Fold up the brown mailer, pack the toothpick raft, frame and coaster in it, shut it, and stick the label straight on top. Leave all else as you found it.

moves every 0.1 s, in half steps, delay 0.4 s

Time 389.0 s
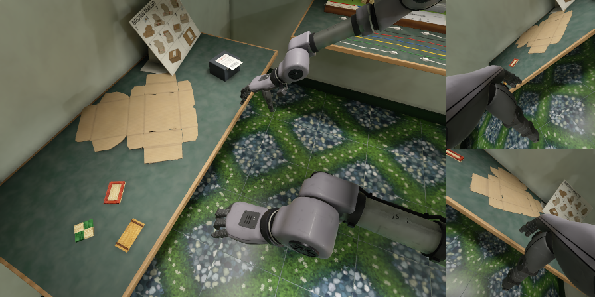C555 R527662411500600500411500545096t515488623i526605624m505606625r484606622l460602603e610559399 L509643290500600500589500455096t515512623i526395624m505394625r484394622l460398603e608585256

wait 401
R499500503501500502500
R500500512503502505500
R500502525508504510500
R498502538510504515500e527528499
R500502546512504518500
R502498554515502524500
R500492559518500529500
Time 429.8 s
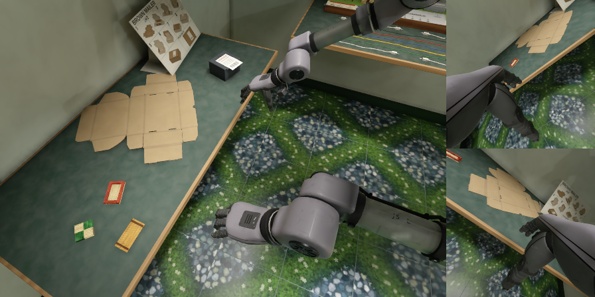C555 R527662414496600503411495546096t515488623i526605624m505606625r484606622l460602603e610558400 L509643290500600500589500455096t515512623i526395624m505394625r484394622l460398603e608585256

R507490562517498532500
R514484559516494534500
R520478553516488534500
R527472540514480534500e571546496
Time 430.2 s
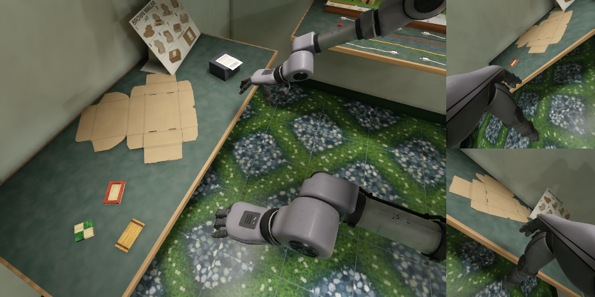C555 R526662425480597513414476546096t515488623i526605624m505606625r484606622l460602603e618566400 L509643290500600500589500455096t515512623i526395624m505394625r484394622l460398603e608585256

R530466525510474531500e574544494
R540464510507468526500e579542491
R554468498504464516500
R566472487501460506500
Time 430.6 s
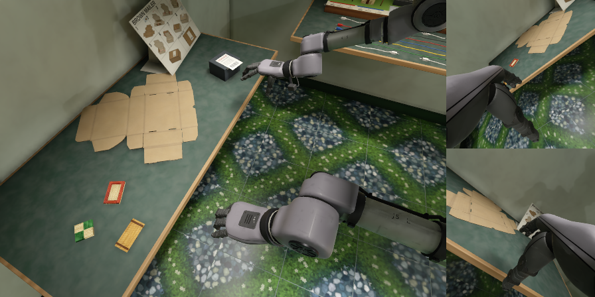C555 R529657437455587520420451534096t515488623i526605624m505606625r484606622l460602603e631575400 L509643290500600500589500455096t515512623i526395624m505394625r484394622l460398603e608585256

R575478479498462496500
R582484478497464486500
R589488479496470477500
R594490485497476470500
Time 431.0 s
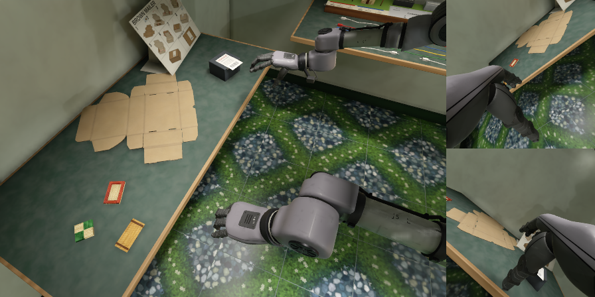C555 R539650436441580509421440511096t515488623i526605624m505606625r484606622l460602603e648583398 L509643290500600500589500455096t515512623i526395624m505394625r484394622l460398603e608585256

R597490490500484466500
R593490499501492465500
R589488504502498467500
R579486507503502469500
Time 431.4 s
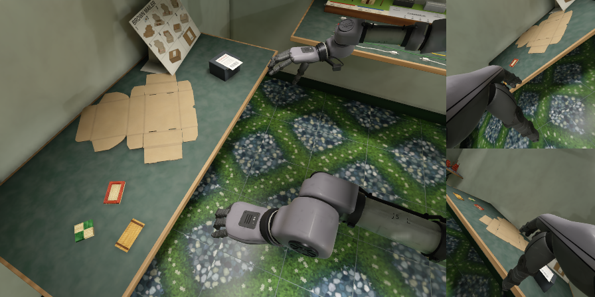C555 R559647432454588495412453493096t515488623i526605624m505606625r484606622l460602603e665587396 L509643290500600500589500455096t515512623i526395624m505394625r484394622l460398603e608585256

R568484508505506472500
R552486508505506479500
R540488506503506485500
R525492504503504489500
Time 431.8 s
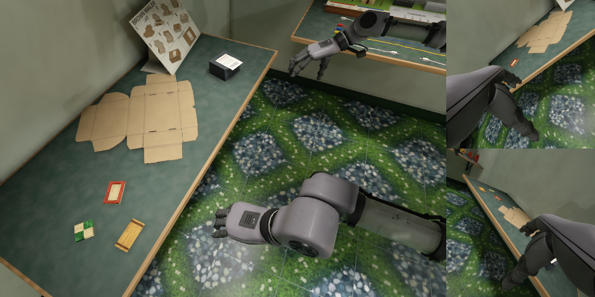C555 R579645432477597496403476490096t515488623i526605624m505606625r484606622l460602603e678588394 L509643290500600500589500455096t515512623i526395624m505394625r484394622l460398603e608585256

R511496503502502495500
R503498501
hold
hold
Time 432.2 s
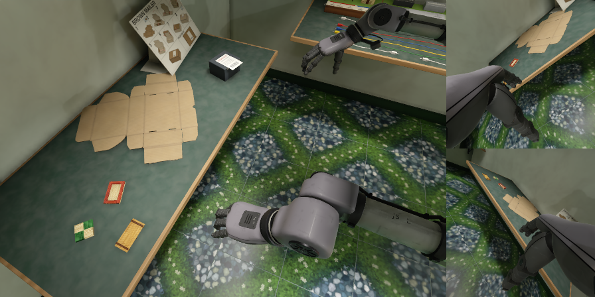C555 R588642434489599499401489494096t515488623i526605624m505606625r484606622l460602603e684588393 L509643290500600500589500455096t515512623i526395624m505394625r484394622l460398603e608585256

hold
hold
hold
hold
hold
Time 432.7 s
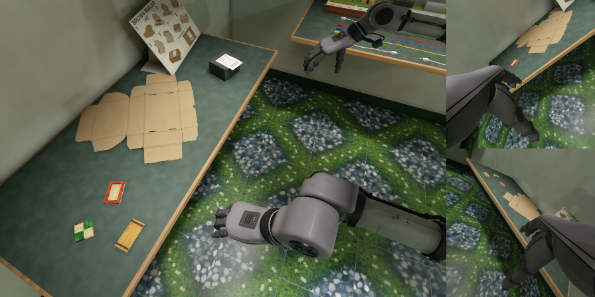C555 R589642434489599499401489494096t515488623i526605624m505606625r484606622l460602603e684587393 L509643290500600500589500455096t515512623i526395624m505394625r484394622l460398603e608585256

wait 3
Re501510502 L500498500e500508496
Le501514493
hold
R500498500e502514504 Le499512494
Re502518504 Le499518494
Re505522504 Le500520491
Re505522504 Le498520492
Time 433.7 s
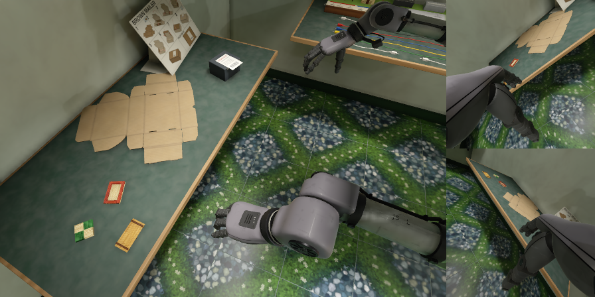C555 R589642434489599500401489494096t515488623i526605624m505606625r484606622l460602603e684590393 L509643290500600500589500455096t515512623i526395624m505394625r484394622l460398603e608587256

Re503524505 Le497522490
Re503524505 Le497522490
Re504526507 Le497524490
Re504528507 Le496526489
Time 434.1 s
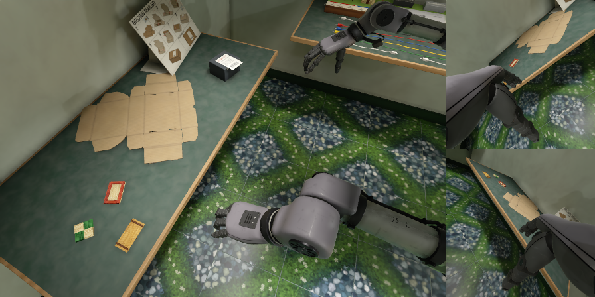C555 R589642434489599500401489494096t515488623i526605624m505606625r484606622l460602603e685594394 L509643290500600500589500455096t515512623i526395624m505394625r484394622l460398603e608591254

Re503532510 Le495528487
R500498500e503532510 Le493528488
Re501534511 Le493530488
Re502536512 Le492532486
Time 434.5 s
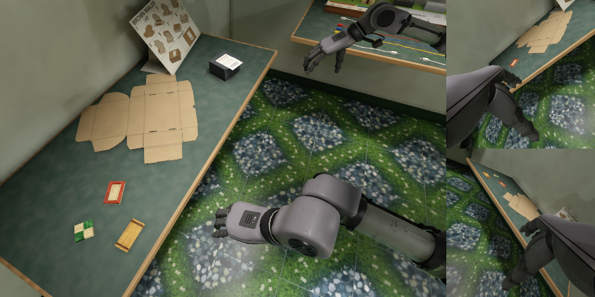C555 R589642434489599500401489494096t515488623i526605624m505606625r484606622l460602603e686598395 L509643290500600500589500455096t515512623i526395624m505394625r484394622l460398603e607595252

Re500536513 Le490532485
Re501536515 Le490532485
Re500536516 Le488532486
Re500536516 Le487532484
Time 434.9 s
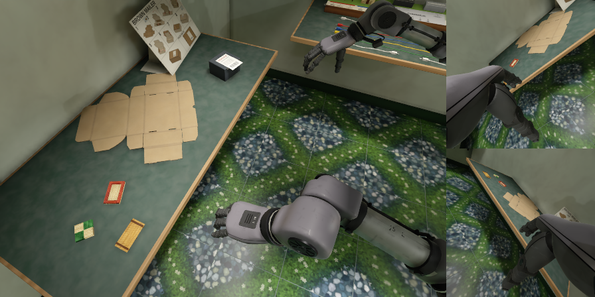C555 R589642434489599500401489494096t515488623i526605624m505606625r484606622l460602603e687607397 L509643290500600500589500455096t515512623i526395624m505394625r484394622l460398603e606603249

Re498538517 Le487532484
Re497536520 Le484530484
Re497536520 Le484530484
Re495536521 Le482530485
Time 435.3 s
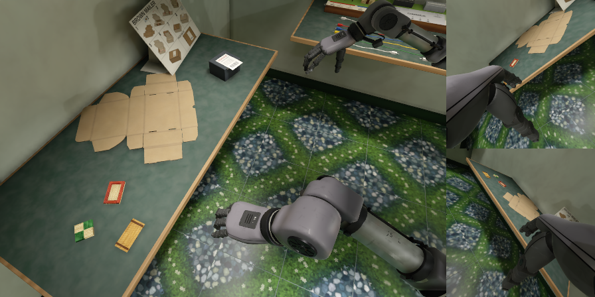C555 R589642434489599500401489494096t515488623i526605624m505606625r484606622l460602603e687615400 L509643290500600500589500455096t515512623i526395624m505394625r484394622l460398603e603610246

Re496536523 Le482528485
Re495536523 Le482528485
Re495536523 Le480528484
Re493534524 Le480526484
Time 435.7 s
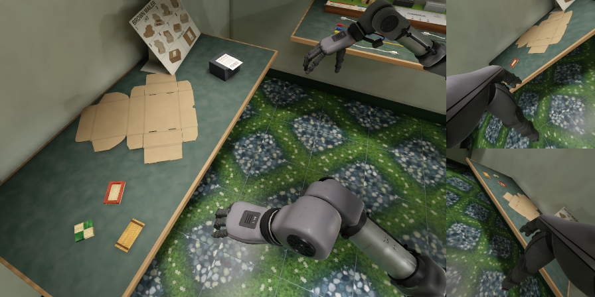C555 R589642434489599500401489494096t515488623i526605624m505606625r484606622l460602603e686623404 L509643290500600500589500455096t515512623i526395624m505394625r484394622l460398603e600616243

Re494534526 Le478526485
Re492532527 Le478526485
Re492532527 Le478524485
Re490530528 Le478522485
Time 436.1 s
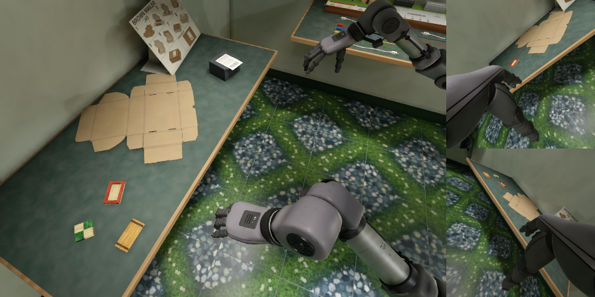C555 R589642434489599500401489494096t515488623i526605624m505606625r484606622l460602603e685630409 L509643290500600500589500455096t515512623i526395624m505394625r484394622l460398603e596622239

Re491530530 Le478522485
Re491530530 Le476522486
Re490528531 Le476520486
Re490526531 Le476520486
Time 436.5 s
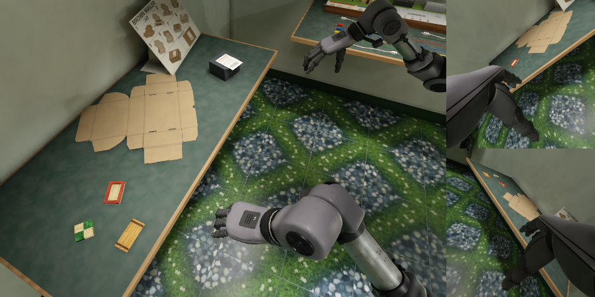C555 R589642434489599500401489494096t515488623i526605624m505606625r484606622l460602603e684637415 L509643290500600500589500455096t515512623i526395624m505394625r484394622l460398603e592628236

Re490526531 Le476518486
R500500500e490524531 Le477518487
Re488524532 Le477518487
Re488522532 Le475518488
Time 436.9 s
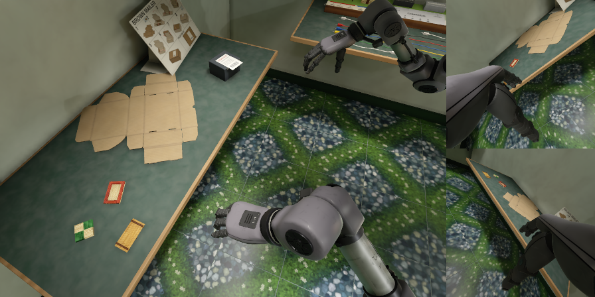C555 R589642434489599500401489494096t515488623i526605624m505606625r484606622l460602603e681644421 L509643290500600500589500455096t515512623i526395624m505394625r484394622l460398603e587633233

Re488520532 Le476516490
Re487520530 Le477518492
Re487520530 Le477518492
Re485518531 Le478518494
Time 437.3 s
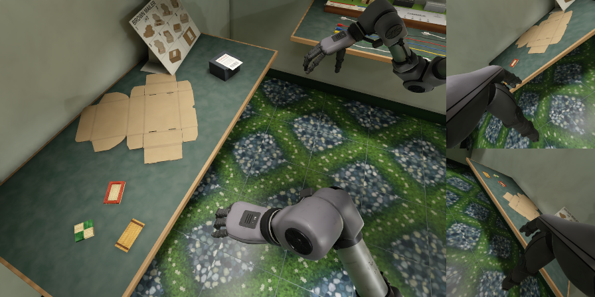C555 R589642434489599500401489494096t515488623i526605624m505606625r484606622l460602603e679649428 L509643290500600500589500455096t515512623i526395624m505394625r484394622l460398603e582636230

Re484518529 Le477518495
Re485516527 Le478518498
R500502500e487514523 Le482516501
Re489512517 Le485516501
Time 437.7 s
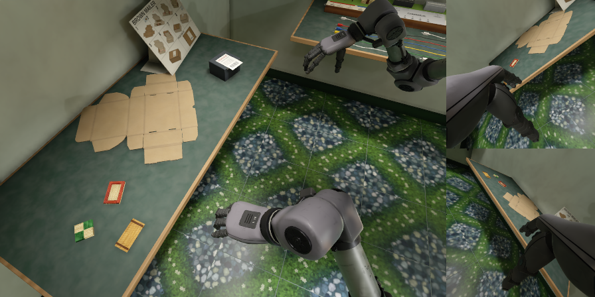C555 R589642434489599500401489494096t515488623i526605624m505606625r484606622l460602603e676653434 L509643290500600500589500455096t515512623i526395624m505394625r484394622l460398603e577640229

Re488510516 Le488514502
Re490510515 L500502500e488514502
Re489510513 Le489514504
Re490508510 Le489512504
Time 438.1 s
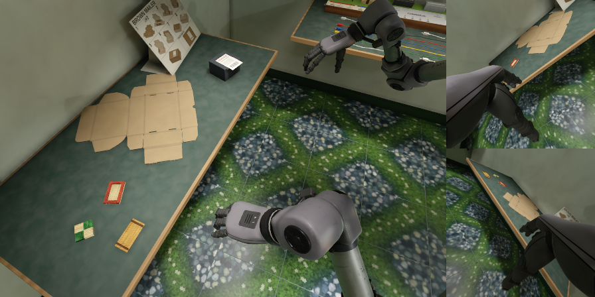C555 R589642434489599500401489494096t515488623i526605624m505606625r484606622l460602603e673656439 L509643290500600500589500455096t515512623i526395624m505394625r484394622l460398603e573644228

Re491506509 Le490512503
hold
Re494506506 Le493508504
R500502500
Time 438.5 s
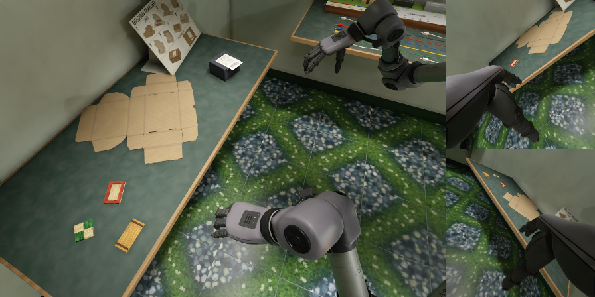C555 R589642434489599500401489494096t515488623i526605624m505606625r484606622l460602603e671658442 L509643290500600500589500455096t515512623i526395624m505394625r484394622l460398603e571647229

Re494506506 Le495508503
hold
hold
hold
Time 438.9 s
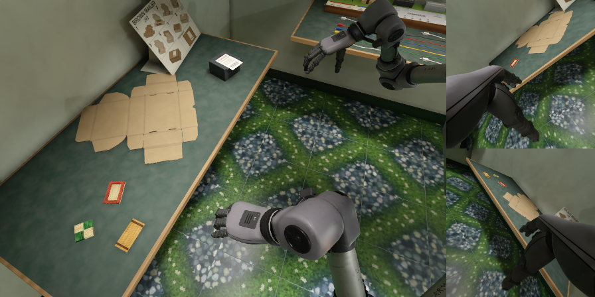C555 R589642434489599499401489494096t515488623i526605624m505606625r484606622l460602603e669659443 L509643290500600500589500455096t515512623i526395624m505394625r484394622l460398603e569648230

hold
hold
hold
hold
hold
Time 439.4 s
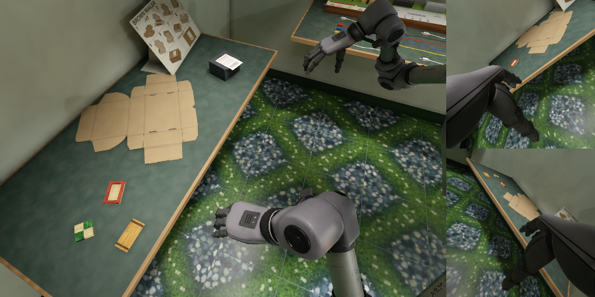C555 R589642434489599499401489494096t515488623i526605624m505606625r484606622l460602603e669660443 L509643290500600500589500455096t515512623i526395624m505394625r484394622l460398603e569649230

B502500500
B510501500
B523502500
B536503500
B546504499
B555505499
B560506499
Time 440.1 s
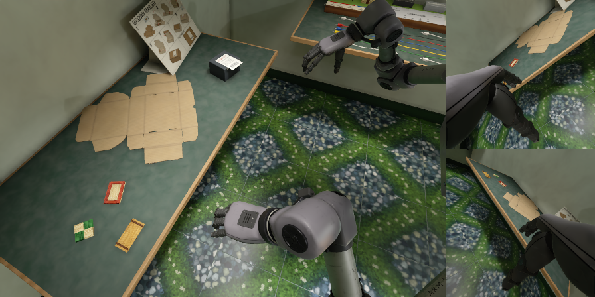C555 R587642435490599499401490494096t515488623i526605624m505606625r484606622l460602603e668660444 L508644291500600500589500455096t515512623i526395624m505394625r484394622l460398603e568649230

B564507500
B563506500
B562506499
B557505499
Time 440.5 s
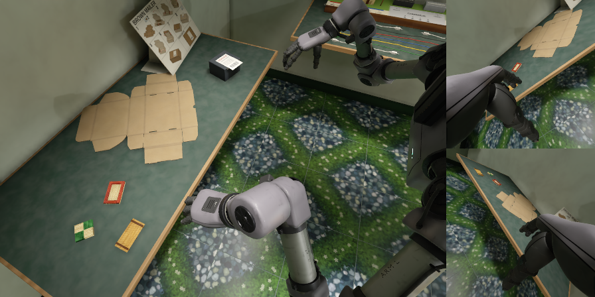C555 R564642444489599500401489494096t515488623i526605624m505606625r484606622l460602603e644660453 L484643300500600500589500455096t515512623i526395624m505394625r484394622l460398603e543649240

B550505500
B539504500
B528503500
B515501500
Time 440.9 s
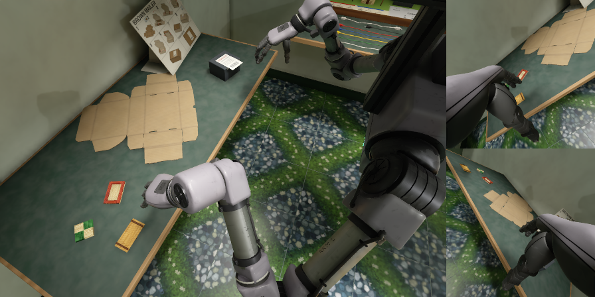C555 R539642454489599500401489494096t515488623i526605624m505606625r484606622l460602603e619660463 L459643310500600500589500455096t515512623i526395624m505394625r484394622l460398603e518649250

hold
hold
hold
hold
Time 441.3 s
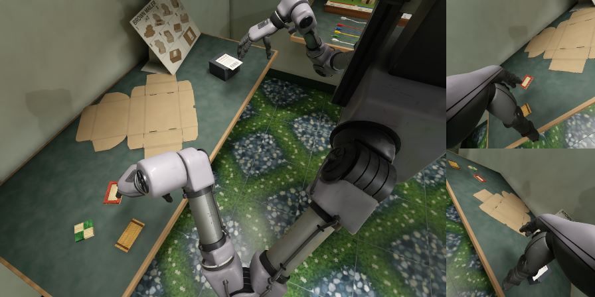C555 R526642459489599500401489494096t515488623i526605624m505606625r484606622l460602603e607660468 L446643315500600500589500455096t515512623i526395624m505394625r484394622l460398603e506649255

hold
hold
hold
hold
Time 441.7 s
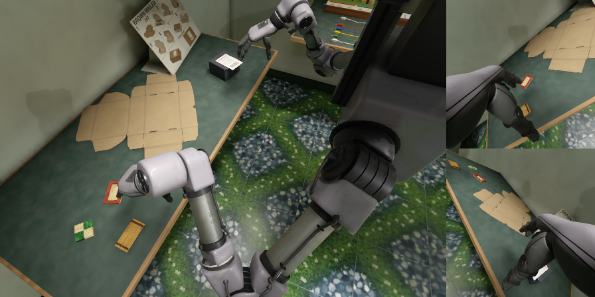C555 R527642458489599499401489494096t515488623i526605624m505606625r484606622l460602603e607660468 L447643315500600500589500455096t515512623i526395624m505394625r484394622l460398603e506649254

hold
hold
hold
hold
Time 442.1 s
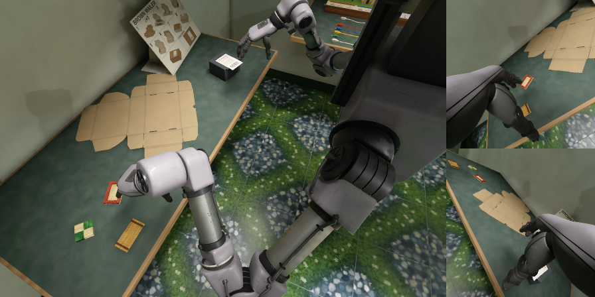C555 R527642458489599500401489494096t515488623i526605624m505606625r484606622l460602603e607660468 L447643315500600500589500455096t515512623i526395624m505394625r484394622l460398603e506649254

hold
Lt514491502i501494498m500497500
Lt545465498i502482491m500486497r499494498l500499499
Lt560434481i503473483m500477494r498484493l499496497
Lt543413461i504469477m500465485r497469482l497488491
Lt503416453i502480483m500470483r497475485l496481484
Lt480444467m500481487r498479484l496482484
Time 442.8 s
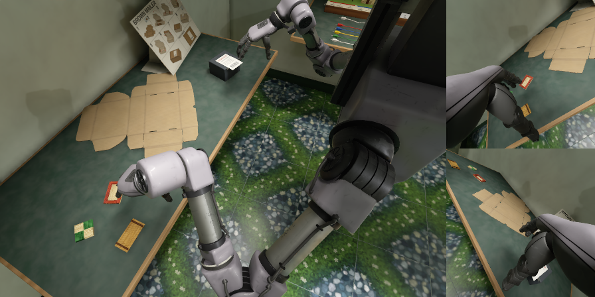C555 R527642458489599500401489494096t515488623i526605624m505606625r484606622l460602603e607660468 L447643315500600500589500455096t522508624i526392624m505392625r484394622l460398603e506649254

Lt483476486m500491492r499491492l498489489
Lt489494499i500502502m500503502r500496496
Lt494506509i499508508m500540520r502517512l501504503
Lt488513515i498520516m500592507r507571518l509539517
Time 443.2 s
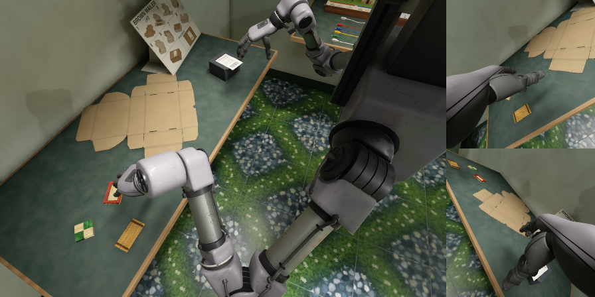C555 R527642458489599500401489494096t515488623i526605624m505606625r484606622l460602603e607660468 L447643315500600500589500455040t575413582i530361602m505355610r481364606l458386595e506649255

Lt480519516i497525517m500602462r509602484l516576498
Lt479515510m500569442r507584449l515576465
Lt484512506i499511505r502539445l508544449
Lt492505502i499505502
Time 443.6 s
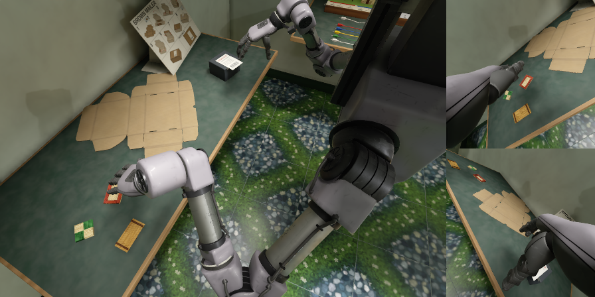C555 R527642458489599500401489494096t515488623i526605624m505606625r484606622l460602603e607660468 L447643315500600500589500455018t557402581i529364606m505373620r481367608l457384592e506649254

Lt497503502m500500493r500500492
Lt498501500m500499495r500499495l500500496
Lr500499495
Ll500500499
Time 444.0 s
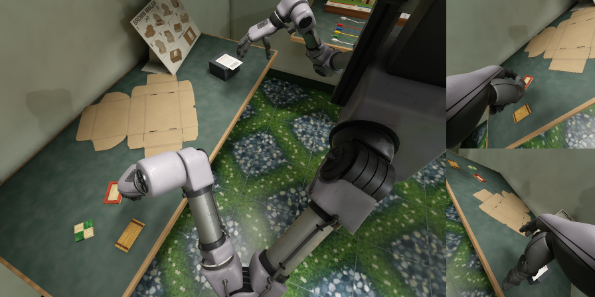C555 R527642458489599500401489494096t515488623i526605624m505606625r484606622l460602603e607660468 L447643315500600500589500455000t536419594i527387620m505461571r489464570l473464568e506649254

hold
Rt501500500i500501500
Rt520512503i501507497m500504500r500501500
Rt550542495i502517492m500514497r499509497l499502499
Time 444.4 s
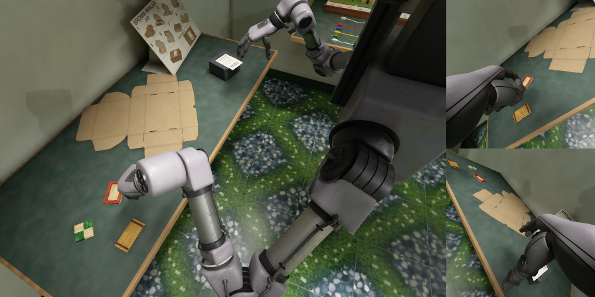C555 R527642458489599500401489494096t515488623i526605624m505606625r484606622l460602603e607660468 L447643315500600500589500455000t532422595i527389621m505460564r489463559l473464554e506649254

Rt559572477i504532479m500534488r498516494l498508494
Rt536590458i503530478m500534485r497530483l497515488
Rt498579455m500529482l496516485
Rt480549471r498516488
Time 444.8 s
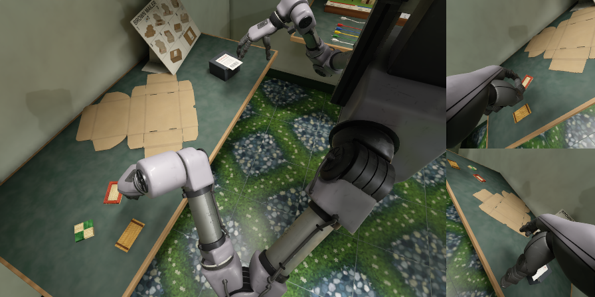C555 R527642458489599500401489494096t536500625i526611622m505611625r484608621l460602603e607660468 L447643315500600500589500455000t532422595i527389621m505460564r489463558l473464554e506649254

Rt482520489m500508493r499506495l499506493
Rt493502503i500499500m500492507r500499500
Rt493493511i499489509m500442522r503468517l502492506
Rt487486516i498479515m500398497r508417508l510453514
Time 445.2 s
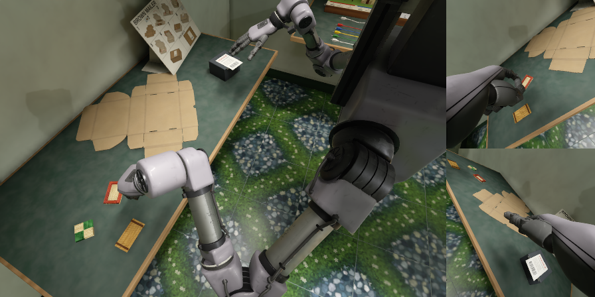C555 R527642458489599500401489494037t573590581i530637604m505647608r481636606l457615593e607660468 L447643315500600500589500455000t532422595i527389621m505460564r489463558l473464554e506649254

Rt477482514i498481512m500404455r508403466l516423489
Rt478484509i499488506m500446439r505432440l514430456
Rt486491503m500487459r501477447
Rt494495502i500498500
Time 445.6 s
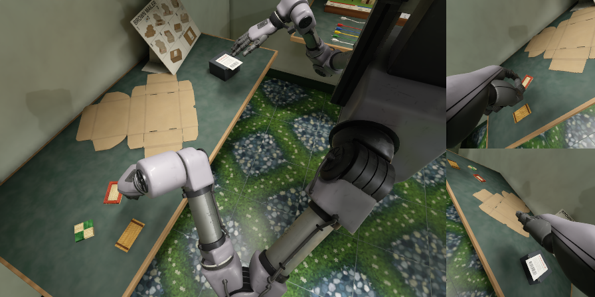C555 R527642458489599500401489494000t555594586i528625614m505594626r484605620l460605601e607660468 L447643315500600500589500455000t532422595i527389621m505460564r489463558l473464554e506649254

Rt497499500i500501499m500500496l500500493
Rt498499500m500500498r500500498l500501496
Rt499499500
Rt500499500
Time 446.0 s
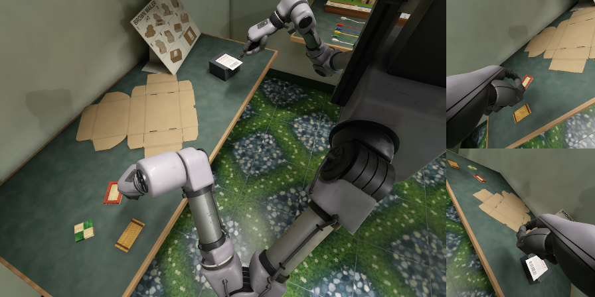C555 R527642458489599500401489494000t535580594i526610623m505540567r489537562l474535560e607660468 L447643315500600500589500455000t532422595i527389621m505460564r489463558l473464554e506649254

hold
hold
hold
hold
hold
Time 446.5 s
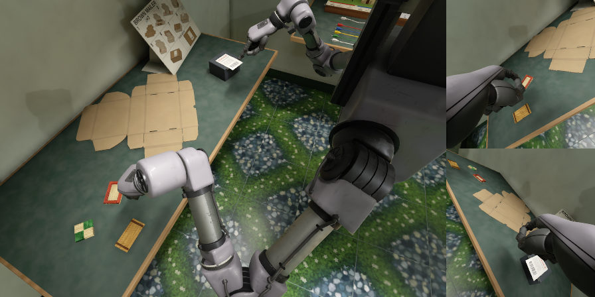C555 R527642458489599500401489494000t533578595i526607624m505540564r489537559l473536555e607660468 L447643315500600500589500455000t532422595i527389621m505460564r489463558l473464554e506649254

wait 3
R495502503 L497502504
R472510515500502500500 L481510524501504502500
R447518529501504502500 L465518549502508504500
R427524538499504503500 L452524567503510505500
R407532546501506502500 L440534585503512505500
R390542553501508502500 L430544602501514506500
R386546553501508502500 L426546607502516508500
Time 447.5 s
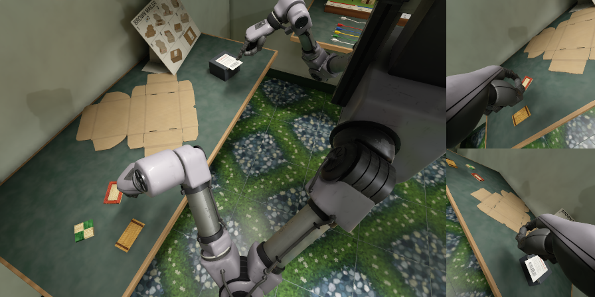C555 R521644461489599500401489496000t533578595i526607624m505540564r489537559l473536555e597665461 L443645320499600501588502452000t532422595i527389621m505460564r489463558l473464554e504658270

R389552556504508503500 L428552606502516508500
R395562553504510503500 L429562600504516507500
R395570550502510504500 L430568597505516509500
R392580552503510505500 L428576598506516511500
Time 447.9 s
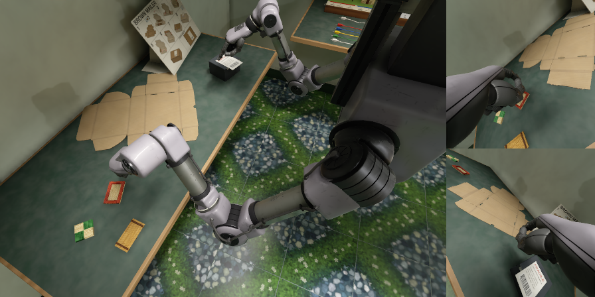C555 R499652472488599499401488501000t533578595i526607624m505540564r489537559l473536555e574668446 L429653340496600504583506444000t532422595i527389621m505460564r489463558l473464554e502666305

R392586552503510505500 L428582598506516511500
R403588548503510505500 L434586588507516508500
R417586541503508505500 L443584575507514508500
R440580528505508504500 L458576553504510507500
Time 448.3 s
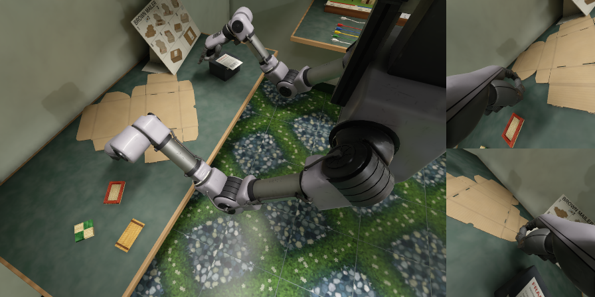C555 R477667483487599500401487507000t533578595i526607624m505540564r489537559l473536555e562663441 L414668361492599508575511435000t532422595i527389621m505460564r489463558l473464554e501663322

R459574518 L475570537503506505500
R482560510 L488560516
R496550505501502502500 L496550505
R501538502 L500538500501500502500
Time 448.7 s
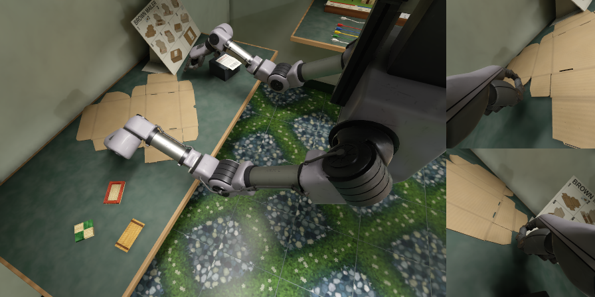C555 R460683492485599501402485512000t533578595i526607624m505540564r489537559l473536555e554656441 L402683376490599512568516428000t532422595i527389621m505460564r489463558l473464554e498657329

R500526500 L500526500
R500514500i500503498 L499512498
Ri500502498
Ri500502498 Li500502501
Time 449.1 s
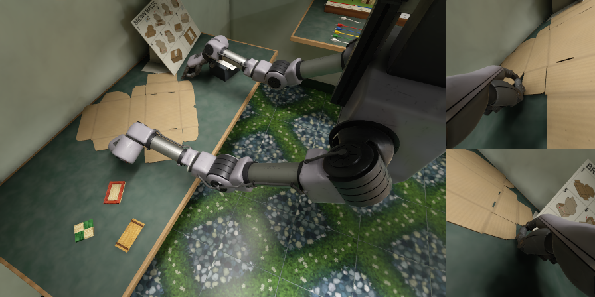C555 R457695493484599502402484513000t533578595i526608624m505540564r489537559l473536555e551652441 L400696380488598513566517427000t532422595i527389621m505460564r489463558l473464554e497654332

Ri500503497
hold
Ri500501497 Li500503501
Ri500501497
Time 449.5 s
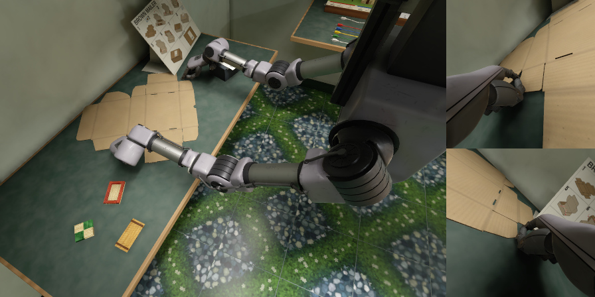C555 R456696493482598502403482513000t533578595i526609623m505540564r489537559l473536555e551653440 L400697380487598514566519427000t532422595i527388620m505460564r489463558l473464554e497654331

Ri500500498 Li500504502
Ri500498500
hold
Ri500497502
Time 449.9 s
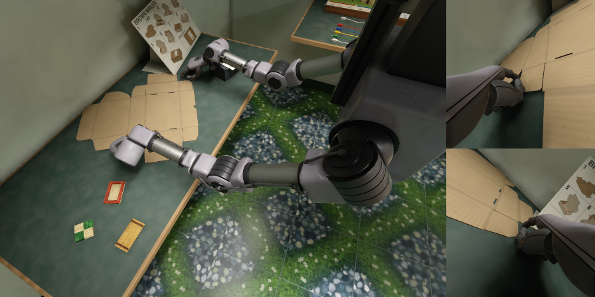C555 R456697493483599502402483513000t533578595i527613619m505540564r489537559l473536555e551653440 L400697380487598514566519427000t532422595i527388621m505460564r489463558l473464554e497655331

Ri500497502
Ri500496502 Li500503501
Ri500496502
Ri500496502
Ri500496503
Li500504501
Ri500495502
hold
Ri500495502
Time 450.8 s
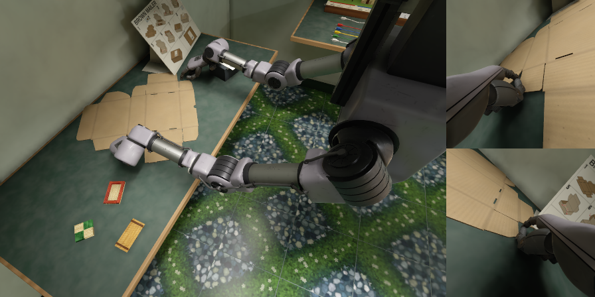C555 R456697493483599502402483513000t533578595i527612620m505540564r489537559l473536555e551652440 L400696380487598514566519427000t532422595i527389621m505460564r489463558l473464554e497655331

Li500504501
hold
Li500505502
hold
Ri499495502
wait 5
Ri499495502
hold
hold
Ri499494502
hold
Li500505502
hold
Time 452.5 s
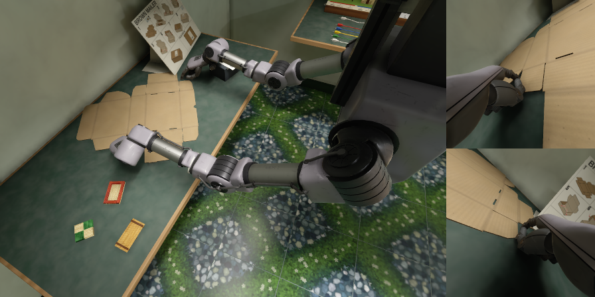C555 R456696493483598502402483513000t533578595i526610621m505540564r489537559l473536555e551653440 L400696380487598514566519427000t532422595i526390621m505460564r489463558l473464554e497655331

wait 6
Ri500495502
hold
hold
hold
hold
hold
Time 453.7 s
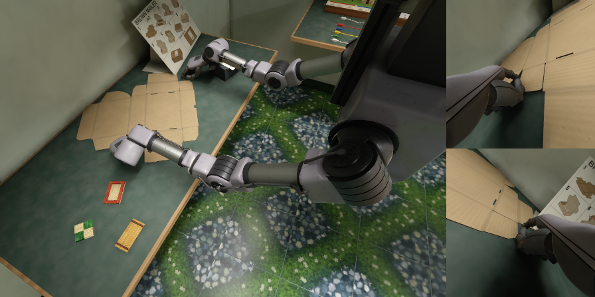C555 R456696493483598502402483513000t533578595i526610622m505540564r489537559l473536555e551653440 L400696380487598514566519427000t532422595i526390621m505460564r489463558l473464554e497655331

Ri500495501
hold
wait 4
Li500505501
hold
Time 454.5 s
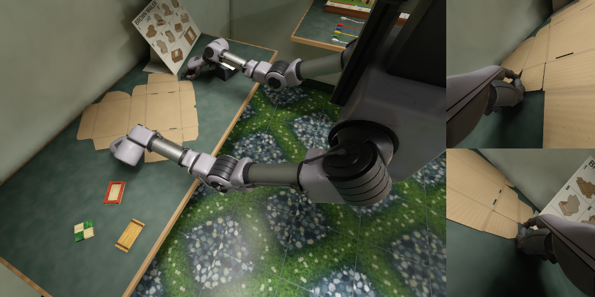C555 R456696493483598502402483513000t533578595i526610621m505540564r489537559l473536555e551653440 L400696380487598514566519427000t532422595i526390621m505460564r489463558l473464554e497655331

hold
Ri499494502
Li500505502
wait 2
Ri499494503
Li500504502
hold
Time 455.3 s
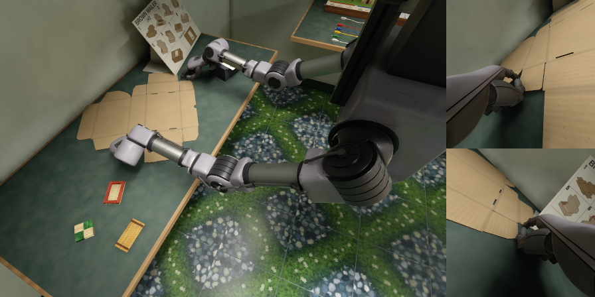C555 R456696493483598502402483513000t533578595i526610621m505540564r489537559l473536555e551652440 L399696380487598514566519427000t532422595i526390621m505460564r489463558l473464554e497654331

Ri500495502
Ri500496501
Ri500495501
Ri500496501 Li500504501
Ri500495502
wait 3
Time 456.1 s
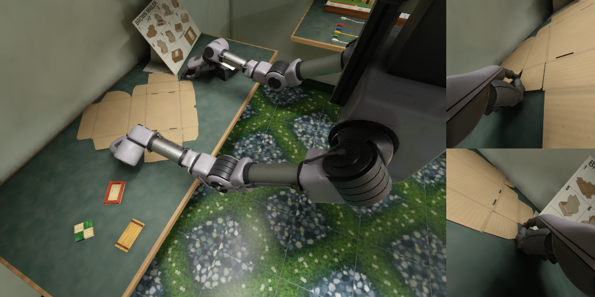C555 R456696493483598502402483513000t533578595i526610621m505540564r489537559l473536555e551653440 L399696380487598514566519427000t532422595i526390622m505460564r489463558l473464554e497655331

Ri500496501
hold
Li500503501
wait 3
Ri500495502
hold
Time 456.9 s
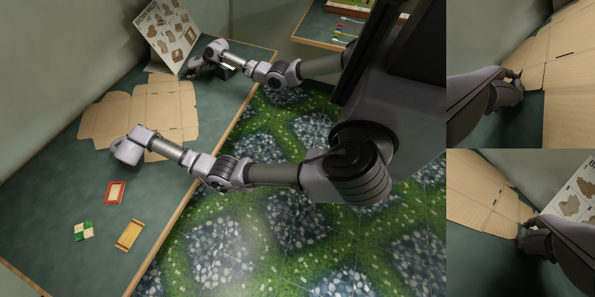C555 R456696493483598502402483513000t533578595i526610621m505540564r489537559l473536555e551653440 L400696380487598514566519427000t532422595i526390621m505460564r489463558l473464554e497655331

hold
hold
hold
hold
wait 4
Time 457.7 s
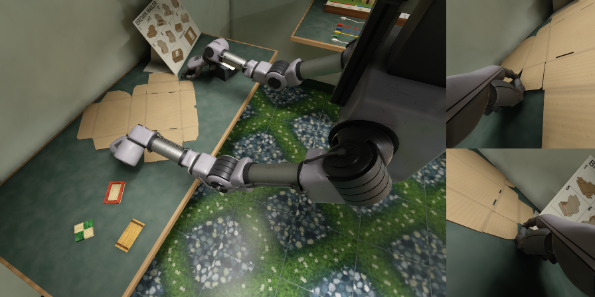C555 R456696493483598502402483513000t533578595i526610621m505540564r489537559l473536555e551653440 L400696380487598514566519427000t532422595i526390621m505460564r489463558l473464554e497655331

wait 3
Ri500495501
hold
hold
Ri500494502 Li500504502
hold
hold
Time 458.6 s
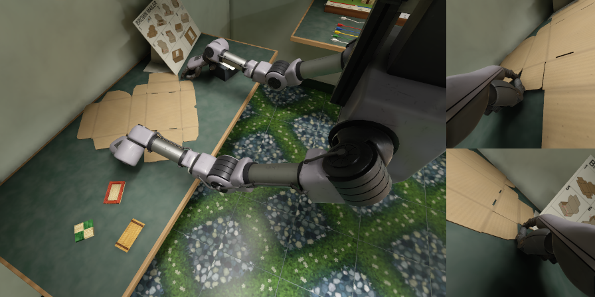C555 R456696493483598502402483513000t533578595i526610621m505540564r489537559l473536555e551653440 L400696380487598514566519427000t532422595i526390621m505460564r489463558l473464554e497655331

hold
Li500503501
Ri499494502
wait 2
Ri499493503
hold
Ri499494503
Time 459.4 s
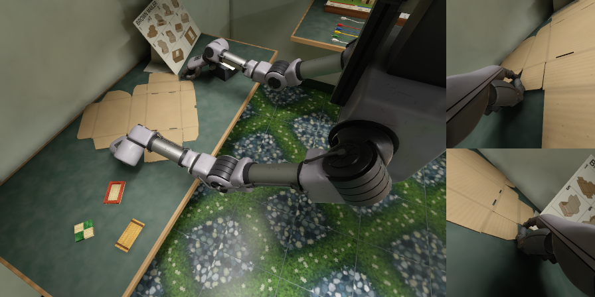C555 R456696493483598502402483513000t533578595i526610621m505540564r489537559l473536555e551652440 L400696380487598514566519427000t532422595i526390622m505460564r489463558l473464554e497655331

hold
Li500503500
Ri500495501
Ri500494501
Ri500495501 Li500504501
Li500503501
hold
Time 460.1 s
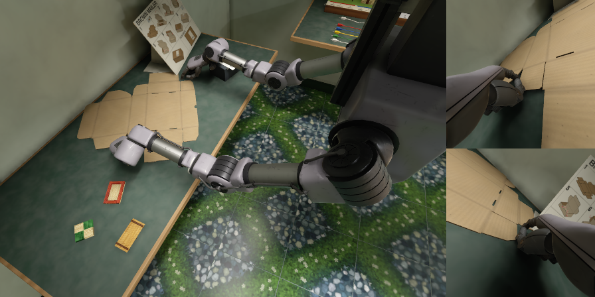C555 R456696493483598502402482513000t533578595i526609622m505540564r489537559l473536555e551653440 L400697380487598514566519427000t532422595i526390621m505460564r489463558l473464554e497655331

Li500503502
hold
Ri500496502
Li500504502
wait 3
Ri500496501
Li500503501
hold
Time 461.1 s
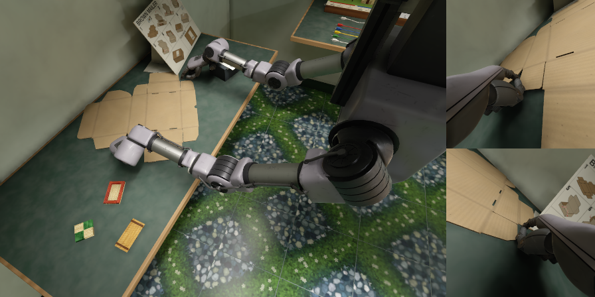C555 R456696493483598502402482513000t533578595i526610622m505540564r489537559l473536555e551653440 L400696380487598514566519427000t532422595i526390622m505460564r489463558l473464554e497655331

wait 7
Ri500495502 Li500503500
hold
hold
Li500505501
Li500503501
hold
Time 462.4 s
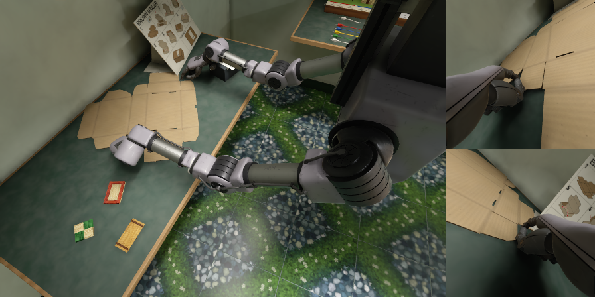C555 R456696493483598502402483513000t533578595i526610621m505540564r489537559l473536555e551653440 L400696380487598514566519427000t532422595i526390621m505460564r489463558l473464554e497655331

hold
Li500503502
Ri500495501
Li500504502
Li500504502
Li500504502
hold
Ri500494502
hold
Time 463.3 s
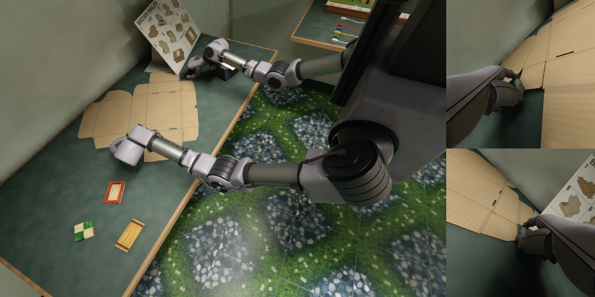C555 R456696493483598502402483513000t533578595i526610621m505540564r489537559l473536555e551653440 L400696380487598514566519427000t532422595i526390621m505460564r489463558l473464554e497655331

Li500503501
hold
hold
Ri500494503
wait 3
Ri500495501 Li500503500
Ri500496501
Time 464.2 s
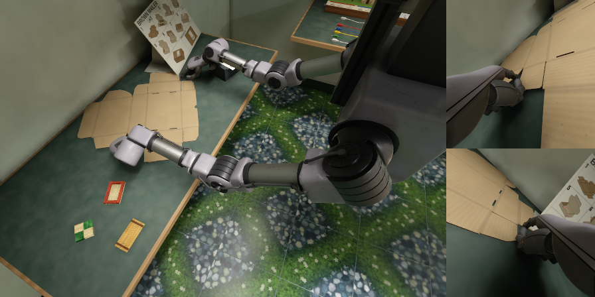C555 R456696493483598502402483513000t533578595i526610622m505540564r489537559l473536555e551652440 L400696380487598514566519427000t532422595i526390622m505460564r489463558l473464554e497655331

hold
Li500504501
Li500503501
hold
Li500503502
hold
Li500504502
hold
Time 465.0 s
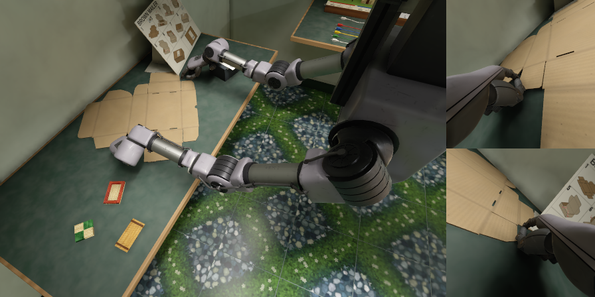C555 R456696493483598502402483513000t533578595i526610621m505540564r489537559l473536555e551653440 L400697380487598514566519427000t532422595i527389621m505460564r489463558l473464554e497655331

hold
hold
hold
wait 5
Ri500496501
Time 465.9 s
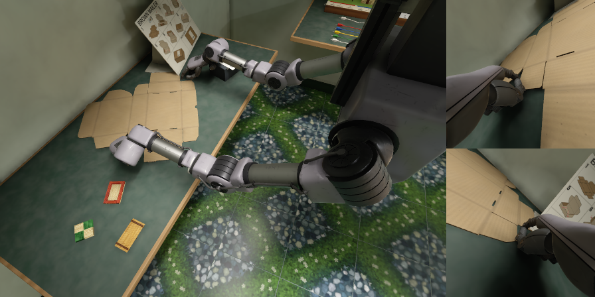C555 R456696493483598502402483513000t533578595i526610621m505540564r489537559l473536555e551653440 L400696380487598514566519427000t532422595i526390621m505460564r489463558l473464554e497655331

hold
hold
Ri500496502
hold
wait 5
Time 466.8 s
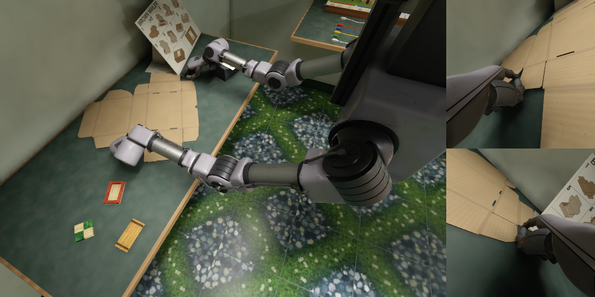C555 R456696493483598502402483513000t533578595i526610621m505540564r489537559l473536555e551653440 L400696380487598514566519427000t532422595i526390621m505460564r489463558l473464554e497655331

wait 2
Ri500496501
R501504497 L503504505
R489500492501498497500 L500502525499502498500
R479498486500496500500 L498500530
R477500474500494500500 L497500504i500502501
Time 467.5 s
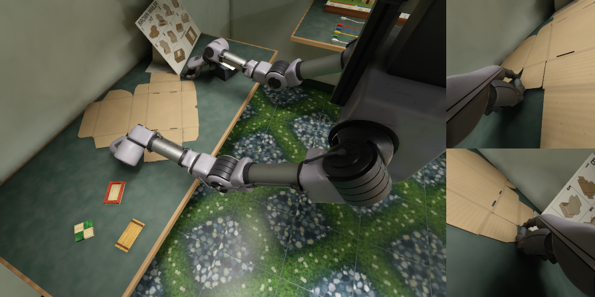C555 R456696493483598502402483513000t533578595i526610621m505540564r489537559l473536555e551653440 L400696380487598514566519427000t532422595i526390621m505460564r489463558l473464554e497655331

R476504461500494500500 L496500472497498499500i500501501
R476506452498494501500 L497502456496496497500
R480508459498494501500 L498500462i500501500
R488506474i501507498 L501502481i500501500
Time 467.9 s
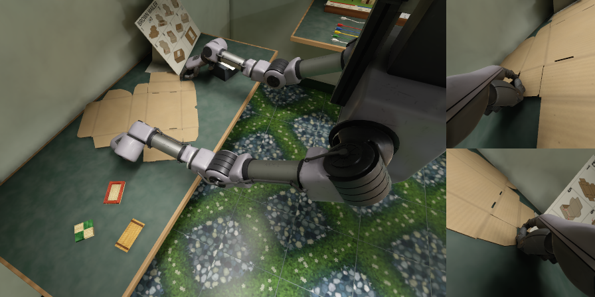C555 R453695492482598503402482511000t533578595i526602624m505540564r489537559l473536555e549650440 L399696384488598514565519427000t532422595i526392622m505460564r489463558l473464554e496651334

Ri501509498 L503502494
R498506492i501510498
Ri501511497
hold
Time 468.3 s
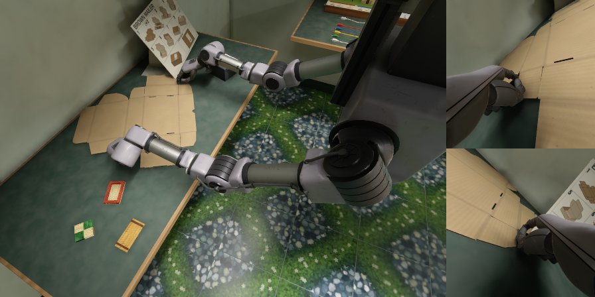C555 R450695485480598502402480509000t533578595i525600624m505540564r489537559l473536555e548651437 L398696377488598513567517428000t532422595i526390622m505460564r489463558l473464554e496653330

Ri501511496 L501502502
Ri501511496
Ri502511495
Ri502512495
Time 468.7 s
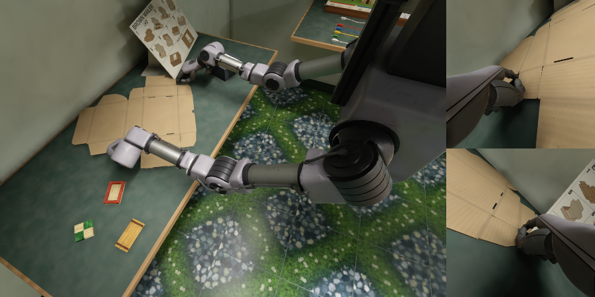C555 R450696485481598502402481508000t533578595i526603624m505540564r489537559l473536555e548651436 L398696377488598513567517428000t532422595i526390621m505460564r489463558l473464554e496654330

Ri502513494
Ri502513494
Ri502513494
hold
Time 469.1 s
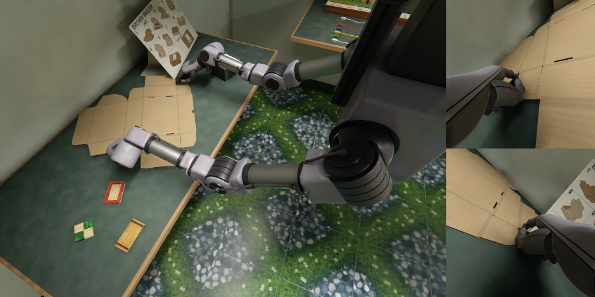C555 R450696485481598502402481508000t533578595i526606622m505540564r489537559l473536555e548651436 L398696377488598513567517428000t532422595i526390621m505460564r489463558l473464554e496654330

Ri501511496
hold
hold
Ri502511495
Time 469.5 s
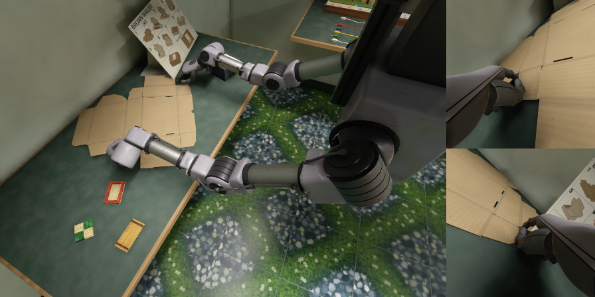C555 R450696485481598502402481508000t533578595i526609621m505540564r489537559l473536555e548651437 L398696376488598513567517428000t532422595i526390621m505460564r489463558l473464554e496654330

hold
hold
hold
hold
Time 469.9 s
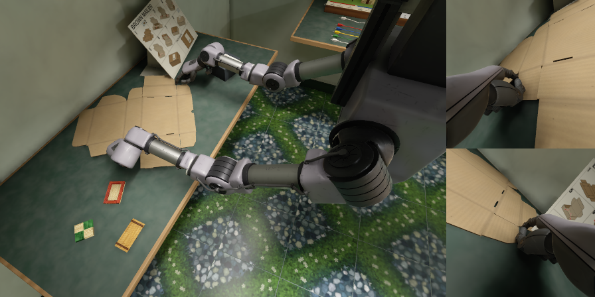C555 R450696485481598502402481508000t533578595i526610621m505540564r489537559l473536555e548651436 L398696376488598513567517428000t532422595i526390621m505460564r489463558l473464554e496654330

Ri501509496
Li500502501
hold
Ri501508497
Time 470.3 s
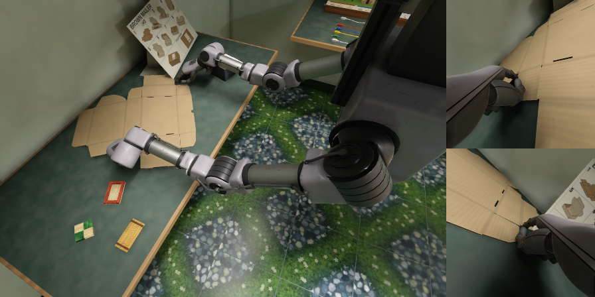C555 R450696485481598501402481508000t533578595i527612621m505540564r489537559l473536555e548651436 L398696376488598513567517428000t532422595i526390621m505460564r489463558l473464554e496654330

Ri501507497
Ri501506497
R495498498i501504497
Ri501505497 Li500501500
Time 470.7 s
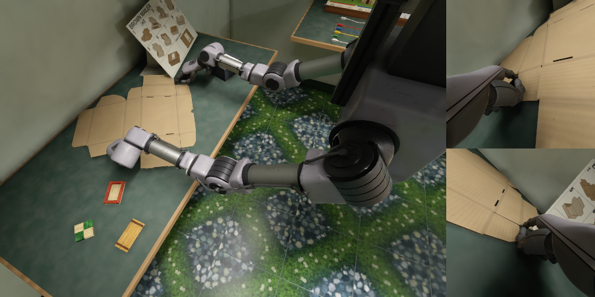C555 R450696485481598501402481508000t533578595i527613621m505540564r489537559l473536555e548651436 L398696376488598513567517428000t532422595i526390622m505460564r489463558l473464554e496654330

hold
hold
Ri501505498
Ri501503499
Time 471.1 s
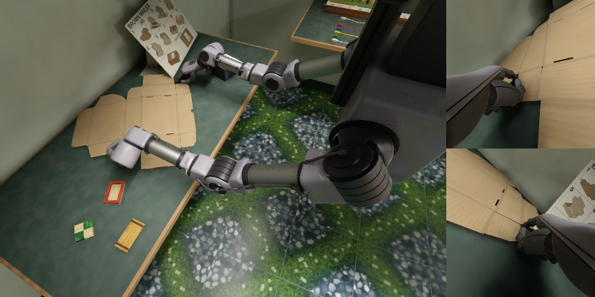C555 R450696485481598501402481508000t533578595i527612620m505540564r489537559l473536555e547651436 L398696376488598513567517428000t532422595i526390622m505460564r489463558l473464554e496654330

hold
hold
Ri500501499 L504502503500500500500
hold
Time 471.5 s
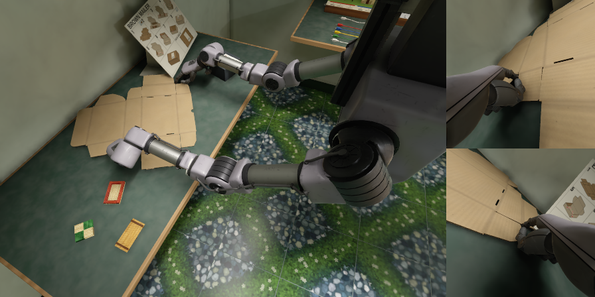C555 R450696485482598501402482508000t533578595i527614620m505540564r489537559l473536555e547651436 L398696376488598513567517428000t532422595i526391621m505460564r489463558l473464554e496654330

Li501500500
Ri500501499
Ri500501500 L501500502
R505498502 L499494503
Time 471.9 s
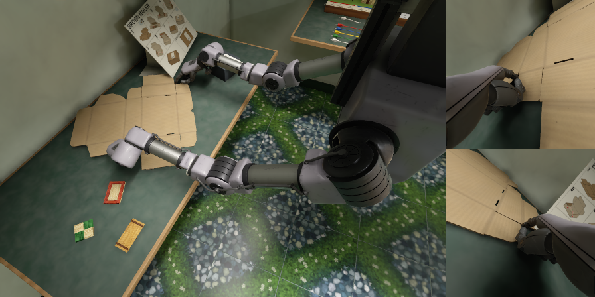C555 R450696485482598501402482508000t533578595i527612620m505540564r489537559l473536555e547650436 L398696376488598513568518428000t532422595i526390621m505460564r489463558l473464554e497654330

R520496507 L495480498
R530490509501504502500i500501500 L501468506500508500500i500499500
R517478493501516506500i500498500 L530472538500524500500
R496474480502526512500i500497501 L562486571500538500500
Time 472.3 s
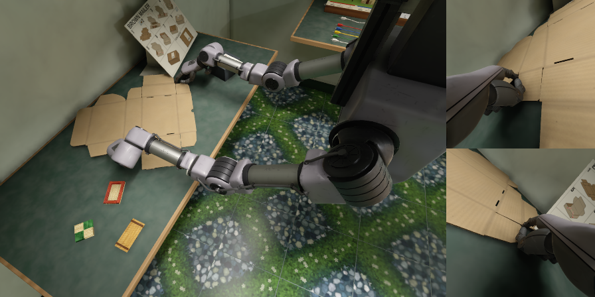C555 R450696484481598501402481508000t533578595i527612621m505540564r489537559l473536555e547651436 L398696377488598513567517428000t532422595i526391621m505460564r489463558l473464554e496654330

R481486481502528517500 L576496588500546500500i501497499
R473500492504524516500 L568502579500542500500
R466504500505516513500 L536516544500524500500i501497499
R463506504504510511500 L510530515
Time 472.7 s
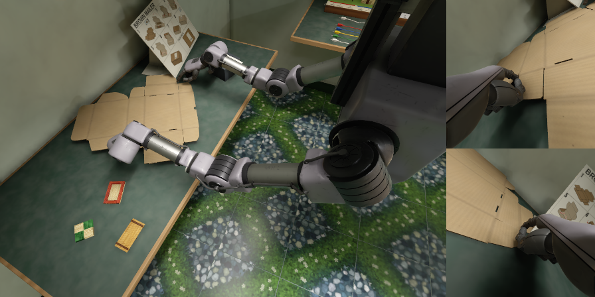C555 R452692483477597505404477518000t533578595i527611621m505540564r489537559l473536555e552659432 L404691384490598514556517419000t532422595i526391622m505460564r489463558l473464554e497654333

R473512513 L500532500
R484516516501502502500 L500526500i501497498
R493510513 L501514502
Li500499499
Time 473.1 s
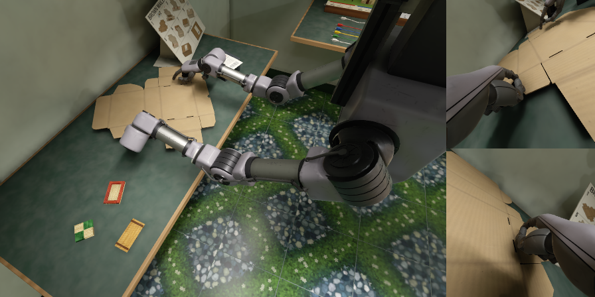C555 R446692483468594511411467530000t533578595i526610621m505540564r489537559l473536555e550659428 L413694394493599515539517409000t532422595i526390622m505460564r489463558l473464554e499653337

Li500501500
L502506499i500501500
hold
hold
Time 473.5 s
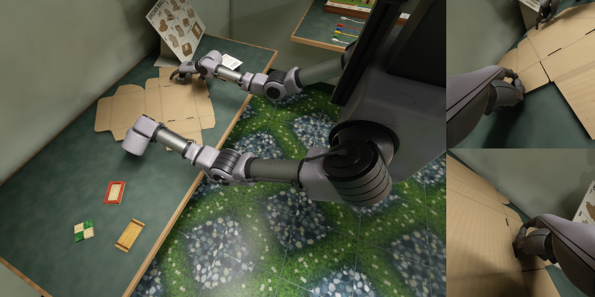C555 R443694485468594511411466530000t533578595i526610621m505540564r489537559l473536555e548655429 L413697395493598517539518410000t532422595i527387620m505460564r489463558l473464554e499654337

Li500504502
Li500505503
hold
Li500503502
Li500504502
hold
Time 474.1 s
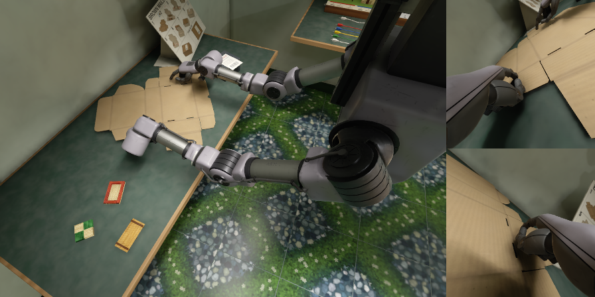C555 R443694485468594511411466530000t533578595i526610621m505540564r489537559l473536555e548656429 L413697395493598517539518410000t532422595i527387619m505460564r489463558l473464554e499654337

hold
hold
hold
hold
hold
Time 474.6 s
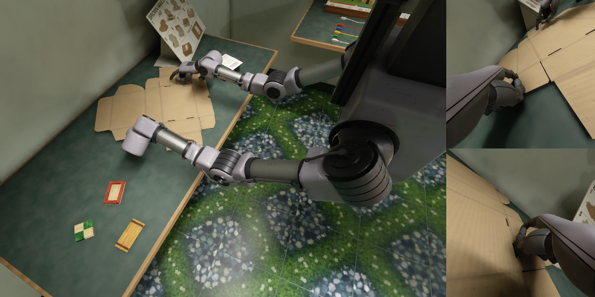C555 R443694485468594511411466530000t533578595i526610621m505540564r489537559l473536555e548656429 L413697395493598517538519410000t532422595i527388621m505460564r489463558l473464554e499654336

R537478530513492482500 Li500505501
R572460561526484465500
R584458582532476455500
R577470579530472451500 Li500506502
R565476569525472454500 Li500506502
R552488558518478465500
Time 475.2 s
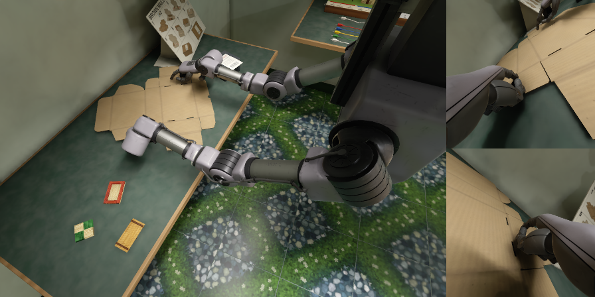C555 R448691490475595516407472525000t533578595i526610621m505540564r489537559l473536555e550656432 L413697394493598517538519410000t532422595i527388620m505460564r489463558l473464554e499654336

R535508540509486479500 Li500506503
R521526522 Li500507503
R508530507 Li500506503
R502524499 L503508496
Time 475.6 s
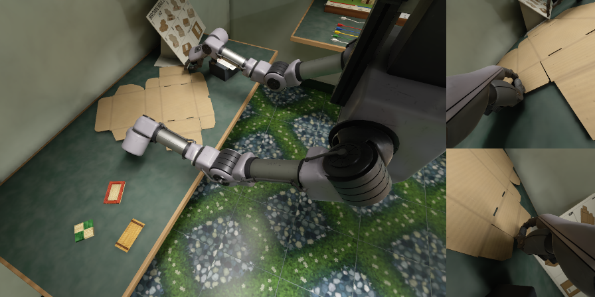C555 R464685506501594534400500503000t533578595i526610621m505540564r489537559l473536555e549649442 L413697395493598517539519410000t532422595i527389620m505460564r489463558l473464554e499654337

R494512489 L503502501496498497500
R489504481 L503496501496494497500
R485504472496504505500 L498498492497490499500i500504501
R484506467491508509500 L491500480497488499500i500504501
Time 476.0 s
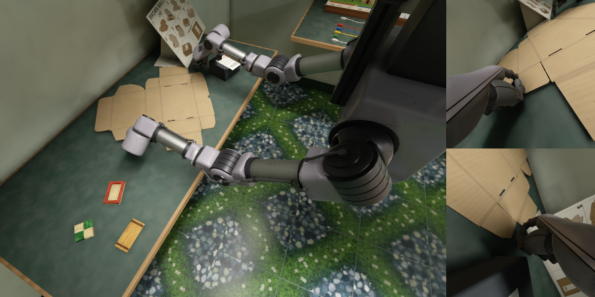C555 R468690510505593536400506499000t533578595i526610621m505540564r489537559l473536555e550649443 L413697395493598517539519410000t532422595i527389621m505460564r489463558l473464554e499654337

R478508460489508513500 L480500468497486499500i500504501
R469508448489508513500 L472500458497482499500i500502500
R465508440488508511500i500502499 L466502450497482499500
R463510436485508510500 L464502447497484499500
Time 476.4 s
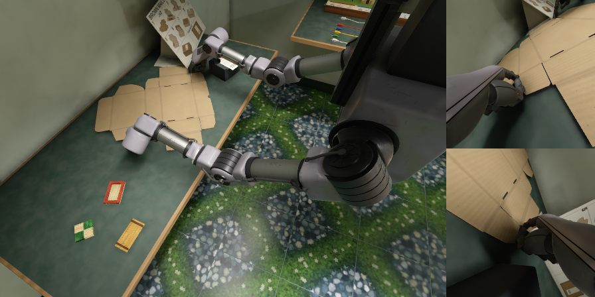C555 R466691506504594534400504501000t533578595i526610622m505540564r489537559l473536555e549651440 L413696394493598516543518412000t532422595i526392622m505460564r489463558l473464554e500655336

R462510439485506510500i500504498 L464500451497486499500i500501500
R467510443487506509500i501505498 L466500455497490499500
R474508453487506509500 L473500463497494499500
R480508463487506509500 L480500472497496499500
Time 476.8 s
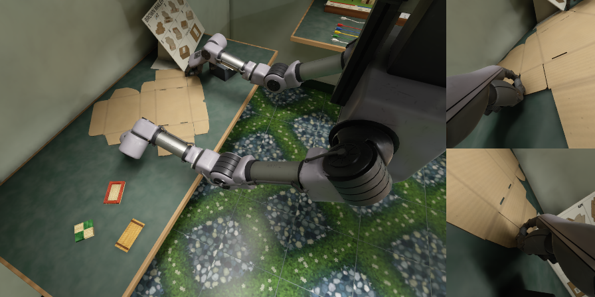C555 R459693496497597526400495508000t533578595i526607622m505540564r489537559l473536555e548653434 L407696385491599514554517417000t532422595i526392622m505460564r489463558l473464554e498655332

R489506481 L490500485i500501500
R496504493496500502500i500503499
Ri500503499
Li500500501
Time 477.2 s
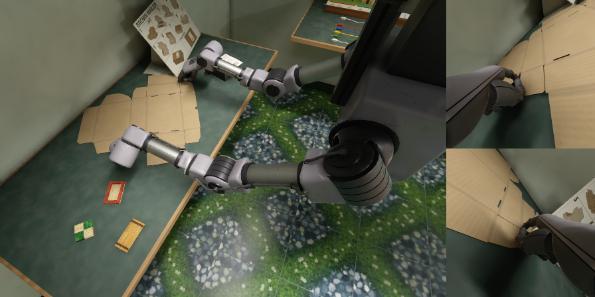C555 R453694486491598518401489513000t533578595i526609621m505540564r489537559l473536555e547654430 L401696377491599512559515421000t532422595i526392622m505460564r489463558l473464554e495652329

Ri500502500
Li500500501
Ri500501500 Li501497499
hold
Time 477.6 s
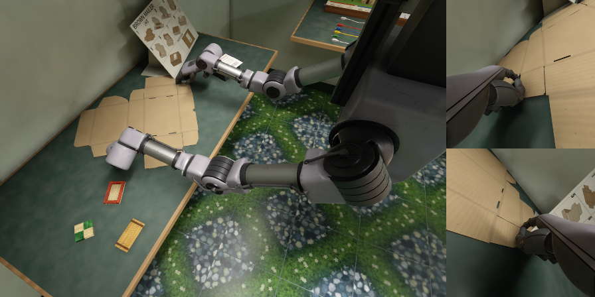C555 R452695483489598514402487515000t533578595i527611621m505540564r489537559l473536555e547655429 L399695375491599512560515421000t532422595i526392622m505460564r489463558l473464554e494651329

Li501497499
hold
Ri500499500
hold
hold
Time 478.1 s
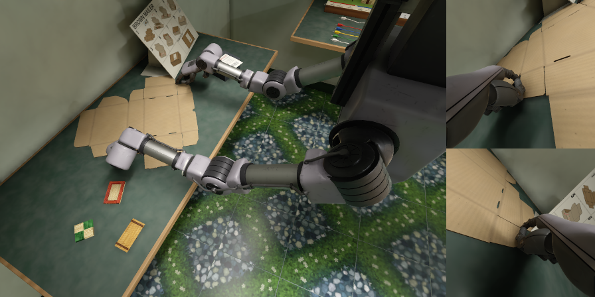C555 R452694483489598514402487515000t533578595i527612621m505540564r489537559l473536555e547655429 L399695375491599512560515421000t532422595i526390621m505460564r489463558l473464554e494651329

hold
Ri500499500
hold
Ri500498500
hold
Ri500498501
Ri500499501
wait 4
Li500500499
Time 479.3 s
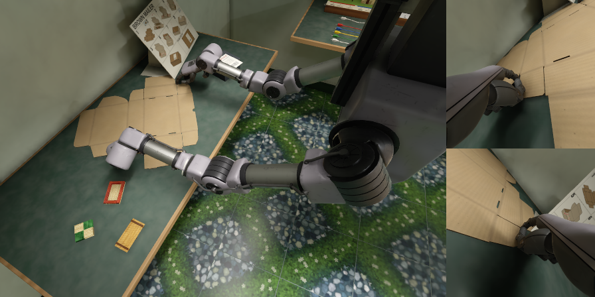C555 R452694483489598514402487515000t533578595i526610621m505540564r489537559l473536555e547655429 L399695375491599512560515421000t532422595i527389621m505460564r489463558l473464554e494651329

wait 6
Li500500501
hold
Li500501501
hold
hold
hold
hold
hold
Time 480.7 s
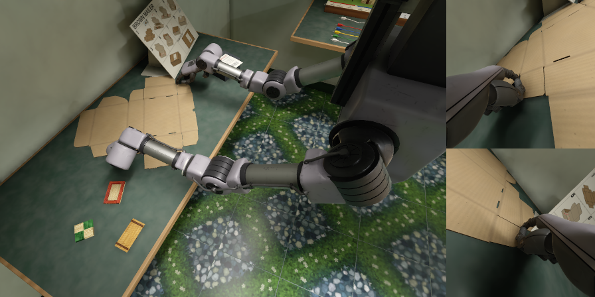C555 R452694483489598514402487515000t533578595i526610621m505540564r489537559l473536555e547655429 L399695375491599512560515421000t532422595i526390622m505460564r489463558l473464554e494651329

hold
hold
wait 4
Li500500499
hold
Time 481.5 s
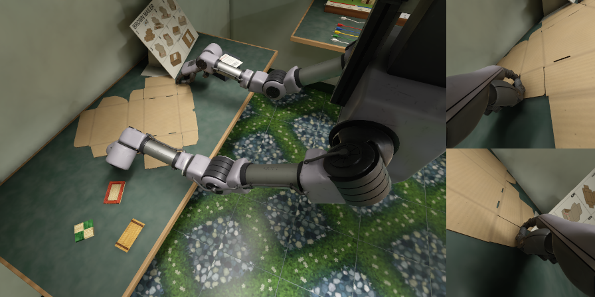C555 R452694483489598514402487515000t533578595i526610621m505540564r489537559l473536555e547655429 L399695375491599512560515421000t532422595i526390621m505460564r489463558l473464554e494651329

hold
Li500501500
hold
Li500502501
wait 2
Ri500500501
Li500500501
hold
Ri500499500 Li501499500
Ri500497500 Li501499500
Ri500498500
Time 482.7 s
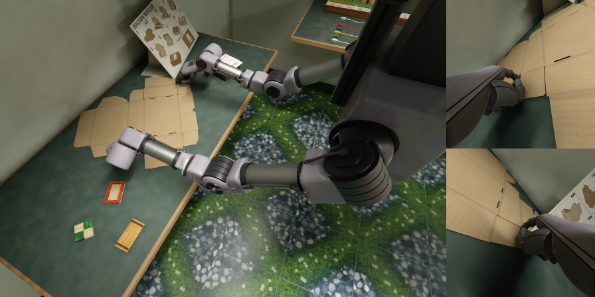C555 R452694483489598514402487515000t533578595i526610622m505540564r489537559l473536555e547655429 L399695376491599512560515421000t532422595i526391621m505460564r489463558l473464554e494651329

Ri500502499 Li501498500
Ri500501500 Li501498499
Li501498499
hold
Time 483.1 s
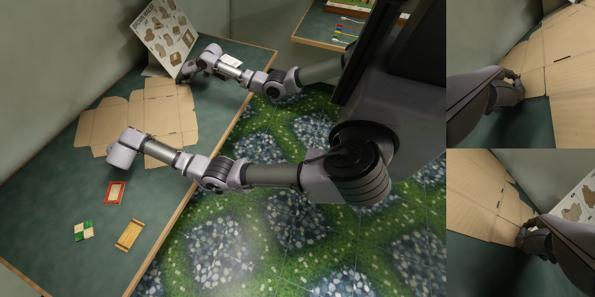C555 R451694483489598514402487515000t533578595i526609622m505540564r489537559l473536555e547655429 L399695375491599512560515421000t532422595i526390622m505460564r489463558l473464554e494651329

Ri500501499
hold
Li501499499
Ri500499500
hold
Li501500500
Ri500499501
Ri500498501 Li500501500
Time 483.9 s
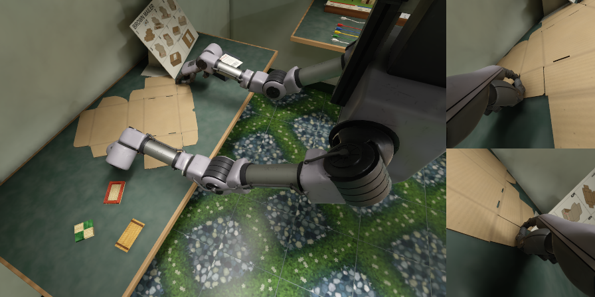C555 R452695483489598514402487515000t533578595i527611621m505540564r489537559l473536555e547655429 L399696375491599512560515421000t532422595i527389621m505460564r489463558l473464554e494651329

Ri500499501
L501500497
L500500484
Ri500499500 L500496470i500501501
L498482471i500500501
R500500500 L500468488
R507500508 L528472530500516500500
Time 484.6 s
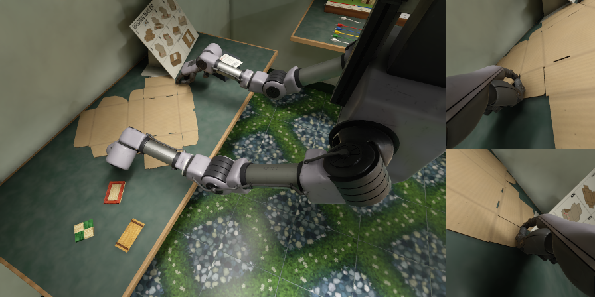C555 R452694483489598514402487515000t533578595i526610621m505540564r489537559l473536555e547655429 L399695375491599512560515421000t532422595i526390621m505460564r489463558l473464554e494652328

R514498517 L563486573500532500500
R514484517 L578496596503540501500
R504470511 L576500602503542501500
R470478500496508514500i500501500 L547514565502528499500
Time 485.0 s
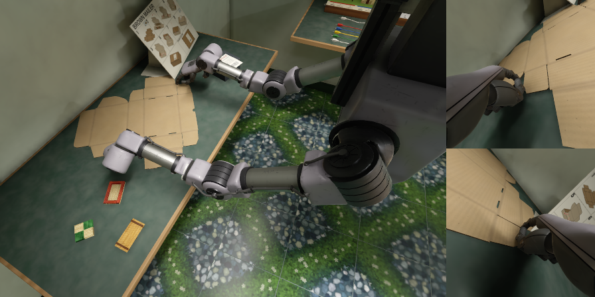C555 R452694483489598514402487515000t533578595i526610621m505540564r489537559l473536555e548655430 L400691371491599512559515420000t532422595i526390622m505460564r489463558l473464554e495653327

R441500496495516528500 L514530522
R448522497493518533500 L503536501500502500500
R472532504491518530500 L501532497
R493526508493512520500 L503522501i500499499
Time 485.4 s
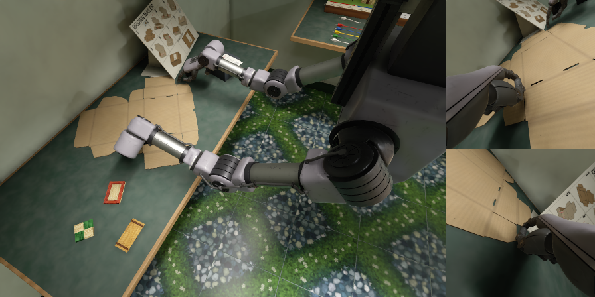C555 R453691486488598514402486516000t533578595i526609621m505540564r489537559l473536555e547654431 L415690391494599515534516407000t532422595i526390622m505460564r489463558l473464554e499655335

R498512505 L502514499499500498500
Li500502500
Li500504501
hold
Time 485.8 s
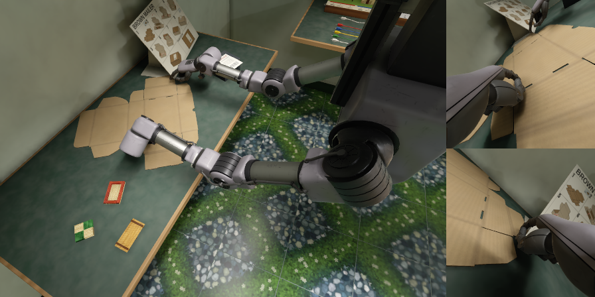C555 R443695486469595511410468529000t533578595i526611621m505540564r489537559l473536555e547654430 L416696392494599516532517407000t532422595i527388621m505460564r489463558l473464554e500655335

L503510501
hold
R503500501
Li500504502
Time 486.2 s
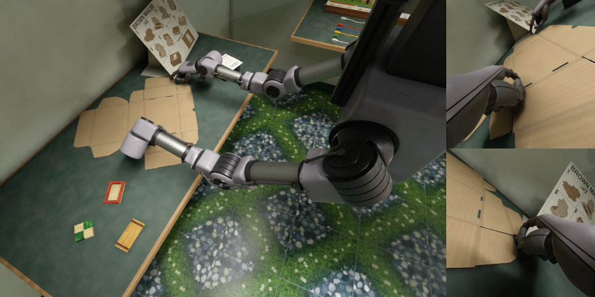C555 R443695486468594511411466530000t533578595i526611621m505540564r489537559l473536555e547655430 L415696392494598517532518407000t532422595i527388620m505460564r489463558l473464554e499655334

R503500501
hold
Li500504502
R503500505500502500500
R503500514500504500500 Li499505503
R504500523500504500500
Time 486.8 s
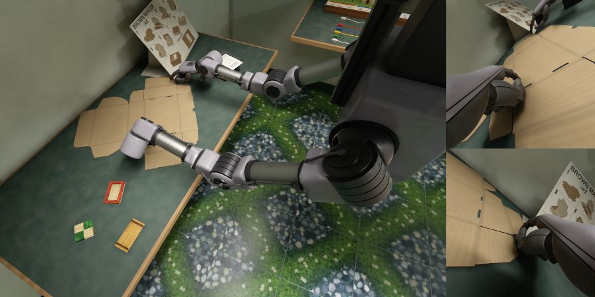C555 R443695486468594511411466530000t533578595i526611621m505540564r489537559l473536555e548655430 L415696392494598517532518407000t532422595i527388620m505460564r489463558l473464554e499655334

R504500528500504500500 Li499506503
R506500528500506500500i500499500
R509502529500506500500 Li499509503
R507500526500506500500 Li499510504
Li499511504
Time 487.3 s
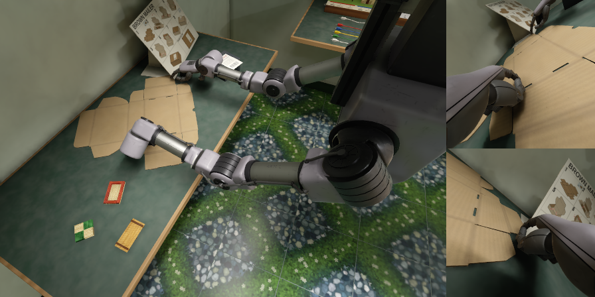C555 R443695489468594511412466532000t533578595i527611621m505540564r489537559l473536555e547653432 L415696392494598517532518407000t532422595i527387620m505460564r489463558l473464554e499655334

Li499512504
hold
Li499513504
L504500495
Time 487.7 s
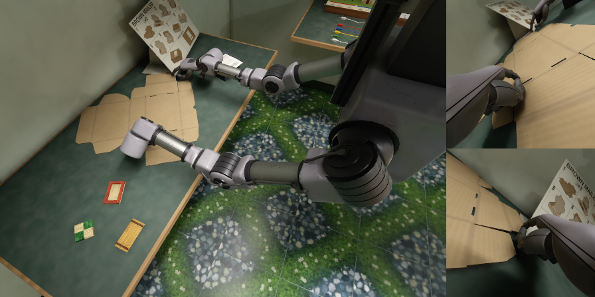C555 R444695493468594512412465534000t533578595i526610621m505540564r489537559l473536555e547651434 L416696393494598517532518407000t532422595i527385620m505460564r489463558l473464554e499655335

Ri500501500 L504482495i499513505
L501466515494492497500i499511504
L494456556488478495500
Ri500501500 L491460583485468494500i500498499
L491470584485468494500i501493498
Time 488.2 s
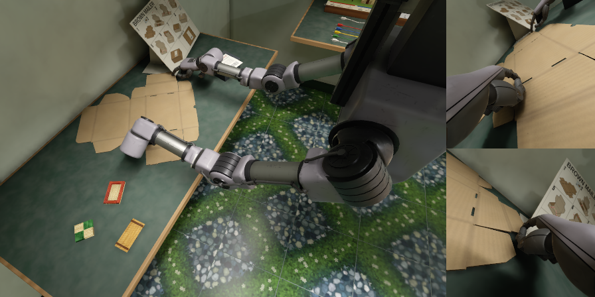C555 R444695494468594513412465534000t533578595i526609621m505540564r489537559l473536555e547651434 L416695392494599516532517407000t532422595i526391621m505460564r489463558l473464554e500655335

L493478579488468495500i501491497
Ri500502499 L493480575489470497500
L496486550492480498500
hold
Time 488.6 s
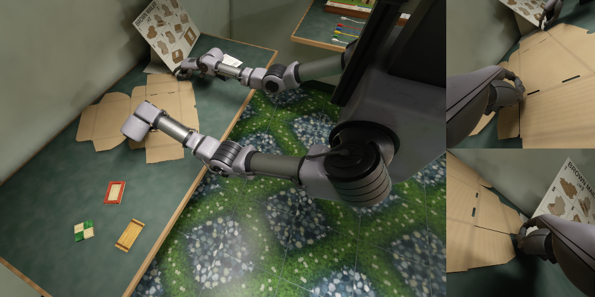C555 R444695494468594513413466535000t533578595i526610622m505540564r489537559l473536555e547651434 L415688403497600508547509412000t532422595i526398624m505460564r489463558l473464554e499644348

Ri500499500 L499500503
hold
hold
hold
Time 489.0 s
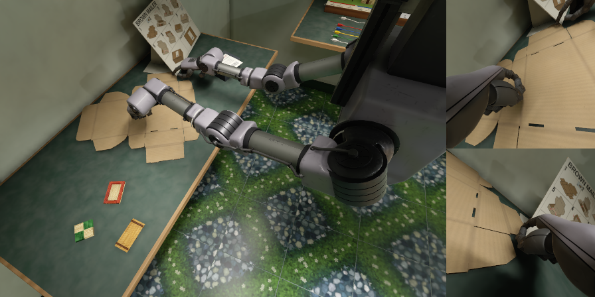C555 R444695495468594513413466535000t533578595i527611621m505540564r489537559l473536555e547651434 L414684416499600501562501421000t532422595i526390622m505460564r489463558l473464554e498629356

hold
hold
Lt500501501
Lt500512513i500501501m500501509r500501503
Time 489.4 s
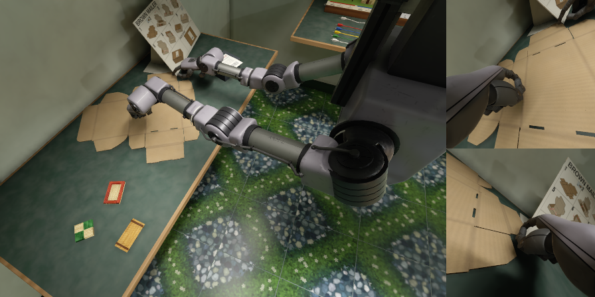C555 R445695494468594513413466535000t533578595i526610621m505540564r489537559l473536555e547651434 L414684416499600501562501422000t532422595i526390621m505460564r489463558l473464554e498629356

Lt496536527i500502502m500494535r501502521l501504510
Lt490562530i500504502m500469555r499480554l500498536
Lt487569519i500504502m500435551r496445560l494468553
Lt486557504m500440528r495430541l486432538
Lt491535497l488441517
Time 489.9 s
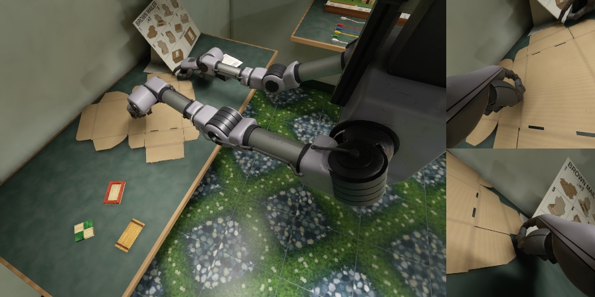C555 R444695494468594513413466535000t533578595i526610621m505540564r489537559l473536555e547651434 L414684416499600501562501422000t532427601i526390622m505461568r489464560l473464554e498629356

Lt495517496m500486499l492462496
Lr499492498
Ll499494497
hold
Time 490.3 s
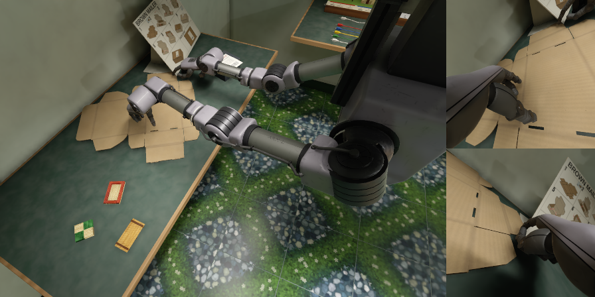C555 R444695494468594513413466535000t533578595i526610621m505540564r489537559l473536555e547651434 L414684416499600501562501421088t518501626i526394624m505402626r485408624l465421610e498629356

hold
hold
hold
hold
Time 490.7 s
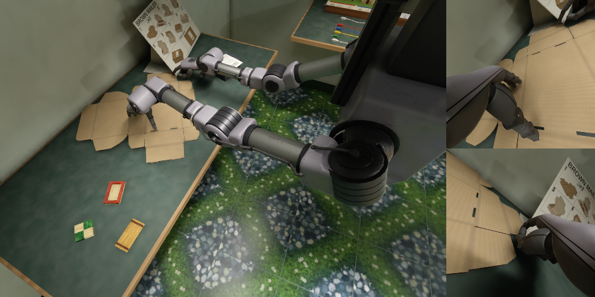C555 R444695494468594513413466535000t533578595i526610621m505540564r489537559l473536555e547651434 L414684416499600501562501422096t515512623i526394624m505394625r484394622l460399604e498629356

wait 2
L502524499502500504500
L502550499506498506500
L504560498506498506500
L502550499506498506500
L504538498503500505500
L510538492
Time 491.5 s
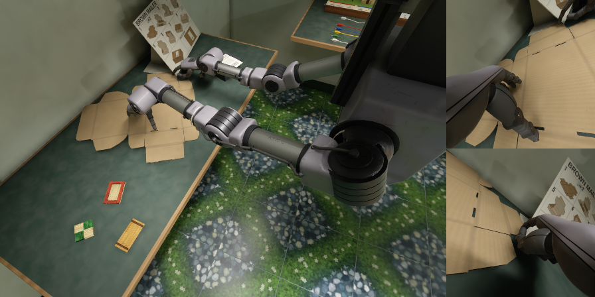C555 R444695494468594513413466535000t533578595i526610621m505540564r489537559l473536555e547651434 L414687416497600502562503422096t515512623i526394624m505394625r484394621l460398603e499633356

Lt499492503
L511536492503500501500t499491503
Lt499490503
Lt499489503
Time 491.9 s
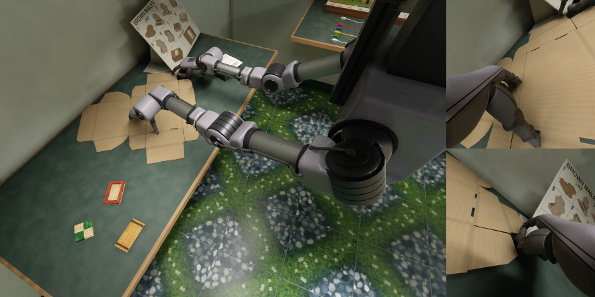C555 R444695495468594513413465535000t533578595i526610621m505540564r489537559l473536555e547651434 L412692417493600504563507423096t516519621i526394624m505394625r484394621l460398603e499634356

R506502499 Lt500488504
R506502503 Lt500487504
R509504509500502500500 Lt500486504m500502501
R509502513500504500500 Lt500486504
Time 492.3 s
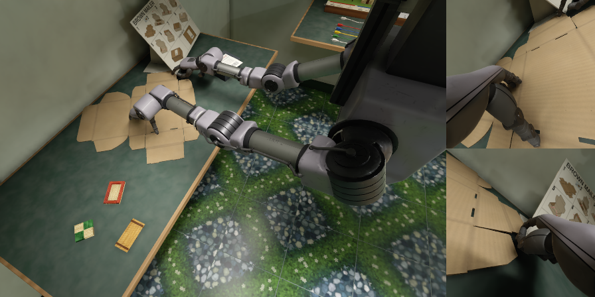C555 R444695495468594513413465535000t533578595i526610621m505540564r489537559l473536555e547651434 L413692417494600503563506423096t515517621i526394624m505392625r484394621l460398603e499633356

R511502517499506498500i500499501 Lt500486504m500503501
R512500523 Lt499485504
R514500526500506500500
R514500526 Lt498485504m500503501
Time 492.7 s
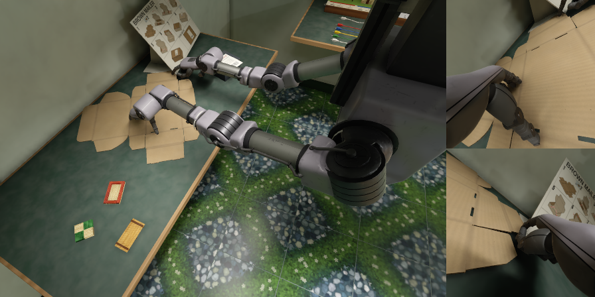C555 R444695495468594513413465535000t533578595i526610621m505540564r489537559l473536555e547651435 L413692416494600503564506423096t516516622i526394624m505392625r484394621l460398603e499633356

Ri500501500 Lt496486503m500502500
R512500518499508498500i500501499
Ri500502499 Lt495489502
Lt494489502
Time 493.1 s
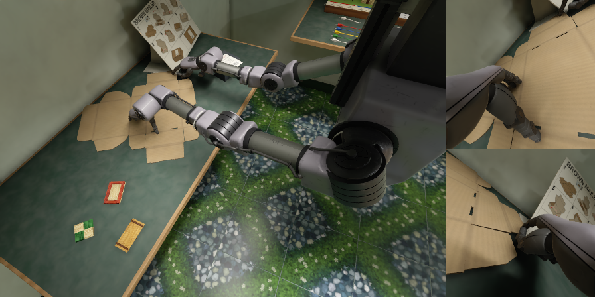C555 R444695496468594513413465535000t533578595i526609622m505540564r489537559l473536555e546650436 L413691416495600503564505423096t518512623i526394624m505394626r484394621l460398603e499633356

Ri500501500 Lm500499500
Lt493490502
hold
Ri500501499 Lt492490501m500498500
Ri500502499 Lt492491501
Ri500501499 Lt492492501
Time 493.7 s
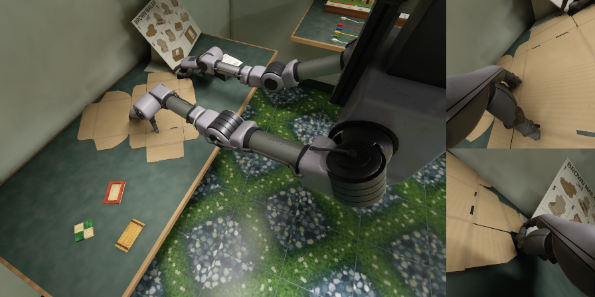C555 R444695497468594514413465535000t533578595i526610622m505540564r489537559l473536555e546650436 L413691416495600503564505423096t517511623i526394624m505395625r484394621l460398603e499633356

Lt492492501
Lt491494500
Lt491495500
Lt491495500
hold
Ri500500499 Lt491495500
Ri500500499
Ri500499500 Lt490495500
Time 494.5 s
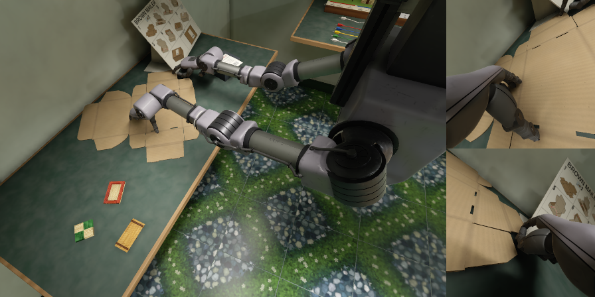C555 R444695497468594514413465535000t533578595i526610621m505540564r489537559l473536555e546650436 L413691416495600502564505424096t516512623i526394624m505393625r484394621l460398603e499633356

Lm500500499
hold
Ri500499501 Lm500501500
Ri500499501
hold
Ri500501500
hold
Ri500502500
hold
hold
Ri500502499
hold
hold
Ri500501500
hold
hold
Ri500502499
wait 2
Ri500501499 Lm500501501
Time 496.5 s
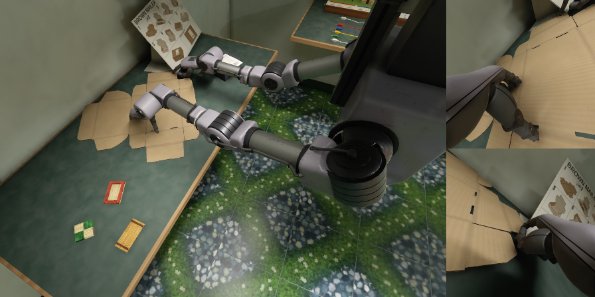C555 R444695497468594514413465535000t533578595i527611621m505540564r489537559l473536555e546650436 L413691417495600502565505424096t515512623i526394624m505393625r484394621l460398603e499633356

hold
Ri500500499
Ri500499500 Lt490495500
hold
Ri500499500
hold
Ri500499500
Ri500498501
Lm500500499
hold
Ri500499501
Lm500499500
Ri500501500
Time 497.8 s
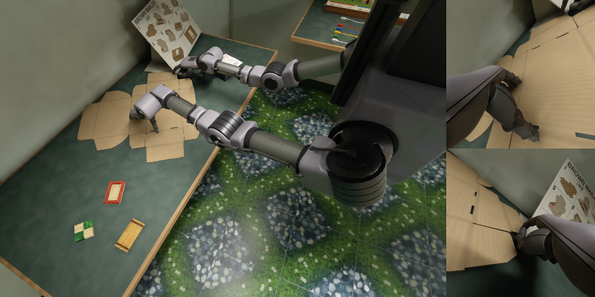C555 R444695497468594514413465535000t533578595i526609621m505540564r489537559l473536555e546650436 L413691417495600503565506424096t515512623i526394624m505394626r484394621l460398603e500633356

Ri500502500
hold
hold
Ri500502499
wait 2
Lt491495500
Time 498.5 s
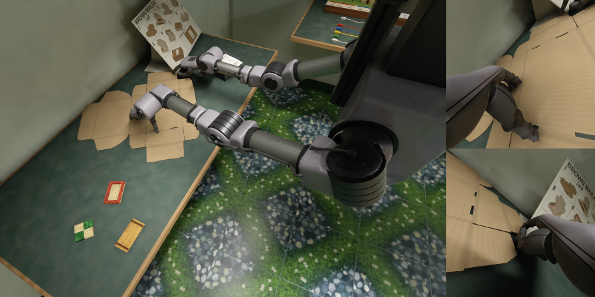C555 R444695497468594514413465535000t533578595i526611621m505540564r489537559l473536555e546650436 L413691417495600502565505424096t515512623i526394624m505393625r484394621l460398603e499633356

hold
Ri500501499
Lm500501501
Ri500500499
hold
Lm500501500
Ri500499500
hold
Ri500499501
hold
Ri500499501
Ri500501500 Lt492495500
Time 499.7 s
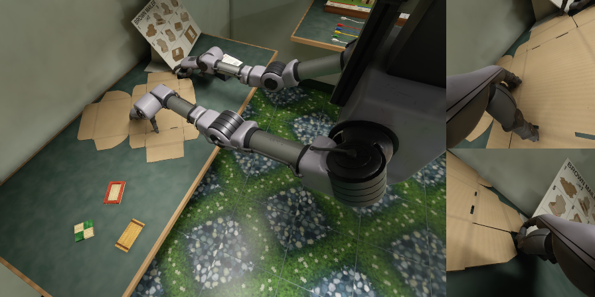C555 R444695497468594514413465535000t533578595i526609621m505540564r489537559l473536555e546650436 L413691417495600503565505424096t515512623i526394624m505393625r484394621l460398603e500633356

hold
Ri500502500
hold
hold
Ri500501499
Ri500502499
hold
Ri500501500
hold
hold
Ri500499500
hold
Ri500501499 Lm500502500
Ri500500499 Lt492494500
hold
Lt492495500m500501500
Ri500501500
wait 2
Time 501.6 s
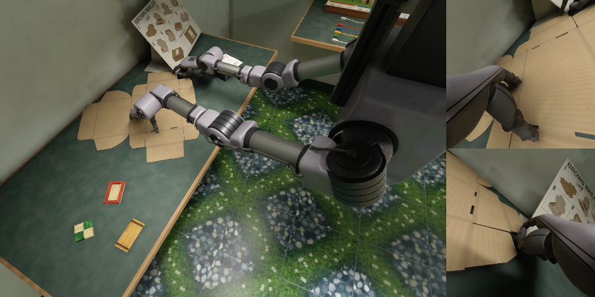C555 R444695497468594514413465535000t533578595i526610621m505540564r489537559l473536555e546650436 L413691417495600502565505424096t515512622i526394624m505394625r484394621l460398603e499633356

Ri500499501
Ri500500501
Lm500500501
hold
hold
hold
hold
Ri500500499 Lm500499499
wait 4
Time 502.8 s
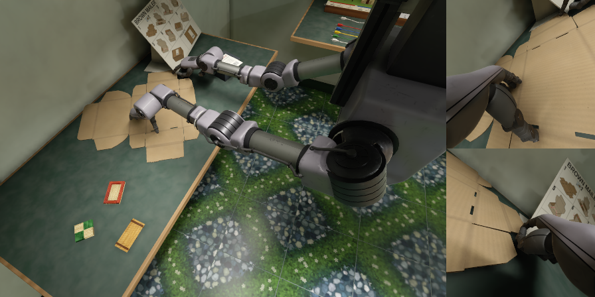C555 R444695497468594514413465535000t533578595i526610622m505540564r489537559l473536555e546650436 L413691417495600503565505424096t515512622i526394624m505395626r484394621l460398603e500633356

hold
hold
hold
hold
Lm500500501
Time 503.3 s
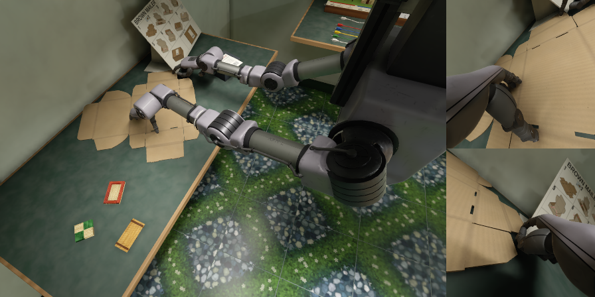C555 R444695497468594514413465535000t533578595i526610621m505540564r489537559l473536555e546650436 L413691417495600502565505424096t515512622i526394624m505394625r484394621l460398603e499633356

hold
Ri500500501 Lt493495500
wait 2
Ri500501500
Ri500499500
hold
Lt492495501
Ri500500499
hold
Lm500500499
hold
Ri500499501
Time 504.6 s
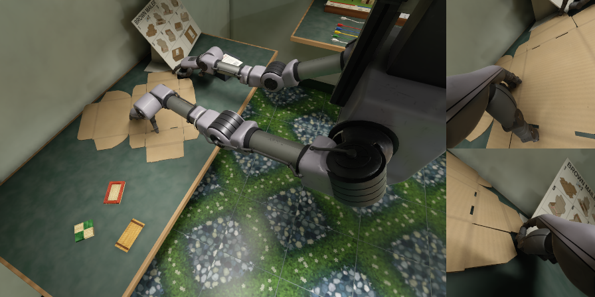C555 R444695497468594514413465535000t533578595i526609621m505540564r489537559l473536555e546650436 L413691417495600503564505424096t515513622i526394624m505394626r484394621l460398603e499633356

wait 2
Ri500501500
hold
Ri500502500 Lt492495500
hold
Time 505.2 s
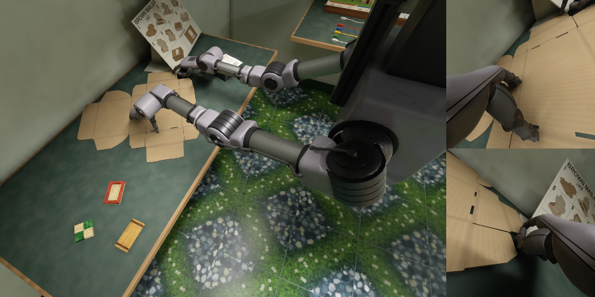C555 R444695497468594514413465535000t533578595i526610622m505540564r489537559l473536555e546650436 L413691417495600502565505424096t515511623i526394624m505394625r484394621l460398603e499633356

hold
Ri500500499
Lt492495500
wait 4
Lt492494501m500500501
hold
hold
hold
Ri500500501 Lm500499500
Lt492494500
Lt492495500
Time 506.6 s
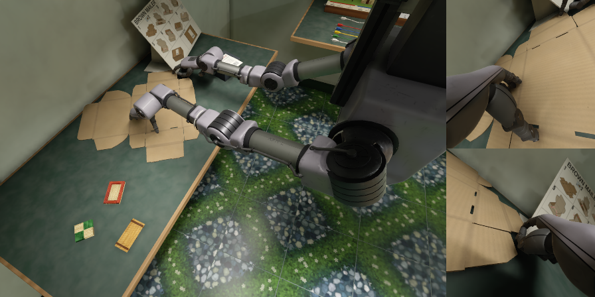C555 R444695497468594514413465535000t533578595i526610621m505540564r489537559l473536555e546650436 L413691417495600503565505424096t515512622i526394624m505395626r484394621l460398603e499633356

Ri500501500 Lm500499500
Ri500502499 Lt492494500
Lt492494501
Lm500499499
hold
Ri500500499
hold
Ri500499500 Lm500501500
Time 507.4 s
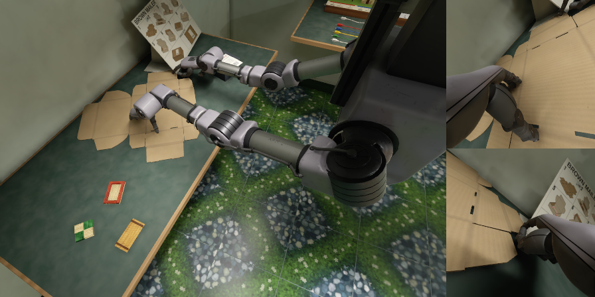C555 R444695497468594514413465535000t533578595i527611621m505540564r489537559l473536555e546650436 L413691417495600503565505424096t515512622i526394624m505394625r484394621l460398603e499633356

Lt492495500m500501501
Ri500499501
hold
Ri501500500
Lt492495500
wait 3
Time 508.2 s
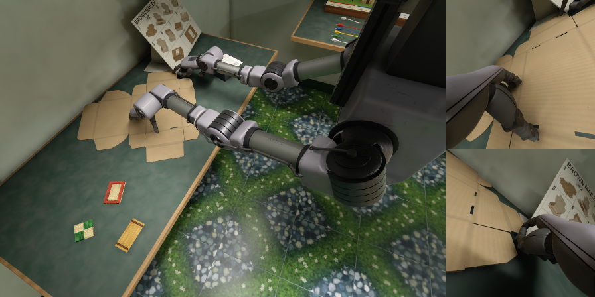C555 R444695497468594514413465535000t533578595i526610621m505540564r489537559l473536555e546650436 L413691417495600503565505424096t515512622i526394624m505394625r484394621l460398603e499633356

hold
Lt491495500
Lm500501500
hold
hold
hold
hold
Lm500501500
hold
Ri500501500
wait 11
Ri500499500
R510500515
R506500503
R503500489
R500502479i500501500
R496502472
R495498478498502501500 Lt494493501
R494492489499502503500 Lm500499500
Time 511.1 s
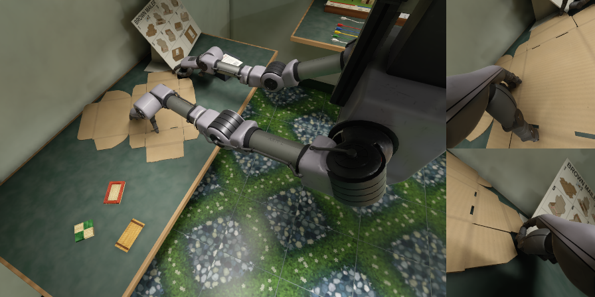C555 R444695497468594514413465535000t533578595i526609621m505540564r489537559l473536555e546651435 L413691417495600503565505424096t515512622i526394624m505394625r484394621l460398603e499633356

R493484499500500504500 Lt495494501
R491482500502500504500 L504538486
R495490498502500504500
R500498496 Lt496494501
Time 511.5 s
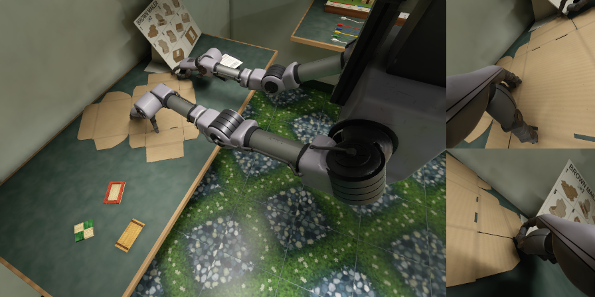C555 R443694493468594514414465538000t533578595i526610621m505540564r489537559l473536555e546651432 L414691417495600502564505424096t513513622i526394624m505394625r484394621l460398603e499633356

hold
Lt496494501
hold
hold
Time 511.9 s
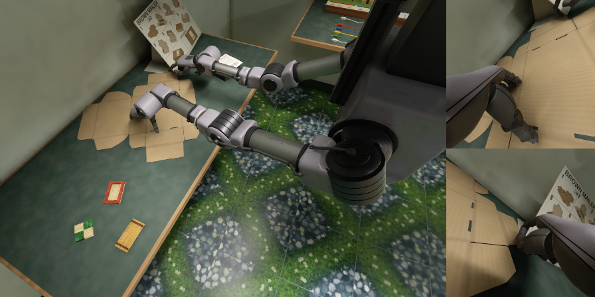C555 R441691494466593515415462537000t533578595i526610621m505540564r489537559l473536555e545650433 L413691417495600502564505424096t513513622i526394624m505394625r484394621l460398603e499633356

R506506494
R507508492 Lt496495501
R508508489
Lt497494501
hold
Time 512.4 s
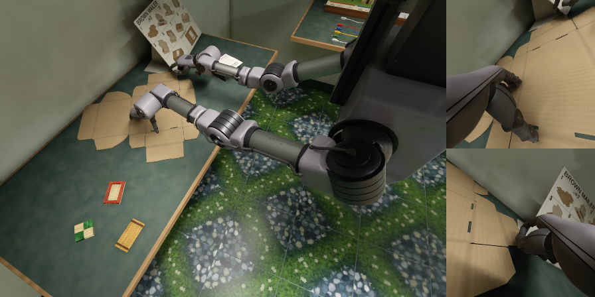C555 R441690494465593515415462537000t533578595i526610621m505540564r489537559l473536555e545650433 L413691417495600502564505423096t514513622i526394624m505394625r484394621l460398603e499633356

hold
hold
Lt496495500
hold
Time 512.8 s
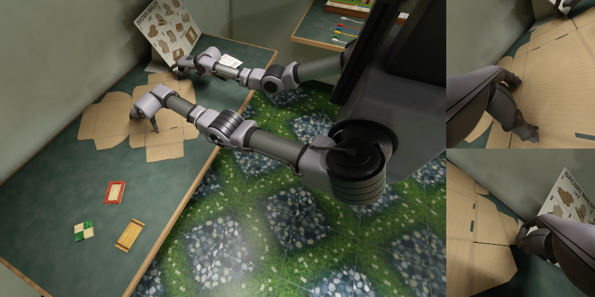C555 R441691493465593515415462537000t533578595i526610621m505540564r489537559l473536555e546651432 L413691417495600502564505423096t515512622i526394624m505394625r484394621l460398603e499633356

hold
Lt496495501
hold
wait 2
R504504495
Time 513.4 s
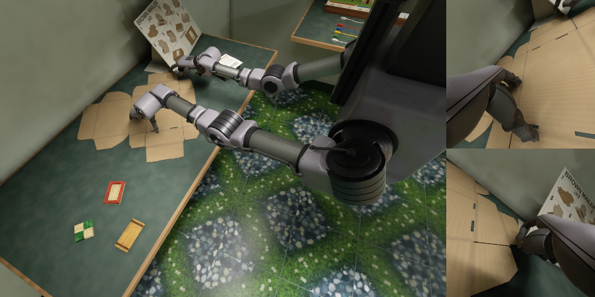C555 R441691493465593515415462537000t533578595i526610621m505540564r489537559l473536555e546651432 L413691417495600502564505423096t515512622i526394624m505394625r484394621l460398603e499633356

hold
hold
hold
hold
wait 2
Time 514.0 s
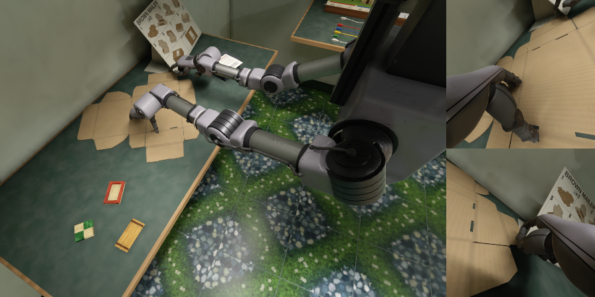C555 R441691493465593515415462537000t533578595i526610621m505540564r489537559l473536555e545651432 L413691417495600502564505423096t515512622i526394624m505394625r484394621l460398603e499633356

hold
hold
Lt496494501
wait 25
R508504502
R511504508
R514504513
R516504512
R516504512
R513504511
R512504509
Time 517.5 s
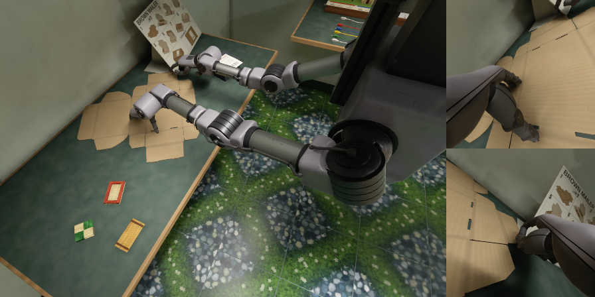C555 R442691495465593515415462537000t533578595i526610621m505540564r489537559l473536555e546651433 L413691417495600502564505423096t515512622i526394624m505394625r484394621l460398603e499633356

Ri500498501 Lt495495500
R511504508
hold
Ri500498500 Lt494496501
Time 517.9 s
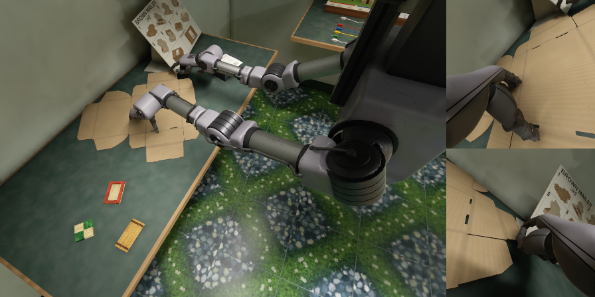C555 R443691497465592515415462536000t533578595i527612621m505540564r489537559l473536555e547651435 L413691416495600502564505423096t516512623i526394624m505393625r484394621l460398603e499633356

hold
Ri500498500
Lt494495501
Ri500498501 Lt493495500
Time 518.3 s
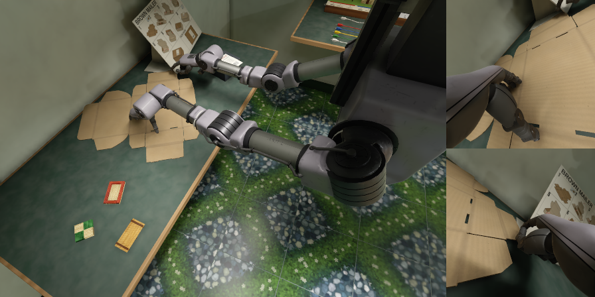C555 R443691497465592515415462535000t533578595i527611621m505540564r489537559l473536555e547651435 L413691416495600502564505423096t516512622i526394624m505393625r484394621l460398603e499633356

hold
hold
hold
Ri500499501 Lt493495501
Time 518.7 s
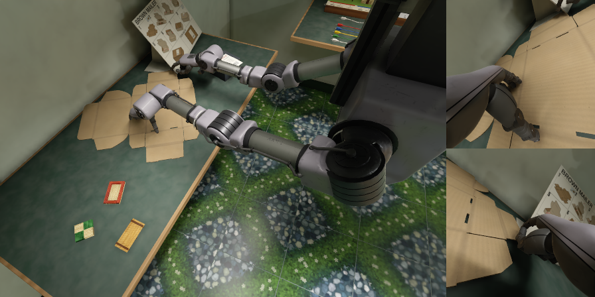C555 R443691497465592515415462535000t533578595i526610621m505540564r489537559l473536555e547651435 L413691417495600503564505423096t516512622i526394624m505393625r484394621l460398603e499633356

hold
hold
Lt493495501
Ri500500499
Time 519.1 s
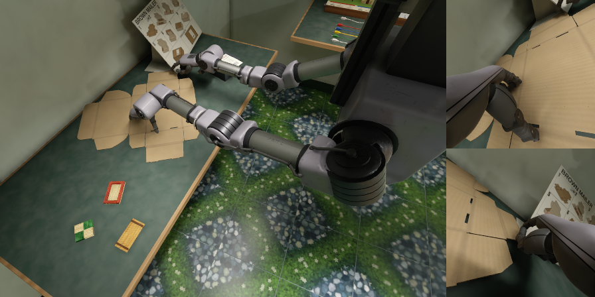C555 R443691497465592515415462535000t533578595i526609621m505540564r489537559l473536555e547651435 L413691417495600502564505423096t516512622i526394624m505393625r484394621l460398603e499633356

hold
Lt493495500
Lt493494500
Ri500499500
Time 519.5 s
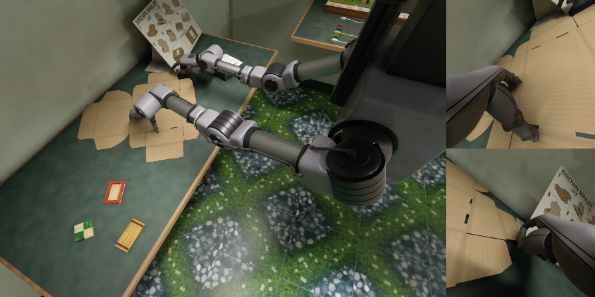C555 R443691497465592515415462535000t533578595i526609622m505540564r489537559l473536555e547651435 L413691417495600503564505424096t515512622i526394624m505393625r484394621l460398603e499633356

Ri500500501 Lt492495500
hold
hold
hold
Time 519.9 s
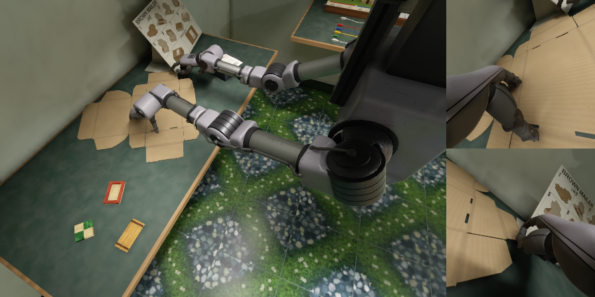C555 R443691497465593515415462535000t533578595i526610621m505540564r489537559l473536555e547651435 L413691417495600502564505424096t516511622i526394624m505393625r484394621l460398603e499633356

hold
Ri500500499
Ri500501499
Ri500500499
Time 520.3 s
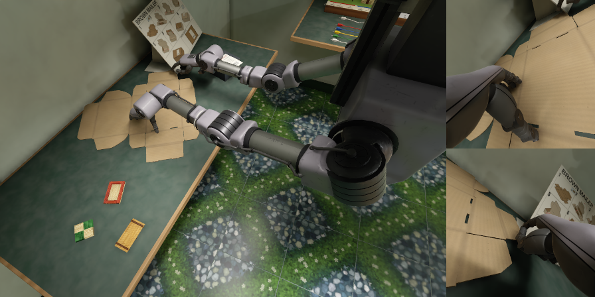C555 R443691497465592515415462535000t533578595i526610622m505540564r489537559l473536555e547651435 L413691417495600502564505424096t515511622i526394624m505393625r484394621l460398603e499633356

hold
hold
Ri500499501
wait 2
Ri500500501
Ri500501500
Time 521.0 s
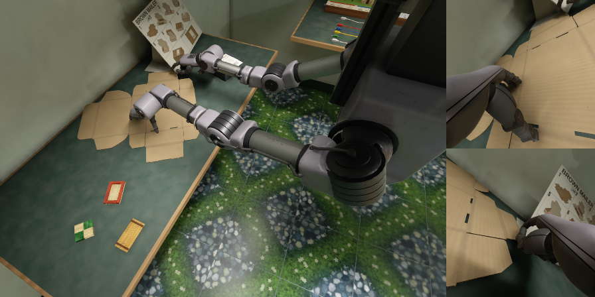C555 R443691497465593515415462535000t533578595i526610621m505540564r489537559l473536555e547651435 L413691417495600502564505424096t515511622i526394624m505393625r484394621l460398603e499633356

hold
Ri500501499
hold
hold
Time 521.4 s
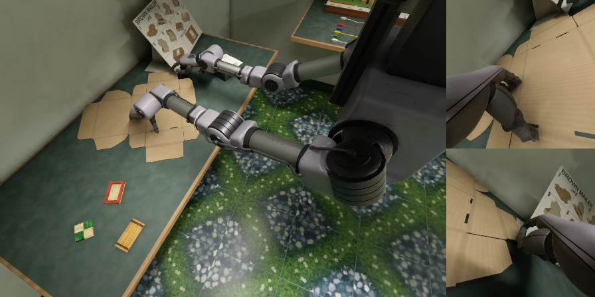C555 R443691497465592515415462535000t533578595i526610622m505540564r489537559l473536555e547651435 L413691417495600502564505424096t515511622i526394624m505393625r484394621l460398603e499633356

hold
hold
hold
hold
hold
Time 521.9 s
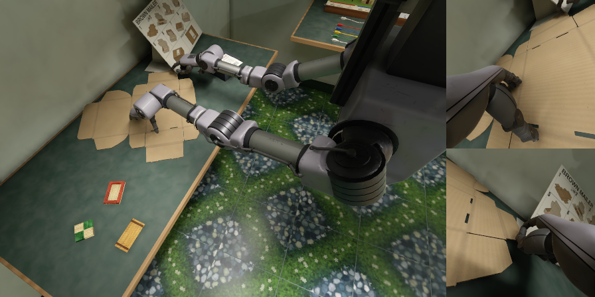C555 R443691497465592515415462535000t533578595i526610621m505540564r489537559l473536555e547651435 L413691417495600502564505424096t515511622i526394624m505393625r484394621l460398603e499633356

hold
Lt493495501
hold
Ri500499500
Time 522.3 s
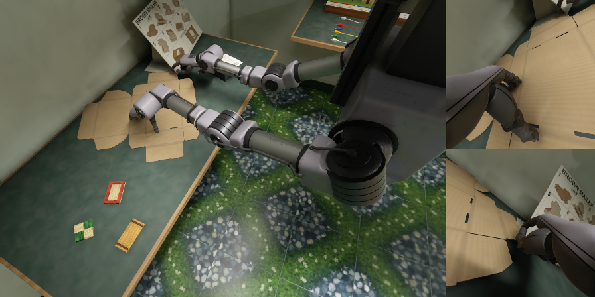C555 R443691497465592515415462535000t533578595i526610621m505540564r489537559l473536555e547651435 L413691417495600502564505424096t515511622i526394624m505393625r484394621l460398603e499633356

hold
hold
hold
hold
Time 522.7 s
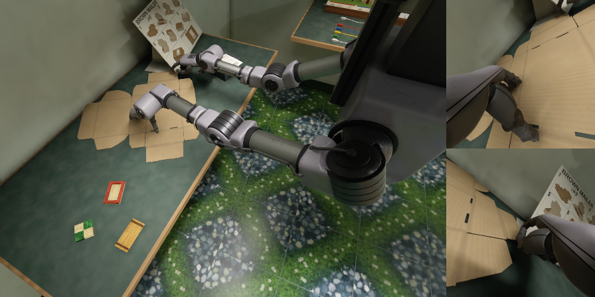C555 R443691497465592515415462535000t533578595i526610621m505540564r489537559l473536555e547651435 L413691417495600503564505424096t515512622i526394624m505393625r484394621l460398603e499633356

hold
Ri500500501
hold
Ri500501500
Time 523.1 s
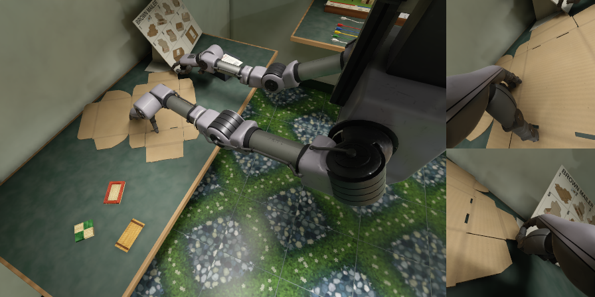C555 R443691497465592515415462535000t533578595i526609621m505540564r489537559l473536555e547651435 L413691417495600503564505424096t515512623i526394624m505393625r484394621l460398603e499633356

hold
Ri500502499
hold
hold
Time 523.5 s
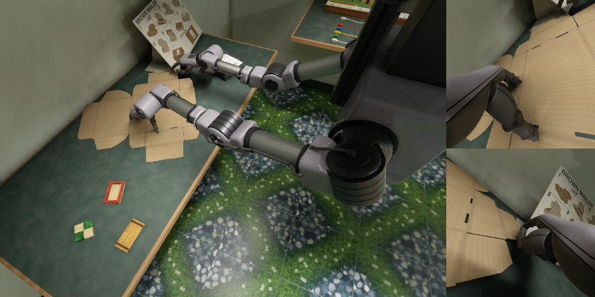C555 R443691497465592515415462535000t533578595i526609622m505540564r489537559l473536555e547651435 L413691417495600502564505424096t515511623i526394624m505393625r484394621l460398603e499633356

hold
hold
hold
hold
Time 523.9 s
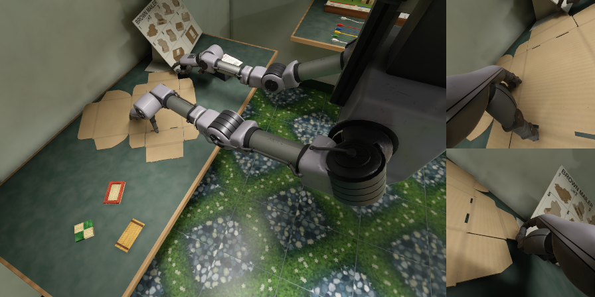C555 R443691497465592515415462535000t533578595i526610621m505540564r489537559l473536555e547651435 L413691417495600502564505424096t515511623i526394624m505393625r484394621l460398603e499633356

Lt494496500
hold
hold
hold
hold
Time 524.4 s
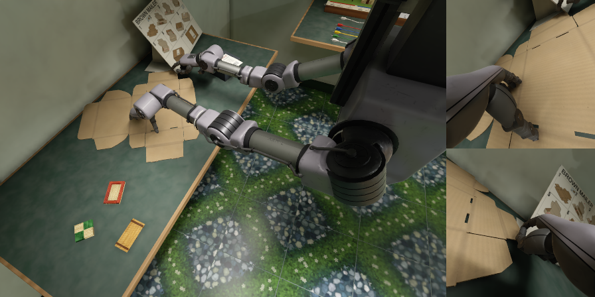C555 R443691497465592515415462535000t533578595i526610621m505540564r489537559l473536555e547651435 L413691417495600502564505424096t515511623i526394624m505393625r484394621l460398603e499633356

hold
Ri500500499
hold
hold
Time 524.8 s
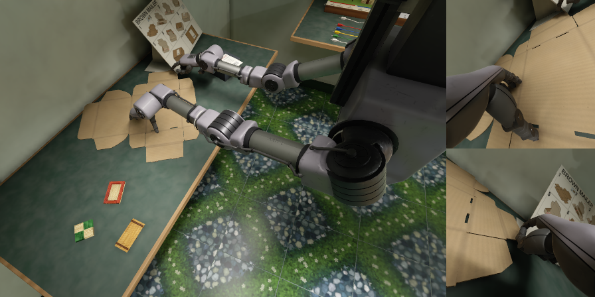C555 R443691497465592515415462535000t533578595i526610621m505540564r489537559l473536555e547651435 L413691417495600502564505424096t515511623i526394624m505393625r484394621l460398603e499633356

Ri500499500 L504544491
Ri500499501 L506548490
L506548490
hold
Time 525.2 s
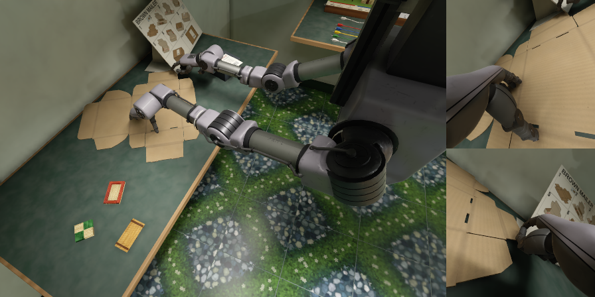C555 R443691497465592515415462535000t533578595i526609621m505540564r489537559l473536555e547651435 L413691417495600502564505424096t515511623i526394624m505393625r484394621l460398603e499633356

R511504508i500502500 L508548489
R512504509i500503499
R513504511
R515502515i500502499 Lt493494500m500501500
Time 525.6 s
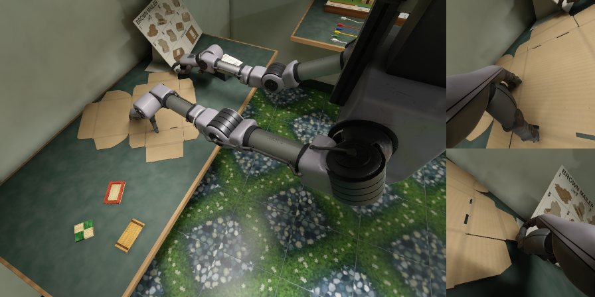C555 R443691497465592515415462535000t533578595i526608622m505540564r489537559l473536555e547651435 L413691417495600502564505424096t516512622i526394624m505393625r484394621l460398603e499632356

R515502515
R516502516
Ri500502500
Lt492495501m500501501
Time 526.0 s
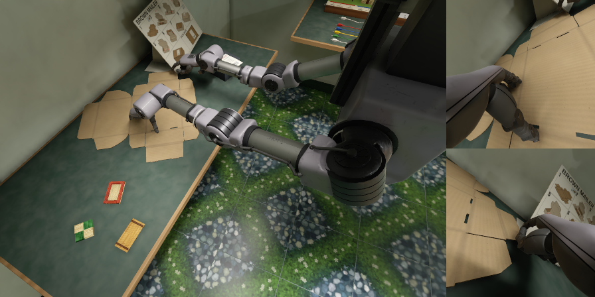C555 R443691497465592515414462535000t533578595i526610621m505540564r489537559l473536555e547651435 L413691417495600502564505424096t516512622i526394624m505393625r484394621l460398603e499631356

hold
Ri500502499
hold
Ri500503499 Lt491494500
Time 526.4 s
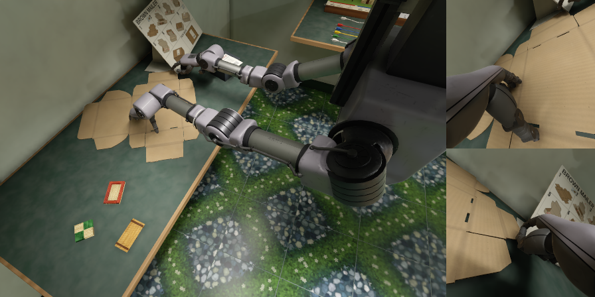C555 R444691497465593515414462534000t533578595i527611621m505540564r489537559l473536555e547652435 L413691417496600502565504424096t516512622i526394624m505393625r484394621l460398603e499631356

Ri500502499
hold
hold
hold
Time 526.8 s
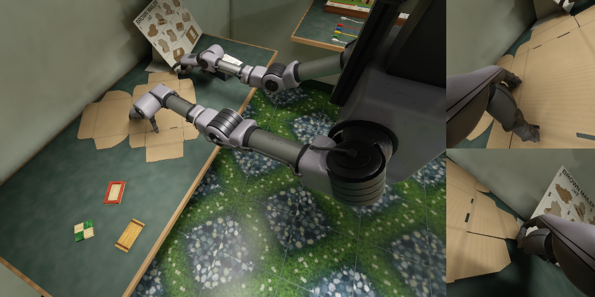C555 R444691497465593515414462534000t533578595i527612621m505540564r489537559l473536555e548652436 L413691417495600502565505424096t516512622i526394624m505395626r484394621l460398603e499632356

Ri500500499
Lm500500499
Ri500499500 Lt490494500
Ri500499500
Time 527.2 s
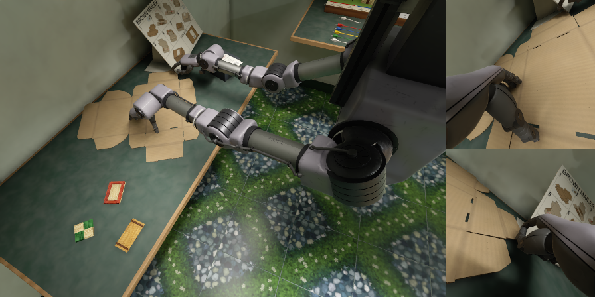C555 R444691497465593515414462534000t533578595i527612621m505540564r489537559l473536555e548652436 L413691417495600502565505424096t516512622i526394624m505394626r484394621l460398603e499632356

Ri500499500
Ri500499500
Ri500498501
Lm500500501
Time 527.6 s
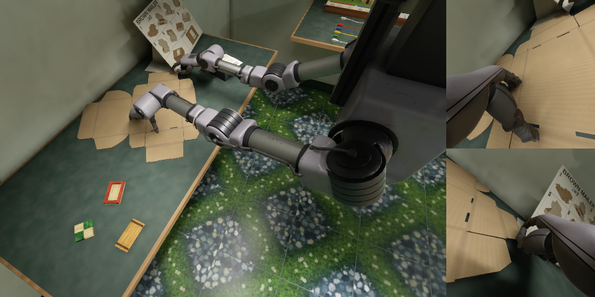C555 R444691497465593515414462534000t533578595i526610621m505540564r489537559l473536555e547651436 L413691417496600502565504424096t516512622i526394624m505394625r484394621l460398603e499631357

hold
hold
Lt489495500
Ri500499501
hold
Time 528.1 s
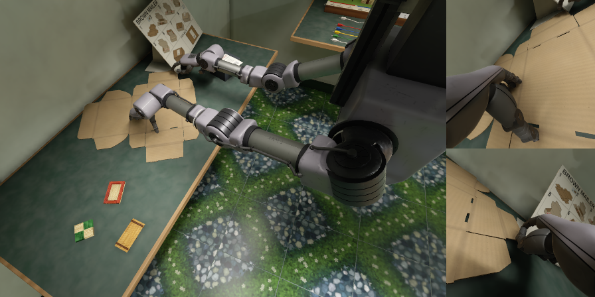C555 R444691497465593515414462534000t533578595i526609621m505540564r489537559l473536555e547651436 L413691417496600502565504424096t516512622i526394624m505394625r484394621l460398603e499632357

Ri500500501
Ri500501500
hold
hold
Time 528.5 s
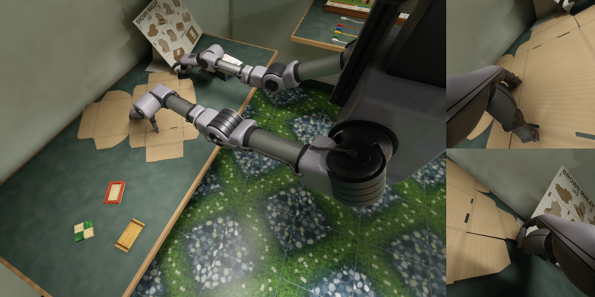C555 R444691497465593515414462534000t533578595i526609621m505540564r489537559l473536555e547651436 L413691417495600502565505424096t516512622i526394624m505394626r484394621l460398603e499632356

Ri500502499
hold
Lt489494500m500499500
Ri500501499
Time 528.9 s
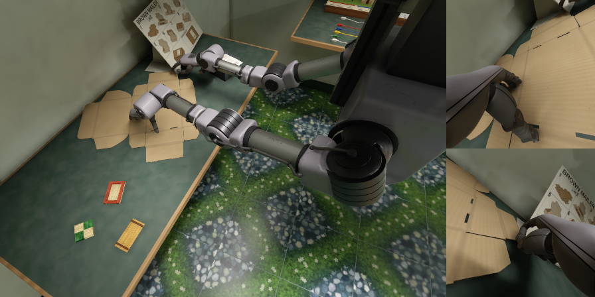C555 R444691497465593515414462534000t533578595i526610622m505540564r489537559l473536555e548651436 L413691417495600502565505424096t515512622i526394624m505394626r484394621l460398603e499632357

R511500517
hold
hold
hold
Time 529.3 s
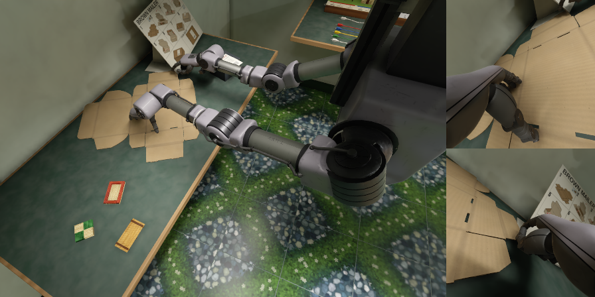C555 R444691497465593515414462534000t533578595i527611621m505540564r489537559l473536555e548652436 L413691417495600502565505424096t515512622i526394624m505394626r484394621l460398603e499632357

hold
hold
Ri500501500 Lm500500499
hold
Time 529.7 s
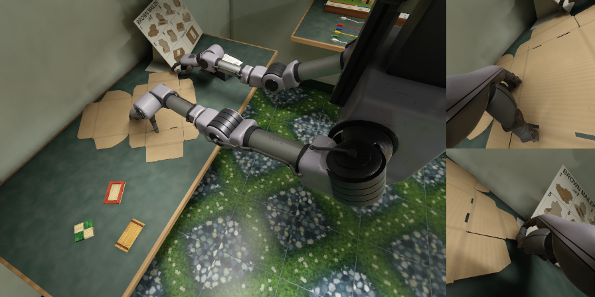C555 R444691497465593515414462534000t533578595i526610621m505540564r489537559l473536555e547651436 L413691417495600502565504424096t515512622i526394624m505394625r484394621l460398603e499632357

hold
Lt490494500
Lm500500501
hold
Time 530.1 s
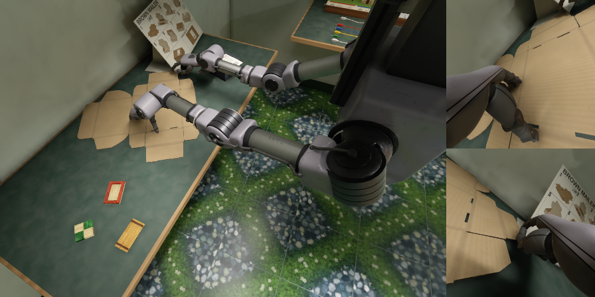C555 R444691497465593515414462534000t533578595i526610621m505540564r489537559l473536555e547651436 L413691417496600502565504424096t515512622i526394624m505394625r484394621l460398603e499631357

hold
hold
hold
hold
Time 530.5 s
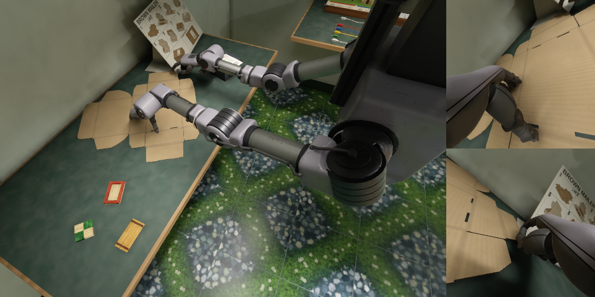C555 R444691497465593515414462534000t533578595i526610621m505540564r489537559l473536555e547651436 L413691417496600502565504424096t515512622i526394624m505393625r484394621l460398603e499631357

R505500502
R498500488
R495500478
R496502472497504499500 L505544488t492494501
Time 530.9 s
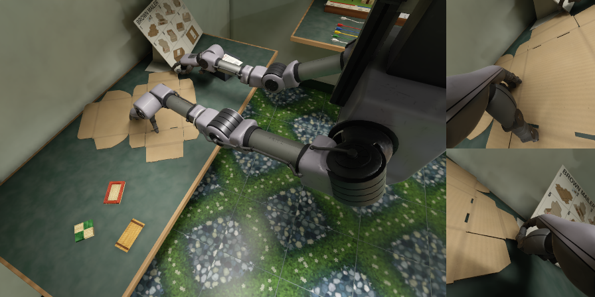C555 R444691497465593515414462534000t533578595i526610621m505540564r489537559l473536555e547651436 L413691417496600502565504424096t515512622i526394624m505394625r484394621l460398603e499632357

R510502476500496491500 L504518486t493493501
R525498484503486480500i500499500 L502490487t494493501
R536492491505480472500 L494474501511502508500
R533486498505478472500 L483462523514500508500t503500501
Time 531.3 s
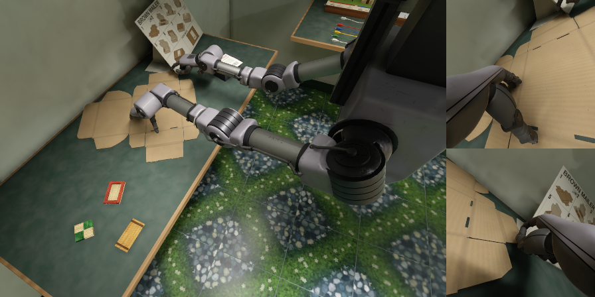C555 R443691495466593515415462536000t533578595i527611621m505540564r489537559l473536555e547652433 L413692418496600502565504424096t513513621i526394624m505393625r484394621l460398603e499632357

R520488503504484482500 L479460532513498507500t507504501
L483464527510496506500t508505501
L492480514
hold
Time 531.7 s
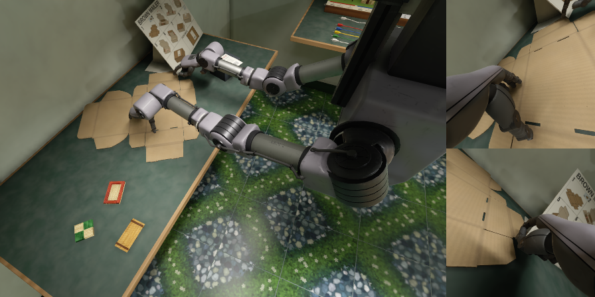C555 R450690492480597515406477524000t533578595i526610621m505540564r489537559l473536555e547653434 L412687418493600507564510424096t507507623i526394624m505394626r484394621l460398603e500634356

hold
hold
hold
hold
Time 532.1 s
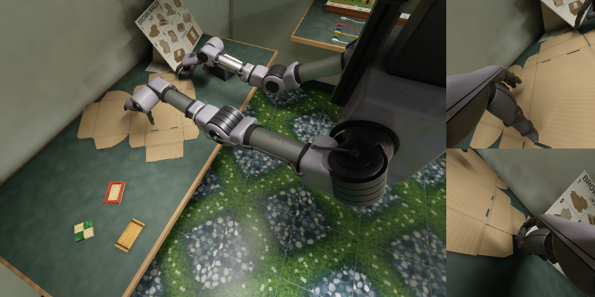C555 R451689492483597515404480521000t533578595i526610621m505540564r489537559l473536555e547652434 L410682422490599511565515425096t515512623i526394624m505394626r484394621l460398603e498629357

R498500501
R495498503 L500502500
hold
hold
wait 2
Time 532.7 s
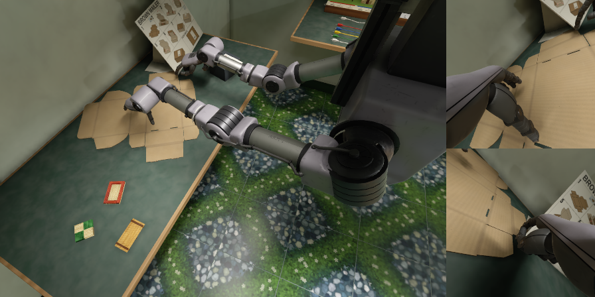C555 R450689492483597515404480521000t533578595i526610621m505540564r489537559l473536555e547651435 L410682422490599511565515425096t515512623i526394624m505394626r484394621l460398603e498629357

Lt514491502i501495498m500498500
Lt546464498i501487494m500488497r499494498l500499499
Lt560434481i503473483m500469489r498484494l498493495
Lt543413461i504469476m500460480r497469483l497486489
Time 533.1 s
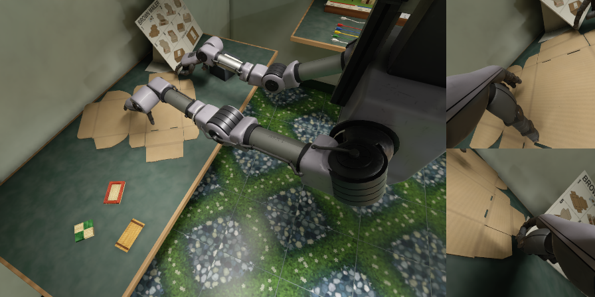C555 R450689492483597515404480521000t533578595i526610621m505540564r489537559l473536555e547651435 L410682422490599511565515425096t515512623i526394624m505394626r484394621l460398603e498629357

Lt502417454m500472485r497471481l496483486
Lt482446468i501489489m500486489r498482487l497485486
Lt483476486i501496495m500495495r499493494
Lt491495499i500501502m500504503r500499500
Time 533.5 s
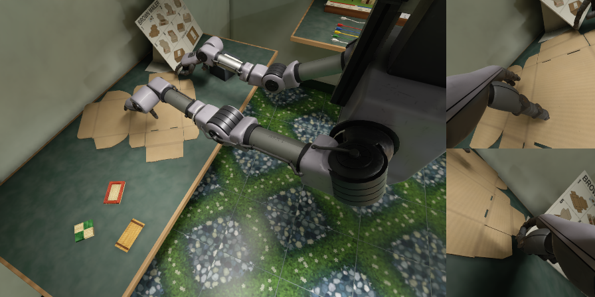C555 R450689492483597515404480521000t533578595i526610621m505540564r489537559l473536555e547651435 L410682422490599511565515425079t570468616i528375614m505372620r483383618l460396602e498629357

Lt493506509i499510509m500546521r502522515l500502501
Lt487513515i497524519m500596502r507576515l508538515
Lt478518516i497526519m500599462r509601477l516575497
Lt479515510i498519512m500563443r506578443l515576465
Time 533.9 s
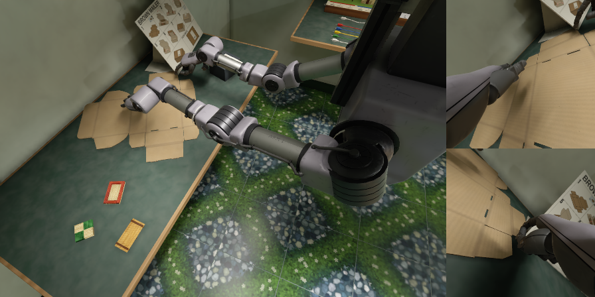C555 R450689492483597515404480521000t533578595i526610621m505540564r489537559l473536555e547651435 L410682422490599511565515425031t562400576i530358598m505351605r480359602l457382590e498629357

Lt484508503i499510506m500519458r502532442l508544449
Lt494505502i499506502m500502485
Lt497503501m500500493
L500502496t498502501m500499495
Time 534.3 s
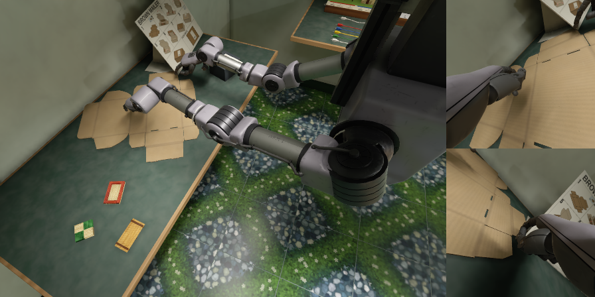C555 R450689492483597515404480521000t533578595i526610621m505540564r489537559l473536555e547651435 L410682422490599511565515425000t545414592i527381617m505454595r489450604l469439601e498629357

L489506458503500501500t498501500l500500499
L477514412m500500498
R508502502501496497500 L471522377503502501500
R523502508501490493500 L463526354504502503500
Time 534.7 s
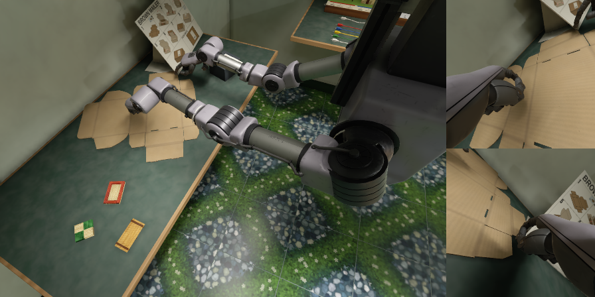C555 R450689492483597515404480521000t533578595i526610621m505540564r489537559l473536555e547651435 L410682422490599511565515425000t534421595i526390621m505460567r489463559l473464555e499630357

R530502513500488491500 L465528362504502503500
R530504513500488491500 L473530387503502501500
R519510510501492493500 L484530433
R509518509500496496500 L491536471
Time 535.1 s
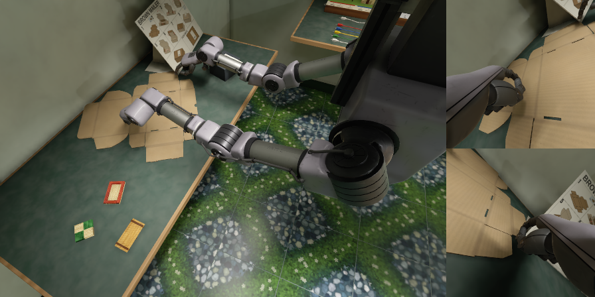C555 R451689493484597515404481519000t533578595i526610621m505540564r489537559l473536555e548651436 L405685402489599513564517425000t532422595i526390621m505460564r489463559l473464555e498647343

R502524504 L497532495500500500500
R501524502 L501526502
R502516499 L500516500
R500508500 L500508500
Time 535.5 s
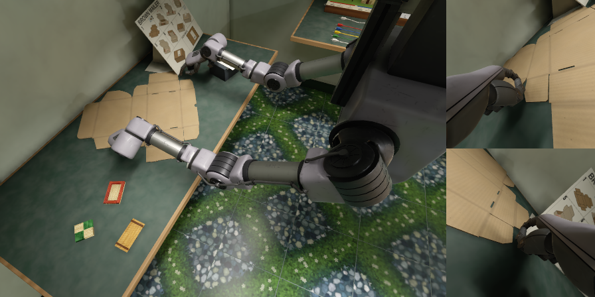C555 R456691495488598514402486512000t533578595i526610621m505540564r489537559l473536555e549652438 L400692382488598515563519425000t532422595i526390621m505460564r489463559l473464555e496653332

Li500501501
hold
Li500501501
R502500499
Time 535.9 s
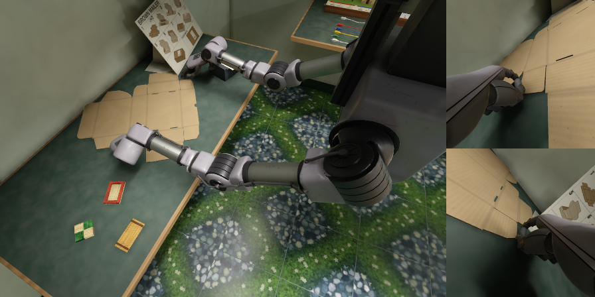C555 R457695495489598514402487512000t533578595i526610621m505540564r489537559l473536555e549652438 L400696382488598515563519425000t532422595i526390621m505460564r489463559l473464555e496653332

R499500498 L501502502
R493502492493500504500 L502502512
R489504483488500507500 L505500522
R489504483487498505500 L503500514
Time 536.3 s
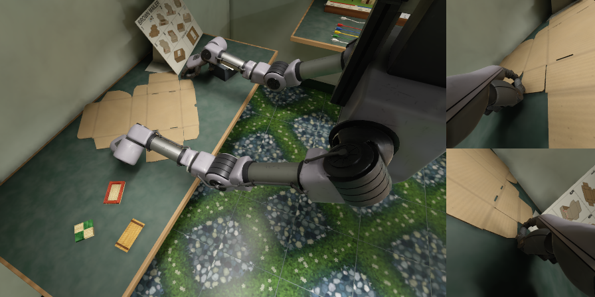C555 R457695495489598514402487512000t533578595i526610621m505540564r489537559l473536555e549652438 L400696382488598515563519425000t532422595i526390621m505460564r489463559l473464555e496653332

R489504481487496505500 L498500496497498499500
R488504477491496505500 L493500479i500501500
R487504473496496505500 L493500470499496498500
R487504473497494504500 L493500470
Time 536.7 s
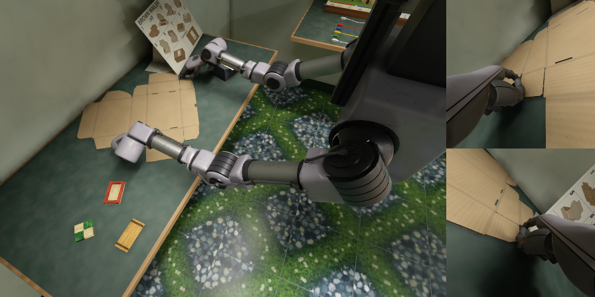C555 R455695493485599507402485512000t533578595i526610621m505540564r489537559l473536555e549651439 L400696385488598515563519425000t532422595i526390621m505460564r489463559l473464555e497652334

R491502480i500501500 L496500480
L497502490
R498502496500498500500
Ri500502500
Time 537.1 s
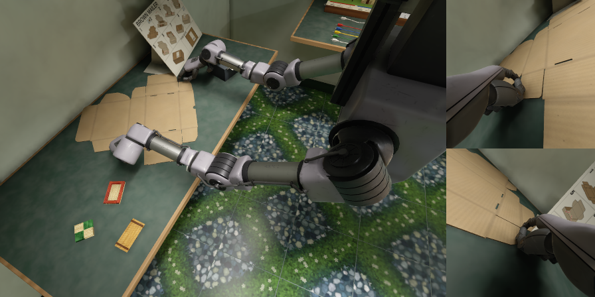C555 R452696488482598502402482510000t533578595i526609621m505540564r489537559l473536555e549651438 L399696380488598514565518426000t532422595i526390621m505460564r489463559l473464555e496653331

hold
L501500497
L499498485
R502500499i500501499 L495496473
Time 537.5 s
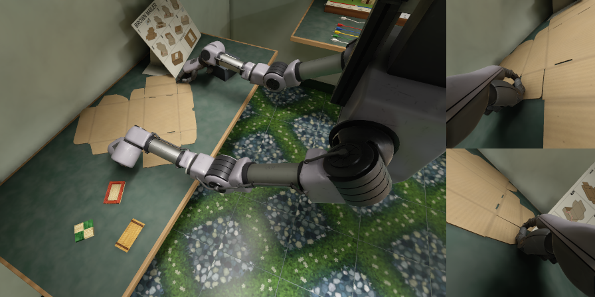C555 R451696487481598502402481509000t533578595i526609622m505540564r489537559l473536555e548651437 L399696379488598514565518426000t532422595i526390621m505460564r489463559l473464555e496653331

R510500506 L496480475
R517498514i500501499 L501466493
R515482515 L526468543494502497500
R502466508501504502500 L555476596489504492500
R467470498503526510500i500499500 L571476630487504489500i500499500
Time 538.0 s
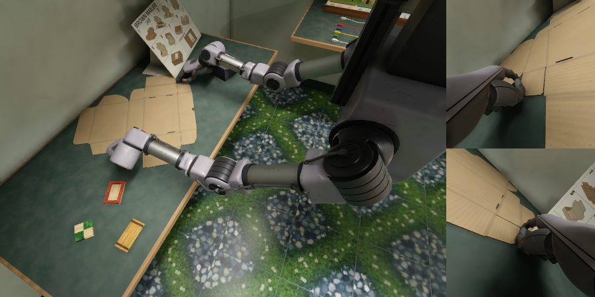C555 R452696487481598502402481508000t533578595i526610622m505540564r489537559l473536555e549652438 L398695375488598514565518426000t532422595i526390621m505460564r489463559l473464555e496654328

R438486486503546519500 L576476639486506487500
R439504485504544520500 L574476631487506489500
R462514498506530519500 L563478611488506491500
R485512506505514513500 L540488569493504495500
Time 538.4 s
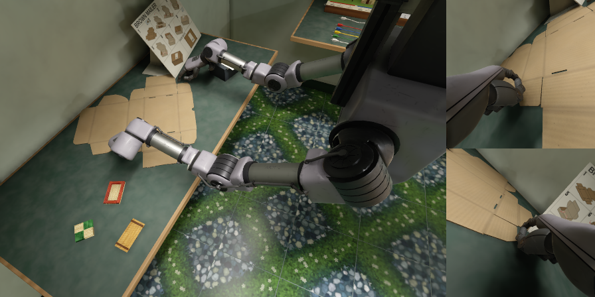C555 R453691489480598503403480512000t533578595i527611621m505540564r489537559l473536555e549653436 L406689387492599509564512424000t532422595i526390621m505460564r489463559l473464555e500652340

R496506502503504505500 L515496528
hold
L498500496500500500500
hold
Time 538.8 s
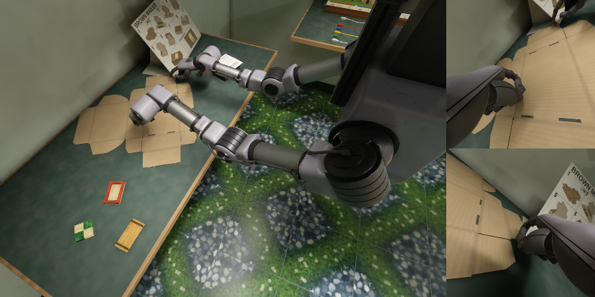C555 R442692488469594512413467536000t533578595i526610621m505540564r489537559l473536555e546653430 L420684413500600500562500421000t532422595i526389621m505460564r489463559l473464555e505643355

hold
R501500502 L501500502
R501500502
hold
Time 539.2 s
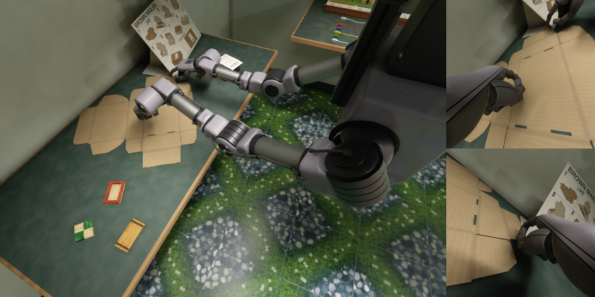C555 R442693487468594513413466536000t533578595i526610621m505540564r489537559l473536555e546653430 L421684413500600500562500421000t532422595i526389621m505460564r489463559l473464555e505643356

hold
hold
hold
Lt500507508i500501501m500501505
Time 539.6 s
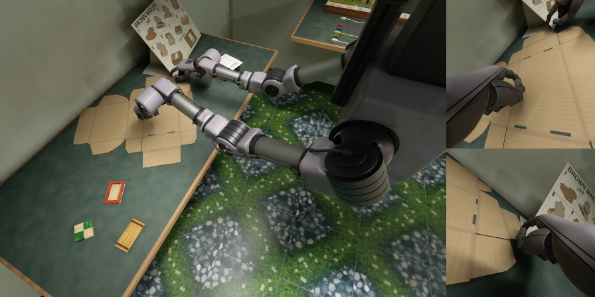C555 R442693488468594513413466536000t533578595i526610621m505540564r489537559l473536555e546653430 L421684414500600500562500421000t532422595i526389621m505460564r489463559l473464555e505643356

Lt497527523i500502502m500500522r501503513l501502505
Lt490561532i500504503m500474553r500490545l501502527
Lt487572523i499505502m500441555r497453562l496479550
Lt486561508m500442538r495436549l488439545
Lt490540497m500461511r495445520l487435523
Lm500481500l491457501
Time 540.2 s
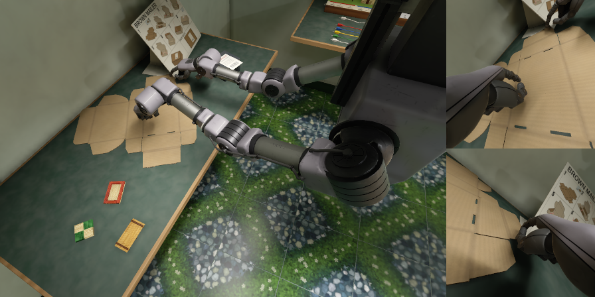C555 R442692488468594513413466536000t533578595i526610621m505540564r489537559l473536555e546653430 L421684414500600500562500421005t530445617i526391623m505460588r489467575l474467562e505643356

Lm500489499r499485498l496483494
Ll498493497
hold
hold
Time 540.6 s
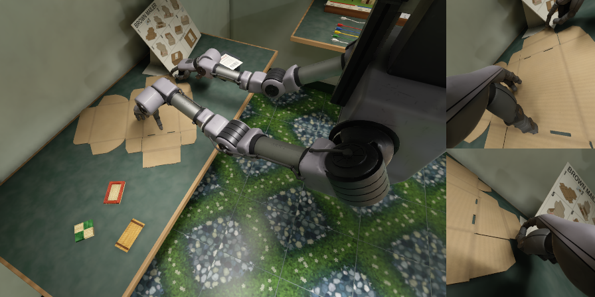C555 R442692488468594513413466536000t533578595i526610621m505540564r489537559l473536555e546653430 L421684414500600500562500421096t516509624i526395624m505401626r485403623l462405606e505643356

hold
hold
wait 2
L500524500
L500548500
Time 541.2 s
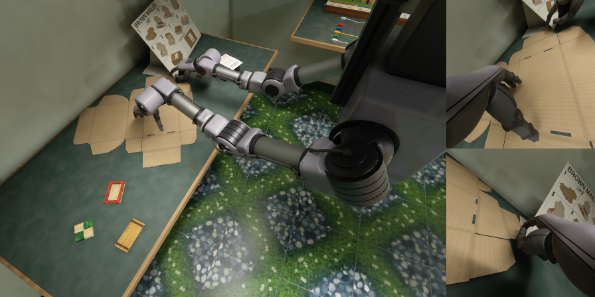C555 R442693488468594513413466536000t533578595i526610621m505540564r489537559l473536555e546653430 L421684414500600500562500421096t515512623i526395624m505394625r484394622l460398603e505643356

L501558497
L500550500
L504538498
hold
L510534490t500498501m500496502
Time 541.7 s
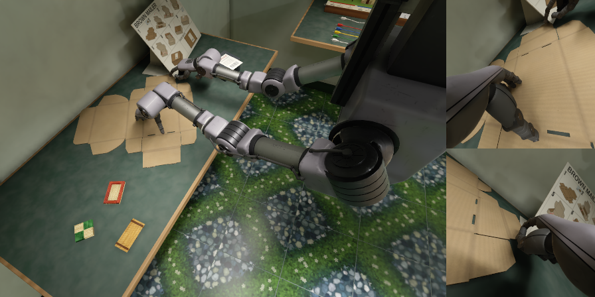C555 R442692488468594513413466536000t533578595i526610621m505540564r489537559l473536555e546653430 L421691414500600500561500421096t515512623i526395624m505394625r484394622l460398603e505643355

Lm500495502
Lt500497501
Lm500493502
Lt500496501
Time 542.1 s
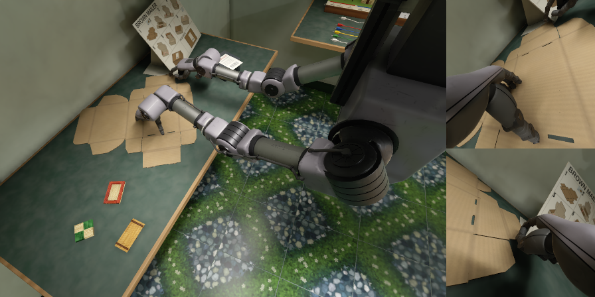C555 R442692488468594513413466536000t533578595i526610621m505540564r489537559l473536555e546653430 L420692415497600502561503421096t515514622i526395624m505397624r484394622l460398603e505644355

Lm500492502
Lt500495501m500491501
Lm500490501
hold
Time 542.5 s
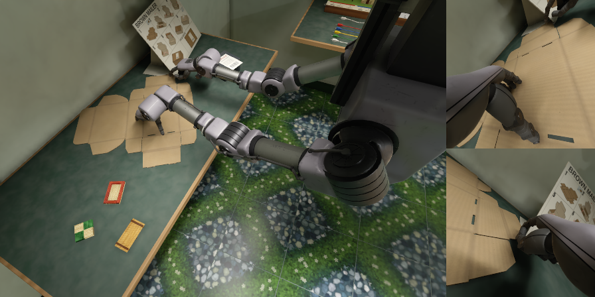C555 R442692488468594513413466536000t533578595i526610621m505540564r489537559l473536555e546653430 L420692415497600502561504421096t515514622i526395624m505397625r484394622l460398603e505644355

Lt500495501m500489500
hold
Lm500489500
hold
R503500501
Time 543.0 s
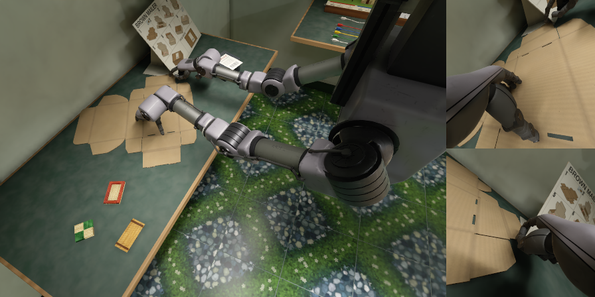C555 R442692488468594513413466536000t533578595i526610621m505540564r489537559l473536555e546653430 L420692415497600502561504421096t515512622i526395624m505396626r484394622l460398603e505645355

Lt498495500m500492499
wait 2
Lt498495501m500495500
hold
Lt497495501m500497500
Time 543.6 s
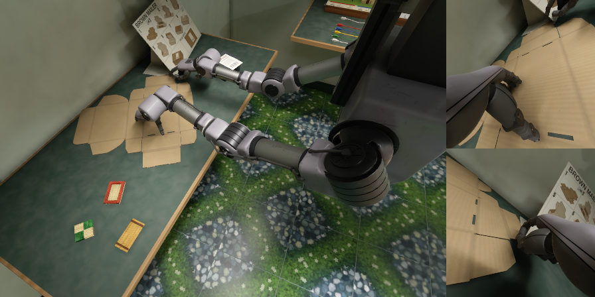C555 R442692488468594513413466536000t533578595i526610621m505540564r489537559l473536555e546653430 L420692414497600502561503421096t516512622i526395624m505392626r484394622l460398603e505644355

Lm500497500
Lm500498500
Lm500498501
Lm500499501
hold
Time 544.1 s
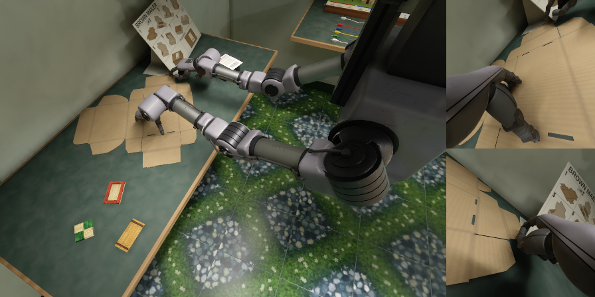C555 R442692488468594513413466536000t533578595i526610621m505540564r489537559l473536555e546653430 L420692414498600502562503421096t516513622i526395624m505390625r484394622l460398603e505644355

Lt497495501m500500502
Lm500501502
Lm500502502
hold
Lm500502502
Lt496494501m500503502
hold
Lm500504502
hold
Lm500505502
hold
Lm500506502
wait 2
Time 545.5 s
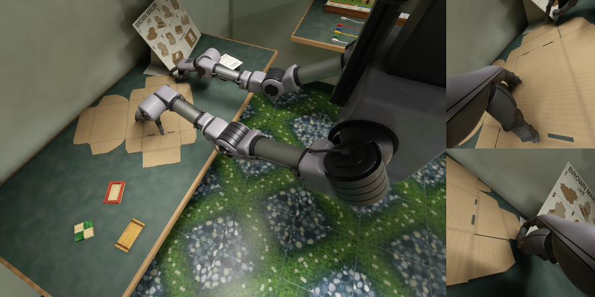C555 R442692488468594513413466536000t533578595i526610621m505540564r489537559l473536555e546653430 L420692415498600502562503422096t515513622i526395624m505391625r484394622l460398603e505644355

Lm500507503
hold
hold
Lm500508503
hold
hold
hold
Lm500508502
Lt498494501m500509502
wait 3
Lm500510503
hold
hold
Lt499495501
Lm500511502
hold
hold
Lm500511503
hold
hold
Lm500512503
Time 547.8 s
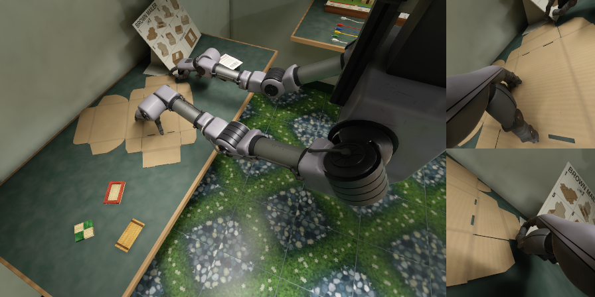C555 R442692488468594513413466536000t533578595i526610621m505540564r489537559l473536555e546653430 L419692415497600502562503421096t514513622i526395624m505393625r484394622l460398603e505644355

hold
Lt500495501
hold
hold
hold
hold
Lm500513503
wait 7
Lm500514502
hold
hold
hold
hold
Lm500514503
hold
hold
Lt500495501
hold
hold
L513508491
R508502498501498497500 L511482492
R522496502502490487500 L496466500502496499500t500498501
R535486506505482479500 L474458512511494508500t500502500m500500499
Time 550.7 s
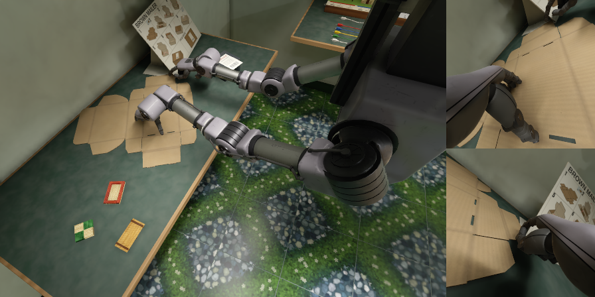C555 R442692488468594513413466536000t533578595i526610621m505540564r489537559l473536555e546653430 L419692415497600502561503421096t515513622i526395624m505393625r484394622l460398603e505644355

R538478511506476474500 L464458517515494510500t500503500m500490498
R537482509504476475500 L467466516513494511500m500488498
R526488506502484483500 L480478509508494507500t500502500
R511498503501494493500 Lm500496499
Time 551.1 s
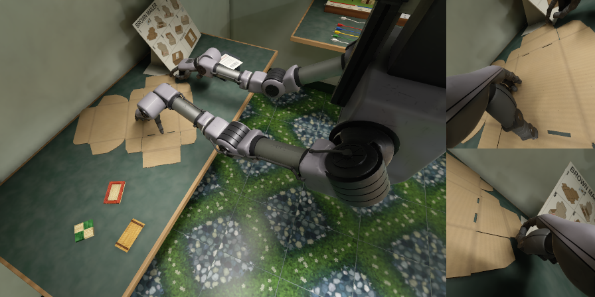C555 R445692488473596513410471531000t533578595i526610621m505540564r489537559l473536555e547654431 L419687415497600503563504422093t515509623i526395624m505407628r484394622l460398603e504643355

hold
hold
hold
hold
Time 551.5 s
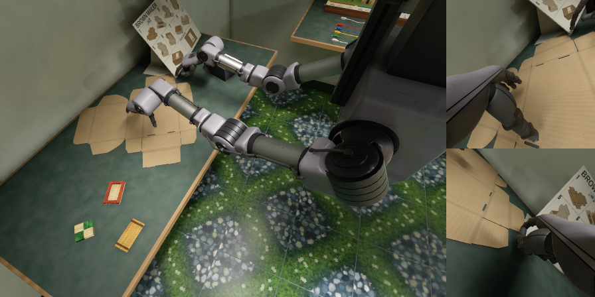C555 R452688490485598513403483518000t533578595i526610621m505540564r489537559l473536555e547652434 L413681418491599511565514426096t515512623i526395624m505395626r484394622l460398603e503640355

R499502498
L499502498
hold
hold
hold
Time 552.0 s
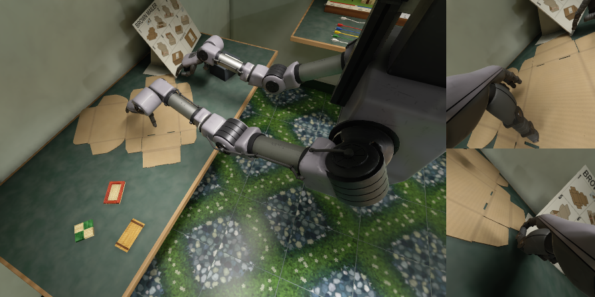C555 R452689490486598513403483518000t533578595i526610621m505540564r489537559l473536555e547652434 L413681418491599511565514426096t515512623i526395624m505394625r484394622l460398603e503640355

Lt505497501i500497499m500499500
Lt534476502i501488495m500492499r500497499l500499500
Lt557446489i502478488m500478495r499488496l499495497
Lt554419469i504468477m500465486r497473486l498492494
Lt518410453m500467483r497468480l496484487
Lt488432461i502486487m500480488r498479485l497485487
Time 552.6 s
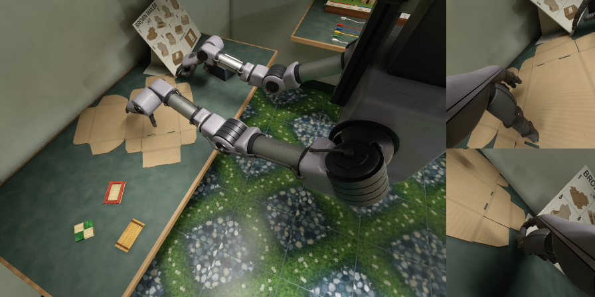C555 R452689490486598513403483518000t533578595i526610621m505540564r489537559l473536555e547652434 L413681417491599511565514426096t518511624i526393624m505393625r484394622l460398603e503640355

Lm500489491r499490491
Lt485489496i500501501m500497497l498493492
Lt494502505i499508508m500522513r501509507l500500499
Lt492511513i498514512m500580514r505554520l505523515
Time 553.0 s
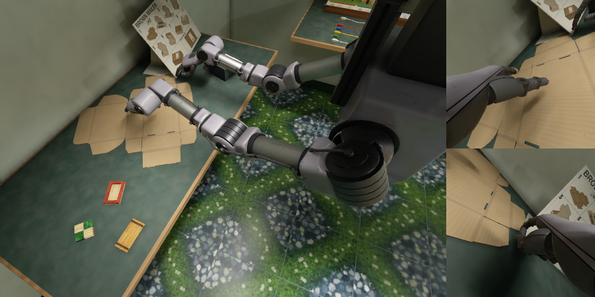C555 R452689490486598513403483518000t533578595i526610621m505540564r489537559l473536555e547652434 L413681417491599511565514426047t578421588i530361602m505356611r481364606l458388596e503640355

Lt485517516i497523517m500606475r509596495l514565510
Lt477516513i498521513m500582447r507590455l516581476
Lt481513507m500534448r503551441l511558452
Lt490506501i499509504l504522457
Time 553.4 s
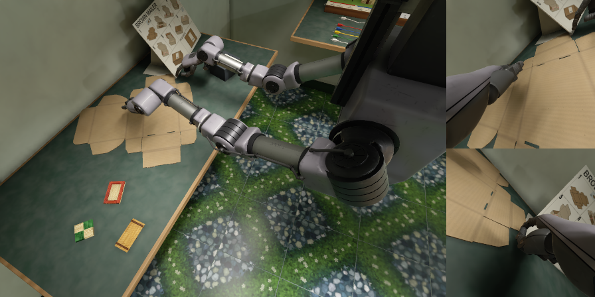C555 R452689490486598513403483518000t533578595i526610621m505540564r489537559l473536555e547652434 L413681417491599511565514426027t558400578i530361602m505355610r481361603l456381589e503640355

Lt496504500m500500493
Lt498502500m500499494r500499494l500500495
L490506469501500502500l500499497
L468514413501498502500
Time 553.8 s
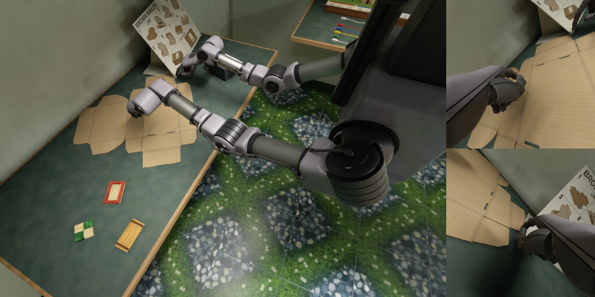C555 R452689490486598513403483518000t533578595i526610621m505540564r489537559l473536555e547652434 L413681417491599511565514426000t535419594i527387620m505460571r489463568l474465566e503640355

R502502495497500499500 L452524362501496502500
R504504491495498498500 L443526337501494502500
R508506493492496498500 L448530351503494501500
R509508495492496498500 L462530389
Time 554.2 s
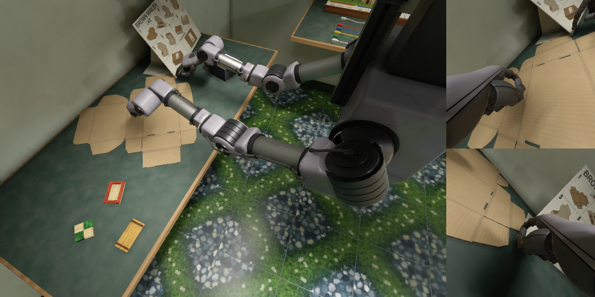C555 R452689490486598513403483518000t533578595i526610621m505540564r489537559l473536555e547652434 L412682413490599511565514426000t533422594i526390622m505459564r489462559l473464555e502645351

R506512499 L476534431500498500500
R502520499 L489534472
R501524502 L499532494
R501522502 L501526502
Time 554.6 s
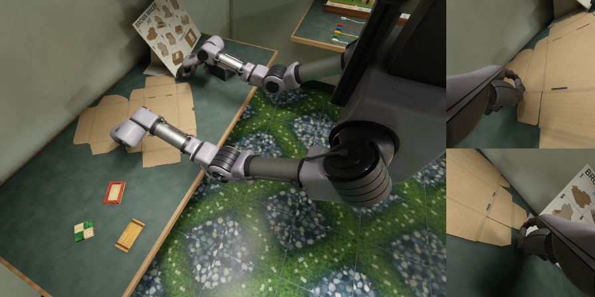C555 R453690489487599509402485517000t533578595i526610621m505540564r489537559l473536555e548652435 L401688382489599512568516429000t533422594i526390622m505459564r489462559l473464555e497653332

R500516500 L501518502
hold
L500502500
hold
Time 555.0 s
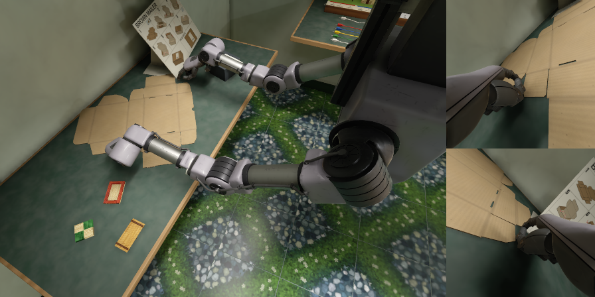C555 R453694489487599508402486516000t533578595i526610621m505540564r489537559l473536555e548653435 L399695375489599512569516429000t533422594i526390622m505459564r489462559l473464555e496654330

hold
R494502494496494502500 L500502513500502500500
R491504487494488506500 L503502521
R493504483496484505500 L503502510500502500500
R500502475495484503500 L500502484499504498500
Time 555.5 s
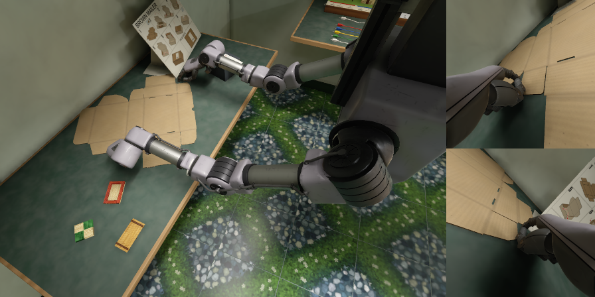C555 R453695488487599508402486516000t533578595i526610621m505540564r489537559l473536555e548653435 L399696376489599512568516429000t533422594i526390621m505459564r489462559l473464555e497654330

R503502460496484502500 L499502457499504498500
R504502450498486501500 L497500445499504498500
R506502456497490499500i500500501 L501500452499504498500
R505502468497492499500 L500500466i500502500
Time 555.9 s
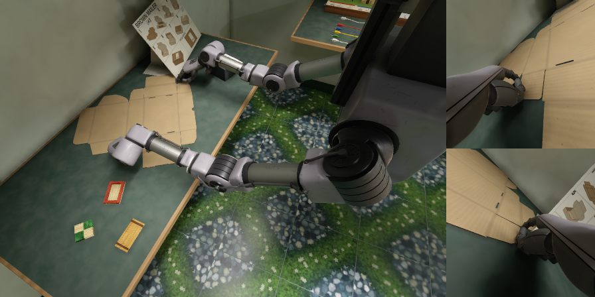C555 R452696486484599503402484508000t533578595i526610621m505540564r489537559l473536555e549653436 L399696378488599512567517428000t533422594i527389621m505459564r489462559l473464555e496654330

R503500485 L499502482
Ri500501500
Ri500499500 Li500502501
R500502500 L500500500i500503501
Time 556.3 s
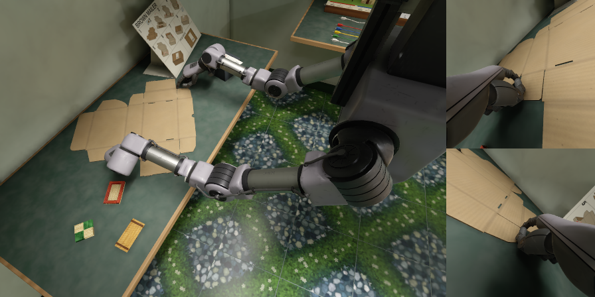C555 R453696476483599500401483500000t533578595i526610621m505540564r489537559l473536555e550657432 L399696368490599512565516426000t533422594i527389621m505459564r489462559l473464555e496656324

hold
Ri500500499
R513500500501492497500 L504500500497504499500i500503501
R535500497500482496500 L511500499497510499500i500502501
R563500491500478496500i500499500 L519500497496514497500
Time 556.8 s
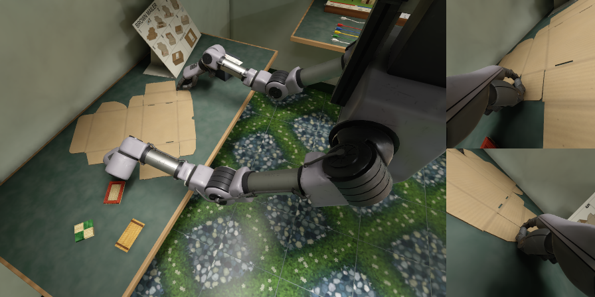C555 R453696475483599500401483498000t533578595i526610621m505540564r489537559l473536555e551657432 L398696366490599512565516426000t533422594i526390621m505459564r489462559l473464555e496656323

R589500479500476496500i500500501 L529500495496516497500
R608500468500476496500 L537500493496518497500
R617502459501478497500i500499501 L542502493496520497500i500501501
R619504455499482498500i500499500 L544500497498520496500
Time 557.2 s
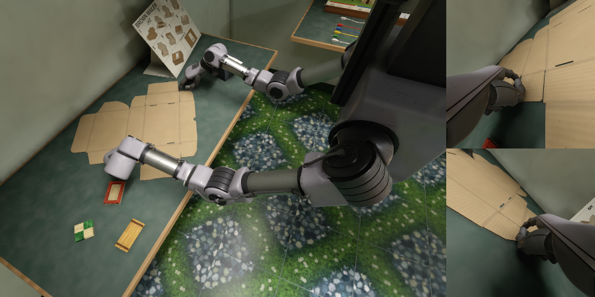C555 R460695474485599498402485488000t533578595i526610621m505540564r489537559l473536555e555661433 L400695366491599511561514422000t533422594i526391621m505459564r489462559l473464555e496657322

R617504452497484499500 L545500498498520496500i500500501
R616504450496484500500 L548502501496520497500
R616504450496482502500 L549502503497518499500
R613504452496478502500 L552502503499516498500i500499500
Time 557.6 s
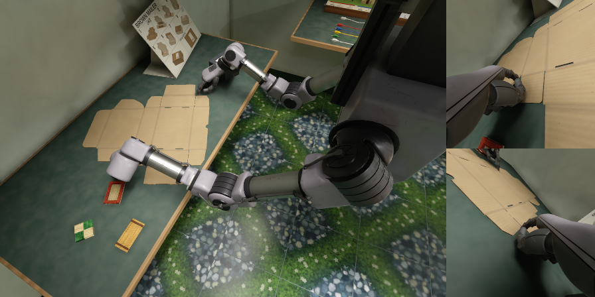C555 R483695466486599498405486473000t533578595i526610621m505540564r489537559l473536555e574675432 L408695365494599510550512414000t533422594i526391622m505459564r489462559l473464555e499661319

R612506450496472502500 L555504504499514498500i500500499
R605506450495466503500 L558504507501512497500i500501500
R597504452493464504500 L559502509502510499500
R581504460493468504500i500499501 L551502506i500502500
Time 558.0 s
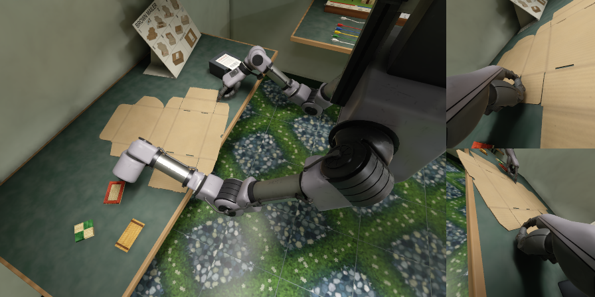C555 R507696456485599495409484461000t533578595i526610621m505540564r489537559l473536555e600683433 L418695365495599510538511408000t533422594i526389622m505459564r489462559l473464555e503666317

R559506470493474504500 L539504504500504500500
R534504479495482503500 L524502503
R515502490496490502500
Ri500501499 Li500502501
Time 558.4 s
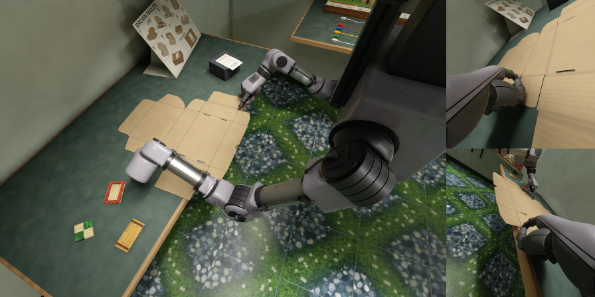C555 R528696446484598489422480441000t533578595i526610621m505540564r489537559l473536555e625678442 L431695367496599511532512406000t533422594i526389621m505459564r489462559l473464555e511673315

Li500503501
hold
R505498502 L493500492i500502501
R515498503 L482498480i500502501
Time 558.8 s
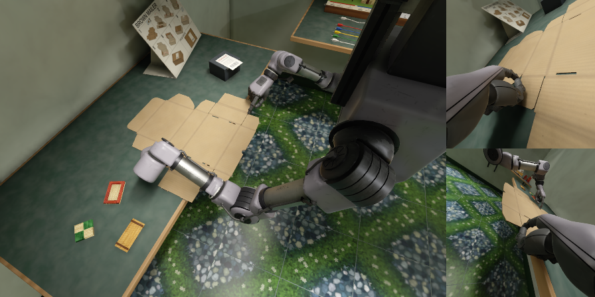C555 R532697443483597485428477435000t533578595i526609622m505540564r489537559l473536555e631675446 L434695367496599511531512406000t533422594i526390621m505459564r489462559l473464555e514674315

R517488502 L479488478i500502501
R510472501 L484474484i500501501
R504470503 L492470493i500499500
R501484502 Li500498499
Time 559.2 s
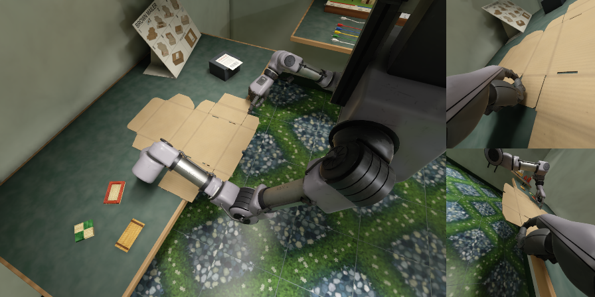C555 R534697443483597485428478435000t533578595i526610621m505540564r489537559l473536555e633673447 L432695365496599511531512406000t533422594i526391621m505459564r489462559l473464555e512673313

L500496500
hold
Li500499500
hold
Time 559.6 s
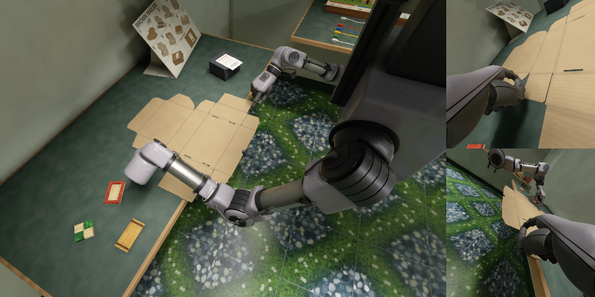C555 R535692444483597485427478435000t533578595i526610621m505540564r489537559l473536555e636669453 L430690363496599511531512406000t533422594i526391622m505459564r489462559l473464555e509671312

hold
R500492500e500492500 L500492500e499492498
R500478500e500478500 L500478500e499478498
R500462500e501464502 L498462501e499464498
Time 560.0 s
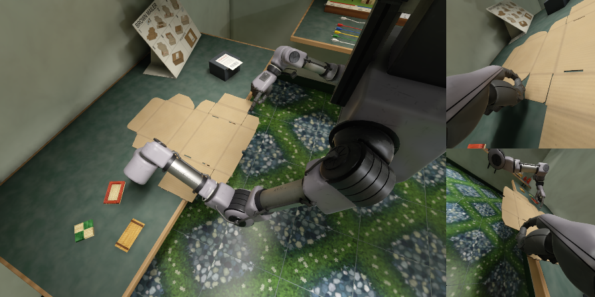C555 R535692444483597485427477435000t533578595i526610621m505540564r489537559l473536555e636669453 L430690363496599511531512406000t533422594i526390621m505459564r489462559l473464555e509671312

R500452500e501454506 L500450500e497456499
R500450500e501452506 L500450500e497456499
R500454500e499454503 L500454500e497456499
R500458500e500458500 L500458500e499458498
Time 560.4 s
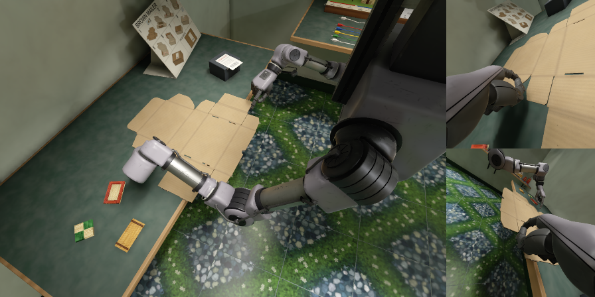C555 R535687443483597485428477435000t533578595i526610621m505540564r489537559l473536555e636664453 L430686363496599511531512406000t533422594i526390621m505459564r489462559l473464555e509667312

R500460500e500460500 L500460500e499458498
R500458500e500458500 L500460500e499458498
R500458500e500458500 L500458500e499458498
R500458500e500458500 L500456500e499458498
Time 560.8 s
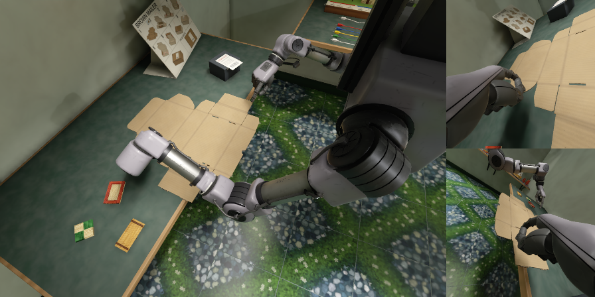C555 R535677443483597485427478435000t533578595i526610621m505540564r489537559l473536555e636654454 L430675363496599511531512406000t533422594i526390621m505459564r489462559l473464555e509658312

R500462500e500462496 L500462500e499458498
R500474500e499468489 L500474500e504462498
R500490500 L500490500
hold
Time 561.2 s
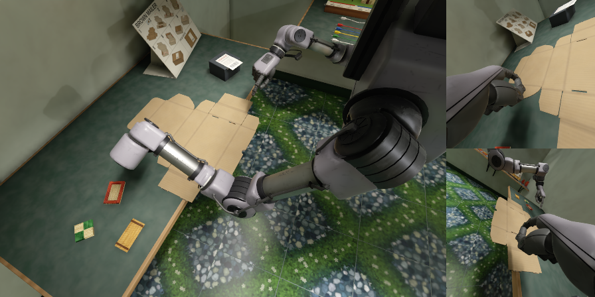C555 R535668444483597485427478435000t533578595i526610621m505540564r489537559l473536555e636645454 L430666363496599511531512406000t533422594i526390621m505459564r489462559l473464555e508649312

hold
hold
hold
R452506520486534492500 L566524487506508503500
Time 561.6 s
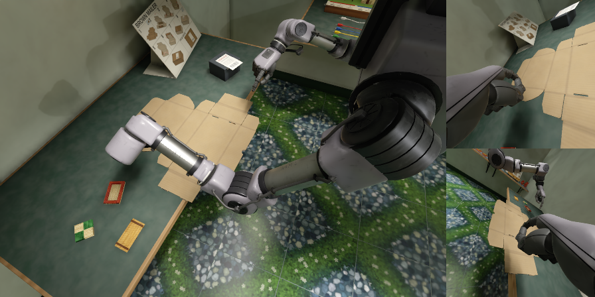C555 R535665443483597485427477435000t533578595i526610621m505540564r489537559l473536555e636641452 L430663363496599511531511406000t533422594i526390621m505459564r489462559l473464555e509644312

R403512539472566481500 L634550474514516504500
R379516541462576475500 L667566463516520505500
R368514542458574473500 L666564466518520504500
R360508549454566470500 L663562473519520501500
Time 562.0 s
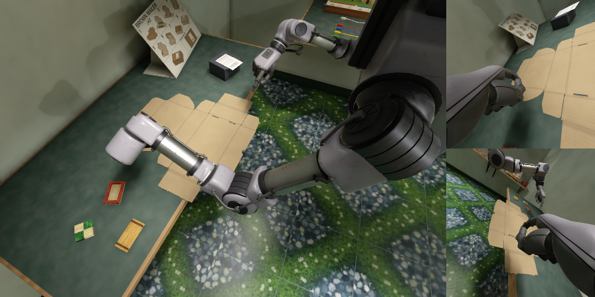C555 R531665446484597483421477442000t533578595i526610621m505540564r489537559l473536555e633644450 L434664363495599513529514405000t533422594i526390621m505459564r489462559l473464555e513647309

R360502549451558470500 L659560474519520501500
R358498553453550469500 L659562474520518498500
R362496553458542468500 L653560476519514497500
R407496535474526478500 L601536484514508497500
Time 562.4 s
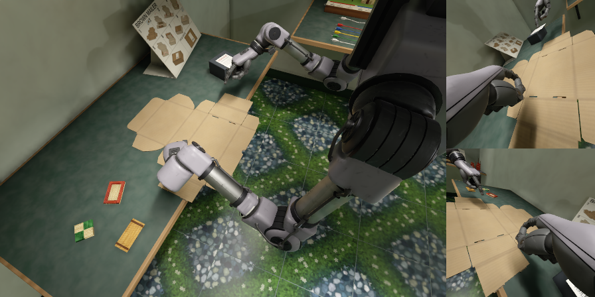C555 R505668454489591460401486496000t533578595i526610621m505540564r489537559l473536555e601654438 L469678356494597525515525404000t533422594i526390621m505459564r489462559l473464555e543659288

R460496515490512490500 L545514494508504498500
R494502501
hold
L500500500
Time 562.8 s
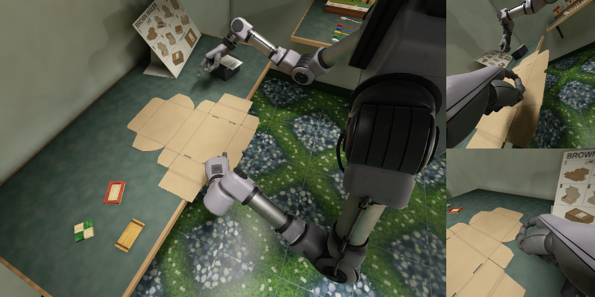C555 R479667463492577436404511525000t533578595i526610621m505540564r489537559l473536555e571642440 L498689352497593537506537407000t533422594i526390621m505459564r489462559l473464555e569656273

Lt503499500i500496498m500501503
Lt513493498i502485492m500500526r501503512l500501503
Lt520485492i502479487m500466559r500486548l500499523
Lt519480485i503473479m500407549r495435560l494468548
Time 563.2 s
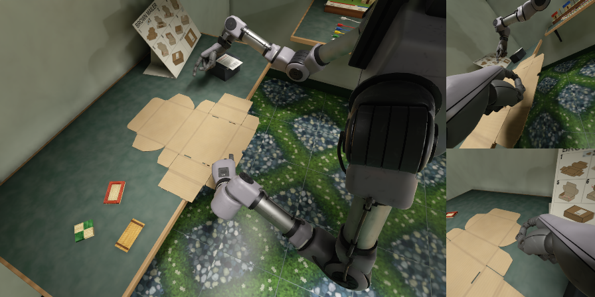C555 R478667463492577436404512527000t533578595i526610621m505540564r489537559l473536555e570642440 L499689352498593538505538408000t533422594i526390621m505459564r489462559l473464555e569655272

Lt511481482m500388511r491398532l484422534
Lt503487486r491405493l483416508
Lt501495494i501496495l489447488
Lt497497498m500491492l497484489
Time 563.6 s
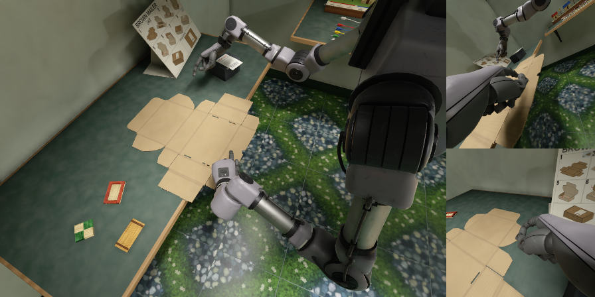C555 R478667463492577436404512527000t533578595i526610621m505540564r489537559l473536555e570642440 L499689352498593538505538408000t553409588i529369609m505430622r489451606l473463579e569655272

Ri499494503m500498504r500498505l500498504 Lt498499499r499495495l499494494
Rt509485513i499486504m500500508r500500507l500500506 Ll499495494
Rt511474520i499486504r500500508l500500506
Rt512476517i499487503m500501508r500501508l500501507
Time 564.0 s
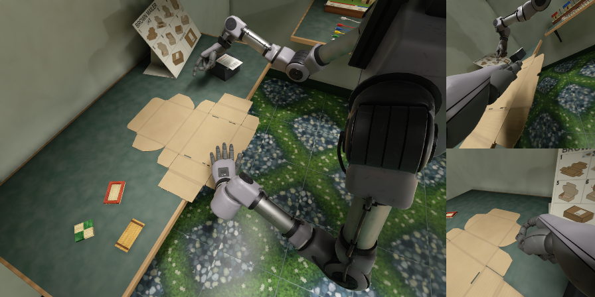C555 R478667463492577436404512527000t533578595i526610621m505540564r489537559l473536555e570642440 L499689352498593538505538408030t557397575i530358597m505348603r480357600l457383591e569655272

Rt515473511i499490501m500502508r500501508l500501507
Rt517467507m500502508r500502508l500502507
Rt517466504i500495500m500503509r500502508l500502507
Rt517469498i500497500m500504509r500503508l500503507
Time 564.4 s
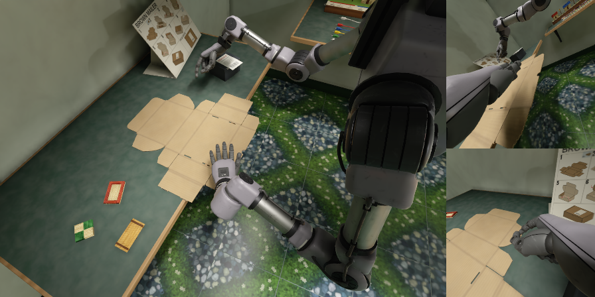C555 R478667463492577436404512527000t541561609i525597625m505540571r489537566l473535561e570642440 L499689352498593538505538408029t555396574i530357597m505346602r480355597l456379585e569655272

Rt516474493m500504509r500504508l499503507
Rt516477490m500505508r500504508l499504507
Rt515483489m500506508r500505508l499504507
Rt514492489m500506508r500505508l499505507
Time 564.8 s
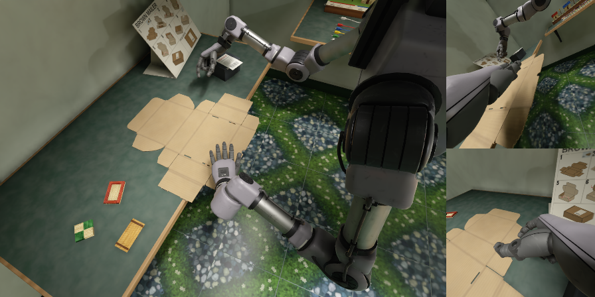C555 R478667463492577436404512527030t563521618i524588626m505543583r489539578l473537571e570642440 L499689352498593538505538408029t555396574i530357597m505346602r480355598l456378585e569655272

Rt513499490m500507508r500506508l499505506
R500500500500502500500t512502490m500507508r500507508l499506506 L502502499
R487500498481516494500t511504490m500508507r500507507l499506506 L523524488497486499500
R472500495456532486500t511504489m500509507r499508507l499504505 L550552475495470498500
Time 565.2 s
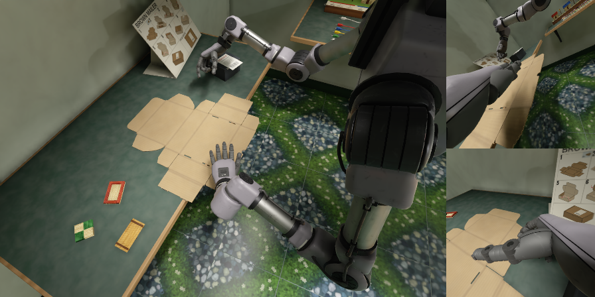C555 R478667463492577436404512527054t580499607i524587626m505548593r489543586l472542579e570642440 L499689352498593538505538408029t555396574i530357597m505346602r480355598l456378585e569655272

R464502497437544477500t510505489m500509507r499508507l500503504 L564568472493464499500
R461504499429550470500t510505488m500510506r499509506l500502503 L557570476493468499500
R457504501428552469500t509505488m500510505r499509506l500502503 L531556485496480500500
R458506502431550469500t509505488m500508505r499510505l500501503 L508538493
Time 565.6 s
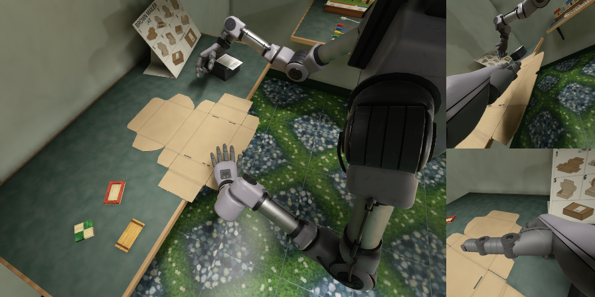C555 R475666462487567427409521535056t597502593i524587626m505559603r488553597l471549587e568640441 L504694349495593536515536408029t555396574i530357597m505346602r480355598l456378585e579654272

R466514505434550468500t508505487m500505504r499507505l500501503 L501530497
R474522507435550465500t507506487m500503504r500505504l500501503 L500526500m500500499
R481532508440548465500t506507487m500503504r500503503l500502503 L502518499
R482538510442546465500t506507487m500503503r500503503l500502503 Lm500501501r500501501
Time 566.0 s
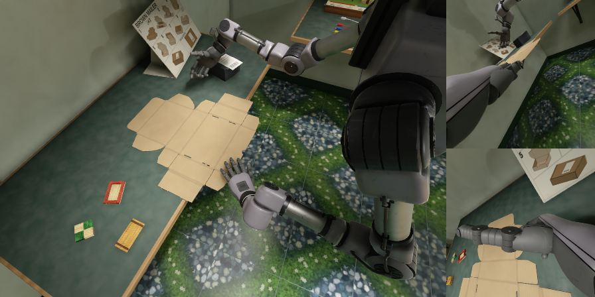C555 R465666462467527410433561543056t609508578i524587626m505571611r487564605l471552591e563635443 L511706345490594532530533410030t555396574i530357597m505346601r480355598l456378585e593651277

R484542509445542466500t505507486m500503503r500503503l500502503
R485538506450536471500t504507486m500503503r500503503l500502503 L500502500r500502502
R476524481467524482500t503507486m500503503r500503503l500502503 Lm500502502r500502501
R468508449m500503503r500503503l500502503 Lm500502502r500502502
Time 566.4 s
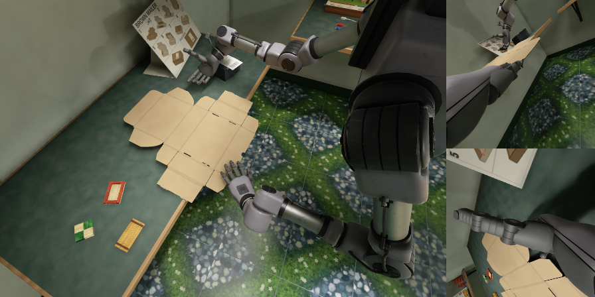C555 R460671464439499421466591525051t618515562i524587626m505575616r487570610l470553595e561633443 L511710345490594532529534410030t555396574i530357597m505346600r480354596l456378585e592651277

R462500430499502498500t501502495m500503503r500504503l499503503 Lr500502502
R461498428m500504503r500504503l499503503 L497498499m500501502
R471498452m500504503r500504503l499503503 L477482512503510501500m500501502r500502503
R487498480m500504503r500504502l499503502 L449462528508524502500m500500501
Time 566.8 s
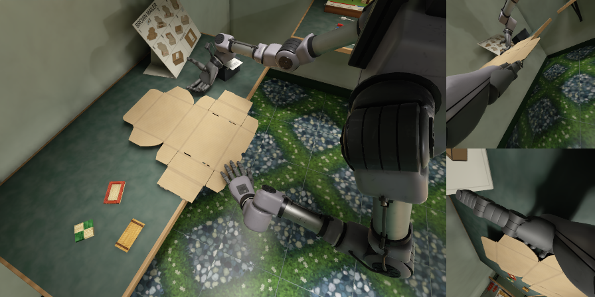C555 R454676460425490434483598505044t622524545i524587626m505579620r487574614l470556599e558633440 L511710346490594532529534410029t555396574i530357597m505346601r480355596l456378585e592651277

Rm500504502r500504502l499503502 L421460548508522502500m500500499r500500501
Rm500504502r500504502l499503502 L406472565r500500499
Rm500502501r500504502l499503502 L416496564r500499499
R502498504502498499500r500504502l499503502 L436518549m500501500r500499499
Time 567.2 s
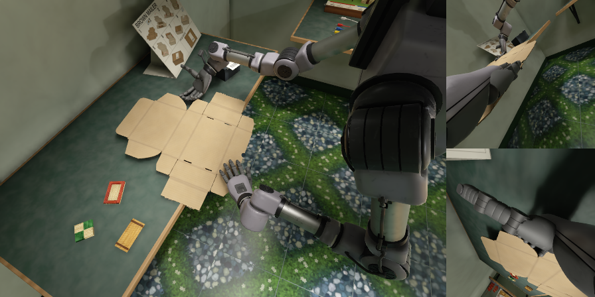C555 R448676450425491435483598506046t622524544i524587626m505584624r486579618l469560603e556634434 L507706348491593535521536409029t555396574i530357597m505347603r480356599l456378585e585654276

R496480497516488505500r500504502l499503502 L461532524m500501500r500499499
R491456496537476514500r500503502l499503502 L484534509m500497495
R508436489546466522500r500502501l499503502 L498528501m500497496
R532428480546460530500l499503501 L502518499m500499499r500499499
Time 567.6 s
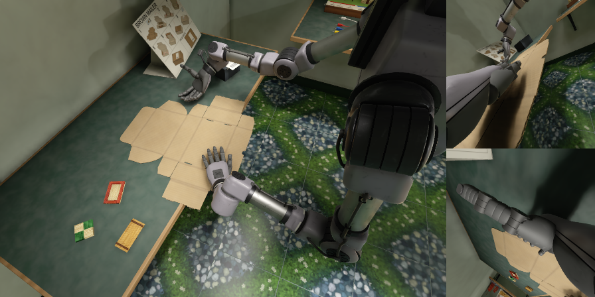C555 R448676450425491434483598506048t622524544i524587626m505587625r486584620l468564605e555634434 L489705361493593537518538409028t555396574i530357597m505350606r480355598l456378585e568660289

R554430470546456534500l499504501 Li500500501m500503503r500501501
R567428464550452537500l499504501 Li500501502m500504503r500501501
R577436458551450538500 Lt503501500m500504503r500503503l500501501
R585448456549450539500l499503501 Lt501500500i500503503m500504503l500500501
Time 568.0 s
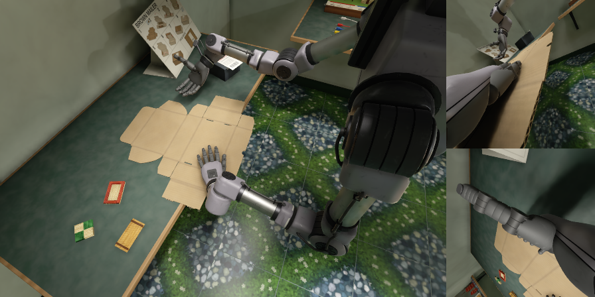C555 R451664447443504418465589529048t622524544i524587626m505587625r486587622l468568608e557636432 L486708362492592539517540410031t555396574i530355595m505345600r480354596l456378585e565661290

R593464454546450539500l499503501 Li500503503m500505503
R596478454543452536500l499503501 Lt499499500i500503504m500502500
R599492455542454534500l499503501 Lm500504501r500503503
R600504454539456533500l499504500 Li499504505m500502500l500500499
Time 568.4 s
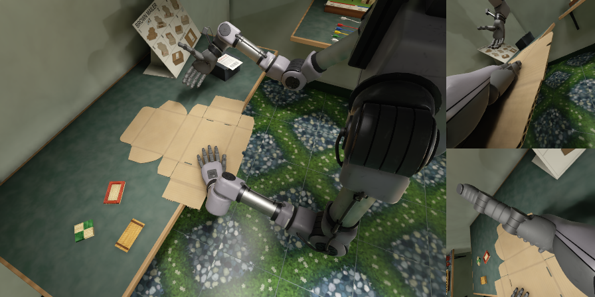C555 R468651438469525408431561540048t622524544i524587626m505587625r486587622l467572609e567645428 L486708362492591540517540410032t557397574i531355595m505345600r480354596l456378585e565661290

R597518456531460528500l499504500 Lm500502501r500504504
R592532456530464525500l499504500 Lt500501500m500502502r500503504l500501500
R566562457537458530500 Lm500502503r500503504l500500501
R531590456547446536500l499503500 Lt499500500m500502504r500504505
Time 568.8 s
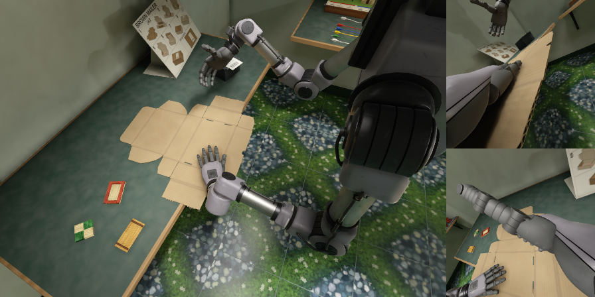C555 R489650429489550414408528528048t622524544i524587626m505587625r486587622l466577610e581654424 L486709362492592539517540410031t556396574i531355595m505346598r480354596l456378585e565661291

R503602471552440537500l499503500 Lt502500500i499505505
R486592496551444536500l499503500 Lt503501500i499505506m500503504l500501500
R480578513545450532500l499503500 Lt500499500i499506506m500503504r501505506l500501500
R479560516536460524500l499503500 Li499506507m500503505l500501501
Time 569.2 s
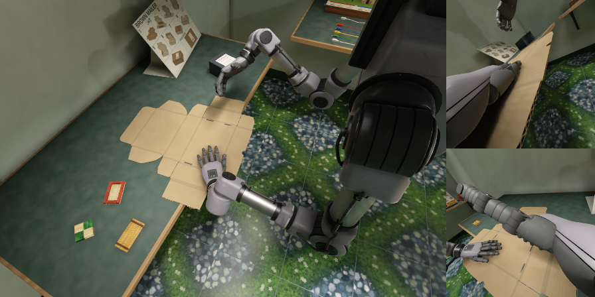C555 R503663420500572430400501501048t622524544i524587626m505587625r486587622l465581610e591659415 L486709362492592539518540410031t556397574i531355595m505346598r480354596l456377585e565661291

R488534511521476514500 Lt498499500m500504505l500499500
R496514505 L504510495494500497500
Rl500501500 Lm500504505
Rl500502499 Li499506506m500504505l500500499
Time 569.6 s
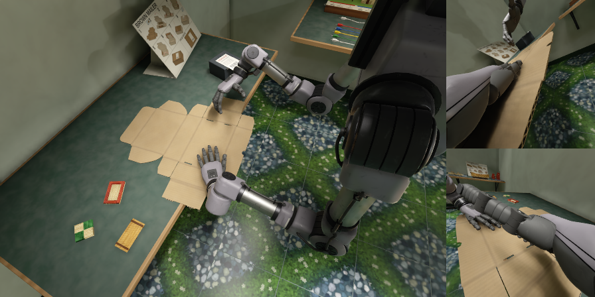C555 R499680422502590457408485463048t622524544i524587626m505587625r486587622l464586610e586658411 L486708362491591539517540410030t557396574i530356596m505346600r480355597l456378585e565661291

Lr501505505l500501500
Rl499503499 Lm500504505
Li499506506m500504505
R502500499 Lm500504505
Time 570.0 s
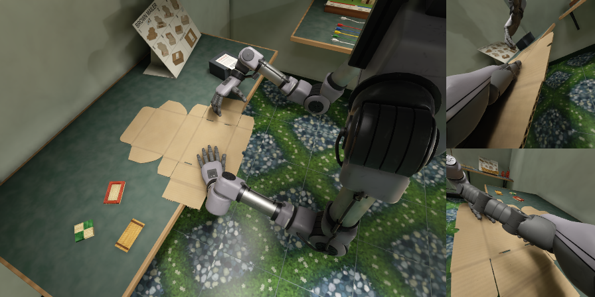C555 R499682423502592460410484459048t622524544i524587626m505587625r486587622l464587610e585657411 L486708362492591540517541410030t556396574i530356596m505346601r480355597l456378585e565661290

Rl500502499 Li499506507
hold
R502500499
Rl499503499
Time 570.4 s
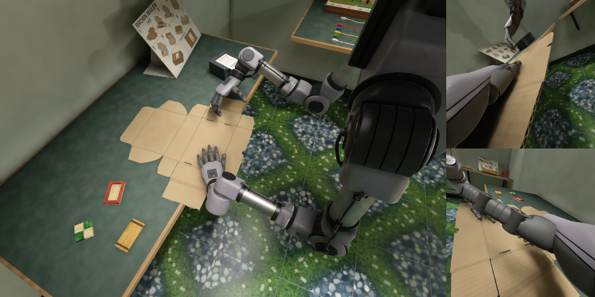C555 R499682423502592460410484459048t622524544i524587626m505587625r486587622l463589609e585657411 L486708362492591540517541410029t556396574i530357597m505346601r480356598l456378585e565661290

Li499506506
hold
Rl500502499
Lm500504504r500504504
hold
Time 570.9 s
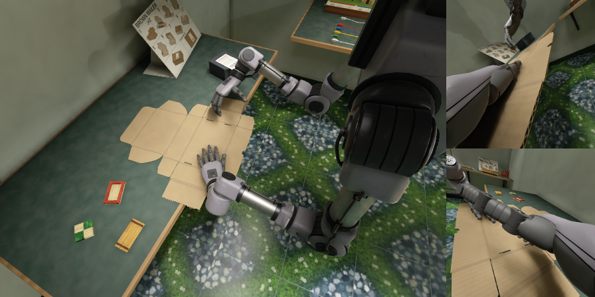C555 R499682423502592460410484459048t622524544i524587626m505587625r486587622l463588609e585657411 L486708362492591540517541410029t556396574i530357597m505346602r480356598l456378585e565661290

Rl499503499
Lm500504505
hold
hold
Lm500504504
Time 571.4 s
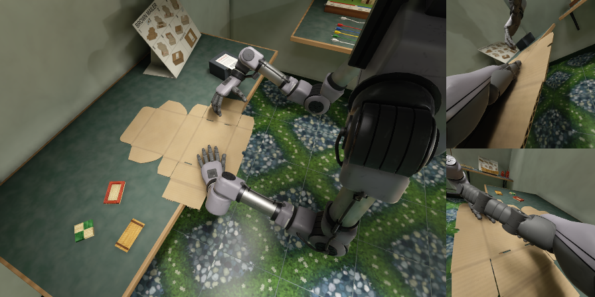C555 R499682423502592460410484459048t622524544i524587626m505587625r486587622l464587610e585657411 L486708362492591540517541410029t556396574i530357597m505346601r480356598l456378585e565661290

Rl500501500 Lm500503503r501504505
hold
Lm500505505
Rl500499500 Lr501504504
Rl500498500
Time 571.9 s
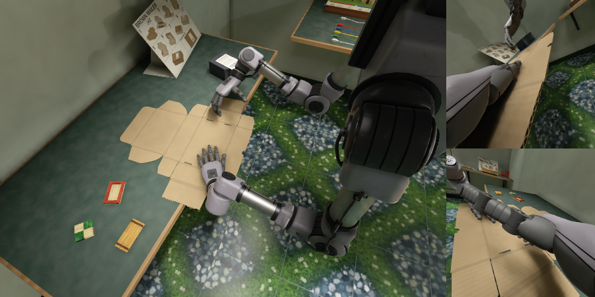C555 R499682423502592460410484459048t622524544i524587626m505587625r486587622l463589609e585657411 L486708362492591540517541410029t556396574i530357597m505346601r480356598l456378585e565661290

hold
Rl500499500
hold
Lr500503504
Li499505506
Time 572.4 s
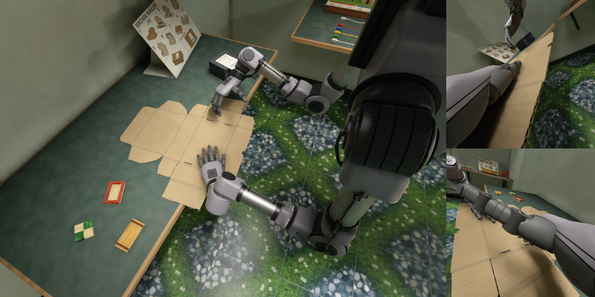C555 R499682423502592460410484459048t622524544i524587626m505587625r486587622l463587609e585657411 L486708362492591540517541410029t556396574i530357597m505346601r480356598l456378585e565661290

hold
Lm500505506r500503503
Lr500502503
Li499505505
Li499504505
hold
Li499505505
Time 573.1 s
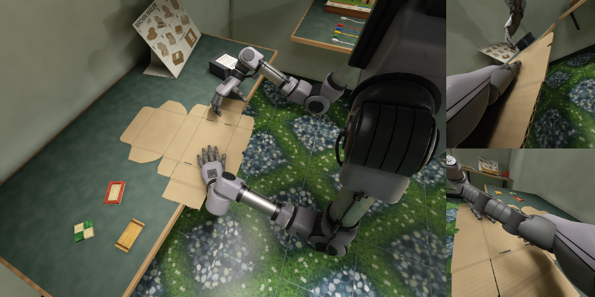C555 R499682423502592460410484459048t622524544i524587626m505587625r486587622l464587609e585657411 L486708362492591540517541410029t556396574i530357597m505346601r480355598l456378585e565661290

Li499509508
Li499508508
Li499506505m500506506
Li499505505m500506506
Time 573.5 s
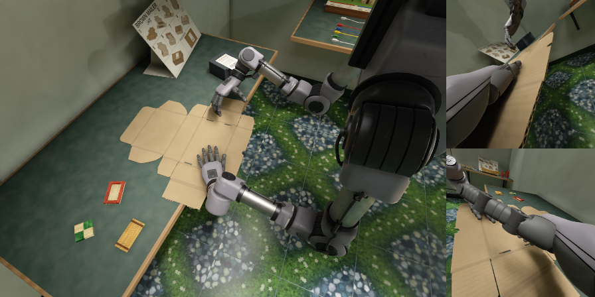C555 R499682423502592460410484459048t622524544i524587626m505587625r486587622l464587609e585657411 L486708362492591540517541410030t556396574i530356597m505346601r480355597l456378585e565661290

Lr500502502
hold
Li499505506r500502501
Lm500506507
Li499506507r500503502
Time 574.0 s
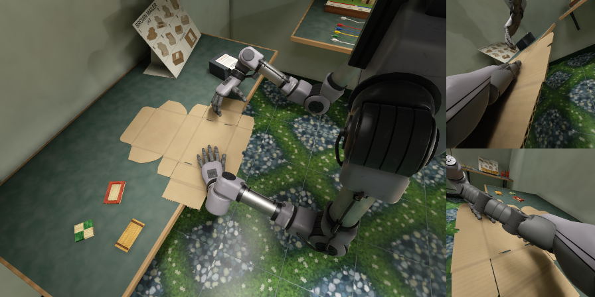C555 R499682423502592460410484459048t622524544i524587626m505587625r486587622l464587609e585657411 L486708362492591540517541410029t556396574i530357597m505346601r480355598l456378585e565661290

Lr501504503
Lm500507507r500503503
Li499506506r500501501
hold
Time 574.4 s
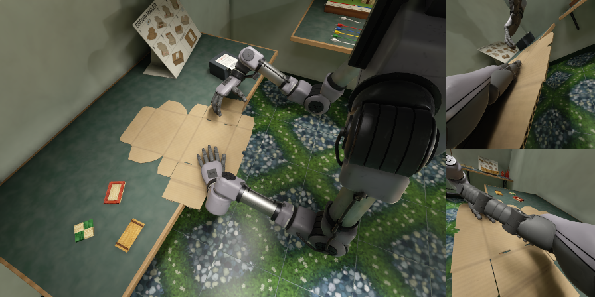C555 R499682423502592460410484459048t622524544i524587626m505587625r486587622l464587609e585657411 L486708362492591540517541410030t556396574i530357597m505346601r480355597l456378585e565661290

R505492497496504497500
R511472492485518490500
R519450485471532480500
R524430485460544472500
R519414497451554465500 Lm500507507
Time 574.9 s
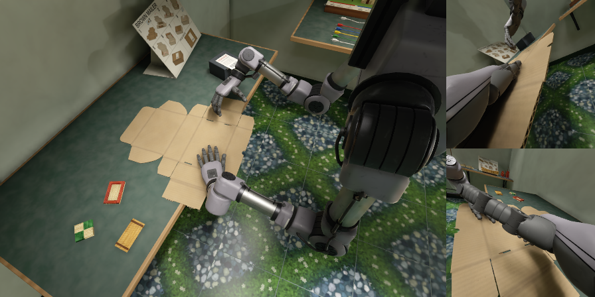C555 R499681423502591460410484460048t622524544i524587626m505587625r486587622l464587609e585658411 L486708362492591540517541410029t556396574i530357597m505346602r480356597l456378585e565661290

R500400521444558460500
R474404539444556460500 Lr500500502
R437428548454548466500 Lm500507508
R410460544460540469500 Lm500507508r500503504
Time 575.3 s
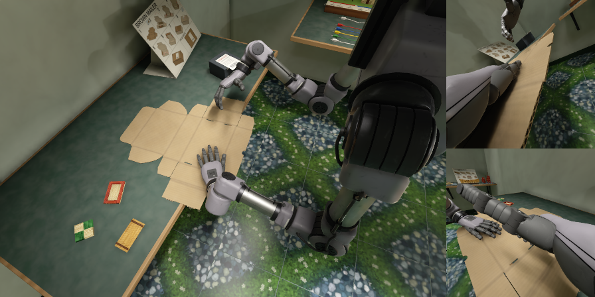C555 R503666420502576436400497493048t622524544i524587626m505587625r486587622l464587609e591659413 L486708362492591540517541410029t556396574i530357597m505346601r480356597l456378585e565661290

R397482545461540467500 Lr501504505
R419494551466538471500 L499490494487504498500r501505505
R464502568480528484500 L486436492477514495500r501504504
R507508583493518495500 L473400501465528494500i499504505r501504504
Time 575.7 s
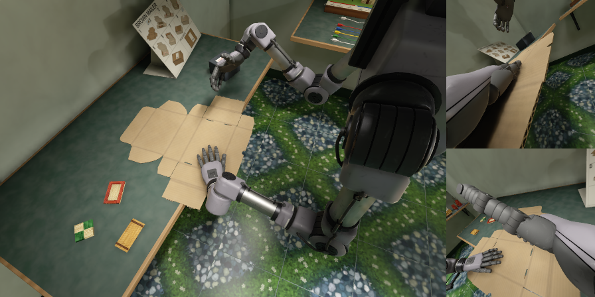C555 R491650428491550414407526525048t622524544i524587626m505587625r486587622l464587609e582654424 L486708362492591540518541410029t556396574i530357597m505346601r480355597l456378585e565661290

R523508592498514496500 L462408526461544499500i500498498m500498498r500497496
R522510582505504502500 L458436548462556501500i501495495m500495494r500496496
R521524559520484507500 L457444560463562504500m500494494r500496495
R523538538533466514500 L465452553469552506500i500497496m500496496
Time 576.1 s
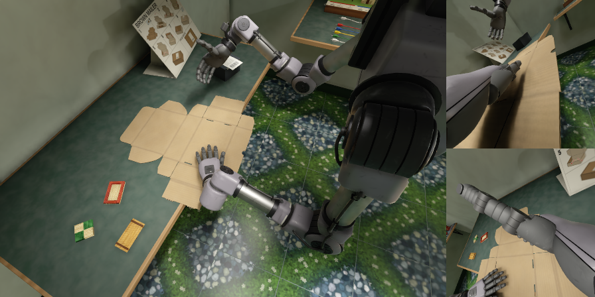C555 R481649442479537409418544537048t622524544i524587626m505587625r486587622l464587609e577649434 L484697361497596528508528404023t556396574i530362603m505353609r480360602l456378585e558661295

R526544531537454518500 L481472528481528503500m500498498
R534546536539446522500
R537544539538444525500 L504502498497502499500
R537542543536442528500
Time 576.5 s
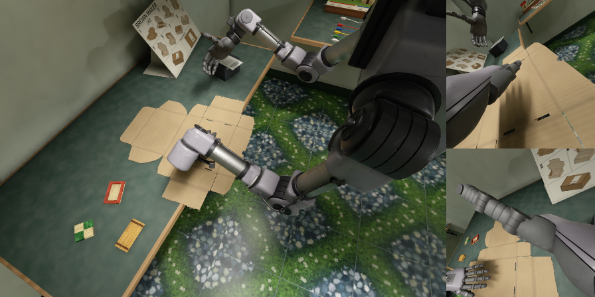C555 R486654456486547413413536533048t622524544i524587626m505587625r486587622l464587609e580645444 L475685371500600503468503405029t555396574i530357598m505347603r480356598l456378585e538656323

R536536544532442530500
R535530540528446530500
R534524536524452528500
R527518529518462524500
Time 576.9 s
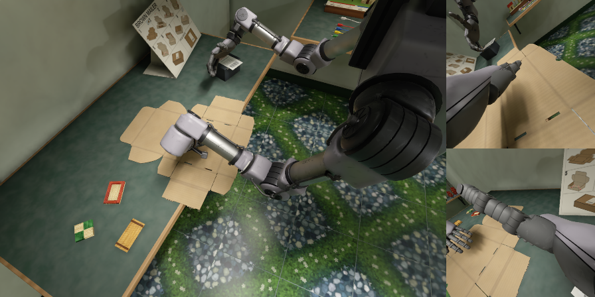C555 R494664465508569428401513501048t622524544i524587626m505587625r486587622l464587609e578639450 L475684372500600500464500407029t555396574i530357597m505347602r480356597l456378585e536655326

R513508516509480513500
R503502505
hold
hold
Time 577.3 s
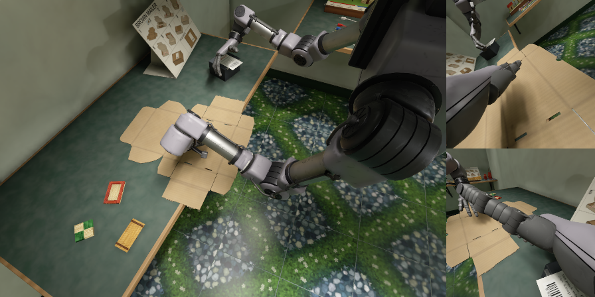C555 R501670473514583445406495467048t622524544i524587626m505587625r486587622l464587609e576635455 L475684372500600500464500407029t555396574i530357597m505347602r480356597l456378585e536655326

hold
hold
Lt507505503i500503504m500501501r500500501
Lt521526516i499512513m500510509r501513511l501504505
Lt519555535i497522520m500526518r506564522l507532519
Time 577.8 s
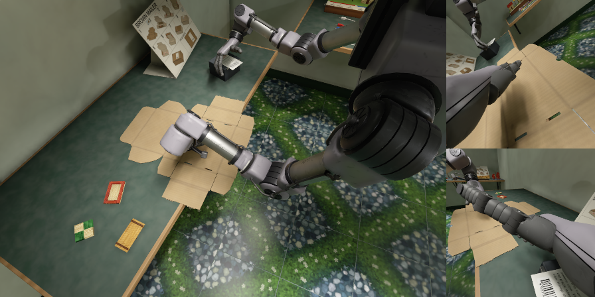C555 R502670474514583447406494465048t622524544i524587626m505587625r486587622l464587609e576634455 L475684372500600500464500407029t555396574i530357597m505347602r480356597l456378585e536655326

Lt491582545i497529521m500539520r509598494l515571507
Lt446592536i498521514m500536514r507586459l516577476
Lt445563519i499513507m500523506r503545451l510552457
Lt459537502i499509504l503517469
Lt484515497
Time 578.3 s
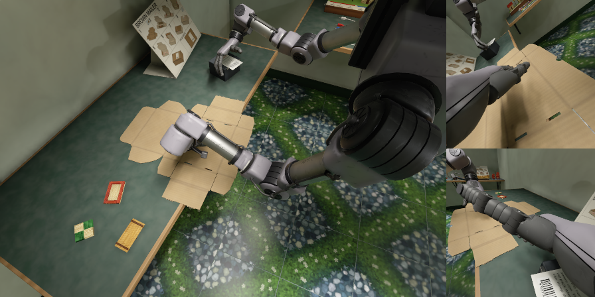C555 R502670474514583447406494465048t622524544i524587626m505587625r486587622l464587609e576634455 L475684372500600500464500407047t576430596i528372612m505364616r484393618l460396599e536655326

Lt493507498r500500495l500500495
Lr500499496
Rt497502512i502517497m500484495r501484497l502489502
Rt475513545m500453460r504451465l509457490
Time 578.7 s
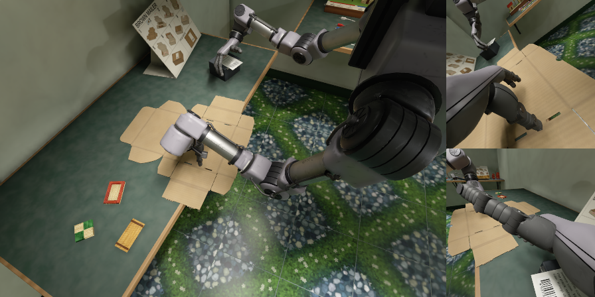C555 R502670474514583447406494465048t622524544i524587626m505587625r486587622l464587609e576634455 L475684372500600500464500407096t520507625i526392623m505393625r489461570l473463564e536655326

Rt446528559m500456439r503453437l511446463
Rt425543543i501510497l507463446
Rt434540513i501507498l501490456
Rt461527495r500501493l499503479
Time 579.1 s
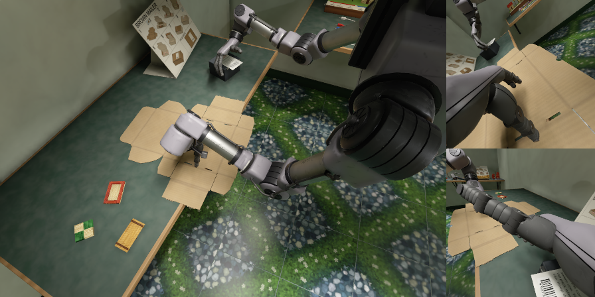C555 R502670474514583447406494465047t621525550i525595625m505578623r486578620l465581610e576634455 L475684372500600500464500407096t516512623i526394624m505394625r489460566l473463559e536655326

Rt484511492
Rt495507494i500501500l500501498
Rt497505495
hold
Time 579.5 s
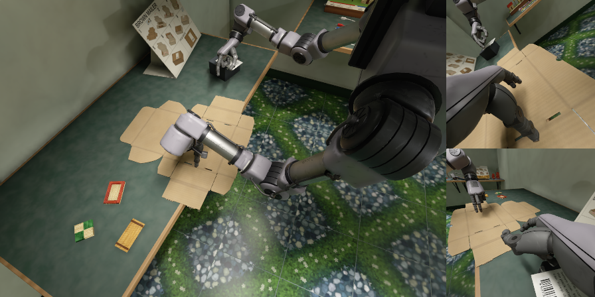C555 R502670474514583447406494465000t543567604i526609621m505540564r489537559l473535558e576634455 L475684372500600500464500407096t516512623i526394624m505394625r489460566l473463559e536655326

Lt511493502i500495498m500498500
Lt541469499i502485493m500490498r500502512l500500504
Lt559438484i503471482m500475494r499485541l499495524
Lt547415464i503472479m500461483r495437552l493463544
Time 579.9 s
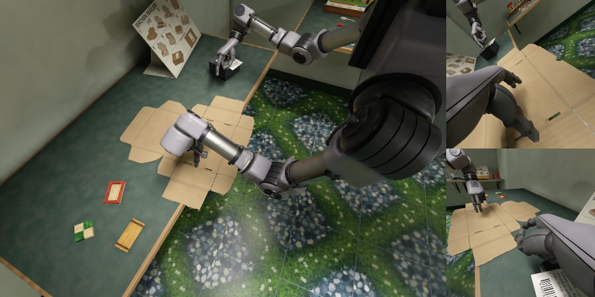C555 R502670474514583447406494465000t533577596i526610621m505540564r489537559l473536555e576634455 L475684372500600500464500407096t516512623i526394624m505394625r489460566l473463559e536655326

Lt504412452i502480483m500465480r491397520l485426530
Lt483440465i501491491m500479483r492411492l484421502
Lt481472484m500493493r496461485l490452486
Lt489493498m500504503r499493494
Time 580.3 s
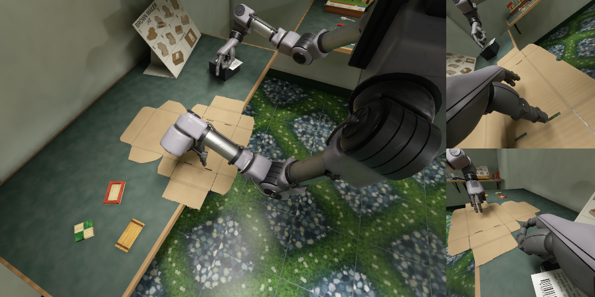C555 R502670474514583447406494465000t532578595i526610621m505540564r489537559l473536555e576634455 L475684372500600500464500407083t567473618i528373613m505376622r489457593l473463574e536655326

Lt494504507i499506505m500538522r502515510l500501500
Lt490511514i498517513m500591511r506566513l507533515
Lt483518516i498519513m500604467r508598479l515572499
Lt478518513i498516509m500571439r506581447l515576468
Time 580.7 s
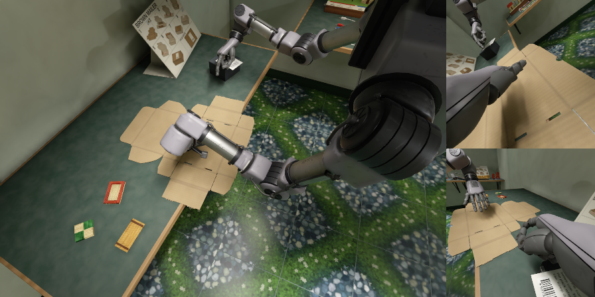C555 R502670474514583447406494465000t532578595i526610621m505540564r489537559l473536555e576634455 L475684372500600500464500407029t561399576i530362603m505348604r481363604l457383590e536655326

Lt484512506r502537442l509548454
Lt490505500i500502501
Lt497503501i500500499m500500495
R498504496503500501500 L500500496500498500500t498502501i500501500r500499497l500500495
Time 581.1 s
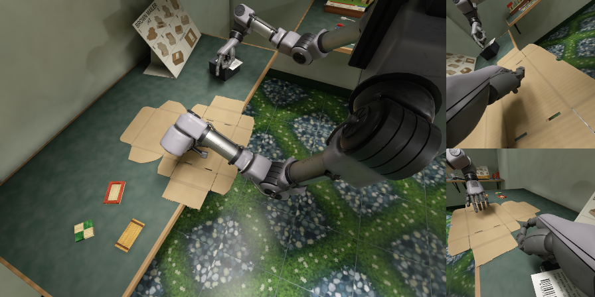C555 R502670474514583447406494465000t532578595i526610621m505540564r489537559l473536555e576634455 L475684372500600500464500407000t547412591i527382619m505452601r488447606l468436602e536655326

R476530465527498517500 L506504453504488498500t499502501i500499499m500500499l500499495
R448564426557498537500 L513508399506474499500
R441578405565496540500 L521512352508466498500i500496498
R450570418557496528500 L526512342511462499500
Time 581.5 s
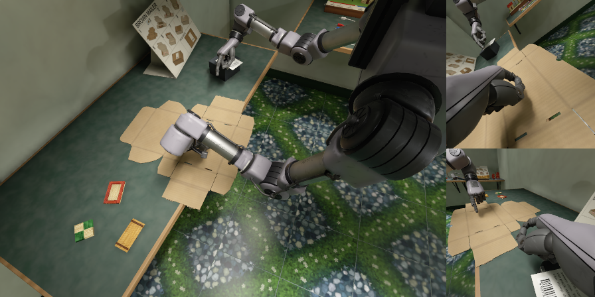C555 R502670474514583447406494465000t532578595i526610621m505540564r489537559l473536555e576634455 L475684372500600500464500407000t534420594i526390622m505460565r489463560l473464559e536655326

R462554452544496517500 L523508360511462499500
R480544479523498508500 L525508370511464499500
R494536494 L525510379511468499500
R501528502 L520510407509476500500
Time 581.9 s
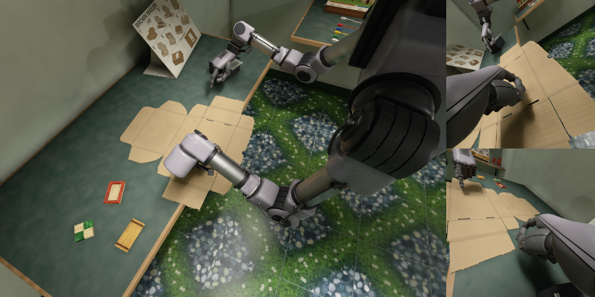C555 R491684460495598481409488460000t532578595i526610621m505540564r489537559l473536555e578650433 L478686349501600504483504402000t533422595i526393624m505460564r489462559l473463554e543659288

R501520502 L512514434507482501500
R499510503 L505526468
L501536490
L501534502
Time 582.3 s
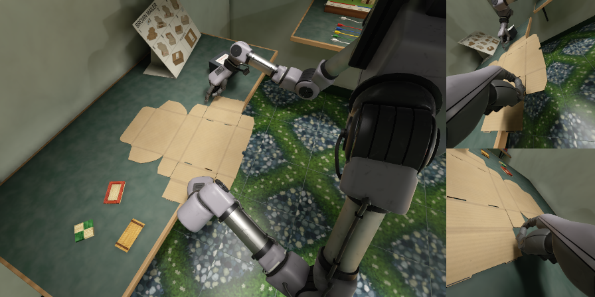C555 R488693457490599495410489457000t532578595i526610621m505540564r489537559l473536555e578652426 L483687323499599510508510401000t533422595i526394624m505460564r489462559l473463554e547634241

R501498497 L500526504500498500500
R506500485 L495512512
R512502480 L491504521500496500500
R518500488500502500500 L490500519497494499500
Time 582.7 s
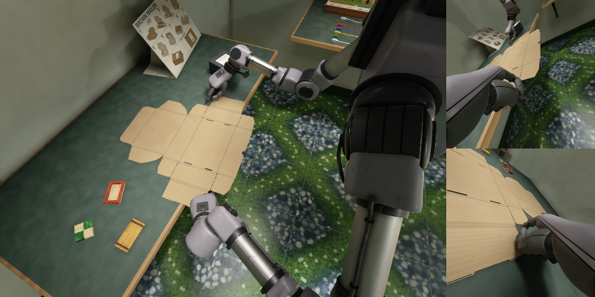C555 R488695457490599495410489457000t532578595i526610621m505540564r489537559l473536555e578652426 L484693317498599513513513402000t533422595i526394624m505460564r489462559l473463554e549632239

R522498499 L489498517497494499500
R528500510502504499500 L485498518498494501500
R533500514 L481500519498492501500
R533502514499504498500 L484500516499492498500i501495497
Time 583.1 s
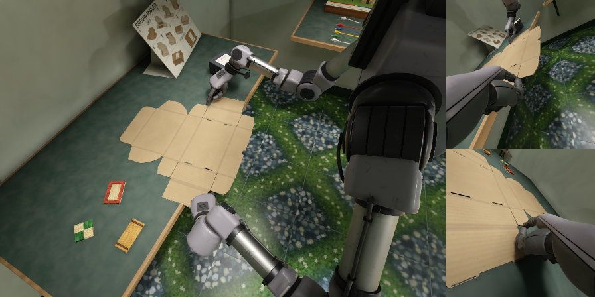C555 R489695454490599495410489457000t532578595i526610621m505540564r489537559l473536555e581654423 L483696320498599513516513402000t533422595i526394624m505460564r489462559l473463554e551639245

R524502510499504498500 L489498513i501494496
R511502503i500498501 L494498506498498501500i501494495
R503500501
Li501494494
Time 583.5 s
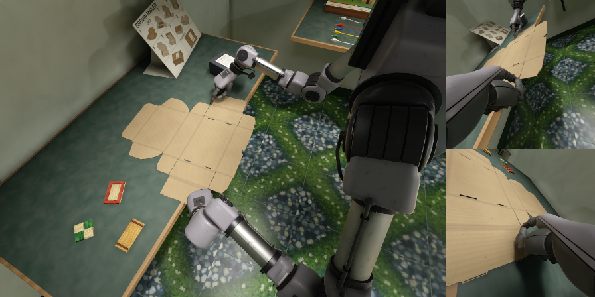C555 R495694456490599496409489459000t532578595i527611621m505540564r489537559l473536555e587656425 L479695323498599511521511403000t533422595i526395624m505460564r489462559l473463554e551644252

Ri500498501 Li501493495
Li501495496
R500502500i500498500
R496502502 L502500499
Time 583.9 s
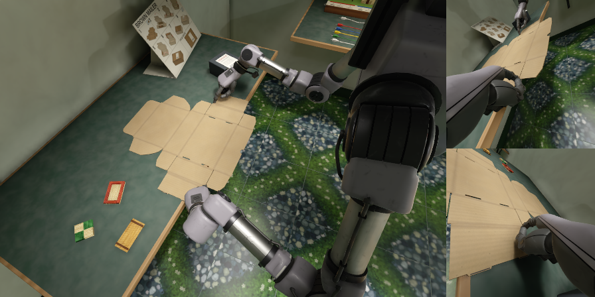C555 R498694457490599496409489461000t532578595i527611621m505540564r489537559l473536555e589656425 L478695324498599510522511403000t533422595i526392621m505460564r489462559l473463554e551645253

R482500512 L510496492i500497499
R468492520 L517488489i500497500
R475478516i500498501 L512474489i500501503
R487462509497504499500i500501500 L509464500502502499500i500503503
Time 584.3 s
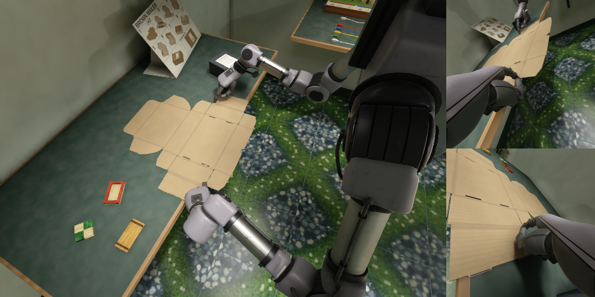C555 R497694457490599496409489461000t532578595i526610621m505540564r489537559l473536555e588656425 L478695324498599510522511403000t533422595i527389618m505460564r489462559l473463554e551645253

R488456507481520494500 L520456528509506500500
R481456511466534487500 L536454558517510502500i500503502
R472450515455544484500 L543458570519512501500
R469448515451548481500 L544472567518512499500
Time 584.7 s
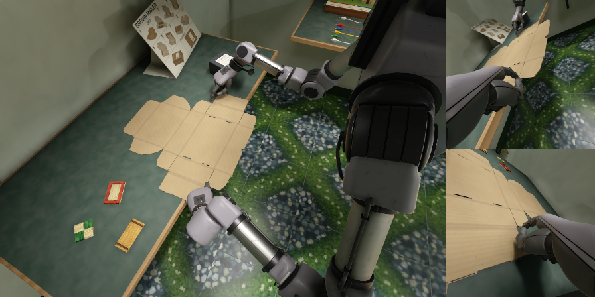C555 R493691461490599495409489461000t532578595i526608622m505540564r489537559l473536555e583653428 L481691322498599511522511403000t533422595i527386618m505460564r489462559l473463554e551640246

R466446512451548481500 L543500563518512499500
R463446511452546483500 L545526562519510501500
R464448513454544482500 L546540568520510503500
R468454513460536485500 L543536566518510504500
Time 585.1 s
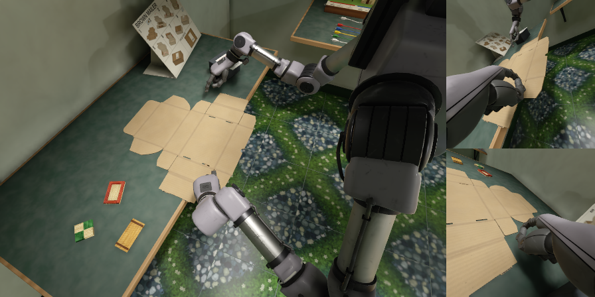C555 R488681462495596471401492489000t532578595i526610621m505540564r489537559l473536555e578649435 L488682334498598522515522404000t533422595i526390621m505460564r489462559l473463554e555645252

R481472508477522492500 L525520541511506503500
R494492501492508498500
hold
hold
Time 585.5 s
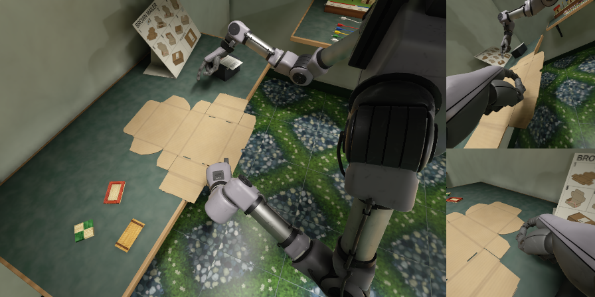C555 R480669463493581441403508522000t532578595i526610621m505540564r489537559l473536555e571643440 L498688349499594535507535407000t533422595i526390621m505460564r489462559l473463554e569655271

hold
hold
hold
R500500500
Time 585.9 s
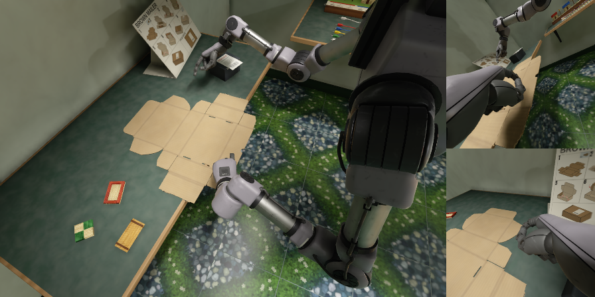C555 R479667463491577436405512528000t532578595i526610621m505540564r489537559l473536555e571642440 L500689352498593538505538408000t533422595i526390621m505460564r489462559l473463554e570656273

hold
hold
hold
B500499501
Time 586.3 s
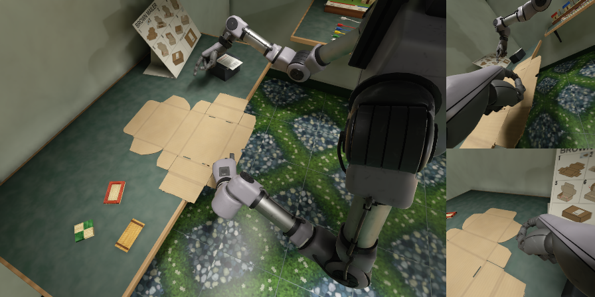C555 R479667464491577437405511528000t532578595i526610621m505540564r489537559l473536555e571642440 L500689352498593538505538408000t533422595i526390621m505460564r489462559l473463554e570656273

B503494509
B506488520
B507486523
B505491514
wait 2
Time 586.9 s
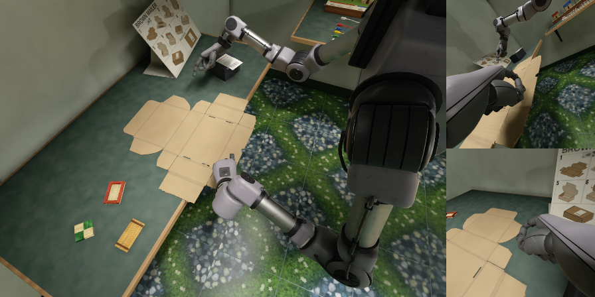C555 R476667463493577436404512525000t532578595i526610621m505540564r489537559l473536555e568642442 L500689352497593538508538408000t533422595i526390621m505460564r489462559l473463554e572656275

hold
hold
hold
hold
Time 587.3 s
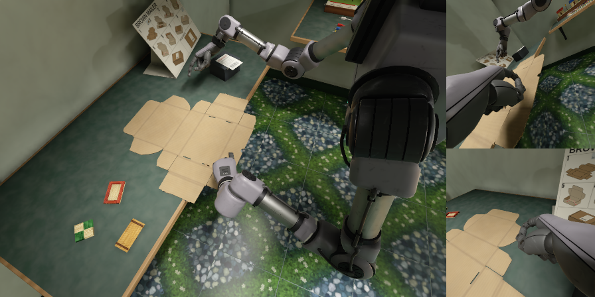C555 R473667463494577436403512523000t532578595i526610621m505540564r489537559l473536555e566642444 L500689352496593537510538408000t533422595i526390621m505460564r489462559l473463554e574656277

hold
Lt501499500i500498500m500500501
Lt509496500i501490495m500504512r500502505l500501501
Lt517488494i502483491m500484548r501498533l501503512
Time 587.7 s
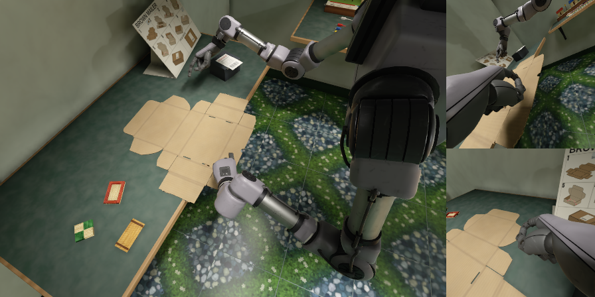C555 R473667463494577436403511523000t532578595i526610621m505540564r489537559l473536555e566642444 L500689352496593538510538408000t533422595i526390621m505460564r489462559l473463554e574656277

Lt520482487i503474481m500431560r498458561l498485541
Lt516480481m500392531r492401541l488440546
Lt502483485i501488489m500401492r491395507l482413518
Lt500491491i501492492
Lt498497498m500483485
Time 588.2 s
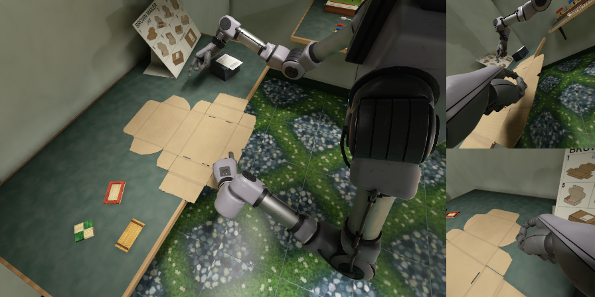C555 R473667463494577436403511523000t532578595i526610621m505540564r489537559l473536555e566642444 L500689352496593538510538408000t546416593i528377615m505459595r489466577l474466561e574656277

Lt500499499m500495495r499495494l498491492
Rt506492507i499486504m500500508r500500507l500500506 Lr500499498l499497497
Rt510478518 Lt500499499r500500499
Rt511476518i499485503m500501508r500500508l500500506 Lr500501500
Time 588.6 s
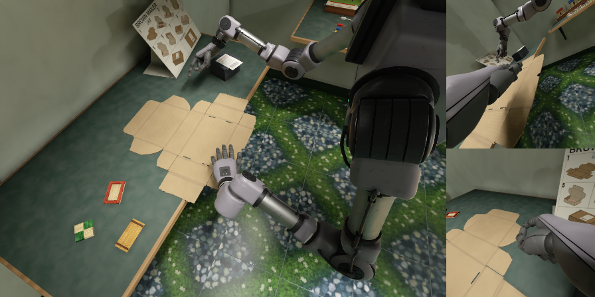C555 R473667463494577436403511523000t532578595i526610621m505540564r489537559l473536555e566642444 L500689352496593538510538408027t555397575i530359599m505350605r480358601l457383590e574656277

Rt514475513i499489501m500502508r500501508l500501507 Lt501500499r500497496
Rt516469509i499491500m500502508r500501508l500501507 Lt501500500
Rt517466506m500502508r500502508l500502507 Lr499495494
Rt518467501i500497500m500503508r500503508l500502507 Lt499500500
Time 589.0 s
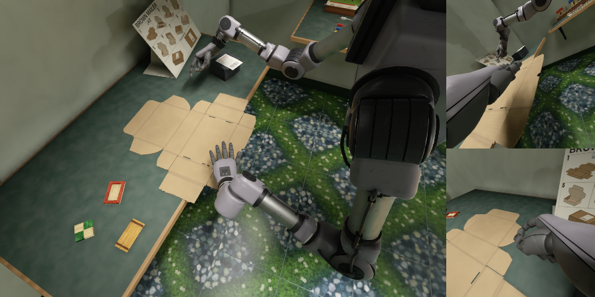C555 R473667463494577436403511523000t539566606i525598625m505540571r489537565l473536560e566642444 L500689352496593538510538408029t556396575i530357597m505347602r480359602l456378586e574656277

Rt517471495m500504508r500503508l500503507 Lt501500500
Rt516475491m500504508r500504508l499503507 Lt499500500
Rt515480489m500505508r500504508l499504507
Rt514489489m500506508r500505508l499504507
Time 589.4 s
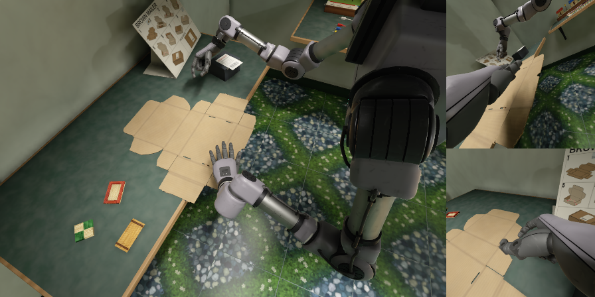C555 R473667463494577436403511523021t558529619i524588625m505542580r489538574l473537568e566642444 L500689352496593538510538408030t557396574i530357597m505347602r480359602l456378586e574656277

Rt513496489m500506508r500506508l499505507
Rt512501490m500507508r500506508l499505506
Rt512503490m500507507r500507507l499506506 L513514495498492501500
Rt511504490m500508507r499507507l499505505 L542542481496476500500
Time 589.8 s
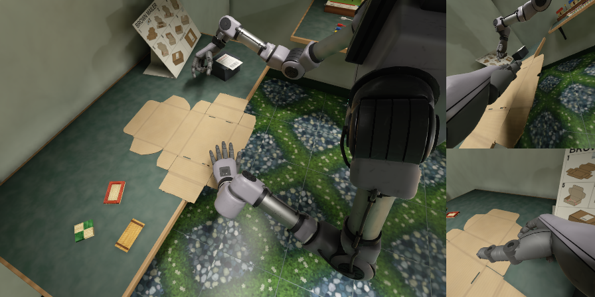C555 R473667463494577436403511523052t578500609i524587625m505547590r489543585l473541577e566642444 L500689352496593538510538408030t556396574i530357597m505347602r480358602l456378586e574656277

Rt511505489m500509507r499508507l499503504 L563566474492464498500
Rt510505489m500509506r499508506l500502504 L564572476492466498500
Rt509505488m500510506r499509506l500501503 L544562485495474498500
Rt509505488m500509505r499510506l500501503 L519544492
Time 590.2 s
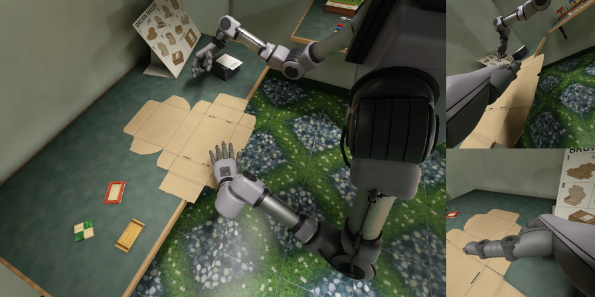C555 R472667463494577436403511523057t594500596i524587625m505556600r488551594l471548585e566642444 L501691352494593537514537408030t555396574i530357597m505347602r480358601l456378586e581655278

Rt508506487m500506505l500501503 L504532498
Rt507506487m500504504r500506504l500502503 L499528498498500501500
Rt507507487m500503504r500504504l500502503 L500522500r500498497
Rt506506487m500503504l500502503 L500512500
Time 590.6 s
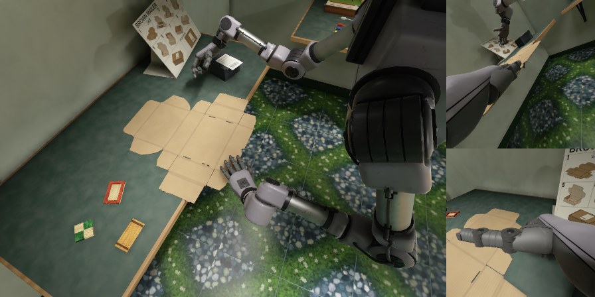C555 R473667463494577436403512523056t606506582i524587625m505567608r488561603l471551590e566642444 L512705347489594531535533412030t556396574i530357597m505347602r480358601l456378586e598651284

Rt505506486m500503503r500503503l500502503 Lr500498496
Rt504507486m500503503r500503503l500502503 Lr500498496
Rt504507486m500503503r500503503l500502503 Lr500499497
Rt503505489m500503503r500503503l500502503 Lr500499497
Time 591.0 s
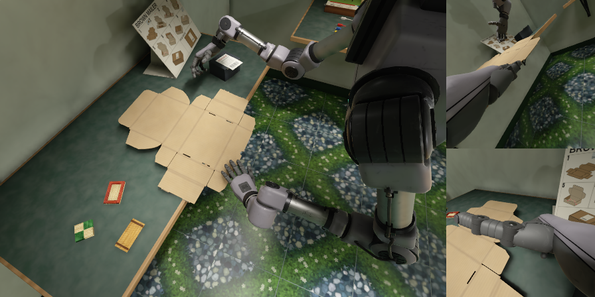C555 R473667463494577436403511523052t615513568i524587625m505572613r487568608l471552593e566642444 L512710347488594531535533412030t556396574i530357597m505347602r480357599l456378586e598651284

R492500498488508495500m500503503r500503503l500502503 Lr500499496
R477502495466526487500t500502497m500503503r500503503l500502503
R462502493445540478500m500504503r500503503l499503503 Lr500501498
R455504493431548469500m500504503r500503503l499503503 Lr500498495
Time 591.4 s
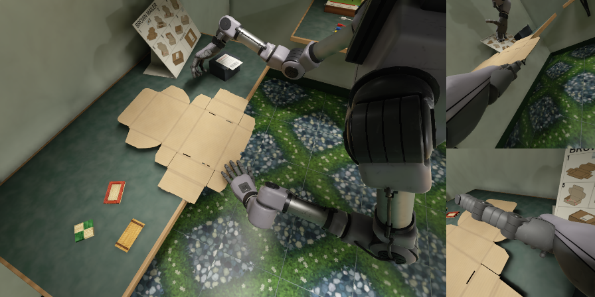C555 R473667463494577436403511523046t621521551i524587625m505576617r487572612l470555597e566642444 L512710347488594531535533412030t556396574i530357597m505347602r480355598l456378586e598651284

R454504495429550466500m500504503r500504503l499503502 Lr500499500
R459508500432550464500m500504502r500504502l499503502 Lr500498500
R468512504440546465500m500504502r500504502l499503502 Lr500502505
R476516506445544466500r500504502l499503502
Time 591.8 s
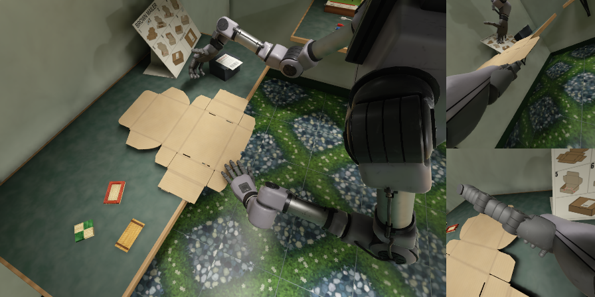C555 R467666461487556418412532536044t622525544i524587625m505581622r486576616l469558602e561638446 L512710347488594531535533412030t556396574i530357597m505346601r480355595l456378586e598651284

R480520509450540468500r500504502l499503502 Lm500502502
R484526509454536470500r500504502l499503502
R485528510458534473500r500504501l499503502 Lr500502502
R487532509460532472500l499503502
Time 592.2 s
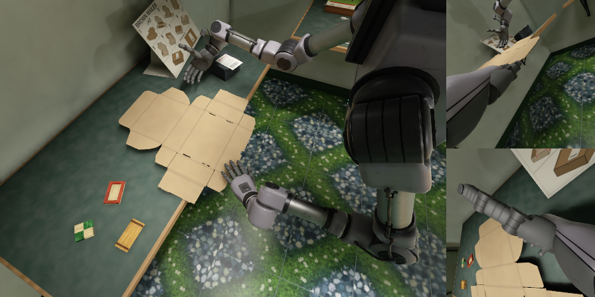C555 R458667460465518408439571537047t622525544i524587625m505586625r486581619l469562604e557634447 L512710347488594531535533412030t555396574i530357597m505346601r480354595l456378586e598651284

R489532508463530475500l499504501 Lm500501502r500502502
R490528508467526477500l499504501
R494522506474520482500l499504501 L502502499r500502502
R496510505487510489500 Lm500501500r500502503
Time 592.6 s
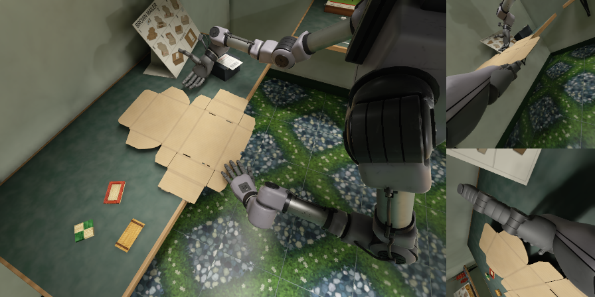C555 R454672463443498418466591521048t622524544i524587625m505587625r486586621l468566607e554631448 L512710347488594531535533412030t556396574i530357597m505347602r480355597l456378586e598651284

Rl499503501 Lm500500499
Rl499503501 Lm500500499
R502502499 Lm500501501
Rl499503501 Lm500500501r500501501
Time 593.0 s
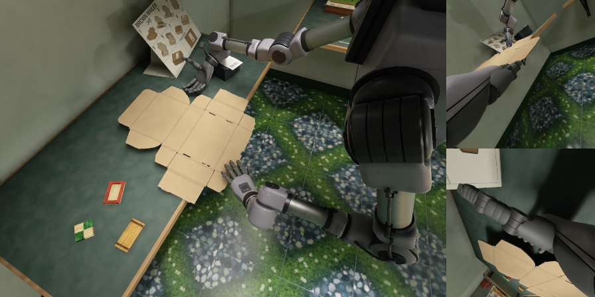C555 R451677465430491429481598505048t622524544i524587625m505587625r486587621l467571608e552628449 L512710347488594531535533412030t555396574i530357597m505347602r480355597l456378586e598651284

R499500498l499503501
R492498481l499504500
R482498459l499505500 Lm500500499
R476500444l499505500 Lm500501500r500502502
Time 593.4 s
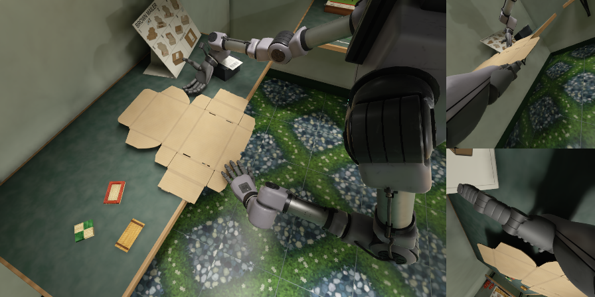C555 R451677465429491430483599504048t622524544i524587625m505587625r486587621l466575610e552628449 L513710347488594531535533412030t555396574i530357597m505347602r480355597l456378586e598651284

R473498442
R474498444l499504500
R477498449l499504499 L496498502500502500500
R487500468 L474480512504512500500
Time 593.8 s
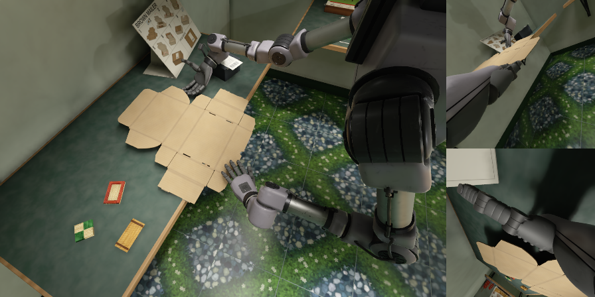C555 R449677461429491430483599504048t622524544i524587625m505587625r486587621l465579610e552630446 L513710347488594531535533412030t555396574i530357597m505346602r480355597l456378586e598651284

L447462524508522502500
R496498500 L416460546508520502500
L399472562r500499499
Ri500499501 L409498559
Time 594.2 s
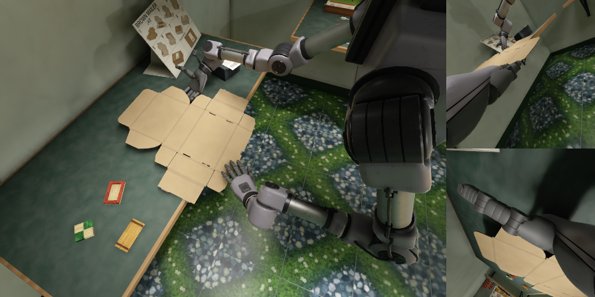C555 R444677448429491430483599504048t622524544i524587625m505587625r486587621l464586610e551634437 L512709347488594531533533412029t556396574i530357597m505347602r480356598l456378586e595652283

R501496502503500501500i500498501 L434522543
R497478499518488508500 L465534519r500499499
R494454497537474518500 L487534505
R508430489545464528500i500498499l500499501 L496526500m500500501
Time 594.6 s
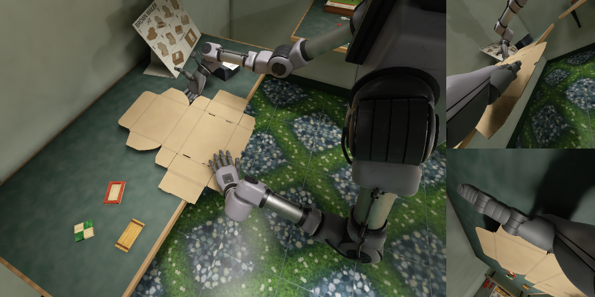C555 R443677447429491430483599504048t622524544i524587625m505587625r486587621l464587609e551634437 L497703356491593536523538410029t556396574i530357597m505347602r480357599l456378586e579658288

R532424480545460532500i500499499r500499501l501496502 Li500501501m500503505l500501501
R556426474545454537500i500501498
R569430467546452539500r500498501l501494502 Li500502502m500505507
R580436463547450540500m500499500r500497501l500500499 L502516499492498493500m500506507r501505507l501503504
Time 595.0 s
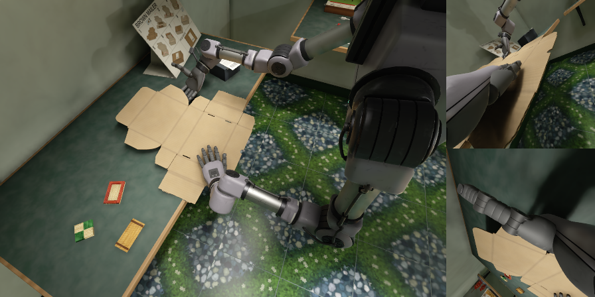C555 R443670447439499421473594519047t622525544i524586626m505587625r486588621l463588609e551634436 L487708362490592538522540411032t556396574i530355595m505344598r479352593l455376583e570661295

R588448461545450541500i500500501m500498500r500497500l499505498 Li500502502m500507508r501506507l501504505
R594462460543450540500m500497500l499505498 Lr501507508
R597474461540454540500r500496498 Lm500508509r501507508l501505506
R600490461538456536500m500497500r500496498l499505498 Lm500509509r501508509l501505506
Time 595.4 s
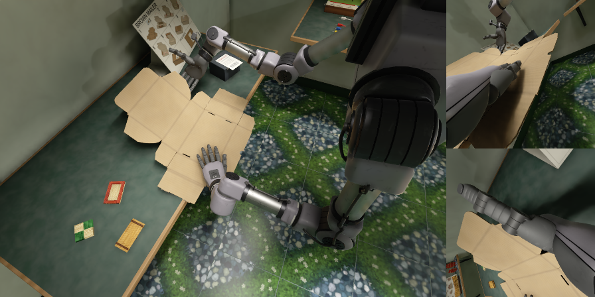C555 R456655440466517408441572535048t622525544i524587624m505588625r486587622l464585610e560643433 L487708362488591540521542412032t556396574i530356596m505343597r479350591l455375581e570661294

R598504462534458534500 Lm500509509l501505505
R598518462531462531500m500501500l499505498 Lm500505504r501507507
R593534463529464528500m500502500r500498501 Li500502502m500504503l500501501
R565564460535456531500m500503500r500499502 Lm500504502l500499500
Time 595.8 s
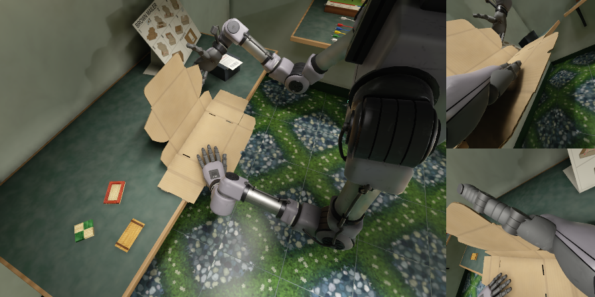C555 R478649432489541410412539528047t622525544i524587625m505586625r486587621l464587610e574652430 L487708362488591540521542412030t556396574i530357596m505345601r480354595l456378585e570661294

R528590460545446537500m500502500l499503499 Lm500504501r501505505
R499600473550442541500m500501500r500500502 Li500502503m500506504
R484592495548444538500m500499500r500501501 Lm500504502r501505506
R479576512541452533500r500502500l500501500 Ll500501500
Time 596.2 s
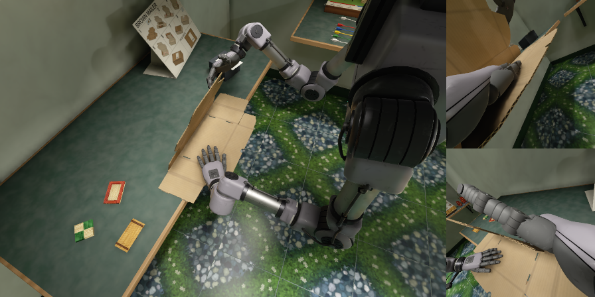C555 R498655424501562421401512508047t622525544i524587625m505586625r486586621l463588609e588658425 L487708362489591540521542412030t556396574i530357596m505347602r480356598l456380587e569661294

R480560513532462526500m500498500r500502499 Lr501507508
R490538510521478514500i500499500m500496500r500501499 Lm500503504r501506507
R501522502m500492501r500499499l500499500 L504512495
R508516498503498496500i499494501m500490501l500498500 Lm500503505l500499500
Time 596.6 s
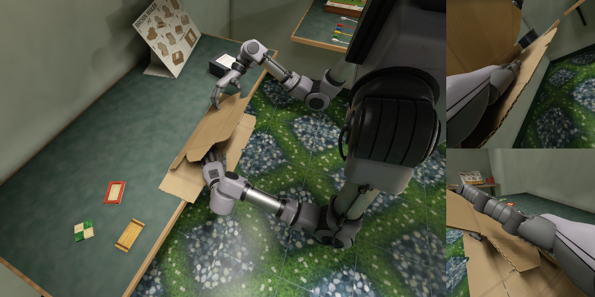C555 R498676422506586449406488468048t622525544i524587625m505588625r486587623l463589609e584658417 L487708362489591539522541411030t556396574i530356596m505347600r480355597l456379587e570661295

Ri499492501 Lm500504505r501506506
Ri499491501m500491502l500499500 Lm500504505r501505506
Ri499490501m500490501 Li499504504m500504505l500500499
Ri499490500 Lm500506507r501506506
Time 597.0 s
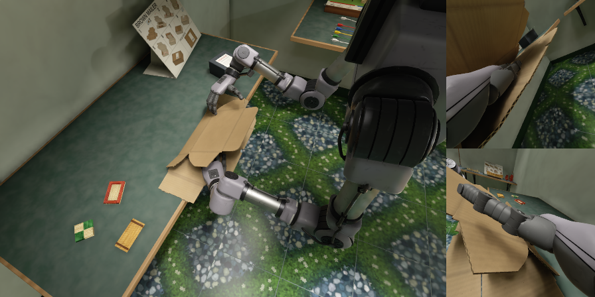C555 R494681424502592460413481454050t622525544i524589625m505589625r486587622l463589609e582657417 L487708362489591539522541411030t556396574i530355596m505346600r480355597l456379586e570661295

Rm500490500 Lm500506508r501508508l500500499
Ri499493499m500491499 Li499504505m500505506r501508508
Ri500496499m500491498 Li499504505m500505506r501506505
Ri500498499m500492498 Lm500504505r501505505l500498497
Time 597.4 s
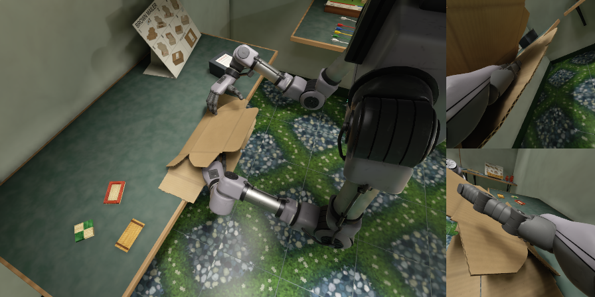C555 R494681424501591459414481454047t622525544i524586626m505587626r486587622l463587609e582657417 L486708362489591539522541411030t556396574i530356596m505346600r480355597l456378586e570661294

Ri500498499 Ll500498496
Ri500499500m500492498 Lr501505506
Rm500491499 Lr501505505l500498496
Ri500498501m500491500 Li499505505m500504504l500498496
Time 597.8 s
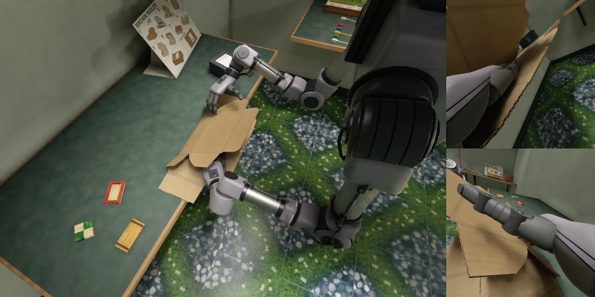C555 R494681424502591459414481454047t622525544i524586625m505587625r486587622l463587609e582657417 L486708362489591540521541411030t556396574i530357597m505347602r480356598l456380588e570661294

Ri500496502m500490501 Ll500498495
Ri499494502m500491502
Lm500505505l500499498
Lr501505506l500500501
Ri500495499 Ll500502503
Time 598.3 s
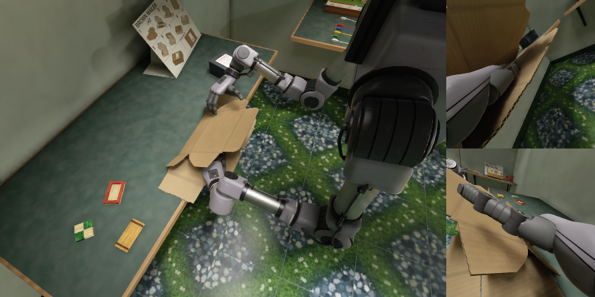C555 R494681424502591459413481453048t622525544i524588625m505588624r486587622l463587609e582657417 L486708362489591540522541411030t556396574i530357597m505346602r480356598l456379587e570661294

Ri500499499m500491500 Ll500501502
Ri500502498m500492499 Lm500505506r501505505
Rm500492498
hold
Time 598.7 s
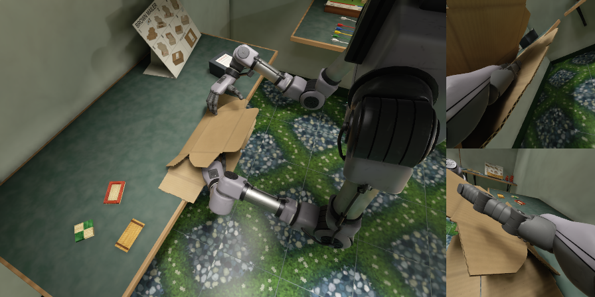C555 R494681424502591460414481453047t622525544i524586627m505587626r486587622l463587609e582657417 L486708362489591540522541411030t556396574i530357597m505346601r480356598l456377584e569661294

Rm500491498 Lr501504505
Ri500498501m500489499
Ri500496502m500489500
Ri499494502m500491501 Lr501503504
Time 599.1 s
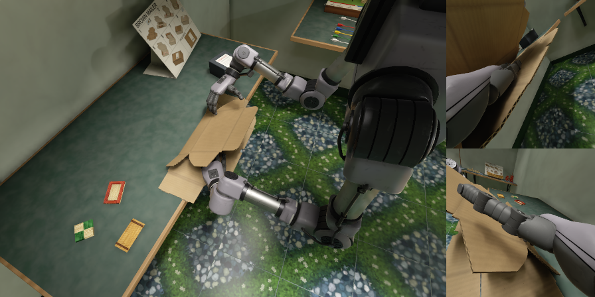C555 R494681424502591460414481453049t622525544i524588625m505588625r486587622l463587609e582657417 L486708362489591540522541411030t556396574i530357597m505346602r480356598l456378585e570661294

Ri499494502m500492502
Ri499492501m500492502 Li499505506
Ri499492500m500492502 Lr501504504
Ri499494499 Lm500506506
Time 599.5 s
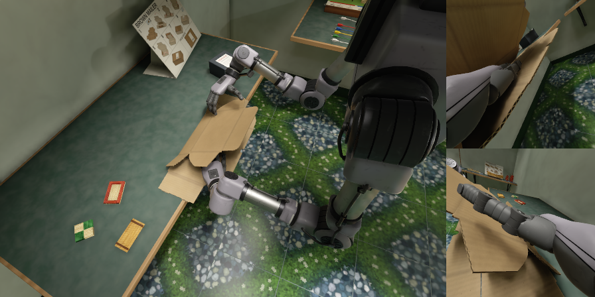C555 R494681424502591460413481453049t622525544i524588625m505588624r486587622l463587609e582657417 L486708362489591540522541411030t556396574i530357597m505346602r480355598l456378585e570661294

Ri500499499m500493500
Ri500502498m500494499 Lr501503503
Ri500503498m500495498 Lr501504503
Ri500503498m500495498
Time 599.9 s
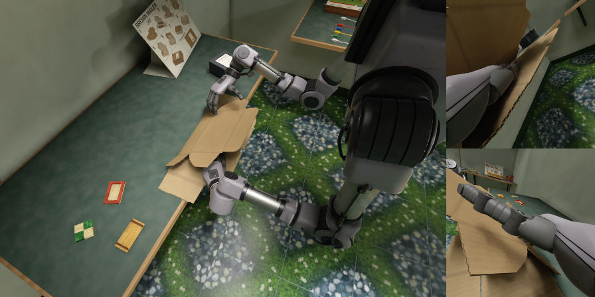C555 R494681424502591460414481454047t622525544i524585626m505586626r486587622l463587609e582657417 L486708362489591540522541412030t556396574i530357597m505346602r480355598l456378585e570661294

Ri500502500m500494498 Li499505505
Ri500500501m500492499 Lm500506507
Ri499494502m500490500 Lr501503503
Ri499494502m500491502 Lr500502503
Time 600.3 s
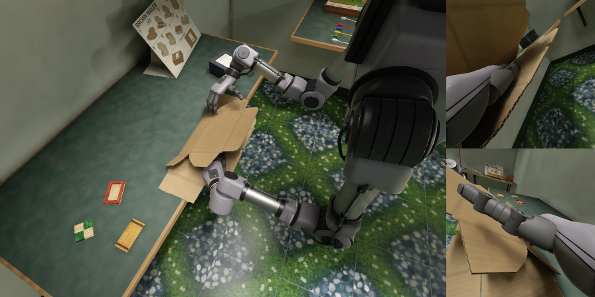C555 R494681424502592460414481453048t622525544i524587624m505588625r486587622l463587609e582657417 L486708362489591540522541412030t556396574i530357597m505346602r480356598l456378585e569661294

Ri499494502m500493503
Ri499493502 Li499505506
Ri499493501m500493502 Lr501504505
Ri499493500 Lr501504504
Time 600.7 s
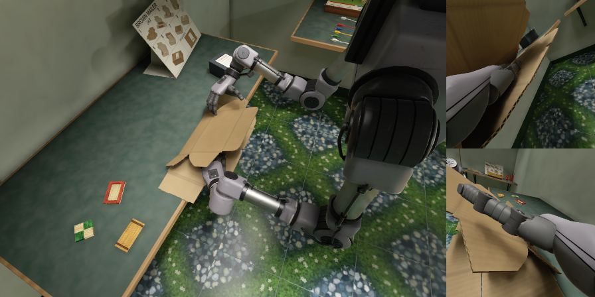C555 R494681424502592460413482453049t622525544i524588625m505588624r486587622l463587609e582657417 L486708362489591540522541411030t556396574i530357597m505346602r480356597l456378585e569661295

Ri500498499m500493500
Ri500503498m500494499 Li499505505
R511510499501502493500i501506498m500495498 Lm500506506r501504504
R517492493492512486500i501506498m500496498 Lr501504505
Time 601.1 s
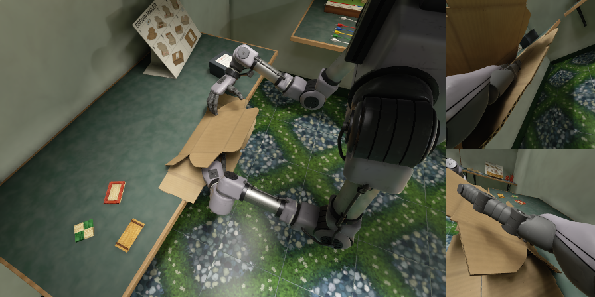C555 R494681424502592460413481453047t622525544i524585627m505586627r486587622l463587609e582657417 L486708362489591540522541412030t556396574i530356597m505346602r480356598l456378585e569661294

R523470488479526478500m500495498 Lr501505505
R528442485467540468500i500499500m500494498 Lr501504505
R526420488456552460500i500496501m500495499 Lm500506507r501503504
R508404511449558457500m500499501 Lr501504504
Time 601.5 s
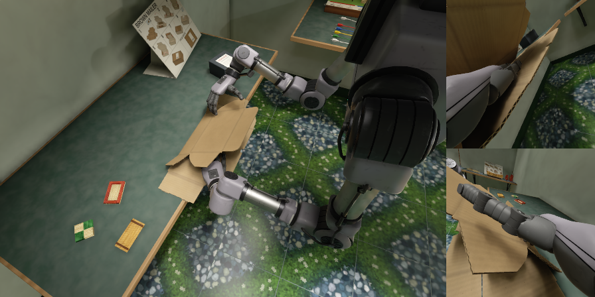C555 R495680423503591458411483457050t622525544i524590625m505588625r486587622l463587609e582658417 L486708362489591540522541412030t556396574i530357597m505346602r480356598l456378585e569661294

R487394534443560454500i500497501m500502502 Li499505506r501504504
R449414544453550460500m500504502 Lm500506507
R417448541464540467500m500505502 Lm500506506
R398474538464540467500m500503501 Li499505505
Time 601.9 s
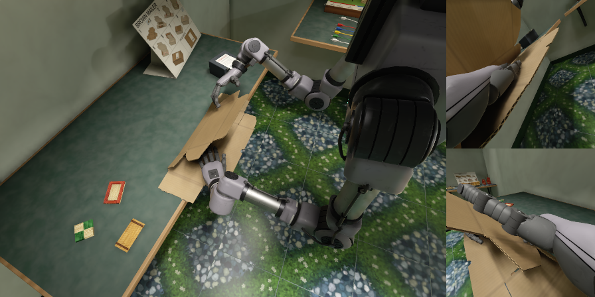C555 R500664421505572431400501494046t622525544i524588625m505583624r486587622l464587609e588659421 L487708362489591540522541412030t556396574i530357596m505346601r480355597l456378585e569661295

R399490541463542466500m500501500 L503506496491500496500i499505505m500505505
R439500559473534476500m500499499 L492460493480510493500m500507507
R488506577490520490500 L480408493468522492500
R515508590498514496500 L466402514463538495500i499500500m500501501r500499499
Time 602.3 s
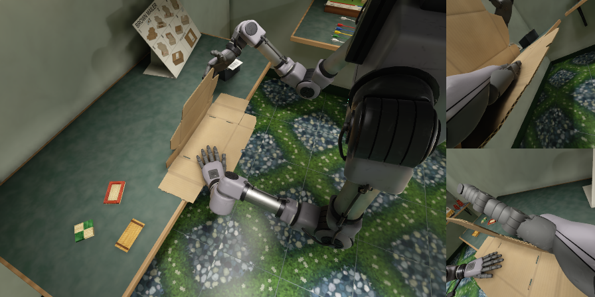C555 R484650430495547412407531522048t622525544i524587625m505588626r486587622l464587609e576653430 L487708362489591540522541412030t556396574i530357597m505346602r480356598l456378585e569661295

R518508591500510500500 L457426537460552497500i500496496m500495495r500497497
R516520571513492507500 L450442555460560501500r500496496
R519532547528472514500 L456448558463558504500m500496496
R523542533536458519500 L475466537476538502500
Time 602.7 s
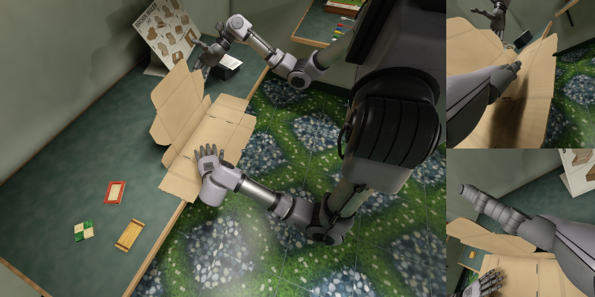C555 R477650444484536408417545533048t622525544i524587625m505587625r486587622l463587609e573648441 L483694362497597524508524403024t556396574i530361602m505353608r480359601l456378585e559662301

R528546535538450523500 L493486513i500499499
R535548538537444525500
R536542544536442528500 L502500499498500501500
R533536548533442532500
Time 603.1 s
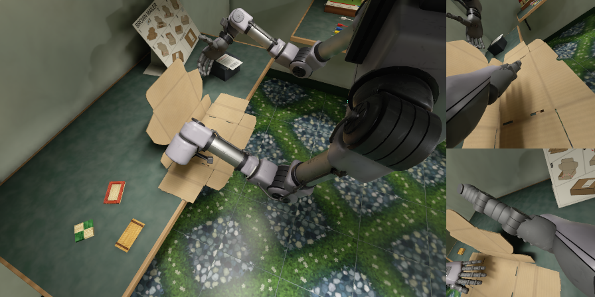C555 R481656457495550414409532525048t622525544i524587625m505587625r486587622l464587609e575644450 L474684372500600501471501404029t556396574i530357598m505347602r480355597l456378585e539656328

R533532544529446532500
R533528539524450530500
R528522535518454529500
R517514523511470519500
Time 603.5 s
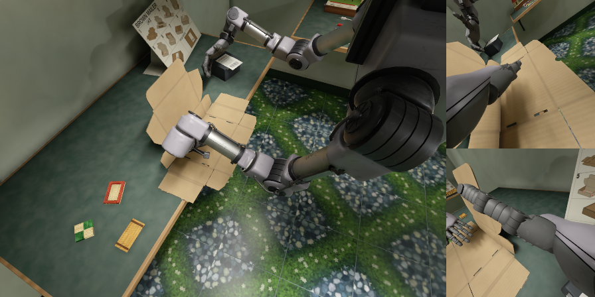C555 R489666467514572432401510489048t622525544i524587625m505587625r486587622l464587609e571638456 L474684371500600499470499405030t556396574i530356597m505347602r480355597l456378585e538655329

hold
R503502501503498501500
R500500500
hold
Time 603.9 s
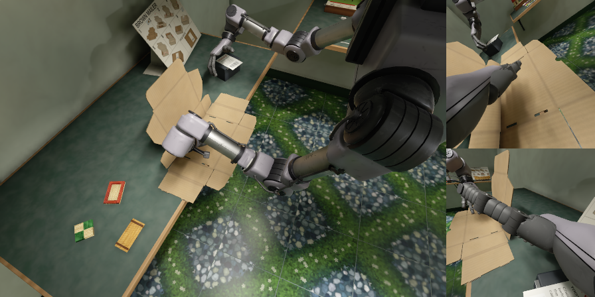C555 R495671474518583447409494460048t622525544i524587625m505587625r486587622l464587609e569633460 L474684372500600499470499405030t556396574i530356597m505347602r480355597l456378585e538655329

hold
hold
hold
R499500498
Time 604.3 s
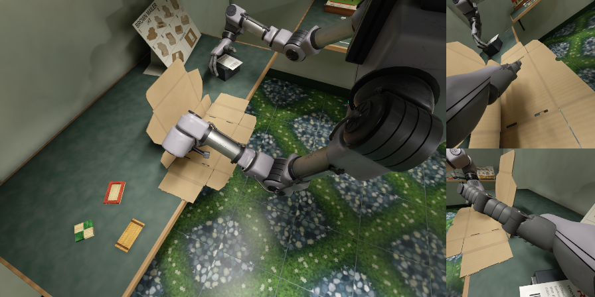C555 R495671475518584448409494459048t622525544i524587625m505587625r486587622l463587609e569633460 L474684371500600499470499405030t556396574i530356597m505347602r480355597l456378585e538655329

hold
hold
hold
Lt502501501i500502502
Lt517516510i499509510m500505505r501506506l500501501
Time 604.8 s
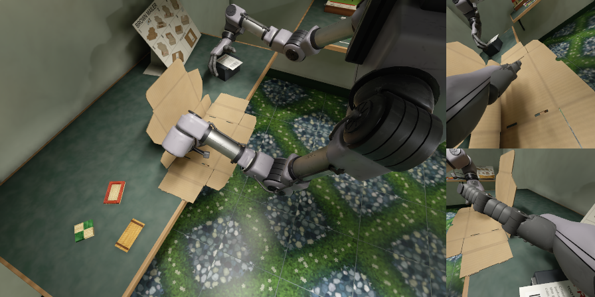C555 R495671474518584448409494459048t622525544i524587625m505587625r486587622l464587609e569633460 L474684371500600499470499405030t556396574i530356597m505347602r480355597l456378585e538655329

Lt522544528i498517516m500516513r504539522l504518514
Lt504574543i496531523m500531520r508586510l512555517
Lt462591542i497525517m500538517r508596468l516579489
Lt441577524m500531510r505565449l513564464
Lt451547507i499510505r501522458l506531458
Lt478521498
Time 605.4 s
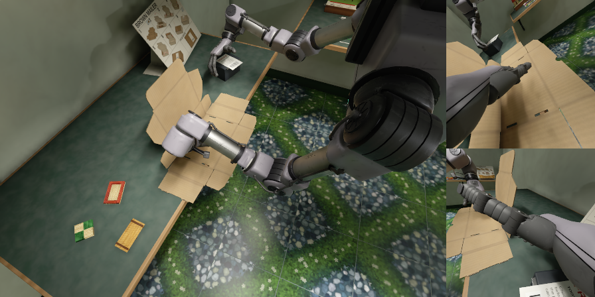C555 R495671474518584448409494459048t622525544i524587625m505587625r486587622l464587609e569633460 L474684371500600499470499405051t577434599i528373613m505362615r484396619l460398600e538655329

Lt490508498r500500495l500501492
Rt485508534i502517498m500460476r503460480l507469497
Rt458521557m500453438r503449443l511447474 Lt496502499
Rt431537556r502460439l509453448
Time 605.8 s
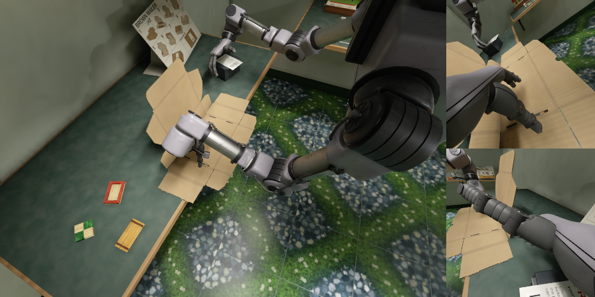C555 R495671474518584448409494459048t622525544i524587625m505587625r486587622l464587609e569633460 L474684371500600499470499405096t520509624i526393624m505393625r489460568l473462562e538655329

Rt425545523i501511497r500489457l503479449
Rt449535498l500499473
Rt478518491m500500499l499503492
Rt493507493l500501497
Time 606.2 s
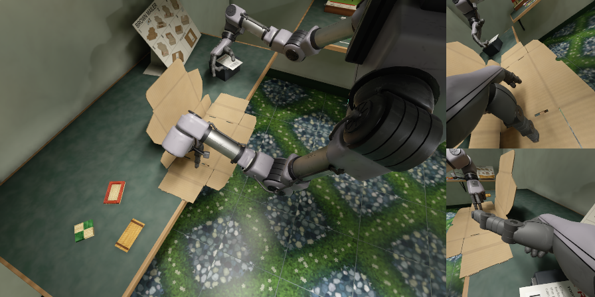C555 R495671474518584448409494459015t585541599i526603624m505540573r489537573l474536585e569634460 L474684371500600499470499405096t515512623i526394624m505393625r489460566l473463560e538655329

Rt497504496
hold
R510504490504496511500 L496508500
R534510470514488538500t500501499 L486524503500502500500
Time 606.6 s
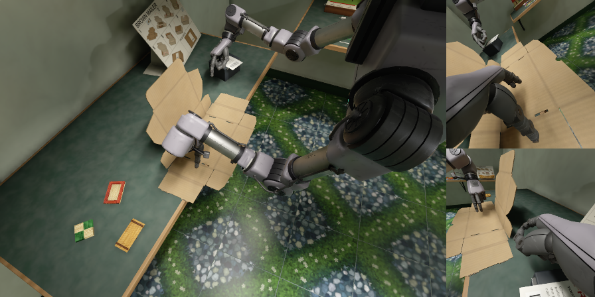C555 R495671474518584448409494459000t535575598i526610621m505540564r489537559l473536556e569633460 L474684371500600499470499405096t515513623i526394624m505393625r489460566l473463560e538655329

R556516453524480560500 L480538504500504500500
R569514439533478569500 L486536503
R575508429540480574500 L492528502500502500500
R579506416542486568500 L498518501
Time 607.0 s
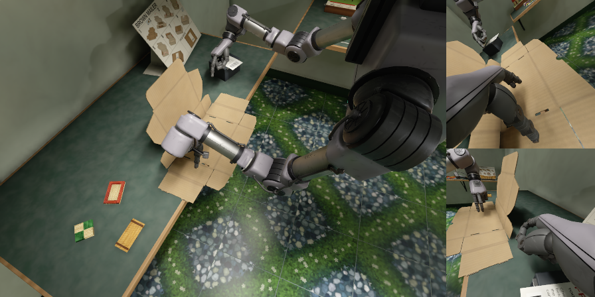C555 R497672472509588453412485455000t533578595i526610621m505540564r489537559l473536554e577639459 L473686372500600499470499405096t515513623i526394624m505393625r489460566l473463560e537655329

R584508399541496558500 L502514499
R582510387538504548500
R580514376536508542500 Lm500500502
R572516378535510535500
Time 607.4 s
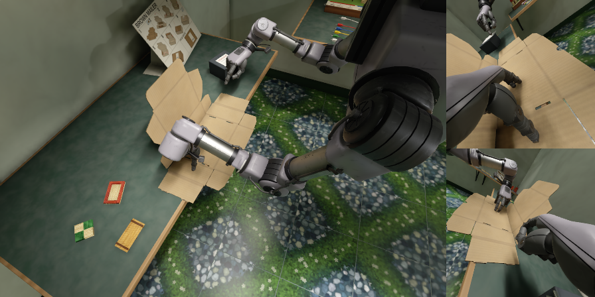C555 R511674458467592479434462435000t533578595i526610621m505540564r489537559l473536554e615648455 L471691373500600501468501405096t515512623i526394624m505393624r489460566l473463560e535654328

R558520389536504533500 Lm500500502
R546526400539494538500 Lt500499500
R529536411541484546500 Lm500501502
R516544421541478550500
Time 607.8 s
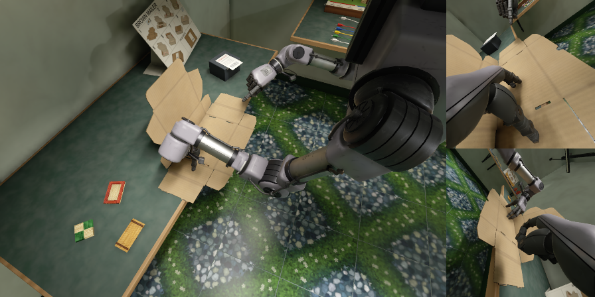C555 R527677434440580505443462427000t533578595i526610621m505540564r489537559l473536554e645651427 L471692372500600502468502405096t515513623i526394624m505393624r489460566l473463560e535654327

R510550426538476552500 Lm500502502
R506544440529480548500
R504524470516488530500
R501508493
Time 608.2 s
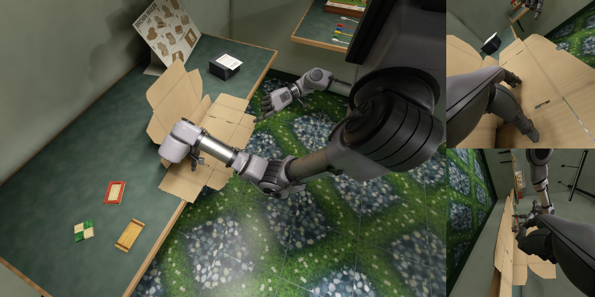C555 R533683415417552519461470413000t533578595i526610621m505540564r489537559l473536554e653648395 L471691372500600502467502405096t515512623i526394624m505393625r489460566l473463560e535655327

R501502502
hold
R496516497
R485570481500498496500
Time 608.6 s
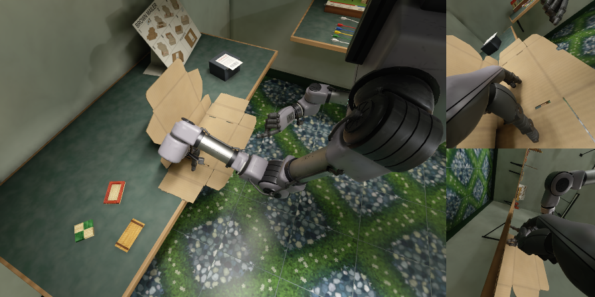C555 R533688406406530518475476406000t533578595i526610621m505540564r489537559l473536554e654647394 L471691372500600502467502406096t515512623i526394624m505393625r489460566l473463560e535655327

R463602470 Lm500501501
R430574481500500500500
R417524502499500503500
R441486509 Lt500501500
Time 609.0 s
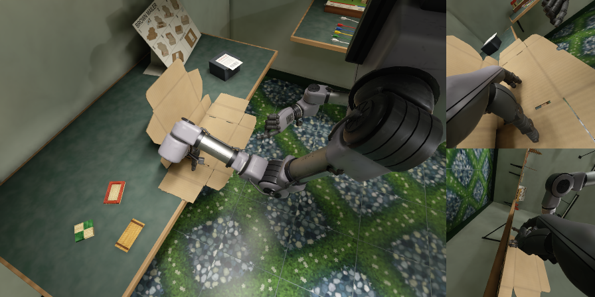C555 R532694405406531517475476406000t533578595i526610621m505540564r489537559l473536554e650649393 L471691373500600502467502406096t515512623i526394624m505394626r489460566l473463560e535655327

R476466506500500500500
R496456500 Lm500502501
R496454500
R493450504
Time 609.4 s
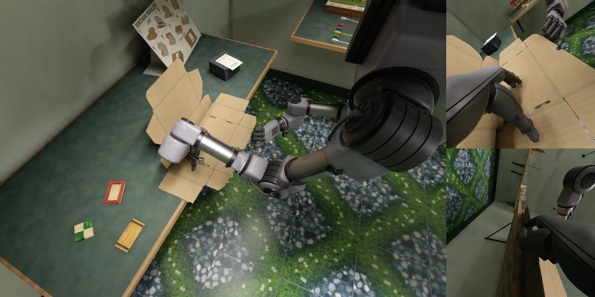C555 R518703403406529517476475406000t533578595i526610621m505540564r489537559l473536554e637655391 L470691372500600502467502406096t515512623i526394624m505393625r489460566l473463560e535655327

R489450508
R480452513 Lt500499500
R470456521 Lm500504502
R464462526i500499500
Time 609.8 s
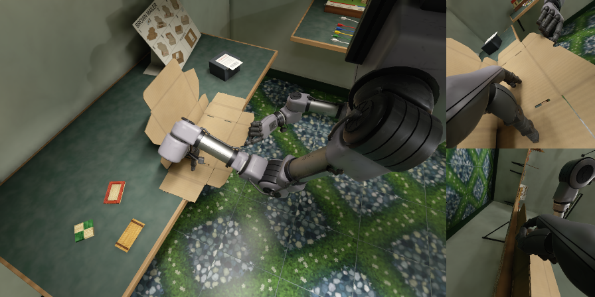C555 R516693403406529517476476406000t533578595i526610621m505540564r489537559l473536554e635654387 L470691373500600502468502405096t515513623i526394624m505392625r489460566l473463560e535655327

R456468531496500497500
R448478533493492488500i500497501 Lm500506502
R442488536490484478500i500496501
R441498537490482474500 Lm500508502
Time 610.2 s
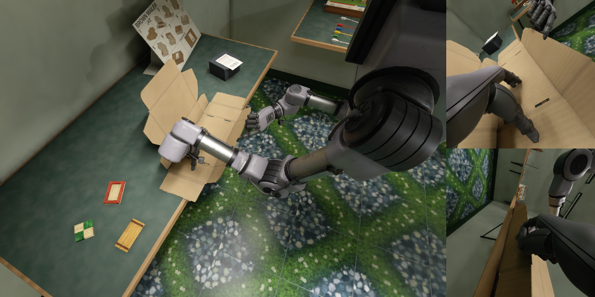C555 R511685407406530516477477406000t533578595i527613621m505540564r489537559l473536554e631656387 L470691373500600502469502405096t515512623i526394624m505391625r489460566l473463560e535655328

R446510534488486470500
R460524527482496462500i499495502 Lt500500499m500509502
R470534521478504455500i499491504 Lt500502499m500509502
R480536513478506455500i499490504 Lt500503499m500510502
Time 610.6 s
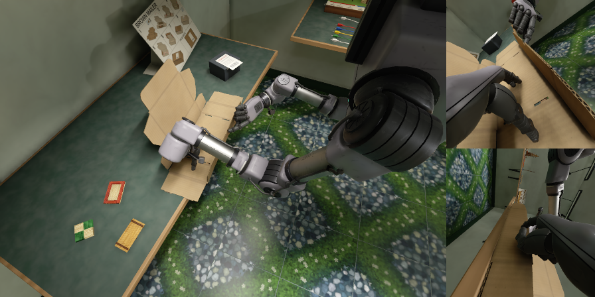C555 R500683413410543504484475405000t533578595i527614619m505540564r489537559l473536554e617661398 L470691373500600502469502405096t515512623i526394624m505391625r489460566l473463560e535655328

R489534508482508462500 Lt500501501
R496522505490506478500i499491504 Lt500499501m500511502
Ri499488505
Ri498486506 Lm500511502
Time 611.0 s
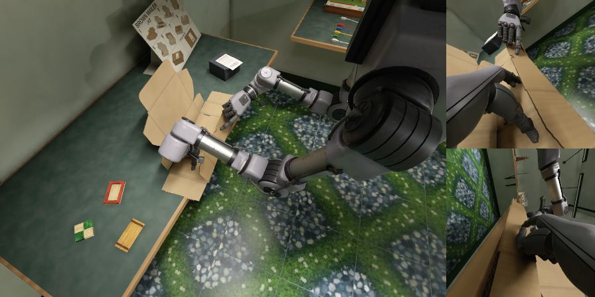C555 R493689417426566494477465409000t533578595i527615619m505540564r489537559l473536554e603662406 L470691373500600502468502405096t515513622i526394624m505391625r489460566l473463560e535655328

Ri498485506 Lm500511502
R501510502i499486505 Lm500512502
Ri498485505 Lt500499501
Ri498484506 Lm500513502
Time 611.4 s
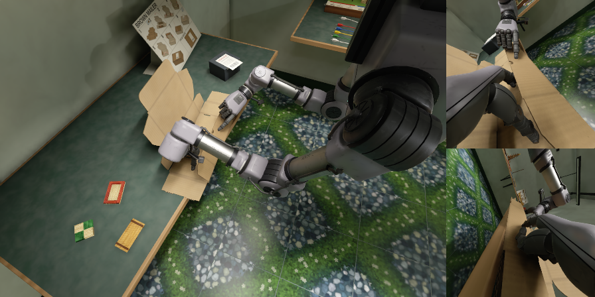C555 R493691417431572490473462412000t533578595i527616619m505540564r489537559l473536554e601661407 L470692373500600502469502405096t515513623i526395624m505392625r489460566l473463560e535654328

Ri498484506 Lt500498500
Ri498483506 Lt500498500
Ri498482506 Lm500514502
Ri498481506
Ri498480506
Ri498479506 Lm500515502
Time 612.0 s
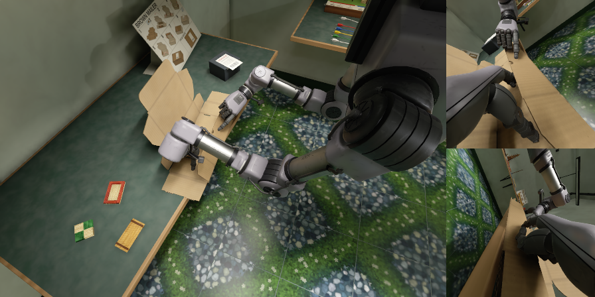C555 R493691417431572490473462412000t533578595i527616619m505540564r489537559l473536554e601662407 L470691373500600502469502405096t515512623i526395624m505392625r489460566l473463560e535654328

Ri498479506 Li500500499
Ri498479506 Lt500500501
Ri498478506 Li500501500
Lm500515502
Ri498477506 Lt500501500i500502501m500515503
Li500504501
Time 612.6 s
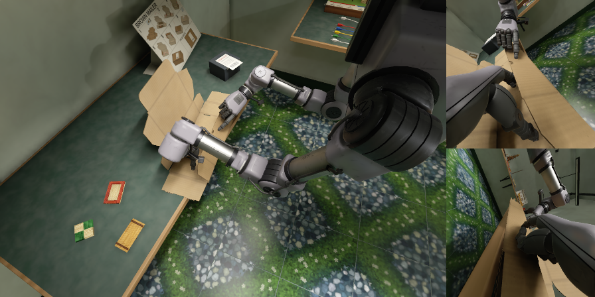C555 R492690417431572490473462412000t533578595i527614619m505540564r489537559l473536554e601662407 L470691373500600502468502405096t515511623i526396624m505393625r489460566l473463560e535654328

Ri498477507 Li500505501
Ri498476507 Lt501500499i500504501
Ri498475507 Li500503501
Ri497474507 Li500503501
Lt500501500i500503501
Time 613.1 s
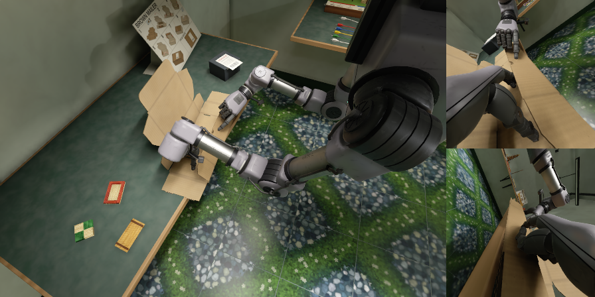C555 R492690417431572490473462412000t533578595i527614620m505540564r489537559l473536554e601662407 L470691373500600502468502405096t515512623i525399625m505394625r489460566l473463560e535654328

Lt499500501i500504501m500513502
hold
hold
Lm500512501
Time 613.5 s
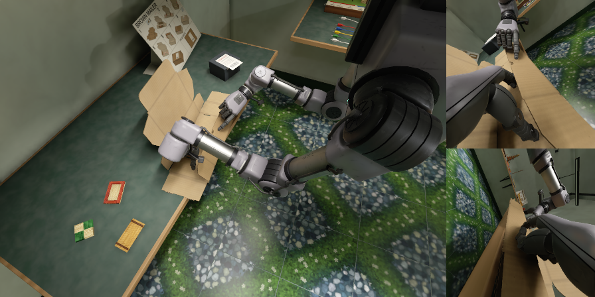C555 R493690417431572489473461412000t533578595i527613620m505540564r489537559l473536554e601662407 L470691374500600502468502405096t516512622i525402626m505394626r489460566l473463560e535654328

Ri497474506
Lt500501500
Ri497473506 Lm500511502
hold
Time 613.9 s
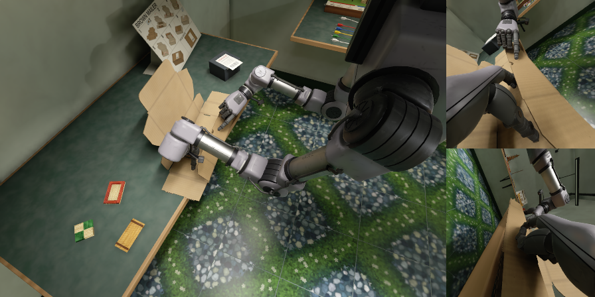C555 R493690417431572489473461412000t533578595i527612621m505540564r489537559l473536554e601662407 L470691374500600502468502405096t515512623i525404627m505395625r489460566l473463560e535654328

Ri497472505 Li500501500m500510502
R501514506
Ri497472505 Lm500510502
hold
Ri497472505
Lm500510501
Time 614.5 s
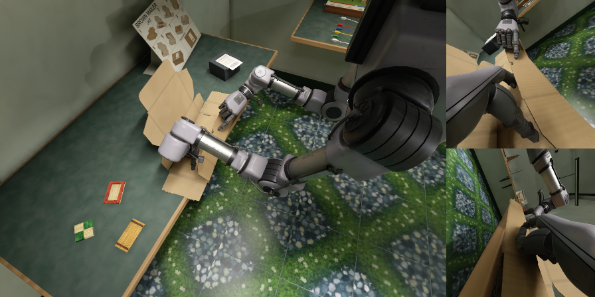C555 R492690416431572489473461412000t533578595i527611621m505540564r489537559l473536554e601662407 L470691373500600502468502405096t515513623i525404626m505395625r489460566l473463560e535654328

Li500502500
Li500502501m500509502
Li500503501m500509502
R502512508509504500500
R516490500523500526500
R532468492540498556500
R548468479536506558500i498478502 Li500502500
R556476469522514545500i499492501 Li500501500
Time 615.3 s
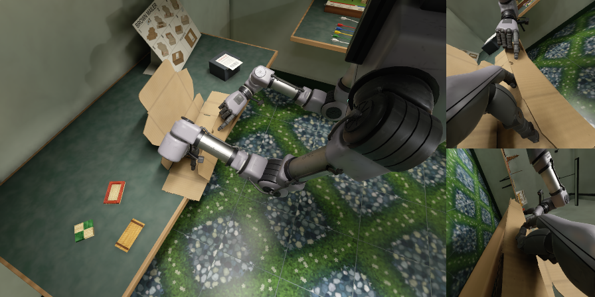C555 R492690416431571490474462412000t533578595i526610621m505540564r489537559l473536554e601662407 L470691373501600502468502405096t515513623i525404627m505394625r489460566l473463560e535654328

R559492466513520532500i500496500 Li500499500m500507501
R561504469510522526500i500502501
R577518494497520511500i501514499
R598526529484518495500i502519498 Lm500507502
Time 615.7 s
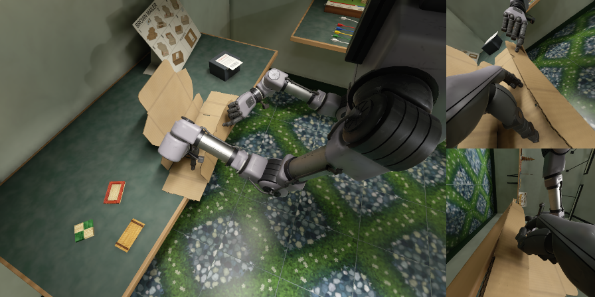C555 R500683413410543505483474405000t533577595i524583626m505540564r489537559l473536554e618661398 L470691373500600502468502405096t515513623i525405627m505395625r489460566l473463560e535655328

R597528561474518487500i502518497 Li500502500
R580524579469520481500i501511497 Li500501500
R566518583466524480500i501509497
R557514576467524482500 Li500501500
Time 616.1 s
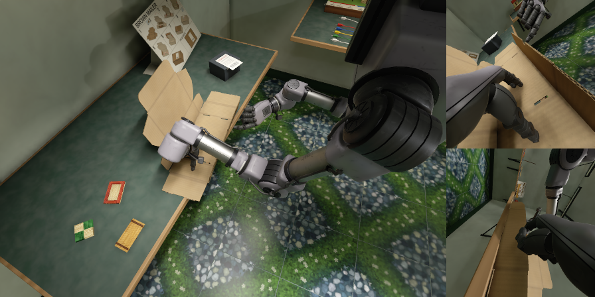C555 R516685413408535518471470409000t533578595i525595626m505540564r489537559l473536554e638655394 L470691373500600502468502405096t515513623i525403627m505394625r489460566l473463560e535654328

R539510547478516489500 Lm500505501
Li500501500
R502502499 Lm500503501
hold
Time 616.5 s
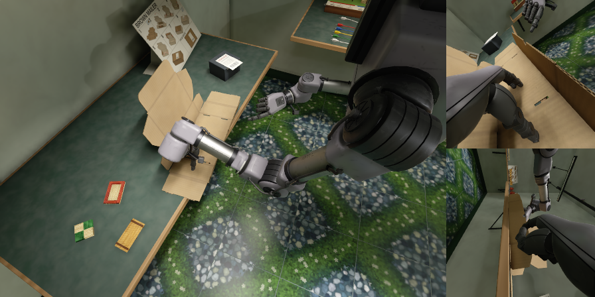C555 R531690430418553521452456424000t533578595i526609622m505540564r489537559l473536554e655647418 L470691373500600502468502405096t515513623i525404627m505395626r489460566l473463560e535655328

R502502499 Li500501501m500504502
hold
hold
Li500498499m500503501
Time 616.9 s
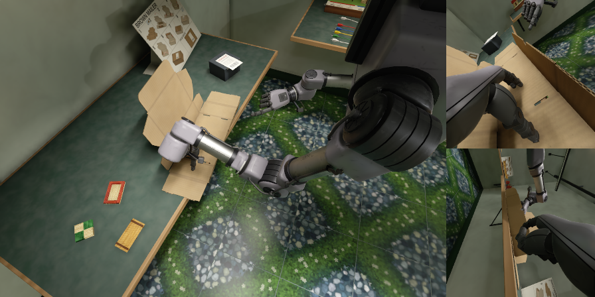C555 R533690432419554522449454427000t533578595i526610622m505540564r489537559l473536554e657645422 L470691373500600502468502405096t515513623i525404626m505395625r489460566l473463560e535655328

Li500496498
Li500495498
hold
Li500495499
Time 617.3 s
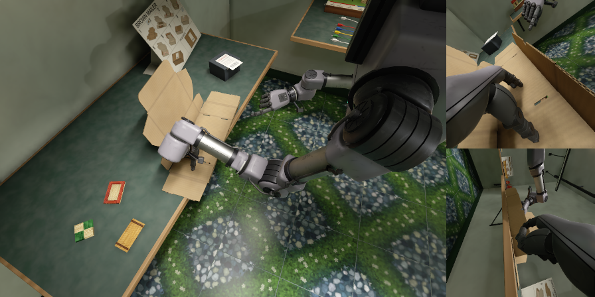C555 R533690432419554522449454427000t533578595i526610622m505540564r489537559l473536554e657645421 L470691373500600502468502405096t515513623i525404627m505395626r489460566l473463560e535655328

Li500495499m500503502
Li500497500
Li500498500
hold
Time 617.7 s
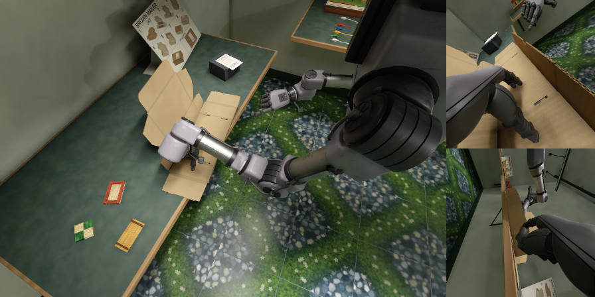C555 R533690432419554522449454427000t533578595i526610622m505540564r489537559l473536554e657645421 L470691373500600502468502405096t515513623i526399625m505394625r489460566l473463560e535655328

Lm500502501
R503500501
R498486533492496490500
R491466583481488474500
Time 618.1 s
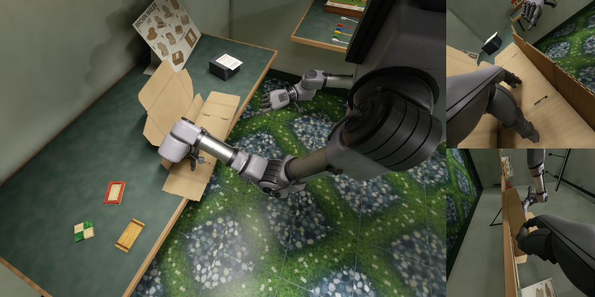C555 R533690432419554522449454427000t533578595i526610622m505540564r489537559l473536554e657645421 L470691373500600502468502405096t515513623i526395625m505394626r489460566l473463560e535655327

R480456614477488462500
R469456618478492455500
R453468585478508455500
R434482554481530458500
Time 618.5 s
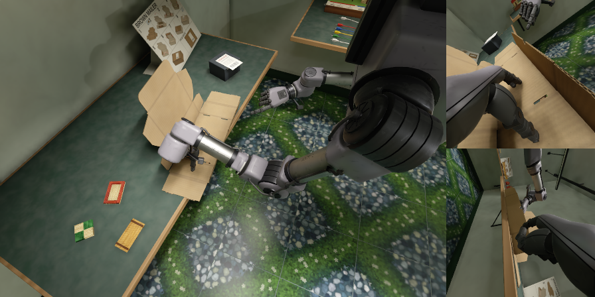C555 R532687439423562515449453428000t533578595i526610622m505540564r489537559l473536554e656643434 L470691372500600502468502405096t515513623i526396625m505392625r489460566l473463560e535655327

R418494533481546458500
R399496523480562459500 Lm500500501
R389498518480572459500
R388508504476574461500
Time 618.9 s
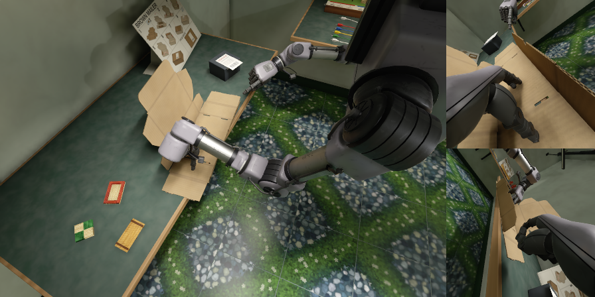C555 R522681459447585506432461438000t533578595i526610622m505540564r489537559l473536554e641644450 L470691373500600502468502405096t515513623i526396625m505395625r489460566l473463560e535655327

R398522492476564465500
R421536489482550471500
R440542487487538480500
R469542490494520489500
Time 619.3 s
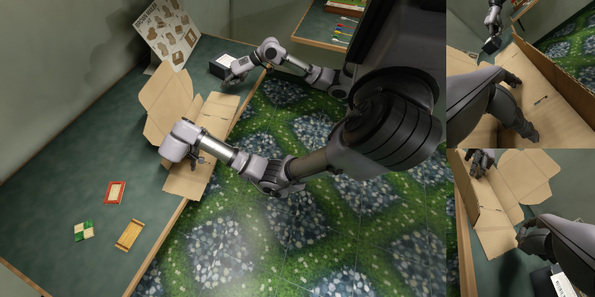C555 R501682463478597507403480484000t533578595i526610621m505540564r489537559l473536554e602660427 L470691373500600502468502405096t515513623i526396625m505393625r489460566l473463560e535655328

R491538491
R503530494
R508524493
R518514495
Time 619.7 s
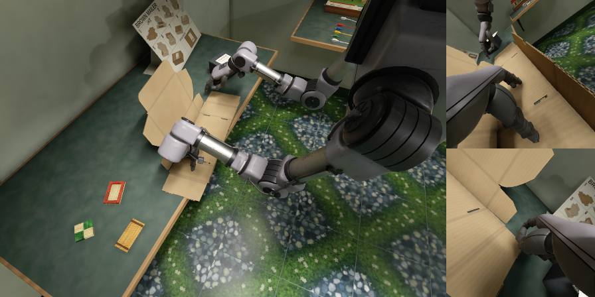C555 R488689462495600500401495513000t533578595i526610621m505540564r489537559l473536554e581657417 L470691373500600502468502405096t515513623i526396625m505393625r489460566l473463560e535655328

R528506494 Lm500502502
R539502492
R547502490
R552504490
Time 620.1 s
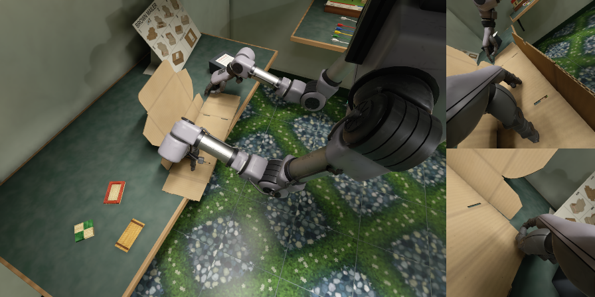C555 R489694461495600501401495513000t533578595i526610621m505540564r489537559l473536554e583658416 L470691373500600502468502405096t515513623i526396625m505394625r489460566l473463560e535655327

R550504491i500497501
R542504493
R535504492i500496501
R520504496
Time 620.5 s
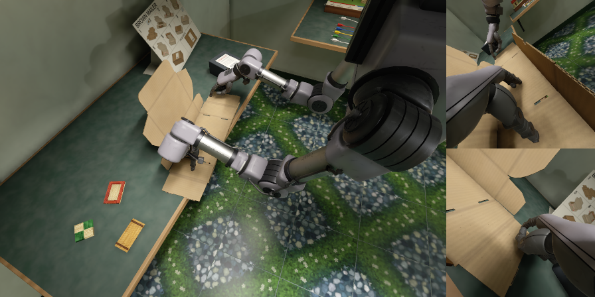C555 R498694459494600501401494513000t533578595i527612621m505540564r489537559l473536554e592660414 L470691373500600502468502405096t515513623i526396625m505394626r489460566l473463560e535655327

hold
Ri500496502
R504502500
R502498499 Lm500501500
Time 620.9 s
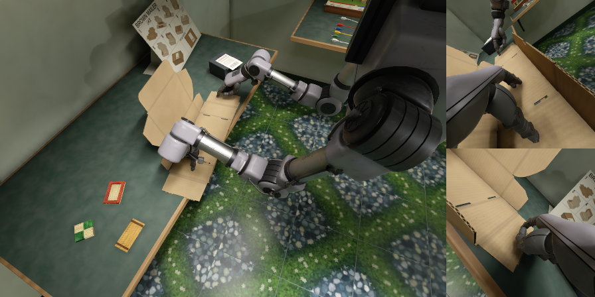C555 R504694458494600501401494513000t533578595i527612620m505540564r489537559l473536554e598661413 L470691373500600502468502405096t515513623i526396625m505394626r489460566l473463560e535655327

R491486500i500495502 L507508496499500498500
R477476504 L507504496503500496500
R457480512i500499500 L504500495507500496500t500499500
R443492520i500502499 L501496497507500496500
R438496520i500503499 L501498497505500497500t502498501m500499500
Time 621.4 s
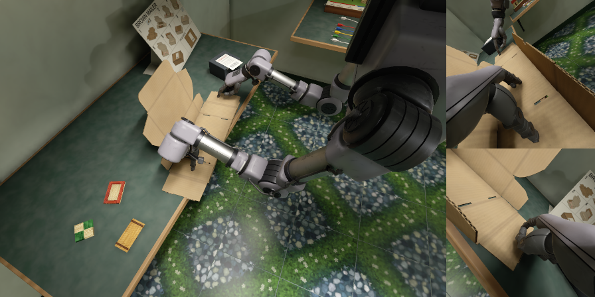C555 R504693458494600501401494513000t533578595i526610621m505540564r489537559l473536554e596661413 L470691373500600502468502405096t515513623i526396625m505394625r489460566l473463560e535655327

R450500516
R469510510 Lt502499501
R485520506
R498524501 Lt502499500
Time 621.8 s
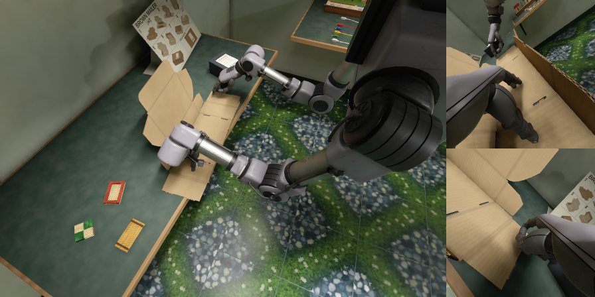C555 R494690461495600501401495513000t533578595i526608622m505540564r489537559l473536554e585658417 L471691372502600507468507406096t514513622i526396625m505395626r489460566l473463560e534655324

R504522500
R514514497 Lt502499500
R522506495
R533504493
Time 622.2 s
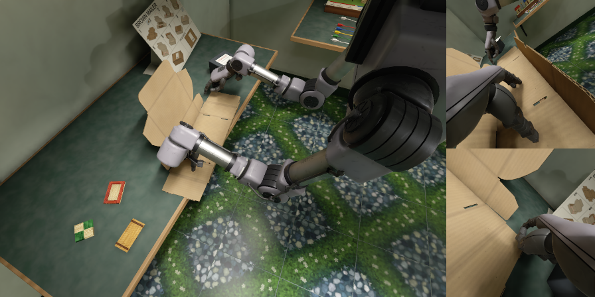C555 R488693463495600501401495513000t533578595i526610622m505540564r489537559l473536554e581657418 L471691372503600508468508406096t514512623i526396625m505394626r489460566l473463560e534655324

R537504493
R539504492
R543504490i500497501
R545504491 Lt501498500
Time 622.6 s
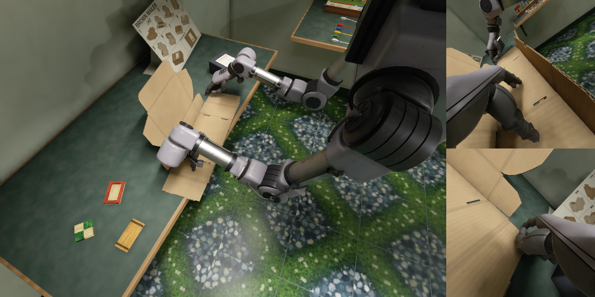C555 R491694462494600501401494513000t533578595i527612621m505540564r489537559l473536554e586659417 L471691372503600508468508406096t515512623i526396625m505394626r489460566l473463560e534655324

R545504491i500496501 Lt501497500
R539502492 Lt501496501
R528502494i500495502 Lt500495501
R516502496
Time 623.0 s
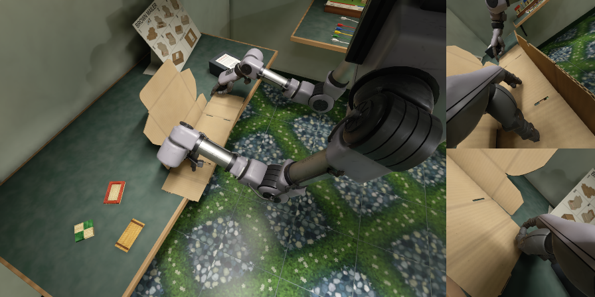C555 R499695461494600501401494513000t533578595i527612621m505540564r489537559l473536554e594660415 L471691372503600508468508406096t516512623i526396625m505394626r489460566l473463560e534655324

Lt499496501
hold
Ri500496501
hold
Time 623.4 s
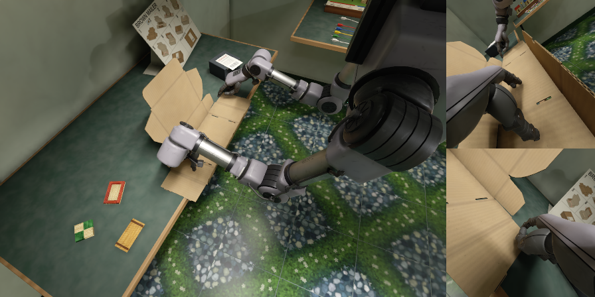C555 R506694459494600501401494513000t533578595i527611621m505540564r489537559l473536554e599661414 L471691372503600507468508406096t517511623i526396625m505394626r489460566l473463560e534655324

Lt498496501
Ri500496502
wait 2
R503504501
hold
Lt498498500
hold
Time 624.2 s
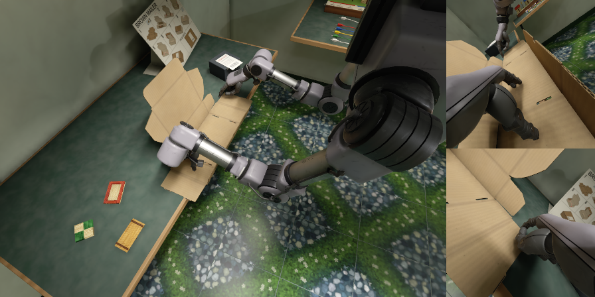C555 R506694459494600501401494513000t533578595i526610622m505540564r489537559l473536554e599661414 L471691372503600507468507405096t516510623i526396625m505394626r489460566l473463560e534655324

Ri500496501
Lt498498500
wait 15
Ri500497501
Lt499498501
hold
hold
hold
hold
hold
hold
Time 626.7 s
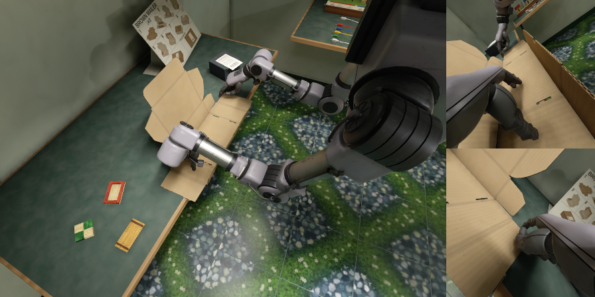C555 R506694459494600501401494513000t533578595i526610621m505540564r489537559l473536554e600661415 L471691372503600507468508405096t515510623i526396625m505394626r489460566l473463560e534655324

Ri500496502 Lt500498500
hold
hold
hold
Ri500497501 Lt500498501
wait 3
Lt499498500
hold
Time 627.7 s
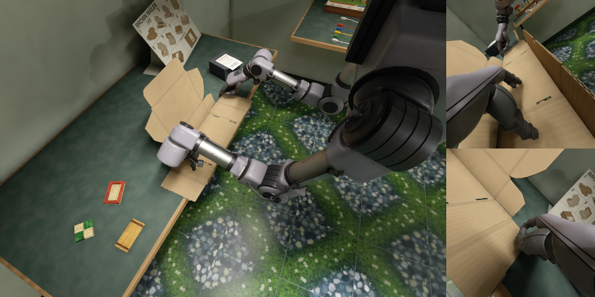C555 R506694459494600501401494513000t533578595i526610622m505540564r489537559l473536554e600661415 L471691372503600507468508405096t516510623i526396625m505394626r489460566l473463560e534655324

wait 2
R496482502i500496500 L501496502
R497462504502498499500 L501490502
R514450504506490506500i500500499 L504490507496502502500t500501500
R540452503511478512500i500503500 L510496510490502503500t500504500
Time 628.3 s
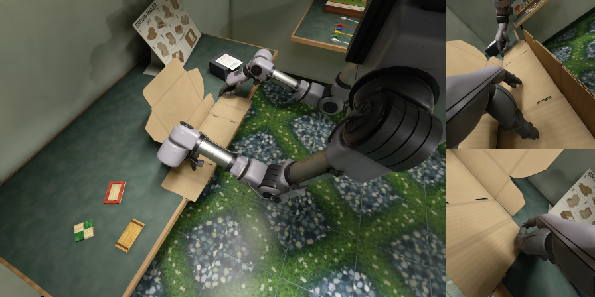C555 R506694459494600501401494513000t533578595i526610622m505540564r489537559l473536554e600661415 L471691372503600507468508405096t515509623i526396625m505394626r489460566l473463560e534655324

R569464501519466522500 L517502514490502503500
R587476493525458529500i500502500 L515504515490502503500
R608490473529450537500 L509508509
R618502458529444541500 L504514503
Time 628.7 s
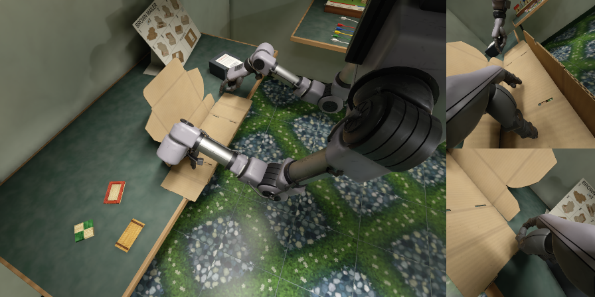C555 R509685460489599505401489504000t533578595i526608621m505540564r489537559l473536554e604661418 L471689373502600504467504406096t515509623i526396625m505394626r489460566l473463560e535655327

R611508448528446544500 L502520499
R592508447527454545500 L500518500
R554516448527468540500 L499518498
R517528447526478536500
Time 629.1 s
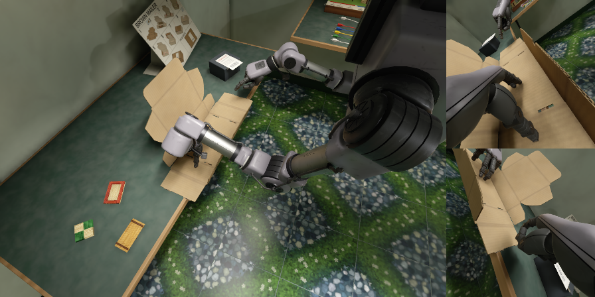C555 R529682456461591517411468466000t533578595i526610621m505540564r489537559l473536554e645650431 L473691375500600500467500406096t515512623i526396625m505394626r489460566l473463560e537654331

R488536440524486535500 Lt501500500
R479542432523488533500
R480534443518490524500 L502514499494498501500
R489514472
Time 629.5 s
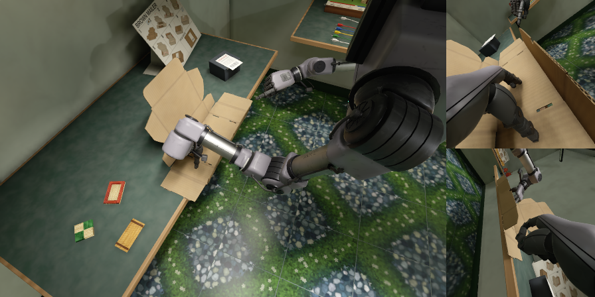C555 R541685444433571520435456437000t533578595i526610621m505540564r489537559l473536554e664635437 L473692375500600502466502406096t515512623i526396625m505394624r489460566l473463560e537655330

R498502496 Lt500501500
R502500504500498500500 Lm500501502
hold
Lm500500502
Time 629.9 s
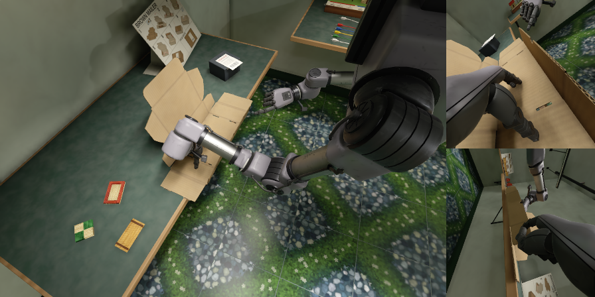C555 R536690433420555524447455428000t533578595i526610621m505540564r489537559l473536554e660642425 L473692375500600502466502406096t515511623i526396625m505392624r489460566l473463560e537655330

Lm500500502
Lt500501499
Lm500500502
hold
R502500504 L503516501
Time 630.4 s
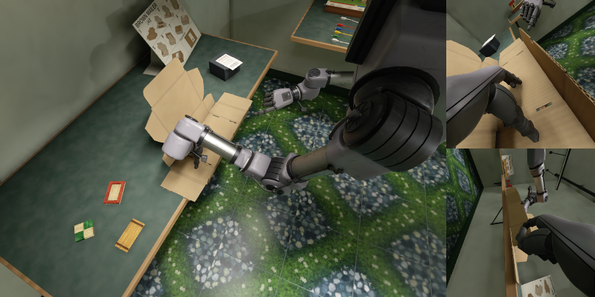C555 R536690433420555523448454428000t533578595i526610621m505540564r489537559l473536554e660642425 L473691375500600502466502406096t515512623i526396625m505393625r489460566l473463560e537655330

Lt500500501
Lm500501502
hold
R501502502497502499500
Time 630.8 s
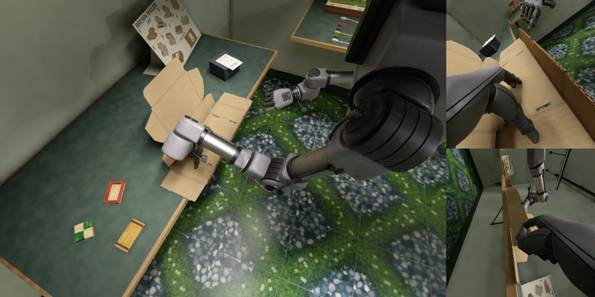C555 R536690433420555523448454428000t533578595i526610621m505540564r489537559l473536554e660642426 L473691375500600503466502406096t515513622i526396625m505393625r489460566l473463560e537655330

R498520513487512498500 Lt500499500
R489534526477520496500
R466522534481512499500 Lt500498500
R446500534492500502500
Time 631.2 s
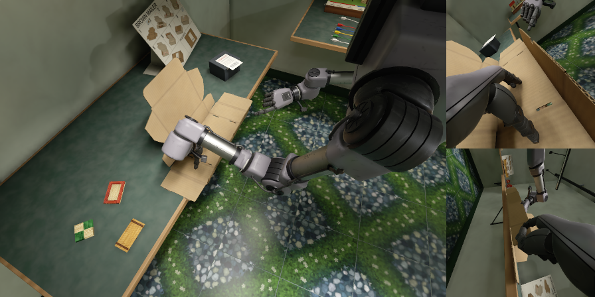C555 R536691434420555523447454428000t533578595i526610621m505540564r489537559l473536554e660642426 L473691375500600503466503406096t515513623i526396625m505394626r489460566l473463560e537655330

R436490528499492503500
R438492516500488500500 Lt500498500
R435494506500480500500 Lt500500499m500501501
R434494495500472500500 Lt500502499
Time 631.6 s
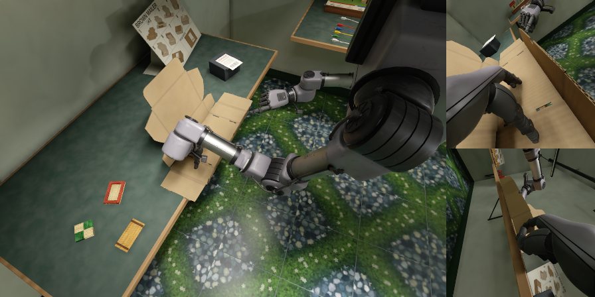C555 R531695439422559523442447439000t533578595i526610621m505540564r489537559l473536554e656645426 L473691375500600503466503406096t515513622i526396625m505393626r489460566l473463560e537655330

R435492485500466500500 Lt500502500m500502501
R437492473498460496500i500501500 Lt500501501
R447494458486454487500 Lt500500501
R460498447474450473500i500502499
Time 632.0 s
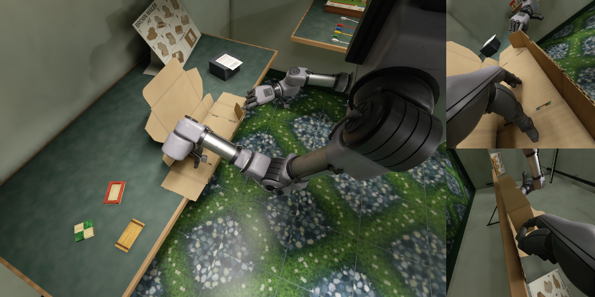C555 R515693441419558511452446431000t533578595i526610621m505540564r489537559l473536554e638654428 L473691375500600503466503406096t515512622i526396625m505393625r489460566l473463560e537655330

R477498442475448459500 Lt500499501
R492498440482450451500
R509498445493456445500 Lt500498501m500502502
R514498454501464447500
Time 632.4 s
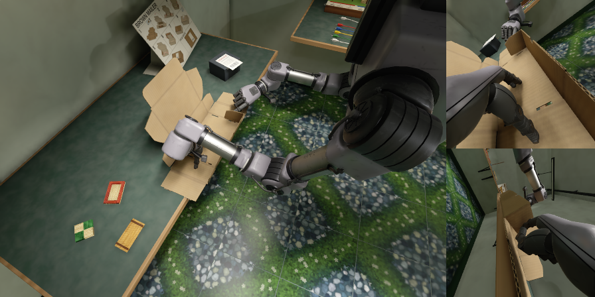C555 R504692431426564478472442424000t533578595i526609622m505540564r489537559l473536554e616659430 L473692375500600503466502406096t515513622i526396625m505393625r489460566l473463560e537655330

R482500476502482467500 Lm500503502
R446496498502498487500
R457468510501506497500
R492436518502512499500
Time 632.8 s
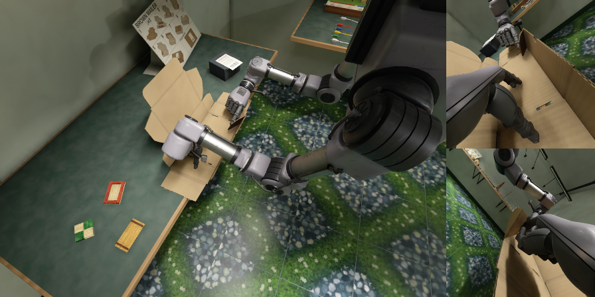C555 R505692418465582455476446419000t533578595i526610621m505540564r489537559l473536554e597659425 L473691375500600502466502406096t515513623i526396625m505393625r489460566l473463560e537655330

R534420534505522502500 Lt500498500m500504501
R556420549504528500500i500499500
R548444572499522482500 Lm500505501
R524474594492514461500 Lm500505502
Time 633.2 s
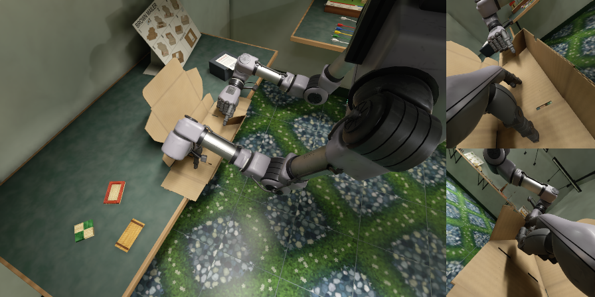C555 R497688419469584456472448419000t533578595i527611621m505540564r489537559l473536554e587658425 L473691375500600502466502406096t515513623i526396625m505392625r489460566l473463560e537655330

R505488609488514449500 Lt501498501
R497492611489520442500
R472504611491530437500
R446522605494536435500
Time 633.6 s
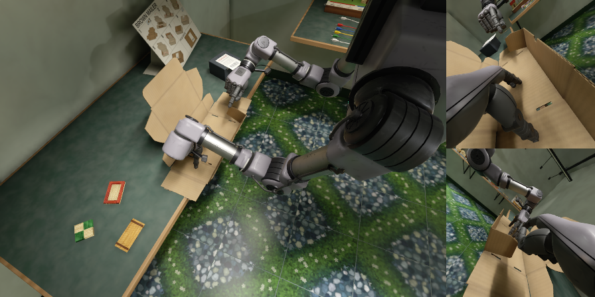C555 R506674434474589462452454425000t533578595i526610621m505540564r489537559l473536554e600656440 L473692375500600502466502406096t515512623i526396625m505393625r489460566l473463560e537655330

R435546581495534446500
R440564558498530458500
R455576504499518478500 Lt500499500
R472574458501510497500
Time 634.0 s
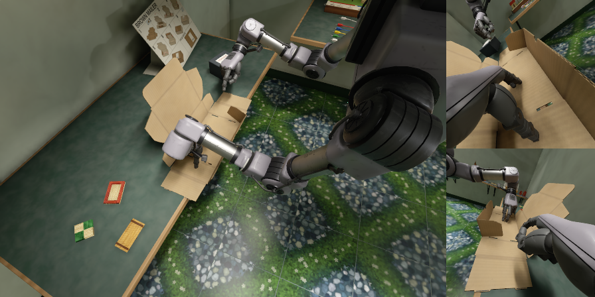C555 R501675458506590457423477441000t533578595i526610621m505540564r489537559l473536554e583646452 L473692375500600502466502406096t515512623i526396625m505394625r489460566l473463560e537655330

R512548443504510507500 Lm500504502
R550512450509512509500i500502500
R565494453514518508500 Lm500505503
R558494448515520510500 Lt499500500
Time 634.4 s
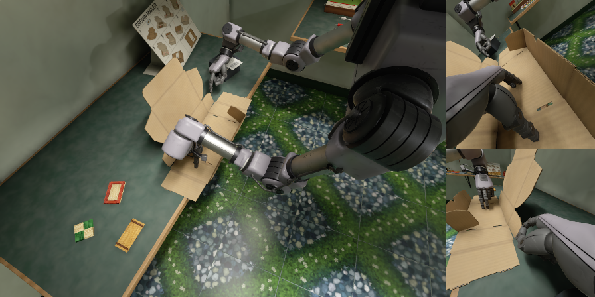C555 R491688461516586452411491454000t533578595i526608621m505540564r489537559l473536554e568640449 L473691375500600502466502406096t516512623i526396625m505394625r489460566l473463560e537655330

R548498437514516513500 Lt500500499
R532502434515510515500 Lt500499500m500504502
R515502432517508514500 Lt500498500
R500504434514504513500 Lt500499501
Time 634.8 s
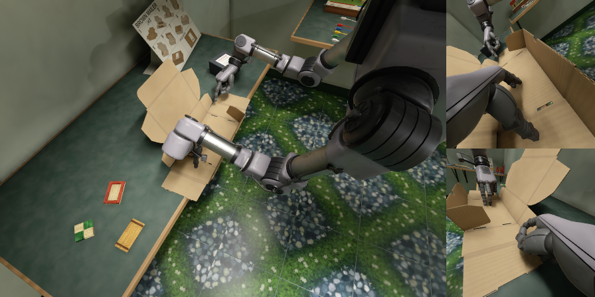C555 R502689451505591458407489465000t533578595i526610621m505540564r489537559l473536554e590654440 L473691375500600503467502406096t515511623i526396625m505394626r489460566l473463560e537655330

R484508438513500516500 Lt500501500
R471512443511498519500 Lt500501500m500504501
R458518452507498521500 Lt500501500
R450520463505500522500
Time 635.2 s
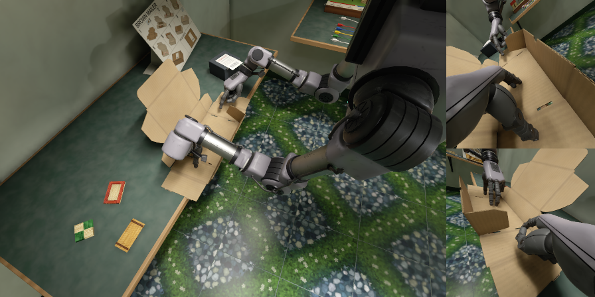C555 R505690437493595469406483469000t533578595i526610621m505540564r489537559l473536554e599660423 L473691375500600503467503406096t515510623i526396625m505394626r489460566l473463560e537655330

R446522477504504520500
R455522484501504518500
R495518473500500513500
R537506459501494506500 Lt500500499
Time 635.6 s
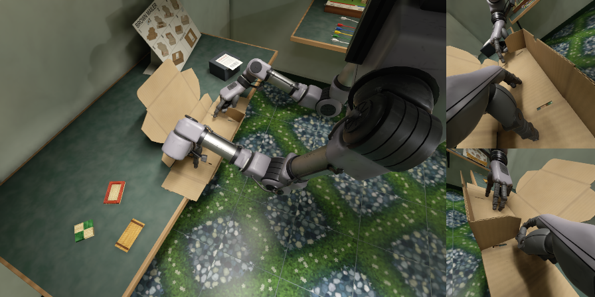C555 R495693427479594475410471467000t533578595i526610621m505540564r489537559l473536554e595661408 L473691375500600503467502406096t515511623i526396625m505394625r489460566l473463560e537655330

R551472468500492500500
R540432490500488500500
R524410510500476509500 Lt500498501
R514414522498462517500 Lt500497501
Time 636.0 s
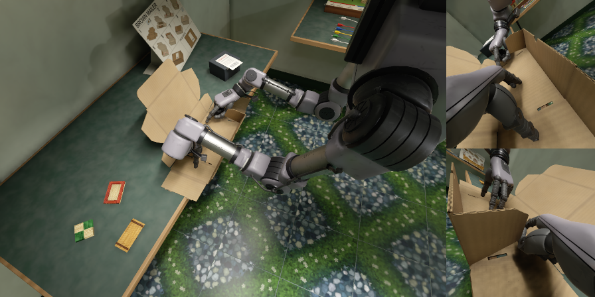C555 R492696421470592475413463466000t533578595i526610621m505540564r489537559l473536554e596661402 L473691375500600503467502406096t515511623i526396625m505394625r489460566l473463560e537655330

R522456540495454521500 Lt501496501
R537504555492452523500
R546528559488452525500
R541526555487456523500 Lm500505502
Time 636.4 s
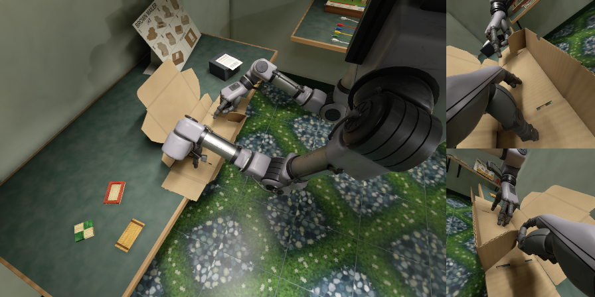C555 R498680421469590470423458452000t533578595i526610621m505540564r489537559l473536554e599661410 L473691375500600503467502406096t515511623i526396625m505393625r489460566l473463560e537655330

R524514535492472514500 Lt500498501
hold
hold
hold
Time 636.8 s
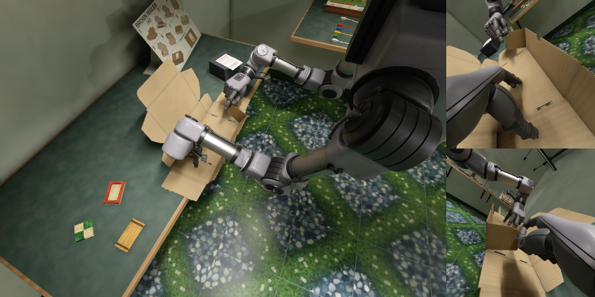C555 R505682431467582454451443434000t533578595i526610621m505540564r489537559l473536554e604657437 L473691375500600502467502406096t516509623i526396625m505394625r489460566l473463560e537655330

Lt500499500
hold
Lm500504502
R504502500
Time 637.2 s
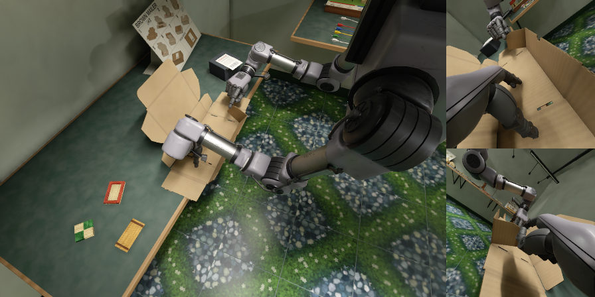C555 R506683433467581451455441432000t533578595i526610621m505540564r489537559l473536554e603656440 L473691375500600502467502406096t516508624i526396625m505394625r489460566l473463560e537655330

hold
hold
R502500499
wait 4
Lt499500500
Rt503502500i501505498m500499504r500500501
Rt514508497i501512494m500502530r501497513l500499505
Rt520515491i503524485m500540560r500516549l500504529
Rt519521484i503525481m500599544r495568559l493539550
Rt507519483m500606512r491602530l484578533
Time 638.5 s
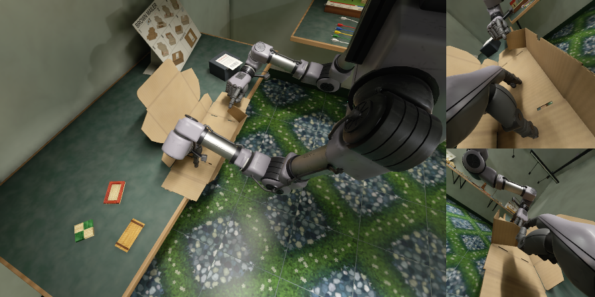C555 R506683433467581451455441432000t533578595i526610621m505540564r489537559l473536554e603656440 L473691375500600502467502406096t516508623i526396625m505394625r489460566l473463560e537655330

Rt502512487r492588497l483581504
Rt500505494i501506494m500526484
Rt499502498m500509492r499514490l497515489
Rt499501499m500506494r499507493l499506494 Lt500499500
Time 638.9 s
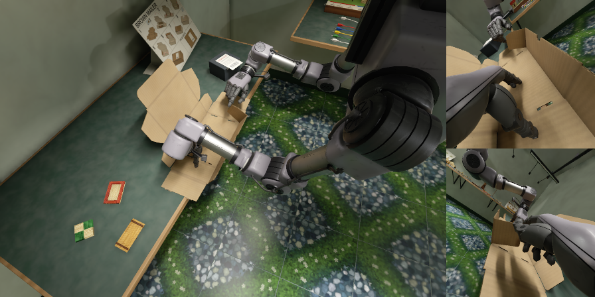C555 R506683433467581451455441432009t556595584i529635605m505601628r487571619l471551597e603656440 L473691375500600502467502406096t515508623i526396625m505394625r489460566l473463560e537655330

Rt499501499m500505495r499506494 Lm500504501
Rr499505495
hold
Rr500501499l500500499
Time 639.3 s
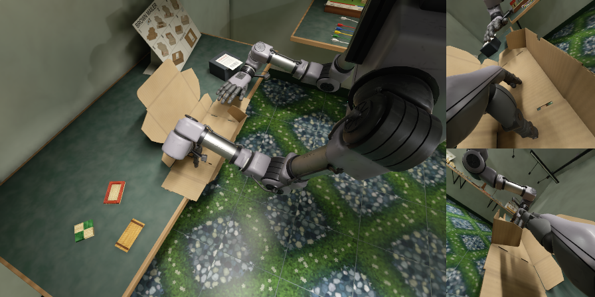C555 R506683433467581451455441432028t556603575i530643597m505649606r481639603l457619589e603656440 L473691375500600502467502406096t515508623i526396625m505394625r489460566l473463560e537655330

Lm500504502
hold
Lt501500500
hold
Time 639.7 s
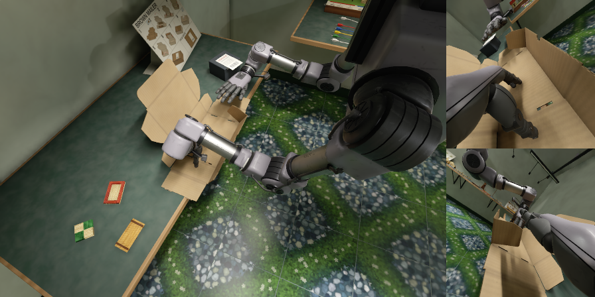C555 R506683433467581451455441432030t556604574i530644597m505654602r480645597l456622585e603656440 L473691375500600502467502406096t515508623i526396625m505393625r489460566l473463560e537655330

Rl500500501
hold
Lt500499500
hold
Rl500500499
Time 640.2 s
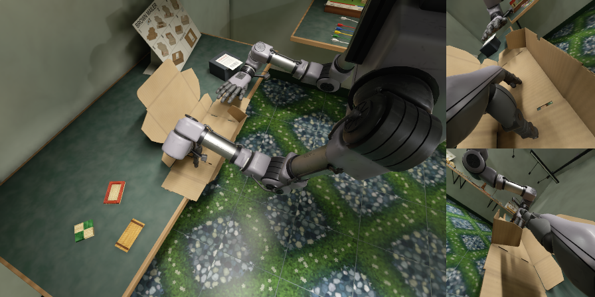C555 R506683433467581451455441432030t556604574i530644597m505654602r480645597l456622585e603656440 L473691375500600502467502406096t516508623i526396625m505393625r489460566l473463560e537655330

hold
Rl500500499
hold
Lm500505502
Lt500499500
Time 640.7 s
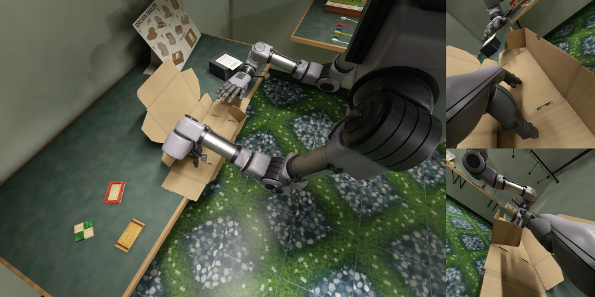C555 R506683433467581451455441432030t556604574i530644597m505654602r480645597l456622586e603656440 L473691375500600502467502406096t516508623i526396625m505393625r489460566l473463560e537655330

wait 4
Lm500505503
hold
hold
Lt500502501
Lt500503500
hold
Lt500502499m500504501
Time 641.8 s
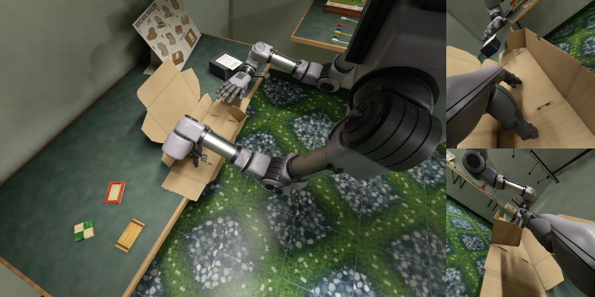C555 R506683433467581451455441432030t556604574i530644597m505654602r480645597l456622585e603656440 L473691375500600503467502406096t516508623i526396625m505394626r489460566l473463560e537655330

Lt500502499
hold
hold
Lt500500499
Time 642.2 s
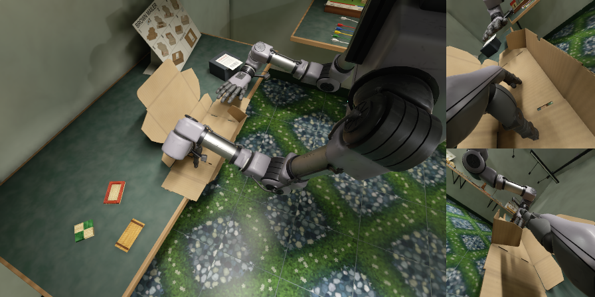C555 R506683433467581451455441432030t556604574i530644597m505654602r480645597l456622585e603656440 L473691375500600503467503406096t515511623i526396625m505394626r489460566l473463560e537655330

Lt500499500
Lt500497500
Lt500500501
Lt500501501
hold
Lm500504501
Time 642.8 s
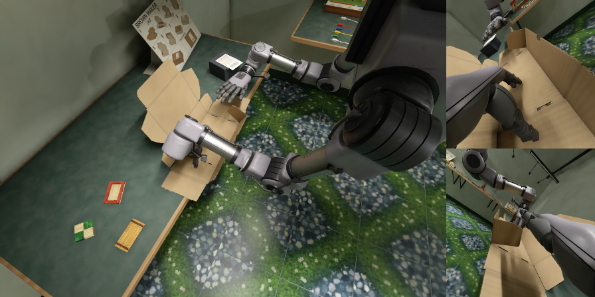C555 R506683433467581451455441432030t556604574i530644597m505654602r480645597l456622585e603656440 L473691375500600503467503406096t515511622i526396625m505394625r489460566l473463560e537655330

hold
Rt500499501i500499501m500499501
Rt500496505i499492508m500479516r501493507l500499502 Lm500503502
Rt497489512i498484515m500423522r505454524l504482515
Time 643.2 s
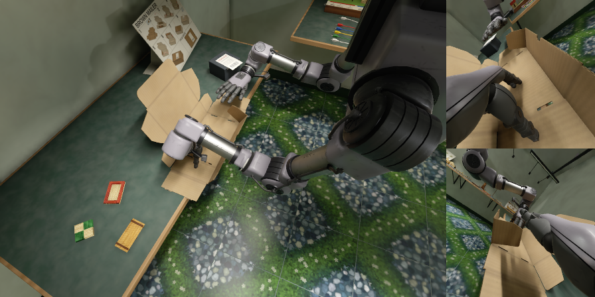C555 R506683433467581451455441432030t556604574i530644597m505654602r480645597l456622585e603656440 L473691375500600503467502406096t515512623i526396625m505394625r489460566l473463560e537655330

Rt491483516i498479517m500392486r509406506l513437515
Rt481479515i497477516m500412448r508402460l517416483 Lt500501499
Rt481484510m500459442r504439439l513435458
Rt488493503i499488506l505473458
Rt494496502m500500491
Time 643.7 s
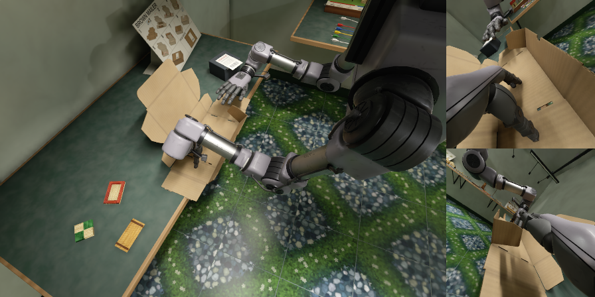C555 R506683433467581451455442432007t554598582i529633608m505606626r483619616l458613594e603656440 L473691375500600502467502406096t515512623i526396625m505394625r489460566l473463560e537655330

Rt497498500m500500496r500500496l500500494 Lt500499500
Rt498498500r500500498l500501495 Lt500498501
Rt499499501 Lt500497501
Rt500499500 Lt500496501
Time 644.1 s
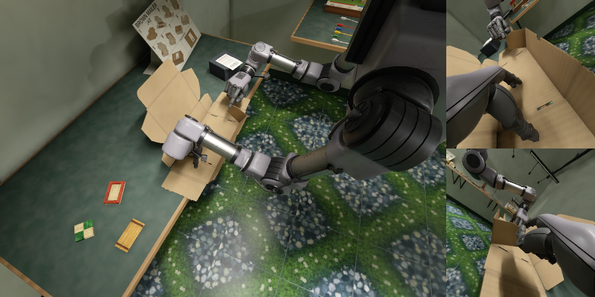C555 R506683433467581451455441432000t535581594i527612621m505540567r489537561l473535561e603656440 L473691375500600503467502406096t515512622i526396625m505394625r489460566l473463560e537655330

hold
hold
Lm500504502
hold
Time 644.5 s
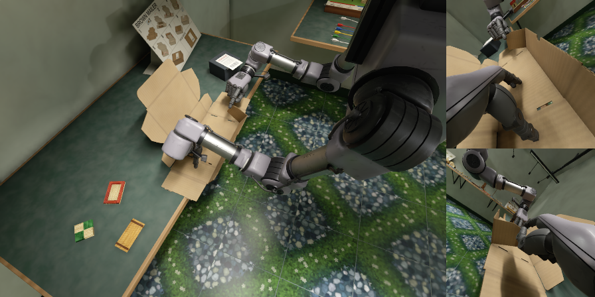C555 R506683433467581451455441432000t532578594i526610621m505540564r489537558l473536555e603656440 L473691375500600503467502406096t515511623i526396625m505393625r489460566l473463560e537655330

hold
R500474550508498486500 Lt501499500
R497450602516496471500
R487440626521498463500 Lm500506502
R479450616520504457500
R461476595515522444500 Lt500498501
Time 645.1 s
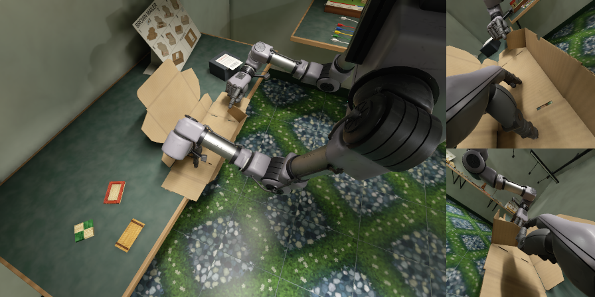C555 R506681436471583453454445431000t533578594i526610621m505540564r489537558l473536555e601655443 L473691375499600502467502406096t515508623i526396625m505392625r489460566l473463560e537655330

R443500579510540431500
R436522558507548434500
R441538542505544447500 Lt500499500
R456550520503526469500 Lt500500499
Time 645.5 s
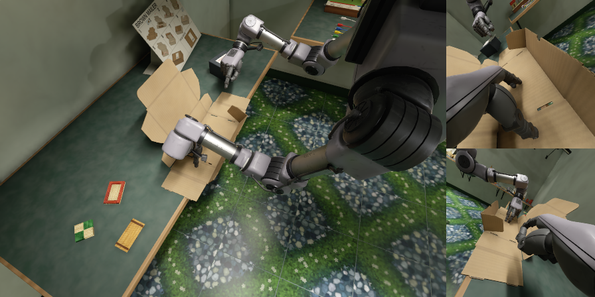C555 R502672462498594465436472429000t533578594i526610621m505540564r489537558l473536555e584644455 L473691375500600502467502406096t516509623i526396625m505394625r489460566l473463560e537655330

R470552500503508489500
R479552486504502498500
R482548476 Lt500499501
R491538450
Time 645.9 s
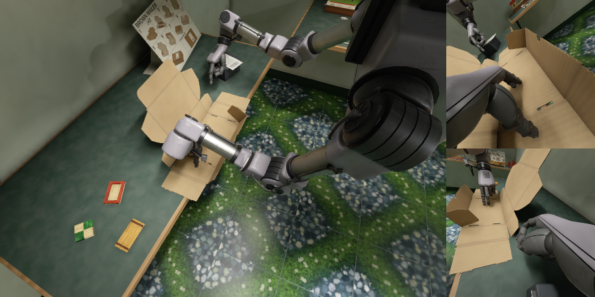C555 R490678471523590463413502450000t533578594i526610621m505540564r489537558l473536555e562634453 L473691375500600502466502406096t516508624i526396625m505394625r489460566l473463560e537655330

R503526430501502502500
R532514434498508508500
R558502452495514516500
R569498460495516521500 Lt499501499m500504501
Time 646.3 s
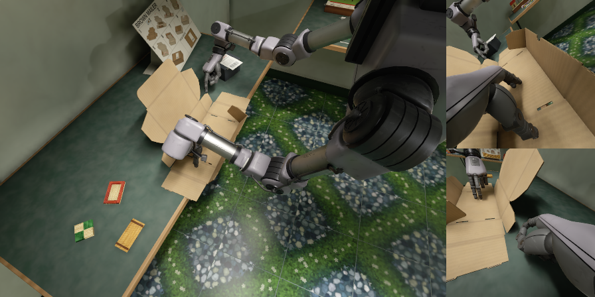C555 R486687466524590464413504451000t533578594i526610621m505540564r489537558l473536555e558634448 L473691375500600502466502406096t516508623i526396625m505394625r489460566l473463560e537655330

R558498457495516521500
R545498446501514518500
R536496437509510516500 Lt500499501
R518498433512506514500 Lt500498501
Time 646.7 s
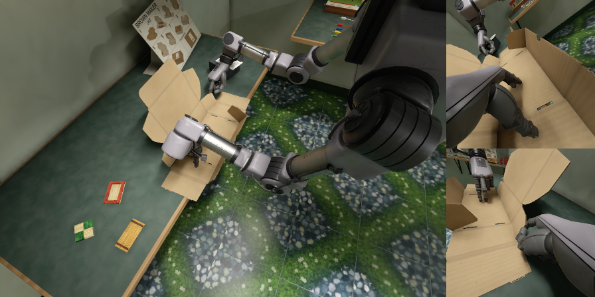C555 R495689454511592461409494459000t533578594i526610621m505540564r489537558l473536555e578650441 L473691375500600502467502406096t516508624i526396625m505394625r489460566l473463560e537655330

R502500433514504513500 Lm500503502
R486506437513500516500 Lt500499500
R473514442511498519500
R460522451507498521500
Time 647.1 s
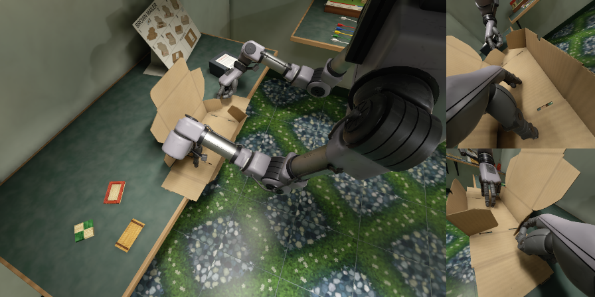C555 R501688442497594466407484466000t533578594i526610621m505540564r489537558l473536555e594658429 L473691375500600502467502406096t515508624i526396625m505394625r489460566l473463560e537655330

R453526460505500522500
R449528473503502521500i500501499
R455528484501500518500
R485520481502484508500
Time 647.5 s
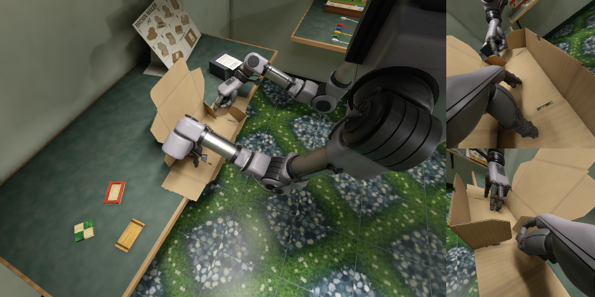C555 R495690430483595473410474465000t533578594i526609622m505540564r489537558l473536555e592660412 L473691375500600502467502406096t516508624i526396625m505393625r489460566l473463560e537655330

R516502475504466500500
R519464489503456496500
R509428509500454500500
R514408517494464510500
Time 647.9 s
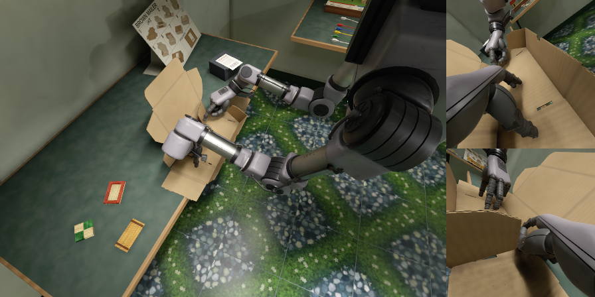C555 R486695425474593474415465460000t533578594i526610621m505540564r489537558l473536555e588660409 L473691375500600502467502406096t516508624i526396625m505393625r489460566l473463560e537655330

R535418518488474520500
R564474542482470530500i500500501
R581526572477462538500
R561532565482474526500
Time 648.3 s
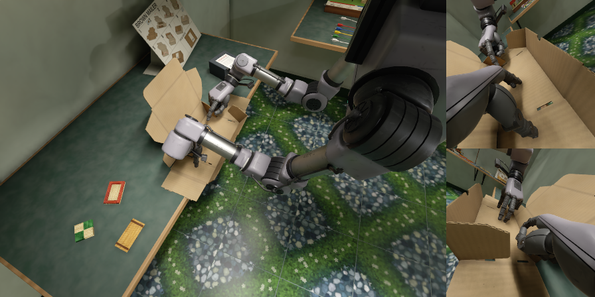C555 R488685424481593469430465438000t533578594i526610621m505540564r489537558l473536555e583658415 L473691375500600502467502406096t516508624i526396625m505394625r489460566l473463560e537655330

R525512529491490512500i500499500
R504502500
hold
hold
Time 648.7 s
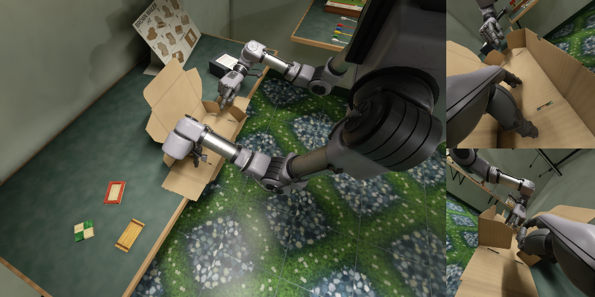C555 R501682435469582452456443431000t533578594i526611622m505540564r489537558l473536555e596655440 L473691376500600503467502406096t515508623i526396625m505395625r489460566l473463560e537655330

hold
hold
Lm500503501
hold
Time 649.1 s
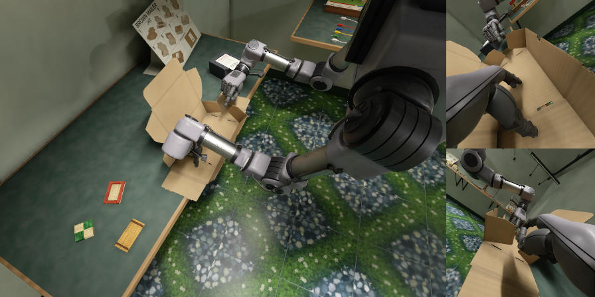C555 R501682435469581450458441431000t533578594i526610621m505540564r489537558l473536555e596655441 L473691375500600502467502406096t516507624i526396625m505394625r489460566l473463560e537655330

Ri500501500
Rt505503500i501506497m500499506r500500501
Rt515509497i501513493m500504533r501497516l500499506 Lt501501500
Rt520516491i503525484m500544561r499520552l500505530
Rt518521484i503525481m500602541r495574558l492541549
Rt509518483i502518484m500609506r491607524l484579530 Lm500502502
Rr492590490l484577505
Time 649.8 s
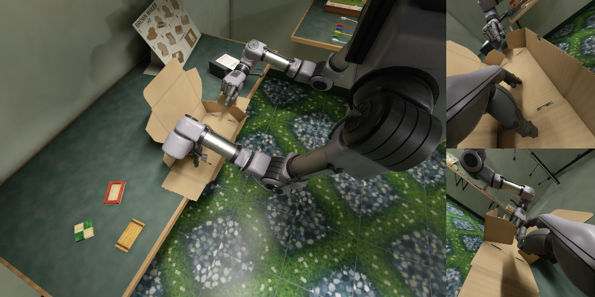C555 R501682435469581450458441431000t538580594i527616619m505538573r489536562l473536556e596655441 L473691375500600502467502406096t516507624i526396625m505394625r489460566l473463560e537655330

Rt498505494i501505495l490546486
Rt498502498m500507493r499511489
R503502501t499501499r500503496l498507493
Rl499506494
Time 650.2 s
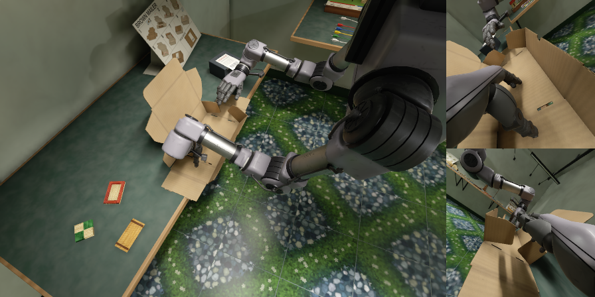C555 R501682435469581450458441431024t557601578i530640600m505640614r483620617l463590604e596655441 L473691375500600502467502406096t516507624i526396625m505394625r489460566l473463560e537655330

Ri500501499
Rr500501499
hold
Ri500501499
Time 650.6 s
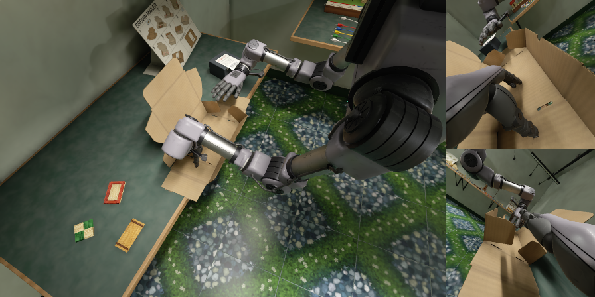C555 R501682435469581450458441431030t555604574i530644597m505653602r480644598l456620587e596655441 L473691375500600502466502406096t516507624i526396625m505394625r489460566l473463560e537655330

hold
hold
hold
Lt500501499
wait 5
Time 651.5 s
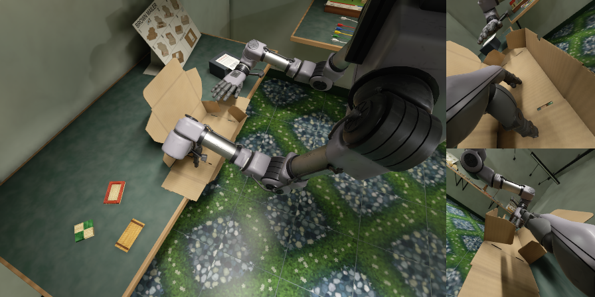C555 R501682435469581450458441431031t555604574i531645595m505653602r480645597l456622585e596655441 L473691375500600502467502406096t516508623i526396625m505394625r489460566l473463560e537655330

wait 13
R506506478488498486500
R508512457479496475500
R506516449478496473500
R506518456481496478500
R502522470488496486500
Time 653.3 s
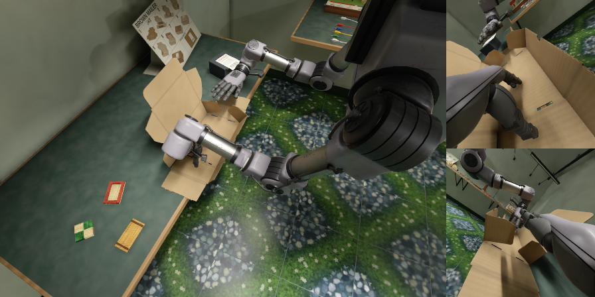C555 R502682433472580447456441433031t555604574i531645595m505653602r480645597l456622585e595655440 L473691375500600502467502406096t516508623i526396625m505394625r489460566l473463560e537655330

R497522481
R495520487 Lm500503501
R492518486
R491516487
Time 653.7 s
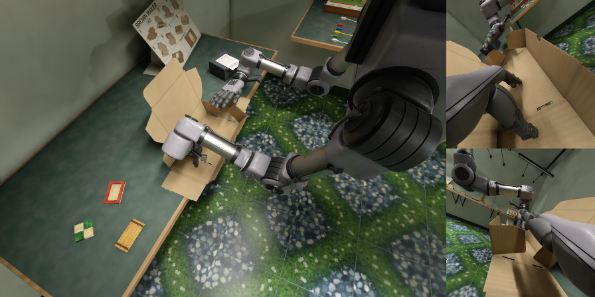C555 R503686423486576436448439440031t555604574i531645595m505653602r480645597l456622585e591656434 L473691375500600502467502406096t516508623i526396625m505393625r489460566l473463560e537655330

R492514486
R493516483t499501500
R494516485l500498502 Lt500499500
R497516490
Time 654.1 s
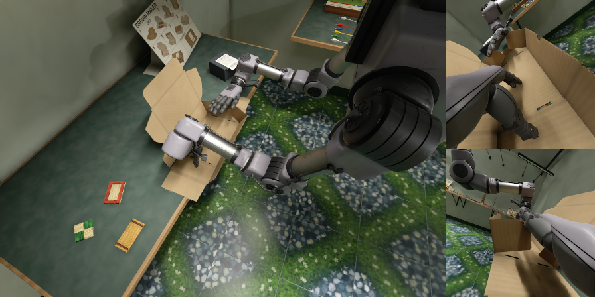C555 R501690421486576436449439439031t555604574i531645595m505653602r480645597l455623584e588656432 L473691375500600502467502406096t516508623i526396625m505394625r489460566l473463560e537655330

Rt501499500l501497504
Rl501498503
Rt503499500 Lm500503502
Rt502499500l501497504
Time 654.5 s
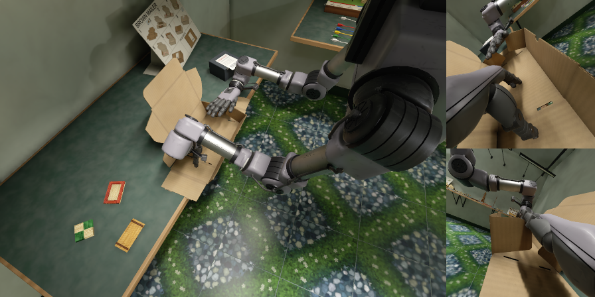C555 R498690418485576437450439439030t554605574i531645595m505653602r480645597l455624583e586657429 L473691375500600502467502406096t516508623i526396625m505393625r489460566l473463560e537655330

Rl501496505
Rt502499500
Rt502499500l501496505
Rt501500501l501496505
Rt501500501
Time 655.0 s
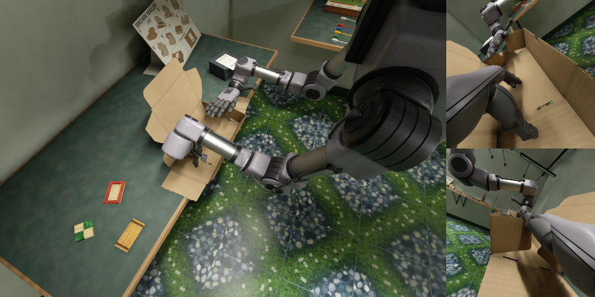C555 R498690418485576437450439438030t554604574i531645595m505653602r480645597l455624583e586657429 L473691375500600502467502406096t516508623i526396625m505393625r489460566l473463560e537655330

hold
R507514501t503499500
Lm500504502
Rt503499500
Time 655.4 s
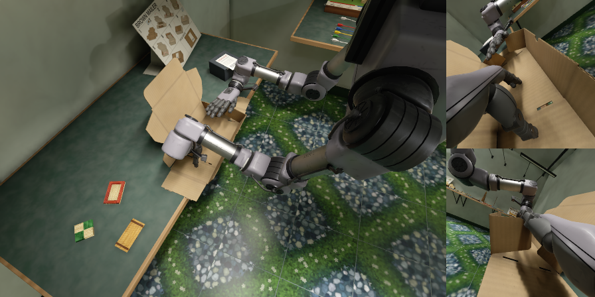C555 R498690418484576437451439438030t554604574i531645595m505653602r480645597l456622585e586657429 L473691375500600502467502406096t516508623i526396625m505393625r489460566l473463560e537655330

Lt499500500
Rt504499500
hold
hold
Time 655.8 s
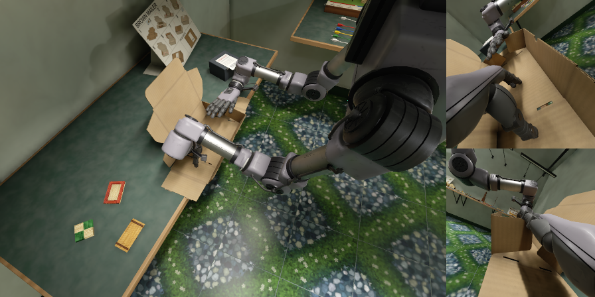C555 R498690417484576437451439438030t555604575i531645595m505653602r480645597l456622586e586657429 L473691375500600502467502406096t516508623i526396625m505393625r489460566l473463560e537655330

Rt503499500
Rt501499500
Rt501500500l501497503
Rt501499500
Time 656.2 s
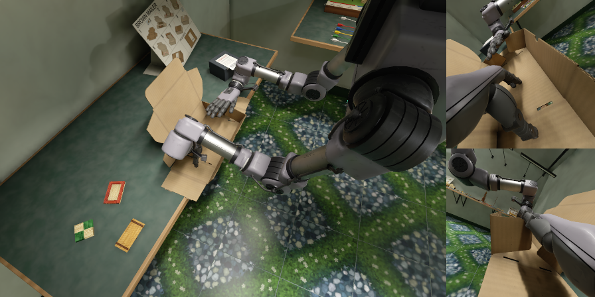C555 R498690418484576437451439438031t557603574i531645595m505653602r480645597l456622586e586657429 L473691375500600502467502406096t516508623i526396625m505393625r489460566l473463560e537655330

Rt499501500
Rt498501500
Rt499501500
Rt499500500l500499502
Rt501499500
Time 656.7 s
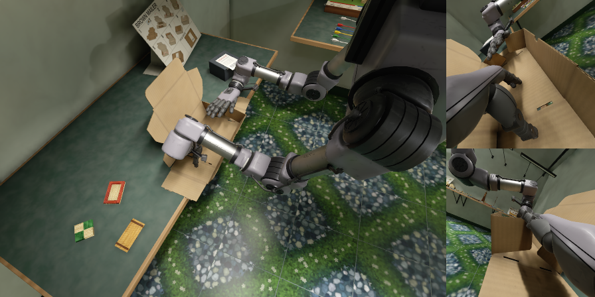C555 R498690418484576437451439438032t558603574i531645595m505653602r480645597l456621586e586657429 L473691375500600502467502406096t516508623i526396625m505393625r489460566l473463560e537655330

hold
Rt499500500 Lm500504503
Rt497501500
Rt498500500
Rt498500500 Lt500503501m500504502
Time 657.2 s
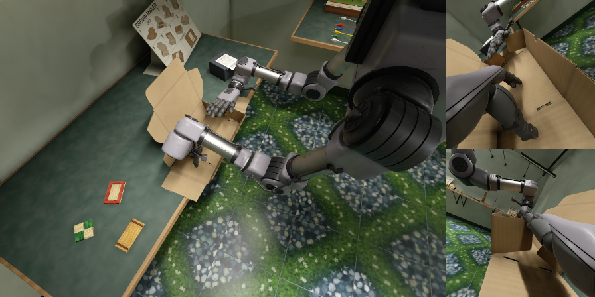C555 R499690417484576437451439438031t557603574i531645595m505653602r480645597l456623584e586657429 L473691375500600502467502406096t515508623i526396625m505393625r489460566l473463560e537655330

Rt501499500l501496504 Lt500504500
Lm500504501
Rt505497500l501497503
Rt505498500 Lt501502500
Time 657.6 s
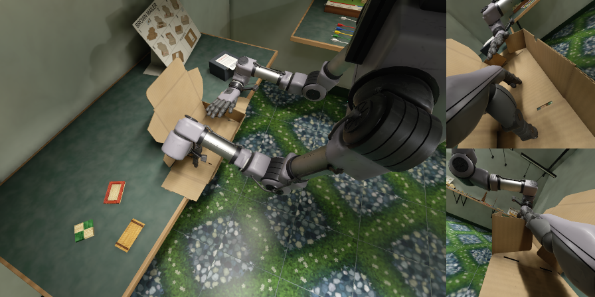C555 R498690417484576437451439438030t553605574i531645595m505653602r480645597l456623585e586657429 L473691375500600503467503406096t515509623i526396625m505393626r489460566l473463560e537655330

Rt505498500
Rt502500500
hold
Rt499501500l500499502
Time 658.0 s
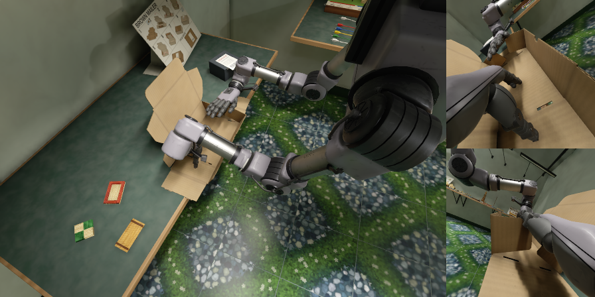C555 R498690418485576437450439438031t554603574i531645595m505653602r480645597l456621586e586657429 L473691375500600503466503406096t515512623i526396625m505394625r489460566l473463560e537655330

R504512495
R500512487 Lm500504501
R494512481t502499501l501498503 Lt500499499
R490514478497502495500t503499501l501497503
R491518480499500498500
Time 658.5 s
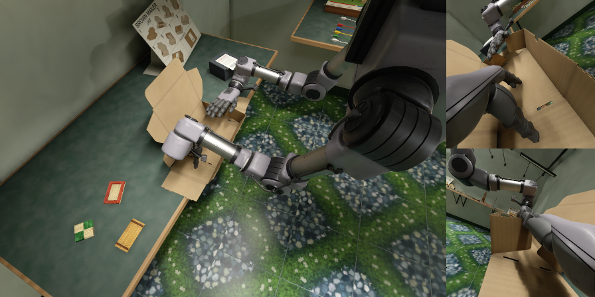C555 R498690417485576437450439438031t555604574i531645595m505653602r480645597l456623585e586657428 L473691375500600503466502406096t515513623i526396625m505394625r489460566l473463560e537655330

R492520481t501500500l501496503 Lt500498501
R492520481499500498500t499500500l500499501
R492522481501500502500t501500500l500499501
R497520486t501500500l500499501
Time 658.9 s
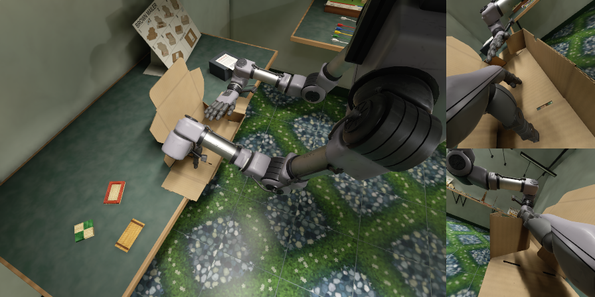C555 R496691414484576437450439438031t556603574i531645595m505653602r480645597l456622585e585657426 L473692375500600502467502406096t515512622i526396625m505393625r489460566l473463560e537655330

R501514490t501500500l500499501 Lt499500500m500505502
hold
R504506500l500499501 Lm500505503
Rl500499501
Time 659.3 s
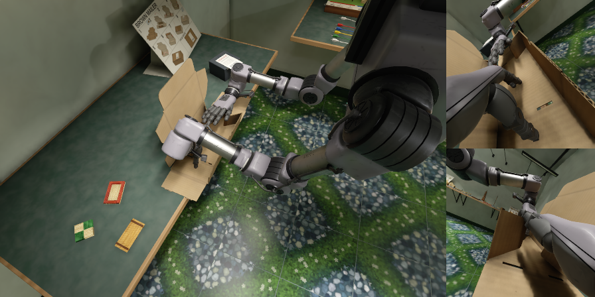C555 R493694409483577438452439437031t556604574i531645595m505653602r480645597l456621587e581657422 L473692375500600502467502406096t515511623i526396625m505393625r489460566l473463560e537655330

Rl500500501
Rt501499500 Lt500499500
Rl500501500
Rt501500500l500501499
Rt500501500 Lt501499500
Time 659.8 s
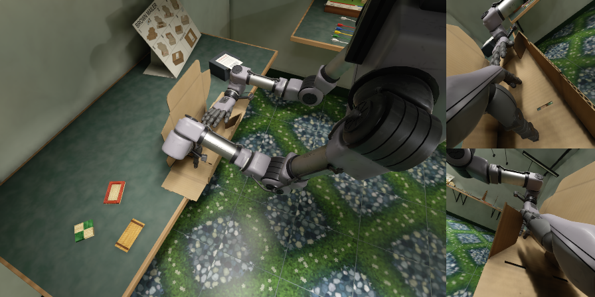C555 R493695409483576438452438437030t556604574i531645595m505653602r480645597l456620587e581657422 L473691375500600503467502406096t515512623i526396625m505394626r489460566l473463560e537655330

Lt501497500
Rt499500500 Lm500505501
Rt502499500l500499501 Lt501497501
Rt501499500l500499500
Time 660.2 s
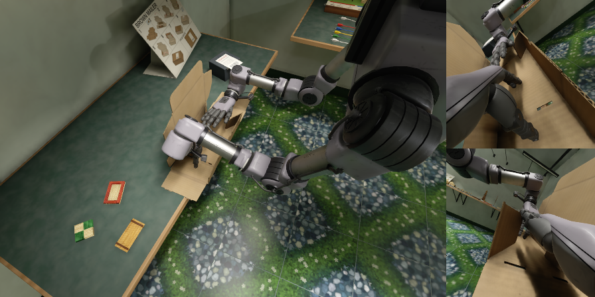C555 R493695409483576438452438437031t556604574i531645595m505653602r480645597l456623585e581657422 L473691375500600503467502406096t515511623i526396625m505393626r489460566l473463560e537655330

Rl500499501
Rl500500499 Lt500498501
Rt502499500
Rt503499500 Lt500498500
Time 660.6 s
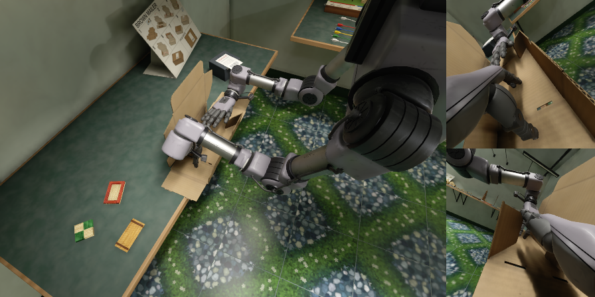C555 R493695409483576438452438437030t556604574i531645595m505653602r480645597l456622585e581657422 L473691375500600502467502406096t516509623i526396625m505394625r489460566l473463560e537655330

Rt503499500l500500498 Lt500499499
Rt503499500l500500498
Rl500501497 Lt500499500
Rt499500500l500502496 Lm500505502
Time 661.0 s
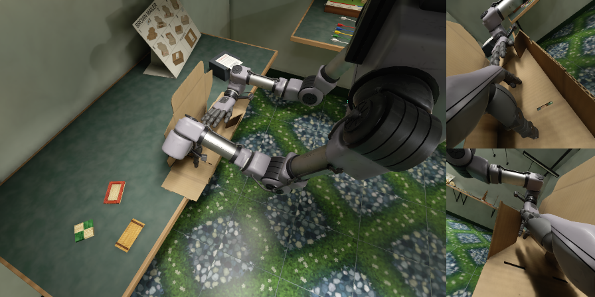C555 R493695409483576438452438437031t556603574i531645595m505653602r480645597l456622586e581657422 L473691375500600502467502406096t516509624i526396625m505394625r489460566l473463560e537655330

Rl500502495
Rt498501501l499503495
Rt498501501l499502494
Rl500500498
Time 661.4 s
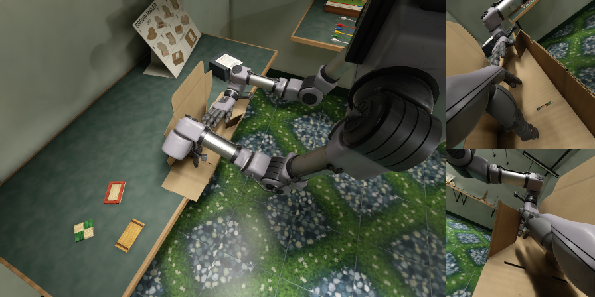C555 R493695409483576438452438437032t558603574i531645595m505653602r480645597l456622586e581657422 L473691375500600502467502406096t516509623i526396625m505394625r489460566l473463560e537655330

Rt497501500l501498501
Rt499501500l500499501
Rl500500501
Rl500500502
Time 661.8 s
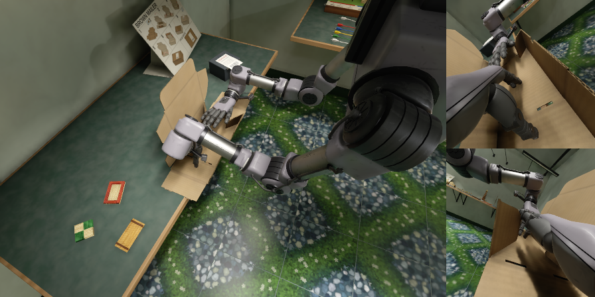C555 R493695409484576438452439438031t556604575i531645595m505653602r480645597l455625580e581657422 L473691375500600502467502406096t516509623i526396625m505394625r489460566l473463560e537655330

hold
Rl501498503 Lm500505502
Rt501500500l501498503 Lm500505502
Rl501496504 Lm500505503
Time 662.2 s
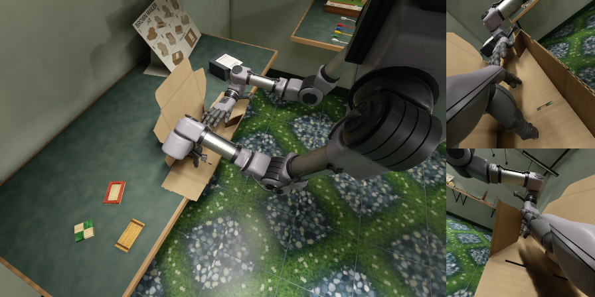C555 R493695409483576438452439438030t555604575i531645595m505653602r480645597l455625580e581657422 L473691375500600502467502406096t516509623i526396625m505394625r489460566l473463560e537655330

R502504499500500500500l501498503
R498506501501500502500t502499500
R496506500502500504500
R496506500t501500500l500499502 Lt499499500
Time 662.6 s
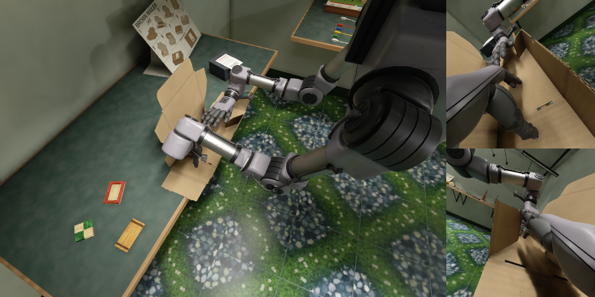C555 R493695409483576438452439438030t555604575i531645595m505653602r480645597l455623583e581657422 L473691375500600502467502406096t516509623i526396625m505394625r489460566l473463560e537655330

R498506501501498502500
Rt499501500l500500501
R504504500501500497500t501500500l501499502 Lm500505501
Rt500500499l501498503
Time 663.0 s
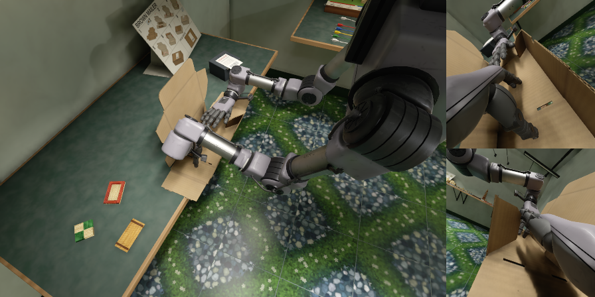C555 R492696409481577439454438437031t557603575i531645595m505653602r480645597l456623584e580656422 L473691375500600503467502406096t516509623i526396625m505394626r489460566l473463560e537655330

Rt501499500
Rt499500500 Lt500499500
hold
hold
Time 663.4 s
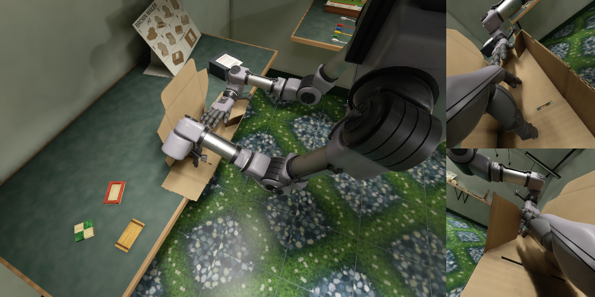C555 R492696409482577439455438436031t557603574i531645595m505653602r480645597l455623584e580656422 L473691375500600503467502406096t515508623i526396625m505394625r489460566l473463560e537655330

Rt499501500
Rt501500500 Lt501499501
Rt501500500
hold
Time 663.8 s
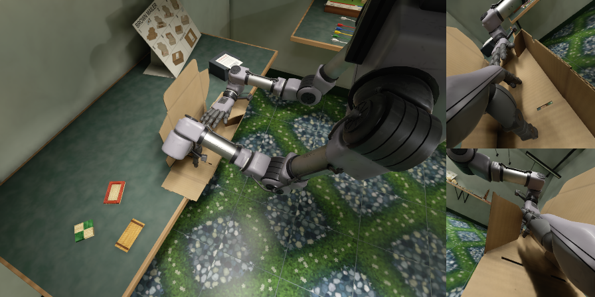C555 R492696409481577439455438436031t556604574i531645595m505653602r480645597l456623585e580656422 L473691375500600502467502406096t515508623i526396625m505393625r489460566l473463560e537655330

hold
Rt501499500
Rl500499501 Lt501500500
Rt500499500
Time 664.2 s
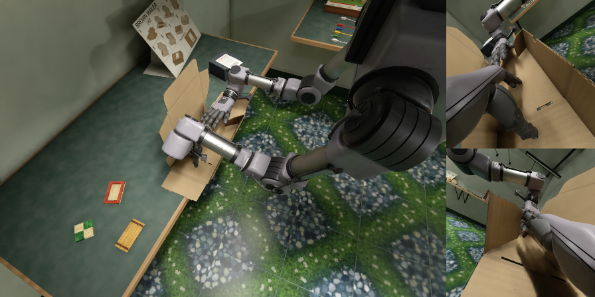C555 R492696409482577439455439436031t556604574i531645595m505653602r480645597l456623585e580656422 L473691375500600502466502406096t515508623i526396625m505394625r489460566l473463560e537655330

Rt499500500
Rt502499500l501498502
Rt504499500 Lt501499500
Rt503499500
Rt501500500
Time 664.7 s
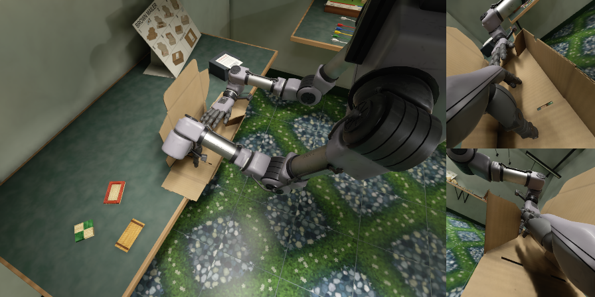C555 R492696409482577439455439436031t556603574i531645595m505653602r480645597l456623585e580656422 L473691375500600502466502406096t516508623i526396625m505394625r489460566l473463560e537655330

Rt499501500l501498502
hold
Rt497501500l500499501
Rt498501500
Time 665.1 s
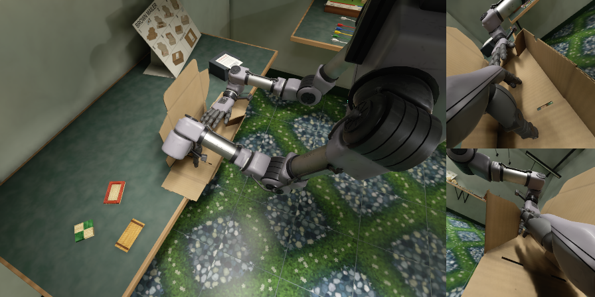C555 R492696409482577439454439436032t558603574i531645595m505653602r480645597l456621586e579656422 L473691375500600502466502406096t516508623i526396625m505394625r489460566l473463560e537655330

hold
hold
hold
Rt501500500
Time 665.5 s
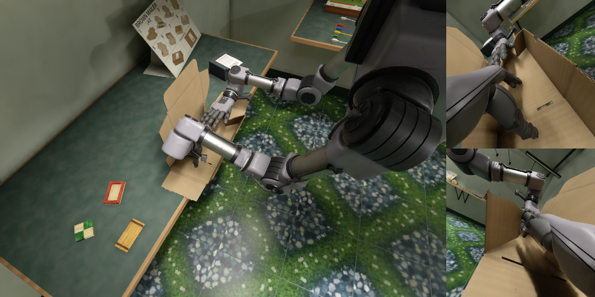C555 R492696409482577439455439436030t556604574i531645595m505653602r480645597l456621586e579656422 L473691375500600502466502406096t516509623i526396625m505394625r489460566l473463560e537655330

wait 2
Rt497501500
Rt496501500
Rt497501500
Rt502499500
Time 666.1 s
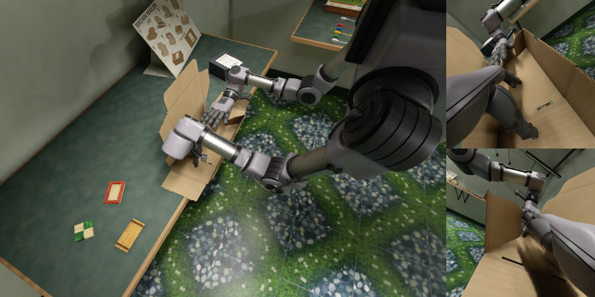C555 R492696409482577439455439436031t557604574i531645595m505653602r480645597l456621586e579656422 L473691375500600502466502406096t516508623i526396625m505394625r489460566l473463560e537655330

Rt502499500
Rt503499500
Rl500500502
Rt501500500 Lm500504503
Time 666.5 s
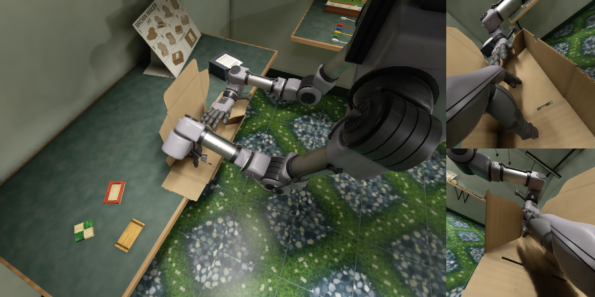C555 R492696409482577439454439436029t553605574i531645595m505653602r480645597l456621586e579656422 L473691375500600502466502406096t516508623i526396625m505394625r489460566l473463560e537655330

Rt502499500
hold
Rl500499501
R504504500 Lm500505501
Rt500500501
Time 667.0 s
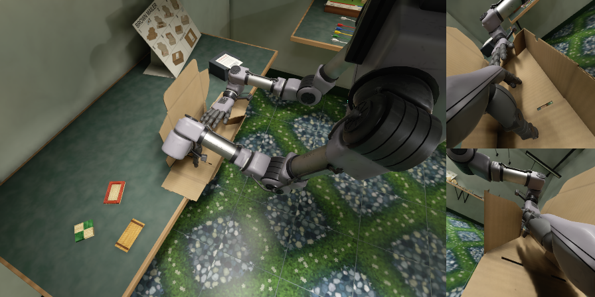C555 R492696409482577439455439436030t555604574i531645595m505653602r480645597l456622585e579656422 L473691375500600502466502406096t516508623i526396625m505394626r489460566l473463560e537655330

Rt502499501
Rt500500501l501499502
hold
Rt501500499l501499502
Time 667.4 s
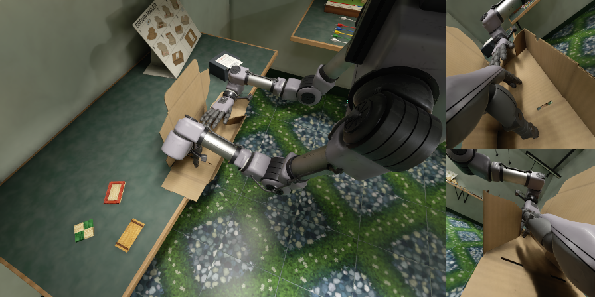C555 R492696409482577439454439436031t556604574i531645595m505653602r480645597l456622585e579656422 L473691375500600503466502406096t516508623i526396625m505393626r489460566l473463560e537655330

hold
Rt501500499 Lt500499501
Rt499500500
hold
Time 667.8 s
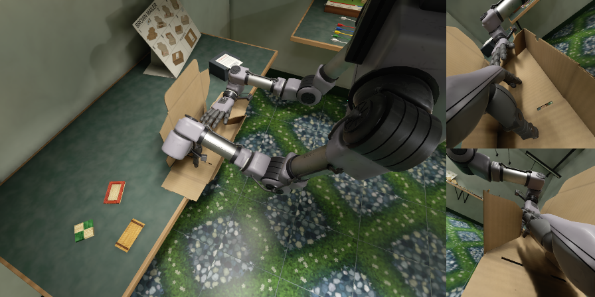C555 R492696409482577439454439436031t556603575i531645595m505653602r480645597l456623585e579656422 L473691375500600502466502406096t516508623i526396625m505394625r489460566l473463560e537655330

hold
Rt499501500 Lt500500499
Rt501500500
hold
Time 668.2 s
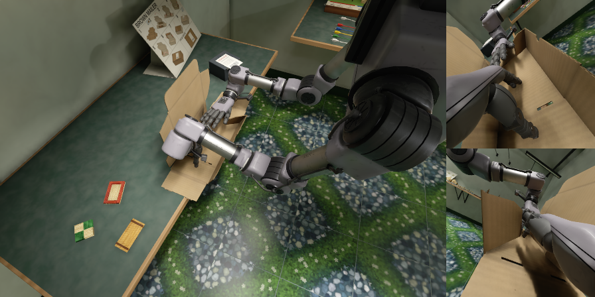C555 R492696409482577439454439436031t556604574i531645595m505653602r480645597l456623585e579656422 L473691375500600502466502406096t516508624i526396625m505394625r489460566l473463560e537655330

Lt500498500
hold
Rl501498501
Lt499498501
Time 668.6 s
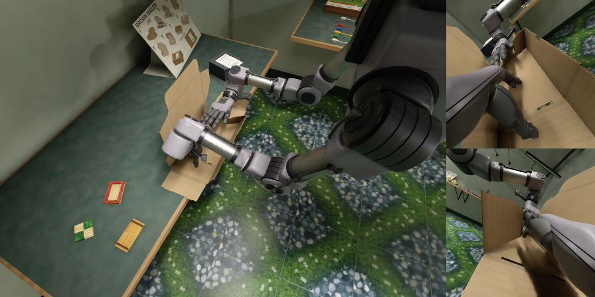C555 R492696409482577439454438436030t555604574i531645595m505653602r480645597l456623585e579656422 L473691375500600502467502406096t516509623i526396625m505394625r489460566l473463560e537655330

Rl500500499
Rl501499500
Rl501498501
Rl501498501
hold
Rl500501500
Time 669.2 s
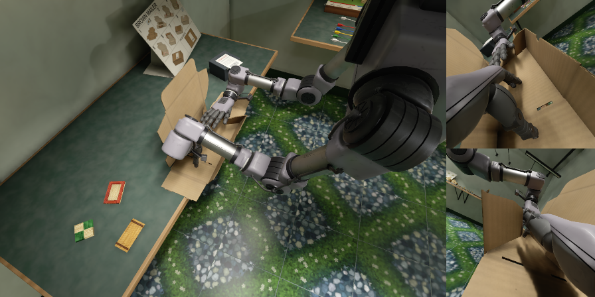C555 R492696409482577439454439436030t555604574i531645595m505653602r480645597l456622585e579656422 L473691375500600502467502406096t516508623i526396625m505393625r489460566l473463560e537655330

Rl500500501
Rl500500501
Rt501500500l501499502 Lt500499500
hold
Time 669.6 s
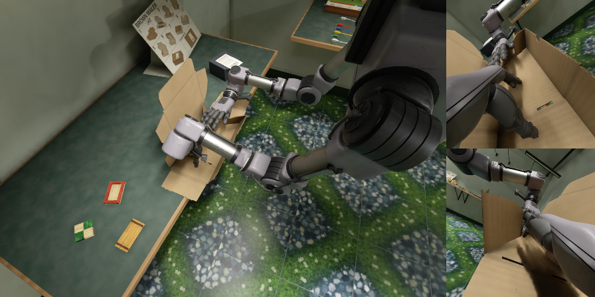C555 R492696409482577439454439436030t555604574i531645595m505653602r480645597l456620585e579656422 L473691375500600502467502406096t516508623i526396625m505393625r489460566l473463560e537655330

hold
Rl501498502
Rt501500500
Rl501498502
Rl501499502
Rt501499500l500500501
Rt500499500l501500502
Rl500500501
Rt499500500l500501499
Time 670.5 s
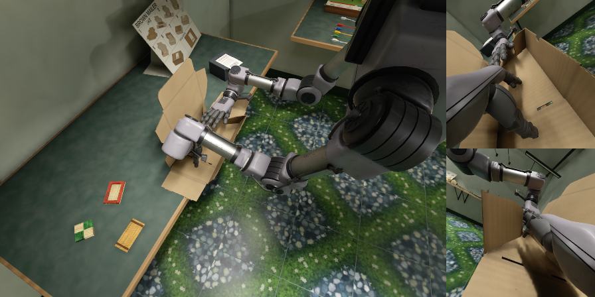C555 R492696409482577439454438436030t556604574i531645595m505653602r480645597l456621586e580656422 L473691375500600502467502406096t516508623i526396625m505393625r489460566l473463560e537655330

Rl500501498
Rt501500500
Rt500501500
Rl499502496
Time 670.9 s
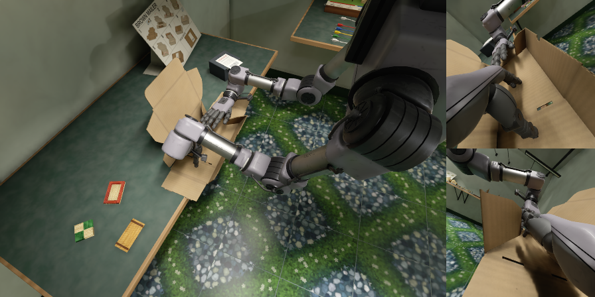C555 R492696409482577439454439436031t555604574i531645595m505653602r480645597l456621587e579656422 L473691375500600502467502406096t516508623i526396625m505393625r489460566l473463560e537655330

Rt501500500l499503496
Rl499503495
Rl499503495
Rl500500499
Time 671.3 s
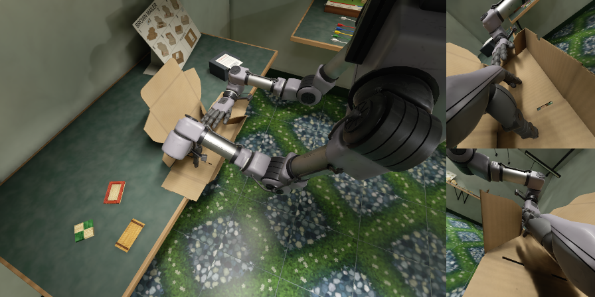C555 R492696409482577439454439436030t555604574i531645595m505653602r480645597l456620588e579656422 L473691375500600502467502406096t516508623i526396625m505394625r489460566l473463560e537655330

hold
Rl500499500
Rl500502497
hold
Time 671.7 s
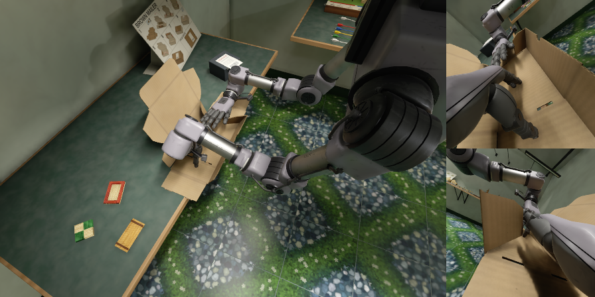C555 R492696409482577439454439436030t555604574i531645595m505653602r480645597l456621587e579656422 L473691375500600502467502406096t516508623i526396625m505394625r489460566l473463560e537655330

Rl499504495
hold
Rl499504495
Rl499503496
hold
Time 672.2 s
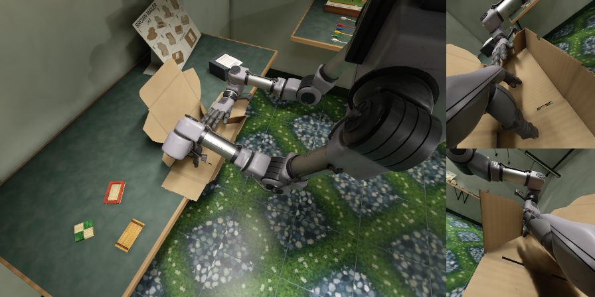C555 R492696409482577439454439436030t555604574i531645595m505653602r480645597l456619589e579656422 L473691375500600502467502406096t516508623i526396625m505394625r489460566l473463560e537655330

hold
hold
hold
Lm500505501
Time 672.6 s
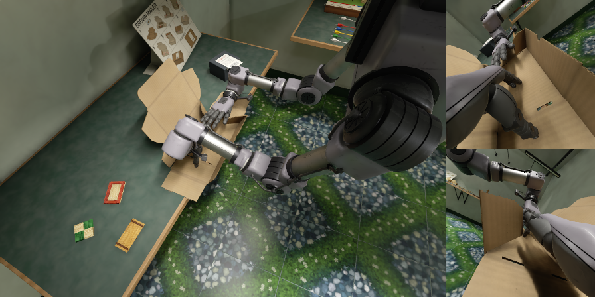C555 R492696409482577439454439436030t555604574i531645595m505653602r480645597l456621587e579656422 L473691375500600502467502406096t516508623i526396625m505394625r489460566l473463560e537655330

hold
Lt499499501
Rt501499500l500501498
Lm500505502
Rl500501497 Lt499499499
Rt500500501
Rt501499500l499502496
Rt501500500l499503495 Lt500498501m500505503
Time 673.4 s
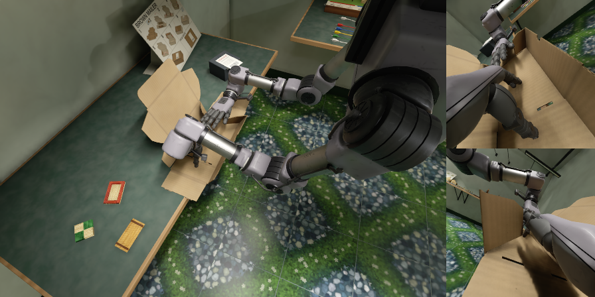C555 R492696409482577439454439436030t555604574i531645595m505653602r480645597l456621587e579656422 L473691375500600502467502406096t516508624i526396625m505394625r489460566l473463560e537655330

Rl499502496 Lt500498501
Rt500501500l499502496
Rt501500500l500500499
Rt499500500
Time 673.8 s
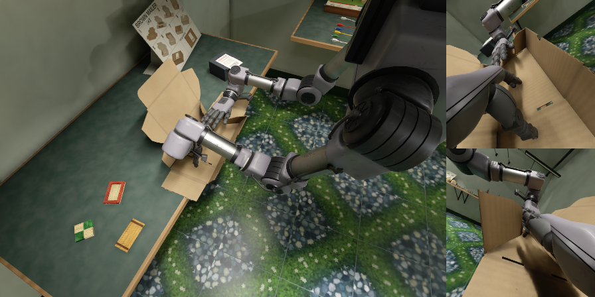C555 R492696409482577439454439436031t555604575i531645595m505653602r480645597l456620588e579656422 L473691375500600502467502406096t515509623i526396625m505394625r489460566l473463560e537655330

Rt501500500l500499500
Rl500502497
Rt501500500
Rt501500500l499504495 Lt500499500
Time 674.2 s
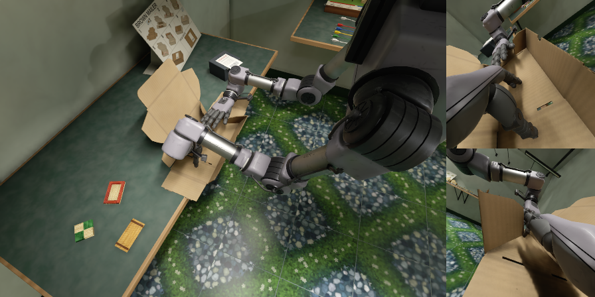C555 R492696409482577439454439436030t555604574i531645595m505653602r480645597l456619589e579656422 L473691375500600502467502406096t515508623i526396625m505394626r489460566l473463560e537655330

Rl499504495 Lm500505501
Rl499504495
Rt502499500l499504494
Rt501499500l499503497 Lt501499501
Rl499503497
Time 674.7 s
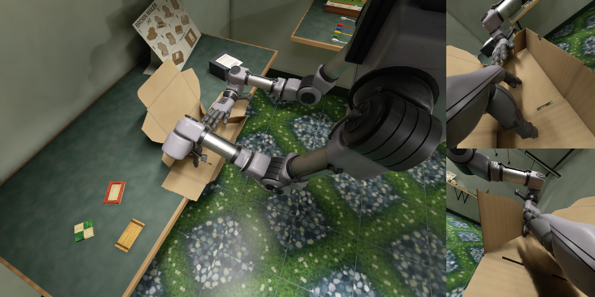C555 R492696409482577439454439436030t556604574i531645595m505653602r480645597l456620589e579656422 L473691375500600503467502406096t515508623i526396625m505394626r489460566l473463560e537655330

Rt501500500l500501499
Rl500501499 Lt501499500
Rl500499500 Lt501500499
Rl500501499
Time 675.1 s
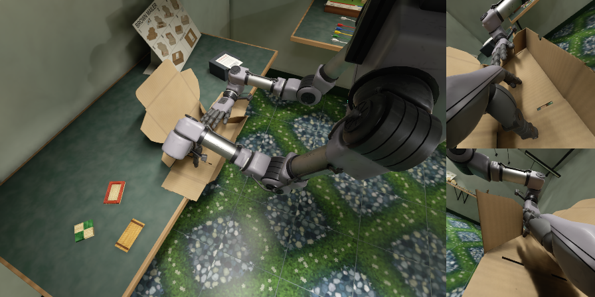C555 R492696409482577439454439436031t555604574i531645595m505653602r480645597l456623585e579656422 L473691375500600502467502406096t515508624i526396625m505394625r489460566l473463560e537655330

Lt501499500
Rl500499501
Rl500499500
hold
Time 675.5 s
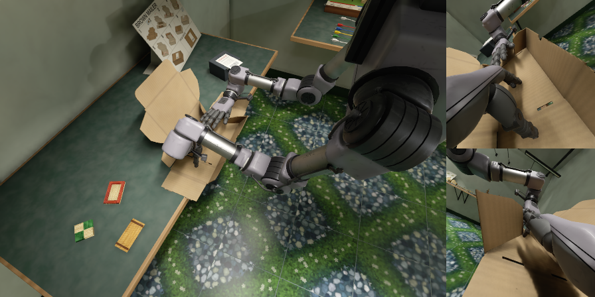C555 R492696409482577439454439436031t556604574i531645595m505653602r480645597l456623585e579656422 L473691375500600502466502406096t516509623i526396625m505394625r489460566l473463560e537655330

Rl500499500
Rl500500501
hold
Rl500501500 Lm500505503
hold
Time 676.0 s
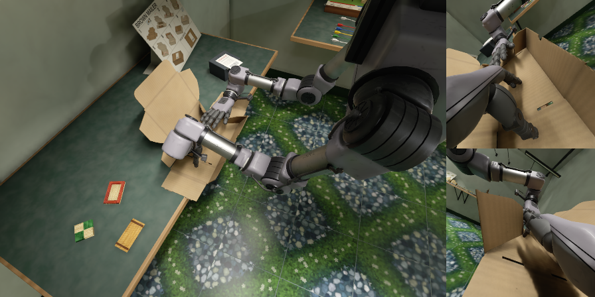C555 R492696409482577439454439436031t556604574i531645595m505653602r480645597l456622584e579656422 L473691375500600502466502406096t516509623i526396625m505394625r489460566l473463560e537655330

Rl500499501
Rl501497503 Lt500499501
Rt499500500
Rl500500499 Lm500505501
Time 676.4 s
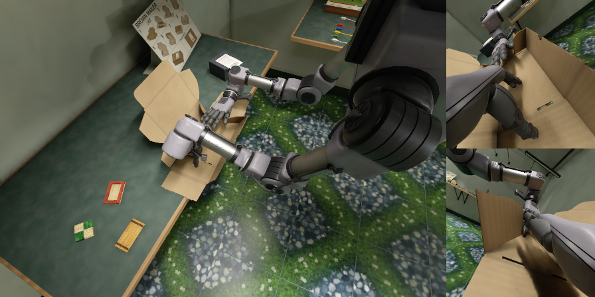C555 R492696409482577439454439436031t556604574i531645595m505653602r480645597l456623585e579656422 L473691375500600502466502406096t516508623i526396625m505394625r489460566l473463560e537655330

Rl500502498 Lt500499500
Lt500500499
Rt500499500l500501499 Lm500504501
Rt501499500l500501499
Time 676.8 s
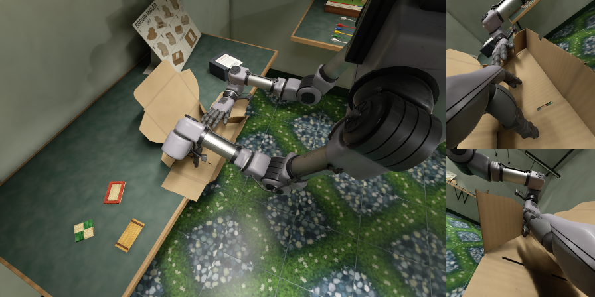C555 R492696409482577439454439436030t555604574i531645595m505653602r480645597l456620587e579656422 L473691375500600503466502406096t516508624i526396625m505394626r489460566l473463560e537655330

Rt502499500
Rt505499500
Rt505499500 Lt499499500
Rl500499500 Lm500504502
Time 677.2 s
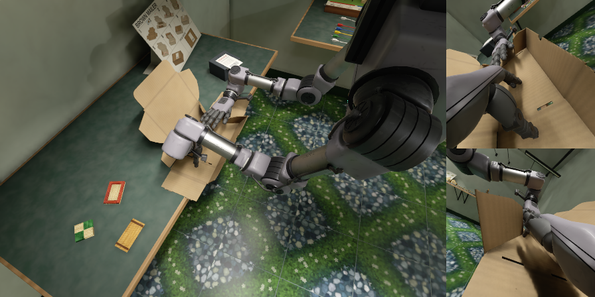C555 R492696409482577439454439436030t553604574i531645595m505653602r480645597l456622585e579656422 L473691375500600502467502406096t516508623i526396625m505394625r489460566l473463560e537655330

Rt499500500l500499501
Rt498501500
Rt498501500
R503492501
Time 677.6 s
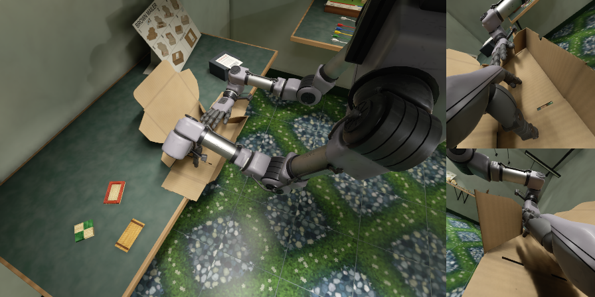C555 R492696409482577439454439436031t558603574i531645595m505653602r480645597l456622585e579656422 L473691375500600502467502406096t516508623i526396625m505393625r489460566l473463560e537655330

R506464503 Lm500505502
R511442512502500504500t501499500
R516440533505502513500
R520452553508502519500t500499500 Lm500505503
R529474571507500517500t500501500
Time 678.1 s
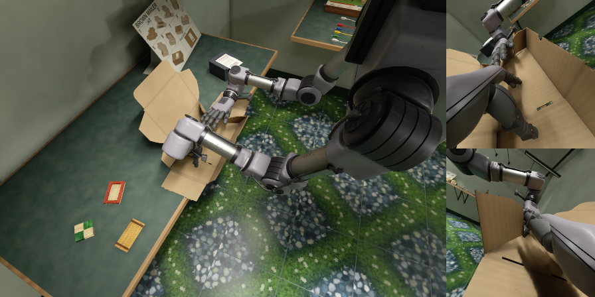C555 R492695409482577439454439436030t556604574i531645595m505653602r480645597l456622585e581656422 L473691375500600502467502406096t515508623i526396625m505393625r489460566l473463560e537655330

R535492577506498511500
R540500578504498507500 Lt500502501
R536500567503498505500 Lt500502500
R522502540
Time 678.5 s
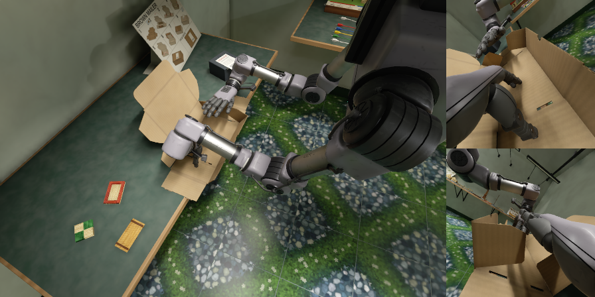C555 R495683418474578443459437433031t556603574i531645595m505653602r480645597l456622585e588657430 L473691375500600502467502406096t515508623i526396625m505394625r489460566l473463560e537655330

Lt501499499m499504501
Lt501498501
Lt501498501
Lt501498501
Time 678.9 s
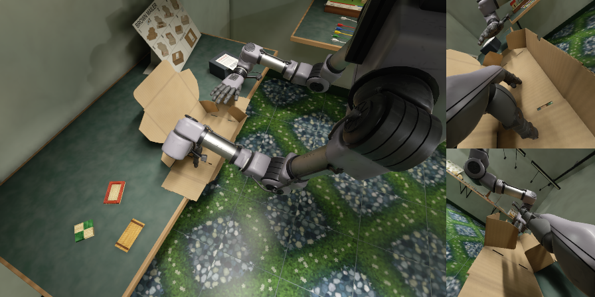C555 R502682433471578445463437431030t556604574i531645595m505653602r480645597l456622585e593654441 L473691376500600503467503406096t515510623i526396625m505394626r489460566l473463560e537655330

hold
hold
Lt501499500
hold
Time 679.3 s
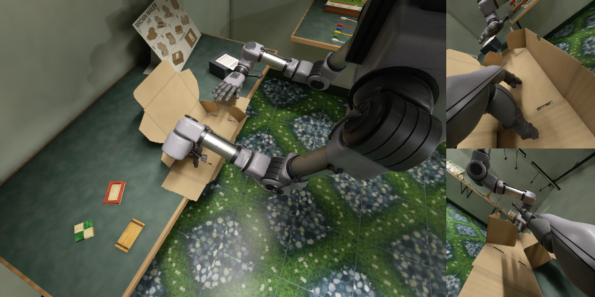C555 R502682433471578445463437431030t556604574i531645595m505653602r480645597l456622585e593654441 L473691375500600502467502406096t515509623i526396625m505394625r489460566l473463560e537655330

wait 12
Lm499505501
hold
hold
hold
hold
hold
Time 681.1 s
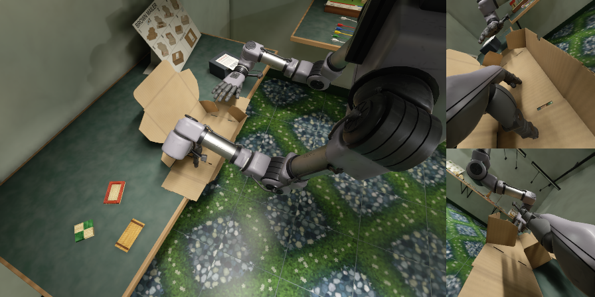C555 R502682433471578445463437431030t556604574i531645595m505653602r480645597l456622585e593654441 L473691375500600502466502406096t516509623i526396625m505393625r489460566l473463560e537655330

hold
hold
Lm499505502
Lt500499500
Lm499505503
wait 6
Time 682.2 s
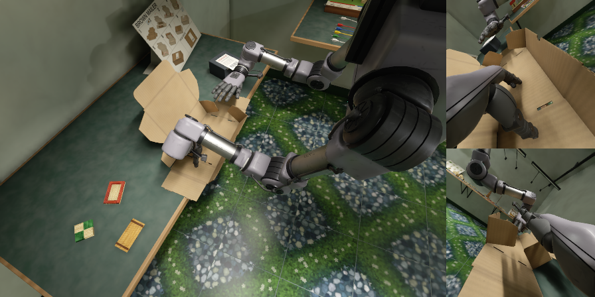C555 R502683433471578445463437431030t556604574i531645595m505653602r480645597l456622585e593654441 L473691375500600502467502406096t516508623i526396625m505393626r489460566l473463560e537655330

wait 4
Lm499505501
hold
Rt501498502i500497503m500494506r500499501
Rt499492509i499488512m500452525r502477518l501494506
Rt494485515i497477520m500402508r507424520l508462520
Rt484480517i497475519m500396461r509396482l516423503
Rt480484512i498481513m500434439r506419445l516423469
Rt485487508m500480456r502464445l509453452 Lt501499500
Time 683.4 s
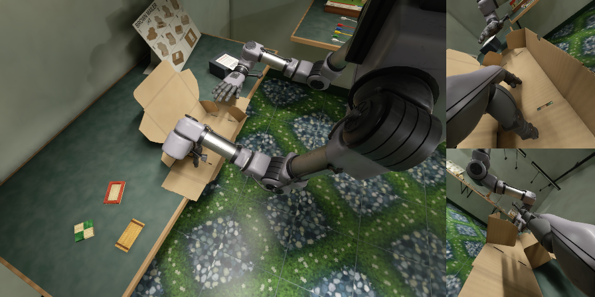C555 R502682433471578445463437431025t556602577i530641599m505642612r480641602l456621586e593654441 L473691375500600502467502406096t515509623i526396625m505394625r489460566l473463560e537655330

Rt492494502i499492504l502487464
Rt497496502m500501494r500500493 Lm499505502
Rt498498501r500501495l500500496
Rl500500498
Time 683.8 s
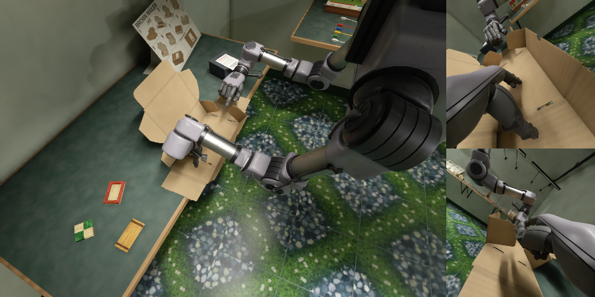C555 R502682433471578445463437431000t537582594i527616619m505539570r489537568l473537569e593654441 L473691375500600502467502406096t515509623i526396625m505394625r489460566l473463560e537655330

Rt499500499
hold
R504498503501502497500 Lm499505503
R504480528504512475500
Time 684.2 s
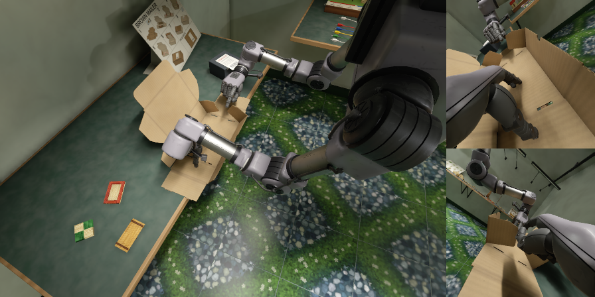C555 R502682433471578445463437431000t534578596i527611621m505540564r489537560l473536556e593654441 L473691375500600502466502406096t516509623i526396625m505394625r489460566l473463560e537655330

R503460555509524450500
R498452563507534434500
R495458553502540433500
R492476532491546437500
R492494514482548442500 Lm499505501
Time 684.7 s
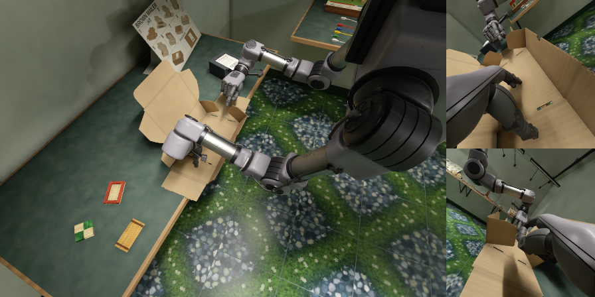C555 R502680437478582448452444432000t533578594i526611621m505540564r489537559l473536555e593653444 L473691375500600503467502406096t516508623i526396625m505393626r489460566l473463560e537655330

R490508499476550444500 Lt499500500
R487514493471556443500
R479520491464562442500 Lm499504501
R471522489460562447500
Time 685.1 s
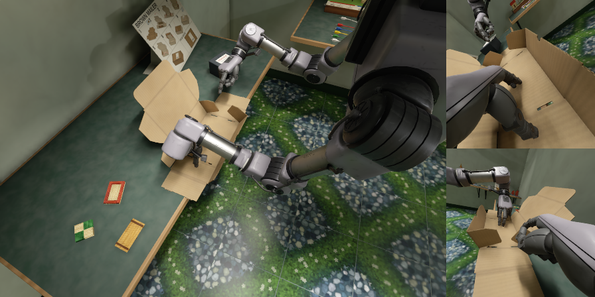C555 R502673447503586448414476454000t533578594i526611621m505540564r489537559l473536555e589651446 L473691375500600503466503406096t516508623i526396625m505394626r489460566l473463560e537655330

R462522484461558453500
R457518480464550463500
R452516479466546466500
R454514475468542470500
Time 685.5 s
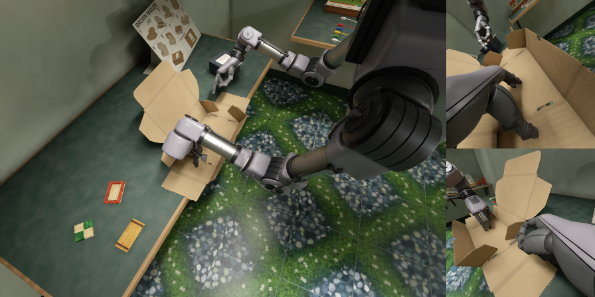C555 R498675445510567426401510496000t533578594i526611621m505540564r489537559l473536555e587653442 L473691376500600502467502406096t516509623i526396625m505394625r489460566l473463560e537655330

R457510460472530479500
R462506443480518488500 Lm499504502
R477498446489510497500 Lm499504502
R499494460 Lm499504502
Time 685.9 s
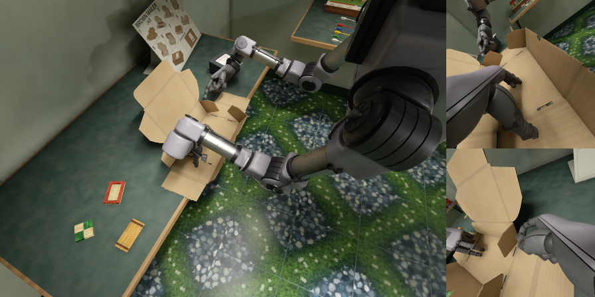C555 R487678440495543410412541524000t533578594i526611621m505540564r489537559l473536555e582653435 L473691375500600502467502406096t516508623i526396625m505394625r489460566l473463560e537655330

R515490478 Lm499504502
R524488485
R526490488i500499500 Lm499504502
R526492488 Lm499504502
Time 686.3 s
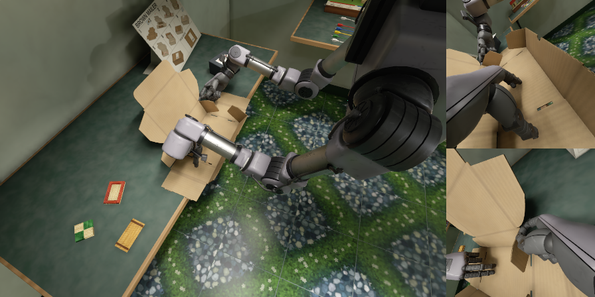C555 R480678430486532406419551529000t533578594i526611621m505540564r489537559l473536555e579655426 L473691375500600502467502406096t516508623i526396625m505393625r489460566l473463560e537655330

R523494492 Lm499504502
R521498493 Lm499504502
R513500495 Lm499504502
Ri500498501 Lm499504502
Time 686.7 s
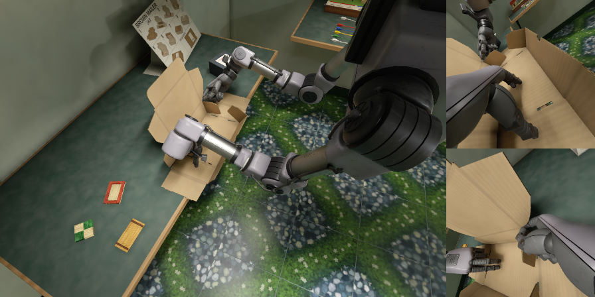C555 R484675426486532406419550529000t533578594i527611621m505540564r489537559l473536555e583657424 L473691375500600502467502406096t516508623i526396625m505394625r489460566l473463560e537655330

Lm499504502
Ri500497501 Lm499504502
Lm499504502
Lt499500500m499504502
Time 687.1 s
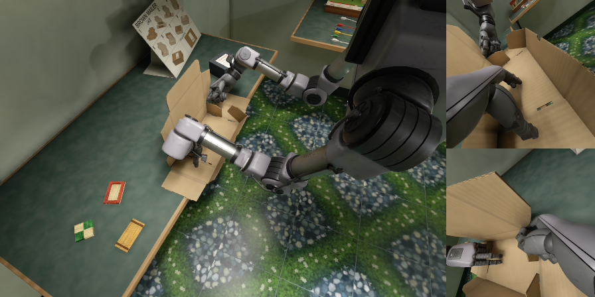C555 R487675425486532406419550529000t533578594i527611621m505540564r489537559l473536555e586658423 L473691375500600502467502406096t516508623i526396625m505394625r489460566l473463560e537655330

Lm499504502
Lm499504502
Lm499504502
Lm499504502
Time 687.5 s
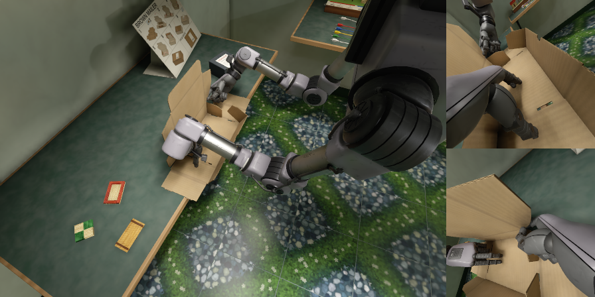C555 R487675425486532406419550529000t533578594i526610621m505540564r489537559l473536555e586658423 L473691375500600503467502406096t516508623i526396625m505394625r489460566l473463560e537655330

Lm499504502
Ri500498501 Lm499504502
Lm499504502
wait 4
Lm499504501
Lm499504501
Lm499504501
hold
Lm499504502
Ri500497501 Lm499504502
Lm499504502
Lm499504502
Lm499504502
Lm499504502
Lm499504502
Lm499504502
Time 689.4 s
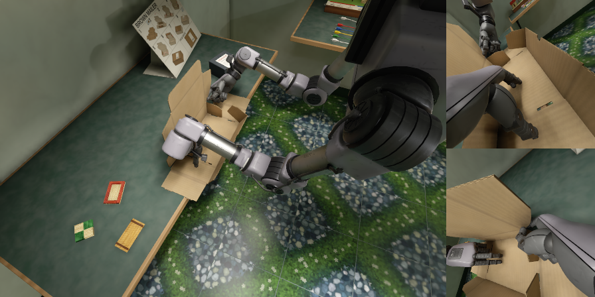C555 R487675425486532406419550529000t533578594i526610621m505540564r489537559l473536555e586658423 L473691375500600502467502406096t515508623i526396625m505394625r489460566l473463560e537655330

hold
Ri500498501 Lm499503502
Lm499503502
Lm499503502
hold
Lm499504502
Lm499504502
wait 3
Ri500497500
Lm499503501
Lm499503501
Ri500497501 Lm499503501
Ri500498501
Lm499504502
Lm499504502
Ri500496501 Lm499504502
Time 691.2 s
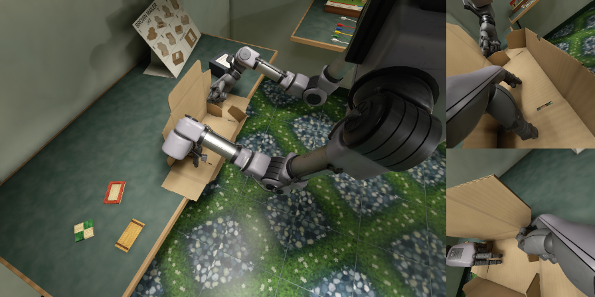C555 R487675425486532406419550529000t533578594i526610621m505540564r489537559l473536555e586658423 L473691375500600502467502406096t515508623i526396625m505393625r489460566l473463560e537655330

Lm499504502
Ri500496502 Lm499504502
Ri500497502 Lt500499500m499504502
Lm499504502
Lm499504502
Ri500497501 Lm499504502
Lm499504502
Lm499504502
Ri500498501 Lm499504502
Lm499504502
Lm499504502
Ri500498500 Lm499504502
Lm499504502
Lm499504502
Lm499504502
Lm499504502
Lm499504502
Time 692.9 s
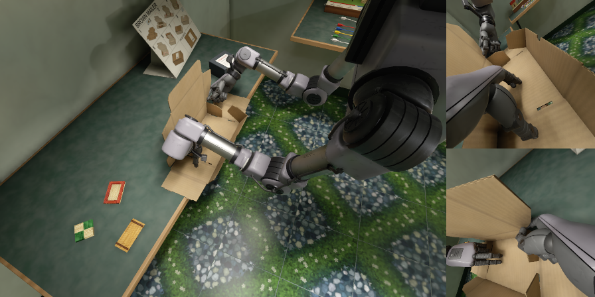C555 R487675425486532406419550529000t533578595i526610621m505540564r489537559l473536555e586658423 L473691375500600502467502406096t516508623i526396625m505393625r489460566l473463560e537655330

Ri500498501 Lm499504502
Lm499504501
Lm499504501
Lm499505501
Lm499505502
Lm499505502
Lm499505502
Lm499505502
Lm499505502
Lm499505502
Lm499505502
Lm499505502
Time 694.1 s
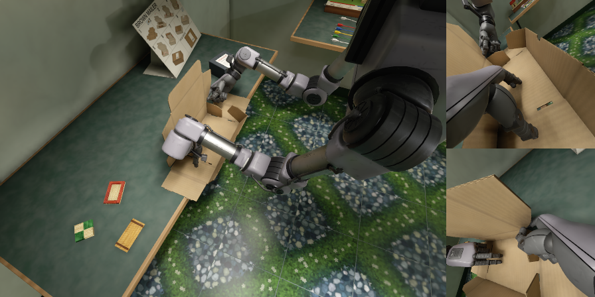C555 R487675425486532406419550529000t533578595i526610621m505540564r489537559l473536555e586658423 L473691375500600502467502406096t516508623i526396625m505393625r489460566l473463560e537655330

Lm499505502
Lm499505502
hold
Lm499505503
Ri500498501 Lm499505503
Lm499505503
Lt500502501m499505502
Lm499505502
Lt500503500
Lt500501499m499504501
Lm499504501
Lm499504501
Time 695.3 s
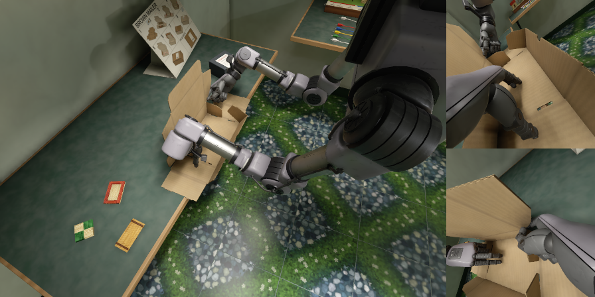C555 R487675425486532406419550529000t533578595i526610621m505540564r489537559l473536555e586658423 L473691375500600503467502406096t515510624i526396625m505394626r489460566l473463560e537655330

hold
Lt500499500m499504502
Lt500498501m499504502
Lm499504502
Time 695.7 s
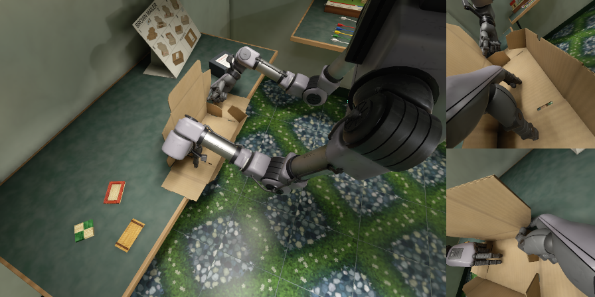C555 R487675425486532406419550529000t533578595i526610621m505540564r489537559l473536555e586658423 L473691375500600503467502406096t515510623i526396625m505394625r489460566l473463560e537655330

Lm499504502
Lt501498500m499504502
Lm499504502
Lm499505502
hold
Ri500498500
hold
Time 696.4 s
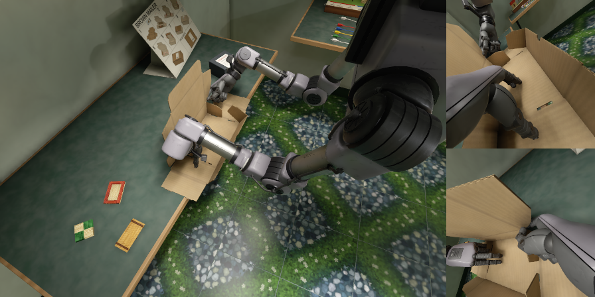C555 R487675425486532406419550529000t533578595i526610621m505540564r489537559l473536555e586658423 L473691375500600502467502406096t516509623i526396625m505393625r489460566l473463560e537655330

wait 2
Ri500497501 Lt500499500
Lm499505501
Lm499505501
Lm499505502
Lm499505502
Ri500497502 Lm499505502
Lm499506502
Lm499506502
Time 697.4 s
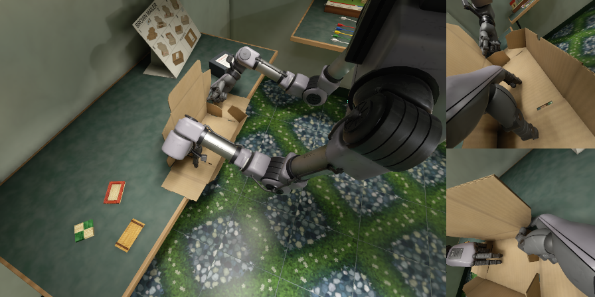C555 R487675425486532406419550529000t533578595i526610621m505540564r489537559l473536555e586658423 L473691375500600502467502406096t516509623i526396625m505393625r489460566l473463560e537655330

Lm499506502
Ri500498500 Lm499505502
Lm499506502
Lm499506502
hold
Ri500498501 Lm499506503
Lm499506503
Lm499506503
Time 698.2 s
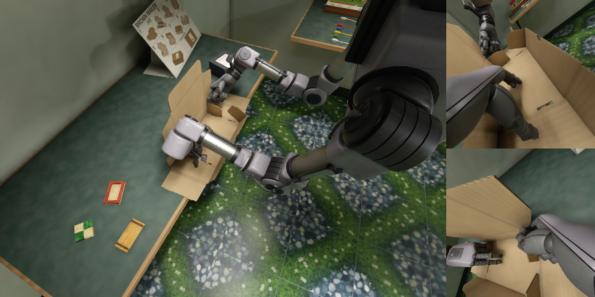C555 R487675425486532406419550529000t533578595i526610621m505540564r489537559l473536555e586658423 L473691375500600503466502406096t516509623i526396625m505394625r489460566l473463560e537655330

Lt500501501m499505502
R501500502 Lt499502501m499505502
R497502511 Lt499502500m499505502
R497504529505496502500
R519506560516482509500 Lt500501499m499505501
R542508577528470519500i500501500 Lm499505501
R551508568534464529500 Lm499506501
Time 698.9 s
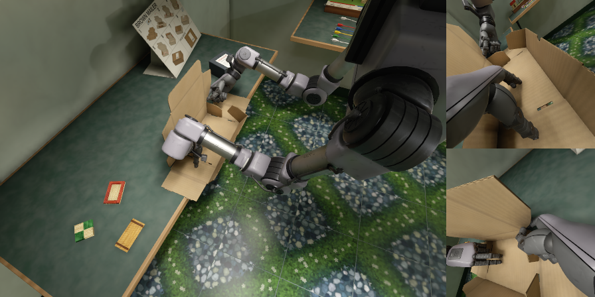C555 R486675426486532406419550529000t533578595i526609622m505540564r489537559l473536555e586658423 L473691375500600503467502406096t515510624i526396625m505394626r489460566l473463560e537655330

R546504543536460537500 Lm499505502
R545500528538456545500 Lt500498501m499504502
R546498521541456550500 Lt501497500m499505502
R548498517544452556500 Lt501497500m499505502
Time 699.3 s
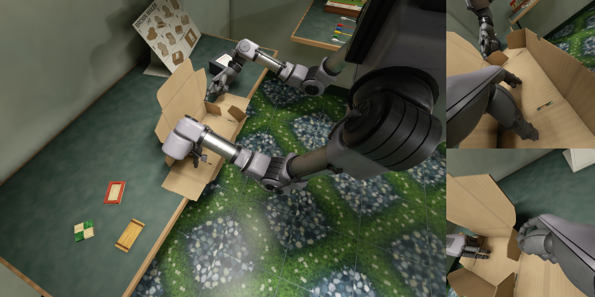C555 R493677440498548412408534521000t533578595i526609622m505540564r489537559l473536555e588655437 L473691376500600503467502406096t515511623i526396625m505395625r489460566l473463560e537655330

R546500509545452557500 Lt501497501m499505502
R547504499546456559500 Lm499505502
R553506489551460563500 Lm499505502
R559506479554466569500 Lm499505502
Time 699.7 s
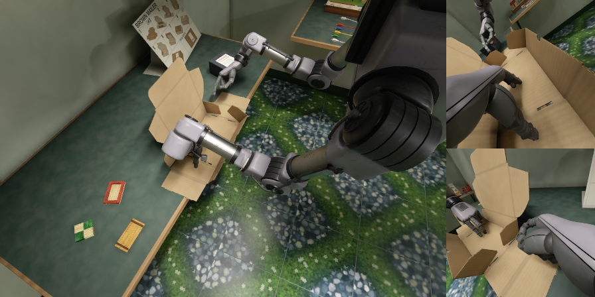C555 R503677446502573432400496492000t533578595i526610622m505540564r489537559l473536555e597654444 L473691375500600503467502406096t515510623i526396625m505393625r489460566l473463560e537655330

R563504470556470574500 Lt500498500m499505502
R565500464557476576500 Lt500499500m499505502
R562500459559480575500 Lm499505502
R562508450560482572500 Lt500499500m499505502
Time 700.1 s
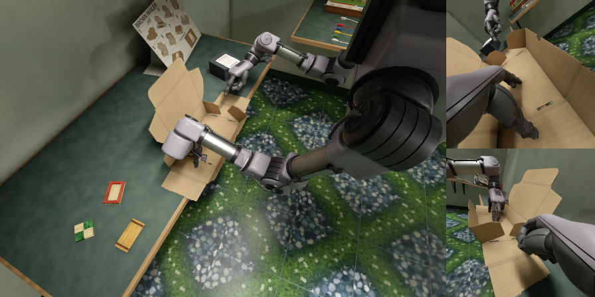C555 R512678445479590461419462456000t533578595i526610622m505540564r489537559l473536555e615653445 L473691375500600502466502406096t516509624i526396625m505393625r489460566l473463560e537655330

R558518443559484570500 Lm499505502
R543528438557490567500 Lm499505502
R521534434553496560500 Lm499505502
R487540425545498548500 Lm499505502
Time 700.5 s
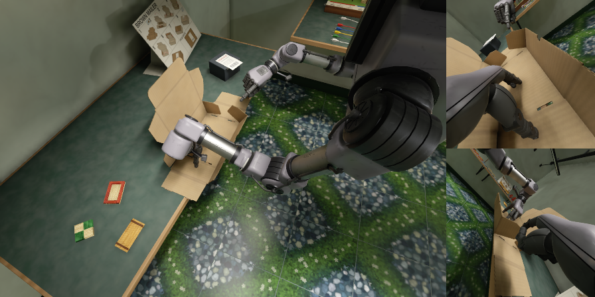C555 R523678438436576492453453425000t533578595i526610622m505540564r489537559l473536555e642648441 L473691375500600503467502406096t516509623i526396625m505394625r489460566l473463560e537655330

R457538426535500538500 Lm499505502
R452518449520500523500
R467498482
R478488505
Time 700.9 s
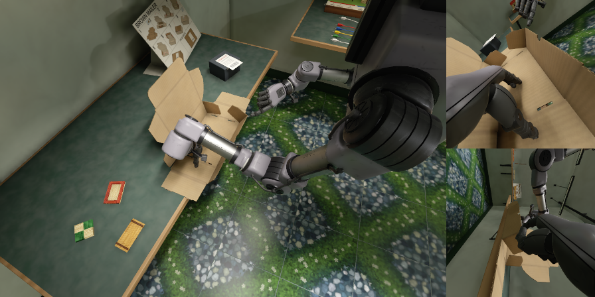C555 R527684424409540513474470408000t533578595i526610622m505540564r489537559l473536555e651650419 L473691375500600502467502406096t515509623i526396625m505394625r489460566l473463560e537655330

R481486511
R480488509500500500500i500501499
R482490510 Lm499505501
R482494510 Lm499505501
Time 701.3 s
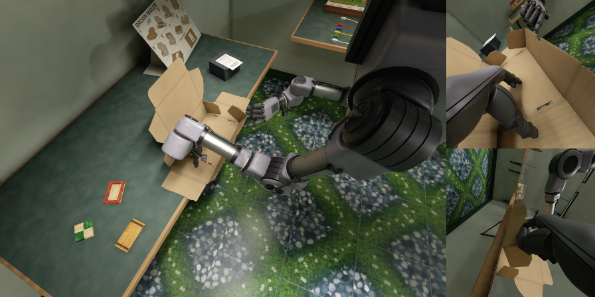C555 R518685418406529516477476406000t533578595i526610622m505540564r489537559l473536555e642655406 L473691375500600502467502406096t516508623i526396625m505394625r489460566l473463560e537655330

R484496509 Lm499505501
R489498504 Lm499505502
Lm499505502
Ri500499501 Lm499505502
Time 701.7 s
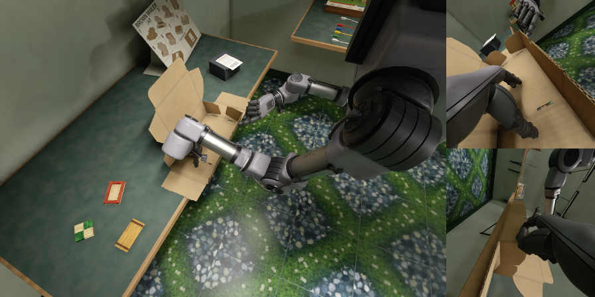C555 R514682420406529516477476406000t533578595i527611621m505540564r489537559l473536555e638657407 L473691375500600502467502406096t515508623i526396625m505394625r489460566l473463560e537655330

Lm499505502
Lm499505502
Ri500499500 Lm499505502
Lm499505502
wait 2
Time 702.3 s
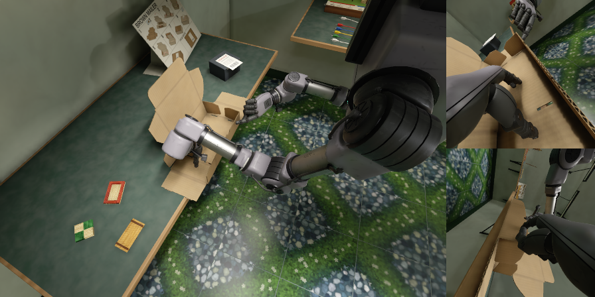C555 R512682421406529516477476406000t533578595i526610621m505540564r489537559l473536555e636657407 L473691375500600502467502406096t516508623i526396625m505394625r489460566l473463560e537655330

Lm499505502
Lm499505503
Lm499505503
Ri500499501 Lm499505503
Lm499505502
Lm499505502
Ri500499500 Lm499505502
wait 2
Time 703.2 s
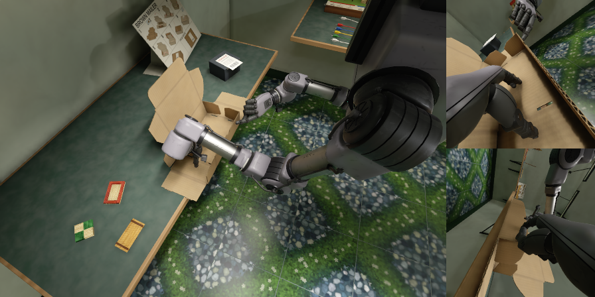C555 R512682420406529516477476406000t533578595i526610621m505540564r489537559l473536555e636657407 L473691375500600503467502406096t516508623i526396625m505394626r489460566l473463560e537655330

Lm499505501
Lm499505501
Lm499505501
hold
Lm499505502
Lm499505502
Lm499505502
Lm499505502
Lm499506502
Lt501499500m499506502
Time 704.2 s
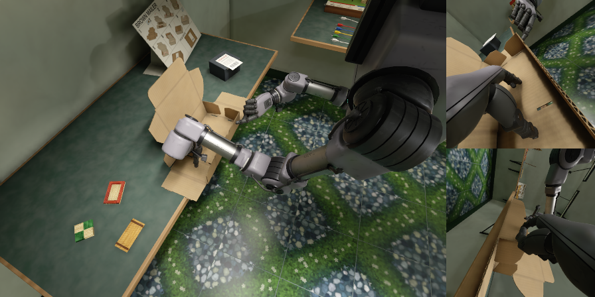C555 R512682421406529516477476406000t533578595i526610621m505540564r489537559l473536555e636657407 L473691375500600502467502406096t516509623i526396625m505394625r489460566l473463560e537655330

Lm499506502
Lm499506502
Lm499506502
Lm499506502
Lm499506502
Lm499506502
Lm499506502
Lm499506502
Lm499506502
Lm499505503
Lm499505503
Lt500498501m499505502
Lm499505502
Ri500499501 Lm499506501
Lm499505501
Ri500498501 Lm499505501
Ri500499500 Lt500499500m499505502
Lm499505502
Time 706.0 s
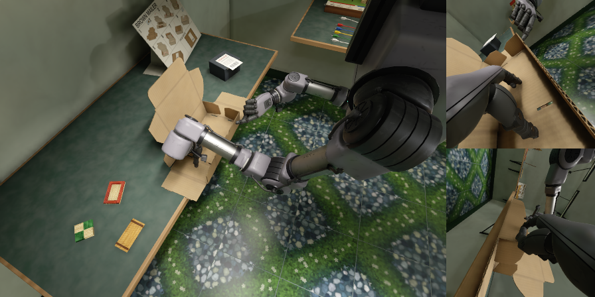C555 R512682421406529516477476406000t533578595i526610621m505540564r489537559l473536555e636657407 L473691375500600502467502406096t516508623i526396625m505394626r489460566l473463560e537655330

Lm499505502
Ri500499500 Lm499505502
Lm499505502
Lm499505502
Lt499500500m499505502
Lm499505502
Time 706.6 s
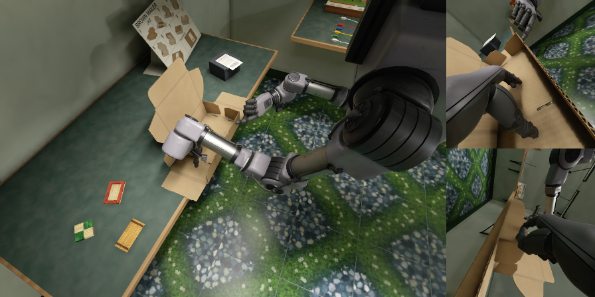C555 R512682421406529516477476406000t533578595i526610621m505540564r489537559l473536555e636657407 L473691375500600502467502406096t516508623i526396625m505394625r489460566l473463560e537655330

Lm499505502
Lm499505502
Lm499505502
Ri500499501 Lm499505502
Lm499505502
Lm499505502
Lm499505502
Lm499505502
Lm499505502
Lm499505502
Ri500500499 Lm499505502
Lm499505502
Ri500499500 Lm499505502
Lm499505502
Ri500498501 Lm499505502
Ri500499501 Lm499505502
Lm499505502
Lm499505502
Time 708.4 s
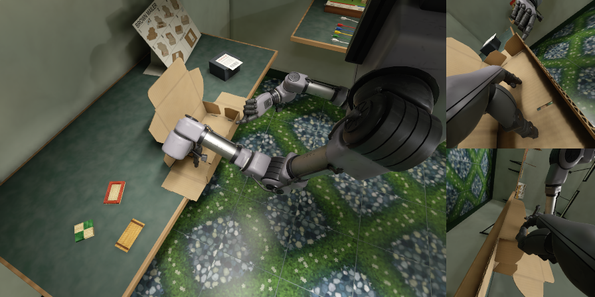C555 R512682421406529516477476406000t533578595i526610621m505540564r489537559l473536555e636657407 L473691375500600502467502406096t515508623i526396625m505394625r489460566l473463560e537655330

Lt500500499m499505502
Ri500499500 Lt500500499m499505502
Lt500499500m499505502
Lm499505502
Lm499505501
Lm499505502
Lm499505502
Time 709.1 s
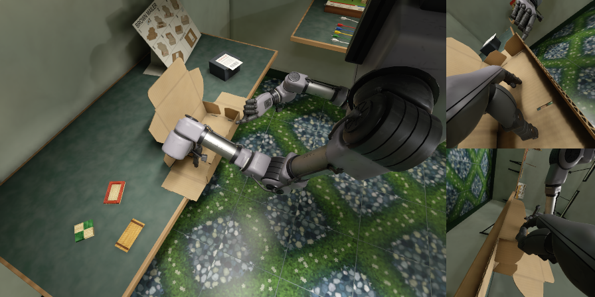C555 R512682421406529516477476406000t533578595i526610621m505540564r489537559l473536555e636657407 L473691375500600502467502406096t515509623i526396625m505394625r489460566l473463560e537655330

Lm499505502
Lm499505502
Lm499505502
Lm499505502
Lm499505502
Lm499505502
Lm499505502
Lt501499501m499505502
Lm499505502
Lm499505502
Lm499505502
Lt500500499m499505502
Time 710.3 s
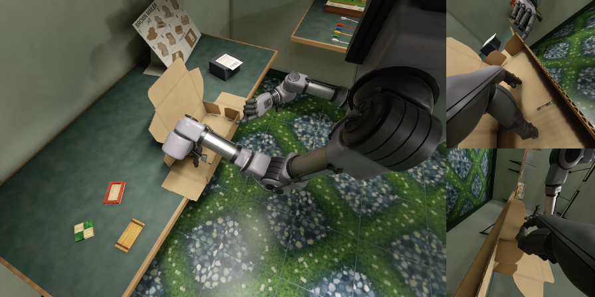C555 R512682421406529516477476406000t533578595i526610621m505540564r489537559l473536555e636657407 L473691375500600502467502406096t516508623i526396625m505394625r489460566l473463560e537655330

Lm499505502
Ri500498501 Lm499505502
Lm499505502
Lm499505502
Lm499505502
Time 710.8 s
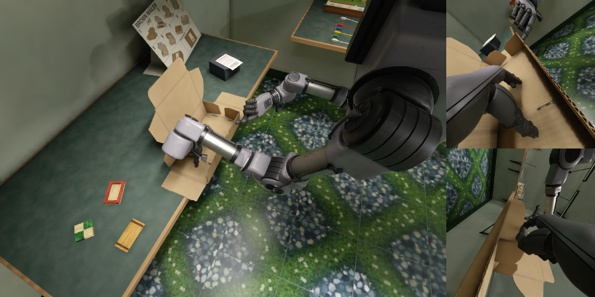C555 R512682421406529516477476406000t533578595i526610621m505540564r489537559l473536555e636657407 L473691375500600502467502406096t516508623i526396625m505394625r489460566l473463560e537655330

Ri500499500 Lm499505502
Lm499505502
Lm499505502
Lm499505502
Lm499505502
Lm499505502
Lm499505502
Lm499505502
Lm499505502
Lm499505501
Lm499505501
Lm499505502
Lm499505502
Ri500499501 Lm499505502
Lm499505502
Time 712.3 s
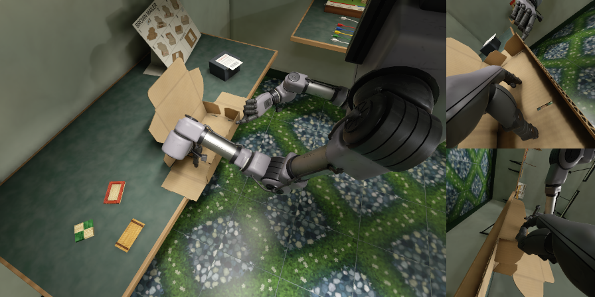C555 R512682421406529516477476406000t533578595i526610621m505540564r489537559l473536555e636657407 L473691375500600502467502406096t516509623i526396625m505394625r489460566l473463560e537655330

Lm499505502
Lm499505502
Ri500499500 Lm499505502
Ri501500500 Lm499505502
Lm499505502
Lm499505502
Lm499505502
Lm499505502
Lm499505502
Lm499505502
Lm499505502
Ri500500499 Lm499505503
Lm499505503
Lm499505502
Ri500499500 Lt500502501m499505502
Ri500498501 Lt500503501m499505502
Ri500499501 Lm499505502
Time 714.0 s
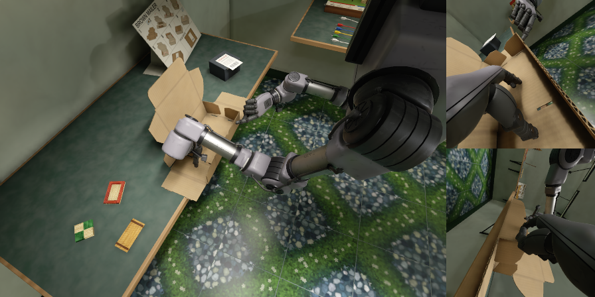C555 R512682421406529516477476406000t533578595i526610621m505540564r489537559l473536555e636657407 L473691375500600502467502406096t516509623i526396625m505394625r489460566l473463560e537655330

Lt500502499m499505502
Ri500499501 Lm499505502
Lt500502498m499505501
Lm499504501
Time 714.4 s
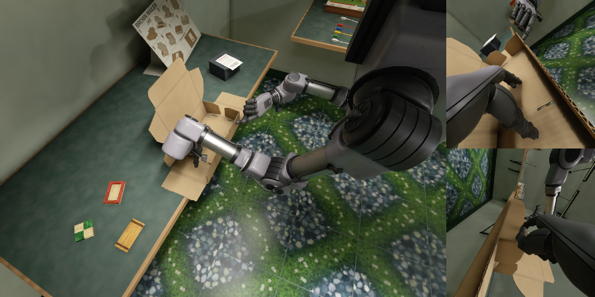C555 R512682421406529516477476406000t533578595i526610621m505540564r489537559l473536555e636657407 L473691375500600503467502406096t515510624i526396625m505394626r489460566l473463560e537655330

Lt500501499m499504501
Lt500499501m499504501
Lm499504502
Lm499505502
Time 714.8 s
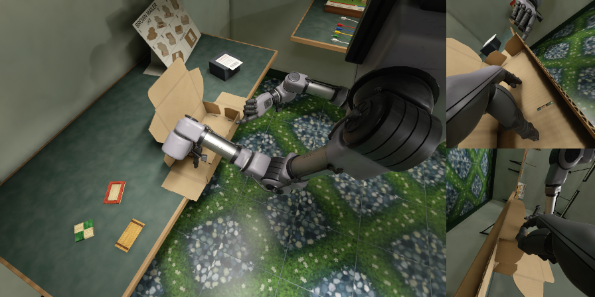C555 R512682421406529516477476406000t533578595i526610621m505540564r489537559l473536555e636657407 L473691375500600503467503406096t515512622i526396625m505394625r489460566l473463560e537655330

Ri500499500 Lt500499501m499505502
Lm499505502
Lt500501500m499505503
Lm499505502
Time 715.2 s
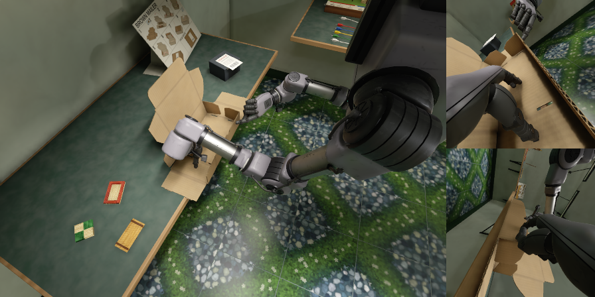C555 R512682421406529516477476406000t533578595i526610622m505540564r489537559l473536555e636657407 L473692375500600503467502406096t515512623i526396625m505393625r489460566l473463560e537655330

Lm499505502
R510502497 Lm499505502
R523506492 Lm499504502
R543510495499500498500 Lt499501499m499504502
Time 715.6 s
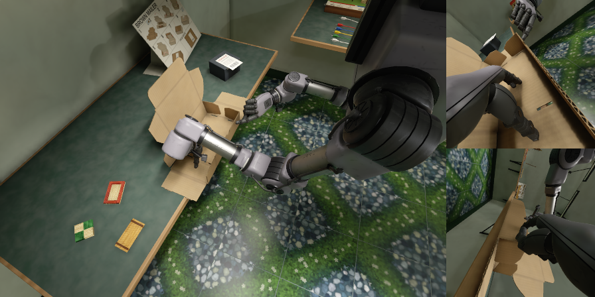C555 R512682421406529516477476406000t533578595i526610621m505540564r489537559l473536555e636657407 L473691375500600503467502406096t515511623i526396625m505394625r489460566l473463560e537655330

R560512510497502495500 Lm499504502
R574510544497508490500i500501500 Lm499505502
R578506589500512488500 Lm499505501
R564502597504510491500 Lm499505501
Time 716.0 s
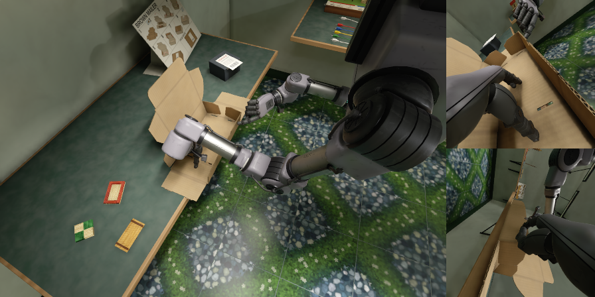C555 R516683420406530516477475406000t533578595i526609621m505540564r489537559l473536555e640655407 L473691375500600503467502406096t515512623i526396625m505393625r489460566l473463560e537655330

R535500560 Lt501499501m499506502
Lt501497501m499504502
R500502496500502500500 Lm499502502
R501502497 Lm499504502
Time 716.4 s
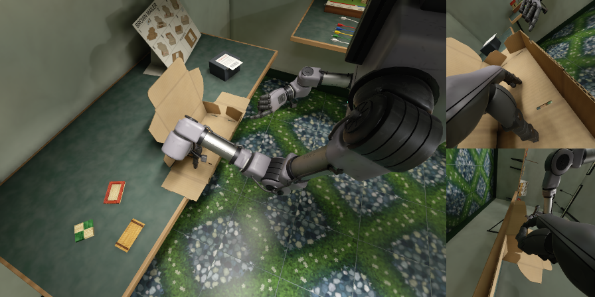C555 R531685435410537521469477408000t533578595i526610621m505540564r489537559l473536555e656643432 L473692376500600503467503406096t514513622i526396625m505394625r489460566l473463560e537655330

Lt501499500m499505502
Lm499505502
Lt501498500m499505502
Lt501497500m499505502
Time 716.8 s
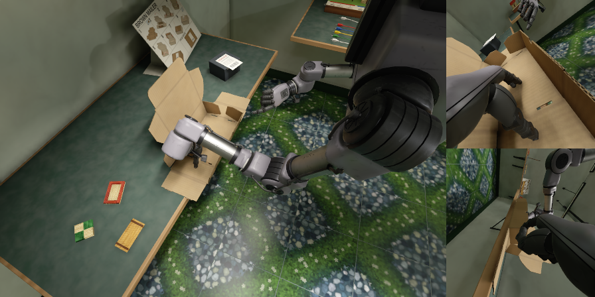C555 R532685437410537523468478408000t533578595i526610621m505540564r489537559l473536555e657642434 L473691375500600502467502406096t515511623i526396625m505393625r489460566l473463560e537655330

Lm499505502
Lt500497501m499505502
Lt500498501m499505502
Lm499505502
Lm499505502
Lm499505502
Lm499506502
Lm499506502
Lt500499500m499506502
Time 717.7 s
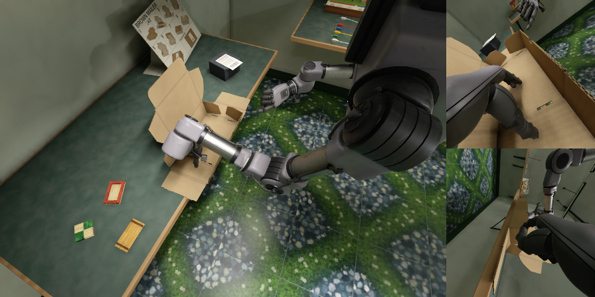C555 R532685437410537523468478408000t533578595i526610621m505540564r489537559l473536555e657642434 L473691375500600502467502406096t516509623i526396625m505393625r489460566l473463560e537655330

Lm499506502
Lm499506502
Lm499506502
Lm499506502
Lm499506502
Lm499506502
Lm499506502
Lm499506502
Lm499506502
Lm499506502
Lm499506502
Lm499506502
Lm499506502
Lm499506502
Lm499506502
Lm499506502
Lm499506502
Lm499506502
Lm499506502
Lm499506502
Lt499499500m499506502
Lm499506502
Lm499506502
Lm499506501
Lm499506502
Lt500498501m499506502
Lm499506502
Lm499506502
Lt500499500m499506502
Lm499506502
Lm499506502
R511502524502500499500 Lm499506502
R523506558505502497500 Lm499506502
R527510579507504496500 Lm499507502
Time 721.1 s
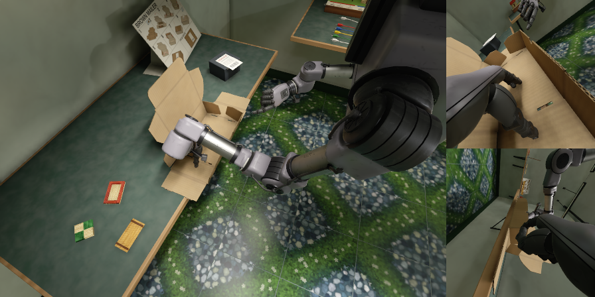C555 R532685437410537523468478408000t533578595i526610621m505540564r489537559l473536555e657642434 L473691375500600502467502406096t515509623i526396625m505394625r489460566l473463560e537655330

R523516576504504495500 Lm499507502
R505540554504502498500 Lm499506502
R488574532 Lm499505502
R466572516 Lm499505502
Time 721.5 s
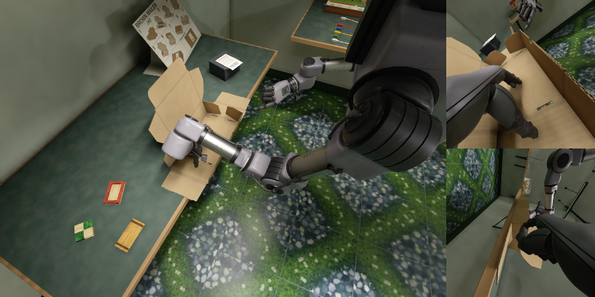C555 R535686447411538525466481408000t533578595i526610621m505540564r489537559l473536555e658634448 L473691376500600502467502406096t515508623i526396625m505394625r489460566l473463560e537655330

R444536519498502501500 Lm499504502
R451498522500498500500 Lm499506502
R475474513500494500500 Lm499506502
R484462509494488497500 Lt501500500m499506502
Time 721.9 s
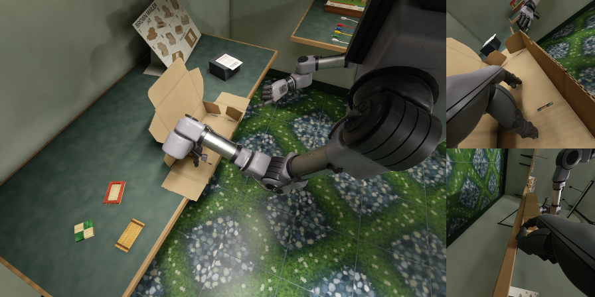C555 R532698455411537526465483408000t533578595i526610621m505540564r489537559l473536555e650641446 L473691375499600502467502406096t515507623i526396625m505394625r489460566l473463560e537655330

R472452506483482493500 Lm499505502
R455440502473482488500 Lt501500500m499505502
R446432489464486481500 Lm499505502
R443430470463490470500 Lm499505502
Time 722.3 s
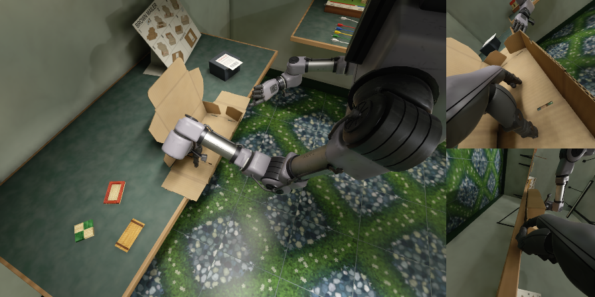C555 R525694459410538521470481407000t533578595i526611621m505540564r489537559l473536555e644644448 L473691375499600502467502406096t515508623i526396625m505394625r489460566l473463560e537655330

R440428453463494461500 Lm499505502
R441436446467496456500i500501499 Lm499505502
R443450442471496455500 Lm499505502
R461470458481498465500 Lm499504502
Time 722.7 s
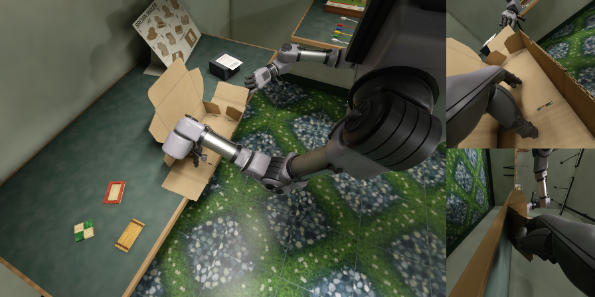C555 R514681456415553501476463410000t533578595i526609622m505540564r489537559l473536555e633646452 L473691376500600502467502406096t516508623i526396625m505394625r489460566l473463560e537655330

R484488479 Lm499504502
R500498496498502496500 Lm499505502
Lm499505502
Ri500502499 Lm499505502
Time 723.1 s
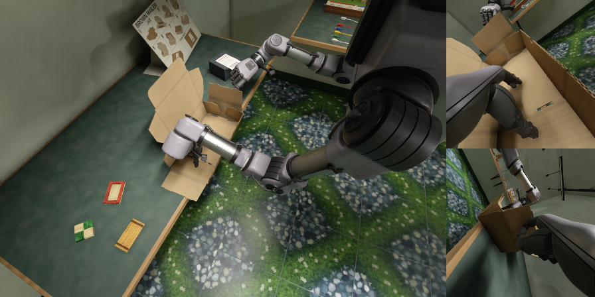C555 R503671444435574486466455418000t533578595i526608622m505540564r489537559l473536555e615654444 L473691375500600502466502406096t516507623i526396625m505393625r489460566l473463560e537655330

Lm499504502
Lm499504502
Ri500503499 Lm499504502
Lm499504501
Lm499504501
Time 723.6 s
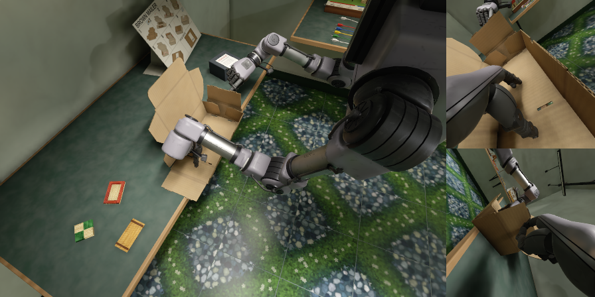C555 R502671444436575486465455418000t533578595i526609621m505540564r489537559l473536555e614654444 L473691375500600503466502406096t516508623i526396625m505394626r489460566l473463560e537655330

Ri500501500 Lm499504501
Ri500501500 Lm499504502
Lm499504502
Ri500502500 Lm499504502
Lm499504502
Lm499504502
Ri500503499 Lm499504502
Lm499504502
Ri500504498 Lm499504502
Lm499504502
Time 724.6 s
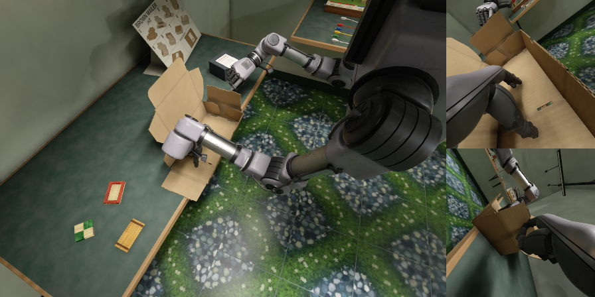C555 R502671444436575486465454418000t533578595i526610622m505540564r489537559l473536555e614654444 L473691375500600502466502406096t516508623i526396625m505394625r489460566l473463560e537655330

Lm499504501
Ri500501499 Lm499504501
Lm499504501
Ri500499500 Lm499504502
Ri500499501 Lm499504502
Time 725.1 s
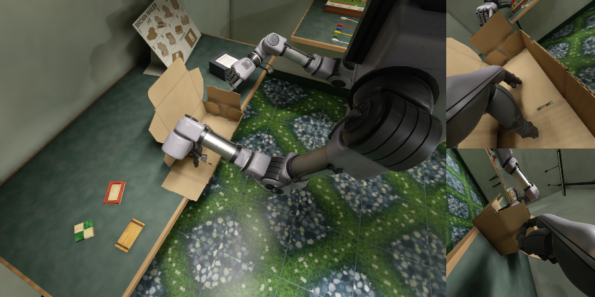C555 R502671444436575486465454418000t533578595i527613621m505540564r489537559l473536555e614654444 L473691375500600502466502406096t516508623i526396625m505394625r489460566l473463560e537655330

Ri500498501 Lm499504502
Lm499504502
Lm499504502
Lm499504502
Lm499504502
Rt500495506m500499503 Lm499504502
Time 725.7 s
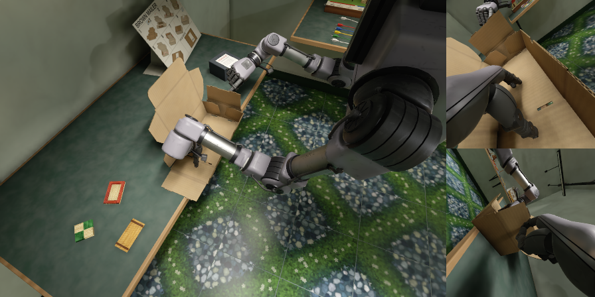C555 R502671444436575486465454418000t533578595i526611621m505540564r489537559l473536555e614654444 L473691375500600502466502406096t516508623i526396625m505394625r489460566l473463560e537655330

Rt498477521i500497502m500500521r501496510l500498504 Lm499503502
Rt491441532i500498502m500522551r500506541l501497524 Lm499503502
Rt487419523i500497503m500554557r498541561l497518549 Lm499503502
Rt486438510m500564539r495568551l489557547 Lm499503502
Rt489463498i500498501m500547513r495563524l486569524 Lm499503502
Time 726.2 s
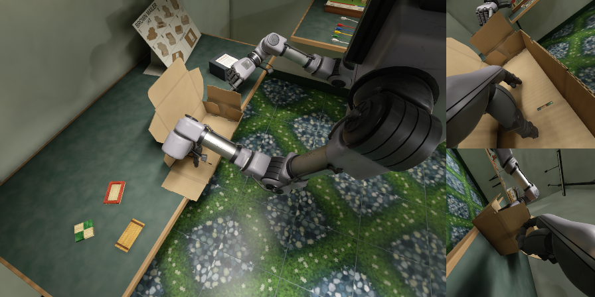C555 R502671444436575486465454418000t533573601i526609622m505539569r489536560l473535555e614654444 L473691375500600502466502406096t516508623i526396625m505394625r489460566l473463560e537655330

Rt494484496l490547502 Lm499503502
Rm500508499r499513498l496518495 Lm499503501
Rt499495499l499505498 Lm499503501
Rl499504498 Lm499503501
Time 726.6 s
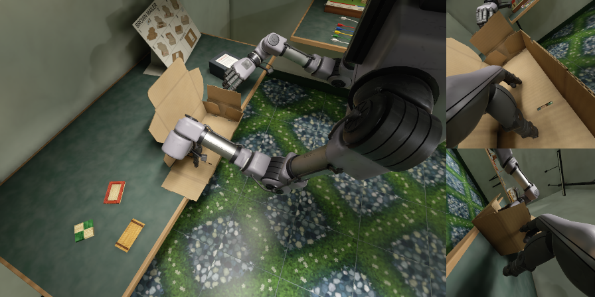C555 R502671444436575486465454418090t518497625i526605625m505598626r485593624l465581610e614654444 L473691375500600502466502406096t516508623i526396625m505394626r489460566l473463560e537655330

Rr500501500 Lm499504501
Rt500499500i500502499 Lm499503502
R493502499496486497500t500508501i500497500m500496500r500497500l501497502 Lm499504502
R468498499492456493500t500511501i499494500m500493500r501493500l501494503 Lm499503502
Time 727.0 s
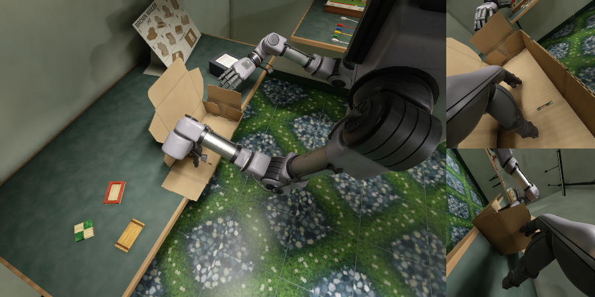C555 R502671444436575486465454418096t515488623i526605625m505606625r484606622l461601604e614654444 L473691375500600502466502406096t516508623i526396625m505394625r489460566l473463560e537655330

R456490494490448494500t500512501i499492500m500490500r501490500l502491504 Lm499504502
R466484480494468497500t500511500i499492499m500490500r501490500l502492503 Lm499504502
R485490465t500507500i499492499m500489500r501489500l501494503 Lm499504502
R490494457i499491500m500489500r501489500l501494502 Lm499503502
R486498458t499501498i499490500m500489500r501489500l502492502 Lm499503502
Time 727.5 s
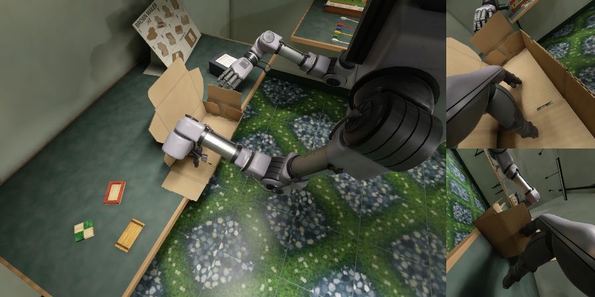C555 R498670443442576471480452415090t515495624i525598626m505601625r484601622l461598605e598652447 L473691375500600502467502406096t516508623i526396625m505393625r489460566l473463560e537655330

R485502456t499503500i499494500m500495500r500496500l502492501 Lm499503502
R487506459t500506500i500496500m500496500r500496500 Lm499503501
R488512461 Lm499503501
R490518465t500504500 Lm499503501
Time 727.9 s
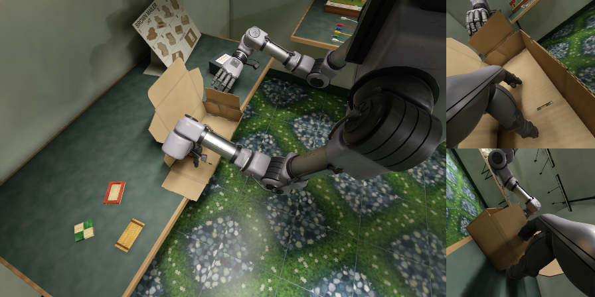C555 R494668437445576465487451414070t516505625i524589625m505589625r485589622l463590608e593654442 L473691375500600502466502406096t516508623i526396625m505394625r489460566l473463560e537655330

R492520468i500502500 Lm499503502
R493522474t500502500i500504500 Lm499503502
R496522480t500502500i500505501 Lt499500500m499503502
R499522485i501506501 Lm499503502
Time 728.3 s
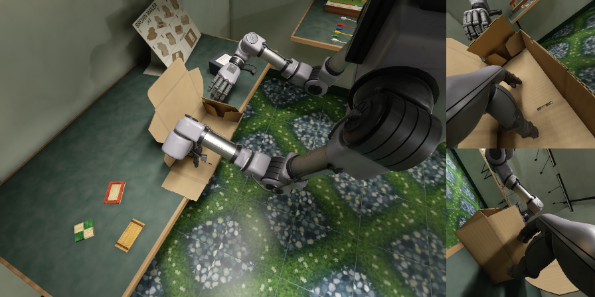C555 R491670428445576465487451414055t515510624i523578625m505582625r486582622l465582610e589656432 L473691376500600502466502406096t516508623i526396625m505394625r489460566l473463560e537655330

R501522490 Lm499503502
R503518494 Lm499503502
R508516498 Lm499503501
R510516501507502496500 Lm499502501
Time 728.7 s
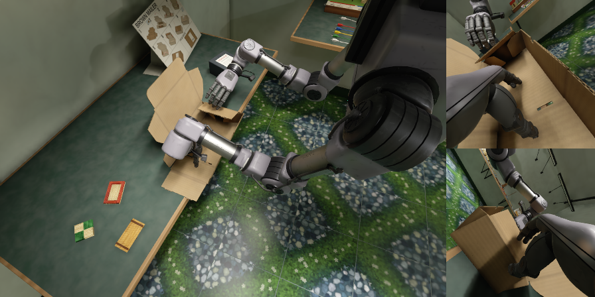C555 R489673423445576464487450414055t515512624i524580625m505582625r486582622l465582609e587657427 L473691375500600502466502406096t516508623i526396625m505394625r489460566l473463560e537655330

R515514506520506491500 Lm499502501
R516514505529512486500i500497500 Lm499502502
R518516504533514484500i499493500 Lm499502502
R518518504529512486500i499489500 Lt500500499m499502502
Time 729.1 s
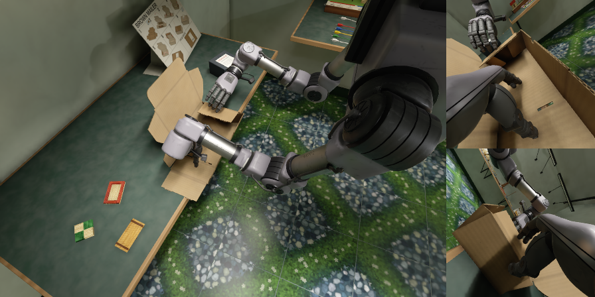C555 R489675423445575464487450414056t515512624i524585626m505582625r486582622l465582609e588657427 L473691376500600502466502406096t515508623i526396625m505394625r489460566l473463560e537655330

Ri499486500 Lt501500500m499502502
Ri498482500 Lt500499500m499503501
Ri498480500 Lm499503501
Ri498477500 Lm499503501
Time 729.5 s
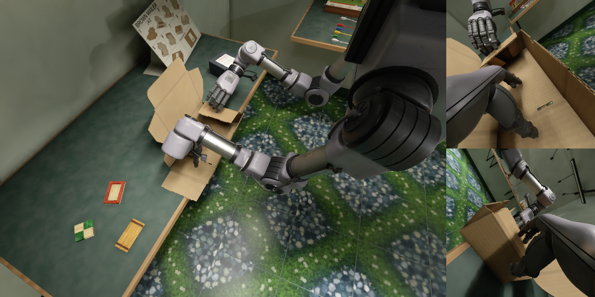C555 R490675425448584482476466409060t515512624i525593625m505581625r486582622l465582609e587659419 L473691375500600502466502406096t515508623i526396625m505394625r489460566l473463560e537655330

Ri498475499 Lm499503501
Ri498473499 Lm499503502
Ri497472498 Lm499504502
Ri497470498 Lm499504502
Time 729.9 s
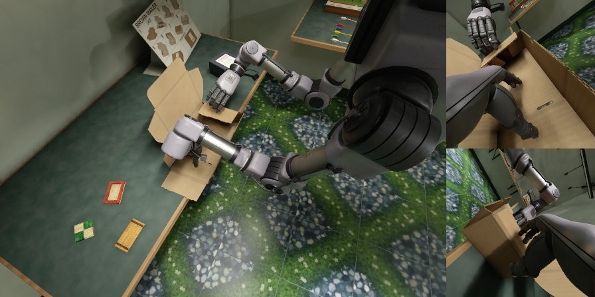C555 R490674425449585485474468409060t515512624i525593625m505581625r486582622l465582609e588659419 L473691375500600502466502406096t516508623i526396625m505393625r489460566l473463560e537655330

Ri497469497 Lm499504502
Ri497468497 Lm499505502
Ri497467496 Lm499505502
R513524507511500494500i497466495 Lm499505502
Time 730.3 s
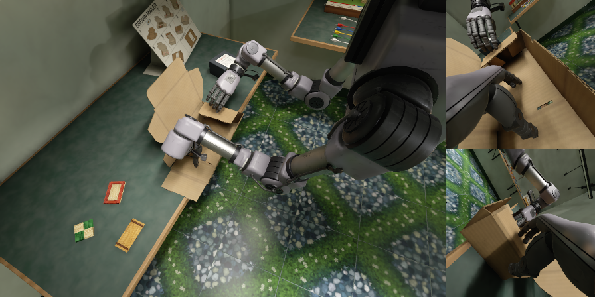C555 R490674425449584484474468409059t515512624i525591625m505581625r486582622l465582609e588659418 L473691375500600502466502406096t516507623i526396625m505393625r489460566l473463560e537655330

Ri497465494 Lm499505502
Ri497464494 Lm499506502
Lt501500501m499506502
Ri497465493 Lm499506502
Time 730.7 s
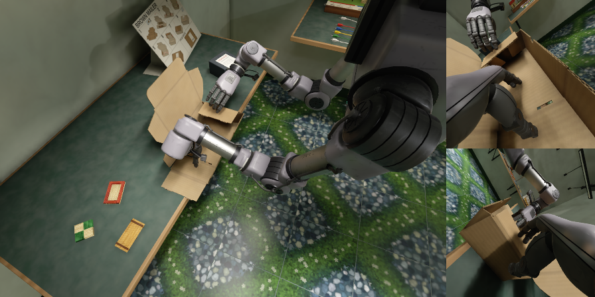C555 R490674424449584484474467409058t515512624i524588625m505581625r486582622l465582609e587659418 L472691375500600502466502406096t516507623i526396625m505392625r489460566l473463560e537655330

Ri497465493 Lt501500500m499507501
Lm499507502
Ri497465493 Lt501501499m499507501
Lt501500500m499507502
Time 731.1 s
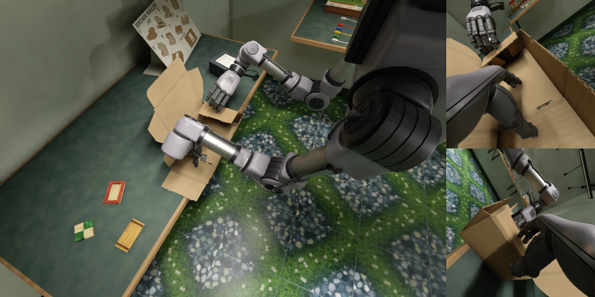C555 R490674424449584484474468409057t515512624i524587625m505581625r486582622l465582609e587659418 L472691375500600502466501406096t516507624i526396625m505392625r489460566l473463560e537655330

Ri497465492 Lm499507502
Lm499507502
Lm499507502
Lm499508502
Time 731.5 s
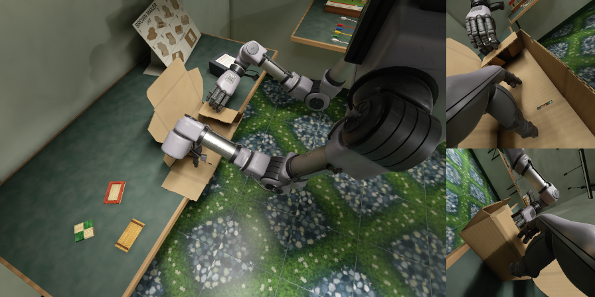C555 R490674424449584484474468409057t515512624i524586625m505581625r486582622l465582609e587659418 L473691375500600502466501406096t516507623i526396625m505393625r489460566l473463560e537655330

Ri497467493 Lm499508502
Lm499508502
Lm499508502
Lm499509502
Lm499509502
Lm499509503
Lm499509503
Ri497468494 Lm499509503
Lm499509502
Lm499509502
Lm499509502
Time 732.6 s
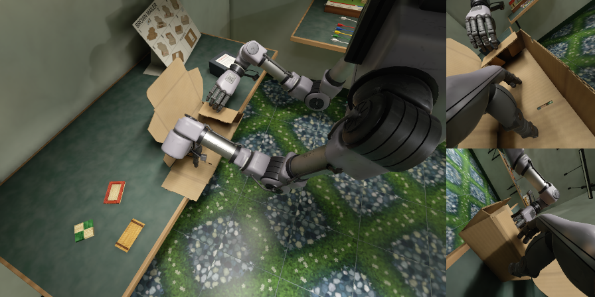C555 R490674424449584484474468409056t515512624i524584625m505581625r486582622l465582609e587659418 L473691375500600502466502406096t516507624i526396625m505393625r489460566l473463560e537655330

Lt500499500m499509502
Lm499509502
Lm499509502
Lm499509502
Lm499510502
Lm499510502
Lm499510502
Lm499510502
Lm499510502
Lm499510502
Lm499510502
Lm499510502
Lm499510502
Lm499510502
Lm499510502
Lm499510502
Ri497468494 Lm499510502
Lm499510502
Lm499510502
Lm499510502
Lm499510502
Lm499510502
Lm499510502
Lm499510502
Lt500499501m499510502
Lm499510502
Lm499510502
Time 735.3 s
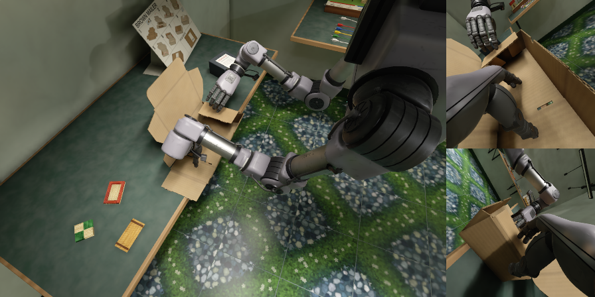C555 R490674424449584485474468409056t515512624i524585625m505581625r486582622l465582609e587659418 L473691375500600502466502406096t516508623i526396625m505393625r489460566l473463560e537655330

Lm499510502
Lt499500499m499510502
Lm499510502
Lm499510502
Lm499510502
Lm499510502
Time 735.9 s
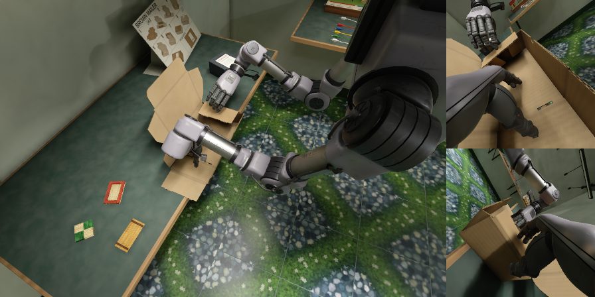C555 R491674424449584485474468409056t515512624i524585625m505581625r486582622l465582609e587659418 L473691375500600502466502406096t516508624i526396625m505394625r489460566l473463560e537655330

Lm499510502
Lm499510502
Lm499510502
Lm499510502
Lm499510502
Lt500499500m499510502
Lm499510502
Lm499510502
Lm499510502
Lm499510502
Lm499510502
Lm499511502
R509524509 Lm499511502
R507518501 Lm499511502
R505512497 Lm499510502
R504514500 Lm499510502
Lm499510502
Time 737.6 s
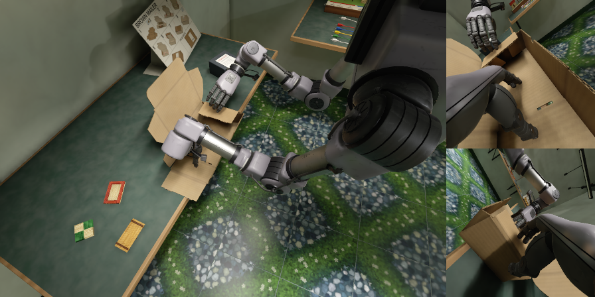C555 R491674424449585485474468409056t515512624i524584625m505581625r486582622l465582609e587659418 L473691375500600502466502406096t515508623i526396625m505393625r489460566l473463560e537655330

Ri498480495 Lm499510502
Ri498481496 Lm499510502
Ri498482496 Lm499510502
Ri499484497 Lm499510502
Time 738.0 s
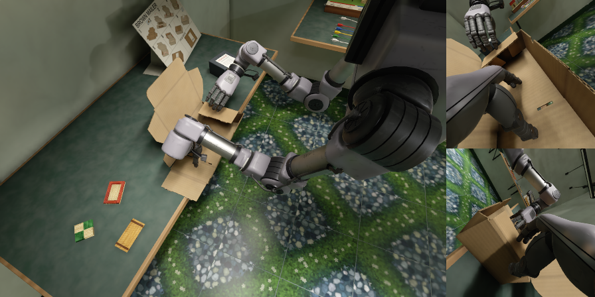C555 R490673422449585485474469409051t515512624i523574625m505581625r486582622l465582609e586659415 L473691376500600502466502406096t515509623i526396625m505394625r489460566l473463560e537655330

Ri499485497 Lm499510502
Ri499486498 Lt501499500m499510502
Ri499487498 Lm499510502
Ri499488498 Lt501499501m499510503
Ri499489498 Lm499510503
Ri499490498 Lm499509503
Ri499490499 L506492494m499509502
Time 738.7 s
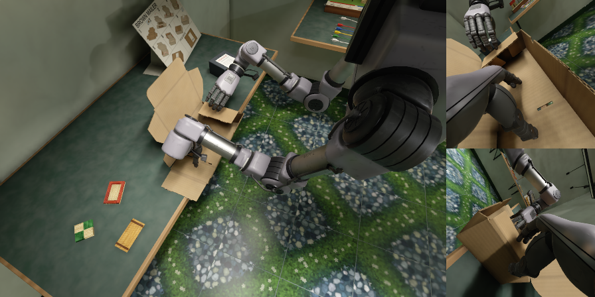C555 R490673423450585486474470408051t515512624i523575625m505581625r486582622l465582609e586659415 L473691376500600502466502406096t516509622i526396625m505394625r489460566l473463560e537655330

Ri499491499 L506446494494498501500m499509502
Ri499491499 L505406488504496503500t500503500m499502500
Ri499492499 L509396470518492504500t499504499m500493498
Ri499492500 L506416449520484496500m500491498
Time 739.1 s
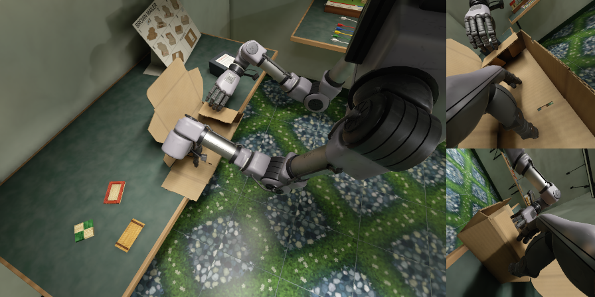C555 R490673423450585486474470408052t515512624i523577625m505581625r486582622l465582609e586659415 L473691375500600502466501406095t516508623i526396625m505399627r489460566l473463560e537655330

Ri499492500 L493446438511472483500
Ri499493500 L480462431502464470500t500501500
Ri499494500 L478460423498460462500
L485450422498458458500
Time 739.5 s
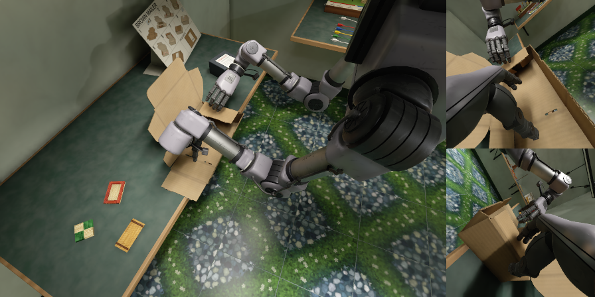C555 R490673423450585486474470408053t515512624i523578625m505581625r486582622l465582609e586659416 L474671370498599510473510404096t516511623i526396625m505397626r489460566l473463560e536656322

Ri499494500 L493444429496456455500
Ri500495500 L500446445496458452500
Ri500496500 L503452464497458454500
L492464481498460455500
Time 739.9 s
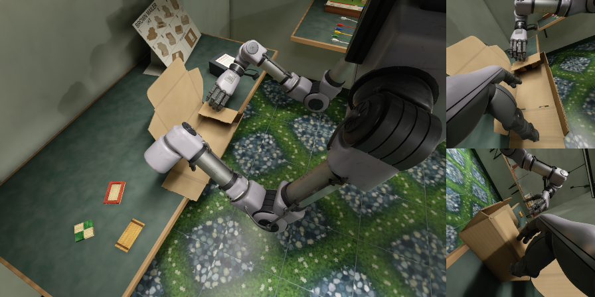C555 R490673423450585486474470408053t515512624i523578626m505581625r486582622l465582609e586659416 L470661355520597512504512401096t515512623i526396625m505394626r489460566l473463560e526653296

Ri500497500 L473478492499458453500
L447490495499454453500
Ri500497500 L429496491499452453500
Ri500498500 L419496490501450452500
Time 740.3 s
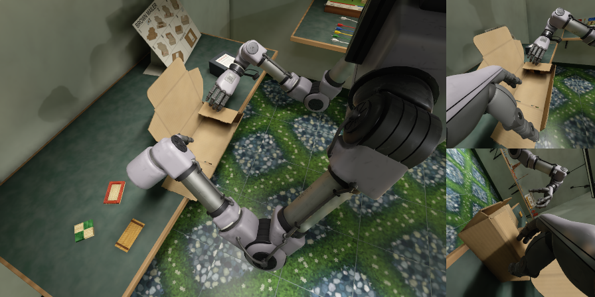C555 R490673423450585486474470408053t515512624i523578626m505581625r486582622l465582609e586659416 L471651347546586520536502407096t515512623i526396625m505394626r489460566l473463560e520645279

L417494493503448448500
L422496495504450450500
Ri500498500 L426496495504452452500
Ri500498500 L421502527503464464500
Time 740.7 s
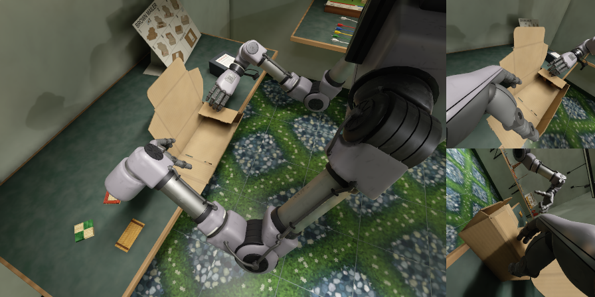C555 R490673424450585487474470408053t515512624i523579625m505581625r486582622l465582609e586659416 L457648346564566540564484425096t515512623i526396625m505394626r489460566l473463560e513640279

L407514588502480483500
Ri500500501 L450524637
L538530645
Ri500499500 L591524596
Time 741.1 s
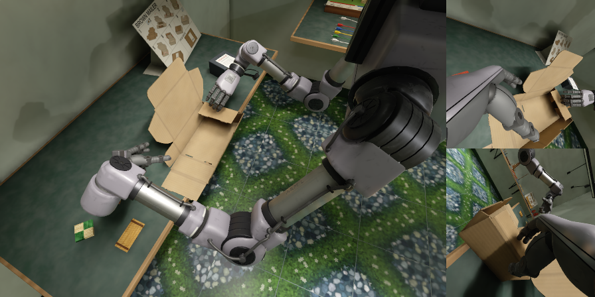C555 R490673423450585487474470408053t515512624i523579625m505581625r486582622l465582609e586659416 L440646348565541564576461447096t515512623i526396625m505394626r489460566l473463560e505636285

L590502531
Ri500498500 L568484483
L564482472500502500500
L563488474
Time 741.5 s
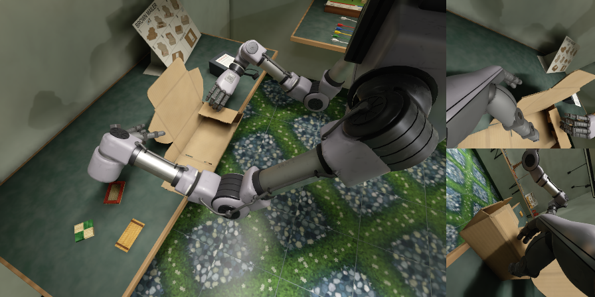C555 R490673424450585487474471408054t515512624i524582625m505581625r486582622l465582609e586659416 L442651375564540565576460449096t515512623i526396625m505394626r489460566l473463560e507641308

L561494474
Ri500500501 L545498478
Ri500497501 Li500498499m500502500
L506500499
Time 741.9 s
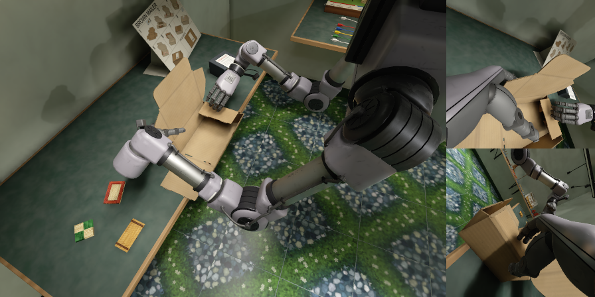C555 R491673424450586487474470408054t515512624i524581625m505581625r486582622l465582609e586659416 L455647370564541565577461450096t515512623i526396625m505392625r489460566l473463560e517648300

Lm500504500
Ri500496500
Ri500495500 L502500499500502500500m500504501
Li500497499m500504501
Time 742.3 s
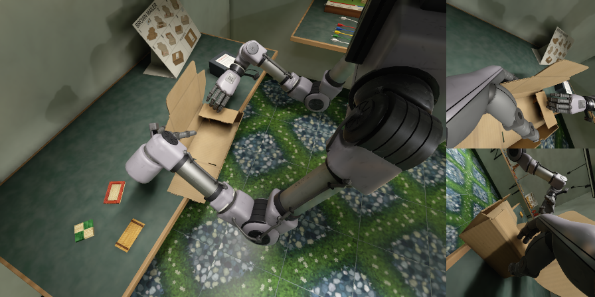C555 R491674424450586486474470408055t515512624i524583626m505581625r486582622l465582609e586659416 L461647368564541565577461450096t515512623i526396625m505391625r489460566l473463560e520650295

Li500496499m500505501
Lm500505501
Ri499495500 Li500499500
Ri499494500 Li500501500m500506501r500499500
R502520499
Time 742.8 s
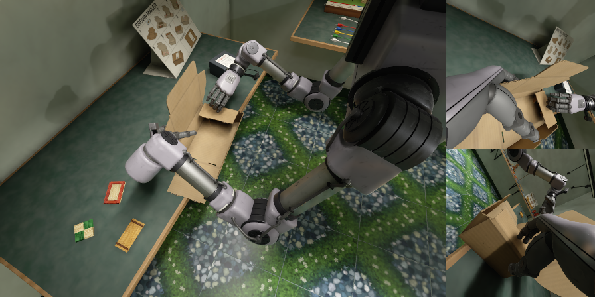C555 R491674423450586486474470408055t515512624i524583626m505581625r486582622l465582609e586659416 L461647368564541565577461449096t515512623i526396625m505392625r489460566l473463560e520650295

R502524499 L505502497
Ri499494500 L517502493
L526504490m500506501
R502522499i499493500 L530506488i500496499m500506502
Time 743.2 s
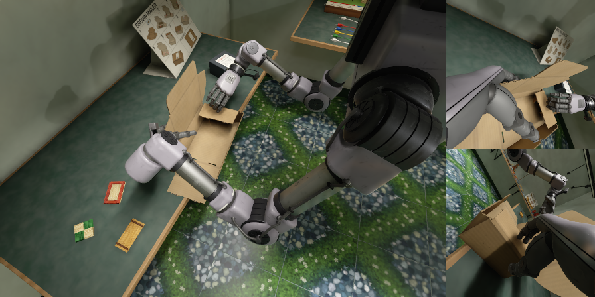C555 R491674423450585486474470408055t515512624i524583625m505581625r486582622l465582609e586659416 L461647368564541565577461449096t515512623i526395625m505392625r489460566l473463560e520649295

Ri499492500 L528506489r500500501
hold
Li500498499m500508501r500501501
Lm500509502
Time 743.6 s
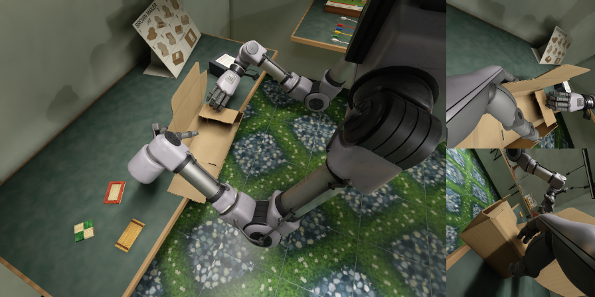C555 R491674423450585485475469408055t515512624i524583625m505581625r486582622l465582609e586659416 L464647367564541565577461449096t515512623i526398625m505392625r489459566l473463560e523651292

Ri499492500
Ri499491500 Lm500509501
hold
Lm500510501r500499499
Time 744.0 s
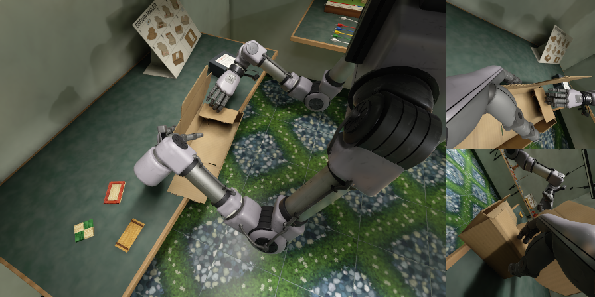C555 R491674423450585485475469408055t515512624i524582625m505581625r486582622l465582609e586659416 L466647366564541565577461449096t515512623i526396625m505392625r489460567l473463560e524651290

hold
hold
Ri499490501
Lm500510502
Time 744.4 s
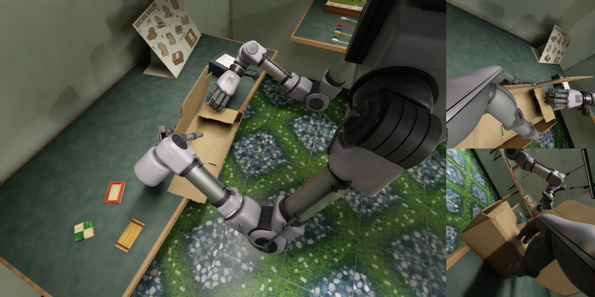C555 R491674423450585485475469408055t515512624i524582625m505581625r486582622l465582609e586659416 L466647366564541565577461449096t515512623i526398626m505393625r489460566l473463560e524651290

hold
Ri499490500 Lr500500501
hold
Lm500510501
Ri499490499
hold
L505502497m500510501
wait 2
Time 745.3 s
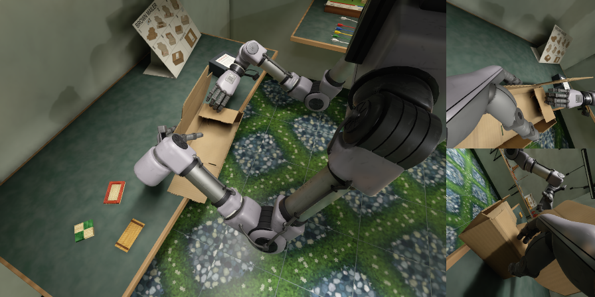C555 R491674423450585485475469408054t515512624i524582626m505581625r486582622l465582609e586659416 L466647366564541565577461449096t515512623i526398626m505393625r489460566l473463560e524651290

Ri499489499
hold
hold
hold
Ri499489500 Lm500510501
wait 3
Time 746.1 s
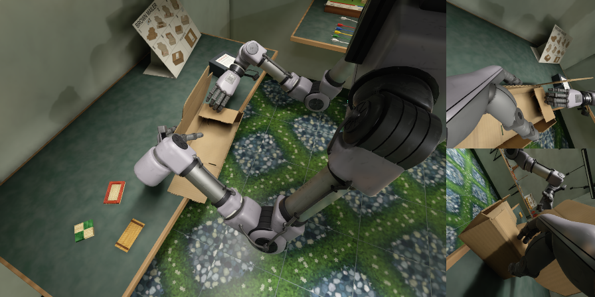C555 R491674423450585485475469408054t515512624i524582625m505581625r486582622l465582609e586659416 L466647366564541565577461449096t515512623i526398626m505394625r489460566l473463560e524651290

hold
hold
hold
Ri499488500
hold
hold
hold
hold
hold
Ri499488499
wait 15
Ri499489499 L490500503m500510502
L474498507
R501512502 L469498510
R502500499 L474498510m500507501
R502494504 L483500507m500505500
R503490510 Lm500503500
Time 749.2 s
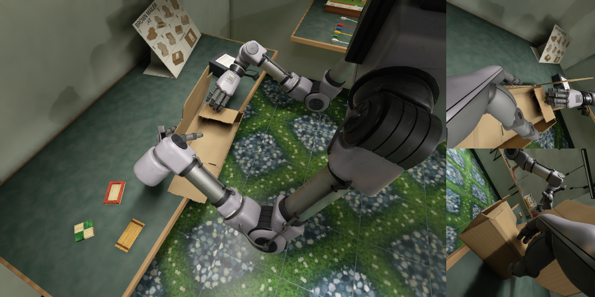C555 R491674423450585485475469408054t515512624i524581625m505581625r486582622l465582609e586659416 L464647367564541565577461449096t515512623i526397625m505395626r489460566l473463560e522650292

R504492516i500496499 Lm500502499
R506496515i500501500 Lm500500499
R503500510i500503500 Lm500499499
Ri500505501 Lm500499500
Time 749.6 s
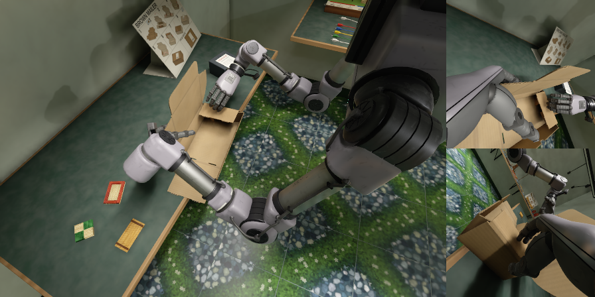C555 R491672423451586487474471408050t515512624i523573625m505581625r486582622l465582609e585659416 L460647368564540565576460449096t515512623i526397625m505399627r489460566l473463560e519649296

Ri500505501 Lm500499500
Ri501506501 Lm500498500
Ri500505500
Ri500505500 Lm500498500r500501500
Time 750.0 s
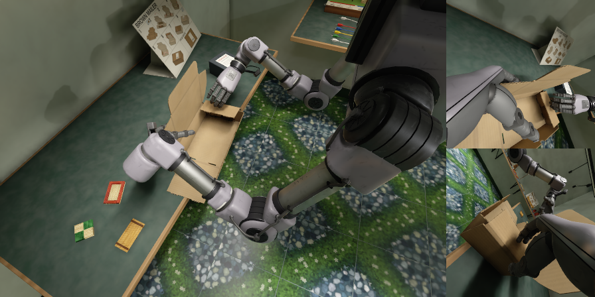C555 R492671426451586488474472408050t515512624i523573625m505581625r486582622l465582609e586658418 L460647368564541565576461449096t515512623i526397625m505398625r489460566l473463560e519649296

Ri500504500
R499502498 Lm500499500
Ri500503500
Lr500499500
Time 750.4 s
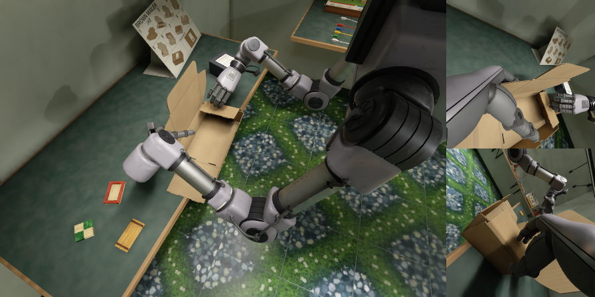C555 R492671426451586488474472408053t515512624i523579625m505581625r486582622l465582609e586658418 L460647368564541565576461449096t515512623i526397625m505395625r489460566l473463560e519649296

R498502501
Ri500501500
hold
Ri500499500
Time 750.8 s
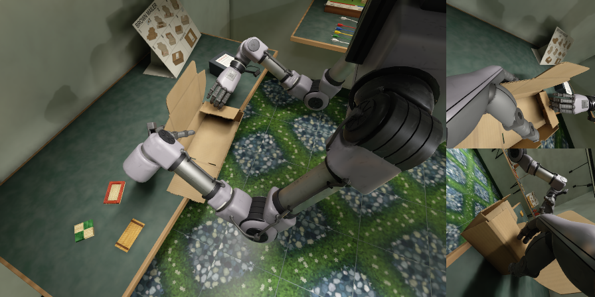C555 R492672426451586488474472408055t515512624i524582625m505581625r486582622l465582609e586658418 L460647368564541565576460449096t515512623i526397625m505394625r489461566l473463560e519649296

hold
Ri500498500
hold
Ri500497501
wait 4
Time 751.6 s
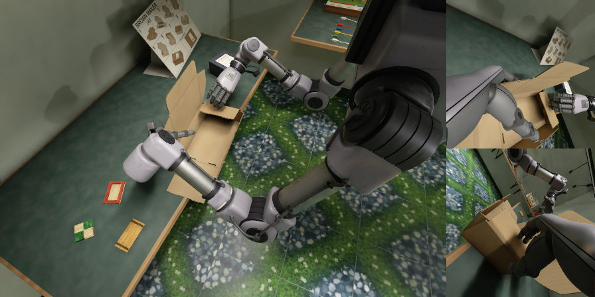C555 R491672426451586488474472408055t515512624i524583625m505581625r486582622l465582609e585658418 L460647368564541565576461449096t515512623i526397625m505394625r489460566l473463560e519649296

Ri500498499
hold
Ri500498499
hold
Ri500498500
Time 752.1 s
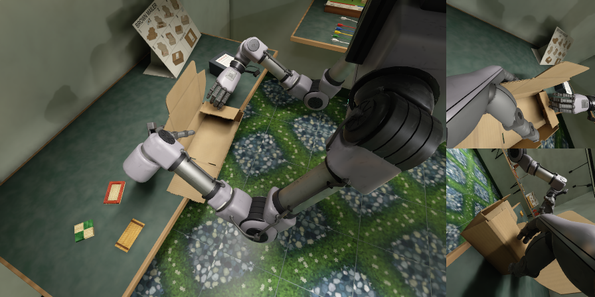C555 R491672426451586488474472408055t515512624i524582626m505581625r486582622l465582609e586658418 L460647368564541565576461449096t515512623i526397625m505394625r489460566l473463560e519649296

hold
hold
hold
Ri500499500
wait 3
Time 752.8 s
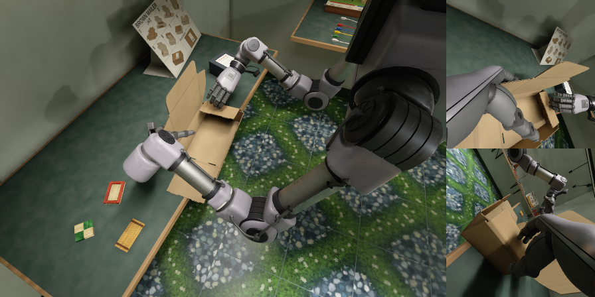C555 R491672426451586488474472408054t515512624i524581625m505581625r486582622l465582609e586658418 L460647368564541565576461449096t515512623i526396625m505394625r489460566l473463560e519649296

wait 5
R500508500i500500501
R500516500 L502500499
L511500494
R502508499 L522502490
Ri500495500 L526504490
L526502493
Ri499494499 L518502495
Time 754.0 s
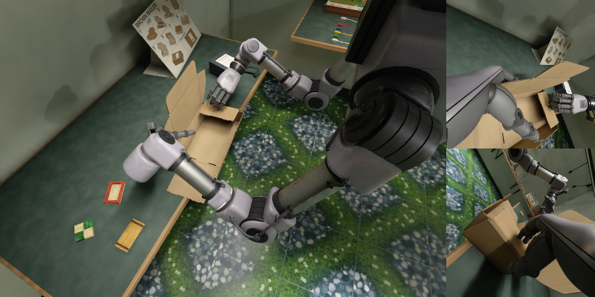C555 R491673426450586488474472408056t515512624i524584626m505581625r486582622l465582609e586659418 L460647368564541565576461449096t515512623i526396625m505393625r489460566l473463560e520649295

Lm500502500
Ri499493499 Lm500502501
hold
Lm500502501
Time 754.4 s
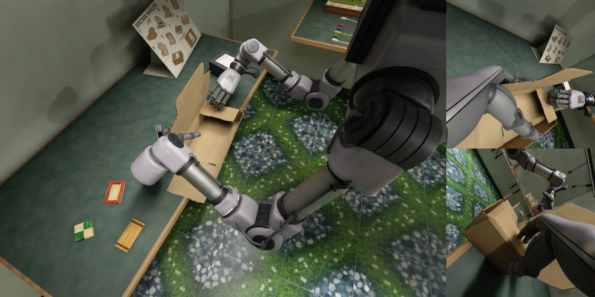C555 R491673425450586487474471408055t515512624i524584626m505581625r486582622l465582609e586659418 L465647366564541565577461449096t515512623i526396625m505393625r489460566l473463560e523651291

hold
Ri499494500
Ri499493500
Lm500503500
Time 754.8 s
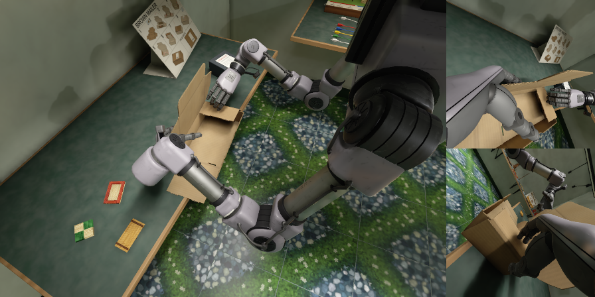C555 R491673425450586487474471408055t515512624i524582625m505581625r486582622l465582609e586659418 L465647366564541565577461449096t515512623i526396625m505393626r489460566l473463560e523651291

Lr500501499
hold
hold
hold
Lr500499501
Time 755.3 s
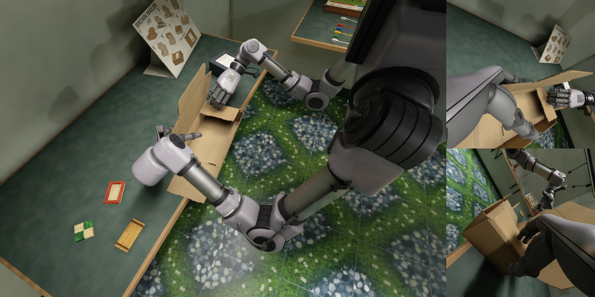C555 R491673425450586487474471408054t515512624i524582625m505581625r486582622l465582609e586659418 L465647366564541565577461449096t515512623i526396625m505394625r489460566l473463560e523651291

Lm500501500
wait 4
Ri499493500
Lm500501501
hold
hold
hold
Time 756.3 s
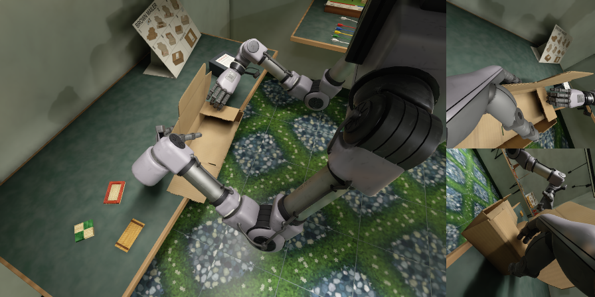C555 R491673425450586487474471408054t515512624i524581625m505581625r486582622l465582609e586659418 L465647366564541565576461449096t515512623i526396625m505394625r489460566l473463560e523651291

hold
hold
Lm500502500
hold
Ri499494499
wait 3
Ri500495500 L506500499m500501500
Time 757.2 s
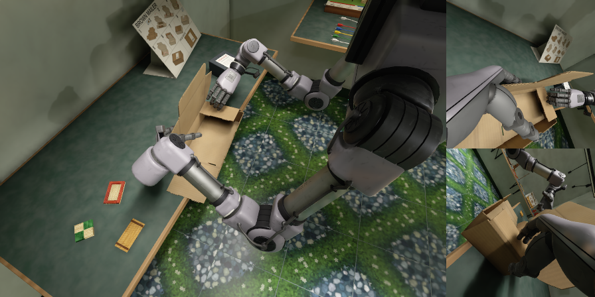C555 R491673425450586487474471408054t515512624i524581626m505581625r486582622l465582609e586659418 L465647366564541565577461449096t515512623i526396625m505394625r489460566l473463560e523651291

L511500496
hold
Lm500502500
Ri500496500
Lm500503500
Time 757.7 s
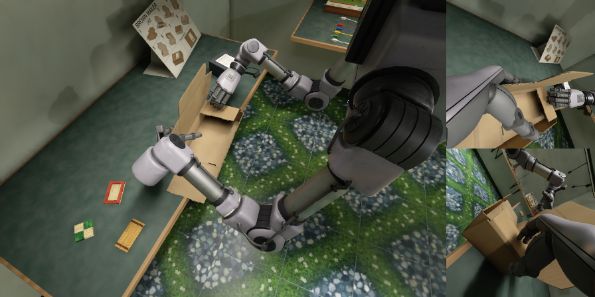C555 R491673425450586487474471408054t515512624i524580625m505581625r486582622l465582609e586659418 L465647366564541565576461449096t515512623i526396625m505394625r489460566l473463560e524651291

hold
R501506502
hold
Lm500503501
hold
Lm500504501
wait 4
Lm500504501
hold
hold
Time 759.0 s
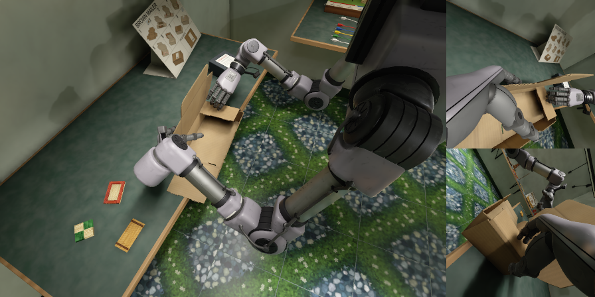C555 R491673426450586487474471408054t515512624i524581625m505581625r486582622l465582609e586659418 L466647366564541565577461449096t515512623i526396625m505393625r489460566l473463560e524651290

hold
Lm500504501
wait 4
Lm500505500
Lr500501500
hold
hold
hold
Lr500499500
Lm500503501
hold
Ri500496500
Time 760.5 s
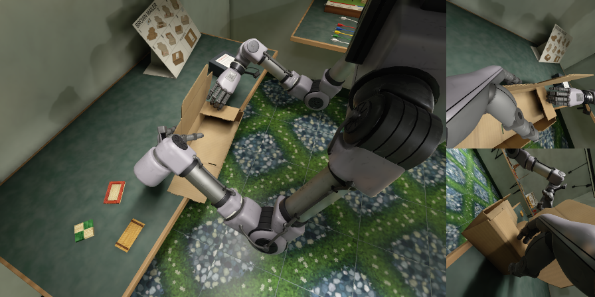C555 R491673426450586487474471408054t515512624i524581625m505581625r486582622l465582609e586659418 L466647366564541565577461449096t515512623i526396625m505394625r489460566l473463560e524651290

hold
hold
Lr500499501
Lm500503501
hold
hold
hold
Lm500503500
hold
Lr500501500
hold
Lm500502500
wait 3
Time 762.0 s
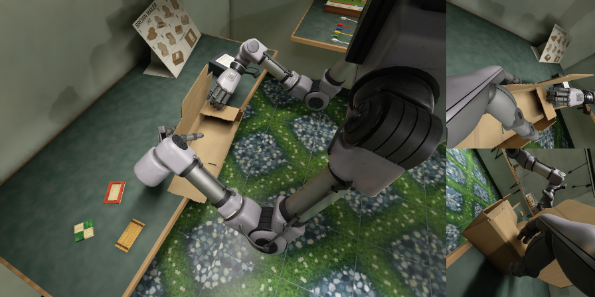C555 R491673426450586487474471408054t515512624i524581625m505581625r486582622l465582609e586659418 L466647366564541565577461449096t515512623i526396625m505394625r489460566l473463560e524651290

hold
hold
Lm500502501
Lr500499499
hold
hold
hold
hold
Lr500500501
Lm500502500
hold
hold
hold
Lr500501500
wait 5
Lr500499501
hold
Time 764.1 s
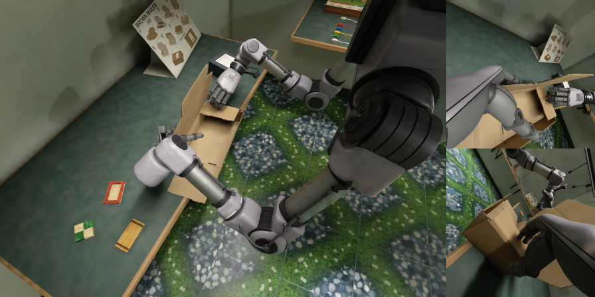C555 R491673426450586487474471408054t515512624i524581625m505581625r486582622l465582609e586659418 L466647366564541565577461449096t515512623i526396625m505394625r489460566l473463560e524651290

hold
Ri500495500
hold
hold
Lr500500499
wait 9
Lr500500501
hold
Ri499494500
hold
hold
hold
hold
hold
hold
hold
Lr500499500
Ri500495499
hold
hold
hold
hold
Lr500501500
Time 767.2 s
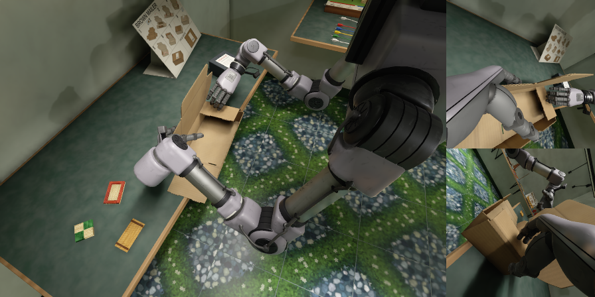C555 R491673426450586487474471408054t515512624i524581625m505581625r486582622l465582609e586659418 L466647366564541565577461449096t515512623i526396625m505394625r489459566l473463560e524651290

hold
Lm500503501
hold
Ri500495500
hold
hold
Ri500495501
Lr500499500
Lm500502500
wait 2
Ri500496499
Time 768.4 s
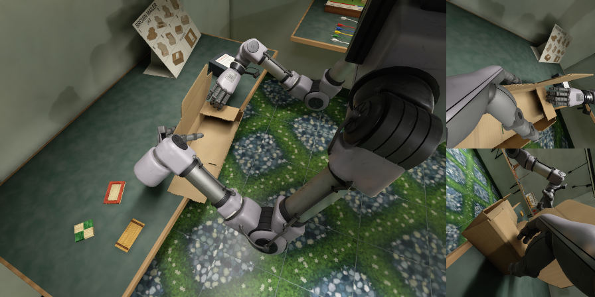C555 R491673426450586487474471408054t515512624i524581626m505581625r486582622l465582609e586659418 L466647366564541565577461449096t515512623i526396625m505394626r489460566l473463560e524651290

hold
hold
hold
hold
hold
hold
Lr500501500
hold
Lr500501501
hold
hold
Lr500499500
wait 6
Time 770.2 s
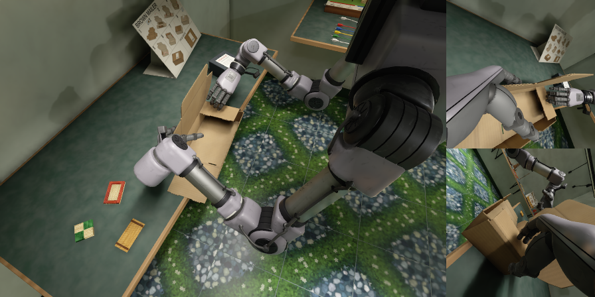C555 R491673426450586487474471408054t515512624i524581625m505581625r486582622l465582609e586659418 L466647366564541565577461449096t515512623i526396625m505394625r489460566l473463560e524651290

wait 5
Ri500495500
L491500500
L470498500
L454496486
L450494454
L454494425m500499500
L455494406
L471500413505504509500m500498500
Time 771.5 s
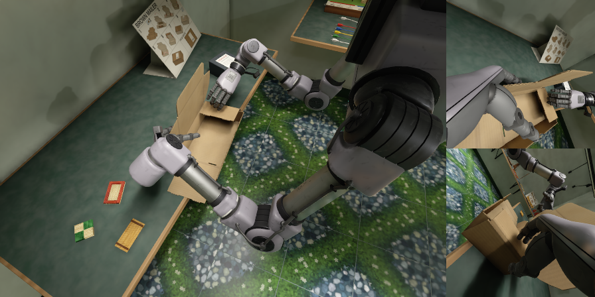C555 R491673426450586488474472408054t515512624i524581625m505581625r486582622l465582609e586659418 L461647365564540565576461449096t515512623i526396625m505395625r489460566l473463560e520649291

L507512437511516528500
L540524460517526543500
L552528467520530553500
L552524467522528556500
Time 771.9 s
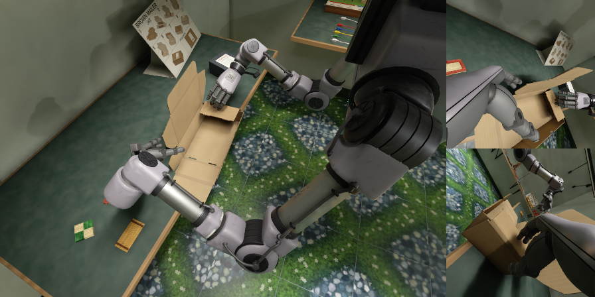C555 R491673426450586487474471408054t515512624i524581625m505581625r486582622l465582609e586659418 L452646347564541564577463447096t515512623i526396625m505394626r489460566l473463560e515640275

Ri500496500 L554522466521526559500
L555518468519524556500
Ri500497500 L553512464515520553500
L548506462513516548500
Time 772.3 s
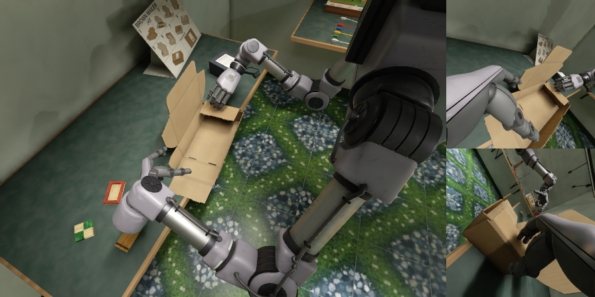C555 R491673426450586487474471408054t515512624i524581625m505581625r486582622l465582609e586659418 L461651339558556559571500430096t515512623i526396625m505394626r489460566l473463560e523635258

L546504463509514545500
L543510474506512545500
L542522486503510546500
L544536501501508547500
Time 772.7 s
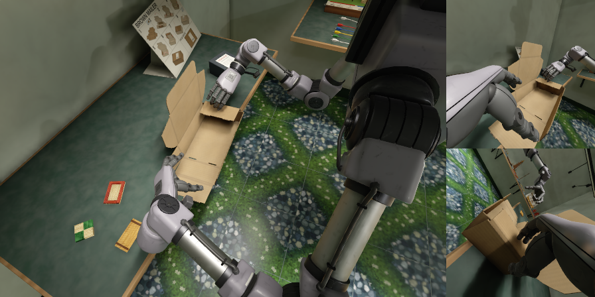C555 R491673426450586487474471408054t515512624i524581625m505581625r486582622l465582609e586659418 L471654333544569558555530422096t515512623i526396625m505394626r489460566l473463560e530626245

L548544517499506553500
Ri500497500 L557546528501506556500
L565542535502508558500
L573540538500508559500
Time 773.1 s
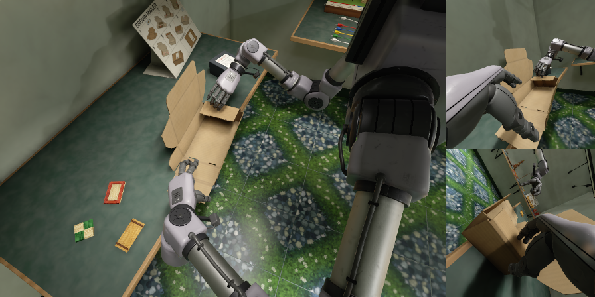C555 R491673426450586487474471408054t515512624i524581625m505581625r486582622l465582609e586659418 L480659328520579558533550420096t515512623i526396625m505394626r489460566l473463560e532604231

L580546538502506563500
Ri500497500 L576546538503500564500
L563536536499490564500
L543532538498484556500
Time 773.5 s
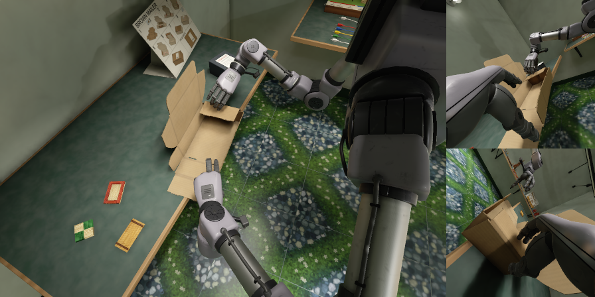C555 R491673426451586488474472408054t515512624i524581626m505581625r486582622l465582609e586659418 L492669335488581558505559419096t516512623i526396625m505394626r489460566l473463560e543610230

L526544547500488537500
L515558560500496521500
R501502502 L511562574499500514500
R502496499 L511564587499500514500
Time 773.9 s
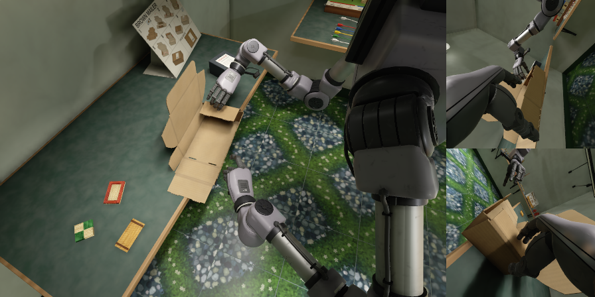C555 R491673426450586488474472408054t515512624i524581626m505581625r486582622l465582609e586659418 L504677343451566556482556419096t516512623i526396625m505394626r489460566l473463560e576631242

R502494499i500498500 L509548591500498512500
R501496502i500499500 L498520583
L486498558
L478490530
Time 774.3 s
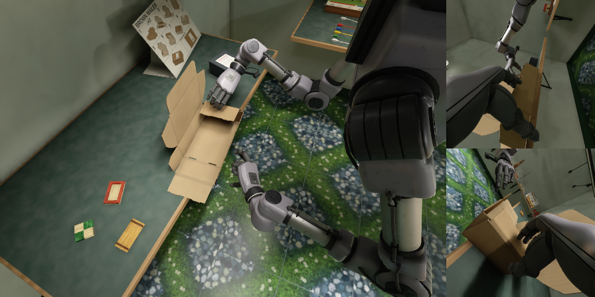C555 R491673426451586488474472408054t515512624i523580626m505581625r486582622l465582609e586659418 L506689358440558555476553418096t516512623i526396625m505394626r489460566l473463560e595649275

Ri500501500 L479492512
L482494505
L487496505
R500500500i500501500
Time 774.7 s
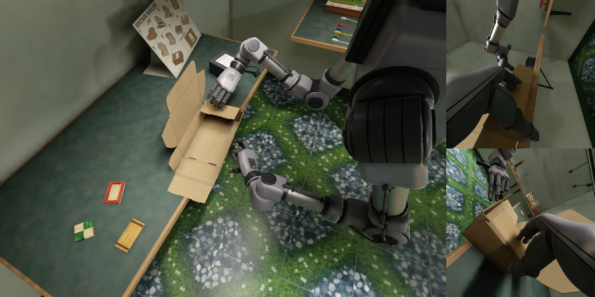C555 R492672426451586488474472408053t515512624i523579626m505581625r486582622l465582609e586658418 L504691372438557555475552418096t516512623i526396625m505394626r489460566l473463560e598654296

hold
hold
hold
Ri500501500
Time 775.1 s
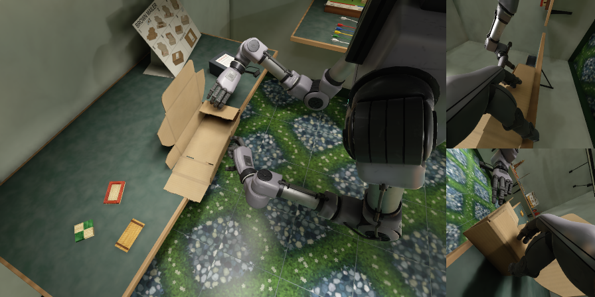C555 R492672426451586488474472408054t515512624i524580626m505581625r486582622l465582609e586658418 L501690373439557555475552418096t516512623i526396625m505394626r489460566l473463560e596655298

hold
hold
Lm500500499
hold
hold
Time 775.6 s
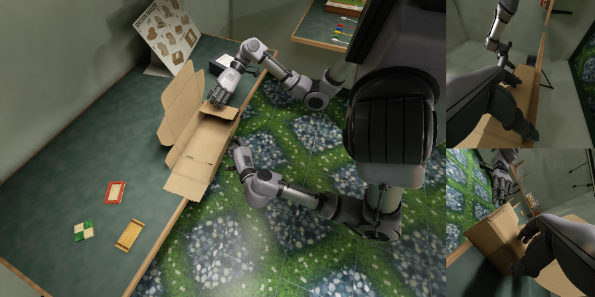C555 R492672426451586488474472408054t515512624i524581625m505581625r486582622l465582609e586658418 L502690373439557555476552418096t516512623i526396625m505394626r489460566l473463560e596655298

hold
hold
hold
Lm500500501
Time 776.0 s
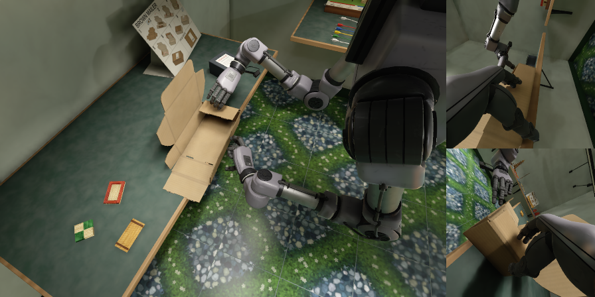C555 R492672426451586488474472408054t515512624i524581625m505581625r486582622l465582609e586658418 L502690373439557555476552418096t516512623i526396625m505394625r489460566l473463560e596655298

hold
hold
L498500501
hold
Ri500500499
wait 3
Ri500500501
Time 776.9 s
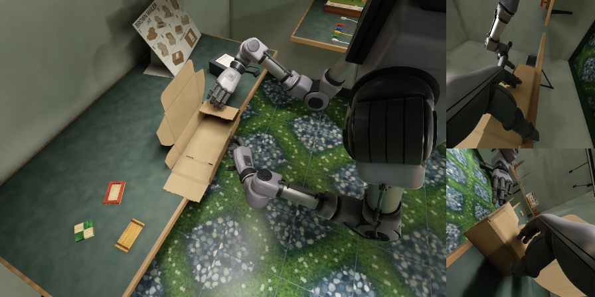C555 R492672426451586488474472408054t515512624i524582625m505581625r486582622l465582609e586658418 L501690373439557555475552418096t516512623i526396625m505394626r489460566l473463560e596655298

hold
Ri500499501
Lm500499499
hold
hold
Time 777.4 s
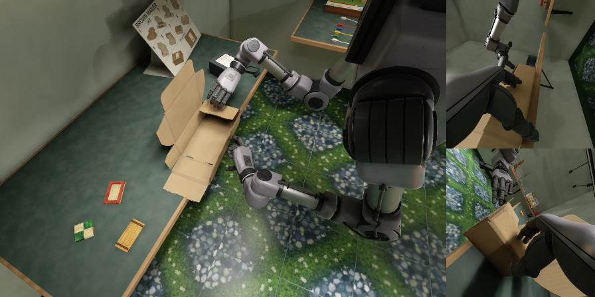C555 R492672426451586488474472408055t515512624i524582625m505581625r486582622l465582609e586658418 L501690373439557555475552418096t516512623i526396625m505394626r489460566l473463560e596655298

hold
R496510500
R494518501 Lm500500501
R496520500
R498518501i500498500
R500518500 Lm500501500
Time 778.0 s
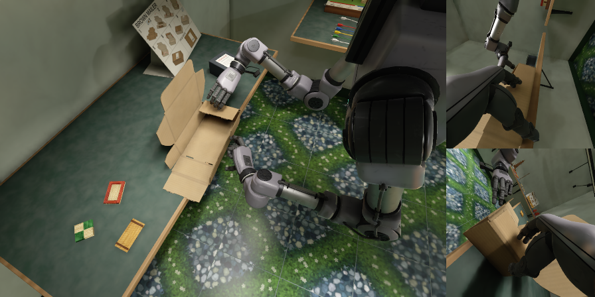C555 R492672426451586488474472408054t515512624i524582626m505581625r486582622l465582609e586658418 L501690373439557555476552418096t516512623i526396625m505393625r489460566l473463560e596655298

R501516502
R502514504i500495499
hold
Ri500496500
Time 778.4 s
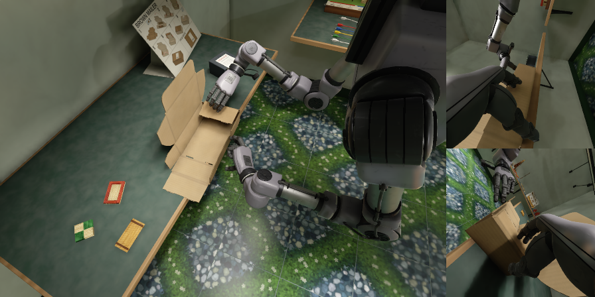C555 R491675426451586488474472408055t515512624i524583626m505581625r486582622l465582609e586658418 L501690373439557555476552418096t516512623i526396625m505393625r489460566l473463560e596655298

hold
R500500500i500496500
hold
Ri500496500
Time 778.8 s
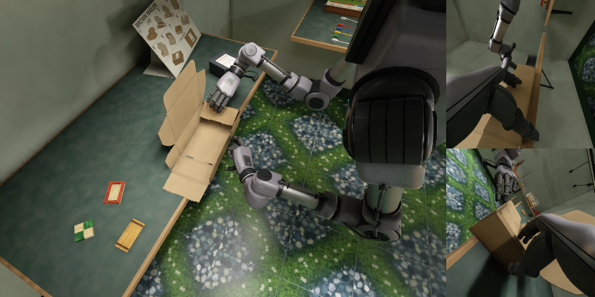C555 R491678426451586488474472408055t515512624i524582625m505581625r486582622l465582609e586659418 L501690373439557555476552418096t516512623i526396625m505394625r489460566l473463560e596655298

L500500500
hold
hold
hold
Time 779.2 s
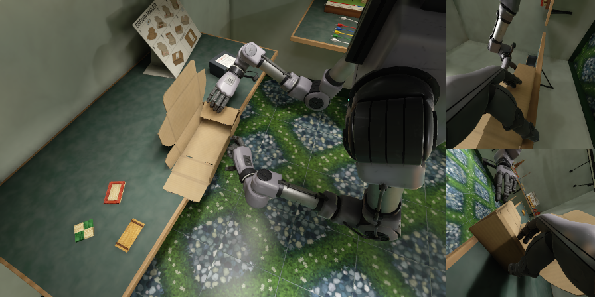C555 R491677426451586488474472408054t515512624i524581625m505581625r486582622l465582609e586659418 L501690373439557555476552418096t516512623i526396625m505394625r489460566l473463560e596655298

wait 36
R495512496503500476500t500502500i500499500m500498500r500497500l500498500
R490522490504500452500t500505500m500495500r500495500l501496500
R492520486503502448500i500501500l501496500
R503516485503502455500t500505500m500495500r500495500l501496500
R511518487504502461500t500504500m500501500r500495500l501496500
R510520490506502469500t500504500m500501500r500495500l501496500
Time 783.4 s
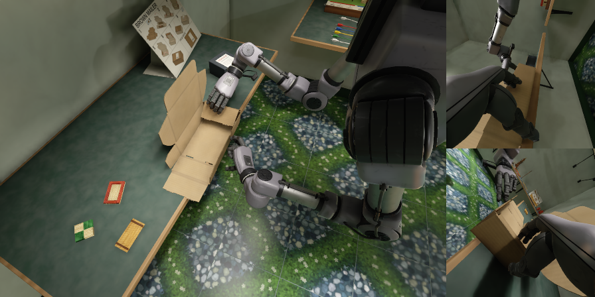C555 R490680425466593489469478407052t515514624i524581625m505580625r486580622l465580609e578656415 L502690373439557555476552418096t516512623i526396625m505394625r489460566l473463560e596655298

R507524496504502482500t500499500m500499500r500499500
R506530503t500506499i500496500m500496500r500499500l500499500
R508532507
R506528506t500507499i500496500
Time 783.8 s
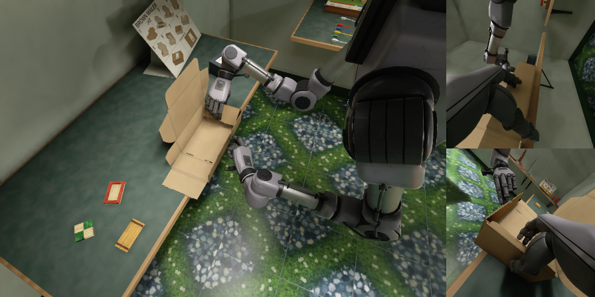C555 R493684422494599491463490408047t515518624i524582625m505579625r487574622l466575609e569653411 L501690373439557555476552418096t516512623i526396625m505394625r489460566l473463560e596655298

R505520504i500497500m500496500l500499500
Rt501505499m500495499r500497499l500498500
R503504505t501507499i500496500r500496499
R500502504t501509499i500496500l500498500
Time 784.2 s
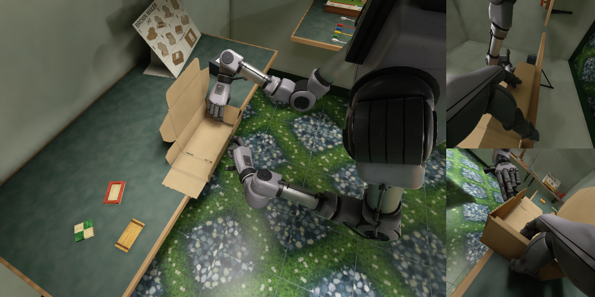C555 R494689423497600492463491408042t515521624i523579625m505577625r487575622l466574609e569653411 L501690373439557555476552418096t516512623i526396625m505394625r489460566l473463560e596655298

Rt501510499i500495500m500497500
R501500502t500511498i500495499
R501500502t500512498i500494499m500495499r500496499l500499500
R501500502t500513498i500493499m500494499l500498500
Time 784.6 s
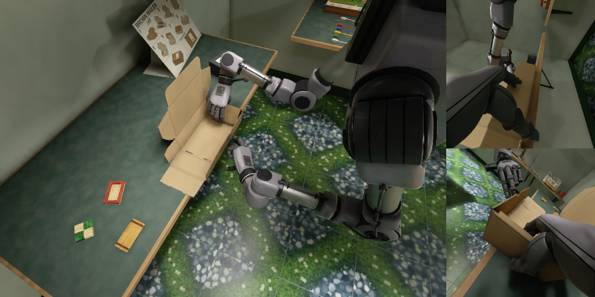C555 R494691424497600492463491408039t516522624i523577625m505575625r487576622l467572609e570653412 L501690373439557555476552418096t516512623i526396625m505394625r489460566l473463560e596655298

Rt501514497i499492499
R501500502t501515497m500495499
Rt501516496i499491499m500495499r500496500l500499500
Rt501517496m500495499l500499500
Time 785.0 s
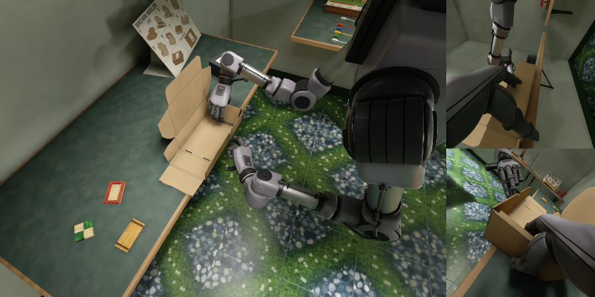C555 R494691424497600492462492408036t515524624i523576625m505573625r487575621l467571609e570653412 L501690373439557555476552418096t516512623i526396625m505394625r489460566l473463560e596655298

R501500502t501518495i499490498m500494498r500495499
Rt501520495i499489498r500495499l500498500
hold
Rt501522494i499489498m500494499
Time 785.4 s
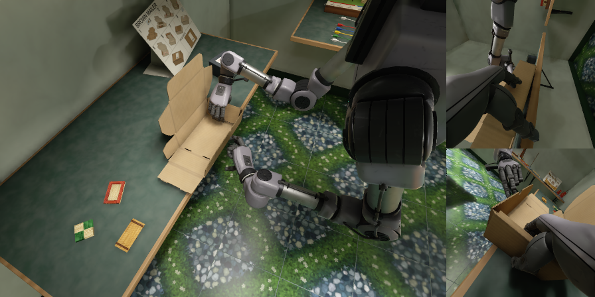C555 R494691424497600492462492408033t515525624i523574625m505571625r487574622l467570609e570653412 L501690373439557555476552418096t516512623i526396625m505394625r489460566l473463560e596655298

R499500503t502523493i499488497r500495499l500498500
hold
Rt502525492i499487497m500493498
hold
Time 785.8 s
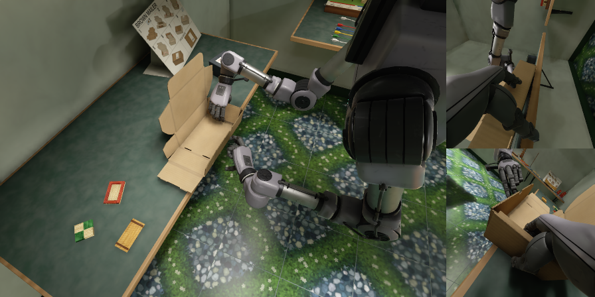C555 R495691425497600492462492408032t515526624i523574625m505571625r487573621l467569610e571653413 L501690373439557555476552418096t516512623i526396625m505394625r489460566l473463560e596655298

Rt502527491i499486497m500492498r500494499
R501500502t502528490
hold
Rt503530489i499485497l500499500
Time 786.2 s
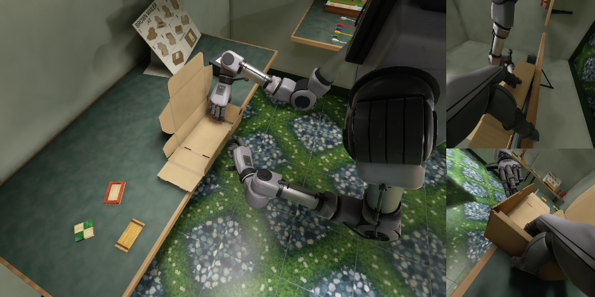C555 R495691425497600492462492408031t515526624i523573625m505570625r487573621l468568610e570653413 L501690373439557555476552418096t516512623i526396625m505394625r489460566l473463560e596655298

hold
Rt503532488i499483496m500492497r500493499l499499500
hold
hold
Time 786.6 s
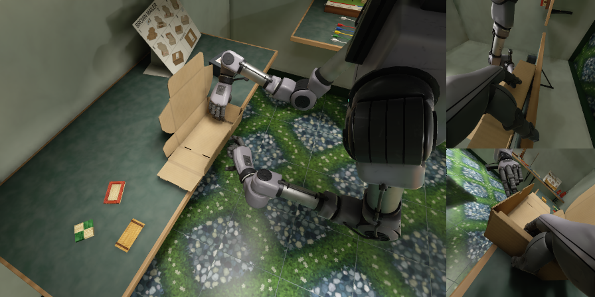C555 R495691425497600492462492408031t515526624i523573625m505570625r487573621l468568610e571653413 L501690373439557555476552418096t516512623i526396625m505394625r489460566l473463560e596655298

R500498500
hold
hold
hold
hold
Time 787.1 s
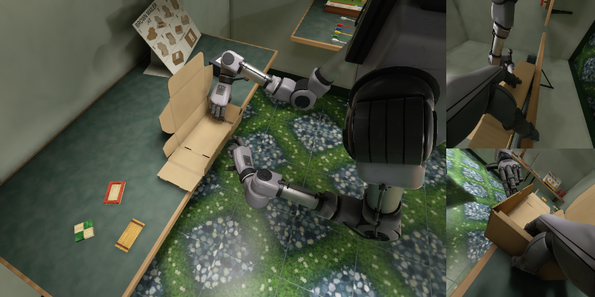C555 R495691425497600492462492408030t515526624i523573625m505570625r487572622l468568610e570653413 L501690373439557555476552418096t516512623i526396625m505394625r489460566l473463560e596655298

hold
hold
hold
hold
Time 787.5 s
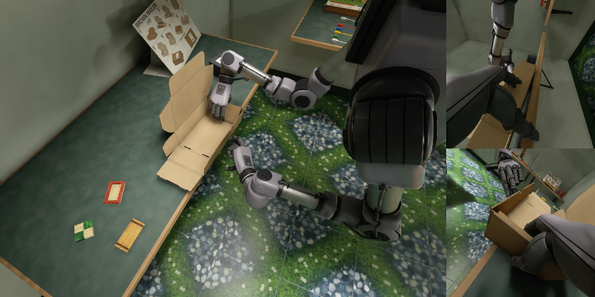C555 R495691425497600492462492408030t515527624i523573625m505570625r487572622l468568610e571653413 L501690373439557555476552418096t516512623i526396625m505394625r489460566l473463560e596655298

Rr500493498l499499500
Rm500492498l499499500
Rl499499500
Rl499499500
Ri499484496l499499500
Ri499484496l499499500
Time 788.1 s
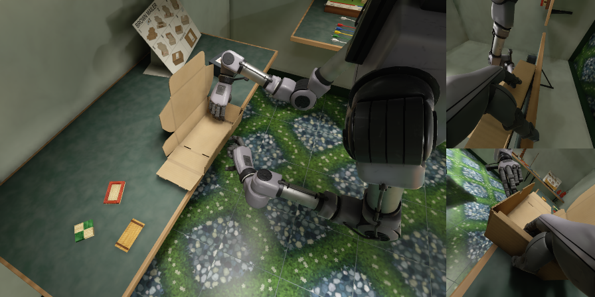C555 R495691425497600492462492408029t515527624i523573625m505569625r487571622l468568610e571653413 L501690373439557555476552418096t516512623i526396625m505394625r489460566l473463560e596655298

Ri499484496l499499500
Rl499499500
Rl498499500
Rl498499500
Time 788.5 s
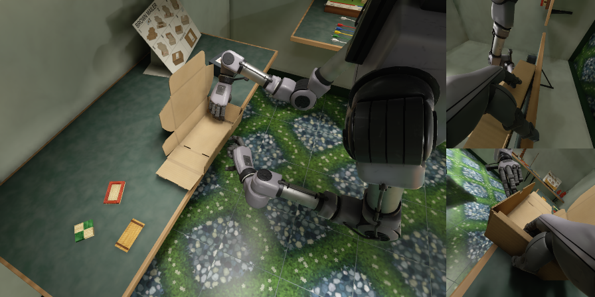C555 R495691425497600492462492408029t515527624i523573625m505569625r487571622l468568610e571653413 L501690373439557555476552418096t516512623i526396625m505394625r489460566l473463560e596655298

Rm500493498l498499500
Rl498499500
Rl498499500
Rl498499499
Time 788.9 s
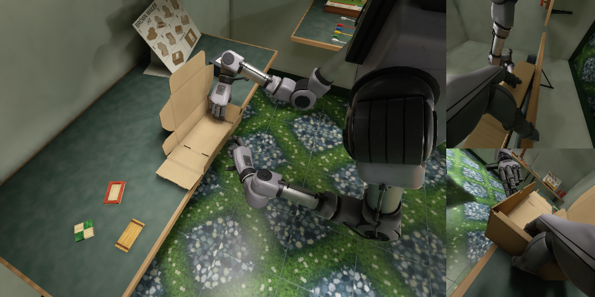C555 R495691425497600492462492408029t515527624i523572625m505569625r487571621l468568610e571653413 L501690373439557555476552418096t516512623i526396625m505394625r489460566l473463560e596655298

Rl498499499
Rl498499500
Rl498499500
Ri499484497l498499500
Ri499485497l498498500
Ri499485497l498498500
Ri499485496l498499500
Ri499485496l498499500
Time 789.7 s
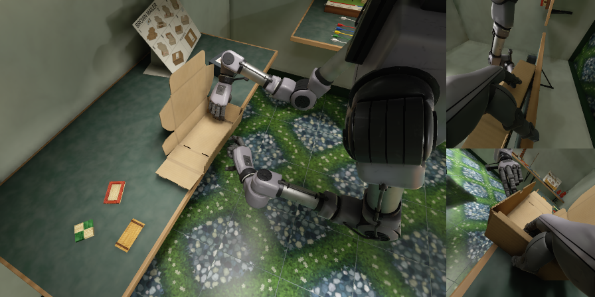C555 R495691425497600492462492408029t515527624i523572625m505569625r487571621l468568609e571653413 L501690373439557555476552418096t516512623i526396625m505394625r489460566l473463560e596655298

Ri499485496l498499500
Ri499485497l498499500
Ri499485497l498499500
Ri500485497l497499500
Ri500485497l497499500
Ri500485497l497498500
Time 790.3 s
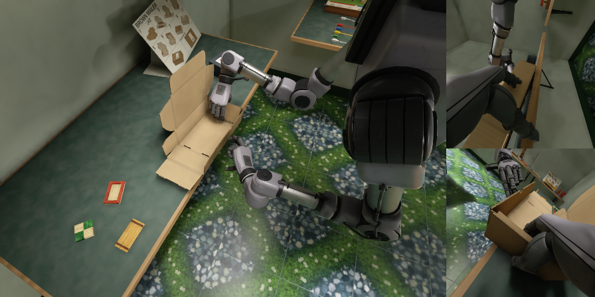C555 R495691425497600492462492408029t515527624i523572625m505568625r487571621l468567609e571653413 L501690373439557555476552418096t516512623i526396625m505394625r489460566l473463560e596655298

Ri500485497l497498500
Ri500485496l497499500
Ri500485496l497499500
Ri500485496l497499500
Ri500485497r500494499l497499500
Ri500485497l497499500
Ri500485497l497499500
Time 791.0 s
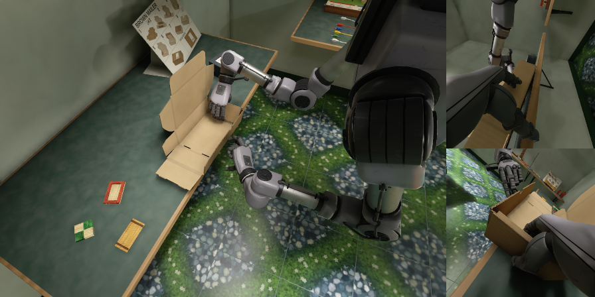C555 R495691425497600492462492408029t515527624i523572625m505569625r487571621l468567609e570653413 L501690373439557555476552418096t516512623i526396625m505394625r489460566l473463560e596655298

Ri500485497r500493498l497499500
Ri500485497r500493498l497499500
Ri500485497r500493498l497499500
hold
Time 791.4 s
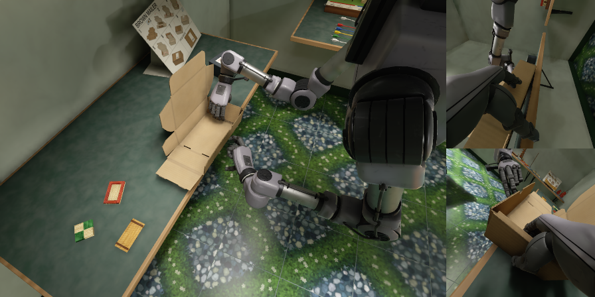C555 R495691425497600492462492408029t515527624i523572625m505568624r487571622l468567609e571653413 L501690373439557555476552418096t516512623i526396625m505394625r489460566l473463560e596655298

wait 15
Ri500485497m500494499r500493498l500499500
Ri500485497r500493498
Ri500486497r500493498
Ri500486497r500493498
Ri500486497r500493498
Ri500486497r500493498
Ri500486497r500493498
Ri500486497r500493498
Ri500486497r500493498
Ri500486497r500493498
Ri500486497r500493498
Ri500486497r500493498
Ri500486497r500493498
Ri500486497r500493498
Ri500486497r500493498
Ri500486497r500493498
Ri500486497r500493498
Ri500486497r500493498
Ri500486497r500493498
Ri500486497r500493498
Ri500486497r500493498l499500500
Ri500486497r500493498
Ri500486497r500493498
Ri500486497m500495499r500493498l500499500
Ri500486497r500493498
Ri500486497r500493498
Ri500486497r500493498
Ri500486497r500493498
Ri500486497r500493498
Ri500486497r500493498
Ri500486497r500493498
Ri500486497r500493498
Ri500486497r500493498
Ri500486497r500493498
Rt502531488i501486497r500493498
Ri501486497r499493498
Ri501486497r499493498
Ri501486497r499493498
Ri501486497r499493498
Ri501486497r499493498
Ri501486497r499493498
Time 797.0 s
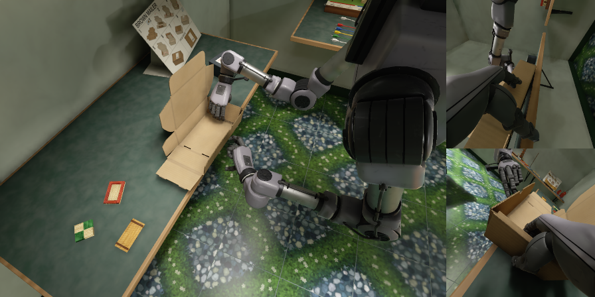C555 R495691425497600492462492408029t515527624i523572625m505568625r487571622l468567609e570653413 L501690373439557555476552418096t516512623i526396625m505394625r489460566l473463560e596655298

Ri501486497r499493498l499500500
Ri501486497r499493498
Ri501486497r499493498
Ri501486497r499493498l499499500
Ri501486497r499493498l499499500
Ri501486497r499493498l499499500
Rt503531488i501486497r499493498l499499500
Ri501486497r499493498l499499500
Ri501486497r499493498l499499500
Ri501486497r499493498l499500500
Ri501486497r499493498l499500500
Ri501486497r499493498l499499500
Ri501486497r499493498l499499500
Ri501486497r499493498
Ri501486497r499493498
Ri501486497r499493498
Ri501486497r499493498
Ri501486497r499493498
Ri501487497r499493498
Ri501487497r499493498l499500500
Ri501487497r499493498
Ri501487497r499493498
Ri501487497r499493498l500499500
Ri501487497r499493498
Ri501487497r499493498
Ri501487497r499493498
Ri501487497r499493498
Ri501487497r499493498l499500500
Ri501487497r499493498
Ri501487497r499493498
Ri501487497r499493498
Ri501487497r499493498
Ri501487497r499493498
Ri501487497r499493498l499499500
Ri501487497r499493498l499499500
Ri501487497r499493498l499499500
Ri501487498r499493498l499499500
Ri501487498r499493498l499500500
Ri501487498r499493498l499500500
Ri501487497r499493498
Ri501486497r499493498l499499500
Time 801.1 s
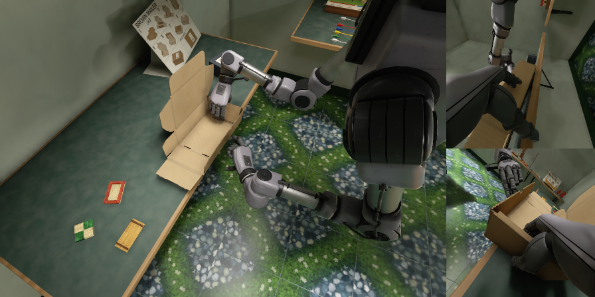C555 R495691425497600492462492408029t515527624i523572624m505568624r487571622l468567609e571653413 L501690373439557555476552418096t516512623i526396625m505394625r489460566l473463560e596655298

Ri501487497r499493498
Ri501487497r499493498
Ri501487497r499493498
Ri501487497r499493498
Ri501487497r499493498
Ri501487497r499493498
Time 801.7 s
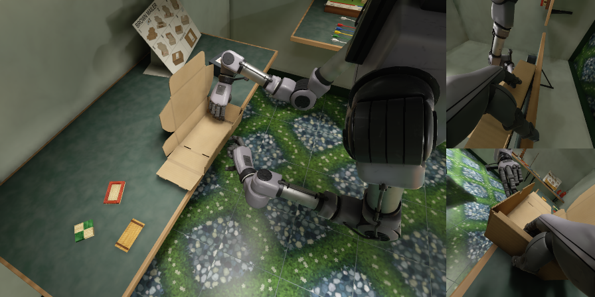C555 R495691425497600492462492408029t515527624i523572625m505569625r487571622l468567609e571653413 L501690373439557555476552418096t516512623i526396625m505394625r489460566l473463560e596655298

Ri501487497r499493498
Ri501487497r499493498
Ri501487497r499493498
Ri501487498r499493498 L510492492
Ri501487498r499493498 L526480481
R501500497500498500500i501487498r499493498 L529466475498504496500
R500500496500496500500i501486497m500495499r499493498l499500500 L515454478496508489500
R498498496500494500500i501486497r499493498 L497442481489512481500
R496498497498494501500i501486497r499493498l499499500 L488434482484514470500
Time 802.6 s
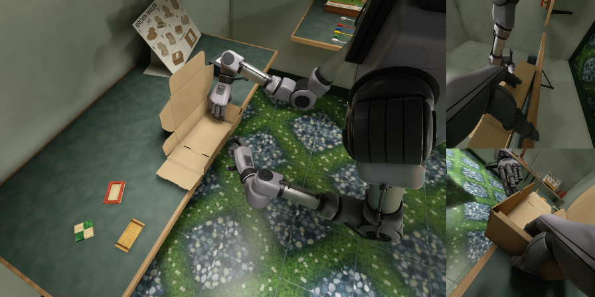C555 R495691425497600492462492408029t515527624i523572625m505569625r487571622l468567609e571653413 L504688371439557555476552418096t516512623i526396625m505394625r489460566l473463560e598653296

R498500496498494501500i501486497r499493498l499499500 L486434478482518467500
R498500496501494502500i501486497r499493498 L484442479484520467500
Ri501486497r499493498 L487458484491516475500
Ri501486497r499493498 L494480494
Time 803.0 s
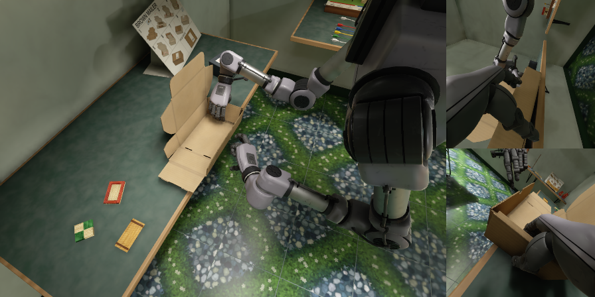C555 R495690424497600492466492406029t515527624i523572625m505569625r487571622l468567609e569653413 L505677366452569554476549416096t516512623i526396625m505394625r489460566l473463560e595654292

Ri501486497r499493498 L501496502501502497500
R503500501i501486497r499493498
Ri501486497r499493498 L500500500
Ri501486497r499493498
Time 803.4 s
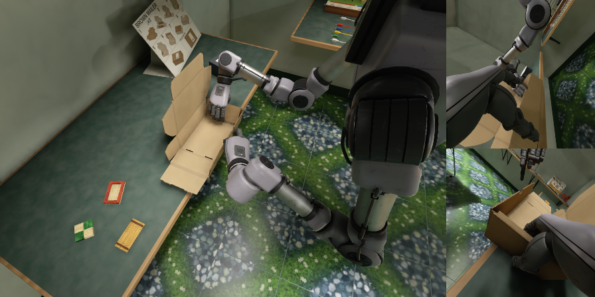C555 R494690424497600493469492405029t515527624i523572625m505569625r487571622l468567609e569652413 L503668363470580553475547415096t516512623i526396625m505394625r489460566l473463560e580657283

Ri501486497r499493498
Ri501486497r499493498
Ri501486497r499493498
Ri501486497r499493498
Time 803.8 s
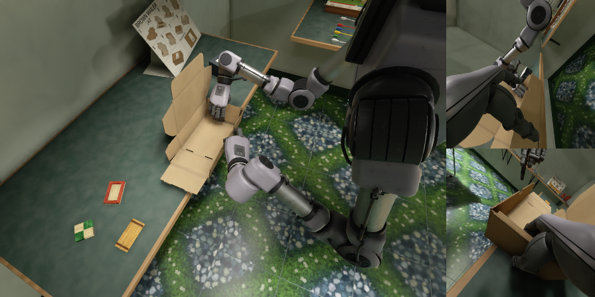C555 R494691424497600493468492405029t515527624i523572625m505569625r487571622l468567609e569652412 L504668363471579553475548416096t516512623i526396625m505394625r489460566l473463560e580657283

Ri501486497r499493498
Rt504531488i501486497r499493498l499500500
Ri501486497r499493498l499500500
R500498500t502521494i500491499m500497500r499495499
R500494500t500505499i500498500m500499500r500499500
R500492500t500499500i500501500m500501500r500501500
Rl500501500
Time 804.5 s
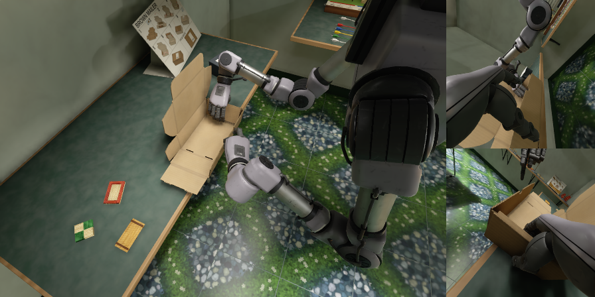C555 R494691424497600493468492405029t515527624i523572625m505569625r487571622l468567609e569652412 L504668363471579553475548416096t516512623i526396625m505394625r489460566l473463560e580657283

Rt500501500i500501500m500501500r500501500l500502500
Rt500501500i500501500m500501500r500501500
Rt500499499i500503500m500503499r500503500l499504500
Rt500493499i501508500m500507499r499507499l498509500
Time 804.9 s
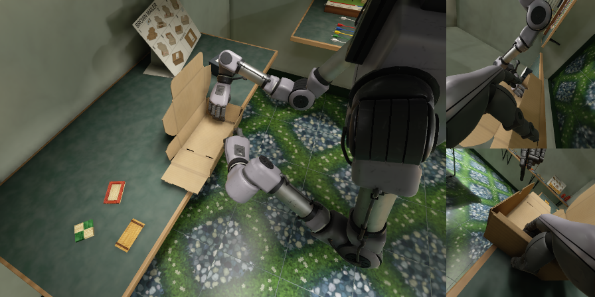C555 R494689424497600493468492405034t515523624i523574625m505571625r487573622l468568609e569652412 L504668363471579553475548416096t516512623i526396625m505394625r489460566l473463560e580657283

Rt500492499i501509500m500509499r499508499l498509500
Rt500493500i501508500m500508500r500505499
Rm500503501r500501500l499503500
Rt500500501i500499500m500499501r500498500
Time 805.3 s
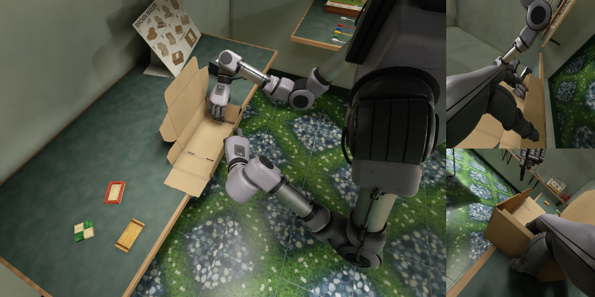C555 R494689424497600492468492405042t515520624i523578625m505574625r487577622l467572609e569652412 L504668363471579553475548416096t516512623i526396625m505394625r489460566l473463560e580657283

Rt500502500i500496500m500497500r500497500
Ri500495500m500497500
Ri500496500
hold
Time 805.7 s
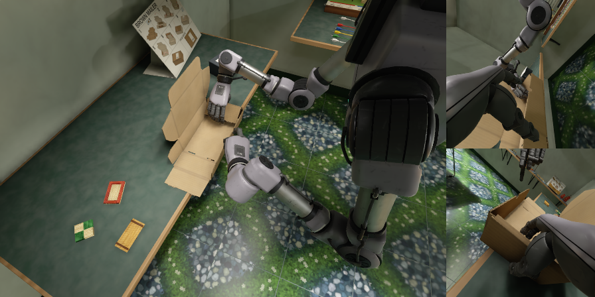C555 R494689424497600492469492405056t515513624i524586625m505581625r486581621l465579609e569652413 L504668363471579553475548416096t516512623i526396625m505394625r489460566l473463560e580657283

Rt500503500r500498500l500499500
Rt501511499i500495500m500498500r500496500
Rt501518497i499491499m500496499l500498500
Rr500498500
Rt500512498m500496499
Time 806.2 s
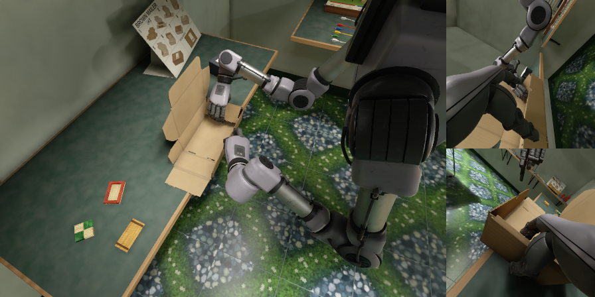C555 R494689424497600492468492405050t515515624i524581625m505578625r486579621l465579609e569652413 L504668363471579553475548416096t516512623i526396625m505394625r489460566l473463560e580657283

Rt500503500i500495500m500497500r500499500l500499500
Rt500500501i500497500m500499501
Rt501499501i500498500
Rt501499500i500499500l500499500
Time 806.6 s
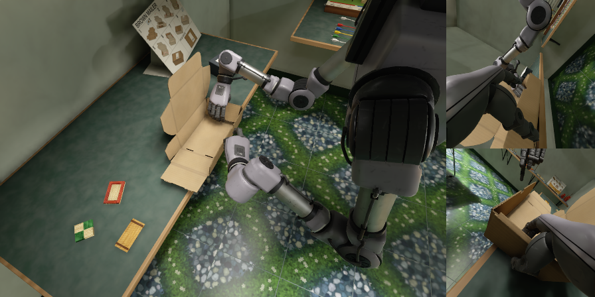C555 R494690424497600493468492405036t515525623i523577625m505574624r487576621l465578609e569652412 L504668363471579553475548416096t516512623i526396625m505394625r489460566l473463560e580657283

Rt501500500i500499500m500501500
Rt500501500i500499500
Rt500501500i500499500l500499500
hold
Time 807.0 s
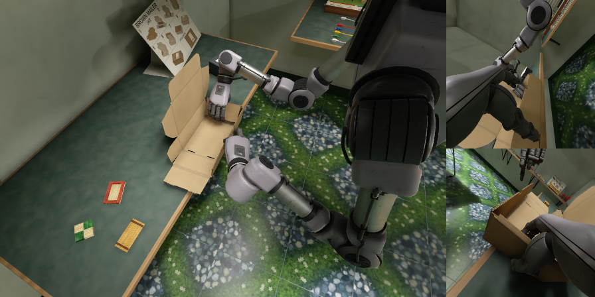C555 R494689424497600493468492405041t515520624i523577625m505573625r487576622l466577609e569652412 L504668363471579553475548416096t516512623i526396625m505394625r489460566l473463560e580657283

Ri500499500
Rr500499500
hold
Rr500499500
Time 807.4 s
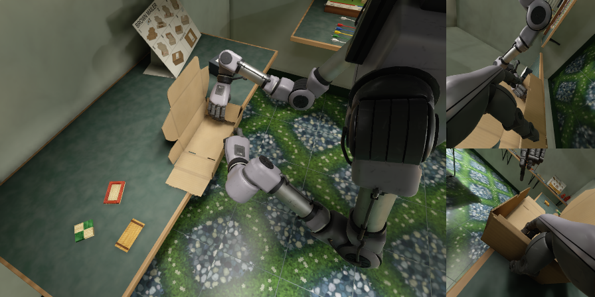C555 R494689424497600493468492405045t515517624i523578625m505574625r487576622l466576609e569652412 L504668363471579553475548416096t516512623i526396625m505394625r489460566l473463560e580657283

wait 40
L458492519477506483500
L417482536454512466500
L392474552447510465500
L400480550451506472500
L423504542461506483500
L444532535473508492500
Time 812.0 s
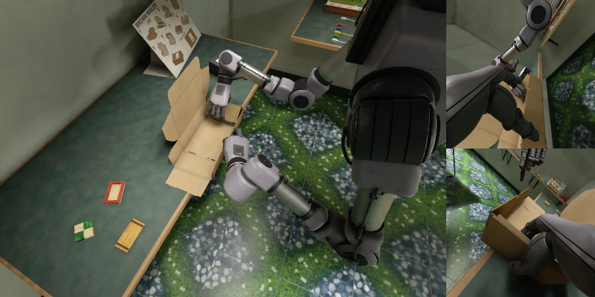C555 R495690423497600492468492405045t515517624i523579625m505574625r487576622l466576609e569652412 L499668365479587545476540412096t516512623i526396625m505394625r489460566l473463560e565661299

L457560530475510496500
L466576525475512496500
L479588516478510498500
L492592507488504502500
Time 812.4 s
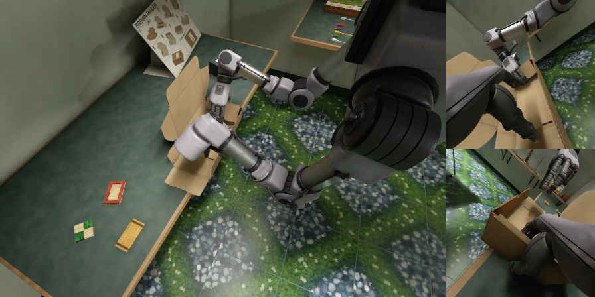C555 R494689424497600493468492405045t515517624i523579625m505574625r487576622l466576609e569652412 L481667374497599517476516404096t516512623i526396625m505394625r489460566l473463560e542657327

L500576500495500503500
L502552499
L500526500499500503500
Lm500500501
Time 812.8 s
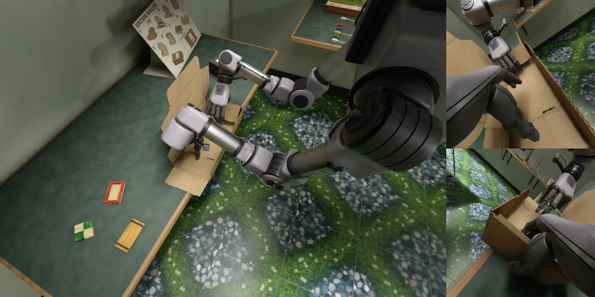C555 R494689424497600493468492405045t515517624i523579625m505574625r487576622l466576609e569652412 L475684378501600501469502405096t516512623i526396625m505394625r489460566l473463560e538654334

Lt499500500
Lm500501502
Lt499500500
hold
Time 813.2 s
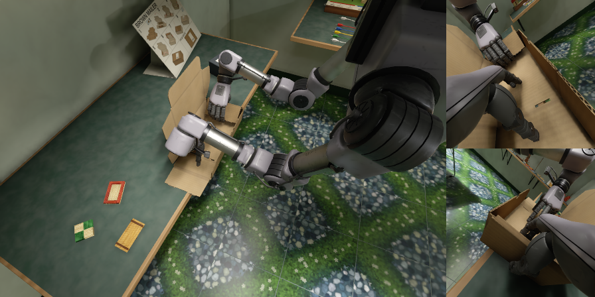C555 R494690424497600492468492405046t515516624i523579625m505574625r487576622l466576609e569652412 L475692378500600502468502405096t516512623i526396625m505393624r489460566l473463560e539654333

hold
Lt499500500m500501503
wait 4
R505488504499506498500 Lt499499499
R508476507499512498500t500512499i500495500m500498500l500499500
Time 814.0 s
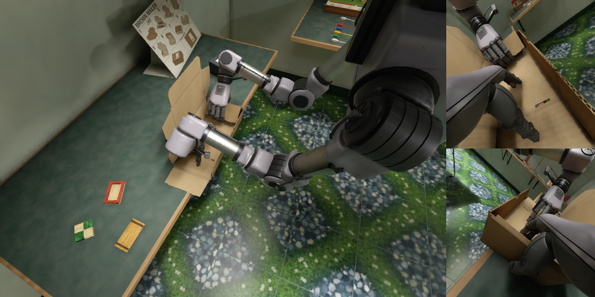C555 R494690424497600492468492405046t515516624i523579625m505574625r487576622l466576609e569652412 L475691378500600503468503405096t515512623i526396625m505394625r489460566l473463560e539655332

R511472512500514500500t501524496i499488499m500495499r500497500 Lm500501501
R512478514500512500500t503538490i499481497m500491498r500495499 Lt500500499
R510494510t504541487i498480496m500490497l500497500 Lt500500501m500508502
R507506508r500493498 Lt501500501m500512503
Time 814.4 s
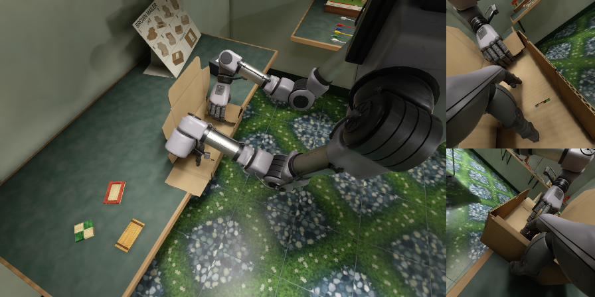C555 R495688424497600492466492406048t515515625i523580625m505575625r486578622l466577609e570653412 L474691378500600503468503405096t515511623i526396625m505391626r489460566l473463560e539655332

R506512506t506536489i498480496m500489497l500496500 Lm500514503
R505516504t506532490i498479496m500489496r501492498l500496500 Lm500515503
R501510502l500495500 Lt502498500m500516503
R500500500r500493499l500495500 Lt502497501m500516503
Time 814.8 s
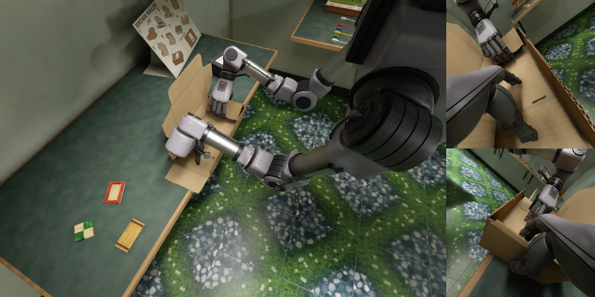C555 R497687426498600494460494409042t513520624i523579625m505574626r486579622l466577609e572654413 L475691378500600503468503405096t514511622i526395625m505385624r489460566l473463560e539655333

Rt504524492l500495500 Li500498499m500517503
R500494500r500493499l499496500 Lt502495502m500518503
R501496502l499496500 Li500497499m500519504
R501496502t504523492r500493498l499496500 Lm500520503
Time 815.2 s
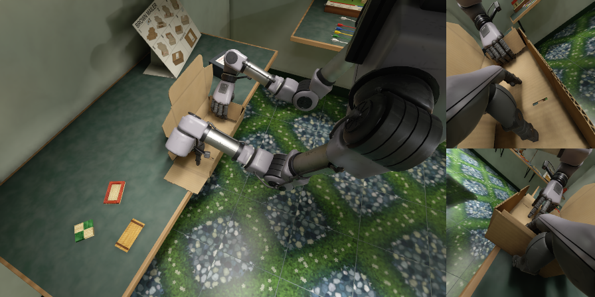C555 R498690427498600495460494409028t515529622i523574625m505570625r487575621l466574609e573654413 L475692379500600503468503405096t515512623i526396625m505388624r489460566l473463560e539654332

Rm500493497l499496500 Lt502496500i500496498
R501494502l499497500 Lt501497500i500498499m500521503
Rl499497500 Lt501498500i500501500
R502496504496502505500m500492497l499497500 Lm500521503
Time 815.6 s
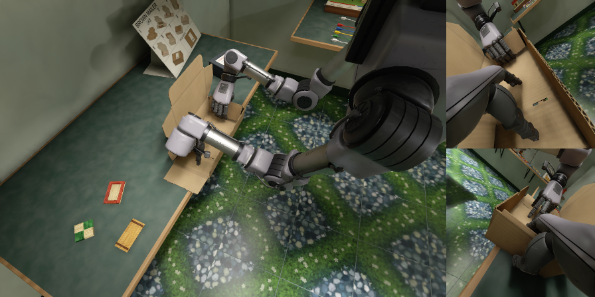C555 R498690428498600494460494409028t515529622i523573625m505570625r487574622l467572609e573654414 L475691379500600503468503405096t515511623i526396625m505389624r489460566l473463560e539654333

R502496504t504522493l498497500
Ri499485496r500493498l498497500 Lt500498500i500496499m500520503
Rl498497500 Li501495498
R501496502t503519493m500491496l499500500
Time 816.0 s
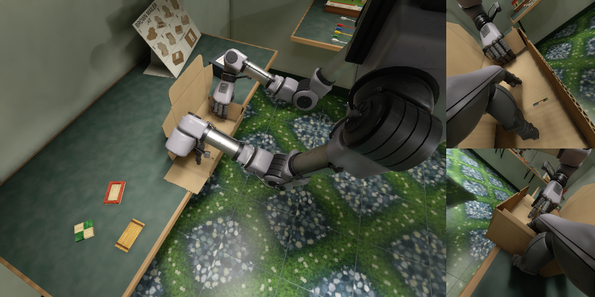C555 R498690428498600494460494408027t515530622i523573625m505571625r487574622l467572609e573654414 L475691379500600503468503405096t516510623i526397625m505392624r489460566l473463560e539654333

R503498501t502520493i499484496m500487497r500498501l500498500 Lt499499500i500497499
Ri499484496m500487497 Lm500512502
Rt501519493 Lm500511502
Rt501521491i499484495m500487495r500497500l500498500 Lm500510502
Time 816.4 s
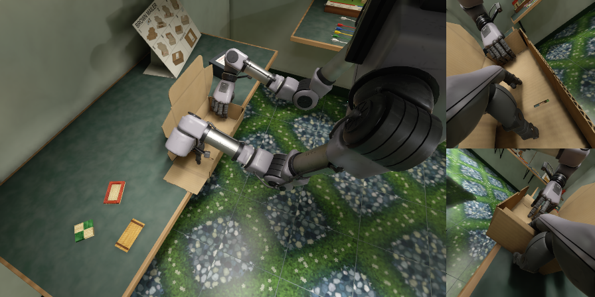C555 R498690428497600493460492409017t517536621i522568624m505568624r487568620l467569609e574655415 L474691379500600503469503405096t516509623i526397625m505399626r489460566l473463560e539654333

R503498501t501522491i499484495 Lm500509502
Rr500497499l500498500 Lm500508502
Rm500487495r500497499 Lm500507502
Rt502522490i499484494m500486495l500498500 Lm500507502
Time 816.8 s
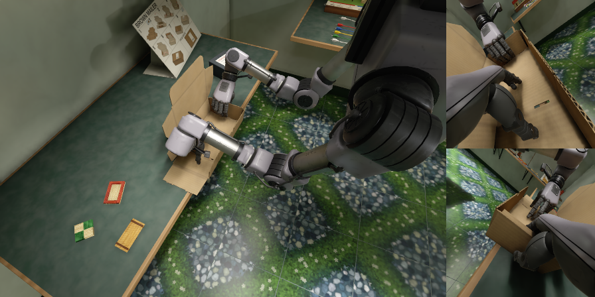C555 R498690429496600492460491409013t516537622i522565624m505564624r487566621l468568609e574655416 L474691379500600503469503405096t516509623i526394624m505399626r489460566l473463560e539654333

R503498501 Lt499500500m500506502
Lm500505502
Lm500504502
Rt501523490i499484494m500486494l500499500
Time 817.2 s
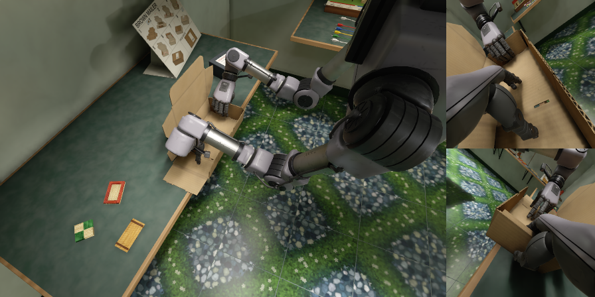C555 R498690429496600492460491409011t516538622i522564624m505563624r488564621l468566609e574655416 L474691379500600503469503405096t516508623i526394624m505398626r489460566l473463560e539654333

Lm500503501
hold
Lm500502501
hold
Lm500502501
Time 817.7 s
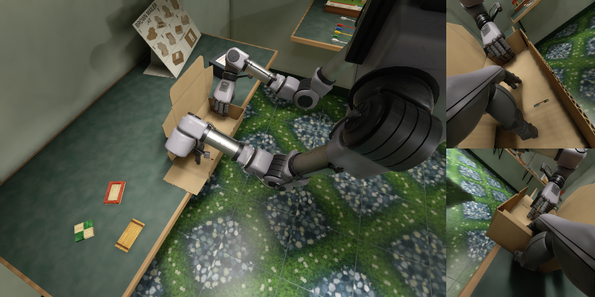C555 R498690429496600492460491409010t515538622i522563624m505563625r488563620l468564609e575655416 L474691378500600503469503405096t515508623i526394624m505397626r489460566l473463560e539655332

Rr500498500l500499500 Lm500501501
hold
Lm500500501
Lt500501500
Rt501522491r500497499l500499500
Lm500499501
Lt501501500
hold
Lm500499501
Lm500498502
R503500501
hold
Lm500498501
hold
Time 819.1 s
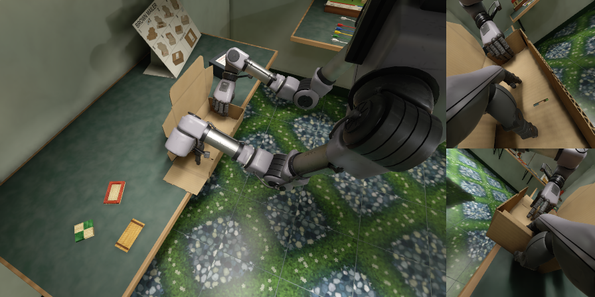C555 R498690429496600492460491409010t515537622i522563624m505562625r488562621l469562609e575655416 L474691378499600502469502405096t515507623i526394624m505395625r489460566l473463560e539654333

Lm500497500
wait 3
Rt500523490i499485495m500486493l500499500
Lm500497501
hold
Lm500496500
hold
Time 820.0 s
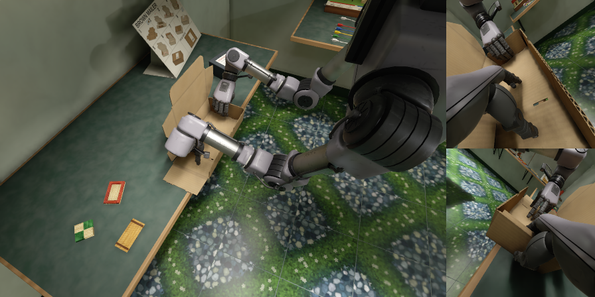C555 R498690429496600492459491409010t515537623i522562625m505562625r488562621l469561609e575655416 L474691378499600502469502405096t516507623i526394624m505394625r489460566l473463560e539655332

hold
hold
hold
Lm500496501
hold
hold
Lm500495501
Rt500522491i500486495r500497499l500499500
Lt500501500m500495500
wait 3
Lm500495500
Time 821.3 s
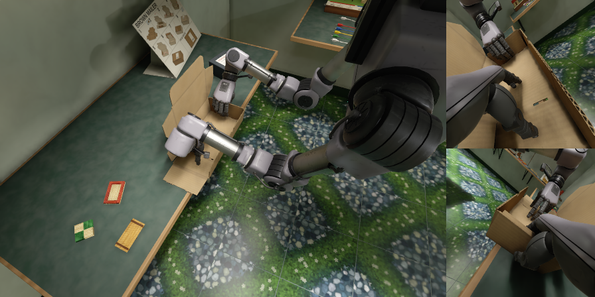C555 R498690428496600492459491409010t515537623i522562625m505562625r488562621l469561609e575655416 L474691378499600502469502405096t516507623i526394624m505394626r489460566l473463560e539655332

hold
hold
hold
Ri500486495l499498500
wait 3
Ri500486495l499498500 Lm500495500
Ri500486495l499498499
Ri500486495l499498499
Ri500487495l499498499
Ri500487495l499500500
Ri500487495l498500500
Ri500487495l498500500
Ri500487495l498499500
Ri500487495l498499500
Rt500522491i500487495l498499500
Ri500487495l498499500 Lm500494500
Ri500487495m500486493l498499500
Ri500487495l498499500
Ri500487495l498499500 Lt499501500
Ri500487495l498499500
Ri500487495l498499500
Ri500487495l498499500
Ri500487495l498499500
Ri500487495l498499500
Ri500487495l497499500
Ri500487495l497499500
Ri500487495r500498499l497499500 Lt500501499
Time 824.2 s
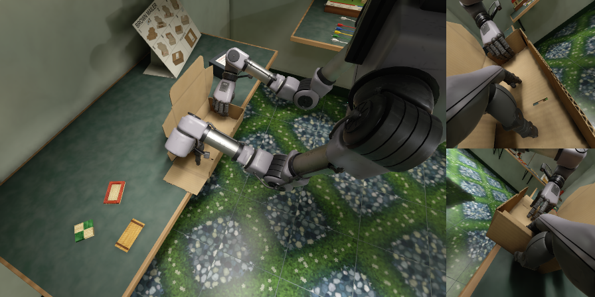C555 R498690428496600492459491409010t514537623i522562624m505561625r488562621l469561609e575655416 L474691378499600502469502405096t515507624i526394624m505394625r489460566l473463560e539655332

Rt500521491i500487495l497499500
Ri500487495l497499500
Ri500487495r499498499l497499500 Lt500500501
Ri500487495r499498499l497499500
Ri500487495r499498500l497499500
Ri500487495r499498500l497498500
Ri500487495r499498500l497498500 Lt500501499
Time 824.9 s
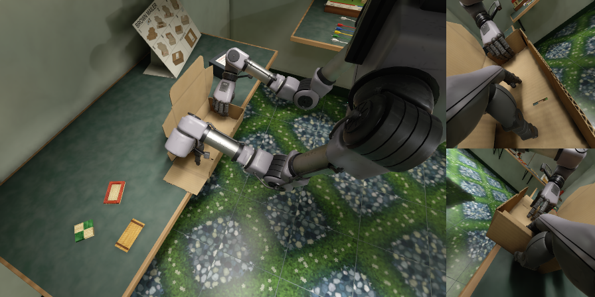C555 R498690428496600492459491409010t514537623i522562624m505561625r488562620l469561609e575655416 L474691378499600502469502405096t515508623i526394624m505394625r489460566l473463560e539655332

Ri500487495r499497499l497498500
Ri500487495r499497499l497498500
Ri500487495r499497499l497498500 Lt501500500
Rt501522491i500487495r499498499l496498499
Ri500487495r499498499l496498499
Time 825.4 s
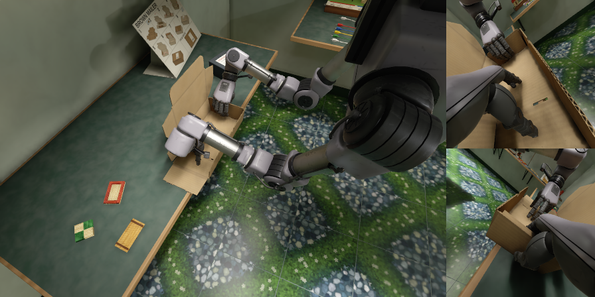C555 R498690428496600492459491409010t514537623i522562624m505561625r488562621l469560609e575655416 L474691378499600502469502405096t515507624i526394624m505393625r489460566l473463560e539655332

Ri500487495r499498499l496498500
Ri500487495r499498499l496500500
Ri500487495r499498500l496500500
Ri500487495r499498500l496499500
hold
hold
hold
Ri500487495r499497499
Lm500495499
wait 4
Lm500496501
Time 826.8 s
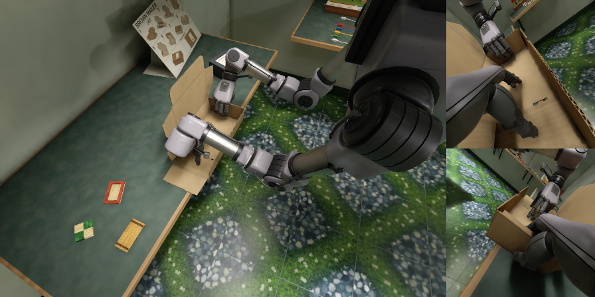C555 R498690428496600492460491409009t515537623i522562624m505561625r488561621l469561609e575655416 L474691377499600502469502405096t516507624i526394624m505393625r489460566l473463560e539655332

hold
hold
hold
hold
hold
Lm500496501
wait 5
Ri500488495r499497499l499499500
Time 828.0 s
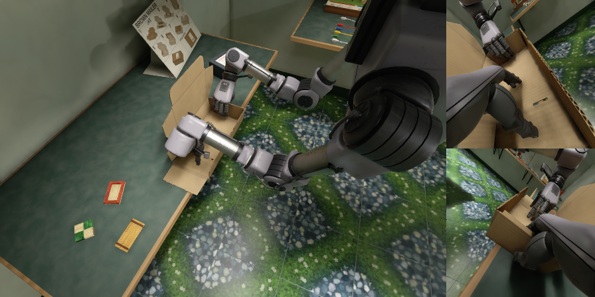C555 R498690428496600492460491409009t515537623i522561624m505561625r488561620l469560609e575655416 L474691378499600502469502405096t516508623i526394624m505394625r489460566l473463560e539655332

Ri500488495r499497499l499499500
Ri500488496r499497499l499499500
Rt502522491i500488496r499498499l499499500
Ri500488496r499498499l499499500
Ri500488495r499498499l499499500
Ri500488495r499498499l499499500
Ri500488495r499498499l499499500
Ri500488496r499498499l499499500
Ri500488496r499498499l499498500
Ri500488496r499499500l499498500
Ri500488496r499499500l499498500
Ri500488496r499499500l499498499
R501498502i500488495r499498499l499498499 Lt500499500
R501494502i500488495r499498499l498498499
R502492504i500488495r499498499l498499500
R502492504i500488496r499499500l498500500 Lm500496500
Rt502524491i500487496m500486493r499499500l498500500
R504496503i500487496r499499500l498499500
R504496503t502524490i500487495m500485493r499499500l498499500
Rt502525490i500486495r499498500l498499500
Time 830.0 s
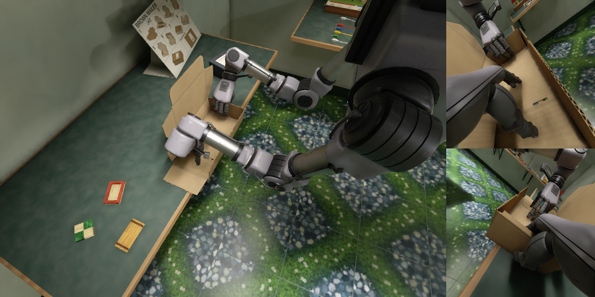C555 R498689429496600492460491409009t515537623i522561624m505561624r488561620l469560609e574655416 L474691378499600502469502405096t516507623i526394624m505393625r489460566l473463560e539655332

Rt502525489m500484493r499498499l498499500
Ri500486495r499498499l498499500 Lm500498501
hold
Ri500486495m500485492r499499500
hold
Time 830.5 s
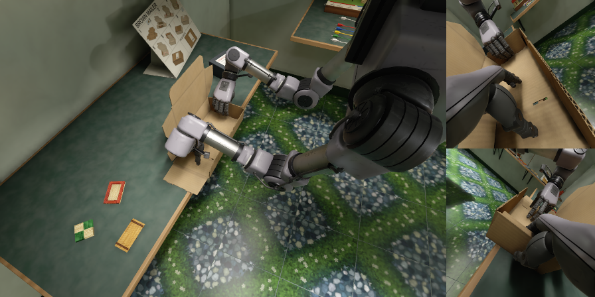C555 R498689429496600492460491409009t515537624i522561625m505560625r488561621l469560609e575655416 L474691378499600502469502405096t516507623i526394624m505393625r489460566l473463560e539655332

Lm500498501
hold
Rt503526489i500486495r499499499
Ri500486495r499499499
Ri500486495r499499500
Ri500486495r499500500 Lm500499501
Rr499500500
Rr499499500
Rr499499500
Rt501525489
hold
hold
hold
hold
Lm500500501
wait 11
Lm500500501
Rt503525489i500486494r500498500l499500500
hold
hold
hold
hold
Lm500501501
R503500501
R503504501
R503508501 Lm500501502
R503510501
R503512501
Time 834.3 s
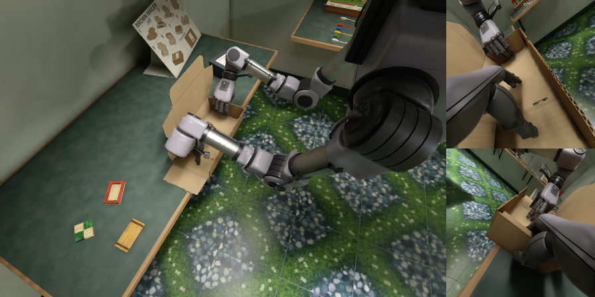C555 R498689429496600492460491409008t514537624i522560625m505560625r488560621l469560609e575655416 L474691378499600502469502405096t516508623i526394624m505393625r489460566l473463560e539655332

R503514501i500487495r500498499
R503516501
hold
Rt504530485i499485494m500491497r500499500
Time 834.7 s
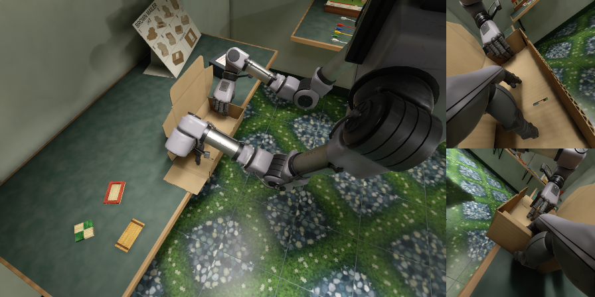C555 R498690429496600492460491409007t515538623i522560624m505559624r488560621l469560609e575655416 L474691378499600502469502405096t516508623i526394624m505394625r489460566l473463560e539654332

Lm500499501
hold
Lt499499501
hold
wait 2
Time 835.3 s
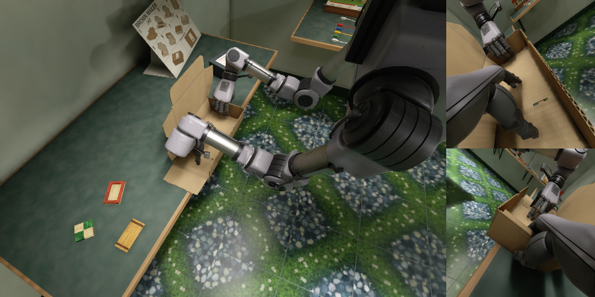C555 R498690429496600492460491409006t515539623i522560624m505560625r488560621l469560609e575655416 L474691378499600503469502405096t516508623i526394624m505394626r489460566l473463560e539655332

Lt499500499m500498501
hold
hold
Lt500499500
hold
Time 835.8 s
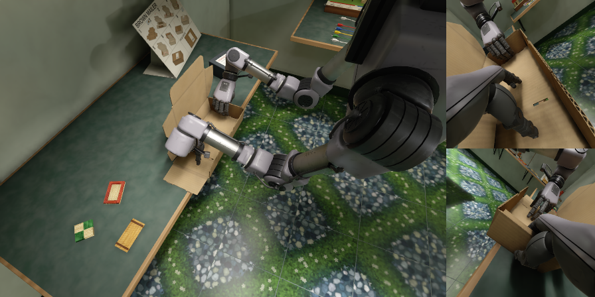C555 R498690429496600492460491409006t515539623i522560624m505560625r488560621l469560609e575655416 L474691378499600502469502405096t516508624i526394624m505394626r489460566l473463560e539655332

hold
Lm500497500
hold
hold
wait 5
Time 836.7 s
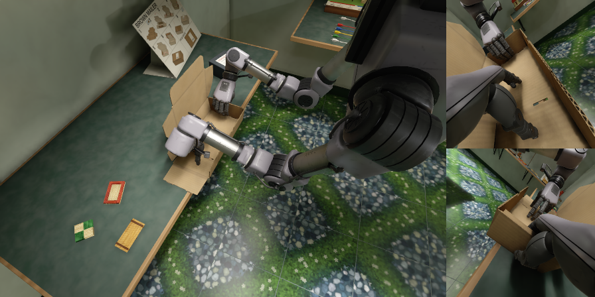C555 R498690429496600492460491409006t515539623i522560624m505560625r488560621l469560609e575655416 L474691378499600502469502405096t515508623i526394624m505394625r489460566l473463560e539655332

hold
hold
Lm500497501
hold
hold
hold
Lt501499501
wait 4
Lt500500499
Lm500496501
hold
Lt501499501
hold
hold
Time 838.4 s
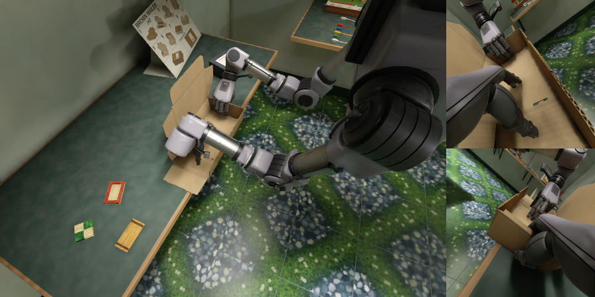C555 R498690429496600492460491409006t515539623i522560624m505560625r488560621l469560609e575655416 L474691378499600502469502405096t516508623i526394624m505394625r489460566l473463560e539655332

hold
Lm500496500
Rt504527487i499486494 Lt500501499
R503520496499502498500t502513495i499493498m500495499r500499500
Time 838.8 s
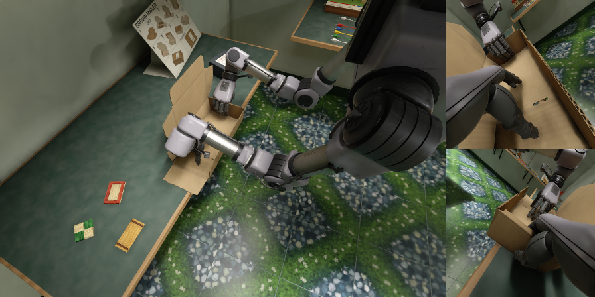C555 R498690429496600492460491409005t515539623i522560624m505560625r488560621l469560609e575655416 L474691378499600502469502405096t516508624i526394624m505394626r489460566l473463560e539655332

R503520496499506498500t500499500i500500501m500499500r500501500
R503516496501506497500i500501500m500501500l500501500 Lt500499500
R505510497r500501500l500501500
R504504500t500502499i500500499m500500499r500501500l500502500
R504502500t500502499i500501499m500501499r500502500l500502500
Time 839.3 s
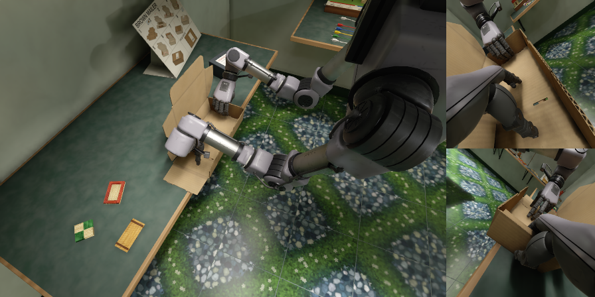C555 R498690429496600492459491409007t515539623i522560625m505560625r488560621l469560609e575655416 L474691378499600502469502405096t516508623i526394624m505394625r489460566l473463560e539655332

R504482500t500497499i500505500m500505499r500505500l499505500
R504454498t501492500i501508500m500507499r499507500l499506500
R502428499497504504500t501490501i501509501m500507500r499507500
R503420501495506507500i501507500l499503500
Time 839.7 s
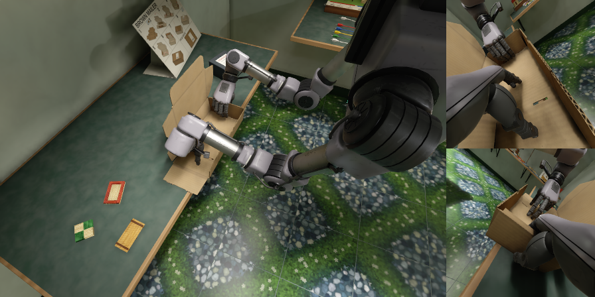C555 R498691429496600492457492410013t515535623i522562625m505562625r488562621l469562609e575655416 L474691378499600502469502405096t516507623i526394624m505393625r489460566l473463560e539655332

R511436508487508509500t500497501r500501501 Lm500498500
R519464517477510508500i500499500r500499501
R523484522473510508500i500497500m500501500r500498500
R522492520473512513500r500498500
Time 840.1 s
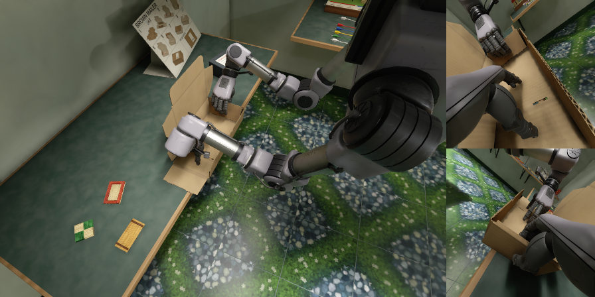C555 R498680428494599491456490411030t515527624i523572625m505571625r487570621l468568609e575655416 L474691378499600502469502405096t516507623i526394624m505392625r489460566l473463560e539654332

R516504512479510512500i500496500 Lm500498501
R509522504t500508499i500498500m500498500 L506516499
R503530501t501509498i500498500 L505516497495500498500
R504530498t501507499m500497500r500498500l500498500
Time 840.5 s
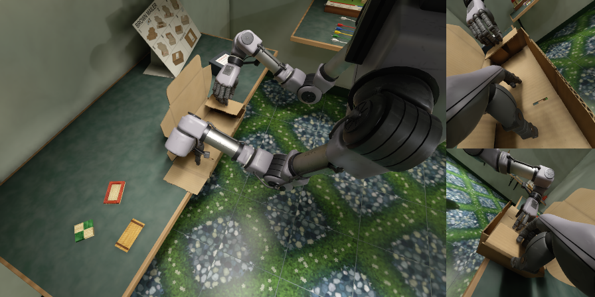C555 R500672431486596477451473417033t515524624i523572625m505572625r487569622l467569609e586657429 L474691378499600502469502405096t516508623i526394624m505393625r489460566l473463560e539654333

R505526502t501505499r500497500
hold
Rr500499500 Lm500499501
hold
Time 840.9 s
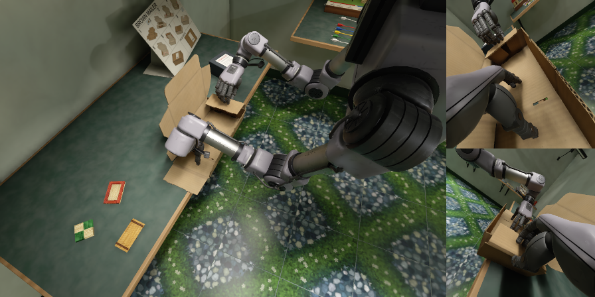C555 R501674431481594471450465421028t515529624i523571625m505573625r487569622l467569609e590657431 L474691378500600502469502405096t516507623i526394624m505393625r489460566l473463560e539654332

hold
hold
Lm500500501
hold
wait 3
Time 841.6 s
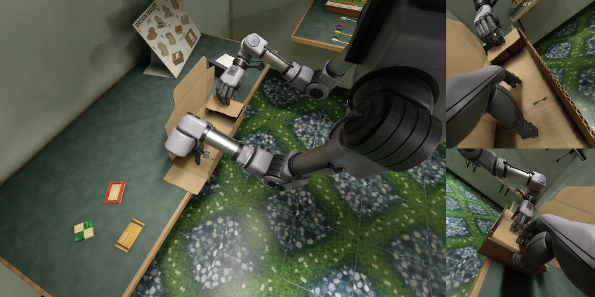C555 R501676431480594471450465421026t515531623i523570625m505574626r487568622l468567609e590657431 L474691378500600502469502405096t516508623i526394624m505393625r489460566l473463560e539654332

hold
hold
Lm500500501
Lm500501502
hold
hold
hold
hold
hold
hold
hold
hold
hold
hold
Lm500501501
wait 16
Lm500502500
hold
hold
hold
Lm500502502
hold
hold
hold
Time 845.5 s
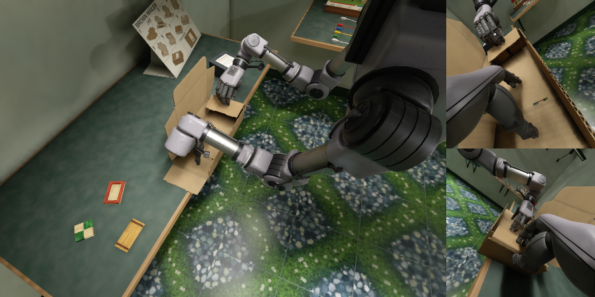C555 R501676431480594471450465421026t515531623i523570625m505574626r487568622l468567609e590657431 L474691378500600502469501405096t516508623i526394624m505393624r489460566l473463560e539654333

Lm500502502
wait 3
R500500500505498502500t500502499 Lm500502502
R496488500509496509500t500496501i500502500m500499500r500504500l499504501
R490488499513494516500t500487501i501508500m500505500r499511500l498511501
R489494497516490521500t500482501i501511500m500510500r499511500l497513500 Lt499499501
R488504495520490523500t500484500i501509500r499510500l498510499
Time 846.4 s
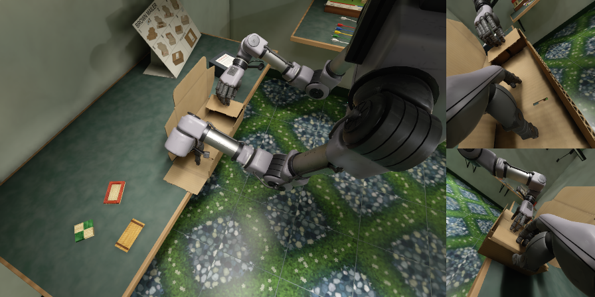C555 R501676432480594472451465420026t515531623i523570625m505573626r487567622l468567609e590657431 L474691378500600502469502405096t516508623i526394624m505394625r489460566l473463560e539654332

R488508495521494522500
R491512496521496518500t500497500i500503500m500502500
R494514497519498515500l500501500 Lt500500499
R495518498515502507500i500498500
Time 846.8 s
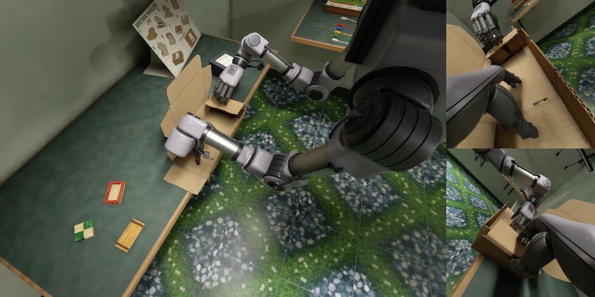C555 R498674431467593481461468414050t515515624i523580625m505580625r486578622l465580609e589658427 L474691378500600502469502405096t516508624i526394624m505394625r489460566l473463560e539654332

R497518499510504501500i500495501
R501516502506504499500i499493501 Lt500499500
Ri499491501
Ri499492500 Lt500499501
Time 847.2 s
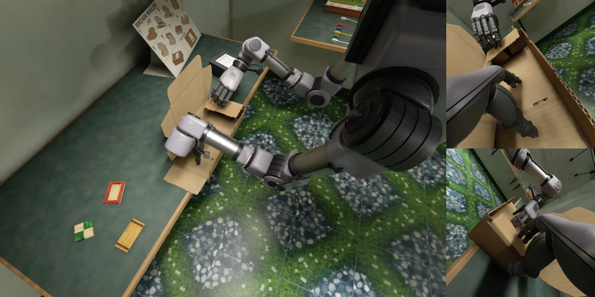C555 R495676431457590492465475409058t515512624i524587625m505581625r486581622l465582609e589659421 L474691378500600502469502405096t515508623i526394624m505394626r489460566l473463560e539654332

Ri499493499
hold
hold
hold
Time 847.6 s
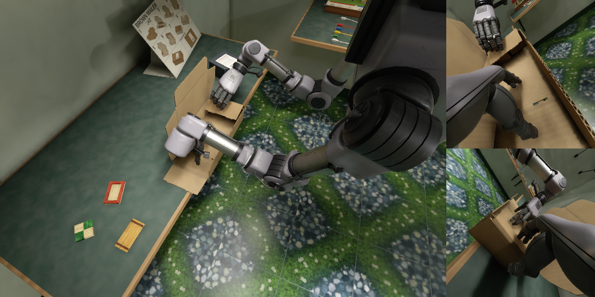C555 R495677431457590495464478409055t515512624i524582626m505581625r486581622l465582609e589659419 L474691378500600502469502405096t515508623i526394624m505393626r489460566l473463560e539655332

Lm500502501
Lt501501499
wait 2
Ri500496500
R501506502500500496500t500502500i500498500m500497500r500498500l501496500
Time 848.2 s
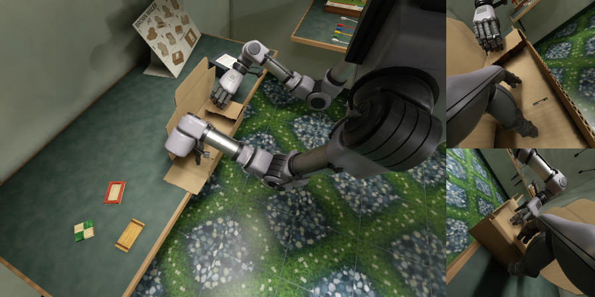C555 R495677431457590495464478410054t515512624i524581625m505581625r486581622l465582609e589659419 L474691378500600502469502405096t515507624i526394624m505393625r489460566l473463560e539654332

R498516501497498481500t500505500i500499500m500495500r500495500l501494500
R496522497494498469500i500499500m500495500l501494500
R500524491496500459500t500505500i500499500m500495500r500495500l501494500
R507526487499500457500t500504500i500499500m500500501r500495500l501494500
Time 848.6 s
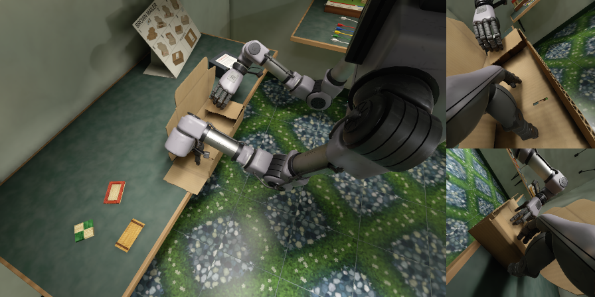C555 R495678431458591495464478410054t515512624i524581625m505581625r486581622l465581609e588659419 L474691378500600502469502405096t516508623i526394624m505393625r489460566l473463560e539654332

R511532487503502460500t500504500m500500501r500495500l501494500
R515538490504502466500t500504500i500501500m500500501r500495500l501495500
R506532494t500504500m500501500r500499500l501495500
R503528505503500494500t500504500l501495500
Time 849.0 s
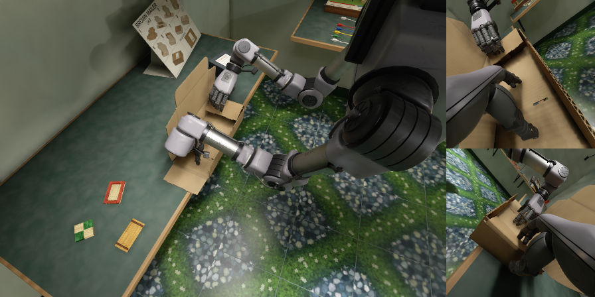C555 R494680429481598490460483410048t515518624i524582625m505580625r487575622l466573609e577656418 L474691378500600502468502405096t516508623i526394624m505394625r489460566l473463560e539654332

R507528508t499504500l501496500
R506522506t499504500l500501500
R506514503t500504500l500501500
Rt500504500 Lt500500501
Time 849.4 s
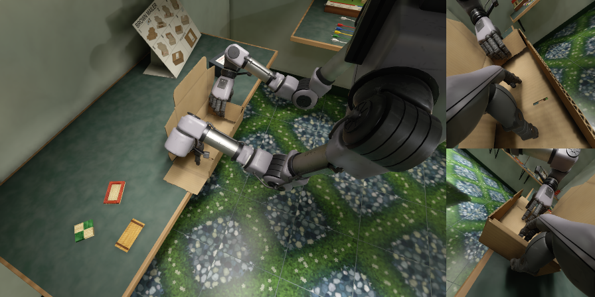C555 R496687428496600492457491410044t516522625i524582625m505580626r487573622l468567609e573654416 L474691378500600502469502405096t516508623i526394624m505393625r489460566l473463560e539654332

Rt500504500
R504500503t500504500l500500501
Rt500504500l500500501
Rt500503500l500499500 Lt500500499
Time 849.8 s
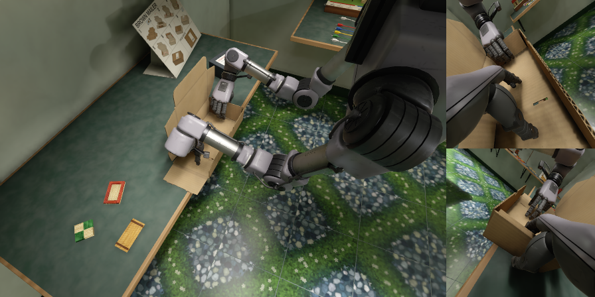C555 R497690429496600493457492410040t515527625i524582625m505581626r487573622l467568609e574655416 L474691378500600502469502405096t516508623i526394624m505393625r489460566l473463560e539654332

Rt500503500l500499499
R504502503t500504500
hold
Rt500504500
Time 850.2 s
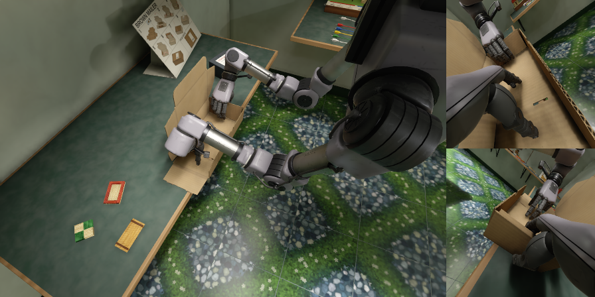C555 R497690429496600493457492410035t515532625i524582625m505581626r487573622l467569610e574655416 L474691378500600502469502405096t516508624i526394624m505394625r489460566l473463560e539654333

Rt500501500
Rt501508497i500495500m500497499r500502500l499506500
R504500503t502521491i499488499m500493498 Lm500503502
Rt504531484i499481497m500490497
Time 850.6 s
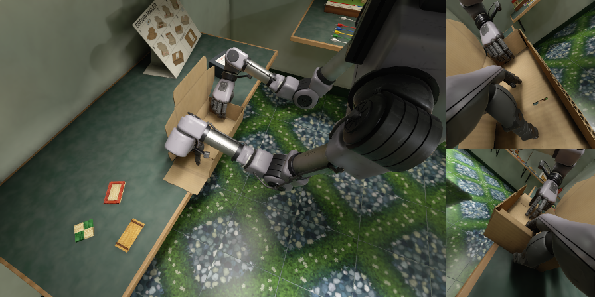C555 R497690429496600493457492410032t515535625i524582625m505581626r487573622l467569609e574655416 L474691378500600502469502405096t516508623i526394624m505393625r489460566l473463560e539654332

Rt504529485m500492498r500497499
Rt504527486i499488497m500493499r500495499l500498500
R495496491t504524488r500495499 Lt500502501m500500501
Rt504522489i499491498m500496500r500496499 Lt500503500m500499501
Rt504522489i499490498m500496500r500497500l500498500 Lt500503500m500497501
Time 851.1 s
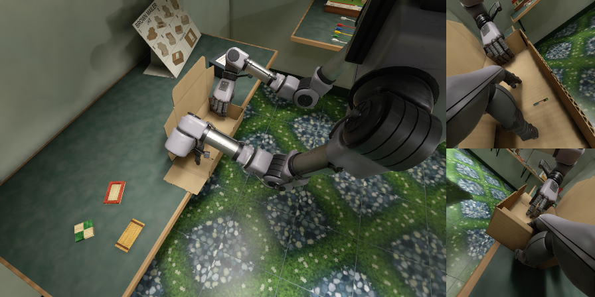C555 R498690431497600493457492410011t515545621i523570624m505571623r487575622l466575609e575655417 L474691378500600503469503405096t516508623i526394624m505396626r489460566l473463560e539655332

Rm500495499r500497500l500498500 Lt500502499
Rt504522488i499490497l500498500 Lm500495501
Rt504523487i499490497m500495498r500497500l500498500 Lt499502499
Rl500498500 Lt500501500m500494500
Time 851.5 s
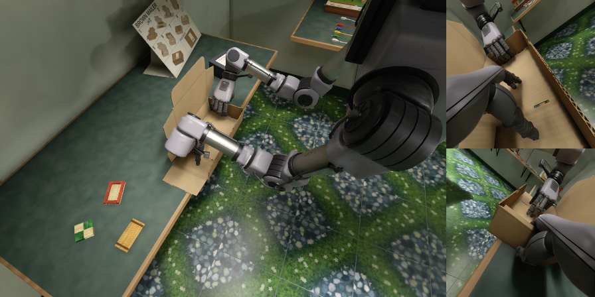C555 R498691431497600493457492410006t515548620i522568624m505569623r487570621l466573609e575655417 L474691378500600503469503405096t515510623i526394624m505398626r489460566l473463560e539655332

Rt505524488r500497500l500498500 Lm500493500
Rr500497499l500498500
Rl500498500 Lm500492500
Rt505524487l500498500
Lt500499500m500491500
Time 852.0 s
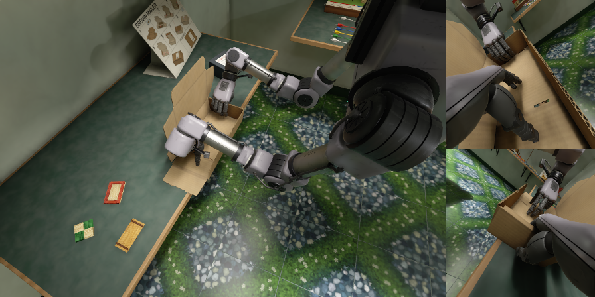C555 R498691431497600493457493410004t515548621i522567624m505567623r487568621l467570609e575655417 L474691378500600503469502405096t515513623i526394624m505397625r489460566l473463560e539655332

hold
Lm500490500
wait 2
Lm500491499
Lm500491499
Rm500495499
Rm500495498r500497499l499500500
Ri500491498
Rt505523487l499500500 Lm500496500
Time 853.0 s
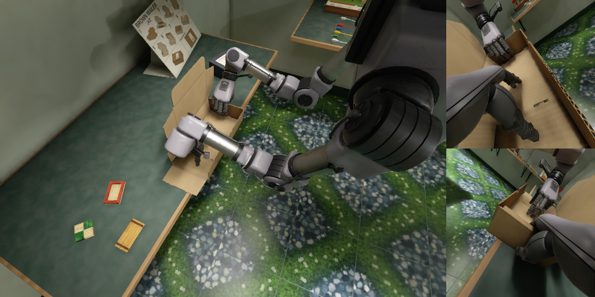C555 R498690431497600493457493410004t515548622i522567624m505567623r487567621l467568609e575655417 L474691378500600503469502405096t515512623i526394624m505394625r489460566l473463560e539655332

Rl500499500
Lm500497500
Lm500497501
Lm500498501
Lt500499499
Lt501498500m500499501
Rm500495498 Lt501496500
Lt501497502m500500501
Lt500499501
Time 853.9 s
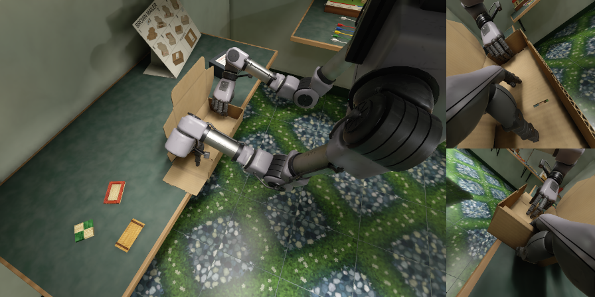C555 R498690431497600493457493410004t515548622i522567624m505567623r487567621l468568609e575655417 L474692378500600502469502405096t515512622i526394624m505391625r489460566l473463560e539655332

Lt500499501
Lm500500501
Rt504523488i500492498l499500500 Lm500501501
Ri500492498
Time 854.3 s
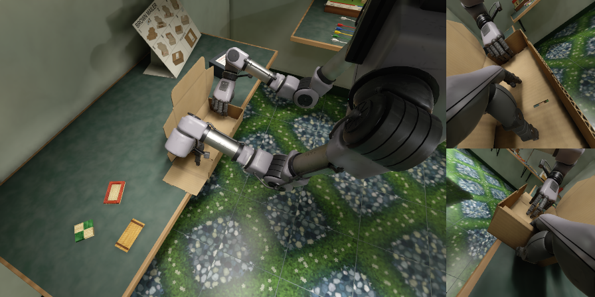C555 R498690431497600493457493410004t515548622i522567624m505567623r487567621l468568609e575655417 L474691378500600502469502405096t516510623i526394624m505392625r489460566l473463560e539655332

Rl499500500
Lm500502501
Rl500499500 Lt500499499
Rm500494498 Lt500498500
Rt505522488
Ri500492498 Lm500503501
Ri500492498
Ri500492498
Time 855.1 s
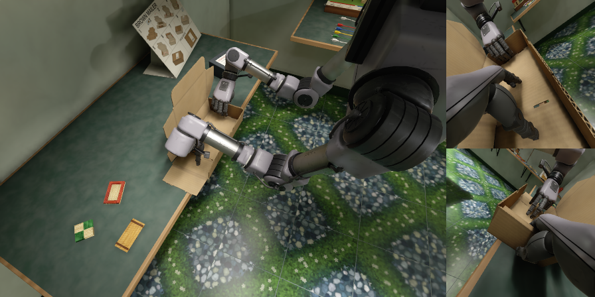C555 R498690431497600493457493410004t515548622i522567624m505567623r487567621l467568609e575655417 L474692378500600502469502405096t516510623i526394624m505392625r489460566l473463560e539655332

Rt504525487i500490497m500492497l500498500
Ri500490497l500498500 Lm500504502
Ri500490497r500497499l500498500
Ri500490497l500498500
Rt505525487i500490497l500498500 Lm500505502
Ri500490497l500498500 Lt499497500
Ri500490497l499498500
Ri500490497r500497499l499498500
Rr500497499l499498500
Ri500490497r500497499l499498500 Lm500506503
Ri500490497r500497499l499498500 Lt500499501
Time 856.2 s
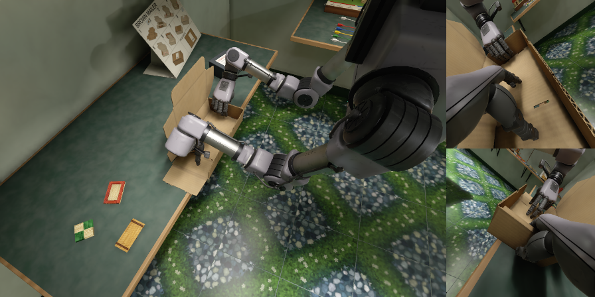C555 R498690431497600493457493410004t515548623i522566624m505567623r487567621l468567610e575655417 L474692378500600502469502405096t515509622i526394624m505392625r489460566l473463560e539654332

Ri500490497r500497499l499498500
Ri500490497r500497499l499498500
Ri500490497m500492496r500497499l499499500
Rt505524487i500490497r500497499l499499499 Lt501499500
Ri500490497r500497499l499499499
Ri500490497r500497499l499498500
Ri500491497r500497499l499499500
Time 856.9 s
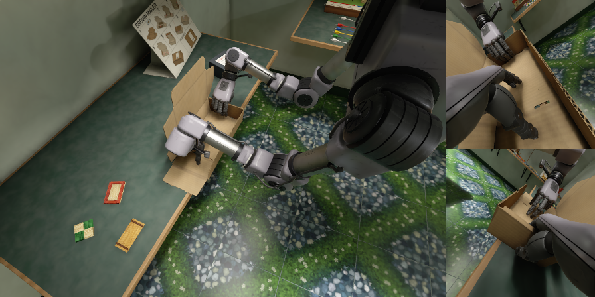C555 R498690431497600493457493410004t515548623i522566624m505567623r487567621l468568609e574655417 L474691378500600503469502405096t515509623i526394624m505393626r489460566l473463560e539654332

Ri500491497r500497499l499499500
Ri500491497r500497499l499498500 Lm500506501
Ri500491497r500497499l498499500
Ri500491498r500497499l498499500
Ri500491498r500497499l498498500
Ri500491498r500497499l498498500
Ri500491497r500497499l498498500
Ri500491497m500491496r500497499l498498500 Lt501499500
Ri500491497r500497499l498498500
Ri500491497r500497499l498498500
Ri500491497r500497499l498498500
Ri500491497r500497499l498498500
Ri500491498r500497499l498498500
Ri500491498r500497499l498498500 Lm500505502
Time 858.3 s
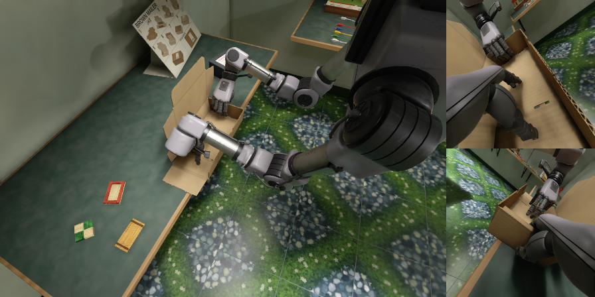C555 R498690431497600493457493410004t515548623i522566625m505567623r487567621l468567609e574655417 L474691378500600502469502405096t515509622i526394624m505393625r489460566l473463560e539654333

Rt505524488i500491498r500497499l498498500 Lt502499500
Ri500491497r500497499l498498500
R499498494501502506500i500491497r500497499l498498500
R503498494508502523500t505524487i500491497r500497499l498498500 Lt501499501
R506500494516500537500i501491498r500497499l498498499 Lm500506503
R508500493519500542500i501491498r500497499l498498499
R508498493519500542500i501491498r500497499l498498499
R508500493518500541500i501491498r500497499l497499500
R508498493516500537500t504523488i501491498r500497499l497499500
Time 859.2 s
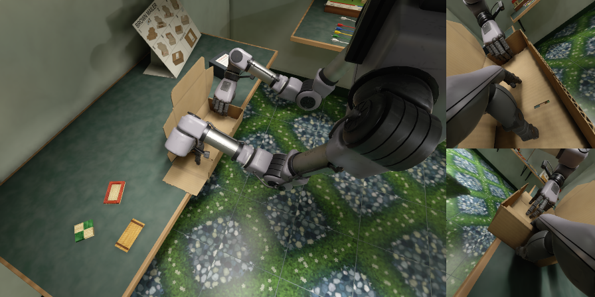C555 R498690431483599499458492410004t515548623i522567624m505567623r487567621l468568609e580657413 L474691378500600502469502405096t516509623i526394624m505393625r489460566l473463560e539654333

R508498493514500534500i501491498r500497499l497499500 Lm500506501
R506498494513502527500t504524488i500490498m500490496r500497499l497499500
Ri501491498r500497499l497499500 Lt500499500
Rt503525487i501491497r499497499l497499500 Lt500499500
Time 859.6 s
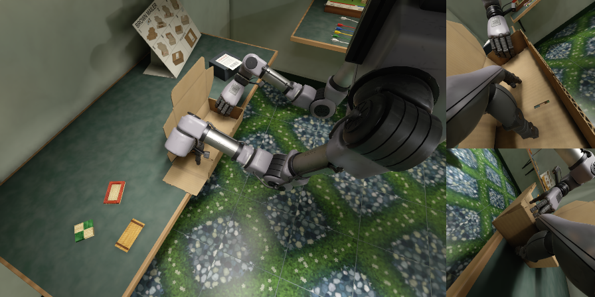C555 R498690431457589512461493408004t516548623i522567625m505567623r487567621l468568609e592660406 L474691378500600503469502405096t516508623i526394624m505393626r489460566l473463560e539654332

R504500498501498506500t503526486i501491497r499498500l497499500
Ri501491497r499498500l497499500 Lm500507502
Rt502526486i501491497l500499500
Ri501491498r500497499 Lt499499500
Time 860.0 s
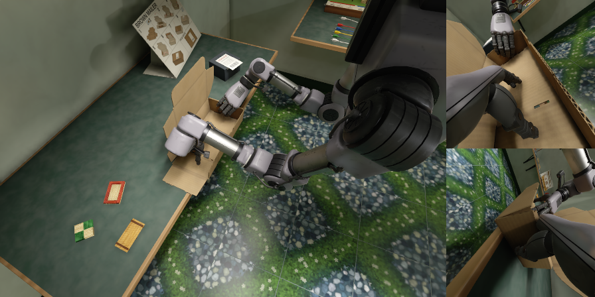C555 R498690430448584517460494408004t516547623i522566625m505566623r487567621l468568609e596661403 L474691378500600502469502405096t516508623i526394624m505393625r489460566l473463560e539654333

Ri501491498r500497499
Ri501491498r500497499
Ri501491497r500497499
Ri501491497r499497499
Ri501491497r499497499
Ri501491498r499498499 Lm500508502
Ri501491498r499498499
Rt502526487i501491498r499498499
Ri501491497m500490495r499498500
Ri501491497r499498500
Rt502526486i501491497r499498500
Ri501491497r499497499
Ri501491497r499497499
Ri501491497r499497499
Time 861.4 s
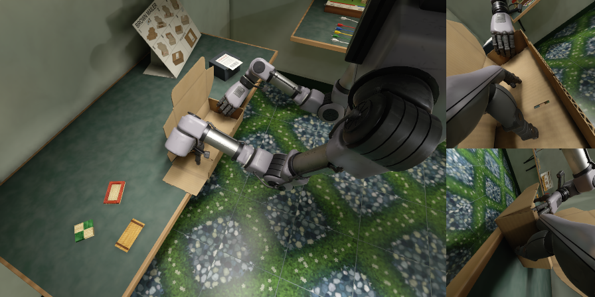C555 R498689430448584517460494408004t515548623i522566625m505566623r487567621l468568609e596661403 L474691378500600502469502405096t516509623i526394624m505393625r489460566l473463560e539654333

Ri501491497r499497499
Rt501526486i501491498r499497499
Ri501491498r499498499 Lt499499500
Ri501491498r499498500
Ri501490497r499498500 Lm500508502
Ri501490497m500489495r499498500
Ri501490497r499497499
Ri501491497r499497499
Ri501491497r499497499 Lm500509502
Ri501491497r499497499
Ri501491498r499497499
Ri501491498r499497499
Ri501491498r499498500l499499500
Ri501490497r499498500l499499500
Ri501490497r499497499l499499500
Ri501490497r499497499l499499500
Ri501491497r499497499l499499500
Ri501491497r499498499l499499500
Ri501491497r499498499l499499500
Ri501491498r499498499l499499500
Ri501491498r499498500l499499500
Ri501491498r499498500l499499500 Lt499499501m500509503
R503502496503498510500t500520490i501493498m500491495r499499500l499499500
R503504496507498517500t500515493i501495499m500492497r499499500l499499500
R505506497507498521500t500513494i501496499m500494498r499499500l499500500
R505510497507498521500t500512495i501498500m500495499r499499500 Lt499499500
R508514498508498519500t500512495i501499499m500497499r499500500
R509520495508498514500t502514494i500497499m500499501r500499500 Lt499499500
hold
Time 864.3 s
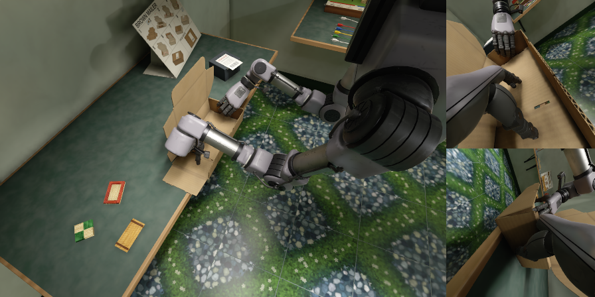C555 R498689430443580519461493408005t515546624i522566625m505566623r487567621l468568609e599661402 L474691378500600503469502405096t515509623i526394624m505394626r489460566l473463560e539654332

Rt501513495 Lm500508501
Rt501512495i500498500
R509520495
hold
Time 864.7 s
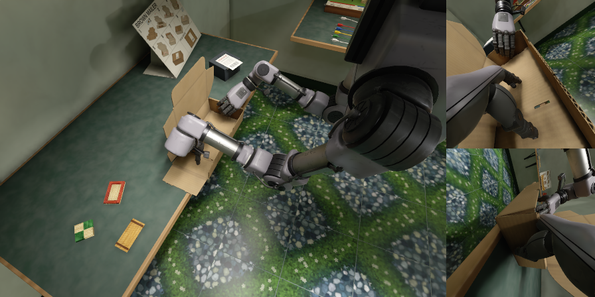C555 R498689430440577521460494409006t516546624i522566624m505567624r487567621l467568609e601661400 L474691378500600503469503405096t515509623i526394624m505394626r489460566l473463560e539654332

Ri500498499
Rt501511495
Lt500499500
Rt501511496m500499500
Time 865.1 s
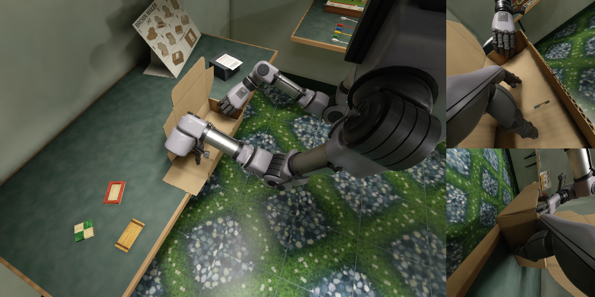C555 R498689430440577521460494409006t516546624i522567625m505567625r487567621l467568609e601661400 L474691378500600502469502405096t515508623i526394624m505394625r489460566l473463560e539654333

hold
hold
hold
hold
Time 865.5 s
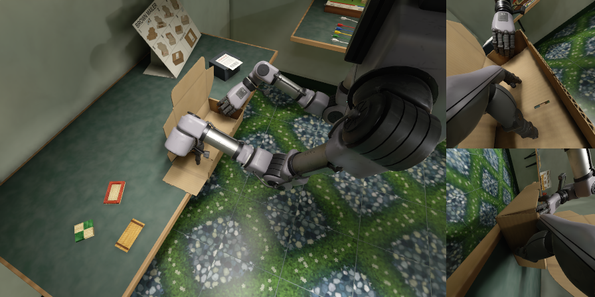C555 R497689430440577521460494409006t516546624i522566624m505567625r487567621l467568609e601661400 L474691378500600502469502405096t515508623i526394624m505394625r489460566l473463560e539654333

Lm499508503
hold
R509520495503496510500
hold
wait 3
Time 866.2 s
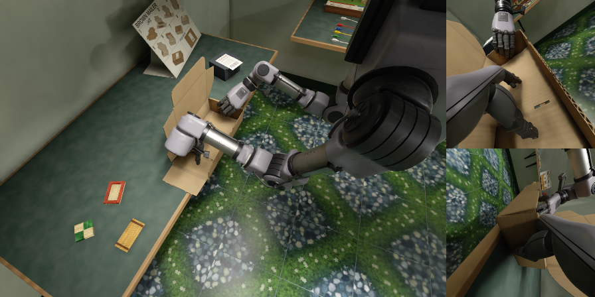C555 R497689430440577521460494409006t516546624i522567624m505567625r487567621l467568609e601661400 L474691378500600502468502405096t515508623i526394624m505394626r489460566l473463560e539654332

hold
Lm499508501
hold
hold
Lt501499500
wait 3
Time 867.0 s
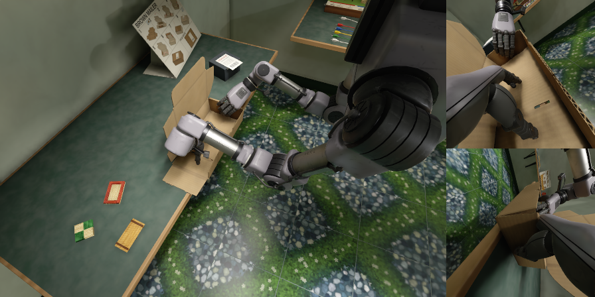C555 R497689431439577521460493409006t516546624i522566624m505567625r487567621l467568609e601661400 L474691378500600502468502405096t515509623i526394624m505394625r489460566l473463560e539654333

hold
hold
Lm499508502
hold
hold
hold
Lm499508503
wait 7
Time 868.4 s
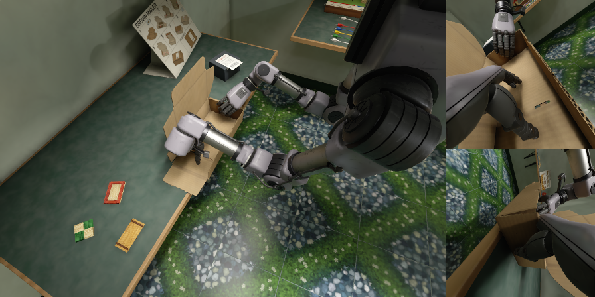C555 R497689430439577521460493409006t516546624i522566624m505567625r487567621l467568609e601661400 L474691378500600503468502405096t516509623i526394624m505394626r489460566l473463560e539654332

hold
R507514496502494504500t500509497 Lt500499500
R508510498499494498500t500503499i500499500m500499500r500499500
R505504497498496496500t501500500i500501500m500501500r500501500 Lm499507501
R505498497497498495500t501499500l500501500
R505482488491498484500i500501500m500501500r500502500l500502500
R504462482484498470500t500499500i500501500m500501500
R497432486472496456500t500498499i500503500m500503500r500503500l499503500
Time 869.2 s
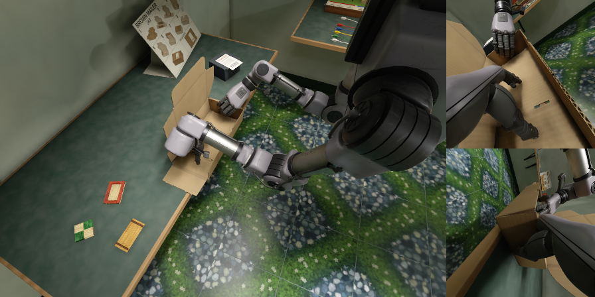C555 R498689430442579520460494408007t515545624i522567624m505567625r487567621l467568609e599661401 L474691378500600503468502405096t516508623i526394624m505393626r489460566l473463560e539655332

R494416497460496447500t500494499i501507501m500507500r499506500l499506500
R498436513456502460500t500491498i501507501m500506500
R510468522455510477500t500486497m500503500r500503500l499503500
R517490523458514486500t500489499i500501500m500499500r500499500l500500501 Lm499508502
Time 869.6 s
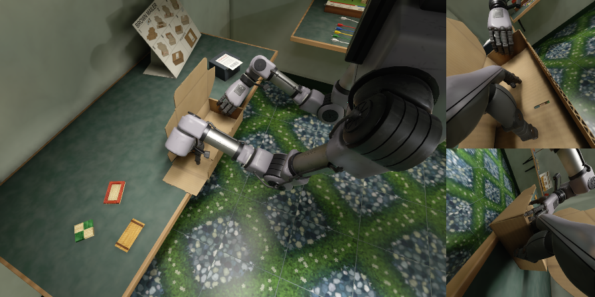C555 R499683428456589511460492409015t515539626i522568624m505568625r487569621l467570609e589660405 L474691378500600502469502405096t515509622i526394624m505394625r489460566l473463560e539654333

R513496520465512490500t500494500m500498500l500498500
R506510511478506494500t500500501i500498500m500497500r500498500l501497500
R504526503i500498500r500498500 Lt501499501
R504530498i500497500m500497500r500497500l500498500 Lm499507503
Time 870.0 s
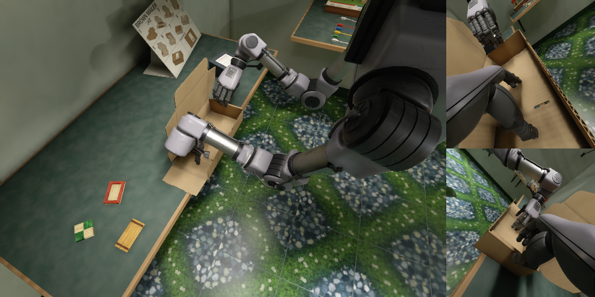C555 R500672430479596483454475415032t515528623i523575625m505574625r487574621l466575609e586657426 L474691378500600502469502405096t515509622i526394624m505393625r489460566l473463560e539654333

R504524498m500497500r500497500l501498500
R502516499i500497500r500497500l501497500
Rm500496500
Ri500498500m500495500
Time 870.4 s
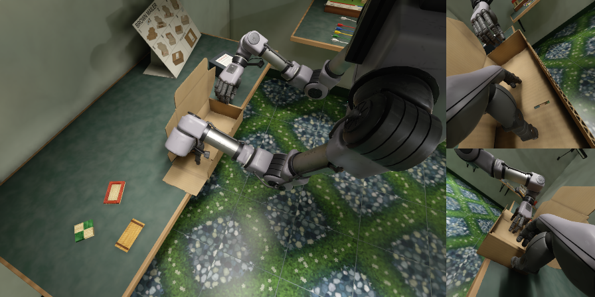C555 R501675431482594471449466421032t515525624i523574625m505571625r487572621l467572609e589657430 L474691378500600502469502405096t515509623i526394624m505394625r489460566l473463560e539654333

Ri500498500r500498501
Rm500494500r500497501
Ri500498500
Rm500494499
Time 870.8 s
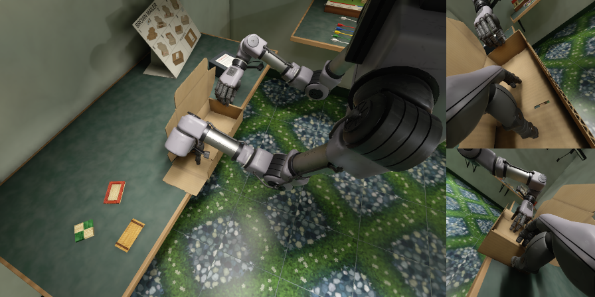C555 R501676431480594471450465421031t515525624i523571625m505571626r487570621l467569609e590657430 L474691378500600502469502405096t516508623i526394624m505393626r489460566l473463560e539654332

Rm500494499 Lm499508501
Rm500493498
hold
hold
Rm500493498
Ri500498499m500492498r500498500
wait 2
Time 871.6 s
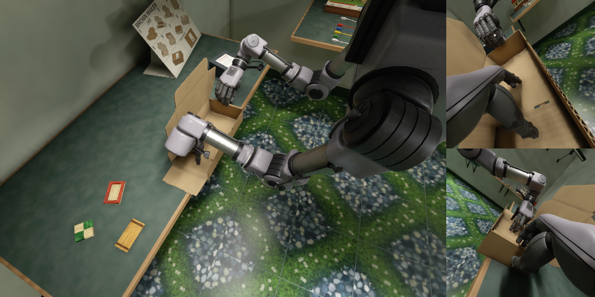C555 R500676431480593471450464421029t515526624i523570625m505570625r487568622l467569609e590657430 L474691378500600502469502405096t516508623i526394624m505393625r489460566l473463560e539654333

R506512503
Ri500499500m500492497 Lm499508502
hold
Rm500491497 Lm499508503
hold
Ri500499500
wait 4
Rr500499501 Lm499509502
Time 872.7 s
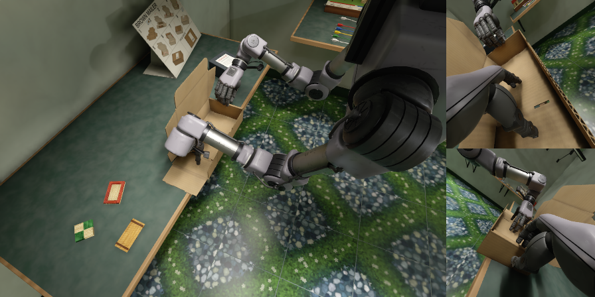C555 R500676431480593471450464421029t515526624i523570625m505569625r487568622l467569609e590657430 L474691378500600502469502405096t516508623i526394624m505393626r489460566l473463560e539654333

Rm500491497
Lm499509501
Rm500490497
Rm500490498
Ri500499500
hold
Lm499509502
Lm499509502
Lm499509502
Rr500500499 Lm499509502
Rr500500499
Rm500490497 Lm499509503
Ri500500501r500500501 Lt499500500m499509503
Lm499509503
Lm499509502
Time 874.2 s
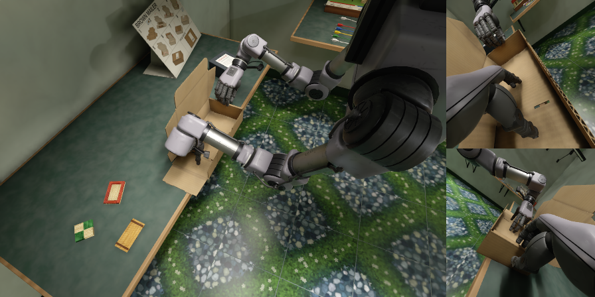C555 R500676431480593471450464421029t515526624i522570625m505569626r487568621l467569609e590657430 L474691378500600502469502405096t516508623i526394624m505393625r489460566l473463560e539654333

Lm499509502
Ri500499499 Lm499509502
Lm499509502
Rr500501501 Lm499509502
Ri500500499 Lt500500499m499509502
Rm500490496 Lm499509502
Lm499509502
Lt501499501m499509502
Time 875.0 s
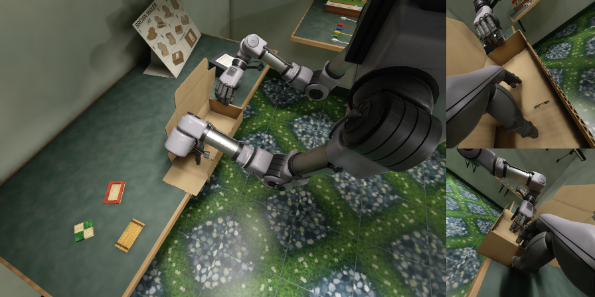C555 R500676431480593471450464421029t515526624i523570626m505569626r487568621l467569609e589657430 L474691378500600502469502405096t515508623i526394624m505393625r489460566l473463560e539654333

Rm500490497
hold
hold
Ri500500501
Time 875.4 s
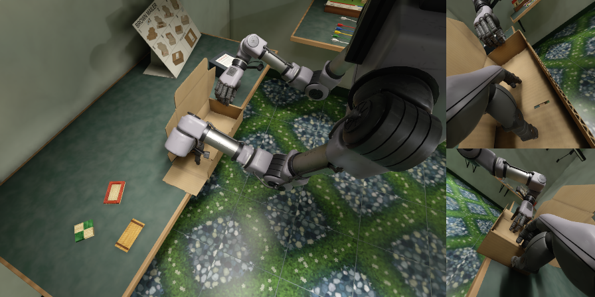C555 R500676431480593471450465421029t515526624i523570625m505568625r487568622l467569609e590657430 L474691378500600503469502405096t515509623i526394624m505394625r489460566l473463560e539654332

R508508502t500496500i500503500m500494498r500505501l499503500 Lm499509501
R514482501t500493500i501507500m500499499r499508500l499507500 Lm499509501
R517452498498502496500t500490500i501510500m500504499r499509500l498510500 Lm499509501
R502430487487506500500t500489500i501511500m500511500r499511499l498508500 Lm499509502
R485420476475510504500t500490500i501509500m500516501r499509500l498508500 Lt500499500m499508502
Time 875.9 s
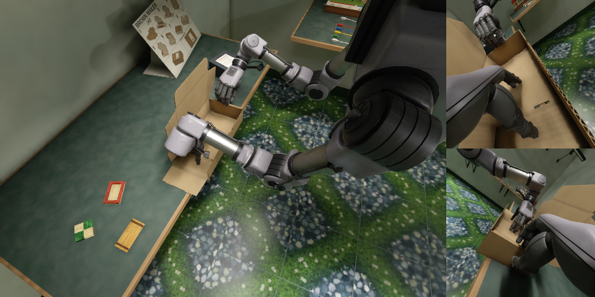C555 R501676431480593471450465421029t515526624i523570625m505568625r487569622l467569609e590657430 L474691378500600502469502405096t516508624i526394624m505394625r489460566l473463560e539654333

R475410471466512509500i500505500m500512501l499506500 Lm499508502
R473396471463512516500m500507501 Lm499508502
R469372473463508532500
R465356478463506545500
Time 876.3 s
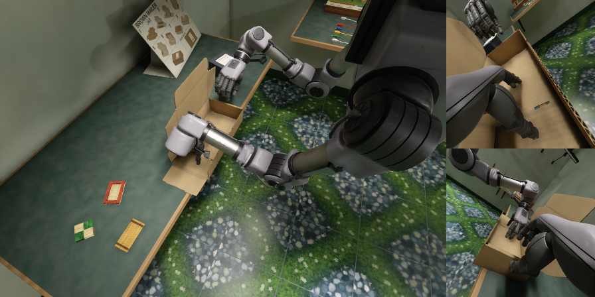C555 R501662428478591464447458426052t515513624i524583625m505577624r486582622l465580609e590656433 L474691378500600502469502405096t516508623i526394624m505394625r489460566l473463560e539654333

R454368491469508535500
R440396503471510514500 Lm499508503
R425436518460506481500 Lm499508503
R420474532451504452500 Lt501500500m499508503
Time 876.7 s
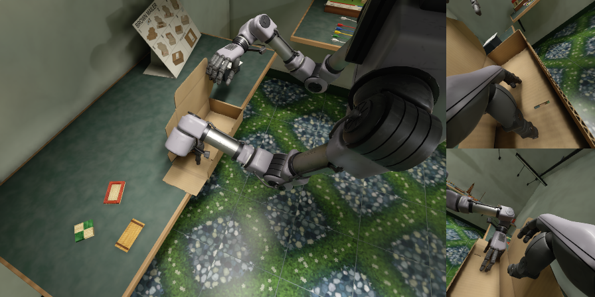C555 R493635422458571444455430444060t515510624i524585625m505584625r486584622l464584609e590654439 L474691378500600502469502405096t515508623i526394624m505394625r489460566l473463560e539654333

R426508536448502437500 Lt501500500m499509502
R436530533448502437500 Lm499509502
R457550521457502451500 Lm499508502
R477560512474502469500 Lm499508502
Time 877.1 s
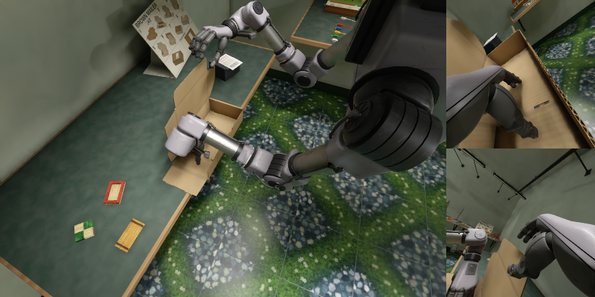C555 R478619425462558428445423468060t515510624i524585625m505584625r486584622l464584609e575648442 L474691378500600502469502405096t515508623i526394624m505394625r489460566l473463560e539654333

R496556502502502499500t499500500 Lm499508502
R510546492525500529500 Lm499508502
R521530484545500553500 Lm499508502
R525518479556500565500 Lm499508502
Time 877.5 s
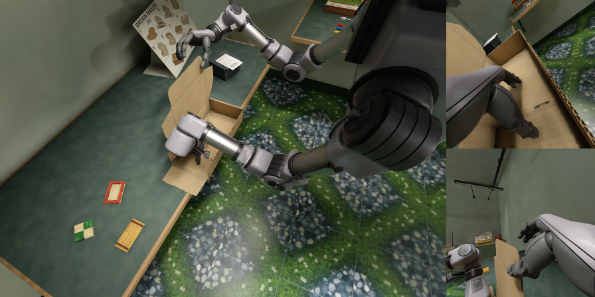C555 R469627430480543412419442489060t516510624i524585625m505584625r486584622l464584609e567644442 L474691378500600503469502405096t516508623i526394624m505394625r489460566l473463560e539654333

R529508477558500569500 Lm499508502
R527506478554500566500 Lm499508502
R527506478553500564500i500499500
R522508479553498560500t495500500 Lm499507502
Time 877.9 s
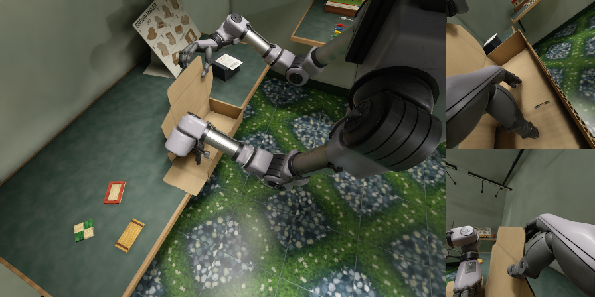C555 R471634428463557427442424470060t515509624i524585625m505584625r486584622l464584609e572648439 L474691378500600503469502405096t516508623i526394624m505394625r489460566l473463560e539654333

R519514481554500557500t492500500 Lt500499500m499507502
R516518480555502559500t491499500
R515524482555504554500t490498500
R512530484552504549500t488498500 Lt499500500m499507501
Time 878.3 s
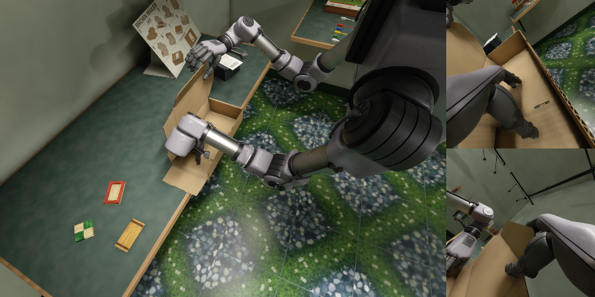C555 R476635424435558450478424439060t521510624i524585625m505584625r486584622l464584609e580653435 L474691378500600503469502405096t516508623i526394624m505394625r489460566l473463560e539654332

R507530487544504540500t487497500 Lm499507501
R504530491540506531500t488496499 Lm499507501
R503528494532508526500 Lt499499500m499507502
R503528494529506523500t494495499 Lm499507502
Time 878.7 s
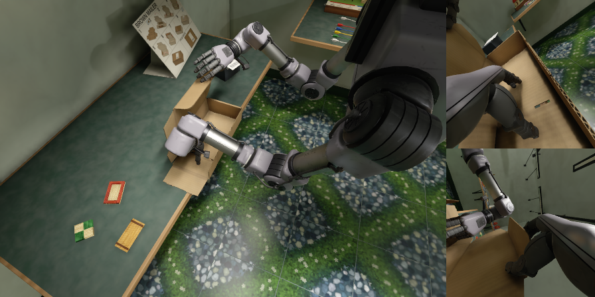C555 R478638422414543472501448415057t519512625i524584625m505584625r486584622l464584609e587657427 L474691378500600502470502405096t516508623i526394624m505394625r489460566l473463560e539654332

R502522495518504513500t495494500i500498501 Lt498499500m499507502
Rt496494500 Lm499507502
Ri500496500 Lm499507502
R499508498505500497500t499496500i500496500 Lm499507502
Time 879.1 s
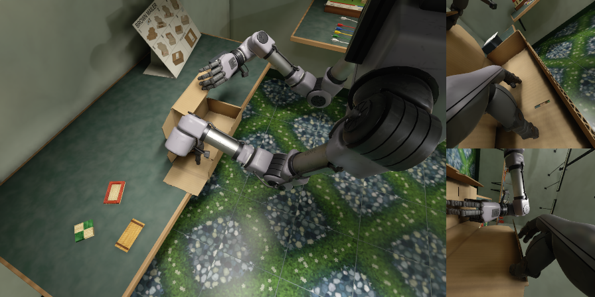C555 R479642421405527485506469405059t512512624i524586625m505584625r486584622l464584609e591659420 L474691378500600502470502405096t516509623i526394624m505394625r489460566l473463560e539654333

Rt502502501i500499500m500499500r500497500l501498500 Lm499507502
Rt504508500i500497500m500498500r500496500l501496500 Lm499507502
Rt504512500i500495500m500497500 Lm499507502
Lm499506502
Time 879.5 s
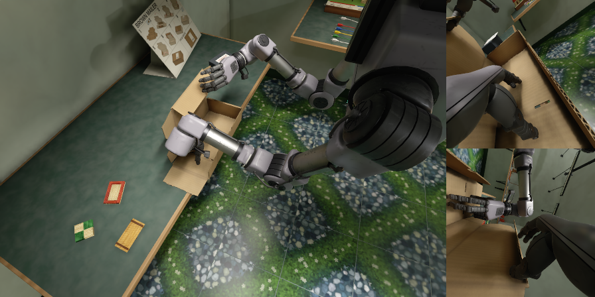C555 R479643421404525486506472404062t511509624i524586625m505584625r486584622l464584609e592660419 L474691378500600502470502405096t515509623i526394624m505394625r489460566l473463560e539654333

R498506496t501508500r500498500l500499500 Lm499506502
Rt501505500i500496500
Rt500502500m500501500
Rt500501500i500497500
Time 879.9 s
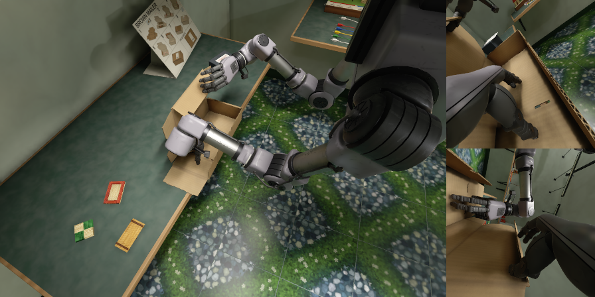C555 R479644421404526486507473404057t515512624i524588625m505582625r486581622l465580609e591660420 L474691378500600502470502405096t515509623i526394624m505394625r489460566l473463560e539654333

Lt500499500
Rt500500501i500498500
Lm499506503
Rm500501500
Ri500499500
Rt499500500 Lt500502501m499505502
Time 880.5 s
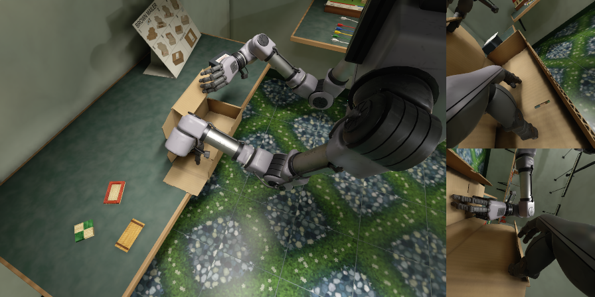C555 R479644421404526486507473404059t515511624i524587625m505582625r486579622l465580609e591660419 L474691378500600502470502405096t515509623i526394624m505394625r489460566l473463560e539654333

Lt500503500
Lt500503500m499505502
Rt500499500 Lt500503499m499504501
Lm499504501
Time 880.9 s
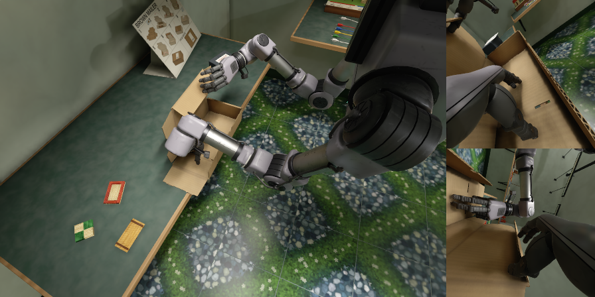C555 R479643421404526486507473404059t516511624i524588625m505583625r486579622l465580609e591660419 L474691378500600503469503405096t515509623i526394624m505394626r489460566l473463560e539654332

Lm499504501
Lm499504501
Lt501500499
hold
Lm499504502
Lt501497501m499504502
Lt500499502m499504502
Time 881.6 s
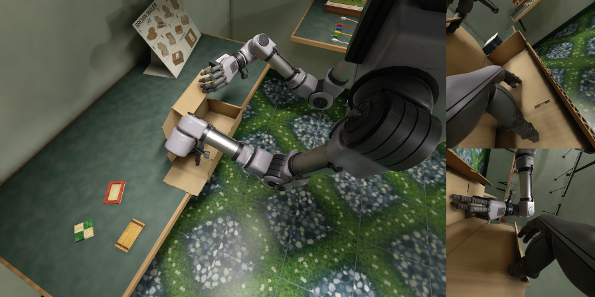C555 R478643421404526486506473404060t516511624i524587625m505583625r486579622l465580609e591660419 L474691378500600503470502405096t515512623i526394624m505394625r489460566l473463560e539655332

Lm499504502
Lm499504502
Lt499501500m499504502
Lm499504502
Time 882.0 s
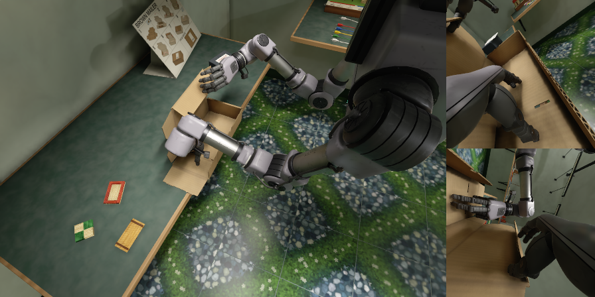C555 R478643421404526486506474404060t516510624i524587625m505583625r486579622l465580609e591660419 L474691378500600503470502405096t516511622i526394624m505394625r489460566l473463560e539655332

Lm499504502
Lt499501499
hold
Lm499504501
Lm499504501
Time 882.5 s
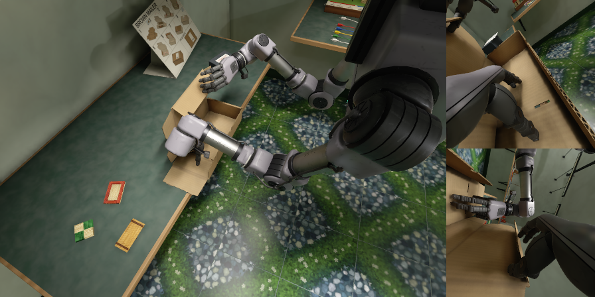C555 R478643421404526487506474404060t516510624i524587625m505583625r486579622l465580609e591660419 L474691378500600503470502405096t515512623i526394624m505394625r489460566l473463560e539654332

Lm499504501
Lt501500501m499504502
R501506497 Lm499504502
R526510506506496499500 Lt501499501m499504502
R562516521513492502500 Lm499504502
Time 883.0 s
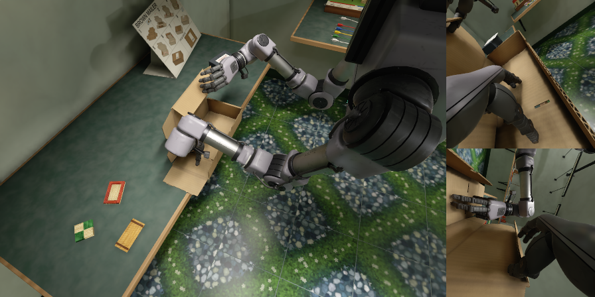C555 R478643421404526487506474404060t516510624i524587625m505583625r486579622l465580609e591660419 L474692378500600503470502405096t514513622i526394624m505394625r489460566l473463560e539655332

R569520535500494488500t499499500i500496500m500501500r500505500l499504500 Lm499505502
R548520542476502465500i499495500 Lm499506502
R534518550458510448500i499494500l499504500 Lm499505502
R533516557449516439500i500498500m500499500 Lm499505502
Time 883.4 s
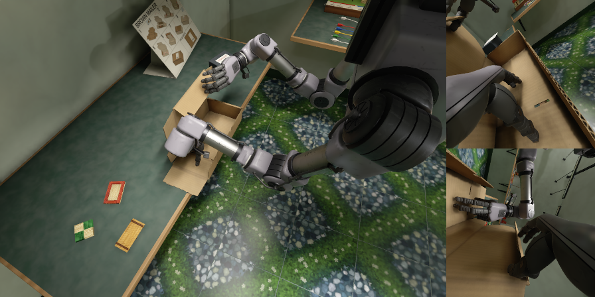C555 R484645422404525485510478403061t516510624i524589625m505583625r486579622l465580609e597660424 L474691378500600502469502405096t515512623i526394624m505392625r489460566l473463560e539655332

R536510562442518436500m500497500 Lm499506502
R536504562438520433500i500501500m500496500 Lm499506502
R535500560436522433500m500495499 Lm499506501
R532496553437524434500m500499500 Lm499506501
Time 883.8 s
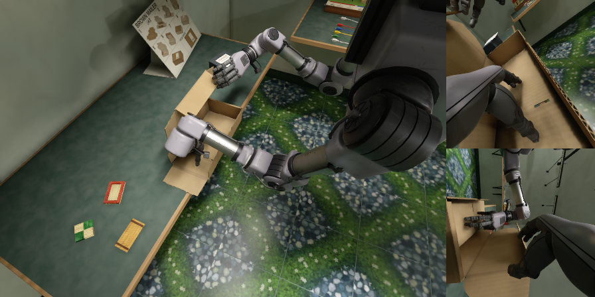C555 R493649432416550480494453412061t515510624i524583625m505587625r486584622l464585609e607656440 L474691378500600503469502405096t515512623i526394624m505392625r489460566l473463560e539655332

R526498543436524437500 Lm499506501
R519504535434526438500m500501500 Lt501499500m499506502
R500512537431528440500 Lm499506502
R478520546426532440500 Lm499506502
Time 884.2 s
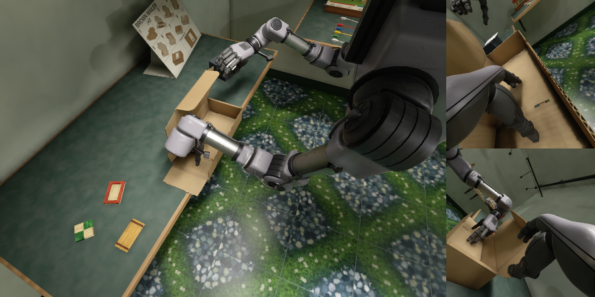C555 R501649444442572462453432444059t515509624i524584625m505583625r486584622l464585609e615647456 L474691378500600503469502405096t515513623i526394624m505393625r489460566l473463560e539655332

R452526558424534441500 Lm499506502
R431532570422538440500 Lm499506502
R423532563425536446500 Lm499506502
R426532547429532450500 Lt500499501m499506502
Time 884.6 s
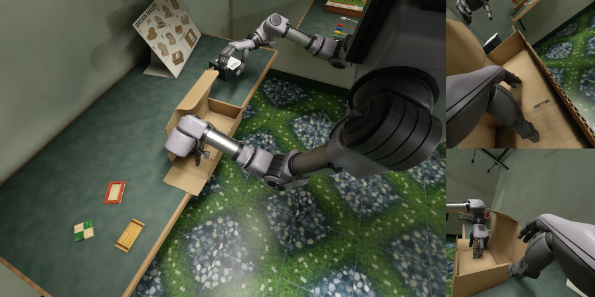C555 R502651452464566434417445491060t515509624i524584625m505584625r486584622l464585609e614645460 L474692378500600502469502405096t515513623i526394624m505393625r489460566l473463560e539654332

R421526523451522465500 Lm499506502
R415514494481510485500 Lm499506503
R427506458 Lm499506502
R456504428 Lm499506502
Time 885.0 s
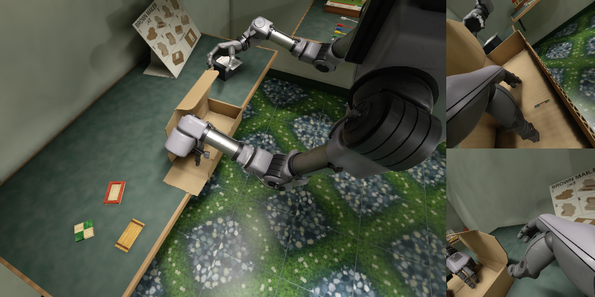C555 R486656464466536413406491533060t515509624i524584625m505584625r486584622l464585609e596646457 L474691378500600502469502405096t516513623i526394624m505393625r489460566l473463560e539654332

R496504427 Lt500499500m499506502
R529502445 Lm499506502
R547502465500500500500 Lm499507502
R553502471 Lm499507502
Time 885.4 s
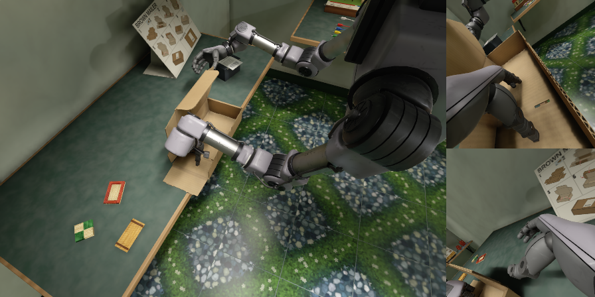C555 R471658457465530411407500537060t515509624i524584625m505584625r486584622l464585609e581648448 L474691378500600502469502405096t515512623i526394624m505393625r489460566l473463560e539654332

R553502471t501499500 Lm499507502
R550502470 Lm499507502
R536502478 Lt500499500m499507502
R517502489t501494500 Lm499507502
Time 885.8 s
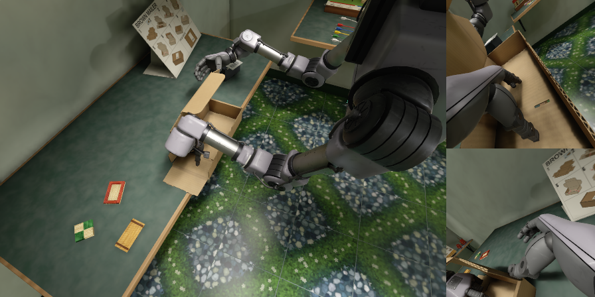C555 R479658448464531412407500537059t514511624i524584625m505584625r486584622l464585609e591653443 L474691378500600503469502405096t515512623i526394624m505394625r489460566l473463560e539654332

Rt500492500 Lm499506502
Lt500498500m499506502
Rt501491500 Lm499506502
Rt501490500 Lt501497500m499506502
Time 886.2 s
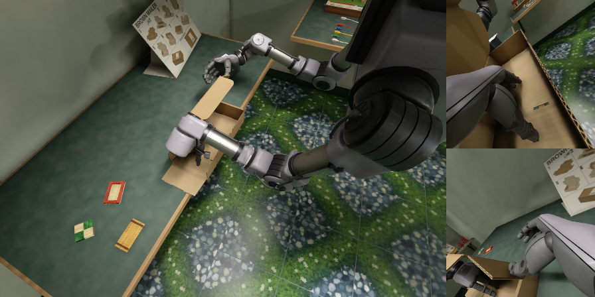C555 R486658444464531412407500537055t515514624i524584625m505584625r486584622l464585609e599655441 L475691378500600503468503405096t515512623i526394624m505394625r489460566l473463560e539654332

Rt501489500 Lt501497500m499506502
Lt501497501m499506502
R505502493t500499500i500497500m500498500r500498500l500498500 Lm499506502
R517502481t500504500i499495500m500495500r500495500l501495500 Lm499506502
R527504467t500505500i499495500 Lm499506502
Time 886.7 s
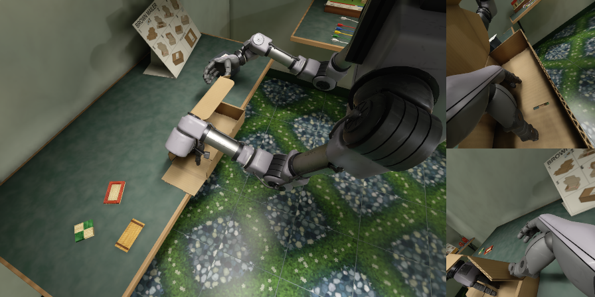C555 R486658444465531412407500537058t515512624i524584625m505584625r486584622l464585609e599655441 L475691378500600503468503405096t515510622i526394624m505394625r489460566l473463560e539654332

R520504457t500503500i500495500m500495500r500495500l501496500 Lm499506502
R506504456t500501501i500495500m500495500r500495500l501496500 Lm499505502
R488502461t500501501i500495500m500495500r500495500l501495500 Lm499504502
R477502462t500499501i500496500m500495500r500495500l501496500 Lm499504502
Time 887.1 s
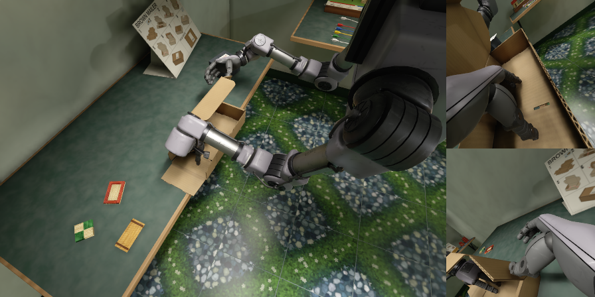C555 R489658441465531412407500537046t515519624i523580625m505580625r486580622l465581609e602656440 L475691378500600502468502405096t515510623i526394624m505394625r489460566l473463560e539654332

R472498465t499499501i500496500m500495500r501494500l501496500 Lm499503502
R468496467t499499501i500496500m500495500r501494500l501496500 Lt501499500m499503502
R474494469t499500501i500496500m500496500r501494500l501495500 Lm499503502
R480494472t500502500i500496500m500496500r501494500l501496500 Lm499503502
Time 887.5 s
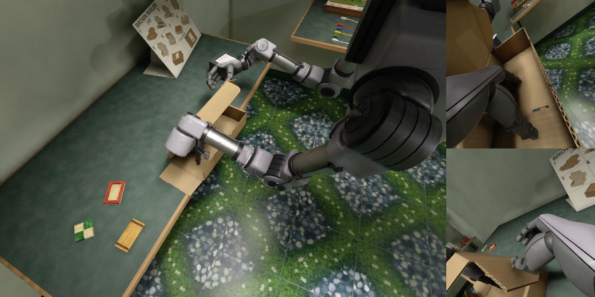C555 R487658434465531412407500537033t516527623i523574625m505575625r487575622l466575609e600658432 L474691378500600503468502405096t515509623i526394624m505395625r489460566l473463560e539654332

R484494479t500502500i500496500m500496500r501494500l501495500 Lt502499500m499503502
R486494483t500502500i500496500m500496500r501494500l501495500 Lm499503502
R485498485t500502500i500496500m500496500r501494500l501495500 Lm499503502
R487500489i500496500m500496500r501494499l501495500 Lm499503502
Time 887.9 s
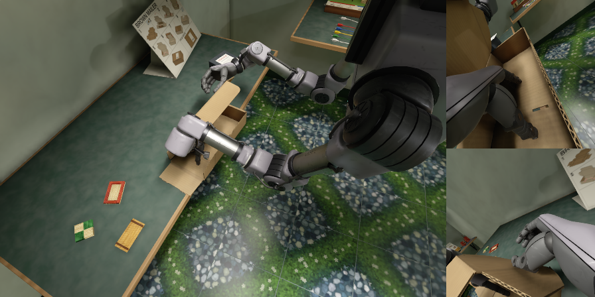C555 R482657428465531412407500537026t515529624i523570625m505569625r487567622l467570609e593659424 L474691378500600502468502405096t515508623i526394624m505394625r489460566l473463560e539654332

R489500492t499502500i500496500m500496500r501494499l501495500 Lm499503502
R490500494i500496500m500495500r501494500l501495500 Lm499503501
R491502496i500496500m500495500l501494500 Lm499503501
R492502498t500502500i500496500m500495500r500495500l501494500 Lm499503501
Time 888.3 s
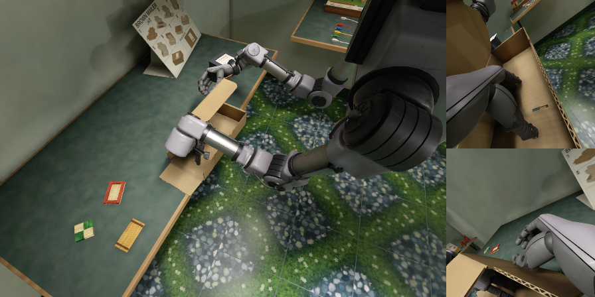C555 R479656425465531412407500537018t516532624i522565625m505565625r488561622l468565609e590659421 L474691378500600502468502405096t516508623i526394624m505394626r489460566l473463560e539654332

R495500498t500503500i500496500m500495500l501494500 Lm499503502
R495500498i500496500m500495500l501494500 Lm499503502
Rt500503501i500496500m500495500 Lm499503502
R498500501t500503501i500495500m500495500 Lt500499501m499503502
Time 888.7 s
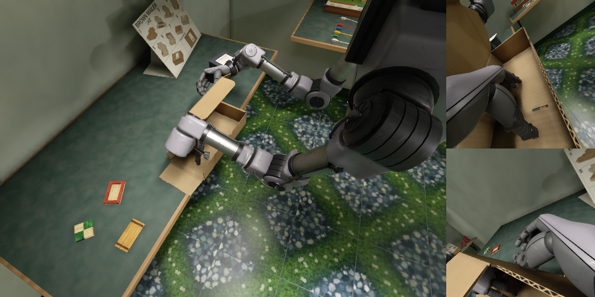C555 R476656424465531411407500537011t515534624i522560625m505558625r489554622l470558610e587659419 L474691378500600502468502405096t516509623i526394624m505394625r489460566l473463560e539654332

Rt500504500i500495500 Lm499503502
Rt500506500i500495500 Lm499503502
Rt500504499i500498500 Lm499502502
Rt501511497i500495498m500497499 Lm499502501
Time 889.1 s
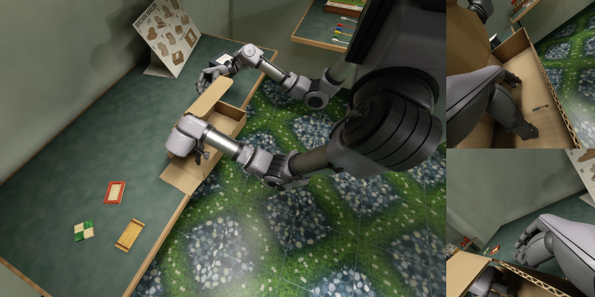C555 R475656424465531412407500537003t515537624i521556625m505553625r489551621l471552610e586658419 L474691378500600502468502405096t516508623i526394624m505394625r489460566l473463560e539654332

Rt502518493i499490496m500495498 Lm499502501
Rt501509497i500495498m500497499 Lm499502501
Rt501503499i500498499m500499499 Lm499502501
Lm499502502
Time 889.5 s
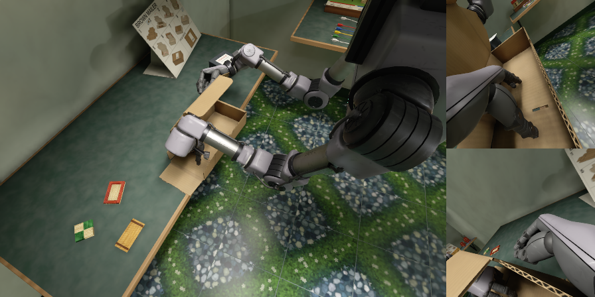C555 R475656424465531412407500537000t515541625i521552626m505551625r489551621l471552610e586658419 L474691378500600502468502405096t516508624i526394624m505394626r489460566l473463560e539654332

R502502499t501502499 Lm499502501
Lm499502501
Lm499502501
Rm500499500 Lm499502502
Lm499502502
Rt501504499 Lm499502502
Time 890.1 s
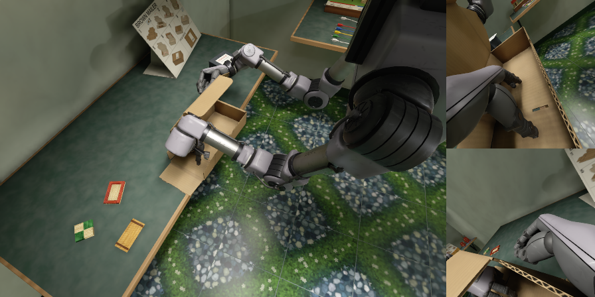C555 R475656424465531412407500537000t515542624i521552625m505550625r489551621l471552610e586658419 L474691378500600502468502405096t516508624i526394624m505394625r489460566l473463560e539654332

Lm499502502
Lm499502502
Lm499502502
Lm499502501
Lt500500499m499502501
Lm499502501
Lm499502502
Rt500503499 Lm499502502
Lm499502502
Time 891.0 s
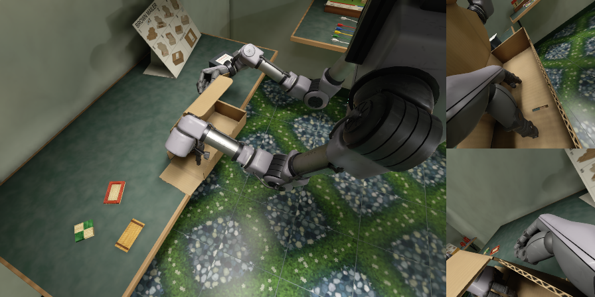C555 R475656424465531412407500537000t515542624i521552625m505550625r489551621l471552610e586658419 L474691378500600502468502405096t516508623i526394624m505394625r489460566l473463560e539654332

Lt499500501m499502502
Rt501504499 Lm499502501
Lm499502501
Lm499502501
Lm499501501
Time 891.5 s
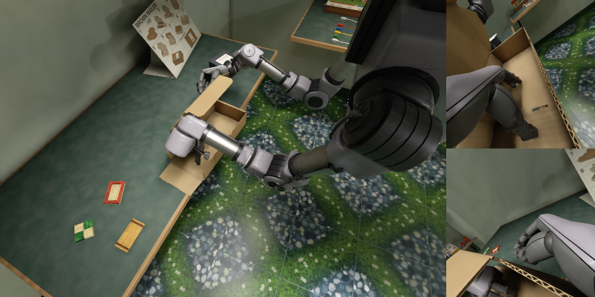C555 R475656424465531412407500537000t515542624i521552625m505550625r489551621l471552610e586658419 L474691378500600502468502405096t516508623i526394624m505394625r489460566l473463560e539654332

Lm499501501
Lt500499500m499501502
Lm499501502
Lm499501502
Lm499501501
Lm499502501
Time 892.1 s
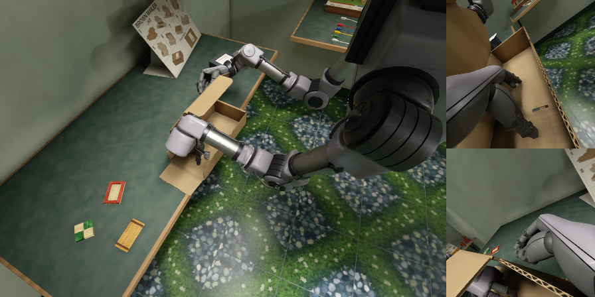C555 R475656424465531412407500537000t515542624i521552625m505550625r489551621l471552610e586658419 L474691378500600502468502405096t515508624i526394624m505394625r489460566l473463560e539654333

Lm499502501
Lm499502501
Lm499502502
Lm499502502
Lm499502502
Lt500501500m499502502
Lm499502501
Lm499502501
Rt500503498 Lm499502501
Lm499501501
Rt500503499 Lm499501502
Lm499501502
Lm499501502
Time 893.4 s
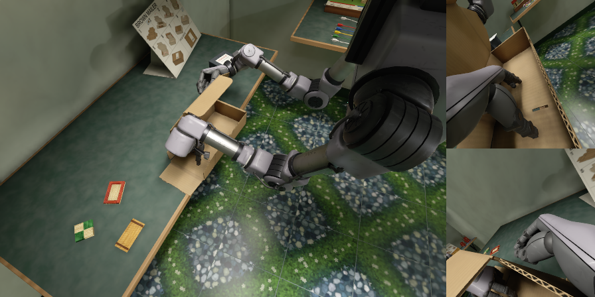C555 R475656424465531412407500537000t515542624i521552625m505550625r489551621l471552610e586658419 L474691378500600502468502405096t515508624i526394624m505394625r489460566l473463560e539654332

Rt501504499 Lm499501501
Lm499501501
Lm499501501
Lm499501501
Lm499501501
Lm499501501
Lm499501502
Lm499501502
Lm499501502
R503500505l500501500 Lm499501501
R500498530t500498500i500503500m500504500r500505501l499505500 L504520498m499501501
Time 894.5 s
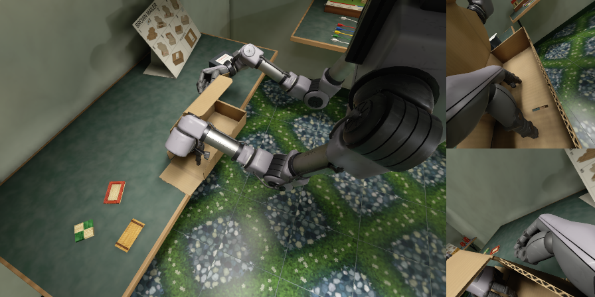C555 R475656424465531412407500537000t515542624i521552625m505550625r489551621l471552610e586658419 L474691378500600502468502405096t516508624i526394624m505394625r489460566l473463560e539654332

R499496557t500488501i501510501m500510501r499514501l498510500 Lm499501501
R507494567t500481501i501515501m500520501r498518501l496519500 L504522498m499502501
R517494561t500483500i501515500m500516500r499512500l497515500 L504522498m499501502
R526494556i501511499m500512499r499509499 Lt500499500m499501502
R530494559l499504500 Lm499501502
R541494567m500502500 Lm499501502
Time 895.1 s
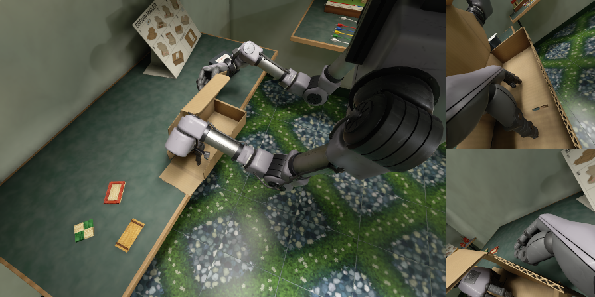C555 R475655432465531412407500537006t515536624i521558626m505556626r488559622l470558610e587657429 L474691378500600502468502405096t516508624i526394624m505394625r489460566l473463560e539654332

R551492572 Lm499501502
R555492570 Lm499501502
R553492555 Lm499501502
R560494526 Lm499501502
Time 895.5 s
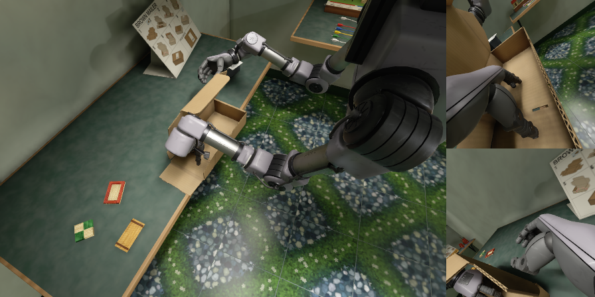C555 R480654443465531412407500537033t515523624i523571625m505571625r487571622l467571610e592655439 L474691378500600502468502405096t516508623i526394624m505394625r489460566l473463560e539654332

R562496500 Lm499501502
R541498491 Lm499501502
Lm499501501
Lm499501501
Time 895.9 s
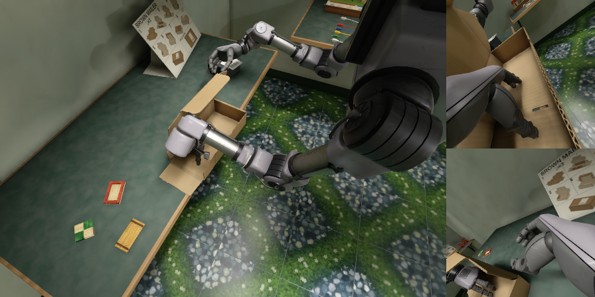C555 R492652457464531412407500537034t515523624i523572625m505571625r487572621l467572610e608648456 L474691378500600502468502405096t516508623i526394624m505394625r489460566l473463560e539654332

Lm499501501
Lm499501502
Lm499501502
Lm499501502
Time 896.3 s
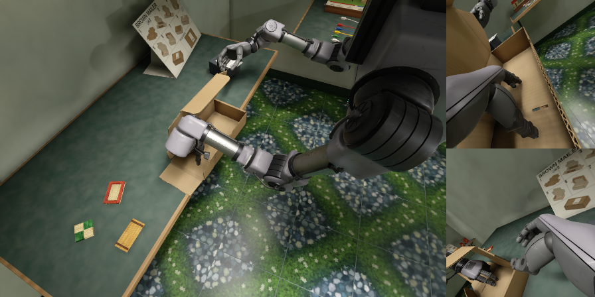C555 R499652456465531412407500537034t515523624i523572625m505571625r487572621l467572610e614646458 L474691378500600502468502405096t516508623i526394624m505394625r489460566l473463560e539654332

R502502504 Lm499501502
Lm499501502
Lm499501502
Lm499501502
Lm499501501
Lm499501501
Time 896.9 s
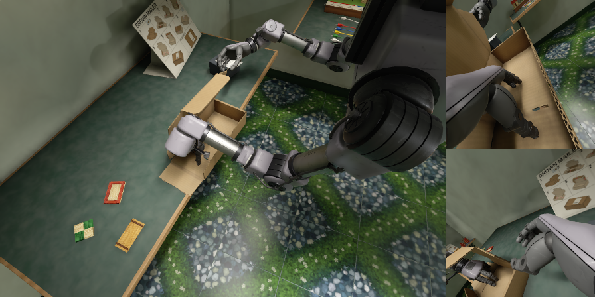C555 R499652457465531412407500537034t515523624i523572625m505571625r487572621l467572610e614646458 L474691378500600502468502405096t516508623i526394624m505394625r489460566l473463560e539654332

Lt499500500m499501501
Lm499501502
Lm499501502
Lm499501502
Lm499501502
Lm499500502
Lm499500502
Lm499500502
Lm499500501
Lm499500501
Lm499500501
Lm499500501
Lm499500501
Lm499500501
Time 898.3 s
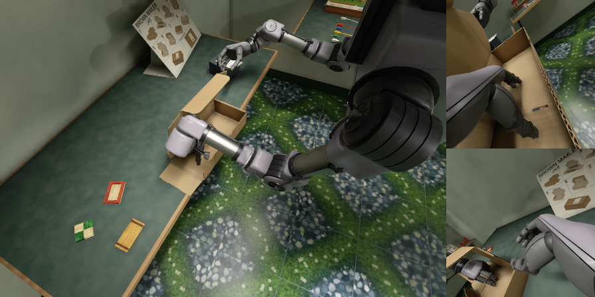C555 R499652457465531412407500537034t515523624i523572625m505571625r487572621l467572610e614646458 L474691378500600502468502405096t516508623i526394624m505394625r489460566l473463560e539654332

Lm499500502
Lm499500502
Lm499500502
Lm499500502
Lm499500502
Lm499500502
Lm499500501
Lm499500501
Lm499500501
Lm499500501
Lm499500501
Lm499500501
Ri500501501m500499500 Lm499500502
R512504484493510517500t500504501i500498501m500496500r500497500l501497500 Lm499500502
R528510460485524543500t500505500i500496500m500495500r500495500l501496500 Lm499500502
R533514443479530550500i499494500m500495500l501496500 Lm499500502
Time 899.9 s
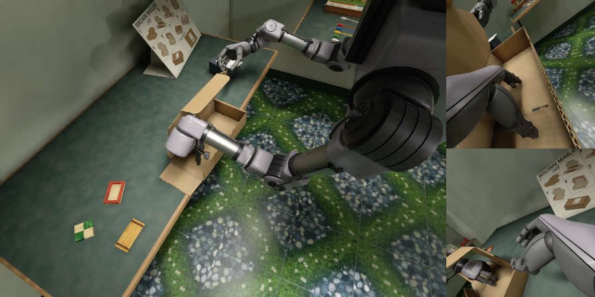C555 R499652457465531412407500537034t515523624i523572625m505571625r487572621l467572610e614646458 L474691378500600502468502405096t516508623i526394624m505394625r489460566l473463560e539654332

R505510447485522531500t501505499i500495499m500498499r500496500l501496500 Lm499501502
R478502455t500499500i500499500m500499500r500500501l500499500 Lm499501502
R470498462t500501500i500498500m500499500r500499500l500499500 Lm499501501
R480500472t501509498i500494499m500497500 Lm499502501
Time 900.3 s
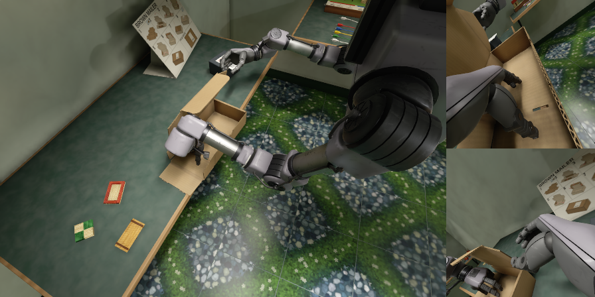C555 R502653450448513416415482550026t515527624i522568625m505567625r487568621l467569610e625648452 L474691378500600502469502405096t515508623i526394624m505393625r489460566l473463560e539654332

R492500486t500499500i500499500m500499500 Lm499502501
Rt500499500 Lm499502501
Lm499502502
Rm500501500 Lm499503502
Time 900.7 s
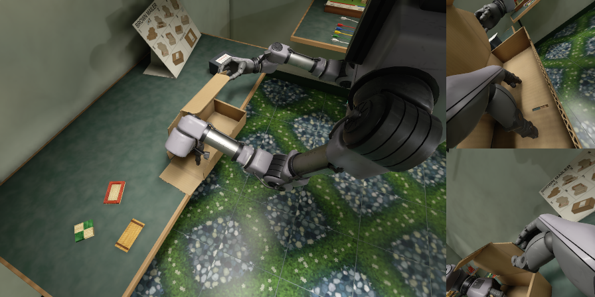C555 R497653442444508417418480553021t515529624i522565625m505565625r488566622l468567610e621655440 L474691378500600502469502405096t515508623i526394624m505392625r489460566l473463560e539654332

Lt500499500m499503502
Lm499503502
R502502499 Lm499503502
Lm499503502
Lm499503502
Lm499504502
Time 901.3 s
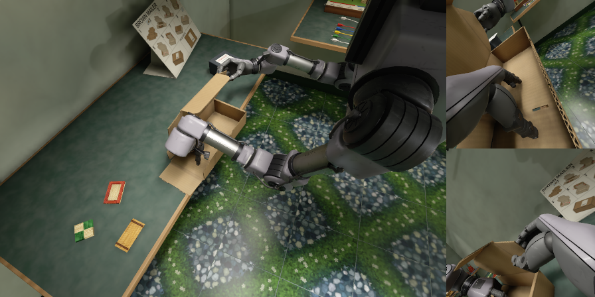C555 R496652441444508417418480553022t515528624i522565625m505565625r488566622l468567610e620655440 L474691378500600502469502405096t515508623i526394624m505393625r489460566l473463560e539654333

Lm499504502
Lt500499500m499504502
Lm499504502
Lm499505502
Lm499505502
Rt500501500i500497500m500497500r500497500l501496500 Lt500499500m499505502
Rt500504500i500495500m500495500r500495500l501494500 Lm499505502
Rl501494500 Lm499505502
Ri500495500m500495500r500495500l501493499 Lm499505502
Rt500503501i500495500m500495500r500495500l501493499 Lm499505502
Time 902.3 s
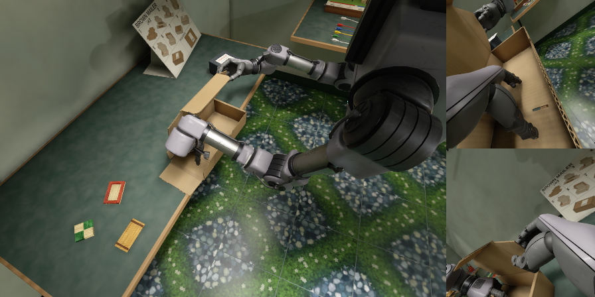C555 R496653441444508417418480553022t515528624i522565625m505565625r488566622l468566610e620655439 L474691378500600502469502405096t516509623i526394624m505393625r489460566l473463560e539654333

Ri500495500m500495500r500495500l501494500 Lm499505502
Rt500504500i499494500m500495500r500495500l501496500 Lm499505502
Rt500506500i499494500m500499500r500495500l501496500 Lm499505502
Rt500506500i500495500m500501500r500495500 Lm499505502
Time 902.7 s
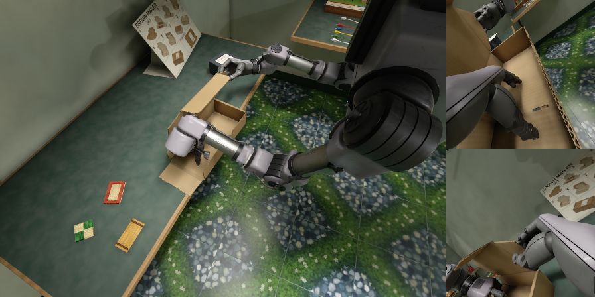C555 R496653441444508417418480553011t515532624i521559626m505559625r488559622l470558609e620655439 L474691378500600502469502405096t516509623i526394624m505393625r489460566l473463560e539654333

Rt500505500i500498500r500496500 Lm499506503
Rt500503499i500496499m500498500r500499500l500498500 Lm499506503
Rt501513495i499491496m500495498r500497499l501497500 Lm499506503
Rt503522490i499487494m500493497r500496498 Lm499505502
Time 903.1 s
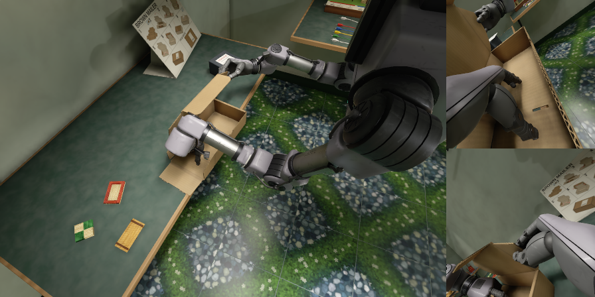C555 R496653441444508417418480553002t515537625i521553626m505556625r489554622l471553609e620655439 L474691378500600502469502405096t516510623i526394624m505393625r489460566l473463560e539654333

Rt503526488i499485493m500493496r500495498 Lm499506502
Rt503524489m500495498 Lm499506502
Rm500494498l500499500 Lm499506502
Rm500495498 Lm499506502
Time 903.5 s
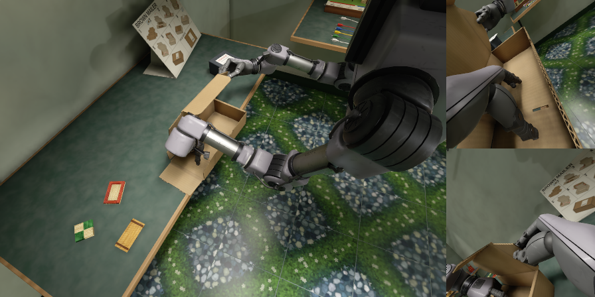C555 R496653441444508417418480553000t515539624i521552626m505553625r489553622l471550609e620655439 L474691378500600503469503405096t516510623i526394624m505393625r489460566l473463560e539654332

Lm499506502
R504502500 Lm499506502
Lm499506502
Lm499506502
Lm499506502
Lm499506502
Lm499506502
Lm499506502
Lm499506502
Lm499506502
Lm499506502
Lm499506502
Lm499506502
Lm499506502
Lm499506503
Rt504524490r500494497 Lm499506503
Lm499506503
Lm499506502
Lm499506502
Lm499506502
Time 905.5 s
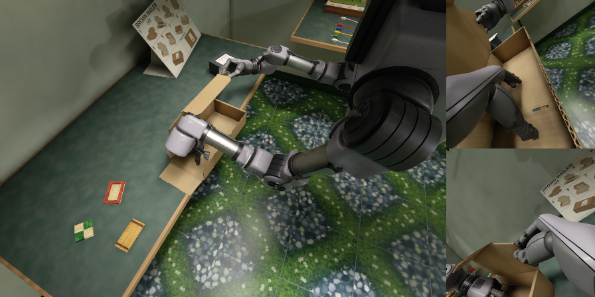C555 R496653441444508417418480553000t515539624i521552625m505553625r489553622l472549609e620655439 L474691378500600503468502405096t516510623i526394624m505393625r489460566l473463560e539654332

Lm499506502
Lm499506502
Lm499506502
Lm499507502
Lm499507502
R506502499501502502500 Lm499507502
R518506488503510510500 Lm499507502
R530512476505518518500 Lm499507502
R536516469504524520500 Lm499506502
R533518468502530520500 Lm499506502
R525516466494532515500 Lm499506502
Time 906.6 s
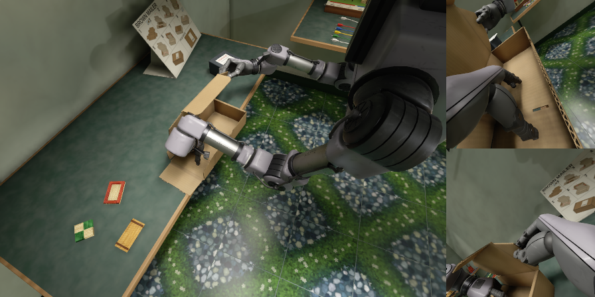C555 R497653441443508418419477555000t515539624i521552625m505553625r489552622l472549609e622655438 L474691378500600503468502405096t516510623i526394624m505394625r489460566l473463560e539654332

R518512465489532508500 Lm499506502
R509506466487528505500 Lt500497501m499505503
R501504465485526506500 Lt500497501m499505503
R492500465484526509500 Lm499502503
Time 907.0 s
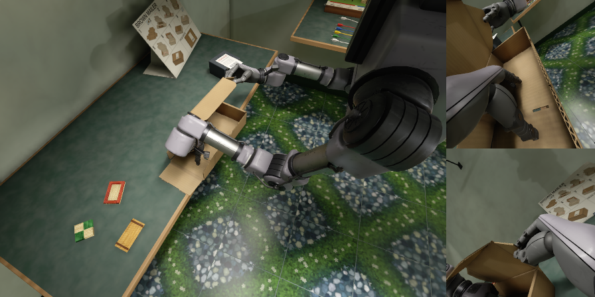C555 R502656436427501432436466568000t515539624i521552625m505553625r489553622l472549609e631656428 L474691378500600503468503405096t515510622i526394624m505394625r489460566l473463560e539654332

R488498466484528509500t505523490r500496498 Lm499499502
R484496467488522507500 Lm499496502
R487496473491514505500 Lm499494501
R492498481t503524489r500498499 L509524495t500501500m499491501
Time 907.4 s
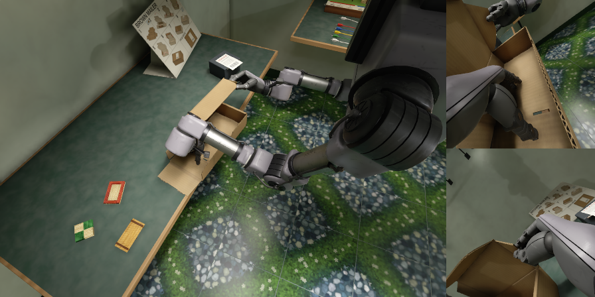C555 R503656431414491450454470584000t515540624i521553626m505553625r489552621l472549609e633658414 L474691379500600503468503405096t515509623i526394624m505400626r489460566l473463560e539654332

Lt500504500m499488501
Lm499486500
Lt500503500m499484500
Lm499483499
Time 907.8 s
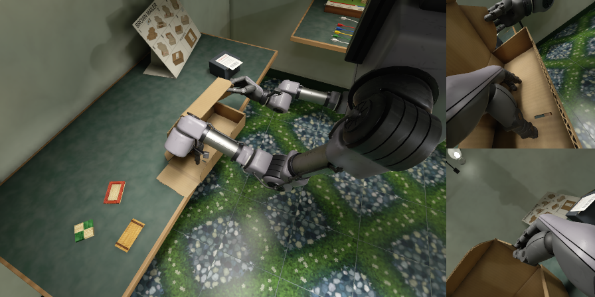C555 R501655427408485464468476592000t516539624i521553626m505554625r489552621l472549609e630659404 L474691378500600504469503405094t515508623i526394624m505403626r489460566l473463560e539655332

Rr500499500 Lm499481499
R498500496t502517494i499489496m500495499 Lm499480499
R500502504t500505499i500497499m500498500 Lm499479498
R504502511501494502500t500499500i500501500m500500499r500500499 Lm499478497
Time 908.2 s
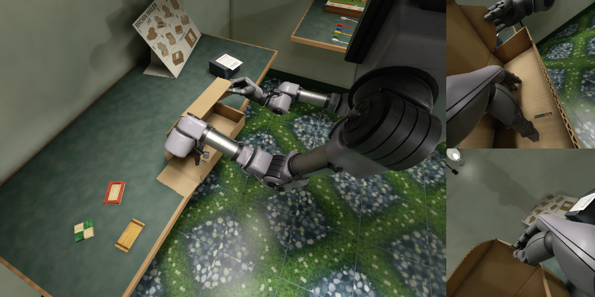C555 R500655426408485465469476592000t516539624i521554626m505555625r489552621l472549609e629659402 L473691378499600504469503405096t515512623i526394624m505402626r489460566l473463560e539655331

R508498519503490501500m500501500r500501500l500501500 Lm499480497
R510498522502486499500t500500499m500502500r500502500l500502500 Lm499492498
R510500515501486497500t500499500i500500499m500502500r500502500 Lt502498501i500501500m499499500
R509500509501488493500t500496500i500503499m500504500r500504500l499504500 Lt502497501m499505501
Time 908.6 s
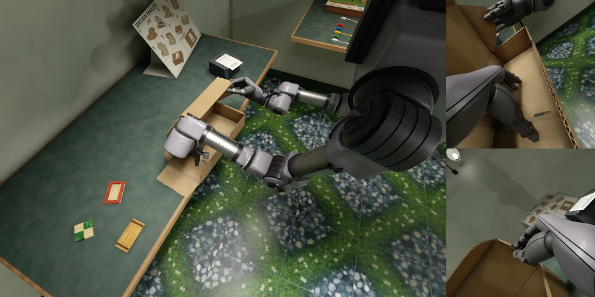C555 R500655427408484465469476592002t516538625i521554626m505555625r489552621l472549609e630659405 L473691377500600503469503405096t515512623i526394624m505392626r489460566l473463560e539655332

R509502504502486492500t500493500i501509499m500507500r499507500l498509500 Lm499508502
R510500506501488493500t500490500i501513499m500510501r499510501l497513501 Lm499511502
R509498509500490491500t499489500i501515499m500512501r499506500l497514500 Lt502496502i500502501m499512503
R508498510500490491500t499488500i501511500m500512500r499510500l497515500 Lt502495502m499514503
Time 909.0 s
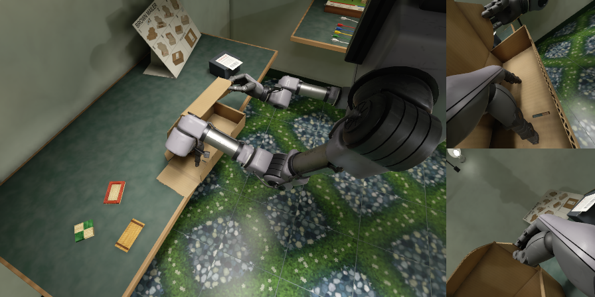C555 R502655430411486457461475589004t516537624i521556626m505557625r489555621l471550609e632658413 L474692378500600501469501405096t514514622i526394624m505378623r489460566l473463560e539654333

R508500510501490490500t499488500i501509500m500512500r499511500l498511500 Lt503494502m499515503
R509500509501490490500t500488500i501508501m500511500r499512501l497512500 Lt503494502i500501500m499517504
R508500507500490491500t500488500i501509500m500511500r499513501l497513500 Lm499518504
R507500505500488491500i501507500m500508500r499511500 Lt502493502m499518504
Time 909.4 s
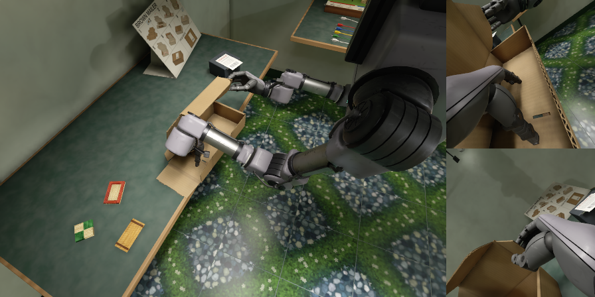C555 R503655432415492448451477584028t515526624i523571625m505569626r488564621l468564610e633658410 L474692378500600501469501405096t514515622i526395624m505382623r489460566l473463560e539654333

R506500506501488493500m500504500 Lm499520504
R507500508502490492500i500502500l500502500 Lt502493502m499521503
R508500507501490490500 Lt501493502i500501500m499521503
R507498512502480483500 Lt501493502m499522503
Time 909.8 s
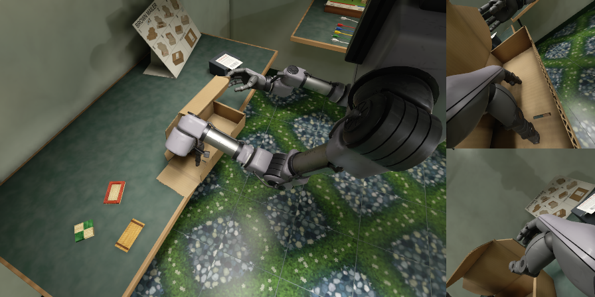C555 R505655433419497441443480580055t515512624i524581625m505582625r486580622l465581610e634658412 L474692378500600502469502405096t515514622i526396624m505386623r489460566l473463560e539654333

R500498530510466467500 Li500503501m499521503
R495500546515458457500 Lt501493502i499505502m499522504
R488502550517460461500 Li499506502m499522503
R469506547513468474500 Lm499520503
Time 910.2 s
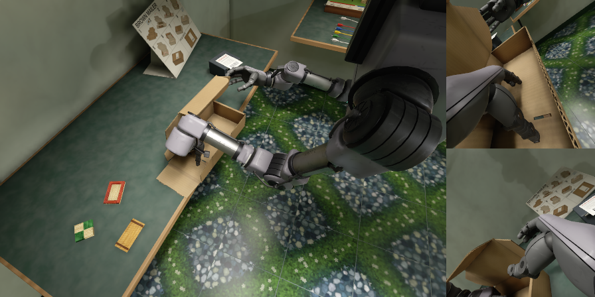C555 R506655435425503434435484574060t515509624i524584625m505585625r486585622l464585610e634657420 L474692379500600502469502405096t516513623i526396624m505389624r489460566l473463560e539654333

R433510548507484487500 Lt500494501i500501500m499519503
R425508539 Lt500495501i500501500m499519503
R459504516500500500500 Lt500496500m499519503
Lm499519503
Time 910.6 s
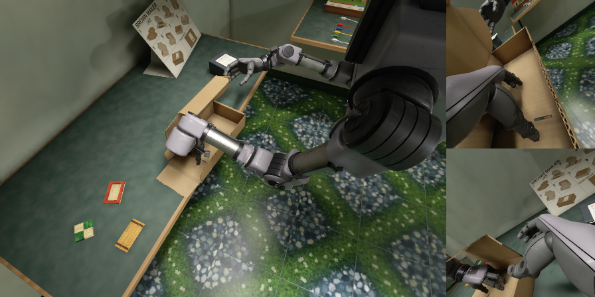C555 R505656444450528418414498551061t515509624i524584625m505585625r486585622l464584610e625652445 L474692379500600503469503405096t516512623i525401626m505394625r489460566l473463560e539654333

Lt499498500m499519502
R503502496 Lm499519502
Li500496499m499519502
Li501494498m499518502
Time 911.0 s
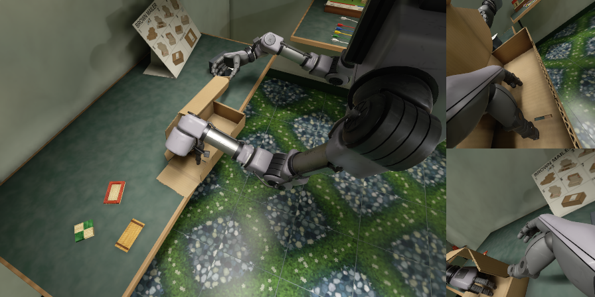C555 R494657450455531416412500547061t515509624i524584625m505585625r486585622l464584610e612653446 L474691379500600503469503405096t516510623i525401626m505394625r489460566l473463560e539654333

R502502495 Li501493498m499518502
Lt499497500m499518502
Lm499518502
R501502497 Lm499518502
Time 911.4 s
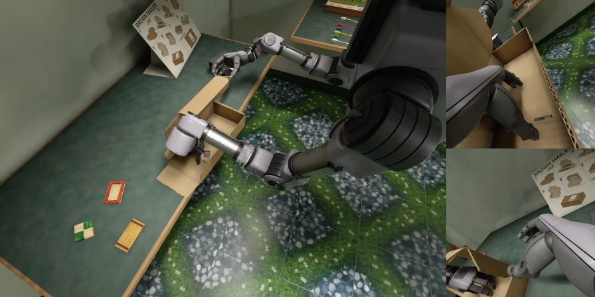C555 R494657450455531416412500548061t515509624i524584625m505585625r486585622l464584610e612654445 L474691379500600503469503405096t516510623i526398625m505394625r489460566l473463560e539654333

Lm499518502
Lt499498501m499518502
Lm499518502
Lm499517502
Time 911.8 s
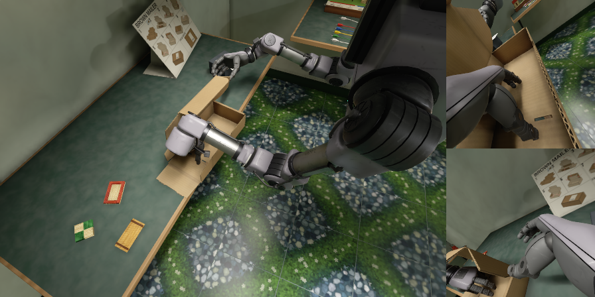C555 R494657450455531416412500548061t515509624i524584625m505585625r486585622l464584610e612654445 L474691379500600503469503405096t516510622i526394624m505394625r489460566l473463560e539654333

Lm499517502
Lm499517502
Lm499517502
Lm499516502
Lm499516502
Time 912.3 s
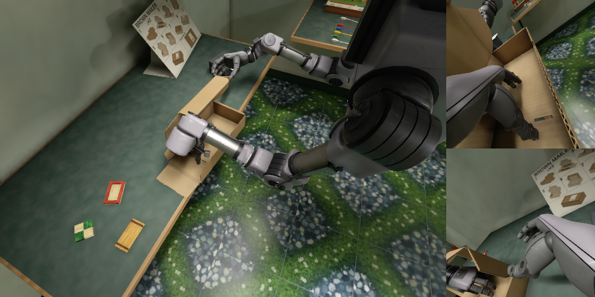C555 R494657450455531416412500548061t515509624i524584625m505585625r486585622l464584610e612654445 L474691379500600503469503405096t515510623i526394624m505394625r489460566l473463560e539654333

Lm499516502
Lt499497500m499516502
Lm499516502
Lt499498500m499516502
Lm499516502
Lm499516502
Lm499516503
Lm499516503
Lm499516503
Lm499516502
Lm499516502
Lm499516502
Lm499516502
Lm499515502
Lm499515502
Lm499515502
Lm499515502
Lm499515502
Lm499515502
R496500489 Lm499515502
R481498465 Lm499515502
R478498448 Lm499515502
R498506446 Lm499514502
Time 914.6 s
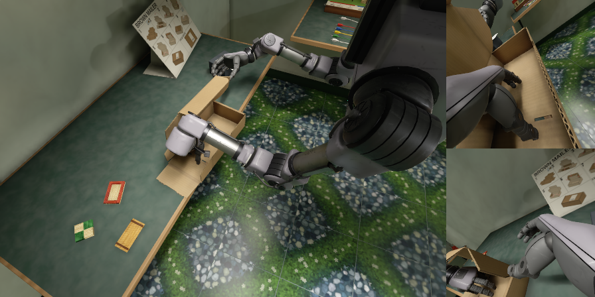C555 R494657450455531416412500548061t515509624i524584625m505585625r486585622l464584610e612654445 L474691379500600503469503405096t515510623i526394624m505394625r489460566l473463560e539654333

R521516459 Lm499515502
R526518465 Lm499514502
R519514472 Lm499514502
R509510484 Lm499514503
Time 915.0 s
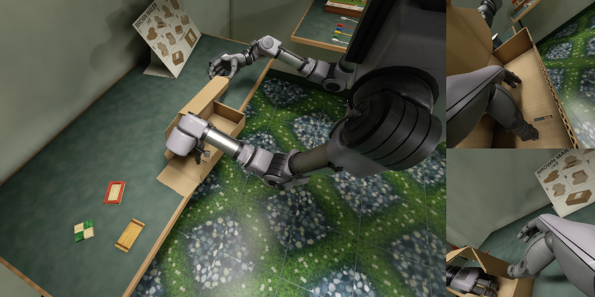C555 R490657443455531416412500548060t515509624i524584625m505585625r486585622l464584610e608658436 L474691379500600503469502405096t515510623i526394624m505394625r489460566l473463560e539654333

Rt500497500 Lm499513503
Rt499495500 Lm499513503
Lm499513503
Rt498494500 Lm499513502
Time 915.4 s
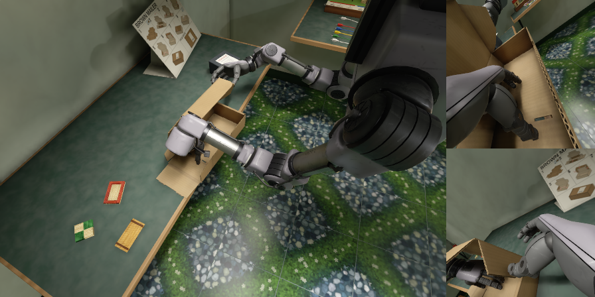C555 R494659437454531416412500548057t516512624i524584625m505585625r486585622l464584610e612659431 L474691379500600503469502405096t515510622i526394624m505394625r489460566l473463560e539654333

Lm499513502
Rt498493500 Lm499512502
R503502494 Lm499512502
Rt498493500 Lm499512502
Rt499493500 Lm499512502
Rt499492500 Lm499512502
Lm499511502
Rt500496500i500499500m500499500r500499500 Lm499511502
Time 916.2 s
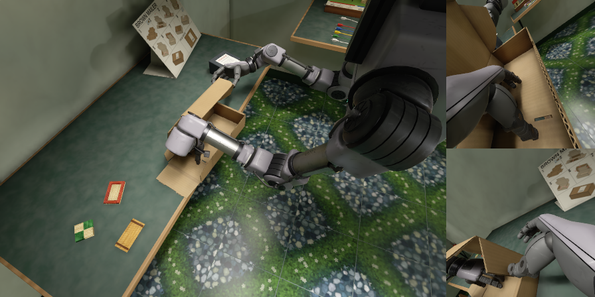C555 R494659437455531416412500548058t515511624i524584625m505585625r486585622l464584610e612659431 L474691379500600503469503405096t515510623i526394624m505395625r489460566l473463560e539654333

R505508484t500503500i500495500m500495500r500495500l501497500 Lm499511502
R509512470 Lt500498501m499511503
R508512461t500504500i499495500m500495500r500495500l501497500 Lm499511503
R502506462t500504500i500495500m500495500r500495500l501497500 Lm499511503
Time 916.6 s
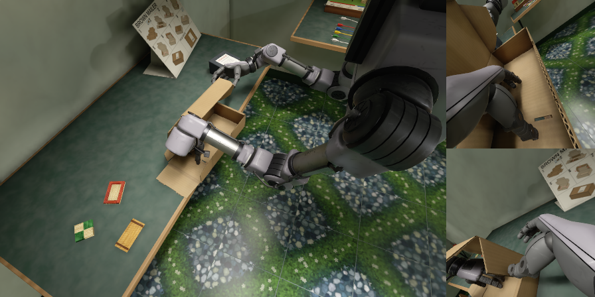C555 R494659436455531416412500548060t514510625i524584625m505585625r486585622l464584610e612659431 L474691379500600503469503405096t515510623i526394624m505394625r489460566l473463560e539654333

R492500465t500503500i500495500m500495500r500495500l501497500 Lm499511502
R485494469t500503500i500495500m500495500r500495500l501497500 Lm499510502
R480490472t500503500i500495500m500495500r500495500l501497500 Lm499510502
R477486471t500504500i500501500m500495500r500495500l501497500 Lm499508502
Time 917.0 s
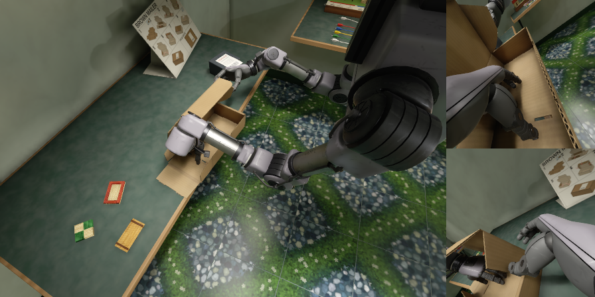C555 R495661431455531416412500548049t515516624i523579625m505579625r486580622l465581610e612661423 L474691379500600503469503405096t515509623i526394624m505394626r489460566l473463560e539654333

R474486469t501504500i500501500m500496500r500495500 Lm499505502
R473488467t501504500m500497501r500495500l501497500 Lm499502502
R475490466t500504500r500495500 Lm499500503
R478492469t500504500i500499500m500501504r500495500l501497500 Lt500499500m499497503
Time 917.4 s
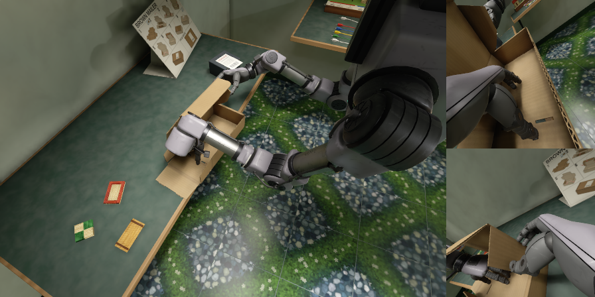C555 R492660427454532417412500548041t514518624i523575625m505573625r487573622l466577610e607662416 L474691379500600503469503405096t515510623i526394624m505399625r489460566l473463560e539655332

R479494470t500504500i500499500m500502504r500495500l501497500 Lm499494503
R480496477t500504500i500499500m500503504r500495500l501497500 Lm499492502
R483496477t500504500i500500499m500501503r500495500l501496500 Lt500502500m499488501
R485496476t500504500i500500499r500495500l501496500 Lt499504500m499485500
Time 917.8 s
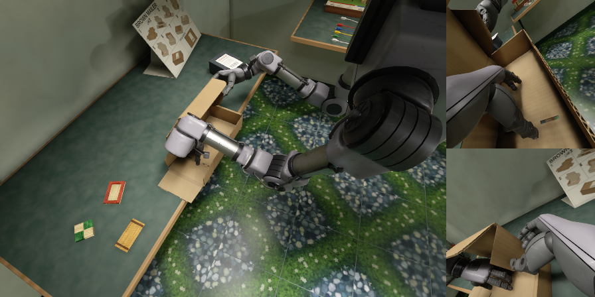C555 R488658423454532417413500549034t515523624i523579625m505563621r487567622l466574610e601662410 L474691378499600503469503405095t516509623i526394624m505403626r489460566l473463560e539655332

R488494477t500504500i500499500r500495500l501495500 Lm499483500
R488494479t500504500i500498500m500498501r500495500l501494500 Lm499481499
R489494481t500504500i500498501m500498501r500495500l501494499 Lm499479498
R491498487t500504500i500498500m500499502r500495500l501493499 Lm499478497
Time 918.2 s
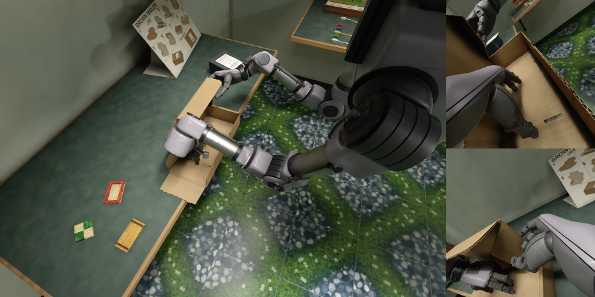C555 R484657422453532418413500550033t515527624i524585625m505565624r488561622l467570610e597661408 L473691378499600503470503405094t516509623i526394624m505406626r489460566l473463560e539655332

R494498494t500504500i500498500m500499502r500495500l501494500 Lm499479497
R495498496t500504500i500499500m500499502l501496500 Lt501500500m499486498
Rt500504500m500498502l501496500 Li500501501m499496499
Rt500504500m500497501l501495500 Lm499502501
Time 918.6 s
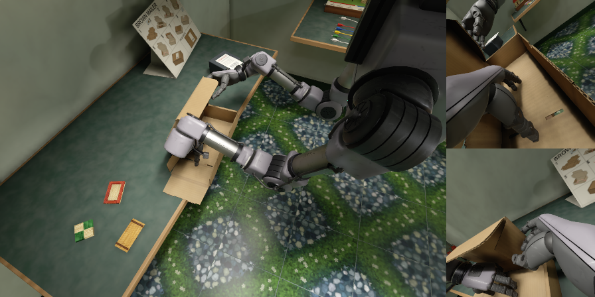C555 R482656420453531417413500549027t515532624i524590625m505559623r489555622l469563609e595661406 L473691378499600503470503405096t515512623i526394624m505397626r489460566l473463560e539655332

Rt500504500m500496501 Lt502500500m499504501
Rt500504500l501496500 Lt503499500m499507502
Rt500504500 Lm499510502
Rt500502499i500496501m500501500r499514500l498511500 Lm499513503
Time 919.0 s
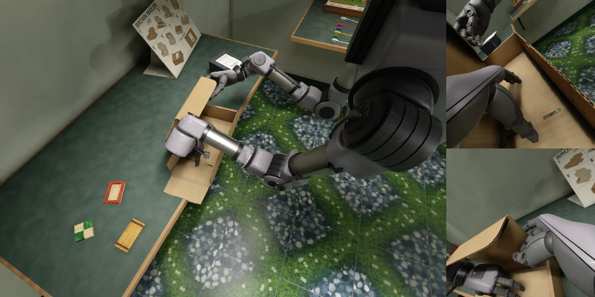C555 R481656419454531417412500548021t515537624i525591625m505554625r489551622l470557609e594661406 L474692378499600501469501405096t514513623i526394624m505380623r489460566l473463560e539654333

Rt501509496i499492501m500499499l497513500 Lt503498501m499515503
Rt502516493i499487501m500497498 Lm499516503
Rt502518492i499486500m500496498 Lm499517504
Rt500507497i499490500m500498499 Lt503497501m499518504
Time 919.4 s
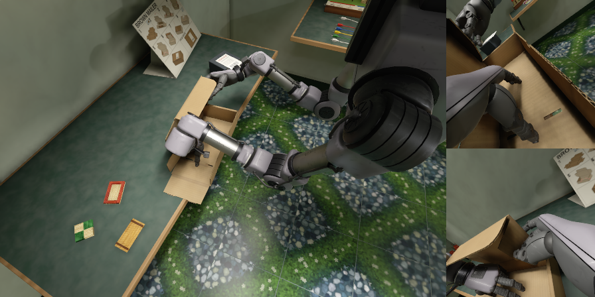C555 R481656419454531417412500548015t515541625i525591625m505550625r489551622l471553609e594661407 L474692378500600501469501405096t514513622i526395624m505382623r489460566l473463560e539654333

Rt500506497i499489500m500498499 Lt503496501m499519504
Rt500506497i499488500m500497499 Lt503495501i500499499m499520504
Lt502495501i500498499m499520503
Rm500497498 Lt501495501m499521503
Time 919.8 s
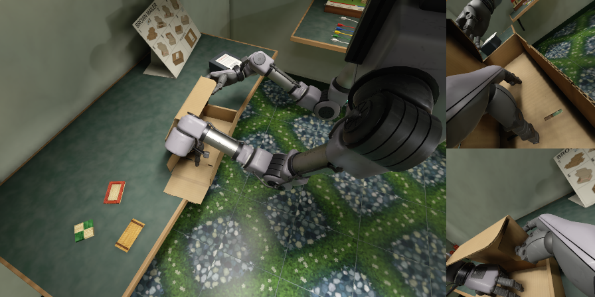C555 R481656419454531417412500548002t517552620i524589625m505549624r488565622l468566609e593661407 L474692378500600502469501405096t515514622i526396625m505386623r489460566l473463560e539654333

Rt500507497 Lm499522503
Lm499522503
Lt500496501m499522503
Lm499522503
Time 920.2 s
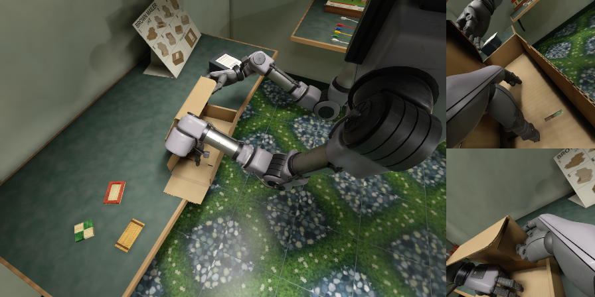C555 R481656419454531416412500548002t517552620i524589625m505549624r488565622l468566609e593661407 L474692378500600502469502405096t516512622i526395624m505388624r489460566l473463560e539654333

Rt500506497i499488500m500496499r500499500l500499500 Lm499521503
Lm499521503
Lt499496501m499520503
Lm499519503
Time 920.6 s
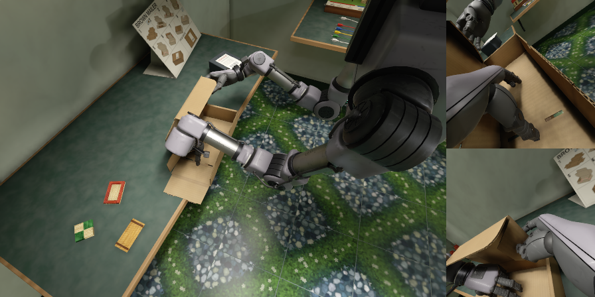C555 R481656419454531416412500548000t517554619i524588626m505549624r488565622l468566609e593661407 L474692379500600503469502405096t516512623i526394624m505393624r489460566l473463560e539654333

Ri499488500 Lm499518503
Rt500506497 Lm499517503
Lm499517502
Lt499497500m499516502
Lm499516502
Lm499515502
Lm499515502
Lm499515502
Lm499514502
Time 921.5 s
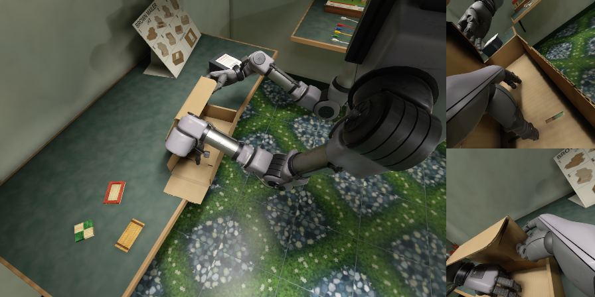C555 R481656419454531416412500548000t517554619i524588626m505548624r488564622l468565609e593661407 L474691379500600503469503405096t515510623i526394624m505396626r489460566l473463560e539654332

Lm499514502
Lm499513502
Lm499513502
Lm499513502
Lm499512502
Lm499512502
Lm499512502
Lm499511502
Lm499511502
Lm499511502
Lm499511502
Lm499510502
Lm499510502
Lm499510502
Lt500499501m499510503
Lm499510503
Lm499510502
Lm499509502
Lm499509502
Lm499509502
Lt500499500m499509502
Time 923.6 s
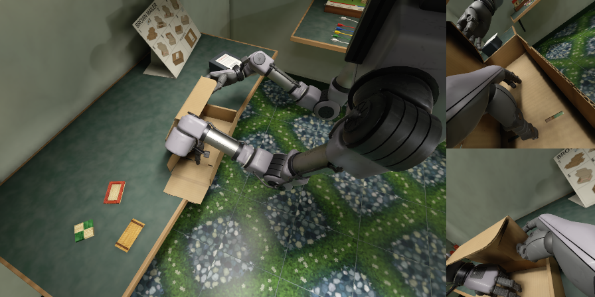C555 R481656419454531416412500548000t517554619i524588626m505548624r488564622l468565609e593661407 L474691379500600503469503405096t515509623i526394624m505395626r489460566l473463560e539654333

Ri499489499 Lm499509502
R508502502t500502499i500495500m500499499 Lm499509502
R511502512t500499500i500501500m500501500 Lt501499500m499508502
R517502523r500501500l500501500 Lm499508502
R521502530t500499500m500501500 Lt501500500m499509502
R521500534t500499500i500499500m500501500r500502500l500502500 Lt501499500m499509502
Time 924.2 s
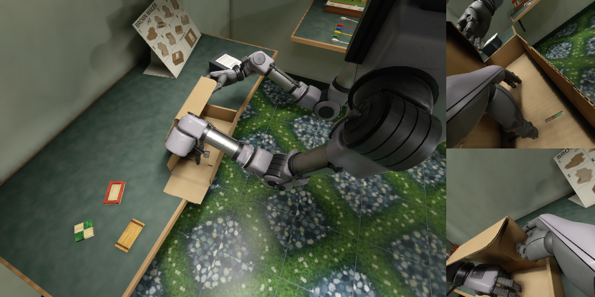C555 R481656419454531416412500548000t517555619i524588625m505548624r488564622l468565609e594661407 L474691379500600503469502405096t515508623i526394624m505394625r489460566l473463560e539654333

R524498539t499498500i500499500m500503500r500503500l499503500 Lm499509502
R531498549t499491502i500503501m500507501r499506500l499506500 Lm499509502
R536498558t498478504i501508500m500510500r499508500l498508500 L508520493m499509502
R545498562t498474505i501511500m500520502r499510500l498510500 L510490492496500497500m499509503
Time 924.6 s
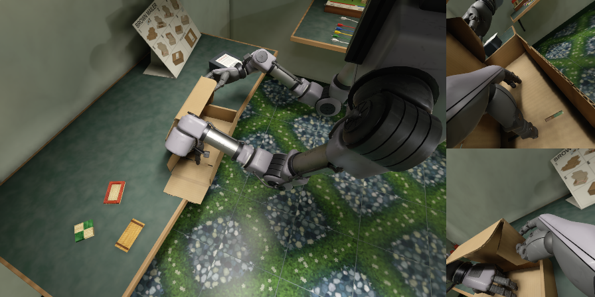C555 R484656425455531416412500547002t518553619i525591625m505549624r488565622l468566609e598661415 L474691378500600502469502405096t515508623i526394624m505394625r489460566l473463560e539654333

R551496561t498471504i501511499m500521501r499511500l498510500 L513446491498500496500t501499501m499509503
R545500528520486503500t499476502m500522501r499511500l498511500 L520406471509496500500t500502500m499500500
R529506482549466507500t499480501m500518500r499511500l498511500 L530392443521490505500t499504500m500494498
R523510451570450512500t500484500m500515500r499511500 L536402412516488505500m500492498
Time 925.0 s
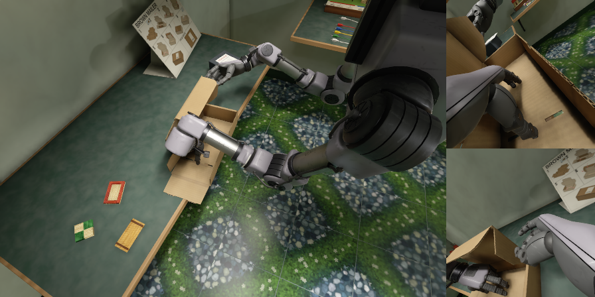C555 R491655437455531416412500548028t516536623i525598626m505560624r487574622l466574609e608659431 L475691378500600502469502405096t516507623i526394624m505398627r489460566l473463560e539655332

R530516447577444515500r499507500l499503500 L534428399505490502500t499503500
R534512463578440517500r500502500l500501500 L527454408510488501500m500497499
R533510477570442516500 L524478419522482506500
R534510484566440516500 L530494426532478512500
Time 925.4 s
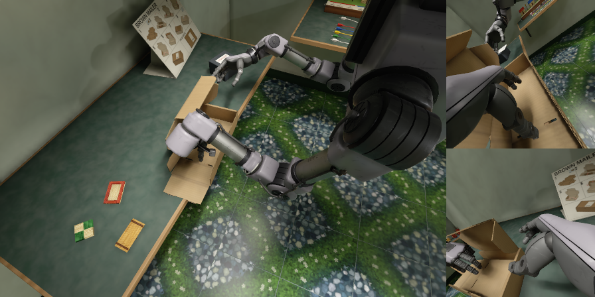C555 R500657436470554421405484526070t515510625i526604625m505585626r486587622l463588609e611657438 L480670367497599512474510404096t515511623i526394624m505396626r489460566l473463560e542658320

R538508491566436516500 L547518449537478521500
R541504500567432518500 L561540474541478533500
R541498512561432517500 L572554486543476545500
R536496512550442512500 L575556484539472554500
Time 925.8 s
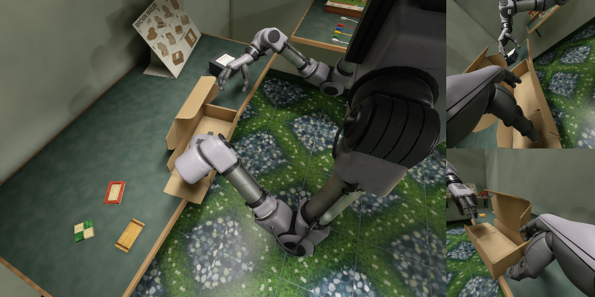C555 R508661431488587452409472471077t515504625i526604625m505589626r485590622l463589609e604658434 L485664350489597524486522403096t515512623i526394624m505393625r489460566l473463560e547654276

R521498509529464507500 L572550481528466555500
R506500503 L561540483515466549500
L535524490507476530500
L511508494
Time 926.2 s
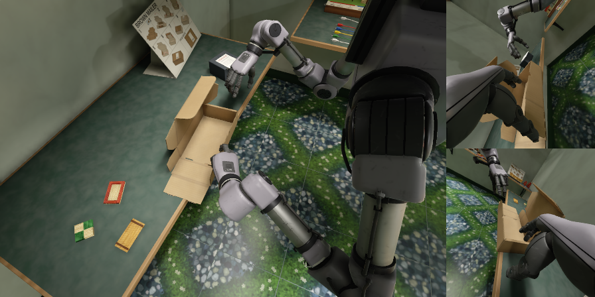C555 R516661434490599489437485424078t515504625i526604625m505590626r485589622l463589609e596658431 L498673346456578544491545411096t515512623i526394624m505393625r489460566l473463560e580643256

Ri500501500 L496500497499500503500
Ri500500501
Ri500499500 L503502501
Ri500498501
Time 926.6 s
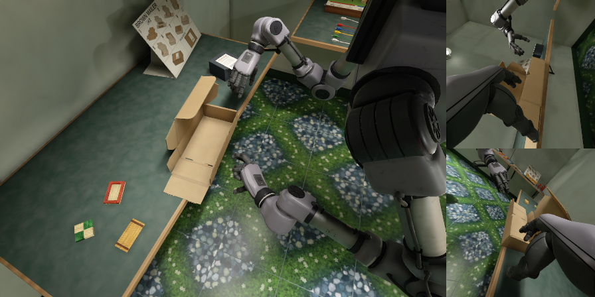C555 R517661434490599492441488420078t515504625i526604625m505590626r485589622l463589609e595658431 L506677343432562540495550414096t515512623i526394624m505393625r489460566l473463560e601637261

R498500501i500499500
R499498503
Ri500498500
hold
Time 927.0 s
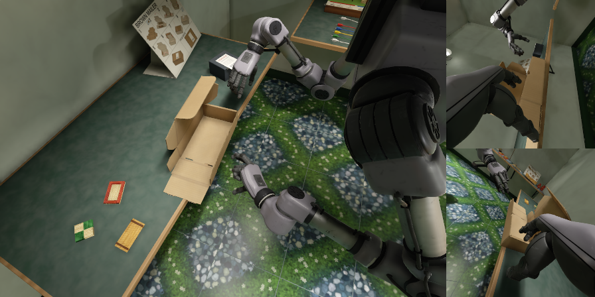C555 R517661434490599492441488420076t515504625i525601626m505590626r485589622l463589609e595658431 L505677343432562540495550413096t515512623i526394624m505393625r489460566l473463560e601637260

Ri500497500
Ri500497500
Ri500497500
Ri500497500
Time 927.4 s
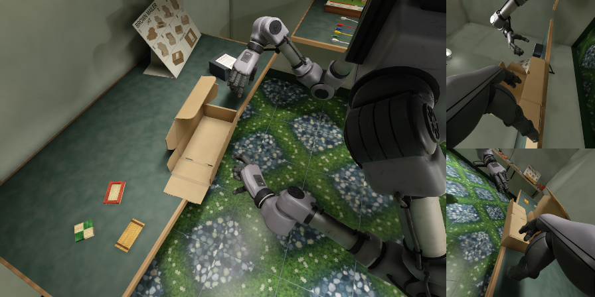C555 R517661435490599492441488420075t515504625i525599626m505590626r485589622l463589609e595658431 L505677343432562540495550413096t515512623i526394624m505393625r489460566l473463560e601637260

hold
Ri500498500 Lt505497501i500498500
Ri500498500 Lt534476501i501488495m500492499r500501506l500500501
Ri500497500 Lt557446489i503476486m500479495r500493531l500501513
Ri500497500 Lt554419469i503470479m500465486r497453553l496478539
Ri500497500 Lt518411453i503475478m500467484r492402529l487435537
Ri500497500 Lt488433461m500478486r492408505l483418513
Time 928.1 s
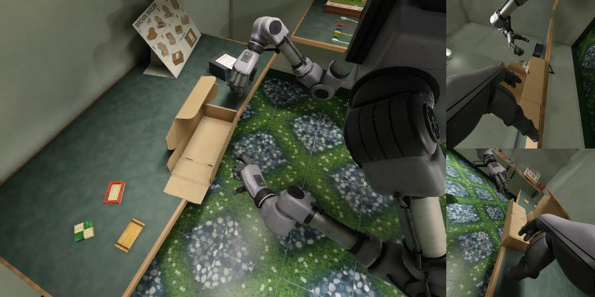C555 R517661435490599492441488420073t515504625i525594626m505590626r485589622l463589609e595658431 L505677343432562540495550413096t524508624i526391623m505392625r489460567l473463560e601637260

Lt479464479i501493492m500487489l487438491
Lt487489496i500500499m500495495r499487491
Lt496504507i500503503m500523515r501507505l499497497
Lt491511513i498515512m500581517r505549517l505523512
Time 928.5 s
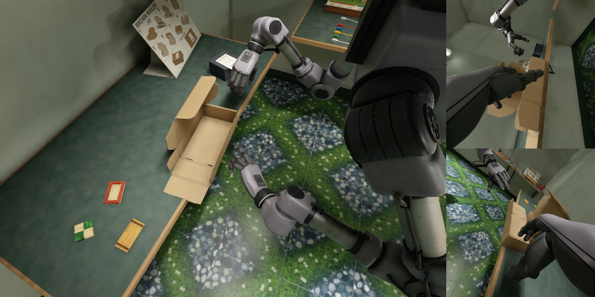C555 R517661435490599492441488420071t515504625i524590626m505590626r485589622l463589609e595658431 L505677343433562540495550413039t573411582i530361602m505353609r482377614l462407604e601637260

Lt482516516i498518513m500608479r508591492l514565507
Lt476516511i498522513m500583442r507588453l516578473
Lt482512507i499513506r503551439l511556453
Lt489507502i499506502m500504472l504521461
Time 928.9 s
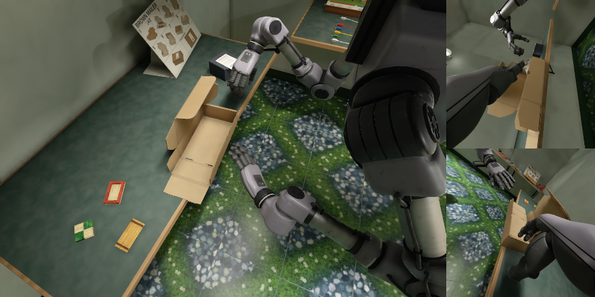C555 R517661435490599492441488420070t515504625i524589626m505590626r485589622l463589609e595658431 L505677343432562540495550413017t559404583i529367608m505378623r482376613l458387594e601637260

Lt496504502i500505501m500499493l500502485
Lt498502501i500497498m500499498r500500496l500500495
R509504516502506499500 Li500496498l500499496
R527508545503516496500 Lt499500499r500500499
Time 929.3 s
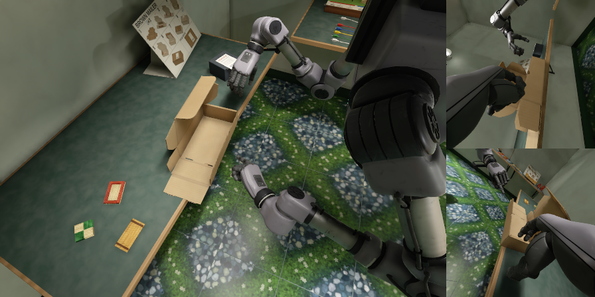C555 R517661435490599492441488420070t515504625i524589626m505590626r485589622l463589609e595658431 L505677343432562540495550413000t535420595i526392623m505461566r489463563l473464560e601637260

R544508567503524494500
R554508578505528493500
R553508576505526493500
R554512578502522492500
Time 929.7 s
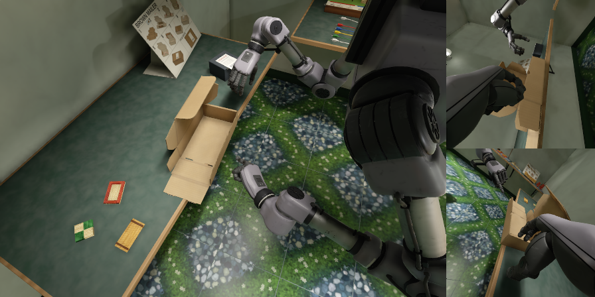C555 R519662438491599493437489423070t515504625i524589626m505590626r485589622l463589609e601657437 L505677343432562540495550413000t533422596i526394624m505460564r489463559l473464555e601637260

R552512579502520492500
R547508573503518494500
R532504551504514495500
R515500524
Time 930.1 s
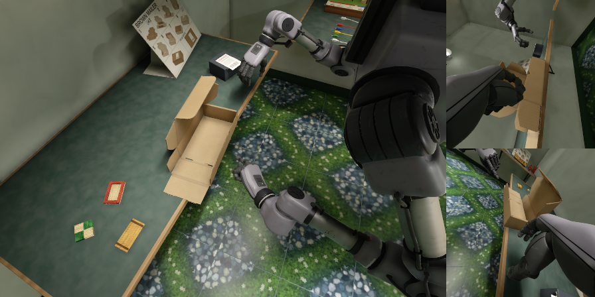C555 R531664455496600498423496436070t515504625i524589626m505590626r485589622l463589609e624643460 L505677343433562540495550414000t533422595i526394624m505460564r489463559l473464555e601637260

hold
hold
hold
B500504499
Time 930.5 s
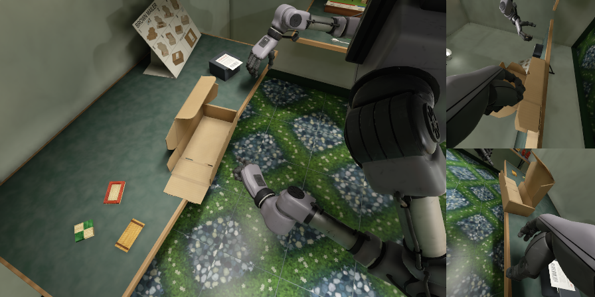C555 R538665467500600500417500444070t515504625i524589626m505590626r485589622l463589609e637625474 L506677343433562540495550414000t533422595i526394624m505460564r489463559l473464555e601637260

B500516496
B500532493
B500545490
B500551488
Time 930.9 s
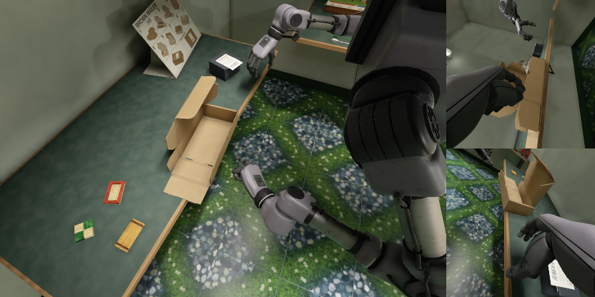C555 R538665466500600500417500444070t515504625i524589626m505590626r485589622l463589609e637625474 L505677343433562540495550414000t533422595i526394624m505460564r489463559l473464555e601637260

B500550488
B500543490
B500528494
hold
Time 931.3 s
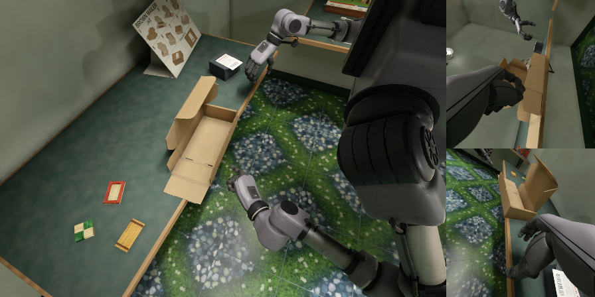C555 R534665452500600500416500446070t515504625i524589626m505590626r485589622l463589609e633625457 L498677329434562542492550414000t533422595i526394624m505460564r489463559l473464555e592637244

hold
R503498510
hold
hold
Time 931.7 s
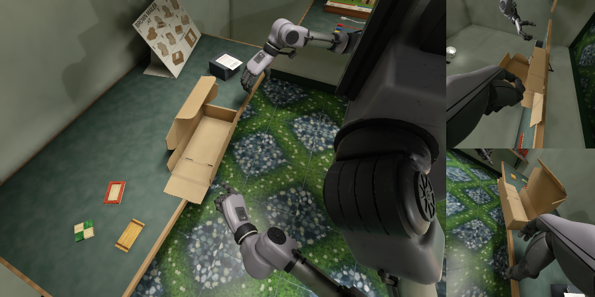C555 R530665440500600500415500448070t515504625i524589626m505590626r485589622l463589609e630625443 L492677318434562543490550414000t533422595i526394624m505460564r489463559l473464555e584637232

hold
hold
hold
hold
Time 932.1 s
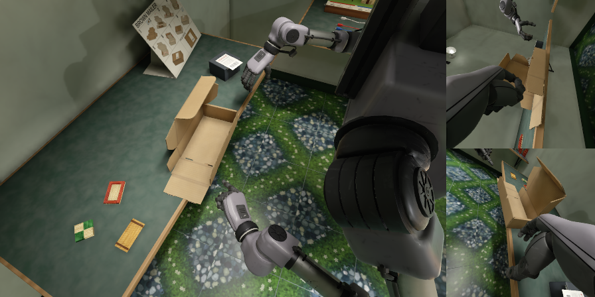C555 R531665442500600500415500448070t515504625i524589626m505590626r485589622l463589609e630625444 L492677320434562543491550414000t533422595i526394624m505460564r489463559l473464555e584637233

R478502464500492500500 L500518509501498502500
R453502427500486500500 L501536522503496501500
R437500405498482501500 L499542523505496502500
R435500406500480500500 L499540523505496502500
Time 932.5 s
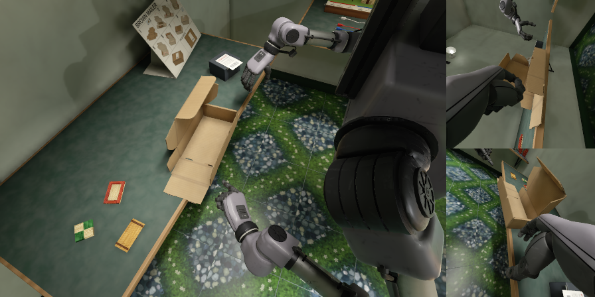C555 R531665442500600500415500448070t515504625i524589626m505590626r485589622l463589609e630625444 L492677320434562543491550414000t533422595i526394624m505460564r489463559l473464555e584637233

R427502403499480503500 L501534522
R417506402495484507500 L500516512
R412514409494486510500
R416524425499490507500
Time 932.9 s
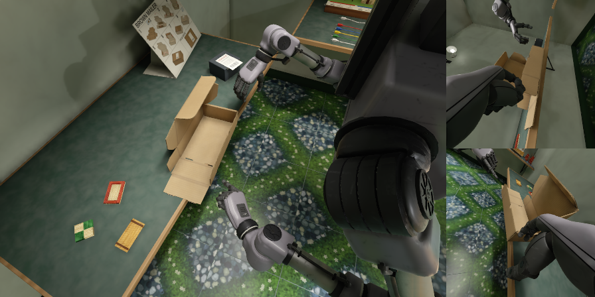C555 R520665425499600500422499438070t515504625i524589626m505590626r485589622l463589609e605653418 L493686325432560542493552415000t533422595i526394624m505460564r489463559l473464555e588642243

R431546453504492498500
R447580479504492491500
R468594495504494491500
R487586500503496494500
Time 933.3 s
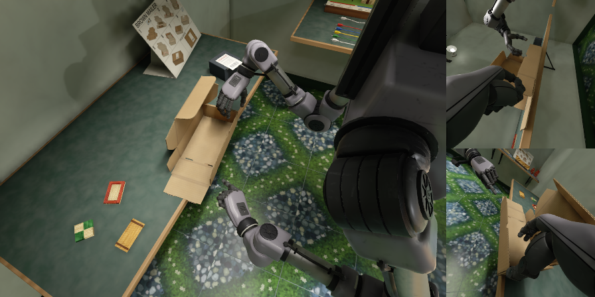C555 R504668408494600496428493431070t515504625i524589626m505590626r485589622l463589609e582660392 L492688326432560542493552415000t533422595i526394624m505460564r489463559l473464555e588643246

R500564500504500498500 L494514506500496500500
R503552501 L476538515500486500500
R502536504 L458544523501484502500
Rt499501500 L443524524501494502500
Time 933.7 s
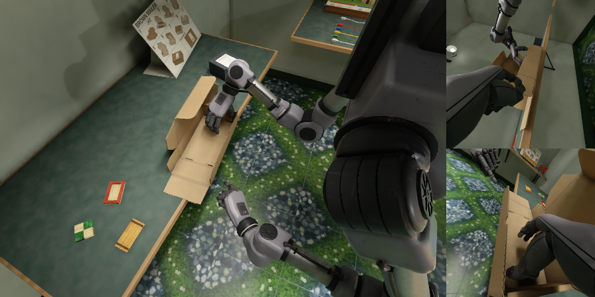C555 R494686403500600498432499427070t515504625i524589626m505590626r485589622l463589609e570657378 L493688326432560543493552415000t533422595i526394624m505460564r489463559l473464555e588643246

L436506524503506501500
Rt496500500 L442498527503510501500
L448496538500516500500i500496497
Rt495501500m500500501 L452496549500524500500i501495497
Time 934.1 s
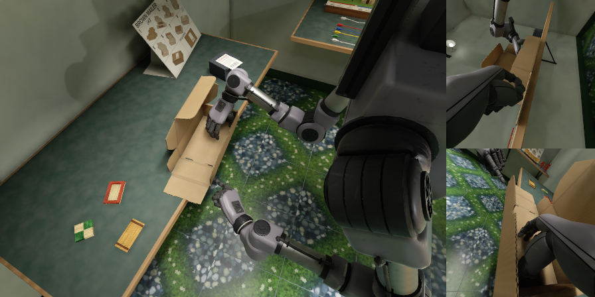C555 R494691403500600500431500427071t518504624i524589626m505590625r485589622l463589609e571657378 L484694330428559538499553415000t533422595i526394624m505460564r489463559l473464555e584649255

L457498555500532500500i501495496
Rt494501500 L467498561500536500500i501494496
L482498567501542490500i501495495
Rt494502500i500501499 L496500573501548472500i501496496
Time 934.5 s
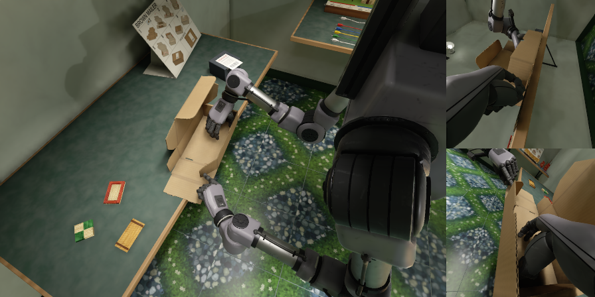C555 R494691403500600500431500428071t518504624i524589626m505589625r485589622l463589609e571658378 L474694337432558545490554416000t533422595i526394624m505460564r489463559l473464555e573655258

Rt493502499 L511498569496552459500i500498497
Rt493502500 L527496558485552451500
L540492544473550451500i500497498
Rt493503500i500500501m500500502 L545490528464542458500i500498499
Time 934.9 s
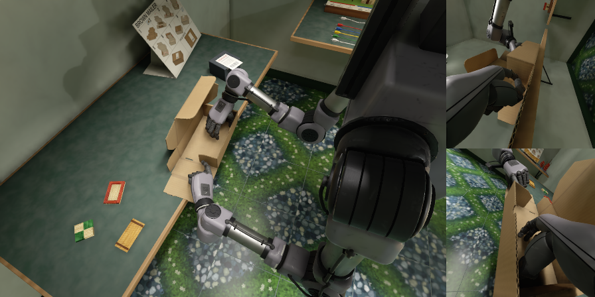C555 R493691403500600500431499428071t517504624i524589625m505589625r485589622l463589609e572658378 L469694354456562565468557424000t533422595i526390620m505460564r489463559l473464555e550661269

L535464515468526470500i500498500
L514412504482498485500
Ri500499500 L483392477486478487500i500500501
L449426432479476478500i500502502
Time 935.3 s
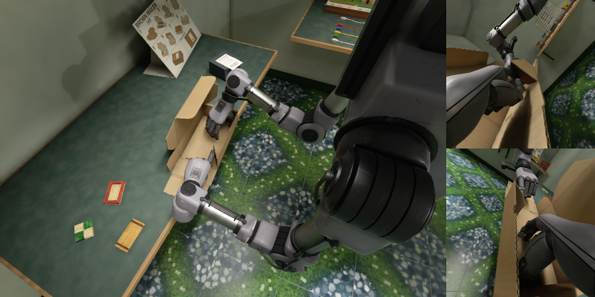C555 R493691403500600500431500428071t516503624i524590625m505589625r485589622l463589609e572658377 L478694363502580560460556427000t533422595i527389618m505460564r489463559l473464555e537661285

R503522501m500499502 L420460404472478465500i500503503
L407472396466474459500i500504503
L399486416462470455500i500501501
Rt497503501 L389508447460464451500
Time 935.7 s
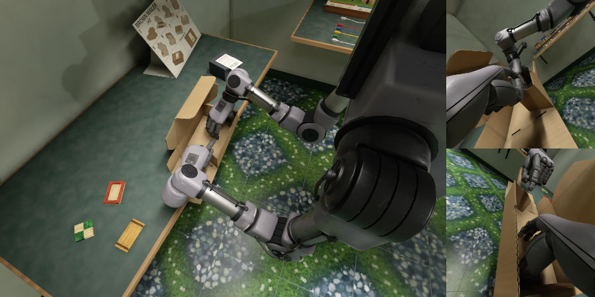C555 R494691404499600500431499428070t514505624i524589625m505591625r485589622l463589609e572658378 L475677358510587548474549417000t533422595i527388619m505460564r489463559l473464555e533660283

Rt497504501 L386530476462462455500
Rt498504501 L399552491465466462500
L439566513477474474500
Rt499501500m500501501 L494570540493486488500
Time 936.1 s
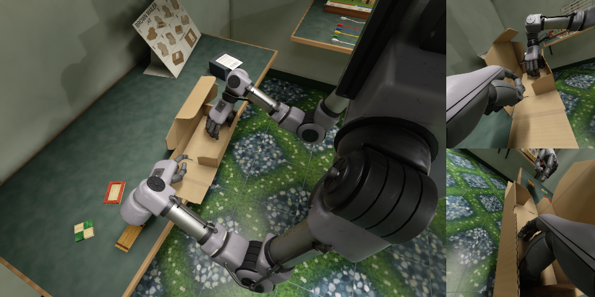C555 R493691403499600500431499428071t513503624i524589625m505588625r485589622l463589609e572658378 L454674339531591528507528404000t533422595i526391621m505460564r489463559l473464555e511653272

R506522503t501506500i500497500m500499500 L540560544503492501500
Rt502512500i500494500m500498500 L566532516503488510500
Rt502515500i499492500m500496500 L573510492499484514500
Rt501512500i500495500m500497500 L577504490498482517500
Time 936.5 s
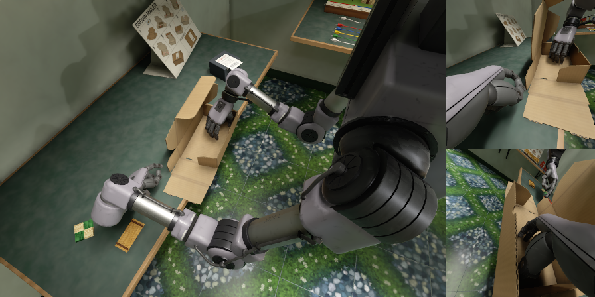C555 R493691403499600500431499427071t514503625i524589625m505588625r485589622l463589609e572658377 L441686341546586522529508405000t533422595i526390621m505460564r489463559l473464555e501648284

Rt500509500i500497500 L575504504499482519500
Rt500506500i500499500m500499500 L572508515499486519500i500501501
Rt500504500 L565510526497490520500
Ri500500501 L555512538497494520500
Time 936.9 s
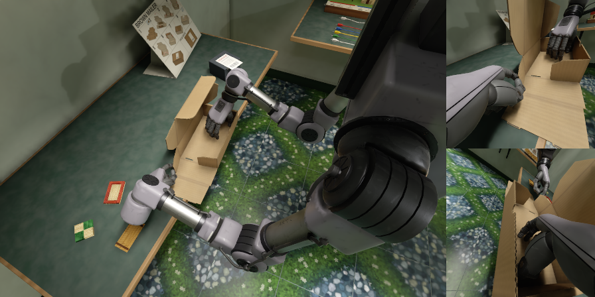C555 R493691404500600500431500427069t515504625i524587625m505589625r485589622l463589609e571658378 L454690343535590526539511408000t533422595i527389621m505460564r489463559l473464555e520657279

Rt500503501m500500501 L544514551499498519500i500501501
Rt500502500i500501500 L527518558504504520500
L509520563512508518500
Rt500501500 L493522563520508516500i500501500
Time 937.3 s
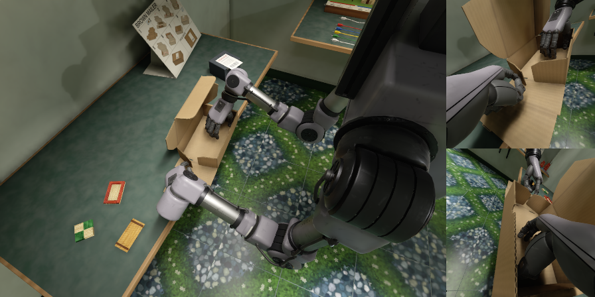C555 R493691404500600500431500427069t515504624i524587625m505589624r485589622l463589609e571658378 L467692348519594528545517412000t533422595i526390621m505460564r489463559l473464555e542661286

L479518562522506515500i500502500
L470516553519502515500i500501500
L474492535513502511500i500498499
Rt500501500 L490448508506506506500
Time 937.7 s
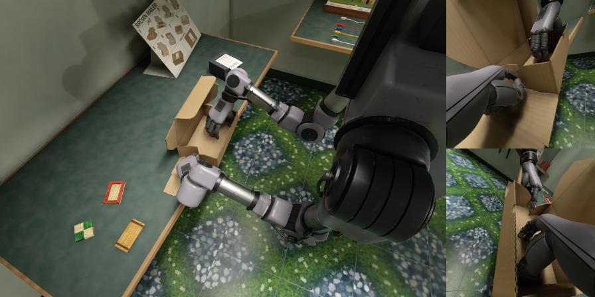C555 R493691404499600500431500427069t515504624i524587625m505589625r485589622l463589609e571658378 L469696362508593535538530413000t533422595i526391622m505460564r489463559l473464555e549660297

L506414490501510502500i500496498
L512400484500512500500i500496498
L509418488500510500500
L505460493i500499500
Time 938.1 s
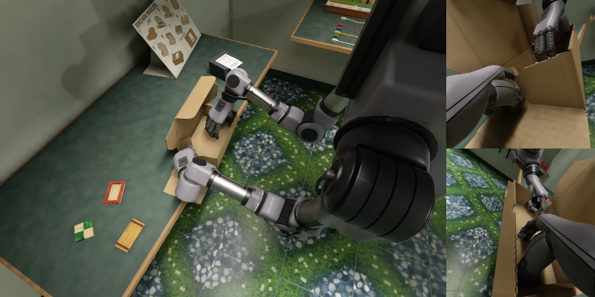C555 R493691404499600500431500427069t515504624i524587625m505589625r485589622l463589609e571658378 L464693370502590544533541415000t533422595i526392622m505460564r489463559l473464555e544660300

L504490495499502498500i500501501
hold
hold
hold
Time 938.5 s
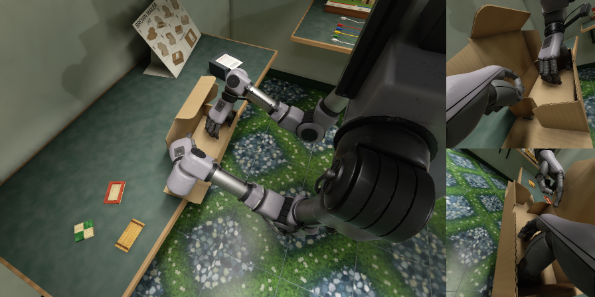C555 R493691404499600500431499427069t515504624i524587625m505589625r485589622l463589609e571658378 L465677368503590544527541413000t533422595i527388620m505460564r489463559l473464555e543659301

hold
hold
L503500496
hold
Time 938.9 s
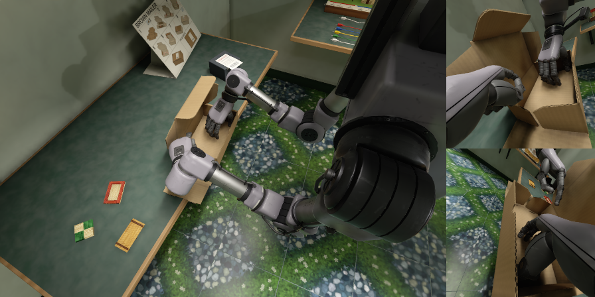C555 R493691404499600500431499427069t515504624i524587625m505589625r485589622l463589609e571658378 L466676368504590543527541413000t533422595i526390621m505460564r489463559l473464555e543659301

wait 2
L510496460501508518500
L516490421501514538500
L520488395500518550500
L521484393499518553500
L523480396499518553500
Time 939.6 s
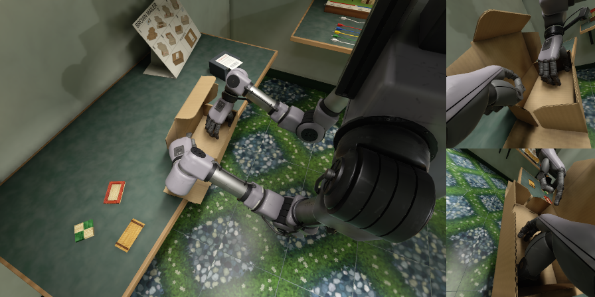C555 R493691404499600500431499427069t515504624i524587625m505589625r485589622l463589609e571658378 L466676367503590544526541413000t533422595i526390621m505460564r489463559l473464555e544660297

L524486407498516551500
L526510418499510557500
L530536426502506565500
L535546431499502569500
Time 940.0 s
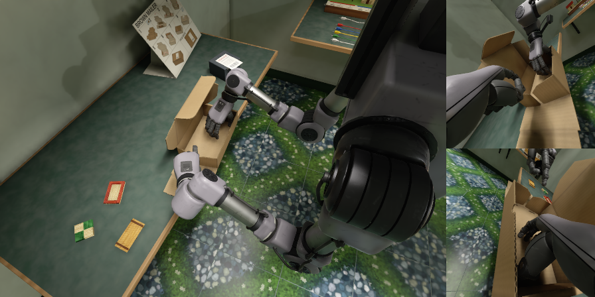C555 R493691404499600500431499427069t516504624i524587625m505589625r485589622l463589609e571658378 L469673345476586544498545411000t533422595i526390621m505460564r489463559l473464555e550661267

L537546430496498568500
L533552436493496563500
L529562445492496552500
L515576465492496536500
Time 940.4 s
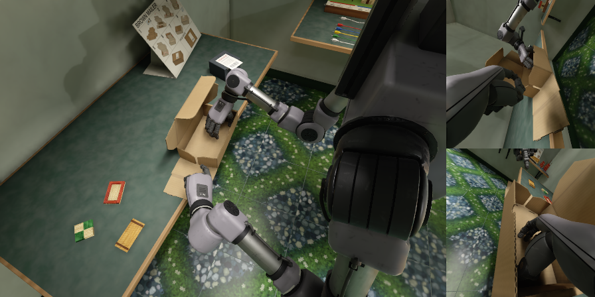C555 R493691404499600500431499427069t515504624i524587625m505588625r485589622l463589609e571658378 L473675329444569546473538411000t533422595i526390621m505460564r489463559l473464555e561650239

L494590485494498519500
L470580507499500507500
L445542521
L444506519502504499500
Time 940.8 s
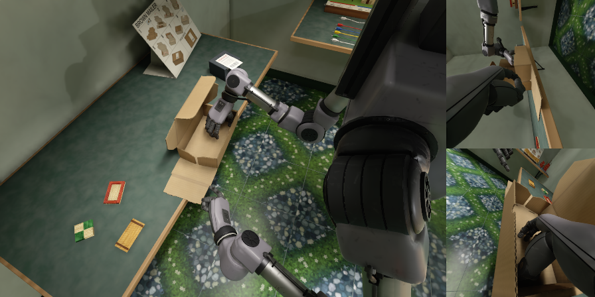C555 R493691404499600500431499428069t515504624i524587625m505589625r485589622l463589609e571658378 L478684318421544543464522410000t533422595i526390621m505460564r489463559l473464555e568641228

L465480510502508499500
L484464504502512495500
L484454509507516485500
L478444521512518475500
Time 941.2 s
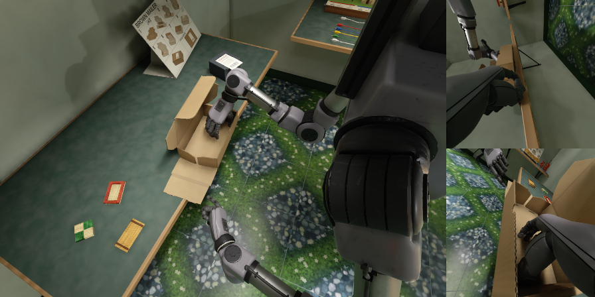C555 R493691404499600500431499428069t515504624i524587625m505589625r485589622l463589609e571658378 L470698319417537541463518409000t533422595i526390621m505460564r489463559l473464555e560648236

L477434538510514465500
L481426556507512455500
L486426574502508446500
L491436580494504444500i500499499
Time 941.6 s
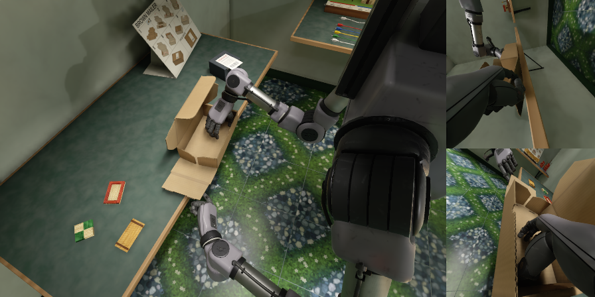C555 R493691404499600500431499428069t515504624i524587625m505589625r485589622l463589609e571658378 L465691321424541551456525414000t533422595i526390621m505460564r489463559l473464555e551647233

L499448581489502447500
L501464564490502457500
L502484533i500497499
hold
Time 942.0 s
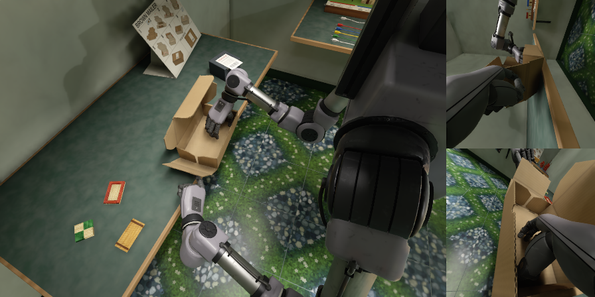C555 R493691404499600500431499428069t515503624i524587625m505588625r485589622l463589609e571658378 L462676335446561558460542418000t533422595i526391622m505460564r489463559l473464555e544655247

hold
Li500497499
Lt500501501i500499500
Lt499514514i500500501m500502510r500501504
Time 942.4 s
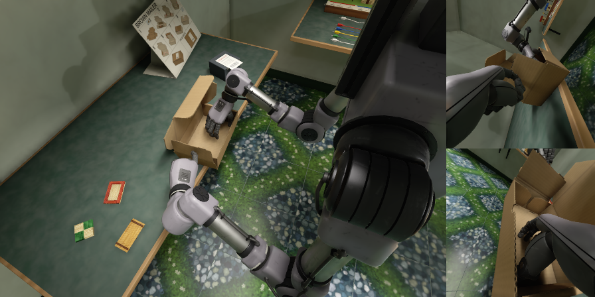C555 R493691404499600500431499427069t516504624i524587625m505588625r485589622l463589609e571658378 L462670345463575555469546417000t533422595i526391622m505460564r489463559l473464555e540659262

L504500498499500498500t495537528i500504503m500492538r501503522l501504512
Lt488574529i499506503m500464556r499477556l500495538
Lt486572517i500503502m500441549r496439559l493464553
Lt487556502m500448525r495435540l487435537
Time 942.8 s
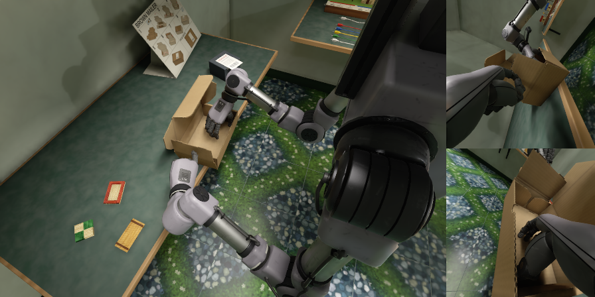C555 R493691404499600500431499427069t516504624i524587625m505588625r485589622l463589609e571658378 L462671345463575555469546417000t533422595i526391622m505460564r489463559l473464555e540659262

Lt492528496m500470506l487439512
Lm500483500r498484499l493468497
Li500498499r499489498l497488495
Ll499496498
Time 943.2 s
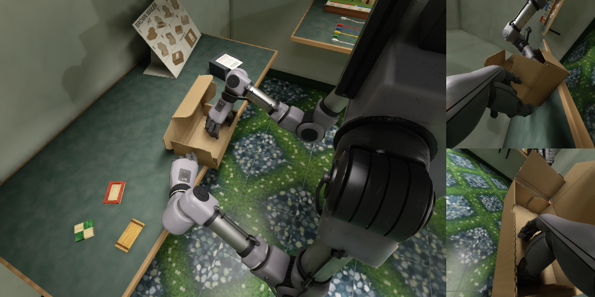C555 R493691404499600500431499427069t516504624i524587625m505588625r485589622l463589609e571658378 L462671345464576555470546416055t523484627i526396625m505431620r488446613l473461592e540659262

Li500497499
L493502508501514497500t500498501i499505501m500503500r500503500l500502501
L477498524501544490500t500494501i499509501m500507500r501508500l501506503
L471490534503554489500t500491501i499512501m500510500r501511500l502508504
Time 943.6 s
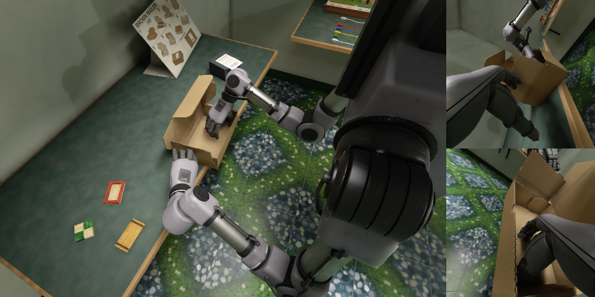C555 R493691404499600500431499427069t516504624i524587625m505588625r485589622l463589609e571658378 L462671345464576555470546416096t515512623i526396625m505395626r484397623l461401605e540659262

L487484534503534494500t500489501i499511500m500510500r501511500l501507503
L512490534t500489501i499511500m500510500r501511500l502507503
L522496536i499511500m500510500r501511500l502508502
L520498541i500504500m500510500r501510500l502509502
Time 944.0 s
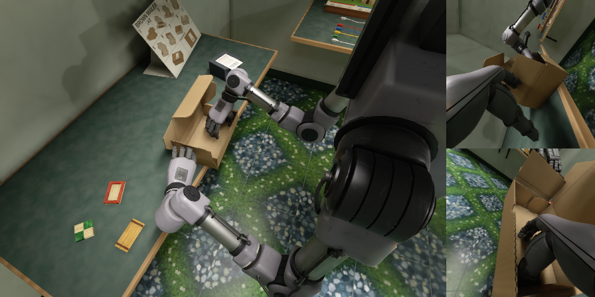C555 R493691404499600500431499428069t515504624i524587625m505589625r485589622l463589609e571658378 L461671348474576559460547421096t515510624i525400626m505398626r484398622l461401605e531658264

L520502541t500499498i500504500m500505500r500504500
L519506540t500496499m500504500r500503500l501504500
L517512536t500492500r500502500
L516518533t500498500i500501500m500503499
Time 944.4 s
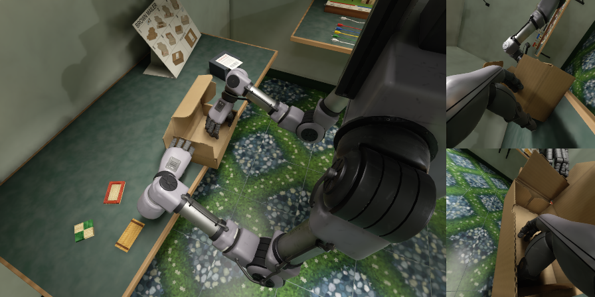C555 R493691404499600500431499427069t516504624i524587625m505588625r485589622l463589609e571658378 L461668357485576564450550429066t515496626i524416626m505413626r486413622l463412609e525659277

L515522528t500488500i500504500m500505499
L512522523t501478497i499508499m500507499
L511522517t499498499i501494500m500499500
L508522511i501490501
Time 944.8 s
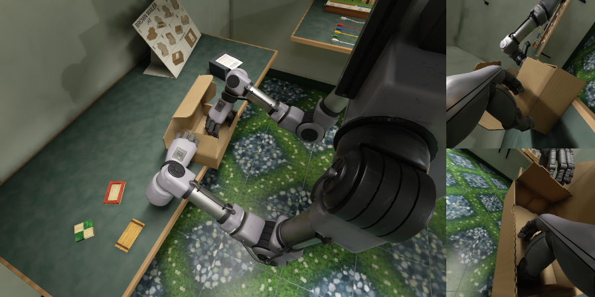C555 R493691404499600500431499428069t516503624i524587625m505588625r485589622l463589609e571658378 L465669365485576564450550429056t515491625i523422625m505418626r486418622l465418610e529660287

L508520507t499512501i501487501
L508518502i501492500
L503512494t500501500
L502508487494498501500
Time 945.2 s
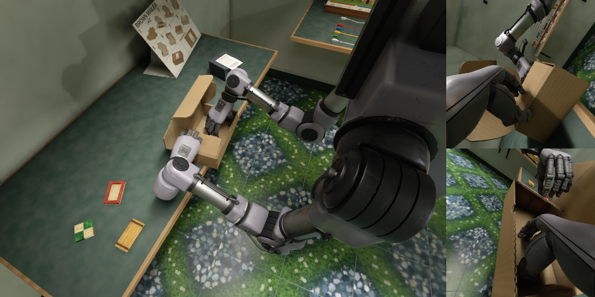C555 R493691404499600500431499428069t516503624i524587625m505588625r485589622l463589609e571658378 L467673370485576564450550429041t515480624i523425625m505422625r486418622l465418609e532660292

L502504483481492506500i500501500
L503504485474488510500i500504500
L502504487470486512500i499505500
L503504489475488509500i499507500
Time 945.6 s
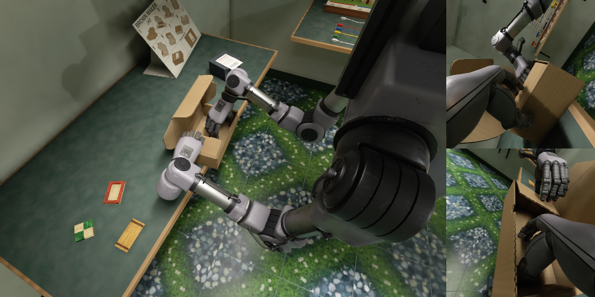C555 R493691404499600500431499427069t516504624i524587625m505588625r485589622l463589609e571658378 L467676370485576563450549429057t515488624i524413625m505419625r486418622l465418609e533660292

L503502494486492503500i499507500
Li499508500
Li499510500
Li499511500
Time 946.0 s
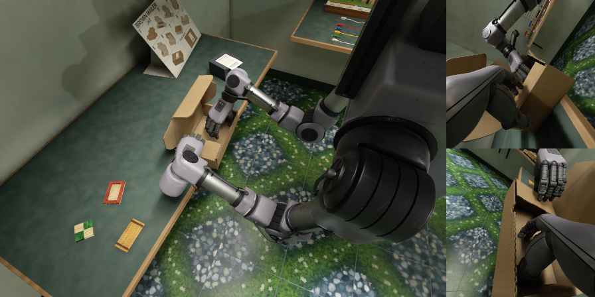C555 R493691404499600500431499428069t516504624i524587625m505589625r485589622l463589609e571658378 L467677367475585547454532417056t515487624i524413625m505419625r486419622l465418609e539659300

L500510496493500492500t500497500i499506500m500503500r500503500l501503500
L499524498481500474500t500495500i499506500m500505500r500505500l501504500
L502530499472500461500l501504500
L509526500472502458500t500496500i500501500m500500501r500505500l501504500
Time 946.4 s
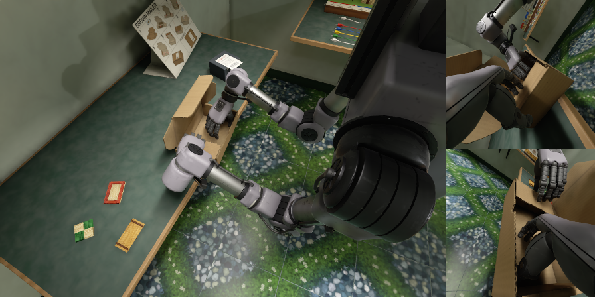C555 R493691404499600500431499427069t516504624i524588625m505589625r485589622l463589609e571658378 L467677366473586543456529415056t515487624i524413625m505419625r486419622l465418609e540659301

L516524500477502462500t500496500m500499501r500505500l501504500
L518524499480502468500r501506500l501504500
L516526496483502477500t500497500r500501500l501504500
L509530491490500490500t500497500l501504500
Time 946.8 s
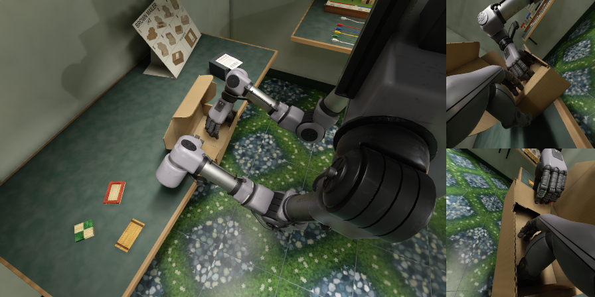C555 R493691404499600500431499427069t516504624i524587625m505588625r485589622l463589609e572658378 L467680367491594532462526411049t515483624i524418625m505421625r487423622l465422609e532657306

L505532488495500498500t500497500l501504500
L503530489495500503500t500497500l501505500
L502524492t500497500l500500499
L502514495498498501500t500497500l500499500
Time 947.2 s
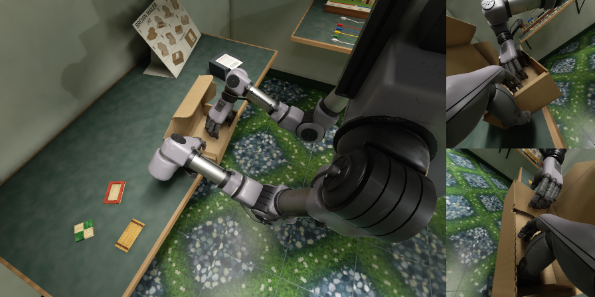C555 R493691404499600500431499427069t516504624i524587625m505588625r485589622l463589609e571658378 L471685366511597520466522409047t515480624i524415625m505420626r487425622l467427609e528655308

L501506493t500497500
L501502493498498501500t500497500
L501502493t500497500r500501499l500501500
Ll500501500
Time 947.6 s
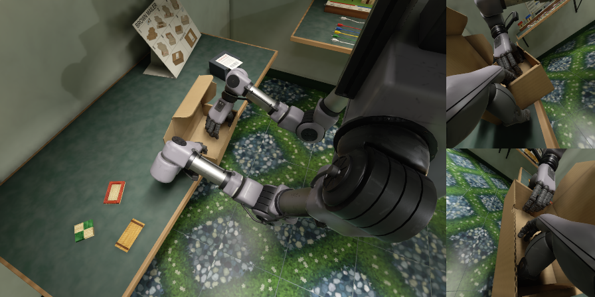C555 R493691404499600500431499427069t516504624i524588625m505589625r485589622l463589609e571658378 L471690365510598518465520408043t515476624i524415625m505420626r487424622l467427609e529656307

L501502493t500498500l500501500
L501502493497498499500t500498500r500501500l500501500
L499502494t500498500r500501500l500501500
L499502494498500501500t500498500r500501500l500501500
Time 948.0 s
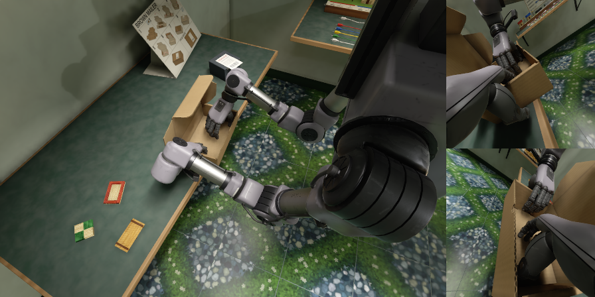C555 R493691404499600500431499427069t516504624i524588625m505589625r485589622l463589609e571658378 L471690365509598517466519408039t515472624i524415625m505420626r486422622l466424609e530656307

Lt500498500r500501500l500501500
L501502493t500498500r500501500
Lt500498500r500501500l500501500
L501502493m500501499r500501500
L499502494497498499500r500501500
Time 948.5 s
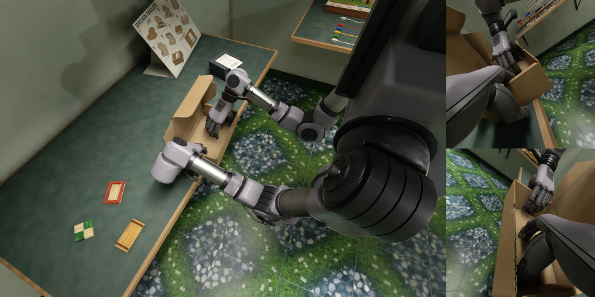C555 R493691404499600500431499427069t516504624i524588625m505589625r485589622l463589609e571658378 L471690364509598516465518408038t515470624i524415625m505419626r486420622l466423609e530656307

L499502494t500499500r500501500
L501502493m500501500r500501500
Lm500500501
Lt500499500m500500501r500501500l500502500
L498502492498498501500m500501500r500501500
hold
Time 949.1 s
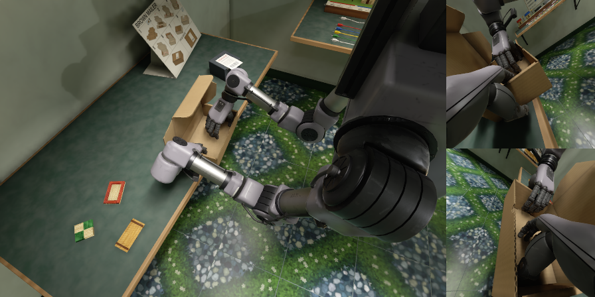C555 R493691404499600500431499427069t516504624i524588625m505589625r485589622l463589609e571658378 L471690364509598515465518408036t515467624i524415625m505417626r486418622l465421609e530656307

Lt500498499i500504500m500503499r500501500l500501501
Lt501486495i499511500m500506499r500503500l500502501
Lt503475489i499517499m500510498r500504499l500503501
Lt503474487i499519498m500511498r500505499l500502500
L500502491t503481490i499519497m500511498r500505499
Lm500511498
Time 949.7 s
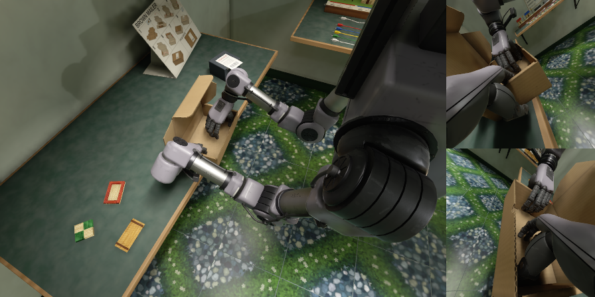C555 R493691404499600500431499427069t516504624i524588625m505589625r485589622l463589609e571658378 L471690364508599515465517408034t515465624i524416625m505416626r486417622l465420609e530656307

Lt503483491r500505500l500502500
Lt503482491m500510498l500503500
Li499517497m500510498r500504500l500503500
Lt503482491r500504500l500503500
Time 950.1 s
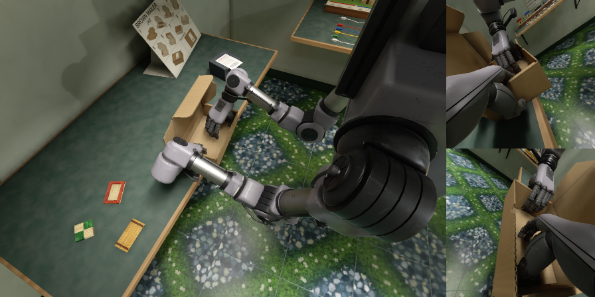C555 R493691404499600500431499427069t516505624i524588625m505589625r485589622l463589609e571658378 L471690364508598515466517408020t516454620i523420625m505420625r486420621l465421609e530656307

Lr500504500l500503500
Lt503481490i499516497r500504500l500503500
Lr500504500l500503500
hold
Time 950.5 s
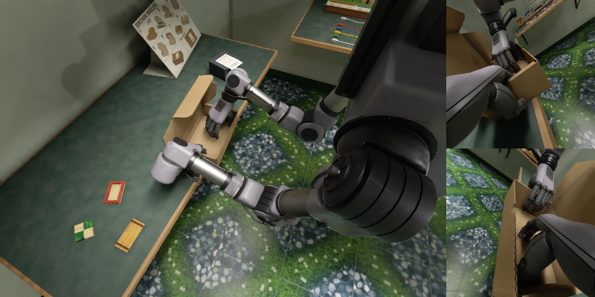C555 R493691404499600500431499427069t516504624i524588625m505589625r485589622l463589609e571658378 L471690363508598515466517408016t516453620i523423625m505422625r486422621l466423609e530656307

Lm500508498r500504499l499503500
Li499515497r500504499l499503500
Lt504481490l499503500
Ll499503500
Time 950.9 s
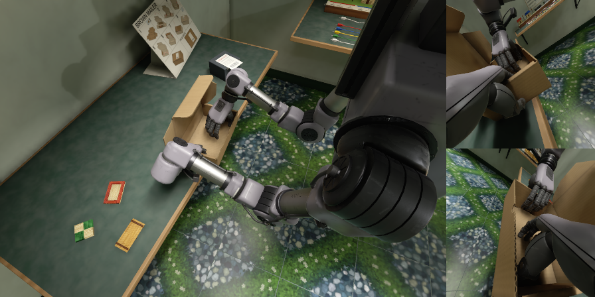C555 R493691404499600500431499427069t516504624i524588625m505589625r485589622l463589609e571658378 L471690363508599515466517408014t516453620i523424625m505424625r487423622l466424609e530656307

Ll499503500
Lm500508499l499503500
Lt504481490l499503500
Ll499503500
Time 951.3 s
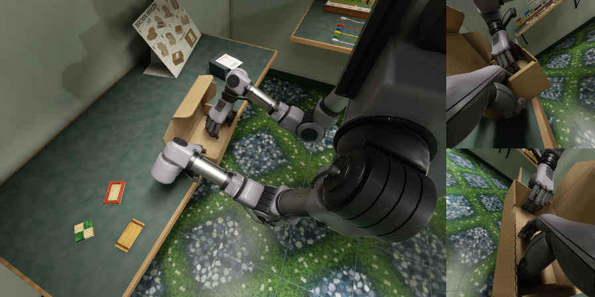C555 R493691404499600500431499427069t516504624i524588625m505589625r485589622l463589609e571658378 L471690363508599515466517408013t516452620i523425625m505424625r487424621l466425609e530656307

Li499515497l499503500
Lt504480489l498503500
Ll498503500
Lr500503500l498504500
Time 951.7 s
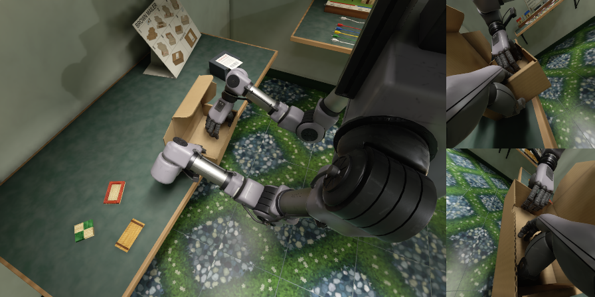C555 R493691404499600500431499427069t516504624i524588625m505589625r485589622l463589609e571658378 L471690363508599515466517408012t516452620i523425625m505425625r487425621l466425609e530656307

Ll498504500
Lm500507498l498503500
Lr500503500l498503500
Lt504480489i499514497m500507498l497503500
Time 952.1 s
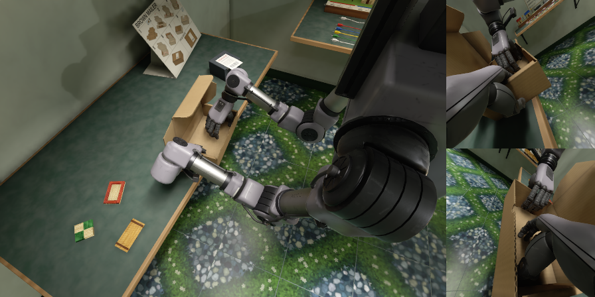C555 R493691404499600500431499427069t516504624i524588625m505589625r485589622l463589609e571658378 L471690363508599515466517408011t516452620i523426625m505426625r487425621l466426609e530656307

Li499514497l497503500
Li499514497r500503500l497503500
Ll497503500
Ll497503500
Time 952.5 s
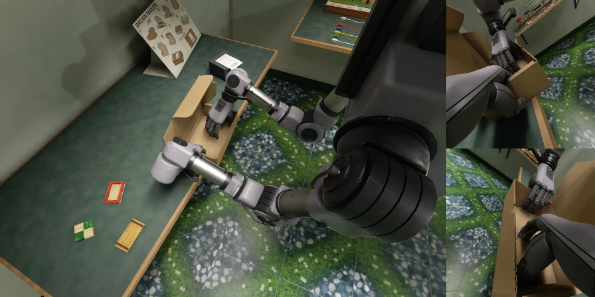C555 R493691404499600500431499427069t516504624i524588625m505589625r485589622l463589609e571658378 L471690363508599515465517408011t516452620i523427625m505426625r487426621l466426609e530656307

Lr500504499l497503500
Lr500504499l496503500
Lr500504499l496503500
Lt504479489l496503500
Ll496503500
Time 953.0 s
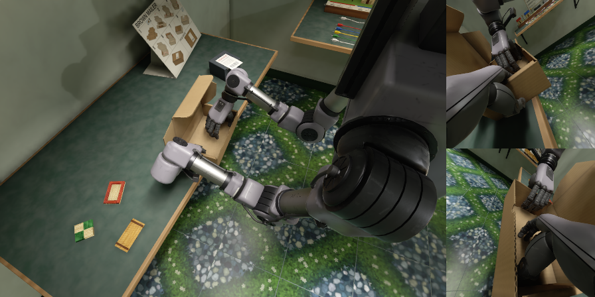C555 R493691404499600500431499427069t516504624i524588625m505589625r485589622l463589609e571658378 L471690363508599515465517408010t516452620i523427625m505426625r487426622l466426609e530656307

Li500513497r500503500l496503500
Lt505479488i500513497m500507498r500503500l496503500
Li500514497l496503500
Li500513497r500504499l495503500
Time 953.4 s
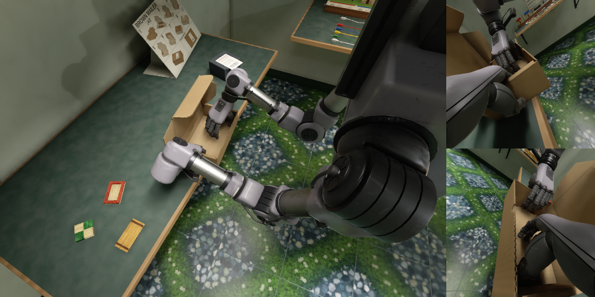C555 R493691404499600500431499427069t516504624i524588625m505589625r485589622l463589609e571658378 L471690363508599515465517408009t516452620i523427625m505427625r487427621l466427609e530656307

Lr500504499l495503500
Lm500506499r500503499l495503500
Li500513498l495503501
Lt505479488i500512498r500503500l495503501
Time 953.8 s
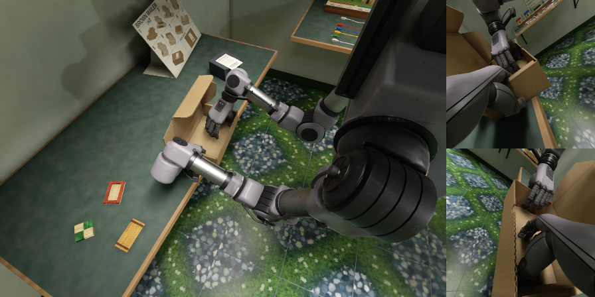C555 R493691404499600500431499427069t516504624i524588625m505589625r485589622l463589609e571658378 L471690363508599514465516408008t516451620i523428624m505428624r487427622l466427608e530656307

Li500513498r500503500l495503500
Lt505478487i500513497r499503500l494503500
Li500513497m500506498r500503499l494503500
Li500513497r500503499l494503500
L501502497i500513497r500503499l494503500
Li500513497m500506499r499503500l494503500
Li500512497r499502500l494503500
Li500512497r499503500l493503500
Lt504480489i500511498m500505499r499503499l496502501
Lt502491495i500505499m500502499r500501500l497501500
L502504499502498499500t500501500i500499500m500499500r500499500
L503506501l500500499
L504506503503498496500i500499500m500499500r500499500l500499500
L505506504t500500499i500499500m500499500r500499500l500498500
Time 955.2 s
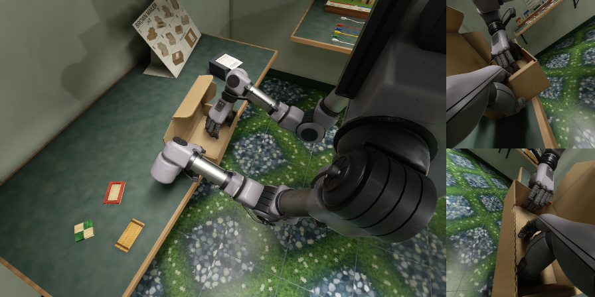C555 R493691404499600500431499427069t516504624i524588625m505589625r485589622l463589609e571658378 L471690363508599514465516408008t516451620i523429625m505428625r487428622l466427609e530656307

L503504505504500498500t500500499i500498500m500498500r500498500l500498500
L505484504505500497500i500499500m500499500r500499500l500498500
L505452504504500495500i500501500m500501500r500501500
L502426504504500495500i500502500m500502500
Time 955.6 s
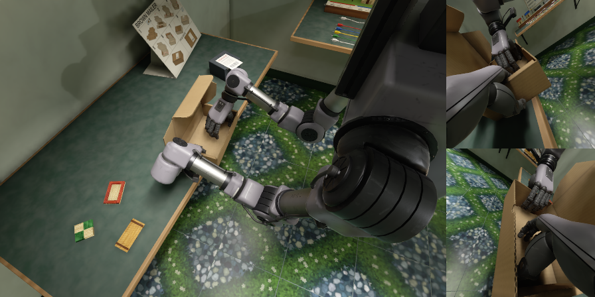C555 R493691404499600500431499427069t516504624i524587625m505588625r485589622l463589609e571658378 L471691364509598515466517408012t516455621i523427625m505427625r487427622l466426608e530656307

L502416504504500495500t501496499i500503500m500503500r500502500l500501500
L502432495506494499500t501494498i500503500m500503500r500502500l501502500
L503460485507484505500t501493498i500503500m500503500r500503500l501503500
L503482476514478504500i500503500m500503500r500503500l501503500
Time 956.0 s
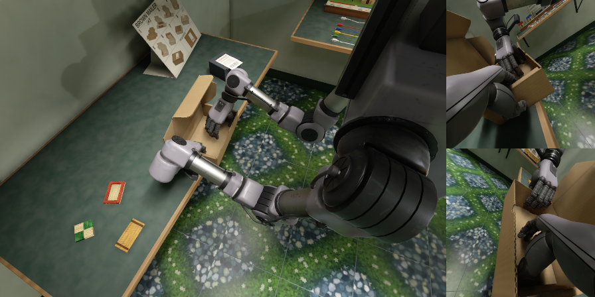C555 R493691404499600500431499428069t515504624i524587625m505588625r485589622l463589609e571658378 L471682364511598518466521408016t515458622i523427625m505427625r487427622l466424608e528655308

L502494474521482497500t500507502l501503501
L501506481519490494500t499515503l501504501
L501522490510496497500t499519503
L502528499t499515502
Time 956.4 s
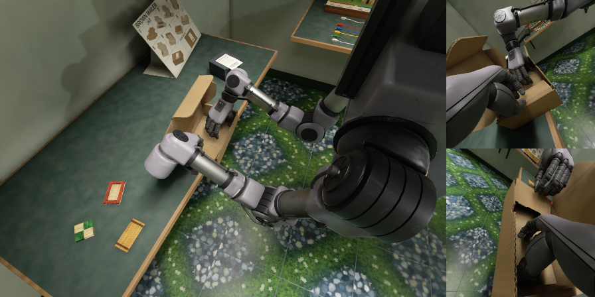C555 R493691404499600500431499427069t516504624i524588625m505589625r485589622l463589609e571658378 L471672362507597525474526407006t516452620i522431625m505431625r487430622l466427608e530657304

L502526499t500510502
L504524500t499510502
L507522501t498512503
Lt497514504
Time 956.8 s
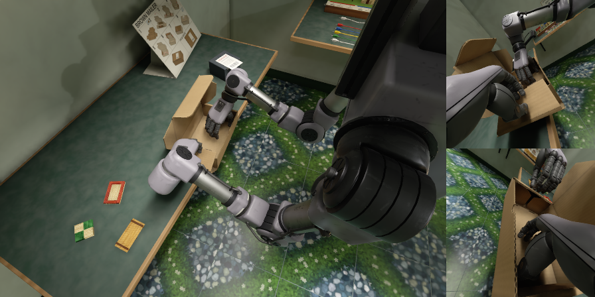C555 R493691404499600500431499428069t515504624i524587625m505588625r485589622l463589609e571658378 L470674360507594534479535408019t516466622i522432625m505432625r487431622l467430609e531659295

Lt497515504i500498501
Lt498507502i500500501
Lt499499500i500502500m500502500
Lt499497500i500502500m500503500
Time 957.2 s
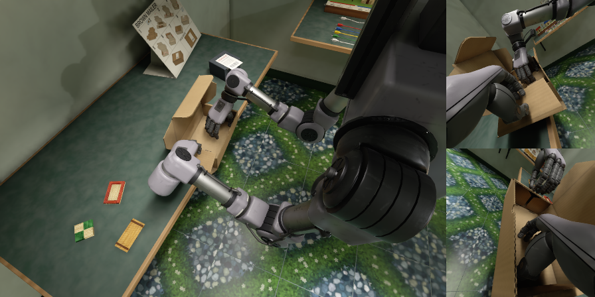C555 R493691404499600500431499427069t516503624i524586625m505588625r485589622l463589609e572658378 L470675360507594534479534408019t517466622i522432625m505432625r487431622l467431609e531659295

L504504498500502504500t499499500i500501500m500501500r500499500l500499500
L497484495501504511500t498507501i500496500m500495500r500496500l499496500
L490470494503508519500t498515502i501491501m500491501r499493500l499493500
L487472493504510525500t499515502i501490501m500491501
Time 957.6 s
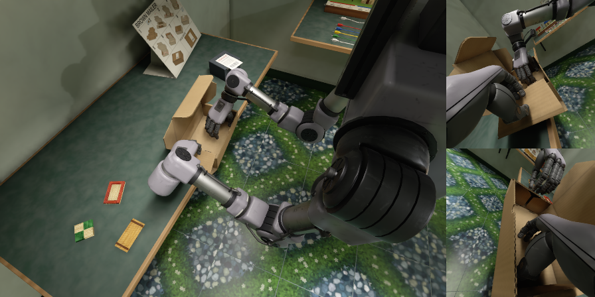C555 R493691404499600500431499427069t516503624i524586625m505588625r485589622l463589609e572658378 L470675360507594534479535408019t517467622i522434625m505433625r487431622l467431609e531659295

L489486497507510530500m500494500l499496500
L491500500508508532500
L495510503511508528500r500499500
L498516505516510521500
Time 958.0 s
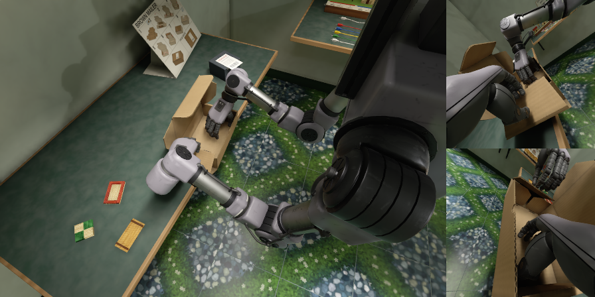C555 R493691404499600500431499428069t516504624i524587625m505588625r485589622l463589609e571658378 L468670359497593536471533410037t515478624i523427626m505426626r487425622l466425609e530659294

L502516512513508516500
L509514520508504511500
L513508527505502509500
L513506525503500505500
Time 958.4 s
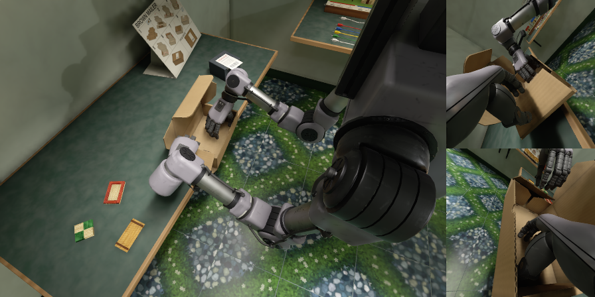C555 R493691404499600500431499428069t516504624i524587625m505589625r485589622l463589609e571658378 L465671360481588544458534416043t515482625i523424626m505423625r487424622l466423609e533660293

L512508521
L510514518500500500500
L508520514496500497500t503496500
L507526508494498494500t504494500
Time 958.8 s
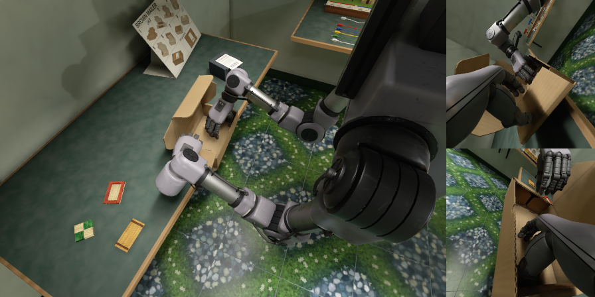C555 R493691404499600500431499428069t516503624i524587625m505588625r485589622l463589609e571658378 L466672365476584549454534418046t514484625i523424626m505423625r487423622l466423609e537660297

L505530504492498489500t505493500
L504534503491500484500t506493500
L505532504495500487500t508493500
L509530504t509494501
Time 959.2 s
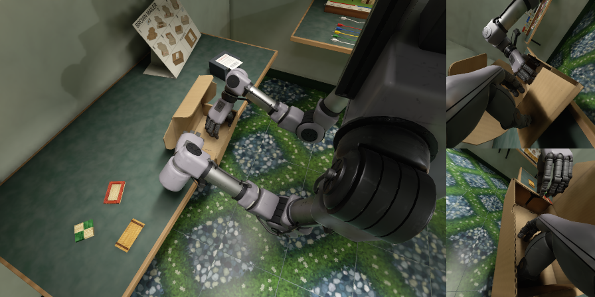C555 R493691404499600500431499428069t515503624i524586625m505587625r485589622l463589609e572658378 L467673367475586545455531416048t511487624i523424626m505423625r487423622l466423609e539659302

Lt509490501
Lt510486500
Lt511481500
Lt511478499
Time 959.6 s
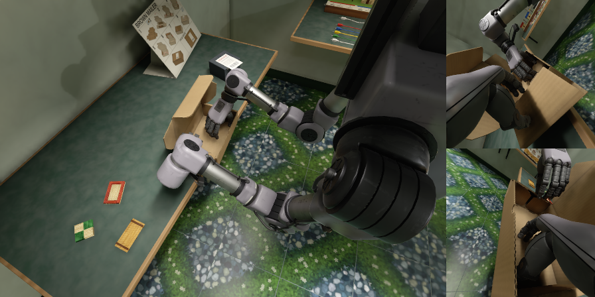C555 R493691404499600500431499428069t516502624i524586625m505587625r485589622l463589609e572658378 L466675366478589539458527413052t511490624i523424626m505423625r487423622l466423609e538658304

L511514508t511476498
Lt511474498
Lt511472497
Lt511471496
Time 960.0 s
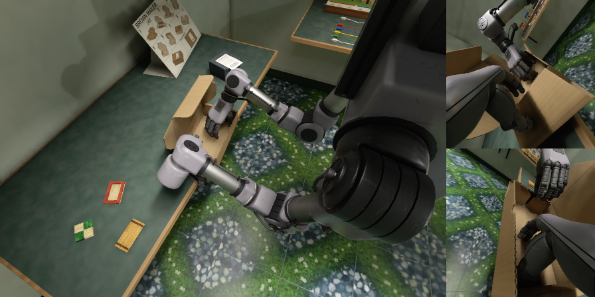C555 R493691404499600500431499427069t516502624i524586625m505587625r485589622l463589609e572658378 L466676366478589539457527414055t512494625i523424626m505423625r487423622l466423609e538658303

Lt511469496
Lt512468495
L515508510t512472496i500495500m500496500r500495500l499495500
L515492510507502492500t512476497i501491500m500492500r499492500l498492500
L512474509t511484498i501489500m500489500r499489500l498490500
L508456502t508495500i501489500m500489500r499489500l498493500
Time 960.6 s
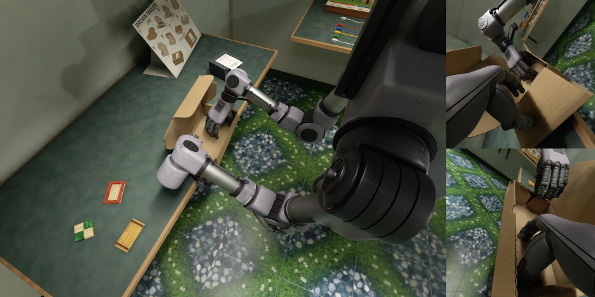C555 R493691404499600500431499427069t516502624i524585625m505586625r485589622l463589609e572658378 L466676365478589539457527414052t513491625i523424626m505423625r487423622l466423609e537658303

L500448488505500497500t501514502i501489499m500489500r499489500l499494499
L496462468510502501500t493527502i501491499m500491500r499491500l498493498
L496478452517506502500t490526501
L497490440523508504500t492518499i500497500
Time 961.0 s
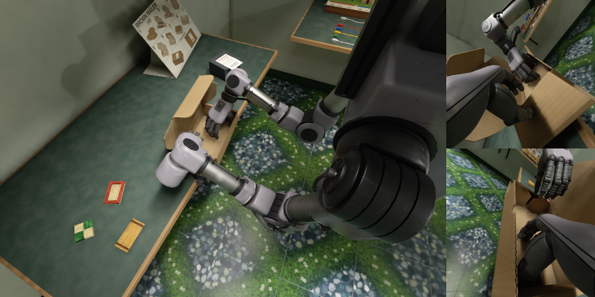C555 R493691404499600500431499428069t516504624i524588625m505589625r485589622l463589609e571658378 L467671367480589541457529415041t524471623i524415626m505414625r486414622l464413609e536658304

L497494440523508504500
L500498463515504503500
Lt499502500
L502502499502500499500
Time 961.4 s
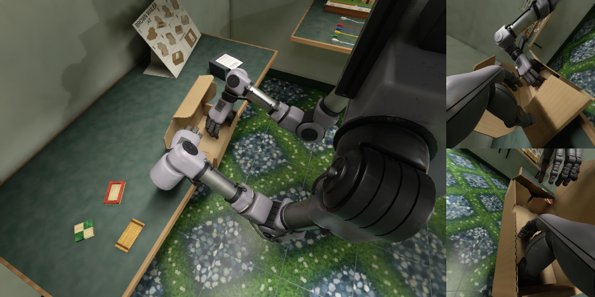C555 R493691404499600500431499428069t516504624i524588625m505589625r485589622l463589609e571658378 L466664360480585549455536419078t518497625i525404625m505404625r485404622l462406607e531660287

hold
hold
L501530490514510488500t500497500i500504500m500503500r500502500l500499500
L500558484529516477500t500494500i499507500m500506500r500505500l500502501
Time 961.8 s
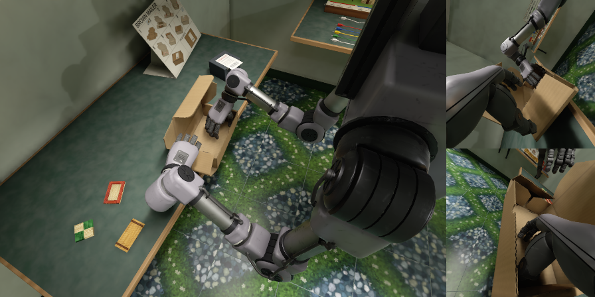C555 R493691404499600500431499428069t516504624i524587625m505588625r485589622l463589609e571658378 L466663354480580557452542423084t515503624i525403625m505404625r485403622l462405607e529660276

L498570483534516475500t500491500i499510500m500509500r501509500l501505502
L499566498531514478500t500489500i499511500m500511500r501510500l502509503
L505548513522508486500t500489500i499511500m500511500r501511500l502510502
L509530520512504493500t500490500i499506500m500505500r501506500
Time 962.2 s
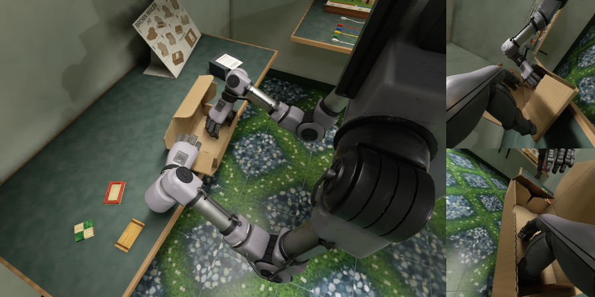C555 R493691404499600500431500428069t516504624i524588625m505589625r485589622l463589609e571658378 L466667354488577563451550429081t515502624i525405625m505405625r485404622l462405607e526658269

L511512519t500497500i500505500m500505500r500505500l501504500
L508498519t500497500r500504500l501503500
L507488517t500495500i500504500m500502500l501504500
L508482519t501481497i499510499m500505499r501506500l501507500
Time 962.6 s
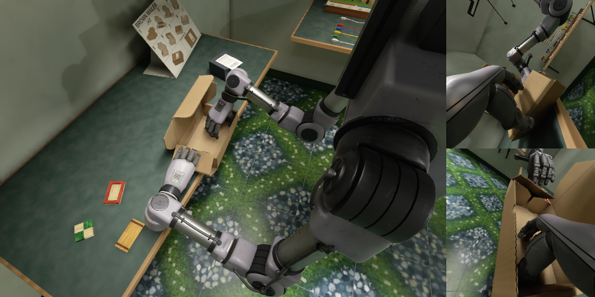C555 R493691404499600500431499428069t516504624i524587625m505588625r485589622l463589609e571658378 L467678355503564577454569444056t515489624i524418625m505418625r486417622l464416610e523657270

L509484520494498501500t502470493i499515497m500507498
L510488522489496504500t500503500i500497500m500500501r500499500l500499500
L511494524479492507500t499514502i501492501m500497501r500497500l499497500
L511498524472490511500t498523503
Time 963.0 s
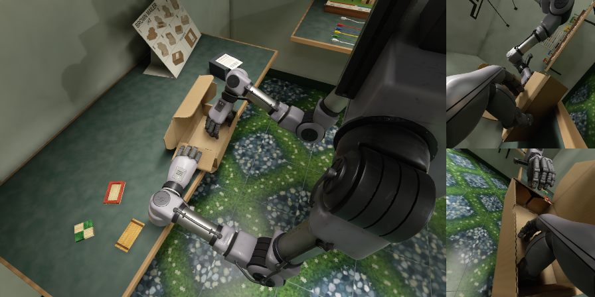C555 R493691404499600500431499428069t516504624i524587625m505588625r485589622l463589609e571658378 L468677359503563578454570445048t515485625i523423625m505421625r486421622l465420610e524658274

L509504520466488512500t499515501
L505508518464486513500
L505512513466486512500
L503516510467486511500t500499500
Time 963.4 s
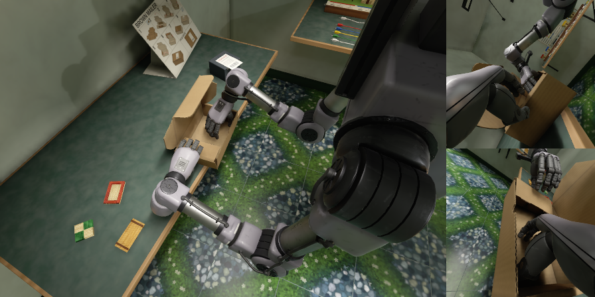C555 R493691404499600500431499428069t515504624i524587625m505588625r485589622l463589609e571658378 L469675364497572570454561436044t515482624i523424625m505422625r486422622l465421610e529660283

L502516504475492504500t500496500
L503518501484498495500t500493500
L502518499t500494500
L504518498t500495500i500504501
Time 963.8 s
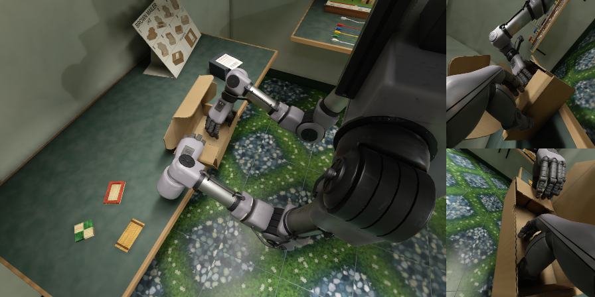C555 R493691404499600500431499428069t516504624i524587625m505588625r485589622l463589609e571658378 L469677367484586549456539419057t515493625i523421625m505422625r486421622l465421610e538659299

Lt501495500i499506501
L504516498496500500500
Lt501495499i499508500
hold
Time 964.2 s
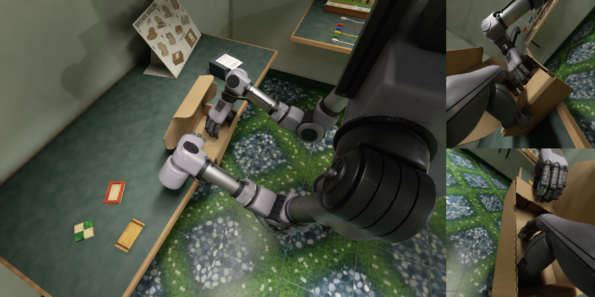C555 R493691404499600500431499428069t516503624i524587625m505588625r485589622l463589609e572658378 L469677368485590542459533415054t515488625i524418625m505422625r486421622l465421610e537658302

Lt501495499i499509500
L505508497i499510500
L505500497498500501500t501494500
L506496503502502499500i499511499
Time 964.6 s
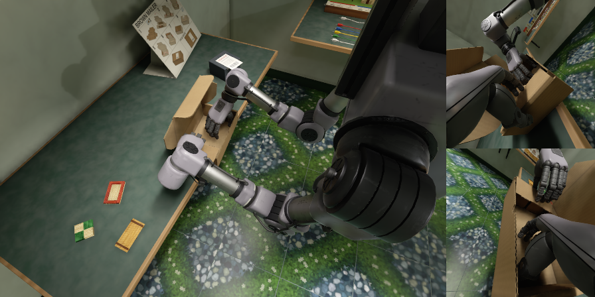C555 R493691404499600500431499428069t516503624i524587625m505588625r485589622l463589609e572658378 L469677367485590542459533415052t515487625i524418626m505422625r486421622l465421610e537658302

L507496508504502498500t500492500i499511499
L506500511504502498500i500505499
L506506506501502497500t500494499i500496500
L502512499494502494500t500496499i501493500
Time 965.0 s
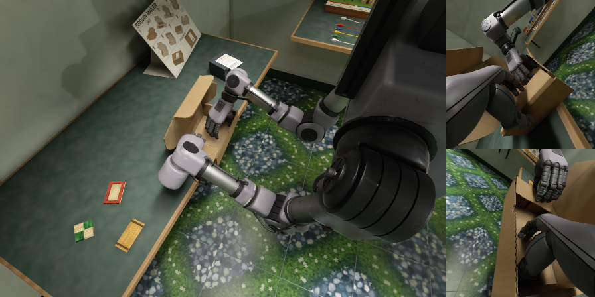C555 R493691404499600500431499427069t516504624i524587625m505588625r485589622l463589609e571658378 L469677368485590542459533415052t515488624i523420626m505422625r486421622l465421610e537659302

L500516496491500491500
Lt500499500
L503506496497500499500t500501500
Lt500502500
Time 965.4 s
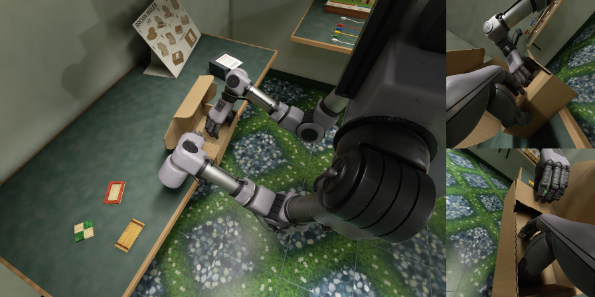C555 R493691404499600500431499428069t516504624i524587625m505588625r485589622l463589609e571658378 L470677369488589543458535416042t515481624i523426625m505422625r486421622l465421610e536658303

hold
Lt501502501
hold
Lt501501501
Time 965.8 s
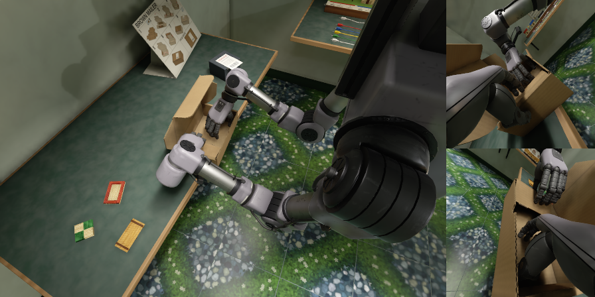C555 R493691404499600500431499428069t516504624i524587625m505588625r485589622l463589609e571658378 L470679369490591540459533415044t515481624i523422625m505422625r486421622l465421610e535658304

Li500499500
hold
L504506498496500497500t500499500i500502500m500502500r500502500
L503518494487500489500i500505500m500505500r500505500l501503500
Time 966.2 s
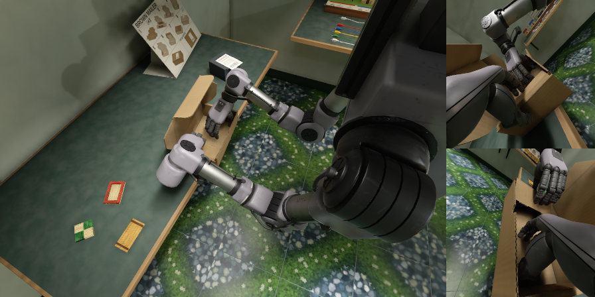C555 R493691404499600500431499428069t516504624i524587625m505588625r485589622l463589609e571658378 L470679369490591540459533415048t515484625i523422625m505422625r486421622l465421610e535658304

L502528492480500479500i500500501
L501532490473500471500m500501500r500505500l501503500
L500534488469500469500t500492499i500503500m500502500l501504500
L500526491481498481500i500504499
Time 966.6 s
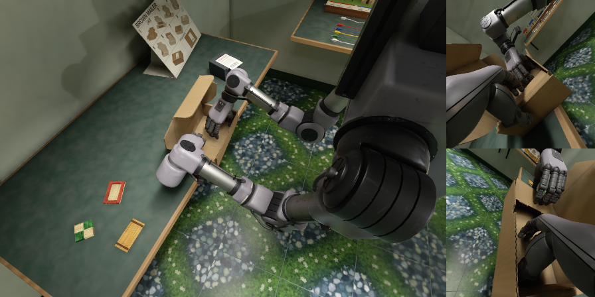C555 R493691404499600500431499428069t515504624i524587625m505588625r485589622l463589609e571658378 L470679369492592538460532414048t516485625i523421625m505422625r486422622l465421610e534657305

L502524492490498494500t500491499i500505499m500503500l501504500
L505524493496500500500t500492499i500505499m500504499r500502499l501504500
L502520495496500502500t500493498i500505499m500505499
Lt500493498i500505499m500505499l501503500
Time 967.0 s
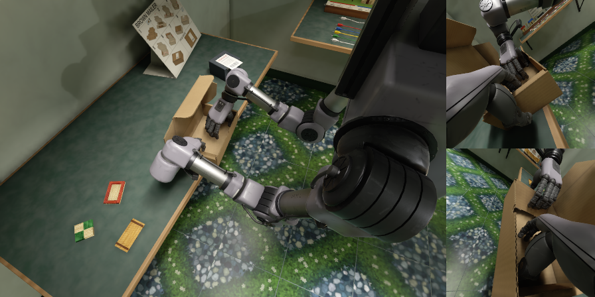C555 R493691404499600500431499428069t516504624i524587625m505588625r485589622l463589609e572658378 L470685367511597521465523409042t516481624i523423626m505424625r487427622l466426610e528655308

L500504496t500493499i500505500m500504500r500501500l501503500
Lt500494499i500505500m500504500
L502500495498500501500t500494499i500505499m500504499
Lt500493499i499507499m500506499r500501500
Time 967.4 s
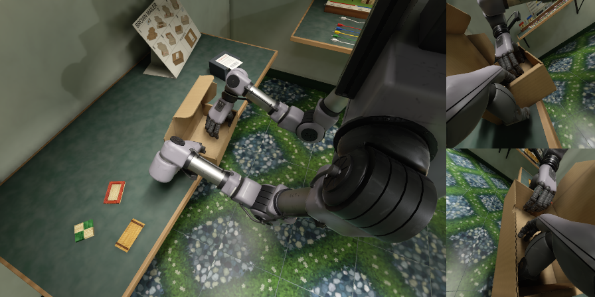C555 R493691404499600500431499428069t516504624i524587625m505588625r485589622l463589609e571658378 L470690366511598518466520408028t516471623i523428625m505429625r487428621l467430610e528655308

Lt501494499i499508499l500502499
L501502493t501494499i499508499m500506499r500501500l500503499
Lt501492497i499510498m500507498r500502500
Lt501490496i499510497m500508498l500501500
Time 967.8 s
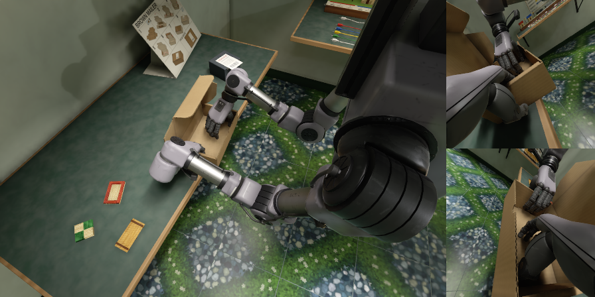C555 R493691404499600500431499428069t516504624i524588625m505589625r485589622l463589609e571658378 L470690366510598517466520408018t516464621i522431625m505431625r487429621l467432610e528655308

L501502493498498501500t501489496i499511497r500502500
Lt501489496i499511497m500508498r500502500
L501502493t501488496i499511497l500501500
Lt502487495i499512497m500508498r500502500
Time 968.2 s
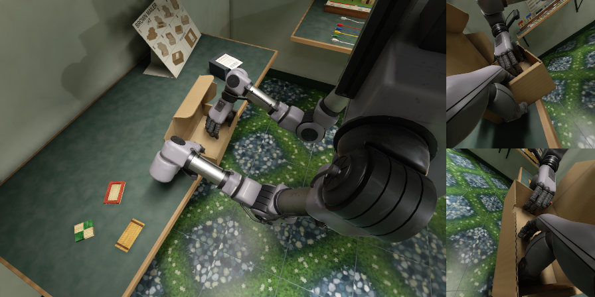C555 R493691404499600500431499427069t516504624i524588625m505589625r485589622l463589609e571658378 L470690366510598517466520408014t516462622i522433625m505433625r487431621l468433609e528655308

Lt502486495r500502500l500502500
L501502493t502485493i499513496m500509497r500502500l500502500
L501502493498500501500t502483493i499513496m500509497r500503499l500502500
Lt502482492i499514496m500509497l499502500
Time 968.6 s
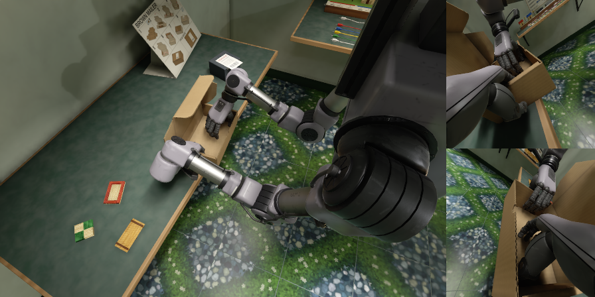C555 R493691404499600500431499427069t516504624i524588625m505589625r485589622l463589609e571658378 L470690365510598517466519408011t516461621i522435625m505434625r487433621l468433609e528655308

Lt503482492r500503500l499502500
L500502496t503481491i499513496m500508497
Lt503480490i499513495m500508497l500502500
Lt503479490i499514495m500509497r500503499
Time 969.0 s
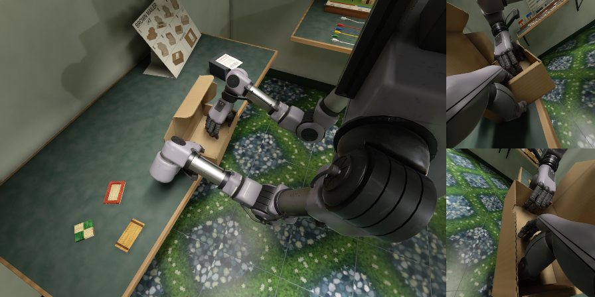C555 R493691404499600500431499428069t516504624i524588625m505589625r485589622l463589609e571658378 L470690365510598516466519408006t515459621i522437624m505437625r488435621l468435609e528655308

Lt503478489i499515494l500502500
Lt504478489m500510497r500503499l500502500
Li499516494l500502500
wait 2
L503502494512500518500t504477488m500510496l499502500
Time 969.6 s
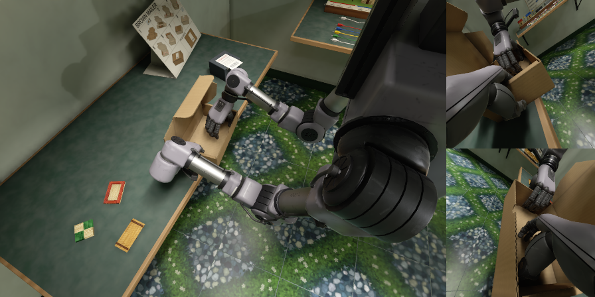C555 R493691404499600500431499428069t516504624i524588625m505589625r485589622l463589609e571658378 L470690365509598516466518408003t516457621i522439624m505439625r488438621l468436609e528655308

L507502492524500535500
L509502491530500543500l499503499
L509502491529500545500
L509502491527500545500l499503499
L509504491524500539500t503476488l499502500
R508522498501500497500 L509506491521502534500i499515495l499501500
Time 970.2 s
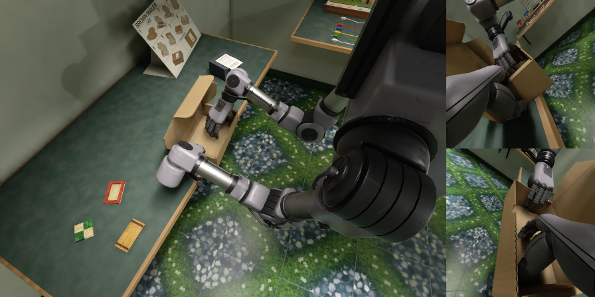C555 R493691404499600500431499428069t516504624i524588625m505589625r485589622l463589609e571658378 L470690365494596527462523410003t516457621i522439624m505439626r488438621l468436610e534657305

Rm500500502 L507508492516502525500l499501500
Ri500501500 L504508491513504516500l499502500
Lt501475488l499502500
Li499513496l499502500
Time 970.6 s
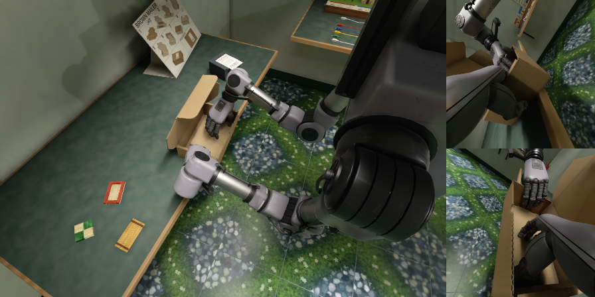C555 R493691404498600499431498427069t516504624i524588625m505589623r485589622l463589609e572658378 L470689365465584542455524414004t517459622i522440624m505440625r488438621l468436609e549660300

Ll499503499
L502510492508506507500t500478489i499512496m500508496r500501500l499503499
L502510492511506512500t499482492i499509497m500506497l499502500
L504512491514506517500t498486494i500507498m500505497l499501500
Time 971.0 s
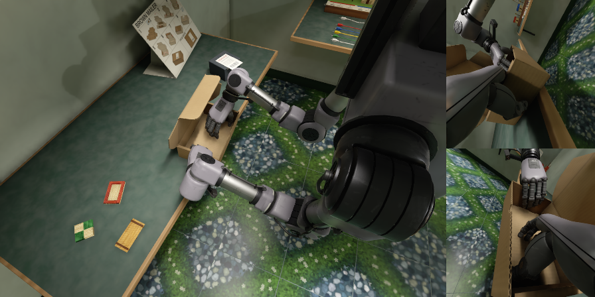C555 R493691404497600499432497427070t516504624i524588625m505589623r485590622l463589609e572658378 L470689365461582543455524414004t517459622i522440624m505440625r488438621l468436610e551660299

L504514491513506520500t498488496i500505499m500505498l499501500
L506516490513506520500t500490496i499507498l500502500
L505518488512506518500t500490496i500506498m500504498l500501500
L505520488t500491497
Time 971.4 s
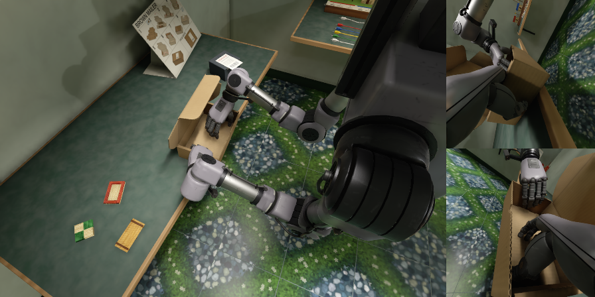C555 R493691404497600499432497427070t516504624i524588625m505589623r485590622l463589609e572658378 L470689365458579544455524414004t517460622i522440624m505440625r488438621l468435609e553660299

L505520488508508510500i500505499l500502500
Lt499492498i500504499m500503499
hold
Ll500502499
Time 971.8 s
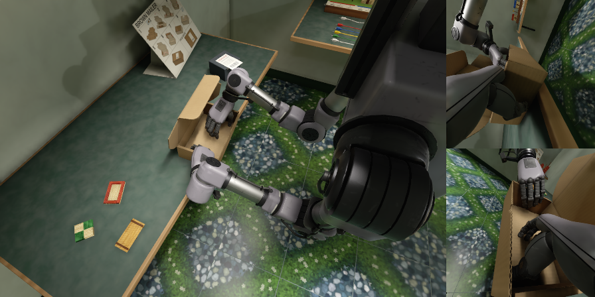C555 R493691404497600499432498427070t516505624i524589625m505589623r485589622l463589609e572658378 L470689365451575546454523414005t517461622i522441624m505441625r488438621l468436610e556660299

hold
Lt500492497
Lt500494498i500502499m500502499l500501500
L503514489505510502500t500498500i500501500m500501500
L503508489503510496500t500501500i500499500m500499500r500499500l500499500
L501504490501510493500
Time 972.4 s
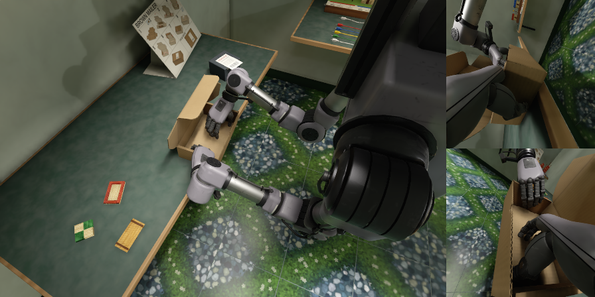C555 R493691404497600499432498427070t516505624i524589625m505589623r485589622l463589609e572658378 L470689366451574546454523414006t516462623i522441624m505441625r488439621l468436609e556660299

R507522496 L503496489501510490500m500499500r500498500
L509478491500510484500t500500499i500500499m500499500r500498500l500498500
L513456491498510476500t500502500i500498500m500497500r500496500l499497500
L517426489496510468500t500508501i501492501m500492500r499493500l499494500
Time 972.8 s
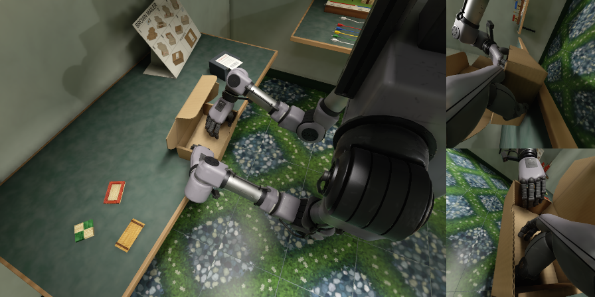C555 R493691404498600500432499427070t516505624i524589625m505590624r485589622l463589609e572658378 L470689366456578545454524414010t516464623i522439624m505440625r488438621l468436609e554660299

L517408481494504464500t499511501i501490501m500491500r499493500l499494500
L499434460502488458500i501493501l499496500
L474470437511470446500t499506501r500498501
L464476417518462433500
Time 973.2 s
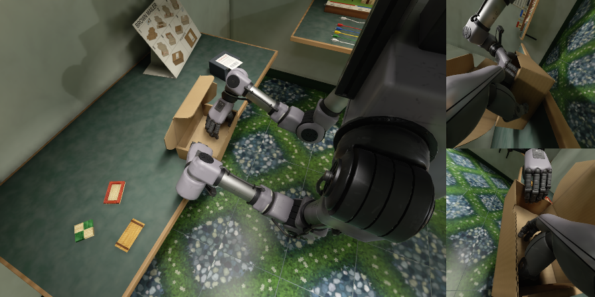C555 R493691404499600500431499427070t516504624i524588625m505589625r485589622l463589609e571658378 L473680364472585544455529416015t516467623i522436624m505437625r488434621l468432609e547660300

L467462418522460424500i500501500
L478444439526460415500
L486434471532464412500
L481438499535466410500
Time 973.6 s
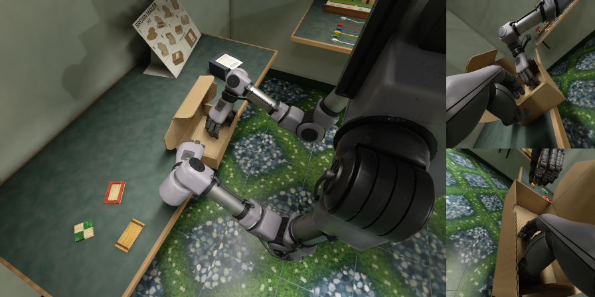C555 R493691404499600500431499427070t516504624i524588625m505589625r485589622l463589609e572658378 L470670353497588547484546413032t515476625i523429625m505430625r487429622l467429609e535661277

L467452516535468410500
L446476518532468412500
L430496509528470414500
L425508500525472420500
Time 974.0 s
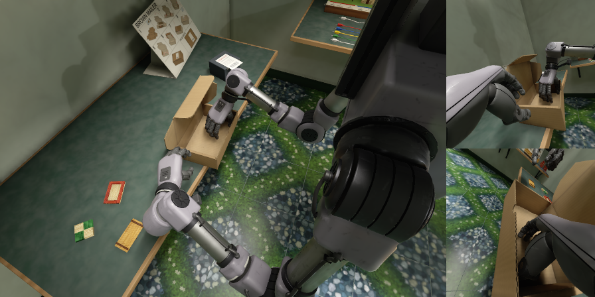C555 R493691404499600500431499428070t515504624i524588625m505588625r485589622l463589609e572658378 L466656346533566568540555427032t515477625i523430625m505430625r487429622l467429609e526654253

L429512495522476431500
L457510496513484457500
L486504496
hold
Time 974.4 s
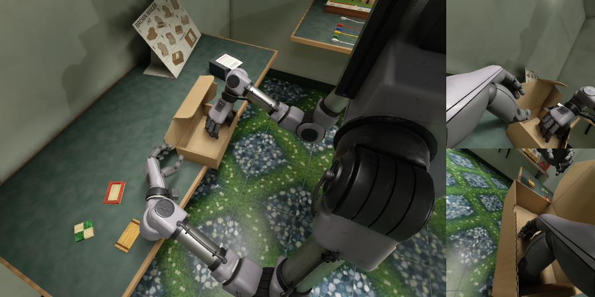C555 R493691404499600500431500428070t515504624i524588625m505589625r485589622l463589609e572658378 L453651349545524586581529450032t515477625i523430625m505430625r487429622l467429609e522654256

hold
R508524498 L503502526507500492500t500497500i500501500m500502500r500503500l500502500
R508526498 L503504551515502485500t500494500i500504500m500505500r501506500l501505500
R509528500 L508504557517502486500m500505500
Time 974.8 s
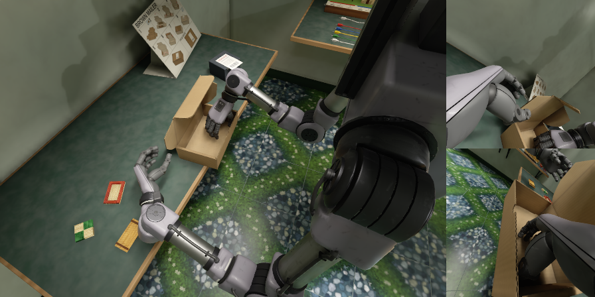C555 R493691404499600500431500428070t516504624i524588625m505589625r485589622l463589609e571658378 L447652349542510590589515457032t515477625i523430625m505430625r487429622l467429609e521654257

L514504542515502490500i500504500m500504500l501504500
L512502523509502495500t500495499i500501500m500501500
Lt501490497i500504499m500503499
L503502496500500500500t500501500i500501500m500501500
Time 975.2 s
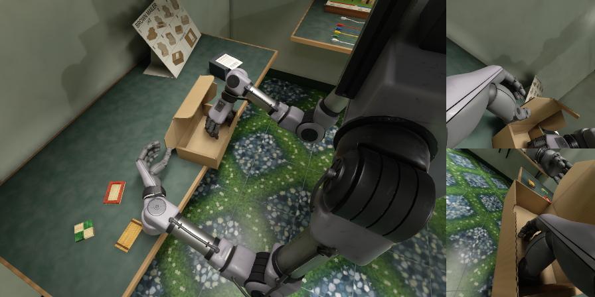C555 R493691404499600500431500427070t516504624i524588625m505589624r485589622l463589609e571658378 L447652357543499590590512457024t515472625i522433625m505434625r488434622l468432609e522656267

hold
Lt499506501
Lt499500500m500502500r500503500l500501500
Lt500495500i500504500m500505500r501506500l501504500
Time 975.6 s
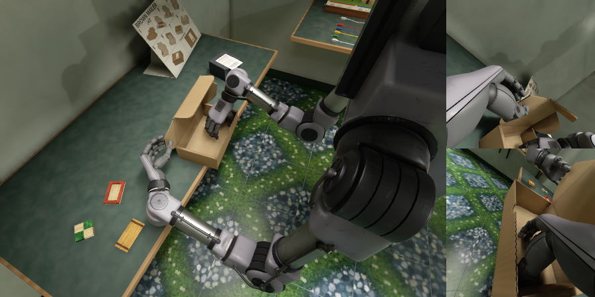C555 R493691404499600500431499427070t516504624i524588625m505588624r485589622l463589609e571658378 L449652361544494590589512457014t516465623i522436625m505436625r488435622l468434609e523657270

Lm500505500
Lt500496500i500504500m500505500r501506500l501504500
Lt500496500i500505500m500505500r501506500l501504500
Lt500496500m500505500r501506500l501504500
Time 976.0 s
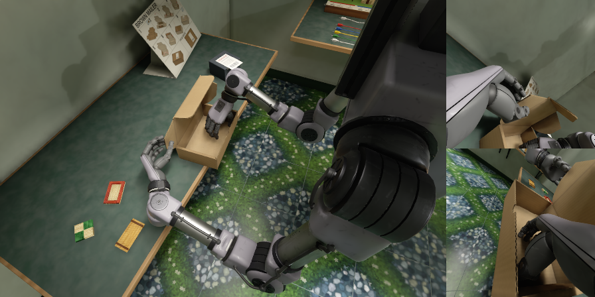C555 R493691404499600500431499427070t516504624i524588625m505588624r485589622l463589609e571658378 L449652361544494590590512457017t515469624i522436625m505438625r488438622l468435609e523657270

Lt500496500i500505500m500505500r501506499l501505500
Lt500496500i500505500m500505500l501505500
Lt500500499i500505500r500501499l501505500
Li500505500m500501500l501504500
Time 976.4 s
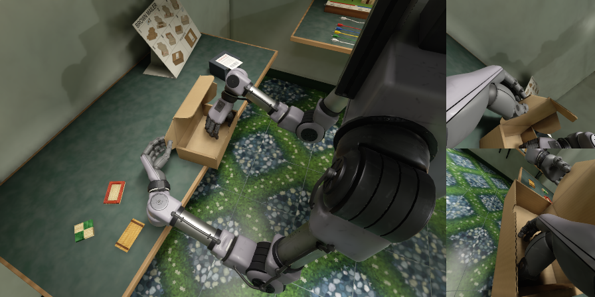C555 R493691404499600500431499427070t516504624i524588625m505588624r485589622l463589609e571658378 L449652361544494590590512457007t515464624i521441625m505443626r488444622l469440609e523657270

Lt501489496i500504498m500503498r500501499l501505500
Lt502479493i499507496m500505497r500502499
Lt503472489i499510494m500507496
Lt503475490r500503499
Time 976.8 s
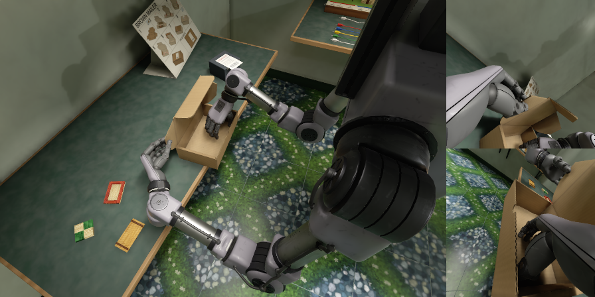C555 R493691404499600500431499427070t516504624i524588625m505588624r485589622l463589609e571658378 L449652360544494590589512457001t515464624i521447626m505447626r489447621l471446609e523657270

Li499512495m500509496
Lt504478490m500509495
Lr500504498
L505502497500496500500
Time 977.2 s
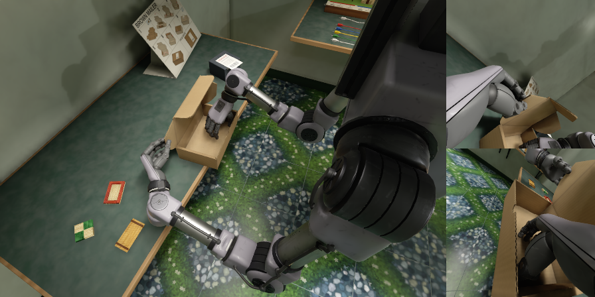C555 R493691404499600500431499427070t516504624i524588625m505588624r485589622l463589609e571658378 L449652361544494590590512457000t515460624i521447625m505447626r489447621l471450609e523657270

L523506492506482506500
L544510485512468514500
L558514484516460516500
L559516491517456514500
L554516498515454507500
L547514506514454501500
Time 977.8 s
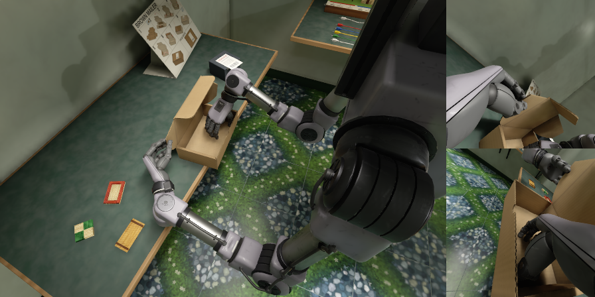C555 R493691404499600500431499427070t516503624i524588625m505588624r485589622l463589609e571658378 L452652359533493594593519469000t515460624i521447625m505447626r489447621l471450609e531659268

L541510512511460496500
L535508515509464491500
L528504521506470490500
L521500522505476488500
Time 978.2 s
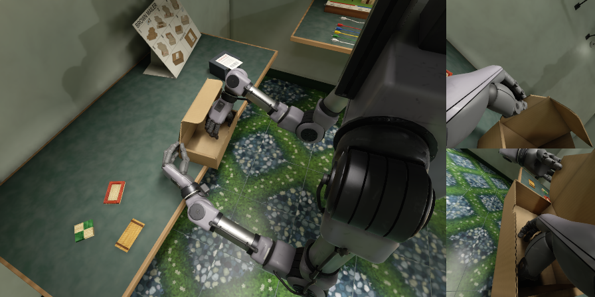C555 R493691404499600500431499427070t516503624i524587625m505588624r485589622l463589609e571658378 L461655358501483599596527504000t515460624i521447625m505447625r489447621l471450609e552661269

L514500517502486492500
L509500509
hold
hold
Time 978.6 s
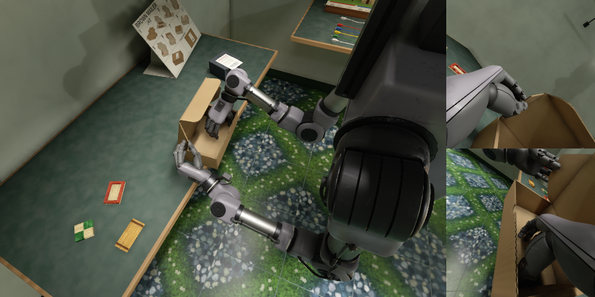C555 R493691404499600500431499427070t516503624i524587625m505588624r485589622l463589609e571658378 L465655362476480595594520528000t515461624i521447625m505446625r489447621l471450609e567660279

L501502497t503482493i499508497m500508497r500502499
L496502489t501494498i500503499m500503499r500501500
L492502481t500501500i500499500m500499500r500499500
L493502479500504500500l500499500
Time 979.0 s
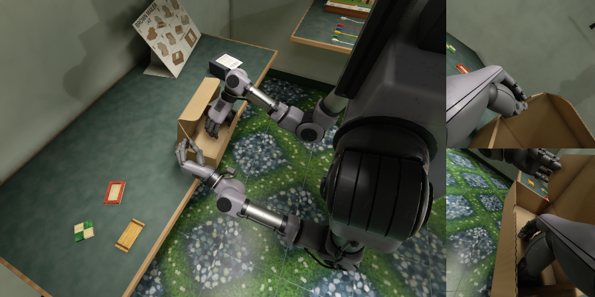C555 R493691404499600500431499428070t516503624i524587625m505587624r485589622l463589609e571658378 L465655362473480594593518530000t515461624i521447625m505446625r489447621l471450609e569659281

L498502483497510499500t500501500i500499500m500498500r500499500l500498500
L500500487494512497500i500499500r500499500
L498498488493512495500t500503500i500497500m500497500r500497500l499496500
L496498489490510494500t500506500i501493500m500493500r499491500l499496499
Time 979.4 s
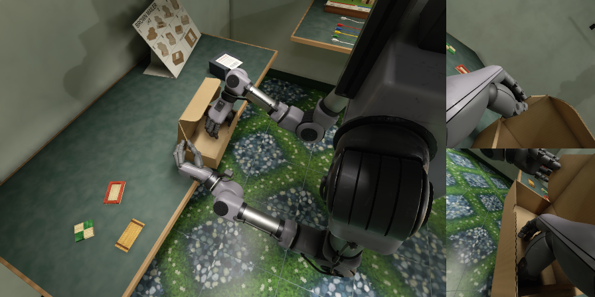C555 R493691404499600500431499428070t516504624i524588625m505588624r485589622l463589609e571658378 L463655360475480595594519529002t515462624i521446625m505445626r489446621l471450609e565660276

L497500490490510494500t500509500i501490500m500490500r499491500l497486500
L498500492491510496500t500511500i501488500m500489500r499487500l497484500
L497500490491512496500t500512500i501488500m500489500r499490500
L497498490490512494500t501512500i501488500m500489500r499489500l497487500
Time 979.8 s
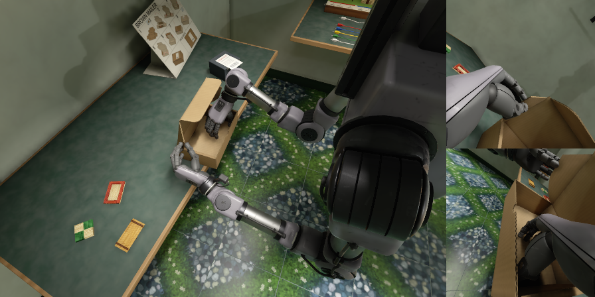C555 R493691404499600500431499428070t516503624i524588625m505588624r485589622l463589609e571658378 L463655357483486598597518519008t514465624i521443625m505442625r488442621l471446609e566660278

L498498492490510494500t501512500i501488500m500489500r499489500l498489500
L498500492491510496500t500512500i501489500m500489500r499488500l498489500
L498500492491512496500t500509500i501492500m500491500r499491500l498490500
L497500490491512496500
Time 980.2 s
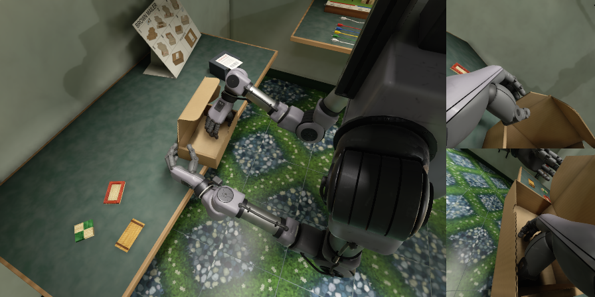C555 R493691404499600500431499428070t516503624i524588625m505588624r485589622l463589609e571658378 L462655356492493599598515509035t515478624i523428625m505428626r487428622l467430609e565660278

L498500492491512496500
L498500492488512495500
L488498486481522494500
L471500480469540494500
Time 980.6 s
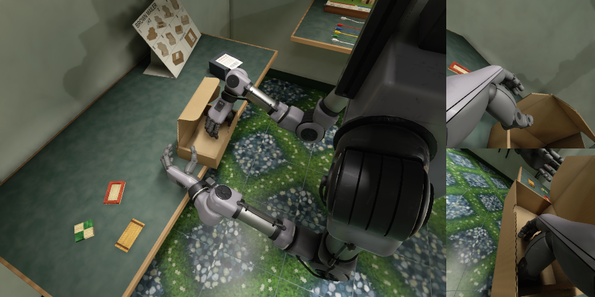C555 R493691404499600500431499428070t516504624i524588625m505588624r485589622l463589609e571658378 L461654355500500600599512500058t515490624i524417625m505416626r486416622l464416609e561661275

L455500477463548495500
L453502480464542497500
L438506500475530500500
L414510526488514500500
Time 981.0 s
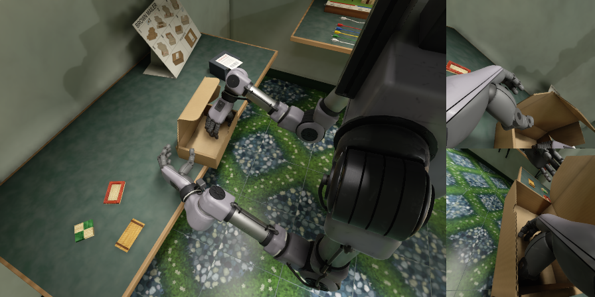C555 R493691404499600500431500428070t516504624i524589625m505589624r485589622l463589609e571658378 L458655353519514597598507480060t515491624i524416625m505416626r486416622l464415609e548661266

L427508533
L470504516
L498504501
hold
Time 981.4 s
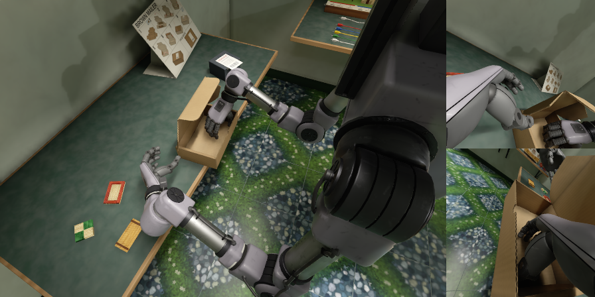C555 R493691404499600500431499428070t516503624i524588625m505588624r485589622l463589609e571658378 L444656353540530587591500458060t515491624i524416625m505416626r486416622l464415609e522656267

Lt500499500m500501500r500501500l500501500
L510500518t500503500i500497500m500497500r500497500l500498500
L521498548t500506500i501493500m500494500r499494500l499495500
L534500550t500508500i501492500m500492500r499492500l499493499
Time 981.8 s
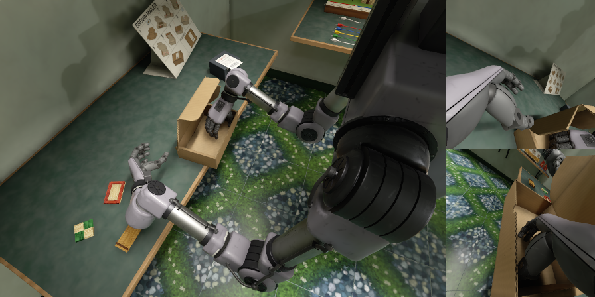C555 R493691404499600500431499428070t516503624i524588625m505588624r485589622l463589609e571658378 L440657355540530587591500458060t515491624i524416625m505416626r486416622l464415609e518656271

L544508526
L542514502
L538516499t500502500
L527512503
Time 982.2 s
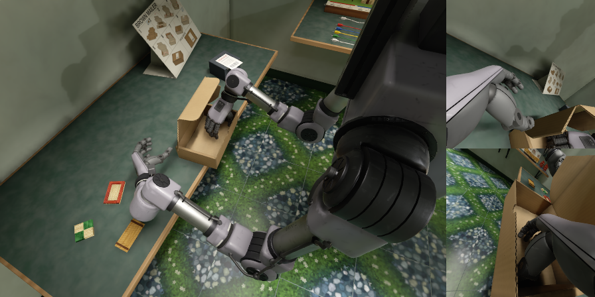C555 R493691404499600500431499428070t516504624i524588625m505588624r485589622l463589609e571658378 L444656363540530587591500458070t515495624i524410625m505410626r485410622l463410609e522658279

Lt499504500
L506504499
Lt499505500
hold
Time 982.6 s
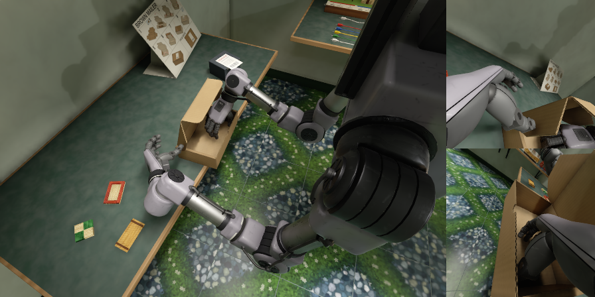C555 R493691404499600500431499428070t516503624i524588625m505588624r485589622l463589609e571658378 L450659364539530587591500459073t516496625i525408625m505408626r485408622l463408608e528659280

Lt499506499
Li500502500r500501500
L514506501t499500499i499505500m500504499r500504500l501503501
L526510506t500497500i499506501m500505500r500505500l501504501
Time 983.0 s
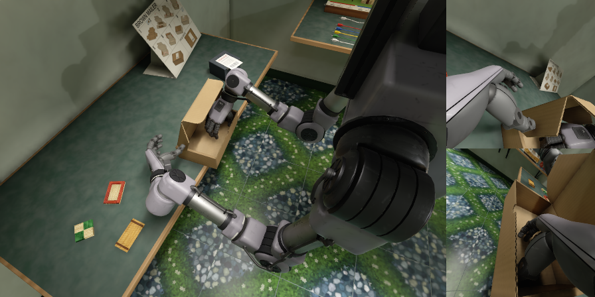C555 R493691404499600500431499428070t516503624i524588625m505588624r485589622l463589609e571658378 L451659364540530587591500458073t516496625i525408625m505408626r485408622l463408608e529660281

L533510514t500496500i499506500m500505500r500505500l501504501
L532508521t499495500i499506500m500505500r500505500l501504500
L525502525m500505500r500505500l501505500
L519498526t499496500i500505500m500505500r500505500l501505500
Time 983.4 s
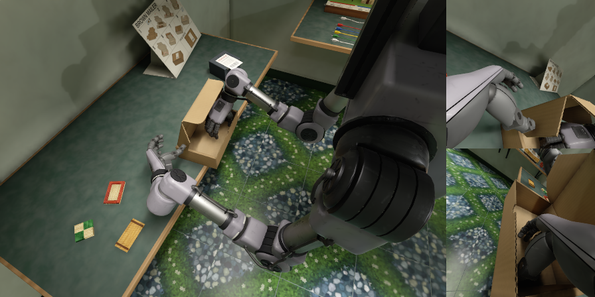C555 R493691404499600500431499428070t516503624i524587625m505588624r485589622l463589609e571658378 L453659365540530587591500458068t516495624i524412625m505411625r485411622l463411609e531660281

L514492529t500496500i500505500m500505500r500505500l501505500
L510490531t500496500i500505500m500505500r500505500l501505500
L506490531t501496500i500505500m500505500r500505500l501505500
L502490529t501496500i500505500m500505500r500505500l501505500
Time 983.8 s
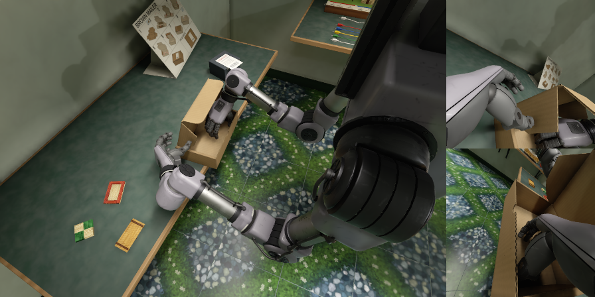C555 R493691404499600500431499428070t516503624i524588625m505588624r485589622l463589609e571658378 L457660370540530587591500458058t515490624i524418625m505417625r486417622l464417609e536661288

L500492525t501496500i500505500m500505500r500505500l501505500
L499494523500500500500t501501500i500505500m500505500r500505500l501505500
L497494520i500505500m500505500r500505500l501505500
L496494518i500505500m500505500r500505500l501505500
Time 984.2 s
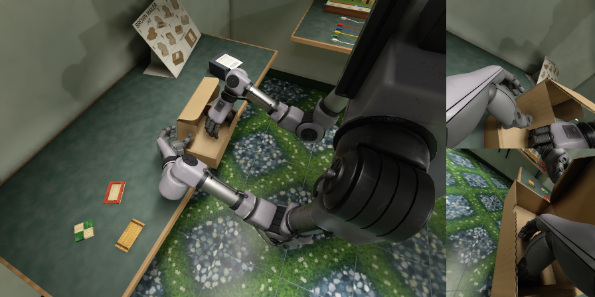C555 R493691404499600500431499428070t516503624i524588625m505588624r485589622l463589609e571658378 L458657376540530587591500458047t514486624i523425625m505423625r487423622l466423609e537660296

L494496515i500505500m500505500r500505500l501505500
L493496513i500505500m500505500r500505500l501505500
L494498510i500505500m500505500r500505500l501505500
L496500509i500505500m500505500r500505500l501505500
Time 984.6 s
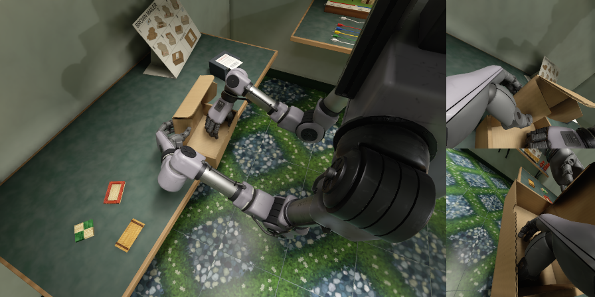C555 R493691404499600500431499428070t516503624i524588625m505588624r485589622l463589609e571658378 L457656381540530587591500458043t514488624i522431625m505429625r487429622l467429609e536659301

L495500507i500505500m500505500r500505500l501505500
L495498507i500505500m500505500r500505500l501505500
L495500507i500505500m500505500r500505500l501505500
L498502505i500505500m500505500r500505500l501505500
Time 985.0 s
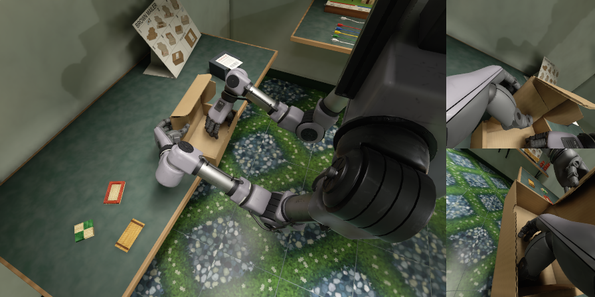C555 R493691404499600500431499428070t516503624i524588625m505588624r485589622l463589609e571658378 L455655384540530587591500458038t514488624i522437625m505435625r488435622l468436609e534658304

L499502503i500505500m500505500r500505500l501505500
L499502503i499505500m500505500r500505500l501505500
Li499505500m500505500r500505500l501505500
Lm500505500r500505500
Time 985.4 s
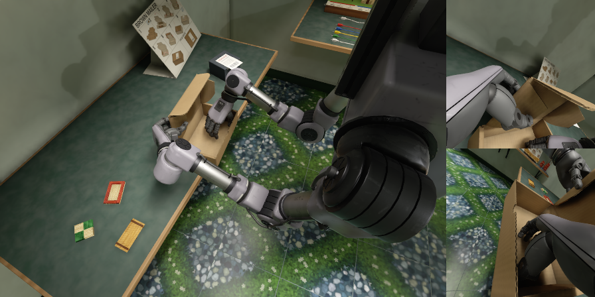C555 R493691404499600500431499428070t516503624i524588625m505588624r485589622l463589609e571658378 L453654385540530587591500458032t515489624i521443625m505441625r488441622l470442609e532657305

Lt500490500i500502499m500500499r501506500l501504500
Lt501483499i500504498m500500499
Lt502476496i499507496m500502498
Lt502477495i499508496m500504498
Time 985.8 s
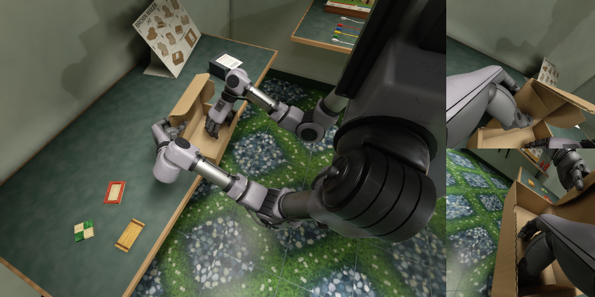C555 R493691404499600500431499428070t516503624i524588625m505588624r485589622l463589609e571658378 L453654386540530587591500458026t515489624i521448626m505447625r489447622l471447610e532657305

Lt501480495i499509496m500506498
Lt501486497i499512496m500506499r500502500l500502500
Lt501485496i499515494m500506499r500504498
Lt501484496i499516494m500506499r500505498
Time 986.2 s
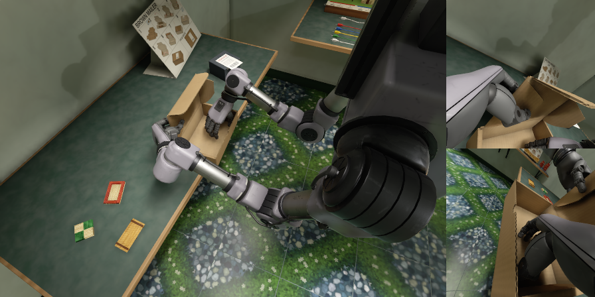C555 R493691404499600500431499428070t516504624i524588625m505588624r485589622l463589609e571658378 L453654386540530587591500458007t516472623i521452623m505449624r489451622l471450610e532657306

Lt501481495i499514494m500506499
Lr500502499
Lt502479494i499511495m500504498
Lt502480495i499510496
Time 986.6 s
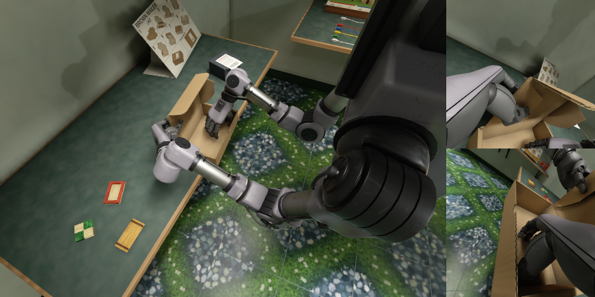C555 R493691404499600500431499428070t516503624i524588625m505588624r485589622l463589609e571658378 L453654386540530587591500458004t515473623i520454624m505453624r489453621l472452610e532657306

L509506495t501490498i500505498m500502499r500501500
L519510492500502500500t500501500i500500501m500500501r500500501
L519512489m500499500r500499500l500499500
L515510490500500500500i500499501
L512506489500498500500t500499500i500498501m500499500r500499499l500498500
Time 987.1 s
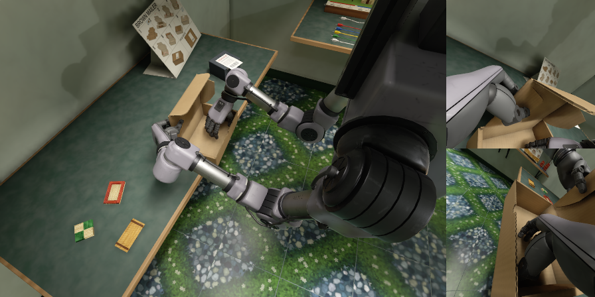C555 R493691404499600500431499428070t516503624i524588625m505588624r485589622l463589609e571658378 L453654386540530587591500458005t515474624i520455624m505454624r489454621l472452610e532657305

L511502487t500500499i500497501m500498500r500499499l500498500
L510502481t500503499i501494501m500493500r500497499l499495500
L508502477t500505499i501487501m500486499r499484501l497487499
L508502473t500507500i502481501m500482499r498482499l496479499
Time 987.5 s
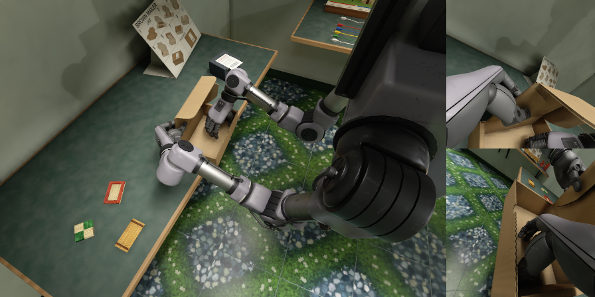C555 R493691404499600500431499428070t516503624i524588625m505588624r485589622l463589609e571658378 L456656385540530587591501458008t515477624i520455624m505453625r489452622l472451610e534658304

L506502469t500509500i502483501m500484500r498479498l495477498
R510504497 L500502463t501511500i502483500m500485501r499485499l497487500
R506466499 L494500460t501513500i501485500m500487501r499488501l498491500
R506420499497500504500 L478500448t501511500i501486500m500487501r499491501l499493501
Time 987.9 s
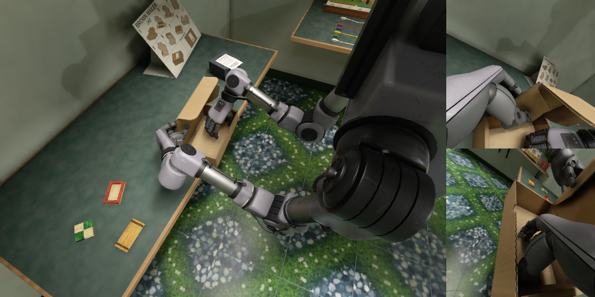C555 R493691404499600500431499428070t516504624i524588625m505588624r485589622l463589609e571658378 L457656380539530587591501458027t514483624i521442625m505439624r488438622l469438609e536659301

R508386502498504508500t500499500 L455496438t500508500i501487500m500488500r499491501l498490500
R542394514495504507500 L465494428t500507501i501488500m500489500r499490500l498492500
R586410533493502508500 L498496417t500504501i501492500
R606442552493504504500 L524504407488508516500t500501500
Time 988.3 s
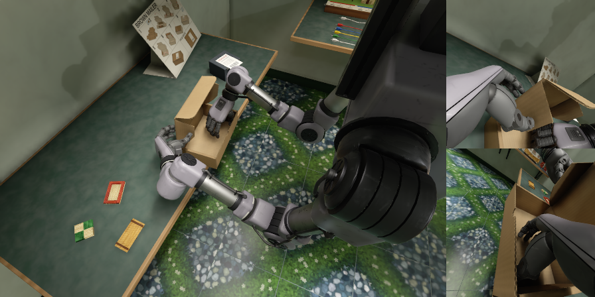C555 R494683404498600499431498428069t515505624i524589625m505589625r485589622l463589609e570657378 L456656371540530587591500458060t515497624i523422626m505422625r486421622l465421609e533660290

R584476566497510499500 L525514395465522544500t500498500
R548498563501514497500 L511512398456530558500t500497500
R530502550501512497500 L502508412461532553500t500497500
R529500541501510497500 L508510427467530543500t500497500
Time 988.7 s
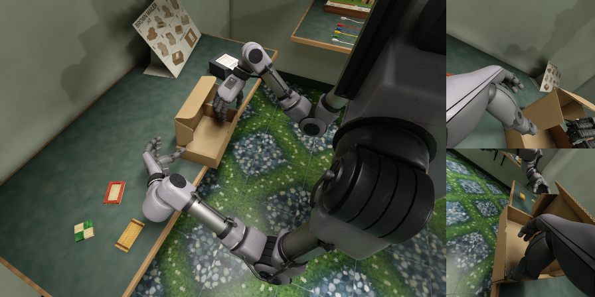C555 R508664410493600497429493430070t515504624i524589625m505589625r485589622l463589609e584660395 L453655354540535585590503456077t515503625i524411626m505411625r485411622l463413609e528658268

R531500540504510498500 L513510436467528541500t500497500
R528502539502508499500 L510510435468530538500t500497500
R528504539501508497500 L508510432467534536500t500497500
R527506540500508496500 L507512434469534535500
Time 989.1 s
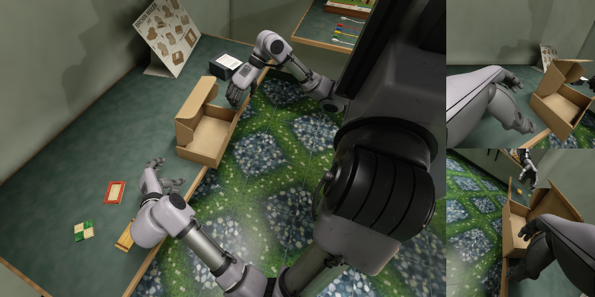C555 R517664422494600498423495437070t515504624i524589625m505589625r485589622l463589609e603655415 L455659333535572560573519435074t515500625i524411626m505411625r485411622l463413609e523650246

R528506542501508497500 L509514433470534532500
R533504548501508497500 L512514423465542535500
R539502559500510496500 L515512407457558542500
R532500553500510496500 L512508418461554537500
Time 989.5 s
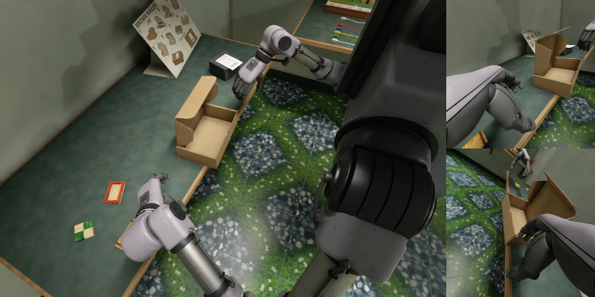C555 R523664430496600500419497441070t515504624i524589625m505589625r485589622l463589609e616645428 L457662318522591534550519415071t515497625i524411626m505411625r485411622l463413609e520640232

R514498526 L506504460482528517500
R503500505 L499502489495506503500
L497500499
hold
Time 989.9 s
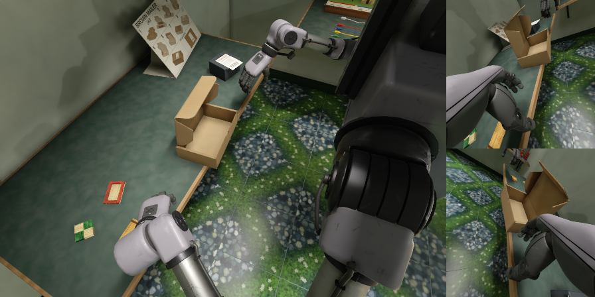C555 R530665441500600500415500447070t515504624i524589625m505589625r485589622l463589609e629627443 L459664299501600502513502401070t516496625i524411626m505411625r485411622l463413609e517625218

R500500500 Li500499500m500501500
Lt499503500i500495500m500513496r501507499l500502501
Lt499509500i501490500m500535480r502525491l503515501
Lt500514499i501489500m500541462r503544470l509543488
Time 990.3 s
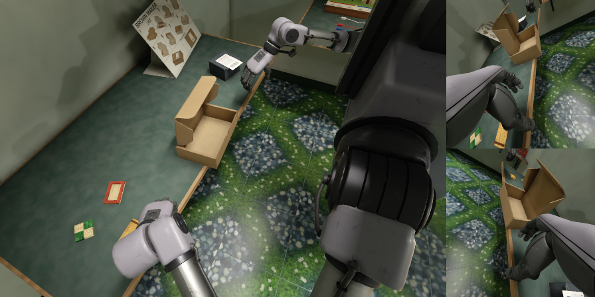C555 R531665442499600500415499448070t515504624i524589625m505589625r485589622l463589609e630625444 L459665298500600500510500400070t516496625i524411626m505411625r485411622l463413609e516624217

Lt500513498i501490499m500531458r503540453l510549463
Li501494499m500513472r501523455l506532451
Ll501508463
Lm500501494l500499485
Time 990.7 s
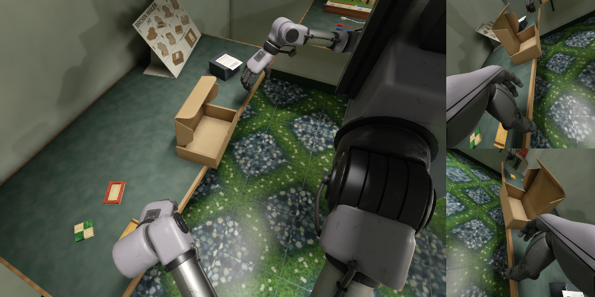C555 R530665442499600500415500448070t515504624i524589625m505589625r485589622l463589609e630625444 L459665298500600500510500400067t515505625i525401626m505444606r488437612l467431610e516624217

Lm500500495r500500497l500499496
L479508500499484503500t500491502i499503501l500500498
L443520499498454505500t500488502i499507501
L418530499498428505500t500485501i499510501
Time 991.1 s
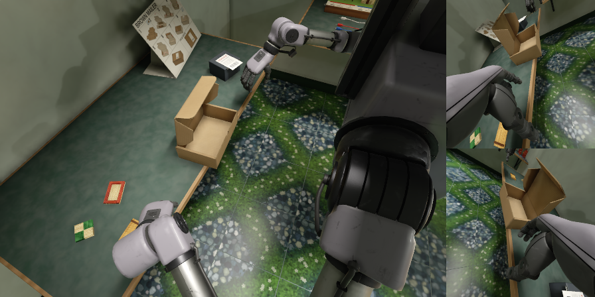C555 R530665442499600500415499448070t515504624i524589625m505589625r485589622l463589609e630625444 L459665298500600500510500400071t515512623i526395625m505457579r489460568l473463562e516624217

L407532501501414506500t500488496i499510500
L402532499502410504500t500490492i499510498
L397534495503410501500t500496495i499510493
L400532496502418499500t500496494i499506495
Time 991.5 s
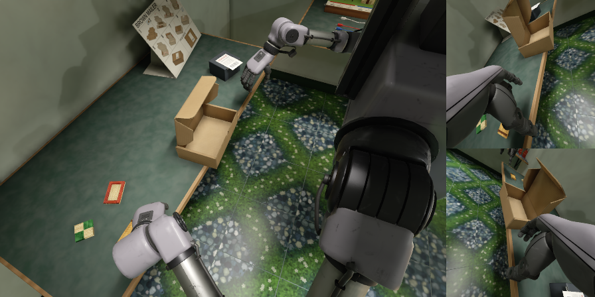C555 R530665442499600500415499448070t515504624i524589625m505589625r485589622l463589609e630625444 L451667298498600499531500405060t515503625i525401626m505457574r489460566l473463560e518630221

L410532502501424497500i500504493
L435526506498444496500t500496499i500502501
L472512506497474499500t501489498i499511499m500500497r500500498l500500498
Lt500499500i500501500m500499500r500501500l500499500
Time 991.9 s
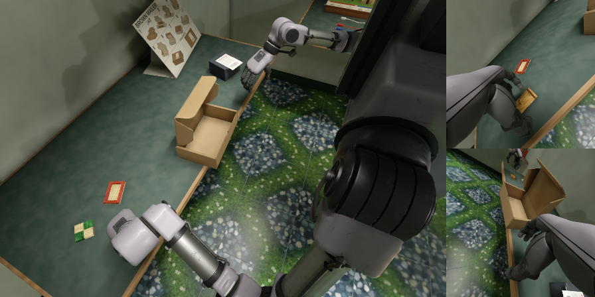C555 R530665442500600500415500448070t515504624i524589625m505589625r485589622l463589609e630625444 L427675297499600501586501449040t515492618i524415621m505457574r489460566l473463560e519651252

Lt501495499i500506497m500500499r500500499l500500499
Lt500493499i499508497m500500497r500500497l500500498
Lt501488498i499513497m500500497r500500497
Lt500492498i499507498m500500497r500500497l500500497
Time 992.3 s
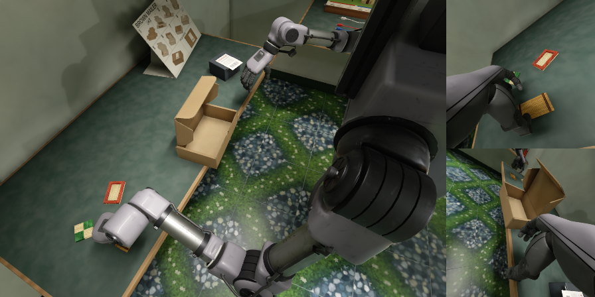C555 R530665442500600500415500448070t515504624i524589625m505589625r485589622l463589609e630625444 L419678298501600500596499472029t516483615i523423619m505457572r489460565l473463559e515654265

L498500501t499512501i501488500m500500504r500500503l500500502
Lt499515501l500500503
hold
hold
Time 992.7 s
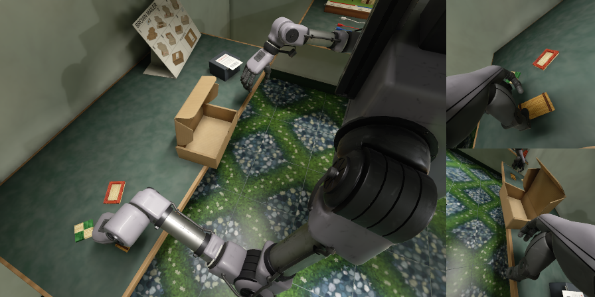C555 R530665442499600500415500448070t515504624i524589625m505589625r485589622l463589609e630625444 L419678298500600500596500472016t516475614i523432616m505456570r489460562l473463557e515654265

L500500500
L498506501
L496536497
L495566496
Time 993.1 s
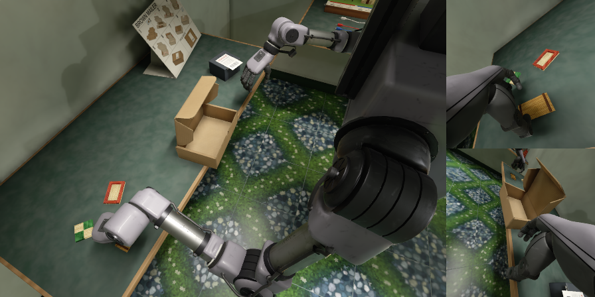C555 R530665442499600500415500448070t515504624i524589625m505589625r485589622l463589609e630625444 L419678298500600500596500472037t515489615i524418617m505456574r489460566l473463559e515654265

L498570496
L499556498
L500536500
L500520500
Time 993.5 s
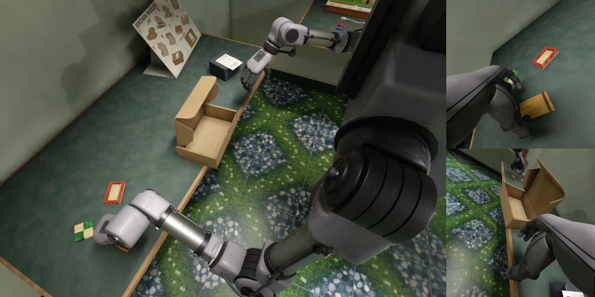C555 R530665442499600500415500448070t515504624i524589625m505589625r485589622l463589609e630625444 L418686298501600500596500472038t515490615i524417617m505456574r489460566l473463560e516654266

hold
hold
L502504499
hold
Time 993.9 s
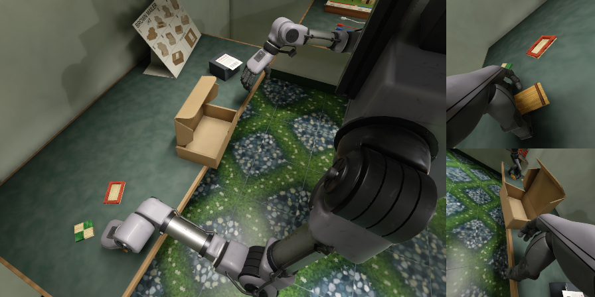C555 R530665442499600500415500448070t515504624i524589625m505589625r485589622l463589609e630625444 L418694298500600500596500472038t515490615i524418616m505456574r489460566l473463560e518655267

Lt500498498i500501498
L502506499t501494494i500505494
Lt500491494i499509494
L500504500t500490496i499510496
L499504498t500498500i500501500m500500499l500500499
L499506498t500498500i500501499m500500497r500500497l500500497
L500508500t501498500i500501499
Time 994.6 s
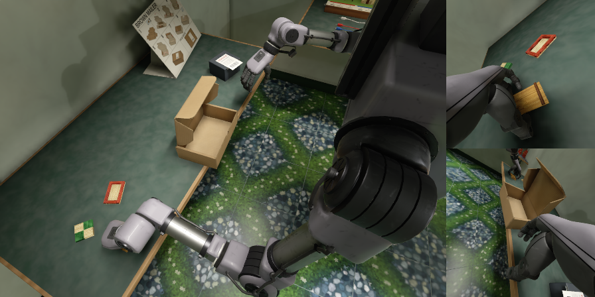C555 R530665442499600500415500448070t515504624i524589625m505589625r485589622l463589609e630625444 L418695298500600500596500472032t516486611i524421612m505456574r489460566l473463560e518655267

Lt501493498i500507498m500500497r500500497
Lm500500497r500500497l500500498
Lm500500497l500500498
Lm500500497r500500497l500500498
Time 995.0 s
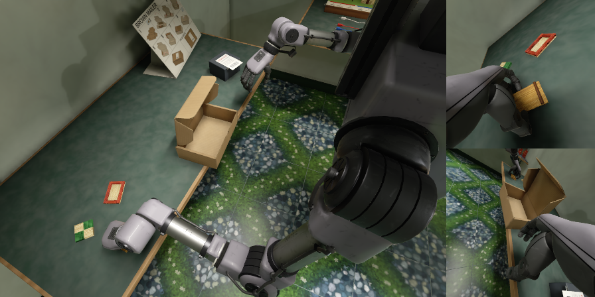C555 R530665442499600500415499448070t515504624i524589625m505589625r485589622l463589609e630625444 L418696298500600500596500472028t515483609i524424610m505456573r489460564l473462558e518655268

Lm500500497r500500497l500500498
Lm500500497l500499498
hold
Lm500499498r500499499
hold
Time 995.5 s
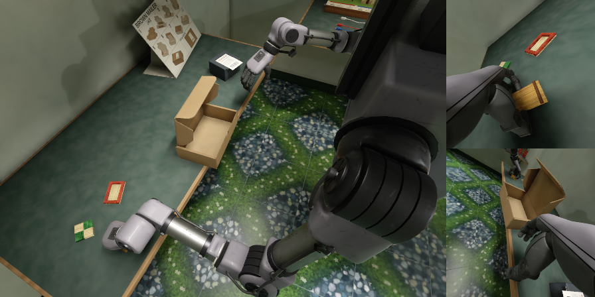C555 R530665442499600500415499448070t515504624i524589625m505589625r485589622l463589609e630625444 L418696298500600500596500472027t515483609i523425610m505456568r489460560l473463555e518655268

Lr500498499l500499499
L502498499
L502480499
L500458500
L498430501
L504412500500504500500
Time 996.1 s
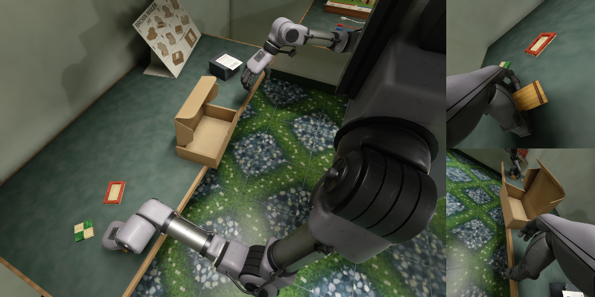C555 R530665442499600500415499448070t515504624i524589625m505589625r485589622l463589609e630625444 L418696298500600500596500472027t515483609i523425610m505455565r488458557l473461553e518655268

L532426496499528503500
L564452492498554505500
L594466497497572504500
L608464505496582502500
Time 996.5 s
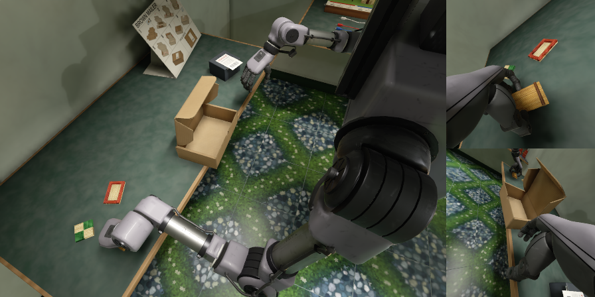C555 R530665442499600500415499448070t515504624i524589625m505589625r485589622l463589609e630625444 L418685298500600500596500472027t515482609i523426610m505455565r488458557l472461552e516654265

L602464508497588499500
L599464505500592496500
L597464502501586490500
L592466502503578489500
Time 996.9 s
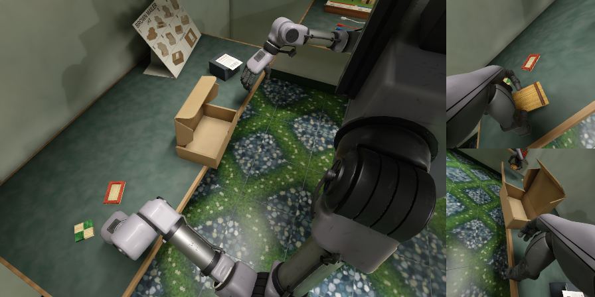C555 R531665442500600500415499448070t515504624i524589625m505589625r485589622l463589609e630625444 L433674297496600498577502436027t515482609i523426610m505455565r488458557l472461552e522648243

L560480501502548492500
L521494500503518496500
hold
L498500501501500497500
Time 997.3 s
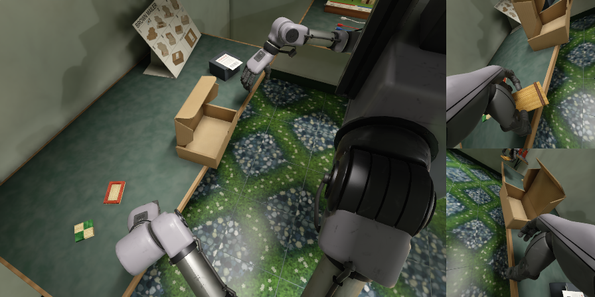C555 R530665442499600500415499448070t515504624i524589625m505589625r485589622l463589609e630625444 L454666298498600499524499403027t515482609i523426610m505455565r488458557l472461552e518628220

hold
L500500500
hold
hold
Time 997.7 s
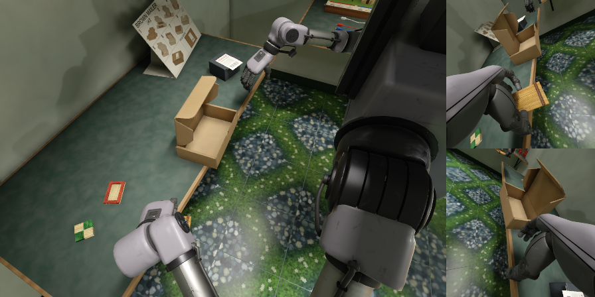C555 R530665442499600500415499448070t515504624i524589625m505589625r485589622l463589609e630625444 L459665298500600500509500400027t515482609i523426610m505455565r488458557l472461552e516624218

B498499494
B494499484
B489499472
B485498462
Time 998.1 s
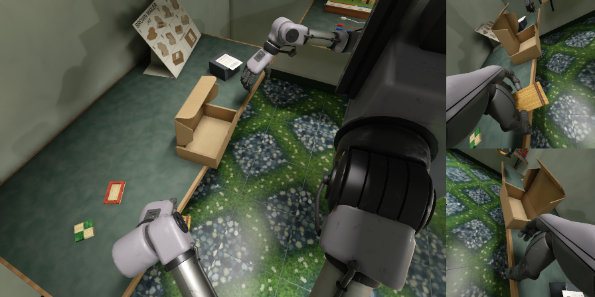C555 R530665442499600500415499448070t515504624i524589625m505589625r485589622l463589609e630625444 L459665298500600500510500400027t515482609i523426610m505455565r488458557l472461552e516624218

B482498451
B479498442
B475498434
B473498429
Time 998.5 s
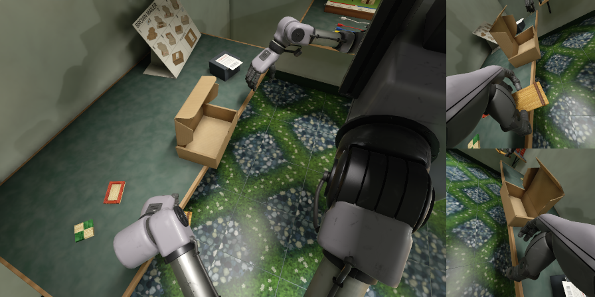C555 R540665444499600500412499453070t515504624i524589625m505589625r485589622l463589609e642625439 L460665304500600500504500400027t515482609i523426610m505455565r488458557l472461552e512624221

L502500499 B471498424
B471498423
B471498423
B471498423
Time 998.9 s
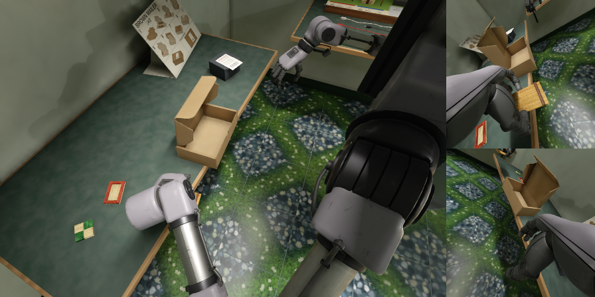C555 R571665446499600500405499469070t515504624i524589625m505589625r485589622l463589609e672625421 L467665323500600500486500401027t515482609i523426610m505455565r488458557l472461552e503625233

R499500498499500498500 B471498423
B473498428
B475498434
B478498441
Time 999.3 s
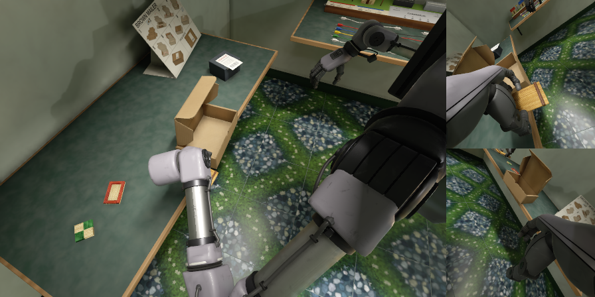C555 R610665440499600500400499492070t515504624i524589625m505589625r485589622l463589609e703625393 L481665344500600500463500407027t515482609i523426610m505455565r488458557l472461552e495625248

B482498451
B486498461
B489499472
B493500483
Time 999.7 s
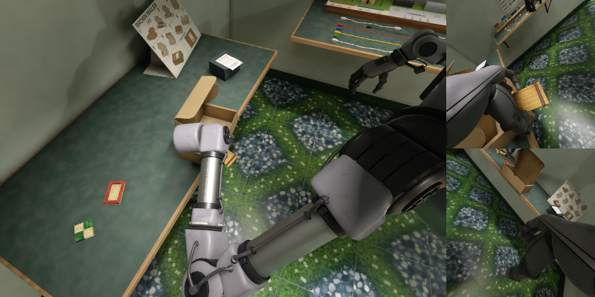C555 R643665427500600500401500513070t515504624i524589625m505589625r485589622l463589609e723625363 L497665360500600499445500417027t515482609i523426610m505455565r488458557l472461552e491625263

hold
hold
hold
hold
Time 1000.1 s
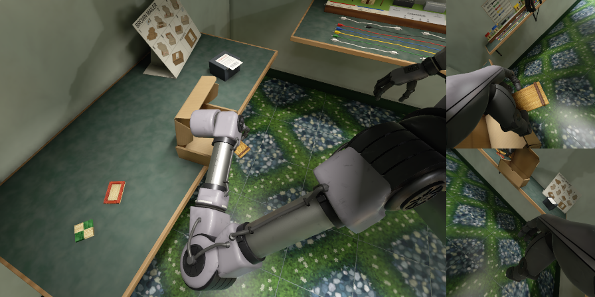C555 R659665417500600500403500523070t515504624i524589625m505589625r485589622l463589609e730625348 L506665367500600500436500423027t515482609i523426610m505455565r488458557l472461552e490625269

hold
hold
L477508517500478504500
L454516532498456508500
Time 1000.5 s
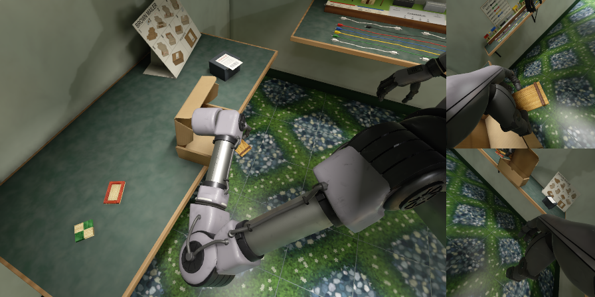C555 R659665417500600500403500524070t515504624i524589625m505589625r485589622l463589609e730625348 L506664367500600500436500423027t515482609i523426610m505455565r488458557l472461552e490624269

L444518540498442508500
L441518542498432508500
L444518535498426505500
L448518533498420505500
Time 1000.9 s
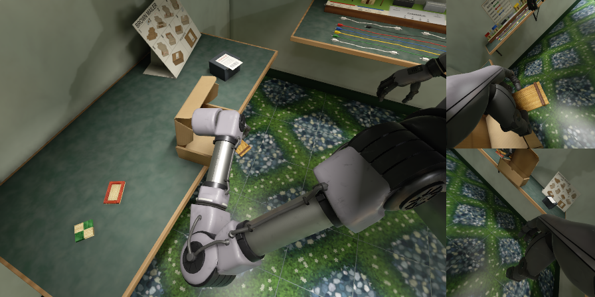C555 R659665417500600500403500524070t515504624i524589625m505589625r485589622l463589609e730625348 L503666369498600499444498417027t515482609i523426610m505455565r488458557l472461552e493630271

L456516528500418504500
L466514525501416502500
L478510519503418501500
L486506517503418501500
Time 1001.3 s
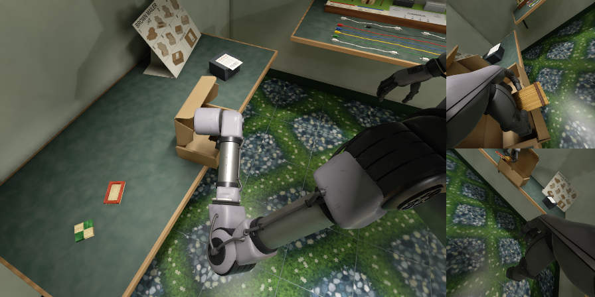C555 R659665417500600500403500524070t515504624i524589625m505589625r485589622l463589609e730625348 L491670377496600496492495400027t515482609i523426610m505455565r488458557l472461552e506644280

L499502514504422503500
L509498513505426502500
L517494511505432502500
L515496510504442503500
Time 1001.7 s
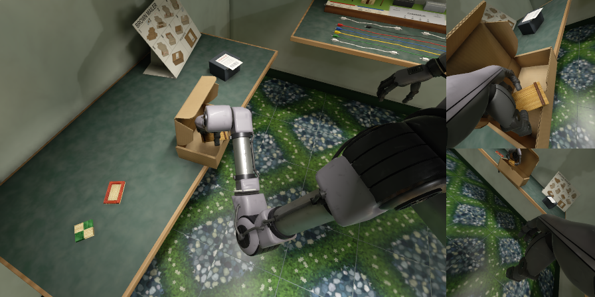C555 R659665417500600500403500524070t515504624i524589625m505589625r485589622l463589609e730625348 L484672382500600495550496414027t515482609i523426610m505455565r488458557l472461552e524655294

L487516514502466504500
L457540517
L446558509
L454566500
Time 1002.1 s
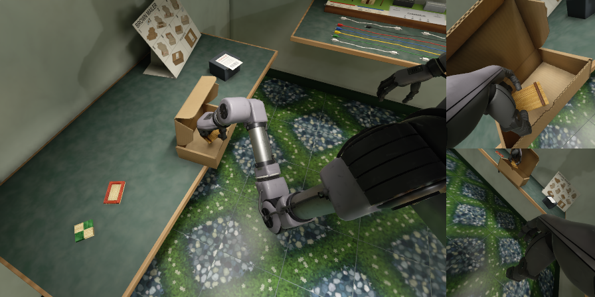C555 R659665417500600500403500524070t515504624i524589625m505589625r485589622l463589609e730625348 L487672384501600500587499450027t515482609i523426610m505455565r488458557l472461552e540659307

L474572489
L489572483
L496554489
L500532496
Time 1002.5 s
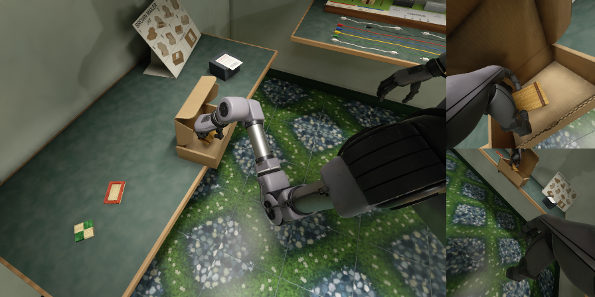C555 R659665417500600500403500524070t515504624i524589625m505589625r485589622l463589609e730625348 L478681387500600500591500459027t515482609i523426610m505455565r488458557l472461552e535658307

L501516502
hold
hold
hold
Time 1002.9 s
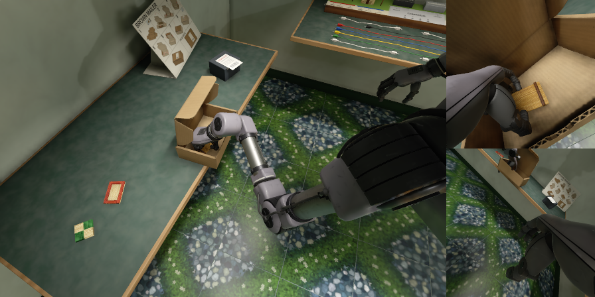C555 R659665417500600500403500524070t515504624i524589625m505589625r485589622l463589609e730625348 L476694384500600500591500459027t515482609i523426610m505455565r488458557l472461552e536658303

L500506500t502495501i500504499
L500504500t501498500i500501499
L500502500t500501500i500499500
L501496502
L502482504t500502500i500499500
L504466507i500499500
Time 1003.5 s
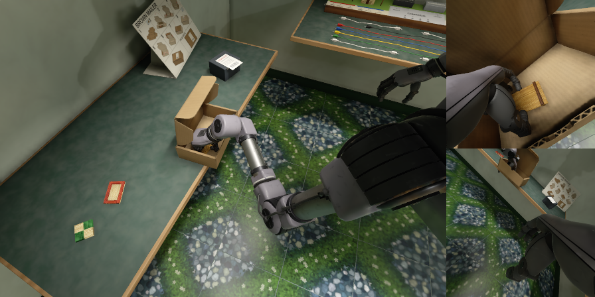C555 R659665417500600500403500524070t515504624i524589625m505589625r485589622l463589609e730625348 L476694385500600500591500459028t515483608i523425610m505455565r488458557l472461552e536658303

L506446511t500504502i500497501
L510432510t500506506i500493506m500501504r500501504l500501503
L521432505t500509511i500491510m500500506r500502506l500501505
L537436496t500506510i500492510m500500506r500502507l500502505
L556444478m500500505r500501505l500501504
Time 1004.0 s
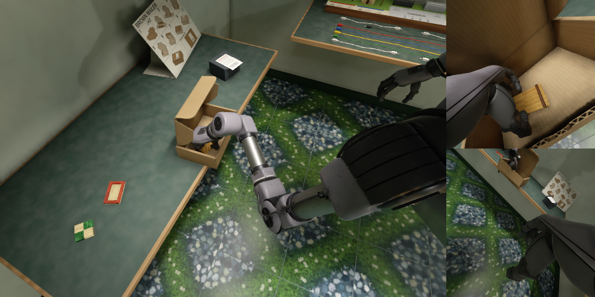C555 R659665417500600500403500524070t515504624i524589625m505589625r485589622l463589609e730625348 L476689386500600500591500459030t515484608i524424610m505455565r488458557l472461552e535658305

L567452459t501500502m500501504
L545466432503498501500t501501501l500500502
L514480408504498500500r500500501
L495498391500500500500
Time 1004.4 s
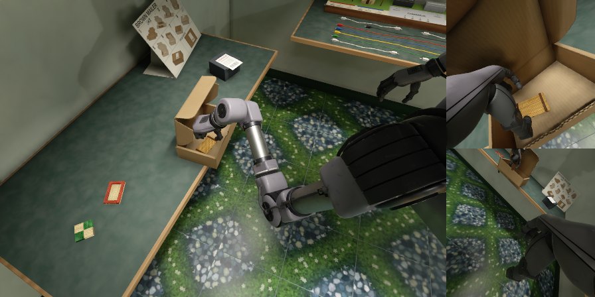C555 R659665417500600500403500524070t515504624i524589625m505589625r485589622l463589609e730625348 L482675386500600500591501459043t515493619i524414621m505456571r489460564l473462557e540659307

L486510382493500499500
L456520383486494503500
L418524383479486507500
L403514402480486509500
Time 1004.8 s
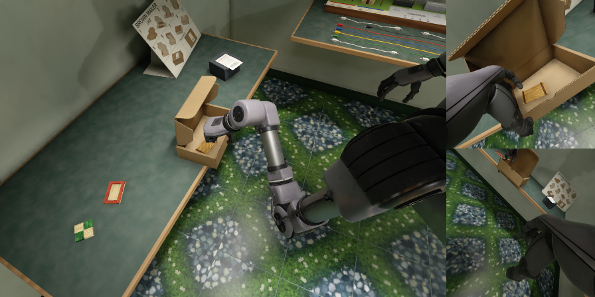C555 R660664417500600500403500524070t515504624i524589625m505589625r485589622l463589609e730625348 L490668373499600503592502460044t515494620i524413622m505457574r489460565l473463559e542660297

L411496437486490508500
L410492469490492503500
L377500504494488497500
L343506529501484493500
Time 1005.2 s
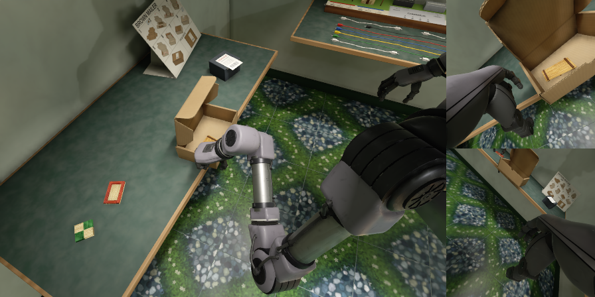C555 R659665417500600500403500524070t515504624i524589625m505589625r485589622l463589609e730625348 L478673345496600491594501466044t515494620i524413622m505457574r489460566l473463559e512641259

L328510539508478493500
L335514527511474496500
L342520495512468500500
L344520465511464503500
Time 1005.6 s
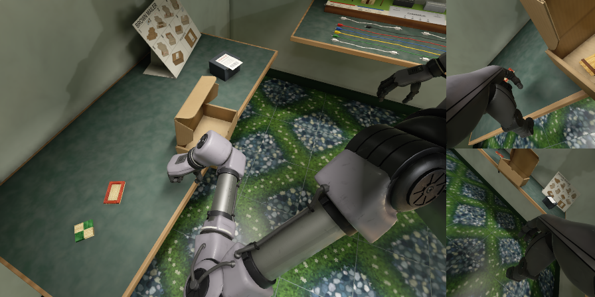C555 R659665417500600500403500524070t515504624i524589625m505589625r485589622l463589609e730625348 L454673340497599484596499473044t515494620i524413622m505457574r489460566l473463559e489619260

L348518451513462507500
L364516456514464508500
L424512478508478507500
L477508495
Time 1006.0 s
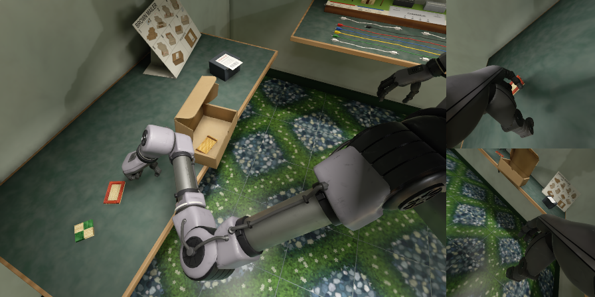C555 R659665417500600500403500524070t515504624i524589625m505589625r485589622l463589609e730625348 L419676342503600492600496494044t515494620i524413622m505457574r489460566l473463559e488626277

hold
L502504499499500503500
L500504500
L496528500
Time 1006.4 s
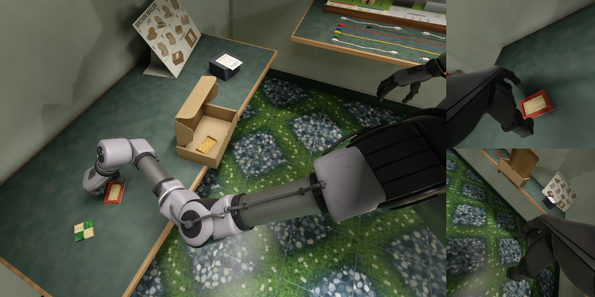C555 R659665417500600500403500524070t515504624i524589625m505589625r485589622l463589609e730625348 L396678335501600501599498515044t515494620i524413622m505457574r489460566l473463559e487626289

L492552498500498500500
L495546498
L498526501
L500512500
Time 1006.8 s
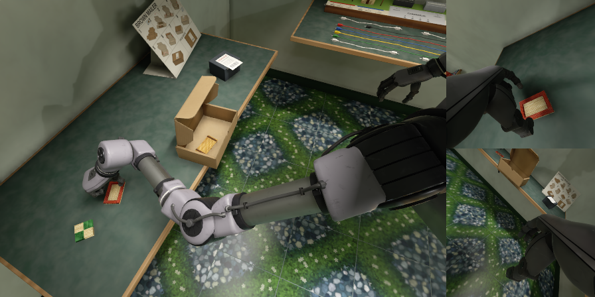C555 R659665417500600500403500524070t515504624i524589625m505589625r485589622l463589609e730625348 L396679335500600500599500515044t515494620i524413622m505457574r489460566l473463559e487626289

hold
hold
hold
hold
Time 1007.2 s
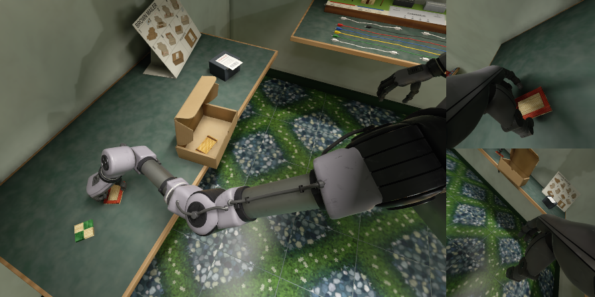C555 R659665417500600500403500524070t515504624i524589625m505589625r485589622l463589609e730625348 L395687335500600500599500516044t515494620i524413622m505457574r489460566l473463559e489629295

hold
L499500498
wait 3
L502514499500502500500
L504528498
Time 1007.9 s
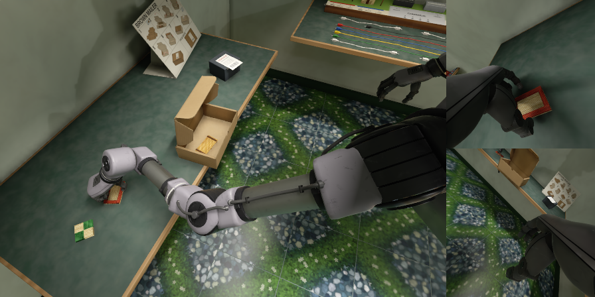C555 R659665417500600500403500524070t515504624i524589625m505589625r485589622l463589609e730625348 L395688334500600500599500516044t515494620i524413622m505457574r489460566l473463559e489629295

L504528498
L502516499
L500508500
hold
hold
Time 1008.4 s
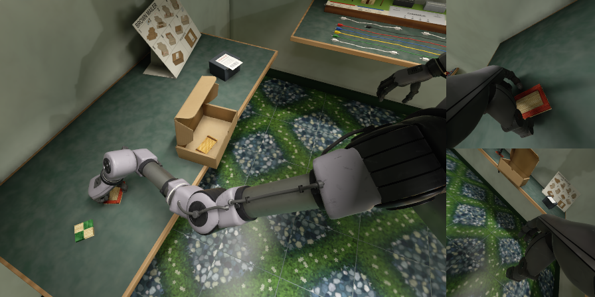C555 R659665417500600500403500524070t515504624i524589625m505589625r485589622l463589609e730625348 L396691334500600500599500515044t515494620i524413622m505457574r489460566l473463559e491630296

L500504500t500497498i500501498
L500508500t500494493i500505493
L502510499t500491489i500508489
L502510499t500490490i499510490
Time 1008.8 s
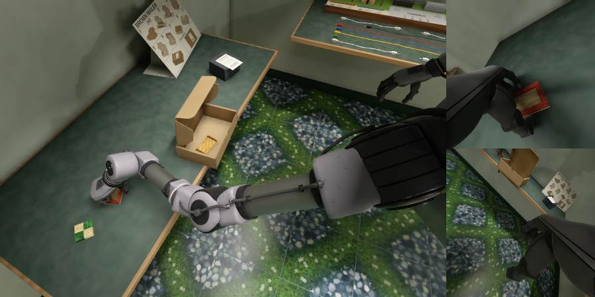C555 R659665417500600500403500524070t515504624i524589625m505589625r485589622l463589609e730625348 L396693334500600500599500515044t515494620i524414622m505457574r489460566l473463559e491630297

L500508500t500499501i500501501
L499506503t500498504i500503504m500500498r500500498l500500498
Lt500497504i499507503m500500497r500500497
Lt501494501m500500497l500500497
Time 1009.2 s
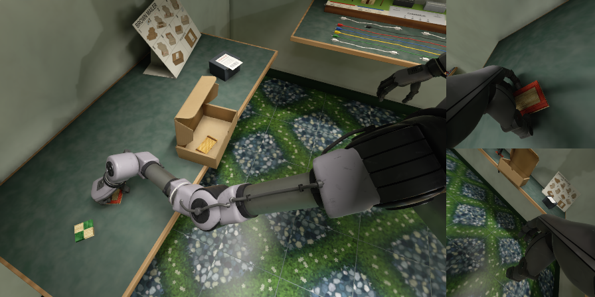C555 R659665417500600500403500524070t515504624i524589625m505589625r485589622l463589609e730625348 L396694334500600500599500515033t515486611i524420612m505457574r489460566l473463559e491630298

L504508500t502492499i500505498m500500497r500500497
Lt502493499m500500497r500500497l500500498
Lm500500497l500500498
Lm500500497r500500497l500500498
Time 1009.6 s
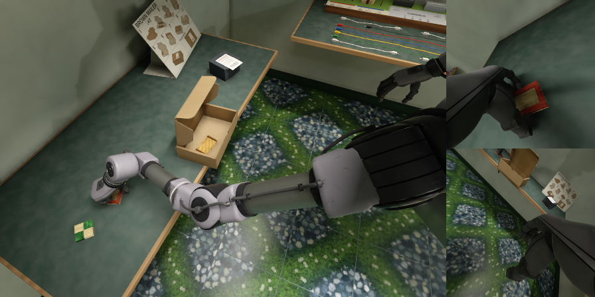C555 R659665417500600500403500524070t515504624i524589625m505589625r485589622l463589609e730625348 L395694334500600500599500515034t514488614i524421616m505457571r489460563l473463557e491630299

hold
L504498498t502493499m500500497r500499497l500499498
L504488498
L500470500t501494499i499506498m500500497r500499498l500499498
L504454503498502501500
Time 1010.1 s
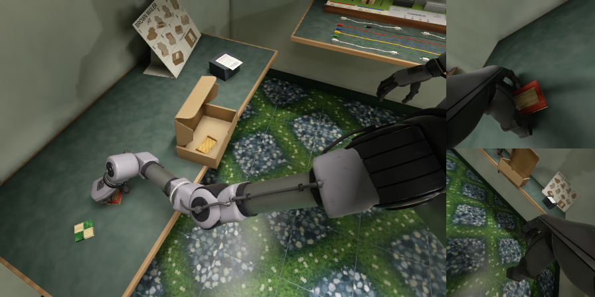C555 R659665417500600500403500524070t515504624i524589625m505589625r485589622l463589609e730625348 L395694334500600500599500515033t515487613i524421614m505457567r489460560l473463555e491630299

L527444512497510499500
L559446525494518497500m500499499r500499499l500499499
L591450528488524495500
L606458527486528496500
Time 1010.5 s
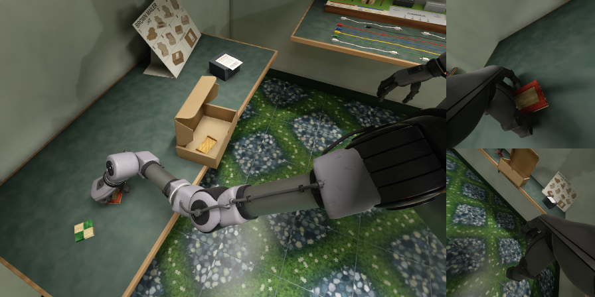C555 R659665417500600500403500524070t515504624i524589625m505589625r485589622l463589609e730625348 L396690334500600500599500515033t515487613i524421614m505456564r488459557l473461552e490629294

L605466513487526498500
L597474502488520500500
L596484500492516498500
L601492502495516496500
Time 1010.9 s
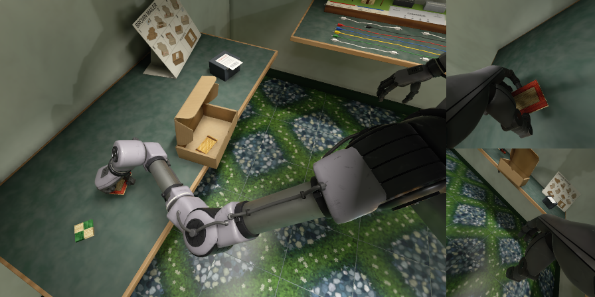C555 R659665417500600500403500524070t515504624i524589625m505589625r485589622l463589609e730625348 L410679339500600494600500501033t515487613i524421614m505456563r488458556l472461551e489627277

L607496503495514496500
L610494501495514498500
L598488501498510501500
L582484501500506504500
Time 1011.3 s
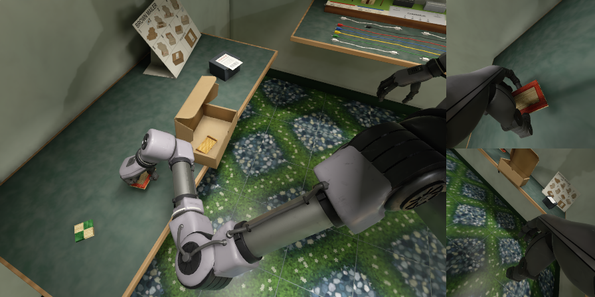C555 R659665417500600500403500524070t515504624i524589625m505589625r485589622l463589609e730625348 L431674340498599487599500487034t515487613i524421614m505456563r488458556l472460551e488619264

L574484510504504503500
L573490526509504500500
L577496540511506496500
L583500548511508494500
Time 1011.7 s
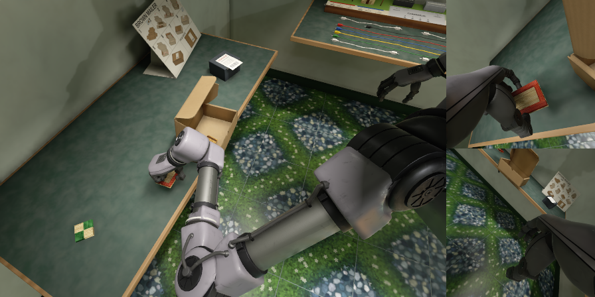C555 R659665417500600500403500524070t515504624i524589625m505589625r485589622l463589609e730625348 L453672340496599485598501478034t515487613i524421614m505456563r488458556l472460551e492621259

L584504545510506492500
L584506541508502493500
L579500541509498495500
L570490548510496497500
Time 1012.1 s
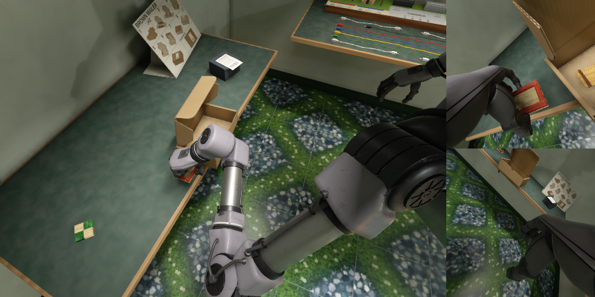C555 R659665417500600500403500524070t515504624i524589625m505589625r485589622l463589609e730625348 L469670346496600492597502474034t515487613i524421614m505456563r488458556l472460551e510643265

L547488565508494498500
L525494582506492499500
L513502598502494499500
L508510607497498499500
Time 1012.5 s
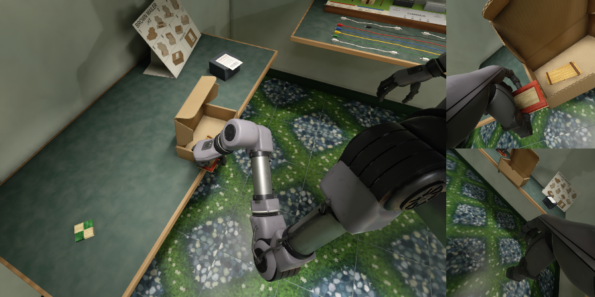C555 R659665417500600500403500524070t515504624i524589625m505589625r485589622l463589609e730625348 L487670356500600499596500473034t515487613i524421614m505456563r488458556l472460551e537659283

L509512609
L509508609500502500500
L511506603501506502500
L506508595499506503500
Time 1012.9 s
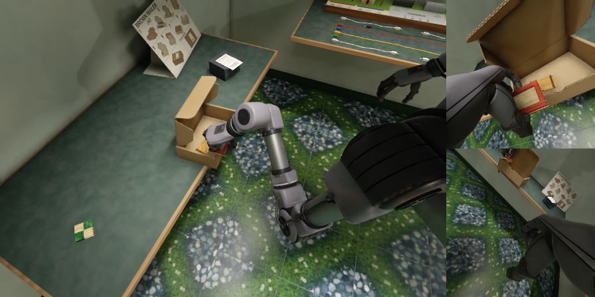C555 R659665417500600500403500524070t515504624i524589625m505589625r485589622l463589609e730625348 L492669374501600501597500478034t515487613i524421614m505456563r488458556l472460551e550660308

L481524574
L452542554
L446560530503502501500
L458568514
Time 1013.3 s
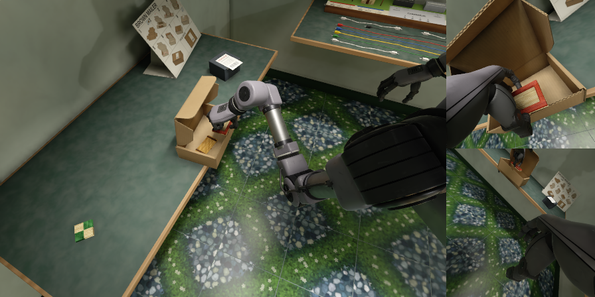C555 R659665417500600500403500524070t515504624i524589625m505589625r485589622l463589609e730625348 L494671397500600500597500475034t515487613i524421614m505456563r488458556l472460551e553654327

L479572503502500499500
L493566499
L496552497
L498532496
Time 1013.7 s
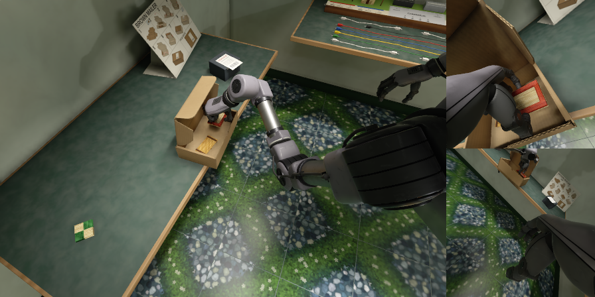C555 R659665417500600500403500524070t515504624i524589625m505589625r485589622l463589609e730625348 L486681407500600499596500474034t515487613i524421614m505456563r488458556l472460551e546652330

L499516498
hold
hold
hold
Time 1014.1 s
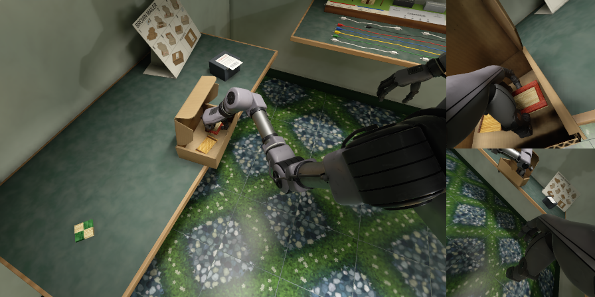C555 R659665417500600500403500524070t515504624i524589625m505589625r485589622l463589609e730625348 L485692408500600500596499474034t515487613i524421614m505456563r488458556l472460551e545652329

Lt501497500i500503500
L499500498t500500501i500501500
L499496498t500501501i500499501
L500492500t500501502i500499502
L500480500t500501502i500499502
L500466500t500501502i500499503
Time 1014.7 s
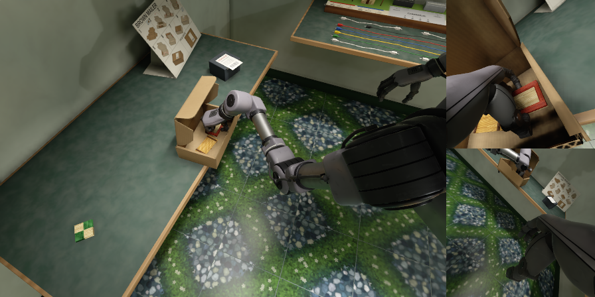C555 R659665417500600500403500524070t515504624i524589625m505589625r485589622l463589609e730625348 L484694408500600500597500474034t515487613i524421614m505456563r488458556l472460551e545653328

L502450499t500505507i500496507m500500502r500501502l500500501
L505438497t500505506i500495506m500501506r500501505l500501504
L518436490m500502507r500502506l501502505
L530440479i500498501m500501507r500502506l500502506
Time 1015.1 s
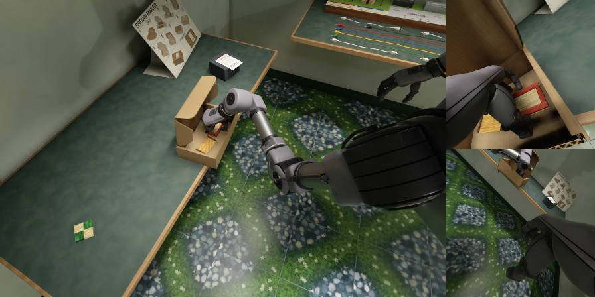C555 R659665417500600500403500524070t515504624i524589625m505589625r485589622l463589609e730625348 L484690408500600500597500474037t515489615i524419616m505456563r488458556l472460551e545652329

L544444460i500499500m500500505r500501505
L550452434m500499504l500500503
L527472387500496500500r500500502
L496492347499494498500
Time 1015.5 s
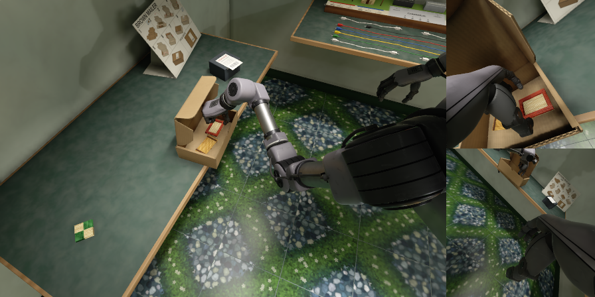C555 R659665417500600500403500524070t515504624i524589625m505589625r485589622l463589609e730625348 L488676405500600501597500474043t515494621i524414622m505457570r489460562l473462556e547652329

L477500325499498498500r500500501
L471504327496504500500
L453526339488502502500
L433544361479496503500
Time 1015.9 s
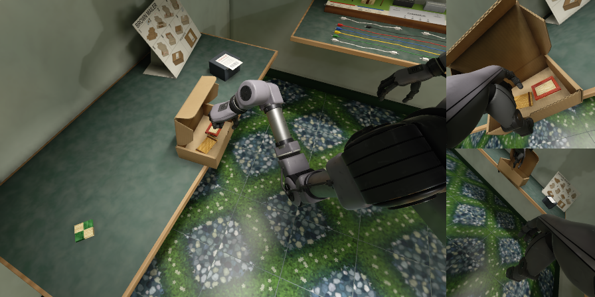C555 R660664417500600500403500524070t515504624i524589625m505589625r485589622l463589609e730625348 L494670383500600501597500476044t515494621i524413622m505456574r489460565l473462559e552659313

L416532389482490505500
L410506415490488508500
L413480454498490505500
L417464491505492502500
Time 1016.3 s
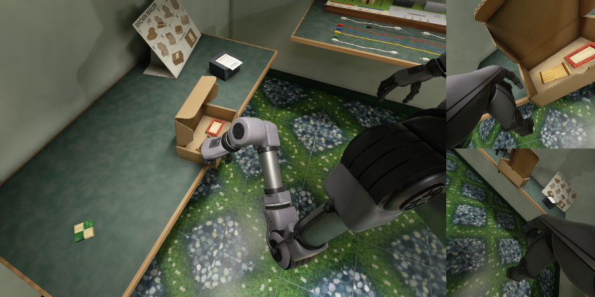C555 R659665417500600500403500524070t515504624i524589625m505589625r485589622l463589609e730625348 L484675349499600493597500476044t515494621i524413622m505456574r489460566l473462559e531656273

L397478504504488500500
L369498499501482497500
L349508494505476493500
L333510491514474492500
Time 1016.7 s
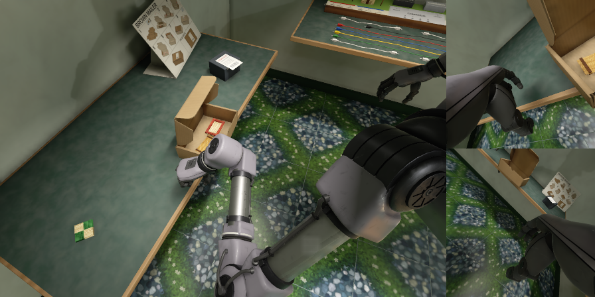C555 R659665417500600500403500524070t515504624i524589625m505589625r485589622l463589609e730625348 L465673338496600491599503483044t515494621i524413622m505456574r489460566l473462559e498626255

L342514474519472497500
L371522447516470500500
L391522425514468504500
L392518411515466510500
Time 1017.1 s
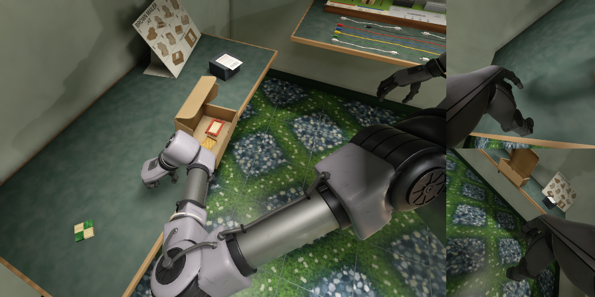C555 R659665417500600500403500524070t515504624i524589625m505589625r485589622l463589609e730625348 L434674337502600495600498500044t515494621i524413622m505456574r489460566l473462559e482605261

L386510408518464515500
L373506405523464522500
L383514411529466523500
L408528420528468521500
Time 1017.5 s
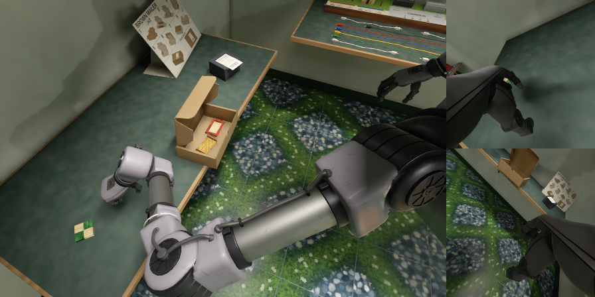C555 R659665417500600500403500524070t515504624i524589625m505589625r485589622l463589609e730625348 L408677323500600507597498523044t515494621i524413622m505456574r489460566l473462559e481602262

L443536442519476515500
L480532477508488507500
L498520496
hold
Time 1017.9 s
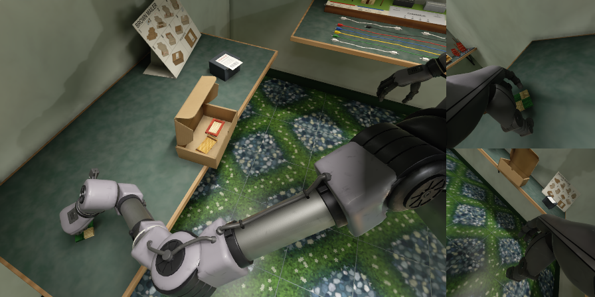C555 R659665417500600500403500524070t515504624i524589625m505589625r485589622l463589609e730625348 L383679305482595524588504547044t515494621i524413622m505456574r489460566l473462559e483612266

L501506502
L501504502
hold
hold
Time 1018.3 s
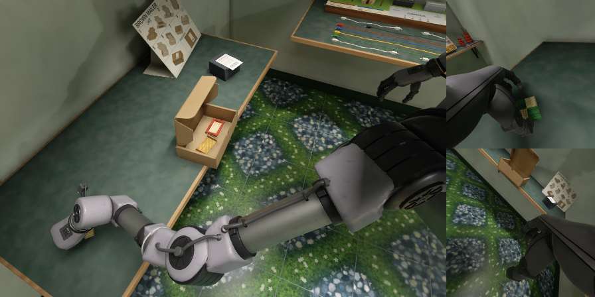C555 R659665417500600500403500524070t515504624i524589625m505589625r485589622l463589609e730625348 L380683302478594527585505552044t515494621i524413622m505456574r489460566l473462559e485617269

L499518498
L497534499500502500500
L499540503
L501534502
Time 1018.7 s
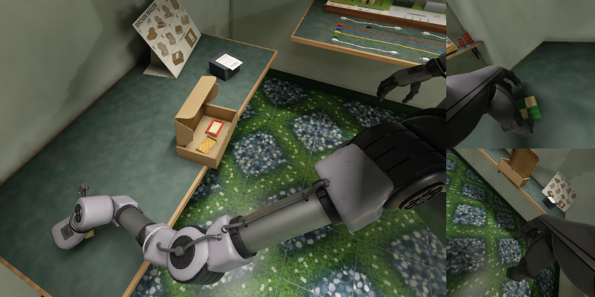C555 R659665417500600500403500524070t515504624i524589625m505589625r485589622l463589609e730625348 L380683302478594527585505552044t515494621i524413622m505456574r489460566l473462559e485618270

L500526500
L499518498
hold
hold
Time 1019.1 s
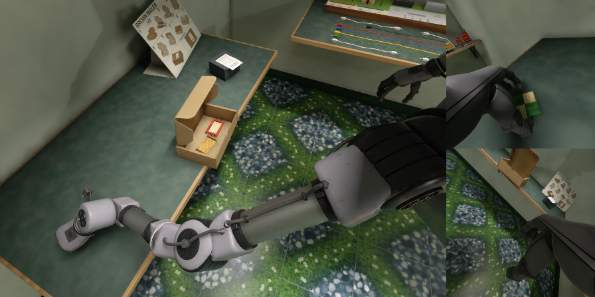C555 R659665417500600500403500524070t515504624i524589625m505589625r485589622l463589609e730625348 L380691302479594527586504551044t515494621i524413622m505456574r489460566l473462559e487624277

L504510500
hold
Lt500498498i500502498
L503512501t500494493i500505493
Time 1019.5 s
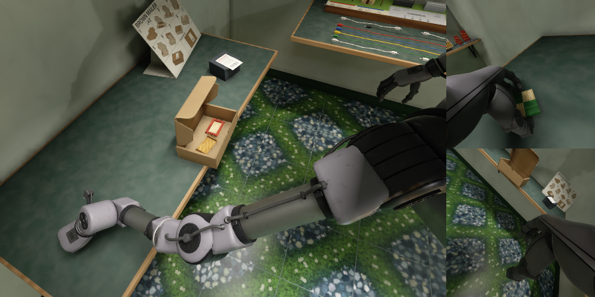C555 R659665417500600500403500524070t515504624i524589625m505589625r485589622l463589609e730625348 L379692302479594528586504551045t515495621i524413622m505456574r489460566l473462559e487624279

L503514501t500491489i499508489
L502514499t500489489i500509490
L500508500t500498500i500501500
L500508500t500497501i500503501m500500498r500500498l500500499
L502510499t500496502i500505501m500500497r500500497l500500497
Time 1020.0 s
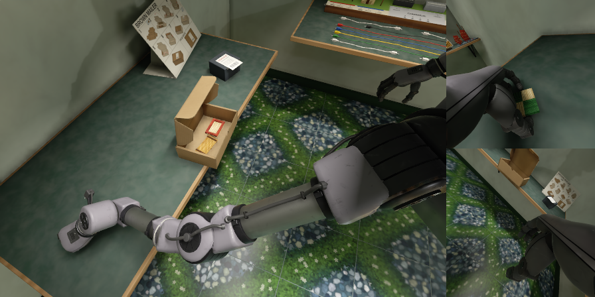C555 R659665417500600500403500524070t515504624i524589625m505589625r485589622l463589609e730625348 L380693302479594527586504551037t516489615i524419616m505456574r489460566l473462559e487625281

Lt500495500i500504499m500500497
L504510498t500495500i500503499m500500497r500500497
Lm500500497r500500497l500500498
Lm500500497
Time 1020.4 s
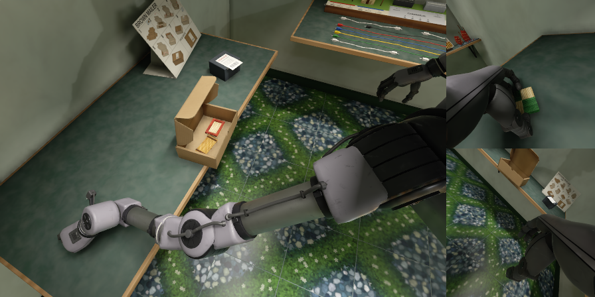C555 R659665417500600500403500524070t515504624i524589625m505589625r485589622l463589609e730625348 L379694302478594527586505551033t516487612i524422613m505456572r489460564l473462558e488626283

Lm500500497r500499498l500499498
hold
L504506498
L504500498
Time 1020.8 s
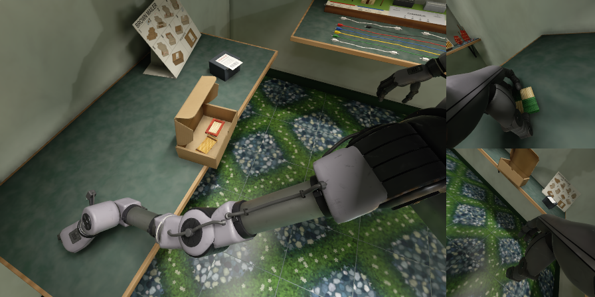C555 R659665417500600500403500524070t515504624i524589625m505589625r485589622l463589609e730625348 L379694302478594527586505551033t516487612i524422613m505456568r489460560l473462555e488626283

L504490498
L501472497t500496499i500504499r500499499
L501456502498502501500t501495499i500505498m500500499l500499499
L512458518496508497500i500506498m500499498r500499498l500499498
L529468537492514493500r500499498
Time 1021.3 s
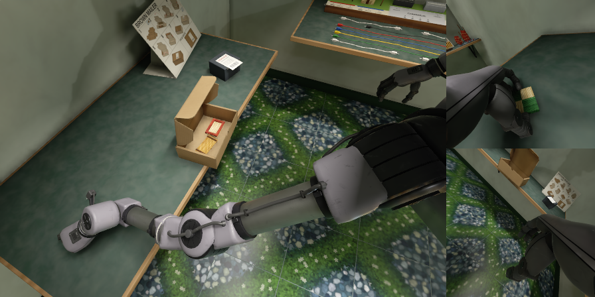C555 R659665417500600500403500524070t515504624i524589625m505589625r485589622l463589609e730625348 L380694302478594527586505552032t515486612i524422613m505456567r488459560l473461554e488625281

L545474557490518490500t500495499m500499498r500499498l500499498
L560468577488522486500m500500498r500499498
L576458597487530484500
L587452610487534484500
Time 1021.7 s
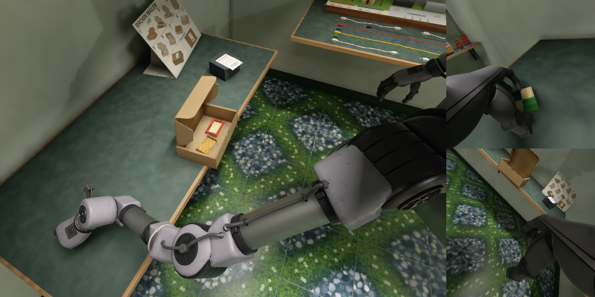C555 R659665417500600500403500524070t515504624i524589625m505589625r485589622l463589609e730625348 L382686305481595525588505547032t516485612i524422613m505455565r488458558l472461553e486620271

L597464602489532488500
L598482583492526490500
L596492566494522494500
L587492555495518496500
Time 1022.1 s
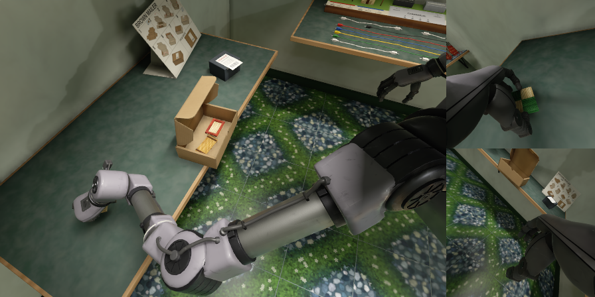C555 R659665417500600500403500524070t515504624i524589625m505589625r485589622l463589609e730625348 L398677324494598518596501529031t515485611i524422613m505455563r488457556l472460551e483612266

L586488549495518498500
L588486543496518500500
L599490535496516502500
L608492527496516502500
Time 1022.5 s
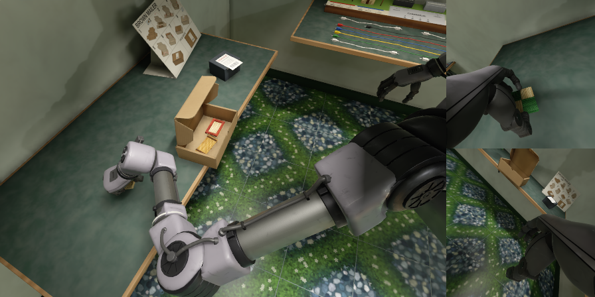C555 R659665417500600500403500524070t515504624i524589625m505589625r485589622l463589609e730625348 L419674339500599513599498513031t515485611i524422613m505455563r488457556l472460551e484612264

L615492519498516501500
L616492512501512502500
L598494499505504504500
L584496495507498505500
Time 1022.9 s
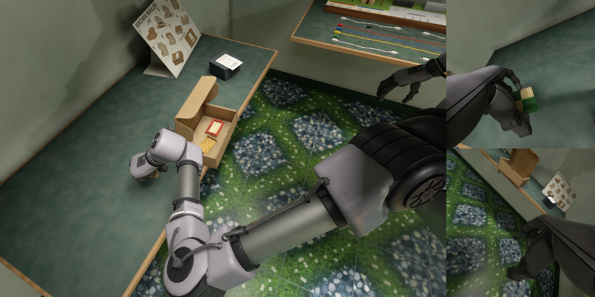C555 R659665417500600500403500524070t515504624i524589625m505589625r485589622l463589609e730625348 L436672346500599510600500502031t515485611i524422613m505455563r488457556l472460551e486614263

L572504499509494504500
L572510511511494503500
L587510530512496500500
L599504548511498499500
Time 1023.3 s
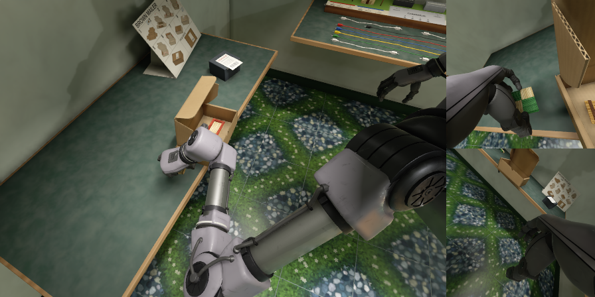C555 R659665417500600500403500524070t515504624i524589625m505589625r485589622l463589609e730625348 L461670347496599513600504497031t515485611i524422613m505455563r488457556l472460551e496626258

L596492564509504495500
L584482575508510493500
L552484579506516494500
L527494583507520496500
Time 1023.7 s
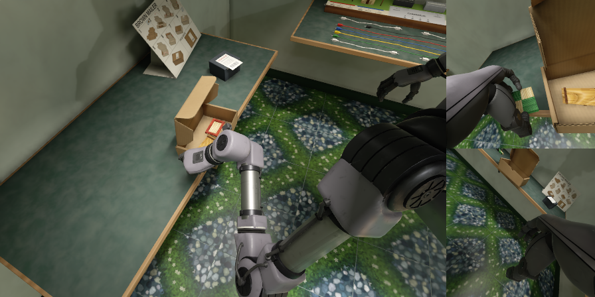C555 R659665417500600500403500524070t515504624i524589625m505589625r485589622l463589609e730625348 L479672353495598521600505500031t515485611i524422613m505455563r488457556l472460551e526652267

L510504590508522498500
L505510593507524501500t502495500i499507498
L506512595507526501500
L509510595510526501500
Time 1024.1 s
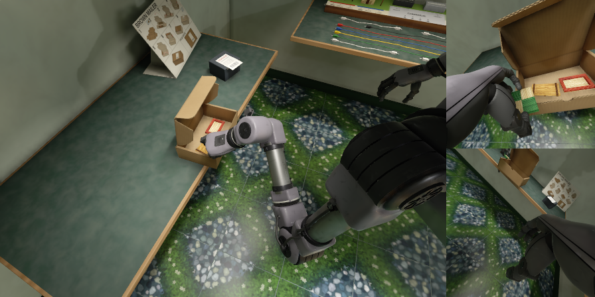C555 R660665417500600500403500524070t515504624i524589625m505589625r485589622l463589609e730625348 L491669368501597525600502492031t515485611i524422613m505455563r488457556l472460551e545661285

L510506590510524501500
L506508581508520502500
L480520568505512502500
L454536553
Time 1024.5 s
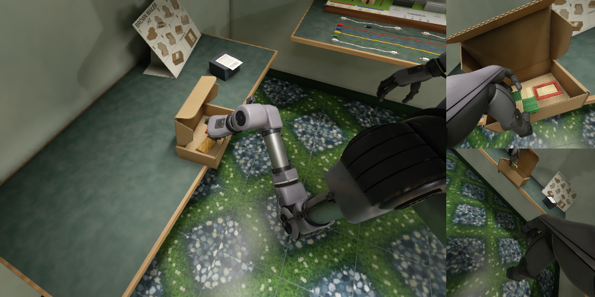C555 R659665417500600500403500524070t515504624i524589625m505589625r485589622l463589609e730625348 L494671391506595530596503472032t516485612i524422613m505455563r488457556l472460551e549661303

L447546532503500501500
L457554517
L478560505
L491558500
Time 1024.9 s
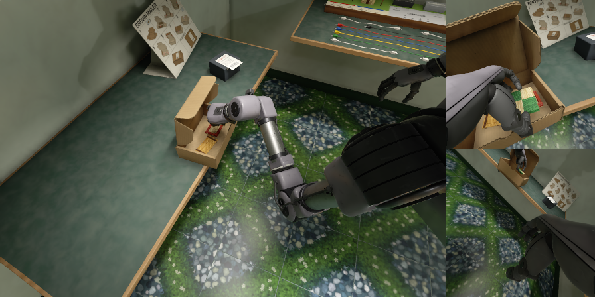C555 R659665417500600500403500524070t515504624i524589625m505589625r485589622l463589609e730625348 L490675406508594532593505462032t516486612i524422613m505455563r488457556l472460551e545658312

L496550497
L498534496
L499516498
hold
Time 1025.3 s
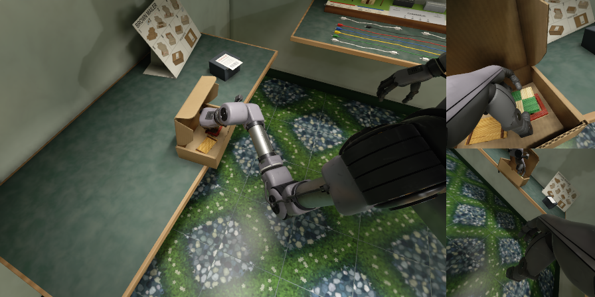C555 R659665417500600500403500524070t515504624i524589625m505589625r485589622l463589609e730625348 L485687409508594533593505462032t516486612i524422613m505455563r488457556l472460551e541658312

hold
Lt500495499i500504499
Lt500498500i500501500
L502500499t500500501i500500501
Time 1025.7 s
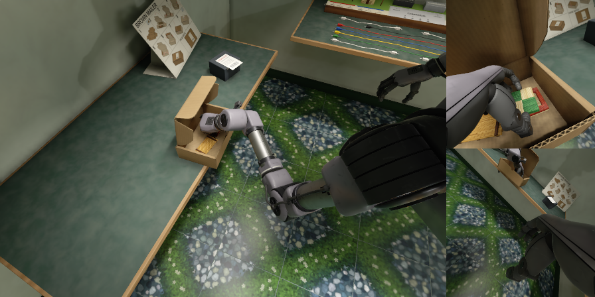C555 R659665417500600500403500524070t515504624i524589625m505589625r485589622l463589609e730625348 L484691408508594534593506463032t516486612i524422612m505455563r488457556l472460551e542658311

L501494497t500501502i500499502
L500480500t500501502i500499502
L500466500t500502502i500499502
L500452500t500504505i500496505m500501504r500501503l500501503
L505444497t500505507i501493508m500500506r500501505l500501504
L517440489m500500506r500501505l500501504
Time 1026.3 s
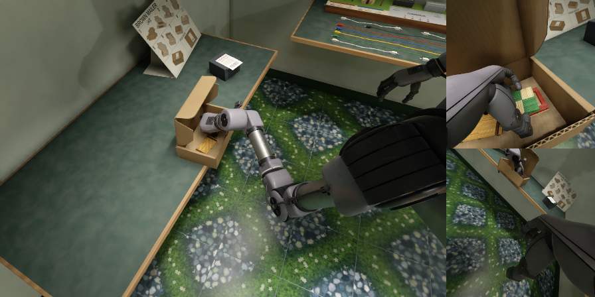C555 R659665417500600500403500524070t515504624i524589625m505589625r485589622l463589609e730625348 L485689408508594534593505463034t516487613i524421614m505455563r488457556l472460551e542658311

L531442478m500500506r500501505l500501504
L552448458t500502501i500499501m500501505r500501504l500501504
L561458441497506499500m500501504r500502504l500501503
L538482449492532502500l500501502
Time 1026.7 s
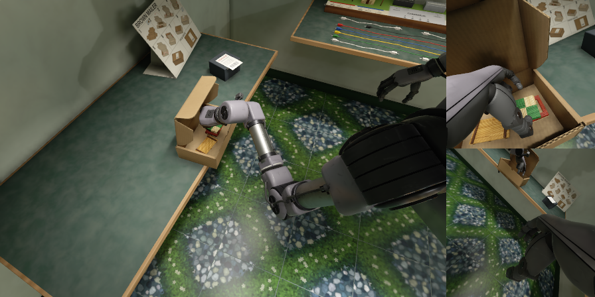C555 R659665417500600500403500524070t515504624i524589625m505589625r485589622l463589609e730625348 L486677407508594534593506463042t515492620i524414621m505456568r488458560l473461555e542658312

L508500468486560508500m500500501r500501502
L496504472483580514500
L502500467483594519500
L516496459484604520500
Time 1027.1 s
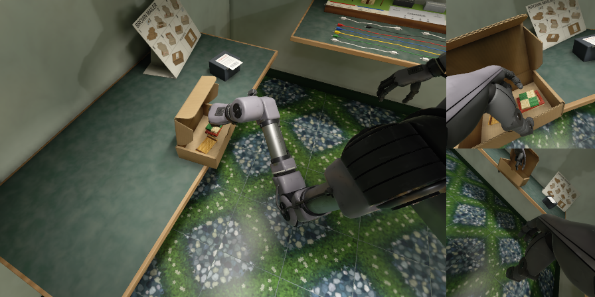C555 R660665417500600500403500524070t515504624i524589625m505589625r485589622l463589609e730625348 L497669397510595531589505454044t515494621i524413622m505457573r489460565l473462559e547660305

L527490453485610519500
L536486449489612517500
L542482443494608515500
L546482438497600511500
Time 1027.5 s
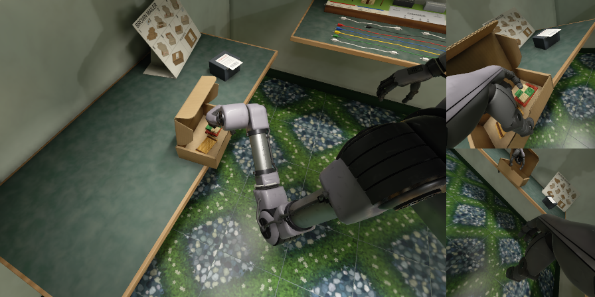C555 R659665417500600500403500524070t515504624i524589625m505589625r485589622l463589609e730625348 L498669390510599511542506409044t515494621i524413622m505457574r489460566l473463559e527656292

L544484444498584505500
L529490466501554502500
L509498488
L502500499499504498500
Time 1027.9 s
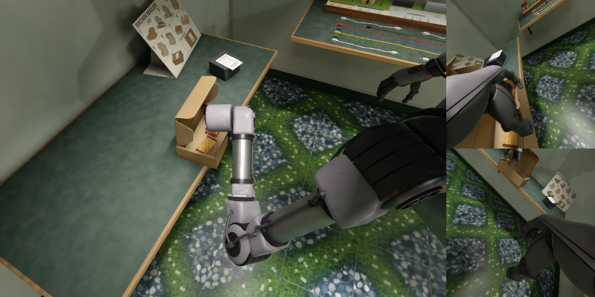C555 R659665417500600500403500524070t515504624i524589625m505589625r485589622l463589609e730625348 L505666379502600501474501404044t515494621i524413622m505457574r489460566l473463559e511647282

hold
hold
B500500501
B501501506
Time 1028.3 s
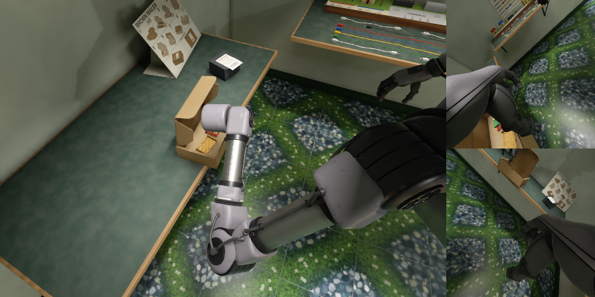C555 R659665417500600500403500524070t515504624i524589625m505589625r485589622l463589609e730625348 L510665373499600500444500417044t515494621i524413622m505457574r489460566l473463559e501639276

B504503516
B507505529
B509508541
B510510550
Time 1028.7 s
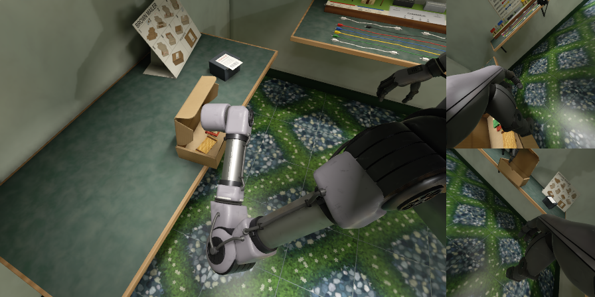C555 R659665417500600500403500523070t515504624i524589625m505589625r485589622l463589609e730625349 L509665372500600500445500417044t515494621i524413622m505457574r489460566l473463559e501639276

B512511558
L499500498 B514512566
B515514573
B515515577
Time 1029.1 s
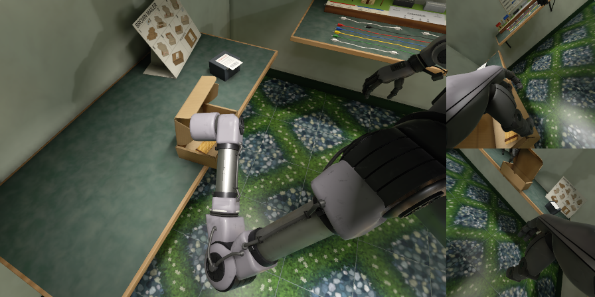C555 R641665424500600500401500512070t515504624i524589625m505589625r485589622l463589609e719625364 L497665363500600500454500411044t515494621i524413622m505457574r489460566l473463559e500639266

B516515577
B516515578
B515515575
B515514573
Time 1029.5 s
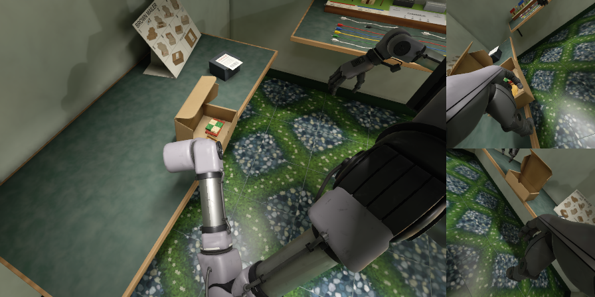C555 R606665431500600500400500491070t515504624i524589625m505589625r485589622l463589609e696626389 L479664340500600500474500403044t515494621i524413622m505457574r489460566l473463559e502638246

B514513568
B512511559
B510510551
B509507541
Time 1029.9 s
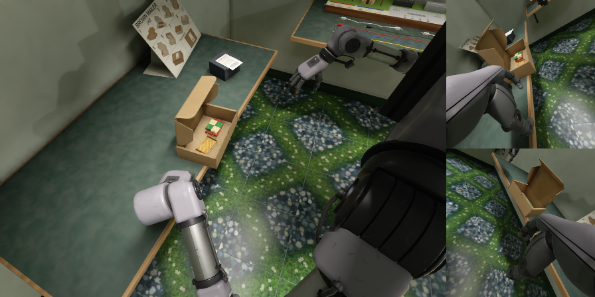C555 R568665430500600500405500468070t515504624i524589625m505589625r485589622l463589609e664626409 L465665312500600500497500400044t515494621i524413622m505457574r489460566l473463559e508638226

B507505530
B504503519
hold
hold
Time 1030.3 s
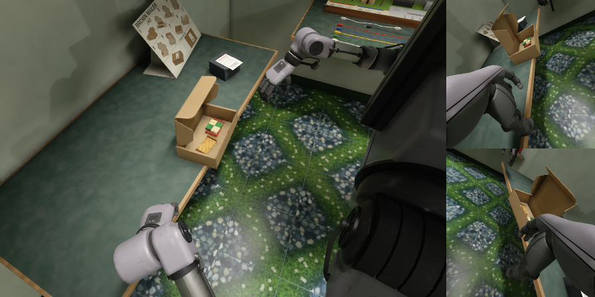C555 R542665424500600500411500454070t515504624i524589625m505589625r485589622l463589609e641626419 L459665292500600500513500401044t515494621i524413622m505457574r489460566l473463559e516638213

hold
hold
hold
hold
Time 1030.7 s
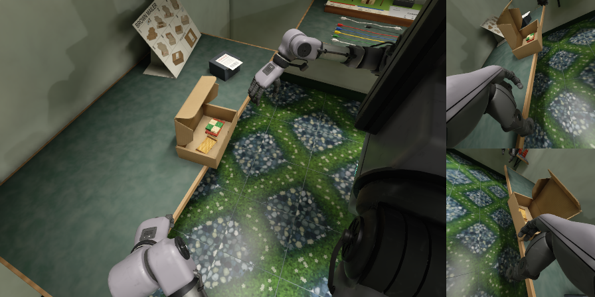C555 R537665422500600500413500451070t515504624i524589625m505589625r485589622l463589609e636625421 L458665287500600500516500401044t515494621i524413622m505457574r489460566l473463559e517639211

hold
Li500499500
Lt518495501i501489499m500500508r500500502
Lt544468495i503469493m500487535r500500519l500501508
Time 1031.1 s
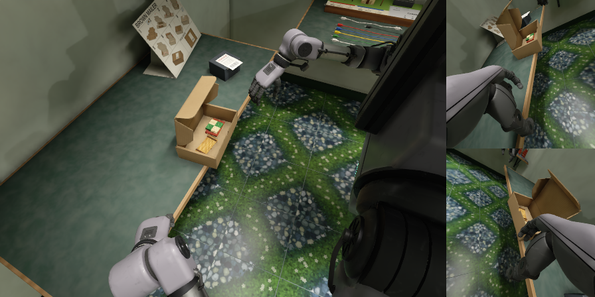C555 R537665422500600500413500451070t515504624i524589625m505589625r485589622l463589609e636625421 L458665288500600500516500401044t515494621i524413622m505457574r489460566l473463559e517639211

Lt554442480i505454482m500442551r498470549l498489533
Lt536423462i505457477m500398525r494418544l490449543
Lt500428457m500407498r491399513l484421522
Lt482453470r493422483l485427495
Lt486481488i500497496
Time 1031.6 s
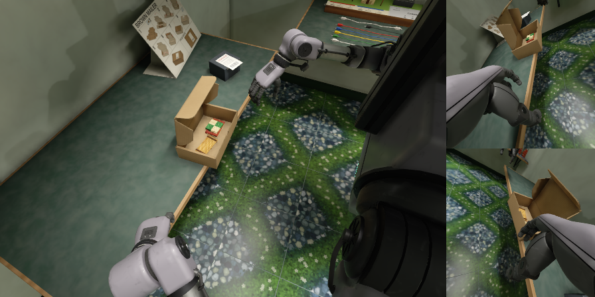C555 R537665422500600500413500451070t515504624i524589625m505589625r485589622l463589609e636625421 L458665288500600500516500401040t557469618i527384617m505445609r489459588l473464570e517639211

Lt492497501i500503503m500509506r499493494
Lt495508510i499510510m500559518r503530518l502508506
Lt488514515i497523519m500600491r508584513l511549516
Lt479519515i497527519m500592450r509603472l517580491
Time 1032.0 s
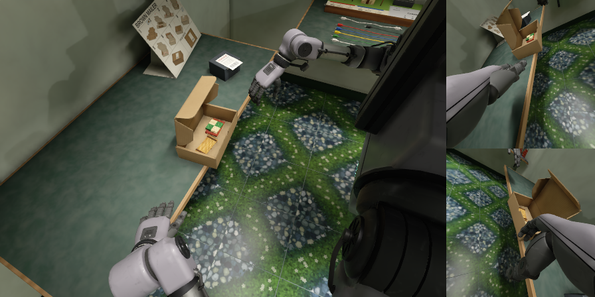C555 R537665422500600500413500451070t515504624i524589625m505589625r485589622l463589609e636625421 L458665288500600500516500401028t560399576i530358598m505352608r480358600l457382590e517639211

Lt479516510m500551443r505573444l514571463
Lt487510505i499512506l507536452
Lt495505501l501507473
Lt497502500m500500494r500500493
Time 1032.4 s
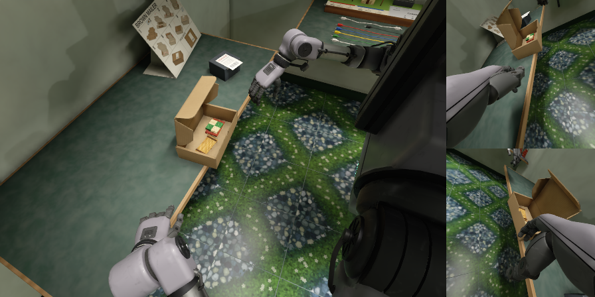C555 R537665422500600500413500451070t515504624i524589625m505589625r485589622l463589609e636625421 L458665288500600500516500401000t548411590i528378616m505449604r488437613l467428603e517639211

R492498507496506500500t500501500r500499500l500499500 L500502509502502499500t498501499m500499495r500499495l500500496
R462492526481526499500 L504512548510508497500t498501500
R430484547468546499500 L507522592518514495500
R409476559459554500500 L508516628525522496500
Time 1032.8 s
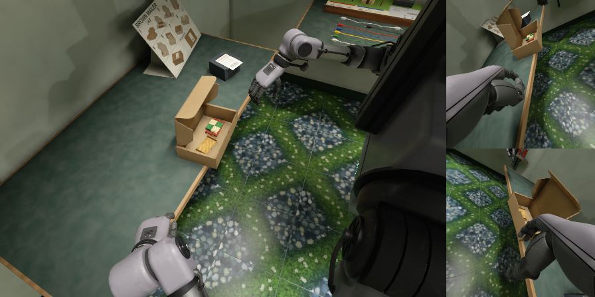C555 R537665422500600500413500451070t515504624i524589625m505589625r485589622l463589609e636625421 L458665288500600500516500401000t534421594i526390621m505461568r489464563l473464558e517639211

R402476558452554499500 L509510646529530498500
R404480555446546502500 L500510646531536499500
R410484552442540502500 L495516644534540500500
R416486551438532504500 L499518640534542500500
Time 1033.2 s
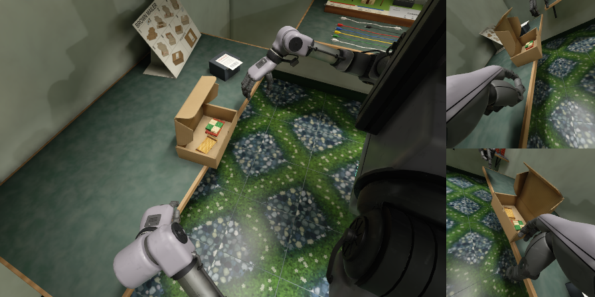C555 R524662430498598478403493479069t515505624i524589625m505589625r485589622l463588609e622635418 L460668305504599512506512401000t532422594i526390621m505460564r489463559l473464554e520653235

R421492548439526506500 L507520626530538500500
R426500547446522505500 L514532600519522501500
R432506542452516504500 L512542568507506501500
R437512527455510504500 L509542534
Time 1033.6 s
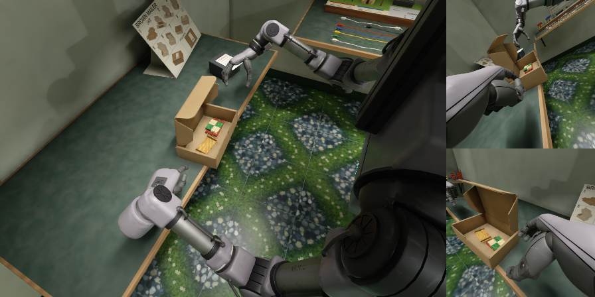C555 R504657440486580441401491512069t515505624i524589625m505589625r485589622l463588609e600638419 L460671337511594533478535409000t532422594i526390621m505460564r489463559l473464554e517655268

R442514511458506502500 L503530510
R446508493462504502500 L499522498
R453502473468500504500 L499520498
R464502451483500502500
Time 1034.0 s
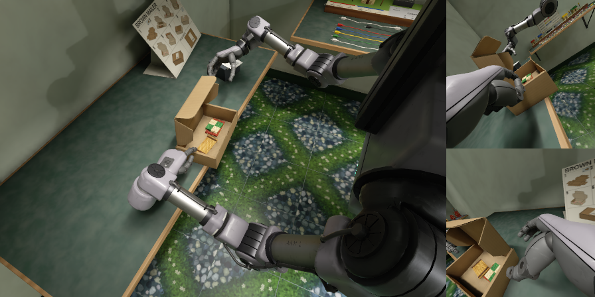C555 R489657447476551418403495526069t515505624i524589625m505589625r485589622l463588609e578630421 L463678354515591540469542415000t532422594i526390621m505460564r489463559l473464554e517653282

R474502437496500500500
R488504449 L503506496
Li500503501
R500498500 Li500505502
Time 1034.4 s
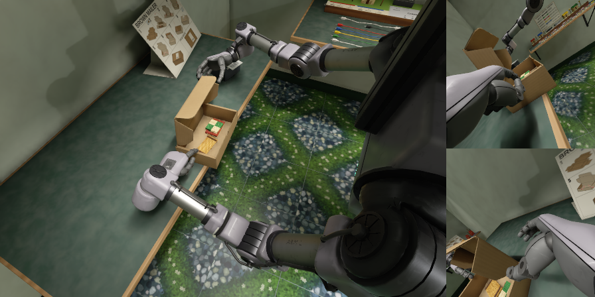C555 R479656442474531408404499527069t515505624i524589625m505589625r485589622l463588609e566625419 L462682354515590540469543415000t532422594i527388620m505460564r489463559l473464554e518653282

hold
Li499506502
hold
L501506497
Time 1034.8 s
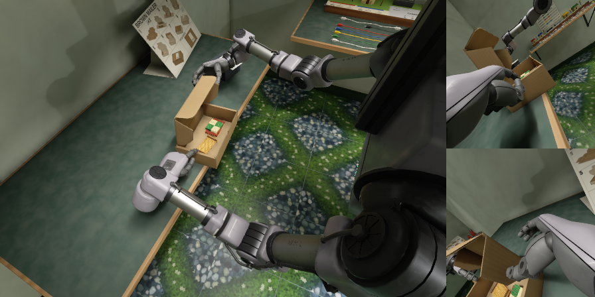C555 R477657435474531409404499527069t515505624i524589625m505589625r485589622l463588609e569631416 L462682354515590541469543415000t532422594i527387620m505460564r489463559l473464554e517653281

L500510496i499506502
L500514496i499507503
L500514496i499507503
L502514495
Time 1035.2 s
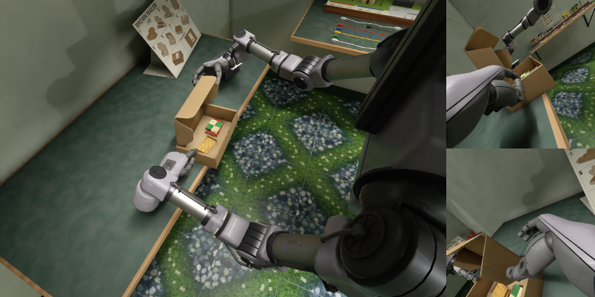C555 R477657435474531409404499527069t515505624i524589625m505589625r485589622l463588609e569631416 L462682354515590541469543415000t532422594i527388620m505460564r489463559l473464554e517653281

Li499510504
L503510496i499511504
Li499512505
R501500497t500503500i500497500m500499500r500499500l501497500 Li499513505
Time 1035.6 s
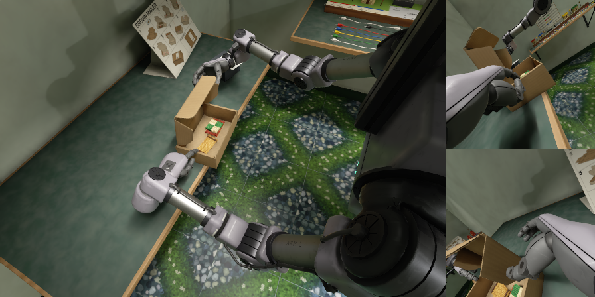C555 R477657435474531409404499527069t515505624i524589625m505589625r485589622l463588609e569631416 L462683354515590541469544416000t532422594i527384619m505460564r489463559l473464554e517653281

R502500483t500506500i499494500m500495500r500495500l501494500 Li499514505
R502502467t500506500i499494500l501494500
R503502460t500506500i499494500m500495500r500495500l501496500 Li498515505
R500500463t500501500i500499500m500499500r500496500 Li498516505
R496498468t500506500i500497500m500498499 Li498517506
R492498473t501513499i499493500m500496499
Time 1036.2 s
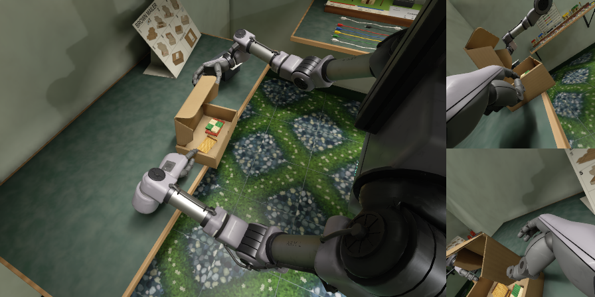C555 R477657433474531409404499527062t515508624i524585625m505586625r486586622l464584609e572634414 L462683354515590542469544416000t532422594i527385619m505460564r489463559l473464554e517653280

R494500481t501521497i499489499m500494499 Li498517506
Rt500498500i500501500m500498500 Li498519506
Rt499491501m500500501
Rt499485502 Li498520506
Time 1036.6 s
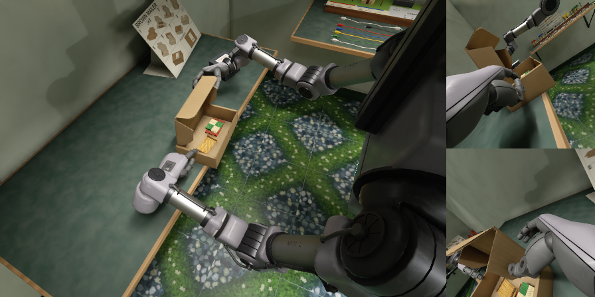C555 R477656426474531409404499527054t515513624i524581625m505583625r486581622l465581609e574639410 L462682354515589542469545416000t532422594i527386620m505460564r489463559l473464554e517653280

Rt500490501
Rt500494500 Li498520505
hold
Rt501499500 Li498521505
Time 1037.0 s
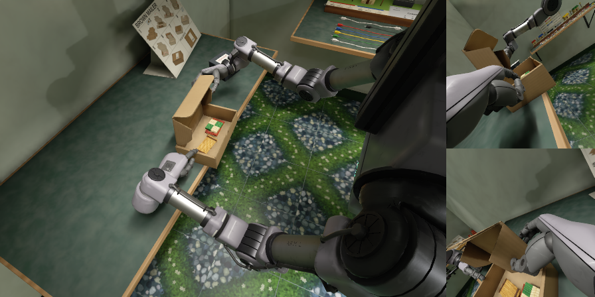C555 R476656424474531409404500527049t515516624i523579625m505580625r486581622l465581609e574640409 L462682354515589542469545416000t532422594i527387620m505460564r489463559l473464554e517653280

Rt501501500 Li498521505
Rt501502500
Rt501503500 Li498521505
R499500494t500502500i500497500m500497500r500497500l501497500
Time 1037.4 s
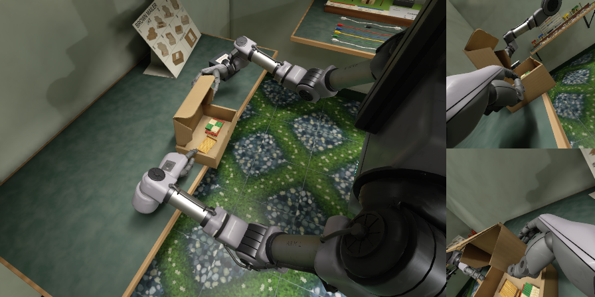C555 R476656424474531409404499527057t514508624i524580625m505580625r486581622l465581609e574639409 L462682354515589542469545416000t532422594i527388620m505460564r489463559l473464554e517653280

R496500484t500505500i500495500m500495500r500495500l501494500 Li498521506
R492500477t500506500m500495500r500495500 Li498521506
R488500477i500495500m500495500r500495500l501495500 Li498522506
R488500482t500499500i500496500m500495500r500495500l501495500
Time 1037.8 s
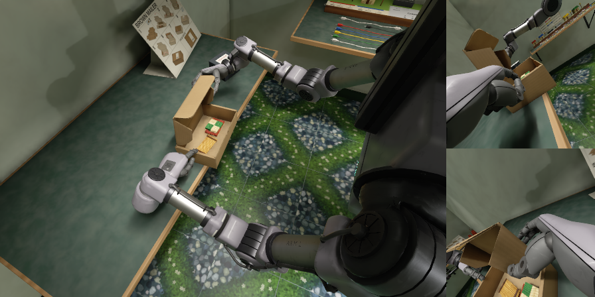C555 R476656424474531409404499527055t515510624i523580625m505580625r486581622l465580609e574640409 L462682354515589543469545416000t532422594i527389621m505460564r489463559l473464554e517653280

R487500484i500496500m500495500r500495500l501495500
R488500486i500496500m500495500r500495500l501495500
R488498491i500496500m500495500r500495500l501495500 Li498522505
R489498492i500496500m500495500r500495500l501495500
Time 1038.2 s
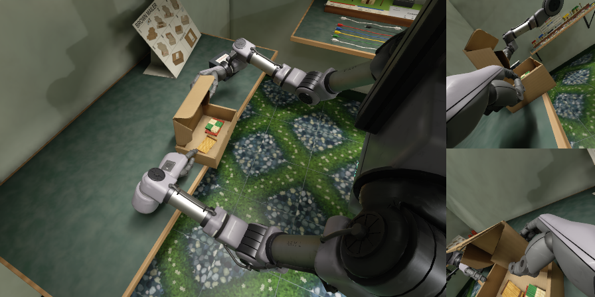C555 R473656420474531409404499527045t515514624i523574625m505573625r487574622l466574609e573641407 L462682354515589543469545416000t532422594i527389621m505460564r489463559l473464554e517653280

R492500493i500496500m500495500r500495500l501495500
R494500494i500496500m500495500r500495500l501495500 Li498522505
R495500496500502500500i500496500m500495500r500495500l501495500
R495500496i500496500m500494500r500494500l501496500
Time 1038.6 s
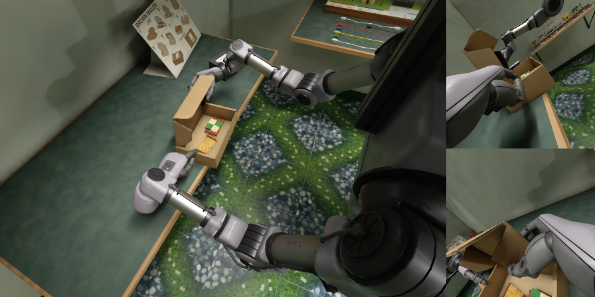C555 R471656418474531408404500527043t515511624i522569625m505567626r487568622l468567609e571641405 L462682354515589543469545416000t532422594i526390621m505460564r489463559l473464554e517653280

R500500496i500496500m500494500r500494500l501495500
R504500495i500496500m500494500r501494500l501495500
R507502496i500496500m500494500r501494500l501495500
Ri500496500m500500499r500500499l500500499
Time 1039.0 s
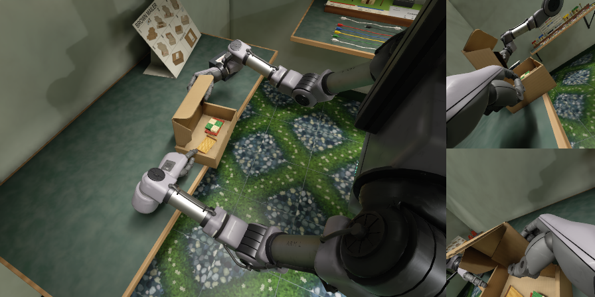C555 R470655418474531409404499528038t514510624i522565625m505562626r488563622l469562609e570641405 L462682354515589543469546416000t532422594i526390621m505460564r489463559l473464554e517653280

R505502497i500496500r500501499l500501500
Ri500495500
R504500498i500495500l500501500
Ri500495500 Li498521504
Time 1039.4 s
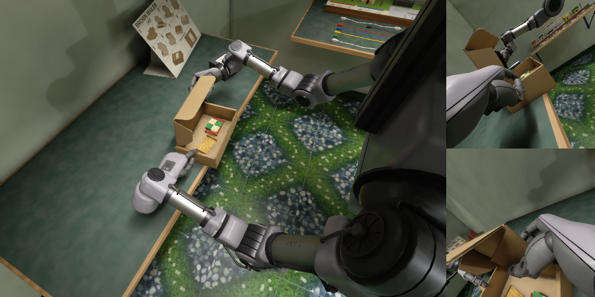C555 R470655417473531409404499528034t514509624i522559625m505555626r488557622l470557609e571642404 L462682354516589543469546417000t532422594i526390621m505460564r489463559l473464554e517653280

Rt501507500l500499500
Rt501516499i500497498m500498499l499500500
Rt502524497i499493497m500496499r500498499l500499500
Rt502527495i499489495m500495498r500497499l500498499 Li498522505
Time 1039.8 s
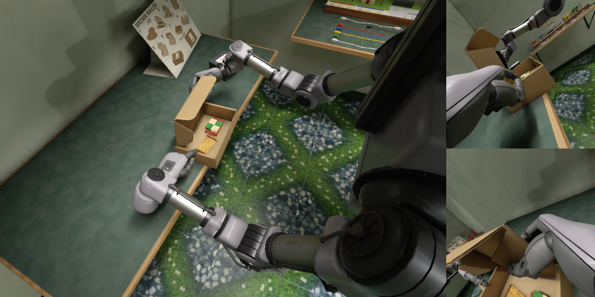C555 R470655417473531409404499528032t514510624i521555626m505558625r488559622l469560609e571642404 L462682354515589543469546416000t532422594i526390621m505460564r489463559l473464554e517653280

Rt501518496i499488495m500495498l500499500
Rt501513497i499485495m500491497 Li498522505
Rt501509498i499489496m500493498
R504500500t500504499i500496498m500498499 Li498522505
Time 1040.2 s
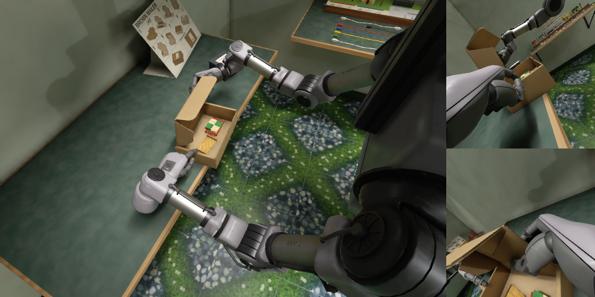C555 R470655417473531409404499528016t515524624i521553625m505556624r488558621l469559609e572642404 L462682354515589543469545416000t532422594i526390621m505460564r489463559l473464554e517653280

R506500499t500501500i500502500m500503500r500501500
R510502501499498498500t501501499i500503500r500502500
R511502503t501500499i500502500m500503500l500501500
R515500506t501500499i500501499r500502500l500502500
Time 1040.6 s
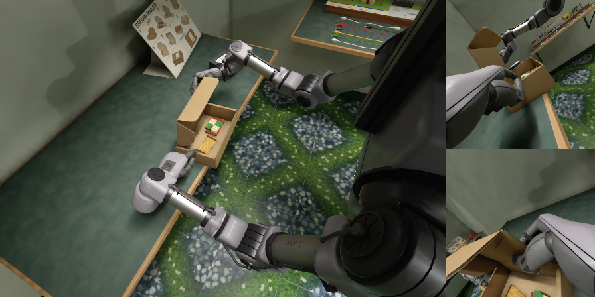C555 R471655417473531409404499528006t515529623i521548624m505552624r488556621l470559609e572642404 L462682354515589543469545416000t532422594i526390621m505460564r489463559l473464554e517653280

R518500508500500500500t501499500i500502500m500502500r500503500l500502500 Li498522506
R521502514t501494501i501508500m500508500r499506500l499506500
R524502519t501488501i502517500m500517500r499513500l497513500
R523500529t501483501i502525499m500517500r499514500l497514500
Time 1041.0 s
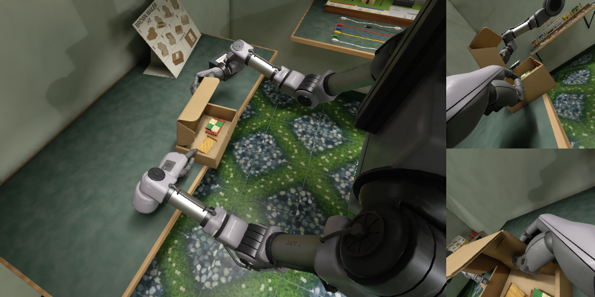C555 R472655418474531408404500527013t515527623i521553625m505557624r488559621l469560609e573642405 L462682354515589543469545416000t532422594i526390621m505460564r489463559l473464554e517653280

R520500537t501480500i502522500m500517501r499512500l496517498
R506496561t500483500i501513501r499511500l498511499 L501500490
R493488583t499494500i500504501l499506500 L501482486492500502500
R514444584518494508500t499503500l500501501 L490470469i498521504
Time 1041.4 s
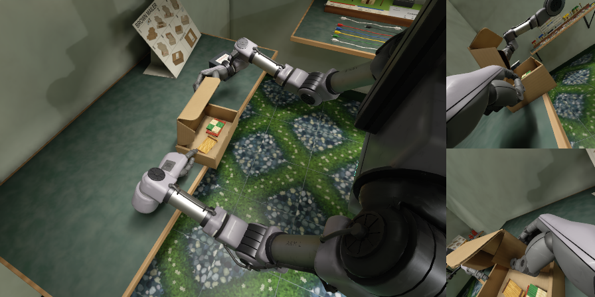C555 R477655422474531408404500527039t515516624i522569625m505571624r487571621l467572610e576641408 L462682354515589543469545416000t532422594i527389621m505460564r489463559l473464554e517653280

R548394567539488517500t500506500i500499500 L477464453i499512502
R552378520546486521500t500506500 L434462445502502512500i501489498
R529378470544488522500 L380462447508504527500i502481496
R506394433535490522500t500504500 L362470477510504531500i502482495
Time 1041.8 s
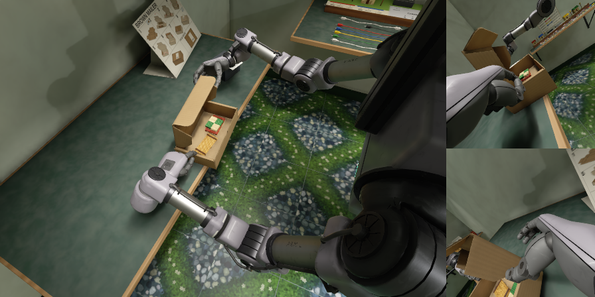C555 R478650438475534410403496525063t515503624i524582625m505581625r486581621l464583609e571630418 L461678351515590541469543415000t532422594i524409626m505460564r489463559l473464554e516654279

R505410413532490521500 L379482516509502529500i501490496
R493448404532490521500t500503500 L414496543506500524500
R466486391532490526500 L434502545503500519500i500498499
R441504384532494530500 L454502525500500513500i500499500
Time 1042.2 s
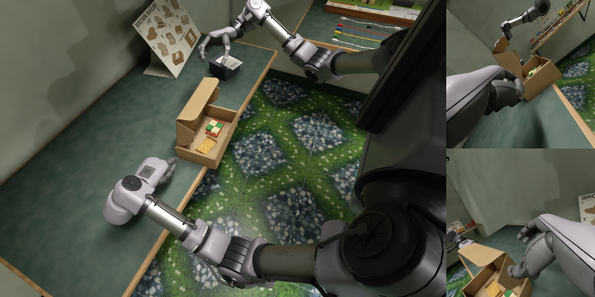C555 R486626435475558422404475513058t515509624i524581625m505581625r486582621l465582609e582630422 L440670342502590544461541418000t532422594i526395623m505460564r489463559l473464554e500646272

R433504386531500531500
R456502424521502522500 L501504502
R484500470
hold
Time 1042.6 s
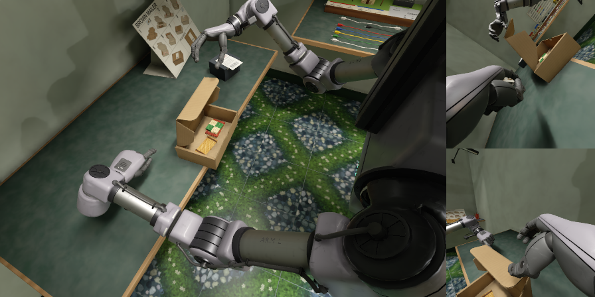C555 R479620414467570437410456498055t515512624i524581625m505581625r486582621l465582609e577640410 L424670350490587548455539420000t532422594i526390621m505460564r489463559l473464554e489635281

hold
hold
hold
R500502500
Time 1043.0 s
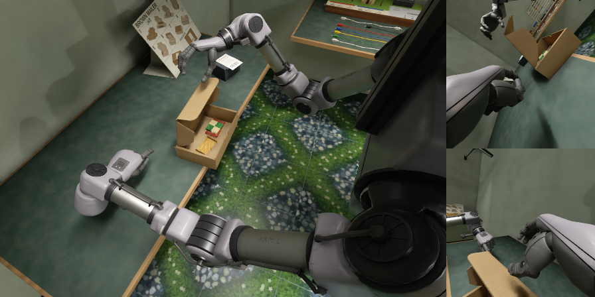C555 R473620404459572445415448494055t515512624i524581625m505581625r486582621l465582609e570644399 L424670350489587547455538419000t532422594i526390621m505460564r489463559l473464554e490635281

R499502498
R499502498
hold
hold
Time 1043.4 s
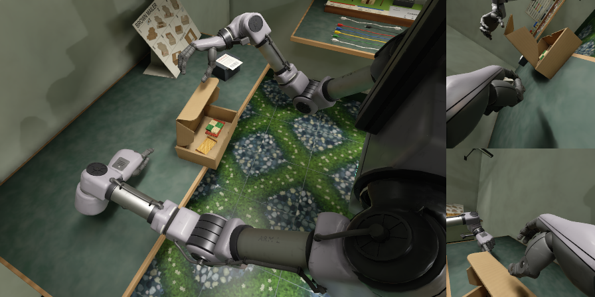C555 R473620404459572444415448494055t515512624i524581625m505581625r486582621l465582609e570644399 L424670350489587547455538419000t532422594i526390621m505460564r489463559l473464554e490635281

R500526500
R502550499500502500500
R517556493
R532546487 L502502508501500502500
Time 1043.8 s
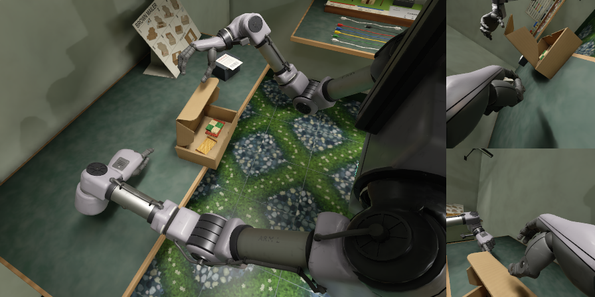C555 R473620404459572444415448495055t515512624i524581625m505581625r486582621l465582609e570645399 L424670350489587547455538419000t532422594i526390621m505460564r489463559l473464554e490635281

R538540486 L509508550509508516500
R538538486 L517514598517516527500
R544544485 L525520625519518531500
R549550482t499499501 L532524626514514526500
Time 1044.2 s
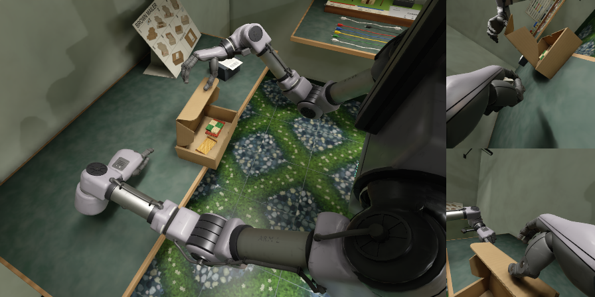C555 R476630403459572445415448495054t515512624i524581625m505581625r486582621l465582609e577649396 L424670351489587547454538420000t532422594i526390621m505460564r489463559l473464554e490635281

R547554481 L550532621509508516500
R540554485t498497501 L563538611
R528548489 L568540591501500502500
R520542491t498498500 L567538573
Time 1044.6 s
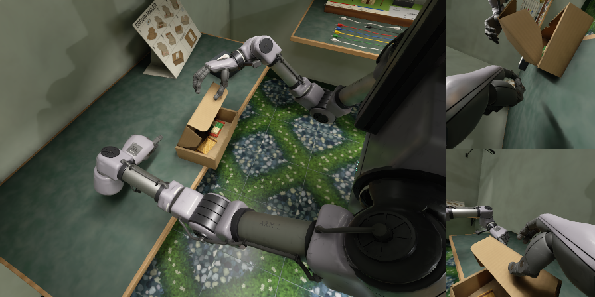C555 R485639399459572445415448495052t516514624i524581625m505581625r486582621l465582609e590653394 L428674375479578559438537430000t532422594i526390621m505460564r489463559l473464554e491630295

R511526496 L557532546
L541522525
Rt500502499i500498500m500499500r500497501l501497500 L521510509
Rt500507499i500495500m500498500r501494501l501494500 L506502503
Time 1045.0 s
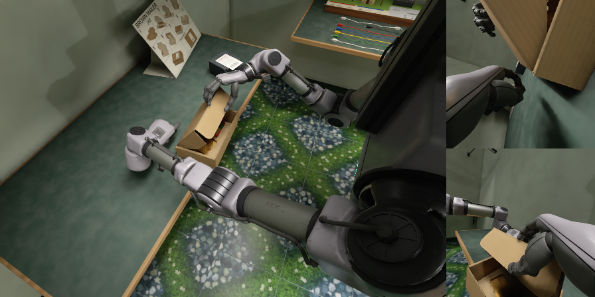C555 R492649397458572445415448495055t515512625i524581625m505582625r486582621l465582609e600655392 L442682395478576561436536432000t532422594i526390621m505460564r489463559l473464554e498627307

Rl501495500 L502502499
Rm500498500l501497500
hold
R498504501t499502500
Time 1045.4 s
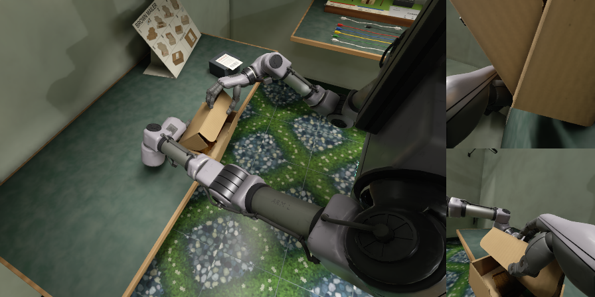C555 R492650396458572444415447495054t516512624i524582625m505582625r486579622l465579609e601655392 L448684398478576561437536432000t532422594i526391622m505460564r489463559l473464554e502630309

R496516500503502494500t499500500i500498500 Li500499499
R493530499508502486500t499499500i500499500
R492540498507500485500t499498500m500501500 Li500498499
R495544498507500487500t499501500i500497500m500498500r500499500l500499500 Li500499500
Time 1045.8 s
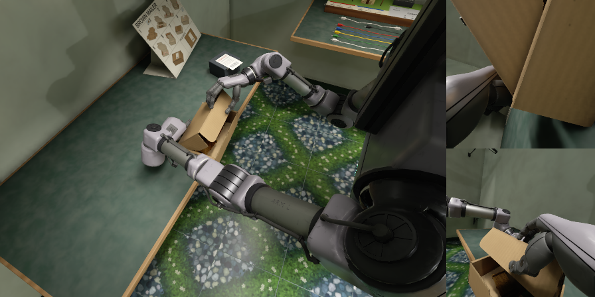C555 R492651396459572444415447495049t516516624i523580625m505580625r487576622l466576609e601655392 L448685398478576561437536432000t532422594i526391622m505460564r489463559l473464554e502630309

R499542498505500493500t499501500r500497500l501497500
R502536499i500498500m500498500r500499499 Li500499500
R502532499t498502500
R504530498501500497500m500501500
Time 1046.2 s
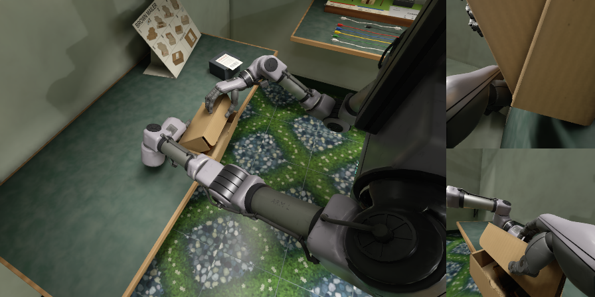C555 R491658396465578448410456494051t517514624i523579625m505580625r487576622l466576609e597657387 L448685398478576561437536432000t532422594i526390621m505460564r489463559l473464554e502630309

R503526496505500493500r500500501
R503520496507500487500m500499500
R503510496m500499500r500500501
R501504497502500495500
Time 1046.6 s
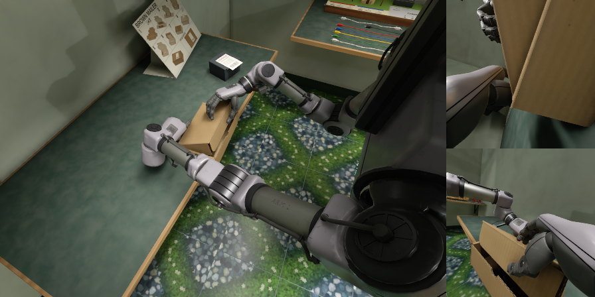C555 R492665396466579449410457493053t516511625i523578625m505579625r486578621l466573609e597658384 L448685398478576561437536432000t532422594i526390621m505460564r489463559l473464554e502630309

Rr500499500
Rr500499499
Rt499505500
R500504500502498495500t499501500i500504500m500503500r500503500l499505501
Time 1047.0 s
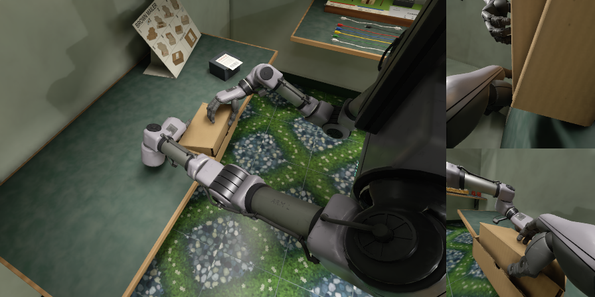C555 R493667396470583452408462492054t516510625i523578625m505580626r486580622l466573609e596658382 L448685398478576561437536432000t532422594i526389621m505460564r489463559l473464554e502630309

R502504499505500488500t499494500i501511500m500509500r499509500l498511500
R504506498507500485500t499490500i501515500m500513500r499509500l496518498
R505508497508498482500t499490500i501512500m500512500r499510500l497513498
R509510495508498482500m500508500r499508500 Li500501500
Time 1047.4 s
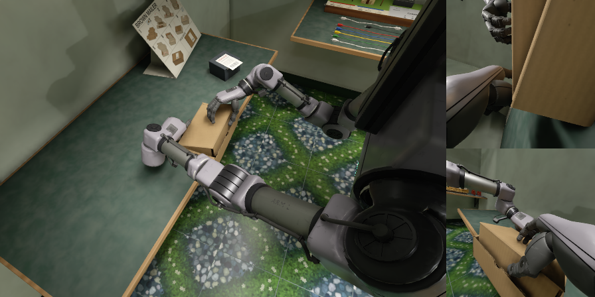C555 R493668396472584453407464491055t516510625i523578625m505580625r486581621l466574610e595658382 L448685398478576561437536432000t532422594i526390621m505460564r489463559l473464554e502630309

R509514495508500482500t500498500m500503500l499503499
R509516495509500484500i500501500r500502500
R507516496509500484500m500499500
R507514496507500483500
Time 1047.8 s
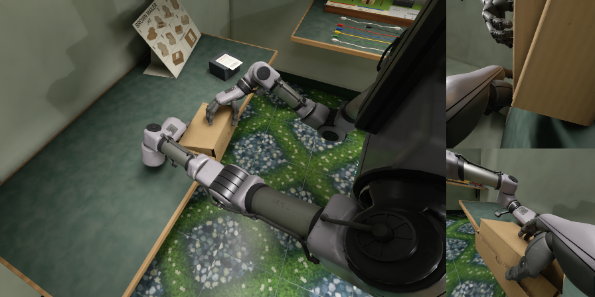C555 R494669396482589458404475489080t515499625i525593626m505594625r485595621l463592608e590659378 L448685399478576561437536432000t532422594i526390621m505460564r489463559l473464554e502630309

R507512496506500485500r500497501 Li500499500
R506510499505500488500r500495501
R504510500r501494501
R502510499503500496500r501493501
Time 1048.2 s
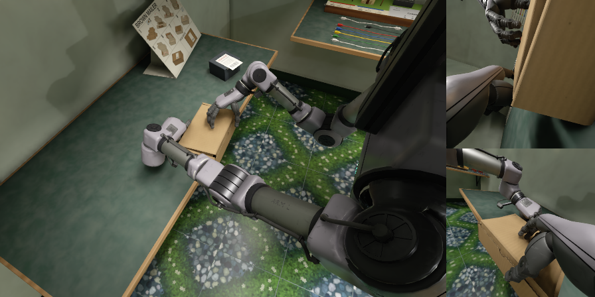C555 R496672395492593464402487488081t515499625i525594626m505595625r484600621l462593608e586659374 L448685398478576561437536432000t532422594i526390621m505460564r489463559l473464554e502630309

Rr501493501
Rr501492501
R504510500
Rr501491501
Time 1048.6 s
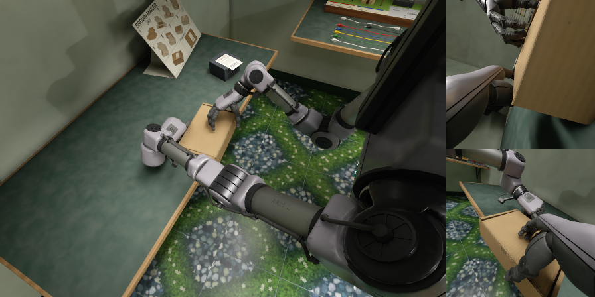C555 R497673395495594467401491488080t515499625i525594626m505595625r485598621l462593607e583659372 L448685398478576561436536432000t532422594i527389621m505460564r489463559l473464554e502630309

R504510500497500495500
Rr501490502
Rr501490502
R506506499t500499500i500499500m500498500r501492501l500499501 L499498498
R510482501t500503500i500495500m500495500l501496502 L486488492
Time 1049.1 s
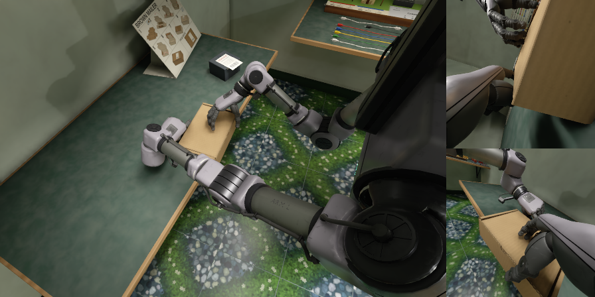C555 R496673395495594467401490487080t515499625i525594626m505595625r485597621l462593607e583659371 L447685398478576561436536432000t532422594i527389621m505460564r489463559l473464554e502630309

R513454507498502496500t500507500i499492500m500492500r501489500l502493502 L468474479
R508436527496508514500t500510500i499490500m500490500r501491500l502491501 L450460450498492496500
R505438550491514530500t500509500i499489500m500489500r501490500l502491500 L436450421496484493500
R508452569489520547500t500509500i499489500m500489500r501489500l502492499 L442454397494478489500
R502466579490524560500t500509500i499490500m500490500r501494500l502492499 L448458392492478490500
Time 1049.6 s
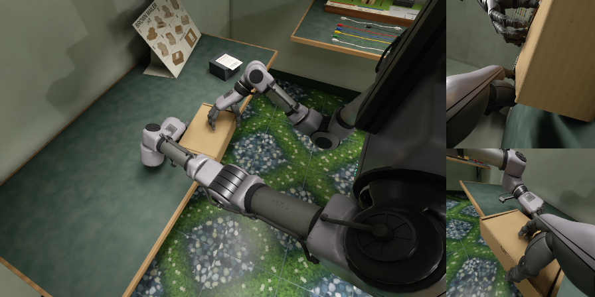C555 R498671395496594467401492488076t515500625i525591626m505592625r485590622l463591608e583658374 L446683397478576561436536432000t532422594i527389621m505460564r489463559l473464554e500629308

R490486585494528567500t500509500i500495500m500495500r500495500l501496500 L451466394492480493500
R476504586500530566500t500498500m500499500r500496500l501497500 L455476406493482495500
R468514579505530559500t500508498i500494499m500496499 L460486419495486496500
R466516571507530551500t500501500i500499500m500498500r500499500 L466488434495490496500
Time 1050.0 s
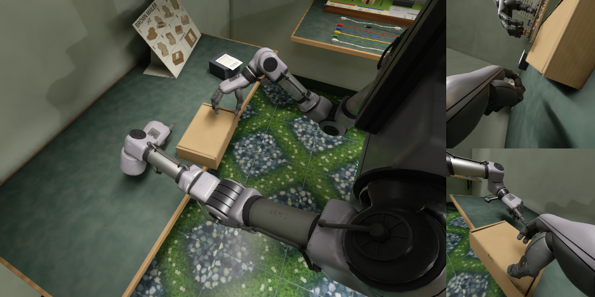C555 R498659407469588464406467499052t515511625i523578626m505578625r486578622l465578609e604655392 L433673379474579555447537423000t532422594i527389621m505460564r489463559l473464554e500637296

R466518567507528546500t500502500i500499500m500499500r500499500 L471490443495490496500
R468518558509524538500t500501500i500503500r500501500 L473488446495490498500
R472514549509522529500i500501500r500499500 L473490446495492498500
R475512541509520525500 L471490447495492498500
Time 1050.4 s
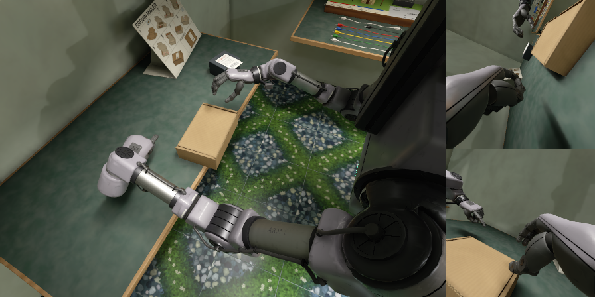C555 R491658424429565474430430515040t515518624i523572625m505574625r487574622l466574609e613652396 L424668360471583549458535416000t532422594i527389621m505460564r489463559l473464554e498641285

R482506530506514519500 L466486439495490498500
L466484430495488498500
L476490447496492497500
R501502497 L492498477
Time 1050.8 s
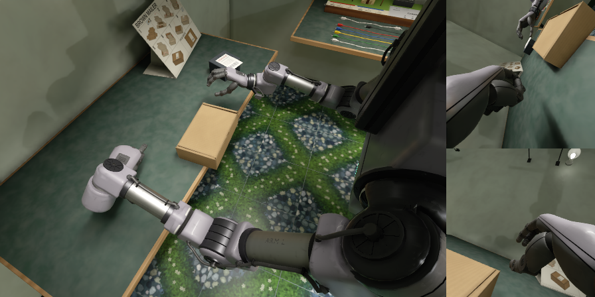C555 R484661436411545492454413520039t515520624i523573625m505574625r487574622l466574609e608651400 L418666348470585543464532412000t532422594i526389621m505460564r489463559l473464554e495641278

L499500498
hold
hold
hold
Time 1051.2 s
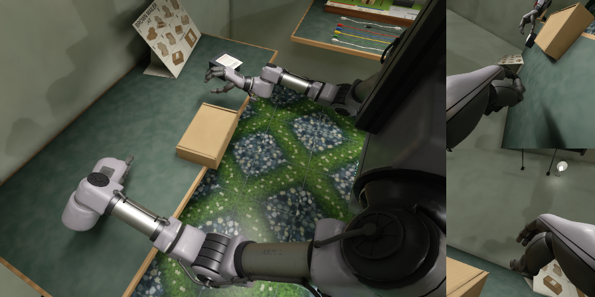C555 R482661439408539497461410520038t515520624i523573625m505574625r487573622l466574609e606650401 L412663337468587539470530409000t532422594i526389621m505460564r489463559l473464554e492640271

B500498497
B502488484
B504474466
B505461451
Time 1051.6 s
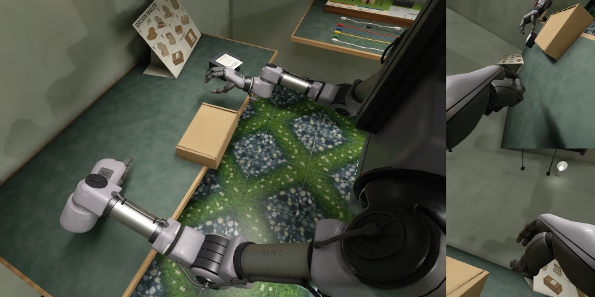C555 R482661439408539496461410520038t515520624i523573625m505574625r487573622l466574609e606650401 L412663336469587539470530409000t532422594i526389621m505460564r489463559l473464554e492640271

B505454442
B505455444
B504464454
B503478472
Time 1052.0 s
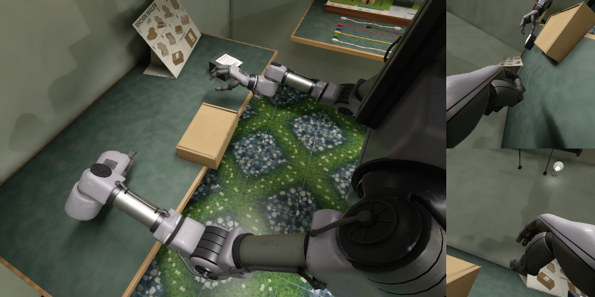C555 R493661451408539503462410523038t515520624i523573625m505574625r487573622l466574609e618651408 L417663353471587541464530411000t532422594i526389621m505460564r489463559l473464554e493640288

hold
hold
hold
L500500500500500500500
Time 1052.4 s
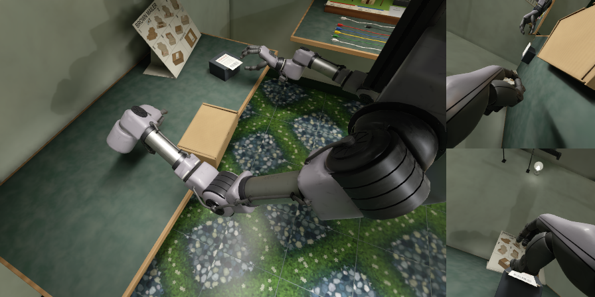C555 R525661481410540516466410528038t515520624i523573625m505574625r487573622l466574609e638650417 L435664397478587545452530418000t532422594i526389621m505460564r489463559l473464554e498640315

hold
hold
hold
R493522504i500499500m500499500r500499500l500499500
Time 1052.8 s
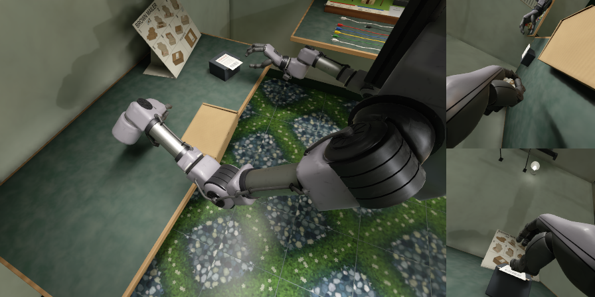C555 R525661481410539517466410529038t515520624i523573625m505574625r487573622l466574609e638651417 L434663396478587544451529418000t532422594i526389621m505460564r489463559l473464554e498640315

R490542510501500502500t500504500i500496500m500496500r500495500l501495500
R484550516502500504500i500495500m500495500
R479550520502502504500t500504500i500495500m500495500l501495500
R466544530t500499500i500499500m500499500
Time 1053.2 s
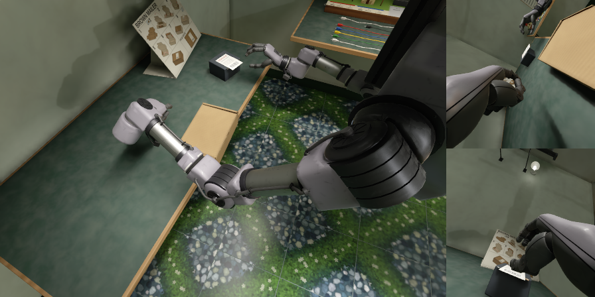C555 R525661481410539517466410529038t515520624i523573625m505574625r487573622l466574609e637651417 L434663397478587544451529418000t532422594i526389621m505460564r489463559l473464554e498640315

R455534538t500508498i500496499m500498499r500499500l500499500
R456520540t499500500i500499500m500499500
R462510535t500501500m500499500
R478504521499500498500t501508499i500495499m500497500
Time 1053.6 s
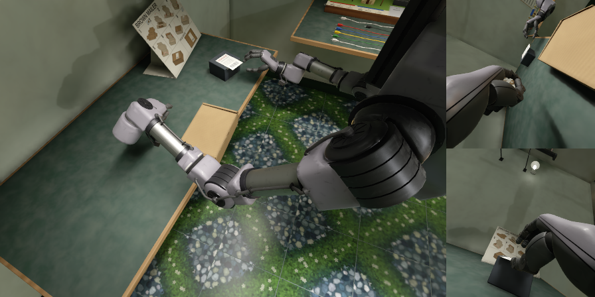C555 R521672485409537518468409528029t515524624i522568625m505569625r487568622l467569609e625650420 L434663397478587544451529418000t532422594i526389621m505460564r489463559l473464554e498640315

R488502511t500499500i500501500m500500501
R495502503t500503500i500499500m500499500
R498500501t499496501i500503501m500501500
hold
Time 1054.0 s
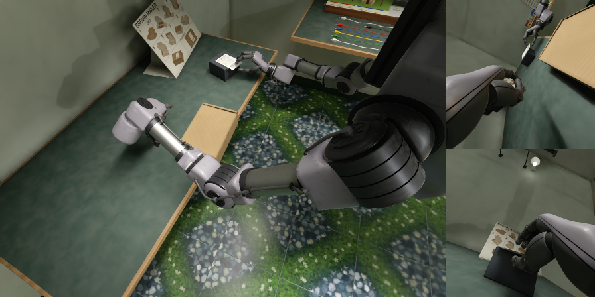C555 R513676493409537518469409528027t515526624i522567625m505568625r487568622l467568609e611644427 L434663397478587544451529418000t532422594i526389621m505460564r489463559l473464554e498640315

hold
Ri500501500
hold
hold
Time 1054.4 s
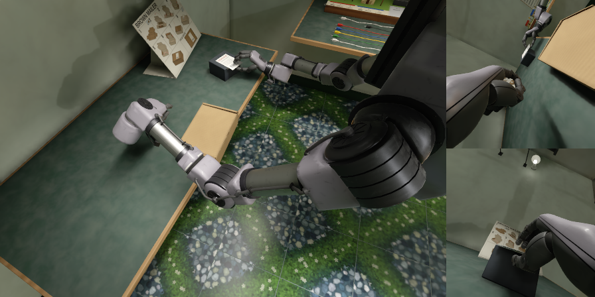C555 R512676493409537518468409528025t515527624i522567625m505567625r487568622l467568609e610643427 L434663397478587544451529418000t532422594i526389621m505460564r489463559l473464554e498640315

R498498501
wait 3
Rt500501500i500498500m500499500r500498500l500498500
Rt500504500i500495500m500495500r500495500l501495500
hold
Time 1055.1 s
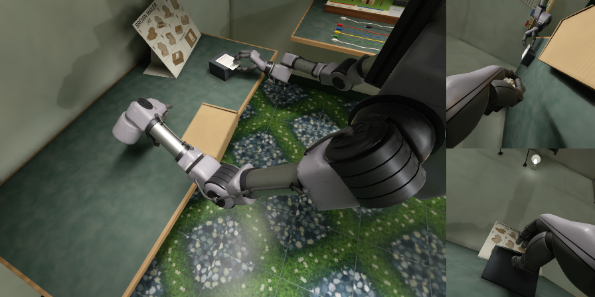C555 R511676494409538518468409528026t515527624i522567625m505567625r487567622l467568609e610643427 L434663397478587544451529418000t532422594i526389621m505460564r489463559l473464554e498640315

Rt500504500i499495500m500495500r500495500l501495500
Rt500504500i499495500m500495500r500495500l501495500
Ri499495500m500495500r500495500l501495500
Rt500504500i499494500m500495500r500495500l501495500
Rt500504500i499494500m500495500r500495500l501495500
Rt500504500i499494500m500495500r500495500l501495500
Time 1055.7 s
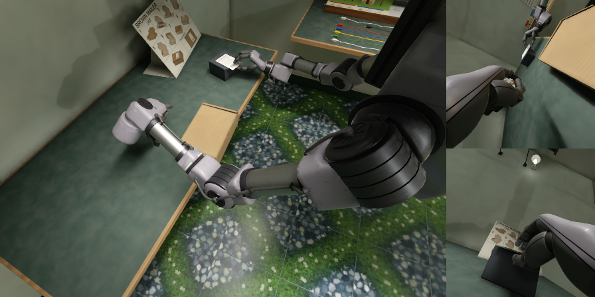C555 R511676494409538518468409528016t515531624i522562626m505562625r488562622l469563609e610643427 L434663397478587544451529418000t532422594i526389621m505460564r489463559l473464554e498640315

Rt500504500i500495499m500495500r500500499l501495500
Rt500504500m500499500r500501499
Rt500503499i500498499m500499499r500498499l501495500
R500502500t501507498i500497499m500497498r500499500l500498500
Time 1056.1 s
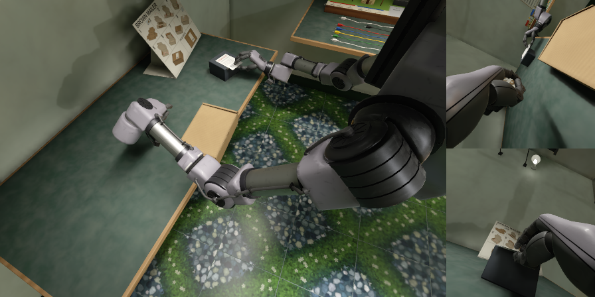C555 R511676494409537518468409528004t515536624i521554626m505555625r488556622l470556609e610643427 L434663397478587544451529418000t532422594i526389621m505460564r489463559l473464554e498640315

Rt501510496i499494498m500495497l500497499
Rr500499500l500497499
Rt501510497i499493498m500495498
Rr500498499l500498500
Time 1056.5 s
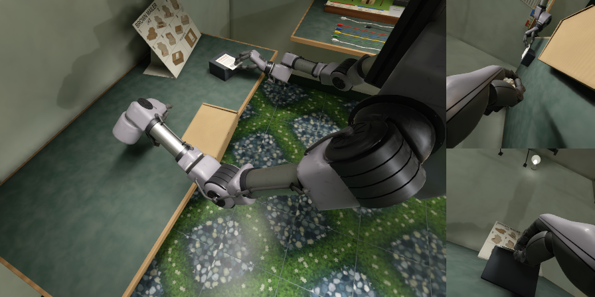C555 R511675494409537518468409528001t515537624i521551625m505555626r488556622l471553610e610643427 L434663397478587544451529418000t532422594i526389621m505460564r489463559l473464554e498640315

hold
Rl500498499
Rr500499500l500497499
R502498499l500497499
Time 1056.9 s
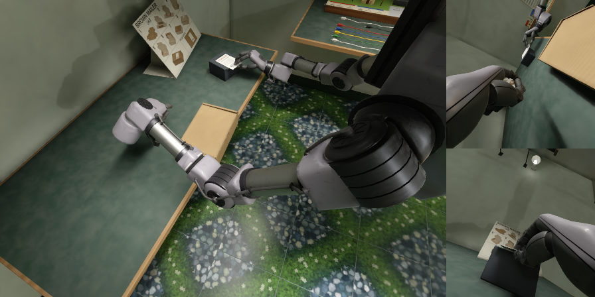C555 R511675494409537518468409528000t515538624i521550625m505554625r488556622l471552610e610643427 L434663397478587544451529418000t532422594i526389621m505460564r489463559l473464554e498640315

R504486498l499499500
R507462496
R511438492t502510496i499493497m500497499r500499500l500499500
R516426487t501508498i500494498l500499500
R516424487501500502500t501506498i500495498m500498500
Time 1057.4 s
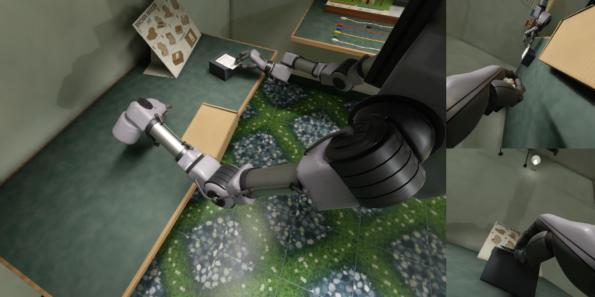C555 R511674494409537518468409528000t515539624i521550625m505552625r489555621l471550609e612644427 L434663397478587544451529418000t532422594i526389621m505460564r489463559l473464554e498640315

R513428486
R512436489
R508462493
hold
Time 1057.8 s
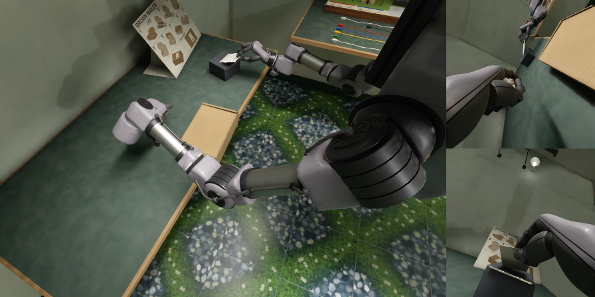C555 R514660491409538518468409528000t515539624i521550625m505552625r489554621l471550609e622648423 L434663397478587544451530418000t532422594i526389621m505460564r489463559l473464554e498640315

hold
hold
hold
R474500464499494503500
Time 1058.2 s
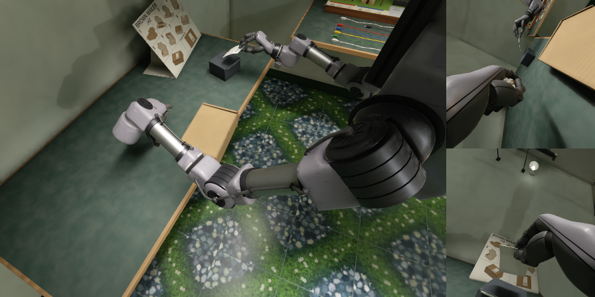C555 R516651490409537518468409528000t515539624i521550625m505552626r489554621l471550609e627649422 L434663397478587544451529418000t532422594i526389621m505460564r489463559l473464554e498640315

R445502425497488506500
R427502401495484507500
R421500393497480506500
R419500389497480506500
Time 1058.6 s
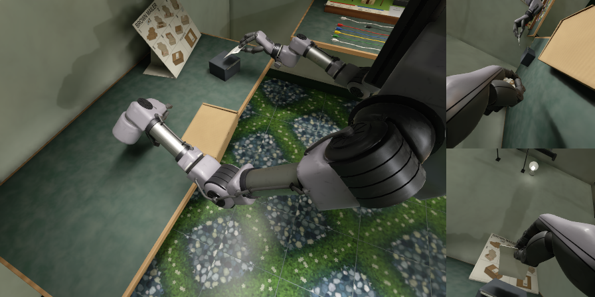C555 R514651487408536516469409527000t515539624i521550625m505552626r489554621l471550609e626650420 L435663397478587545451530418000t532422594i526389621m505460564r489463559l473464554e498640315

R417500386495480507500t502508498i500494498m500498499l500499500
R418502388494480506500t502507498i500495498
R421502393496480505500t502508498i500494498
R427500403496482505500t501509497r500499500l500499500
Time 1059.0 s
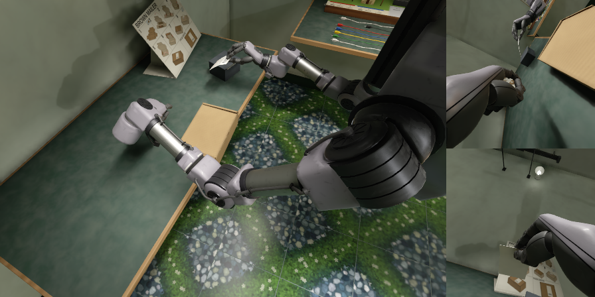C555 R497651464405532503470408526000t515539624i521550625m505552626r489554621l471550609e613655407 L434663397478587544451529418000t532422594i526389621m505460564r489463559l473464554e498640315

R439500417496484505500t501510496i499493497m500497498
R463500449i499492497m500496498
R489500483500496500500t502510497
Rt502509497i499493497m500497499
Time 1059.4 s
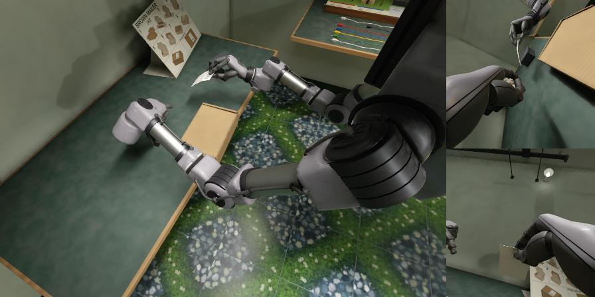C555 R480651441404527489471408526000t515539624i521550625m505552625r489554621l472549609e598656394 L434663397478587544451529418000t532422594i526389621m505460564r489463559l473464554e498640315

Rt501507498i500494498m500498499
hold
Rm500498499
B497503500
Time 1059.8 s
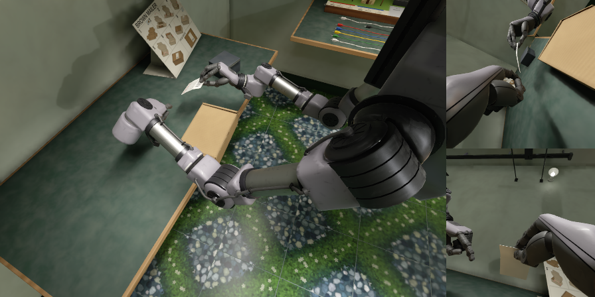C555 R476651434405526484470408525000t515539624i521549625m505552625r489553621l472548609e594655391 L434663397478587544451529418000t532422594i526389621m505460564r489463559l473464554e498640315

B489509498
B479517495
B468526492
B460533491
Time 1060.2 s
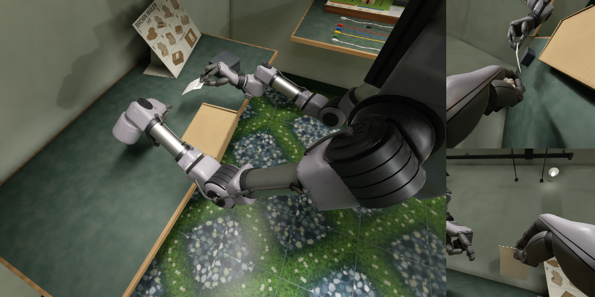C555 R476651434405526484470408525000t515539624i521549625m505552625r489553621l472548609e594655391 L434663397478587545451530418000t532422594i526389621m505460564r489463559l473464554e498640315

B455536490
B453538489
B454537489
B458534491
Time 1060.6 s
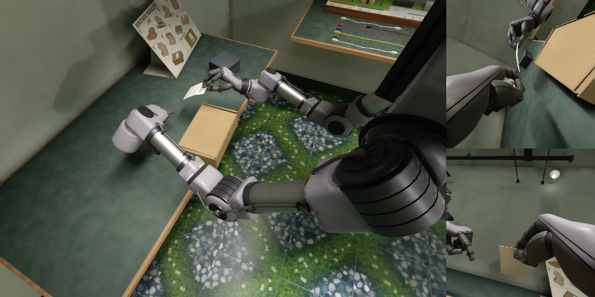C555 R480651423405526486471408525000t515539624i521549625m505552625r489553621l472548609e596655381 L438663387479587545450529419000t532422594i526389621m505460564r489463559l473464554e499640306

B466528492
B475520494
B486511497
hold
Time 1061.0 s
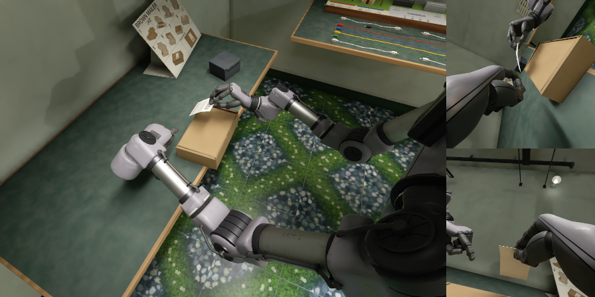C555 R487651398404526489471408527000t515539624i521549625m505552625r489553621l472548609e603655350 L444664363480587545447529420000t532422594i526389621m505460564r489463559l473464554e503640279

hold
hold
hold
hold
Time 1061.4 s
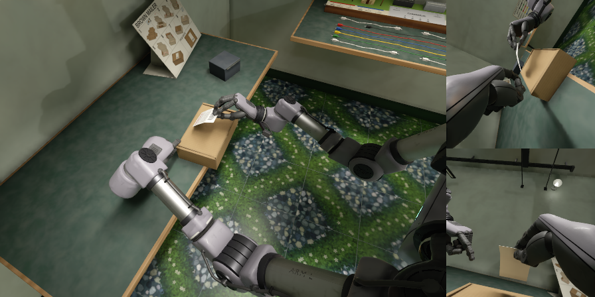C555 R490651390404526490472408527000t515539624i521549625m505552625r489553621l472548609e605655340 L446664356481587546446529421000t532422594i526389621m505460564r489463559l473464554e504640271

hold
hold
R493514504500496500500 L503500526
R489530506500492500500 L505500552
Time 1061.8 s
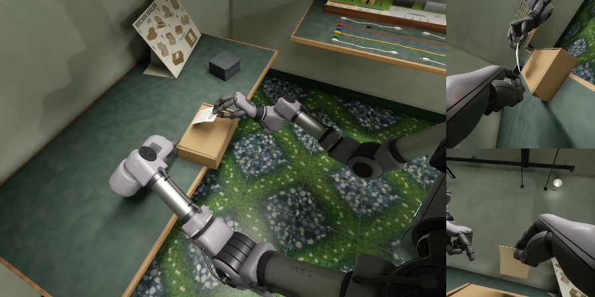C555 R490651391404526490472408527000t515539624i521549625m505552625r489553621l472548609e605655341 L446663357481587546446529421000t532422594i526389621m505460564r489463559l473464554e504640271

R488538511500492500500 L508498569
R490538508499494503500 L510498572501498502500
R498540501 L513498575
R506536499500498500500 L521504571
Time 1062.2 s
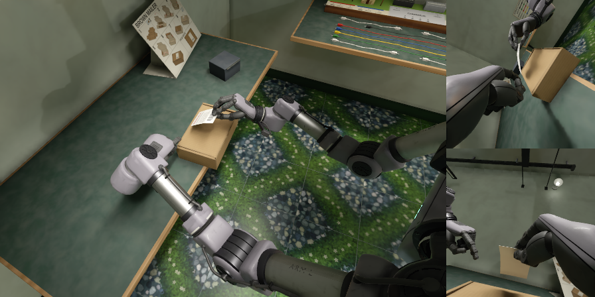C555 R488654391404526487471408526000t515539624i521549625m505552625r489553621l472548609e604654344 L447664362481587546446530421000t532422594i526389621m505460564r489463559l473464554e505638276

R510532497 L544526565
R510528497 L563550552
R511528496 L555560534
R507524496 L527554517
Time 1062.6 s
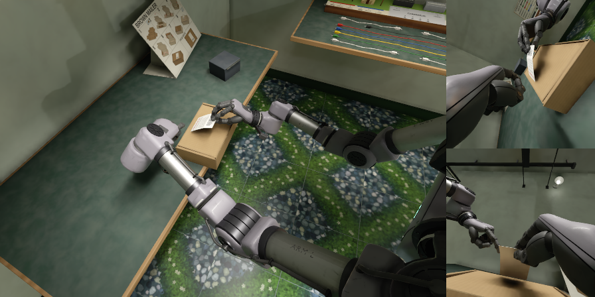C555 R487661392404525485472408526000t515539624i521549625m505552625r489553621l472548609e602651349 L449663376480587546446530421000t532422594i526389621m505460564r489463559l473464554e506634286

R501512497 L507544508
L499536503
L502522499
Li500502501
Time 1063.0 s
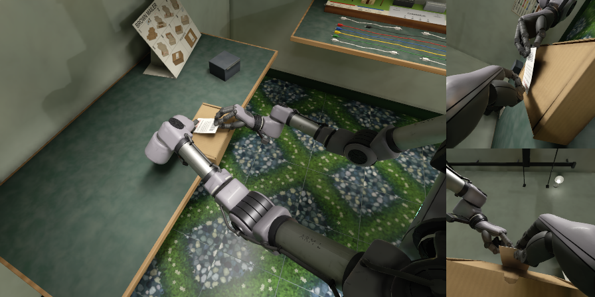C555 R490667392405525484471408525000t515539624i521549625m505552625r489553621l472548609e603651351 L459674385480587546447529421000t532422594i526389621m505460564r489463559l473464554e513634293

Li500504501
Rt502508498m500499500 L502508499
Lt501500501i500505502
hold
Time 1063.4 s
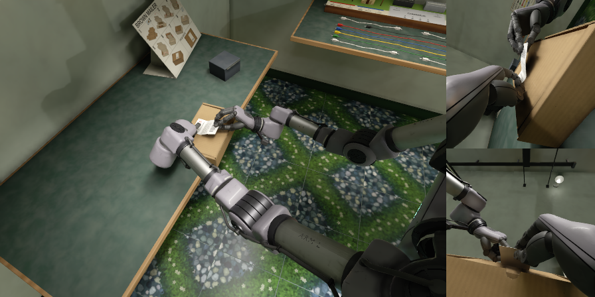C555 R489668391405525484471408525000t515539624i521549625m505552625r489553621l472548609e603651351 L459679386480586547447530421000t532422594i527387620m505460564r489463559l473464554e514634293

Rt502506498i500496498
Rt500502500i500499500m500499500 Li499505502
Rt500499500i500501500m500501500 Li499506502
Rr500501500l500501500
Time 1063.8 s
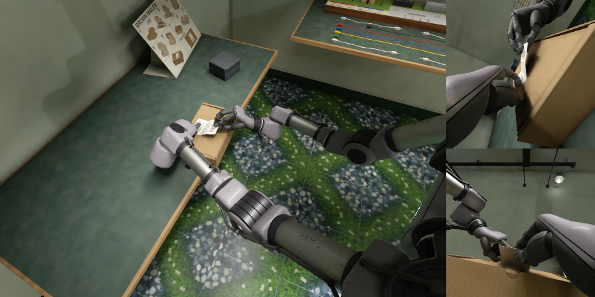C555 R490668391405525484471408525000t515539624i521549625m505552626r489553621l472548609e603651351 L460679386480586547447531421000t533422594i527388620m505460564r489463559l473464554e513634293

Rt500500499i500502501m500502500r500502500l500502500 Li499506502
Rt500500499i500506502m500502500
Rt500498500i501509502m500503500r500504500l499504500 Li499507503
Rt500493500i501511501m500507500r499507500l499506500
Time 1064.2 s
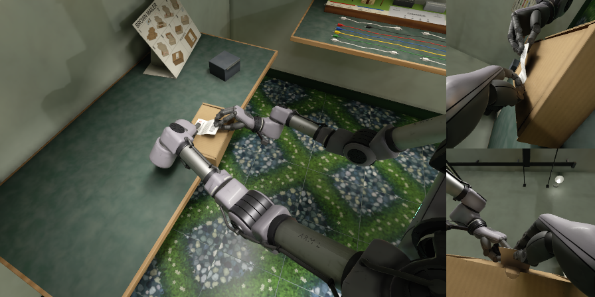C555 R490668391405525484471408525000t514537625i520548625m505552626r489553621l472548609e603651351 L460679386480586547447531421000t533422595i527388621m505460564r489463559l473464554e513634293

Rt501491500i501505498m500507500l498509500 Lt499500500
Rt501491500i501506499l498511500 Li499507503
Ri500505499
Li499507502
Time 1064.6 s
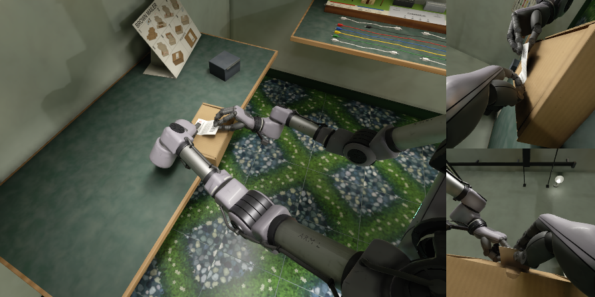C555 R490668391405525484471408525006t514535624i521555627m505556626r488557621l471552609e603651351 L460679386481586547447531421000t533422595i527389621m505460564r489463559l473464554e513634293

Rt501499500 Li499506502
hold
R505502497t501501500 Li499508502
R526502488
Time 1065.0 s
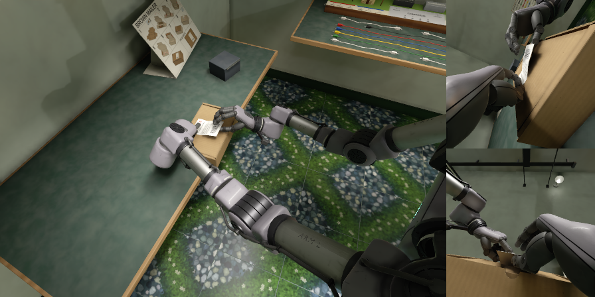C555 R490668391405526484471408525020t514527624i522561625m505561626r488561621l469563609e603651351 L460679386481586547447531421000t532422595i527389621m505460564r489463559l473464554e513634293

R556500481t502502500
R596494479t502503500
R620484487t502504500 L505506493i499508503
R615474506t501503500 L521486488i499509503
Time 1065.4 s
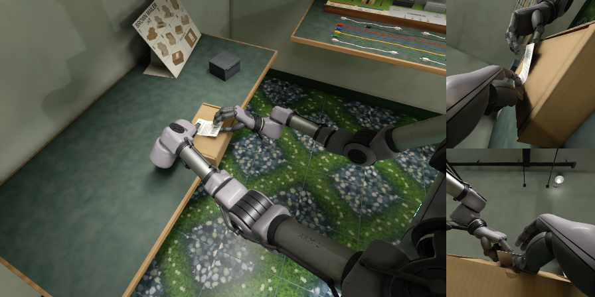C555 R491668391405525484471408525021t514526624i522562625m505561626r488561621l469563609e605652350 L459679387481586547446531422000t532422595i527389621m505460564r489463559l473464554e513634293

R599468523 L536468483i499508503
R585466535 L543480483i500502501
R573468538t500501500 L541506487i501494498
R540480524t499501500 L526526490i501493498
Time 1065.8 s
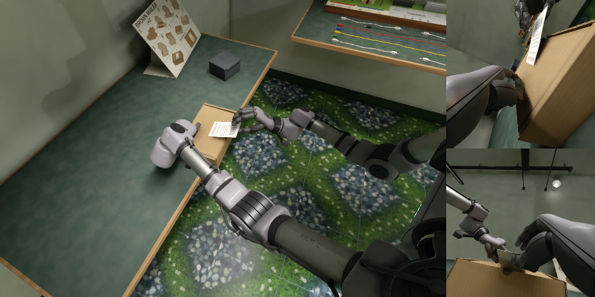C555 R510666388405526485471408525018t516529624i522562625m505561626r488561621l469563609e620659342 L460678386480586547447531421000t532422595i526392622m505460564r489463559l473464554e514634293

R513494507t499500500 L509530495i501494498
L499520498
L502506499
L519484494
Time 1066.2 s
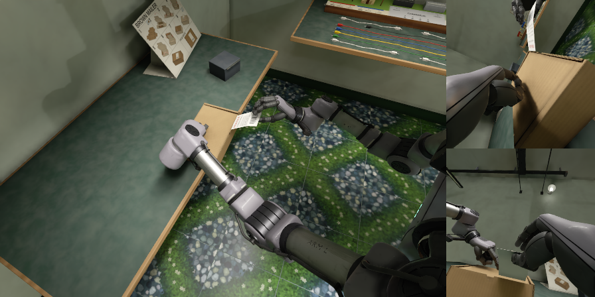C555 R528659395405526484471408525016t516531624i522562625m505561626r488561621l469563609e641658348 L469677383480586546447530421000t532422595i526393622m505460564r489463559l473464554e523642289

Rt499499500 L534466488t501500500i500503501
L540478485
L535506485i500501500
L525528491i500499500
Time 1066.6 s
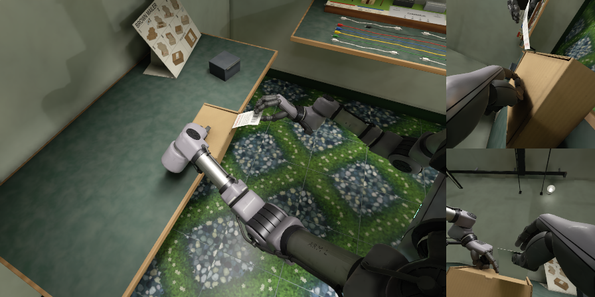C555 R528659396405526484471408525016t516530624i522562625m505561626r488561621l469563609e641658348 L471678382480586546446530421000t532422595i527389621m505460564r489463559l473464554e525644289

L511534496i500499500
L502522499
R498500501 L499506498
L498476492
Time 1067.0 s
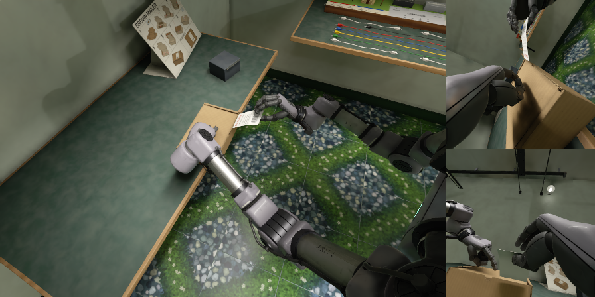C555 R528659395405526484471408525017t515529624i522562625m505561626r488561621l469563609e641658348 L478677379480586546447529421000t533422594i526391621m505460564r489463559l473464554e532648287

L496444480i500503501
L491422446
L490418407
L493424379i500499500
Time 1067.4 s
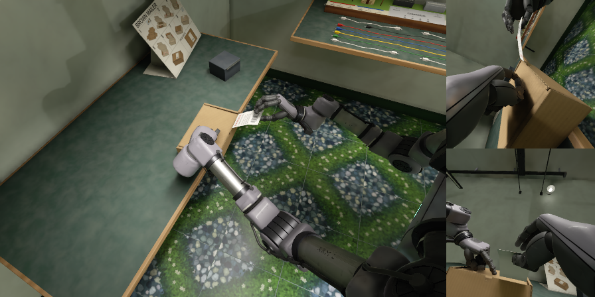C555 R528659396405525484471408525017t515529624i522562625m505561626r488561621l469563609e641658348 L478678378480586546447530421000t533422594i527389621m505460564r489463559l473464554e532648286

L495436375
L499460419
Rt501500500 L500486470
hold
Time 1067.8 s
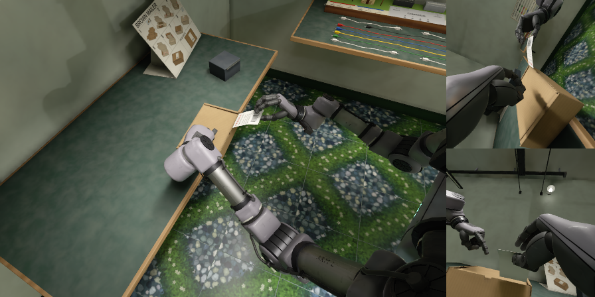C555 R528659396405526484471408525017t515529624i522562625m505561626r488561621l469563609e641658348 L476661361479586546447529421000t533422594i526390622m505460564r489463559l473464554e530653274

hold
L499500498
hold
L499500498
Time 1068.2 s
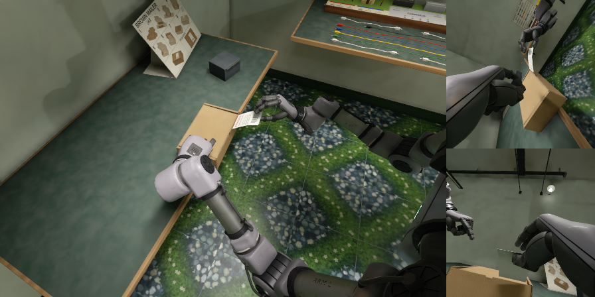C555 R528659396405526484471408525017t515529624i522562625m505561626r488561621l469563609e641658348 L476656351480586546447530421000t533422594i526389621m505460564r489463559l473464554e526654264

Rt499500500
L499500498
hold
hold
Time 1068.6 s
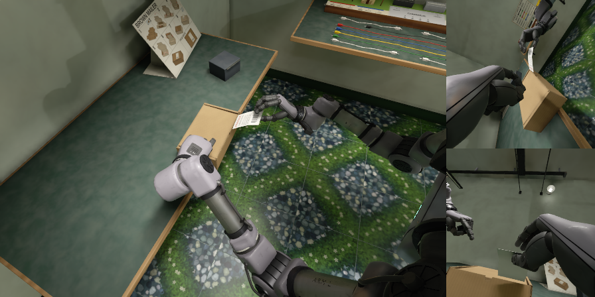C555 R528659396405526484471408525017t516529624i522562625m505561626r488561621l469563609e641658348 L476656350480586546446529421000t533422594i526389621m505460564r489463559l473464554e526654264

hold
hold
R495482498
R486468496
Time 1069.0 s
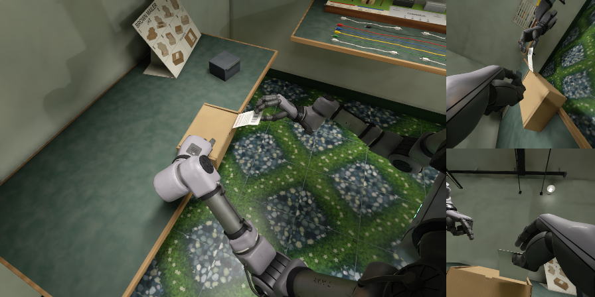C555 R528659395405526484471408525017t515529624i522562625m505561626r488561621l469563609e641658348 L476656350480587546446529421000t533422594i526389621m505460564r489463559l473464554e526654264

R460472494
R432488492500502500500 L495502503
R403494489 L469504519
R390498490500502500500t501500500 L441508539
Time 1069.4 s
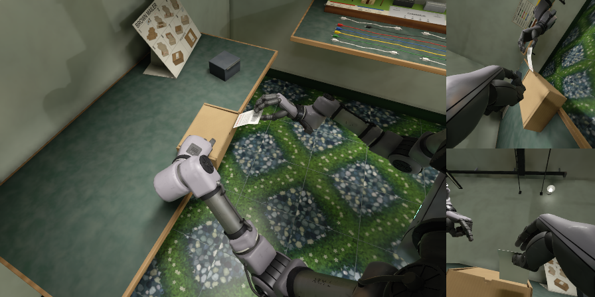C555 R527655395405525484471408525017t515529624i522562625m505561626r488561621l469563609e640658347 L476656350480587546446529421000t533422594i526389621m505460564r489463559l473464554e526654264

R389502492502504499500 L421510555500502500500
R397510495 L413512561
R417518495 L415514562
R442524498 L426516561
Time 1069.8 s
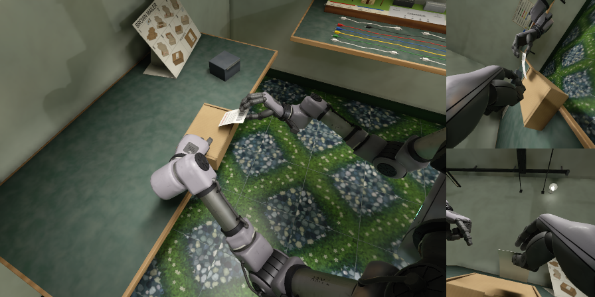C555 R508654393404525485472408526017t515529624i522562625m505561626r488561621l469563609e622658344 L470657354480587546446529421000t533422594i526389621m505460564r489463559l473464554e522652268

R475530500 L450520559
R497536499t499500500 L478526560501500502500
R510534497 L528542571
R511526496 L568556579
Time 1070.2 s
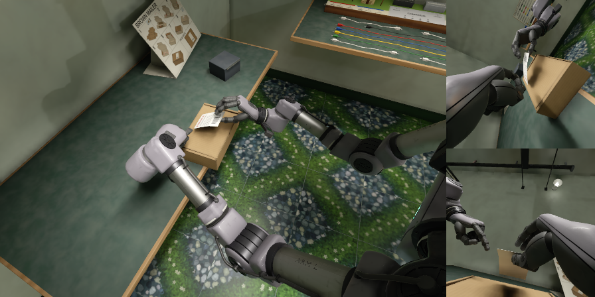C555 R490657392404525487472407526017t516529624i522562625m505561626r488561621l469563609e605653346 L452660367481587546446530421000t533422594i526390622m505460564r489463559l473464554e509639280

R511524499 L566560558
R508522498 L539554529
R501512497 L513544507
L502536499
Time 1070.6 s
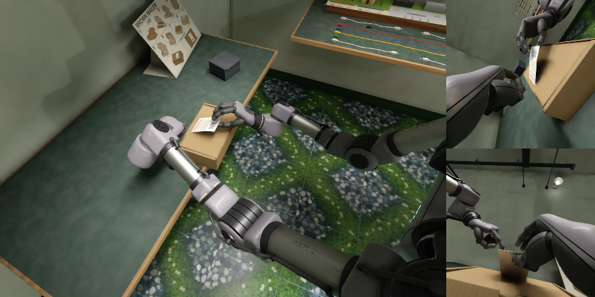C555 R490663391404526487472408526017t515529624i522562625m505561626r488561621l469563609e605653348 L456669382481587546445530422000t533422594i526390622m505460564r489463559l473464554e511634291

L499528498
R501500502 L500522496
Li500504501
hold
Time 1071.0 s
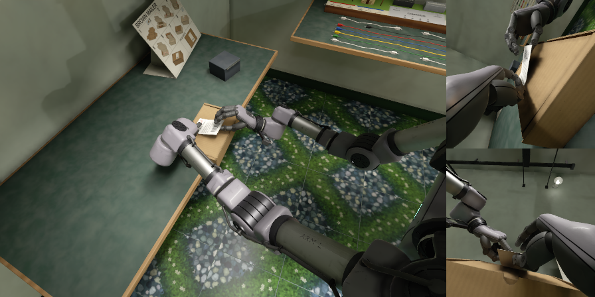C555 R491666391404526487472408526017t515529624i522562625m505561626r488561621l469563609e605653348 L461678386480586546446530422000t533422594i527389621m505460564r489463559l473464554e515634293

R503502501500502500500t501500500 L504516498t500503502
Lt500503503
R502500499500500500500 Lt500504504
Li499506503
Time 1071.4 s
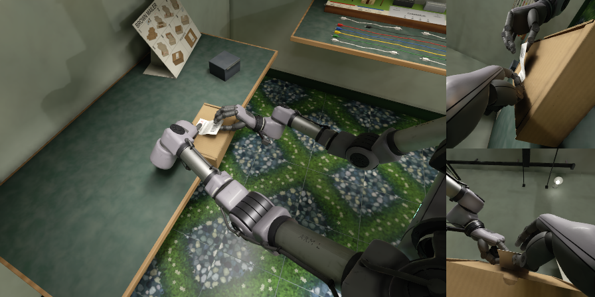C555 R490666391404526487472408526017t515529624i522562625m505561626r488561621l469563609e605653349 L460679386481586548446531422000t533420592i527386619m505460564r489463559l473464554e514634293

R502500499 Lt500504505i499507503
Lt500505505
Lt500505506i499509503
R505502497 Li499510503
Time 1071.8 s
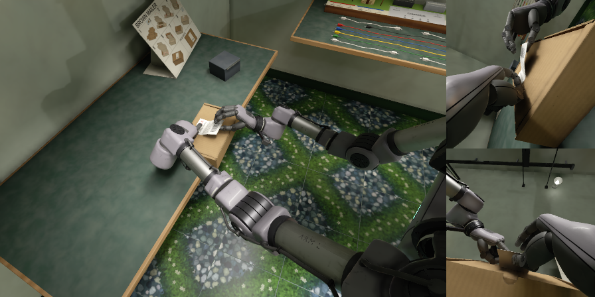C555 R491666391404526487472407526017t515529624i522562625m505561626r488561621l469563609e605653348 L460679386481586548446531422000t533420592i527386619m505460564r489463559l473464554e514634293

R507502496t499500500 Li499510504
R510502497 Lt500505505
R510502497t500502500 Lt500505505
R510502497 Li499510504
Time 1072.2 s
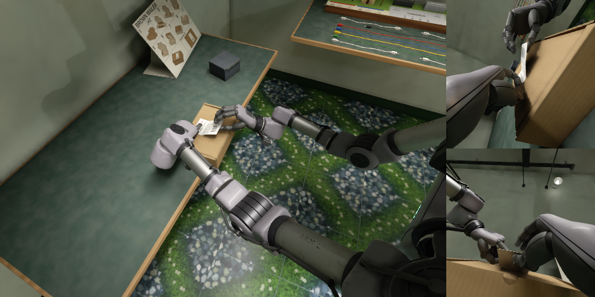C555 R491666391404526487472407526018t515529625i522562625m505561626r488561621l469563609e605653348 L461679386481586548446531422000t533421593i527387620m505460564r489463559l473464554e514634293

Li499511503
Rt502504500
Li499510503
Lt500504505i499511504
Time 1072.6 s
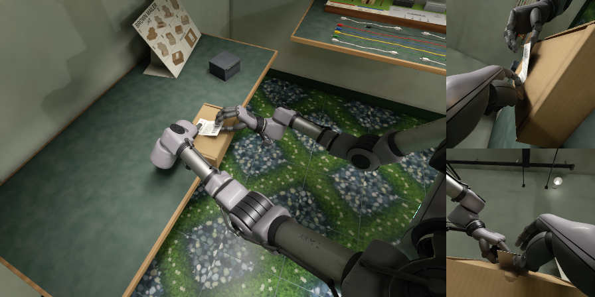C555 R492667391404525487472407526019t513527625i522562625m505561626r488561621l469563609e606653348 L461679386482586548446532422000t533422594i527388621m505460564r489463559l473464554e514634293

Rt502502499
hold
R505500497
R509500495t502502499 L501520493495500503500i499511503
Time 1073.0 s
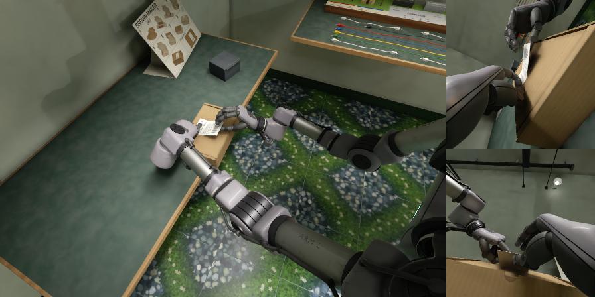C555 R492667391404525487472407526017t514529625i522562625m505561626r488561621l469563609e606654347 L461679386482586548446532422000t533422594i527389621m505460564r489463559l473464554e514634293

R511500494 Lt500504504
R511500496 Li499512503
Rt503504499 Lt500504503
Li499512504
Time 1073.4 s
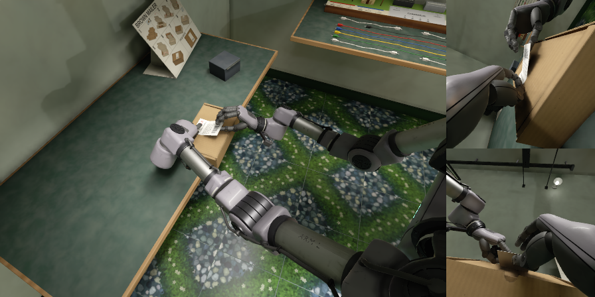C555 R492667391404526487472407525019t514528625i522562625m505561626r488561621l469563609e607654347 L461679386482586548445532423000t533422595i527389621m505460564r489463559l473464554e514634293

hold
Rt503504499 Li499512504
R505500497 Lt500503504
hold
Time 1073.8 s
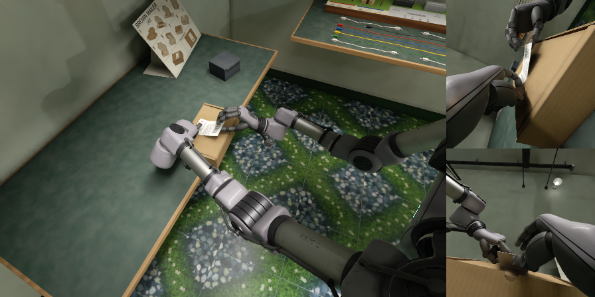C555 R493667390404525487472407526019t514528625i522562625m505561626r488561621l469563609e608654347 L461679386482586548445532423000t532422595i527389621m505460564r489463559l473464554e514634293

L501522493
L501524493
R507500496
R510500497 L501524493i499513504
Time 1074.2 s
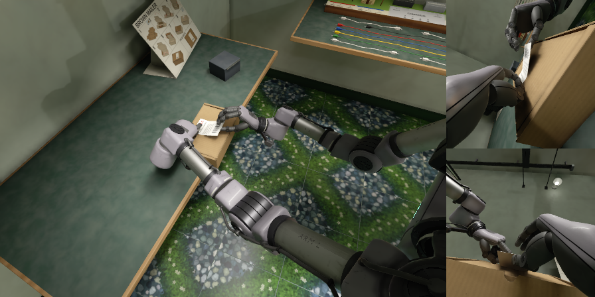C555 R493667390404525487472407526017t515529624i522562625m505561626r488561621l469563609e608654347 L461679386482586548445532423000t532422595i527389621m505460564r489463559l473464554e514634293

R512500498t501503500
R513500500
hold
Lt501504504i499514504
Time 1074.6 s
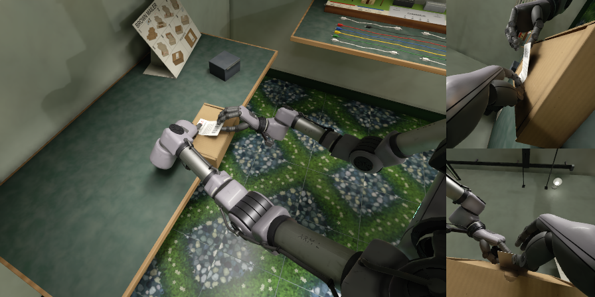C555 R494667390404525487472407526017t516529624i522562625m505561626r488561621l469563609e608655346 L461679386482586548445532423000t532422594i527389621m505460564r489463559l473464554e514634293

hold
R505502497t500501499 Li499515504
Rt499499500
Rt499500500
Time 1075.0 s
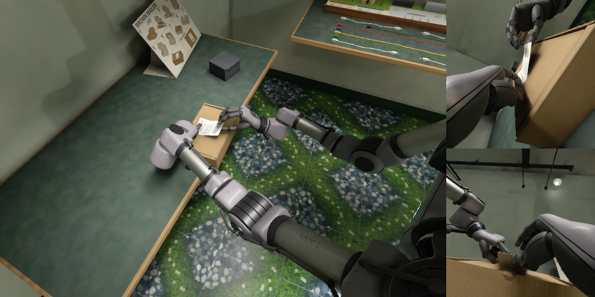C555 R495666391404525487472407526016t516530625i522562625m505561626r488561621l469563609e609655346 L461679386482586548445532423000t532422594i527389621m505460564r489463559l473464554e513634293

hold
Lt501504503
R505500497 Li498515505
R511500494
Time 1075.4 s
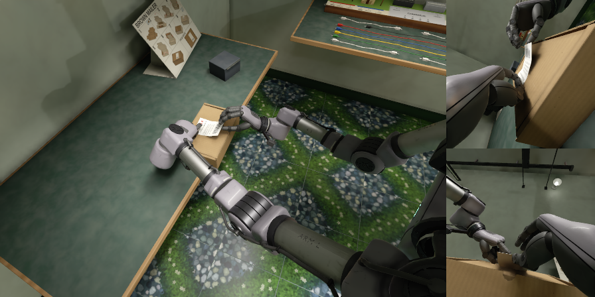C555 R495667390404526487472407526015t515531624i522562625m505561626r488561621l469563609e609655346 L461679386482586548445532423000t533422595i527389621m505460564r489463559l473464554e513634293

R514502492 Li498516505
R517502493 Lt501504504
R517502493 L502520495
R516500491 L502512495
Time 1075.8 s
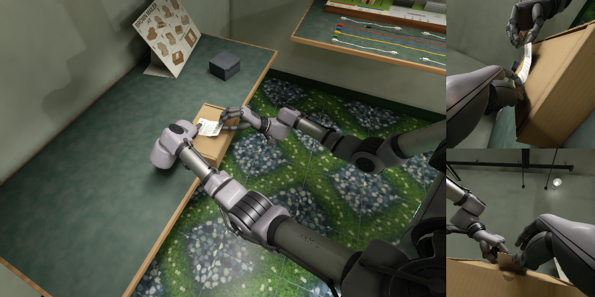C555 R496666390404526487472408526015t515532624i522562625m505561626r488561621l469563609e610655345 L461679386483586548445532423000t533422594i527389621m505460564r489463559l473464554e513634293

R512500493 L502508495
Li499514503
Lt500501502
R499500498 L499512494t500500501
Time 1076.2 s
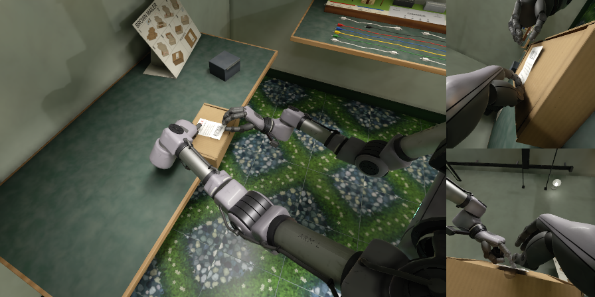C555 R499666389404526487472408526015t515532624i522562625m505561626r488561621l469563609e613657343 L461679386483586548445532423000t533423595i526391622m505460564r489463559l473464554e513634293

Li499512503
R520496496 L499506494t500499499i499511503
R563488491 L499490494t500498498
R595480494 L511480492
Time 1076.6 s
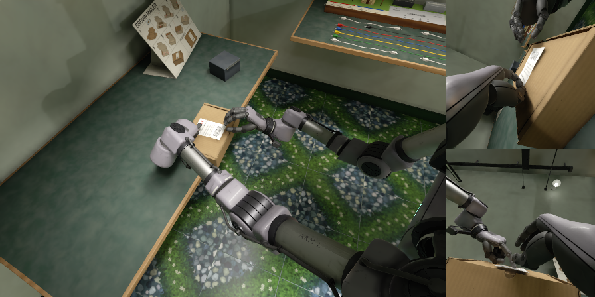C555 R500666389404526487472408526015t515532624i522562625m505561626r488561621l469563609e614657343 L461678386482586548445531422000t533425597i526392622m505460564r489463559l473464554e514634293

R599474510 L538482486t500498498i499506501
R591468528 L546492484i501492498
R582466537 L539508488i501489497
R560474531 L523520492i501488497
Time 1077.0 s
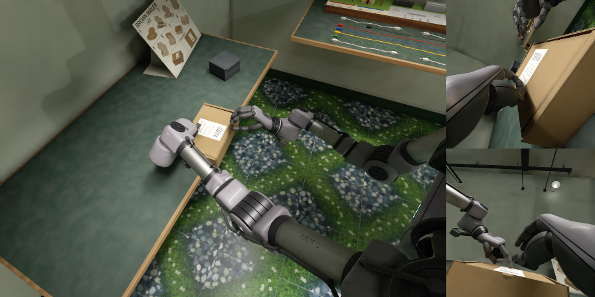C555 R511664388404526487472408526015t515532624i522562625m505561626r488561621l469563609e625660340 L462676385481587546445530422000t533423596i525402625m505460564r489463559l473464554e515635293

R527488517 L509528495
L501524497
L499514498
L509500495
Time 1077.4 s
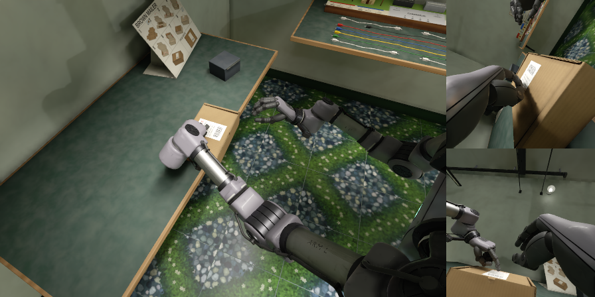C555 R529657394404526487471408526015t515532624i522562625m505561626r488561621l469563609e642659345 L470677382481587546445529422000t533422595i526393622m505460564r489463559l473464554e523642290

L528478489
L538472486i500503501
L533492489i500501500
L521516493
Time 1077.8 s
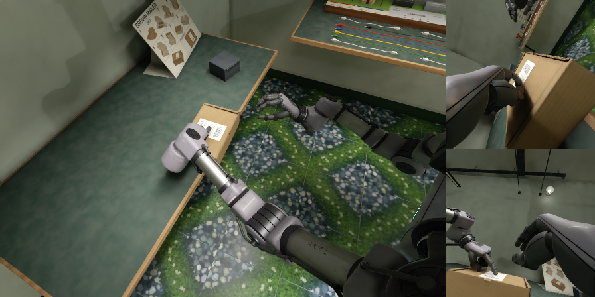C555 R529657395404526487472408526015t515532624i522562625m505561626r488561621l469563609e643659346 L470679382481586547445530422000t533422595i527388621m505460564r489463559l473464554e524643289

L510528497i500499500
L504526498
L499516498
hold
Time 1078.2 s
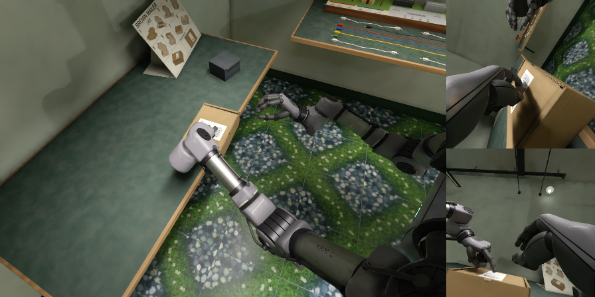C555 R529657395404526487472408526015t515532624i522562625m505561626r488561621l469563609e643659346 L477677379481587546445529422000t533422595i526391621m505460564r489463559l473464554e531647287

Li500502501
Lt499501500i500503501
hold
Li500504501
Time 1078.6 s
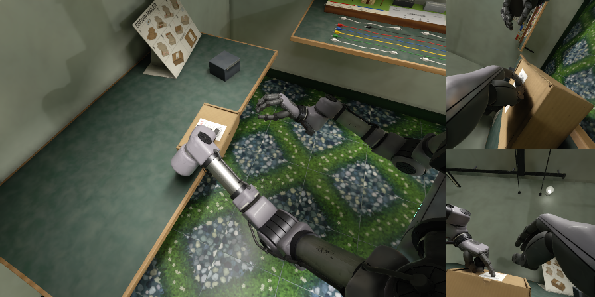C555 R529657395404526487472408526015t515532624i522562625m505561626r488561621l469563609e643659346 L477679379481586547445530422000t533421594i527387620m505460564r489463559l473464554e531647286

Lt500501501i499505502
Li499506502
R503500501
Lt500501502i499507502
hold
Li499507503
Lt501500501
L502506499
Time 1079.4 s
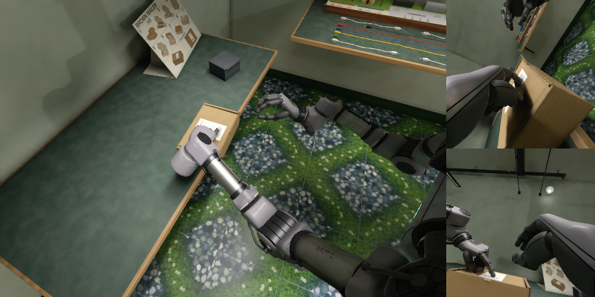C555 R529657395404526487472408526015t515532624i522562625m505561626r488561621l469563609e643658346 L477679379481586547445531422000t532422594i527388620m505460564r489463559l473464554e531647286

L496490500i499508503
R501504497 L487474505
R486524483499500498500 L453470519t500500499
R467546465500502496500 L422480532i500498499
R454562454501504493500 L424498528i501495498
R452572449500504491500 L452514520i501495498
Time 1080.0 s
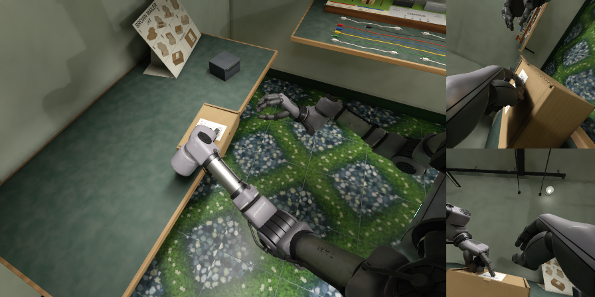C555 R529657395404526487472408526015t515532624i522562625m505561626r488561621l469563609e643659346 L477678379481586547445530422000t533422595i526393623m505460564r489463559l473464554e529646287

R453572448 L481528511
R452564453500502496500 L496528505i500498500
R440556465500502496500 L498518501i500499500
R436544475 L501508497
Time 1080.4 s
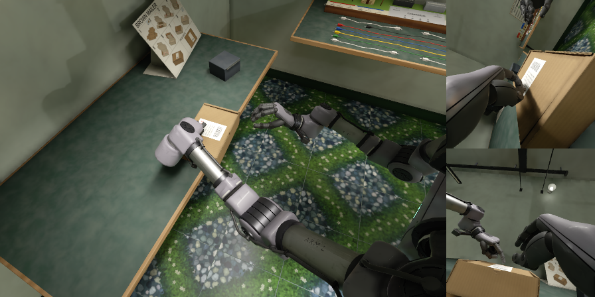C555 R522668387405529489469409526015t515532624i522562625m505561626r488562621l469563609e634661337 L463675385481587546445529422000t533422594i526392622m505460564r489463559l473464554e516636293

R459526488 L501484493
R485510494 L500460487
L498462488i500502501
hold
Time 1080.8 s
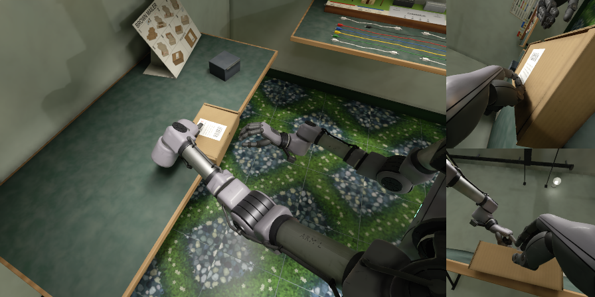C555 R510681378406531490467410527015t515532624i522562625m505561626r488562621l469563609e622660333 L461679386481586547445530422000t533422594i527387620m505460564r489463559l473464554e515634293

R499500503
hold
hold
hold
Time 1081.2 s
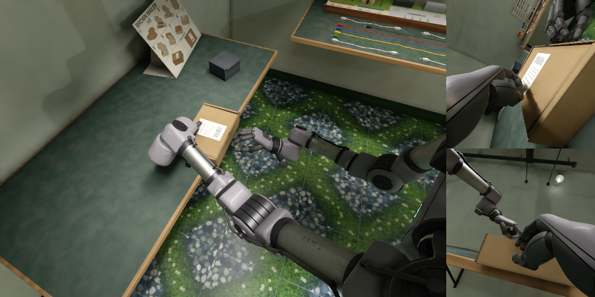C555 R507683377406532490467410527015t515532624i522562625m505561626r488562621l469563609e620660333 L461673384481587546445529422000t533422594i526390622m505460564r489463559l473464554e515636292

L501500502
L502500504
hold
hold
hold
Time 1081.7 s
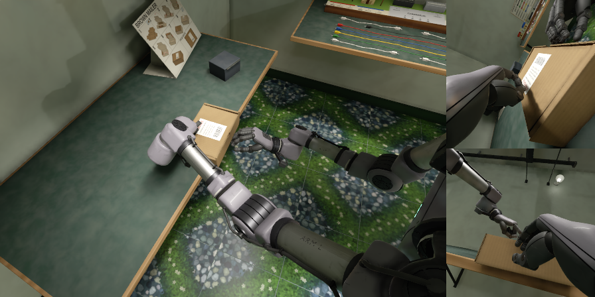C555 R506683377406532490466410527015t515532624i522562625m505561626r488562621l469563609e620660334 L461673384481587546445529422000t533422594i526390622m505460564r489463559l473464554e515636292

R489500504 L500484463
R474500510 L501466422
R463498511 L499456394
R458500514 L499452386
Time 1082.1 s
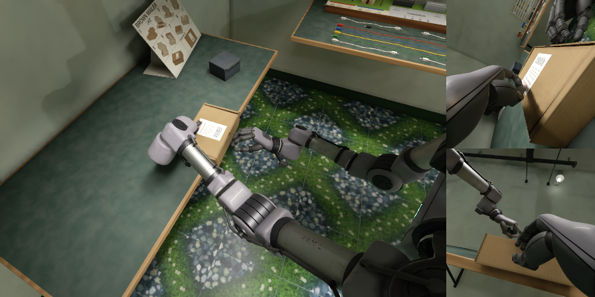C555 R506683377406532490466410527015t515532624i522562625m505561626r488562621l469563609e620660334 L461673384481587546445529422000t533422594i526390622m505460564r489463559l473464554e515636292

R456500520 L499450386
R458500519r500501501 L500452388
R464498513 L501454393
R474500507 L501462406
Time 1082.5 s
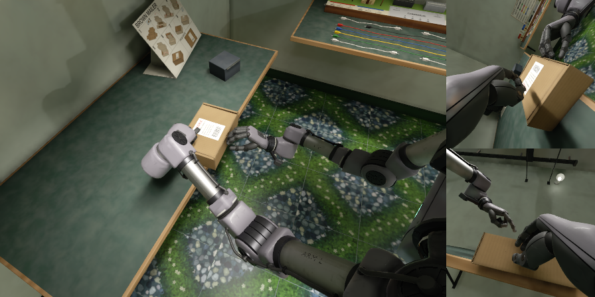C555 R500683380406532490467410527015t515532624i522562625m505561626r488561621l469563609e613658338 L462664365480586546445529421000t533422594i526390622m505460564r489463559l473464554e517646277

R487500505 L502476444
Rr500501500 L501492481
hold
hold
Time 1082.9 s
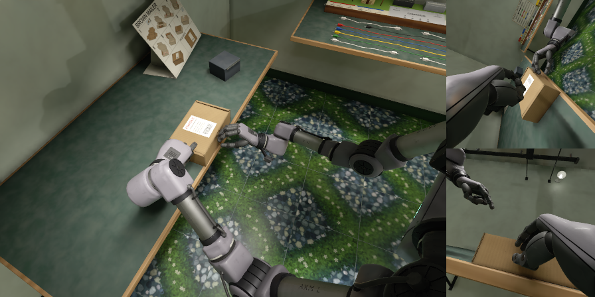C555 R492683383406532490467410527015t515532624i522562625m505561626r488561622l469563609e605654344 L462654342480587546445529421000t533422594i526390622m505460564r489463559l473464554e511649254

hold
hold
R498500501
R497502499 L497500499
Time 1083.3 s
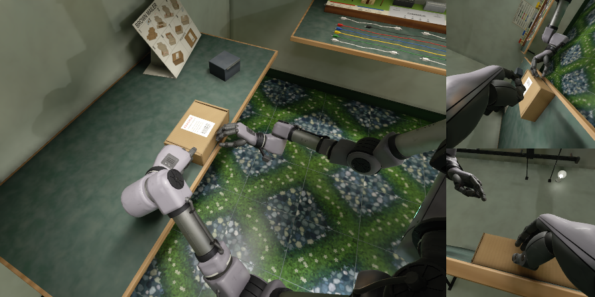C555 R492683383406532490466410527015t515532624i522562625m505561626r488562622l469563609e605654345 L462653340481587546445529422000t533422594i526390622m505460564r489463559l473464554e510649251

hold
hold
R500500500
hold
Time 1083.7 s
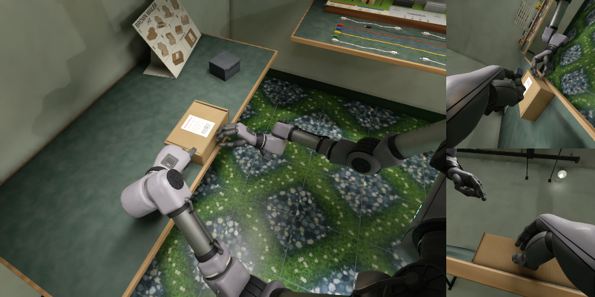C555 R492683383406532490466410527015t515532624i522562625m505561626r488562622l469563609e605654345 L462653340481587546445529422000t533422594i526390622m505460564r489463559l473464554e510649251

R512498498t500497500i500503500m500504500r500503500l499503500
R535494490t500493500i501507500m500507500r499506500l499507500
R565484490t500490500i501510500m500510500r499510500l498509500
R589470497t500489500i501511500m500511500r499510500l498510500
R609450511t500488500i501511500m500511500r499511500l498510500 L503500501
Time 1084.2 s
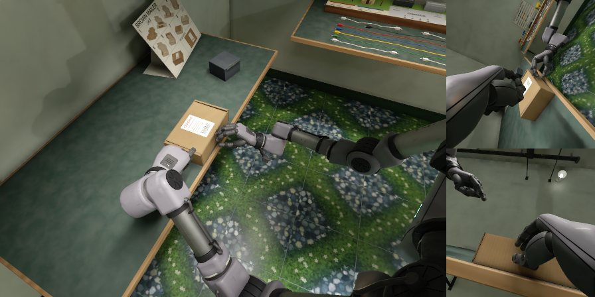C555 R492683383406532490467410527015t515532624i522562625m505561626r488562622l469563609e605654344 L461653340481587546445529422000t533422594i526390622m505460564r489463559l473464554e510649251

R625432528t500488500i501511500m500512500r499511500l498511500
R628424535t500490500i501510500m500510500r499510500l499506500
R622424536l499505500
R587444525l499503500
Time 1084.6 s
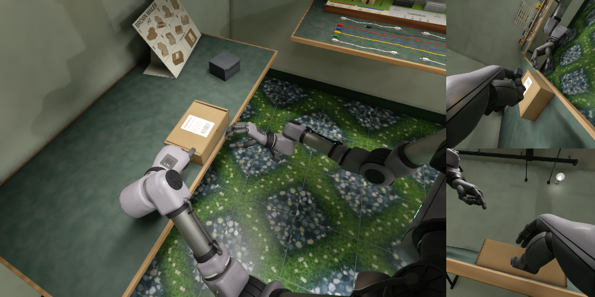C555 R507678382406533490466410527037t515521624i523573625m505573626r487573622l466574609e624660335 L461653340481587546445529422000t533422594i526390622m505460564r489463559l473464554e510648251

R539474513
R506494503
hold
hold
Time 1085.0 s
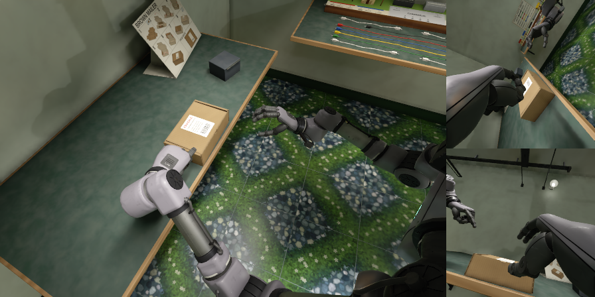C555 R533663389406533490466410527059t515510624i524584625m505584626r486584622l464583609e650659339 L462653340481587546445530422000t533422594i526390622m505460564r489463559l473464554e510649251

hold
hold
R501500502
hold
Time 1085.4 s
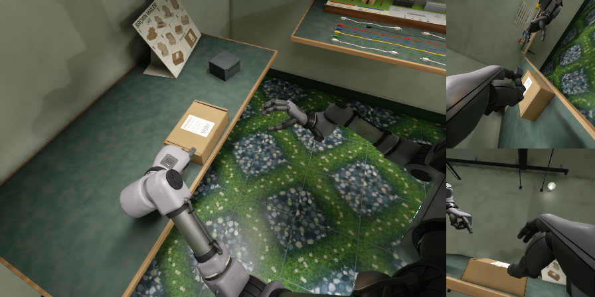C555 R535661390406532490466410527060t515510624i524584625m505584626r486584622l464585609e651659340 L461653340481587546445529422000t533422594i526390622m505460564r489463559l473464554e510649251

L500500500
hold
hold
hold
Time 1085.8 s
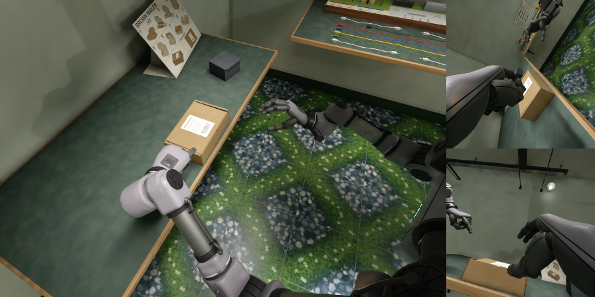C555 R536661390406532490466410527060t515510624i524584625m505584626r486584622l464585609e652659341 L462653340481587546445529422000t533422594i526390622m505460564r489463559l473464554e510649251

hold
hold
hold
hold
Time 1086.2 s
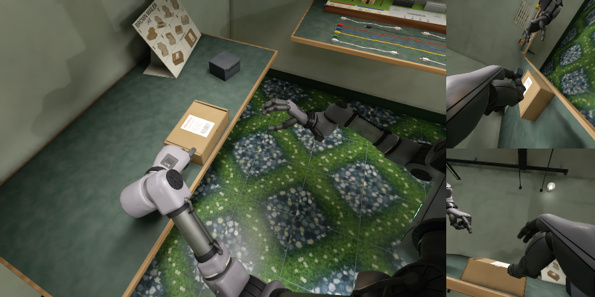C555 R536661390406532490466410527060t515510624i524584625m505584626r486584622l464585609e652659341 L462653340481587546445529422000t533422594i526390622m505460564r489463559l473464554e510649251

hold
hold
hold
hold
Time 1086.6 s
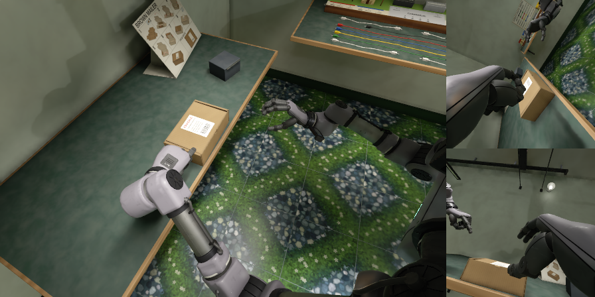C555 R536661390406532490466410527060t515510624i524584625m505584626r486584622l464585609e652659341 L462653340481587546445529422000t533422594i526390622m505460564r489463559l473464554e510649251

done
